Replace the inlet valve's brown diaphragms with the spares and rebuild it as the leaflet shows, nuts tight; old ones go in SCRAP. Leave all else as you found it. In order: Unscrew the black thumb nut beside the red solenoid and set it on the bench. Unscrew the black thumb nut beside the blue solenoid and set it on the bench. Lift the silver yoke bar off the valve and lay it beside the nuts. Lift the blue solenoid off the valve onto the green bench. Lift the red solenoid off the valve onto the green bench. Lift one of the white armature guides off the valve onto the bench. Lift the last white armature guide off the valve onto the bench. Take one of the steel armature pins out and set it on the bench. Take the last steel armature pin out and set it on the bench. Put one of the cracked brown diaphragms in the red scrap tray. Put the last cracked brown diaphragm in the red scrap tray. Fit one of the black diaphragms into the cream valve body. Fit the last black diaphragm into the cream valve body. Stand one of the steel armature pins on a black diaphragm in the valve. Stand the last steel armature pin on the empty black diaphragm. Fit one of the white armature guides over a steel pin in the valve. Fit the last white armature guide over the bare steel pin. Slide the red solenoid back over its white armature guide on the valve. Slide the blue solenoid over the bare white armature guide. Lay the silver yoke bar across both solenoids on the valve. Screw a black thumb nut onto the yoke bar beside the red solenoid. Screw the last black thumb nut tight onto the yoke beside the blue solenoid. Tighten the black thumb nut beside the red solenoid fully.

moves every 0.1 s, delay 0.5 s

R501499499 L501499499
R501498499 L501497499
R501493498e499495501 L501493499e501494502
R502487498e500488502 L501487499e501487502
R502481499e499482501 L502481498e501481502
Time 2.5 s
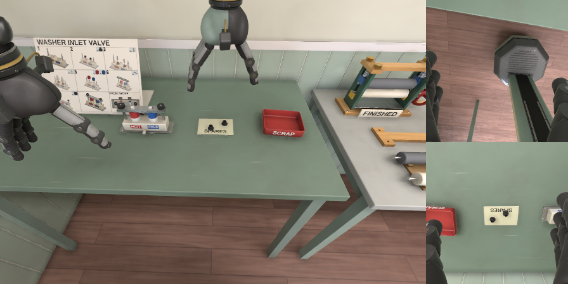C547 R508561359499600500400499497126t500425645i523574647m500574647r477574647e557488298 L432572318499600499600501503126t500576645i523426647m500426647r477426647e387490256 E497547

R502477499e497480500 L502476498e502478501
R501474498e495479499 L501473499e502477501
R500475498e496480500 L501475499e502478501
R501477499e497480501 L501477499e502478502
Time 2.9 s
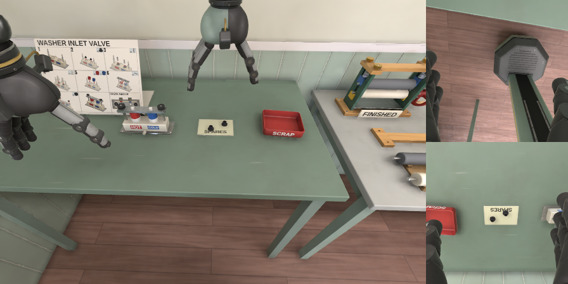C547 R509560359499600500400499497126t500425645i523574647m500574647r477574647e557488297 L432571318499600499600501503126t500576645i523426647m500426647r477426647e387490256 E497547

R501479499e498481501 L501479499e501479502
R502478499e498480501 L501478499e501479502
R501478499e498480501 L501478499e501479502
R501479498e498480501 L502478499e501479502
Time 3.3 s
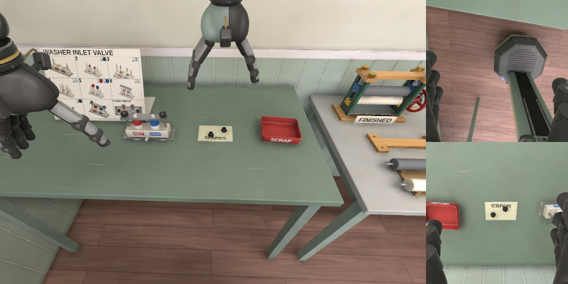C547 R508559359499600500400499497126t500425645i523574647m500574647r477574647e556487297 L432570318499600499600501503126t500576645i523426647m500426647r477426647e388489256 E497547

R501481498e499481502 L502480498e500480503
R502480499e499481502 L501480498e501480503
R502478499e498480501 L501478499e501479502
R501478499e498480501 L501478499e501479502
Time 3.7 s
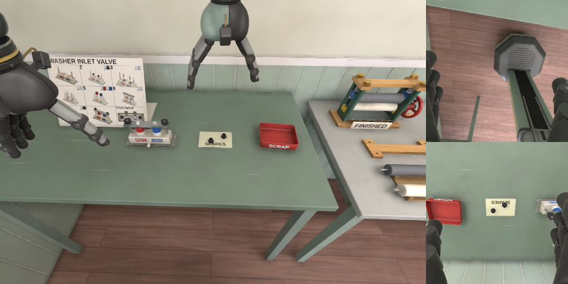C547 R508559359499600500400499497126t500425645i523574647m500574647r477574647e556487297 L432570318499600499600501503126t500576645i523426647m500426647r477426647e388489256 E497547

R501478498e498481501 L501478499e501479502
R501479498e499481502 L501479499e501479502
R502483499e500482503 L502482499e500480504
R502488499e501485504 L502487498e499484505
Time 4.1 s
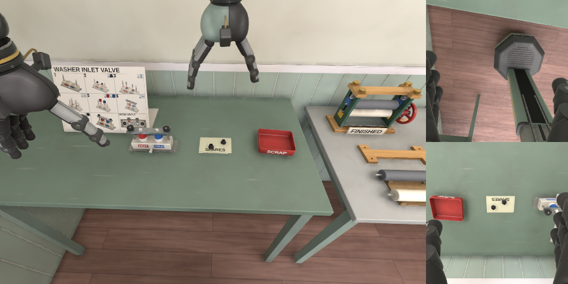C547 R509559359499600500400499497126t500425645i523574647m500574647r477574647e556487297 L432570318499600499600501503126t500576645i523426647m500426647r477426647e388489256 E497547

R502494499e500493503 Le500492503
L501498499
R501499498
R501498498
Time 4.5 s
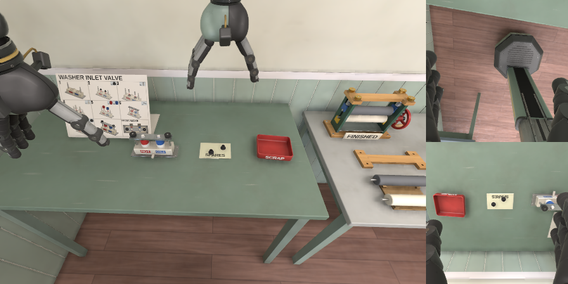C547 R508560359499600500400499497126t500425645i523574647m500574647r477574647e556488297 L432571318499600499600501503126t500576645i523426647m500426647r477426647e388489256 E497547

hold
hold
B502503500
B508509501
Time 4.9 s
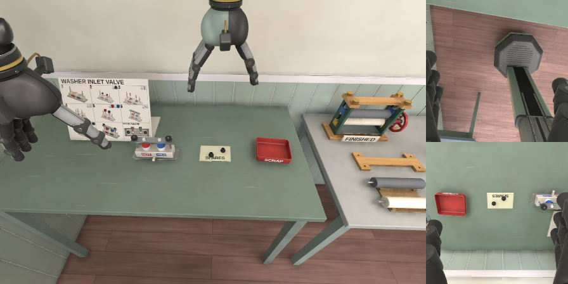C547 R508561359499600500400499497126t500425645i523574647m500574647r477574647e557488297 L432572318499600499600501503126t500576645i523426647m500426647r477426647e387490256 E497547

B515518502
B521527503
B527535503
B532540503
B536545504
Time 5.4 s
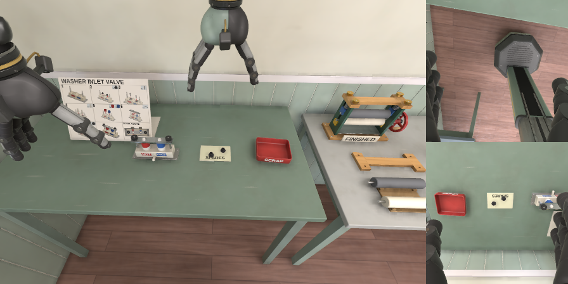C547 R508560359499600500400499497126t500425645i523574647m500574647r477574647e555488299 L432571318499600499600501503126t500576645i523426647m500426647r477426647e386490257 E497547

B539549505
B541552505
B542552505
B541551505
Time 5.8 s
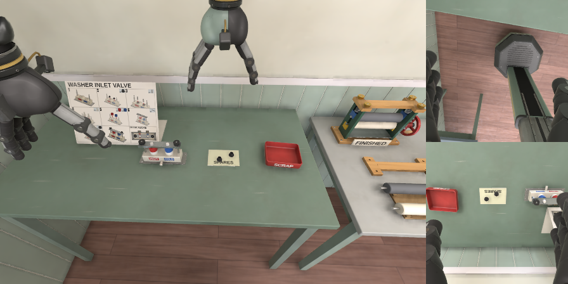C547 R508561360499600500400499497126t500425645i523574647m500574647r477574647e553488300 L431572318499600499600501503126t500576645i523426647m500426647r477426647e384490259 E497547

B539549505
B536546504
B532540504
B527534503
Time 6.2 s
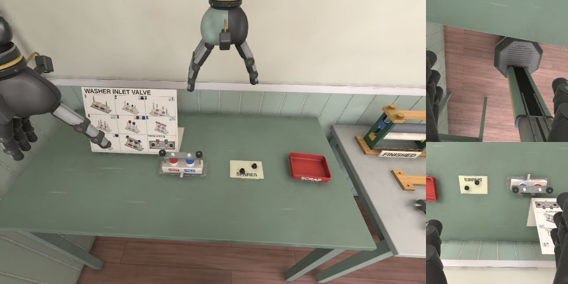C547 R508561359499600500400499497126t500425645i523574647m500574647r477574647e556488298 L432572318499600499600501503126t500576645i523426647m500426647r477426647e387490257 E497547

B522527502
B516519502
B508510501
hold
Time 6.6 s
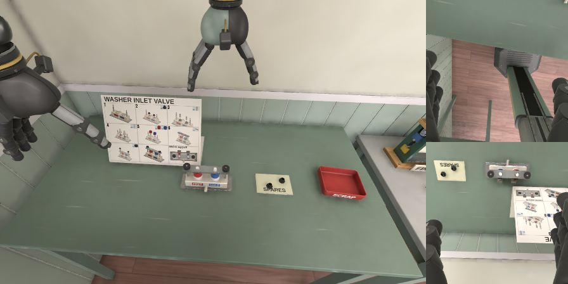C547 R509561359500600500400500497126t500425645i523574647m500574647r477574647e556488298 L432572317500600499600500503126t500576645i523426647m500426647r477426647e386490257 E497547

hold
hold
hold
hold
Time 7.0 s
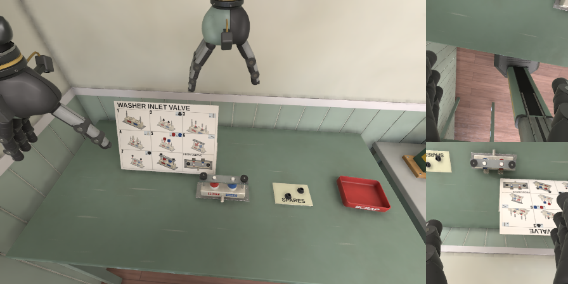C547 R509561358500600500400500497126t500425645i523574647m500574647r477574647e559488296 L433572317500600499600500503126t500576645i523426647m500426647r477426647e389489255 E497547

hold
hold
hold
hold
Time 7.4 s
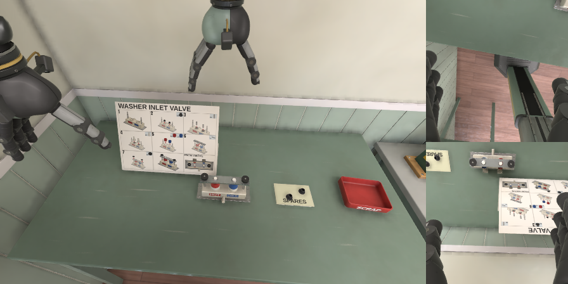C547 R509560359499600500400499497126t500425645i523574647m500574647r477574647e556488298 L432571318499600500600501503126t500576645i523426647m500426647r477426647e387490257 E497547

hold
E493502
E471509
E441519
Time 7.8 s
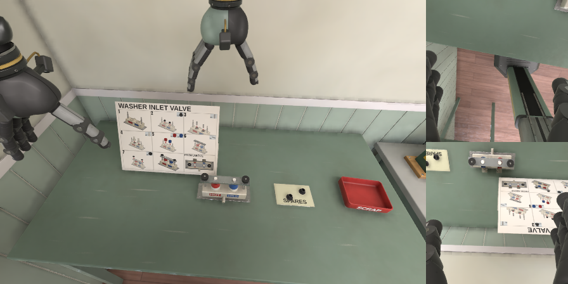C547 R509561359500600500400500497126t500425645i523574647m500574647r477574647e557488297 L432572318500600499600500503126t500576645i523426647m500426647r477426647e388490256 E497547

E418526
E415527
E436521
L502499499
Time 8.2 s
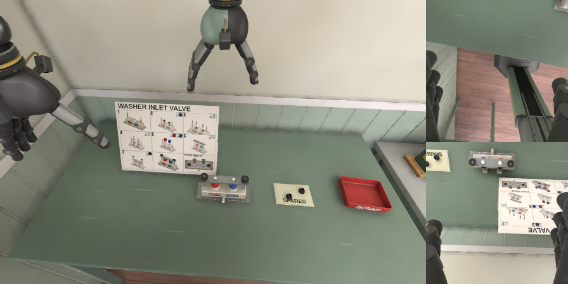C547 R507560359499600500400499495126t500425645i523574647m500574647r477574647e555488298 L430571317499600499600501505126t500576645i523426647m500426647r477426647e387490255 E497548

hold
hold
hold
hold
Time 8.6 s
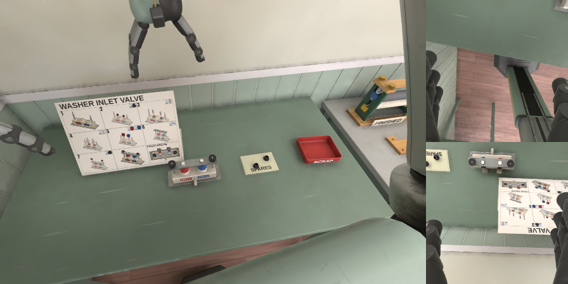C553 R467559355499600500407499464126t500425645i523574647m500574647r477574647e532486313 L408570291500600499593501536126t500576645i523426647m500426647r477426647e386488218 E478553

hold
hold
Ri500503499r500503499
Ri500511495r500511495
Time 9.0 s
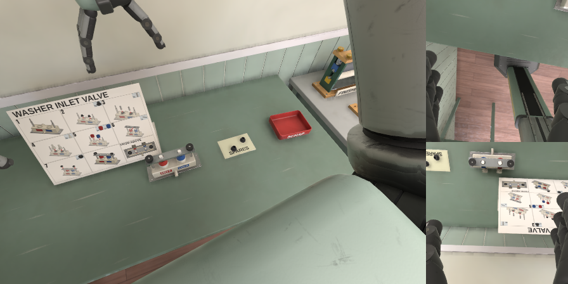C554 R457558352499600500410499456126t500425645i523574647m500574647r477574647e525486316 L403569283500600499590501544126t500576645i523426647m500426647r477426647e388487209 E473555

Ri500517491r500517491
Ri500521487r500521487
Ri500516489r500516489
Ri500511492r500511492
Ri500507495r500507495
Ri500505496r500505496
hold
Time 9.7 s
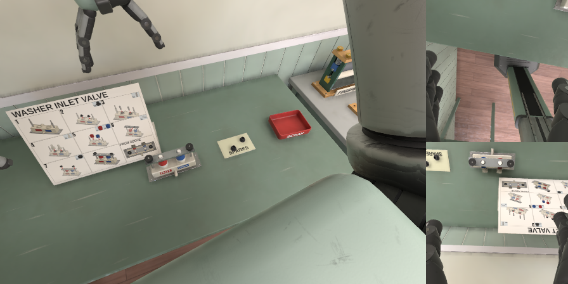C554 R456558352499600500410499456126t500425645i523586641m500574647r477586641e525486316 L403569283500600499590501544126t500576645i523426647m500426647r477426647e388487209 E473555

R502505498t500504500m500496500
R503514495500501500500t500507500m500493500e504503506
R504525491500503500500t500510500m500490500
R506534488500504500500t500511500m500490500
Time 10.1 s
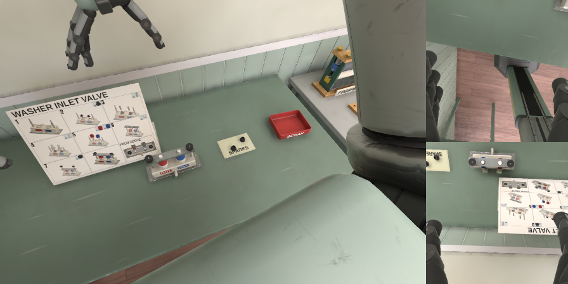C554 R456558352499600500410499456126t500424645i523601630m500574647r477601630e525486316 L403569283500600499590501544126t500576645i523426647m500426647r477426647e388487209 E473555

R506541486500504500500t500509500m500490500
R506545485500505501500t500508499m500490499
R506548484500505501500t500506499m500489499
R506548484500505500500t500506500m500489500e501521518
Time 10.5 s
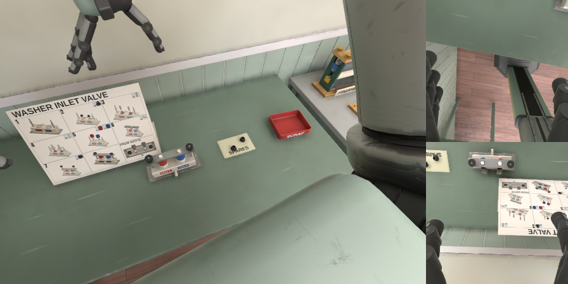C554 R457563351500600500410500457121t500430645i523600632m500568647r477600632e528487319 L403570283500600499590501544126t500576645i523426647m500426647r477426647e388487209 E473555

R506548484500505500500t500507500m500489500e498521516
R506547484500505500500t500508500m500489500e497523516
R505543485500504501500t500509500m500489500e496523514
R505539487500504501500t500509500m500489500
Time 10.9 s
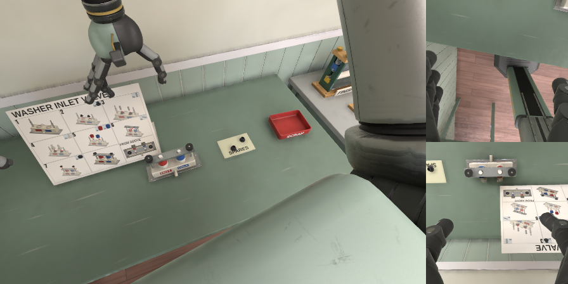C555 R458581345500600500407500464097t500440645i523600632m500555647r477600632e532496329 L403570283500600499590501544126t500576645i523426647m500426647r477426647e388487209 E473555

R505531490500503500500t500509500m500488500
R504523492500502500500t500509500m500494500
R503513495t500509500m500495500
R502505497500501500500t500509500m500496500
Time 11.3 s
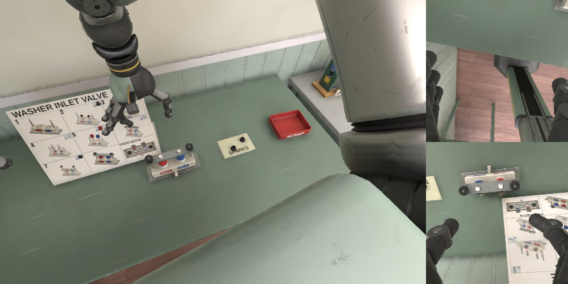C554 R460603339500600500404500471077t500447645i523600632m500542646r477600632e531505335 L403570283500600499590501544126t500576645i523426647m500426647r477426647e388488209 E473555

Rt500510500
Rt500507500m500499500
Rt500509498i500502498m500485496r500502498
Rt500502499i500503497m500499500r500503497
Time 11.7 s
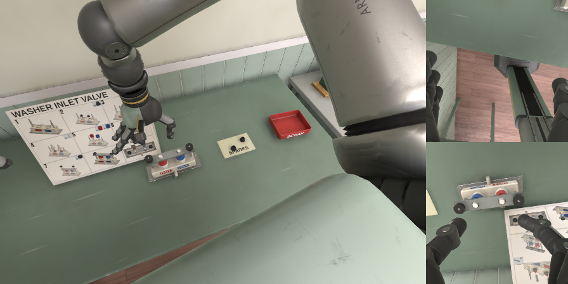C555 R461615335500600500403500475056t500457645i523600632m500531647r477600632e529511338 L403569283500600499590501544126t500576645i523426647m500426647r477426647e388487209 E473555

R502499500t500503500m500502501
R503499500
hold
R502499499
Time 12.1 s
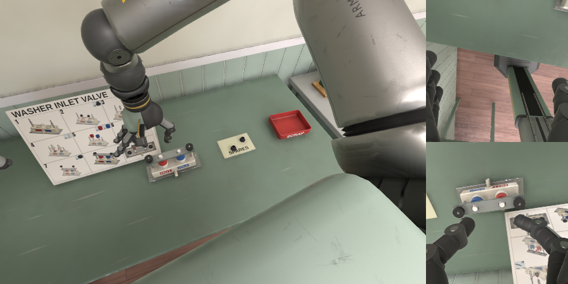C554 R461616335500600500403500475043t500466645i523600632m500527646r477600632e529511338 L403569283500600499590501544126t500576645i523426647m500426647r477426647e388487209 E473555

Rt500501500
hold
R501500500500502500500
R497506501500508500500
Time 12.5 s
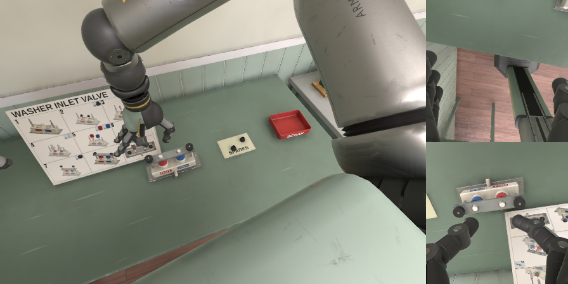C555 R462616335500600500403500475039t500470645i523599632m500526647r477599632e530511338 L403569283500600499590501544126t500576645i523426647m500426647r477426647e388487209 E473555

R494511502500515501500
R492514503500519501500
R492514503501519500500e488513502
R492515503501519500500e487513501
R492514503500519500500e489515502
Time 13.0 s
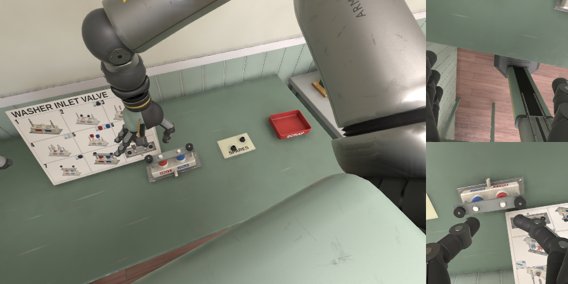C554 R461617335500600500402500481039t500471645i523599632m500527647r477599632e529512339 L403569283500600499590501544126t500576645i523426647m500426647r477426647e388487209 E473555

R492514503500519500500e490516502
R492514503500519501500e489516501
R492514503500519501500
R492514503501519500500
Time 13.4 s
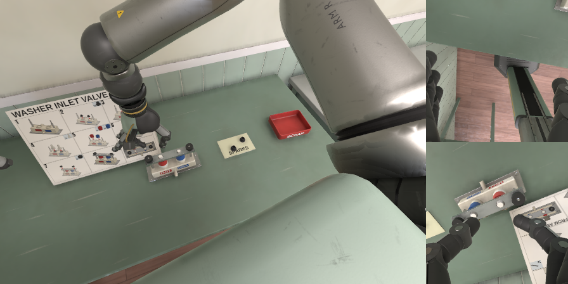C555 R457623336500600500400500509039t500471645i523599632m500527647r477599632e524518340 L403570283500600499590501544126t500576645i523426647m500426647r477426647e388487209 E473555

R492514502501519500500
R492514503500519501500
R493512503500517501500
R496510502500513500500
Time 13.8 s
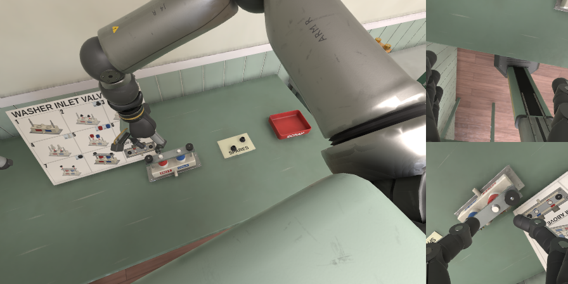C555 R453630338500600500407500537039t500471645i523599632m500527647r477599632e520525341 L403569283500600499590501544126t500576645i523426647m500426647r477426647e388487209 E473555

R498505501500507500500
R500501500
hold
hold
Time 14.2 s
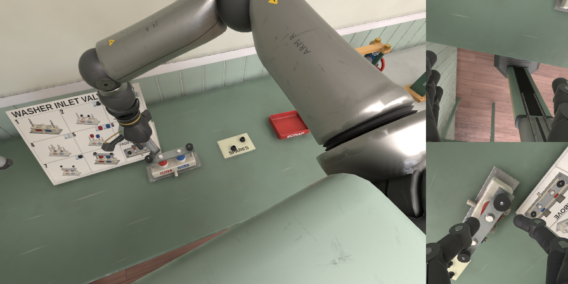C555 R449636340500600500421500562039t500471645i523599632m500527647r477599632e516532341 L403569283500600499590501544126t500576645i523426647m500426647r477426647e388487209 E473555

R502506499501505500500
R501513500501510500500
R501518500500513501500
R500518500500513501500e496513500
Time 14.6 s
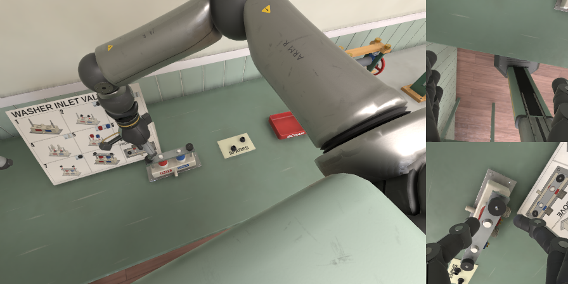C555 R448638340500600500425500567039t500471645i523599632m500527647r477599632e515534341 L403569283500600499590501544126t500576645i523426647m500426647r477426647e388487209 E473555

R501514499500511500500
R501509499500508500500
hold
R502501500
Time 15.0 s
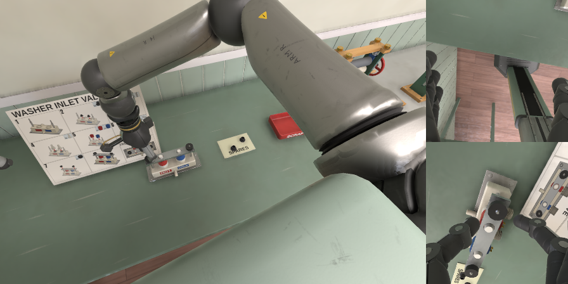C554 R448643340500600500434500575039t500471645i523599632m500527647r477599632e515538341 L403569283500600499590501544126t500576645i523426647m500426647r477426647e388487209 E473555

hold
hold
Rt500502500m500498500
Rt500505500m500495500
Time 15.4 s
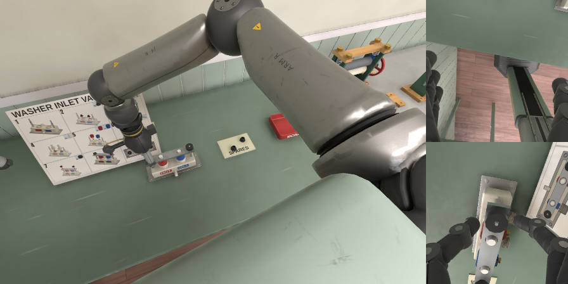C555 R448648340500600500444500583039t500471645i523599632m500527647r477599632e514542341 L403569283500600499590501544126t500576645i523426647m500426647r477426647e388487209 E473555

Rt500505500m500495500
Rt500505500m500495500
Rt500505500m500495500
Rt500505500m500495500
Rt500505500m500495500
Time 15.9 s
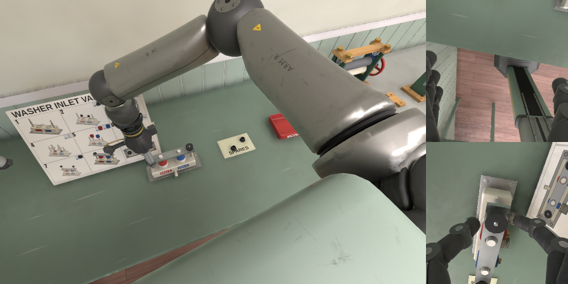C555 R448648340500600500444500583035t500472645i523599632m500525647r477599632e514542341 L403569283500600499590501544126t500576645i523426647m500426647r477426647e388487209 E473555

Rt500501500m500499500
Rt500512496i500502498m500481492r500502498
Rt500524489i500499501m500464480r500499501
R501499499500497500500t500533482i500496503m500454468r500496503
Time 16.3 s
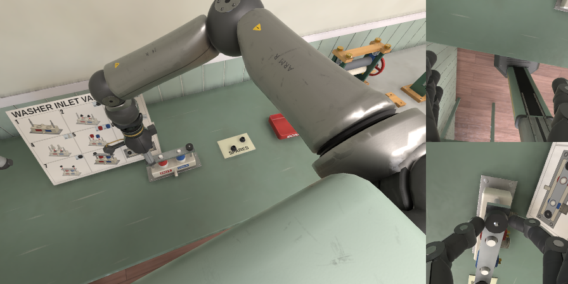C555 R448648340500600500444500583024t500478645i523599632m500520647r477599632e514542341 L403569283500600499590501544126t500576645i523426647m500426647r477426647e388487209 E473555

R501499499500478500500i500495504m500455469r500495504
R501498499500459500500i500494504m500455469r500494504
R501498499500450500500i500494504r500494504e493486494
R501498499500447500500i500495503r500495503
R502498499500447500500i500494504r500494504e492483492
R502498499500447500500i500494504r500494504e494488494
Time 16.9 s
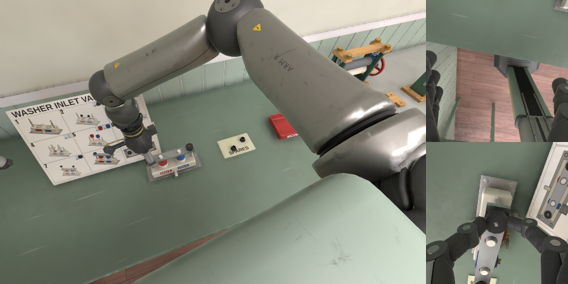C555 R448648340500600500439500579018t500481644i523596635m500517646r477596635e513541341 L403569283500600499590501544126t500576645i523426647m500426647r477426647e388487209 E473555

R502498500500447500500
R502498500500447500500e498500499
R502498500500447499500i500499500r500499500e500504501
R502498500500448499500
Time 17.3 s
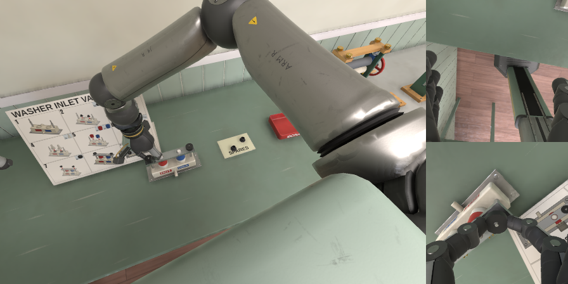C555 R448648340500600500401500516018t500481644i523589639m500517646r477589639e511534338 L403569283500600499590501544126t500576645i523426647m500426647r477426647e388487209 E473555

R502498500500448499500e499500499
R502498500500448500500i500498501r500498501e502504502
R502498500500448500500i500496502r500496502
R502498500500447500500e497499498
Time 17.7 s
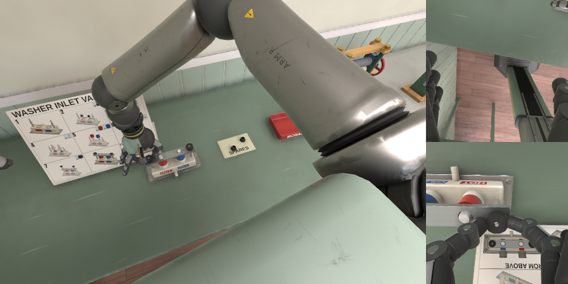C555 R448648340499600500419500441018t500481644i523584643m500517646r477584643e511533338 L403570283500600499590501544126t500576645i523426647m500426647r477426647e388487209 E473555

R502498500501448500500e499503500
R502498500500447500500e499502500
R502498500500447500500e498500499
R502498500501447500500e499501500
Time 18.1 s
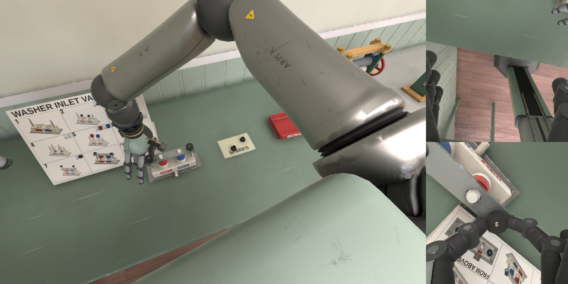C555 R448648340499600500485500401018t500481644i523583643m500517646r477583643e510532338 L403569283500600499590501544126t500576645i523426647m500426647r477426647e388487209 E473555

R502498500501448500500e499502500
R502498501500448500500e498501499
R502498501500448500500e499499499
R501498501500447500500e499499499
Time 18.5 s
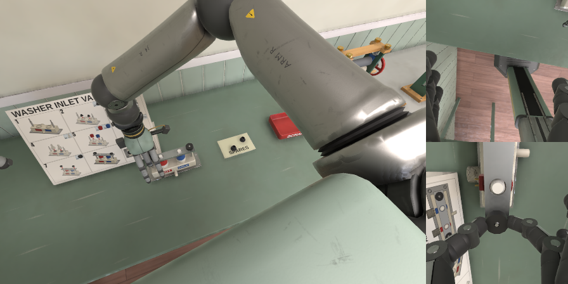C555 R448648340500600500559500420018t500481644i523580644m500517646r477580644e510532338 L403569283500600499590501544126t500576645i523426647m500426647r477426647e388487209 E473555

R501498500500447500500e499502500
R501498500500447500500e500501500
R501498501500448500500e500500500
R501498500500448500500e500500500
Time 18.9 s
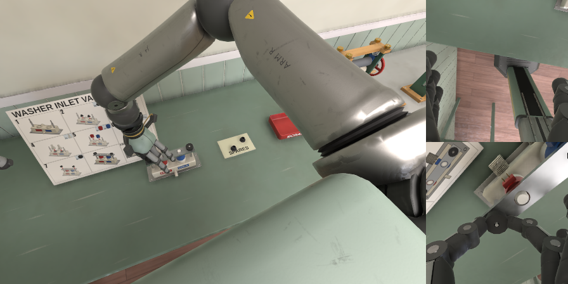C554 R448648340500600500599500485018t500481644i523580645m500517646r477580645e510532338 L403569283500600499590501544126t500576645i523426647m500426647r477426647e388487209 E473555

R501498500500448500500
R501498500500447500500
R501498500500447500500
R501498500500451500500
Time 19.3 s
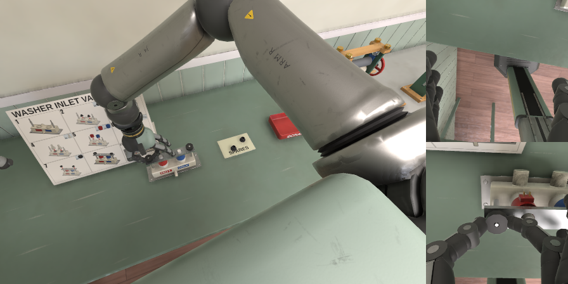C555 R448648340500600500580500560018t500481644i523580645m500517646r477580645e510532337 L403569283500600499590501544126t500576645i523426647m500426647r477426647e388487209 E473555

R501498500500469500500
R501498500500489501500
hold
hold
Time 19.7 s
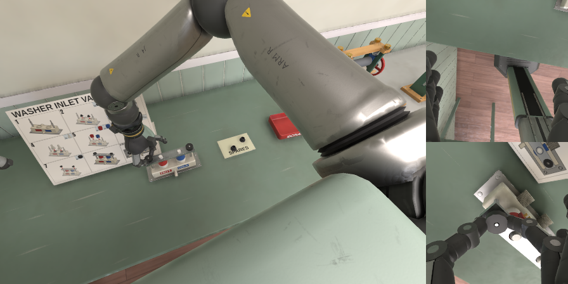C555 R448648340500600500514500599018t500481644i523580645m500517646r477580645e508528335 L403569283500600499590501544126t500576645i523426647m500426647r477426647e388487209 E473555

R501498500500502500500t500524488i500499500m500463479r500499500
R501498500500504500500t500509497m500486495
R501498500500506500500t500499500i500501500m500500501r500501500
R501497500500509500500i500501500m500501500r500501500
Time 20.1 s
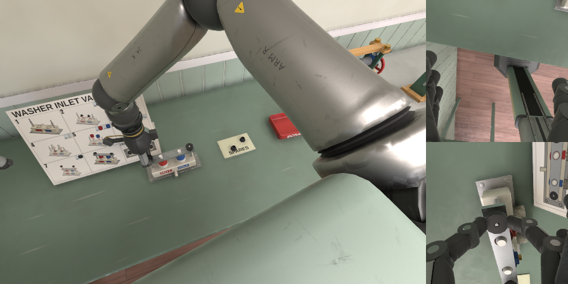C554 R448648340500600501476499597018t500481644i523580645m500517646r477580645e507526334 L403569283500600499590501544126t500576645i523426647m500426647r477426647e388487209 E473555

R501497499500515500500
R501498499500522500500t500501499m500500499
R501498499500535501500t500499499m500502499
R501497500500547501500t500494499i500507496m500507499r500507496
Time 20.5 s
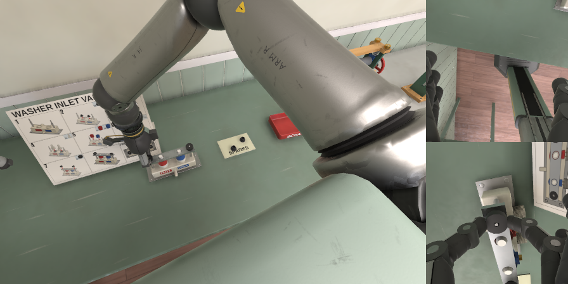C554 R448648340500600501478499598019t500480644i523579645m500517646r477579645e507526334 L403569283500600499590501544126t500576645i523426647m500426647r477426647e388487209 E473555

R502498500500553500500t500493500i500513492m500508500r500513492
R502499499500554500500i500517489m500506500r500517489
R502500499500553501500t500498501i500513491m500502501r500513491
R501500499500553501500i500510492r500510492
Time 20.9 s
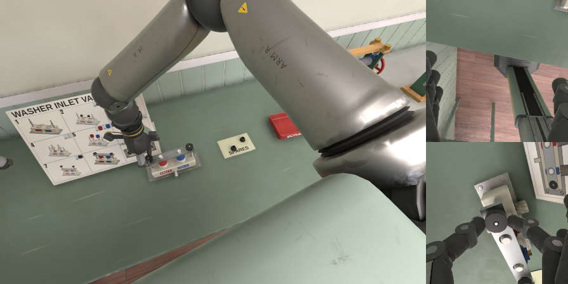C555 R448647340500600501507499600024t500478645i523580645m500519647r477580645e509529336 L403569283500600499590501544126t500576645i523426647m500426647r477426647e388487209 E473555

R501499499500553500500i500506495r500506495
R501499499500554500500
R502499499500554500500i500502498r500502498
R502500499500553500500i500501499r500501499
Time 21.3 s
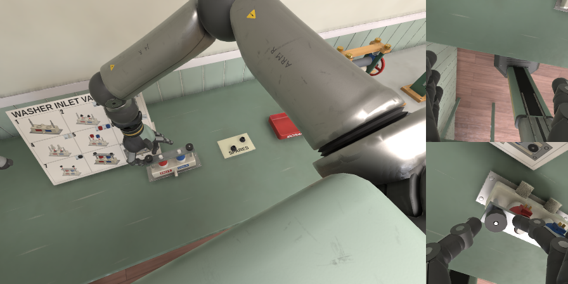C555 R448647340500600500575500566037t500472644i523594636m500527646r477594636e512536339 L403569283500600499590501544126t500576645i523426647m500426647r477426647e388487209 E473555

R501500500501553500500i500501499r500501499e502513503
R501499500501554500500e500506501
R502499499500554500500e500502501
R501499499500553501500e500499500
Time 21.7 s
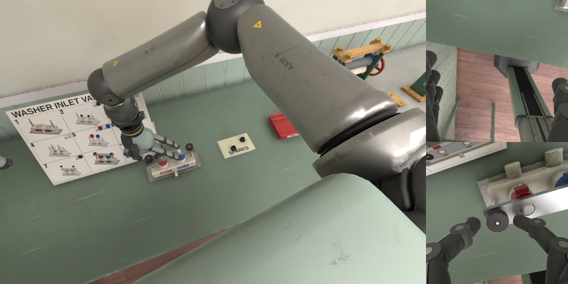C555 R448647340500600500600500491037t500472645i523601630m500527647r477601630e515543342 L403569283500600499590501544126t500576645i523426647m500426647r477426647e388487209 E473555

R501499500500553501500e499500499
R502499499500553500500e499501500
R502499500500554500500e499501500
R501500499500554500500e499501500
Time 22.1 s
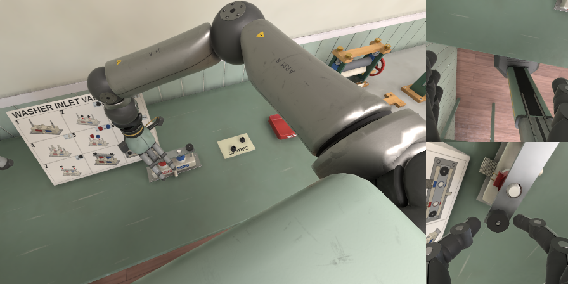C555 R448647340500600500562500422037t500472645i523602629m500527647r477602629e516547342 L403570283500600499590501544126t500576645i523426647m500426647r477426647e388487209 E473555

R501499499500553500500e499502500
R501499499501553500500e499501500
R501499500501553501500e499498500
R502499499500554501500e500501499
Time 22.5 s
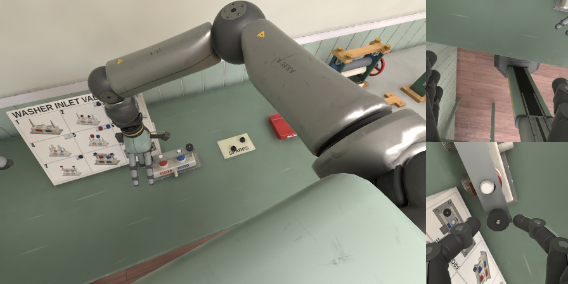C555 R448647340500600500488500401037t500472645i523602629m500527647r477602629e516547343 L403570283500600499590501544126t500576645i523426647m500426647r477426647e388488209 E473555

R502499500500554501500e499500499
R502501499500554500500e498504499
R501499500500554500500e497498499
R502502499500553500500
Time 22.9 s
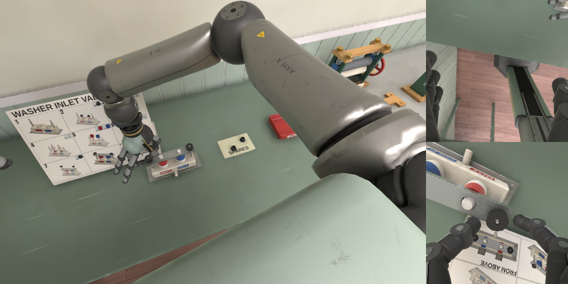C555 R448646340500600501420500440037t500472645i523602629m500527647r477602629e516546343 L403569283500600499590501544126t500576645i523426647m500426647r477426647e388487209 E473555

R501500500501553501500e502510502
R502501499500550501500
R501499499500532501500
hold
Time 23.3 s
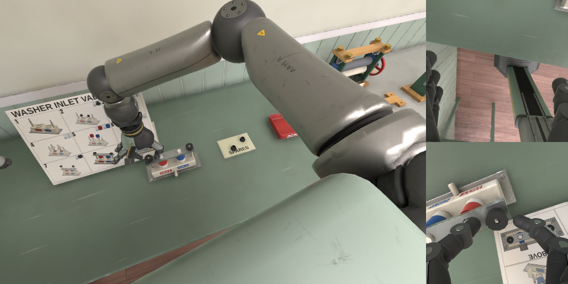C555 R448647340500600500401500517037t500472645i523602629m500527647r477602629e515546342 L403569283500600499590501544126t500576645i523426647m500426647r477426647e388487209 E473555

hold
R501499499500500500500
hold
Rt500502500m500497500
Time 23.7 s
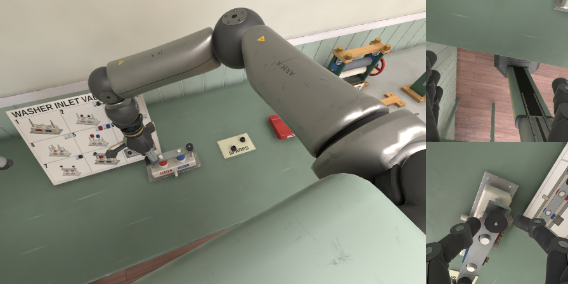C555 R448647341500600500438500579037t500472645i523602629m500527647r477602629e517551343 L403570283500600499590501544126t500576645i523426647m500426647r477426647e388487209 E473555

Rt500505500m500494500
Rt500505500
Rt500505500m500494500
Rt500505500m500494500
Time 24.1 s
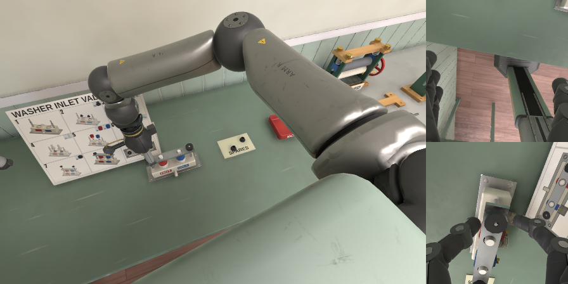C555 R447647340500600500442500581037t500472645i523602629m500527647r477602629e517551343 L403570283500600499590501544126t500576645i523426647m500426647r477426647e388488209 E473555

Rt500505500m500494500
Rt500501499m500498499
Rt500505498i500498502m500491496r500498502
Rt500510496i500494505m500484493r500494505
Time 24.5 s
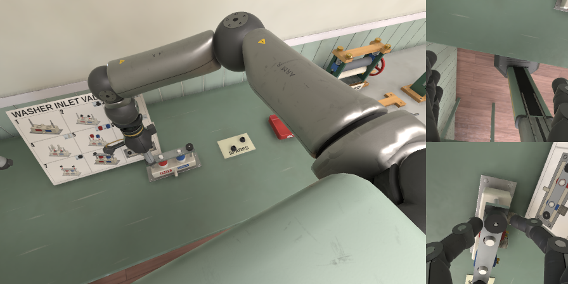C555 R447647340500600500442500581028t500476645i523602629m500521647r477602629e517551343 L403570283500600499590501544126t500576645i523426647m500426647r477426647e388487209 E473555

Rt500514495m500480492
R502499499500496500500i500494505r500494505
R502499499500477500500i500494505r500494505
R502499499500457500500i500493505r500493505e496488498
R502498499500447500500t500512496i500493505r500493505
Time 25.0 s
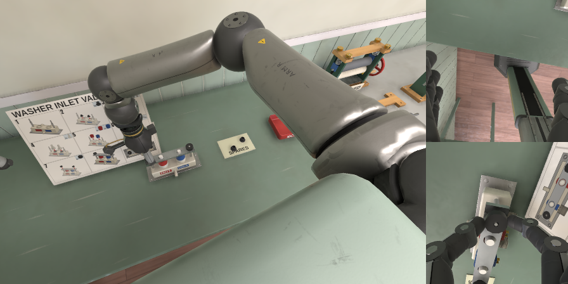C555 R447647340500600500442500581023t500478645i523602630m500518647r477602630e517551343 L403570283500600499590501544126t500576645i523426647m500426647r477426647e388487209 E473555

R501498499500445500500i500494504r500494504
R501499500500445500500i500494504r500494504e493484495
R502499500500445500500
R502498500500445499500
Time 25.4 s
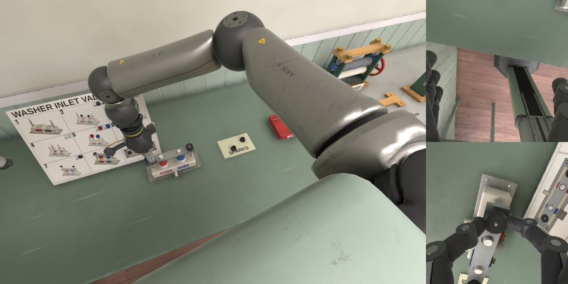C555 R447648340500600500424500565021t500479644i523594636m500517646r477594636e516548343 L403570283500600499590501544126t500576645i523426647m500426647r477426647e388487209 E473555

R502499500500445499500
R502499500500445500500e492484493
R502499500500446500500
R502499500500445500500
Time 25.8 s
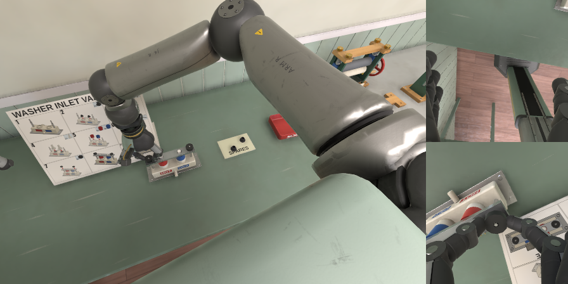C555 R447647340499600500401499488021t500479644i523587641m500517646r477587641e514541341 L403569283500600499590501544126t500576645i523426647m500426647r477426647e388487209 E473555

R502499500500445500500e495492495
R502499500500444500500e498500499
R502499500500444500500e498500499
R502499500500445500500e499499499
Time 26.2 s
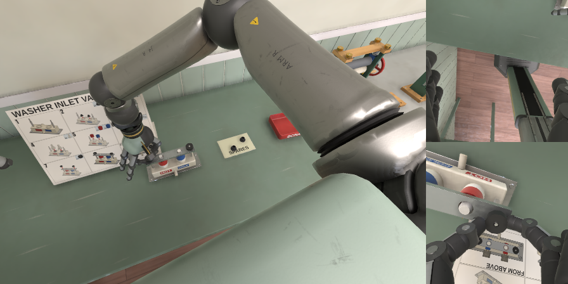C554 R448647340500600500441500419021t500479644i523585643m500517646r477585642e511535339 L403569283500600499590501544126t500576645i523426647m500426647r477426647e388487209 E473555

R502499500500445500500e499503500
R501499500500445500500e499503500
R501499500500445500500e497499498
R502499500500445500500e497499498
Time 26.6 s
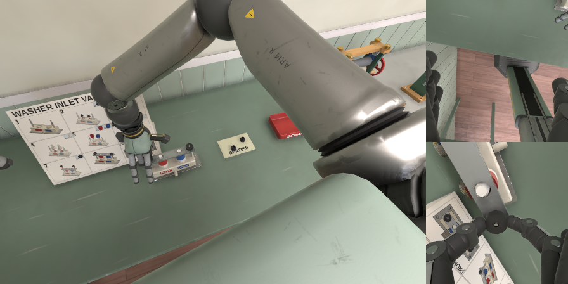C554 R448648340500600500520500402020t500479644i523585643m500517646r477585643e510532338 L403570283500600499590501544126t500576645i523426647m500426647r477426647e388487209 E473555

R502499500500445500500e499502500
R501499500500445500500e499502500
R501499500500445500500e498501499
R501499500500444500500e500501500
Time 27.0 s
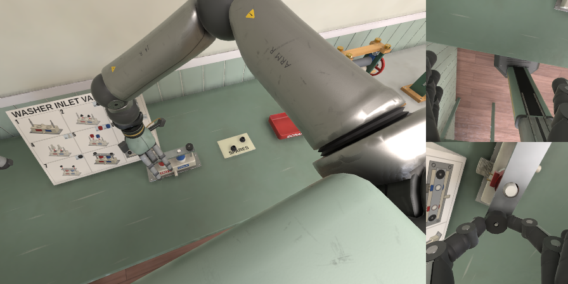C554 R448647340500600500586500448020t500479644i523585643m500517646r477585643e510532337 L403569283500600499590501544126t500576645i523426647m500426647r477426647e388487209 E473555

R501499500500444500500e499499499
R501499500500444500500e499499499
R501499500500445500500
R501499500500446500500
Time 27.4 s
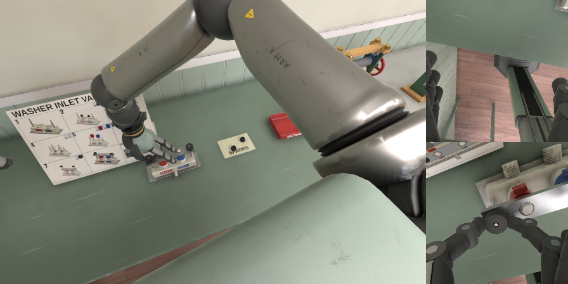C555 R448647340500600500596500528020t500479644i523585643m500517646r477585643e510532337 L403570283500600499590501544126t500576645i523426647m500426647r477426647e388487209 E473555

R501499500500449500500
R502499500500468500500
R502499500500488500500
R502499500
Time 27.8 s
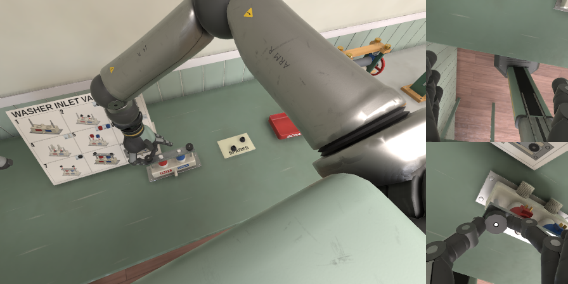C554 R448647340500600500544500590020t500479644i523585643m500517646r477585643e509530336 L403569283500600499590501544126t500576645i523426647m500426647r477426647e388487209 E473555

hold
Rt500509497m500486495
R502499500500502500500t500503499m500495498
R502499500500503500500t500499500m500501500
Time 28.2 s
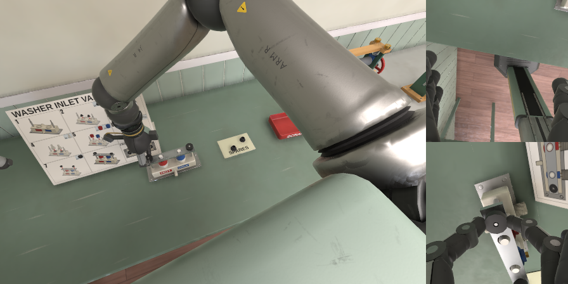C554 R448647341500600501486499599020t500479645i523585643m500517646r477585643e507526334 L403569283500600499590501544126t500576645i523426647m500426647r477426647e388487209 E473555

R502498500500505500500
R501498500500508500500m500501500
R501498499500514501500t500499500
R501498499500522501500t500498500m500503500
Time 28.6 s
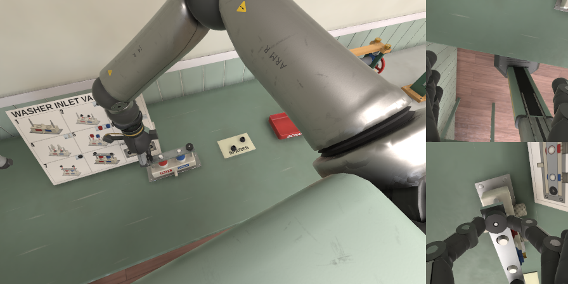C554 R448647341500600501487500599021t500478645i523585643m500517646r477585643e507526334 L403569283500600499590501544126t500576645i523426647m500426647r477426647e388487209 E473555

R501498499500535500500t500494500i500506496m500508500r500506496
R501498499500547500500t500493500i500509494r500509494
R501499499500552500500t500496500i500513491m500505500r500513491
R502499500500552500500t500499500i500512491r500512491
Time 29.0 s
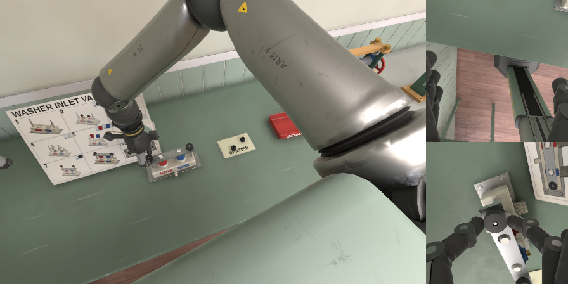C554 R448647341500600500500500600025t500476645i523585643m500519647r477585643e508527335 L403569283500600499590501544126t500576645i523426647m500426647r477426647e388487209 E473555

R502499500501552500500t500501500
R501499499501552501500i500505495r500505495
R501499499500552501500
R501499499500552500500t500501500i500503498r500502498
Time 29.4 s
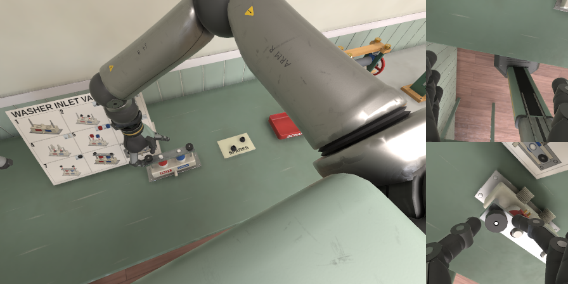C555 R448646340500600500560500580038t500471645i523593637m500526647r477593637e511533338 L403569283500600499590501544126t500576645i523426647m500426647r477426647e388487209 E473555

R502500499500552500500i500502498r500502498
R501500499501553500500i500504497
R501499500501553500500i500502498
R501499499500552501500e500503500
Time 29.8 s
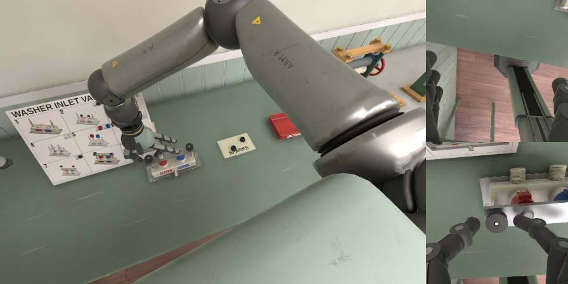C555 R448646341500600500597500524038t500471645i523600632m500527647r477600631e513538340 L403569283500600499590501544126t500576645i523426647m500426647r477426647e388487209 E473555

R502499499500553501500r500503498e499498499
R502499499500553500500i500503497e498498499
R502500499500553500500r500504496
R501499500501552500500r500503497e499502500
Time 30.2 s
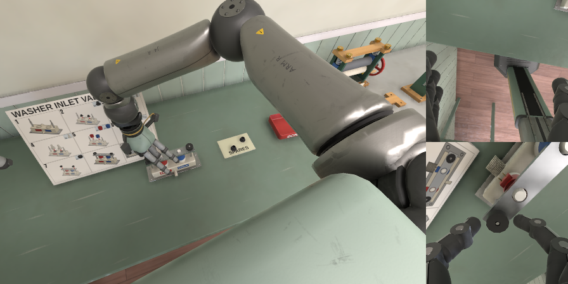C555 R448646341500600500580500439037t500472645i523603629m500527647r477598633e515546342 L403569283500600499590501544126t500576645i523426647m500426647r477426647e388487209 E473555

R501500500500553500500e499497500
R501499499500553501500i500503497e500499500
R501498499500553501500e500500500
R502499499500552500500e499501500
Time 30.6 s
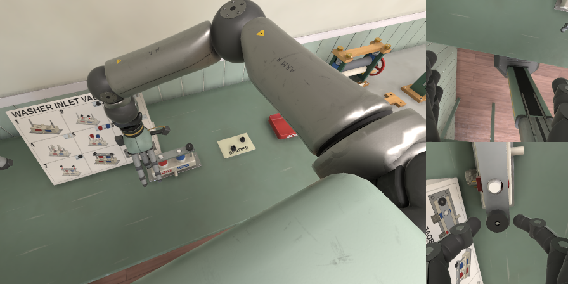C554 R448646340500600500513500401037t500472645i523600631m500527647r477600631e516547343 L403570283500600499590501544126t500576645i523426647m500426647r477426647e388488209 E473555

R501499500500552500500e499501500
R501500500500552500500e499503500
R501499500501553500500e499500500
R502500499501553500500e499502500
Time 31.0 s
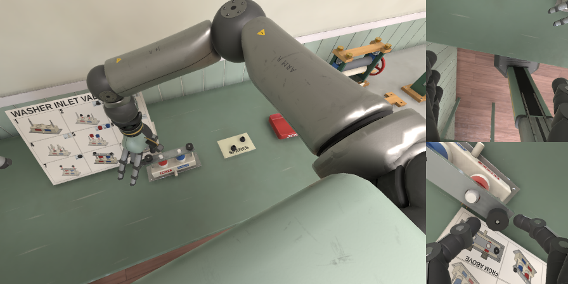C555 R448646340500600500438500421037t500472645i523601631m500527647r477602629e516546343 L403569283500600499590501544126t500576645i523426647m500426647r477426647e388487209 E473555

R502501499500553501500e500501500
R501500499500553501500
R501500499500553500500e500510501
R502501499500549500500
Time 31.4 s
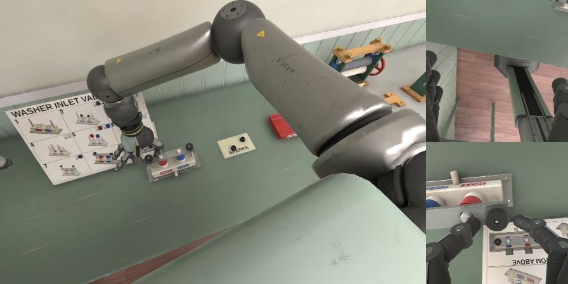C555 R448646341500600500401500488037t500472645i523601631m500527647r477602629e516546342 L403569283500600499590501544126t500576645i523426647m500426647r477426647e388487209 E473555

R501499500501531501500
R502499500
R502500499500501500500
hold
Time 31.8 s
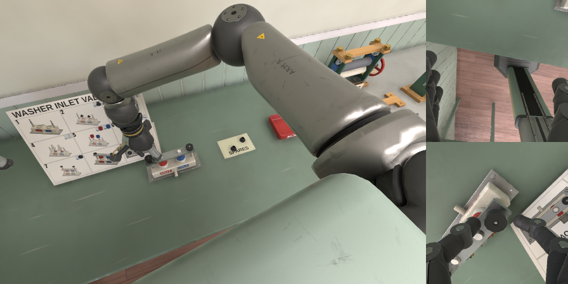C554 R448647340500600500422500563037t500472645i523601631m500527647r477602629e516548343 L403569283500600499590501544126t500576645i523426647m500426647r477426647e388487209 E473555

hold
Rt500502500i500502498m500498500
Rt500505500m500495500
Rt500505500m500495500
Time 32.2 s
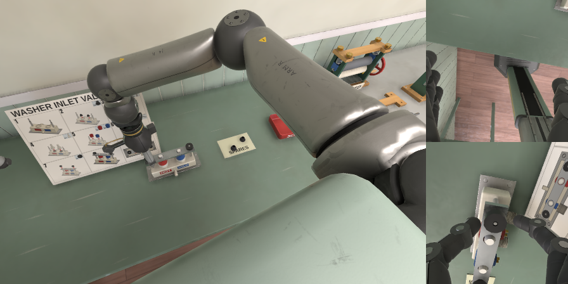C555 R448646340500600501442499582037t500472645i523601631m500527647r477602629e517550343 L403569283500600499590501544126t500576645i523426647m500426647r477426647e388487209 E473555

Rt500505500m500495500
Rt500505500m500495500
Rt500503500m500495500
Rt500500499m500495500
Rt500504499m500496499
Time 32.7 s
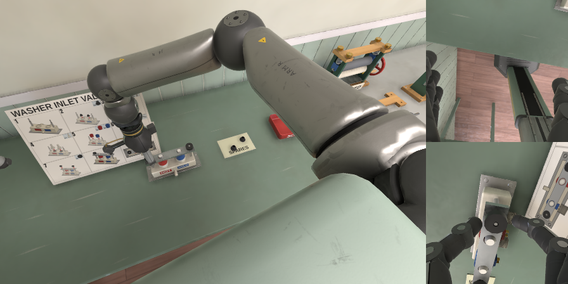C555 R448647340500600500442500581030t500475645i523600631m500523647r477602629e517550343 L403569283500600499590501544126t500576645i523426647m500426647r477426647e388487209 E473555

Rt500509497i500500499m500489496r500496503
Rt500514496i500497503m500483493r500494505
R501499499500496500500t500514495i500494505m500481492r500494505
R501499499500477500500t500514495i500494504r500494505
R501498499500457500500i500494504r500494505e496487498
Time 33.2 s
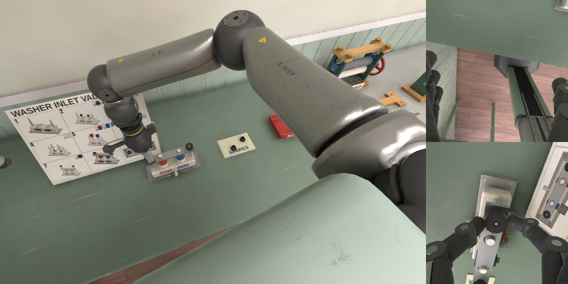C555 R448647341500600500442500581025t500477645i523600632m500519647r477602629e517550343 L403569283500600499590501544126t500576645i523426647m500426647r477426647e388487209 E473555

R501498499500447500500i500495503r500493505
R501499499500445500500i500493504r500493504
R501498499499445500500i500493504r500493504e494486496
R501498499499445500500i500493504r500493504
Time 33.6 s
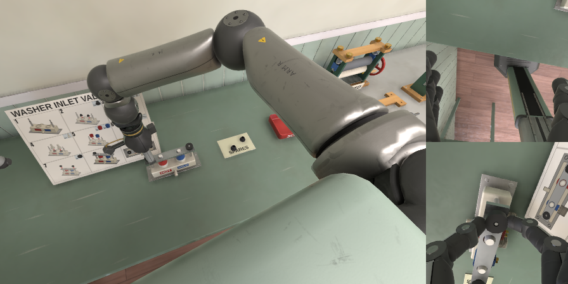C555 R448647340500600500431500572021t500479645i523594636m500518646r477596634e516549343 L403569283500600499590501544126t500576645i523426647m500426647r477426647e388487209 E473555

R501498499500444500500i500494503r500493504e493482494
R502498499500444500500i500495502r500493504
R502498499500445500500
R502499499500445500500i500497501r500497501e491484492
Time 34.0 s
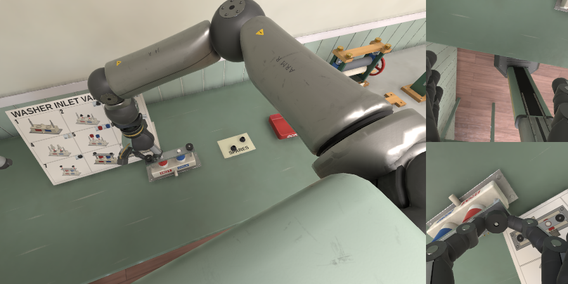C555 R447647340500600500400500500021t500479645i523586641m500518646r477587640e515544342 L403569283500600499590501544126t500576645i523426647m500426647r477426647e388487209 E473555

R502498499500444500500
R502498500500445500500e496493496
R502499500500445500500e498501499
R502498500500445500500e498501499
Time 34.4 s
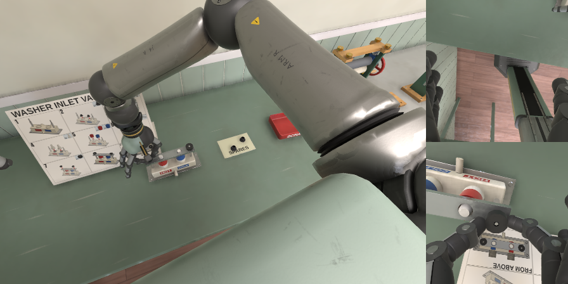C555 R448647340500600500433500426021t500479645i523580644m500518646r477580644e512536340 L403569283500600499590501544126t500576645i523426647m500426647r477426647e388487209 E473555

R503498500500445500500e498500499
R502498500500445500500e499502500
R502499500500445500500e499499499
R502499500500445500500e498498498
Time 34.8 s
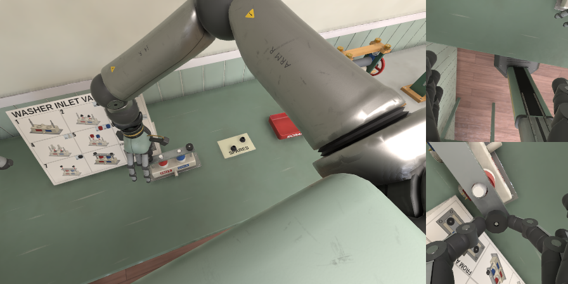C554 R448647340500600500509500400021t500479645i523578645m500518646r477578645e511532338 L403570283500600499590501544126t500576645i523426647m500426647r477426647e388487209 E473555

R502498500501445500500e498501499
R502498500500444500500e500503501
R502498501500444500500e499502500
R502498501500445500500e499499499
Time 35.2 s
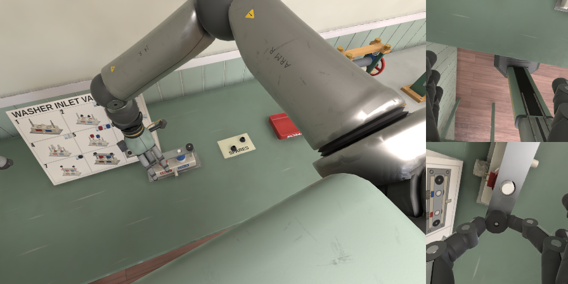C555 R448647340500600499580500440021t500479645i523578645m500518646r477579645e510532337 L403570283500600499590501544126t500576645i523426647m500426647r477426647e388487209 E473555

R502498500500445500500e501502501
R501498500500445500500
R501498501500444500500e498498498
R501498500500444500500
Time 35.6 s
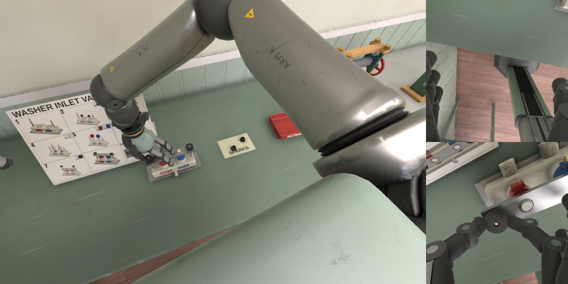C555 R448647340500600500598500519021t500479645i523578645m500518646r477579645e510532337 L403570283500600499590501544126t500576645i523426647m500426647r477426647e388487209 E473555

R501499500500445500500
R501498500500448500500
R501497500500468500500
R501497500500489500500
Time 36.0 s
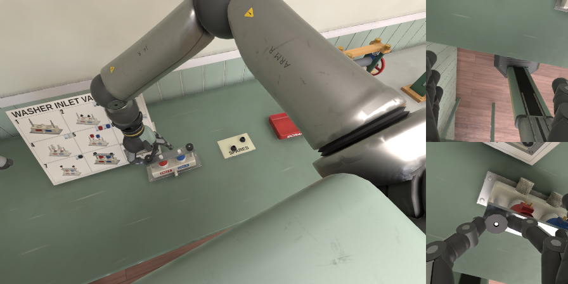C555 R448647340500600500561500579021t500479645i523578645m500518646r477579645e510531337 L403569283500600499590501544126t500576645i523426647m500426647r477426647e388487209 E473555

R501496500
hold
R502496500
hold
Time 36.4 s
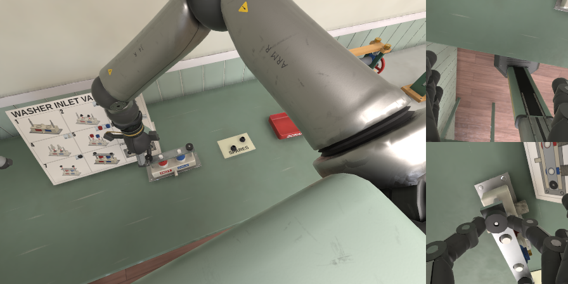C554 R448647340500600501487499599021t500479645i523578645m500518646r477579645e507526334 L403569283500600499590501544126t500576645i523426647m500426647r477426647e388487209 E473555

hold
hold
R502499499
hold
hold
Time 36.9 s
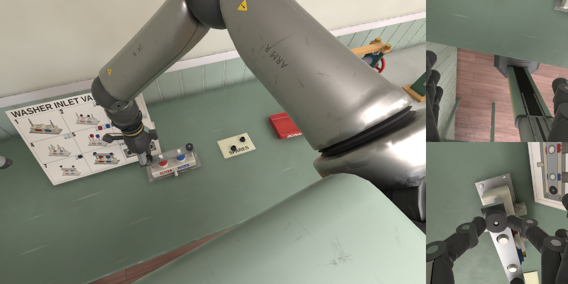C555 R448647340500600500486500599021t500479645i523578645m500518646r477579645e507526334 L403569283500600499590501544126t500576645i523426647m500426647r477426647e388487209 E473555

hold
R501499499
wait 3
Rr500499500
R501497500500501500500t500506498m500491497
R501495500500503500500t500499500m500500501r500501500
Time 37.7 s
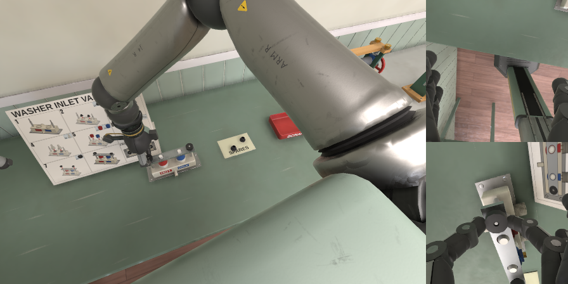C555 R448647340500600501486499599021t500479645i523578645m500518646r477579645e507526334 L403569283500600499590501544126t500576645i523426647m500426647r477426647e388487209 E473555

R501495500500505501500m500501500r500501500
R501496500500508501500
R502497500500514500500t500500499m500501499
R502498499500522500500t500499500m500502500
R501499499500535500500t500495500i500503499m500506500r500503499
R501499500500545500500i500512494m500506500r500513493
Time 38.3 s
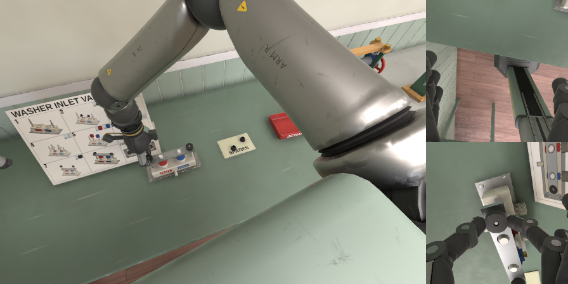C555 R448646340500600500489500599024t500477645i523578645m500519647r477579645e508526334 L403569283500600499590501544126t500576645i523426647m500426647r477426647e388487209 E473555

R502499499500549500500i500514492m500505500r500514492
R502500499500551500500i500514492r500513491
R502500499500552500500i500513491r500512491
R501500499501552500500i500510492r500510493
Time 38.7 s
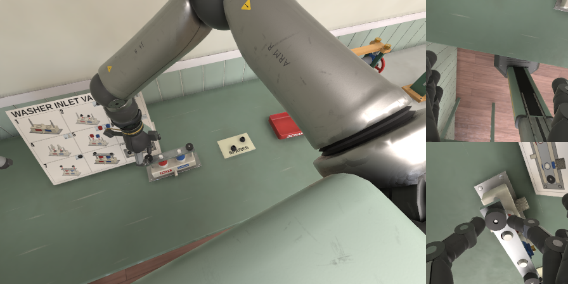C554 R448645340500600500516500599026t500477645i523578645m500520647r477579645e509528336 L403569283500600499590501544126t500576645i523426647m500426647r477426647e388487209 E473555

R501500499501551500500
R501500499501551501500i500504496r500503498
R502500499501551501500i500503498r500501499
R502501499500551500500
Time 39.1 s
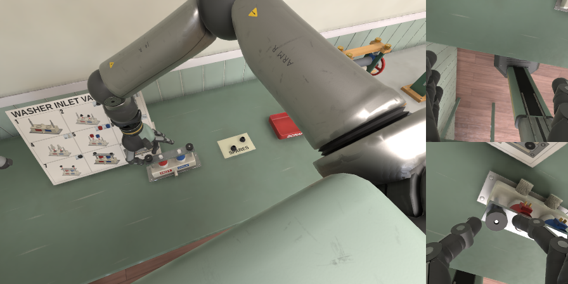C555 R448645340500600500579500561036t500472645i523594636m500526647r477594636e512535339 L403569283500600499590501544126t500576645i523426647m500426647r477426647e388487209 E473555

R501501499500552500500i500504496
R501501499500551500500i500502498e499506500
R502501499500551501500e500500500
R501500499501548501500
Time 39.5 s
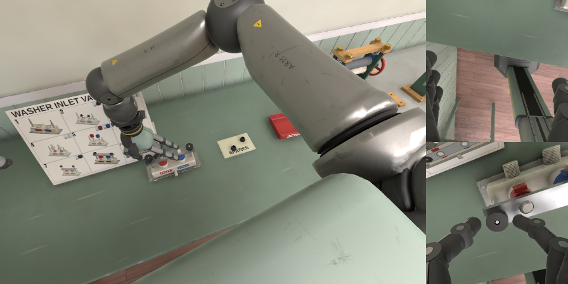C555 R448646340500600501599500489036t500472645i523599633m500526647r477601630e515542342 L403569283500600499590501544126t500576645i523426647m500426647r477426647e388487209 E473555

R502500500500530500500e499504499
hold
R501498500500501500500
hold
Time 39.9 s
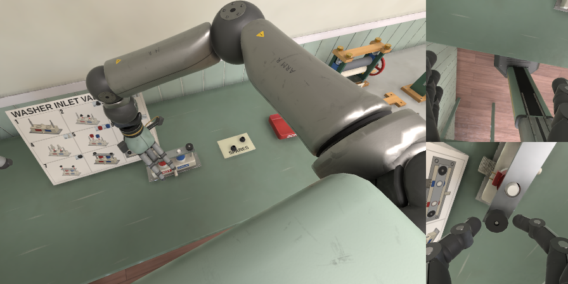C555 R448647340500600500563500423036t500472645i523602630m500526647r477603629e516546342 L403569283500600499590501544126t500576645i523426647m500426647r477426647e388487209 E473555

Rt500502500m500498500
Rt500505500m500495500
Rt500505500m500495500
Rt500505500m500495500
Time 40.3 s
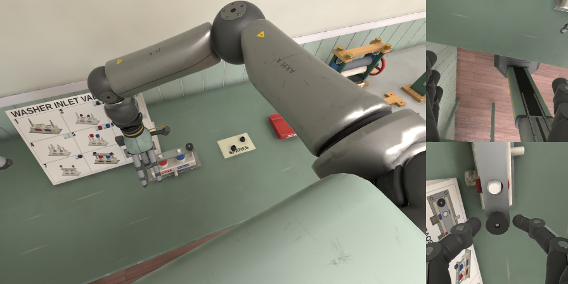C555 R448646340500600500532500405036t500472645i523602629m500526647r477603629e516546343 L403569283500600499590501544126t500576645i523426647m500426647r477426647e388487209 E473555

Rt500505500m500495500
Rt500505500m500495500
Rt500502499m500496499
Rt500506498i500497503m500489496r500497502
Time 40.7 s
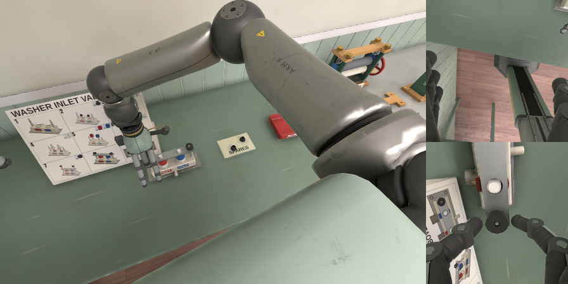C555 R448646340500600500532500405029t500475645i523602629m500522647r477603629e516546343 L403569283500600499590501544126t500576645i523426647m500426647r477426647e388487209 E473555

Rt500511496i500494505m500482493r500494505
Rt500513495i500494505m500480492r500494505
R501499499500497500500t500514495i500494505m500480492r500494505
R501499499500477500500i500494505r500494505
R502499500500456500500i500493505r500493505
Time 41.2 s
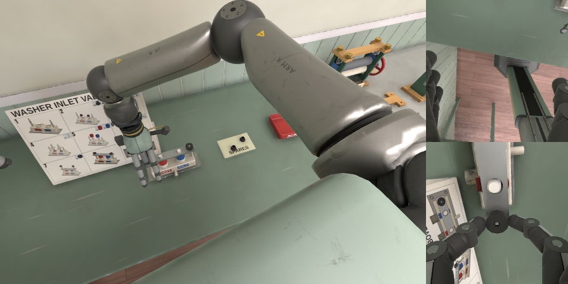C555 R448646340500600500532500405024t500478645i523602630m500520647r477602630e516546343 L403569283500600499590501544126t500576645i523426647m500426647r477426647e388487209 E473555

R502499500500447500500r500493504
R502499500500445500500r500494504e494482495
R502499500500444500500i500496503r500494504
R502498500500445500500i500495503r500493504
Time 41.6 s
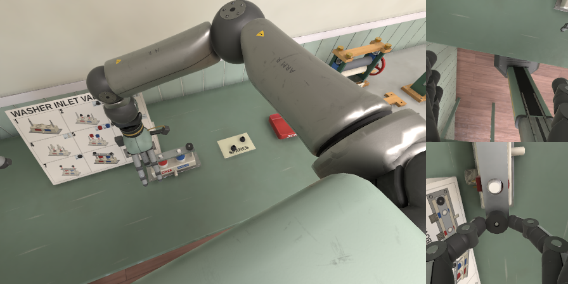C555 R448646340500600500545499411021t500479645i523595636m500518646r477595636e515545342 L403569283500600499590501544126t500576645i523426647m500426647r477426647e388487209 E473555

R502498500500445500500i500496502r500496502
R502499500500445500500i500499500
R501499500500445500500i500499501r500498501
R501498500500444500500i500496502e495492495
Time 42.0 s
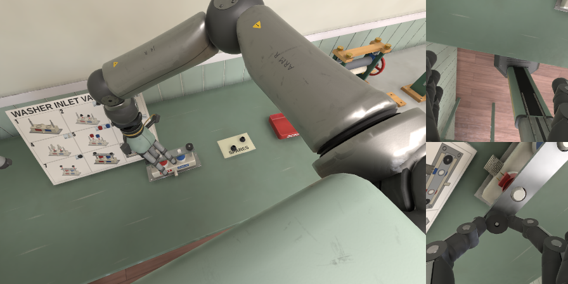C554 R448647340500600500596500472021t500480645i523589640m500518646r477587641e513538340 L403569283500600499590501544126t500576645i523426647m500426647r477426647e388487209 E473555

R501498500500444500500i500497501e499499499
R501499501499445500500i500501499
R501499501499445500500i500499500r500499500
R501498500500449500500i500497501
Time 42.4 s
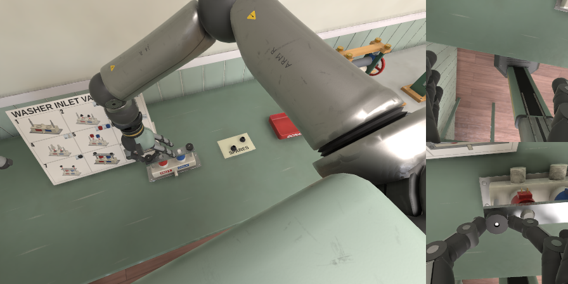C555 R448647340500600501585500552021t500480645i523586642m500518646r477583643e510532337 L403569283500600499590501544126t500576645i523426647m500426647r477426647e388487209 E473555

R501497500501468500500
Ri500496502r500498501
R501497500500498500500
R501496500
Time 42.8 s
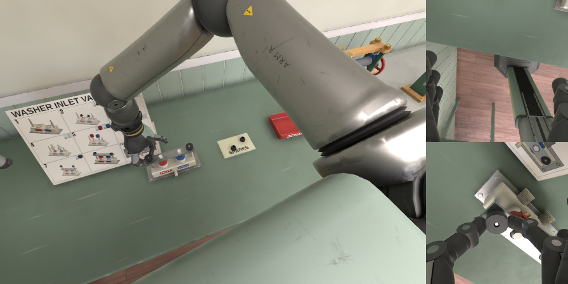C555 R447647340500600500518500598021t500479645i523584643m500518646r477581644e508529336 L403569283500600499590501544126t500576645i523426647m500426647r477426647e388487209 E473555

R501496500
hold
hold
R502499499
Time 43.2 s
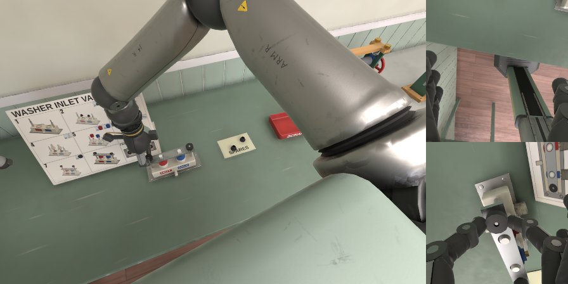C555 R448646340500600500490500599021t500479645i523579645m500518646r477579645e507526334 L403569283500600499590501544126t500576645i523426647m500426647r477426647e388487209 E473555

hold
hold
hold
hold
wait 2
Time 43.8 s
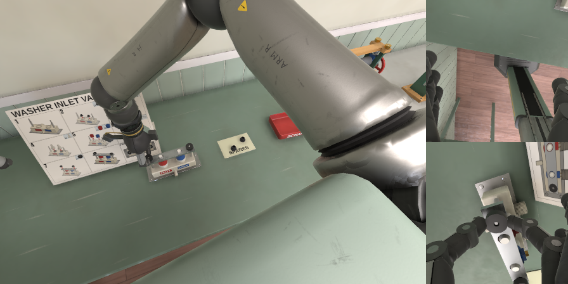C555 R448647340500600501490499599021t500479645i523578645m500518646r477578645e507526334 L403569283500600499590501544126t500576645i523426647m500426647r477426647e388487209 E473555

hold
R501497500500501500500t500509497m500487495
R501496500500503500500t500503499m500496499
R501496500500506501500t500499500m500501500
R501496500500509501500
R501496500500514500500
R502497500500522500500t500500499m500501499
R502498499500534500500t500497499m500503499
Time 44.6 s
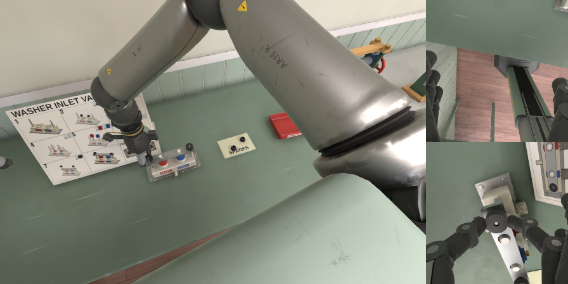C555 R448646340500600500492500600022t500479645i523578645m500519647r477578645e507526334 L403569283500600499590501544126t500576645i523426647m500426647r477426647e388487209 E473555

R501499499500545500500t500494500i500509495m500507500r500509495
R502500499500550500500t500495500i500514492m500506500r500514492
R502500499501551500500t500497500i500516491r500514492
R501500499501551500500i500515490m500501500r500513491
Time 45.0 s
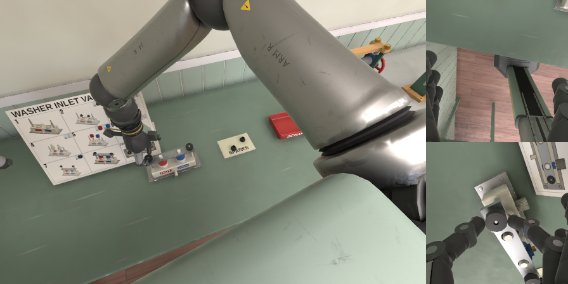C554 R447645340500600500514500599026t500477645i523578645m500520647r477578645e509528335 L403569283500600499590501544126t500576645i523426647m500426647r477426647e388487209 E473555

R501500499500552501500i500511491r500512491
R502499499500551501500i500505495
R502500499500551500500i500506494
R501500499500552500500i500507494r500502498
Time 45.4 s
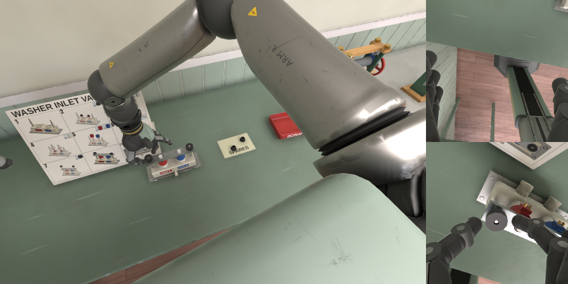C555 R448645340500600500576500565036t500472645i523590639m500526646r477590639e512534339 L403569283500600499590501544126t500576645i523426647m500426647r477426647e388487209 E473555

R501501499501552500500
R502501499501551500500i500504496r500501499e502512502
R502501499500551500500e498504499
R502501499500551500500
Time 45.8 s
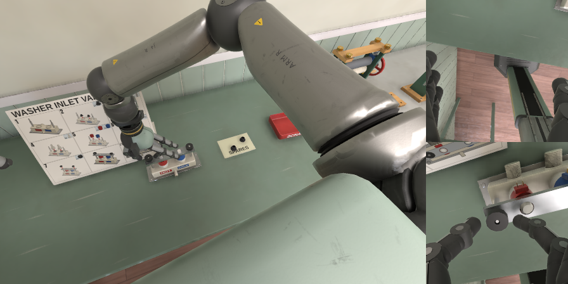C555 R448645340500600500600500494037t500472645i523597634m500526646r477601630e514541341 L403569283500600499590501544126t500576645i523426647m500426647r477426647e388487209 E473555

R501501499500548501500e498501498
R501501499500530501500
R501498500500511500500
hold
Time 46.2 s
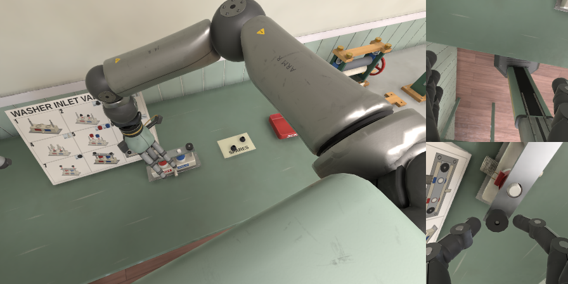C555 R448646340500600500567500426037t500472645i523602629m500526646r477602629e515545342 L403569283500600499590501544126t500576645i523426647m500426647r477426647e388487209 E473555

hold
Rt500501500m500499500
Rt500505500m500496500
hold
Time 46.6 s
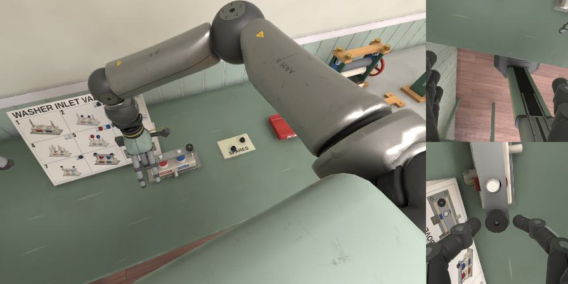C555 R447648340500600500527500404037t500472645i523602629m500526646r477603629e515546342 L403570283500600499590501544126t500576645i523426647m500426647r477426647e388488209 E473555

Rm500496500
Rt500504500m500496500
Rt500504500m500496500
Rt500504500m500496500
Rt500504500m500496500
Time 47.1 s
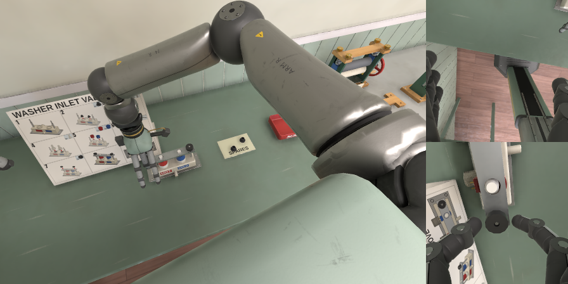C555 R448647340500600500527499404031t500475645i523602629m500523646r477603629e515546342 L403570283500600499590501544126t500576645i523426647m500426647r477426647e388488209 E473555

Rt500502499m500497499
Rt500506498i500497503m500490497r500496503
Rt500511496i500495504m500483493r500494505
Rt500512496i500494505m500482493r500494505
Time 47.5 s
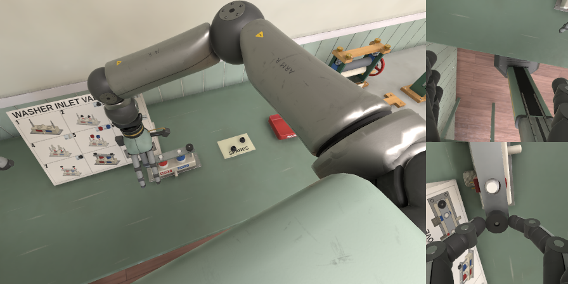C555 R448647340500600500527500404023t500479645i523602629m500519647r477603629e515546342 L403570283500600499590501544126t500576645i523426647m500426647r477426647e388488209 E473555

R501499499501496500500t500513496i500494505m500482493r500494505
R501499499500479500500i500494505r500494505
R502499499500461500500i500493505m500482493r500493505e495487496
R502499499500453500500i500493504r500493504
R502499499500451500500i500493504r500493504
R502499500499450500500i500493504r500493504
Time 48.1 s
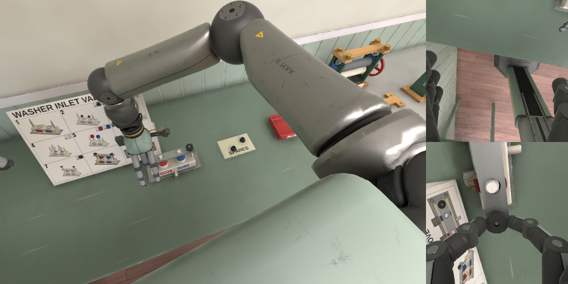C555 R448647340500600500528500404020t500480645i523598633m500518646r477597634e515546342 L403570283500600499590501544126t500576645i523426647m500426647r477426647e388488209 E473555

R502499500499450500500i500493504r500493504
R501499500500451500500t500512495i500493504r500493504
R501499500500451500500i500493503e492484492
R501499500500451500500
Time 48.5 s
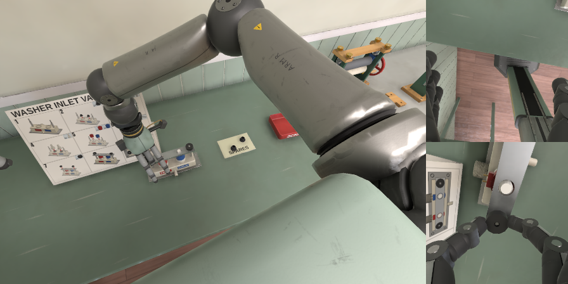C555 R448646340500600500575500434020t500480645i523589639m500518646r477589640e513539341 L403569283500600499590501544126t500576645i523426647m500426647r477426647e388487209 E473555

R501499500500450500500e496493496
R502499500500451500500e500500500
R502499500500451500500e500501500
R501499500500451500500e500501500
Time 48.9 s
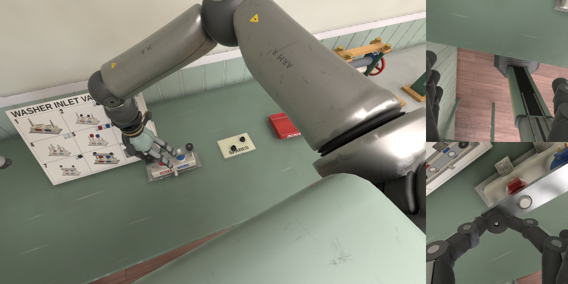C555 R448646340500600500600500503020t500480645i523582643m500518646r477581644e511533338 L403569283500600499590501544126t500576645i523426647m500426647r477426647e388487209 E473555

R501499500500451500500
R501499500500451500500
R501498500500454500500
R501498500500472500500
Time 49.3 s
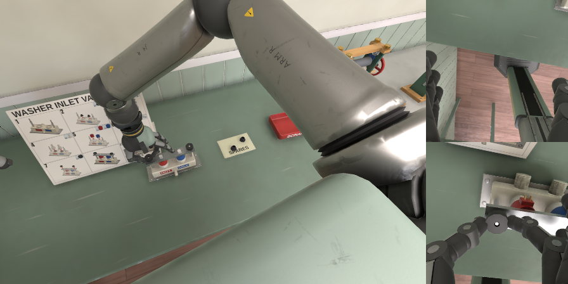C554 R448647340500600501572499570020t500480644i523577645m500518646r477579645e510531337 L403569283500600499590501544126t500576645i523426647m500426647r477426647e388487209 E473555

R501498500500490500500
R501497500
hold
R502498500
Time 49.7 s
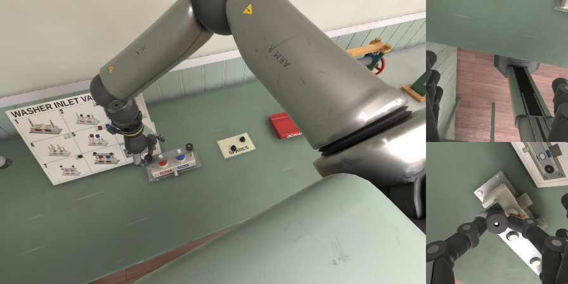C554 R447646340500600501506499600020t500480644i523577645m500518646r477579645e508527335 L403569283500600499590501544126t500576645i523426647m500426647r477426647e388487209 E473555

hold
R501499500
hold
hold
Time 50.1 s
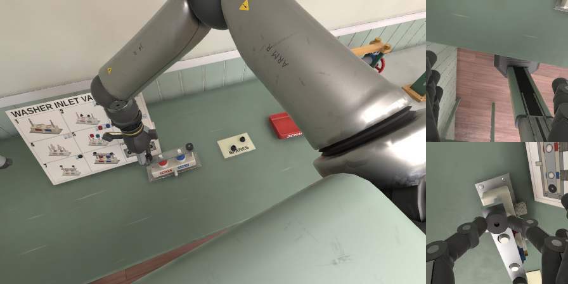C554 R447646340500600501489499599020t500480644i523577645m500518646r477579645e508526334 L403569283500600499590501544126t500576645i523426647m500426647r477426647e388487209 E473555

R502498500
R501498500500503500500
R501497500500519500500
R502497500500537500500
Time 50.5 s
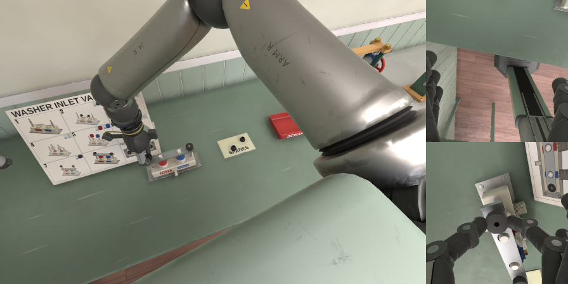C554 R447646340500600501489499599020t500480644i523577645m500518646r477579645e508526334 L403569283500600499590501544126t500576645i523426647m500426647r477426647e388487209 E473555

R502497500500546501500
R501497500500547501500
R501497500500548500500
R501498499500548500500
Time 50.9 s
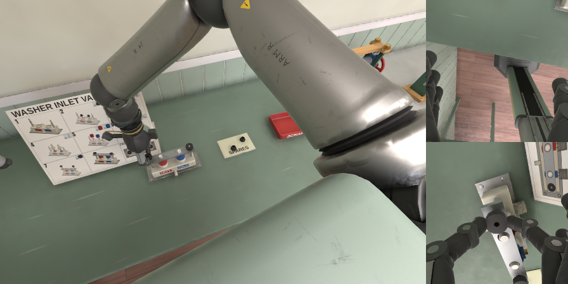C554 R447645340500600501495499600020t500480644i523577645m500518646r477579645e508527335 L403569283500600499590501544126t500576645i523426647m500426647r477426647e388487209 E473555

R501498499501547500500
R502497499500547500500
R501497499500547500500
R501497499500547500500
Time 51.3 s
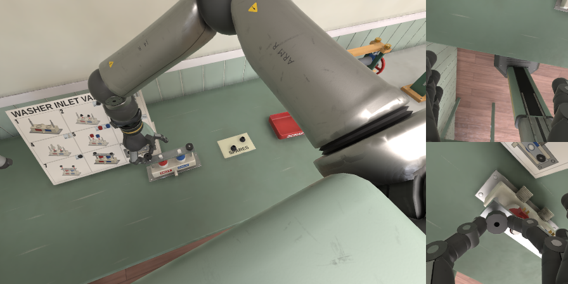C555 R447644341499600500551500586020t500480644i523577645m500518646r477579645e511531338 L403569283500600499590501544126t500576645i523426647m500426647r477426647e388487209 E473555

R502497499501547500500
R502497499501544500500
R501497499500527501500
R501497500500509501500
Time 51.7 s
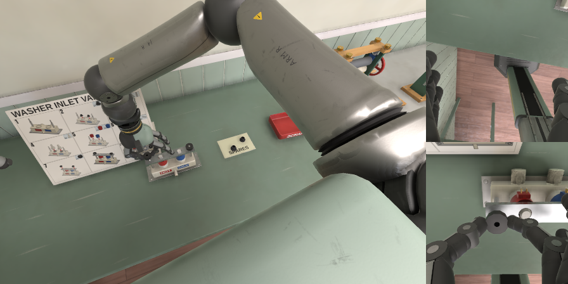C555 R448643341500600500597500523020t500480644i523577645m500518646r477579645e514538341 L403569283500600499590501544126t500576645i523426647m500426647r477426647e388487209 E473555

R502496499500501500500
R502495498
R503494496500502500500
R506494492500506500500e502492500
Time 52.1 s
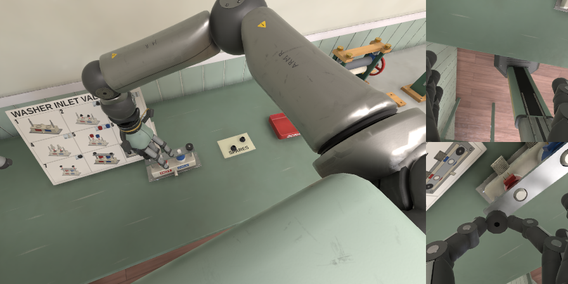C555 R448642340500600500591500459020t500480644i523577645m500518646r477579645e516542342 L403569283500600499590501544126t500576645i523426647m500426647r477426647e388487209 E473555

R511499484500510500500e504491501
R516506477500513500500e508500504
R518512473500516500500e508510505
R518516473500517500500
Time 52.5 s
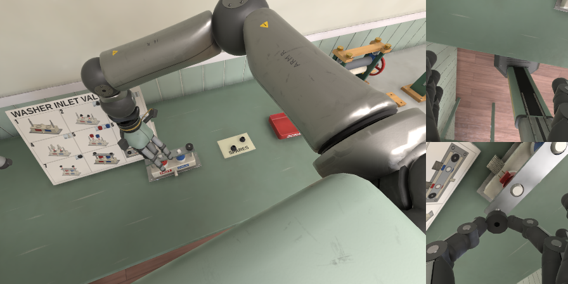C555 R448641340500600500590500456020t500480644i523577645m500518646r477579645e516541342 L403569283500600499590501544126t500576645i523426647m500426647r477426647e388487209 E473555

R517519474500517500500
R516521476500517500500
R515523478500517500500
R514525479500517501500
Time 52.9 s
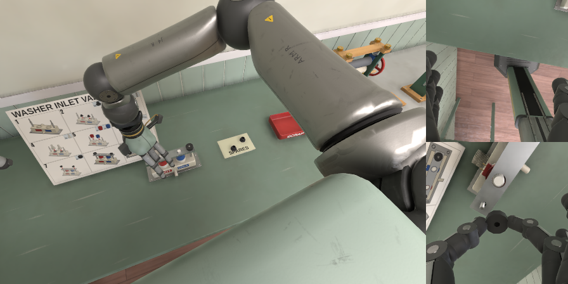C554 R452642333500600500581500442020t500480644i523577645m500518646r477579645e519541344 L403569283500600499590501544126t500576645i523426647m500426647r477426647e388488209 E473555

R512528482500517501500
R510530485500516500500
R507529490500515500500
R505525494500513500500
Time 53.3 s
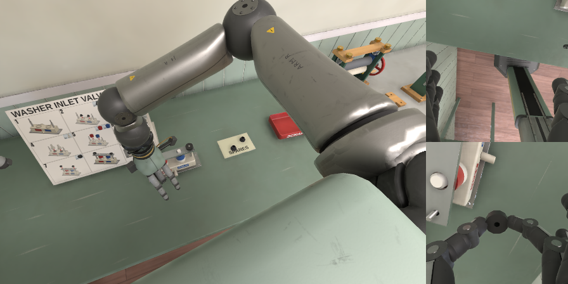C555 R459651322500600500563500422020t500480644i523577645m500518646r477579645e521549345 L403569283500600499590501544126t500576645i523426647m500426647r477426647e388487209 E473555

R503519497500508500500
R502513499
R502506500500501501500
R501501500
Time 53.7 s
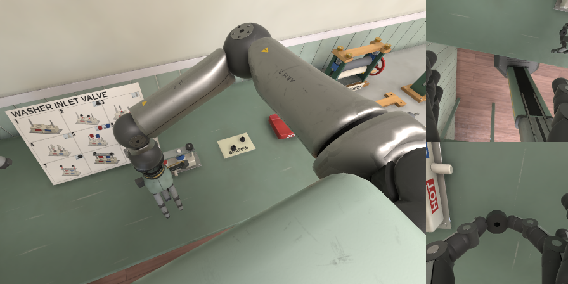C554 R463663315500600500542500409020t500480644i523577645m500518646r477579645e521560345 L403569283500600499590501544126t500576645i523426647m500426647r477426647e388487209 E473555

hold
hold
hold
R501500499
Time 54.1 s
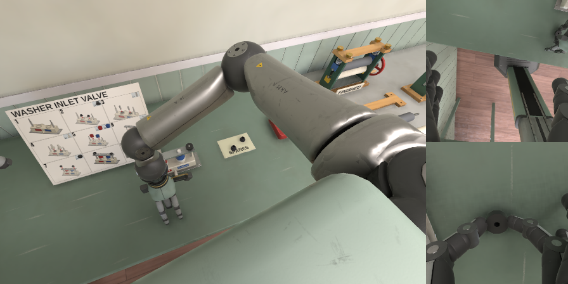C555 R464671314500600500533500406020t500480644i523577645m500518646r477579645e521565344 L403569283500600499590501544126t500576645i523426647m500426647r477426647e388487209 E473555

R501501499
hold
R501499500
R502499500
hold
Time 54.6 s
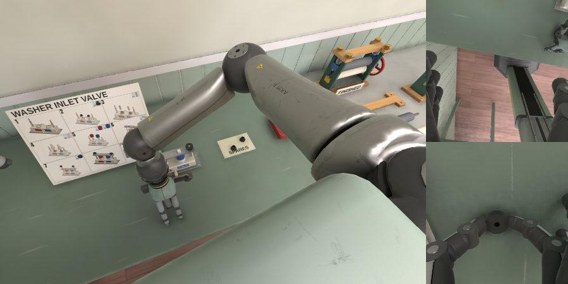C554 R464671314500600500532500405020t500480644i523577645m500518646r477579645e521565344 L403569283500600499590501544126t500576645i523426647m500426647r477426647e388487209 E473555

hold
hold
hold
Rt500508497m500487495
Rt500502499m500496499
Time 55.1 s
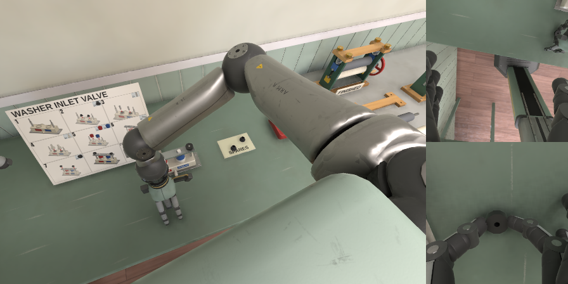C554 R464671314500600500532500405020t500480644i523577645m500518646r477579645e521565344 L403569283500600499590501544126t500576645i523426647m500426647r477426647e388487209 E473555

Rt500499500m500501500
hold
Rt500499500
Rt500499500m500501500
Rt500496500i500503499m500504500r500503499
Rt500492500i500511495m500508500r500511494
Rt500493500i500517491r500516490
Rt500496500i500516490m500504500r500515490
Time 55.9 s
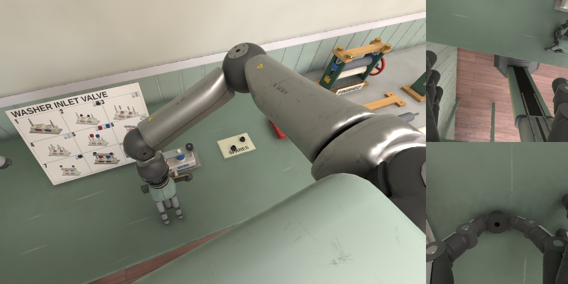C554 R464671314500600500532500405024t500479644i523577645m500520646r477579645e521565344 L403569283500600499590501544126t500576645i523426647m500426647r477426647e388487209 E473555

Ri500512491r500510492
Ri500509493r500508493
R501498500i500506495
R501492500i500504497r500505496
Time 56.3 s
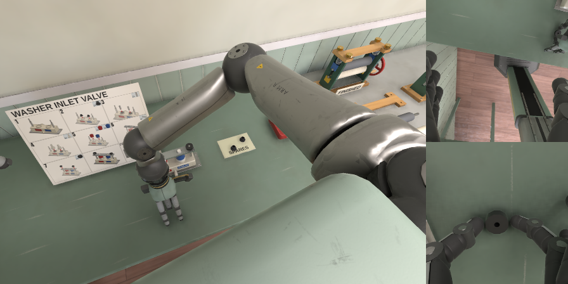C554 R464671314500600500532500405035t500473645i523587640m500526646r477588640e521565344 L403569283500600499590501544126t500576645i523426647m500426647r477426647e388487209 E473555

R501485500500501500500
R503476503500507500500
R505469507500512500500
R508466514500516500500e512476507
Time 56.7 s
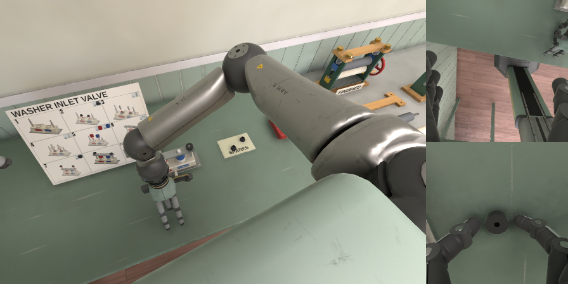C554 R464671314500600500532500405038t500471645i523601631m500527646r477600631e521565344 L403569283500600499590501544126t500576645i523426647m500426647r477426647e388487209 E473555

R511467520500517500500e514467508
R513469525500517500500e520471507
R514472527500517500500e524478507
R515476530500517500500e523475505
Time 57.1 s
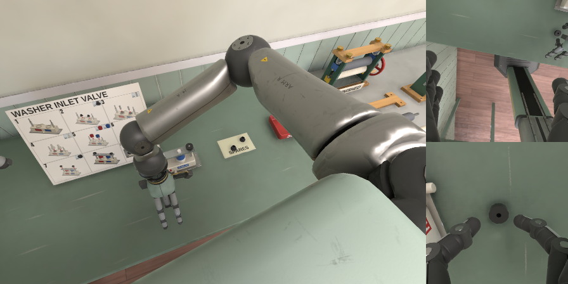C554 R465662316500600500523500403038t500471645i523603629m500527646r477603629e524560346 L403569283500600499590501544126t500576645i523426647m500426647r477426647e388487209 E473555

R516478531500517500500e522475503
R516480532500518500500
R517484533500518499500
R517487535500517500500e520486501
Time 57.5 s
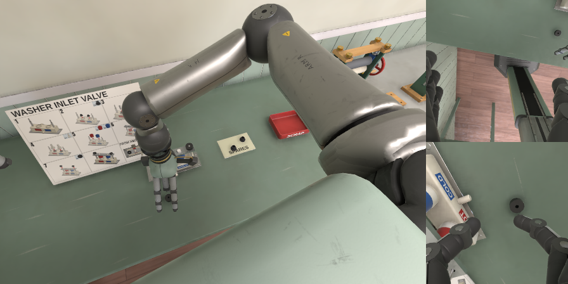C554 R469648326499600500497500400038t500471645i523603629m500527646r477603629e533547349 L403569283500600499590501544126t500576645i523426647m500426647r477426647e388487209 E473555

R516492533500516500500e516486500
R513501525500513500500e509495500
R509508516500514500500e505506501
R504507508501527500500
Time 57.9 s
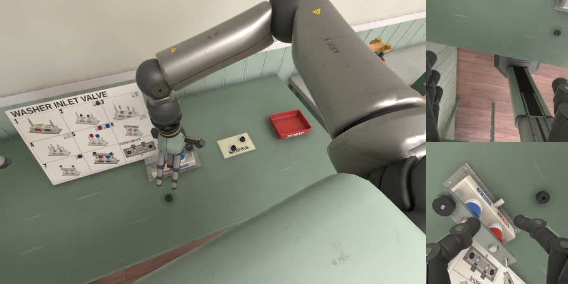C554 R475640338500600500474500403038t500471645i523603629m500527646r477603629e540540350 L403569283500600499590501544126t500576645i523426647m500426647r477426647e388487209 E473555

R502503502501540500500
R501501499500546500500
R501501499500548500500e498501500
R501501499501547500500e498497500
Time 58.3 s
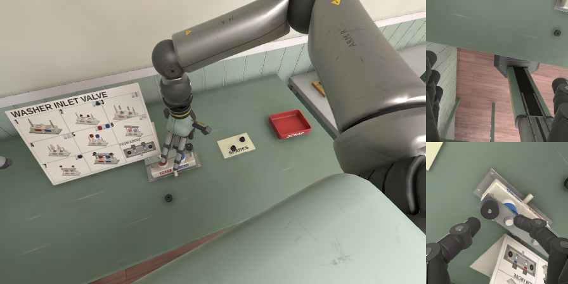C555 R481640351500600500450500413038t500471645i523603629m500527646r477603629e548537350 L403569283500600499590501544126t500576645i523426647m500426647r477426647e388487209 E473555

R501500499501547500500
R501501499500548501500e499501500
R501501499500549501500e499499500
R501500499500547500500
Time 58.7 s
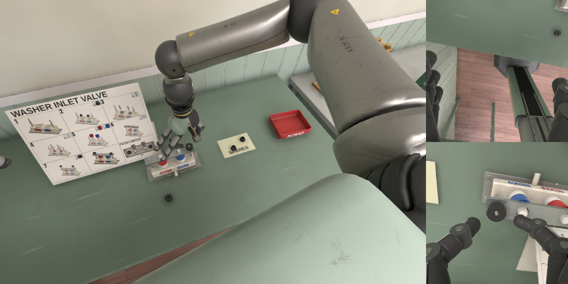C555 R481641352500600500408500461038t500471645i523603629m500527646r477603629e549540351 L403569283500600499590501544126t500576645i523426647m500426647r477426647e388487208 E473555

R501501499500547500500e501509501
R501501499501547500500
R501502499501543500500
R501507499500526500500
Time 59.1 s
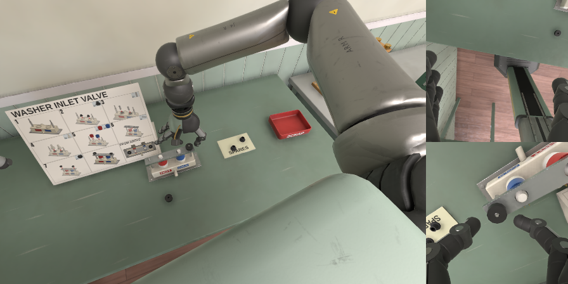C555 R481642352500600500405500532038t500471645i523603629m500527646r477603629e549541351 L403569283500600499590501544126t500576645i523426647m500426647r477426647e388487209 E473555

R501512499500509501500
R501512499
R501507500
R501503499
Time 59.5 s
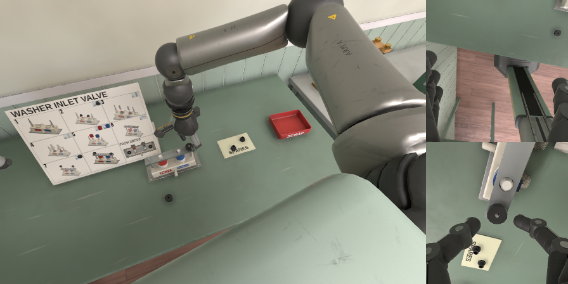C555 R482642352500600501447500585038t500471645i523603629m500527646r477603629e550545351 L403569283500600499590501544126t500576645i523426647m500426647r477426647e388487209 E473555

hold
hold
hold
R501499500
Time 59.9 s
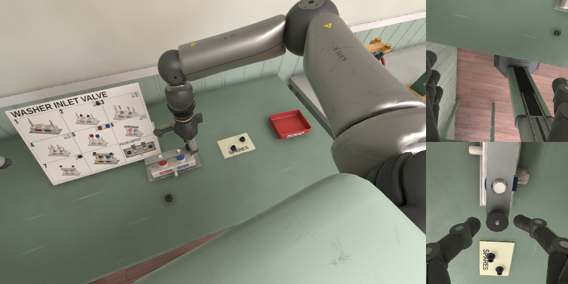C555 R482647352500600500454500589038t500471645i523603629m500527646r477603629e550548351 L403569283500600499590501544126t500576645i523426647m500426647r477426647e388487209 E473555

R501499501
hold
hold
hold
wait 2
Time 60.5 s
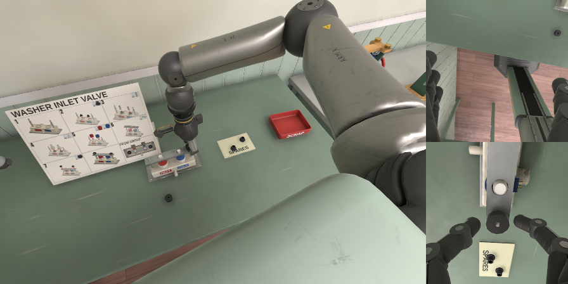C555 R482647352500600500454499589038t500471645i523603629m500527646r477603629e550548351 L403569283500600499590501544126t500576645i523426647m500426647r477426647e388487209 E473555

R500499499
Re497496500
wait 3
Rt500503500m500497500
Rt500504500m500496500
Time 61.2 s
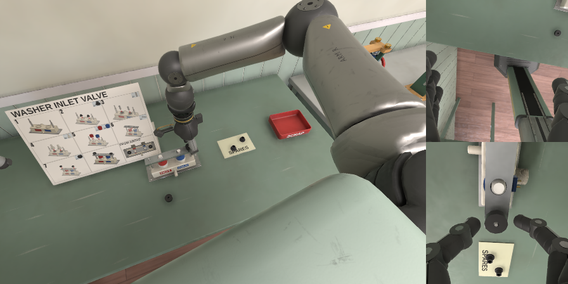C555 R481647352500600500454499589038t500471645i523603629m500527646r477603629e549548351 L403569283500600499590501544126t500576645i523426647m500426647r477426647e388487209 E473555

Rt500504500m500496500
Rt500504500m500496500
Rt500504500m500496500
Rt500504500m500496500
Rt500504500m500496500
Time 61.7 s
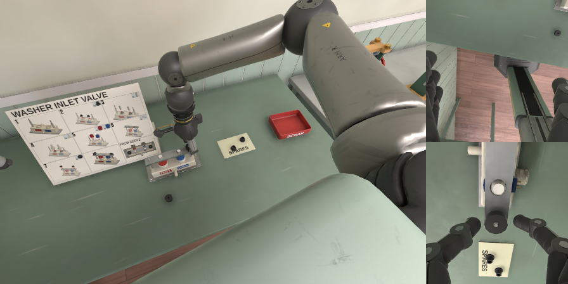C555 R481647352499600500454499589034t500473645i523603629m500525646r477603629e549547351 L403569283500600499590501544126t500576645i523426647m500426647r477426647e388487209 E473555

Rt500499500m500496500
Rt500501500m500499500
Rt500513496i500498501m500482493r500497502
Rt500525489i500496504m500465481r500495505
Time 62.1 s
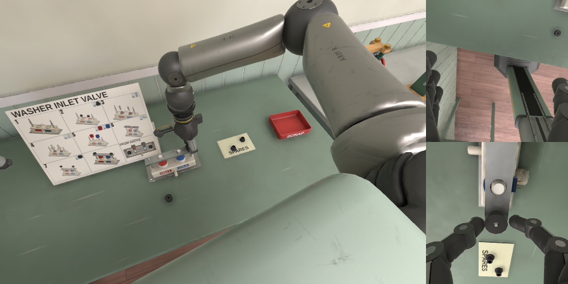C555 R481648352500600500454499589026t500477645i523603629m500520646r477603629e549547351 L403569283500600499590501544126t500576645i523426647m500426647r477426647e388487209 E473555

Rt500533482i500494505m500456470r500494505
R501499499500488500500t500532483i500494505m500457471r500494505
R501499499500468500500t500532483i500494505m500456471r500494505
R501498499500453500500i500494505r500493505
R501498499500449500500i500493505r500493505e495488499
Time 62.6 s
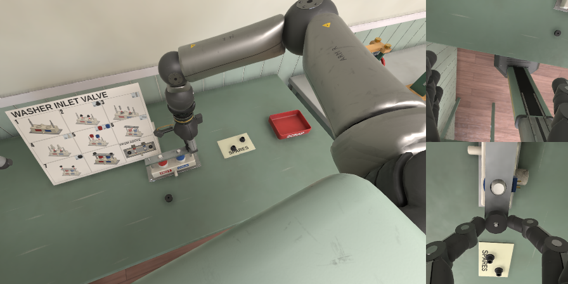C555 R481648352500600500454499589020t500479645i523600631m500517646r477600631e549548351 L403569283500600499590501544126t500576645i523426647m500426647r477426647e388487209 E473555

R501499499500448499500
R501499499500448499500r500494503
R501498499499448500500i500498501e494488498
R501498499499449500500i500498501r500496502
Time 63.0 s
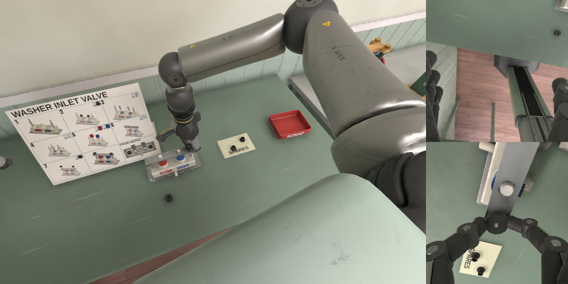C555 R481648352499600500422499562019t500480644i523594637m500517645r477593637e549546351 L403569283500600499590501544126t500576645i523426647m500426647r477426647e388487209 E473555

R501499499500448500500i500497501r500494503
R501499499500447500500i500497502r500494503e491487497
R501498498500448499500i500496502
R501498499500448499500i500496502r500497501
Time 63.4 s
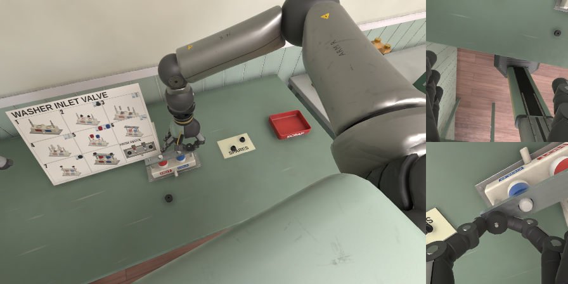C555 R481648352500600500401500489019t500480644i523588640m500517645r477585642e547541351 L403569283500600499590501544126t500576645i523426647m500426647r477426647e388487209 E473555

R501499499500448500500
R501499499500448500500i500497501e497497499
R501498499500448500500
R502498499500448500500i500497501e499501500
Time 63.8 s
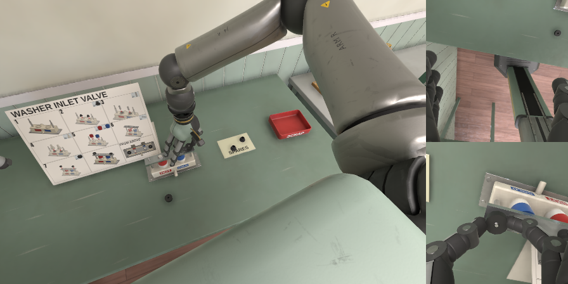C555 R481647352500600500437500422019t500480644i523585642m500517645r477580644e544535349 L403569283500600499590501544126t500576645i523426647m500426647r477426647e388487209 E473555

R502499499500448500500
R502499499500447500500e501503501
R501498499500447500500
R502498499500448500500e498503500
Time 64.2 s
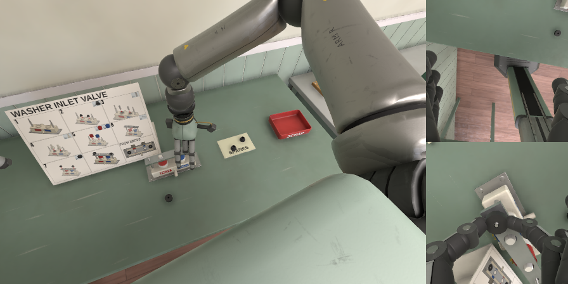C555 R482647352500600500510500400019t500480644i523580644m500517645r477578645e543532349 L403569283500600499590501544126t500576645i523426647m500426647r477426647e388487208 E473555

R502499499500448500500
R501499499500448500500e499500500
R501498499500448500500e498502500
R501498499500448500500e499501500
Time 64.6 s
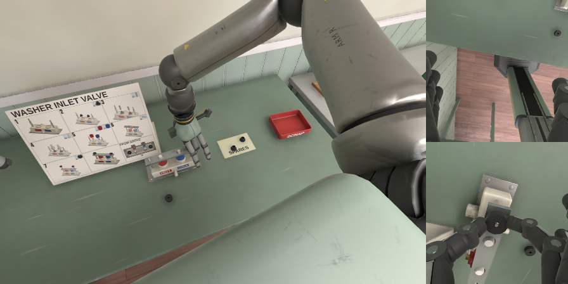C555 R482647352500600500577500436019t500480644i523578645m500517645r477578645e543532349 L403569283500600499590501544126t500576645i523426647m500426647r477426647e388487208 E473555

R501499499500448500500e499501500
R501499499500449500500
R501498499500449500500e499501500
R501498499500448500500
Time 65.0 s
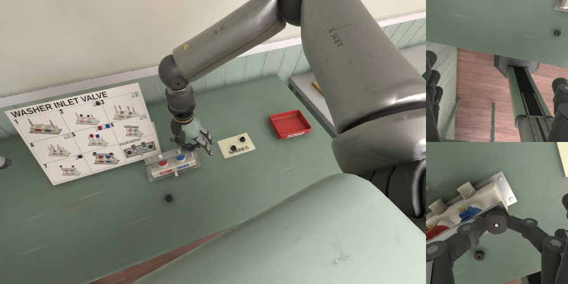C555 R482647352500600500600500509019t500480644i523578645m500517645r477578645e543532349 L403569283500600499590501544126t500576645i523426647m500426647r477426647e388487208 E473555

R501499500499448500500
R501499499499448500500
R501498499500460500500
R501499500500480500500
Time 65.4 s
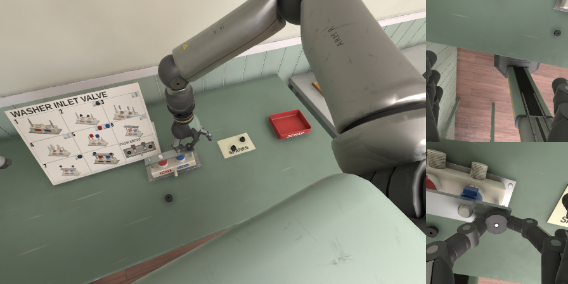C555 R482647352500600501564499577019t500481644i523578645m500517645r477578645e542532349 L403569283500600499590501544126t500576645i523426647m500426647r477426647e388487209 E473555

hold
hold
hold
hold
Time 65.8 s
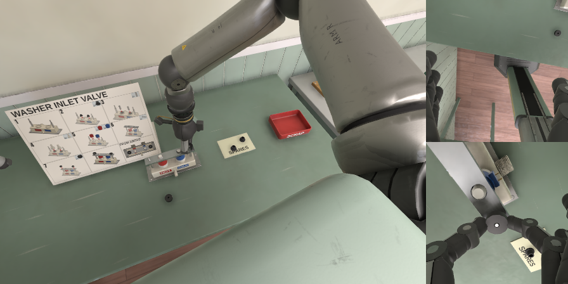C555 R481647352500600500504500600019t500481644i523578645m500517645r477578645e541529348 L403569283500600499590501544126t500576645i523426647m500426647r477426647e388487209 E473555

R501499499500501500500t500517494m500475489
R501498499500503500500t500501500m500499500
R501498500500506500500t500499500m500500501
R501498500500508501500m500500499
R501498499500514501500t500500499m500500499
R501498499500522500500t500500499m500500499
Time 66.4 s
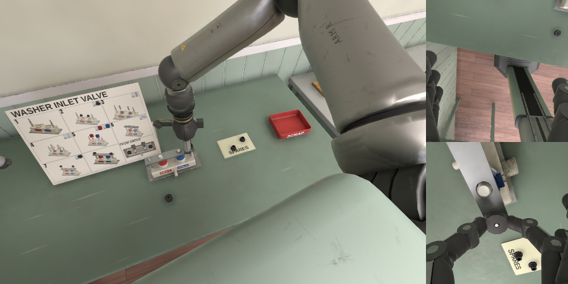C555 R481647352500600500494500600019t500481644i523578645m500517645r477578645e540528347 L403569283500600499590501544126t500576645i523426647m500426647r477426647e388487209 E473555

R501498499500536500500t500496499i500502499m500504499r500502499
R501498499500548500500t500494500i500512494m500507500r500512494
R502498499500553500500i500514492m500508500r500517491
R502499499501554500500t500497501i500514492m500504501r500516490
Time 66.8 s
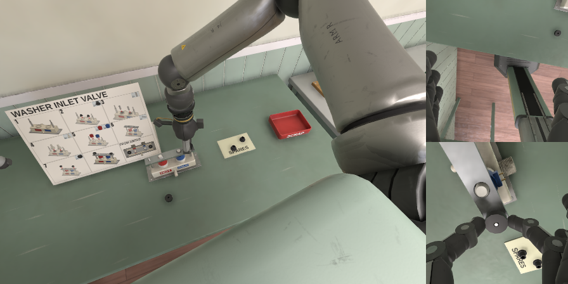C555 R481647353500600500502500600024t500478645i523578645m500519647r477578645e541528348 L403569283500600499590501544126t500576645i523426647m500426647r477426647e388487209 E473555

R501500500501554500500i500513491r500511492
R501500499500554500500i500510492r500507494
R501500499500555500500m500499500r500508493e503511502
R501499499501553500500i500504497
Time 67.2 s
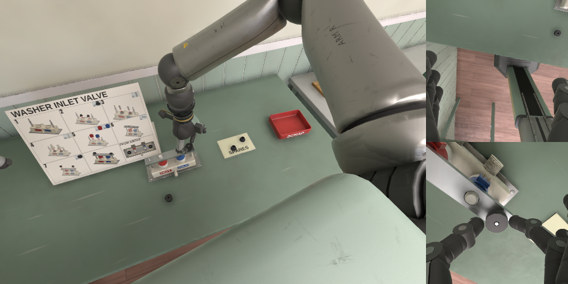C555 R482646352500600500559500581033t500474644i523585642m500524646r477585642e544533349 L403569283500600499590501544126t500576645i523426647m500426647r477426647e388487209 E473555

R501499499501554500500r500504496
R501499499500554500500r500504496
R501500499500554501500r500503498
R500500500501554500500r500502498e501510501
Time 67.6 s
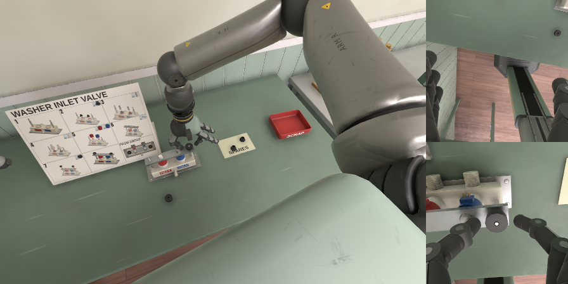C555 R482646352500600500599500512038t500472645i523599632m500527646r477597634e546539350 L403569283500600499590501544126t500576645i523426647m500426647r477426647e388487209 E473555

R501499500501554500500r500504496e499503500
R501499499500553500500r500502498e499499500
R501499499500554500500
R501499499501554500500e498499500
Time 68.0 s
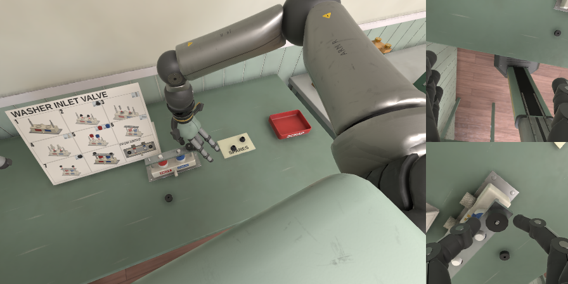C555 R482646352500600500577500436037t500472645i523602630m500526646r477599633e549545351 L403569283500600499590501544126t500576645i523426647m500426647r477426647e388487209 E473555

R502500499501555500500e499500500
R500499499500554501500e500501500
R501500499500555501500e500498500
R501499500500554500500
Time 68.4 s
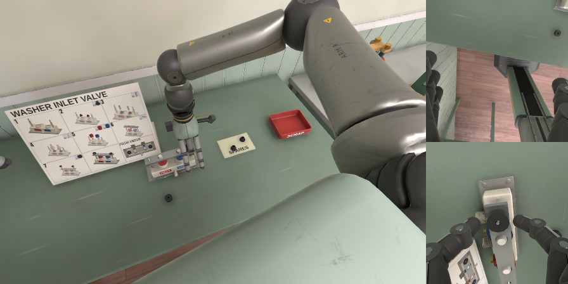C555 R482646352500600500507500400037t500472645i523603629m500526646r477602629e549546351 L403569283500600499590501544126t500576645i523426647m500426647r477426647e388487209 E473555

R501499499500554500500e499499500
R501499499501554500500e498498500
R501499499501554500500e499503500
R501501499500554501500e500500500
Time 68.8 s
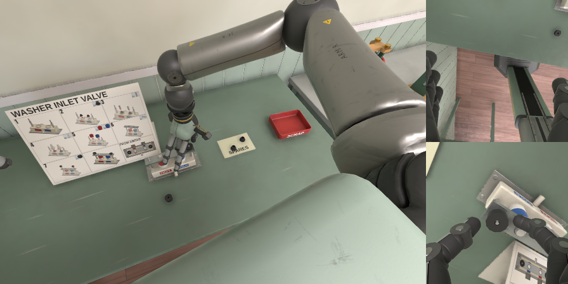C555 R481647352500600500432500427037t500472645i523603629m500526646r477602629e549545351 L403569283500600499590501544126t500576645i523426647m500426647r477426647e388488209 E473555

R501501499500554501500
R501500499500553500500
R501501499500554500500e500510500
R501500500501550500500
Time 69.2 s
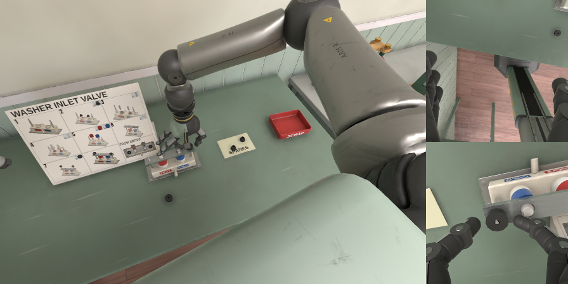C555 R481647352500600500400500499037t500472645i523603629m500526646r477602629e549546351 L403569283500600499590501544126t500576645i523426647m500426647r477426647e388487209 E473555

R501499499501532500500
R501499499500512500500
hold
hold
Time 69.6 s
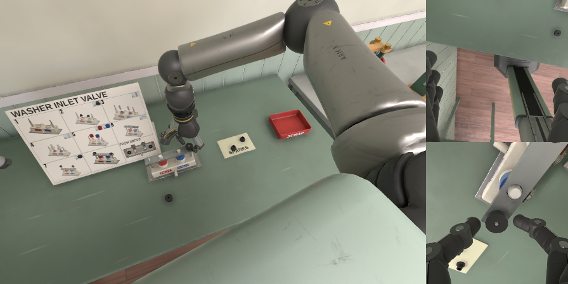C555 R482647352500600500430500572037t500472645i523603629m500526646r477602629e550548351 L403569283500600499590501544126t500576645i523426647m500426647r477426647e388487209 E473555

Rt500502500m500499500
R501500499t500505500m500495500
hold
Rt500505500m500495500
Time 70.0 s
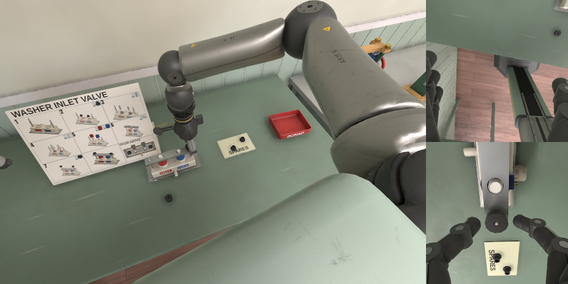C555 R482647352500600500463500593037t500472645i523603629m500526646r477602629e550550351 L403569283500600499590501544126t500576645i523426647m500426647r477426647e388487209 E473555

Rt500505500m500495500
Rt500505500m500495500
Rt500501500m500495500
Rt500504499i500499501m500494498r500499501
Rt500509497i500494505m500487495r500494505
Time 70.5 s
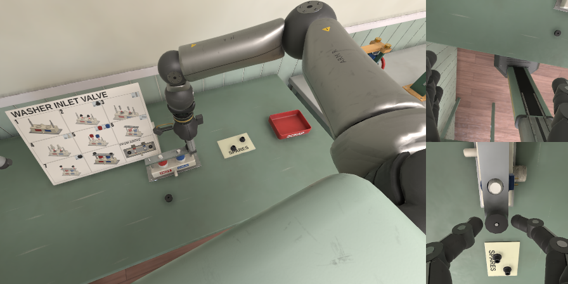C555 R482647352500600500463500593029t500476645i523603629m500522646r477602629e550550351 L403569283500600499590501544126t500576645i523426647m500426647r477426647e388487209 E473555

Rt500513495m500481492
R501499499500496500500i500494505r500494505
R500499499500478500500t500514495i500494505m500481493r500494505
R500499499500458500500i500494505r500493505
R501498499500449500500i500493505r500493505e495490499
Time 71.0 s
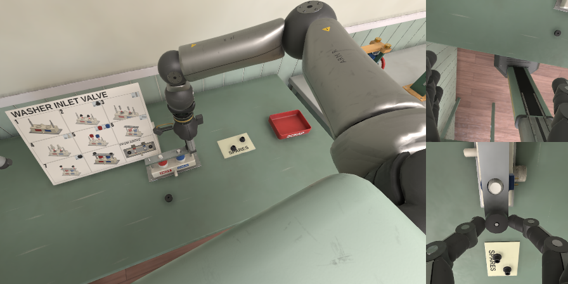C555 R482647352500600500463500593023t500478645i523601630m500519646r477601631e550550351 L403569283500600499590501544126t500576645i523426647m500426647r477426647e388487209 E473555

R501498499500447500500r500493504
R500499499499447500500r500493504e494488499
R500499499499447500500t500513496i500497502r500494504
R501499498500448500500i500497502r500494503
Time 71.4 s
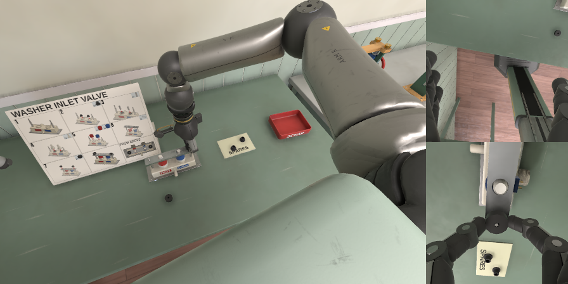C555 R481647352500600500435500576021t500479645i523594636m500518646r477593637e549549351 L403569283500600499590501544126t500576645i523426647m500426647r477426647e388487209 E473555

R501499498500447500500e493487498
R501499499500447500500
R501499498500447500500t500513495r500497501
R501499498500447500500
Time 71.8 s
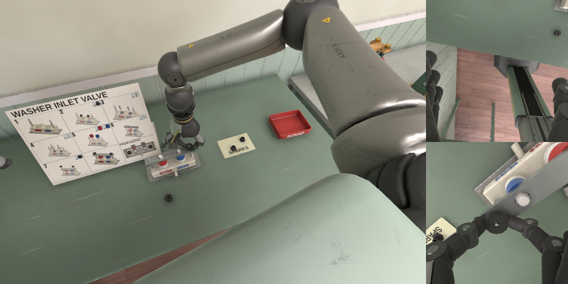C555 R481647352500600500400500508021t500479645i523589640m500518646r477585642e548544351 L403569283500600499590501544126t500576645i523426647m500426647r477426647e388487209 E473555

R501499499499447500500e491487497
R501499499499447499500
R501499499500447500500
R502499498500447500500e498497499
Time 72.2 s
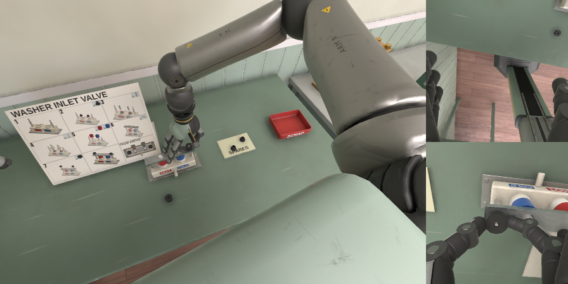C555 R481647352500600500418500442021t500479645i523586642m500518646r477580644e546539350 L403569283500600499590501544126t500576645i523426647m500426647r477426647e388487209 E473555

R502499499500447500500
R502499499500447500500e499500500
R502499499500447500500
R502499499500447500500e499501500
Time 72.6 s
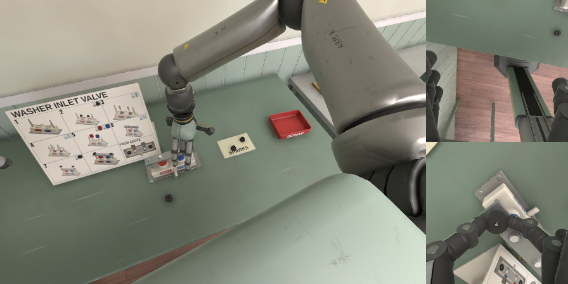C555 R482647352500600500494500400021t500479645i523586642m500518646r477579645e543533349 L403569283500600499590501544126t500576645i523426647m500426647r477426647e388487209 E473555

R502499499500447500500e501504501
R501499499500447500500
R501499500500447500500e499500500
R501499499500447500500e499501500
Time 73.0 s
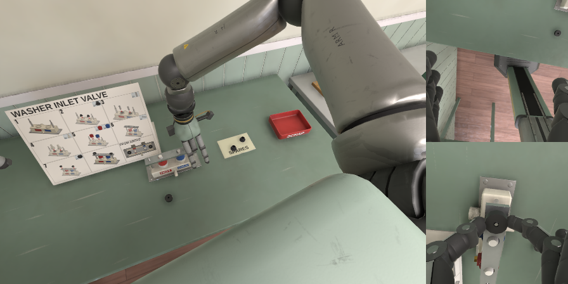C555 R482647352500600500567500426021t500479645i523586642m500518646r477579645e543532349 L403569283500600499590501544126t500576645i523426647m500426647r477426647e388487208 E473555

R501499499500447500500e501504501
R501499500500447500500
R501499500499447500500e499501500
R501499499500447500500
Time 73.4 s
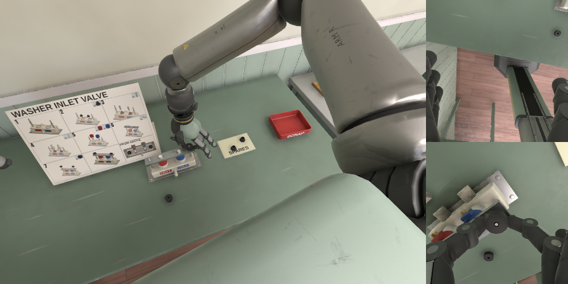C555 R482647352500600500600500496021t500479645i523586642m500518646r477579645e543532349 L403569283500600499590501544126t500576645i523426647m500426647r477426647e388487209 E473555

R501499499500447500500
R501499499500447500500
R501499499500451500500
R501499499500469500500
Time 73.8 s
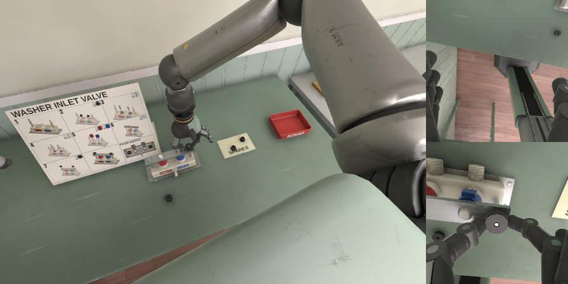C555 R482647352500600500573500568021t500479645i523586642m500518646r477579645e543532349 L403569283500600499590501544126t500576645i523426647m500426647r477426647e388487209 E473555

R501499500500489500500
hold
hold
R501499499500502500500t500510497m500486495
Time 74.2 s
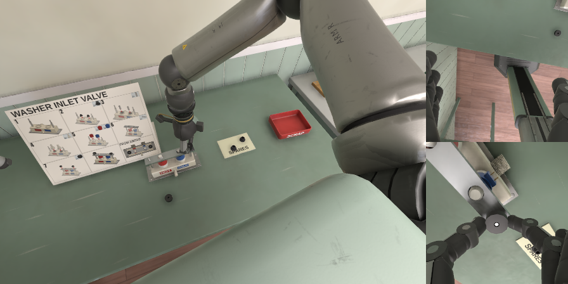C555 R482647352500600501513500599021t500479645i523586642m500518646r477579645e541529348 L403569283500600499590501544126t500576645i523426647m500426647r477426647e388487209 E473555

R501499499500503500500t500503499m500495498
R501498499500505500500t500499500m500501500
R501498499500508500500
R501498500500514500500t500499500
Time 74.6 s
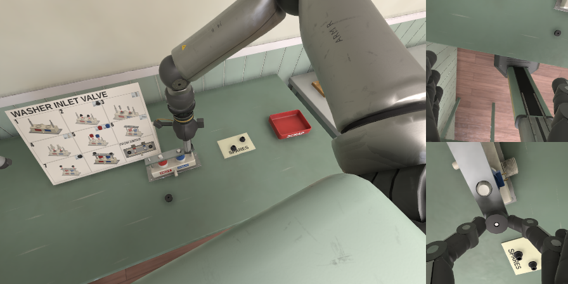C555 R482647352500600501494499600021t500479645i523586642m500518646r477579645e540527347 L403569283500600499590501544126t500576645i523426647m500426647r477426647e388487209 E473555

R501498500500522500500t500499500m500500499
R501498499500536501500t500497500m500502500
R501498499500548500500t500494500i500505496m500506500r500508496
R501499499500553500500i500509494m500506500r500514492
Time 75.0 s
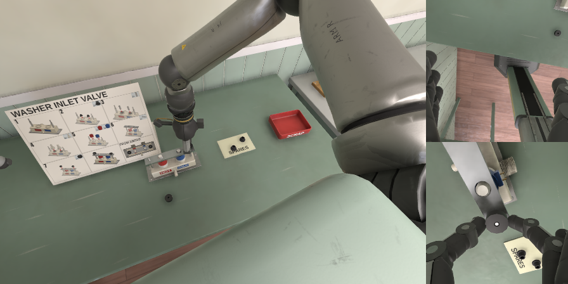C555 R482647352500600500502500600024t500478645i523586642m500520647r477579645e540528347 L403569283500600499590501544126t500576645i523426647m500426647r477426647e388487209 E473555

R501499500501554500500t500497500i500513490r500514492
R501499500501553500500i500510492r500513491
R500499499500553500500r500510492e502510502
R501500499500554500500r500509493
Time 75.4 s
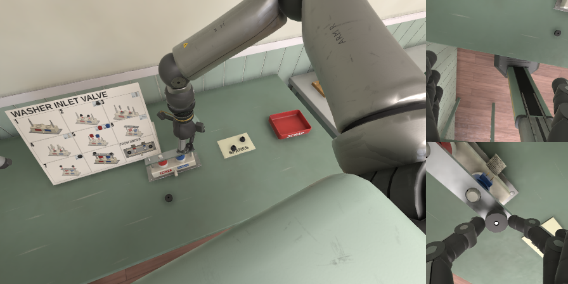C555 R482646352500600500551500586029t500475645i523587641m500522646r477580644e543531349 L403569283500600499590501544126t500576645i523426647m500426647r477426647e388487209 E473555

R501500499501554500500r500505496
R501499499501554500500r500503498
R501499499501554501500r500501499
R501500499501555501500
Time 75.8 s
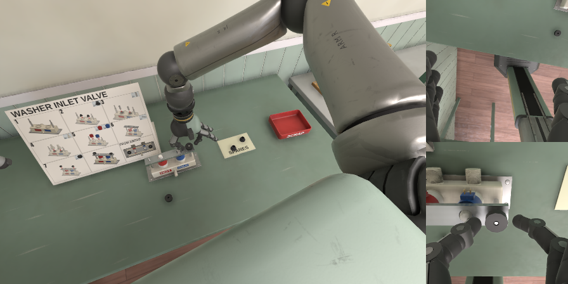C555 R482646352500600500598500522036t500472645i523596635m500526646r477596634e545537350 L403569283500600499590501544126t500576645i523426647m500426647r477426647e388487209 E473555

R501500499500554500500e502510501
R501499499500554500500e499506500
R500498499500554500500e498499500
R501499499500554500500
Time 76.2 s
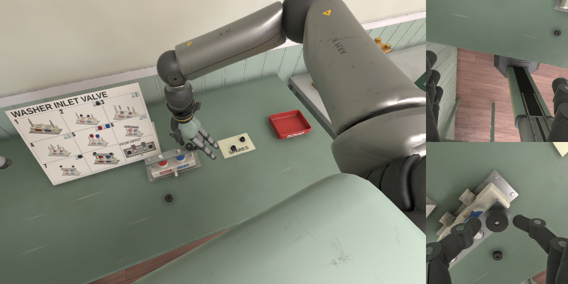C555 R482646352500600500583500445036t500472645i523595635m500526646r477602629e548542351 L403569283500600499590501544126t500576645i523426647m500426647r477426647e388487209 E473555

R501500500500554500500e499500500
R501500499500554500500e499499500
R501498499501554500500
R501499499501554500500e498498500
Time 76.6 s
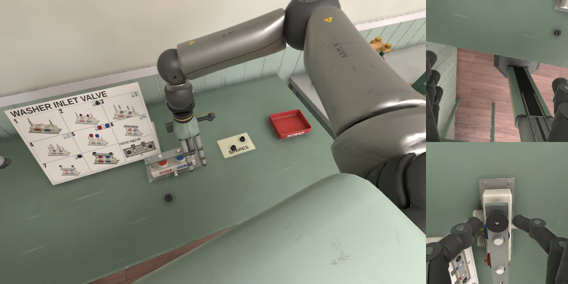C555 R482646352500600500517500401036t500472645i523595635m500526646r477602629e549545351 L403569283500600499590501544126t500576645i523426647m500426647r477426647e388487209 E473555

R501500499500554500500
R500499500500554500500e501502501
R502500499500554500500e500499500
R501499500501553500500
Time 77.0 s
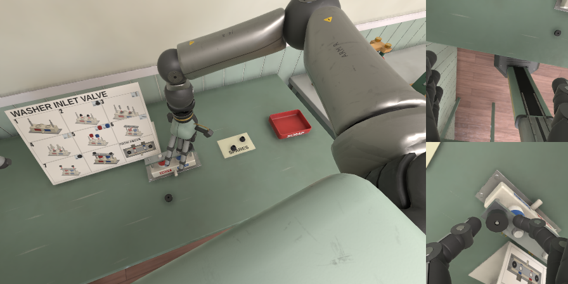C555 R481646352500600500440500420036t500472645i523595635m500526646r477602629e549545351 L403569283500600499590501544126t500576645i523426647m500426647r477426647e388487209 E473555

R501500499501553500500e498500500
R501501499501555501500e499498500
R501500499501554501500
R501501499500554500500
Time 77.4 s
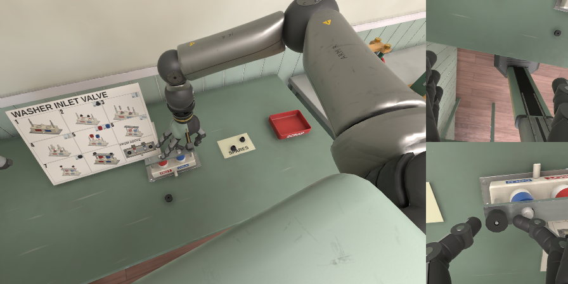C555 R482646352500600500401500489036t500472645i523595635m500526646r477602629e549545351 L403569283500600499590501544126t500576645i523426647m500426647r477426647e388487209 E473555

R501501499500550500500e501511501
R501500499500532500500
R501499499
hold
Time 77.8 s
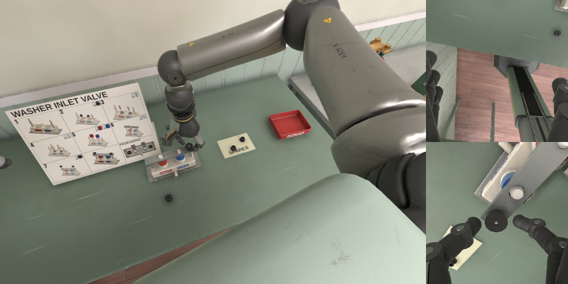C555 R482647352500600501423499564036t500472645i523595635m500526646r477602629e549546351 L403569283500600499590501544126t500576645i523426647m500426647r477426647e388487209 E473555

hold
Rt500504500i500507494m500497500
Rt500505500m500496500
Rt500505500m500496500
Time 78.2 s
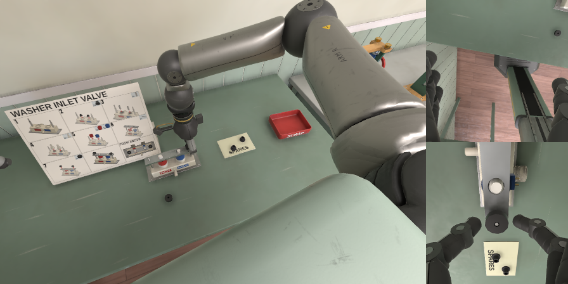C555 R482647352500600500463500593036t500472645i523595635m500526646r477602629e550549351 L403569283500600499590501544126t500576645i523426647m500426647r477426647e388487208 E473555

Rt500505500m500496500
Rt500505500m500496500
Rt500505500m500496500
Rt500499500m500496500
Rt500503499m500497499
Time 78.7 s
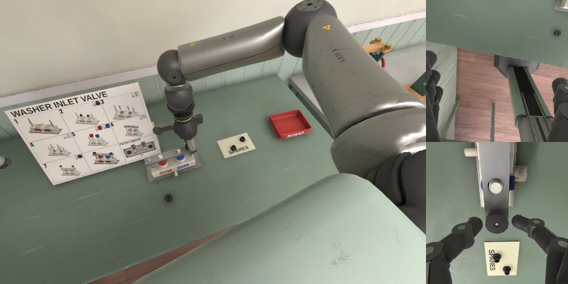C555 R482647352500600500462500593030t500476645i523599632m500523646r477602629e550549351 L403569283500600499590501544126t500576645i523426647m500426647r477426647e388487209 E473555

Rt500508497i500500499m500489496r500497503
Rt500513495i500497503m500483493r500494505
R501499499500488500500t500514495i500494505m500482493r500494505
R501499499500467500500i500494505r500494505
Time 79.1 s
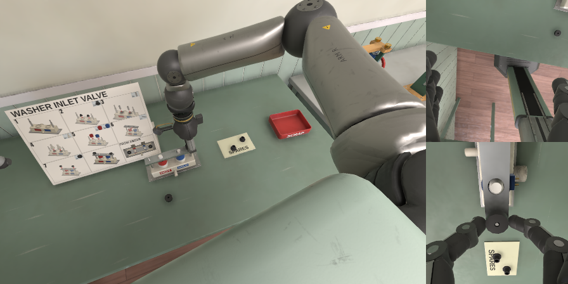C555 R482647352500600500462500593024t500478645i523600631m500520647r477602629e550549351 L403569283500600499590501544126t500576645i523426647m500426647r477426647e388487209 E473555

R501499499500453500500i500494505r500494505e497489500
R500499499500449500500i500495504r500493505
R500499499500447500500r500493504
R500499499499447500500i500498501r500493504e496488499
R500499499499447500500r500493504
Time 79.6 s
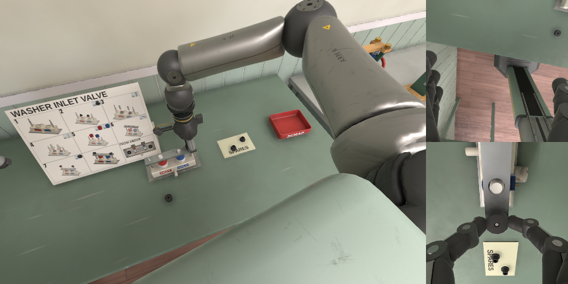C555 R482647352500600500456500590020t500480645i523597634m500518646r477598633e549549351 L403569283500600499590501544126t500576645i523426647m500426647r477426647e388487209 E473555

R500499499500448500500i500498501r500493504
R500499499500447500500i500496502r500493504e493487498
R501499498500447500500
R501499498500447500500i500496502r500496502
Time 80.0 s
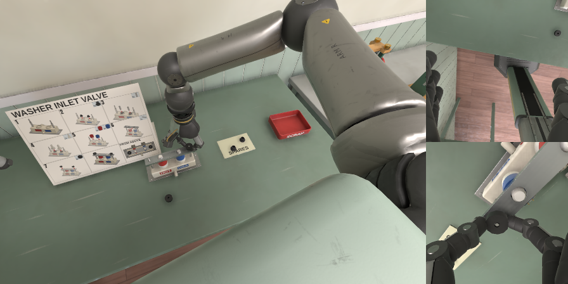C555 R481647352500600500404500526020t500480645i523590640m500518646r477589639e548543351 L403569283500600499590501544126t500576645i523426647m500426647r477426647e388488209 E473555

R501499498499447500500i500495502
R501499498499447500500e492489497
R501499498500447500500i500495502
R501499498500447500500e494494498
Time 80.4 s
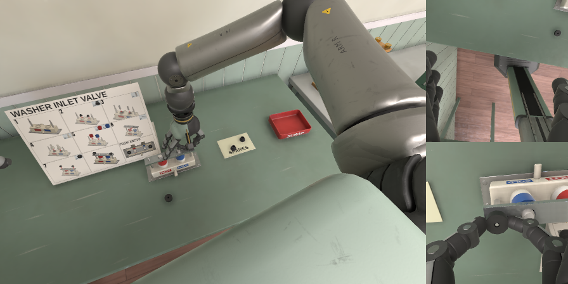C555 R481647352500600500413500450020t500480645i523586641m500518646r477581644e546538350 L403569283500600499590501544126t500576645i523426647m500426647r477426647e388487209 E473555

R501499498500447500500
R501499499500447500500e498502500
R502499499500447500500
R502499499500447500500e499501500
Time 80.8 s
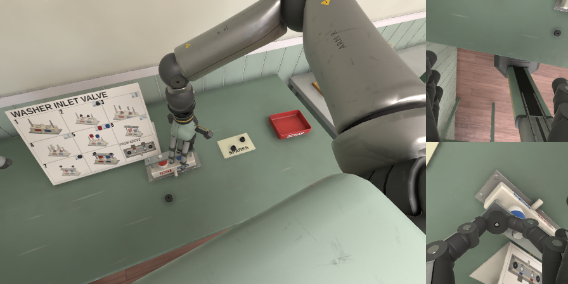C555 R481647352500600500475500403020t500480645i523581644m500518646r477578645e543533349 L403569283500600499590501544126t500576645i523426647m500426647r477426647e388487208 E473555

R502499499500448500500e498502500
R502499499500448500500e501504501
R502499499500448500500e498503500
R502499499500447500500e498501500
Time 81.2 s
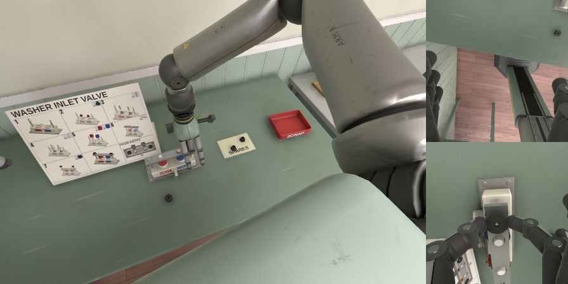C555 R482647352500600500552500415020t500480645i523579644m500518646r477578645e543532349 L403569283500600499590501544126t500576645i523426647m500426647r477426647e388487208 E473555

R502499499500446500500e498502500
R502499499500447500500
R501499500500447500500e499501500
R501499500500447500500
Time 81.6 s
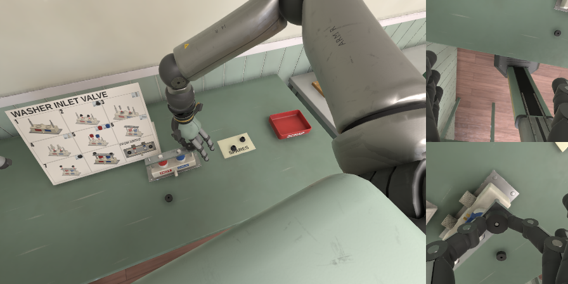C555 R482647352500600500597500476020t500480645i523579644m500518646r477578645e543532349 L403569283500600499590501544126t500576645i523426647m500426647r477426647e388487208 E473555

R501499500500448500500
R501499499500447500500
R501499499500447500500
R501499500500459500500
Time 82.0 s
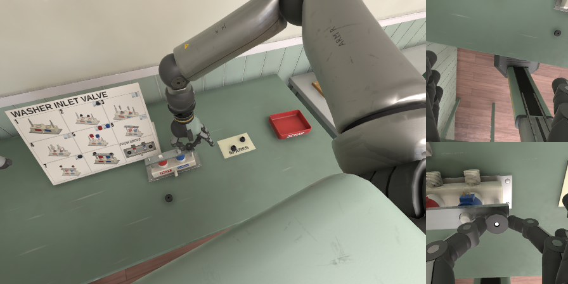C555 R482647352500600500585500553020t500480645i523579644m500518646r477578645e543532349 L403569283500600499590501544126t500576645i523426647m500426647r477426647e388487208 E473555

R501499500500480500500
hold
hold
hold
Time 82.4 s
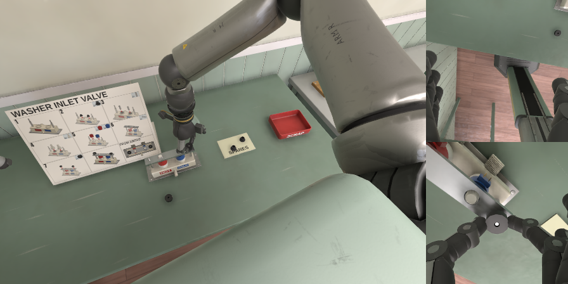C555 R482647352500600500531500595020t500480645i523579644m500518646r477578645e541529348 L403569283500600499590501544126t500576645i523426647m500426647r477426647e388487209 E473555

hold
R501499500500502500500t500507498m500491497
R501499500500503500500t500501500m500499500
R501498499500505500500t500499500m500501500
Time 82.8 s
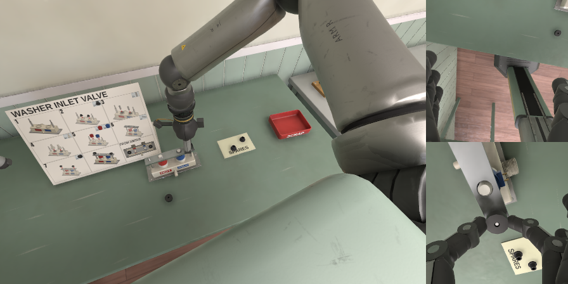C555 R482647352500600500494500600020t500480645i523579644m500518646r477578645e539526347 L403569283500600499590501544126t500576645i523426647m500426647r477426647e388487209 E473555

R501498499500508500500
R501499499500514500500t500500499m500501499
R501498499500523500500t500499499
R501497499501536500500t500495500i500502499m500505500r500502499
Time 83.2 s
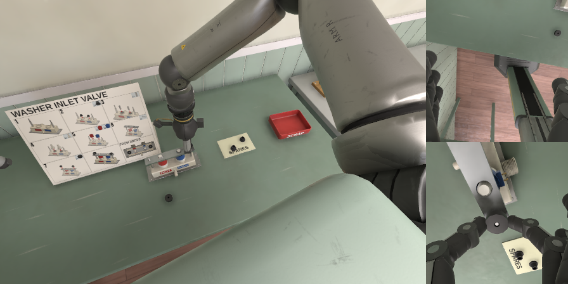C554 R482647352500600500496500600022t500479645i523579644m500519646r477578645e539527347 L403569283500600499590501544126t500576645i523426647m500426647r477426647e388487209 E473555

R501497500501547501500t500493500i500512494m500507501r500513493
R501499499500552501500i500514492r500514492
R501500499500553500500t500497500i500514492m500502500r500514492
R501500500500553500500i500513491r500511492e504512503
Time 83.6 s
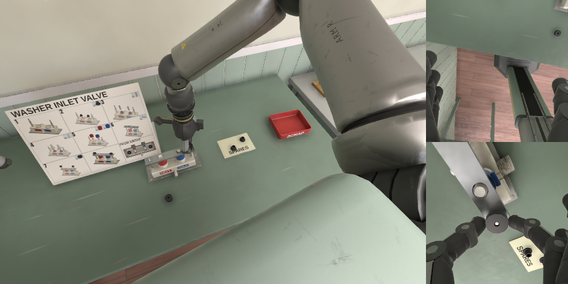C555 R482646352500600500518500598025t500478645i523579644m500521646r477578645e541528347 L403569283500600499590501544126t500576645i523426647m500426647r477426647e388487209 E473555

R501499500500553500500i500510492r500510492
R501499499500554500500r500507494
R501499499501553500500i500503497r500505496
R501500499501554500500i500504496
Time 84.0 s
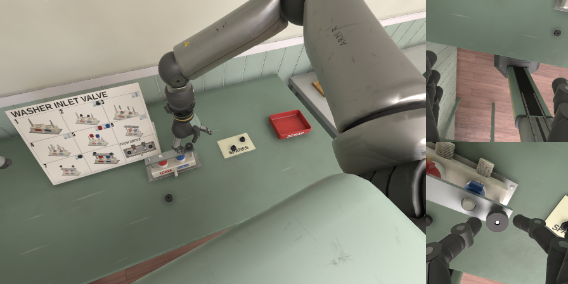C555 R481646352500600500580500560037t500472645i523592637m500527647r477591638e544534349 L403569283500600499590501544126t500576645i523426647m500426647r477426647e388487209 E473555

R501500499500554500500i500504496e501509501
R501499499500553500500
R500499499500553500500
R501500499500554500500
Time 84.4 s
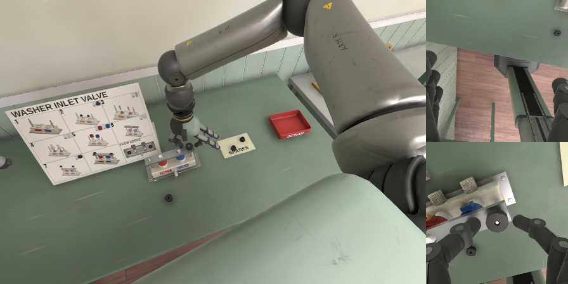C555 R482646352500600500599500484037t500472645i523599633m500526646r477601630e547539350 L403569283500600499590501544126t500576645i523426647m500426647r477426647e388487209 E473555

R501499499501553500500e502508501
R501499500501553500500e498498500
R501499499500554500500
R500499499500554500500e498500500
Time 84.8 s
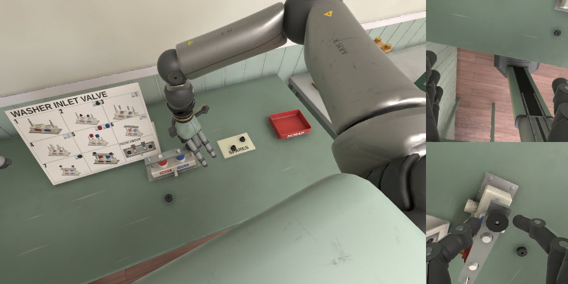C555 R482646352500600500557500418037t500472645i523599633m500526646r477603629e548543351 L403569283500600499590501544126t500576645i523426647m500426647r477426647e388487209 E473555

R501500499500553500500e499499500
R501499500501553500500
R501500499501553500500e498500500
R501500499500553501500
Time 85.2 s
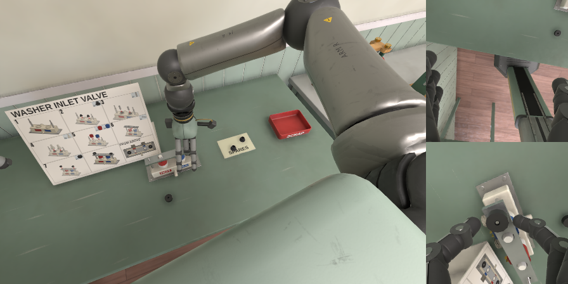C555 R482646352500600500490500400037t500472645i523599633m500526646r477603629e549545351 L403569283500600499590501544126t500576645i523426647m500426647r477426647e388488209 E473555

R501499499500553501500e501501500
R502501499500554500500e499498500
R500500499501553500500
R501500499500553500500e498501500
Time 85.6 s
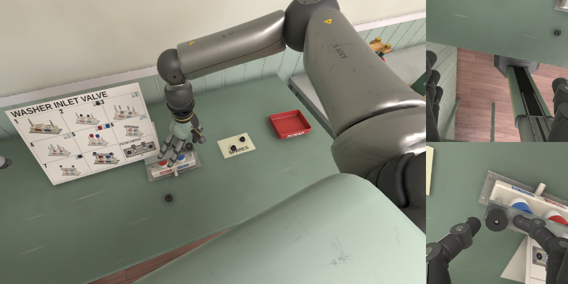C555 R481646352500600500416500446037t500472645i523599633m500526646r477603629e549545351 L403569283500600499590501544126t500576645i523426647m500426647r477426647e388487209 E473555

R501500500500550500500e498498500
R501500500500531500500
R501501498500511500500
hold
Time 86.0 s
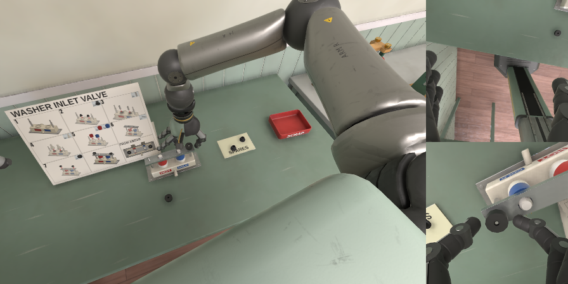C555 R481646352500600500401500513037t500472645i523599633m500526646r477603629e549545351 L403569283500600499590501544126t500576645i523426647m500426647r477426647e388487209 E473555

R501499499
Rt500502500m500499500
Rt500505500m500496500
hold
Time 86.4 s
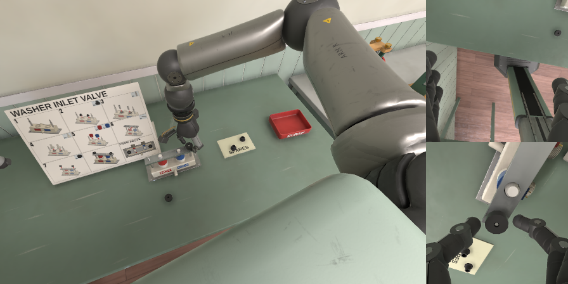C555 R481646352500600500424500566037t500472645i523599633m500526646r477603629e549545351 L403569283500600499590501544126t500576645i523426647m500426647r477426647e388487209 E473555

Rt500505500m500496500
Rt500505500m500496500
Rt500505500m500496500
Rt500505500m500496500
Rt500499500m500496500
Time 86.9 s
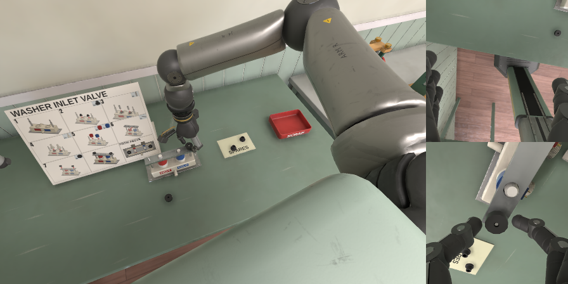C555 R481646352500600500424500565031t500475645i523599633m500523646r477603629e549545351 L403569283500600499590501544126t500576645i523426647m500426647r477426647e388487209 E473555

Rt500503499i500504497m500497499
Rt500508497i500502498m500490496r500498502
Rt500513495i500498502m500484493r500494505
Rt500514495i500494505m500483493r500492506
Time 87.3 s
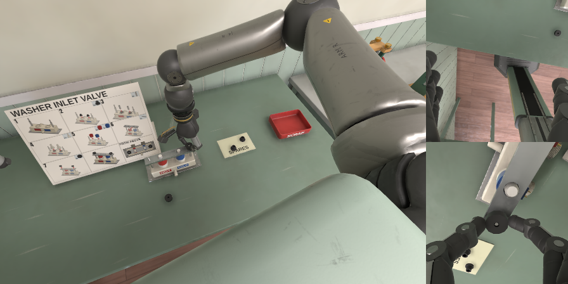C555 R481646352500600500424500565023t500479645i523599633m500520646r477603629e549545351 L403569283500600499590501544126t500576645i523426647m500426647r477426647e388487209 E473555

R501499499500497500500i500494505r500493506
R501499499500479500500i500494505m500483494r500494505
R501499499500459500500i500494504r500493505e495489499
R501499499500449500500i500495504
R501499499500448500500
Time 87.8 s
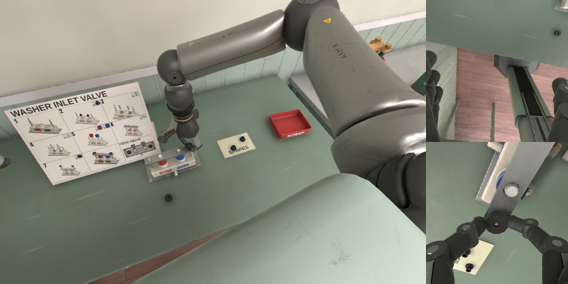C555 R481646352500600500424500565020t500480645i523599632m500518646r477599632e549545351 L403569283500600499590501544126t500576645i523426647m500426647r477426647e388487209 E473555

R501499499500448500500r500496502e494488498
R501499499499448500500m500482493r500496502
R501499499499448500500r500496502
R501499499500447500500i500499500r500495502
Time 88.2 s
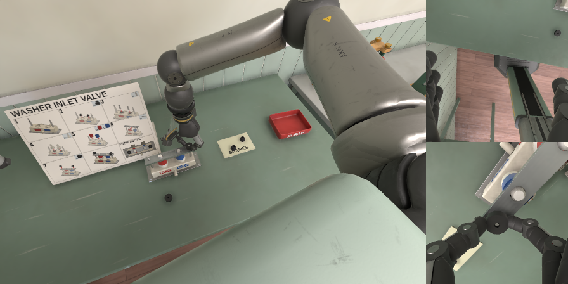C555 R481647352500600500404500530020t500480645i523590639m500518646r477591639e548542351 L403569283500600499590501544126t500576645i523426647m500426647r477426647e388487209 E473555

R501499499500448500500e492487497
R501499499500448500500i500498501r500495502
R501499498500448500500i500495503r500496502
R501499498500448500500e496498499
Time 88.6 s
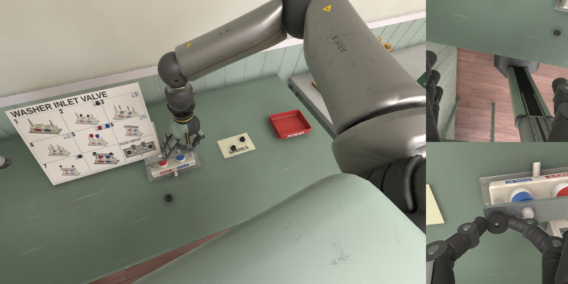C555 R482647352500600500411500454020t500480645i523589640m500518646r477585642e546537350 L403569283500600499590501544126t500576645i523426647m500426647r477426647e388487209 E473555

R501499499500448500500
R502499499500448500500e498502500
R502499499500447500500
R502499499500448500500e501504501
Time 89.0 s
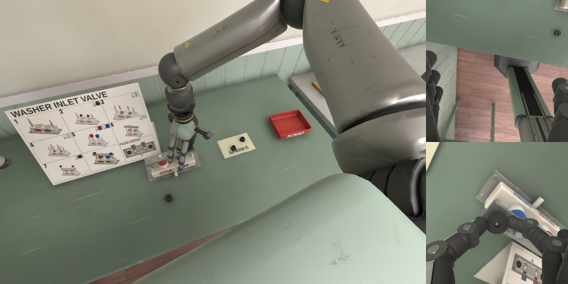C555 R482647352500600500461500408020t500480645i523587640m500518646r477580644e544533349 L403569283500600499590501544126t500576645i523426647m500426647r477426647e388487209 E473555

R501499499500447500500
R502499499500448500500e499501500
R502499499500448500500e499501500
R501499499500448500500e498502500
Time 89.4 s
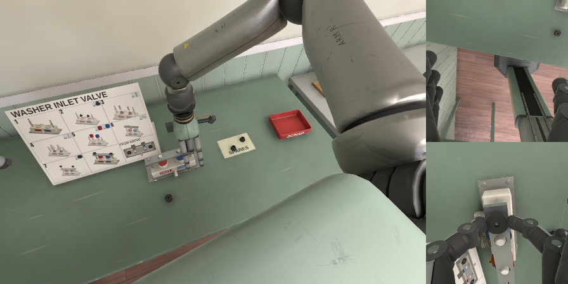C555 R482647352500600500546500411020t500480645i523583643m500518646r477578645e543532349 L403569283500600499590501544126t500576645i523426647m500426647r477426647e388487208 E473555

R501499500500448499500e497502500
R501499500500448500500
R501499499500448500500e499501500
R501499499500448500500
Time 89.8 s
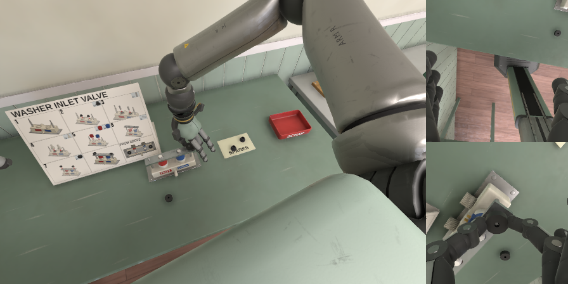C555 R482647352500600500595500470020t500480645i523583643m500518646r477578645e543532349 L403569283500600499590501544126t500576645i523426647m500426647r477426647e388487209 E473555

R501500500500449500500e501503501
R501499500500448500500
R501499500499448500500
R501499499500451500500
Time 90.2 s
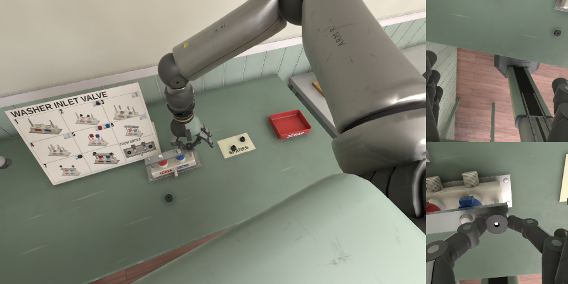C555 R482646352500600500588500547020t500480645i523583643m500518646r477578645e543531349 L403569283500600499590501544126t500576645i523426647m500426647r477426647e388487209 E473555

R501498499500470500500
R501497499500489500500
R501497500
hold
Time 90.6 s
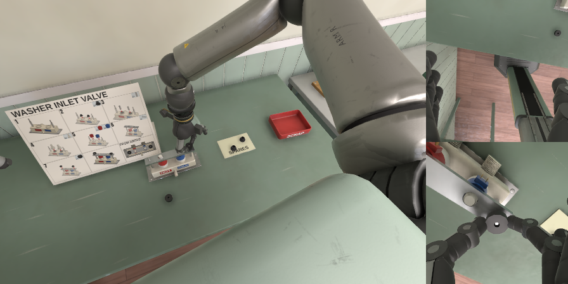C555 R482647352500600500530500595020t500480645i523583643m500518646r477578645e542530348 L403569283500600499590501544126t500576645i523426647m500426647r477426647e388487209 E473555

R501498500
hold
R501499499
hold
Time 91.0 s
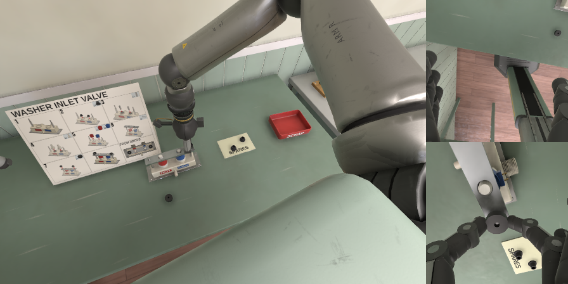C555 R482646352500600500493500600020t500480645i523583643m500518646r477578645e541528348 L403569283500600499590501544126t500576645i523426647m500426647r477426647e388487209 E473555

hold
R501499499
R501498499500504500500
R501497499500523500500
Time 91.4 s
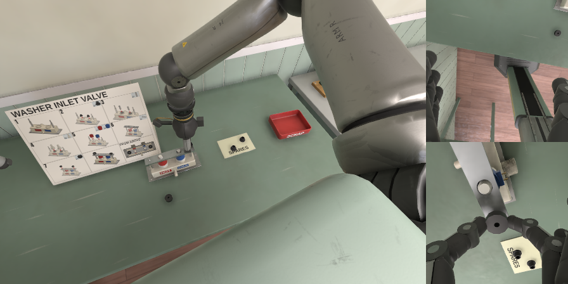C555 R481646352500600500493500600020t500480645i523583643m500518646r477578645e541528348 L403569283500600499590501544126t500576645i523426647m500426647r477426647e388487209 E473555

R501497499500544500500
R501497500500553500500
R501498500501555500500
R501497499501556500500
R501497499500556500500
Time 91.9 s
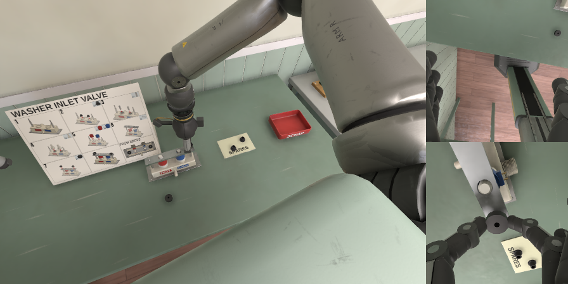C555 R482645352500600500500500600020t500480645i523583643m500518646r477578645e542529348 L403569283500600499590501544126t500576645i523426647m500426647r477426647e388487209 E473555

R501497499500556501500e504510502
R500497499501555501500
R501497499501555500500
R501498499500552500500
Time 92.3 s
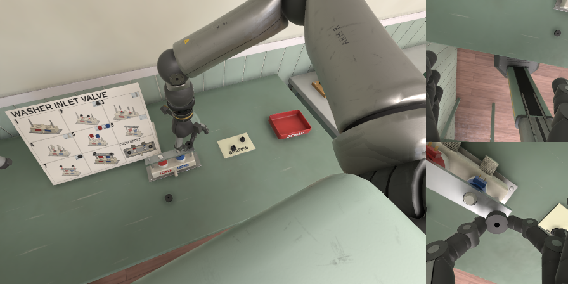C555 R481644352500600500571500571020t500480645i523583643m500518646r477578645e545534349 L403569283500600499590501544126t500576645i523426647m500426647r477426647e388487209 E473555

R501498499500532500500
R501497500
R500495499
R500494498500500500500
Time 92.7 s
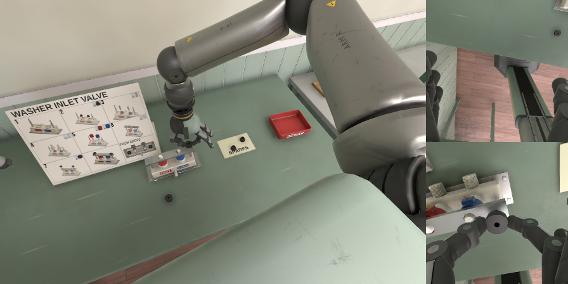C555 R481643352500600500600500495020t500480645i523583643m500518646r477578645e548539350 L403569283500600499590501544126t500576645i523426647m500426647r477426647e388487209 E473555

R501494495500502500500
R503495491500505500500
R504500481500510500500
R504506473500514500500
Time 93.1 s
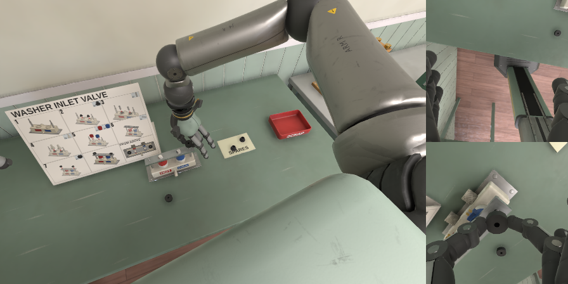C555 R482642352500600500590500457020t500480645i523583643m500518646r477578645e549540351 L403569283500600499590501544126t500576645i523426647m500426647r477426647e388487209 E473555

R505511469500516500500e498509501
R505515468500517500500e496511501
R504518469500517501500
R504521471500516501500
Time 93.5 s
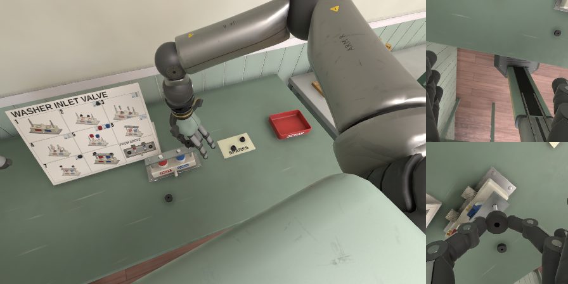C555 R482641350500600500588500452020t500480645i523583643m500518646r477578645e549540351 L403569283500600499590501544126t500576645i523426647m500426647r477426647e388487209 E473555

R504523474500517500500
R504525476500517500500
R504528479500517500500
R504530483500517500500
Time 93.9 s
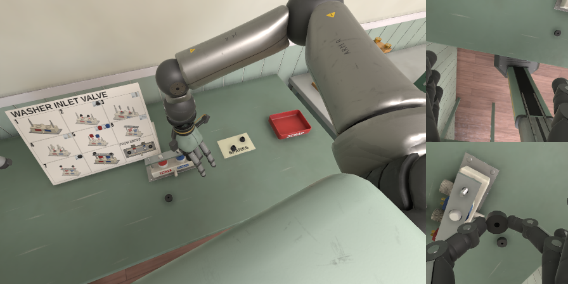C555 R484646337500600500574500432020t500480645i523583643m500518646r477578645e548545351 L403569283500600499590501544126t500576645i523426647m500426647r477426647e388487209 E473555

R502528488500515500500
R502525493500513500500
R502519497500508501500
R501513499
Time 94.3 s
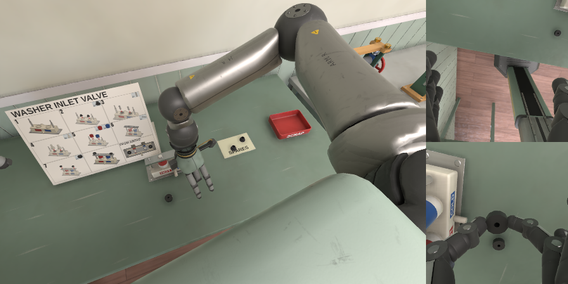C555 R485657326500600500554500416020t500480645i523583643m500518646r477578645e545555351 L403569283500600499590501544126t500576645i523426647m500426647r477426647e388487209 E473555

hold
R501501499500500500500
hold
hold
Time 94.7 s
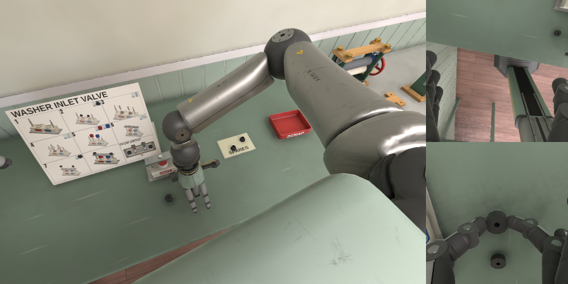C555 R485669321500600500535500406020t500480645i523583643m500518646r477578645e544564350 L403569283500600499590501544126t500576645i523426647m500426647r477426647e388487209 E473555

Rt500509497m500487495
Rt500503499m500495499
Rt500499500m500501500
hold
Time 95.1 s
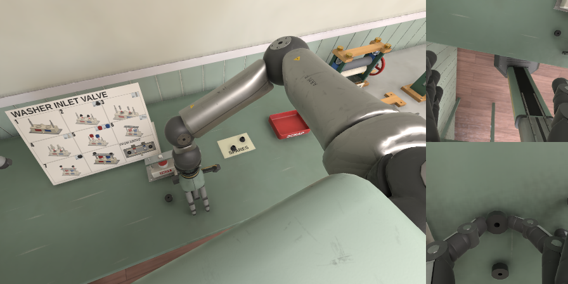C554 R485672321500600500534500406020t500480645i523583643m500518646r477578645e543565350 L403569283500600499590501544126t500576645i523426647m500426647r477426647e388487209 E473555

Rt500499500
Rt500499500m500501500
Rt500497500m500503500
Rt500492500i500506496m500507500r500508496
Rt500491500i500511493m500508500r500516491
Rt500494500i500515490r500516490
Ri500512491r500515490
Ri500509493r500510492
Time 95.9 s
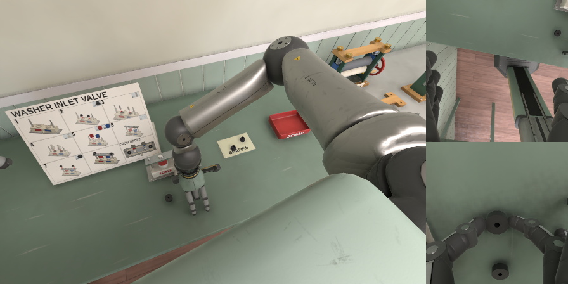C555 R485671321500600500534500406025t500478645i523583643m500521646r477578645e544565350 L403569283500600499590501544126t500576645i523426647m500426647r477426647e388487209 E473555

R501498500r500508494
R501493500e499493501
R501487500i500503497
R499478500
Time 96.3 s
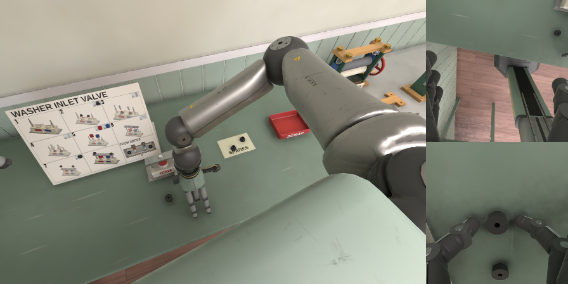C555 R485672321500600500534500406040t500470645i523598634m500528646r477594636e544565350 L403569283500600499590501544126t500576645i523426647m500426647r477426647e388487209 E473555

R497469503
R493462509499500499500i500503497
R488460515498500499500
R483462521498500499500e493467500
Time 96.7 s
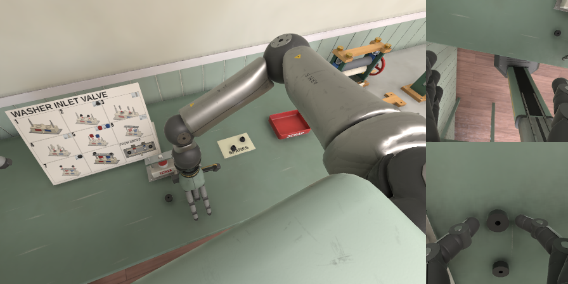C555 R485669322500600500534500406041t500470645i523601630m500529646r477602629e544562350 L403569283500600499590501544126t500576645i523426647m500426647r477426647e388487209 E473555

R479465526498500499500e486463497
R475471529498500499500e484472496
R473479531498500499500e479479494
R475494530e475485493
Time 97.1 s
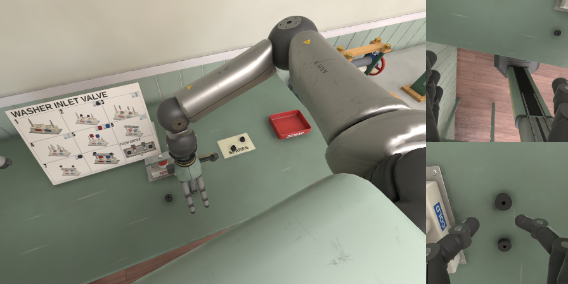C554 R482654325500600498534498406041t500470645i523600632m500529646r477602630e544553351 L403569283500600499590501544126t500576645i523426647m500426647r477426647e388487209 E473555

R478507527499500500500
R486518517
R495523507500500500500
R501520501
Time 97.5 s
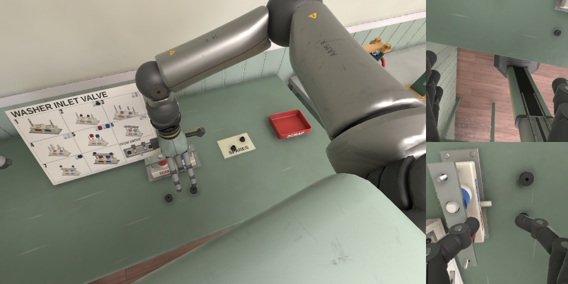C555 R471641338502600495534495406041t500470645i523600632m500529646r477602630e537540349 L403569283500600499590501544126t500576645i523426647m500426647r477426647e388487209 E473555

R502513499
R502506499
hold
R501500499
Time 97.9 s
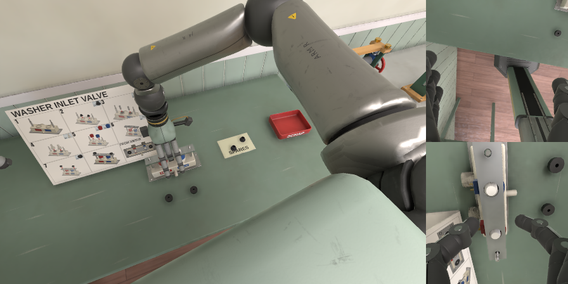C555 R465648346503600493534493406041t500470645i523600632m500529646r477602630e529542347 L403569283500600499590501544126t500576645i523426647m500426647r477426647e388487209 E473555

hold
Rt500502500i500503497m500499500
Rt500505500m500496500
hold
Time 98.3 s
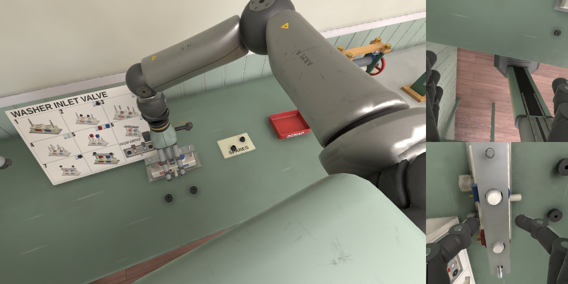C555 R465651346502600494534494406041t500470645i523600632m500529646r477602630e529545348 L403569283500600499590501544126t500576645i523426647m500426647r477426647e388487209 E473555

Rt500505500i500503497m500496500
Rt500505500m500496500
Rt500505500m500496500
Rt500502500m500496500
Rt500499500m500496501
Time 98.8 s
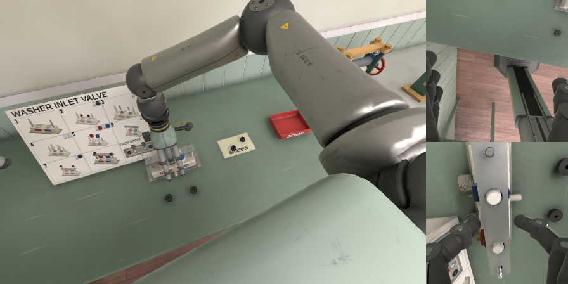C555 R465651346502600494534494406035t500473645i523600632m500526646r477602630e529545348 L403569283500600499590501544126t500576645i523426647m500426647r477426647e388487209 E473555

Rt500501500m500499500
Rt500512496i500502498m500485494r500499501
Rt500524490i500499501m500470485r500496504
Rt500530485i500496503m500461477r500493506
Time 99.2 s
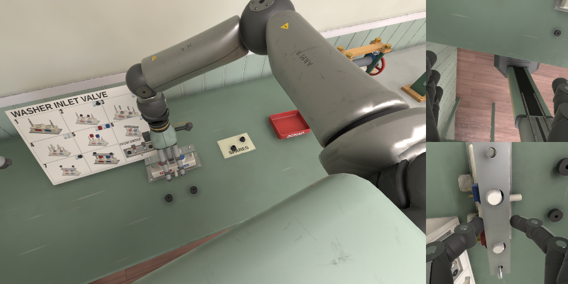C555 R465651346502600494534494406027t500476645i523599632m500522647r477602630e529545347 L403569283500600499590501544126t500576645i523426647m500426647r477426647e388487209 E473555

R501498499t500529486i500494504m500462478r500493506
R501496499i500494504m500461478r500493505
R501493499i500493504r500493505
R502489499i500493504
R502486499i500493504r500494504
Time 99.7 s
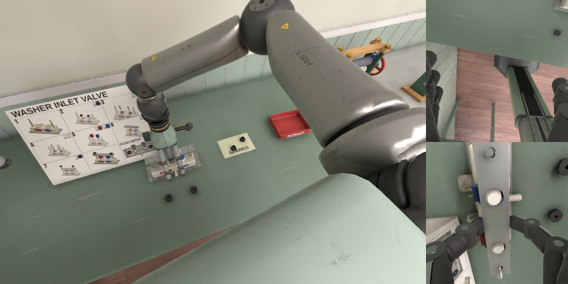C555 R465651346502600494534494406023t500479644i523597634m500519645r477599633e529545348 L403569283500600499590501544126t500576645i523426647m500426647r477426647e388487209 E473555

R501485499i500493504r500495503
R501486499i500493504
R501491499i500493503r500497502
Ri500495502r500497502
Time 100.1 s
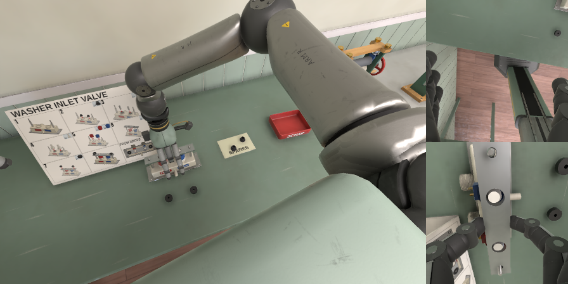C555 R465649346502600494534494406023t500479644i523588639m500519645r477591639e529543347 L403569283500600499590501544126t500576645i523426647m500426647r477426647e388487208 E473555

hold
R502499500r500500499
R502498499
R502493498r500500499
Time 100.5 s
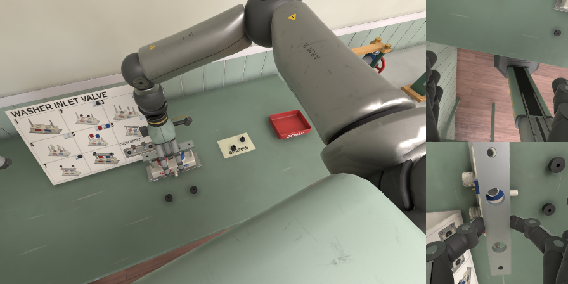C555 R465644346502600494534494406023t500479644i523582643m500519645r477586642e530541348 L403569283500600499590501544126t500576645i523426647m500426647r477426647e388487209 E473555

R503490495r500496502
R506492486r500494503
R509497476
R512506467e503502501
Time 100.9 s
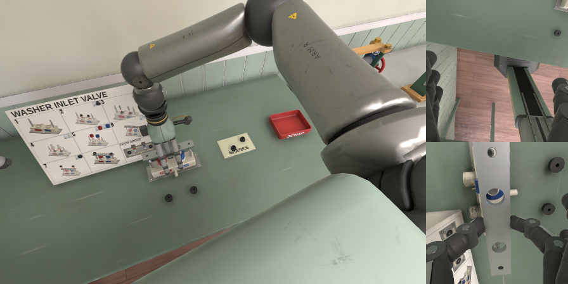C555 R465644346502600494534493406023t500479644i523578645m500519645r477584643e530540348 L403569283500600499590501544126t500576645i523426647m500426647r477426647e388487209 E473555

R514515462
R515524461
R514530463500500499500
R512535470
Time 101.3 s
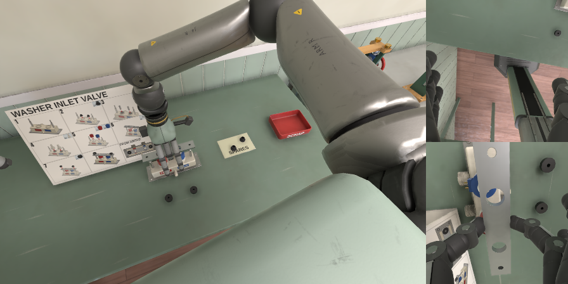C555 R467641340502600494534494406023t500479644i523578645m500519645r477579645e532539348 L403569283500600499590501544126t500576645i523426647m500426647r477426647e388487209 E473555

R509537477
R506534486
R503528493
R502521498
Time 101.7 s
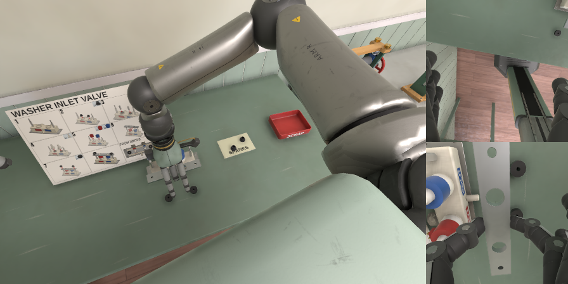C554 R472651324503600494534494406022t500479644i523578645m500520645r477578645e532545349 L403569283500600499590501544126t500576645i523426647m500426647r477426647e388487209 E473555

R501513499e495506498
R501506500e497501499
hold
hold
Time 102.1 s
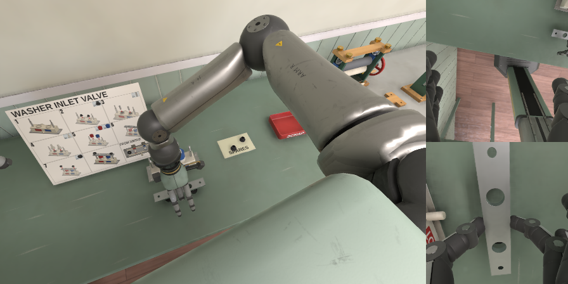C555 R474666318503600494534493406022t500479644i523578645m500519645r477578645e529556348 L403569283500600499590501544126t500576645i523426647m500426647r477426647e388487209 E473555

hold
Rt500521491m500469485
Rt500507498m500488497
Rt500499500m500500501
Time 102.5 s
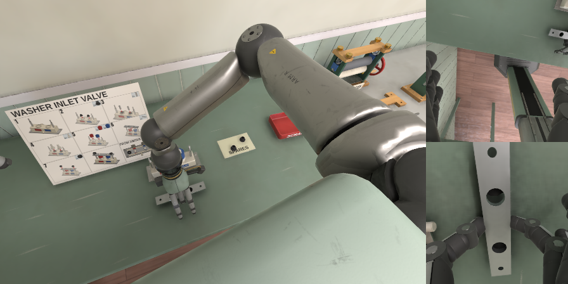C554 R474670318503600494534494406022t500479644i523578645m500520645r477578645e528558347 L403569283500600499590501544126t500576645i523426647m500426647r477426647e388487209 E473555

Rm500501500
Rt500499500
Rm500500499
Rt500497500m500502500
R501500499t500492500i500508496m500506500r500508496
Rt500488500i500516491m500511500r500515491
Rt500492500i500517491m500508500r500516490
Ri500512492r500515490
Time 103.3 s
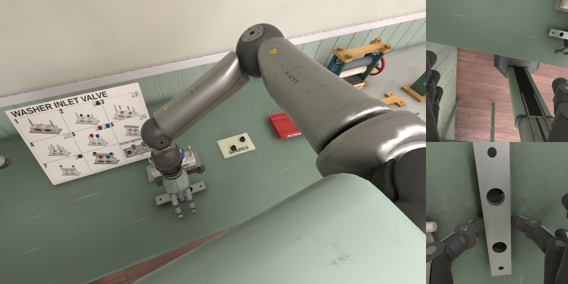C554 R474670318503600494534493406027t500477644i523578645m500522646r477578645e528558347 L403569283500600499590501544126t500576645i523426647m500426647r477426647e388487209 E473555

Ri500510492r500511492
R501498499i500507494r500507494
R501493500r500504497
R501486500500499500500i500503498
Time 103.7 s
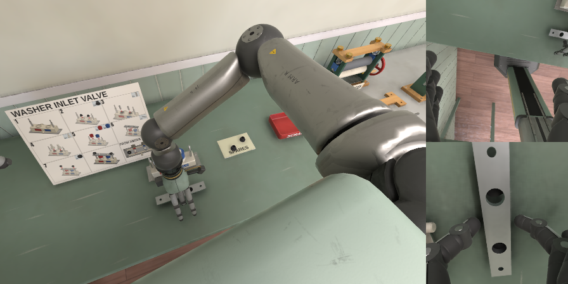C555 R474670318503600494534493406045t500468644i523591638m500531646r477590638e528558347 L403569283500600499590501544126t500576645i523426647m500426647r477426647e388487209 E473555

R501478502500493500500
R501474506500487500500
R501474511500484500500
R500476516500482500500
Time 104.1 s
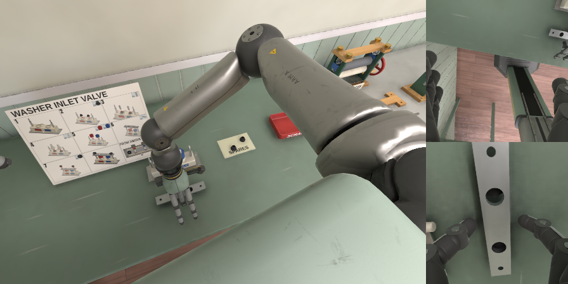C555 R474669318503600494534494406047t500467644i523601630m500532646r477601630e528557347 L403569283500600499590501544126t500576645i523426647m500426647r477426647e388487209 E473555

R500479520500482500500
R499482523499482500500
R499485524499482500500
R500487525500482500500
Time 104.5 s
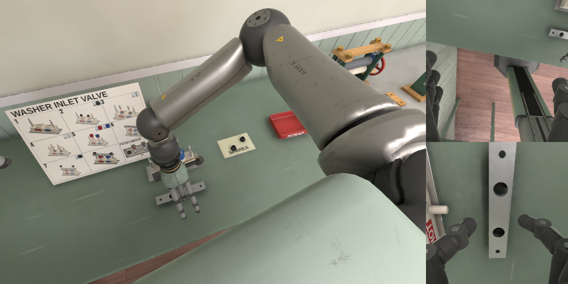C554 R474659320504600495549494413047t500467644i523603629m500532646r477602629e530549348 L403569283500600499590501544126t500576645i523426647m500426647r477426647e388487209 E473555

R500489526500482500500
R499491527500482500500e499486498
R499494527500482500500
R500499526500483500500
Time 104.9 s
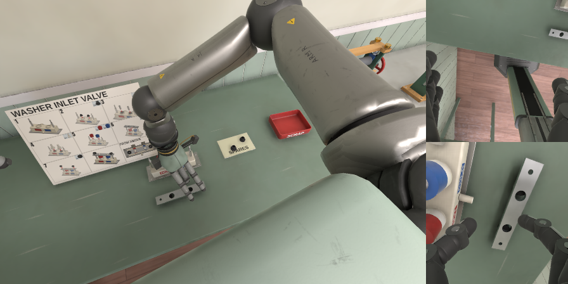C555 R474651330505600495571493430047t500467644i523602629m500532646r477602629e532541348 L403569283500600499590501544126t500576645i523426647m500426647r477426647e388487209 E473555

R500509521500485500500
R500516514500487500500
R501517506500492500500
R501513501
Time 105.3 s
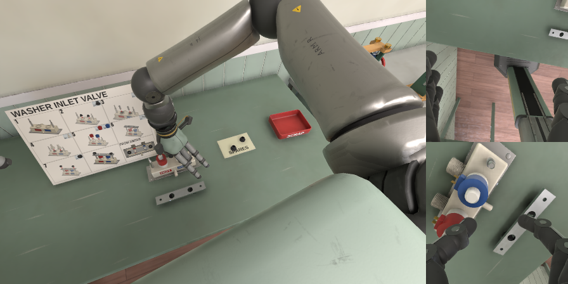C555 R473647342506600497587493452047t500467644i523602629m500532646r477602629e531536347 L403569283500600499590501544126t500576645i523426647m500426647r477426647e388487209 E473555

R501507499
hold
hold
hold
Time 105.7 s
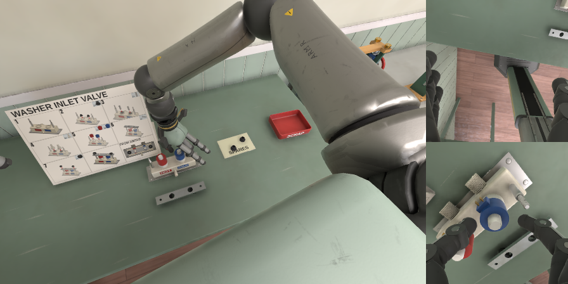C555 R473653349507600497595493469047t500467644i523602629m500532646r477602629e529538347 L403569283500600499590501544126t500576645i523426647m500426647r477426647e388487209 E473555

Rt500501501m500499501
Rt500504501m500496501
hold
Rt500505500m500495500
Rt500506500m500494500
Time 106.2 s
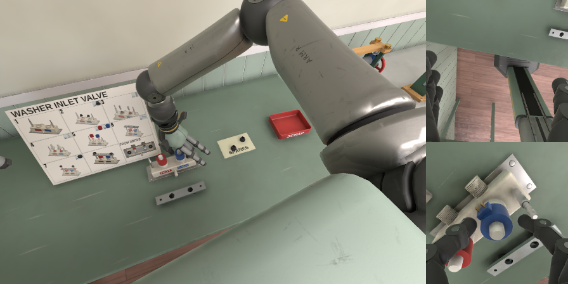C555 R472655349507600498595493469047t500467645i523602629m500532646r477602629e528540347 L403569283500600499590501544126t500576645i523426647m500426647r477426647e388487209 E473555

Rt500506500m500494500
Rt500506500m500494500
Rt500500499m500494500
Rt500504499m500493498
Rt500511496i500497502m500484494r500497502
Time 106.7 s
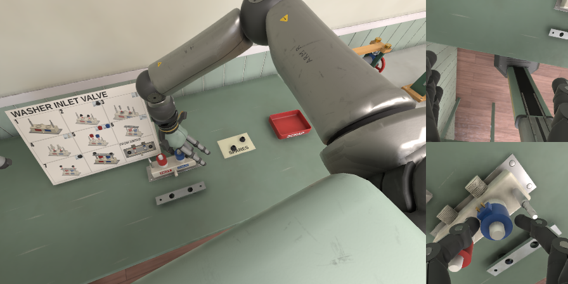C555 R472655349507600498595493469037t500472645i523602629m500527647r477602629e528540347 L403569283500600499590501544126t500576645i523426647m500426647r477426647e388487209 E473555

Rt500518494i500494505m500476490r500494505
Rt500519494i500494505m500476490r500494505
R502498499t500519494i500494505m500475490r500494505
R502492499t500518494i500494505r500494505
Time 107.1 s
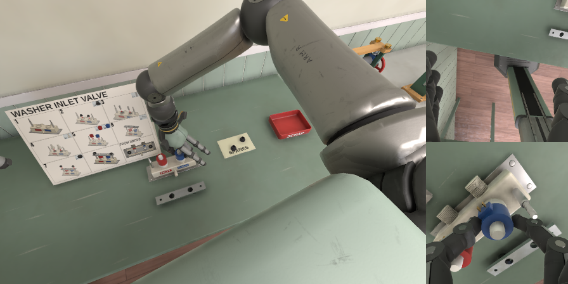C555 R472655349507600498595493469031t500474645i523602629m500523647r477602629e528540347 L403569283500600499590501544126t500576645i523426647m500426647r477426647e388487209 E473555

R501486500i500493505r500493505
R501479500i500494504r500493505
R501474499
R501471499i500496502r500497502
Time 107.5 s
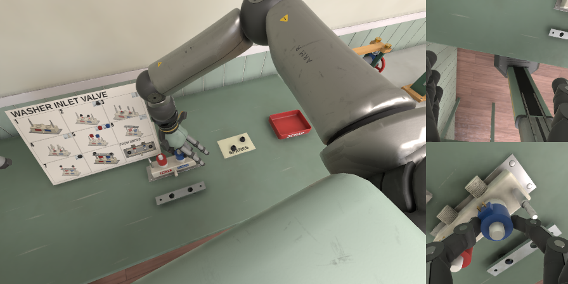C555 R473655349507600498595493469027t500476645i523596635m500521646r477596635e529540347 L403569283500600499590501544126t500576645i523426647m500426647r477426647e388487209 E473555

R502473501i500496502
R502484512i500496502
R502498522i500495503
R502513531
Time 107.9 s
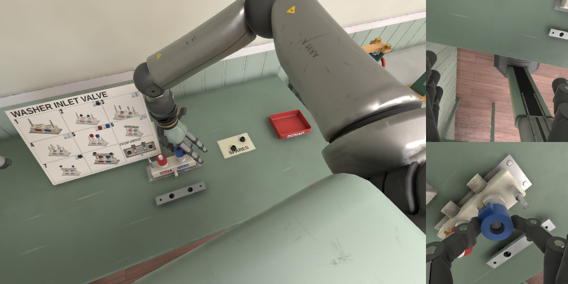C555 R473648349507600498595493469027t500476645i523589640m500521646r477589640e530536347 L403569283500600499590501544126t500576645i523426647m500426647r477426647e388487209 E473555

R502523534
R503530534e490528502
R503534529e491533502
R503536523e489533500
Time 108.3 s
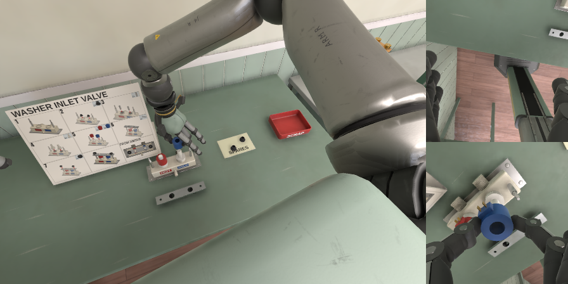C554 R473640354507600498595493469027t500476645i523584642m500521646r477587641e532531347 L403569283500600499590501544126t500576645i523426647m500426647r477426647e388487209 E473555

R502535516e490535500
R501532508e492533498
R501527503e492525497
R501518501e493515497
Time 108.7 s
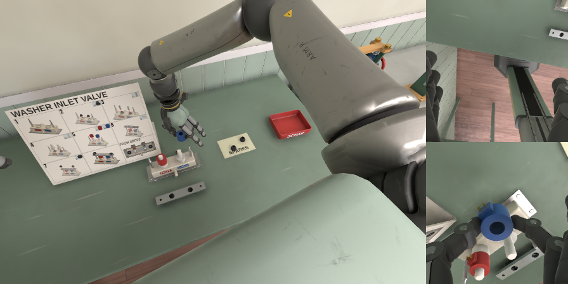C555 R473653368507600497595492469027t500476645i523581644m500521646r477587641e529542347 L403569283500600499590501544126t500576645i523426647m500426647r477426647e388487208 E473555

R501512499e496510497
R501505498e497504498
R501501499
hold
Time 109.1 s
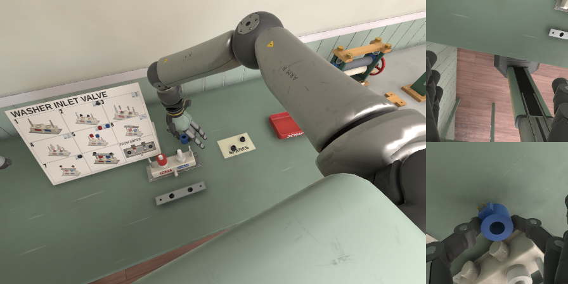C555 R474667373507600497595493469027t500476645i523581644m500521646r477587641e525554346 L403569283500600499590501544126t500576645i523426647m500426647r477426647e388487208 E473555

hold
Rt500513496m500481493
Rt500504499m500493498
Rt500499500m500500501
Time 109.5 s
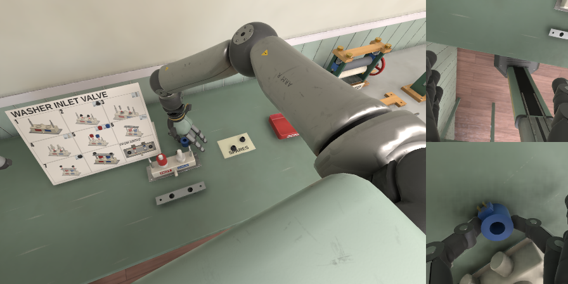C555 R474670373507600498595493469027t500476645i523581644m500521646r477587641e524556346 L403569283500600499590501544126t500576645i523426647m500426647r477426647e388487209 E473555

Rm500501500
Rt500499500
Rt500499500
Rt500497500m500502500
Rt500492500i500507496m500507500r500505497
Rt500491500i500512493m500509500r500508494
Rt500494500i500515490m500506500r500508494
Ri500513490r500508494
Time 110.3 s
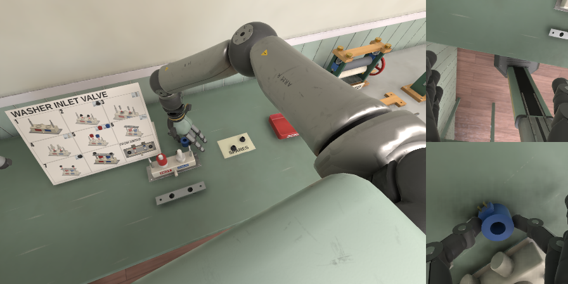C555 R474670373507600498595493469032t500475645i523581644m500524647r477587641e524556346 L403569283500600499590501544126t500576645i523426647m500426647r477426647e388487209 E473555

Rr500509493
R501498500i500507495
R501492500i500506495
R501484499i500506494r500502498
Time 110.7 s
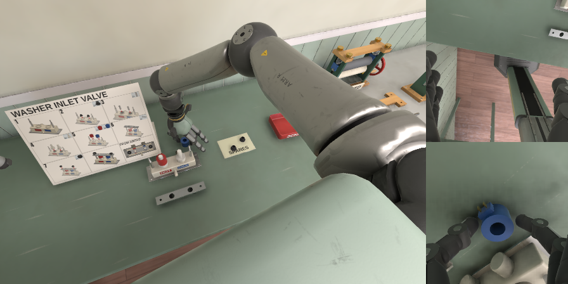C555 R474670373507600498595493469045t500468645i523590639m500531647r477592638e524556346 L403569283500600499590501544126t500576645i523426647m500426647r477426647e388487208 E473555

R501473498
R500463496
R497455491r500502498
R493453484i500501500r500503497
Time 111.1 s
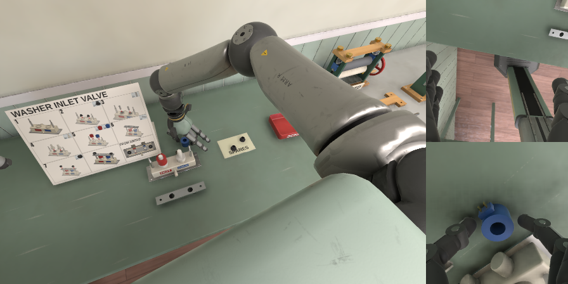C555 R474669373507600498595493469048t500466645i523599633m500532647r477601630e525555346 L403569283500600499590501544126t500576645i523426647m500426647r477426647e388487208 E473555

R488458475
R483465467
R479478459
R477492456
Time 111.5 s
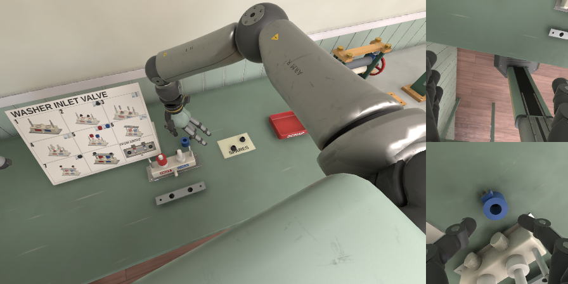C555 R472654371506600498595493469048t500466645i523602629m500532647r477600631e528545347 L403569283500600499590501544126t500576645i523426647m500426647r477426647e388487208 E473555

R478509459
R482522466
R489529478
R496529490500500501500
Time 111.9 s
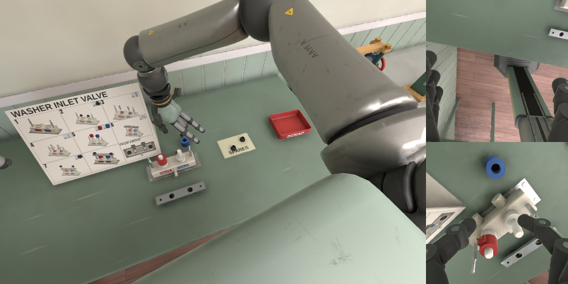C555 R466640361506600498595493469048t500466645i523603629m500532647r477601631e528538347 L403569283500600499590501544126t500576645i523426647m500426647r477426647e388487209 E473555

R501523497
R502515499
R502507499
hold
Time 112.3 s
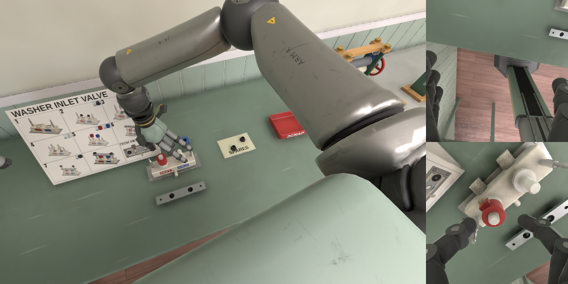C554 R457647344507600498595492469048t500466645i523603629m500532647r477600631e518543344 L403569283500600499590501544126t500576645i523426647m500426647r477426647e388487209 E473555

hold
hold
hold
hold
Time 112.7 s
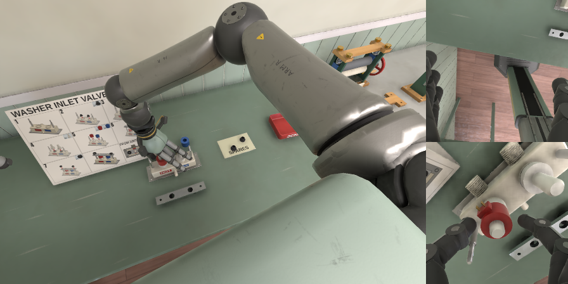C555 R457655343507600498595493469048t500466645i523603629m500532647r477600631e517547343 L403569283500600499590501544126t500576645i523426647m500426647r477426647e388487209 E473555

R502499500
R502499501
hold
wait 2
Rt500503500m500496500r500502498
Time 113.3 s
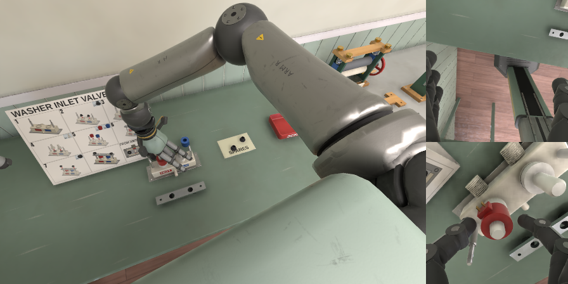C555 R457655343506600498595493469048t500466645i523603629m500532647r477600631e517547343 L403569283500600499590501544126t500576645i523426647m500426647r477426647e388487209 E473555

Rt500505500m500495500
Rm500495500
Rt500505500m500495500
Rt500505500m500495500
Rt500505500m500495500
Rt500505500m500495500
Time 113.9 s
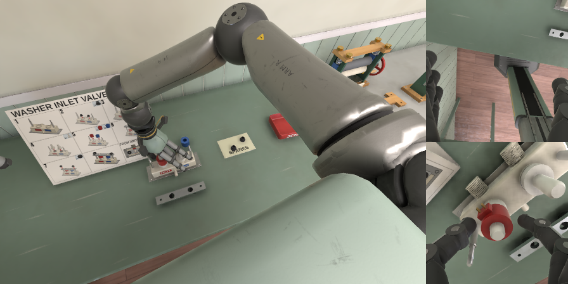C555 R457655344506600498595493469045t500467645i523603629m500530647r477600631e517547343 L403569283500600499590501544126t500576645i523426647m500426647r477426647e388487209 E473555

Rt500499500m500498500
Rt500506498i500499501m500490497r500502498
Rt500512496i500496504m500481493r500499501
Rt500518494i500493506m500474489r500496504
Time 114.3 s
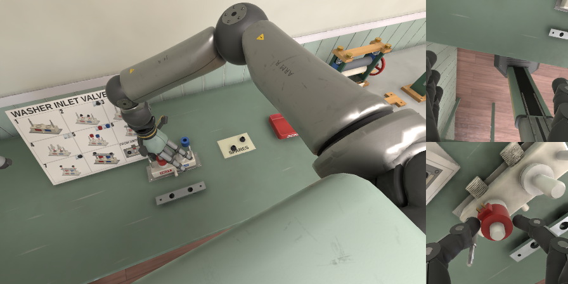C555 R457655344506600498595493469034t500473645i523603629m500524647r477600632e517547343 L403569283500600499590501544126t500576645i523426647m500426647r477426647e388487209 E473555

Ri500493506m500476490r500494505
R502496499t500518494i500493505m500476490r500493505
R502489499t500517494i500493505r500494504
R501482500i500494504r500495503
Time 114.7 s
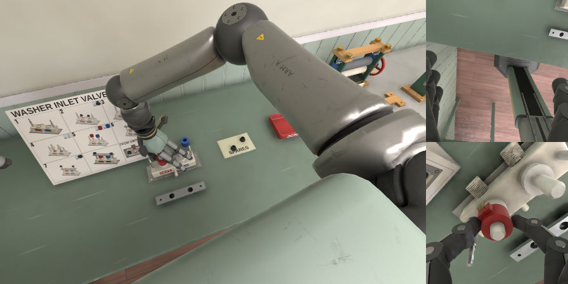C555 R457655343506600498595493469030t500474645i523602630m500522647r477599632e517547343 L403569283500600499590501544126t500576645i523426647m500426647r477426647e388487209 E473555

R501476499i500493504r500495503
R502472499i500494504r500494504
R501470500i500494503r500494503e503480499
R504477492e503483499
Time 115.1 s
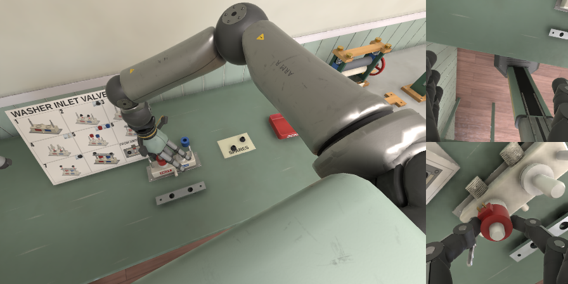C555 R457654343506600498595493469028t500476644i523593637m500521646r477592638e518546344 L403569283500600499590501544126t500576645i523426647m500426647r477426647e388487209 E473555

R509486479
R514497467i500496502r500496502
R517506458
R519513454i500496502r500496502
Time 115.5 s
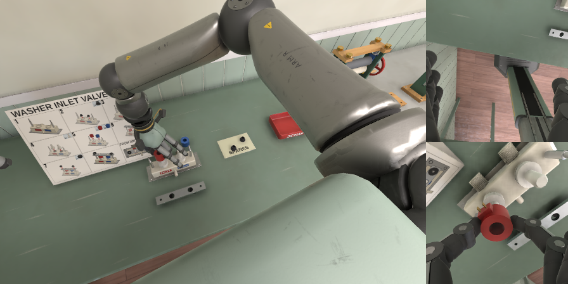C555 R457643343506600498595493469028t500476644i523586641m500521646r477586642e520539344 L403569283500600499590501544126t500576645i523426647m500426647r477426647e388487209 E473555

R520517453
R519522454
R518525456
R516529460
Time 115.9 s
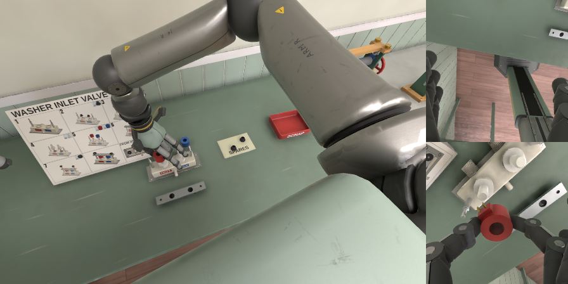C555 R461639333506600498595493469028t500476644i523582644m500521646r477581644e523538345 L403569283500600499590501544126t500576645i523426647m500426647r477426647e388487209 E473555

R514534465e486526495
R511536473e488526494
R507533485
R504526494
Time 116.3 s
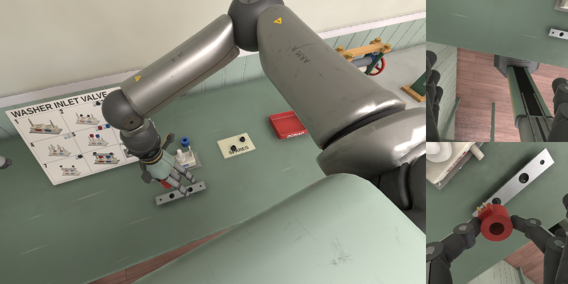C554 R468648313507600498595493469028t500476644i523579645m500521646r477578645e521545345 L403569283500600499590501544126t500576645i523426647m500426647r477426647e388487209 E473555

R503519498
R501510499
hold
R502500500
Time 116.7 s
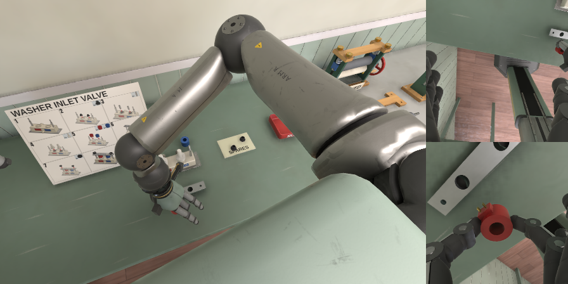C554 R473663300507600498595493469028t500476644i523579645m500521646r477578645e516557343 L403570283500600499590501544126t500576645i523426647m500426647r477426647e388487209 E473555

hold
hold
hold
R501500500
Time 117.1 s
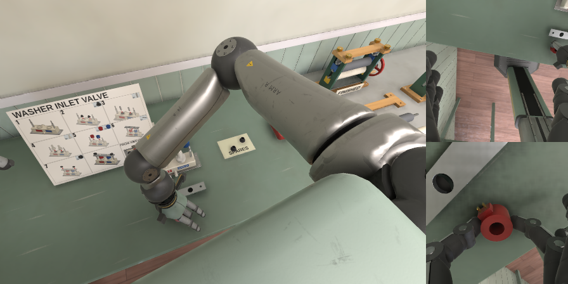C555 R474671299507600498595493469028t500476644i523579645m500521646r477578645e515561342 L403570283500600499590501544126t500576645i523426647m500426647r477426647e388488209 E473555

R501501500
R501502499
R501499499
hold
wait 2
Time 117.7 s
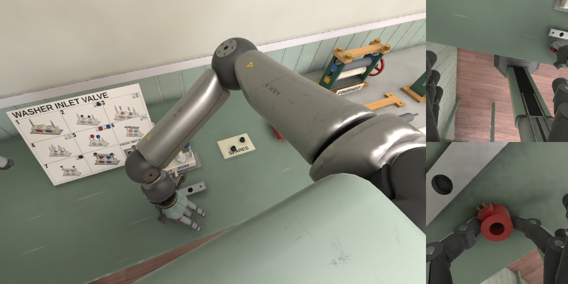C554 R474671299507600498595493469028t500476644i523579645m500521646r477578645e516561342 L403570283500600499590501544126t500576645i523426647m500426647r477426647e388488209 E473555

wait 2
Rt500512497i500499500m500482494
Rt500503499i500499500m500495499
Rt500499500i500501500m500501500
Ri500501500
Rt500499500
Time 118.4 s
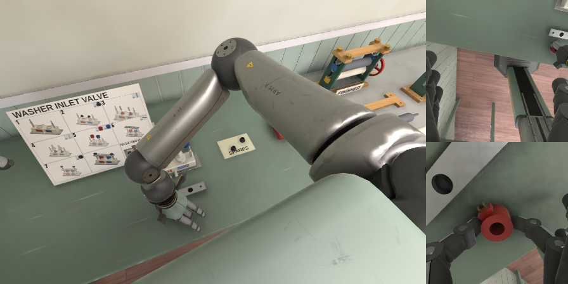C554 R474671299507600498595493469028t500476644i523578645m500521646r477578645e516561342 L403570283500600499590501544126t500576645i523426647m500426647r477426647e388488209 E473555

Rt500499500m500500499
Rt500497500m500502500
Rt500494500i500509495m500506500r500509495
Ri500514492r500514492
Rt500497500i500517489r500519488
R501498500i500513491r500515490
R501492500i500510492r500510492
R501484500500502501500i500507495r500506495
R501476503500507501500
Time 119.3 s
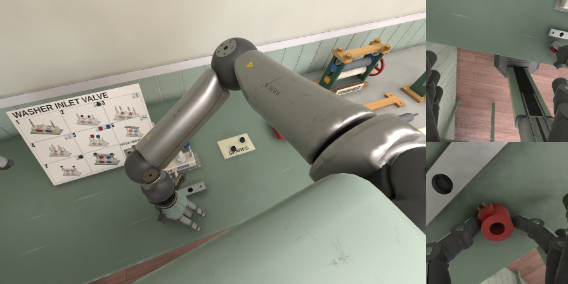C554 R474671299507600498595493469038t500471645i523583643m500527646r477582643e516561342 L403570283500600499590501544126t500576645i523426647m500426647r477426647e388488209 E473555

R501470508500512500500i500502498
R501470516500516500500i500501499
R501473521500518500500
R501476526500518500500
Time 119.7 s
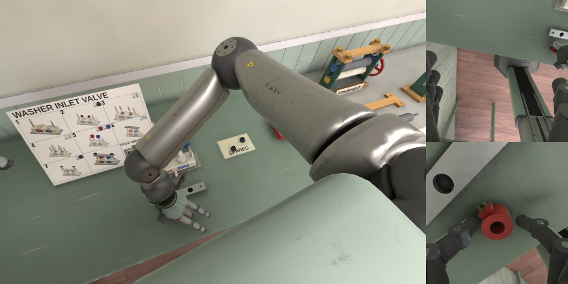C554 R474669299507600498595493468043t500469645i523599632m500529646r477600632e516559343 L403570283500600499590501544126t500576645i523426647m500426647r477426647e388488209 E473555

R500479528500518500500e518483506
R500481529500519500500e515477504
R500482530500519500500e514476503
R501484532500518500500e514485502
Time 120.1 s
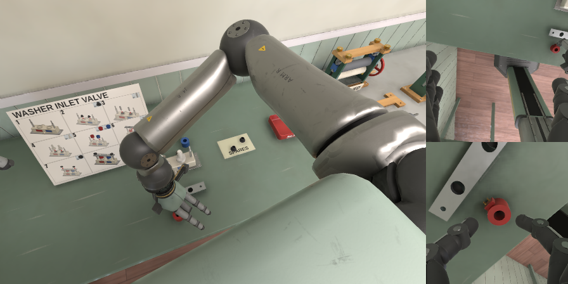C554 R474657304505600497587494451043t500469645i523602630m500529646r477603629e523552346 L403570283500600499590501544126t500576645i523426647m500426647r477426647e388488209 E473555

R501486532500518500500
R500488533500519500500
R500489534500519500500
R501494533500518500500
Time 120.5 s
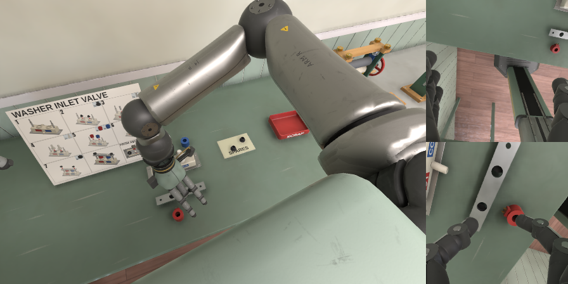C555 R473648317504600495569493428043t500469645i523603629m500529646r477603629e530543348 L403570283500600499590501544126t500576645i523426647m500426647r477426647e388487209 E473555

R500498534500518500500
R500505532501518500500
R501512528501517500500
R501521517500514500500
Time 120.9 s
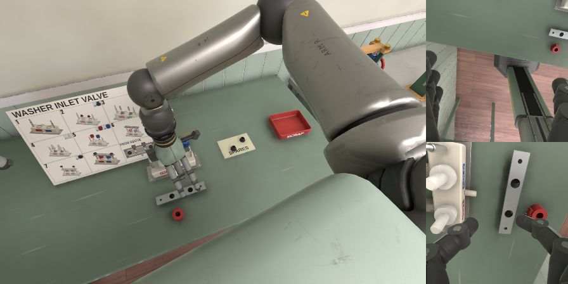C555 R473642331503600494547493412043t500469645i523603629m500529646r477603629e537540349 L403570283500600499590501544126t500576645i523426647m500426647r477426647e388488209 E473555

R501526507500509500500
R501522501
R501514499
R501506498
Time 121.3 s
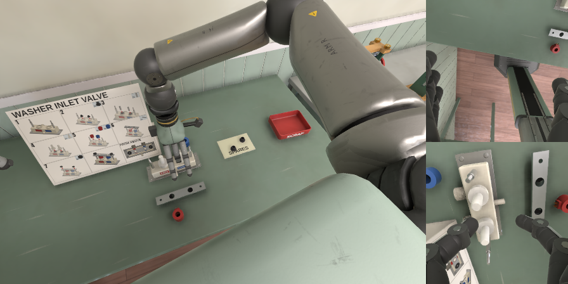C555 R472642346501600493521493402043t500469645i523603629m500529646r477603629e540543350 L403570283500600499590501544126t500576645i523426647m500426647r477426647e388488209 E473555

hold
hold
Rt500501500m500498500
Rt500504500m500495500
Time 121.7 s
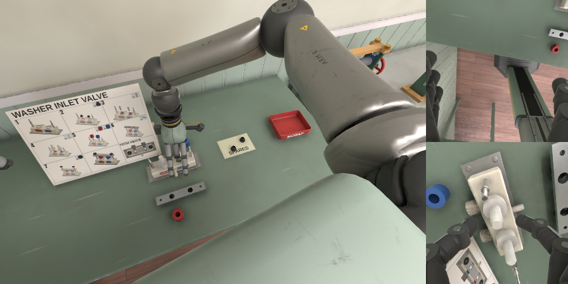C555 R473652349501600493510493401043t500469645i523603629m500529646r477603629e538549350 L403570283500600499590501544126t500576645i523426647m500426647r477426647e388488209 E473555

hold
Rt500504500m500495500
Rt500504500m500495500
Rt500504500m500495500
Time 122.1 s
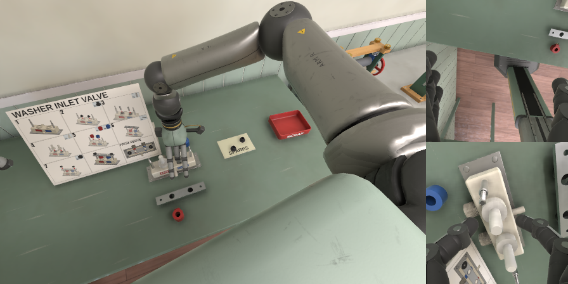C555 R473653349501600493510493401043t500469645i523603629m500529646r477603629e538549350 L403570283500600499590501544126t500576645i523426647m500426647r477426647e388488209 E473555

Rt500504500m500495500
Rt500504500m500495500
Rt500504500m500495500
Rt500504500m500495500
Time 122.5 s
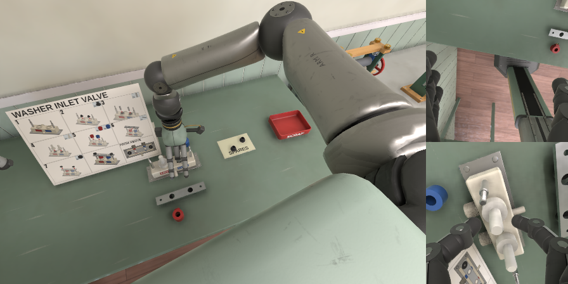C555 R473653349501600493510493401034t500473645i523603629m500524646r477603629e538549350 L403570283500600499590501544126t500576645i523426647m500426647r477426647e388488209 E473555

Rt500504500m500495500
Rt500504500m500495500
Rt500504500m500495500
Rt500504500m500495500
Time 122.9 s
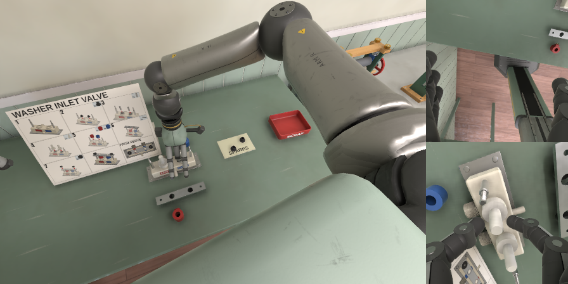C555 R473653349501600493510493401022t500478644i523603629m500517646r477603629e538549350 L403570283500600499590501544126t500576645i523426647m500426647r477426647e388488209 E473555

Rt500501499m500496498
Rt500506498i500496504m500488495r500497503
Rt500511495i500494505m500481490r500494505
Rt500513495i500494505m500481491r500494505
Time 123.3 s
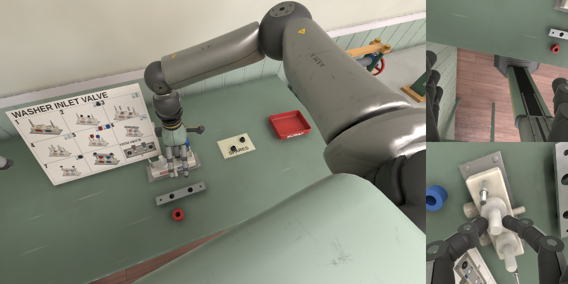C555 R473653349501600493510493401013t500482645i523603629m500512647r477603629e538549350 L403570283500600499590501544126t500576645i523426647m500426647r477426647e388488209 E473555

R501498500t500514495i500494505m500481491r500494505
R501494500i500494505r500494505
R501488499i500493505r500494505
R501483499r500494504e501489500
R501480499e501485500
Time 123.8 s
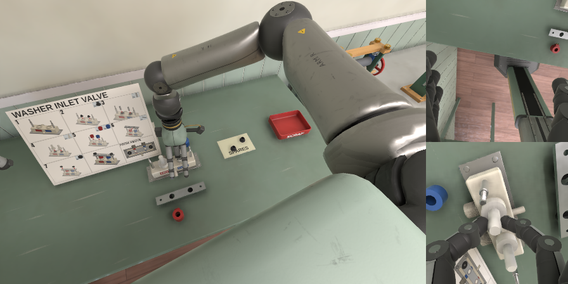C555 R473653349501600493510493401011t500482644i523600632m500510646r477600631e538549350 L403570283500600499590501544126t500576645i523426647m500426647r477426647e388488209 E473555

R501478499i500496503r500497502
R501477500i500495503r500496502
R503473500500499500500e500477497
R507469502500497500500i500499500r500497502e506472497
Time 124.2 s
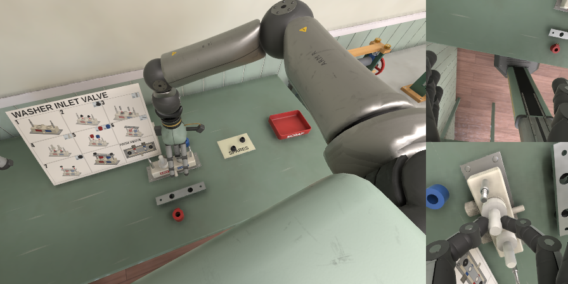C555 R473650349501600493510493401010t500483644i523591639m500510646r477592638e539547350 L403570283500600499590501544126t500576645i523426647m500426647r477426647e388488209 E473555

R518468505500496500500i500499500r500496502e517475498
R531474510500495500500i500498501
R540495513500494500500i500496502r500498501
R542518514499493500500i500496502r500498501
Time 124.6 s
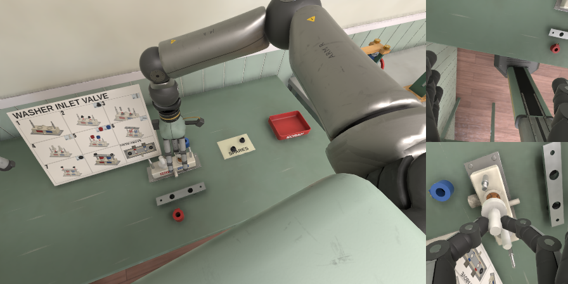C555 R473643349501600493510493401010t500483644i523587641m500510646r477588641e540543350 L403571283500600499590501544126t500576645i523426647m500426647r477426647e387488209 E473555

R536536512499493500500
R526545509500494500500
R517549505501494499500i500497501
R511548503501494500500
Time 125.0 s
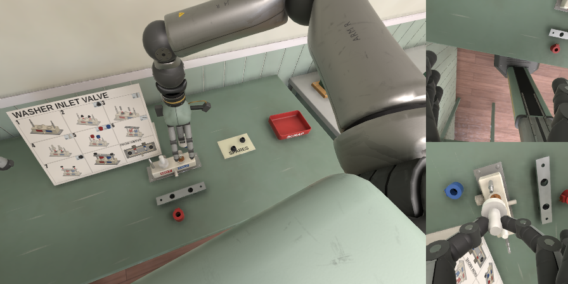C554 R482629352501600494517494402010t500483644i523584643m500510646r477582643e552531350 L403570283500600499590500544126t500576645i523426647m500426647r477426647e388488209 E473555

R506542500500495500500
R504533499500496500500
R501523499
R501514500
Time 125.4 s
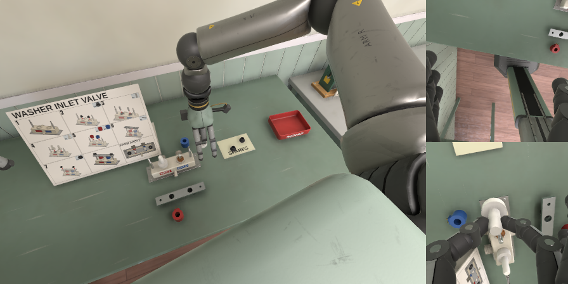C555 R495646357502600493527493404010t500483644i523581644m500510646r477581644e558541351 L403570283500600499590501544126t500576645i523426647m500426647r477426647e387488209 E473555

R501506499
R501501499
hold
hold
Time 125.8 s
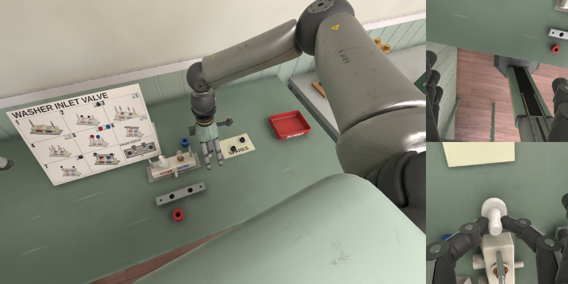C555 R498663358503600493533492406010t500483644i523578645m500510646r477581644e556550351 L403570283500600499590501544126t500576645i523426647m500426647r477426647e387488209 E473555

Rt500509497m500486494r500499500
Rt500503499m500496498
Rt500499500m500501500r500501500
Rr500501500
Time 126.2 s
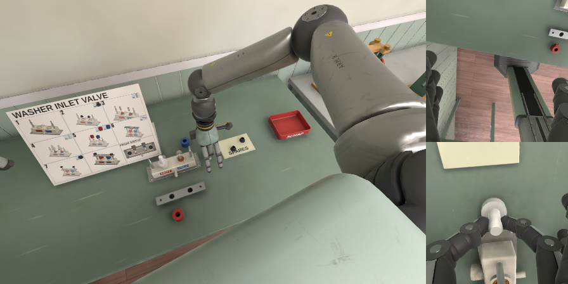C554 R497665358502600493533493406010t500483644i523578645m500511646r477581644e556551352 L403570283500600499590501544126t500576645i523426647m500426647r477426647e387488209 E473555

Rt500499500
Rt500499500m500500499
Rt500496500m500503500
Rt500492500i500509495m500509500r500508495
Ri500516491m500509500r500514491
Rt500496500i500517490m500506500r500516489
R500497499t500500501i500515490r500512491
R500491499t500502500i500510492r500509493
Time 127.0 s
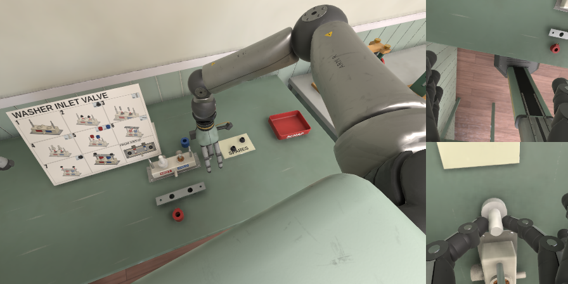C555 R498666358502600493533493406015t500481644i523578645m500513646r477581644e556551351 L403570283500600499590501544126t500576645i523426647m500426647r477426647e387488209 E473555

R500483499
R498473498t500501500i500504497
R492466497r500501499
R480464493r500501499
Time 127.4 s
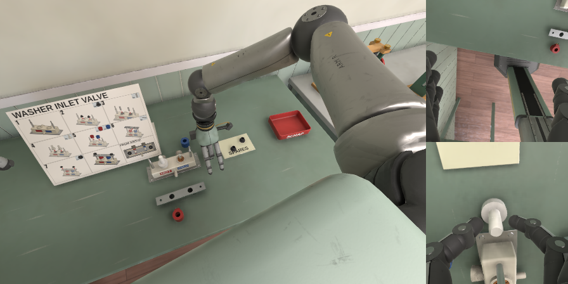C555 R497665358502600493533493406029t500475645i523596635m500521646r477596634e556551351 L403570283500600499590501544126t500576645i523426647m500426647r477426647e387488209 E473555

R469466487
R460472484e464485497
R454479483
R452487482
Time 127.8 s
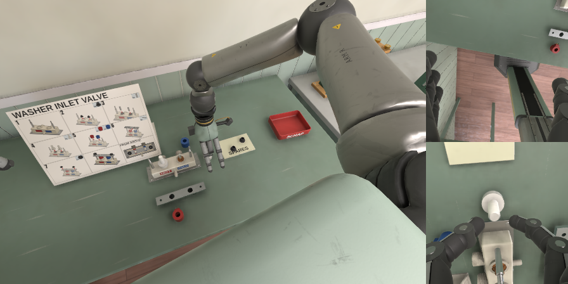C555 R496655357502600493533493406027t500476645i523603629m500522646r477602630e557546351 L403570283500600499590501544126t500576645i523426647m500426647r477426647e387488209 E473555

R453494482
R456504483
R462512485
R476521490
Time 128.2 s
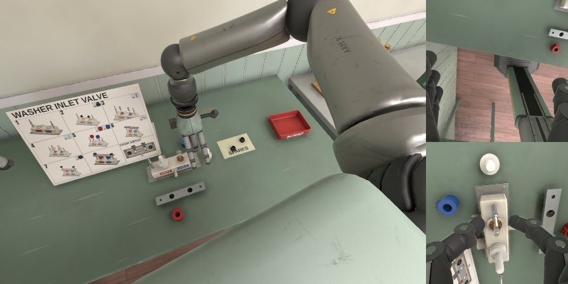C555 R479643351502600493533493406027t500476645i523603629m500522646r477602629e544539350 L403570283500600499590501544126t500576645i523426647m500426647r477426647e387488209 E473555

R490525495501500501500
R499521498
R502513500
R502506500
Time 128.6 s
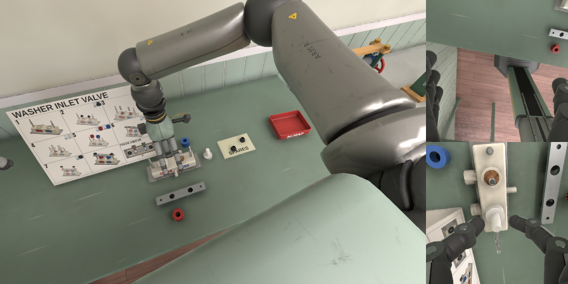C555 R460644344503600493533492406027t500476645i523603629m500522646r477602629e526542346 L403570283500600499590501544126t500576645i523426647m500426647r477426647e388488209 E473555

hold
hold
hold
Rt500502500m500499500
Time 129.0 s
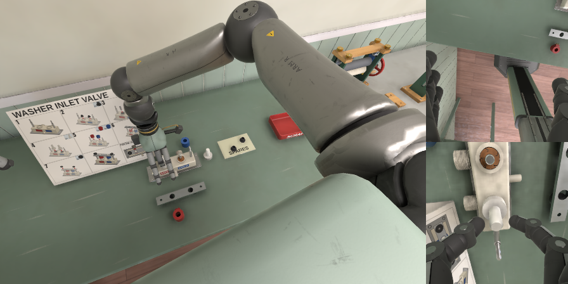C555 R457653343502600494533493406027t500476645i523603629m500522646r477602629e522548345 L403570283500600499590501544126t500576645i523426647m500426647r477426647e388488209 E473555

Rt500505500m500496500
hold
Rt500505500m500496500
Rt500505500m500496500
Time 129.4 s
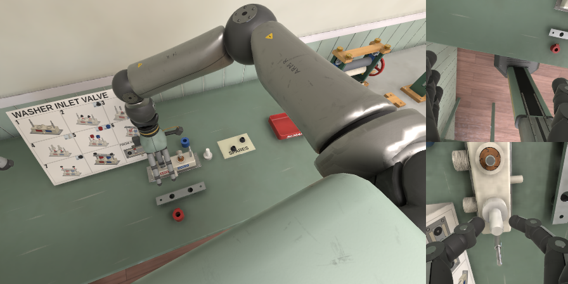C555 R457653343502600494533493406027t500477645i523603629m500522646r477602629e522549345 L403570283500600499590501544126t500576645i523426647m500426647r477426647e388488209 E473555

Rt500505500m500496500
Rt500505500m500496500
Rt500499500m500496500
Rt500502499m500496499
Rt500508497i500497502m500489495r500496504
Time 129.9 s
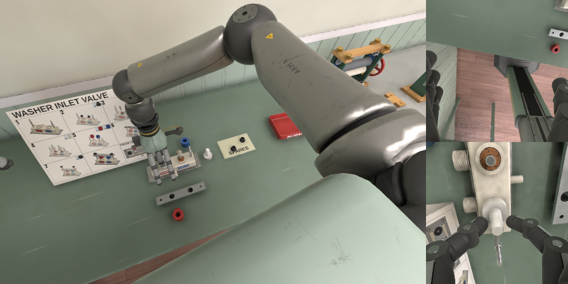C555 R457653343502600494533493406018t500482645i523603629m500517646r477602629e522549345 L403570283500600499590501544126t500576645i523426647m500426647r477426647e388488209 E473555

Rt500514495i500494505m500482492r500494505
Rt500514494i500494505m500482491r500494505
R501498499t500514494i500494505m500481491r500494505
R501494499i500494505r500494505
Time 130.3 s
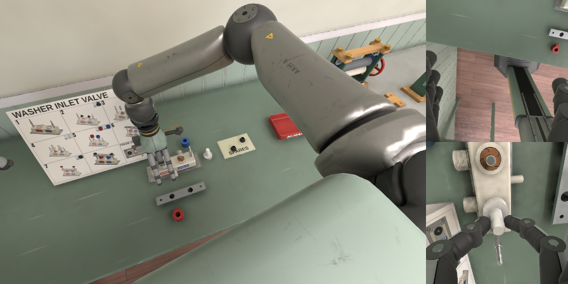C555 R457653343502600494533493406013t500484645i523603629m500515647r477602629e522548345 L403570283500600499590501544126t500576645i523426647m500426647r477426647e388488209 E473555

R501488499i500493505r500493505
R502483500i500493505
R502480500
R501477500i500496503r500496503e501483499
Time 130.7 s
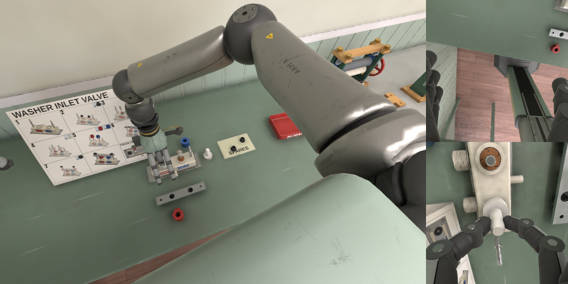C555 R457653343502600494533493406010t500486644i523597634m500513646r477597634e522548345 L403570283500600499590501544126t500576645i523426647m500426647r477426647e388488209 E473555

R501477499i500498501r500495503e499484498
R500474498
R499475493i500501499r500499500
R492480482r500499500e493486495
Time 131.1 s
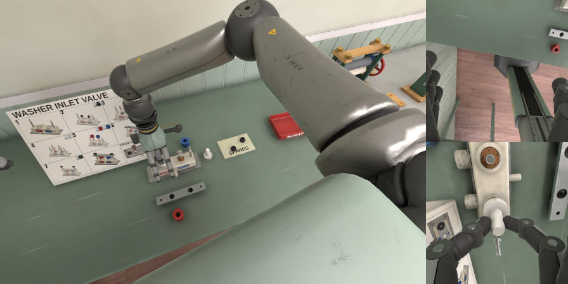C555 R457649343502600494533493406010t500486644i523590639m500513646r477590639e523546345 L403570283500600499590501544126t500576645i523426647m500426647r477426647e388488209 E473555

R487490471r500498501e482487490
R484507465r500496502e476499489
R483523465
R484533467
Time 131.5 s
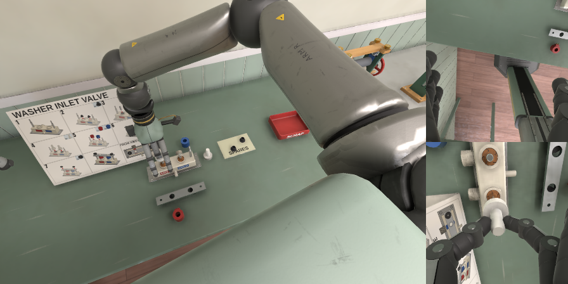C555 R457638343502600494533494406010t500486644i523584643m500513646r477585642e524538345 L403570283500600499590501544126t500576645i523426647m500426647r477426647e388488209 E473555

R487537472r500497501
R491539478
R493538483
R496533489r500498501
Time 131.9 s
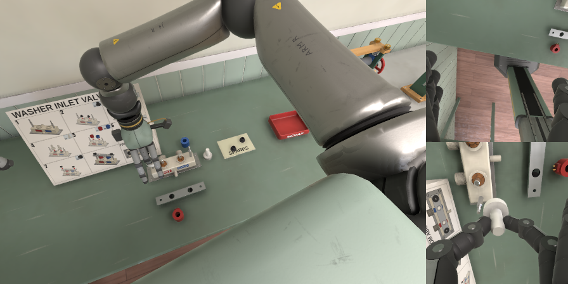C554 R450637331502600494533493406010t500486644i523584643m500513646r477582643e515537341 L403570283500600499590501544126t500576645i523426647m500426647r477426647e388488209 E473555

R499526493
R501519497
R501512499
hold
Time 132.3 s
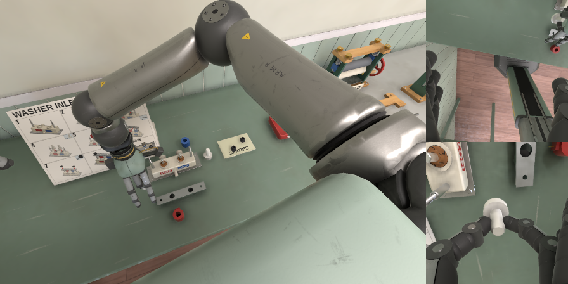C555 R445654320503600494533493406010t500486644i523584643m500513646r477579645e506549337 L403570283500600499590501544126t500576645i523426647m500426647r477426647e388488209 E473555

hold
R502500500
hold
Rt500509497i500503498m500486495
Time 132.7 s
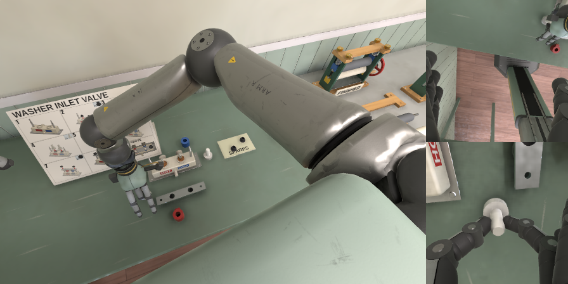C554 R443665317503600494533493406010t500486644i523584643m500513646r477578645e504556336 L403570283500600499590501544126t500576645i523426647m500426647r477426647e388488209 E473555

Rt500503499i500501499m500496499
Rt500499500i500501500m500501500
hold
Rt500499500i500502499
Rt500499500m500501500
Rt500496500i500504498m500503500r500505498
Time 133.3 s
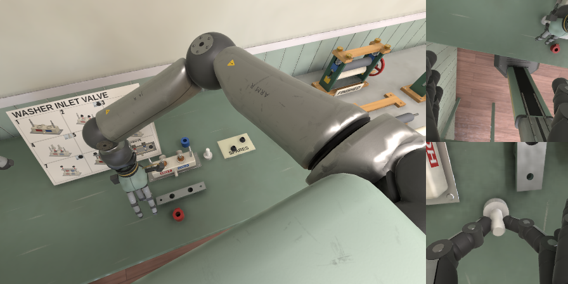C554 R443665317502600494533493406010t500486644i523584643m500514646r477577645e504556336 L403570283500600499590501544126t500576645i523426647m500426647r477426647e388488209 E473555

Rt500495500m500504500
Rt500496500i500504498m500502500r500505498
Ri500507496m500501500r500512493
R501497500i500511492r500515490
R501492500i500508494m500501500r500514490
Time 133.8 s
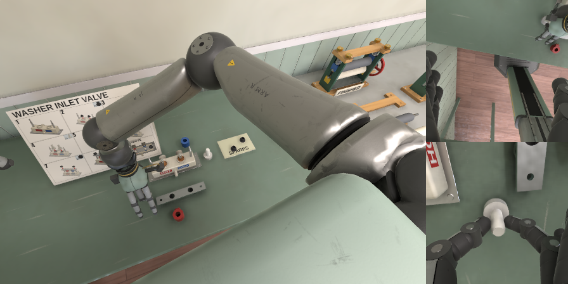C554 R443665317502600494533493406014t500484645i523584643m500516646r477578645e504556336 L403570283500600499590501544126t500576645i523426647m500426647r477426647e388488209 E473555

R502485500r500510492
R504477502500501500500i500509493r500507494
R508471507500503500500
R518471518500505500500r500503498
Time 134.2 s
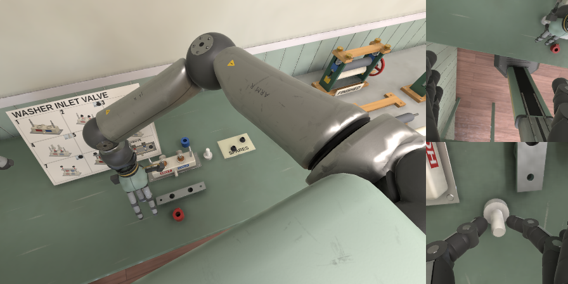C554 R443665317502600494533493406021t500480645i523590639m500518646r477588641e504556336 L403570283500600499590501544126t500576645i523426647m500426647r477426647e388488209 E473555

R527475527500506500500
R532481533500507500500i500504496
R533487535499507500500
R534492535499507500500
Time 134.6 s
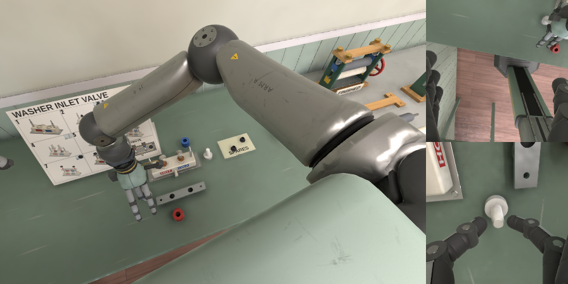C554 R444658318502600494532493406022t500479645i523596635m500519646r477600631e507550338 L403570283500600499590501544126t500576645i523426647m500426647r477426647e388488209 E473555

R534497534500507500500i500504496
R532504533500506500500i500504496
R528511528500505500500
R518518518500504500500
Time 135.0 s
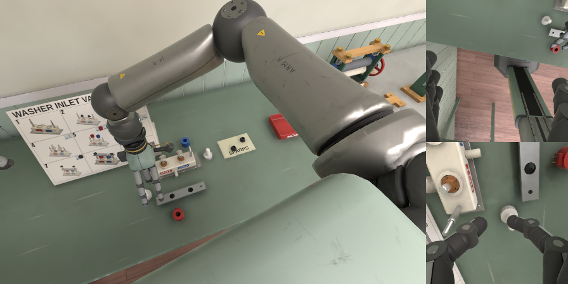C555 R455648330501600494523494403022t500479645i523600631m500519646r477603629e522544345 L403570283500600499590501544126t500576645i523426647m500426647r477426647e388488209 E473555

R509521509501503500500
R504518502501502499500
R501511499
R500505499
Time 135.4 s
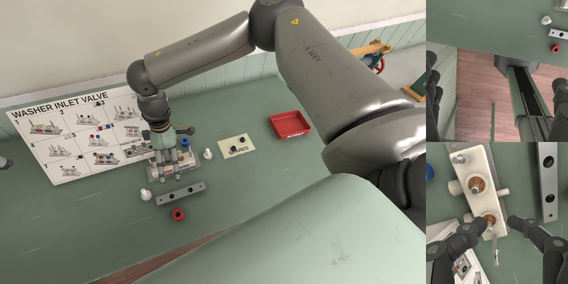C555 R469648345500600493514493401022t500479645i523600632m500519646r477602629e536545350 L403570283500600499590501544126t500576645i523426647m500426647r477426647e388488209 E473555

hold
hold
Ri500503497m500501500
Rt500503500m500497500
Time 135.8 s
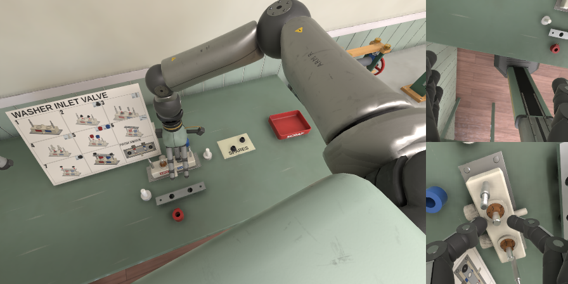C555 R473657349501600493510493401022t500479645i523600632m500519646r477602629e537550350 L403570283500600499590501544126t500576645i523426647m500426647r477426647e388488209 E473555

Rt500504500m500496500
Rt500504500i500503497
Rt500504500m500496500
Rt500504500m500496500
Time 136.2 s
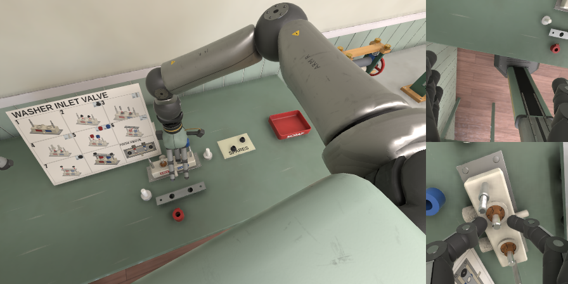C555 R472657349501600493510493401022t500479645i523600632m500519646r477602629e536550350 L403570283500600499590501544126t500576645i523426647m500426647r477426647e388488209 E473555

Rt500504500m500496500
Rt500504500m500496500
Rt500504500m500496500
Rt500499500m500499500
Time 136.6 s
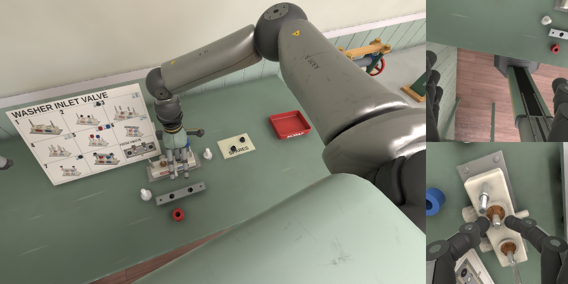C555 R472657349501600493510493401015t500483645i523599632m500516646r477602629e537550350 L403570283500600499590501544126t500576645i523426647m500426647r477426647e388488209 E473555

Rt500502499i500503497m500496498
Rt500505497i500501499m500491496r500497502
Rt500509497i500497502m500488495r500493506
R501496499t500508497i500495504
R501491499i500495504r500494505
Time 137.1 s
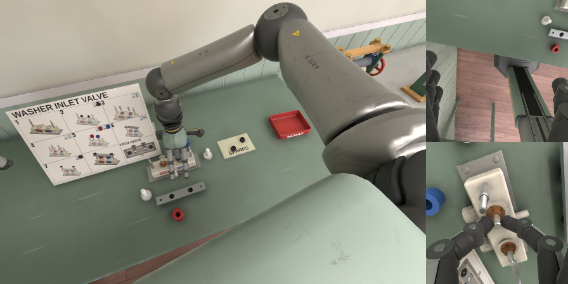C555 R472657349501600493510493401007t500487645i523599633m500512647r477602629e537550350 L403570283500600499590501544126t500576645i523426647m500426647r477426647e388488209 E473555

R501486499i500497502r500494505
R501482499i500498501r500494505e501487500
R502479499500499500500i500498501
R504476499500498500500i500497502r500497502
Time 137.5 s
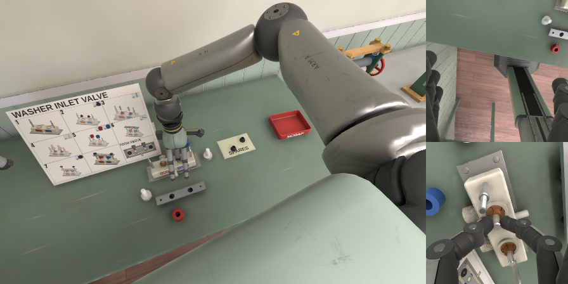C555 R472657349501600493510493401005t500488644i523595636m500510646r477598633e537550350 L403570283500600499590501544126t500576645i523426647m500426647r477426647e388488209 E473555

R511476495500496500500i500495503r500498501
R522478489499495500500r500497502
R532490484499494500500
R538507481500494500500i500498501r500497502
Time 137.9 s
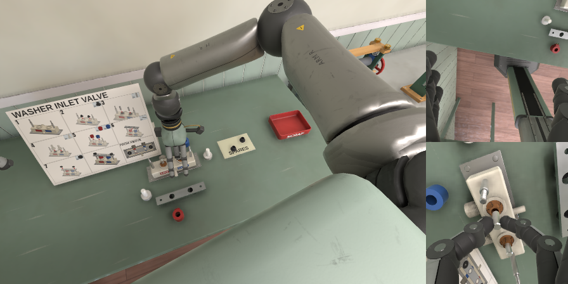C555 R472651349501600493510493401005t500488644i523590639m500510646r477591639e538545350 L403570283500600499590501544126t500576645i523426647m500426647r477426647e388488209 E473555

R539521481500493500500i500498501r500499501
R536529483499493500500
R529534485499494500500e515518501
R524536487500494500500i500498501r500502499e510518501
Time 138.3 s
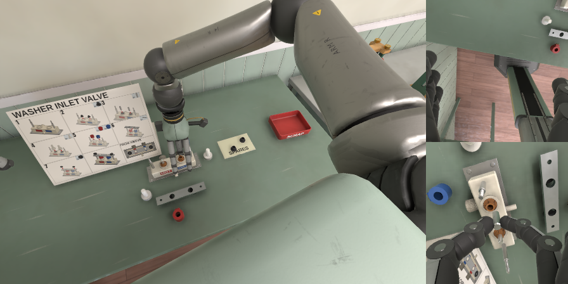C555 R479642346501600493516493402005t500488644i523585642m500510646r477588641e547539350 L403570283500600499590501544126t500576645i523426647m500426647r477426647e388488209 E473555

R517533491500494500500e504517501
R510529494500496500500
R505522497500497500500
R503515498
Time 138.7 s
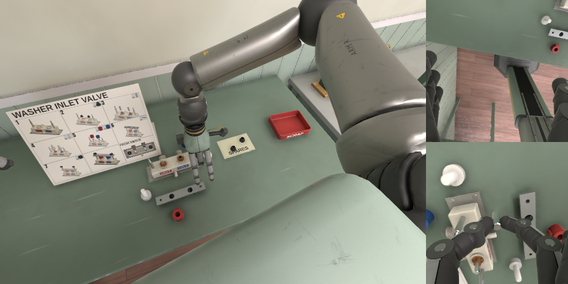C555 R494652338502600493526493404005t500488644i523583643m500510646r477587641e557546351 L403570283500600499590501544126t500576645i523426647m500426647r477426647e387488209 E473555

R501508499
R500503500
hold
hold
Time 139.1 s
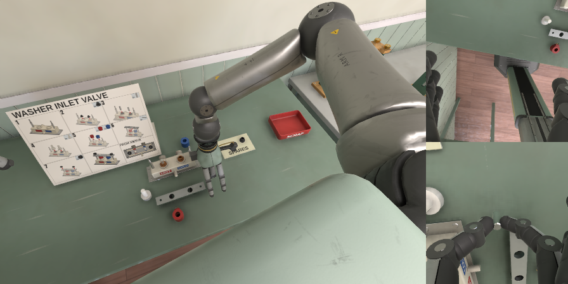C555 R500666335502600493533493406005t500488644i523582644m500510646r477588641e558553351 L403570283500600499590501544126t500576645i523426647m500426647r477426647e387488209 E473555

Ri500499500m500490496
Rt500503499m500495498
Rt500499500i500501500m500500501r500501500
Ri500501500m500501500
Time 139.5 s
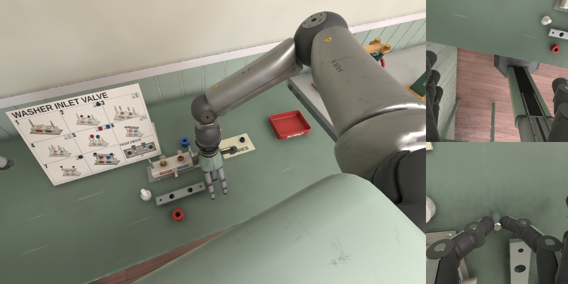C554 R500669335502600493534493406005t500488644i523582644m500510646r477588641e557554351 L403570283500600499590501544126t500576645i523426647m500426647r477426647e387488209 E473555

Rt500499500
Rt500499500m500501499
Rt500498500m500501500r500499501
Rt500494500i500502499m500506500r500501500
Rt500494500i500511493r500508495
Ri500515490r500510492
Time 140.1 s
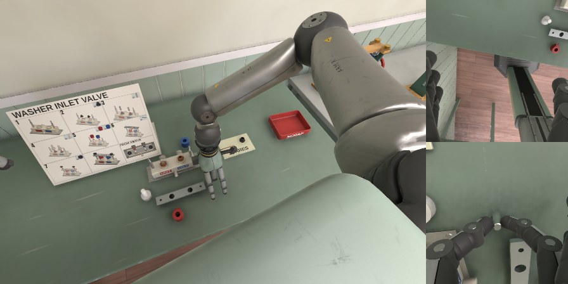C555 R500669335502600493534493406008t500486644i523582644m500512646r477588640e557554351 L403570283500600499590501544126t500576645i523426647m500426647r477426647e387488209 E473555

Ri500514490r500509493
R501495499i500510492
R501489499i500507494
R498479500
R493470501r500504497
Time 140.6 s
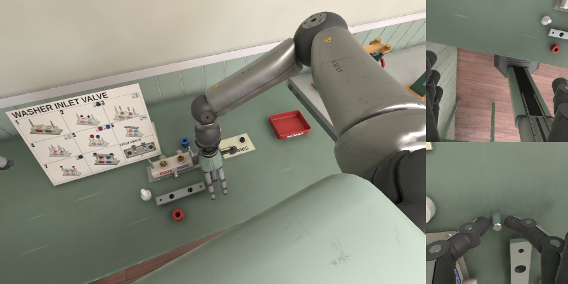C555 R500669335502600493534493406018t500482645i523588640m500517646r477591639e557554351 L403570283500600499590501544126t500576645i523426647m500426647r477426647e387488209 E473555

R484467502m500501501
R471468505i500501499r500504497
R460472507r500504496e467483499
R455478508r500504496e460487497
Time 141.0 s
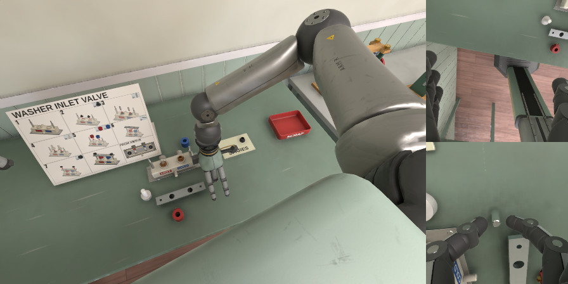C555 R500665335502600493534493406020t500480645i523601630m500518646r477595636e558551351 L403570283500600499590501544126t500576645i523426647m500426647r477426647e387488209 E473555

R451485509501500500500e457493495
R451491509r500502498e456497493
R453498508
R456505507
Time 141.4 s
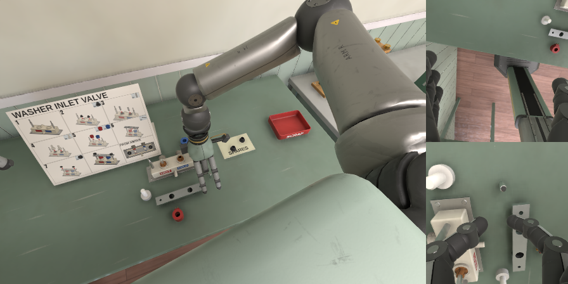C555 R488652337502600493534493406022t500480645i523602629m500519647r477598633e550544351 L403570283500600499590501544126t500576645i523426647m500426647r477426647e387488209 E473555

R467514505r500503498
R480521503
R492521502r500504497
R499515501r500505496
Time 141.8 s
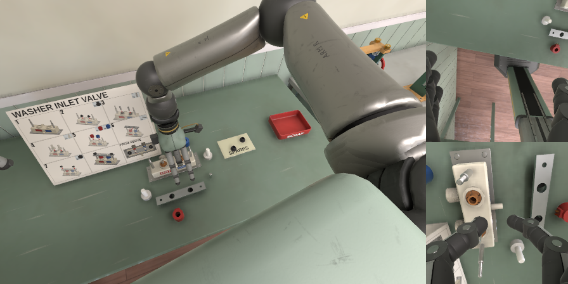C555 R467647342503600493534493406022t500480645i523602629m500519647r477597634e532542348 L403570283500600499590501544126t500576645i523426647m500426647r477426647e388488209 E473555

R502509500
hold
hold
Rm500499500
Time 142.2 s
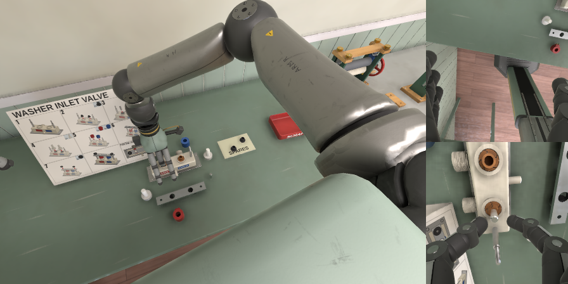C555 R457655343503600493534493406022t500480645i523602629m500519647r477599632e521548345 L403570283500600499590501544126t500576645i523426647m500426647r477426647e388488209 E473555

Rt500503501m500495500
Rt500504501m500494500
Rt500504500m500494499
Rt500506500m500494500
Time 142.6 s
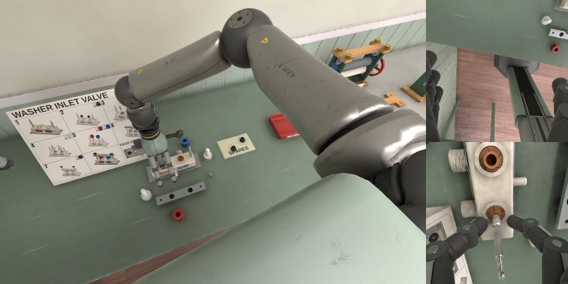C555 R457658343502600494534493406022t500480645i523602629m500519647r477603629e520550345 L403570283500600499590501544126t500576645i523426647m500426647r477426647e388488209 E473555

Rt500506500m500495500
Rt500505500m500495500
Rt500501499m500498499
Rt500504498i500499501m500493497r500498501
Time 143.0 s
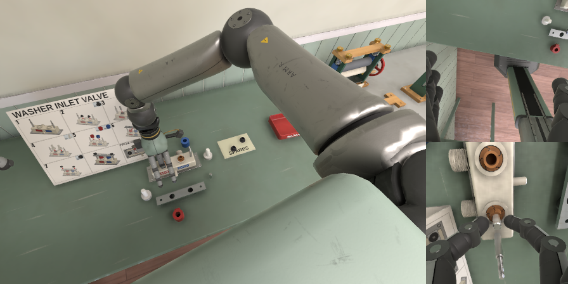C555 R457658344502600494534493406014t500483645i523602629m500514647r477603629e520550345 L403570283500600499590501544126t500576645i523426647m500426647r477426647e388488209 E473555

Rt500507497i500496504m500488495r500495504
Rt500509496i500494505m500486494r500494505
R501496499i500494505m500487494r500494505
R501491499i500494505r500494505
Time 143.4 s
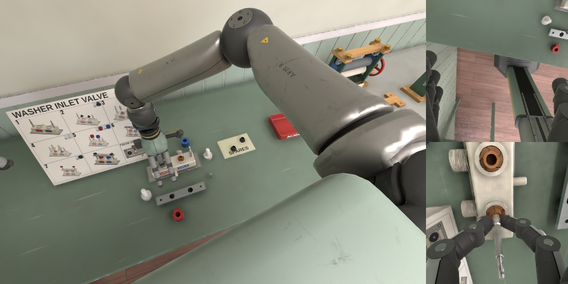C555 R457657344502600494534493406007t500486646i523602629m500511647r477603629e520550345 L403570283500600499590501544126t500576645i523426647m500426647r477426647e388488209 E473555

R502486500i500494505m500487494r500493505
R502482499i500493505r500493504
R501482493r500493504
R501486484r500493504
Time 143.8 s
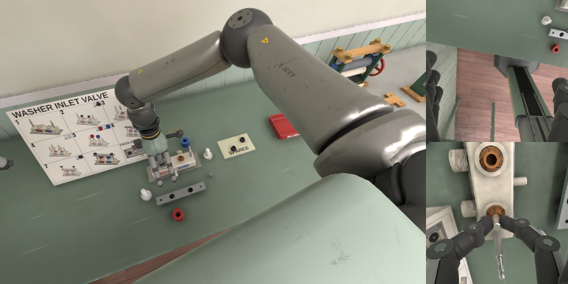C555 R457657343502600494534493406005t500487645i523597634m500510647r477597634e520550345 L403570283500600499590501544126t500576645i523426647m500426647r477426647e388488209 E473555

R501492471i500496502r500493504
R501498460i500495503r500493504
R501504454i500495503r500493503e491503497
R501507450i500495503
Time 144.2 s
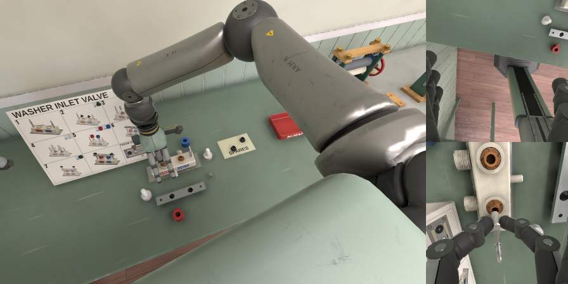C555 R457651342502600494534493406005t500487645i523590639m500510646r477588639e522546345 L403570283500600499590501544126t500576645i523426647m500426647r477426647e388488209 E473555

R501511449
R501514450
R501518453
R501522457
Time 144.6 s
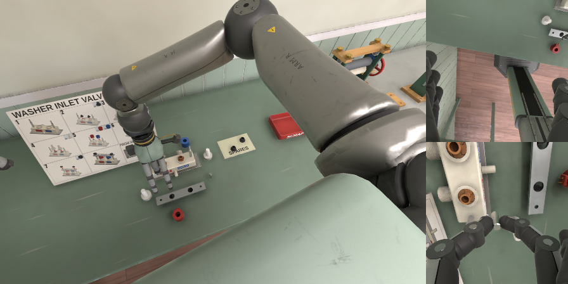C555 R457650327502600494534493406005t500487645i523585642m500510646r477580644e520546345 L403570283500600499590501544126t500576645i523426647m500426647r477426647e388488209 E473555

R501525467499500501500
R501526479
R502522489
R502516496500500500500
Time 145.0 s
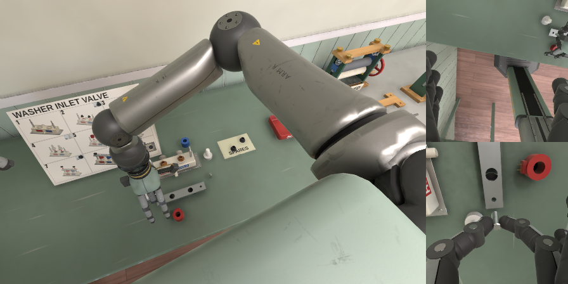C554 R456656306503600494534493406005t500487645i523582644m500510646r477577645e513552341 L403570283500600499590501544126t500576645i523426647m500426647r477426647e388488209 E473555

R501508500
R501503500
hold
hold
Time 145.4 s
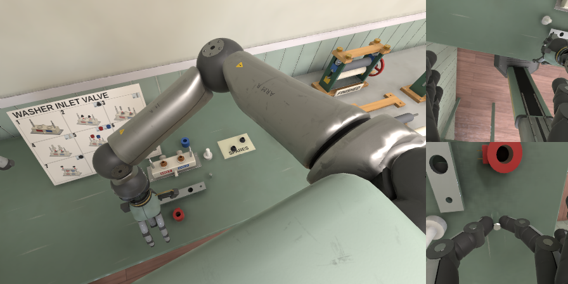C554 R456667296502600493534493406005t500487645i523582644m500510646r477577645e508561338 L403570283500600499590501544126t500576645i523426647m500426647r477426647e388488209 E473555

Rt500508497
Rt500504499m500494498
Rt500499500m500500501
Rm500501500
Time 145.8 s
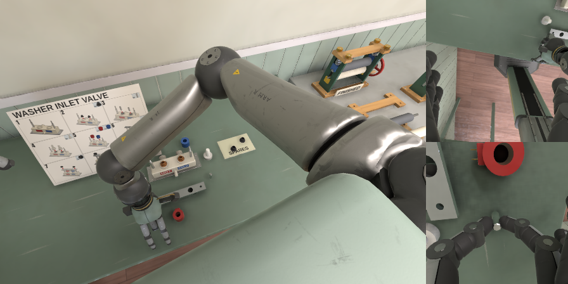C554 R456670296502600493534493406005t500487645i523582644m500510646r477577645e508563337 L403570283500600499590501544126t500576645i523426647m500426647r477426647e388488209 E473555

Rt500499500
Rm500501499
Rt500498500i500501499m500502500r500502499
Rt500494500i500504498m500506500r500505498
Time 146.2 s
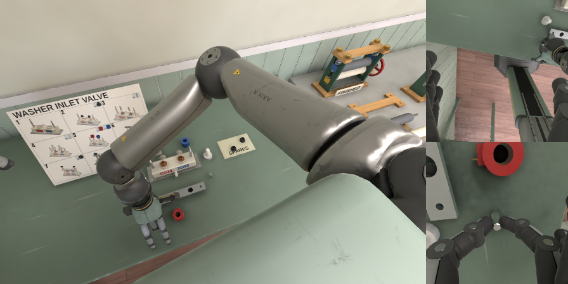C554 R456669296502600493534493406007t500486645i523582644m500511647r477577645e508563337 L403570283500600499590501544126t500576645i523426647m500426647r477426647e388488209 E473555

Rt500493500i500512493m500507500r500512494
Rt500496500i500515490m500505500r500514492
Ri500512491r500513492
Ri500508494r500512492
Ri500507494r500509493
R501496499i500507494r500507495
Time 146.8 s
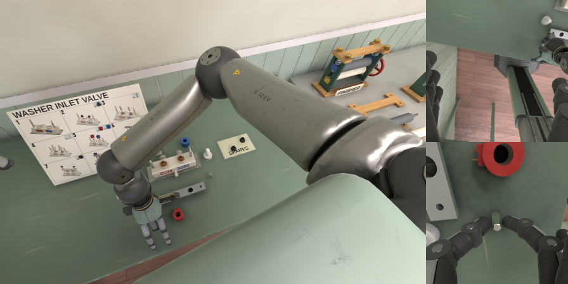C554 R456670296502600493534493406017t500482645i523587641m500516647r477583643e508563337 L403570283500600499590501544126t500576645i523426647m500426647r477426647e388488209 E473555

R501491499i500504496e499490501
R501486500e499489501
R501485500r500501499e501491502
R502489500
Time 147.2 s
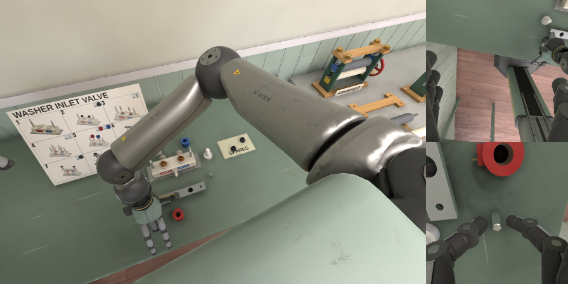C554 R456670296502600493534493406021t500480645i523598633m500518647r477598633e508563337 L403570283500600499590501544126t500576645i523426647m500426647r477426647e388488209 E473555

R502495499
hold
hold
hold
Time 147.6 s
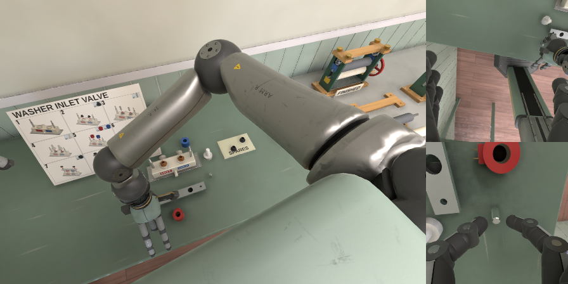C554 R456665296502600493534493406021t500480645i523602629m500518647r477602630e508559338 L403570283500600499590501544126t500576645i523426647m500426647r477426647e388488209 E473555

hold
Rt500499500m500501500
Rt500491503m500509503
R501499500t500475506m500528505
Rt500459503m500545502
Rt500454498m500545497
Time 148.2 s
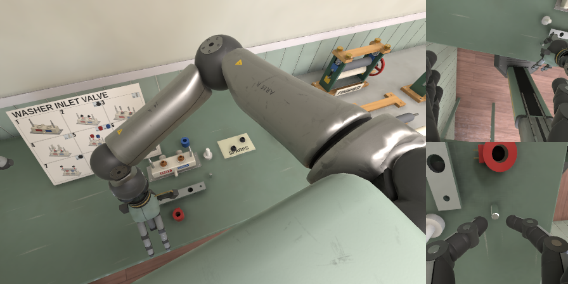C554 R456663295502600493534493406021t500480645i523602629m500518647r477602629e508558338 L403570283500600499590501544126t500576645i523426647m500426647r477426647e388488209 E473555

hold
Rt500480495m500515496
Rt500490496
Rm500502499
Rt500499498m500498499
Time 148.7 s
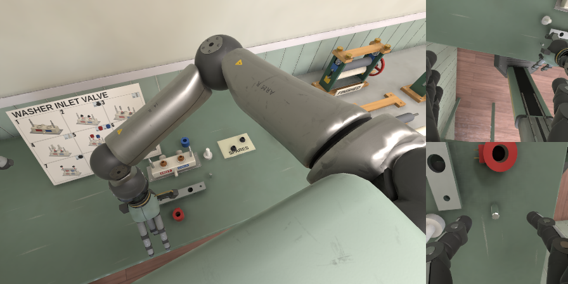C554 R456663296502600493534493406096t500446650i523602629m500559651r477602629e508558338 L403570283500600499590501544126t500576645i523426647m500426647r477426647e388488209 E473555

R502496500t500503499m500495499
R502493500t500507500m500492500
R502490503501501500500t500509500m500491500
R503489507501502500500t500511500m500490500
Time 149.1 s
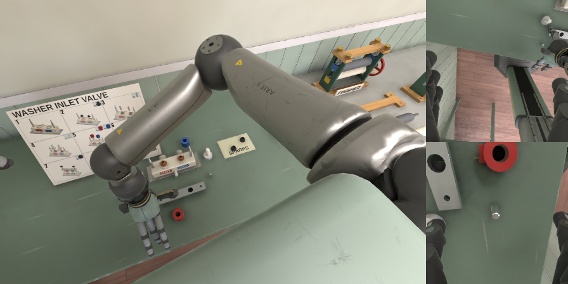C554 R456663296502600493534493406126t500427646i523602629m500574647r477602629e508558338 L403570283500600499590501544126t500576645i523426647m500426647r477426647e388488209 E473555

R505488512500502500500t500509500m500489500
R507488517500502500500t500507500m500489500
R508489522500503501500t500506500m500489500
R509491525500504500500t500506500m500489500
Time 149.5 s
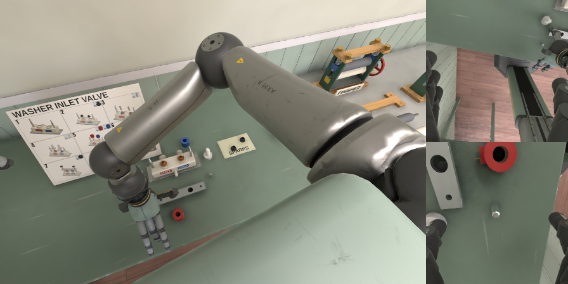C554 R456661296502600494533493406115t500433645i523602629m500565647r477602629e508556339 L403570283500600499590501544126t500576645i523426647m500426647r477426647e388488209 E473555

R510492527501504500500t500507499m500489495
R510492529501503500500t500508499m500488490
R510494529501503500500t500508500m500489487
R510495528501504500500t500508497m500490488
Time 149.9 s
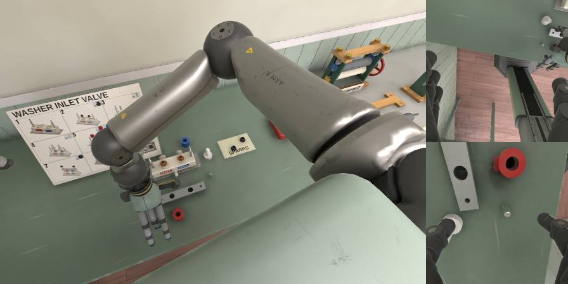C554 R459656304501600494530494405092t500442646i523602629m500552647r477602629e514553342 L403570283500600499590501544126t500576645i523426647m500426647r477426647e388488209 E473555

R510496528500504500500t500509494m500491493
R510497529500503500500t500509491m500490497
R510498530501503500500t500509488m500494499e513493504
R510499529501504500500t500510489m500495500
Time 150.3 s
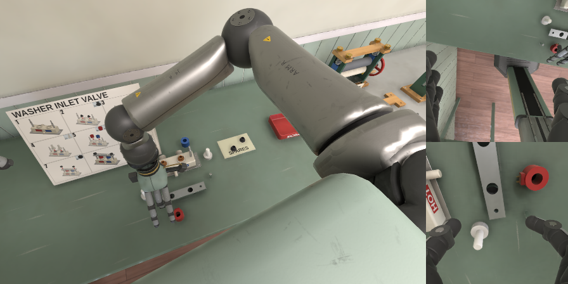C554 R462653316501600495525495403068t500450645i523602629m500536638r477602629e522550346 L403570283500600499590501544126t500576645i523426647m500426647r477426647e388488209 E473555

R510501529501504501500t500510493m500495500
R510503528501503501500t500508497m500495500
R509504526501503500500t500507499
R509505524501503500500t500506500
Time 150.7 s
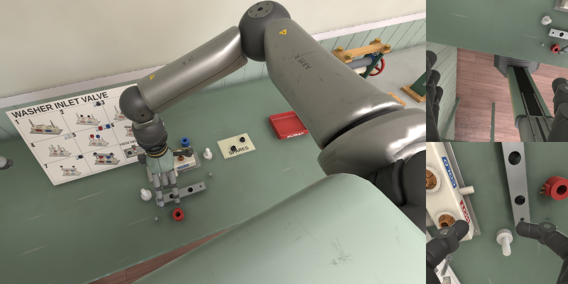C555 R466652329501600495519495402046t500462637i523602629m500525631r477602629e529547348 L403570283500600499590501544126t500576645i523426647m500426647r477426647e388488209 E473555

R507507520500503500500t500506500
R506509515500503500500
R504511510t500499500m500499500
R503511505501501500500t500500499i500499502m500496498r500499501
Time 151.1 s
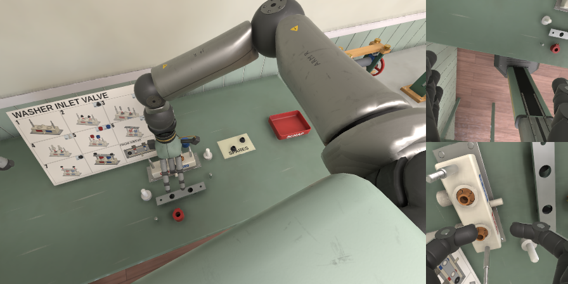C555 R470653341500600496514496401030t500472629i523602629m500520631r477602629e535547349 L403570283500600499590501544126t500576645i523426647m500426647r477426647e387488209 E473555

R502509502t500501500i500501500m500501500r500501500
R501506500t500501500m500499500
R501503499t500502500m500502501
Rt500502500
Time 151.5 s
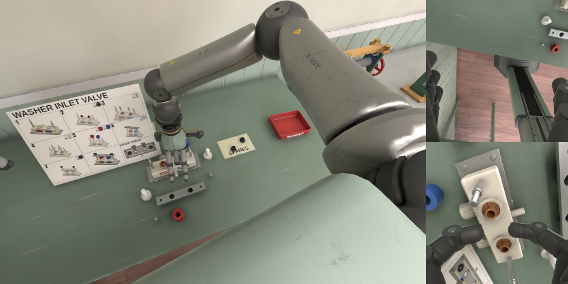C555 R472658348500600496510496401025t500477629i523602629m500519631r477602629e537550350 L403570283500600499590501544126t500576645i523426647m500426647r477426647e387488209 E473555

hold
hold
R501503500
R501508500
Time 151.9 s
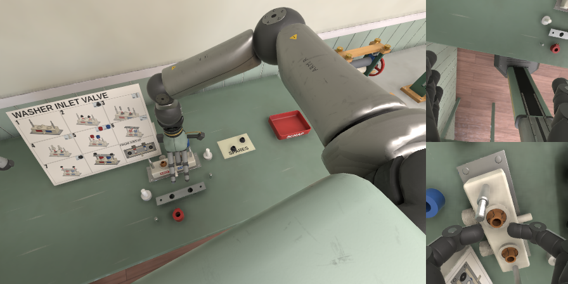C555 R472661349500600497510497401024t500477629i523603629m500518630r477602630e536552350 L403570283500600499590501544126t500576645i523426647m500426647r477426647e388488209 E473555

R501509499
R501507499
R501506499
R501504499
hold
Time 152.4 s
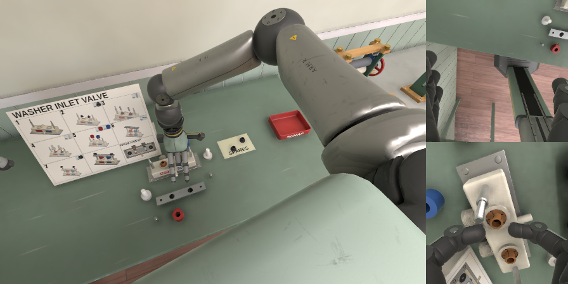C555 R472662349500600497510497401023t500479629i523603629m500519631r477601630e536553350 L403570283500600499590501544126t500576645i523426647m500426647r477426647e387488209 E473555

R501501499
hold
hold
Rt500502501m500497500
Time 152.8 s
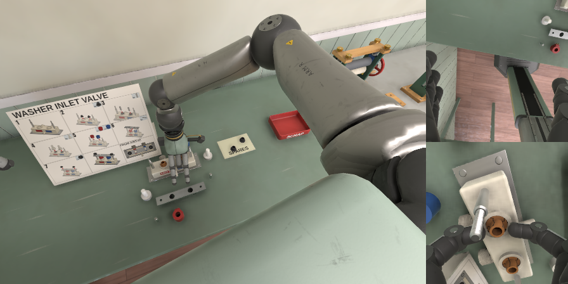C555 R472665349500600497510497401023t500479629i523603629m500519631r477601630e535555349 L403570283500600499590501544126t500576645i523426647m500426647r477426647e388488209 E473555

Rt500504501m500495500
hold
Rt500503500m500495500
Rt500503500m500500501
Rm500501500
Rt500503501m500501500
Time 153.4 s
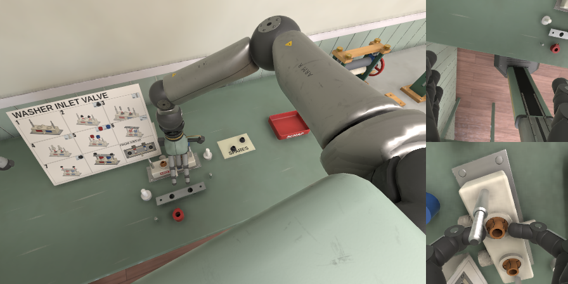C555 R472666349500600497510497401019t500480628i523603629m500517630r477601630e535555349 L403570283500600499590501544126t500576645i523426647m500426647r477426647e387488209 E473555

Rt500503501
Rt500501501
Rt500503498i500497502m500491496r500499500
Rt500508495i500495505m500482490r500497503
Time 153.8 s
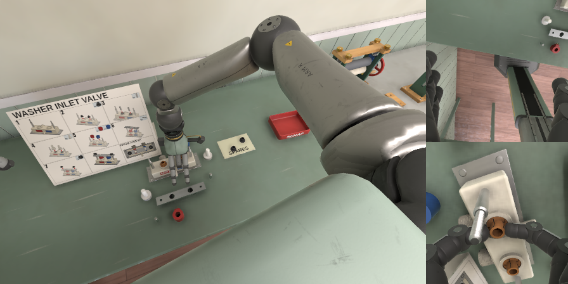C554 R472665349500600497510497401014t500484628i523603629m500516631r477601630e535555349 L403570283500600499590501544126t500576645i523426647m500426647r477426647e387488209 E473555

Rt500512492i500494505m500477485r500494505
R501499499i500494505m500480487r500494505
R501498499t500513492i500494505m500479486r500494505
R501496499i500493505r500494504
R501494499i500493505
R501493500t500513492i500494504r500496502
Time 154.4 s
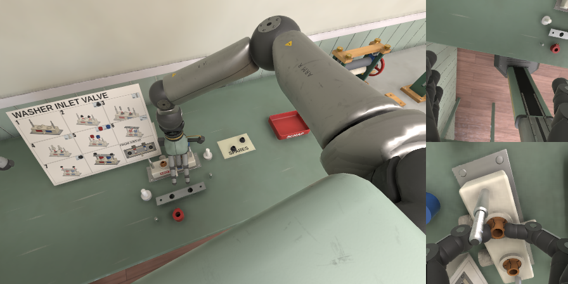C555 R472666349500600497510497401010t500486628i523600632m500513630r477598633e535555349 L403570283500600499590501544126t500576645i523426647m500426647r477426647e388488209 E473555

R501492500i500494504r500495503
R502490499r500494503
R502487499r500494503
R501480500
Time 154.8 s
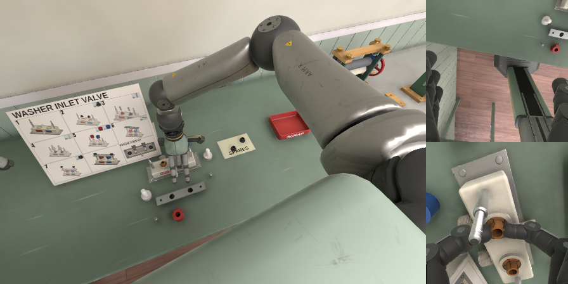C555 R472665349501600497510497401010t500486628i523592638m500513630r477591639e535555349 L403570283500600499590501544126t500576645i523426647m500426647r477426647e388488209 E473555

R500471500r500495502e503481501
R506464502499503501500e511478501
R516460506498509501500e525478503
R529466511497514502500e537485503
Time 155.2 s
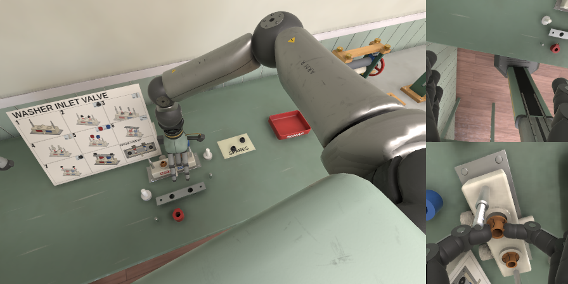C555 R473661349500600497510497401010t500486628i523586642m500513630r477584642e537552350 L403570283500600499590501544126t500576645i523426647m500426647r477426647e388488209 E473555

R540478517497516502500e546490502
R549489520497517502500
R550495521497517502500
R550499521496517502500
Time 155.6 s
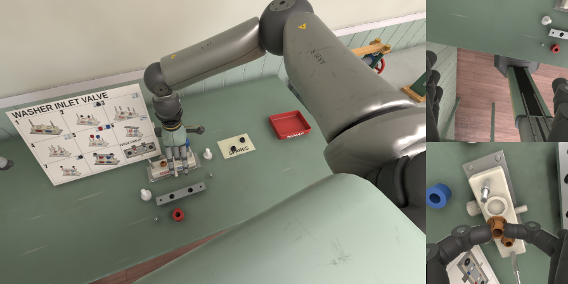C555 R474648350499600496506496400010t500486628i523585642m500513630r477579644e543543350 L403570283500600499590501544126t500576645i523426647m500426647r477426647e388488209 E473555

R549502521496516502500
R549504520497517502500
R549505520497517502500e540505487
R550506520497517502500e536505486
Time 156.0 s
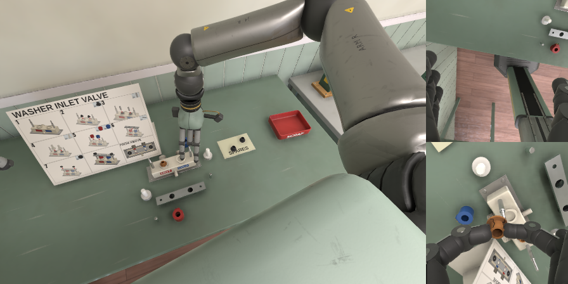C555 R491640357495600493482492402010t500486628i523585642m500513630r477579644e565541350 L403570283500600499590501544126t500576645i523426647m500426647r477426647e387488209 E473555

R549507520497516502500e532506486
R548509520497516501500
R548510520497517501500
R547510520497517502500
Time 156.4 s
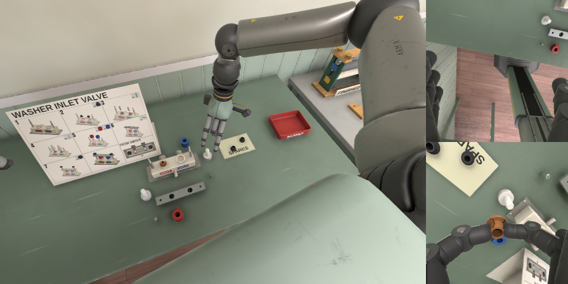C555 R512641366489599489459485410010t500486628i523585642m500513630r477579644e586544345 L403570283500600499590501544126t500576645i523426647m500426647r477426647e387488209 E473555

R547511520498517502500
R547511519498517502500
R547512518497517502500
R547514519497517502500
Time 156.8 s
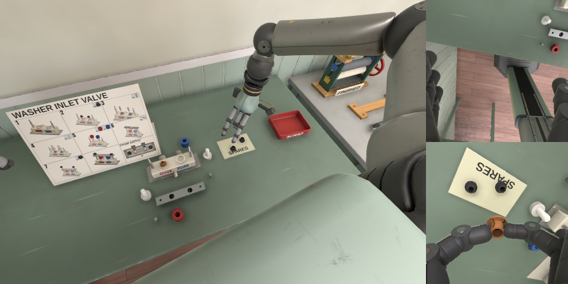C555 R533645376483598487438480424010t500486628i523585642m500513630r477579644e599547338 L403570283500600499590501544126t500576645i523426647m500426647r477426647e387488209 E473555

R546516520497516502500e499507500
R543516518497516502500e496506503
R537515516498514501500
R530516511499512501500
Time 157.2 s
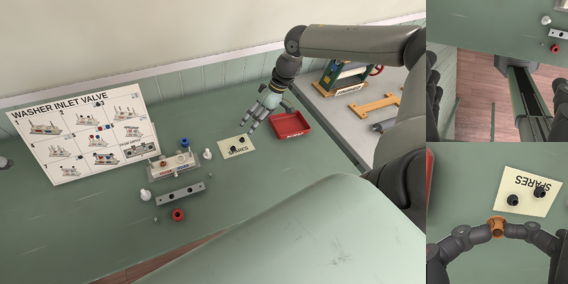C555 R551649383477597488424475440010t500486628i523585642m500513630r477579644e605550334 L403570283500600499590501544126t500576645i523426647m500426647r477426647e387488209 E473555

R520515507499509501500
R511511503499505500500
R504504501
hold
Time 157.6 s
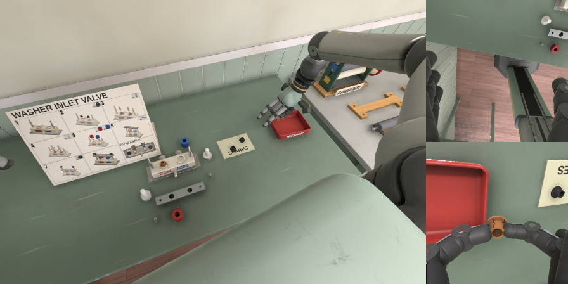C555 R573657393470595490412468465010t500486628i523585642m500513630r477579644e605554334 L403570283500600499590501544126t500576645i523426647m500426647r477426647e387488209 E473555

hold
hold
hold
hold
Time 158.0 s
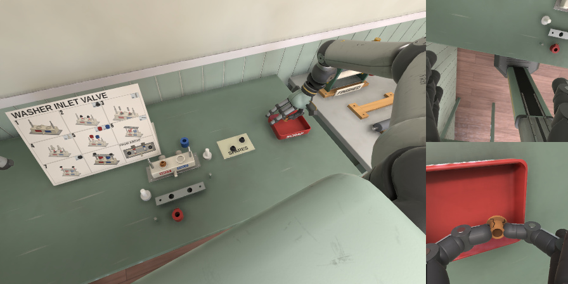C555 R581663396468594491409467476010t500486628i523585642m500513630r477579644e603557335 L403570283500600499590501544126t500576645i523426647m500426647r477426647e387488209 E473555

R497499498
hold
hold
R500498498
hold
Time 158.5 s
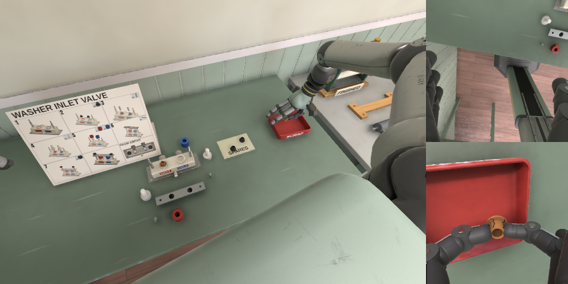C555 R581663397468594491409467476010t500486628i523585642m500513630r477579644e603557335 L403570283500600499590501544126t500576645i523426647m500426647r477426647e387488209 E473555

hold
R500502502
R500507507
R500514507
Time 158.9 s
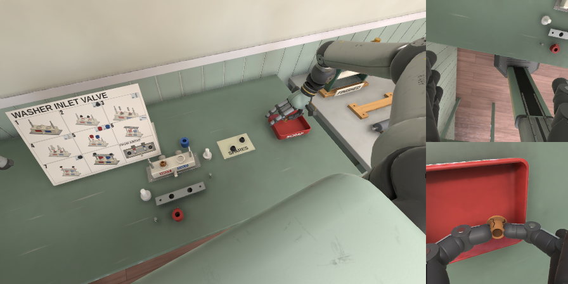C555 R581663396468594491409467476010t500486628i523585642m500513630r477579644e604557335 L403570283500600499590501544126t500576645i523426647m500426647r477426647e387488209 E473555

R500519504
R500517500
R500512499501501500500
R500507498
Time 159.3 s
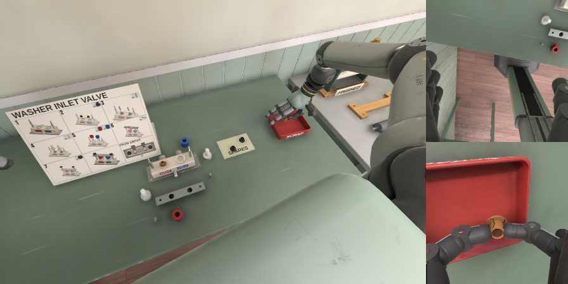C555 R581665398468594491409467476010t500486628i523585642m500513630r477579644e601559337 L403570283500600499590501544126t500576645i523426647m500426647r477426647e387488209 E473555

R500502498
hold
hold
Rt500512493i500501499m500480488r500499501
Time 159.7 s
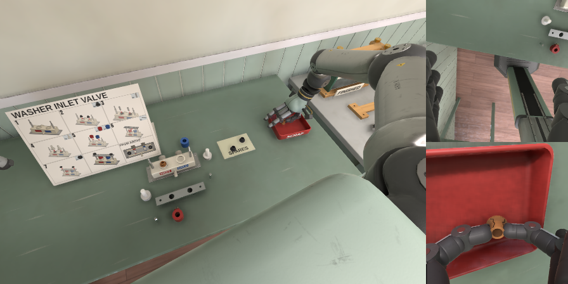C555 R581672399468594491409467476010t500486628i523585642m500513630r477579644e597564338 L403570283500600499590501544126t500576645i523426647m500426647r477426647e387488208 E473555

Rt500506497i500501500m500490495r500499500
Rt500499500i500501500m500499500r500500499
Ri500499500m500501500r500501500
Rt500499500r500501500
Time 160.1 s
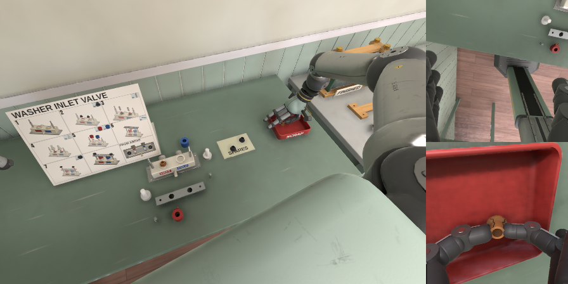C555 R581673399468594492409467476010t500486628i523585642m500513630r477579644e597564338 L403570283500600499590501544126t500576645i523426647m500426647r477426647e387488209 E473555

Rt500499500i500501500m500500499
Rt500498500i500505497m500501499
Rt500495500i500504497m500504499r500504498
Rt500494500i500507495m500505500r500513493
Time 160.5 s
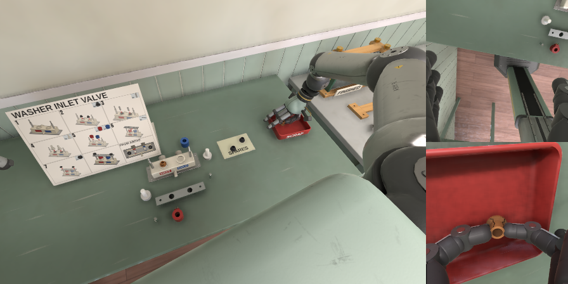C555 R581673399468594492409467476012t500485628i523586642m500514631r477578644e597564338 L403570283500600499590501544126t500576645i523426647m500426647r477426647e387488209 E473555

Rt500496501i500509494r500516490
Ri500511492m500501501r500515490
R499493499i500510492r500511492
R499486499i500508493r500508494
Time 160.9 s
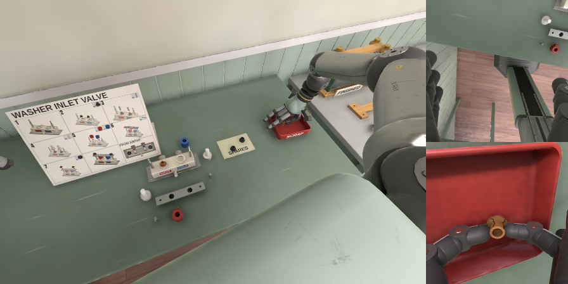C555 R581673399468594492409467476016t500483628i523586642m500516630r477580644e597564338 L403570283500600499590501544126t500576645i523426647m500426647r477426647e387488209 E473555

R494477496501497500500i500509492r500505496
R486469492501492499500i500508493
R474469487502488499500i500504496
R461475481502484499500i500504496r500501499
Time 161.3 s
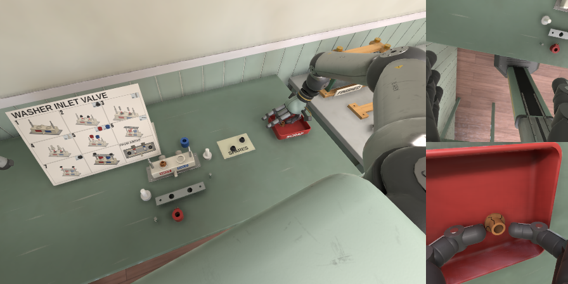C555 R581672399468594492409467476023t500479629i523595636m500519631r477597633e597564338 L403570283500600499590501544126t500576645i523426647m500426647r477426647e387488209 E473555

R453480478503482498500e501484499
R450483477503482498500i500504496
R450486476503482499500
R451488477503482499500
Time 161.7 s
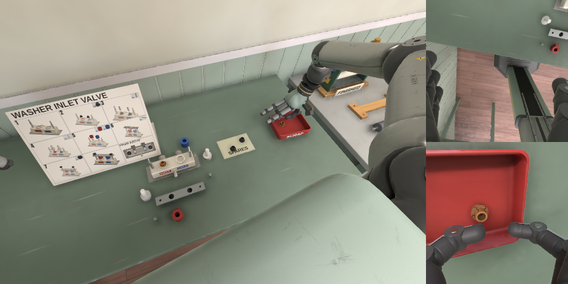C555 R575661397470595491411469466023t500479629i523600631m500519631r477602630e602556336 L403570283500600499590501544126t500576645i523426647m500426647r477426647e387488209 E473555

R451489477503482499500
R450489477503482498500
R449490476503482498500e474491515
R450492476503482499500
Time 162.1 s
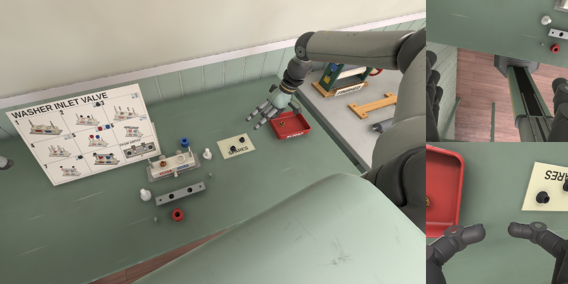C555 R554654387476596488423473442023t500479629i523599632m500519631r477602629e603551336 L403570283500600499590501544126t500576645i523426647m500426647r477426647e387488209 E473555

R449492476503482499500
R450493476503482499500
R450494476503482498500
R451495477503482498500e456494514
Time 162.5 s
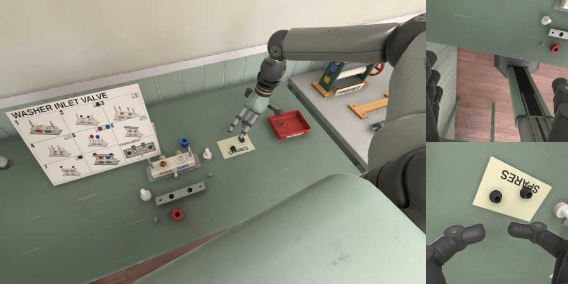C555 R533650378482598487441479422023t500479629i523599632m500519631r477602629e595548341 L403570283500600499590501544126t500576645i523426647m500426647r477426647e387488209 E473555

R450496477503482499500e452493511
R450497477503482499500
R450497475503482498500
R450497476503482499500
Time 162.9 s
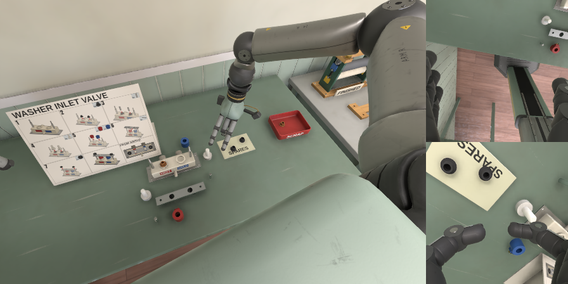C555 R511648368488599488464484408023t500479629i523599632m500519631r477602629e580546347 L403570283500600499590501544126t500576645i523426647m500426647r477426647e387488209 E473555

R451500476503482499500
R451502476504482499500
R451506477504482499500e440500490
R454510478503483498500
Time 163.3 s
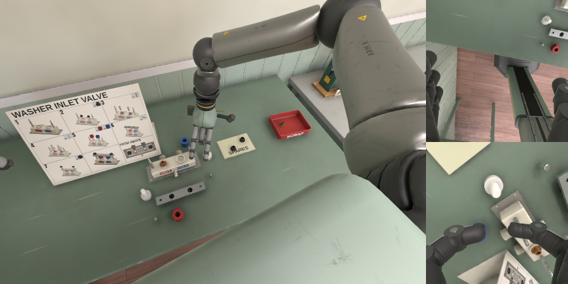C555 R489646358494599490490489401023t500479629i523599632m500519631r477602629e559543351 L403570283500600499590501544126t500576645i523426647m500426647r477426647e388488209 E473555

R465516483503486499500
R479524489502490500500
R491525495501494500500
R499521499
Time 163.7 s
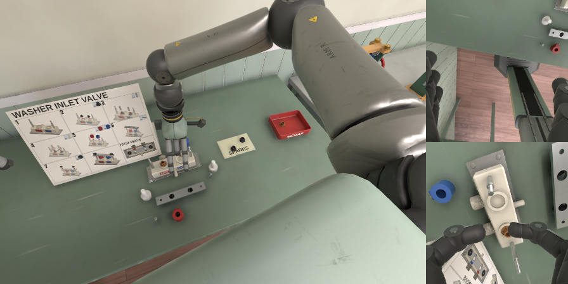C555 R467648348499600494517494402023t500479629i523599632m500519631r477602629e535544349 L403570283500600499590501544126t500576645i523426647m500426647r477426647e388488209 E473555

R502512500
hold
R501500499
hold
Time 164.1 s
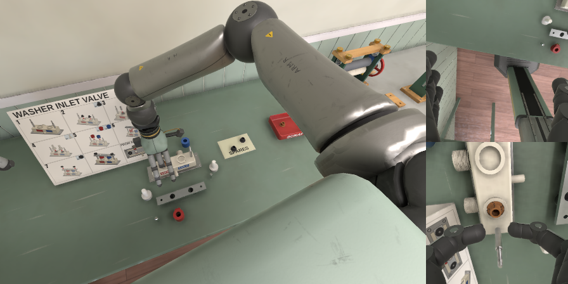C554 R456657343501600497533496406023t500479629i523599632m500519631r477602629e521549345 L403570283500600499590501544126t500576645i523426647m500426647r477426647e388488209 E473555

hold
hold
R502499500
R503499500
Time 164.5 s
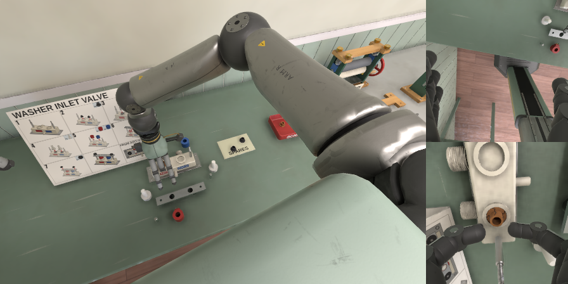C555 R456661343501600497533497406023t500479629i523599632m500519631r477602629e519551344 L403570283500600499590501544126t500576645i523426647m500426647r477426647e387488209 E473555

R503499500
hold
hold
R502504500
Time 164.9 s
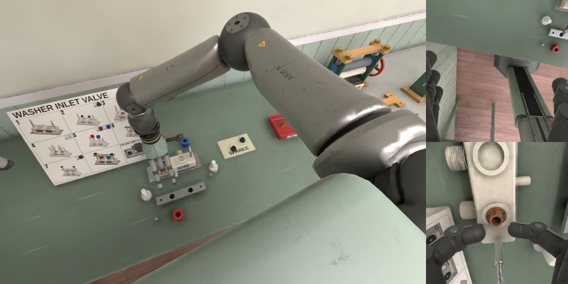C555 R456661343501600497533497406023t500479629i523599632m500519631r477602629e520551344 L403570283500600499590501544126t500576645i523426647m500426647r477426647e388488209 E473555

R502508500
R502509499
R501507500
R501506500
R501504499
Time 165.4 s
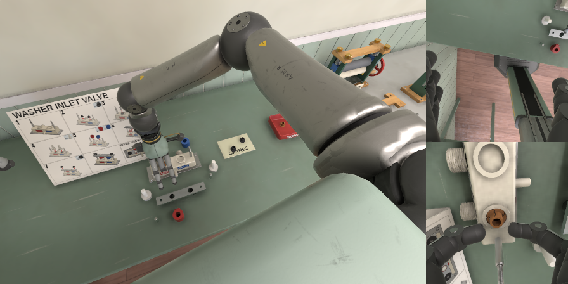C555 R457661343501600497533497406023t500479629i523599632m500519631r477602629e520552345 L403570283500600499590501544126t500576645i523426647m500426647r477426647e388488209 E473555

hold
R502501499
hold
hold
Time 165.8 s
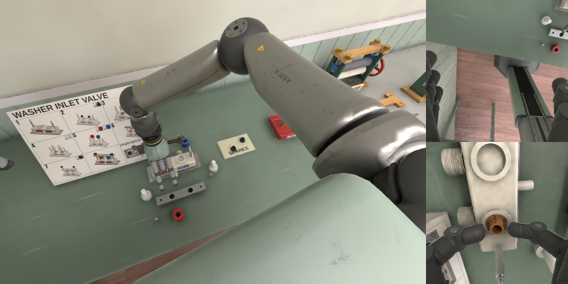C555 R457665344501600497533497406023t500479629i523599632m500519631r477602629e519554344 L403570283500600499590501544126t500576645i523426647m500426647r477426647e388488209 E473555

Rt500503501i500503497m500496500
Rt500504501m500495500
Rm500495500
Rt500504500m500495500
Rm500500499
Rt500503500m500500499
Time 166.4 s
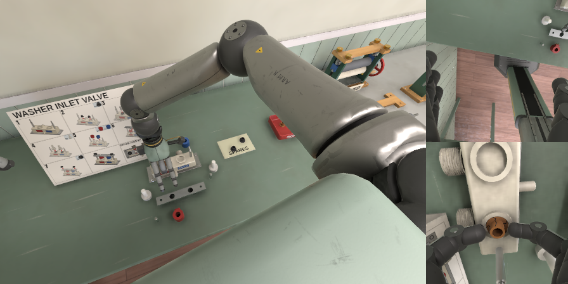C554 R457666344501600497533497406022t500479628i523599632m500519631r477602629e519555344 L403570283500600499590501544126t500576645i523426647m500426647r477426647e388488209 E473555

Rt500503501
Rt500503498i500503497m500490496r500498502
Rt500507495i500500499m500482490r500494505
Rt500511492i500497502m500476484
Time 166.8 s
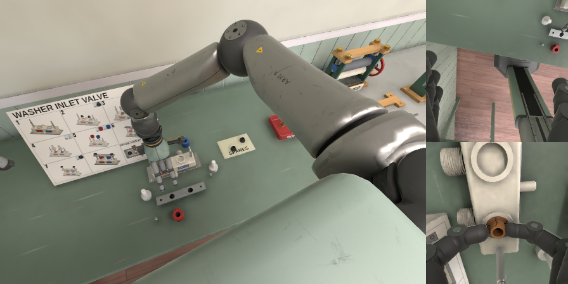C554 R457665344501600497533497406014t500483629i523598633m500515631r477602629e519555344 L403570283500600499590501544126t500576645i523426647m500426647r477426647e388488209 E473555

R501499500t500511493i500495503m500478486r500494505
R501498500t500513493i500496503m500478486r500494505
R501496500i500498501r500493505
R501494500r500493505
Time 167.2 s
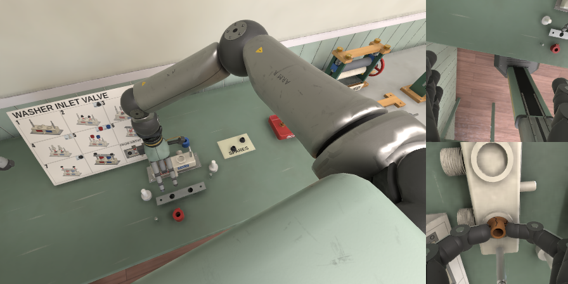C555 R457666344501600497533497406011t500485628i523598633m500514630r477602630e519555344 L403570283500600499590501544126t500576645i523426647m500426647r477426647e388488209 E473555

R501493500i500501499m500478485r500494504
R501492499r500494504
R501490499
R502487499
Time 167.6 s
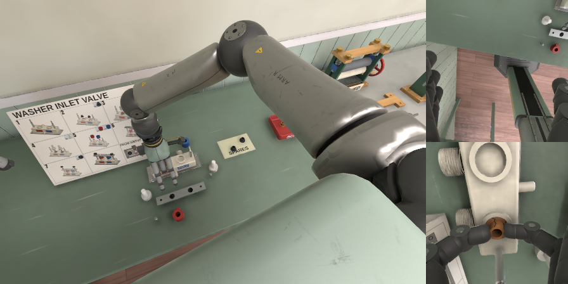C555 R457666343501600497533497406010t500485628i523589640m500513630r477594636e519554344 L403570283500600499590501544126t500576645i523426647m500426647r477426647e388488209 E473555

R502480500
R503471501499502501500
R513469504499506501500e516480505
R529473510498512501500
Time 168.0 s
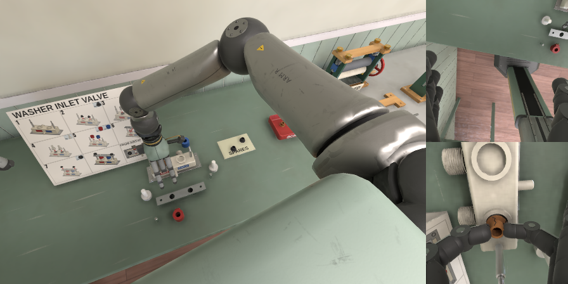C555 R457663343501600497533497406010t500485628i523585643m500513630r477587641e520553344 L403570283500600499590501544126t500576645i523426647m500426647r477426647e388488209 E473555

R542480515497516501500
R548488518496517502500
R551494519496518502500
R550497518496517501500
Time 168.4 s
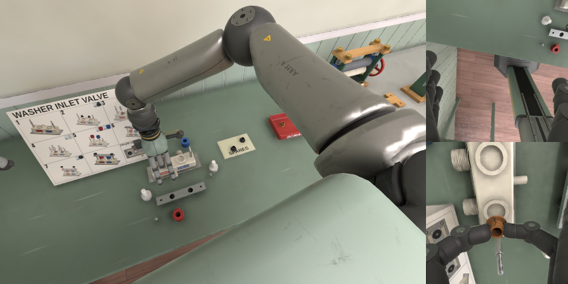C555 R458653344500600496531496405010t500485628i523585643m500513630r477585642e525546346 L403570283500600499590501544126t500576645i523426647m500426647r477426647e388488209 E473555

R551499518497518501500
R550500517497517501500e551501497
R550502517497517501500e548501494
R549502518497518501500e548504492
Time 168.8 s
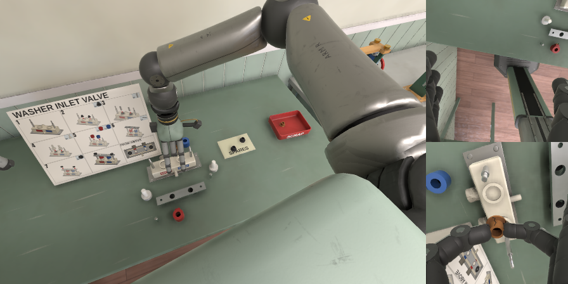C555 R475646351496600492508493401010t500485628i523585643m500513630r477585642e548543351 L403570283500600499590501544126t500576645i523426647m500426647r477426647e387488209 E473555

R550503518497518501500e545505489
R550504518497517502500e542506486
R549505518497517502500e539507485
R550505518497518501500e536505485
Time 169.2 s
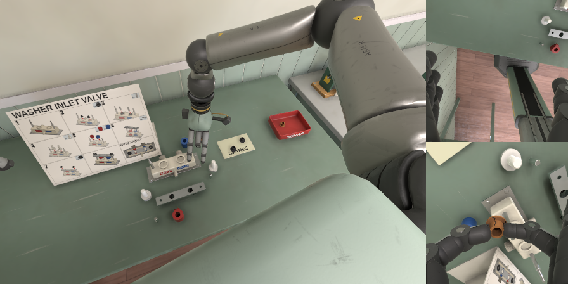C555 R494645357493599489485488402010t500485628i523585643m500513630r477585642e565544350 L403570283500600499590501544126t500576645i523426647m500426647r477426647e387488209 E473555

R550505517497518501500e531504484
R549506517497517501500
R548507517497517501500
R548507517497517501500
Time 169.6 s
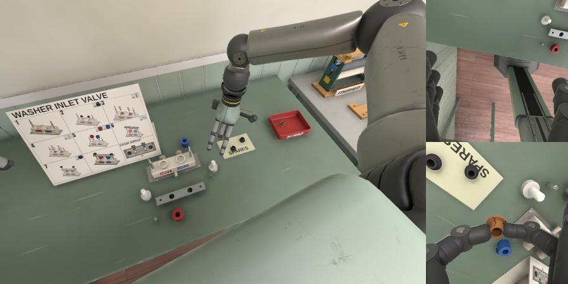C555 R518647367486598487457482411010t500485628i523585643m500513630r477585642e590546343 L403570283500600499590501544126t500576645i523426647m500426647r477426647e387488209 E473555

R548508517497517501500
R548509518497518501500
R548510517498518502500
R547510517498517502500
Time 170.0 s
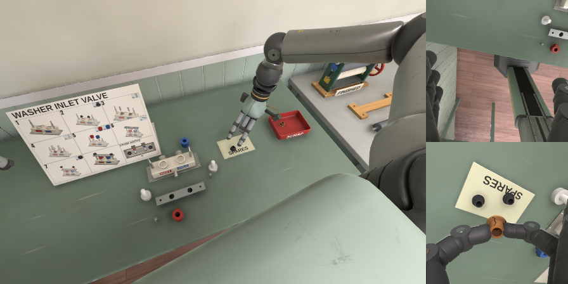C555 R539650375480597487436477427010t500485628i523585643m500513630r477585642e603549336 L403570283500600499590501544126t500576645i523426647m500426647r477426647e387488209 E473555

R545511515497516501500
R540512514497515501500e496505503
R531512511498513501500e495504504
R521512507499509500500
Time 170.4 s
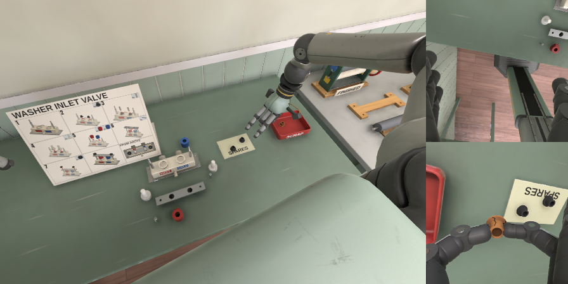C555 R560654383474596488420472448010t500485628i523585643m500513630r477585642e610552331 L403570283500600499590501544126t500576645i523426647m500426647r477426647e387488209 E473555

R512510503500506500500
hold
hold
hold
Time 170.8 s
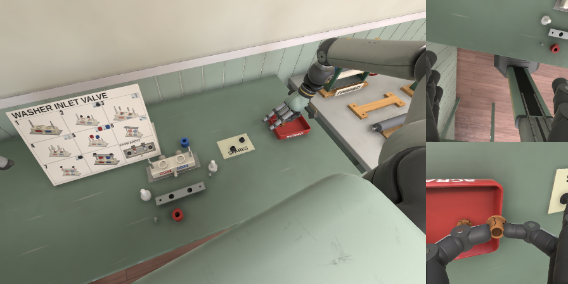C555 R579660390469595490411467469010t500485628i523585643m500513630r477585642e609554331 L403570283500600499590501544126t500576645i523426647m500426647r477426647e387488209 E473555

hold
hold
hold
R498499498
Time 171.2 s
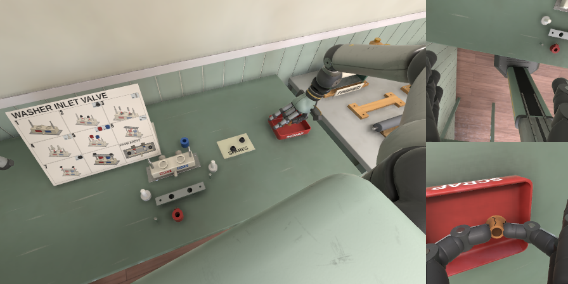C555 R584663391468594492409467476010t500485628i523585643m500513630r477585642e609556331 L403570283500600499590501544126t500576645i523426647m500426647r477426647e387488209 E473555

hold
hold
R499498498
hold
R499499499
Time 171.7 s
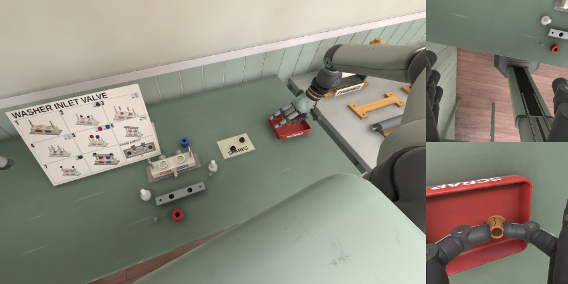C555 R584663391468594492409467476010t500485628i523585643m500513630r477585642e609556331 L403570283500600499590501544126t500576645i523426647m500426647r477426647e387488209 E473555

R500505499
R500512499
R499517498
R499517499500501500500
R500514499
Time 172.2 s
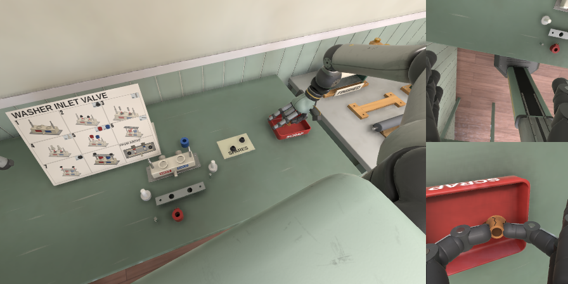C555 R583663391468594492409467476010t500485628i523585643m500513630r477585642e609556331 L403570283500600499590501544126t500576645i523426647m500426647r477426647e387488209 E473555

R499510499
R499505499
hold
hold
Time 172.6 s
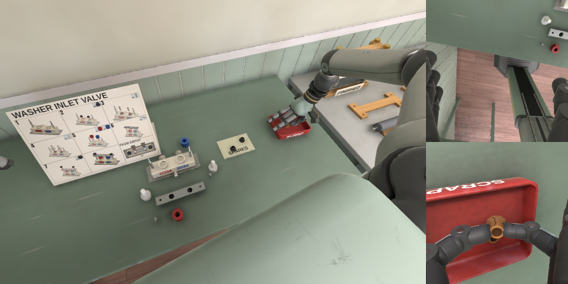C555 R583669391468594492409467476010t500485628i523585643m500513630r477585642e607559332 L403570283500600499590501544126t500576645i523426647m500426647r477426647e387488209 E473555

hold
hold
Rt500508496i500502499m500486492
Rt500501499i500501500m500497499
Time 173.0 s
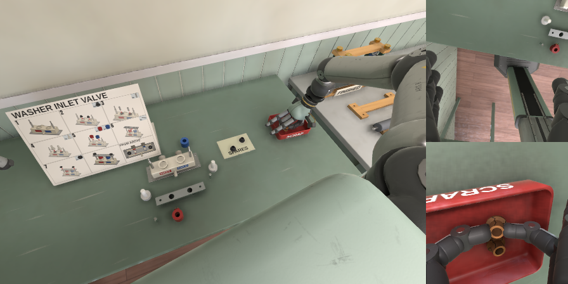C555 R583673391468594492409467477010t500485628i523585643m500513630r477585642e606561333 L403570283500600499590501544126t500576645i523426647m500426647r477426647e387488209 E473555

Rt500499500m500500501
Rm500501500
Rt500499500i500499500
Rt500499500i500499501m500500499
Rt500495500i500501500m500504499r500502499
Rt500492500i500509494m500508499r500509494
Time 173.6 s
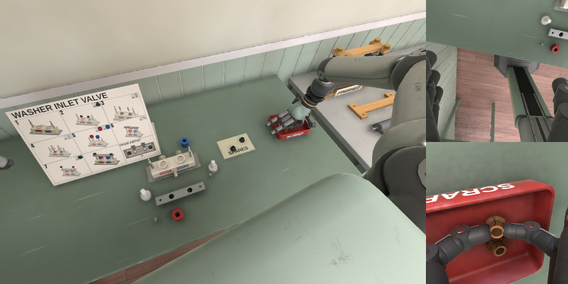C555 R583673391468594492409467477011t500485628i523585642m500513631r477585642e606561333 L403570283500600499590501544126t500576645i523426647m500426647r477426647e387488209 E473555

Ri500509494m500507499r500509494
Rt500497501i500513490m500503500r500507495
Rr500507495
Ri500506495
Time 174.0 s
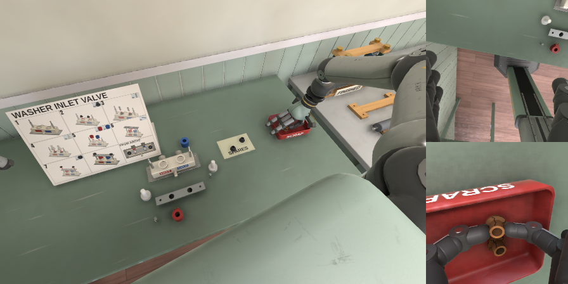C555 R583673391468594492409467477014t500483628i523585643m500515631r477585642e606561333 L403570283500600499590501544126t500576645i523426647m500426647r477426647e387488209 E473555

R499496498i500505496r500505496
R499490498
R498484498500498499500r500504497
R494480496501492499500i500504496r500504496
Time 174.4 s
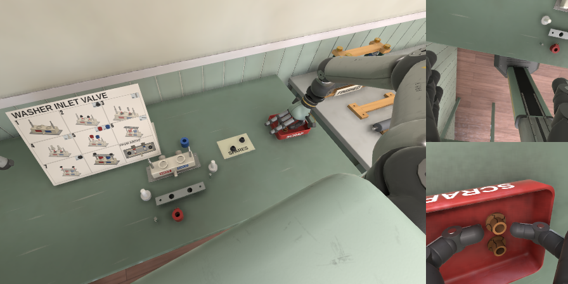C555 R583673391468594492409467477027t500477628i523594637m500521630r477594636e606561333 L403570283500600499590501544126t500576645i523426647m500426647r477426647e387488209 E473555

R488479493503486499500i500504496r500504496
R482482491503483499500
R479487489503483498500i500503498
R477490489503483498500
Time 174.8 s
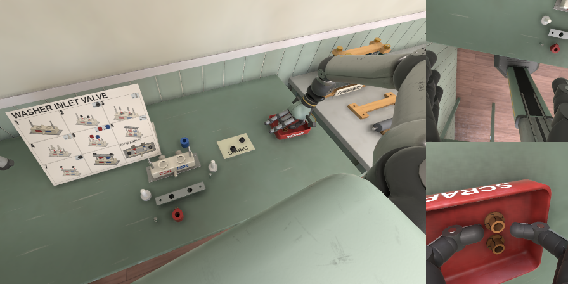C555 R583671391468594492409467476026t500477629i523598633m500521630r477598633e607559332 L403570283500600499590501544126t500576645i523426647m500426647r477426647e387488209 E473555

R476491488503482498500i500504496
R476493488503482499500i500502498
R476494488503482499500
R476494488503482498500e491492508
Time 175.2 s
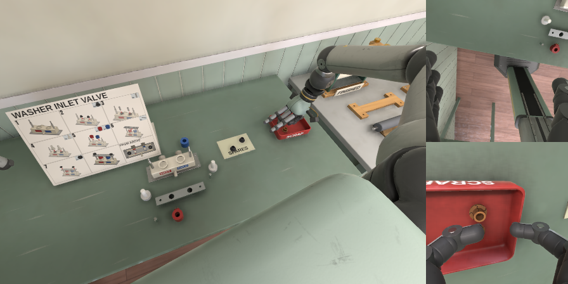C555 R577663389472595490415470457026t500477629i523599633m500521630r477599633e608555332 L403570283500600499590501544126t500576645i523426647m500426647r477426647e387488209 E473555

R476494488503482498500
R476495488503482499500
R477497487503483499500
R476497488503483498500
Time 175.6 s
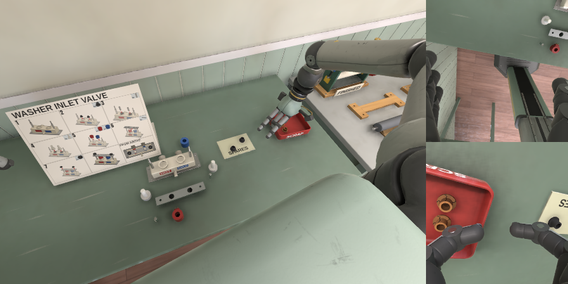C555 R567660384477597488429475434026t500477629i523602630m500521630r477599633e607552332 L403570283500600499590501544126t500576645i523426647m500426647r477426647e387488209 E473555

R476497488503482498500e488502508
R476497488503482499500
R476498487503483499500
R475498488503483498500
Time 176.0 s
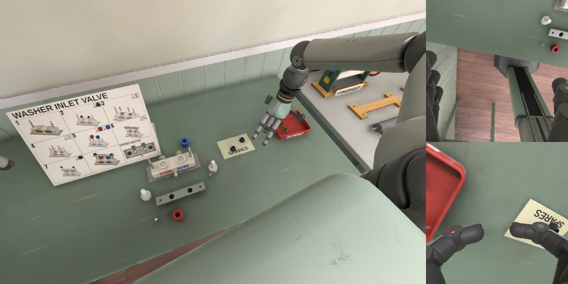C555 R557659379484598487449480417026t500477629i523602629m500521630r477599633e604550335 L403570283500600499590501544126t500576645i523426647m500426647r477426647e387488209 E473555

R476499488503483498500
R476500488503482499500
R477501487503482499500
R477502487503482498500
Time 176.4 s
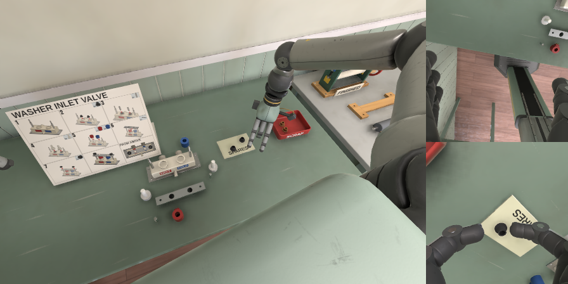C555 R547658374489599488472486405026t500477629i523602629m500521630r477599633e600550338 L403570283500600499590501544126t500576645i523426647m500426647r477426647e387488209 E473555

R477503488503483498500
R477505488503483499500
R480507489503484499500
R487510493503488499500
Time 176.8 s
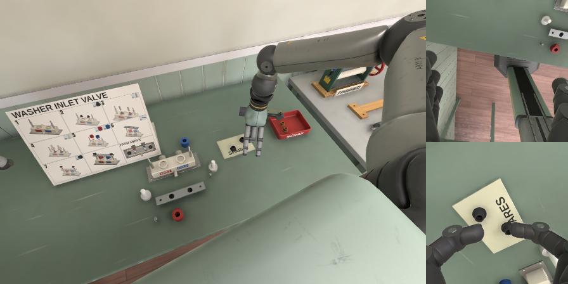C555 R536658370495599491498491400026t500477629i523602629m500521630r477599633e593549342 L403570283500600499590501544126t500576645i523426647m500426647r477426647e387488209 E473555

R494510496502492500500e488502505
R499505498
hold
R501500499
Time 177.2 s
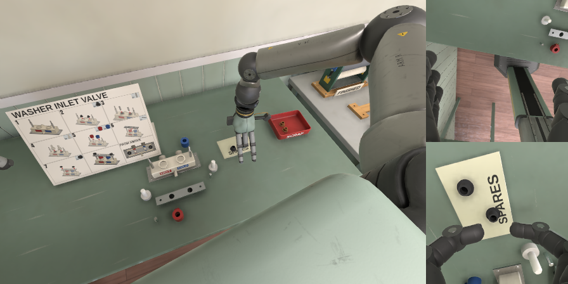C555 R526660365500600495524495403026t500477629i523602629m500521630r477599633e584550346 L403570283500600499590501544126t500576645i523426647m500426647r477426647e387488209 E473555

hold
hold
hold
R501499499
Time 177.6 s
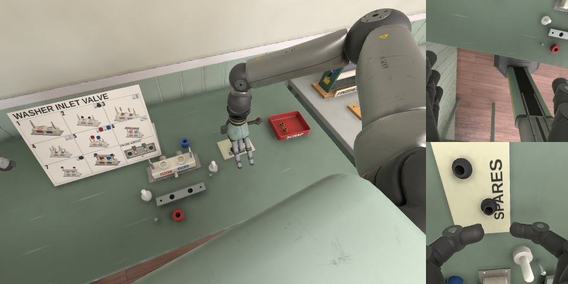C555 R524665364501600497534497406026t500477629i523602629m500521630r477599633e582552347 L403571283500600499590501544126t500576645i523426647m500426647r477426647e387488209 E473555

R502499500
hold
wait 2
R499505503500500499500
R498511507
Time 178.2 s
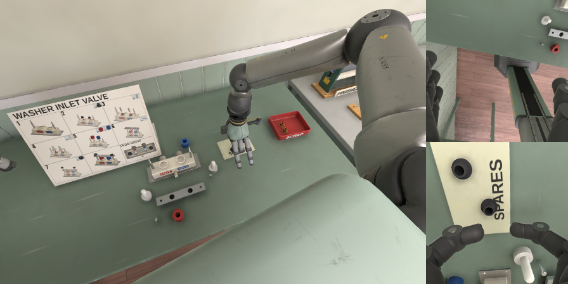C555 R524665364500600497533497406026t500477629i523602629m500521630r477599633e582551347 L403571283500600499590501544126t500576645i523426647m500426647r477426647e387488209 E473555

R498518505
R499521501
R500518499
R501511498
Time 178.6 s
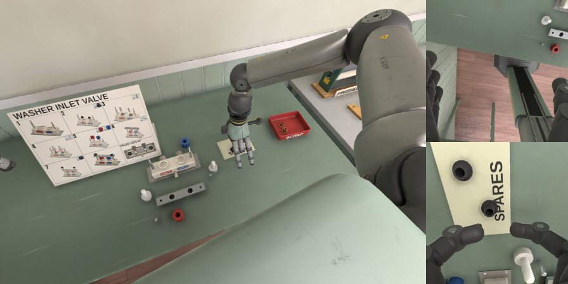C555 R524665364501600497533497406026t500477629i523602629m500521630r477599633e581552347 L403571283500600499590501544126t500576645i523426647m500426647r477426647e387488209 E473555

R501505498
hold
R500499500
hold
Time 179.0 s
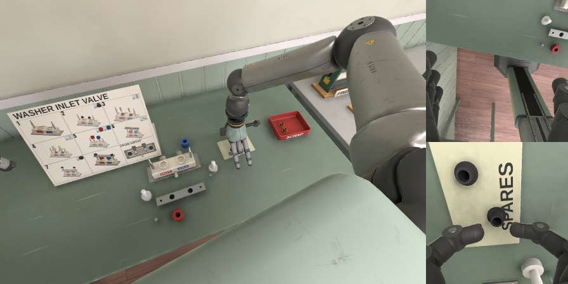C555 R524673366502600496533496406026t500477629i523602629m500521630r477599633e578556348 L403571283500600499590501544126t500576645i523426647m500426647r477426647e387488209 E473555

hold
hold
Rt500504500m500497500
Rt500505500m500495500
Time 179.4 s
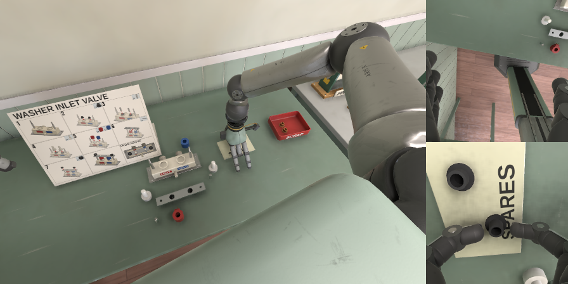C555 R524676366501600497533497406026t500477629i523602629m500521630r477599633e577557348 L403571283500600499590501544126t500576645i523426647m500426647r477426647e387488209 E473555

Rm500495500
Rt500504500m500495500
Rt500503500m500495500
Rt500503500m500495500
Rt500504500m500495500
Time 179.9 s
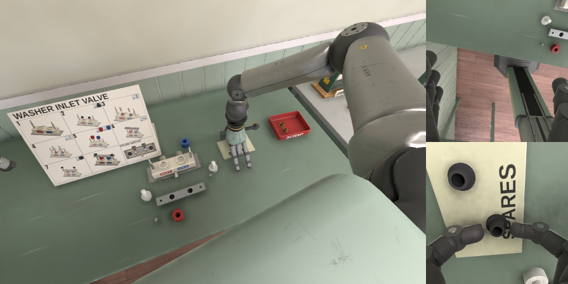C555 R523676366501600497533497406024t500479629i523602629m500520630r477599633e577557348 L403571283500600499590501544126t500576645i523426647m500426647r477426647e387488209 E473555

Rt500501498m500496498r500504497
Rt500506495i500495504m500489493r500501499
Rt500510493i500494505m500483488r500497502
R500496499t500511493i500494505m500483488r500494505
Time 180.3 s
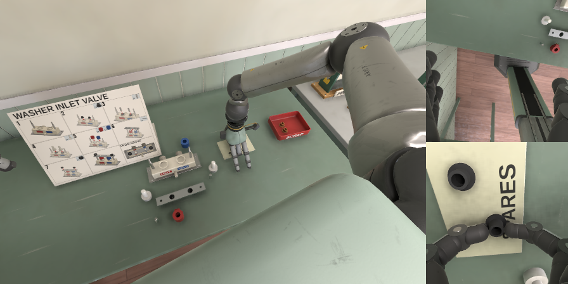C555 R524675366501600497533497406014t500482629i523602629m500515631r477599633e577557348 L403571283500600499590501544126t500576645i523426647m500426647r477426647e387488209 E473555

R500489499t500512494i500494505m500482489r500494505
R499480499i500494505r500494505
R496471497i500493505m500481489r500494504
R488465495i500493504
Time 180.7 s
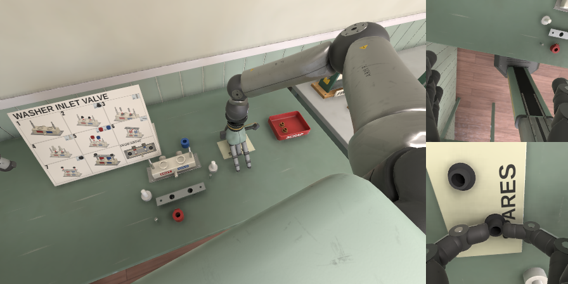C555 R524675366501600497533497406010t500484628i523600631m500512630r477600632e577557348 L403571283500600499590501544126t500576645i523426647m500426647r477426647e387488209 E473555

R477464491e488481504
R467466487i500495503m500481488r500495503
R461472486i500493504r500494503
R457477484
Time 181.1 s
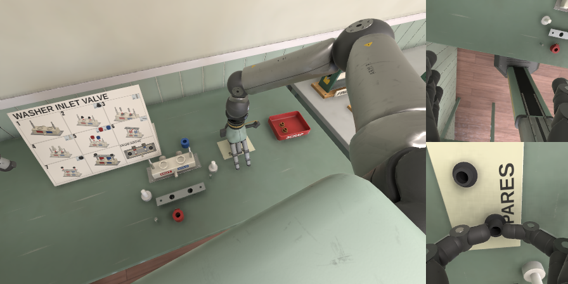C555 R523670366501600497533497406010t500485629i523593637m500512630r477593637e579553347 L403571283500600499590501544126t500576645i523426647m500426647r477426647e387488209 E473555

R455481483r500496502
R454485483i500497501r500495502
R453489483e456495502
R454493483i500498501r500496502
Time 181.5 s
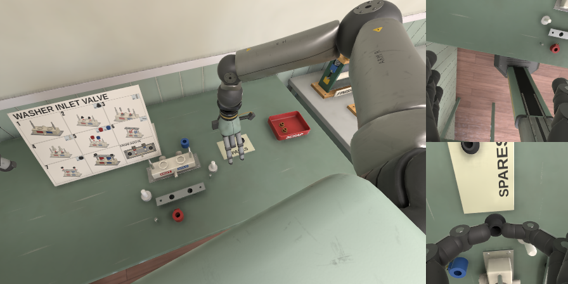C555 R512655362501600497533497406010t500484629i523586641m500512630r477588641e572547349 L403571283500600499590501544126t500576645i523426647m500426647r477426647e387488209 E473555

R453495483
R453500483500500501500
R454505483
R457512484
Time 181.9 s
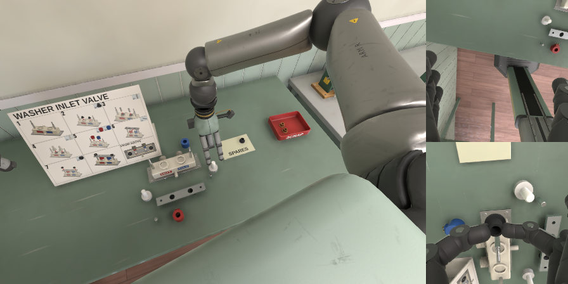C555 R492648356502600497533496406010t500484629i523580644m500512630r477581644e555544351 L403571283500600499590501544126t500576645i523426647m500426647r477426647e387488209 E473555

R462521485
R473526489
R487528494
R497525498e490513495
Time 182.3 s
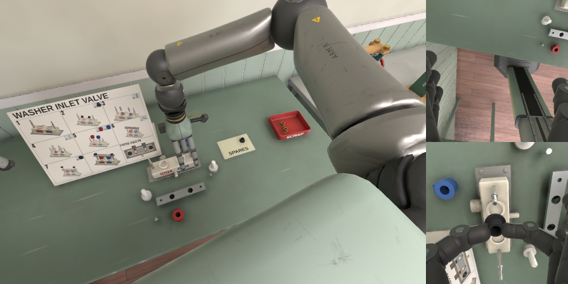C555 R472646349501600497533496406010t500484629i523579645m500512630r477578645e536546349 L403571283500600499590501544126t500576645i523426647m500426647r477426647e387488209 E473555

R501519499
R502510500
R502504499
R501500500
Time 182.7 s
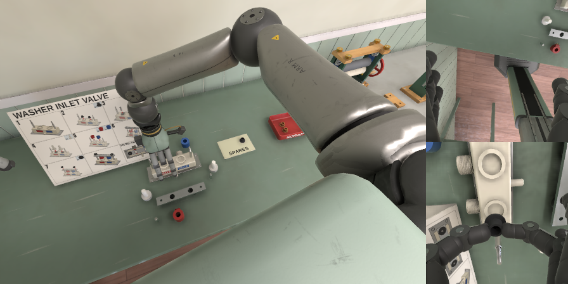C555 R457656343501600496533496406010t500484629i523578645m500512630r477578645e522554346 L403571283500600499590501544126t500576645i523426647m500426647r477426647e388488209 E473555

hold
hold
hold
hold
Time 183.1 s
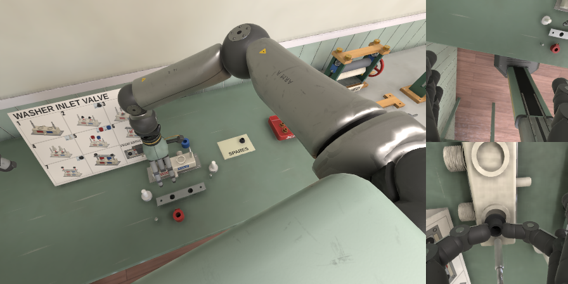C555 R456664343501600496533496406010t500484629i523578645m500512630r477578645e521557345 L403571283500600499590501544126t500576645i523426647m500426647r477426647e387488209 E473555

R502499500
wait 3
R502501498
R502503498
R502504498
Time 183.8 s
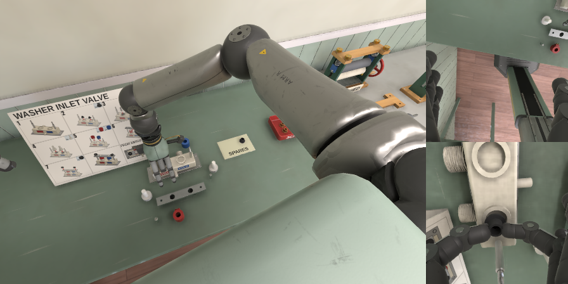C555 R456664343501600497533496406010t500484629i523578645m500512630r477578645e521557345 L403571283500600499590501544126t500576645i523426647m500426647r477426647e387488209 E473555

R501502499
R501502499
R501502499
R501503499
R501503499
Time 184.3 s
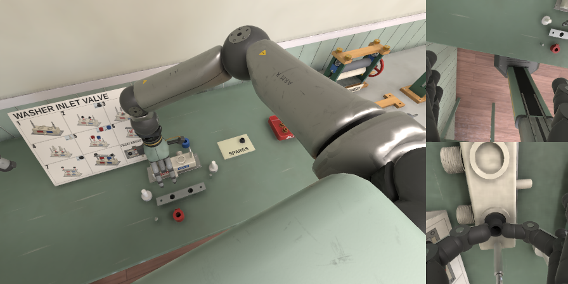C555 R457665343501600497533496406010t500484629i523578645m500512630r477578645e521557345 L403571283500600499590501544126t500576645i523426647m500426647r477426647e387488209 E473555

R502503499
R502503499
R502504499
R502505499
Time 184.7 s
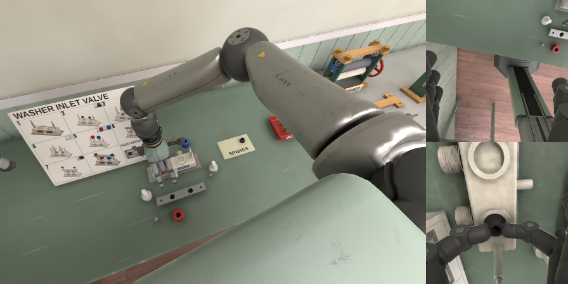C555 R456666343501600497533497406010t500484629i523578645m500512630r477578645e520558344 L403571283500600499590501544126t500576645i523426647m500426647r477426647e387488209 E473555

hold
hold
R502503499
R502502499
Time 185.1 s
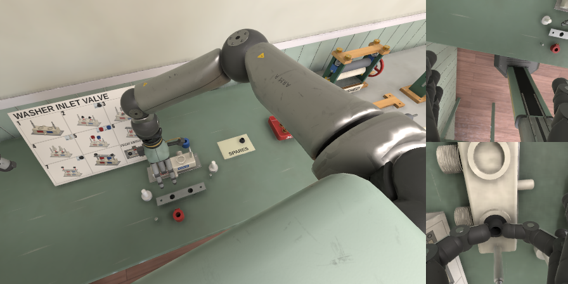C554 R456666343501600497533497406010t500484629i523578645m500512630r477578645e520559345 L403571283500600499590501544126t500576645i523426647m500426647r477426647e387488209 E473555

R502501499
Rt500511494m500480487r500499500
hold
hold
R501499499
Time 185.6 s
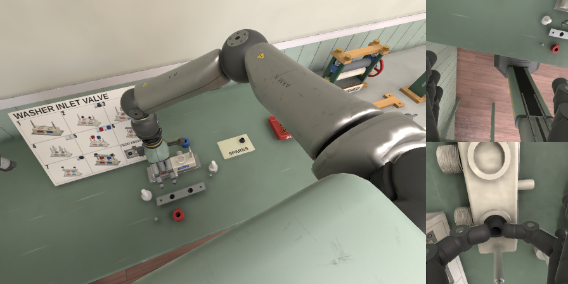C554 R456666343501600497533497406010t500484628i523578645m500512630r477578645e520559345 L403571283500600499590501544126t500576645i523426647m500426647r477426647e387488210 E473555

hold
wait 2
Rt500507497m500487493
Rt500501499m500497499
Rt500499500m500501500
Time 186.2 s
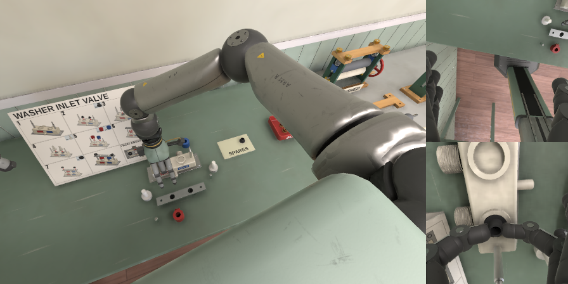C555 R456666343501600497533497406010t500484629i523578645m500512630r477577645e520558344 L403571283500600499590501544126t500576645i523426647m500426647r477426647e387488209 E473555

hold
Rt500499500m500501500
R502500500t500499500m500501500
Rt500496500m500504500
Rt500492500i500511494m500509500r500511494
Rt500491500i500516490r500517491
Rt500492501i500517489m500504500
Ri500513491r500512492
Ri500509493r500510492
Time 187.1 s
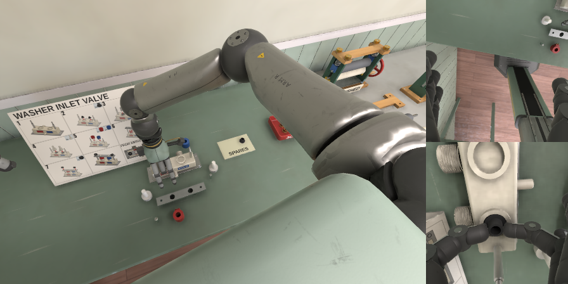C555 R456666343501600497533496406014t500482629i523578645m500514631r477577645e520559344 L403571283500600499590501544126t500576645i523426647m500426647r477426647e387488209 E473555

R501497500t500499501i500506495
R501491499t500503500r500505496
R502482499t500504500r500503498
R504472501t500504500
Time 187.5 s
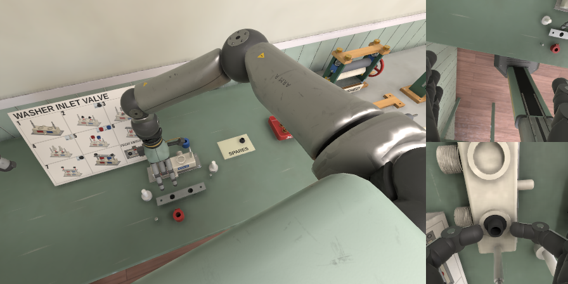C555 R456666343501600497533497406029t500475628i523594636m500521631r477593637e520559344 L403571283500600499590501544126t500576645i523426647m500426647r477426647e387488209 E473555

R512466504i500501499
R527469510
R541477516r500501499
R548486519
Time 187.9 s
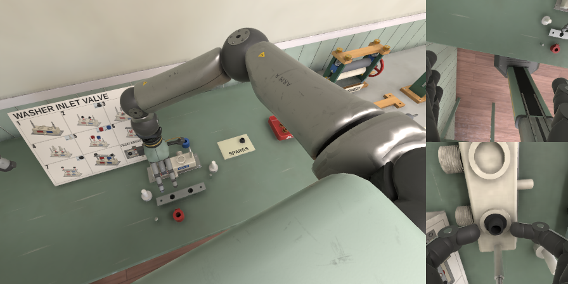C555 R456664343501600497533496406029t500474629i523601630m500521631r477602630e521556345 L403571283500600499590501544126t500576645i523426647m500426647r477426647e387488209 E473555

R550492520
R550497520e543491505
R550499520e542494502
R549501519e541496500
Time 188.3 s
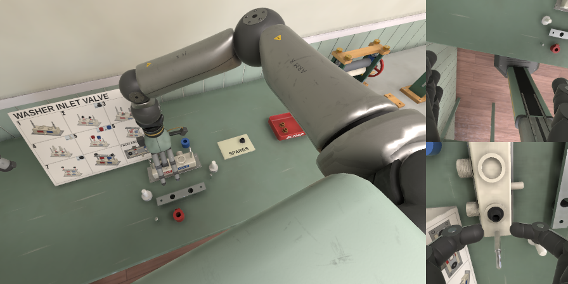C554 R464651346501600497533497406027t500477629i523602629m500521631r477602630e534548349 L403571283500600499590500544126t500576645i523426647m500426647r477426647e388488209 E473555

R549503519e541499498
R550504520
R549507518
R549509519
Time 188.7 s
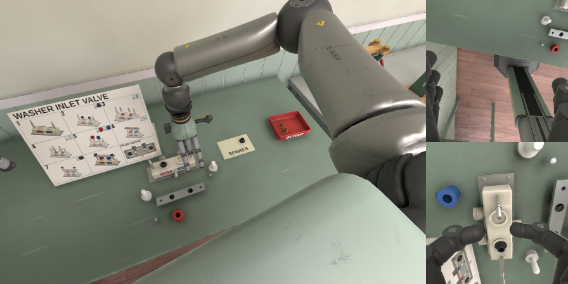C555 R485649355501600497533497406026t500477629i523602629m500521631r477601630e553545351 L403571283500600499590501544126t500576645i523426647m500426647r477426647e387488209 E473555

R548511519
R546513518500500499500
R542516516
R533518512e512507495
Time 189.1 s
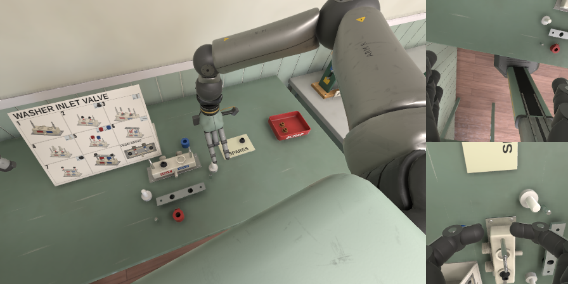C555 R506650363500600497533497406026t500477629i523602629m500521631r477601630e572545349 L403571283500600499590501544126t500576645i523426647m500426647r477426647e387488209 E473555

R522519508e506506499
R511517504
R503513500
hold
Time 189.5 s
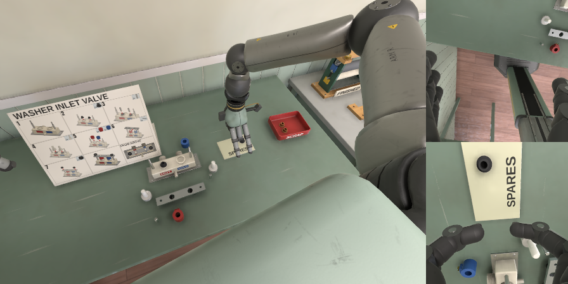C555 R526656372501600496534496406026t500477629i523602629m500521631r477601630e585548346 L403571283500600499590501544126t500576645i523426647m500426647r477426647e387488209 E473555

hold
R500499499
hold
R500501500
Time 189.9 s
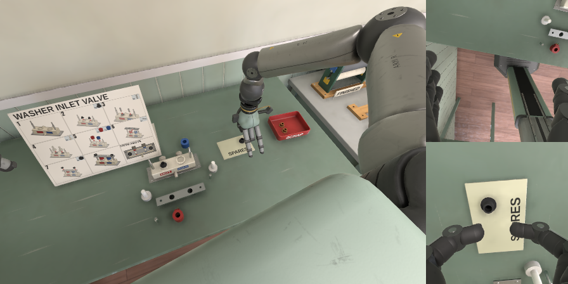C555 R535664375501600496533496406026t500477629i523602629m500521631r477601630e586551345 L403571283500600499590501544126t500576645i523426647m500426647r477426647e386488209 E473555

R499506505
R498513507
R499519505
R500520501
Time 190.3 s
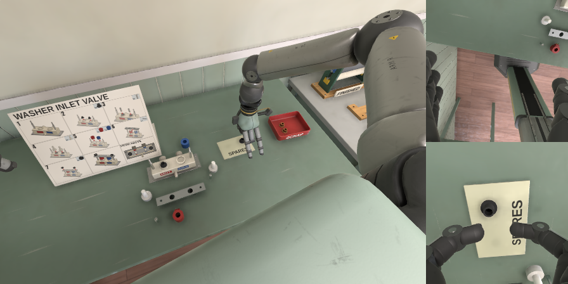C555 R535665375501600497533497406026t500477629i523602629m500521631r477601630e586551345 L403571283500600499590501544126t500576645i523426647m500426647r477426647e387488209 E473555

R500515499
R501509498
R501504498
hold
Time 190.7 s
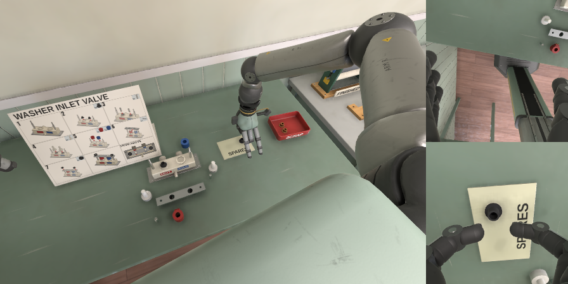C555 R534669377501600497533496406026t500477629i523602629m500521631r477601630e583554346 L403571283500600499590501544126t500576645i523426647m500426647r477426647e387488209 E473555

hold
hold
hold
hold
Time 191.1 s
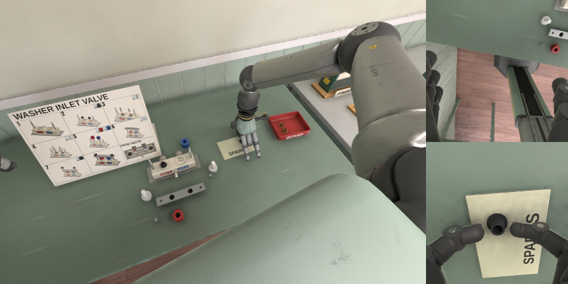C555 R534676377501600497533496406026t500477629i523602629m500521631r477601630e581557346 L403571283500600499590501544126t500576645i523426647m500426647r477426647e387488209 E473555

R499499499
hold
R499499499
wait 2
Rt500503500m500497500
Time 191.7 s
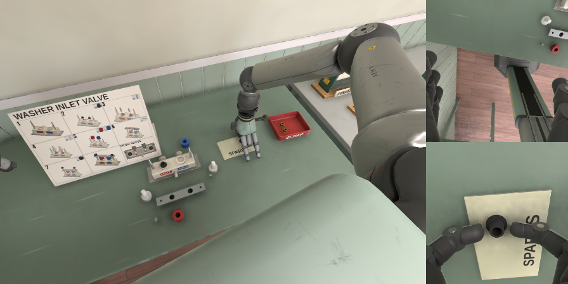C555 R534676377501600497533497406026t500477629i523602629m500521631r477601630e581557347 L403571283500600499590501544126t500576645i523426647m500426647r477426647e387488209 E473555

Rt500505500m500495500
Rm500495500
Rt500504500m500495500
Rt500503500m500495500
Rt500503500m500495500
Rt500504500m500495500
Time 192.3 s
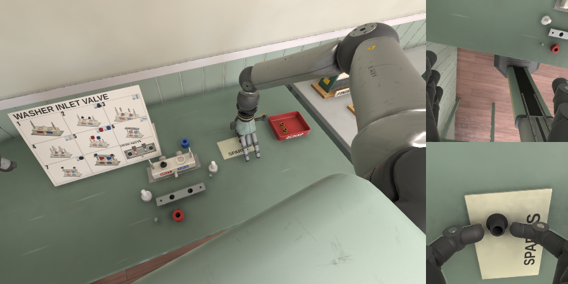C555 R534676377501600497533497406024t500478629i523602629m500520631r477601630e581557347 L403571283500600499590501544126t500576645i523426647m500426647r477426647e387488209 E473555

Rt500500498m500497498r500501499
Rt500505496i500496503m500490494r500499501
Rt500509493i500494505m500484489r500496503
R500497499t500511493i500494505m500482488r500493506
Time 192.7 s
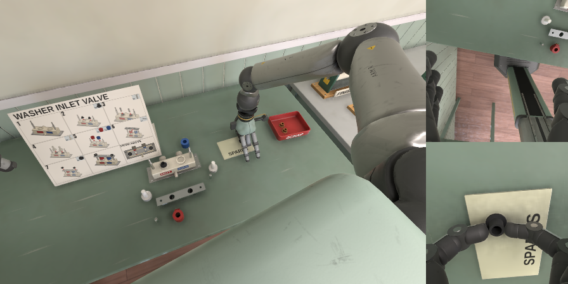C555 R534676377501600497533497406014t500482630i523602629m500514631r477601630e581557347 L403571283500600499590501544126t500576645i523426647m500426647r477426647e387488209 E473555

R500490498t500512494i500494505m500482489r500493505
R496482497500501500500t500512494i500494505r500494505
R489474494500502500500i500493505r500494504
R480468490500503500500i500493504r500497502
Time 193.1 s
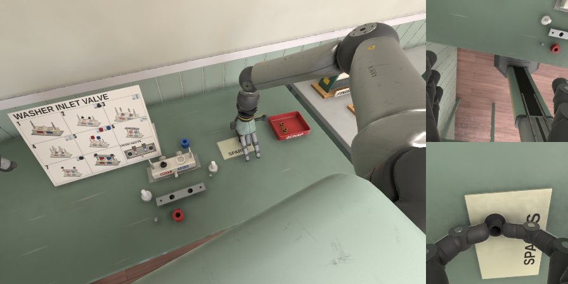C555 R534676377501600497533497406010t500483629i523601630m500511630r477600631e581557347 L403571283500600499590501544126t500576645i523426647m500426647r477426647e387488209 E473555

R472465486500504500500i500493504m500481488e490482504
R465464483500504500500i500493504r500497502
R462465481500504500500i500493504
R460468481500504500500i500493504
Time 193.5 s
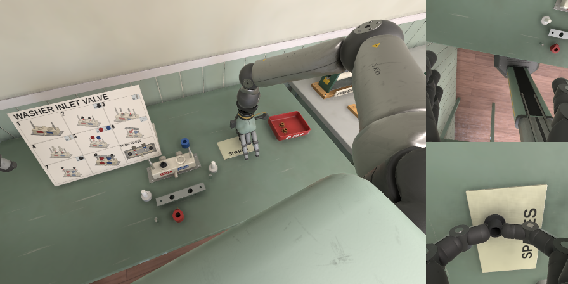C555 R532671377501600497533497406009t500484628i523593636m500511630r477591639e582554346 L403571283500600499590501544126t500576645i523426647m500426647r477426647e386488209 E473555

R460471481500504500500i500494503
R459474480500504500500
R457476478500504500500
R456480478499504500500e460486503
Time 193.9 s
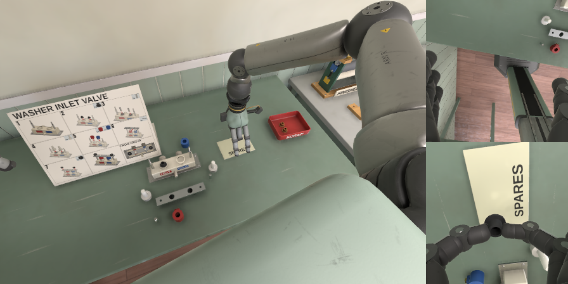C555 R519655371501600497527497404009t500484628i523585641m500511630r477588641e577546348 L403571283500600499590501544126t500576645i523426647m500426647r477426647e387488209 E473555

R453485478499504500500e454482501
R454493478500504500500e453490499
R455506478500504500500
R463520481500504500500
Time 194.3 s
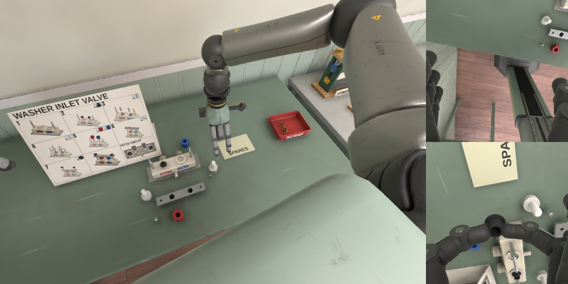C555 R501643363500600497521497402009t500484628i523579645m500511630r477587641e565542350 L403571283500600499590501544126t500576645i523426647m500426647r477426647e387488209 E473555

R477535487500504501500
R489542494500503501500
R497541497
R501532499
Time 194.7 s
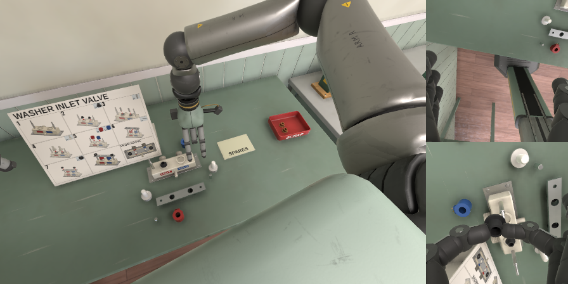C555 R481639353501600497515496401009t500484628i523578645m500511630r477587641e546538350 L403571283500600499590501544126t500576645i523426647m500426647r477426647e387488209 E473555

R502523499
R502514499
R502506499
hold
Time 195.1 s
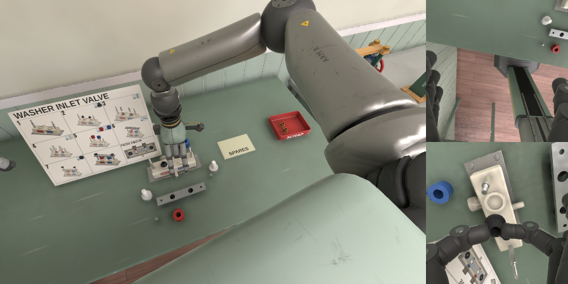C555 R472654349501600496510496401009t500484628i523578645m500511630r477587641e537550350 L403571283500600499590501544126t500576645i523426647m500426647r477426647e387488209 E473555

R501499500
hold
R501500500
R501502499
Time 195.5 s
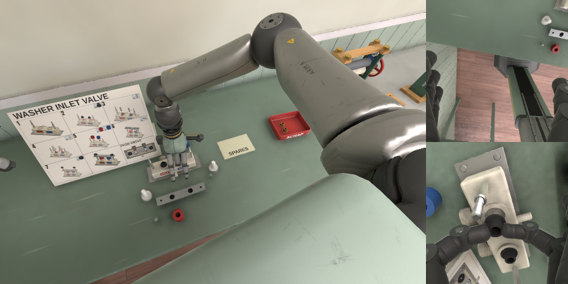C555 R472663349500600496510496401009t500484628i523578645m500511630r477587641e535554349 L403571283500600499590501544126t500576645i523426647m500426647r477426647e387488209 E473555

R502504498
R501503499
R501502499
R501502499
R501502499
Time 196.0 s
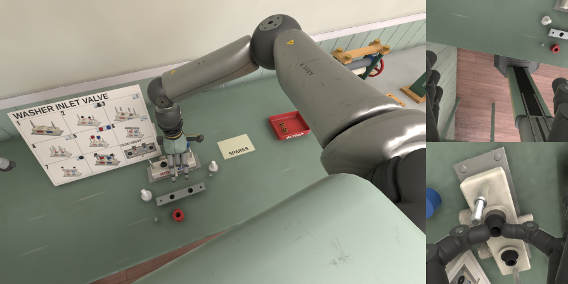C555 R472664349500600496510496401009t500484628i523578645m500511630r477587641e535555349 L403571283500600499590501544126t500576645i523426647m500426647r477426647e387488209 E473555

R501503499
R501503499
R501503499
R501503499
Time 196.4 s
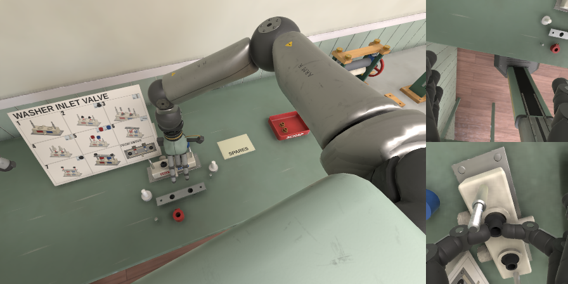C555 R472665349500600496510496401009t500484628i523578645m500511630r477587641e535556349 L403571283500600499590501544126t500576645i523426647m500426647r477426647e387488209 E473555

R501504499
R501505499
hold
R501504499
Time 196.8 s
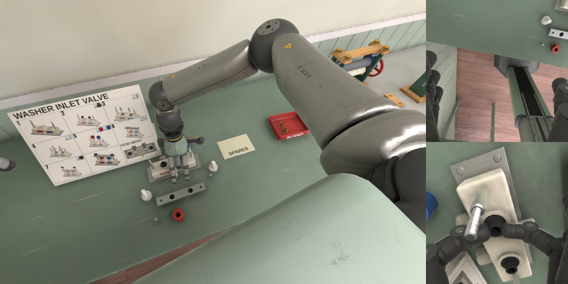C555 R472666349500600496510496401009t500484628i523578645m500511630r477587641e535556349 L403571283500600499590501544126t500576645i523426647m500426647r477426647e387488209 E473555

R501502499
R501501499
hold
hold
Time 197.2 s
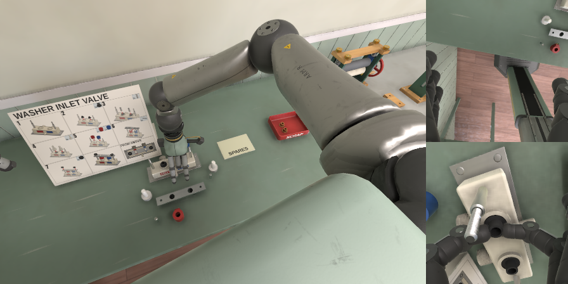C554 R471667349500600497510497401010t500485628i523578645m500512630r477587641e535557350 L403571283500600499590501544126t500576645i523426647m500426647r477426647e387488210 E473555

R501499499
hold
hold
hold
Rt500510495
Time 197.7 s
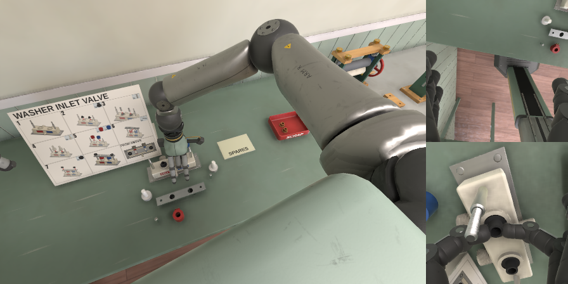C554 R472666349500600496510496401009t500485628i523578645m500512630r477587641e535556349 L403571283500600499590501544126t500576645i523426647m500426647r477426647e387488209 E473555

Rt500505498m500490495
Rt500499500m500499500
Rm500501500
hold
Rt500499500m500501500
Rt500498500m500501500
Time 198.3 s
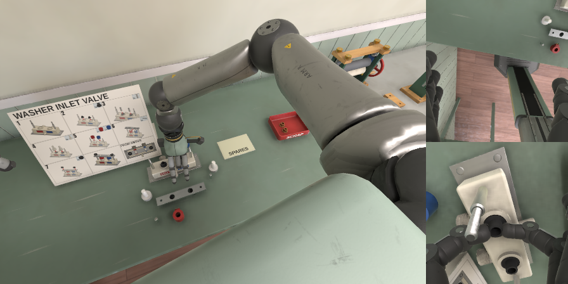C555 R472666349500600496510496401010t500484629i523578645m500512631r477587641e535556349 L403571283500600499590501544126t500576645i523426647m500426647r477426647e387488209 E473555

Rt500494500i500503499m500506500r500502499
Rt500491501i500513493m500509499r500509494
Rt500491501i500514492m500507500
Rt500493501i500513491
Ri500512491r500504496
Ri500510492r500504496
R501495500t500502500i500507495r500504496
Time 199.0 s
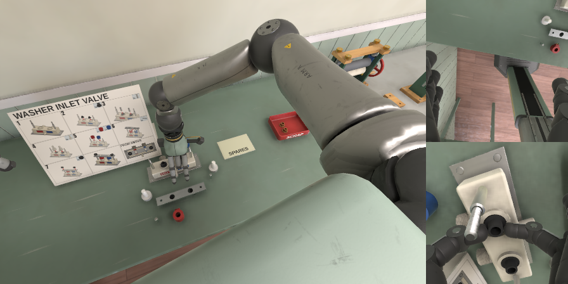C555 R472666349500600496510496401021t500479628i523582643m500518631r477590640e535556349 L403571283500600499590501544126t500576645i523426647m500426647r477426647e387488209 E473555

R501488499t500504500i500504497
R501481499
R501478499t500503500
R501483500
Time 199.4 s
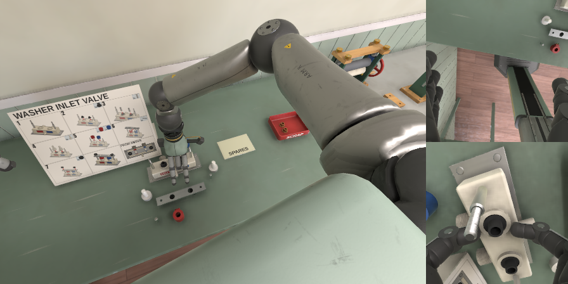C555 R472666349500600496510496401031t500473629i523598633m500522631r477594636e535556349 L403571283500600499590501544126t500576645i523426647m500426647r477426647e387488209 E473555

hold
R501498500
hold
hold
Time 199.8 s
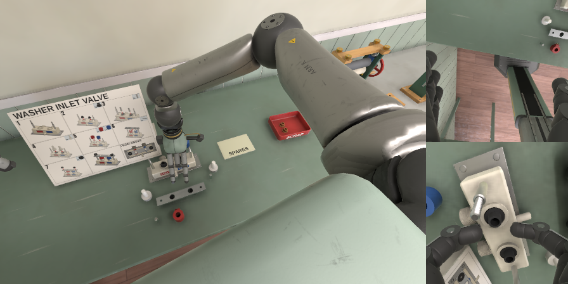C555 R472660348500600496510496401028t500476629i523602630m500522631r477594636e537552350 L403571283500600499590501544126t500576645i523426647m500426647r477426647e387488209 E473555

hold
hold
R502500499
hold
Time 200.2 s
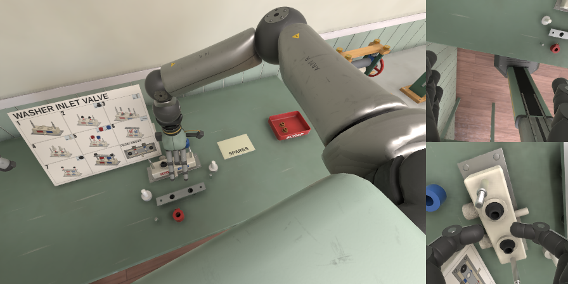C555 R472658349500600496510496401027t500477629i523602630m500522631r477594636e537551350 L403571283500600499590501544126t500576645i523426647m500426647r477426647e387488209 E473555

hold
Rr500506495
Rt500498503m500502503
Rt500487512m500514512
Rt500467518m500533517
Rt500456513m500543512
Rt500463506m500537504r500504497
hold
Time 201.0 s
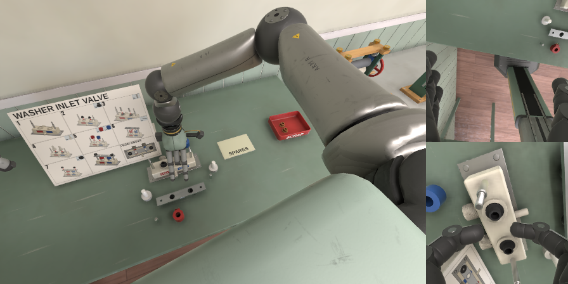C555 R472658348500600496510496401028t500477630i523602630m500522631r477596635e537552350 L403571283500600499590501544126t500576645i523426647m500426647r477426647e387488209 E473555

Rt500487497r500504496
Rt500494498r500503497
Rt500497499
R502497499t500502500m500497500r500502498
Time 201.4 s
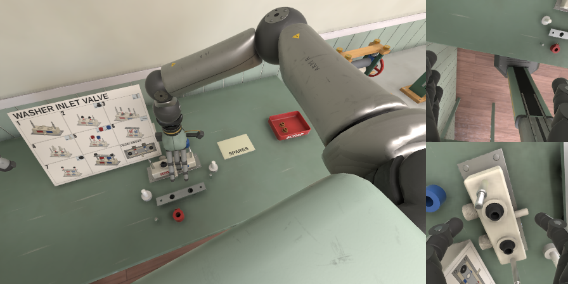C555 R472658349500600496510496401110t500437647i523602630m500565648r477597634e537552350 L403571283500600499590501544126t500576645i523426647m500426647r477426647e387488209 E473555

R502495499t500507500m500493500
R500492497t500510500m500490500
R499491494500499500500t500510499m500490499
R498491488500498500500t500509499m500490499
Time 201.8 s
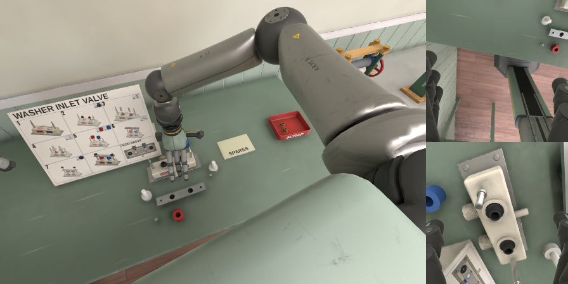C555 R472658349500600496510496401126t500426645i523602630m500574647r477601630e537552350 L403571283500600499590501544126t500576645i523426647m500426647r477426647e387488209 E473555

R496492483500498500500t500507499m500490499
R495493478500497500500t500506500m500490500
R494494475500497500500t500506500m500489500
R493496473499497500500t500507500m500489500
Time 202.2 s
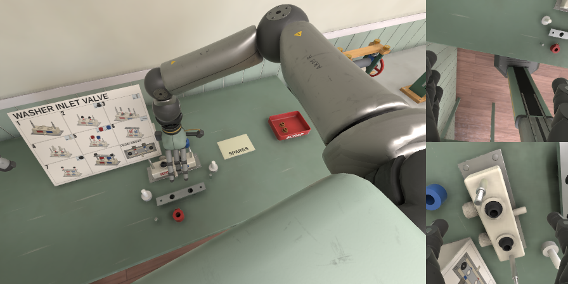C555 R472655347500600496511496401110t500435646i523602630m500563647r477602629e537550350 L403571283500600499590501544126t500576645i523426647m500426647r477426647e387488209 E473555

R492497471499496500500t500508500m500488500
R492499470499496500500t500509499m500488500
R492500470500497500500t500509499m500488500e483501496
R492501470500497500500t500509500m500488500e482502494
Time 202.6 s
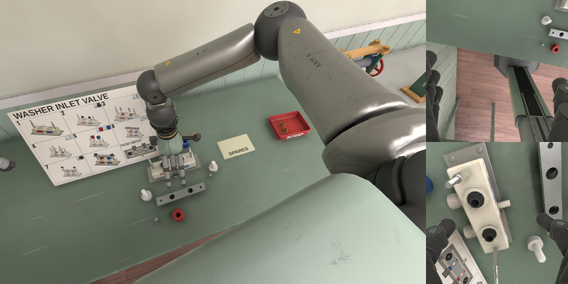C555 R469652339500600496515496401090t500442645i523602630m500550646r477602629e535549349 L403571283500600499590501544126t500576645i523426647m500426647r477426647e387488209 E473555

R493501471499496500500t500509500m500488500e483503495
R493502471499496500500t500509500m500488500
R493503471499497500500t500509500m500489500
R493505471499497500500t500510500m500495500
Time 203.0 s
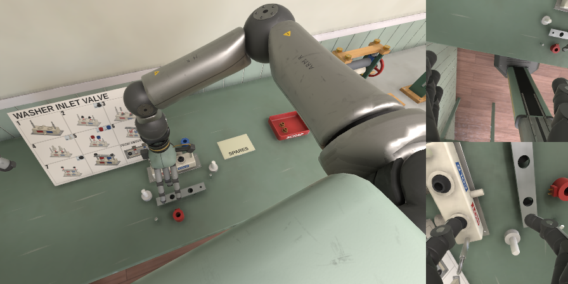C555 R465652326501600495520495402067t500451645i523602630m500536646r477602629e529550348 L403571283500600499590501544126t500576645i523426647m500426647r477426647e387488209 E473555

R493505472500496500500t500511500m500496500
R494506473500496500500t500512500
R494507474499497500500t500512500
R495508478499498500500t500502500m500495499r500500501
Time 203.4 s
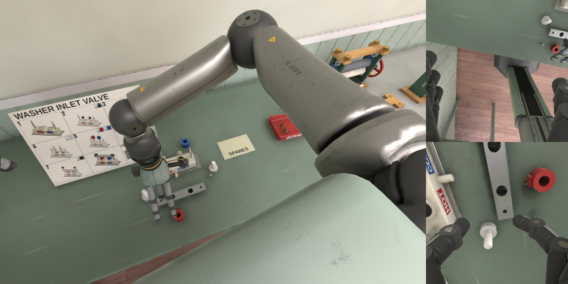C554 R461654314502600494525494403044t500461645i523602630m500523647r477602629e521552345 L403572283500600499590501544126t500576645i523426647m500426647r477426647e387488209 E473555

R496509483500498500500t500508498i500497503m500486495r500497503
R497510487500498501500t500502500i500501499m500501500r500500501
R499510491500498501500t500501500i500501499m500502501
R500510494t500507498i500499501m500495498r500498501
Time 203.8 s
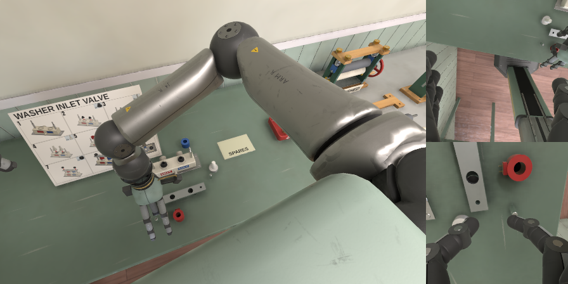C554 R458657302502600494530493405028t500473645i523602630m500519647r477602629e513555341 L403572283500600499590501544126t500576645i523426647m500426647r477426647e387488209 E473555

R501508497500499500500t500502500i500502498m500504501r500501499
R501504499r500503497
R501501500r500503498
Rt500500501r500504497
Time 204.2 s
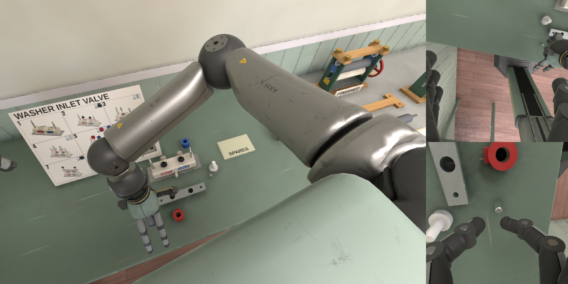C554 R456661296502600494533493406020t500477644i523601631m500515645r477602630e509559339 L403572283500600499590501544126t500576645i523426647m500426647r477426647e387488210 E473555

Rr500502498
hold
R502501499r500501499
R502505499
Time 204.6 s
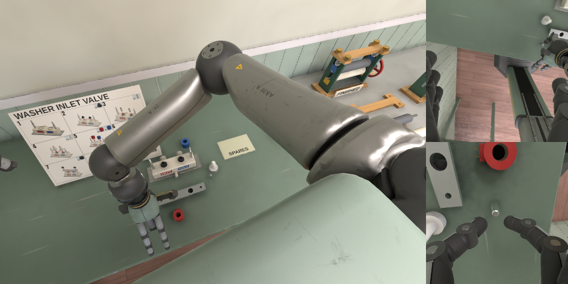C554 R456664295502600494534493406021t500479644i523601631m500518646r477600631e508561338 L403572283500600499590501544126t500576645i523426647m500426647r477426647e387488209 E473555

R502509499r500503497
R502513499
R501513500
R501510500
R501506499
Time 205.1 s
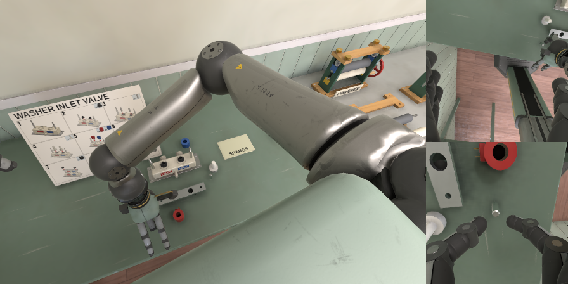C554 R456664295502600494534493406021t500479645i523601631m500518646r477601631e508561338 L403572283500600499590501544126t500576645i523426647m500426647r477426647e387488209 E473555

hold
R501499500
hold
hold
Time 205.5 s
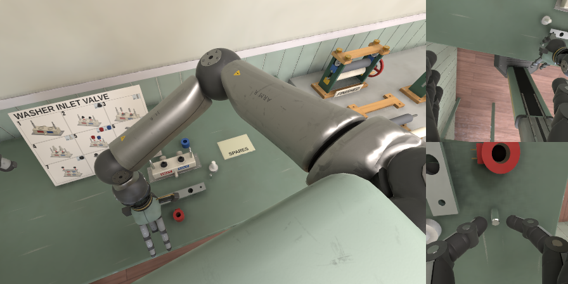C554 R456670296502600494534493406021t500479645i523601631m500519646r477601631e508565337 L403572283500600499590501544126t500576645i523426647m500426647r477426647e387488209 E473555

hold
Rt500502500i500502498m500499500r500502498
Rt500505500m500496500
Rt500505500
Rt500505500m500496500
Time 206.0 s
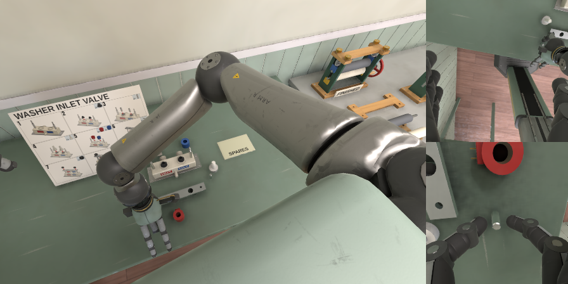C554 R456671295502600494534493406021t500480645i523601631m500518646r477600631e508565337 L403572283500600499590501544126t500576645i523426647m500426647r477426647e387488209 E473555

Rt500505500m500496500
Rt500505500m500496500
Rt500505500m500496500
Rt500505500m500495500
Rt500502499i500502498m500496498
Rt500505497i500499500m500491495r500500499
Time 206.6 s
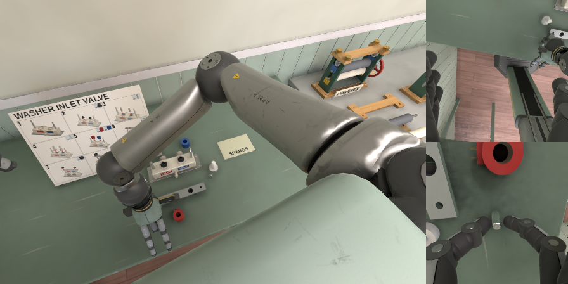C554 R456671295502600494534493406011t500485645i523600632m500514646r477600632e508565337 L403572283500600499590501544126t500576645i523426647m500426647r477426647e387488209 E473555

Rt500507496i500496503m500487494r500496503
Rt500508496i500494504r500494505
R501498499i500495503r500495504
R501491500i500497502r500497502e500491502
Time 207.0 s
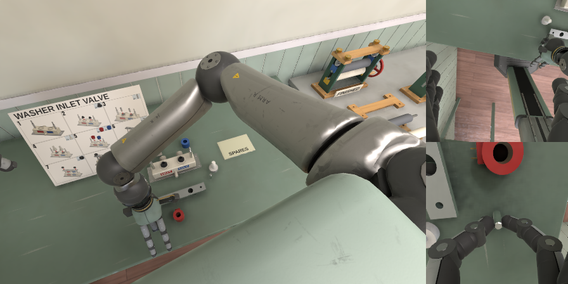C554 R456671295502600494534493406006t500488646i523600632m500512647r477600632e508565337 L403572283500600499590501544126t500576645i523426647m500426647r477426647e387488209 E473555

R501483503r500497502
R502476512
R502471523i500502499r500497502
R502471536
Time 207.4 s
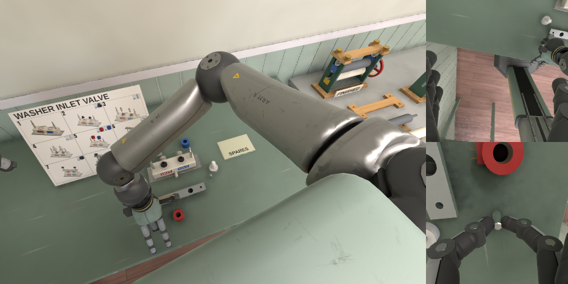C554 R456671295502600494534493406005t500489644i523590639m500511646r477592638e508565337 L403572283500600499590501544126t500576645i523426647m500426647r477426647e387488209 E473555

R502474546
R502480551
R502484552
R502489552
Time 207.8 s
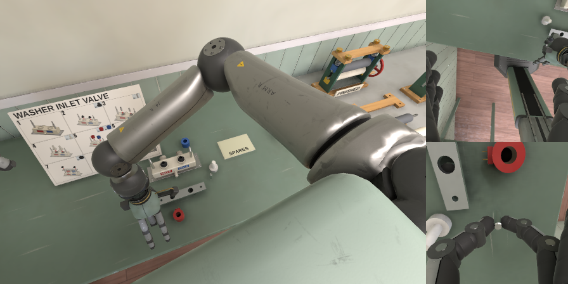C554 R456661301502600494534494406005t500489644i523586642m500511646r477589640e511557340 L403571283500600499590501544126t500576645i523426647m500426647r477426647e388488210 E473555

R501494549e508491504
R501499542e503496501
R502504533e500500500
R502509520
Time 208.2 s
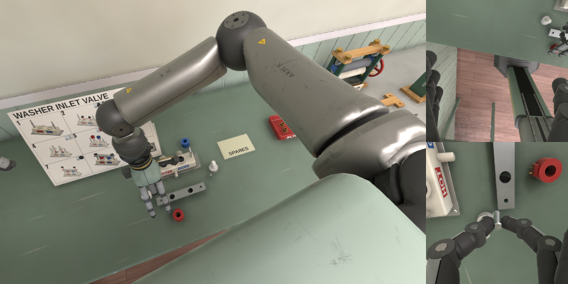C555 R456651322502600494534493406005t500489644i523589640m500511646r477587641e519549344 L403571283500600499590501544126t500576645i523426647m500426647r477426647e387488209 E473555

R502510509
R502507502500500500500
R501501500
hold
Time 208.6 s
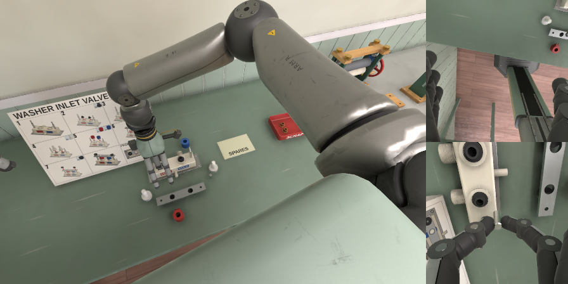C555 R457651341502600493534493406005t500489644i523589640m500511646r477587641e522547345 L403571283500600499590501544126t500576645i523426647m500426647r477426647e387488209 E473555

hold
hold
R501502500
R500504500
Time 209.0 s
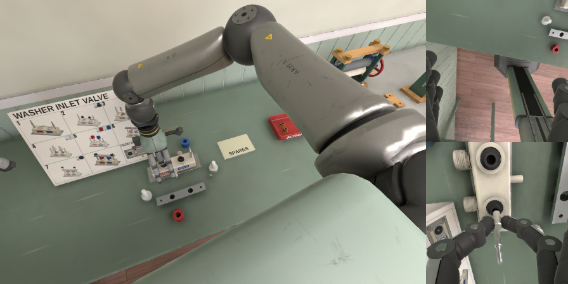C555 R457654343502600493534493406005t500489644i523589640m500511646r477587641e521549345 L403571283500600499590501544126t500576645i523426647m500426647r477426647e387488209 E473555

R500505499
hold
R501501499
R502501500
R502502500
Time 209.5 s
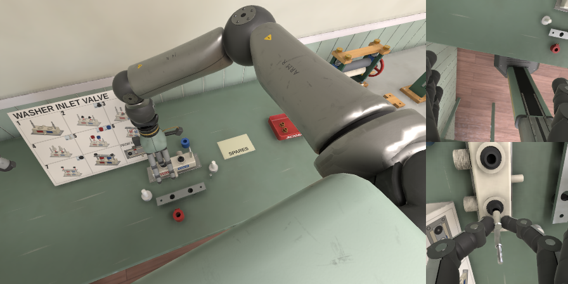C555 R456655344502600493534493406005t500489644i523589640m500511646r477587641e521550345 L403571283500600499590501544126t500576645i523426647m500426647r477426647e387488209 E473555

hold
R501502499
R501503499
R502504499
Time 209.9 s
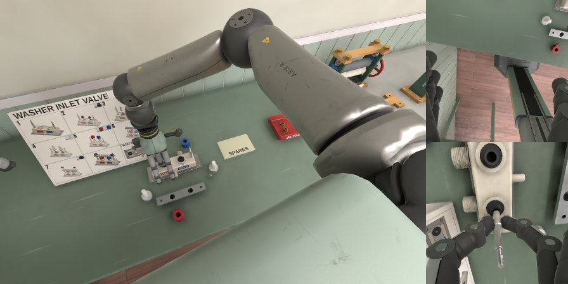C555 R456656343502600493534493406005t500489644i523589640m500511646r477587641e521550345 L403571283500600499590501544126t500576645i523426647m500426647r477426647e387488209 E473555

R502505499
R502504499
R501502500
R501499499
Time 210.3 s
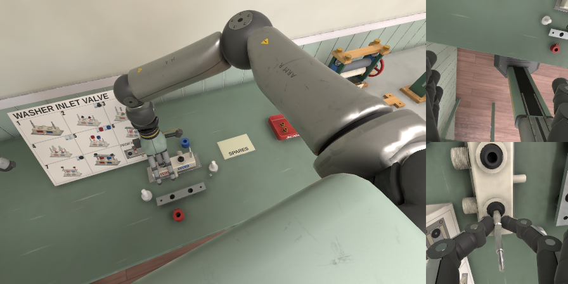C555 R456658343502600493534493406005t500489644i523589640m500511646r477587641e520551345 L403571283500600499590501544126t500576645i523426647m500426647r477426647e387488209 E473555

hold
hold
hold
hold
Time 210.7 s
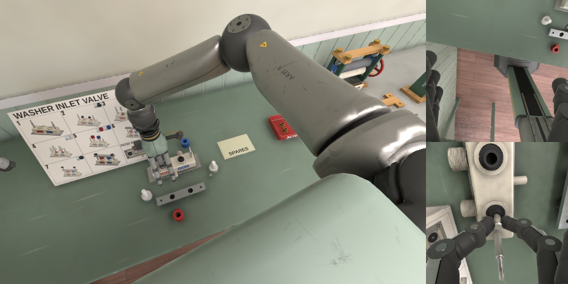C555 R456659344502600493534493406005t500489644i523589640m500511646r477587641e520552345 L403571283500600499590501544126t500576645i523426647m500426647r477426647e387488209 E473555

hold
Rt500506498m500490496
Rt500502499m500496499
Rt500499500m500501500
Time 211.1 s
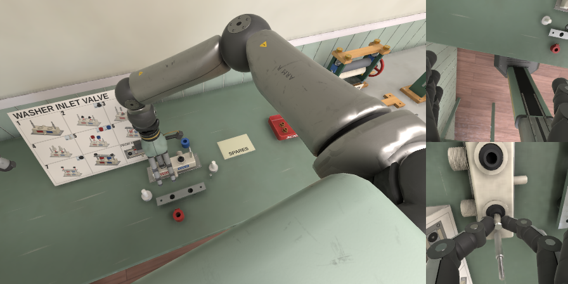C555 R456659343502600493534493406005t500489644i523589640m500511646r477587641e520552345 L403571283500600499590501544126t500576645i523426647m500426647r477426647e387488209 E473555

hold
Rt500499500m500501500
R501500500m500501500
Rt500497500m500503500
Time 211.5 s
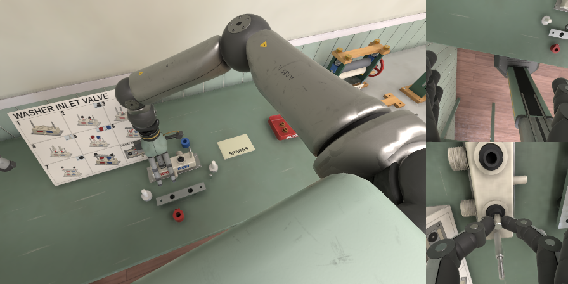C555 R456659343502600493534493406005t500488644i523589640m500511646r477587641e520552345 L403571283500600499590501544126t500576645i523426647m500426647r477426647e387488209 E473555

Rt500493500i500504497m500505500r500504497
Ri500506495m500505500r500508494
Ri500507495r500512491
Ri500509493r500510492
Ri500508493r500507494
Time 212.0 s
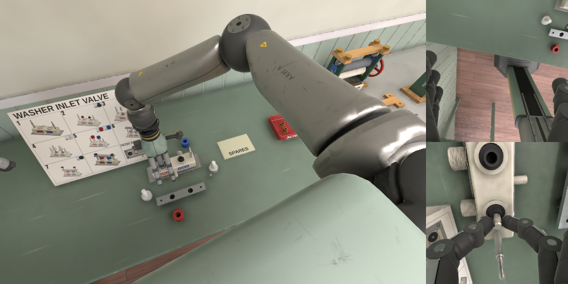C555 R456659343502600493534493406009t500487645i523589640m500513646r477587641e520552345 L403571283500600499590501544126t500576645i523426647m500426647r477426647e387488209 E473555

R502498500i500505495r500504496
R502493500
R503486499i500502498r500502498
R511481497
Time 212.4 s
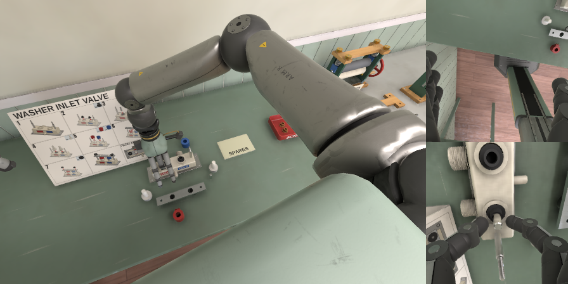C555 R456659343502600493534493406020t500480645i523597634m500518646r477598633e520552345 L403571283500600499590501544126t500576645i523426647m500426647r477426647e387488209 E473555

R522479495
R536485493
R548493491
R553500490
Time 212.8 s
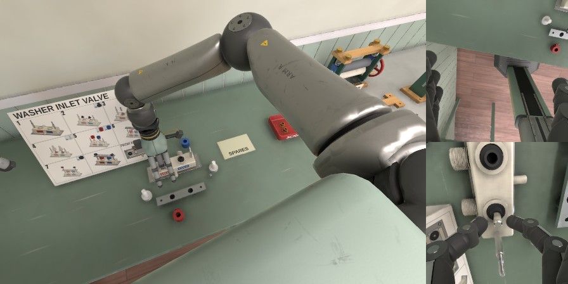C555 R457656343502600493534493406021t500480645i523597634m500519646r477602630e521551345 L403571283500600499590501544126t500576645i523426647m500426647r477426647e387488209 E473555

R552505490
R550510490
R547514490i500504497e537504502
R539517492
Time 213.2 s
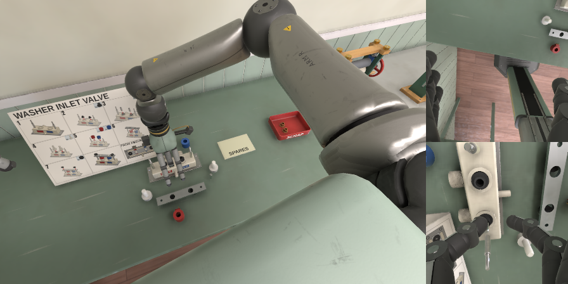C555 R471650341502600494534493406021t500480645i523596635m500519646r477602629e536546349 L403571283500600499590500544126t500576645i523426647m500426647r477426647e387488209 E473555

R529518494
R518518496i500504496
R509516497i500504497
R503509499
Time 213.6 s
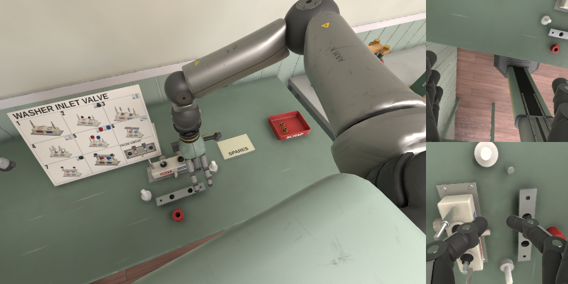C555 R492655336502600494534493406021t500480645i523596635m500519646r477602629e554547351 L403571283500600499590501544126t500576645i523426647m500426647r477426647e387488209 E473555

hold
R500500499
hold
hold
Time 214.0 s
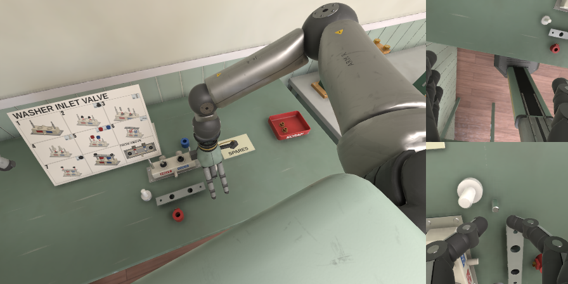C555 R500662335502600494534493406021t500480645i523599632m500519646r477602629e560551351 L403571283500600499590501544126t500576645i523426647m500426647r477426647e387488209 E473555

hold
R500502500
R500507499
R501511499
R501514499
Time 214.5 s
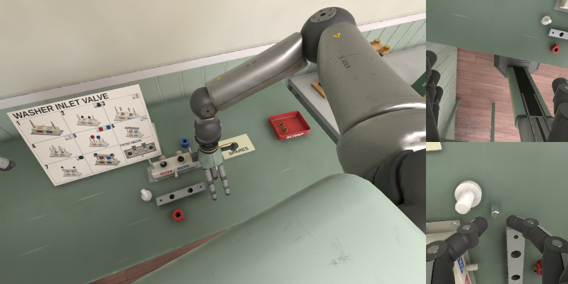C555 R500663335502600494534493406021t500480645i523602629m500519646r477602629e560552351 L403571283500600499590501544126t500576645i523426647m500426647r477426647e387488209 E473555

R501512499
R501508499
R501504499
R501501499
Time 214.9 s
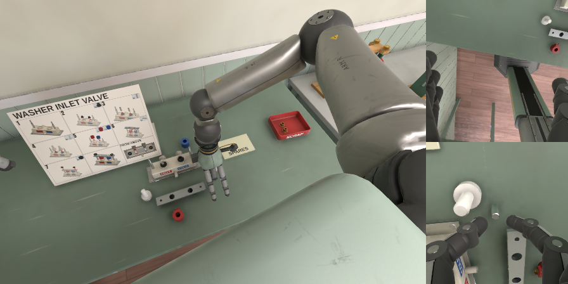C555 R500666335502600494533493406021t500480645i523602629m500519646r477602629e559554351 L403571283500600499590501544126t500576645i523426647m500426647r477426647e387488209 E473555

hold
hold
hold
Rt500501500m500499500
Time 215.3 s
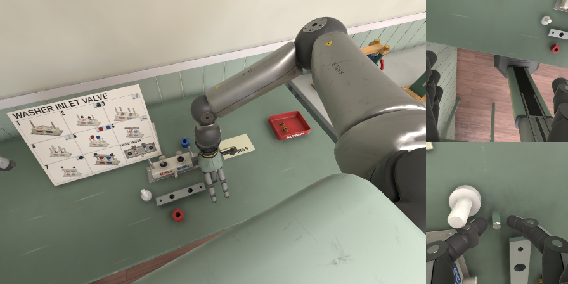C555 R500670335502600493534493406021t500480645i523602629m500519646r477602629e558557351 L403571283500600499590501544126t500576645i523426647m500426647r477426647e387488209 E473555

Rt500504500m500496500
hold
Rt500504500m500496500
Rt500504500m500495500
Rt500504500
Rt500504500m500495500
Rt500504500m500495500
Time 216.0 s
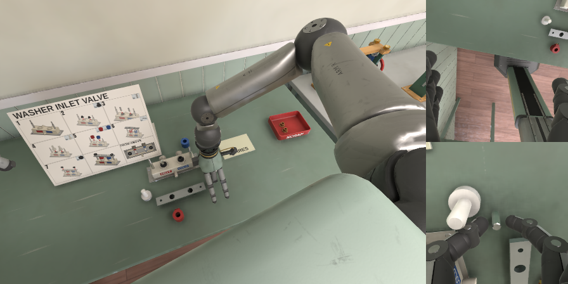C555 R500670335502600494534493406016t500482645i523602629m500516646r477602629e559557351 L403571283500600499590501544126t500576645i523426647m500426647r477426647e387488209 E473555

Rt500501500m500498499
Rt500503498i500498502m500494497r500499501
Rt500507497i500494505m500489495r500496503
Rt500508496m500488494r500494505
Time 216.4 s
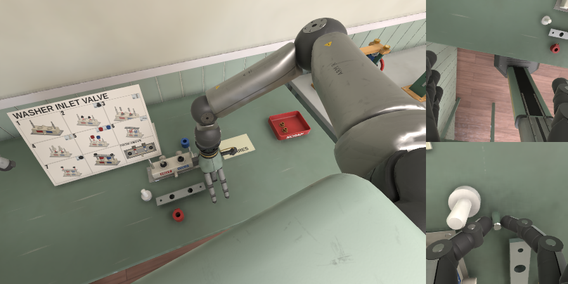C555 R500670335502600494534493406008t500486645i523602629m500512647r477602629e559557351 L403571283500600499590501544126t500576645i523426647m500426647r477426647e387488209 E473555

R500498499t500508497i500494505m500488495r500494505
R500492499i500494505r500494505
R500484500500501500500i500494505r500493505
R497474502500503500500i500493505r500493504
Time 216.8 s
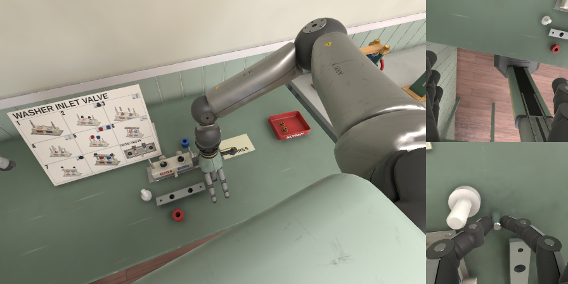C555 R500670335502600494534493406006t500487645i523601631m500510646r477601630e559557351 L403571283500600499590501544126t500576645i523426647m500426647r477426647e387488209 E473555

R491465504500505500500i500496503r500493504e498478501
R483459508500506500500r500493504e491474500
R475457512500507500500
R468461516500507500500i500499501r500495503
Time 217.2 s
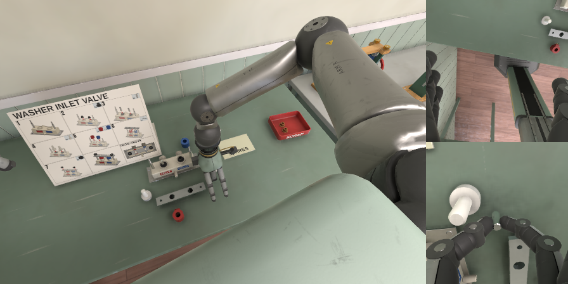C555 R500667335502600494533493406005t500488644i523593637m500510646r477594636e559555351 L403571283500600499590501544126t500576645i523426647m500426647r477426647e387488209 E473555

R463468519500507500500r500495503
R460485519500507499500
R462502519500506499500r500495503
R473518513500505500500
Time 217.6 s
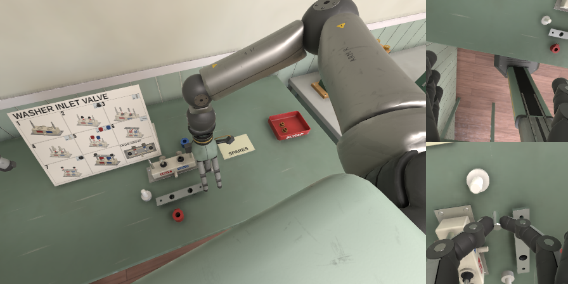C555 R495653338501600493526493404005t500488644i523590640m500510646r477586640e558547351 L403571283500600499590501544126t500576645i523426647m500426647r477426647e387488209 E473555

R486526506501505501500
R497524502
R501516500500502501500
R502508499
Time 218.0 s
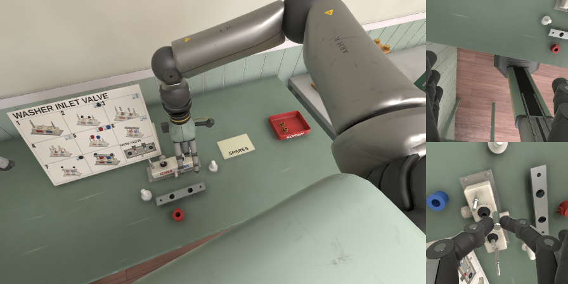C555 R476643347502600493515493401005t500488644i523589640m500510646r477581644e543542350 L403571283500600499590501544126t500576645i523426647m500426647r477426647e387488209 E473555

hold
hold
hold
R501500500
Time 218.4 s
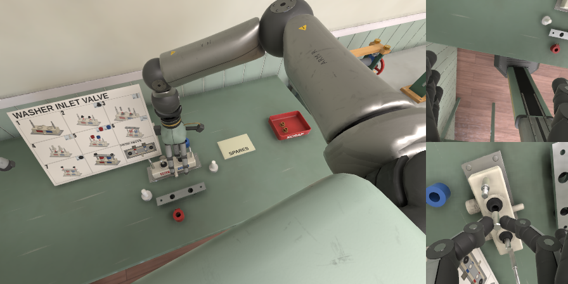C555 R472653349501600493510493401005t500488644i523589640m500510646r477578645e538549350 L403571283500600499590501544126t500576645i523426647m500426647r477426647e387488209 E473555

R501503500
R500505499
R500504499
R500502499
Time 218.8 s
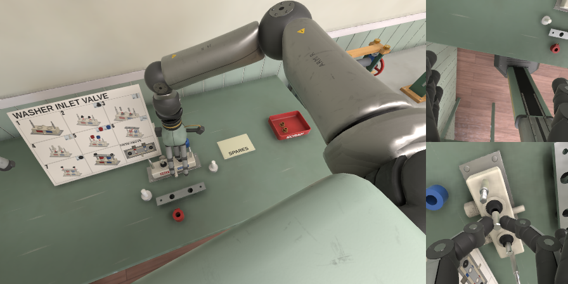C555 R472654349500600493509493401005t500488644i523589640m500510646r477578645e538549350 L403571283500600499590501544126t500576645i523426647m500426647r477426647e387488209 E473555

R501501499
R501501499
R501501499
R501501499
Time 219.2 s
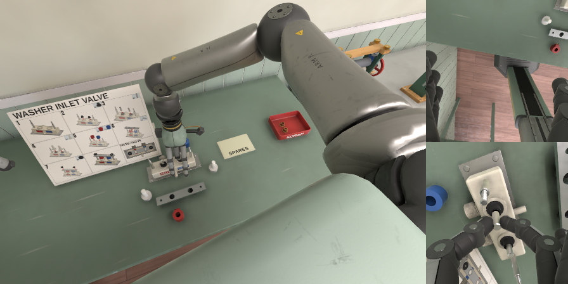C555 R472655349500600493509493401005t500488644i523589640m500510646r477578645e538550350 L403571283500600499590501544126t500576645i523426647m500426647r477426647e387488209 E473555

R501502499
R501504499
R501505499
R501505499e496501499
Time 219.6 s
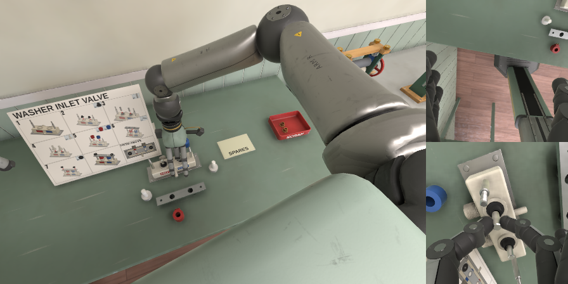C555 R472656349500600493509493401005t500488644i523589640m500510646r477578645e537551350 L403571283500600499590501544126t500576645i523426647m500426647r477426647e387488209 E473555

hold
R501501500
hold
R501499499
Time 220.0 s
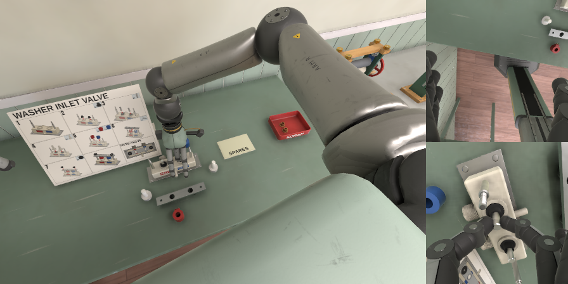C555 R472658349500600493509493401005t500488644i523589640m500510646r477578645e537552350 L403571283500600499590501544126t500576645i523426647m500426647r477426647e387488209 E473555

hold
hold
hold
hold
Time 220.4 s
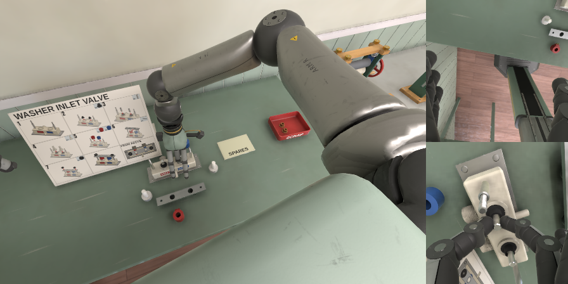C555 R472660349500600493509493401005t500488644i523589640m500510646r477578645e537553350 L403572283500600499590501544126t500576645i523426647m500426647r477426647e387488209 E473555

hold
Rt500507497m500489496
Rt500503499m500495498
Rt500499500m500500499
Rm500501500
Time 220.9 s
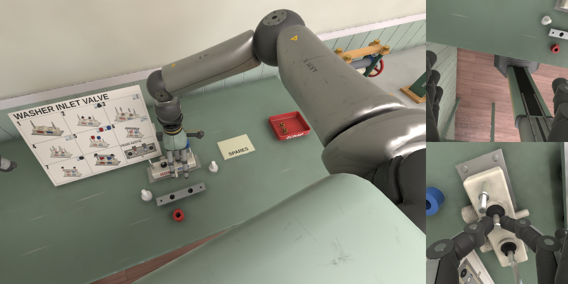C555 R472660349500600493509493401005t500488644i523589640m500510646r477578645e537553350 L403571283500600499590501544126t500576645i523426647m500426647r477426647e387488209 E473555

Rt500499500
R502500499t500499500m500501500
Rt500498500m500502500
Rt500494500i500503498m500506500r500504498
Rt500491500i500507495m500509500r500514492
Rt500493500r500516490
Ri500505496r500513492
Ri500505496r500511492
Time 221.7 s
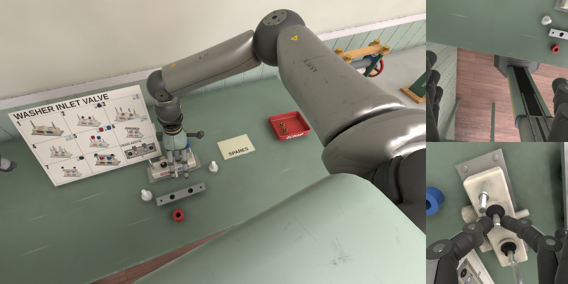C555 R472660349500600493509493401009t500486645i523589640m500512646r477578645e537553350 L403572283500600499590501544126t500576645i523426647m500426647r477426647e387488209 E473555

Rr500508494
R501494500r500507495
R501487500i500504497
R497479495501498500500i500504496
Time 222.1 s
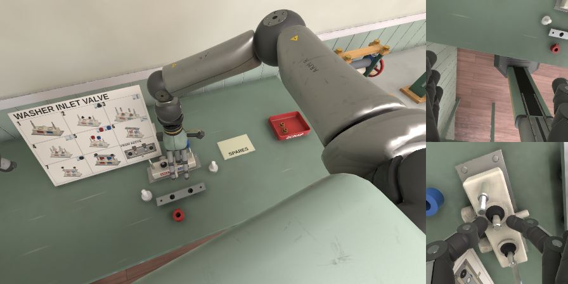C555 R472660349500600493509493401024t500478645i523594636m500520646r477591638e537553350 L403572283500600499590501544126t500576645i523426647m500426647r477426647e387488209 E473555

R492473489501496500500i500504496
R483476479500495500500
R473484469500494500500
R467492463500493500500
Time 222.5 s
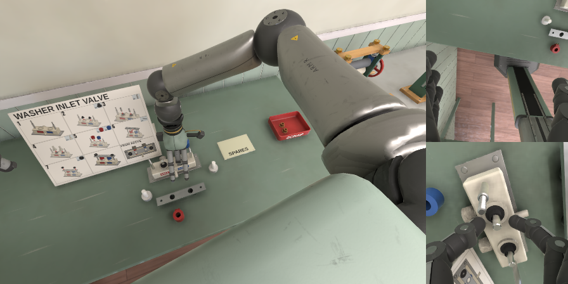C555 R472658349500600493509493401026t500477645i523598634m500521646r477601630e537551350 L403572283500600499590501544126t500576645i523426647m500426647r477426647e387488209 E473555

R466499461500493499500
R467505462500493500500e460505484
R469509463500493500500e461507483
R474513469500494500500e466511483
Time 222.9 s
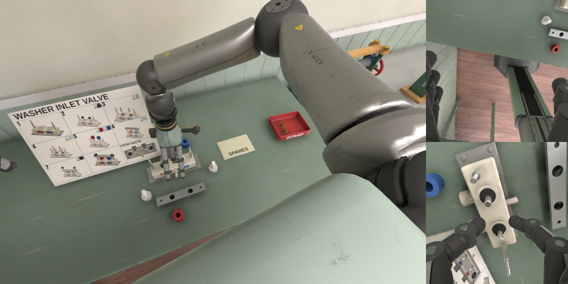C555 R466649343501600493515493401026t500477645i523602630m500521646r477602629e531547348 L403571283500600499590501544126t500576645i523426647m500426647r477426647e387488209 E473555

R479516474500494501500e472512485
R488516484500496501500
R495514492500498501500
R499510497500499500500
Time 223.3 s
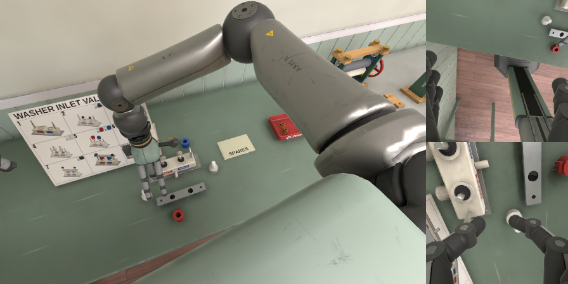C555 R452649327502600494526493404026t500477645i523602629m500521646r477602629e515548342 L403571283500600499590501544126t500576645i523426647m500426647r477426647e387488209 E473555

R501503499
hold
hold
R502503500500500501500
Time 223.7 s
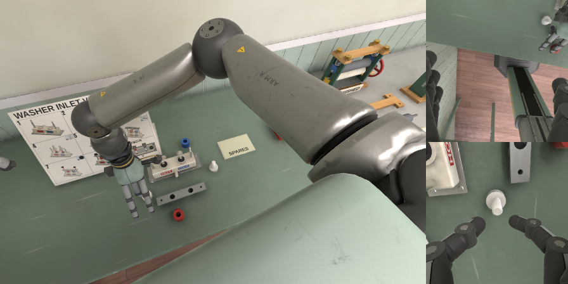C554 R443656317503600494533493406026t500477645i523602629m500521646r477602629e506553337 L403571283500600499590501544126t500576645i523426647m500426647r477426647e388488210 E473555

R502508500
R502513499
R501516499
R501515499
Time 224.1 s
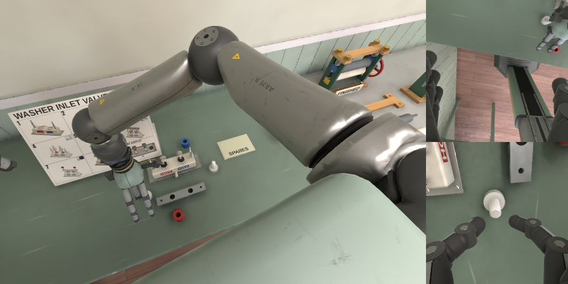C555 R443658317503600494533493406026t500477645i523602629m500521646r477602629e505554337 L403571283500600499590501544126t500576645i523426647m500426647r477426647e387488209 E473555

R502510500
R502504500
R502501499
hold
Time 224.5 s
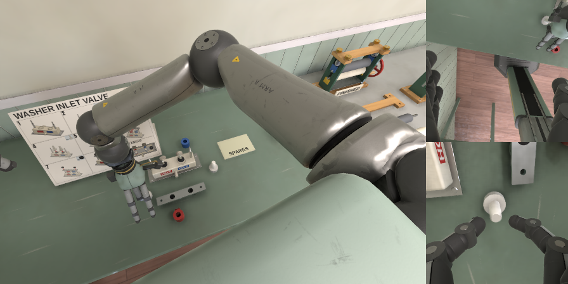C555 R443662317502600494533493406026t500477645i523602629m500521646r477602629e505557336 L403571283500600499590501544126t500576645i523426647m500426647r477426647e387488209 E473555

hold
Rt500501500m500499500
Rt500504500m500496500
hold
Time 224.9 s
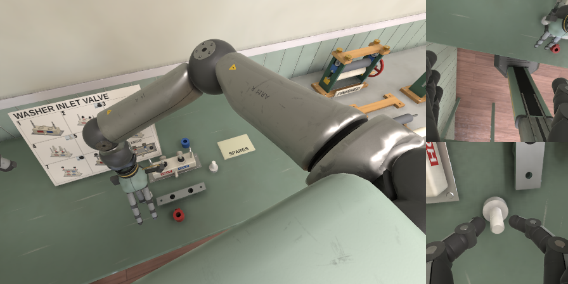C554 R443666317502600494533493406026t500477645i523602629m500521646r477602629e505559336 L403571283500600499590501544126t500576645i523426647m500426647r477426647e387488209 E473555

Rt500504500m500496500
Rt500504500m500496500
Rt500504500m500496500
Rt500504500m500496500
Rt500504500m500496500
Rt500502499m500497499
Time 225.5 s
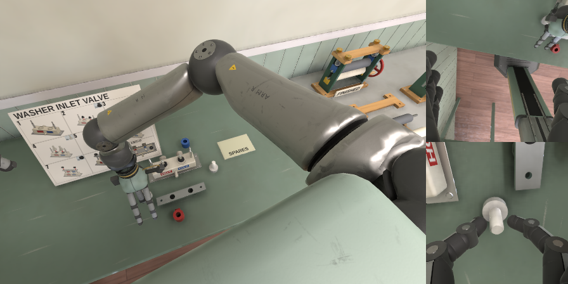C554 R443666317502600494533493406020t500480645i523602629m500518646r477602629e505559336 L403571283500600499590501544126t500576645i523426647m500426647r477426647e387488209 E473555

Rt500506497i500497503m500489495r500497502
Rt500511495i500494505m500482491r500494505
Rt500513495i500494505m500480491r500494505
R501498499i500494505r500494505
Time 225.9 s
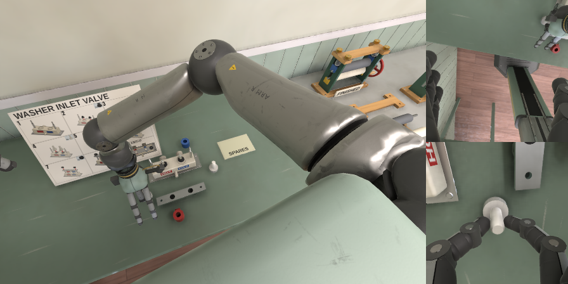C554 R443666317502600494533493406013t500484645i523602629m500515647r477602629e505559336 L403571283500600499590501544126t500576645i523426647m500426647r477426647e387488209 E473555

R501493499i500494505r500494505
R501487500t500512495i500493505r500493505
R503478503i500493504r500493504
R505470507i500494504
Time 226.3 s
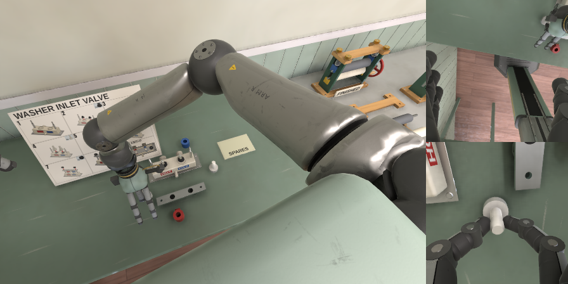C554 R443666317502600494533493406010t500485644i523599632m500513646r477598633e505559336 L403571283500600499590501544126t500576645i523426647m500426647r477426647e387488209 E473555

R507463513i500493504r500495503
R510459517i500493504r500493504
R513458522
R515461526e516467506
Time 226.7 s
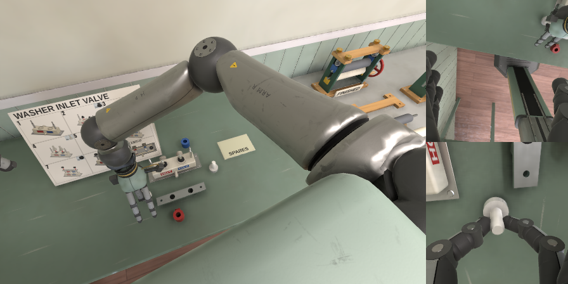C554 R443663317502600494534493406010t500485644i523591638m500513646r477591639e506556337 L403571283500600499590501544126t500576645i523426647m500426647r477426647e387488209 E473555

R516466530i500497501r500497501e517462504
R517473533
R518492532i500497501r500498501
R516511528
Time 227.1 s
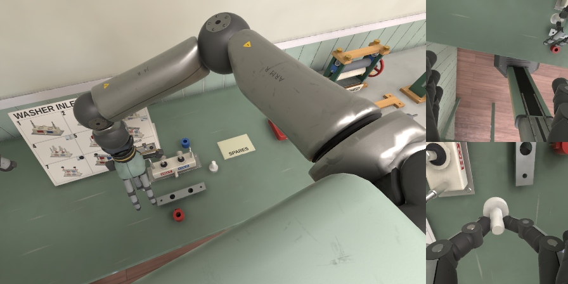C554 R446649322502600494533494406010t500485644i523584642m500513646r477585642e511548340 L403571283500600499590501544126t500576645i523426647m500426647r477426647e387488209 E473555

R511523518
R505525508
R502521502
R502514499
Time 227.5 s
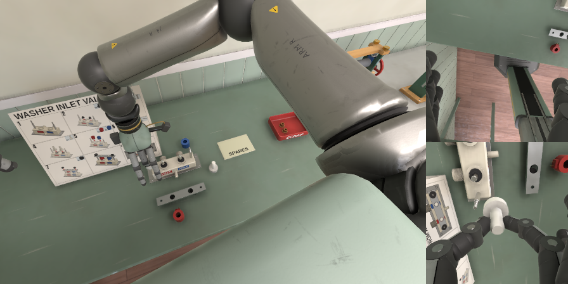C554 R453634337502600494533494406010t500485644i523579644m500513646r477579644e521534344 L403572283500600499590501544126t500576645i523426647m500426647r477426647e387488209 E473555

R502506498500500500500
hold
R501499500
hold
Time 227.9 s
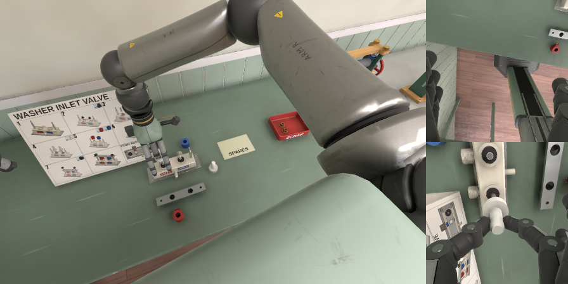C555 R456643343502600493533493406010t500485644i523578645m500513646r477579645e522540345 L403572283500600499590501544126t500576645i523426647m500426647r477426647e387488209 E473555

hold
R501501500
R501504500
R502505500
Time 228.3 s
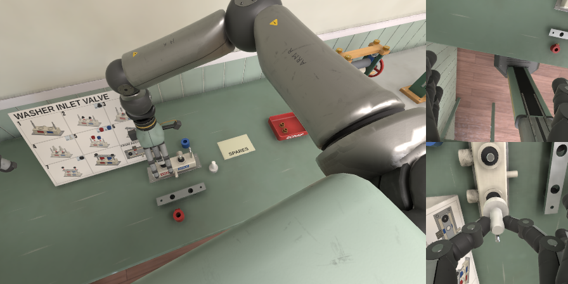C555 R456646343502600493533493406010t500485644i523578645m500513646r477579645e522542345 L403572283500600499590501544126t500576645i523426647m500426647r477426647e387488209 E473555

R502505499
R502505499
R502505499
R501504500
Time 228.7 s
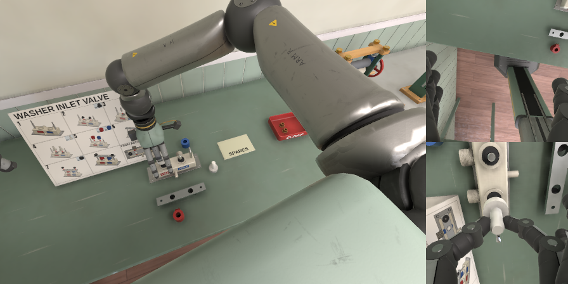C555 R456647344502600493533493406010t500485644i523578645m500513646r477579645e521542345 L403572283500600499590501544126t500576645i523426647m500426647r477426647e387488209 E473555

R501504500
R501505500
R502505499
R502503499
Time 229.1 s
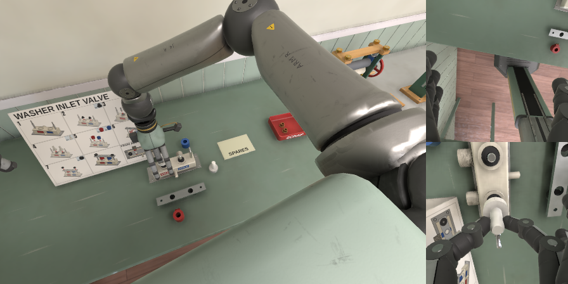C555 R456650343502600493533493406010t500485644i523578645m500513646r477579645e521544345 L403572283500600499590501544126t500576645i523426647m500426647r477426647e387488209 E473555

R502501499
R501501500
R501501500
R501501499
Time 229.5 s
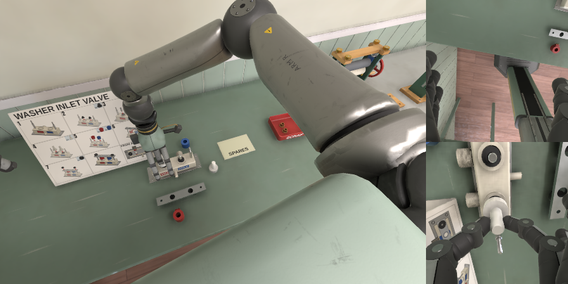C555 R456652344502600494533493406010t500485644i523578645m500513646r477579645e520545345 L403572283500600499590501544126t500576645i523426647m500426647r477426647e387488209 E473555

R502501499
R502503499
R502504500
R501504500
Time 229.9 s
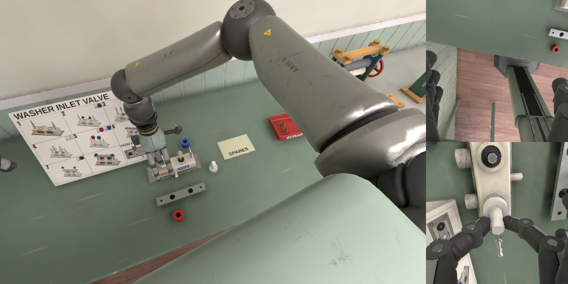C555 R456653344502600493533493406010t500485644i523578645m500513646r477579645e520546345 L403572283500600499590501544126t500576645i523426647m500426647r477426647e387488209 E473555

R501503499
R501502499
R501499500
hold
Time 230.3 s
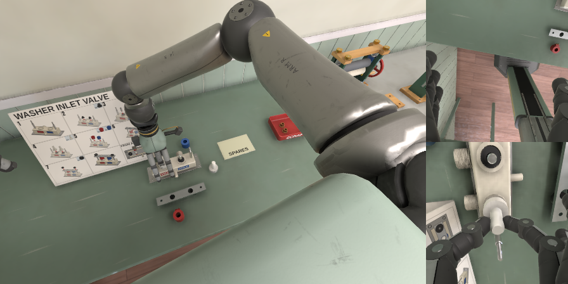C555 R456654344502600493533493406010t500485644i523578645m500513646r477579645e520547345 L403572283500600499590501544126t500576645i523426647m500426647r477426647e387488209 E473555

hold
hold
hold
hold
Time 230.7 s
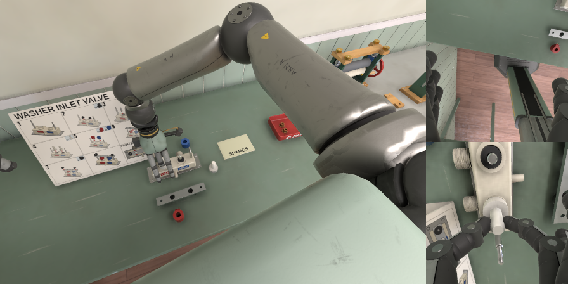C554 R456655344502600494533493406010t500485644i523578645m500513646r477579645e520548345 L403572283500600499590501544126t500576645i523426647m500426647r477426647e387488209 E473555

Rt500509496m500486494r500499500
Rt500503499m500495499
Rt500499500m500501500r500501500
Rr500501500
Rt500499500
Rt500499500m500500499
Rt500497500m500502500
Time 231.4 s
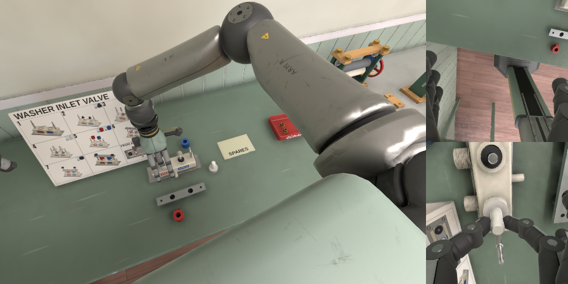C555 R456655344502600493533493406010t500485644i523578645m500513646r477578645e520548345 L403572283500600499590501544126t500576645i523426647m500426647r477426647e387488209 E473555

Rt500493500i500508496m500506500r500508496
Rt500494500i500516491r500513492
R502499499i500516490r500517489
R502498499i500515490r500515489
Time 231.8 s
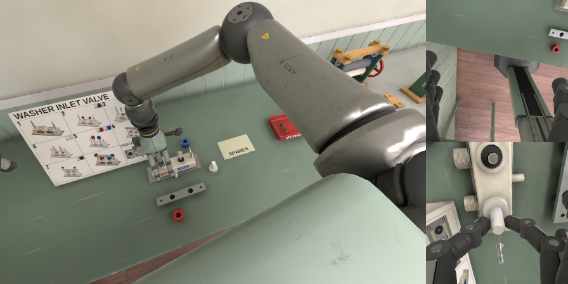C555 R456655344502600493533493406014t500484644i523578645m500515646r477579645e520548345 L403572283500600499590501544126t500576645i523426647m500426647r477426647e387488209 E473555

R502492499i500510493r500511492
R503485500i500507495r500507495
R509478503
R518476506r500501499
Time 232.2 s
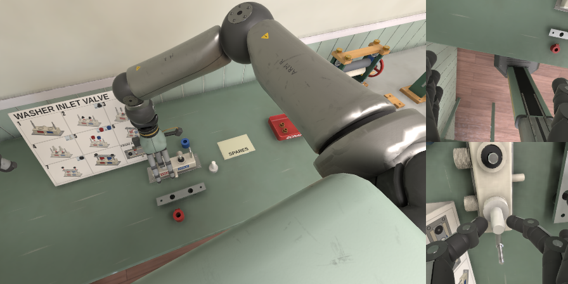C555 R456655344502600493533493406024t500478644i523589639m500520646r477588640e520548345 L403572283500600499590501544126t500576645i523426647m500426647r477426647e387488209 E473555

R533482510i500501499m500500501r500502498
R545491514
R550500517
R550506517
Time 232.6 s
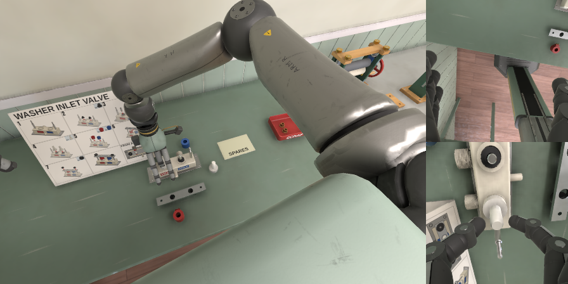C555 R457652344502600494533493406026t500477644i523601631m500521646r477601630e521546345 L403572283500600499590501544126t500576645i523426647m500426647r477426647e387488209 E473555

R548511516e538502505
R544514515e533503503
R536517512e523506501
R527520509
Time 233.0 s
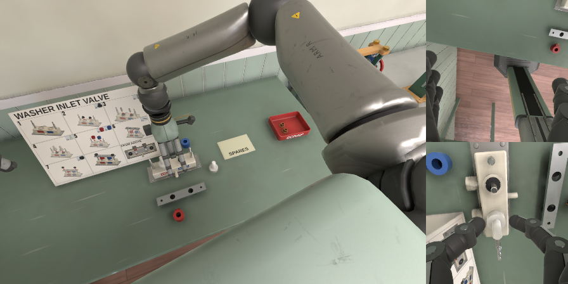C554 R469645348502600494533494406027t500477644i523602630m500522647r477601631e535540349 L403572283500600499590500544126t500576645i523426647m500426647r477426647e387488209 E473555

R516518505
R507514501
R502508499
hold
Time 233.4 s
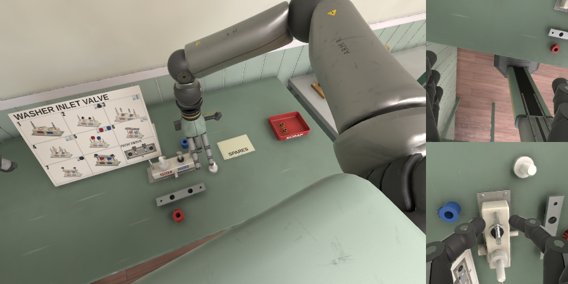C555 R491651356502600494533493406026t500477644i523602629m500521647r477601631e554542351 L403572283500600499590501544126t500576645i523426647m500426647r477426647e387489209 E473555

hold
hold
R502498495
R505496490
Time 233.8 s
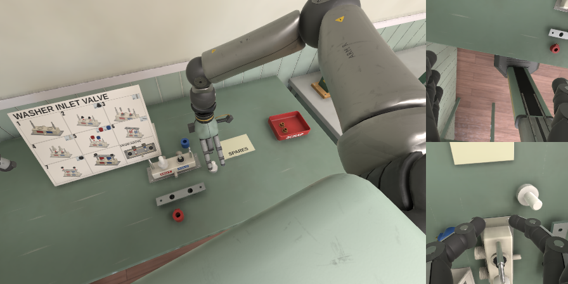C555 R497657358502600493533493406026t500477644i523602629m500521647r477601631e557545351 L403571283500600499590501544126t500576645i523426647m500426647r477426647e387488209 E473555

R508494483
R510493478
R510495476
R510498478
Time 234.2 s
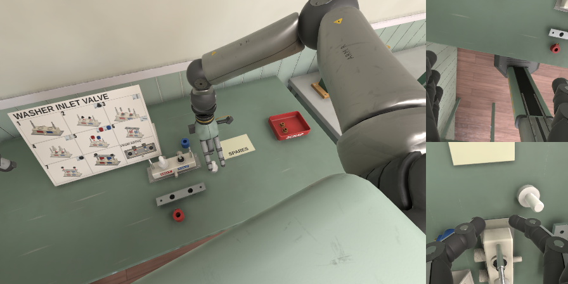C555 R497658358502600494533493406026t500477644i523602629m500521647r477601631e557545351 L403571283500600499590501544126t500576645i523426647m500426647r477426647e387488209 E473555

R507504485
R504507492
R502505496
hold
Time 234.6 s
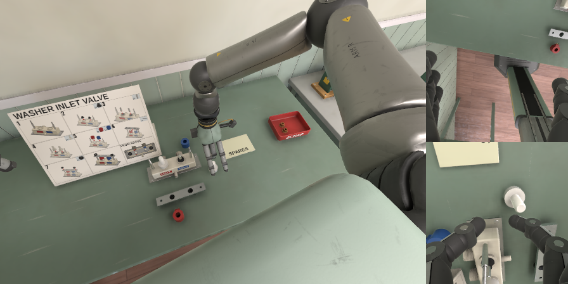C555 R501655350502600494533494406026t500477644i523602629m500521647r477601631e562544351 L403571283500600499590501544126t500576645i523426647m500426647r477426647e387488209 E473555

hold
hold
R501504499
R501509499
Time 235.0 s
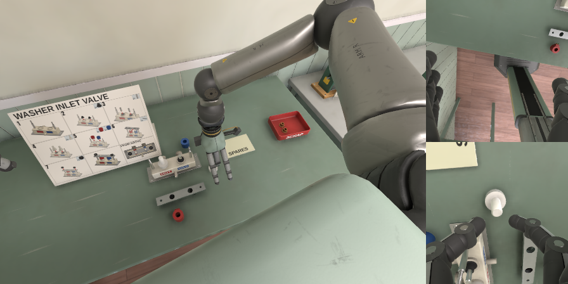C555 R503657345502600494533493406026t500477644i523602629m500521647r477601631e563545351 L403571283500600499590501544126t500576645i523426647m500426647r477426647e387488209 E473555

R500514499
R500516500
R501515500e494507501
R501511499
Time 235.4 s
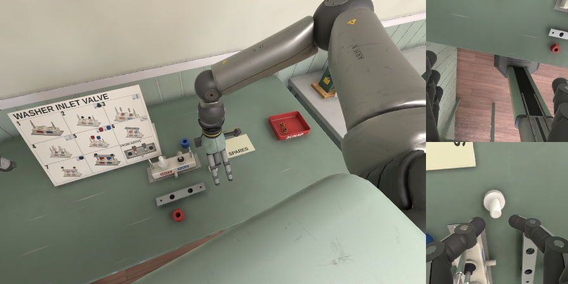C555 R503658345502600494533493406026t500477644i523602629m500521647r477601631e563546351 L403571283500600499590501544126t500576645i523426647m500426647r477426647e387488209 E473555

hold
hold
hold
Rt500502501m500496500r500502498
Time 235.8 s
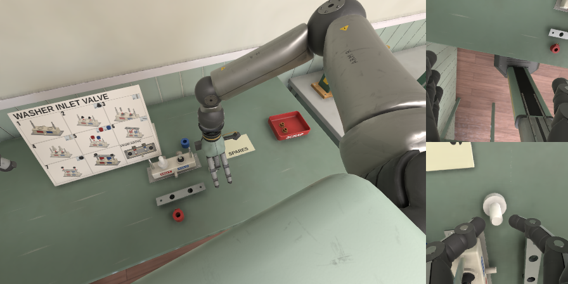C555 R503664345502600494533493406026t500477644i523602629m500521647r477601631e561549351 L403571283500600499590501544126t500576645i523426647m500426647r477426647e387488209 E473555

Rt500504501m500494500
Rt500504500m500494499
Rt500505500m500494500r500502498
R501500499t500506500m500494500
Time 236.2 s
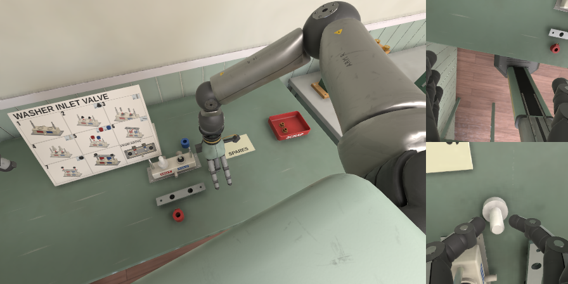C555 R503666345502600494533493406026t500477644i523602629m500521647r477601631e561550351 L403571283500600499590501544126t500576645i523426647m500426647r477426647e387488209 E473555

Rm500495500
Rt500501500m500498500
Rt500505498i500499501m500491496r500501499
Rt500510495i500495504m500483492r500498501
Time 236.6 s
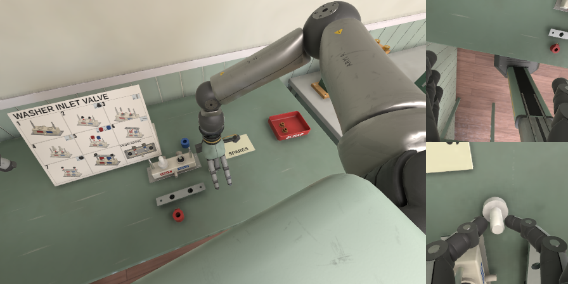C555 R503666345502600494533493406017t500481645i523602629m500515647r477600631e561550351 L403571283500600499590501544126t500576645i523426647m500426647r477426647e387488209 E473555

Rt500514494i500494505m500478489r500495504
R500496499i500494505r500494505
R500490499i500494505r500496503
R499480500500501500500i500494505r500497502
R496471500500503500500i500493505r500497502
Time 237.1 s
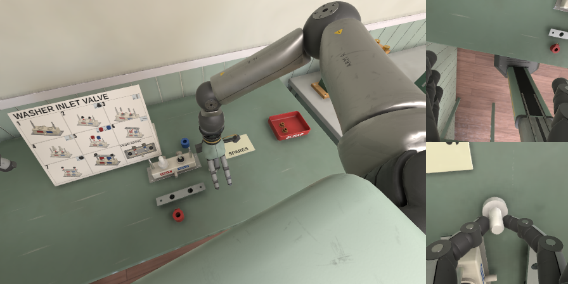C555 R503666345502600494533493406011t500484645i523602630m500513647r477599632e561550351 L403571283500600499590501544126t500576645i523426647m500426647r477426647e387488209 E473555

R490463500500504500500
R484458502500505500500r500497502
R478457503500506500500i500497502e486476498
R472458503500506499500
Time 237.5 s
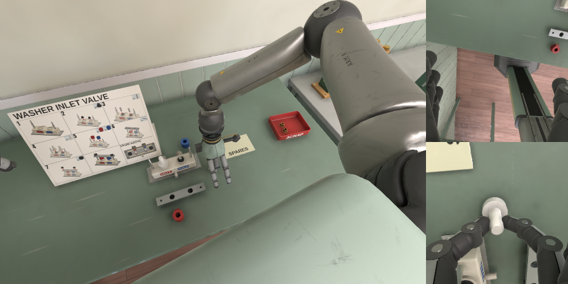C555 R503665345502600494533493406010t500484645i523596635m500512646r477592638e561549351 L403571283500600499590501544126t500576645i523426647m500426647r477426647e387488209 E473555

R467463503500506499500
R462470504500506500500
R461485504500506500500
R463504504500505500500
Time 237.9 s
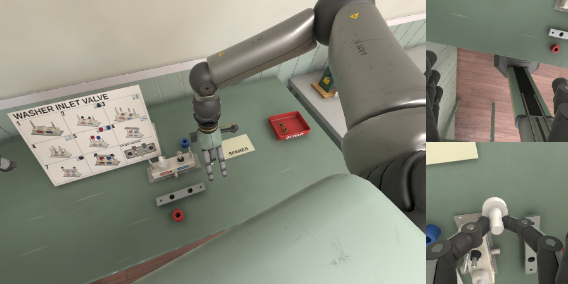C555 R497647346501600494527493404010t500484645i523589640m500512646r477589640e560538350 L403571283500600499590501544126t500576645i523426647m500426647r477426647e387488209 E473555

R472520502500505500500
R486527501500504501500
R496525500500503501500
R501519500e494509500
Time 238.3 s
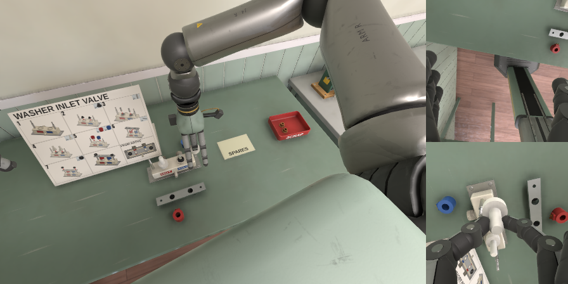C555 R482633348501600493518493402010t500484645i523587641m500512646r477588641e547533349 L403571283500600499590501544126t500576645i523426647m500426647r477426647e387488209 E473555

R502510500e497503500
hold
R501500499
R501500499
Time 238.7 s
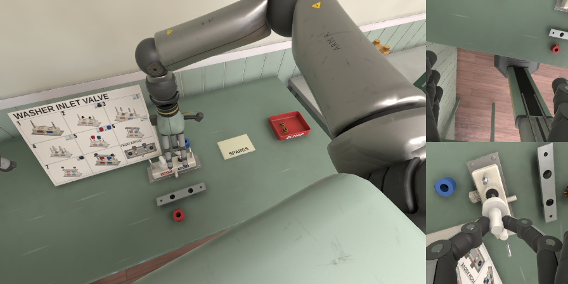C555 R472642349501600492511492401010t500484645i523587641m500512646r477588641e539540349 L403571283500600499590501544126t500576645i523426647m500426647r477426647e387488209 E473555

hold
hold
hold
R502501499
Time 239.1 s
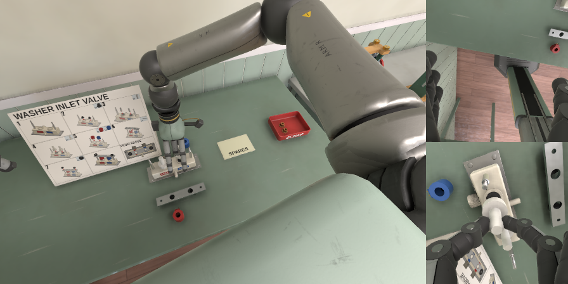C555 R472646349501600493510493401010t500484645i523587641m500512646r477588641e538541349 L403571283500600499590501544126t500576645i523426647m500426647r477426647e387488209 E473555

R502503499
R502504499
R501505500
R501505499
R501505499
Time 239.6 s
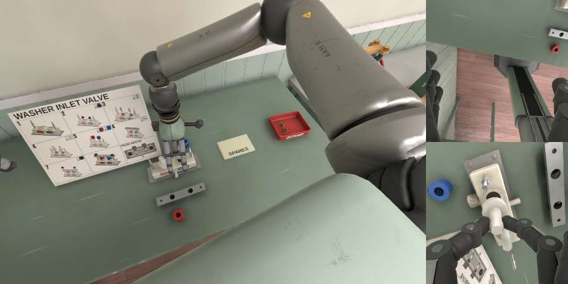C555 R472646349501600493510493401010t500484645i523587641m500512646r477588641e538541349 L403571283500600499590501544126t500576645i523426647m500426647r477426647e387488209 E473555

R501505499
R501505500
R501504500
R501504499
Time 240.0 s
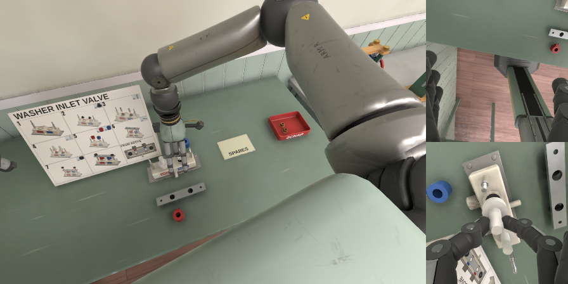C555 R472649349501600493510493401010t500484645i523587641m500512646r477588641e537543350 L403571283500600499590501544126t500576645i523426647m500426647r477426647e387488209 E473555

R501503499
R501502499
R501501499
R501501499
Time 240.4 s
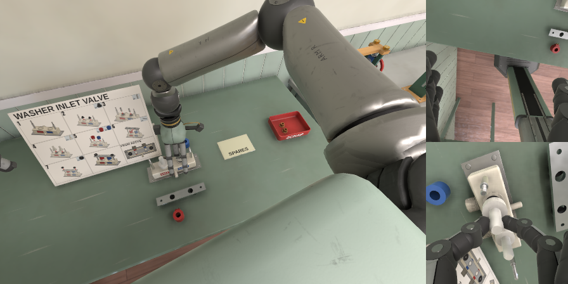C555 R472651349501600493510493401010t500484645i523587641m500512646r477588641e537544350 L403571283500600499590501544126t500576645i523426647m500426647r477426647e387488209 E473555

R502501499
R502501499
R501502500
R501504500
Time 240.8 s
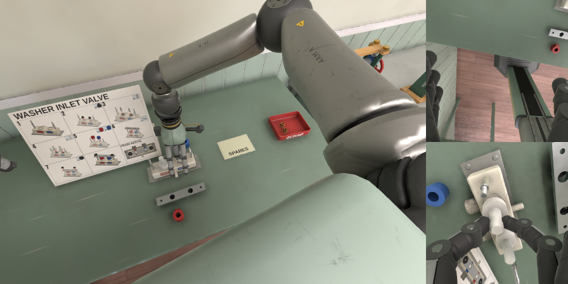C555 R472653349501600493510493401010t500484645i523587641m500512646r477588641e537545350 L403571283500600499590501544126t500576645i523426647m500426647r477426647e387488209 E473555

R501505499
R501504499
hold
R501499499
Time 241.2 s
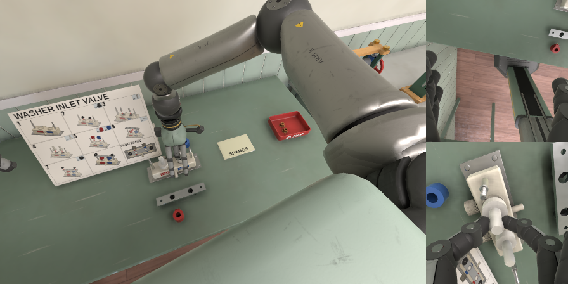C555 R472653349501600493510493401010t500484645i523587641m500512646r477588641e536546350 L403571283500600499590501544126t500576645i523426647m500426647r477426647e387488209 E473555

hold
hold
hold
hold
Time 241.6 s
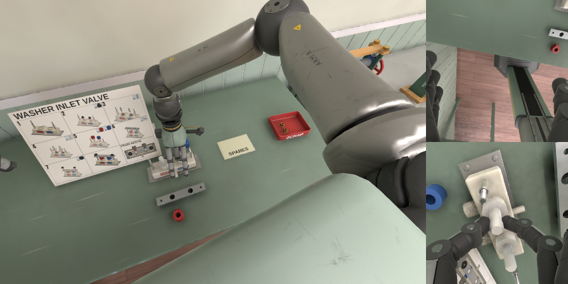C555 R472655349501600493510493401010t500485644i523587641m500512646r477588641e536547350 L403571283500600499590501544126t500576645i523426647m500426647r477426647e387488209 E473555

hold
Rt500509497m500486495
Rt500502499m500497499
Rt500499500m500501500
hold
Rt500499500
Rt500499500m500501500
Rt500496500m500503500
Rt500492500i500507496m500509500r500506496
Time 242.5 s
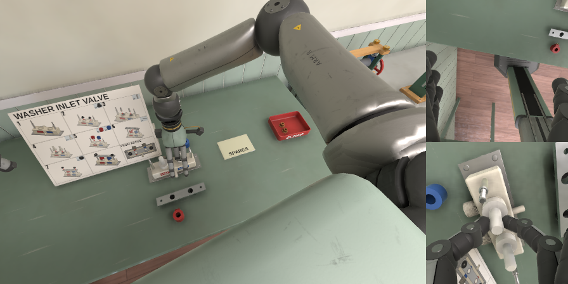C555 R472655349501600493510493401013t500483645i523587641m500514647r477588641e536547350 L403571283500600499590501544126t500576645i523426647m500426647r477426647e387488209 E473555

Rt500489500i500508494m500511500r500508494
Rt500488500m500512500
Rt500489500i500510492m500511500r500504497
Rt500494500i500511491r500505496
Rt500497500r500511491
Ri500507494r500509493
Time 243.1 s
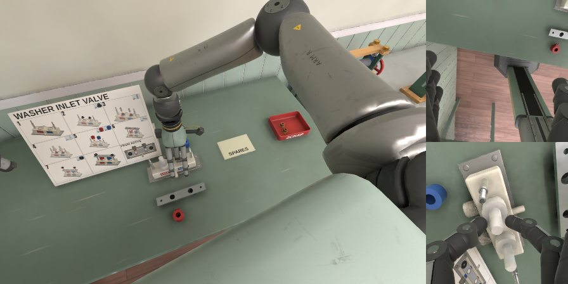C555 R472655349501600493510493401027t500476645i523591639m500521647r477592638e536547350 L403571283500600499590501544126t500576645i523426647m500426647r477426647e387488209 E473555

R501497500i500504496
R501491500i500504496
R501483498500499500500i500502498
R502476494500495500500
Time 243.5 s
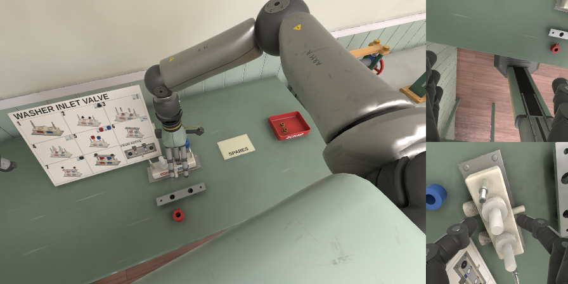C555 R472655349501600493510493401046t500467645i523598633m500531647r477596635e536547350 L403571283500600499590501544126t500576645i523426647m500426647r477426647e387488209 E473555

R502474487500490500500
R502481477500485500500
R502490468500482500500
R501498465500482500500
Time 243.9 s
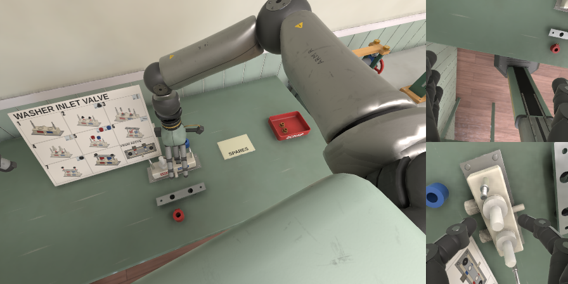C555 R472651349501600493511493401047t500467645i523602629m500532647r477602629e537545349 L403571283500600499590501544126t500576645i523426647m500426647r477426647e387488209 E473555

R501502465500482500500
R502505465500481500500
R503507466500481500500e483499495
R503509466500481500500
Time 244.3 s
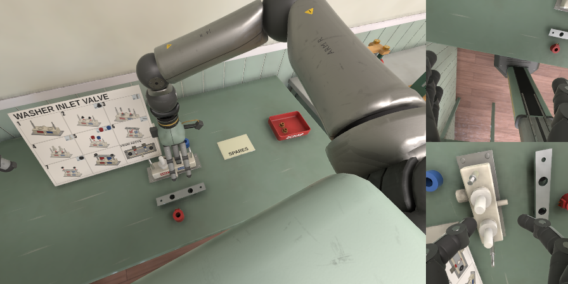C555 R472644340502600493531493405047t500467645i523603629m500532647r477602629e537539349 L403571283500600499590501544126t500576645i523426647m500426647r477426647e387488209 E473555

R502510466499482500500
R502512467499482500500
R502514468500482500500
R502516469500482500500
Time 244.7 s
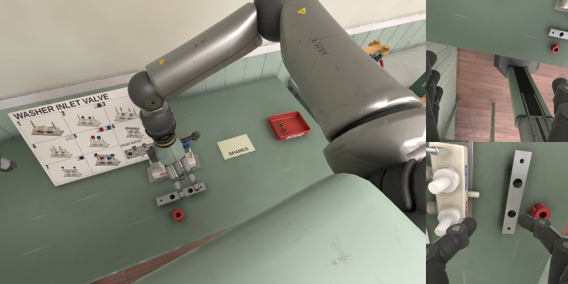C555 R473646325504600495556493418047t500467645i523603629m500532647r477602629e532538348 L403571283500600499590501544126t500576645i523426647m500426647r477426647e387488209 E473555

R503518471500481500500
R502521475500482500500
R502523480500484500500
R502521489500488501500
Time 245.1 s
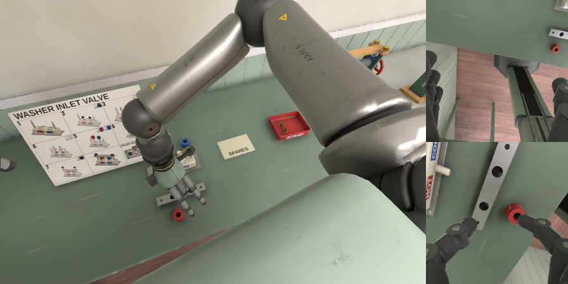C554 R473651311505600496577493436047t500467645i523603629m500532647r477602629e523541346 L403571283500600499590501544126t500576645i523426647m500426647r477426647e387488209 E473555

R502515496500493501500
R501507499
R501501499
R501499499500500500500
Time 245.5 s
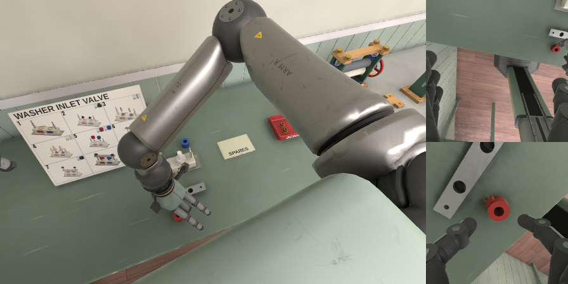C554 R474660300507600497591493459047t500467645i523603629m500532647r477602629e514548342 L403571283500600499590501544126t500576645i523426647m500426647r477426647e387488209 E473555

hold
R501500500
R502504500
R502509499
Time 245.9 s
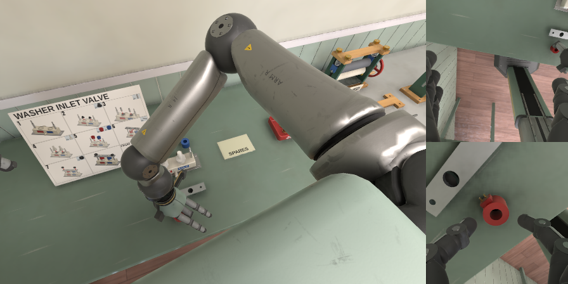C555 R473665299506600498593493465047t500467645i523603629m500532647r477602629e513551341 L403571283500600499590501544126t500576645i523426647m500426647r477426647e387488209 E473555

R501513499
R501515499
R501512499e497507498
R502508499e497503498
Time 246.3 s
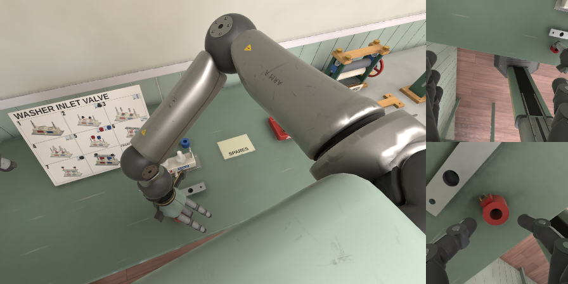C554 R474665299507600498593493465047t500467645i523603629m500532647r477602629e513551341 L403571283500600499590501544126t500576645i523426647m500426647r477426647e387488209 E473555

R502504500
hold
R501499500
hold
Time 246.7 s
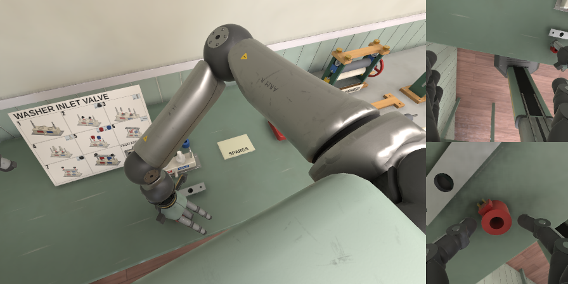C555 R473671299507600498593493465047t500467645i523603629m500532647r477602629e512555340 L403571283500600499590501544126t500576645i523426647m500426647r477426647e387488209 E473555

Rt500503500m500497500
Rt500505500m500495500
Rt500505500m500495500
Rt500505500m500495500
Rt500505500m500495500
Rt500505500m500495500
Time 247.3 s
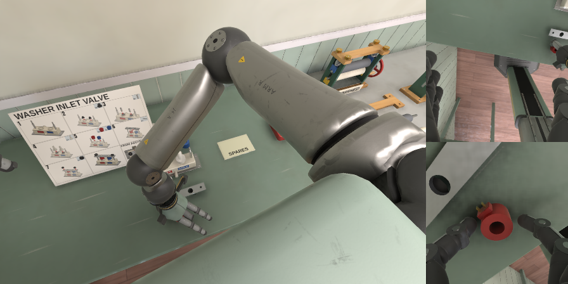C554 R474673299507600498593493465047t500467645i523603629m500531647r477602629e511556340 L403572283500600499590501544126t500576645i523426647m500426647r477426647e387488209 E473555

Rt500505500m500495500
Rt500501499m500498499
Rt500507498i500497503m500488496r500497502
Rt500513495i500494505m500479492r500494505
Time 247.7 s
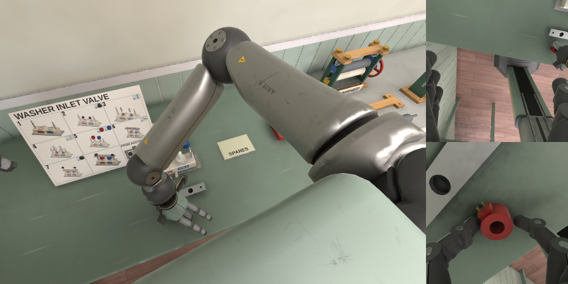C554 R474673299507600498593493465035t500473645i523603629m500525647r477602629e511556340 L403572283500600499590501544126t500576645i523426647m500426647r477426647e387488209 E473555

R501498499t500517494i500494505m500474490r500494505
R501492500t500517494i500494505m500476490r500494505
R500484502t500517494i500494505m500476490r500494505
R499475506i500494505r500493505
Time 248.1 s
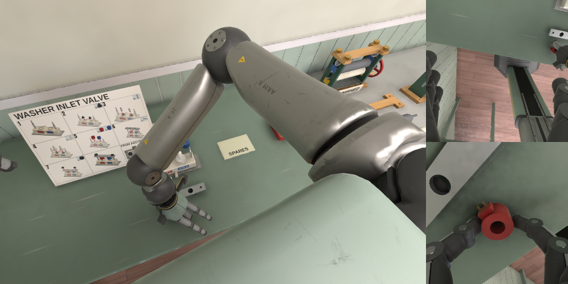C554 R474673299507600498593493465030t500475645i523603629m500523646r477602630e511556340 L403572283500600499590501544126t500576645i523426647m500426647r477426647e387488209 E473555

R496469512500499500500i500493505r500493504
R492466522r500493504
R489467531500499500500r500493504
R486470537i500498501r500493504
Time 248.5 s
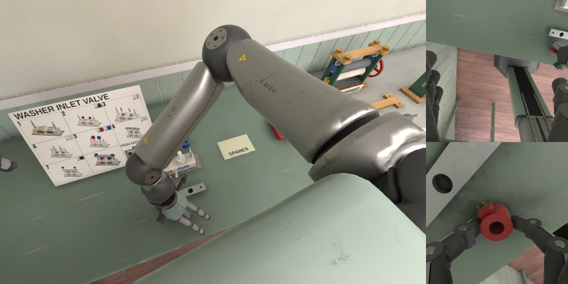C554 R473669299506600498593493465028t500476644i523596635m500521646r477595636e512553341 L403572283500600499590501544126t500576645i523426647m500426647r477426647e387488209 E473555

R486474540500499500500
R485477542500499500500i500497501r500495502
R484481543500499500500i500496502e500485497
R484486542500499500500i500495502r500497501
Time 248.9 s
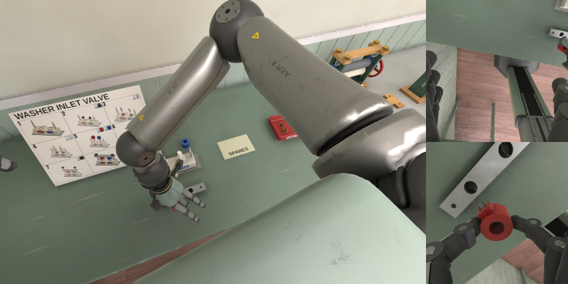C554 R470656308506600498594493466028t500476644i523589640m500521646r477586641e516542343 L403572283500600499590501544126t500576645i523426647m500426647r477426647e387488210 E473555

R485490539i500495503
R488496534i500495502
R492502526501499500500
R496507514
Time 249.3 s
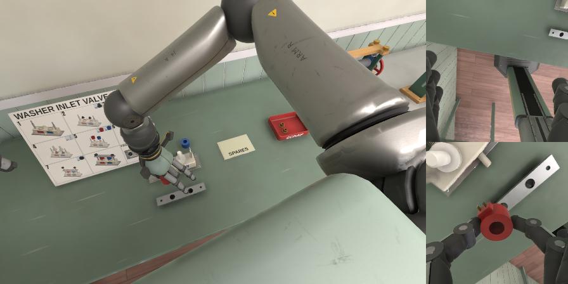C555 R463646327507600498594493467028t500476644i523585642m500521646r477579644e519535343 L403572283500600499590501544126t500576645i523426647m500426647r477426647e387488209 E473555

R499508505i500498501
R501504501
hold
hold
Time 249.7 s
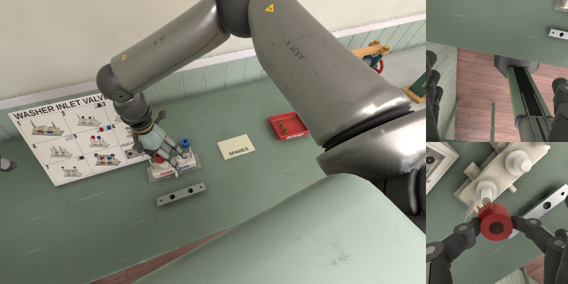C555 R457644341507600498595493468028t500476644i523579644m500521646r477578645e517534342 L403572283500600499590501544126t500576645i523426647m500426647r477426647e387488209 E473555

hold
R502501500500497500500
R502503500500492500500
R502504500500492500500
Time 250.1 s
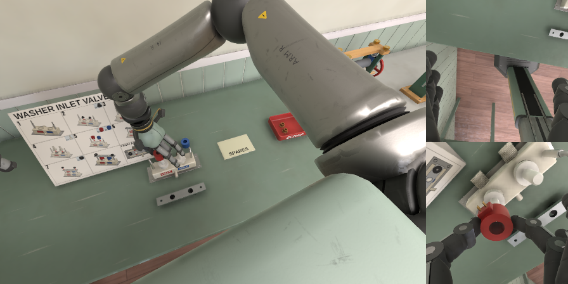C555 R456646343507600498595493469028t500476644i523578645m500521646r477578645e516536341 L403571283500600499590501544126t500576645i523426647m500426647r477426647e387488209 E473555

R501504499
R501505499
R502505499
R502504500
R502504500
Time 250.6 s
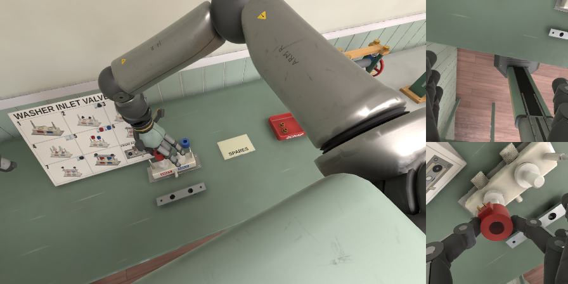C555 R457647343507600499597493476028t500476644i523577645m500521646r477578645e515536341 L403572283500600499590501544126t500576645i523426647m500426647r477426647e387488209 E473555

R501505499
R501505499
R501504499
R502504499
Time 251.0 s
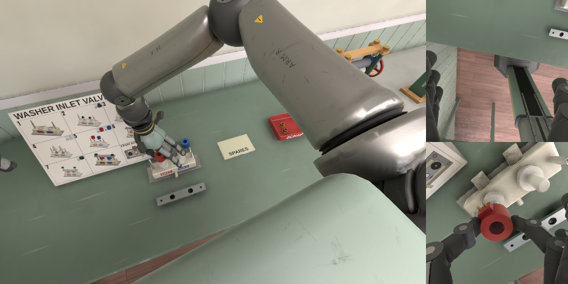C555 R457649343507600499597493477028t500476644i523577645m500521646r477578645e515537341 L403572283500600499590501544126t500576645i523426647m500426647r477426647e387488209 E473555

R502505500
R502505500
R501504499
R501504499
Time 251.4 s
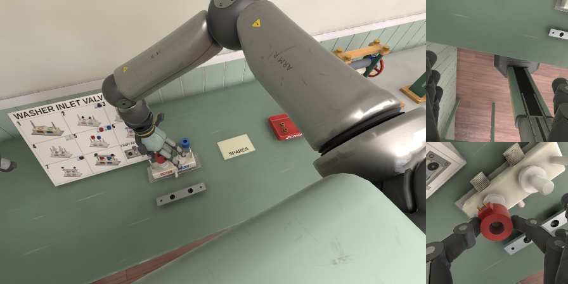C555 R457652343507600499597493477028t500476644i523577645m500521646r477578645e514539341 L403572283500600499590501544126t500576645i523426647m500426647r477426647e387488209 E473555

R501505499
R501505500
R502504500
R502504499
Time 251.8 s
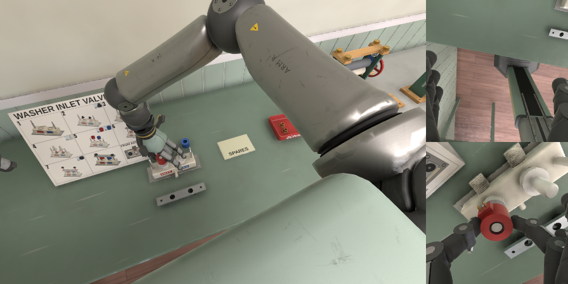C555 R457654343507600499597493477028t500476644i523577645m500521646r477578645e514541341 L403571283500600499590501544126t500576645i523426647m500426647r477426647e387488209 E473555

R502503499
hold
hold
Rt500511497m500484495
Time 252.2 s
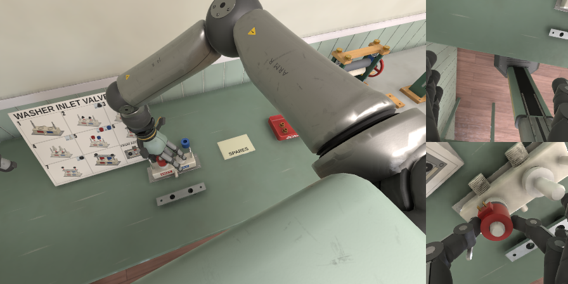C555 R456657343507600499597493477028t500476644i523577645m500521646r477578645e513542341 L403572283500600499590501544126t500576645i523426647m500426647r477426647e387488209 E473555

Rt500503499m500496499
Rt500499500m500501500
hold
Rt500499500
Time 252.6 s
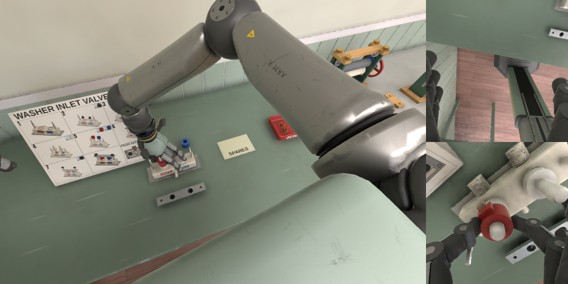C554 R456658343507600499597493477029t500476644i523577645m500523646r477578645e513543341 L403572283500600499590501544126t500576645i523426647m500426647r477426647e387488209 E473555

Rt500499500m500500499
Rt500496500m500503500
Rt500491500i500510495m500509500r500510495
Rt500491500i500514492r500517491
Rt500495500i500517490m500505500r500516490
Ri500513491r500512491
Ri500511492r500505496
R501497500i500508494r500505496
R501490500
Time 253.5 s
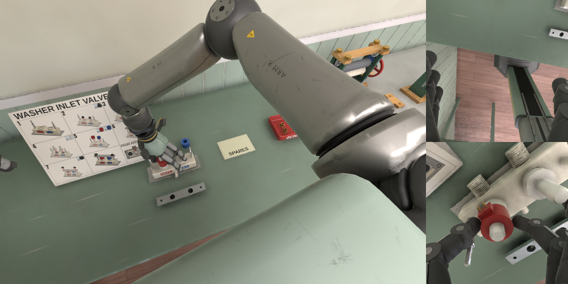C555 R457658343507600499597493477041t500470644i523582643m500528646r477583643e513543341 L403572283500600499590501544126t500576645i523426647m500426647r477426647e387488209 E473555

R502481501i500502498r500504497
R504471504499501500500r500504497
R509466512499502500500i500501499r500504496
R517469526500503500500i500503497r500504497
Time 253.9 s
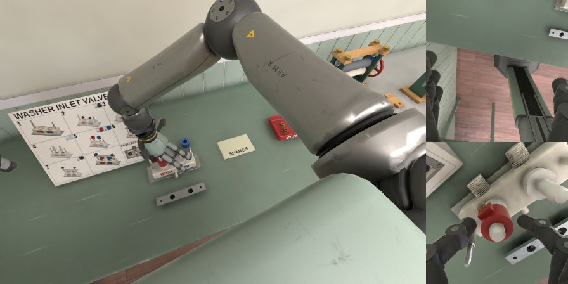C555 R457658343507600499597493477047t500467644i523597634m500531646r477594636e513543341 L403571283500600499590501544126t500576645i523426647m500426647r477426647e387488209 E473555

R523480539500504500500r500504496e520486506
R527497544500504500500e515498506
R526513544500504500500r500502498e513515508
R522527538500504500500e511528509
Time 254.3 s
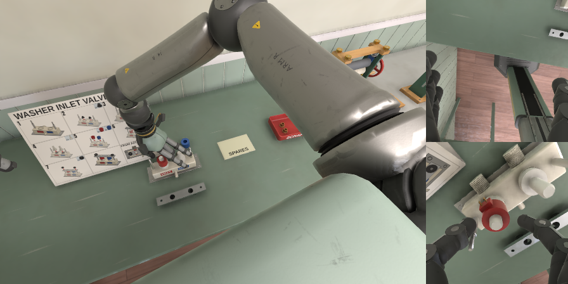C555 R457648345507600498597493476047t500467644i523600632m500531646r477599632e517536342 L403572283500600499590501544126t500576645i523426647m500426647r477426647e387488209 E473555

R518535529500504500500i500502498e507537508
R513537518501503500500e501536504
R508533508501502500500i500504496e497530501
R503525502i500504496e493521499
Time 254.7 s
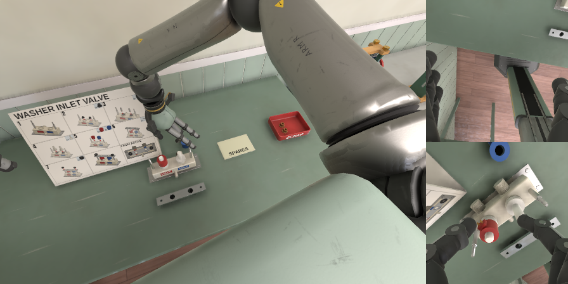C554 R467643361507600498595493471047t500467644i523600631m500531646r477602629e525535345 L403571283500600499590501544126t500576645i523426647m500426647r477426647e387488209 E473555

R501517500501501500500
R501508499
hold
hold
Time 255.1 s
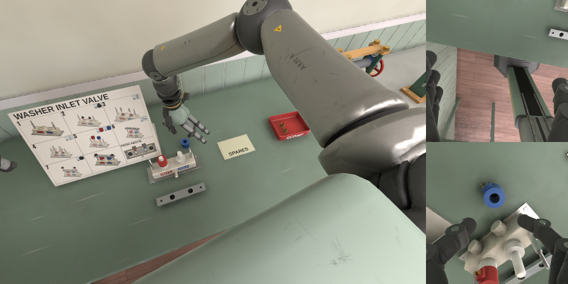C555 R473656372507600497594493466047t500467644i523600632m500531646r477603629e527546347 L403572283500600499590501544126t500576645i523426647m500426647r477426647e387488209 E473555

R501503499
R500507499
R501512498e496515499
R501515499e497519498
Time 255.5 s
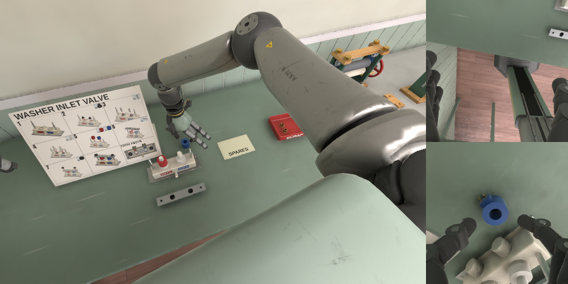C555 R474665373507600498593493465047t500467644i523600632m500531646r477603629e526552347 L403572283500600499590501544126t500576645i523426647m500426647r477426647e387488209 E473555

R502514499e497517498
R501508499
R501504499
hold
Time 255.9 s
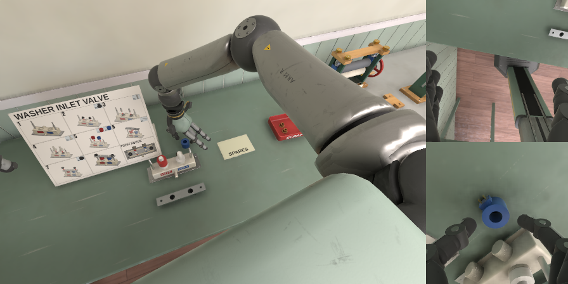C555 R473668373507600498593493465047t500467644i523600632m500531646r477603629e525555346 L403572283500600499590501544126t500576645i523426647m500426647r477426647e387488209 E473555

hold
hold
Rt500503501i500503497m500497501
Rt500504501m500496501
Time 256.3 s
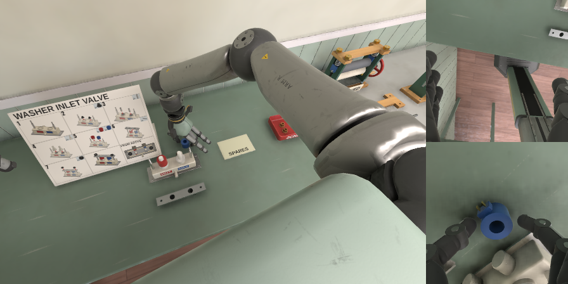C555 R474672373507600498593493465047t500467644i523600632m500531646r477603629e525559346 L403571283500600499590501544126t500576645i523426647m500426647r477426647e387488209 E473555

Rt500504500m500496500
Rt500505500m500495500
Rt500505500m500495500
Rt500505500m500495500
Rt500505500m500495500
Rt500505500m500495500
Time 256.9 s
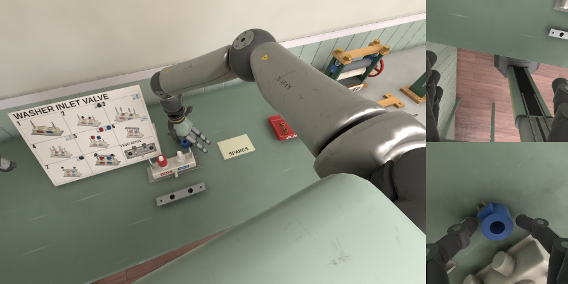C555 R474672373507600498593493465041t500469645i523599632m500528647r477603629e525559346 L403571283500600499590501544126t500576645i523426647m500426647r477426647e387488209 E473555

Rt500503499i500503497m500494498r500499501
Rt500509497i500501499m500484495r500495505
Rt500515494i500497502m500476490r500494505
Rt500517494i500495504m500475490r500494505
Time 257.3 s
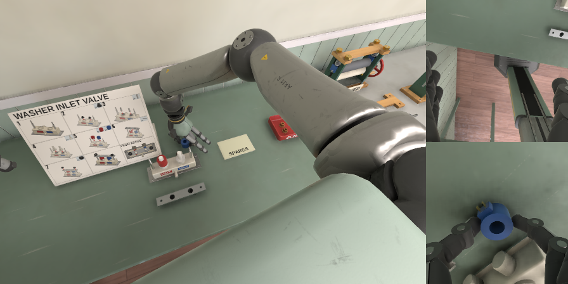C555 R474672373507600498593493465032t500474645i523599632m500524647r477603629e525559346 L403571283500600499590501544126t500576645i523426647m500426647r477426647e387488209 E473555

R501495499t500518494i500495504m500474490r500494505
R501488499i500497502r500494505
R501477498i500498502r500493505
R501466494499499500500t500517494i500498501m500474489
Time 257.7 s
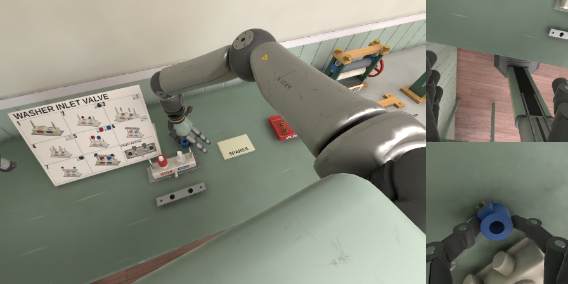C555 R474672373507600498593493465028t500476645i523597634m500521646r477599632e525559346 L403571283500600499590501544126t500576645i523426647m500426647r477426647e387488209 E473555

R501459487
R500454478500499500500i500499501r500496503
R500456470500499500500r500495503
R499461463500498500500r500497502
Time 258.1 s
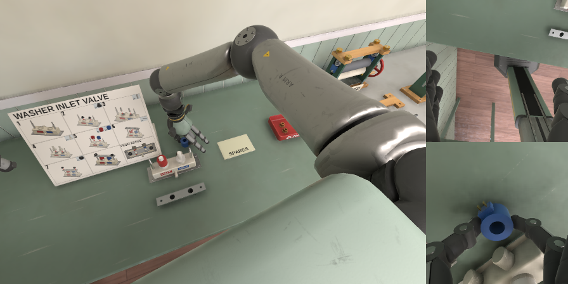C555 R473667373507600498593493465027t500476644i523591639m500521646r477592638e526556347 L403571283500600499590501544126t500576645i523426647m500426647r477426647e387488209 E473555

R499474462r500499500
R499489465499499500500r500499500
R499503474
R500511487r500497502
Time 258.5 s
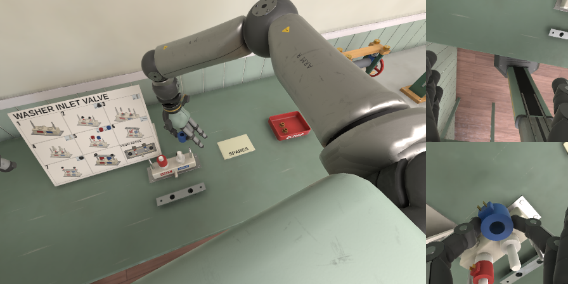C555 R473649364506600498594493466027t500476644i523586642m500521646r477587641e533544348 L403571283500600499590501544126t500576645i523426647m500426647r477426647e387488209 E473555

R501510495r500496502
hold
R501500499
hold
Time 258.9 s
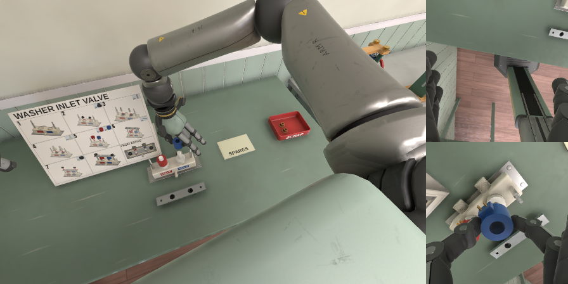C554 R472643350506600498595493468027t500476644i523587641m500521646r477585642e534540349 L403571283500600499590501544126t500576645i523426647m500426647r477426647e387488209 E473555

Rr500498501
R501500500500496500500
R502503500500491500500
R502504500500490500500
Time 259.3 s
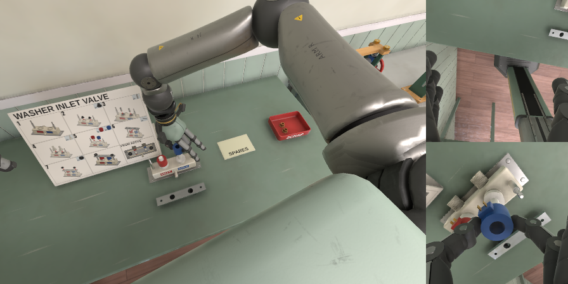C555 R472646349507600497594493468027t500476644i523587641m500521646r477581644e534542349 L403571283500600499590501544126t500576645i523426647m500426647r477426647e387488209 E473555

R501505499
R501505499
R502505499e496501499
R501504499
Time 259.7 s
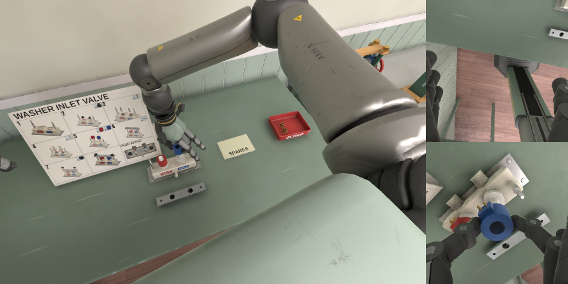C555 R472646349507600498596493474027t500476644i523587641m500521646r477579645e533542349 L403571283500600499590501544126t500576645i523426647m500426647r477426647e387488209 E473555

R501504499
R501505499
R501505500
R501505500
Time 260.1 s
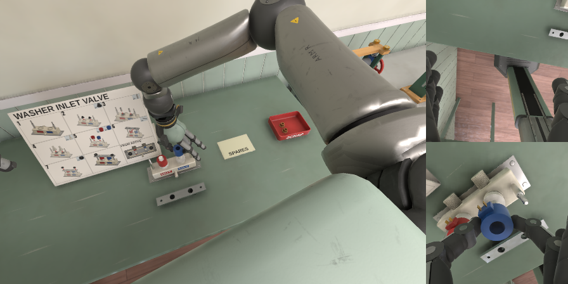C555 R472649349507600498597493479027t500476644i523587641m500521646r477579645e532543348 L403572283500600499590501544126t500576645i523426647m500426647r477426647e387488209 E473555

R502504499
R502504499
R501504499
R501505499
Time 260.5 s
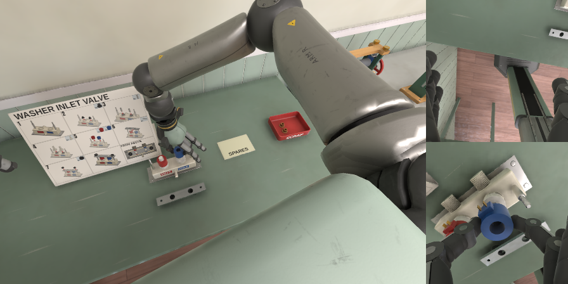C555 R472652349507600498597493479027t500476644i523587641m500521646r477579645e532544348 L403572283500600499590501544126t500576645i523426647m500426647r477426647e387488209 E473555

R501505499
R501505499
R501504500
R501504500
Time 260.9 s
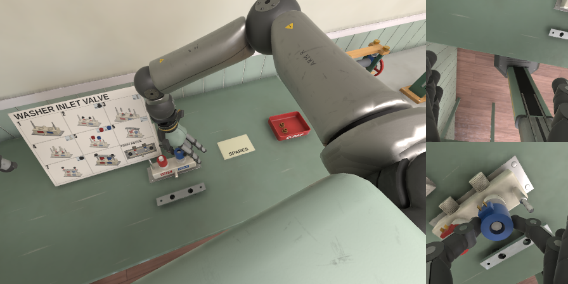C555 R472654349507600498597493479027t500476644i523587641m500521646r477579645e531546348 L403572283500600499590501544126t500576645i523426647m500426647r477426647e387488209 E473555

R501505500
R502504499
hold
hold
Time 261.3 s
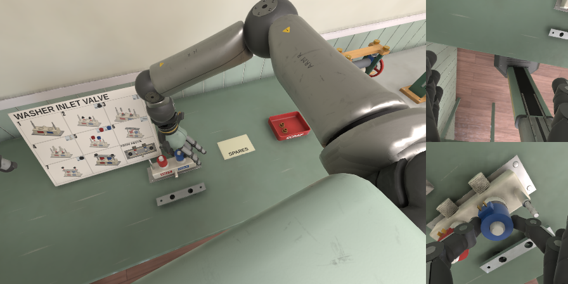C555 R472656349507600498597493479027t500476644i523587641m500521646r477579645e531547348 L403572283500600499590501544126t500576645i523426647m500426647r477426647e387488209 E473555

Rt500513496i500501499m500480493
Rt500504499i500501500m500493498
Rt500499500m500500501
Ri500501499m500501500
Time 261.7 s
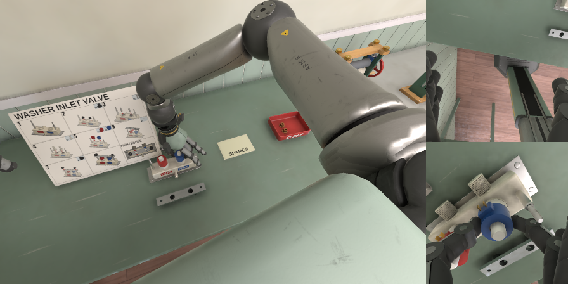C555 R472658349507600498597493479027t500476644i523587641m500521646r477579645e531548348 L403572283500600499590501544126t500576645i523426647m500426647r477426647e387488209 E473555

Rt500499500
Rt500499500m500500499
Rt500497500m500502500
Rt500494500i500504498m500507500r500508496
Rt500493500i500510493r500514492
Rt500496500i500511492m500504500r500514492
R501498500t500499500r500511492
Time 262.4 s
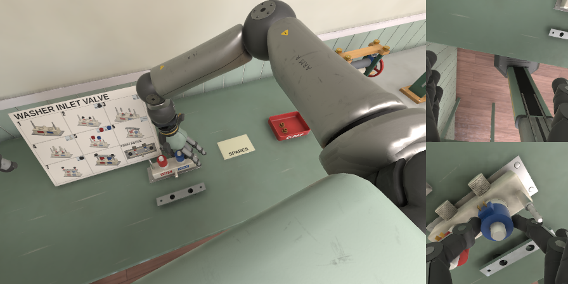C555 R472658349507600498597493479032t500474645i523587641m500524647r477579645e531548348 L403572283500600499590501544126t500576645i523426647m500426647r477426647e387488209 E473555

R501492500i500507494r500509493
R501485499500501500500r500504496
R501480495501506500500r500505496
R502479489501511501500i500503497r500504497
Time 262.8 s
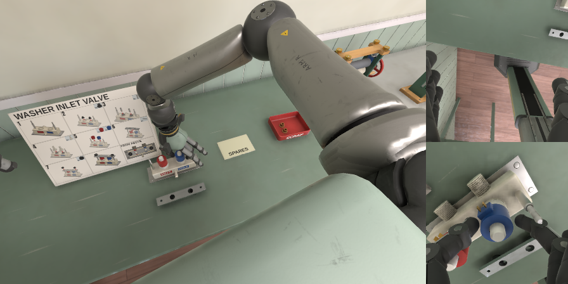C555 R472658349507600498597493479043t500468645i523595635m500530647r477591639e531548348 L403572283500600499590501544126t500576645i523426647m500426647r477426647e387488209 E473555

R502486482500515501500r500505496
R503493477500518500500r500504497
R503499474500519499500i500503497r500504496
R502502474499518500500
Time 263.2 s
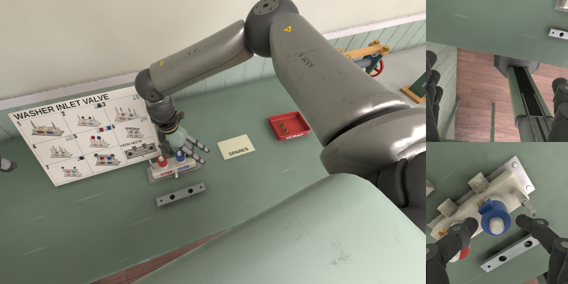C555 R472653348507600498597493475043t500469645i523600631m500530647r477595635e532545348 L403572283500600499590501544126t500576645i523426647m500426647r477426647e387488209 E473555

R503505474500518500500r500504496
R504507475500519500500r500503498e497504499
R504509475500519500500e494498499
R503510477500518500500r500503497e495503500
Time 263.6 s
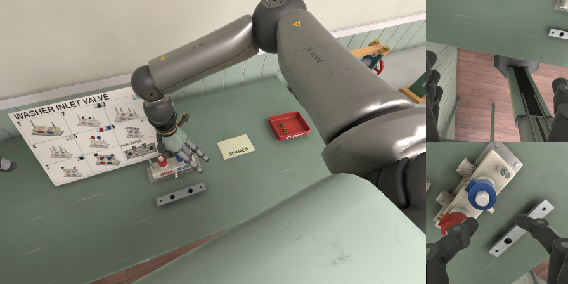C555 R473649339506600497587493451043t500469645i523600631m500530647r477600632e534546349 L403572283500600499590501544126t500576645i523426647m500426647r477426647e387488209 E473555

R503513477500518500500
R503516479500519501500
R502517483500519501500
R503519486500518500500
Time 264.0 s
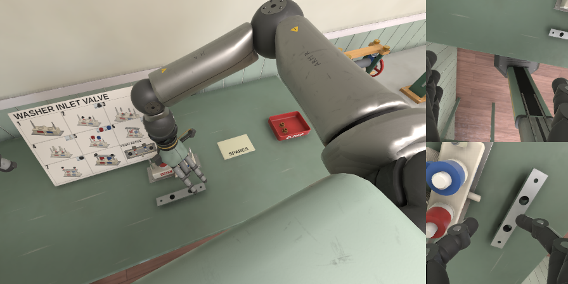C555 R474652328505600495570493429043t500469645i523600631m500530647r477601631e533547349 L403572283500600499590501544126t500576645i523426647m500426647r477426647e387488209 E473555

R502518491500514500500
R501515496500509500500
R501509498500505500500
hold
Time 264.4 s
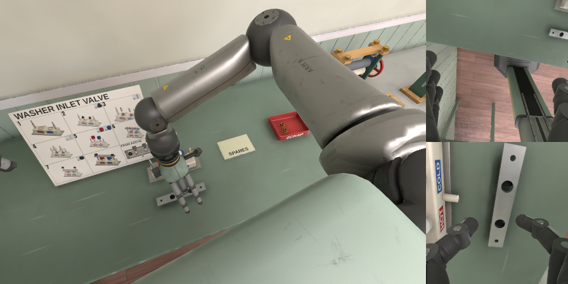C554 R474659320503600494548493412043t500469645i523600631m500530647r477602629e532554349 L403572283500600499590501544126t500576645i523426647m500426647r477426647e387488209 E473555

hold
hold
R502502500t500501500m500499500
R502505500
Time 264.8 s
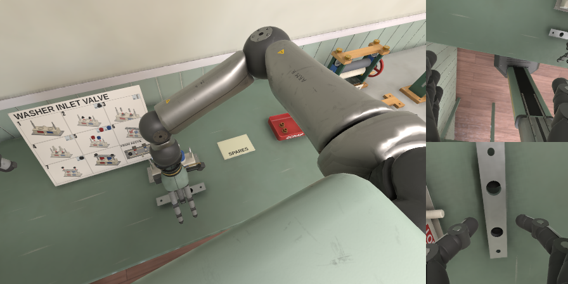C555 R474666317503600493534493406043t500469645i523600631m500530647r477602629e532560348 L403572283500600499590501544126t500576645i523426647m500426647r477426647e387488209 E473555

R502509500
R501511500
R501511499
R501507499
R501503500
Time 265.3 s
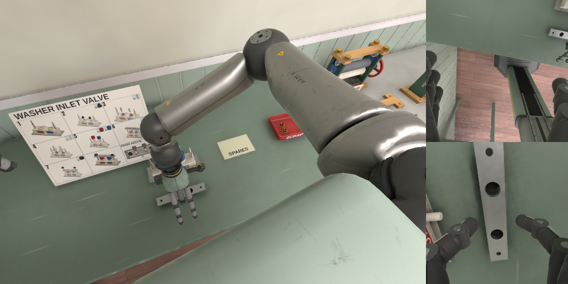C554 R475667317503600494533493406042t500469645i523600631m500529647r477603629e532561348 L403572283500600499590501544126t500576645i523426647m500426647r477426647e387488209 E473555

hold
hold
hold
Rt500503500i500503498m500496500
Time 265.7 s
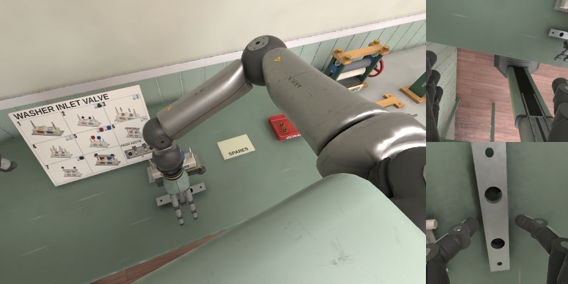C555 R474671317503600493534493406042t500469645i523600631m500529647r477603629e531564347 L403572283500600499590501544126t500576645i523426647m500426647r477426647e387488209 E473555

Rt500505500m500495500
Rm500495500
Rt500505500m500495500
Rt500504500m500495500
Rt500504500m500495500
Rt500504500m500495500
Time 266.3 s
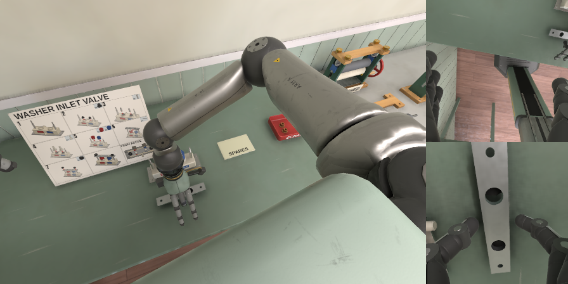C555 R474672318502600494533493406039t500471645i523601631m500527647r477603629e531564348 L403572283500600499590501544126t500576645i523426647m500426647r477426647e387488209 E473555

Rt500504499m500492498
Rt500515495i500495504m500476490r500495504
Rt500525489i500494505m500463479r500494505
R501496499t500528487i500494505m500460476r500494505
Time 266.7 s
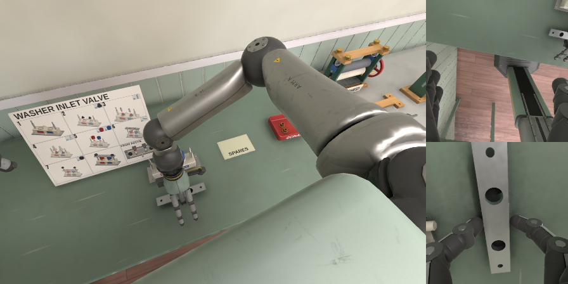C555 R474672318502600494533493406028t500476645i523603629m500521647r477603629e531564348 L403572283500600499590501544126t500576645i523426647m500426647r477426647e387488209 E473555

R501491499t500529486i500494505m500460476r500494505
R501483501i500494505r500494505
R500474505i500493505r500493505
R497467511i500493504r500493504
R494463519t500528487i500494504r500493504e503474503
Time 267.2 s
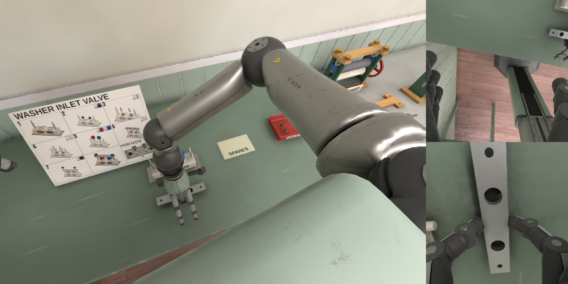C555 R475672317503600494533493406023t500477645i523598633m500518646r477598633e531564348 L403572283500600499590501544126t500576645i523426647m500426647r477426647e387488209 E473555

R491463525i500493504r500493504e502473502
R489466532i500493504r500493504e502474502
R488472535i500496502r500493503e499475500
R488478535i500497501e493475497
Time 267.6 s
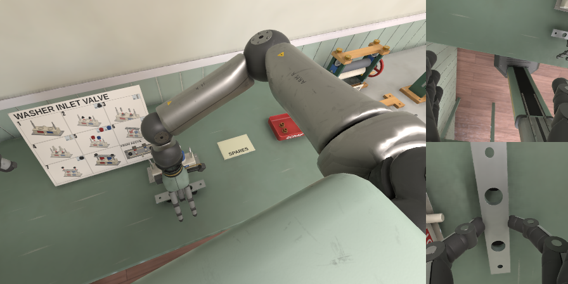C555 R474663319502600494533493406022t500478644i523591638m500518646r477591638e533557349 L403572283500600499590501544126t500576645i523426647m500426647r477426647e387488209 E473555

R489486532i500497501r500496502e490483496
R491494528e491494497
R494502520i500497501e492502498
R498507510e495503499
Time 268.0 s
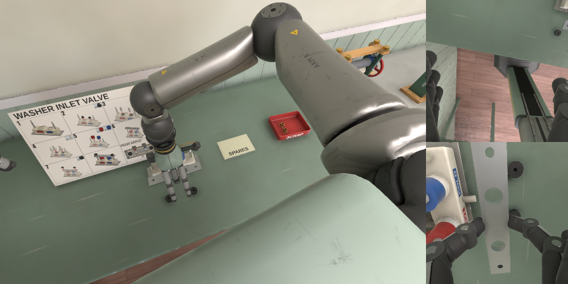C555 R470648331502600493533493406022t500478644i523583643m500518646r477583643e534546349 L403572283500600499590501544126t500576645i523426647m500426647r477426647e387488209 E473555

R500507503
R501503500
hold
hold
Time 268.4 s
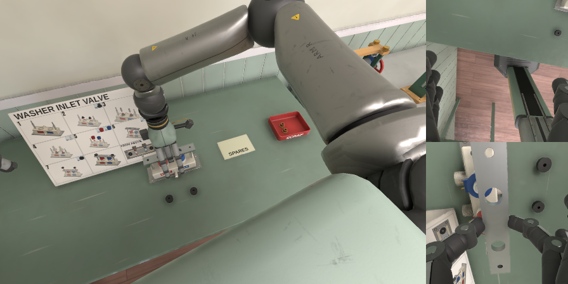C555 R465644344502600493534493406022t500478644i523580644m500518646r477578645e530542348 L403572283500600499590501544126t500576645i523426647m500426647r477426647e387488209 E473555

hold
R501501499
R501503498501500500500
R502504498
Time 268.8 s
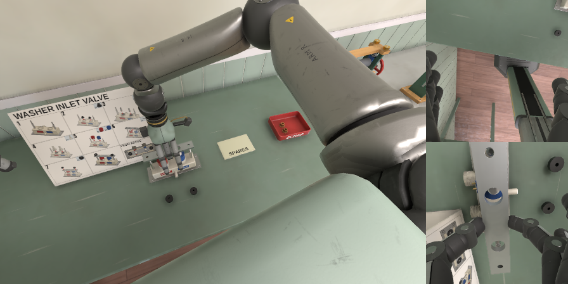C555 R464646346502600493534493406022t500478644i523578645m500518646r477577646e530542348 L403571283500600499590501544126t500576645i523426647m500426647r477426647e387488209 E473555

R502504499
R502504499
R501504499
R501504500
R501504500
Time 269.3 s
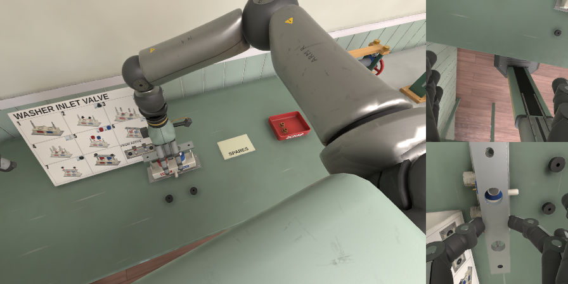C555 R464647346502600494534494406022t500478644i523578645m500518646r477577646e529543347 L403571283500600499590501544126t500576645i523426647m500426647r477426647e387488209 E473555

R501504499
R501504499
R501504499
R501504499
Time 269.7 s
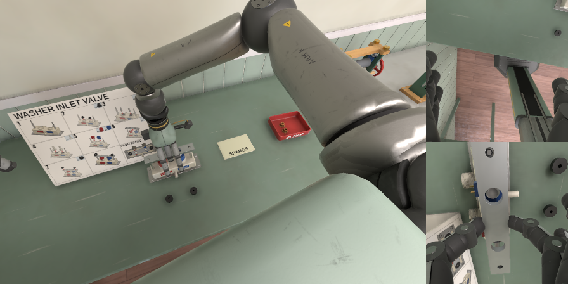C555 R464649346502600494534494406022t500478644i523578645m500518646r477577646e529544348 L403571283500600499590501544126t500576645i523426647m500426647r477426647e387488209 E473555

R502504499
R502504500
R501502500
hold
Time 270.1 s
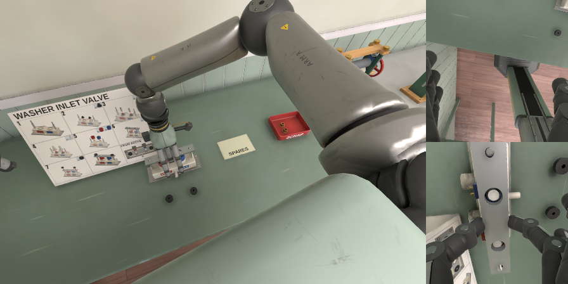C555 R464652346502600494534494406022t500478644i523578645m500518646r477577646e528546348 L403571283500600499590501544126t500576645i523426647m500426647r477426647e387488209 E473555

R502501499500501499500
hold
R502501499500500500500
R501499500
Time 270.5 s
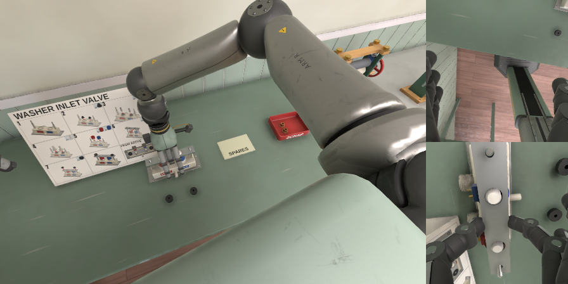C555 R464654346502600494534494406022t500478644i523578645m500518646r477577646e528547348 L403571283500600499590501544126t500576645i523426647m500426647r477426647e387488209 E473555

hold
hold
hold
hold
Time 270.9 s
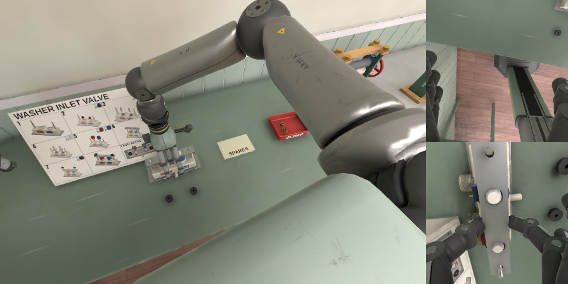C554 R464654346503600494533494406022t500478644i523578645m500518646r477577646e528547348 L403571283500600499590501544126t500576645i523426647m500426647r477426647e387488209 E473555

hold
hold
hold
hold
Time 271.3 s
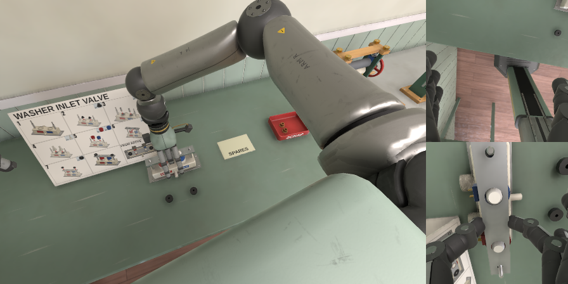C555 R464653346503600494533494406025t500477644i523578645m500520647r477577646e528547347 L403571283500600499590501544126t500576645i523426647m500426647r477426647e387488209 E473555

Rt500515495m500478491
Rt500499500m500499500
Rm500501500
hold
Rt500499500
Rm500500499
Rt500495500i500502499m500504500r500502499
Rt500493500i500512494m500507500r500513493
Ri500517491r500514492
Rt500498500i500514492r500514492
R501496499i500513491m500501500r500513491
R502492499i500509493r500511492
R502486496i500507494r500507494
R501479489r500504496
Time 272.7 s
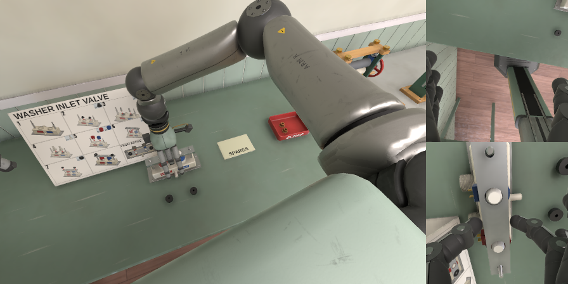C555 R464654346503600494533494406036t500471644i523584642m500525646r477584642e528547347 L403571283500600499590501544126t500576645i523426647m500426647r477426647e387488209 E473555

R501482477501500501500r500502498
R501494463502500501500i500503497r500504496
R501507455502500501500r500503498
R500516455
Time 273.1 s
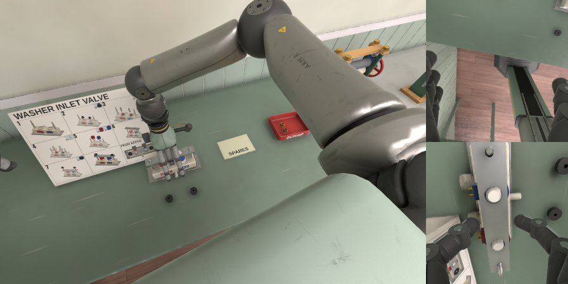C555 R465651346503600494533494406040t500470644i523600632m500527646r477600632e529545348 L403571283500600499590501544126t500576645i523426647m500426647r477426647e387488209 E473555

R500522460501499501500r500503497
R501528464502499501500r500502498
R501529472e485520494
R501527480501500501500e489517495
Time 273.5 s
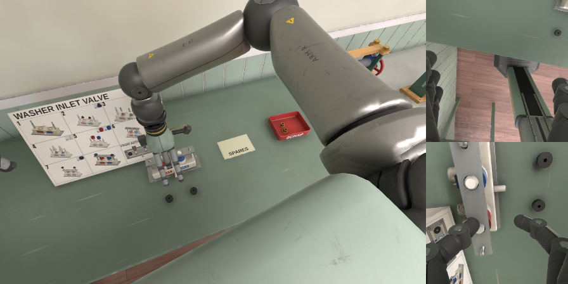C555 R464647334502600496533496406040t500470644i523600631m500527646r477600632e528544347 L403571283500600499590501544126t500576645i523426647m500426647r477426647e387488209 E473555

R501523489e493516496
R502518495e497511498
R502511499500500501500e499507499
Re501505500
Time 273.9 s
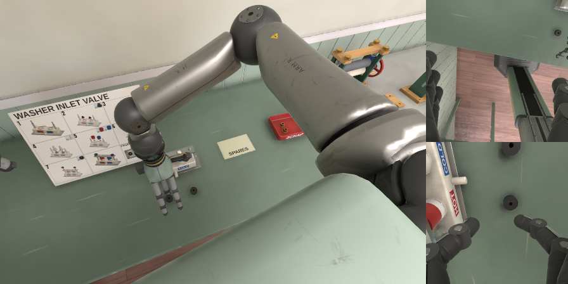C554 R464657318501600499534499406040t500470644i523600631m500527646r477602629e521553345 L403571283500600499590501544126t500576645i523426647m500426647r477426647e387488209 E473555

hold
R502500499
hold
R501501500
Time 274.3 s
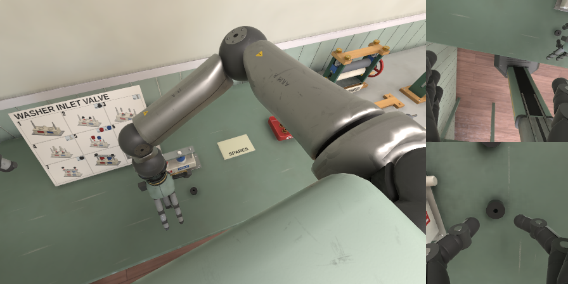C554 R464667314500600500534500406039t500470644i523600631m500527646r477603629e519558344 L403571283500600499590501544126t500576645i523426647m500426647r477426647e387488209 E473555

R501503501
R501507500
R501511500
R502512499
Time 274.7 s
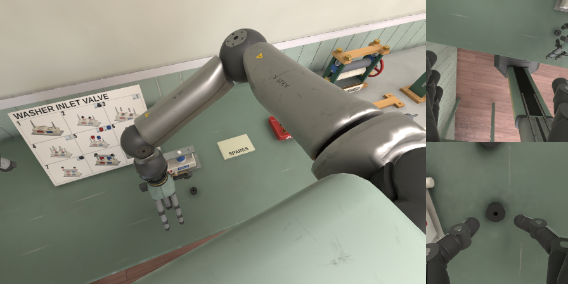C554 R464667314500600500534500406039t500470644i523600631m500527646r477603629e520558344 L403571283500600499590501544126t500576645i523426647m500426647r477426647e387488209 E473555

R502509499
R501504500
R501501500
hold
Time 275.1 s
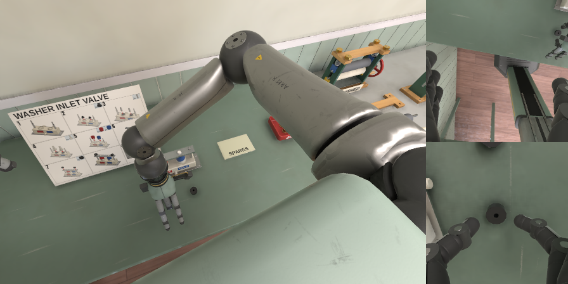C554 R464670314500600500534500406039t500470644i523600631m500527646r477603629e519561344 L403571283500600499590501544126t500576645i523426647m500426647r477426647e387488209 E473555

hold
Ri500502498m500499500
Rt500504500m500496500
hold
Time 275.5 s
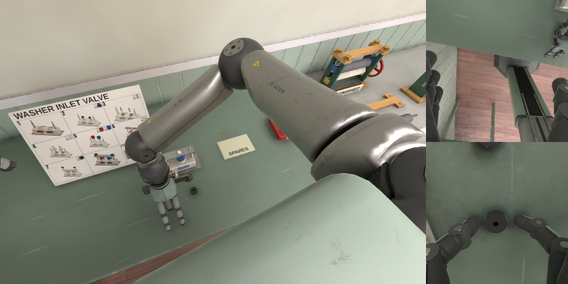C555 R464673314500600500534500406039t500470644i523600631m500527646r477603629e519562343 L403571283500600499590501544126t500576645i523426647m500426647r477426647e387488209 E473555

Rt500504500i500503497m500496500
Rt500504500m500496500
Rt500504500m500496500
Rt500504500m500496500
Rt500504500m500496500
Rt500504500m500496500
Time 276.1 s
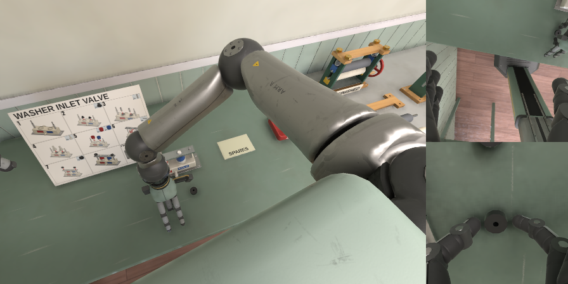C554 R464673314500600500534500406033t500473644i523599632m500524646r477603629e519562344 L403571283500600499590501544126t500576645i523426647m500426647r477426647e387488209 E473555

Rt500501500m500499500
Rt500504499i500503498m500491497r500498502
Rt500511496i500499500m500482492r500494505
R501499499t500516494i500496503m500475489
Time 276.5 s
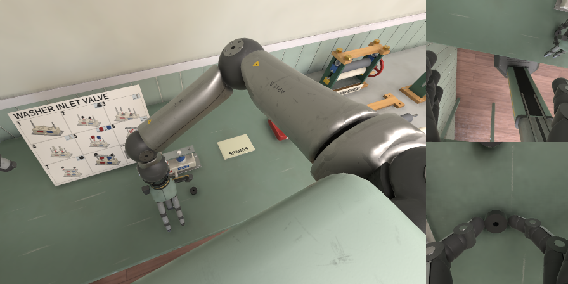C554 R464673314500600500534500406025t500477644i523599632m500520646r477603629e519562344 L403571283500600499590501544126t500576645i523426647m500426647r477426647e387488209 E473555

R501492500500498500500i500494505m500477490r500494505
R500484501500495500500t500516494i500494505r500494505
R499474504500489500500i500493505r500494505
R497467507500484500500i500494504r500493505e499472502
R494465512500482500500i500495503e499467501
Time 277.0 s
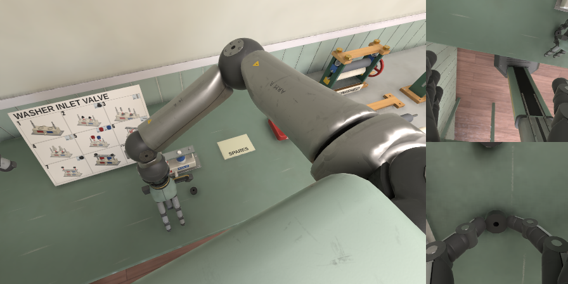C554 R464673314500600500534500406020t500479644i523599632m500517645r477599632e519562343 L403571283500600499590501544126t500576645i523426647m500426647r477426647e387488209 E473555

R491465515500481500500i500494503e499472499
R488467519500481500500i500494503r500497502e500474499
R487470522500481500500i500494503
R486473525500481500500i500494503
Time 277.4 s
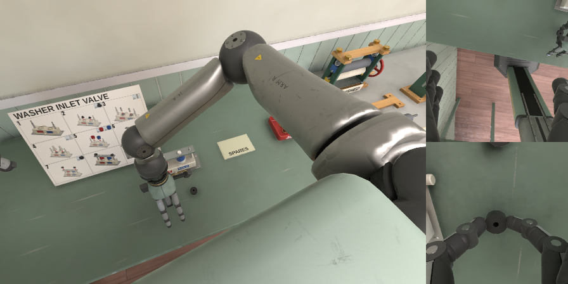C555 R463665315500600500545500411019t500479644i523591638m500517645r477593637e520554344 L403571283500600499590501544126t500576645i523426647m500426647r477426647e387488209 E473555

R484475527500481500500
R483480527500481500500i500496502
R484485527501482500500
R487496523501485500500
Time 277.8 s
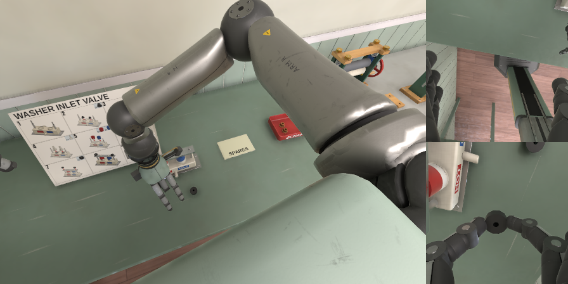C554 R458650323500600500568500427019t500479644i523584642m500517645r477588641e520542344 L403571283500600499590501544126t500576645i523426647m500426647r477426647e387488209 E473555

R491506515500485500500
R497508508500471500500
R500503502500455501500e491489493
R502501500500447501500
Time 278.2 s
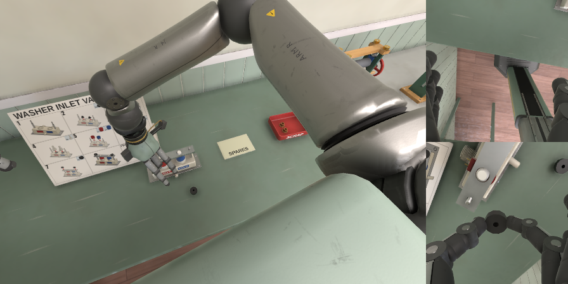C555 R451641334500600500586500450019t500479644i523579645m500517645r477587642e516535342 L403571283500600499590501544126t500576645i523426647m500426647r477426647e387488209 E473555

R502500498500445500500
R502501499500445500500
R501501500500446500500e496495496
R502501500500445500500e499503500
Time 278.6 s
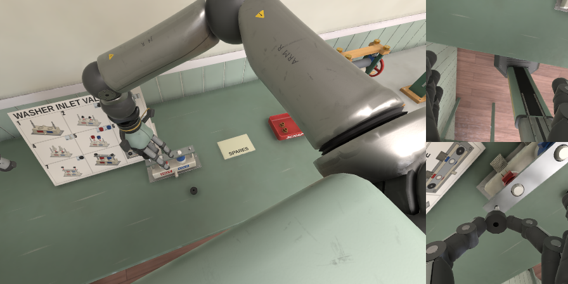C555 R447642340500600500599500484019t500479644i523578645m500517645r477587642e513533339 L403571283500600499590501544126t500576645i523426647m500426647r477426647e387488209 E473555

R502501499500446500500
R502501499500446500500
R501500499500450500500
R501500499500468500500
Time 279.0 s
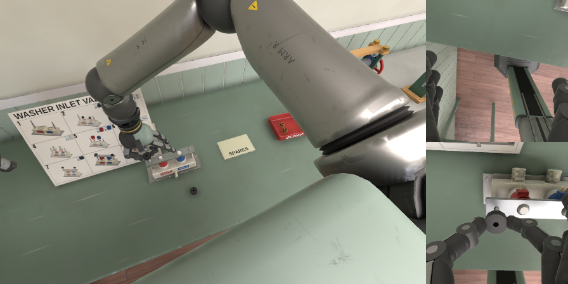C554 R447643340500600500579500562019t500479644i523578645m500517645r477587642e510528336 L403571283500600499590501544126t500576645i523426647m500426647r477426647e387488209 E473555

R502500500500489500500
hold
hold
hold
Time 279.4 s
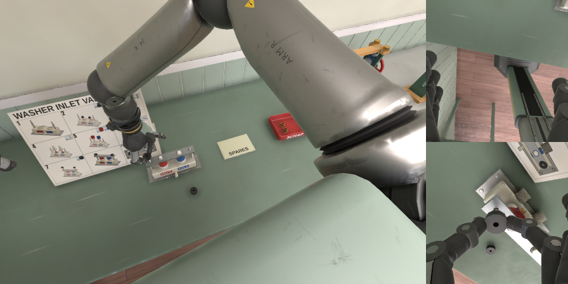C555 R447644340500600500510500600019t500479644i523578645m500517645r477587642e508525334 L403571283500600499590501544126t500576645i523426647m500426647r477426647e387488209 E473555

R501499499500500500500
R501500498
R502502499
R502503500
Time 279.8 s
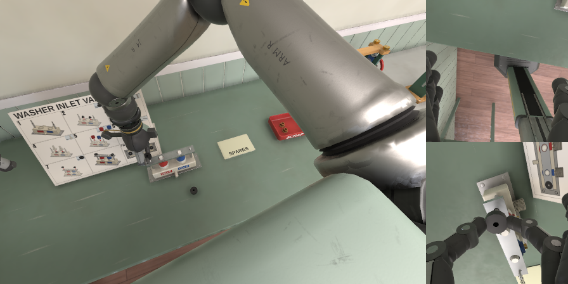C554 R448644340500600500491500600019t500479644i523578645m500517645r477587642e508524333 L403571283500600499590501544126t500576645i523426647m500426647r477426647e387488209 E473555

R502502500
R502501500
R502501499
R501501499
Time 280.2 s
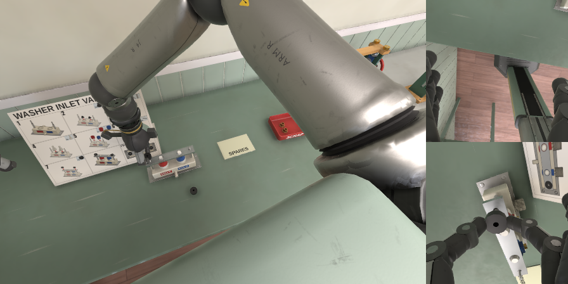C554 R447644340500600500491500600019t500479644i523578645m500517645r477587642e507525333 L403571283500600499590501544126t500576645i523426647m500426647r477426647e387488209 E473555

R501501499
R501501500
R501503500
R502503499
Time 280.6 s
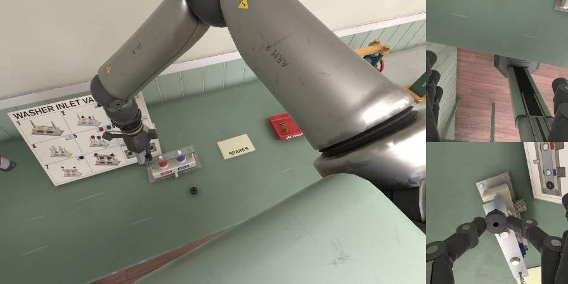C555 R448646340500600500491500600019t500479644i523578645m500517645r477587642e507525333 L403571283500600499590501544126t500576645i523426647m500426647r477426647e387488209 E473555

R502503499
R501503500
R501503500
R501502499
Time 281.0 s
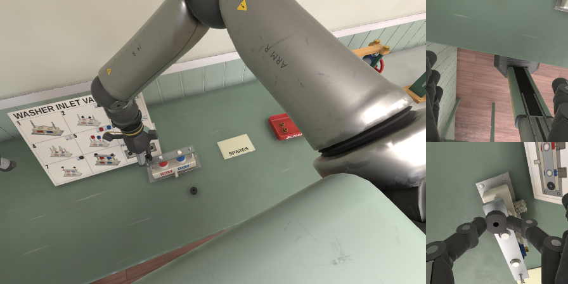C554 R447647340500600500491500600019t500479644i523578645m500517645r477587642e507526334 L403571283500600499590501544126t500576645i523426647m500426647r477426647e387488209 E473555

hold
R501499499
hold
hold
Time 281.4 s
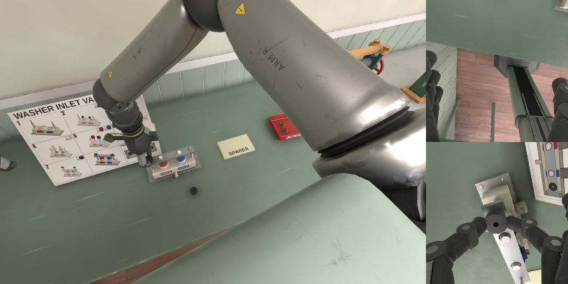C555 R448648340500600500491500600019t500479644i523578645m500517645r477587642e506527334 L403571283500600499590501544126t500576645i523426647m500426647r477426647e387488209 E473555

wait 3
R502499499500522501500i500499500m500479492r500501499
R501499499500545501500t500514495m500481493e510518512
R502500499500554500500r500499500e513526515
R502500499500555500500t500512495m500481493r500497501
R502500499500555500500r500496502
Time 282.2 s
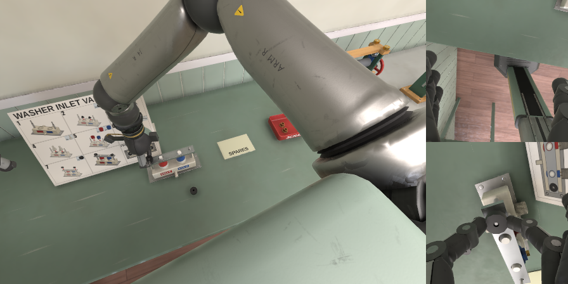C555 R447649340500600500491500600019t500480644i523578645m500517646r477587642e506527334 L403571283500600499590501544126t500576645i523426647m500426647r477426647e387488209 E473555

R502500499500555500500r500495502
R502500499500555500500m500482493r500495502
R502500499500555500500t500512496r500495502
R501500498500555500500e503512503
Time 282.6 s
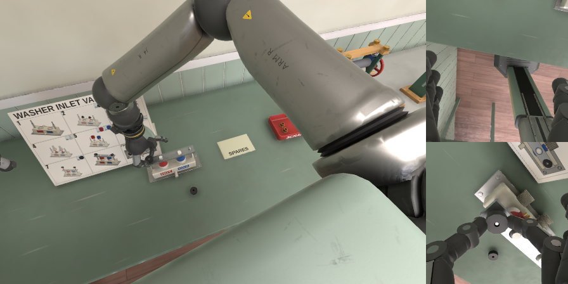C555 R448649340500600500552500586020t500480644i523577645m500518646r477586641e511536339 L403571283500600499590501544126t500576645i523426647m500426647r477426647e387488209 E473555

R501500498500555500500
R501500498500554500500
R501500498500555500500e502512501 Le500499503
R501500498501555500500e499505501
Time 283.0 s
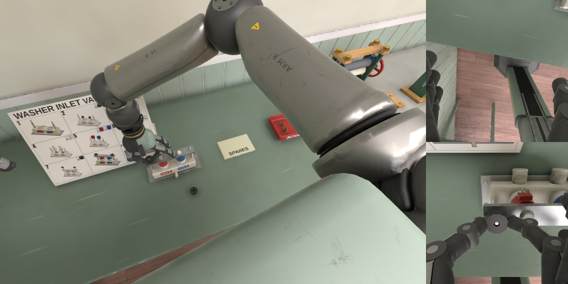C555 R448649340500600500598500520020t500480644i523577645m500518646r477580644e514543342 L403571283500600499590501544126t500576645i523426647m500426647r477426647e387488209 E473555

R501500498501555500500e498501500
R500500498500554501500e498500499 Le500500504
R500500499500554501500e499501499
R500499499500554500500e497500499
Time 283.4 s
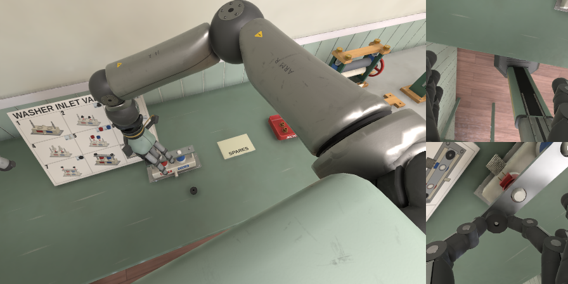C555 R448648340500600499582500442020t500480644i523577645m500517646r477578645e516548342 L403571283500600499590501544126t500576645i523426647m500426647r477426647e387488209 E473555

R500500499500555500500e498504498
R500500499500555500500e498502499
R500499499500554501500e500500500
R500500499501555501500m500484494e499500500
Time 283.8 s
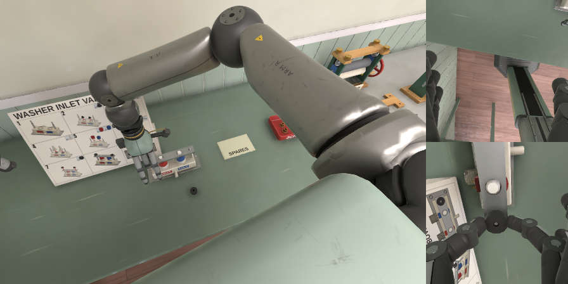C555 R448649340500600500513500401020t500480644i523577645m500517646r477578645e515548343 L403571283500600499590501544126t500576645i523426647m500426647r477426647e387488209 E473555

R501500499500555500500e498499499
R501500500500555500500e498501499
R500500500500555500500e498502499
R501500500500554501500e500503500 Le500499502
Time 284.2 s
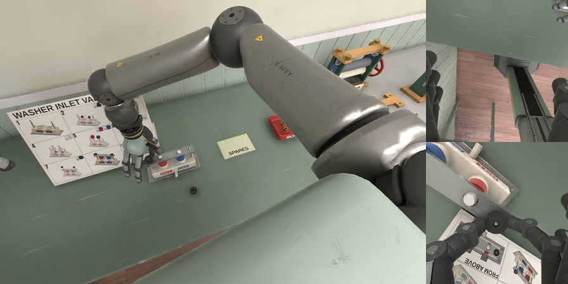C555 R447649340500600500436500423020t500479644i523577645m500517646r477578645e515548342 L403571283500600499590501544126t500576645i523426647m500426647r477426647e387488209 E473555

R501500500501554501500e499501500 Le500500502
R501500500501555500500e499504500 Le500500503
R501500499500551500500
R501500499500532500500
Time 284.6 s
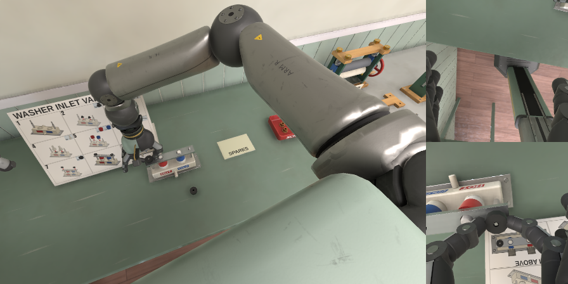C555 R447649340500600500400500495020t500480644i523577645m500517646r477578645e515548342 L403571283500600499590501544126t500576645i523426647m500426647r477426647e387488209 E473555

hold
hold
R501500499500500501500
hold
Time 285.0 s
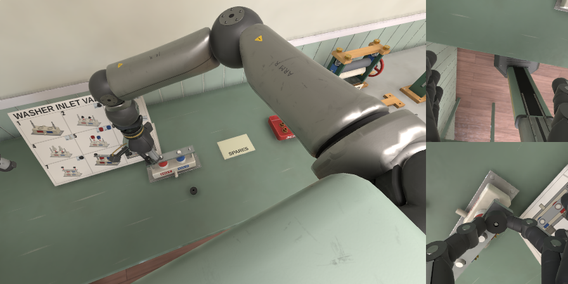C554 R447649340500600500427500569020t500480644i523577645m500517646r477578645e516550343 L403571283500600499590501544126t500576645i523426647m500426647r477426647e387488209 E473555

hold
R501500499500498500500t500509497m500488496
R501500499500496500500t500503499m500496499
R501499499500494500500t500499500m500501500
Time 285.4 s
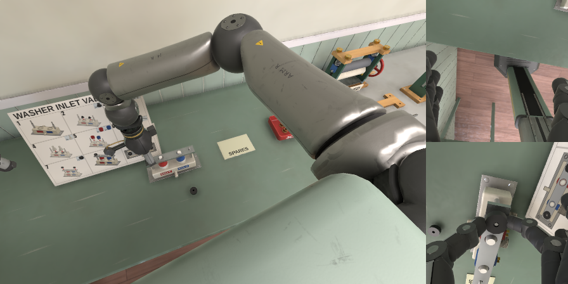C555 R447649340500600500442500581020t500480644i523577645m500517646r477578645e516551343 L403571283500600499590501544126t500576645i523426647m500426647r477426647e387488209 E473555

R501499500500491500500
R501498500500485500500t500499500
R501498500500477500500t500499500m500501500e496490498
R501498500500464500500t500497500m500503500
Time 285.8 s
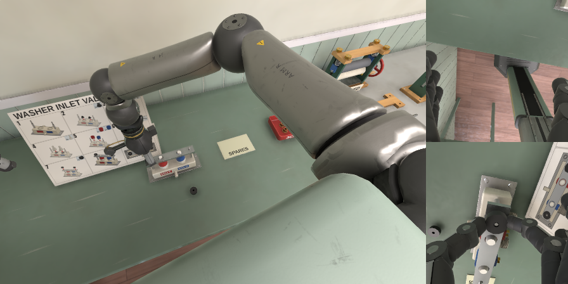C555 R447649340500600500441500581020t500480644i523577645m500517646r477578645e516551343 L403571283500600499590501544126t500576645i523426647m500426647r477426647e387488209 E473555

R502498499500452500500t500494500i500508496m500507500r500508496
R502498500500447500500t500493500i500514492r500514492
R502498500500445500500t500495500i500514492r500514492e493484495
R502499500500445500500t500499500i500513492r500513492
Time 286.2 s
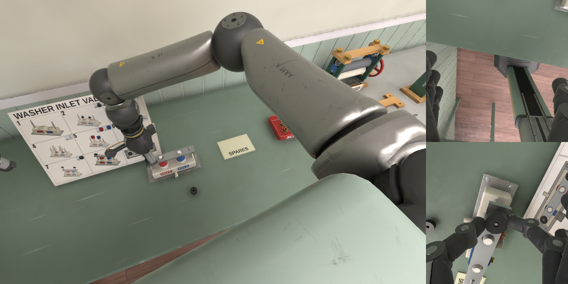C555 R447649340500600500428500569024t500478645i523577645m500519646r477578645e516549343 L403571283500600499590501544126t500576645i523426647m500426647r477426647e387488209 E473555

R502499499500445500500i500510494r500510493
R501499499500446500500i500508494r500509493e492484493
R501499499499446500500i500506495
R502499500499445500500
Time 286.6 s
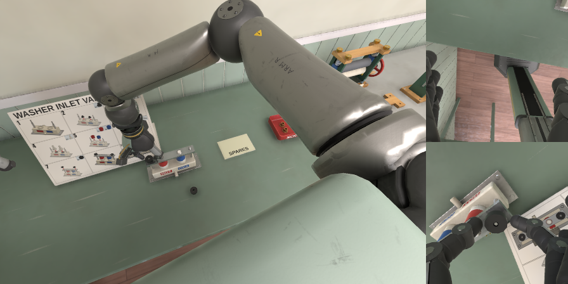C555 R447648340500600500400500505035t500472645i523586640m500525646r477587640e514542341 L403571283500600499590501544126t500576645i523426647m500426647r477426647e387488209 E473555

R502499500500446500500e496492496
R502499500500446500500r500501499e497498498
R502500500500445500500i500504496e498501499
R502500500500446500500e500501500
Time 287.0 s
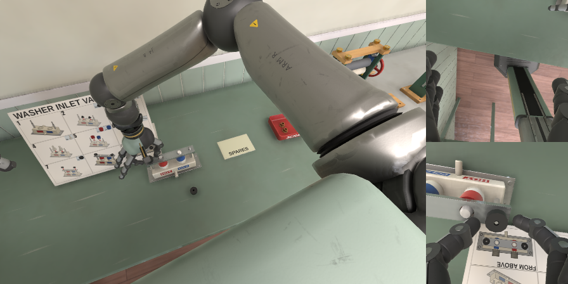C555 R447648340500600500429500430037t500471645i523599632m500526646r477600631e511535339 L403571283500600499590501544126t500576645i523426647m500426647r477426647e387488209 E473555

R501499499500446500500e498501499
R501499499500445500500e498500499
R501499499500445500500e498501499
R501499499500445500500e500501500
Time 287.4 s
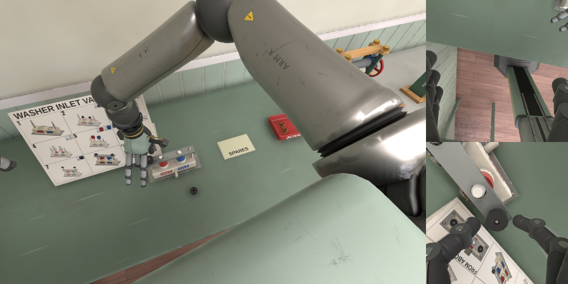C554 R448648340500600500502500400037t500472645i523599632m500526646r477602629e510533338 L403571283500600499590501544126t500576645i523426647m500426647r477426647e387488209 E473555

R502499499500446500500e499499499
R502499500500446500500e498500499
R501500500499445500500e499503500
R501500499499445500500e500504501
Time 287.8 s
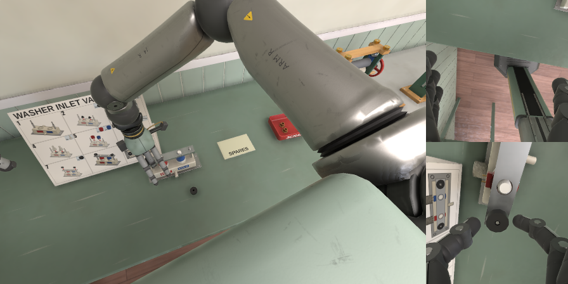C555 R448648340500600500575500434037t500472645i523599633m500526646r477603629e510533337 L403571283500600499590501544126t500576645i523426647m500426647r477426647e387488209 E473555

R502501499500445500500e500504501
R502501499500445500500e499502500
R502500500500449500500e500504501
R501499500500469501500
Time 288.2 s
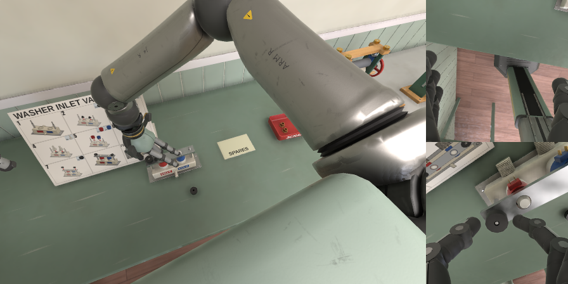C555 R448648340500600500600500509037t500472645i523599633m500526646r477603629e510533337 L403571283500600499590501544126t500576645i523426647m500426647r477426647e387488209 E473555

R502500500500488500500
R501499500500498500500
R501499499
Rt500501500m500499500
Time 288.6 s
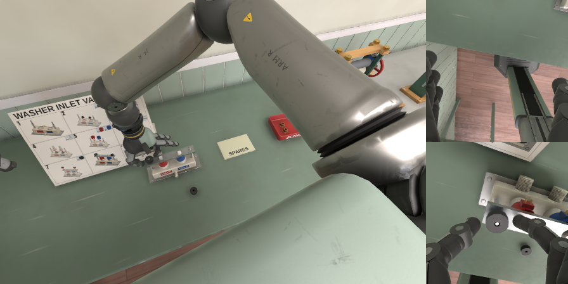C555 R448649340500600500562500579037t500472645i523599633m500526646r477603629e510534338 L403571283500600499590501544126t500576645i523426647m500426647r477426647e387488209 E473555

Rt500505500m500496500
hold
Rt500505500m500496500
Rt500505500m500496500
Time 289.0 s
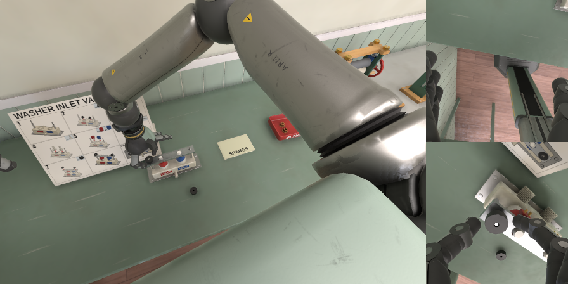C555 R448649340500600500545500589037t500472645i523599633m500526646r477603629e510534338 L403571283500600499590501544126t500576645i523426647m500426647r477426647e387488209 E473555

Rt500505500m500496500
Rt500505500m500496500
Rt500502499i500504497m500497499
Rt500506497i500502499m500489496r500496504
Rt500511496i500498502m500482493r500494505
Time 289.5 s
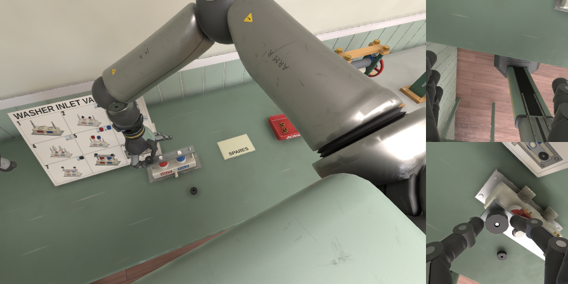C555 R448649340500600500546500589026t500478645i523599633m500521646r477603629e510534338 L403571283500600499590501544126t500576645i523426647m500426647r477426647e387488209 E473555

R501499500500504500500t500512496i500493506m500481493r500494505
R501499499500522500500t500512496i500492506r500494505
R502499499500542500500i500493505r500494505
R502499499500553500500t500512496i500495504r500493505
R502499499501554500500i500494504
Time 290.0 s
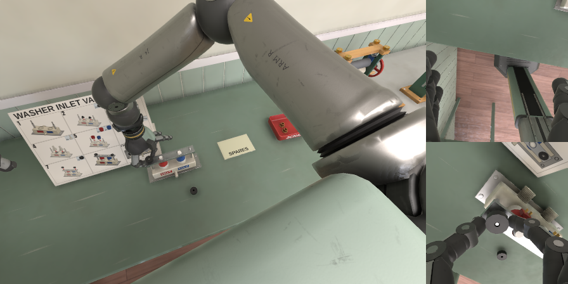C555 R448649340500600500546500589022t500479644i523600632m500519646r477600632e510534338 L403571283500600499590501544126t500576645i523426647m500426647r477426647e387488209 E473555

R502499499501554500500
R501499499500554501500i500497502r500495503
R501499499500553501500
R501499498500554500500i500499501r500495503
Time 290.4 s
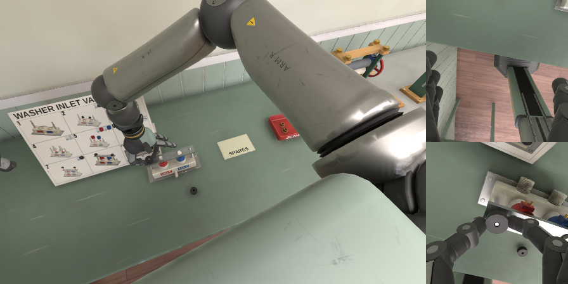C555 R448649340500600500579500562021t500480644i523592638m500518646r477594637e511537339 L403571283500600499590501544126t500576645i523426647m500426647r477426647e387488209 E473555

R501499498500555500500e500509500 Le500500502
R501499498500554500500i500501499r500497501e499503500
R501499498500554500500e499502500
R501499498500554500500r500498501e499503500
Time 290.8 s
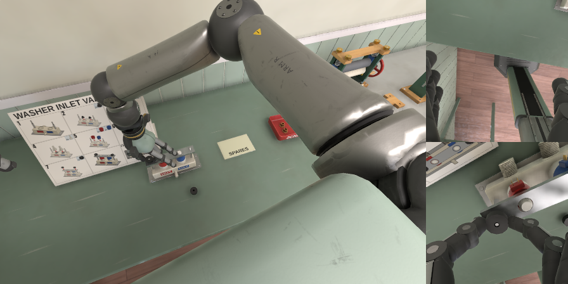C555 R448649340499600500597500476021t500480644i523587641m500518646r477587641e515546342 L403571283500600499590501544126t500576645i523426647m500426647r477426647e387488209 E473555

R501498498500555500500i500504498r500496502e498499499
R501499498500554500500e498499500
R500499499500554500500e497499499
R500499499500554500500e498503499
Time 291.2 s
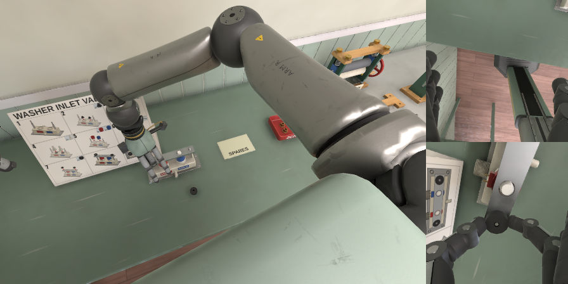C555 R448649340500600500549500413021t500480645i523585643m500518646r477583643e516548342 L403571283500600499590501544126t500576645i523426647m500426647r477426647e387488209 E473555

R501499499501554500500e498502500
R501499499501554501500i500499500r500498500e499499499 Le499499504
R500499499500554501500e500501500
R501498499500554500500i500498501e499503500
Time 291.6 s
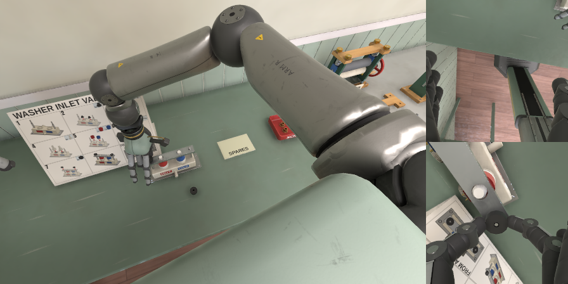C555 R448649340500600499470499405021t500479645i523588641m500518646r477579645e515548342 L403571283500600499590501544126t500576645i523426647m500426647r477426647e387488209 E473555

R501499499500554500500i500495503e498502500
R501499499500555500500e498499499
R501499499500555501500e499500499 Le501500503
R501499499501555501500e500500500
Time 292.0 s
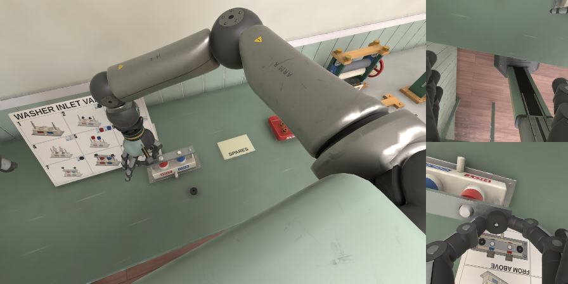C555 R447649340500600500410500456021t500479645i523587641m500518646r477577645e515549343 L403572283500600499590501544126t500576645i523426647m500426647r477426647e387489209 E473555

R501499500500554500500
R501499499500550500500
R501499499500531500500e500508500
R501499499500511500500
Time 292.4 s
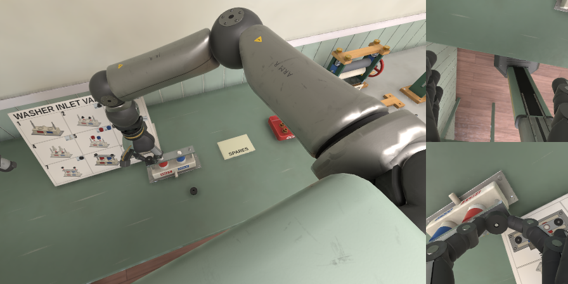C555 R447649340500600500406500535021t500479645i523583643m500518646r477577645e515548342 L403571283500600499590501544126t500576645i523426647m500426647r477426647e387488209 E473555

hold
hold
R501499499500498501500t500509497m500487496
R501499499500497501500t500503499m500495499
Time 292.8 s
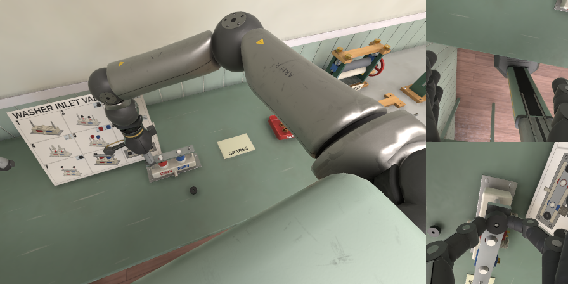C555 R447649340500600500448500586021t500479645i523582644m500518646r477577645e516551343 L403571283500600499590501544126t500576645i523426647m500426647r477426647e387488209 E473555

R501498499500495500500t500499500m500500499
R501498499500491500500m500500499
R501498500500485500500t500499500m500500499
R501497500500478500500m500500499
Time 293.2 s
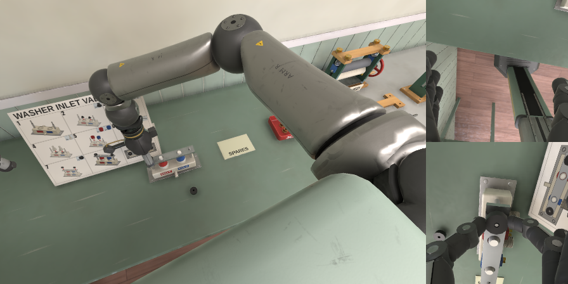C555 R447649340500600500449500586021t500479645i523582644m500518646r477577645e516552343 L403571283500600499590501544126t500576645i523426647m500426647r477426647e387488209 E473555

R502497500500465500500t500497500i500503499m500503500r500503499e496487498
R502498500500452500500t500495500i500508495m500506501r500510495
R502498500500447500500t500495500i500510494r500514493
R502500499500446500500t500497500i500508494r500514492e493486495
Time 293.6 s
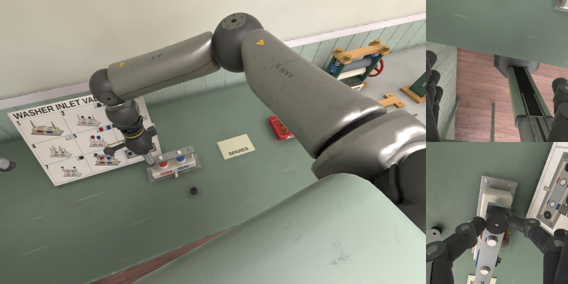C555 R447649340500600500438500578025t500477645i523582644m500520646r477577645e516551343 L403571283500600499590501544126t500576645i523426647m500426647r477426647e387488209 E473555

R502499500500446500500i500509493r500512492
R502499500500446500500i500508494r500511492
R502499500500446500500i500509493r500509493e493485494
R502499499500446500500i500506495
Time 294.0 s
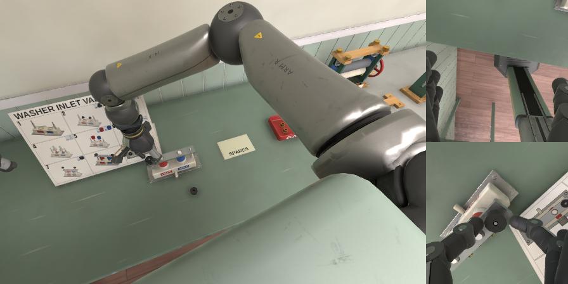C554 R447649340500600500403500524034t500473645i523589640m500525646r477585641e515545342 L403572283500600499590501544126t500576645i523426647m500426647r477426647e387488209 E473555

R501499499500446500500
R501499499499446500500
R501499500499446500500i500502498r500501499e495495496
R501499500500446500500e499499499
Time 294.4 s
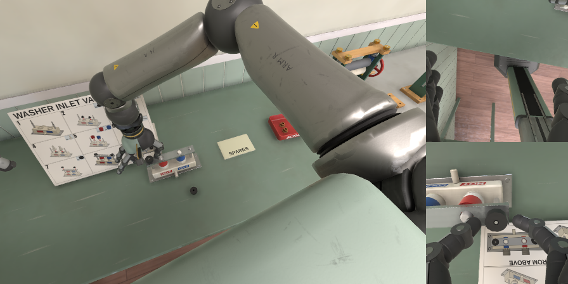C555 R448648340500600500416500447036t500472645i523599632m500526647r477600632e512538340 L403571283500600499590501544126t500576645i523426647m500426647r477426647e387488209 E473555

R502500500500446500500e500504501
R502499500500446500500e498501499
R502499500500445500500e499499499
R502499499500446500500e500501500
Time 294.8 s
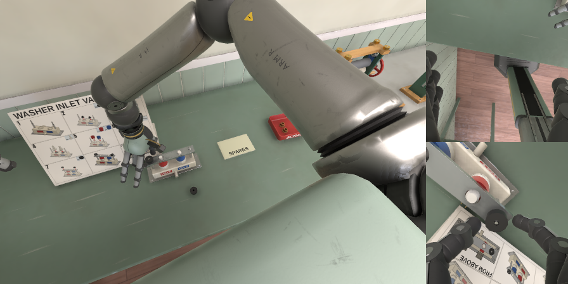C554 R447648340500600500481500402036t500472645i523601631m500526647r477602630e510533338 L403571283500600499590501544126t500576645i523426647m500426647r477426647e387488209 E473555

R501499499500446500500e500504501
R501499499500446500500e499502500
R502500500500446500500e499502500
R502500499500445500500e498501499
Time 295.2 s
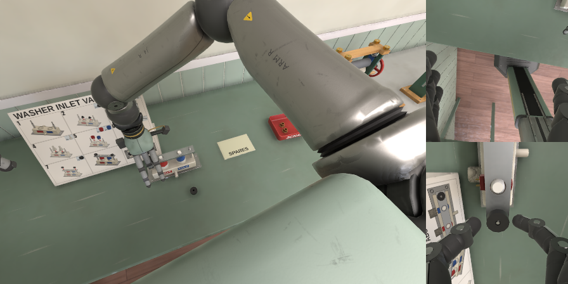C555 R448648340500600500559500419036t500472645i523601631m500526647r477602629e510533337 L403571283500600499590501544126t500576645i523426647m500426647r477426647e387488209 E473555

R501500499500446500500e498501499
R501500500500446500500e498501499
R502501500499446500500e501502501
R502500499499450500500e500504501
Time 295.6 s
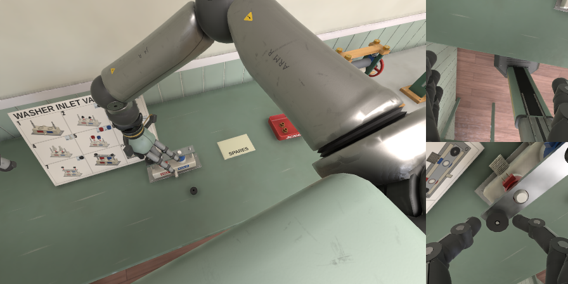C555 R448648340500600500599500487036t500472645i523601631m500526647r477602629e510533338 L403571283500600499590501544126t500576645i523426647m500426647r477426647e387488209 E473555

R501500499500469500500
hold
hold
R502499499500500501500
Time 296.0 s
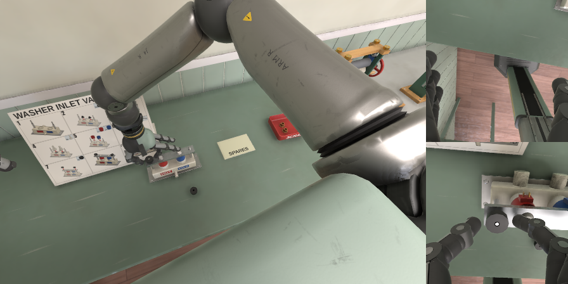C554 R448649340500600500577500564036t500472645i523601631m500526647r477602629e510533338 L403571283500600499590501544126t500576645i523426647m500426647r477426647e387488209 E473555

hold
R501499500500500500500
hold
hold
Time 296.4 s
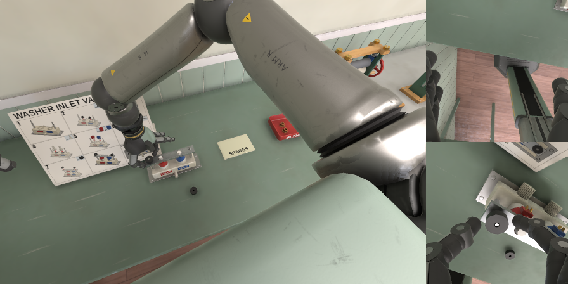C555 R448649340500600500557500582036t500472645i523601631m500526647r477602629e510534337 L403571283500600499590501544126t500576645i523426647m500426647r477426647e387488209 E473555

Rt500502500i500502498m500498500
Rt500506500m500495500
hold
Rt500506500m500495500
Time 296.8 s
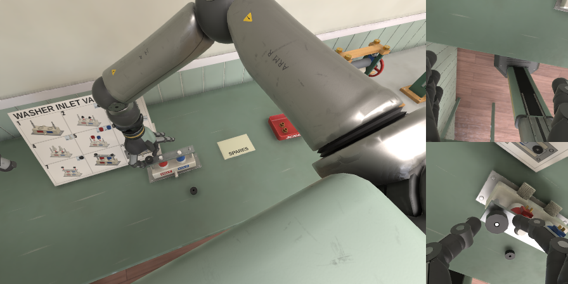C555 R447649340500600500557500582036t500472645i523601631m500526647r477602629e510534337 L403571283500600499590501544126t500576645i523426647m500426647r477426647e387488209 E473555

Rt500506500m500495500
Rt500505500m500495500
Rt500501499m500498499
Rt500505498i500501499m500491497r500498502
Rt500510496i500498502m500484494r500494505
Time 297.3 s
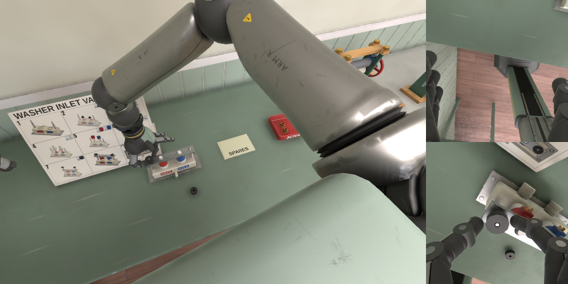C555 R448649340500600500557500582029t500476645i523600631m500522647r477602629e510534338 L403571283500600499590501544126t500576645i523426647m500426647r477426647e387488209 E473555

Rt500513495i500495504m500480492
R502499499500504500500i500493505m500482492r500494505
R502499499500522500500t500513495i500493505m500481492r500494505
R502499499500541500500i500493505r500493505
R502498499500551501500i500493504r500493505
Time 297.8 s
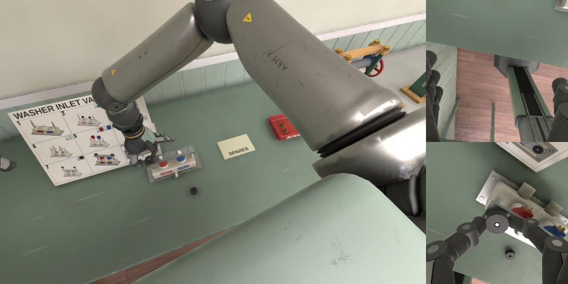C555 R448649340500600500557500582021t500480645i523599632m500518646r477601631e510534338 L403571283500600499590501544126t500576645i523426647m500426647r477426647e387488209 E473555

R502499499500552501500i500494504r500493504
R502499499500552500500i500495503r500493504
R501498498500553500500i500495503r500494504
R501499498501553500500i500497501m500482493r500494503
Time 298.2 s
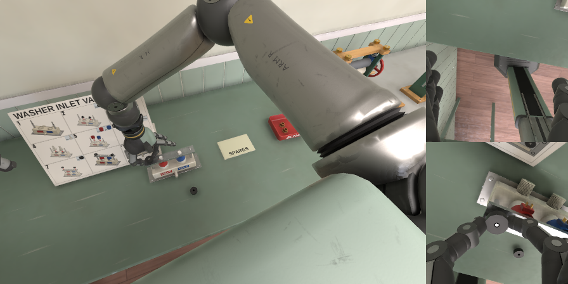C555 R448649340500600500580500560020t500480645i523591638m500518646r477593637e511537339 L403571283500600499590501544126t500576645i523426647m500426647r477426647e387488209 E473555

R501499498500553500500
R501498498500552500500i500498501r500498501
R501499498500552500500i500496502r500497501e499504500
R501499498500553500500
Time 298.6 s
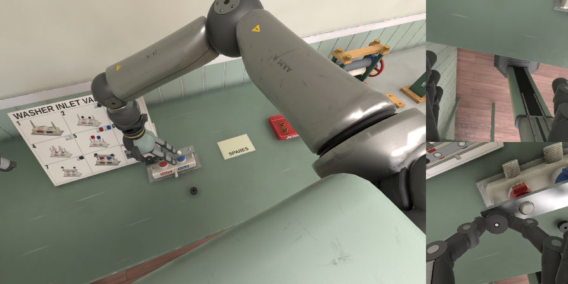C555 R448649340500600500599500486020t500480645i523584642m500518646r477585642e514544342 L403571283500600499590501544126t500576645i523426647m500426647r477426647e387488209 E473555

R501498498500553500500e498499499
R501499498500552500500e498498499 Le499499504
R501499498501552500500e497499499
R500498498501553500500e499502500 Le500501503
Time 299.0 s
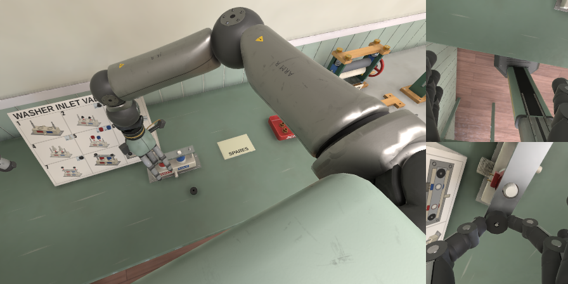C555 R448649340500600500560500420020t500480645i523581644m500518646r477581644e516548342 L403571283500600499590501544126t500576645i523426647m500426647r477426647e387488209 E473555

R500498498500553501500e499501499 Le501500503
R501499499500553501500e499499499 Le501500504
R501499499500552501500e498500499 Le500500504
R500498499500552500500e498501499 Le500500504
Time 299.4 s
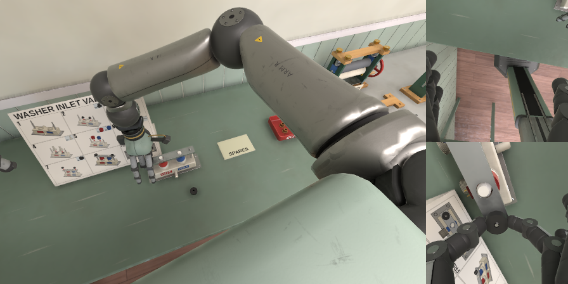C555 R448650340500600500485500401020t500480645i523579645m500518646r477578645e515549342 L403572283500600499590501544126t500576645i523426647m500426647r477426647e387489209 E473555

R500498499500553500500e498502500
R501499499500553500500e498499499
R501499499501552501500
R501498499501553500500e498500499
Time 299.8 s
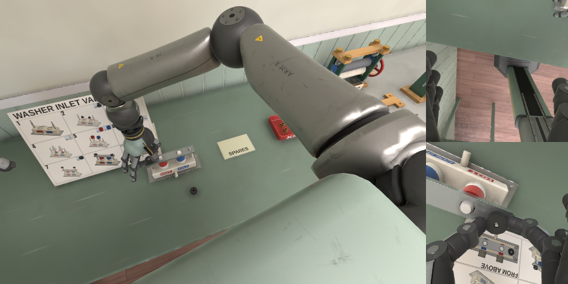C555 R448649340500600500425500433020t500480645i523579645m500517646r477578645e515548342 L403571283500600499590501544126t500576645i523426647m500426647r477426647e387488209 E473555

R501498499500553500500
R501499499500553500500e500508500
R501499500500550501500
R501499499500531501500
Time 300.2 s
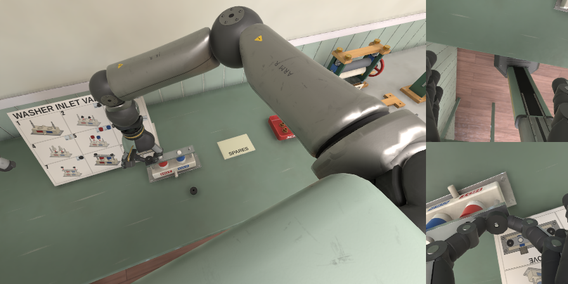C555 R447649340500600500401500516020t500480645i523579645m500517646r477578645e516549342 L403571283500600499590501544126t500576645i523426647m500426647r477426647e387489209 E473555

R501498499500511500500
hold
hold
R501499499500499500500t500507498m500491497
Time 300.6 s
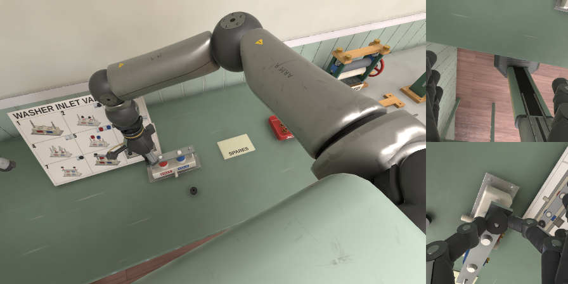C555 R447649340500600500440500580020t500480645i523579645m500518646r477578645e516552343 L403571283500600499590501544126t500576645i523426647m500426647r477426647e387489209 E473555

R501499499500497500500t500501500m500499500
R501498499500494501500t500499500m500501500
R501498499500491501500
R501498500500486500500t500499500m500500499
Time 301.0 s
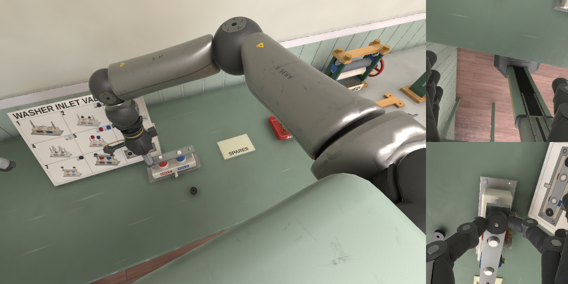C555 R447649340500600500448500586020t500480645i523579645m500518646r477578645e516553343 L403571283500600499590501544126t500576645i523426647m500426647r477426647e387489209 E473555

R502498500500478500500t500499500m500501500
R502498500500465500500t500495500i500502499m500505500r500502499e496487498
R502497500500454500500t500493499i500512493m500506500r500512493
R502498499500449500500t500493499i500514492m500505500r500517491
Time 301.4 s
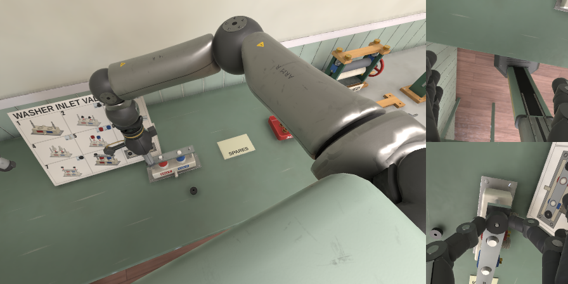C555 R447649340499600500441500581024t500478645i523579645m500520647r477578645e516552343 L403571283500600499590501544126t500576645i523426647m500426647r477426647e387489209 E473555

R502499499500447500500t500497500i500514492r500516490
R502499500500447500500i500513491r500512491e493485495
R502499500500448500500t500501500i500510492m500501500r500504496
R501499499500448500500t500501500
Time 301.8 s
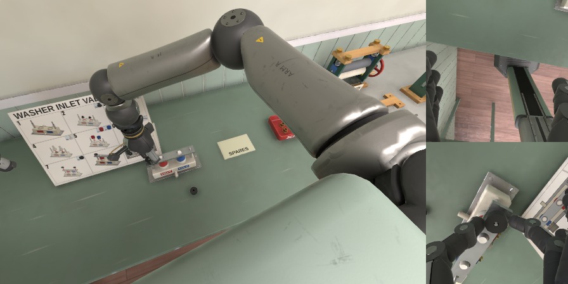C555 R447649340500600500410500543031t500474645i523582643m500523646r477581643e515548342 L403571283500600499590501544126t500576645i523426647m500426647r477426647e387489209 E473555

R501499499500447500500i500503497e493485494
R502499500500448500500i500504496
R501499500500448500500i500504496r500505496
R502499500500448500500
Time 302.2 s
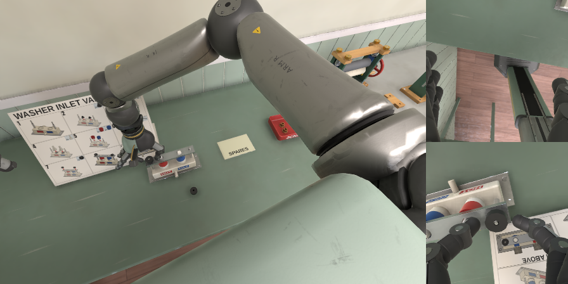C555 R448649340500600500406500467037t500471645i523599632m500526646r477595636e513541341 L403571283500600499590501544126t500576645i523426647m500426647r477426647e387489209 E473555

R502499500500448500500e497495497
R501499499500447500500r500504497e498501499
R501500499500447500500r500504496e499503500
R501499500500448500500r500504496e498501499
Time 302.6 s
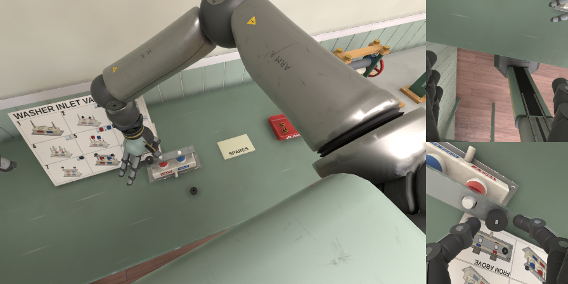C555 R447649340500600500449500414037t500472645i523599632m500526646r477594636e511536339 L403571283500600499590501544126t500576645i523426647m500426647r477426647e387489209 E473555

R502499500500448500500e498501499
R502499499500448500500e499502500
R502499499500447500500e499502500
R501499500500448500500e498501499
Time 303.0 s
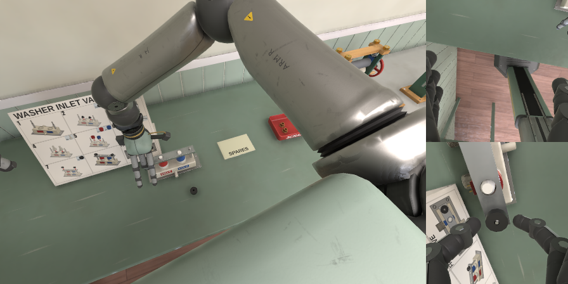C555 R447649340500600500534500406037t500472645i523599632m500526646r477599632e510533338 L403571283500600499590501544126t500576645i523426647m500426647r477426647e387489209 E473555

R501499500500447500500e498501499
R501500499500447500500e498501499
R502500499500447500500e499502500
R502500499500448500500e500504501
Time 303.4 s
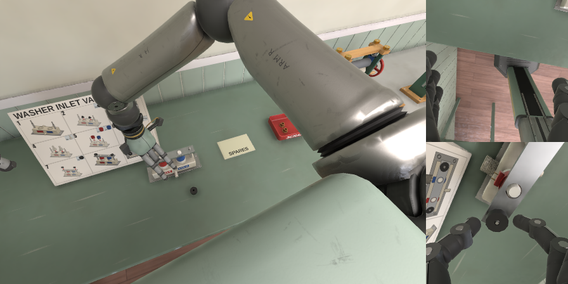C555 R448649340500600500591500458037t500472645i523599632m500526646r477602629e510533338 L403571283500600499590501544126t500576645i523426647m500426647r477426647e387489209 E473555

R501500500500448500500e498502499
R502501500500447500500e497500498
R502500500500452500500
R501500499500470500500
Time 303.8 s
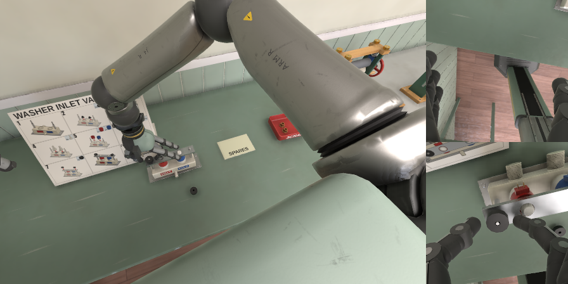C555 R448649340500600500594500535037t500472645i523599632m500526646r477602629e510533338 L403571283500600499590501544126t500576645i523426647m500426647r477426647e387489209 E473555

R501499499500489500500
hold
hold
hold
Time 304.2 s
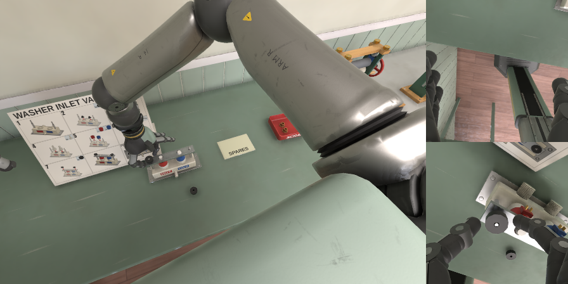C555 R448649340500600500543500590037t500472645i523599632m500526646r477602629e509532337 L403571283500600499590501544126t500576645i523426647m500426647r477426647e387489209 E473555

hold
Rt500503500i500503497m500497500
Rt500505500m500495500
hold
Rt500505500m500495500
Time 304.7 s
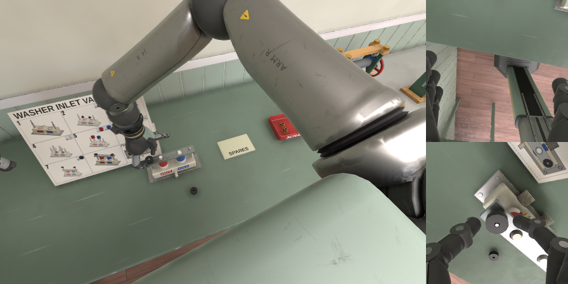C555 R448649340500600500534500594037t500472645i523599632m500526646r477602629e509531336 L403571283500600499590501544126t500576645i523426647m500426647r477426647e387489209 E473555

Rt500504500m500495500
Rt500504500m500495500
Rt500502500m500501500
Rt500504499i500503497m500493498r500499501
Rt500509497i500500499m500486495r500496504
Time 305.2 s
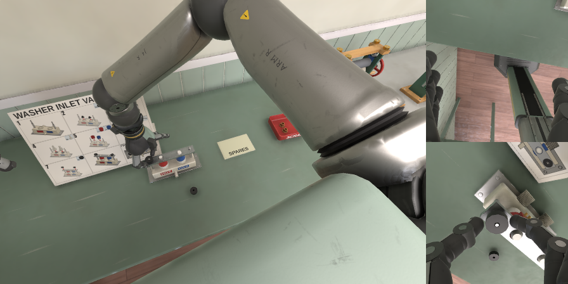C555 R448649340500600500534500594026t500477645i523599633m500521646r477602629e509531336 L403571283500600499590501544126t500576645i523426647m500426647r477426647e387489209 E473555

Rt500512495i500497503m500480492r500494505
R502499499500512500500i500495504r500494505
R502499499500534500500t500513496i500495503m500481493r500494505
R502499499500550500500t500512496i500495503r500494505
R502499499500554501500i500496503r500493505
R502499499500554501500i500493504
R502499499500555500500
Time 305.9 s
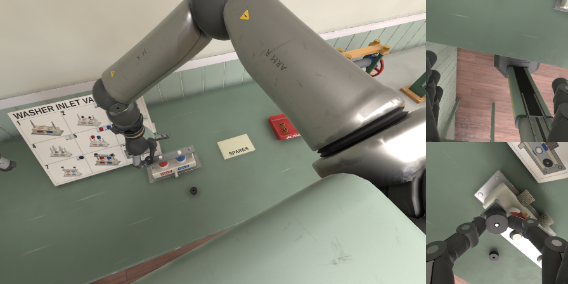C555 R448649340500600500536500593021t500480644i523595636m500518646r477598633e509532337 L403571283500600499590501544126t500576645i523426647m500426647r477426647e387489209 E473555

R502499498500555500500i500497502r500496502
R501499498500555500500i500497502r500496503
R501499498500554500500r500495503
R501499498500554500500i500499500r500497502
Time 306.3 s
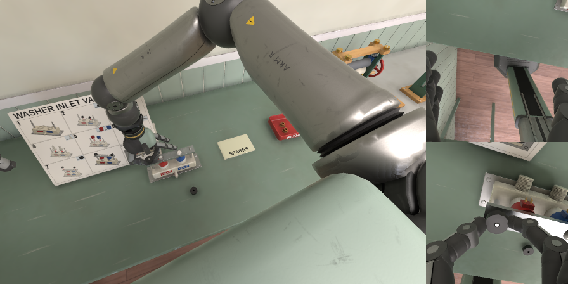C555 R448649340500600500589500546021t500480644i523590639m500518646r477591639e513539340 L403571283500600499590501544126t500576645i523426647m500426647r477426647e387489209 E473555

R501499498500555500500r500501499e500507500
R501499498501554500500i500500499r500501499
R501499498501554500500i500498501e498501500
R501499499500555501500i500496502r500498501e499500499 Le499499504
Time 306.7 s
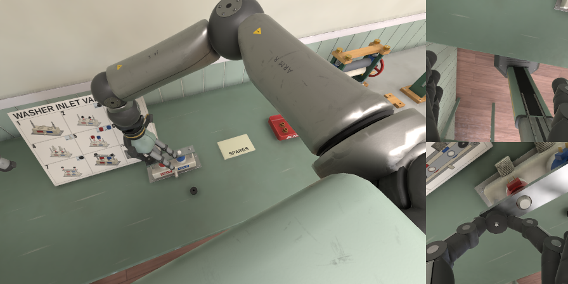C555 R448649340500600500597500475021t500480645i523585642m500518646r477587641e515545342 L403571283500600499590501544126t500576645i523426647m500426647r477426647e387489209 E473555

R501499499500555500500i500495502r500497502e497498499
R501499499500555500500e498501499
R500499499500555500500e498502500
R501499499500555501500r500500499e499502500 Le500500503
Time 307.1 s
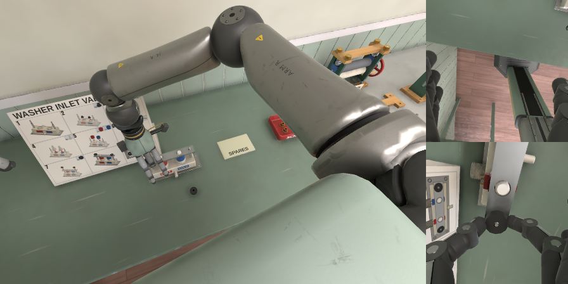C555 R448649340500600500539500408020t500479645i523583643m500517646r477585642e516549342 L403571283500600499590501544126t500576645i523426647m500426647r477426647e387488209 E473555

R501499499501555501500e499501499 Le502496502
R501499499501555500500r500500499e497499499
R501499499500554500500r500496502e498501499
R501499500500554500500e498500500
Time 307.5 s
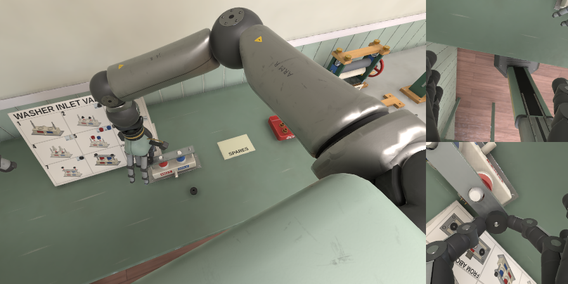C555 R448649340500600500458500409020t500479645i523578645m500517646r477583644e515549342 L403571283500600499590501544126t500576645i523426647m500426647r477426647e387489209 E473555

R501499500500555500500e498500500
R501499499500556500500e499501499 Le501499503
R501499499501556501500
R501499499501555501500e502513502
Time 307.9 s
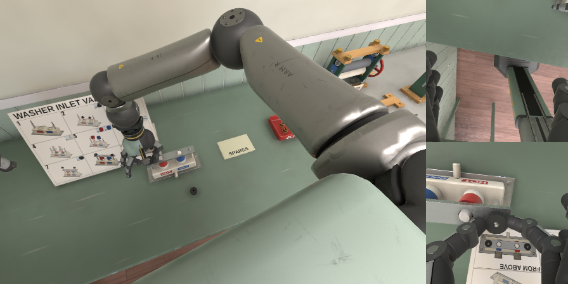C555 R447650340500600500405500469020t500479645i523577645m500517646r477582643e515549342 L403572283500600499590501544126t500576645i523426647m500426647r477426647e387489209 E473555

R502499499500543500500
R501499499500521500500
hold
hold
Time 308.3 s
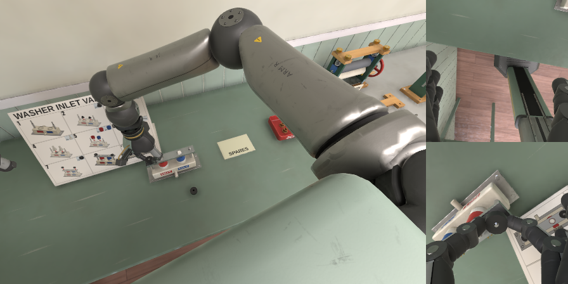C555 R447649340500600500413500549020t500479645i523577645m500517646r477578645e516550343 L403571283500600499590501544126t500576645i523426647m500426647r477426647e387488209 E473555

Rt500510497m500486495
Rt500503499m500495498
Rt500499500m500501500
hold
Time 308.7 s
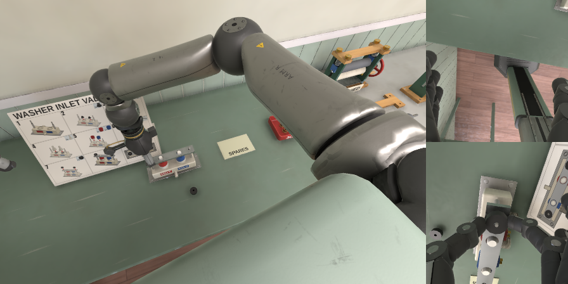C555 R447649340500600500446500584021t500479645i523577645m500518646r477578645e516553343 L403571283500600499590501544126t500576645i523426647m500426647r477426647e387488209 E473555

Rt500499500
Rt500499500m500501500
Rt500497500m500502500
Rt500492500i500508496m500508500r500508496
Rt500492500i500514492r500514492
Rt500496500i500514492m500505500r500518488
Ri500513492r500513491
Ri500510493r500511492
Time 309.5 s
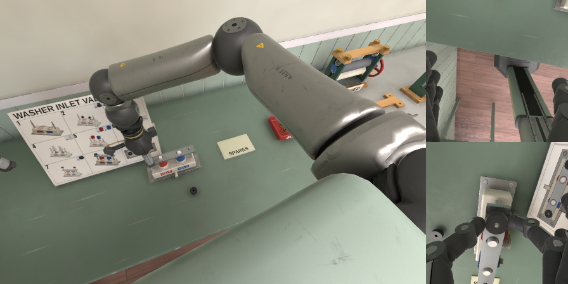C555 R447649340500600500446500584026t500477645i523577645m500520647r477578645e516553343 L403571283500600499590501544126t500576645i523426647m500426647r477426647e387488209 E473555

R502498500i500509494
R502493500i500507495r500505496e498490500
R503487499500499500500e499482500
R512482494500493500500e509480504
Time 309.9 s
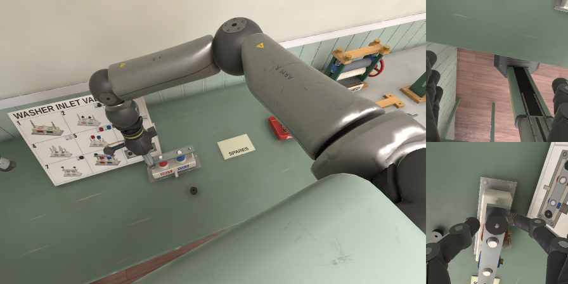C555 R447649340500600500446500584039t500471645i523591638m500527647r477593637e516553343 L403571283500600499590501544126t500576645i523426647m500426647r477426647e387488209 E473555

R522480489500488500500e519483508
R531485485499485500500i500501499e525488510
R537492483499483500500i500502498e528491510
R540499481500482500500e529494509
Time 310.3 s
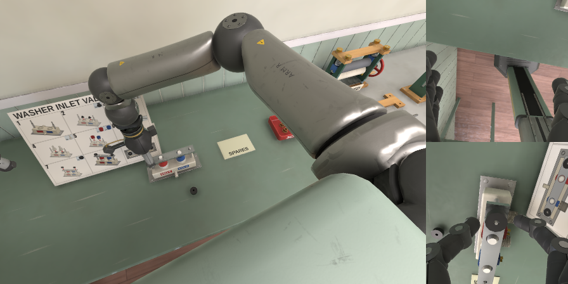C555 R448647340500600500445500584039t500471645i523602630m500527647r477602630e516549343 L403571283500600499590501544126t500576645i523426647m500426647r477426647e387488209 E473555

R539504481500482500500
R537509481500482500500
R535514482499483499500
R533521483499483499500
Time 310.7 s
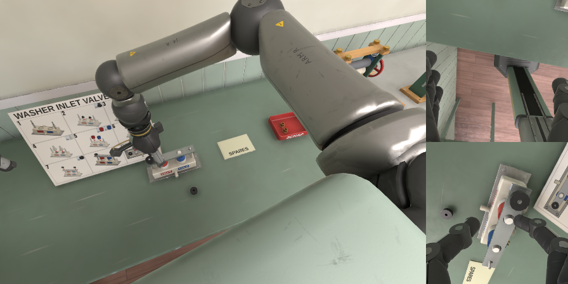C554 R459641334499600500429500570039t500471645i523601631m500527647r477602629e527543347 L403572283500600499590501544126t500576645i523426647m500426647r477426647e387488209 E473555

R528527486500483500500
R522532489500482500500
R516534492500484500500
R509532495500487500500
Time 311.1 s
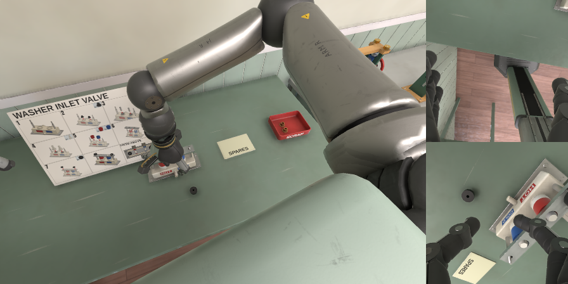C554 R475644326500600500413500549039t500471645i523601631m500527647r477602629e538543350 L403571283500600499590501544126t500576645i523426647m500426647r477426647e387488209 E473555

R504525498500487500500
R502515499500473500500
R501505499500455500500
R501501499500446500500
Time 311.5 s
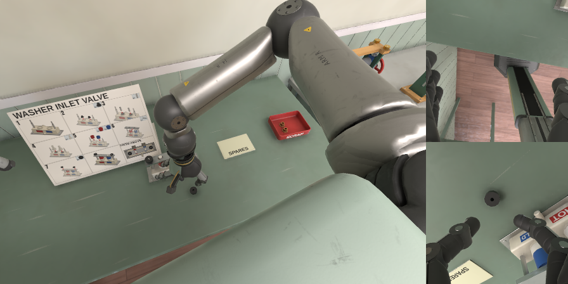C555 R484658321500600500403500525039t500471645i523601631m500527647r477602629e542551351 L403571283500600499590501544126t500576645i523426647m500426647r477426647e387488209 E473555

R500501499500445500500e491488499
R501501500500445500500
R501500501500445500500
R501501499500444500500
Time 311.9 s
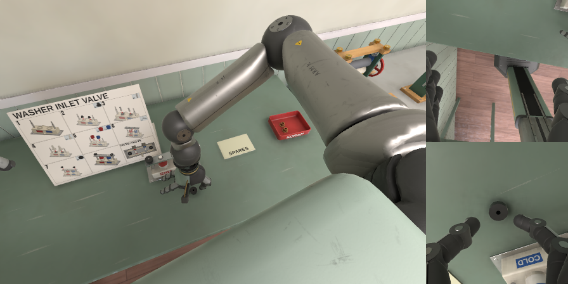C555 R486665321500600500402500483039t500471645i523601631m500527647r477602629e540555350 L403571283500600499590501544126t500576645i523426647m500426647r477426647e387488209 E473555

R501501499500445500500e498499500
R501501499500445500500e502504501
R501502500499449500500
R501501500500467500500
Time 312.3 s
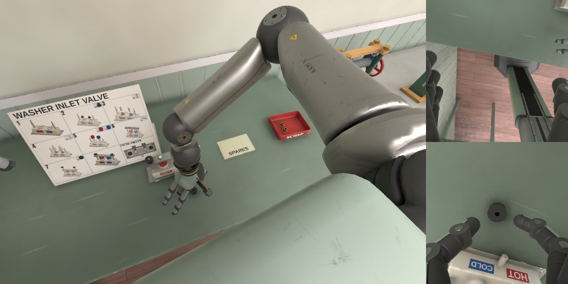C554 R485666321500600500446500416039t500471645i523601631m500527647r477602629e537550350 L403571283500600499590501544126t500576645i523426647m500426647r477426647e387488209 E473555

R501499500500488500500
R501499499
hold
R501500499
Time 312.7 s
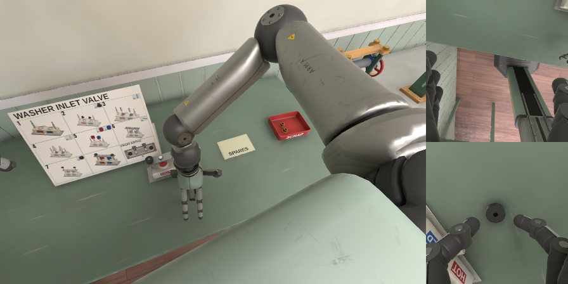C555 R485668321500600500523500403039t500471645i523601631m500527647r477602629e536550350 L403571283500600499590501544126t500576645i523426647m500426647r477426647e387488209 E473555

R500502499
R500505499e503510501
R501509499e505516501
R501512500e502515500
R501510500e499511499
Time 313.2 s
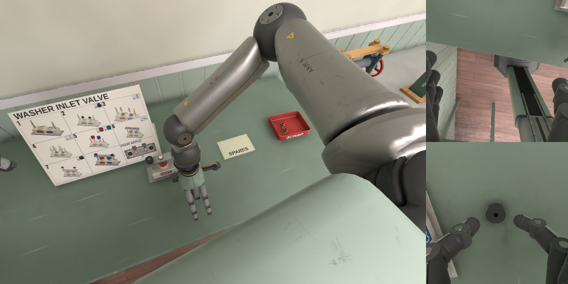C555 R485668321500600500534500406039t500471645i523601631m500527647r477602629e536550350 L403571283500600499590501544126t500576645i523426647m500426647r477426647e387488209 E473555

R501507499
R501503499
hold
hold
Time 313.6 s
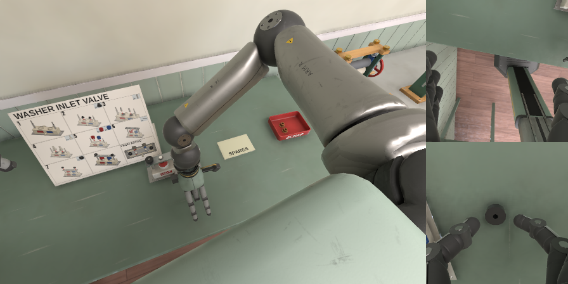C554 R485671321500600499533499406039t500471645i523601631m500527647r477602629e537555350 L403571283500600499590501544126t500576645i523426647m500426647r477426647e387488209 E473555

Rt500504500i500502498m500496500
Rt500505500m500494500
Rt500505500
Rt500505500m500494500
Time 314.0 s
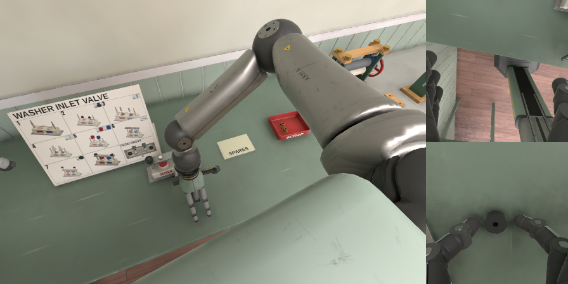C555 R485673321500600500533500406039t500471645i523601631m500527647r477602629e537557350 L403571283500600499590501544126t500576645i523426647m500426647r477426647e387488209 E473555

Rt500505500m500494500
Rt500505500m500494500
Rt500505500m500494500
Rt500504499i500502498m500493498
Rt500510496i500499501m500484493r500495504
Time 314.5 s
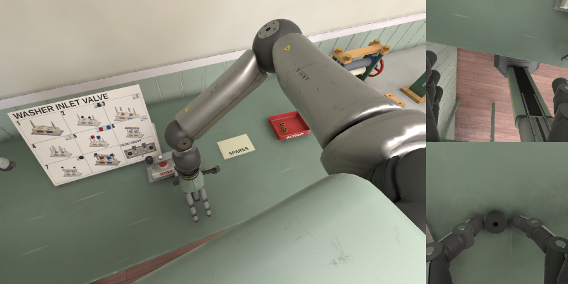C555 R485673321500600500533500406029t500475645i523600631m500522647r477602629e537557350 L403571283500600499590501544126t500576645i523426647m500426647r477426647e387488209 E473555

Rt500516494i500496503m500475488r500494505
R501496500500499500500t500517493i500494505m500475488r500494505
R501489500500497500500t500518493i500493505m500474488r500494505
R500479502500492501500i500494505r500494505
R500470506500486501500i500494504r500493505
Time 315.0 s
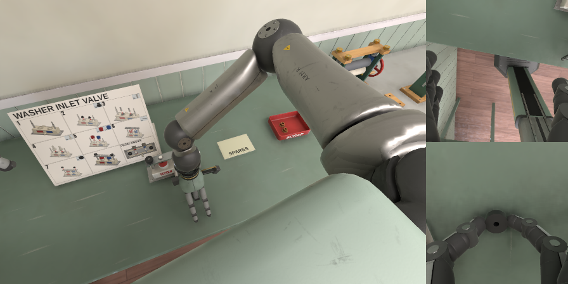C555 R485673321500600500533500406021t500479645i523600632m500518647r477602629e537556350 L403571283500600499590501544126t500576645i523426647m500426647r477426647e387488209 E473555

R500465512500483500500i500494504r500493504
R499464517500481499500
R498466521500481500500i500496502r500495503
R498469525500481500500r500493504
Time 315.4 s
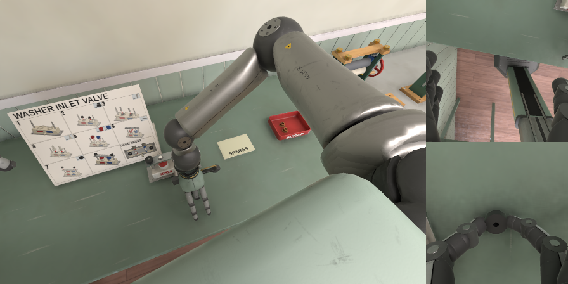C555 R485670321500600500537500407019t500480645i523593637m500517647r477595636e538553350 L403571283500600499590501544126t500576645i523426647m500426647r477426647e387488209 E473555

R498472528500481500500i500497501e507474497
R497474530500481500500i500496502r500496502
R497477533500481500500i500495502r500498501
R497482534500481500500
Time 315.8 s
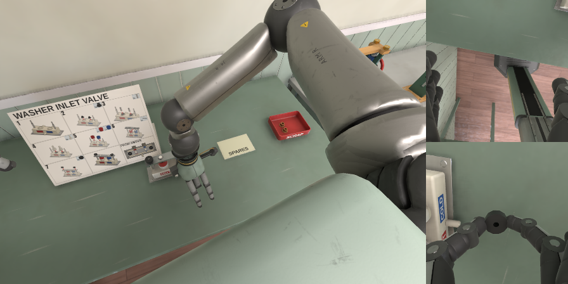C554 R484655327500600500560500420019t500480645i523587641m500517647r477587640e542541350 L403571283500600499590501544126t500576645i523426647m500426647r477426647e387488209 E473555

R498491531501483500500i500496502r500498501
R498502523501486500500
R499508512500479500500
R500506504500463500500
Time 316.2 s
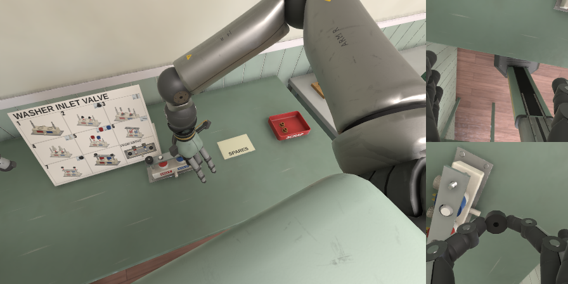C555 R483644340500600500580500440019t500480645i523583643m500517647r477581644e545531349 L403571283500600499590501544126t500576645i523426647m500426647r477426647e387488209 E473555

R501502500500451500500e498500500
R501500498500447500500
R502501499500447500500e498501500
R501501499500447500500e498501500
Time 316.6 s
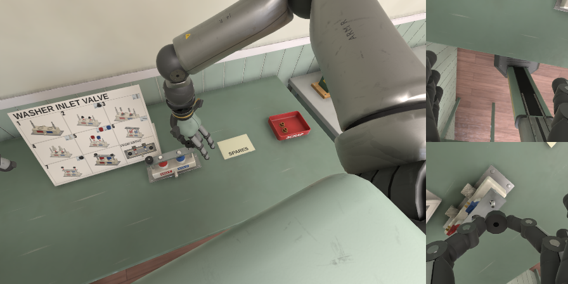C555 R482642352500600500593500462019t500480645i523579645m500517647r477580645e544530348 L403571283500600499590501544126t500576645i523426647m500426647r477426647e387488209 E473555

R501502500500446500500e500504501
R501501500500447500500
R501501499500446500500
R501501499500446500500
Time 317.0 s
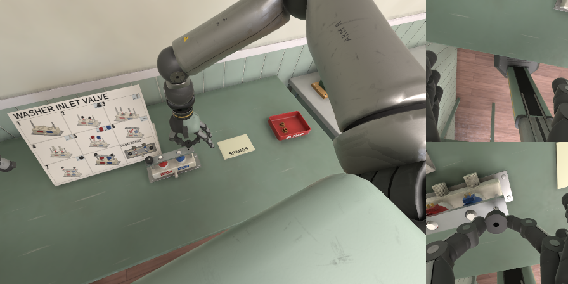C555 R482643352500600500597500523019t500480645i523578645m500517647r477579645e543529348 L403571283500600499590501544126t500576645i523426647m500426647r477426647e387488209 E473555

R501501499500459500500
R501500499500480500500
hold
hold
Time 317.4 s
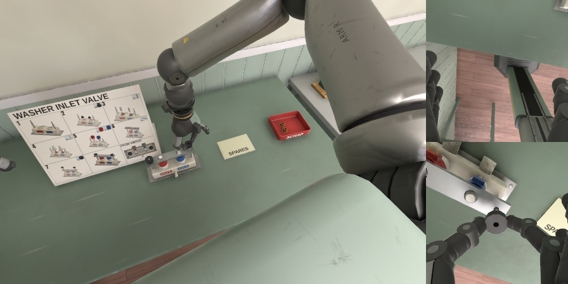C555 R482644352500600500542500591019t500480645i523578645m500517647r477579645e542528347 L403571283500600499590501544126t500576645i523426647m500426647r477426647e387488209 E473555

hold
R501501500
R501502500
R501503500
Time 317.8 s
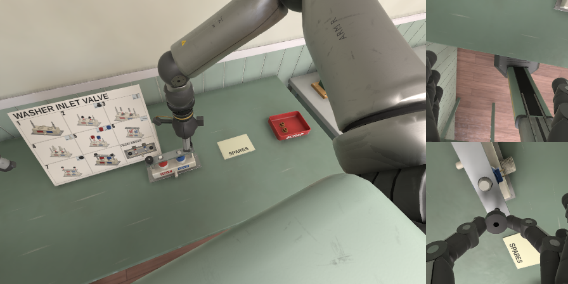C555 R482644352500600500496500600019t500480645i523578645m500517647r477579645e540526347 L403571283500600499590501544126t500576645i523426647m500426647r477426647e387488209 E473555

hold
R502501499
R502501499
R501502499
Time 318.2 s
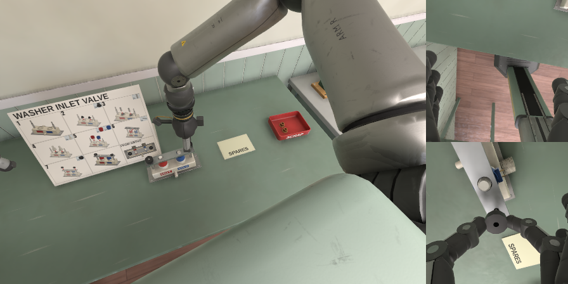C555 R482645353500600500496500600019t500480645i523578645m500517647r477579645e540526347 L403571283500600499590501544126t500576645i523426647m500426647r477426647e387488209 E473555

R501502499
R501502499500499500500
R501503499
R501503499
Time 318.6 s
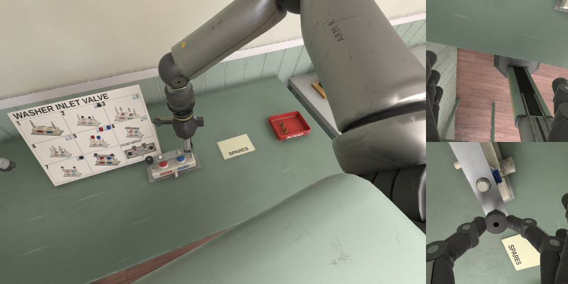C555 R482646353500600500496500600019t500480645i523578645m500517647r477579645e540527347 L403571283500600499590501544126t500576645i523426647m500426647r477426647e387488209 E473555

R501503499
R501503499
R501503500
R501502500
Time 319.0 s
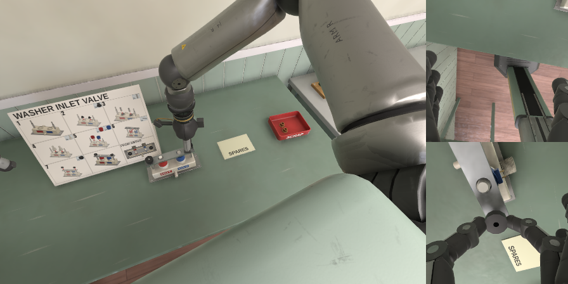C555 R482647353500600500495500600019t500480645i523578645m500517647r477579645e540528347 L403571283500600499590501544126t500576645i523426647m500426647r477426647e387488209 E473555

R501499499
hold
hold
hold
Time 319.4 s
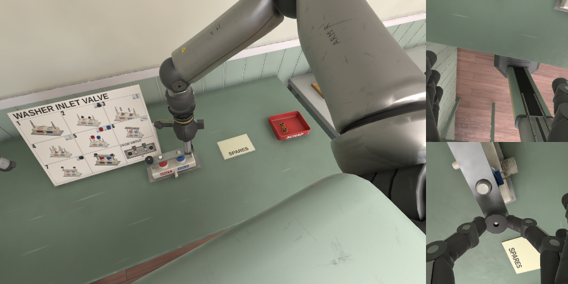C555 R482649353500600500495500600019t500480645i523578645m500517646r477579645e539529347 L403571283500600499590501544126t500576645i523426647m500426647r477426647e387488209 E473555

hold
hold
R502500500500522501500
R502500500500544501500t500516494m500476489
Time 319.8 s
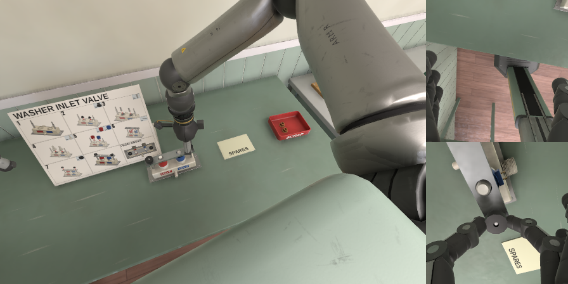C555 R482649352500600500495500600019t500480645i523578645m500517647r477579645e539529347 L403571283500600499590501544126t500576645i523426647m500426647r477426647e387488209 E473555

R502500499500553500500t500515494m500477490
R502500499500553500500m500478491
R502500499500552500500t500514495
R502500499500553500500m500479491
R502500499500553500500e504511502
R502500498500552500500m500480492
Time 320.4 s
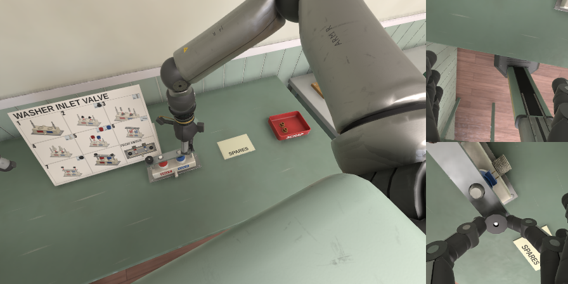C554 R482649353500600500537500593019t500480645i523578645m500517647r477579645e542533349 L403571283500600499590501544126t500576645i523426647m500426647r477426647e387488209 E473555

R501500498500553500500t500514495
R501500498500552500500
R501499498500553500500
R501500498500553500500
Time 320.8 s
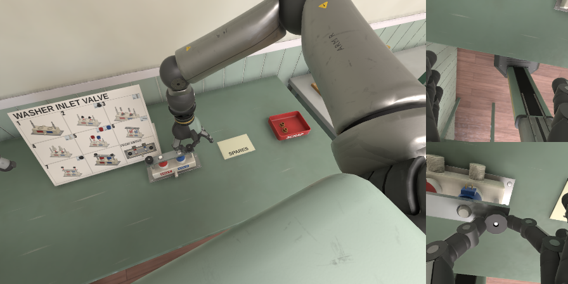C555 R482649352500600500592500539019t500480645i523578645m500517647r477579645e546538350 L403571283500600499590501544126t500576645i523426647m500426647r477426647e387488209 E473555

R501500498500552500500e500510500
R500499498501552500500
R500500498501553500500
R500500499500553500500
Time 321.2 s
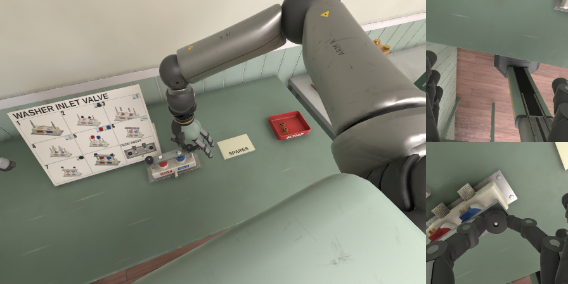C555 R482649352500600500592500462020t500479645i523578645m500517647r477579645e548544351 L403571283500600499590501544126t500576645i523426647m500426647r477426647e387488209 E473555

R500500499500554500500e499505501
R500500499500553500500e497498500
R500500499500552500500
R500500499500552500500e498500500
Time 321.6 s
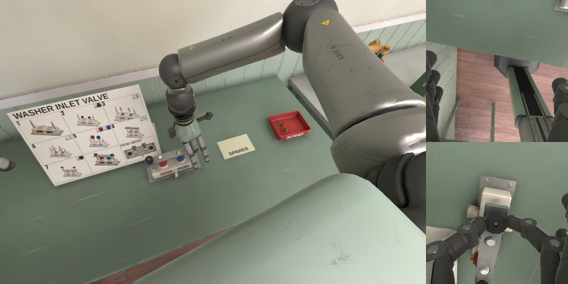C555 R482649352500600500539500408020t500479645i523578645m500517647r477579645e549548351 L403571283500600499590501544126t500576645i523426647m500426647r477426647e387488209 E473555

R500500499501553500500e498498500 Le499500503
R500500499501553500500e499501500 Le499501502
R501500499500553501500e499499500 Le500501503
R501500500500554501500
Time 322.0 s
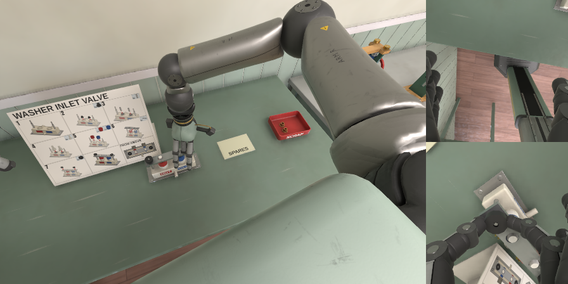C555 R481649352500600500461500408020t500479645i523578645m500517647r477579645e549550351 L403571283500600499590501544126t500576645i523426647m500426647r477426647e387488209 E473555

R501500500500554500500e499501500
R501500500500553500500e497499500 Le501499503
R501500500500552500500
R501500500500553500500
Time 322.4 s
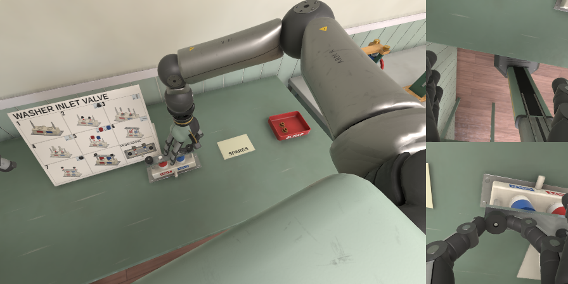C555 R481649352500600500411500454020t500479645i523578645m500517647r477579645e549549351 L403571283500600499590501544126t500576645i523426647m500426647r477426647e387488209 E473555

R501500500500554500500e501508500
R501500500501549500500
R501500499501531500500
hold
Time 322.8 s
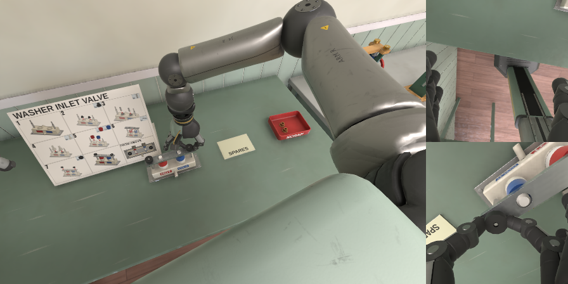C555 R481649352500600500408500540020t500479645i523578645m500517647r477579645e550550351 L403571283500600499590501544126t500576645i523426647m500426647r477426647e387488209 E473555

hold
hold
R501500499500498500500t500507498m500490497
R501499499500496500500t500499500m500499500
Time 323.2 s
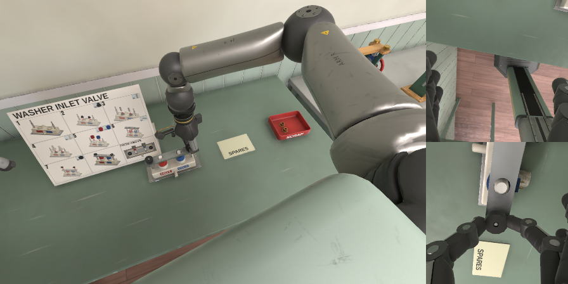C555 R481649353500600500454500589020t500479645i523578645m500517647r477579645e550552351 L403571283500600499590501544126t500576645i523426647m500426647r477426647e387488209 E473555

R501499500500494500500m500501500
R501499500500492500500t500499500
R501499499500486500500t500499500e496489501
R501498499500477500500m500501500e495485500
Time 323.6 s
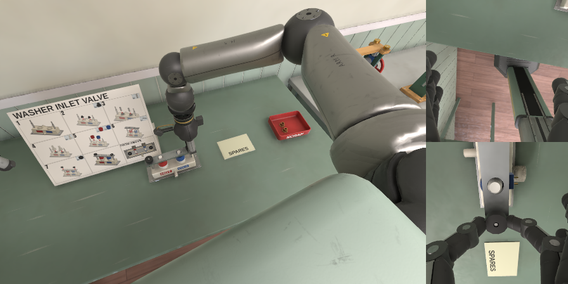C555 R481649353500600500462500593020t500479645i523578645m500517647r477579645e550553351 L403571283500600499590501544126t500576645i523426647m500426647r477426647e387488209 E473555

R501497499500464500500t500495500i500502499m500505500r500502499
R501498499500453500500t500492499i500513493m500509499r500512493e494488499
R501499499500447500500i500518489m500508499r500517490
R500499500500446500500t500497500i500518488m500504500r500517489
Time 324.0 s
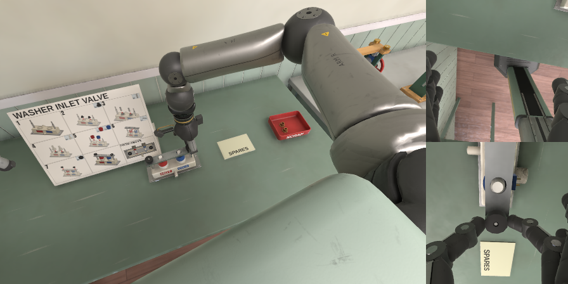C555 R482649352500600500450500587024t500477645i523578645m500519647r477579645e550551351 L403571283500600499590501544126t500576645i523426647m500426647r477426647e387488209 E473555

R501499499500446500500t500501500i500512491r500511492
R501498500500446500500i500508494m500499500r500506495
R501499500500446500500t500501500r500504496
R501500499499446500500i500502498r500503497
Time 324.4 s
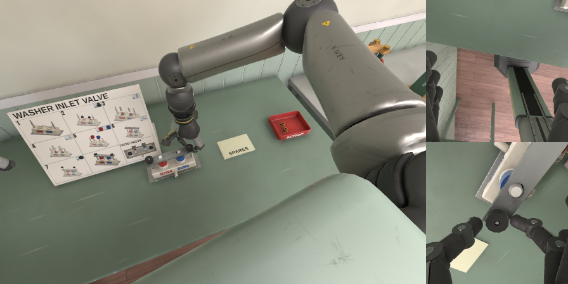C555 R482649353500600500408500539037t500471645i523588640m500526646r477589640e548546351 L403571283500600499590501544126t500576645i523426647m500426647r477426647e387488209 E473555

R501499499500446500500i500501499r500504496e494488498
R501499499500446500500r500504496
R501499499500447500500i500503497e491487497
R501499499500446500500
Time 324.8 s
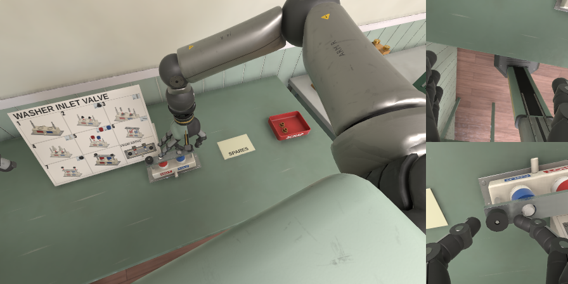C555 R481648353499600500408500460037t500472645i523602630m500527647r477599632e547542351 L403571283500600499590501544126t500576645i523426647m500426647r477426647e387488209 E473555

R501499500500446500500
R501499499500446500500
R501499499500445500500r500504496e499500500
R501499500500446500500
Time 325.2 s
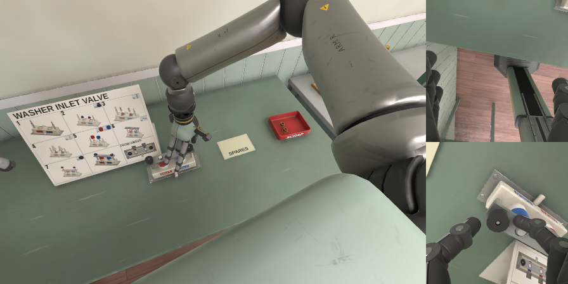C555 R482648352500600500465500406037t500472645i523600631m500526646r477599633e544536350 L403571283500600499590501544126t500576645i523426647m500426647r477426647e387488209 E473555

R501500500500447500500e501504501
R501499499500446500500
R502499499500446500500r500504496e499502500
R501499499500446500500
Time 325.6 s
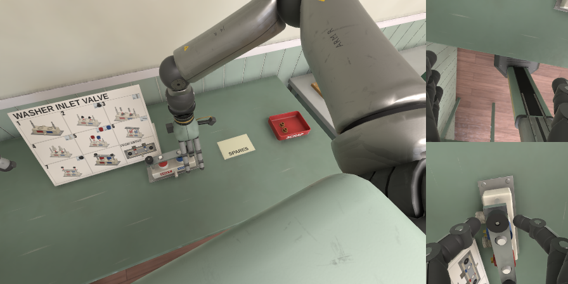C555 R482648352500600500545500411037t500472645i523600631m500526646r477598633e543533349 L403571283500600499590501544126t500576645i523426647m500426647r477426647e387488209 E473555

R501500499500447500500e501504501
R500499499500446500500
R501500500499446500500r500504496e501503501
R501500500500445500500
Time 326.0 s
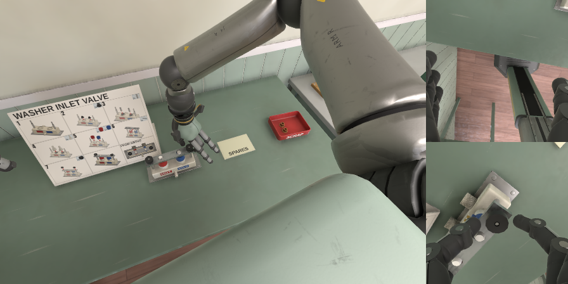C555 R482648352500600500596500471037t500472645i523600631m500526646r477598633e543533349 L403571283500600499590501544126t500576645i523426647m500426647r477426647e387488209 E473555

R502501499500446500500e501504501
R501500498500446500500
R501500499500446500500r500504496
R501500499500450500500
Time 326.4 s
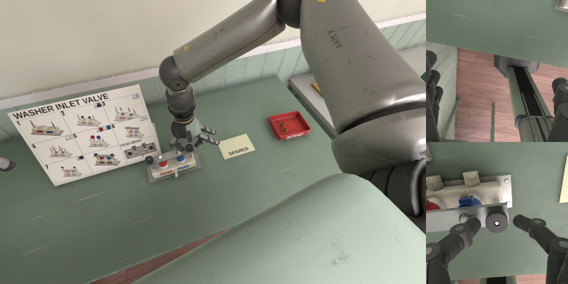C555 R481648352500600500587500549037t500472645i523600631m500526646r477598633e543533349 L403571283500600499590501544126t500576645i523426647m500426647r477426647e387488209 E473555

R501499499500469500500
R501499499500488500500
Rr500504496
hold
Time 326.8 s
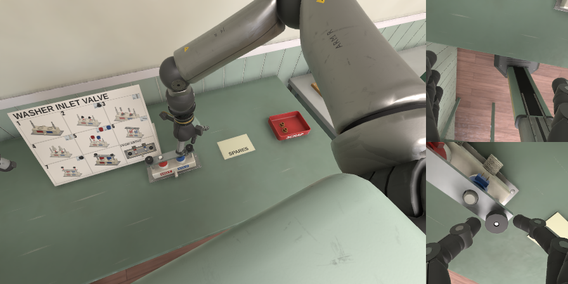C555 R482649352500600500525500597037t500472645i523600631m500526646r477598633e542532349 L403571283500600499590501544126t500576645i523426647m500426647r477426647e387488209 E473555

Rt500501500i500503498m500499500r500505495
Rt500504500m500495500
hold
Rt500504500m500495500
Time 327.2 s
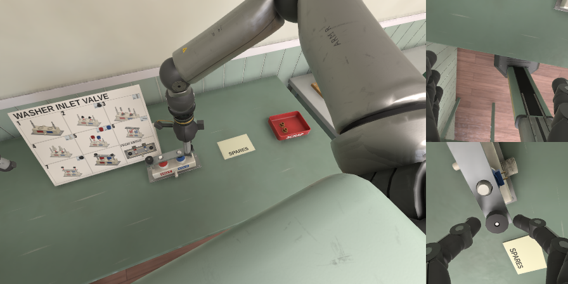C555 R482649352500600500496500600037t500472645i523600631m500526646r477597634e541530348 L403571283500600499590501544126t500576645i523426647m500426647r477426647e387488209 E473555

Rt500504500m500495500
Rt500504500m500495500
Rt500504500m500495500
Rt500501500m500498499
Rt500504499i500498502m500491497r500504497
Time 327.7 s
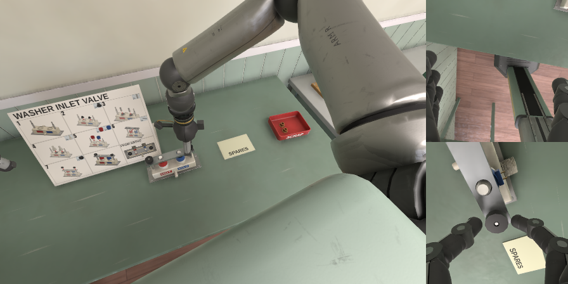C555 R482649352500600500497500600030t500475645i523602629m500522646r477598633e541530348 L403571283500600499590501544126t500576645i523426647m500426647r477426647e387488209 E473555

Rt500509497i500494505m500484494r500501500
R501500499500504500500t500512495m500480492r500496503
R501500499500522500500t500512496i500494505m500482493r500493506
R501499499500542500500t500512496i500494505m500481493r500493505
R501499499500551501500i500493505r500496503
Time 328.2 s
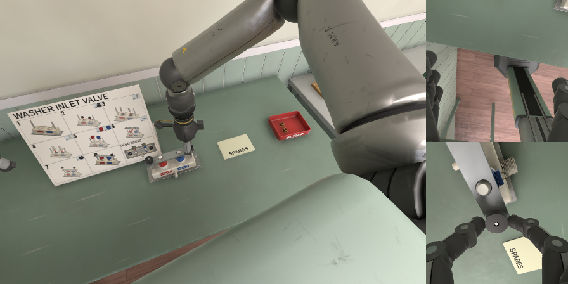C555 R482649352500600500497500600025t500477645i523603629m500520647r477598633e541530348 L403571283500600499590501544126t500576645i523426647m500426647r477426647e387488209 E473555

R501499499500553501500i500493505r500497502
R501499499500552500500i500494504r500496502
R501499499500553500500i500494504r500498501
R501499499500552500500t500512496r500497502
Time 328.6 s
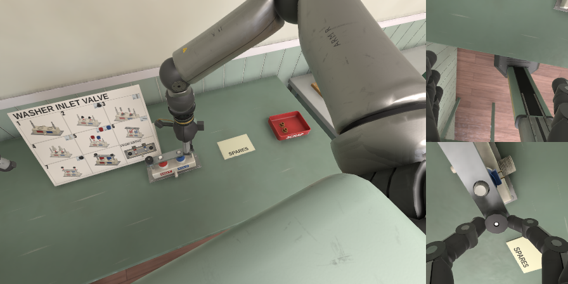C555 R482649352500600500519500598021t500479644i523596634m500518646r477593637e542533349 L403571283500600499590501544126t500576645i523426647m500426647r477426647e387488209 E473555

R501499499500553500500r500495503e501512501
R501499499501553500500r500496502
R501499499501553500500
R501499499500553500500r500498501
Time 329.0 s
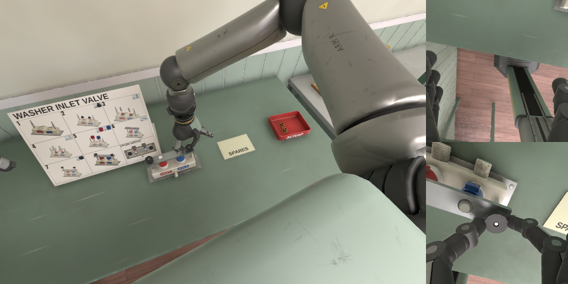C555 R482649352500600500583500556021t500479644i523589640m500518646r477588640e546539350 L403571283500600499590501544126t500576645i523426647m500426647r477426647e387488209 E473555

R500499499500553500500r500497501
R500499499500552500500e500509500
R501499499500553500500
R501499499500553500500r500497501e502507501
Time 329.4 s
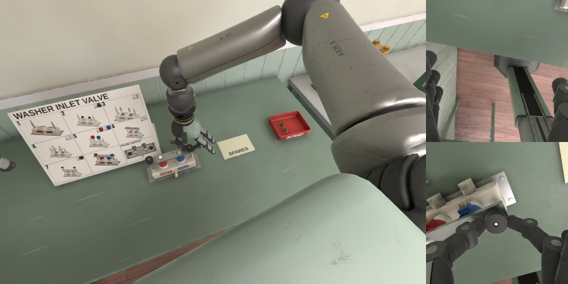C555 R482649352500600500598500480021t500479644i523585642m500518646r477584643e548544351 L403571283500600499590501544126t500576645i523426647m500426647r477426647e387488209 E473555

R501499499500553500500e499499500
R501499499501552500500
R501499499501553500500e500504501
R501499499500554500500e498499500
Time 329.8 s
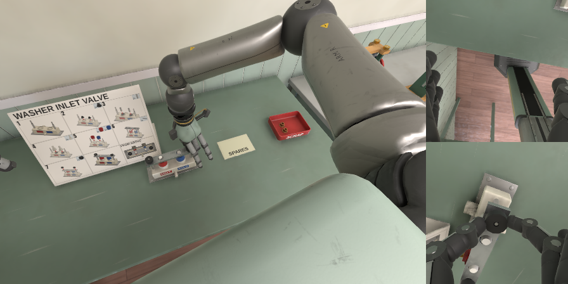C555 R482649352500600500554500416021t500479644i523585642m500518646r477581644e549549351 L403571283500600499590501544126t500576645i523426647m500426647r477426647e387488209 E473555

R501499499500554500500
R501499499500553500500e499500500
R501499499500553500500e498497500
R501499499501552500500
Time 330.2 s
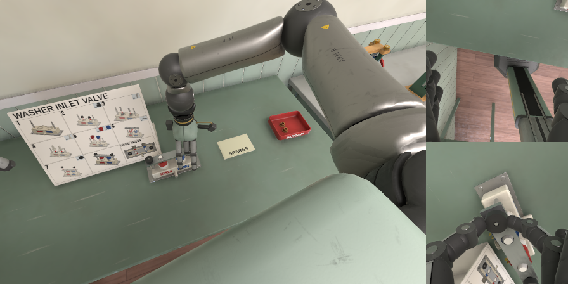C555 R482649352500600500479500402021t500479644i523585642m500518646r477578645e550550351 L403571283500600499590501544126t500576645i523426647m500426647r477426647e387488209 E473555

R501499499501553500500e498499500
R501499499500553500500
R501499499500552500500e499502500
R501499499500553500500e498498500
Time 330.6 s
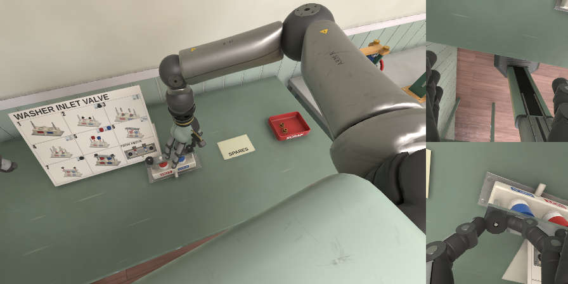C555 R481649352500600499415499448021t500479644i523585642m500518646r477578645e549549351 L403571283500600499590501544126t500576645i523426647m500426647r477426647e387488209 E473555

R501499499500553500500
R501499499500553500500e501507500
R501499499501550500500
R501499499501531500500
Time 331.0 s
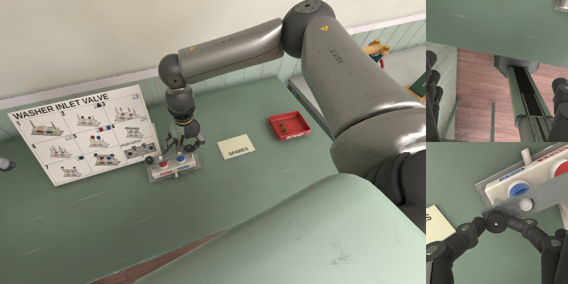C555 R481649352500600500401500514021t500479644i523585642m500518646r477578645e549550351 L403571283500600499590501544126t500576645i523426647m500426647r477426647e387488209 E473555

hold
hold
R501499499500500500500
Rt500509497m500486495
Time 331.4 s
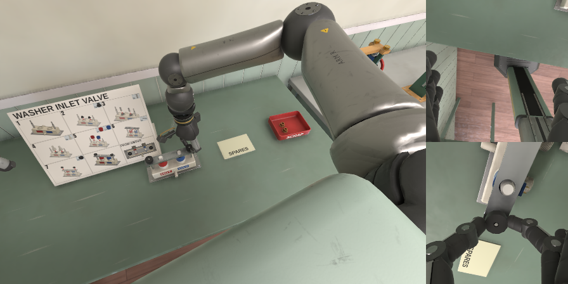C555 R481648352500600500448500586021t500479644i523585642m500518646r477578645e550551351 L403571283500600499590501544126t500576645i523426647m500426647r477426647e387488209 E473555

R501499499500499500500t500503499m500495498
R501499499500497500500t500499500m500501500
R501499499500494500500
R501499499500491500500t500499500
R501498499500486500500t500499500m500500499e498495499
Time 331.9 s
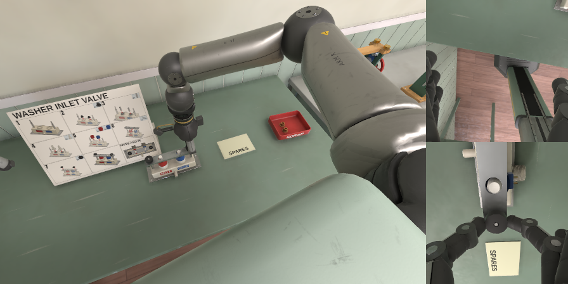C555 R482648352500600500465500594021t500479644i523585642m500518646r477578645e550552351 L403570283500600499590501544126t500576645i523426647m500426647r477426647e387488209 E473555

R501498499500478500500t500497500m500502500
R500498499500464500500t500494500i500506496m500507500r500508496
R500498499499453500500t500495500i500510493r500514492e497489501
R501498499499448500500t500497500i500513491m500504500r500514492
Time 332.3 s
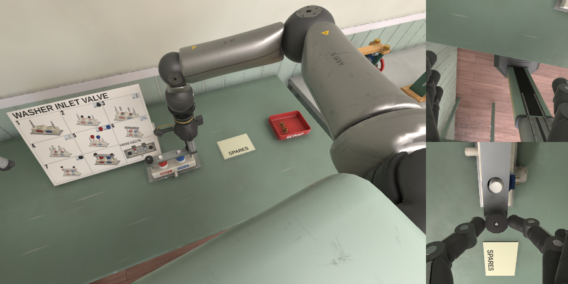C555 R482648352500600500457500590025t500477645i523585642m500520647r477578645e550552351 L403570283500600499590501544126t500576645i523426647m500426647r477426647e387488209 E473555

R501499499500446500500i500510492r500513492
R502500500500445500500i500508493r500510493e495489499
R501499500500446500500r500509493
R501499499500446500500i500504497
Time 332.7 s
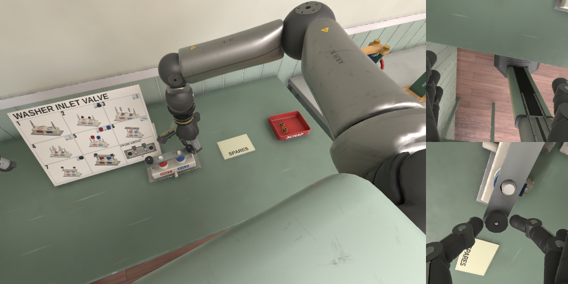C555 R481649352500600500418500558035t500473645i523590639m500525647r477585642e549549351 L403571283500600499590501544126t500576645i523426647m500426647r477426647e387488209 E473555

R501499499500446500500e493487498
R501499500499446500500
R501499500499446500500r500501499
R501499499500447501500e494489498
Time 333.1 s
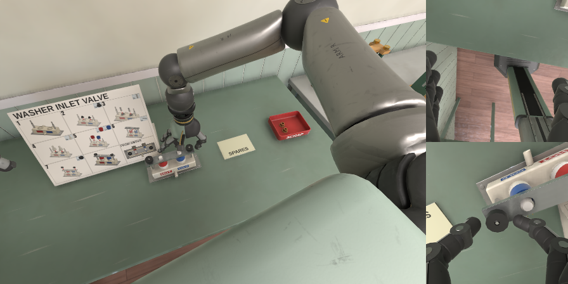C555 R481648352500600500402500480037t500472645i523600631m500526647r477599632e547543351 L403571283500600499590501544126t500576645i523426647m500426647r477426647e387488209 E473555

R501499499500446501500
R501499499500446500500
R501500499500446500500e494495498
R500499499500446500500
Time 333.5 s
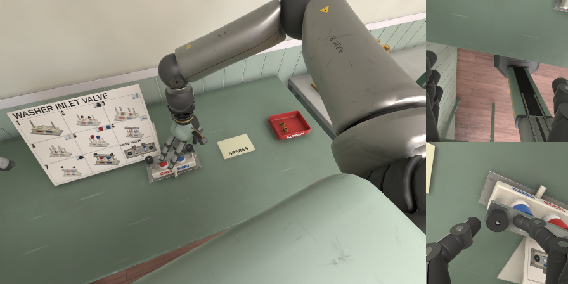C555 R482648353500600499447500415037t500472645i523603629m500526647r477602630e545538350 L403571283500600499590501544126t500576645i523426647m500426647r477426647e387488209 E473555

R501499499500446500500e499501500
R501499500500446500500
R502500500500446500500e499501500
R501499500500446500500e499500500
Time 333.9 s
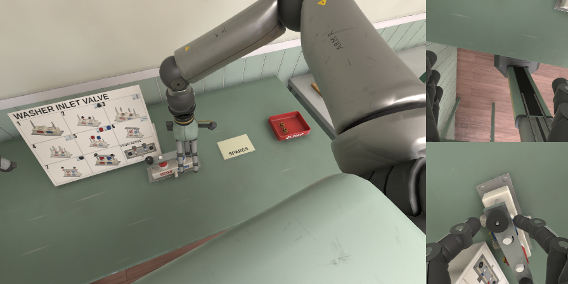C555 R482649352500600500515500401037t500472645i523603629m500526647r477603629e543535349 L403571283500600499590501544126t500576645i523426647m500426647r477426647e387488209 E473555

R501499499500446500500e501503501
R501499499500446500500
R502500499500446500500e499501500
R501499499500446500500e499501500
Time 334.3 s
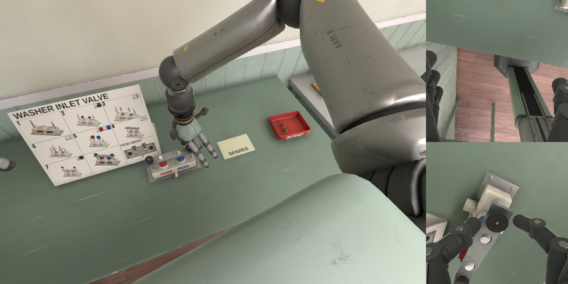C555 R481648352500600500588500452037t500472645i523603629m500526647r477603629e542533349 L403571283500600499590501544126t500576645i523426647m500426647r477426647e387488209 E473555

R501500499499447500500e501504501
R501500500500446500500e499501500
R501501500500445500500
R501501499500445500500
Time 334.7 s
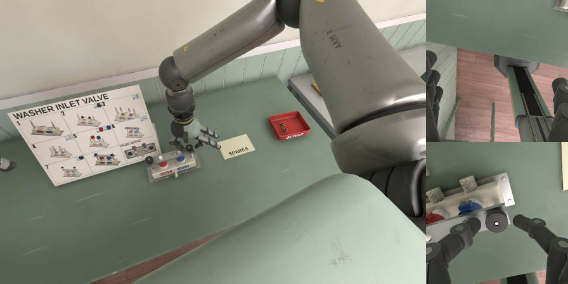C555 R482649352500600500595500531037t500472645i523603629m500526647r477603629e542533349 L403571283500600499590501544126t500576645i523426647m500426647r477426647e387488209 E473555

R501500499500450500500
R501499499500469500500
hold
R501500499
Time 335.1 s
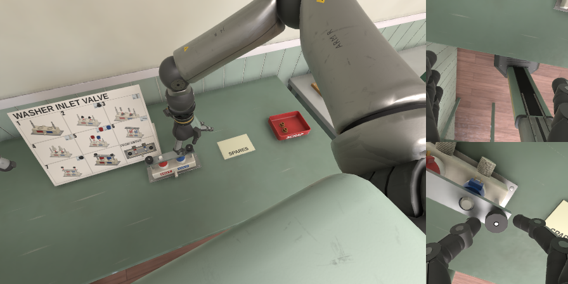C555 R482649352500600500543500590037t500472645i523603629m500526647r477603629e542532349 L403571283500600499590501544126t500576645i523426647m500426647r477426647e387488209 E473555

R501500499499500500500
hold
hold
Rt500501500m500498500
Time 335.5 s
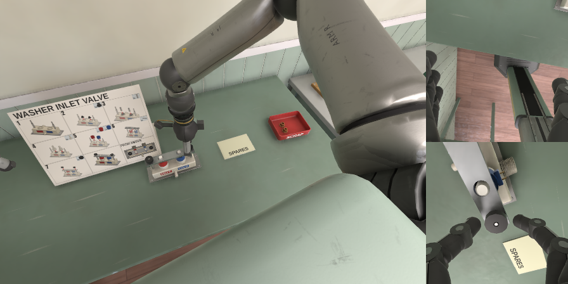C555 R482649353500600500496500600037t500472645i523603629m500526647r477603629e540529348 L403571283500600499590501544126t500576645i523426647m500426647r477426647e387488209 E473555

Rt500505500m500495500
Rm500495500
Rm500495500
Rt500504500m500495500
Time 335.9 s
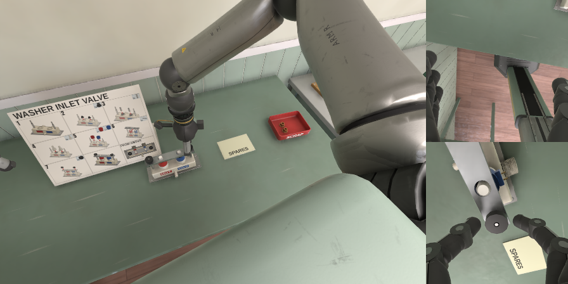C555 R481649352500600499496501600037t500472645i523603629m500526647r477603629e540530348 L403571283500600499590501544126t500576645i523426647m500426647r477426647e387488209 E473555

Rt500504500m500495500
Rt500504500m500495500
Rt500499500m500499499
Rt500504499i500499501m500492497r500498502
Rt500509497i500496503m500485494r500494505
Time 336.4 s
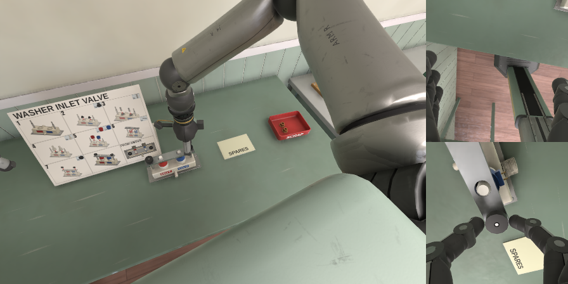C555 R481649352500600499496501600026t500477645i523603629m500520647r477603629e540530348 L403571283500600499590501544126t500576645i523426647m500426647r477426647e387488209 E473555

R501500499500503500500t500513495i500493506m500480492
R501499499501522500500i500494505r500494505
R502499499501542501500i500494505r500494505
R502499499500551501500i500494505r500493505
R501499499500553500500i500494504r500493505
R501499499500552500500r500494504
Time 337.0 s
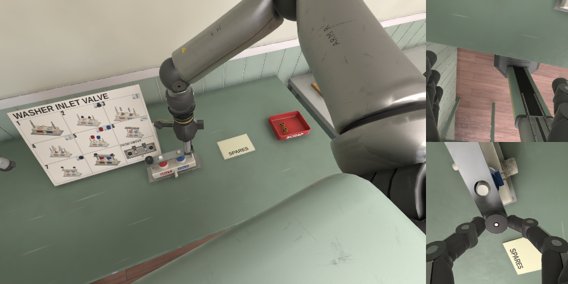C555 R482649352500600500497500600021t500479645i523600632m500518646r477599632e540530348 L403571283500600499590501544126t500576645i523426647m500426647r477426647e387488209 E473555

R501499499500552500500i500496502r500494504
R501499499500552500500i500495503e504511502
R501499499500553500500i500494503
R501499499501553500500i500494503
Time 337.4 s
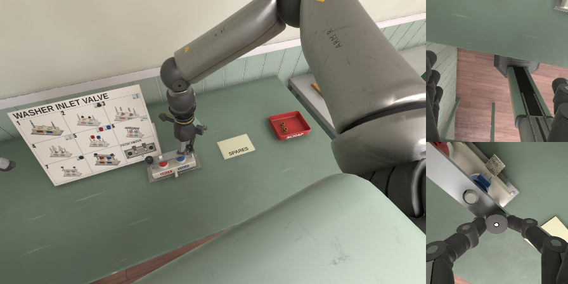C555 R482649352500600500555500583020t500480644i523593637m500517646r477592638e543535349 L403571283500600499590501544126t500576645i523426647m500426647r477426647e387488209 E473555

R501499499501553500500
R501499499500552500500i500495502
R501499499500553500500e502509501
R501499499500553500500
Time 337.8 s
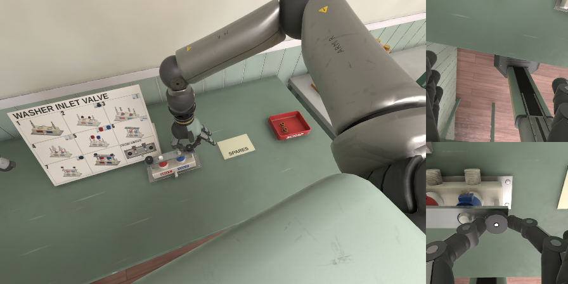C555 R482649352500600500598500520020t500480644i523587641m500517646r477586642e546540350 L403571283500600499590501544126t500576645i523426647m500426647r477426647e387488209 E473555

R501499499501553500500
R501499499501553500500
R500499499500553501500e502507501
R500499499500552501500e498498500 Le500500503
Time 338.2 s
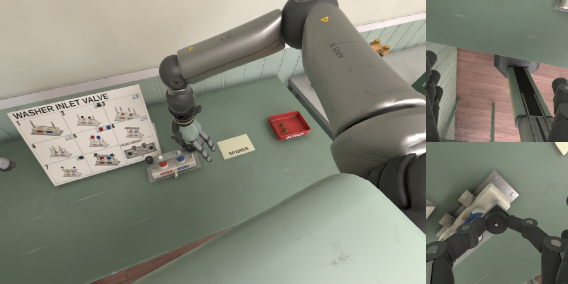C555 R482649352500600500583500444020t500480644i523580644m500517646r477585642e548546351 L403571283500600499590501544126t500576645i523426647m500426647r477426647e387488209 E473555

R501499499500553500500
R501499499500553500500e498500500 Le500501503
R500499499500553500500e497498500 Le500501503
R500499499500552500500
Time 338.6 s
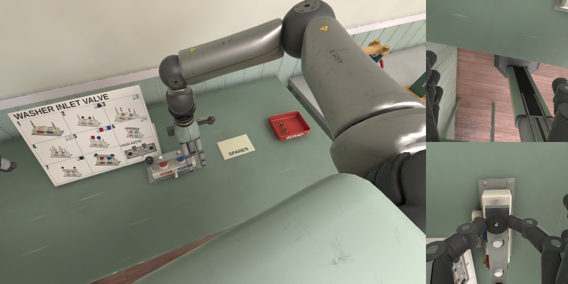C555 R482650352500600500518500402020t500480644i523579644m500517646r477585642e550550351 L403572283500600499590501544126t500576645i523426647m500426647r477426647e387488209 E473555

R501499499500553500500e498500500 Le501500503
R501499500501553500500e497497500
R501499499501553500500e498501500 Le500499503
R501499499500553500500e498500500 Le501500503
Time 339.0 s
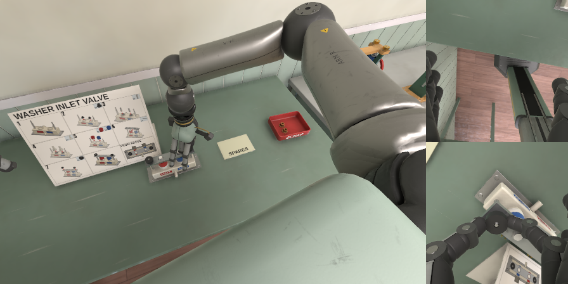C555 R481650352499600500443499418020t500480644i523579644m500517646r477585642e549549351 L403571283500600499590501544126t500576645i523426647m500426647r477426647e387489209 E473555

R501499500500553500500
R501499500500553500500e499503501
R501499499500553501500e499498500 Le501499503
R501499499500553500500
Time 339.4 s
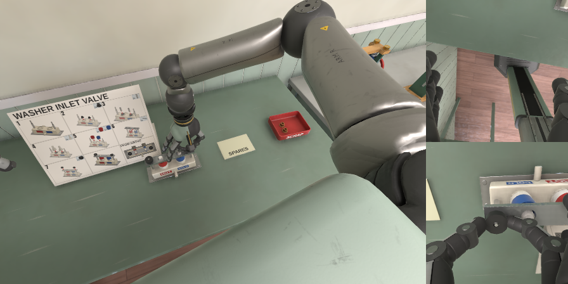C555 R481650352500600500401500483020t500479644i523579644m500517646r477585642e549550351 L403571283500600499590501544126t500576645i523426647m500426647r477426647e387489209 E473555

R501499499500550500500e500507501
R501499499500531500500
R501499499501511500500
R501499499
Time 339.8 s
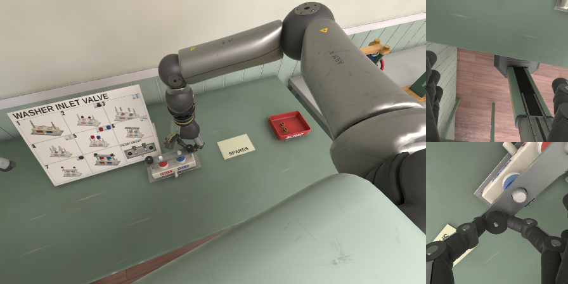C555 R481650352500600500419500558020t500479644i523579644m500517646r477585642e549550351 L403571283500600499590501544126t500576645i523426647m500426647r477426647e387488209 E473555

hold
Rt500509497i500499501m500486495
R501499499499498500500t500503499i500499500m500495498
R501499499499496500500t500499500i500500499m500501500
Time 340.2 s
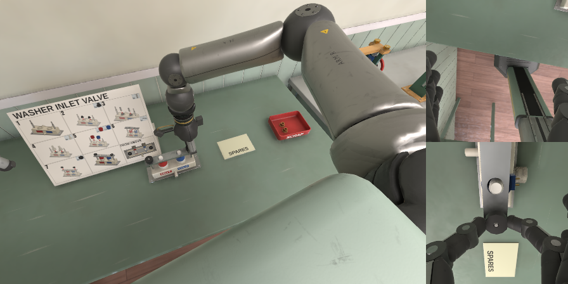C555 R481649352500600500464500593020t500479644i523579644m500517646r477585642e550551351 L403571283500600499590501544126t500576645i523426647m500426647r477426647e387488209 E473555

R501498499500495500500i500501500
R501498499501492500500t500499500i500501500
R501498499500485500500t500499500m500500499
R501498499500478500500t500497500m500502500
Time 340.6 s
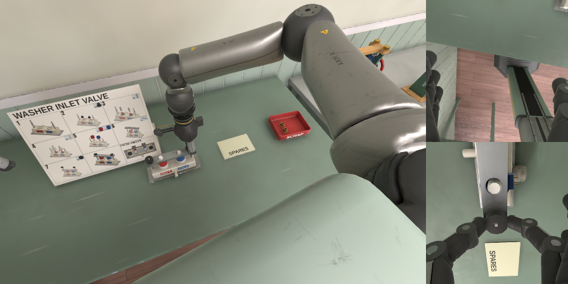C555 R482649352500600500464500593020t500479644i523579645m500517646r477585642e550551351 L403571283500600499590501544126t500576645i523426647m500426647r477426647e387488209 E473555

R501498500500465500500t500494500i500508496m500507500r500506496e498491501
R501498499500453500500t500494500i500514492r500510494
R500498499500447500500t500496500i500514492r500513491
R501500499500446500500t500499500i500513491r500511491e495489499
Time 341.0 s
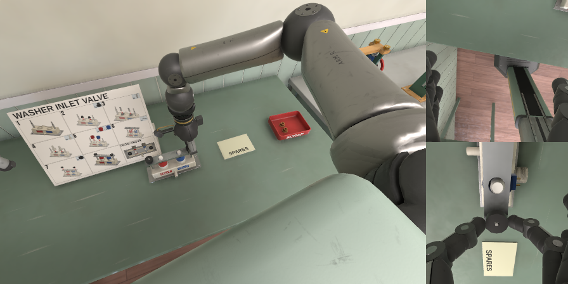C555 R482649352500600500454500589024t500478644i523579644m500519647r477585642e550550351 L403571283500600499590501544126t500576645i523426647m500426647r477426647e387488209 E473555

R501499500499446500500i500511492r500507494
R501499499499446500500r500507494
R501499500500446500500i500505496r500505495e495487499
R501499499500446500500
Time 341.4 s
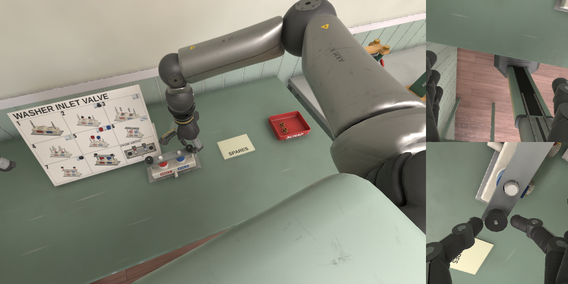C555 R481649352500600500413500549035t500473644i523588640m500525647r477592638e548547351 L403571283500600499590501544126t500576645i523426647m500426647r477426647e387488209 E473555

R501499499500446500500r500502498
R502500499500446500500e492488497
R501499500500446500500
R501499499500446500500
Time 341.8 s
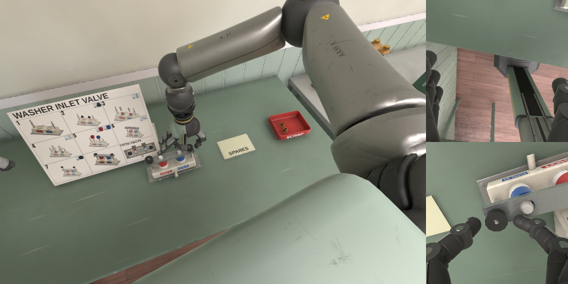C555 R481648352500600500405500470037t500472645i523601630m500527647r477600632e547541351 L403571283500600499590501544126t500576645i523426647m500426647r477426647e387488209 E473555

R501499499500446500500
R501499499500446500500e497497499
R501499499500446500500e501504501
R502500500500446500500
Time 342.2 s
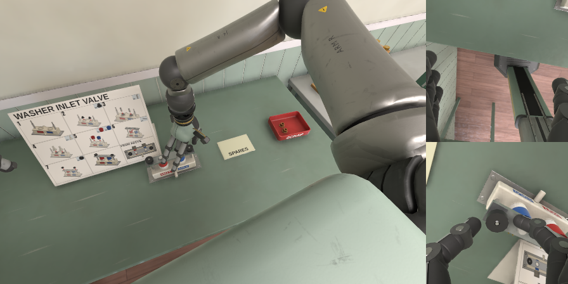C555 R482649352500600500456500410037t500472645i523602630m500527647r477603629e544536350 L403571283500600499590501544126t500576645i523426647m500426647r477426647e387488209 E473555

R501500500500446500500e498501500
R501499499500446500500e499501500
R501499499499446500500e499501500
R501499499500445500500e499501500
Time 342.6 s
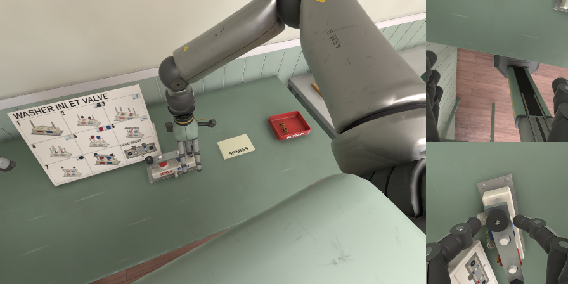C555 R481648352500600500526500403037t500472645i523602630m500527647r477603629e543533349 L403571283500600499590501544126t500576645i523426647m500426647r477426647e387488209 E473555

R501499500500445500500e501503501
R501499499500446500500
R501500499500447500500e496498499
R501500499500446500500e498502500
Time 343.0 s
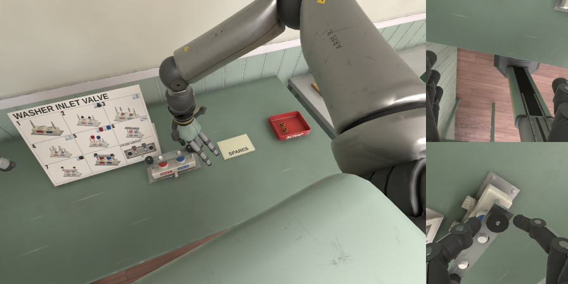C555 R482649352500600500592500461037t500472645i523602630m500527647r477603629e543534349 L403571283500600499590501544126t500576645i523426647m500426647r477426647e387488209 E473555

R501500500500446500500
R501500500500446500500
R501500499500445500500
R501501499500449500500
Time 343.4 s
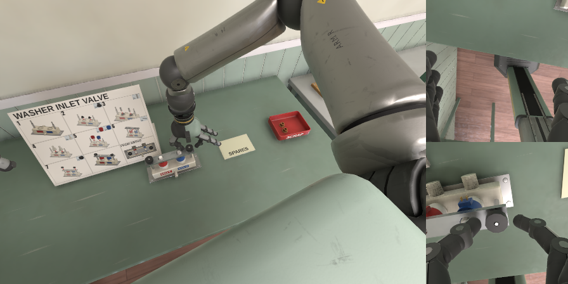C555 R481649352500600500591500541037t500472645i523602630m500527647r477603629e542533349 L403571283500600499590501544126t500576645i523426647m500426647r477426647e387488209 E473555

R501500499500468500500
R501499499500489500500
hold
hold
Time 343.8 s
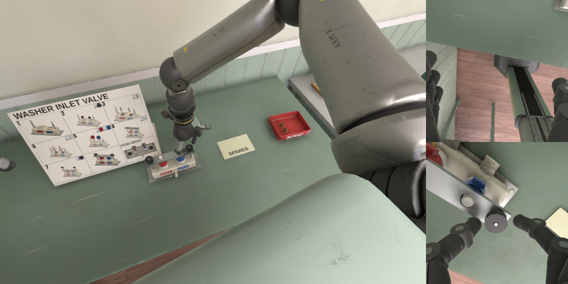C555 R482649353500600500542500591037t500472645i523602630m500527647r477603629e541532348 L403571283500600499590501544126t500576645i523426647m500426647r477426647e387488209 E473555

Rm500498500
Rt500504500m500495500
hold
Rt500504500m500495500
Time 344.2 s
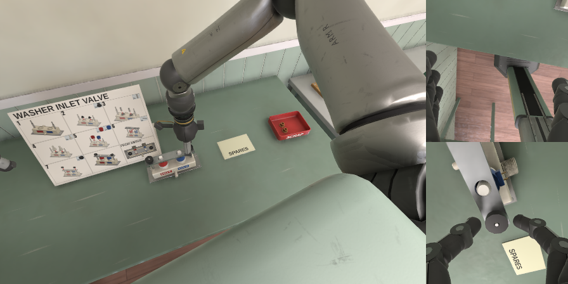C555 R482649352500600500495500600037t500472645i523602630m500527647r477603629e539529347 L403571283500600499590501544126t500576645i523426647m500426647r477426647e387488209 E473555

Rt500504500m500495500
Rt500504500m500495500
Rt500504500m500495500
Rt500505499m500490497r500499501
Rt500518493i500497502m500472486r500495505
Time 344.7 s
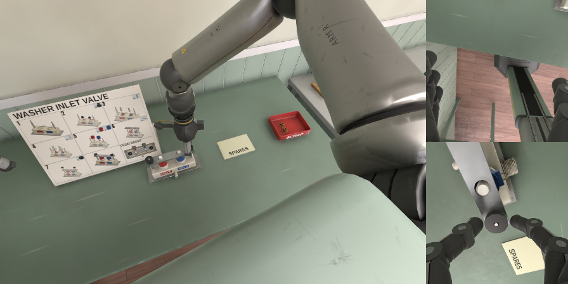C555 R482649352500600500495500600029t500476644i523602630m500522647r477603629e539529347 L403571283500600499590501544126t500576645i523426647m500426647r477426647e387488209 E473555

Rt500529486i500494505m500457473r500494505
R501500499500503500500t500531483i500494505m500455469r500494505
R501499499500522500500t500532483i500494505m500455470r500494505
R501499499500542501500i500494505r500494505
R501499499500551500500t500528486i500493505m500459474r500493505
R501499499500553500500t500531484m500455470
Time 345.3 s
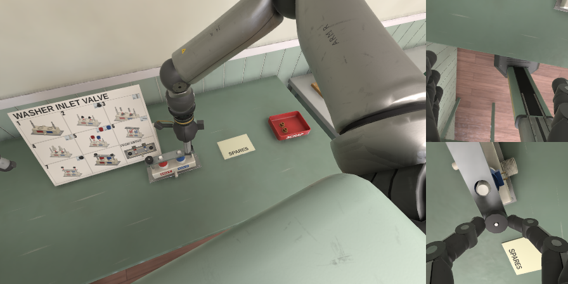C555 R482649352500600500495500600021t500479644i523600631m500518646r477600631e539529347 L403571283500600499590501544126t500576645i523426647m500426647r477426647e387488209 E473555

R501499499500553500500
R501499499500553500500i500497502r500497502e507511503
R501499499500553500500i500496502r500496502
R501499499500552500500
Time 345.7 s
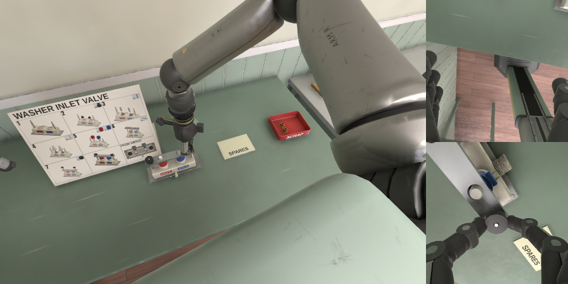C555 R482649352500600500536500593019t500480644i523593637m500517646r477593637e542533349 L403571283500600499590501544126t500576645i523426647m500426647r477426647e387488209 E473555

R501499499501553500500
R501499499501553500500i500496502r500496502
R501499499500553501500e504510501
R501499499500553501500i500496502r500496502
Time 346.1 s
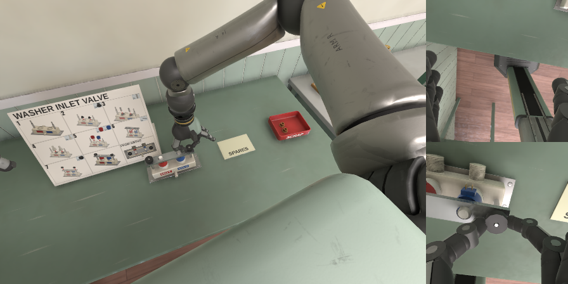C555 R482649352500600500592500540019t500480644i523588640m500517646r477588640e545538350 L403571283500600499590501544126t500576645i523426647m500426647r477426647e387488209 E473555

R501499499500553500500
R501499499500553500500i500497501r500497501
R501499499500553500500
R501499499501552500500i500497501r500497501e501508501
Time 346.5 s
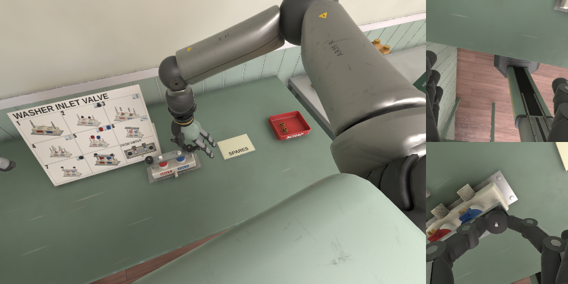C555 R482649352500600500593500462019t500480644i523584643m500517646r477584643e547543351 L403571283500600499590501544126t500576645i523426647m500426647r477426647e387488209 E473555

R501499499501553500500
R501499499500553500500e499500500
R501499499500553500500
R501499499501553500500e498499500
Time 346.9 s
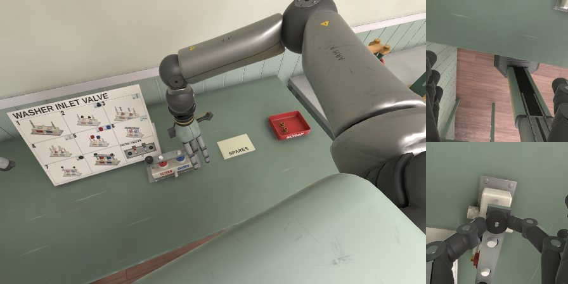C555 R482649352500600499538500407019t500480644i523580644m500517646r477580644e549549351 L403571283500600499590501544126t500576645i523426647m500426647r477426647e387488209 E473555

R501499499501554500500e497496500
R501499499500554500500
R501499499500553500500e498499500
R501499499500553500500
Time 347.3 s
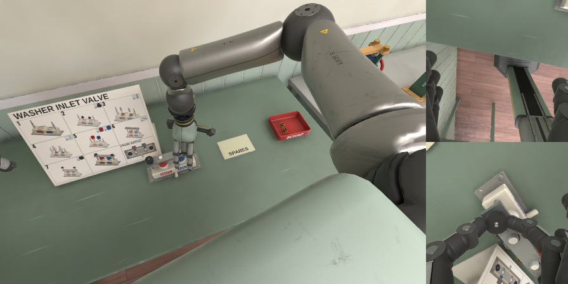C555 R482649352500600499461499408019t500480644i523578645m500517646r477578645e549550351 L403571283500600499590501544126t500576645i523426647m500426647r477426647e387488209 E473555

R501499499501553500500e499502500
R501499499501551500500e498497499
R501499499500539500500
R501499499500526500500
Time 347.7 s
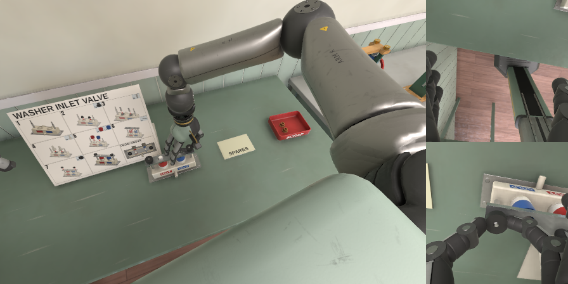C555 R481649352500600499407500463019t500480644i523578645m500517646r477578645e549550351 L403571283500600499590501544126t500576645i523426647m500426647r477426647e387488209 E473555

R501499499500498500500
hold
hold
hold
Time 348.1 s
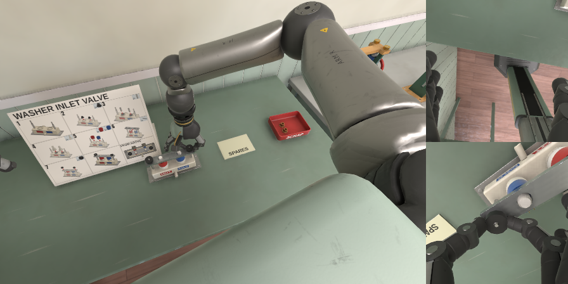C555 R481649352500600500407500536019t500480644i523578645m500517646r477578645e549549351 L403571283500600499590501544126t500576645i523426647m500426647r477426647e387488209 E473555

hold
Rt500526487m500460476
Rt500512496m500481493
Rt500499500m500499500
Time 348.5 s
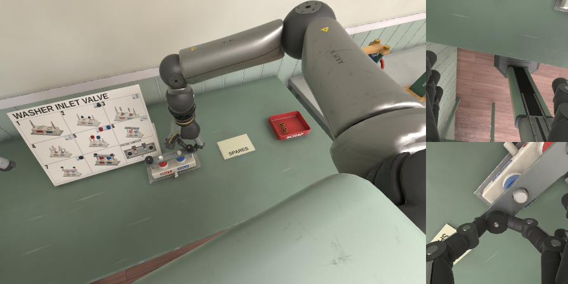C555 R481649352499600500408500539021t500479644i523578645m500518646r477578645e550550351 L403571283500600499590501544126t500576645i523426647m500426647r477426647e387488209 E473555

Rm500501500
hold
Rt500500499
Rt500499500m500501500
Rt500494500i500506497m500506500r500506497
Rt500492501i500515492m500508500r500515492
Rt500494501i500517490m500506500r500517491
Rt500497501i500515490r500516490
Rt500500501i500511492r500511492
Ri500508494
Rt500501500r500504496
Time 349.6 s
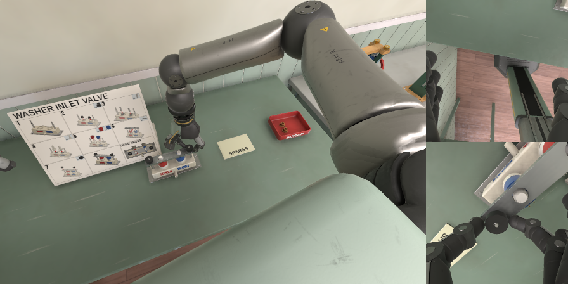C555 R481649352500600500408500539033t500474644i523584642m500524646r477584642e549550351 L403571283500600499590501544126t500576645i523426647m500426647r477426647e387488209 E473555

Ri500502498
Rr500502498
R501494499500499500500e498491500
R500486499500498500500i500503497e496482499
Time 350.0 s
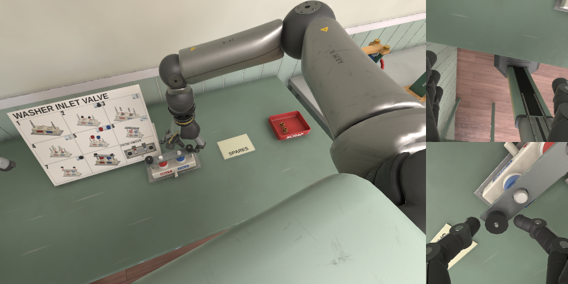C555 R481649352500600500408500539038t500471645i523601631m500527646r477600632e549550351 L403571283500600499590501544126t500576645i523426647m500426647r477426647e387488209 E473555

R494480497500493500500e491478498
R486478494500486500500
R478480491500482500500
R473484490500481500500i500503497
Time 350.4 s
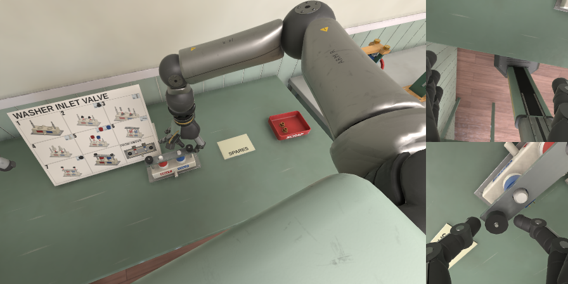C555 R481649352500600500408500539038t500472645i523600631m500527646r477602629e549548351 L403571283500600499590501544126t500576645i523426647m500426647r477426647e387488209 E473555

R472490489500481500500
R471493488500481500500
R471495488500481500500
R470497488501481500500
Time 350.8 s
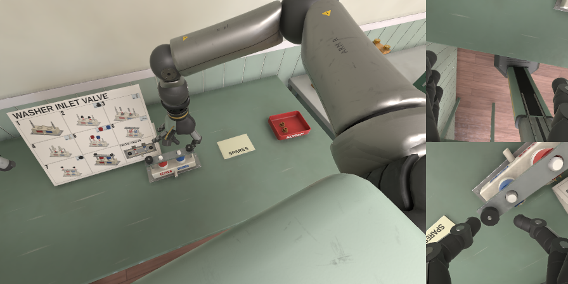C555 R475640350500600500402500522038t500472645i523601631m500527646r477603629e544540350 L403571283500600499590501544126t500576645i523426647m500426647r477426647e387488209 E473555

R470501488501481500500e468497489
R471504488500481500500e467498487
R477510490500483500500
R483515492500484501500
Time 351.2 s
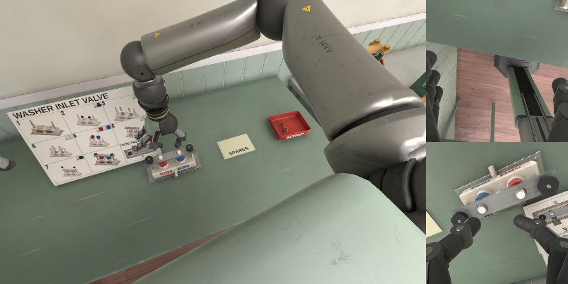C555 R463637345500600500400500493038t500472645i523600631m500527646r477603629e531538347 L403571283500600499590501544126t500576645i523426647m500426647r477426647e387488209 E473555

R492513496500474501500
R499505499500461500500
R502501500500453500500
R501501499500452500500
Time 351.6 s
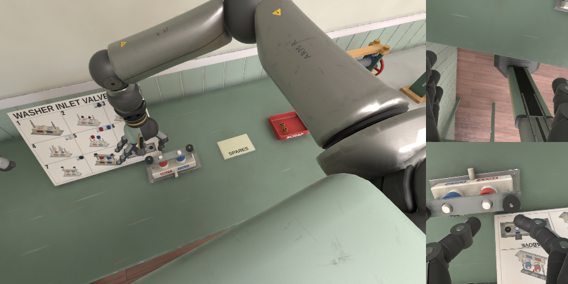C554 R450639341501600500406501465038t500472645i523600631m500527646r477603629e518538343 L403571283500600499590501544126t500576645i523426647m500426647r477426647e387488209 E473555

R501502499500451500500
R501501500499451500500
R502501500499451500500
R502501500500452500500
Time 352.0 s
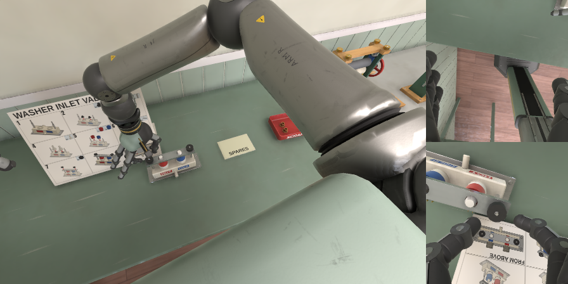C555 R448643340500600500430500429038t500472645i523600631m500527646r477603629e514538341 L403571283500600499590501544126t500576645i523426647m500426647r477426647e387488209 E473555

R502506499500468500500
R501511499500487500500e494503497
R501512499
R502508500
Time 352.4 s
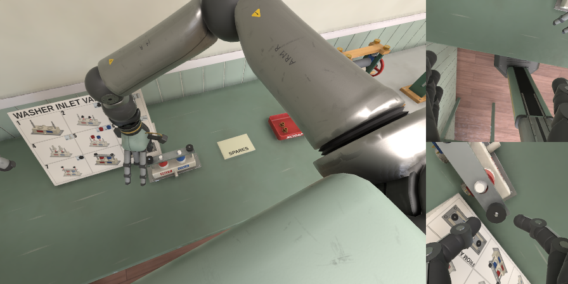C555 R447644340500600500505500400038t500472645i523600631m500527646r477603629e512532339 L403571283500600499590501544126t500576645i523426647m500426647r477426647e387488209 E473555

R502504500
hold
hold
R501499499
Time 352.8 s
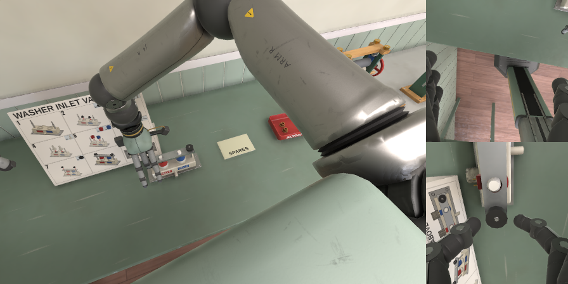C554 R447647340500600500534500406038t500472645i523600631m500527646r477603629e510532337 L403571283500600499590501544126t500576645i523426647m500426647r477426647e387488209 E473555

Rt500502500i500502498m500499500
Rt500505500m500496500
Rt500506500m500495500
Rt500505500m500495500
Rt500505500m500495500
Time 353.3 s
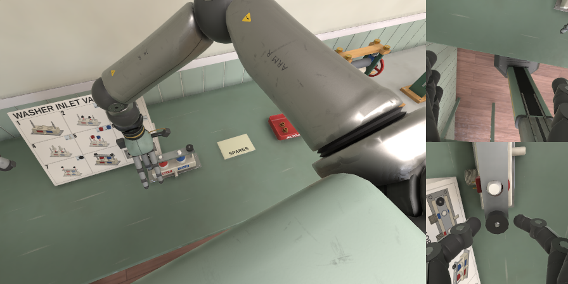C555 R448649340500600500534500406038t500472645i523600631m500527646r477603629e509533337 L403571283500600499590501544126t500576645i523426647m500426647r477426647e387488209 E473555

Rt500505500m500495500
Rt500501500m500495500
Rt500504498m500495498
Rt500517493i500501499m500476489r500496504
Rt500529486i500498502m500461477r500494505
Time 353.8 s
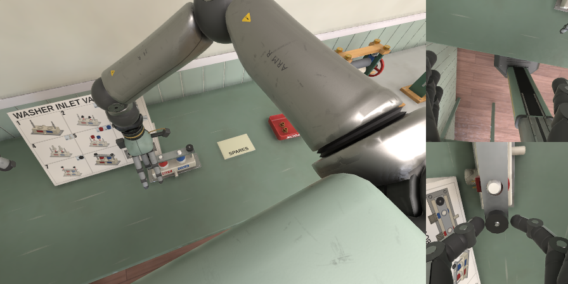C555 R448649340500600500534500406027t500477645i523600632m500522646r477603629e509533337 L403571283500600499590501544126t500576645i523426647m500426647r477426647e387488209 E473555

R502499499500501500500t500534482i500495504m500455471r500494505
R502499499500513500500t500531483i500493505m500457473r500494505
R502498499500528500500i500493505r500494505
R502498499500536501500t500532483i500494504m500457472r500493505
R501498499501539501500i500493504
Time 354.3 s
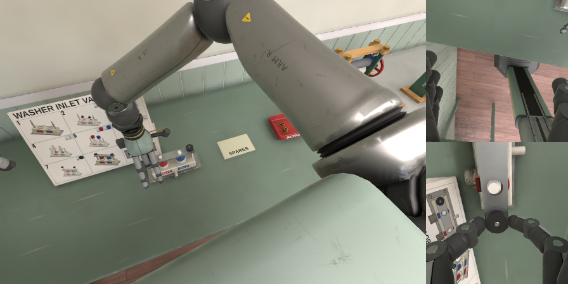C555 R448649340500600500534500406022t500479645i523599632m500519646r477601630e509533337 L403571283500600499590501544126t500576645i523426647m500426647r477426647e387488209 E473555

R501498498501539500500e502510503
R501498498500538500500i500495503r500496503
R501498498500529500500i500494503r500495503
R501498498500520500500
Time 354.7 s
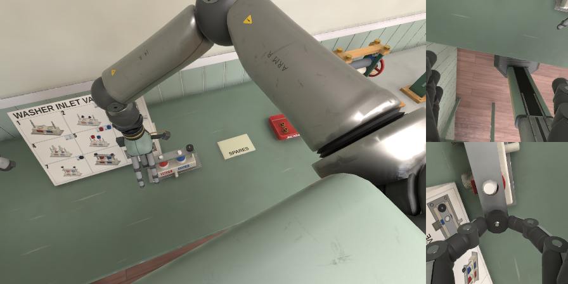C555 R448649340500600500508500400019t500481644i523591638m500517645r477594637e511537339 L403571283500600499590501544126t500576645i523426647m500426647r477426647e388488209 E473555

R501498498500514501500r500499500
R502499499500499500500i500497501r500499500
Ri500497501r500498501
Rr500496502
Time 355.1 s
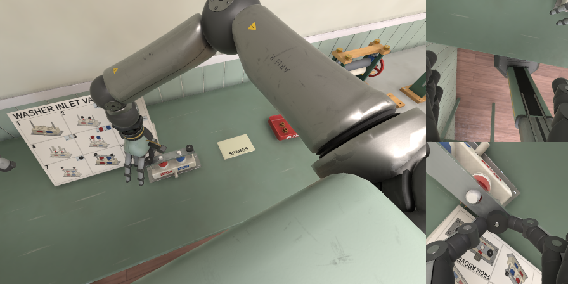C555 R448650340500600500453500412019t500481644i523585642m500517645r477589640e513541340 L403571283500600499590501544126t500576645i523426647m500426647r477426647e387488209 E473555

hold
hold
Rt500529485m500460475r500498501
Rt500514495m500480492r500499500
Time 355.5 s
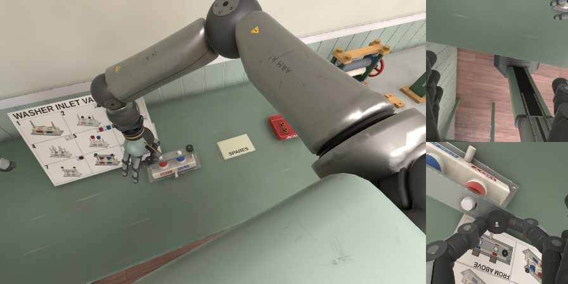C555 R447650340500600500446500416019t500481644i523579644m500518645r477585642e513542340 L403571283500600499590501544126t500576645i523426647m500426647r477426647e387488209 E473555

Rt500499500m500499500r500501500
Rm500501500
hold
Rt500500499
Rt500499500m500501500
Rt500495500i500505498m500505500r500503498
Rt500490500i500514492m500511500r500509494
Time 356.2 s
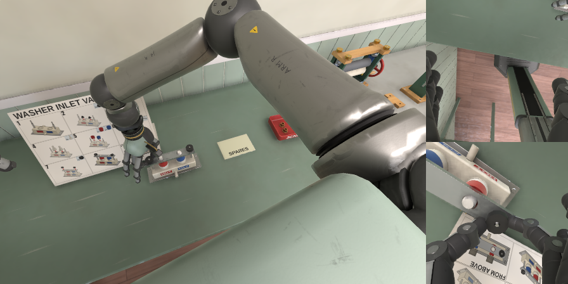C555 R448650340500600500446500416024t500478645i523578645m500520646r477582644e513542341 L403571283500600499590501544126t500576645i523426647m500426647r477426647e387488209 E473555

Rt500487500i500517491m500512500r500511493
Rt500487500i500516490m500513500r500512492
Rt500488500i500511492m500512500r500512491
Rt500489500i500507494m500511500r500509493
Rr500506495
hold
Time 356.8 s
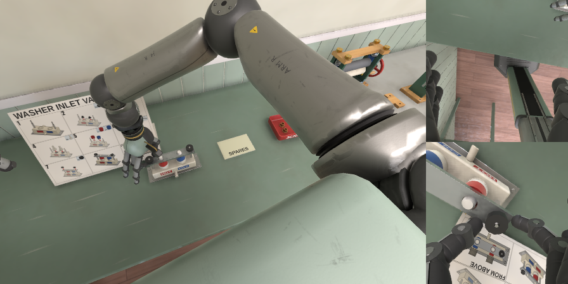C555 R448650340501600500446500416037t500472645i523586641m500527646r477587641e513542341 L403571283500600499590501544126t500576645i523426647m500426647r477426647e387488209 E473555

Ri500504496
hold
R501494500
R501488500
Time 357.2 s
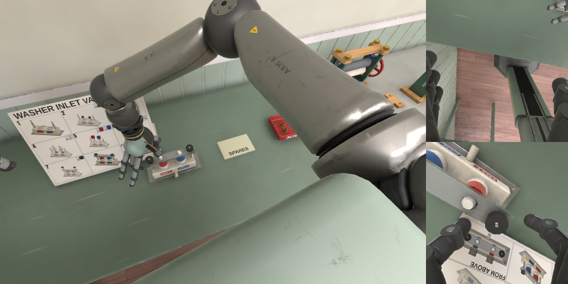C555 R448650340500600500446500416066t500458645i523599633m500541646r477601630e513542341 L403571283500600499590501544126t500576645i523426647m500426647r477426647e387488209 E473555

R505479500
R511471500500499500500
R523469501500497500500
R537472502500496500500
R546477503500496500500e542479511
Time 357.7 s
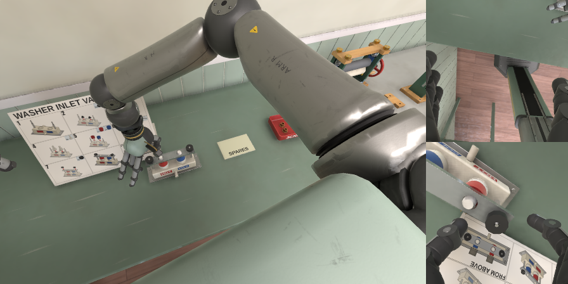C555 R447648340500600500446500416069t500456645i523598633m500543646r477602630e513541341 L403571283500600499590501544126t500576645i523426647m500426647r477426647e387488209 E473555

R549483504500496500500e544482509
R550486504499496500500e546487508
R550488503499496500500e548491506
R551490503500495500500e548492503
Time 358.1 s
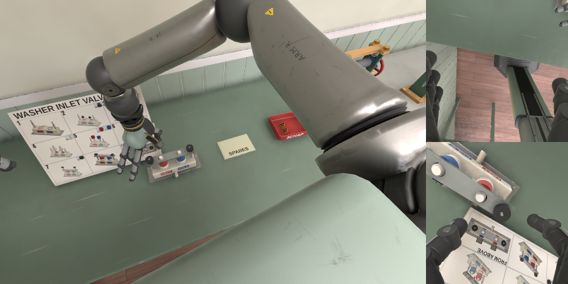C554 R454637341500600500448501414069t500456645i523598633m500543646r477602630e524532344 L403571283500600499590500544126t500576645i523426647m500426647r477426647e388488209 E473555

R552492503500495499500e548493500
R552492504500496499500e548494497
R551493503500496500500
R546495503500496500500
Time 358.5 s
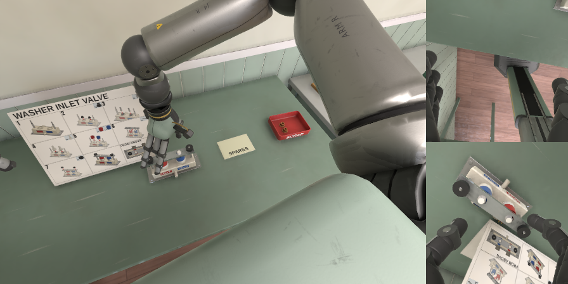C555 R475630342500600500454500411069t500456645i523598633m500543646r477602630e545526347 L403571283500600499590501544126t500576645i523426647m500426647r477426647e387488209 E473555

R541496502500497499500
R532497502500498499500
R523498501500498500500
R514499500
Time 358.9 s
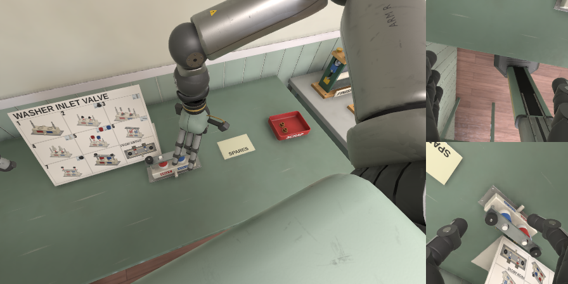C555 R497626344500600501460500408069t500456645i523598633m500543646r477602630e567523346 L403571283500600499590501544126t500576645i523426647m500426647r477426647e387488209 E473555

hold
hold
R500499499
hold
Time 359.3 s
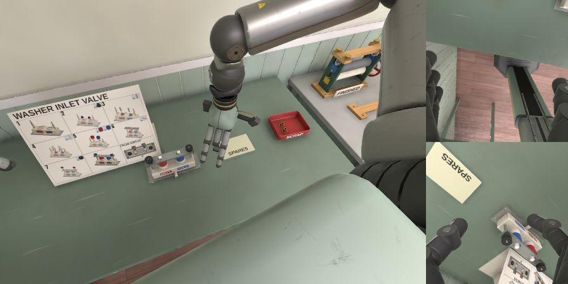C555 R512625345499600501464500407069t500456645i523598633m500543646r477602630e582525343 L403571283500600499590501544126t500576645i523426647m500426647r477426647e387488209 E473555

hold
hold
hold
hold
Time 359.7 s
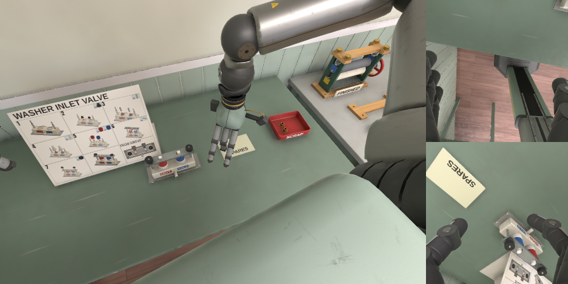C555 R515625345499600501465500406069t500456645i523598633m500543646r477602630e583525342 L403571283500600499590501544126t500576645i523426647m500426647r477426647e387488209 E473555

hold
hold
hold
hold
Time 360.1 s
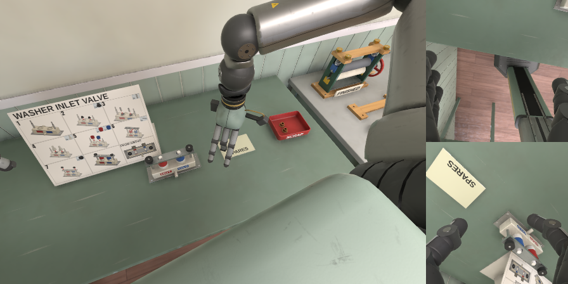C555 R515625345500600500465500407069t500456645i523598633m500543646r477602630e583525342 L403571283500600499590501544126t500576645i523426647m500426647r477426647e387488209 E473555

hold
hold
hold
hold
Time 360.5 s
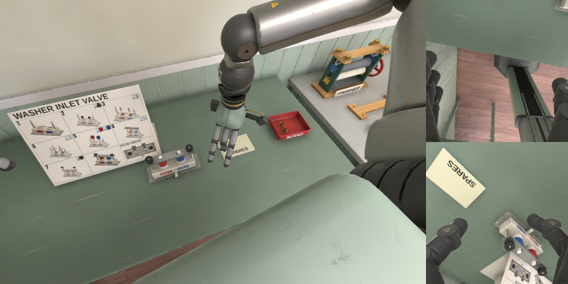C555 R515625345500600501465500407069t500456645i523598633m500543646r477602630e583525342 L403571283500600499590501544126t500576645i523426647m500426647r477426647e387488209 E473555

done
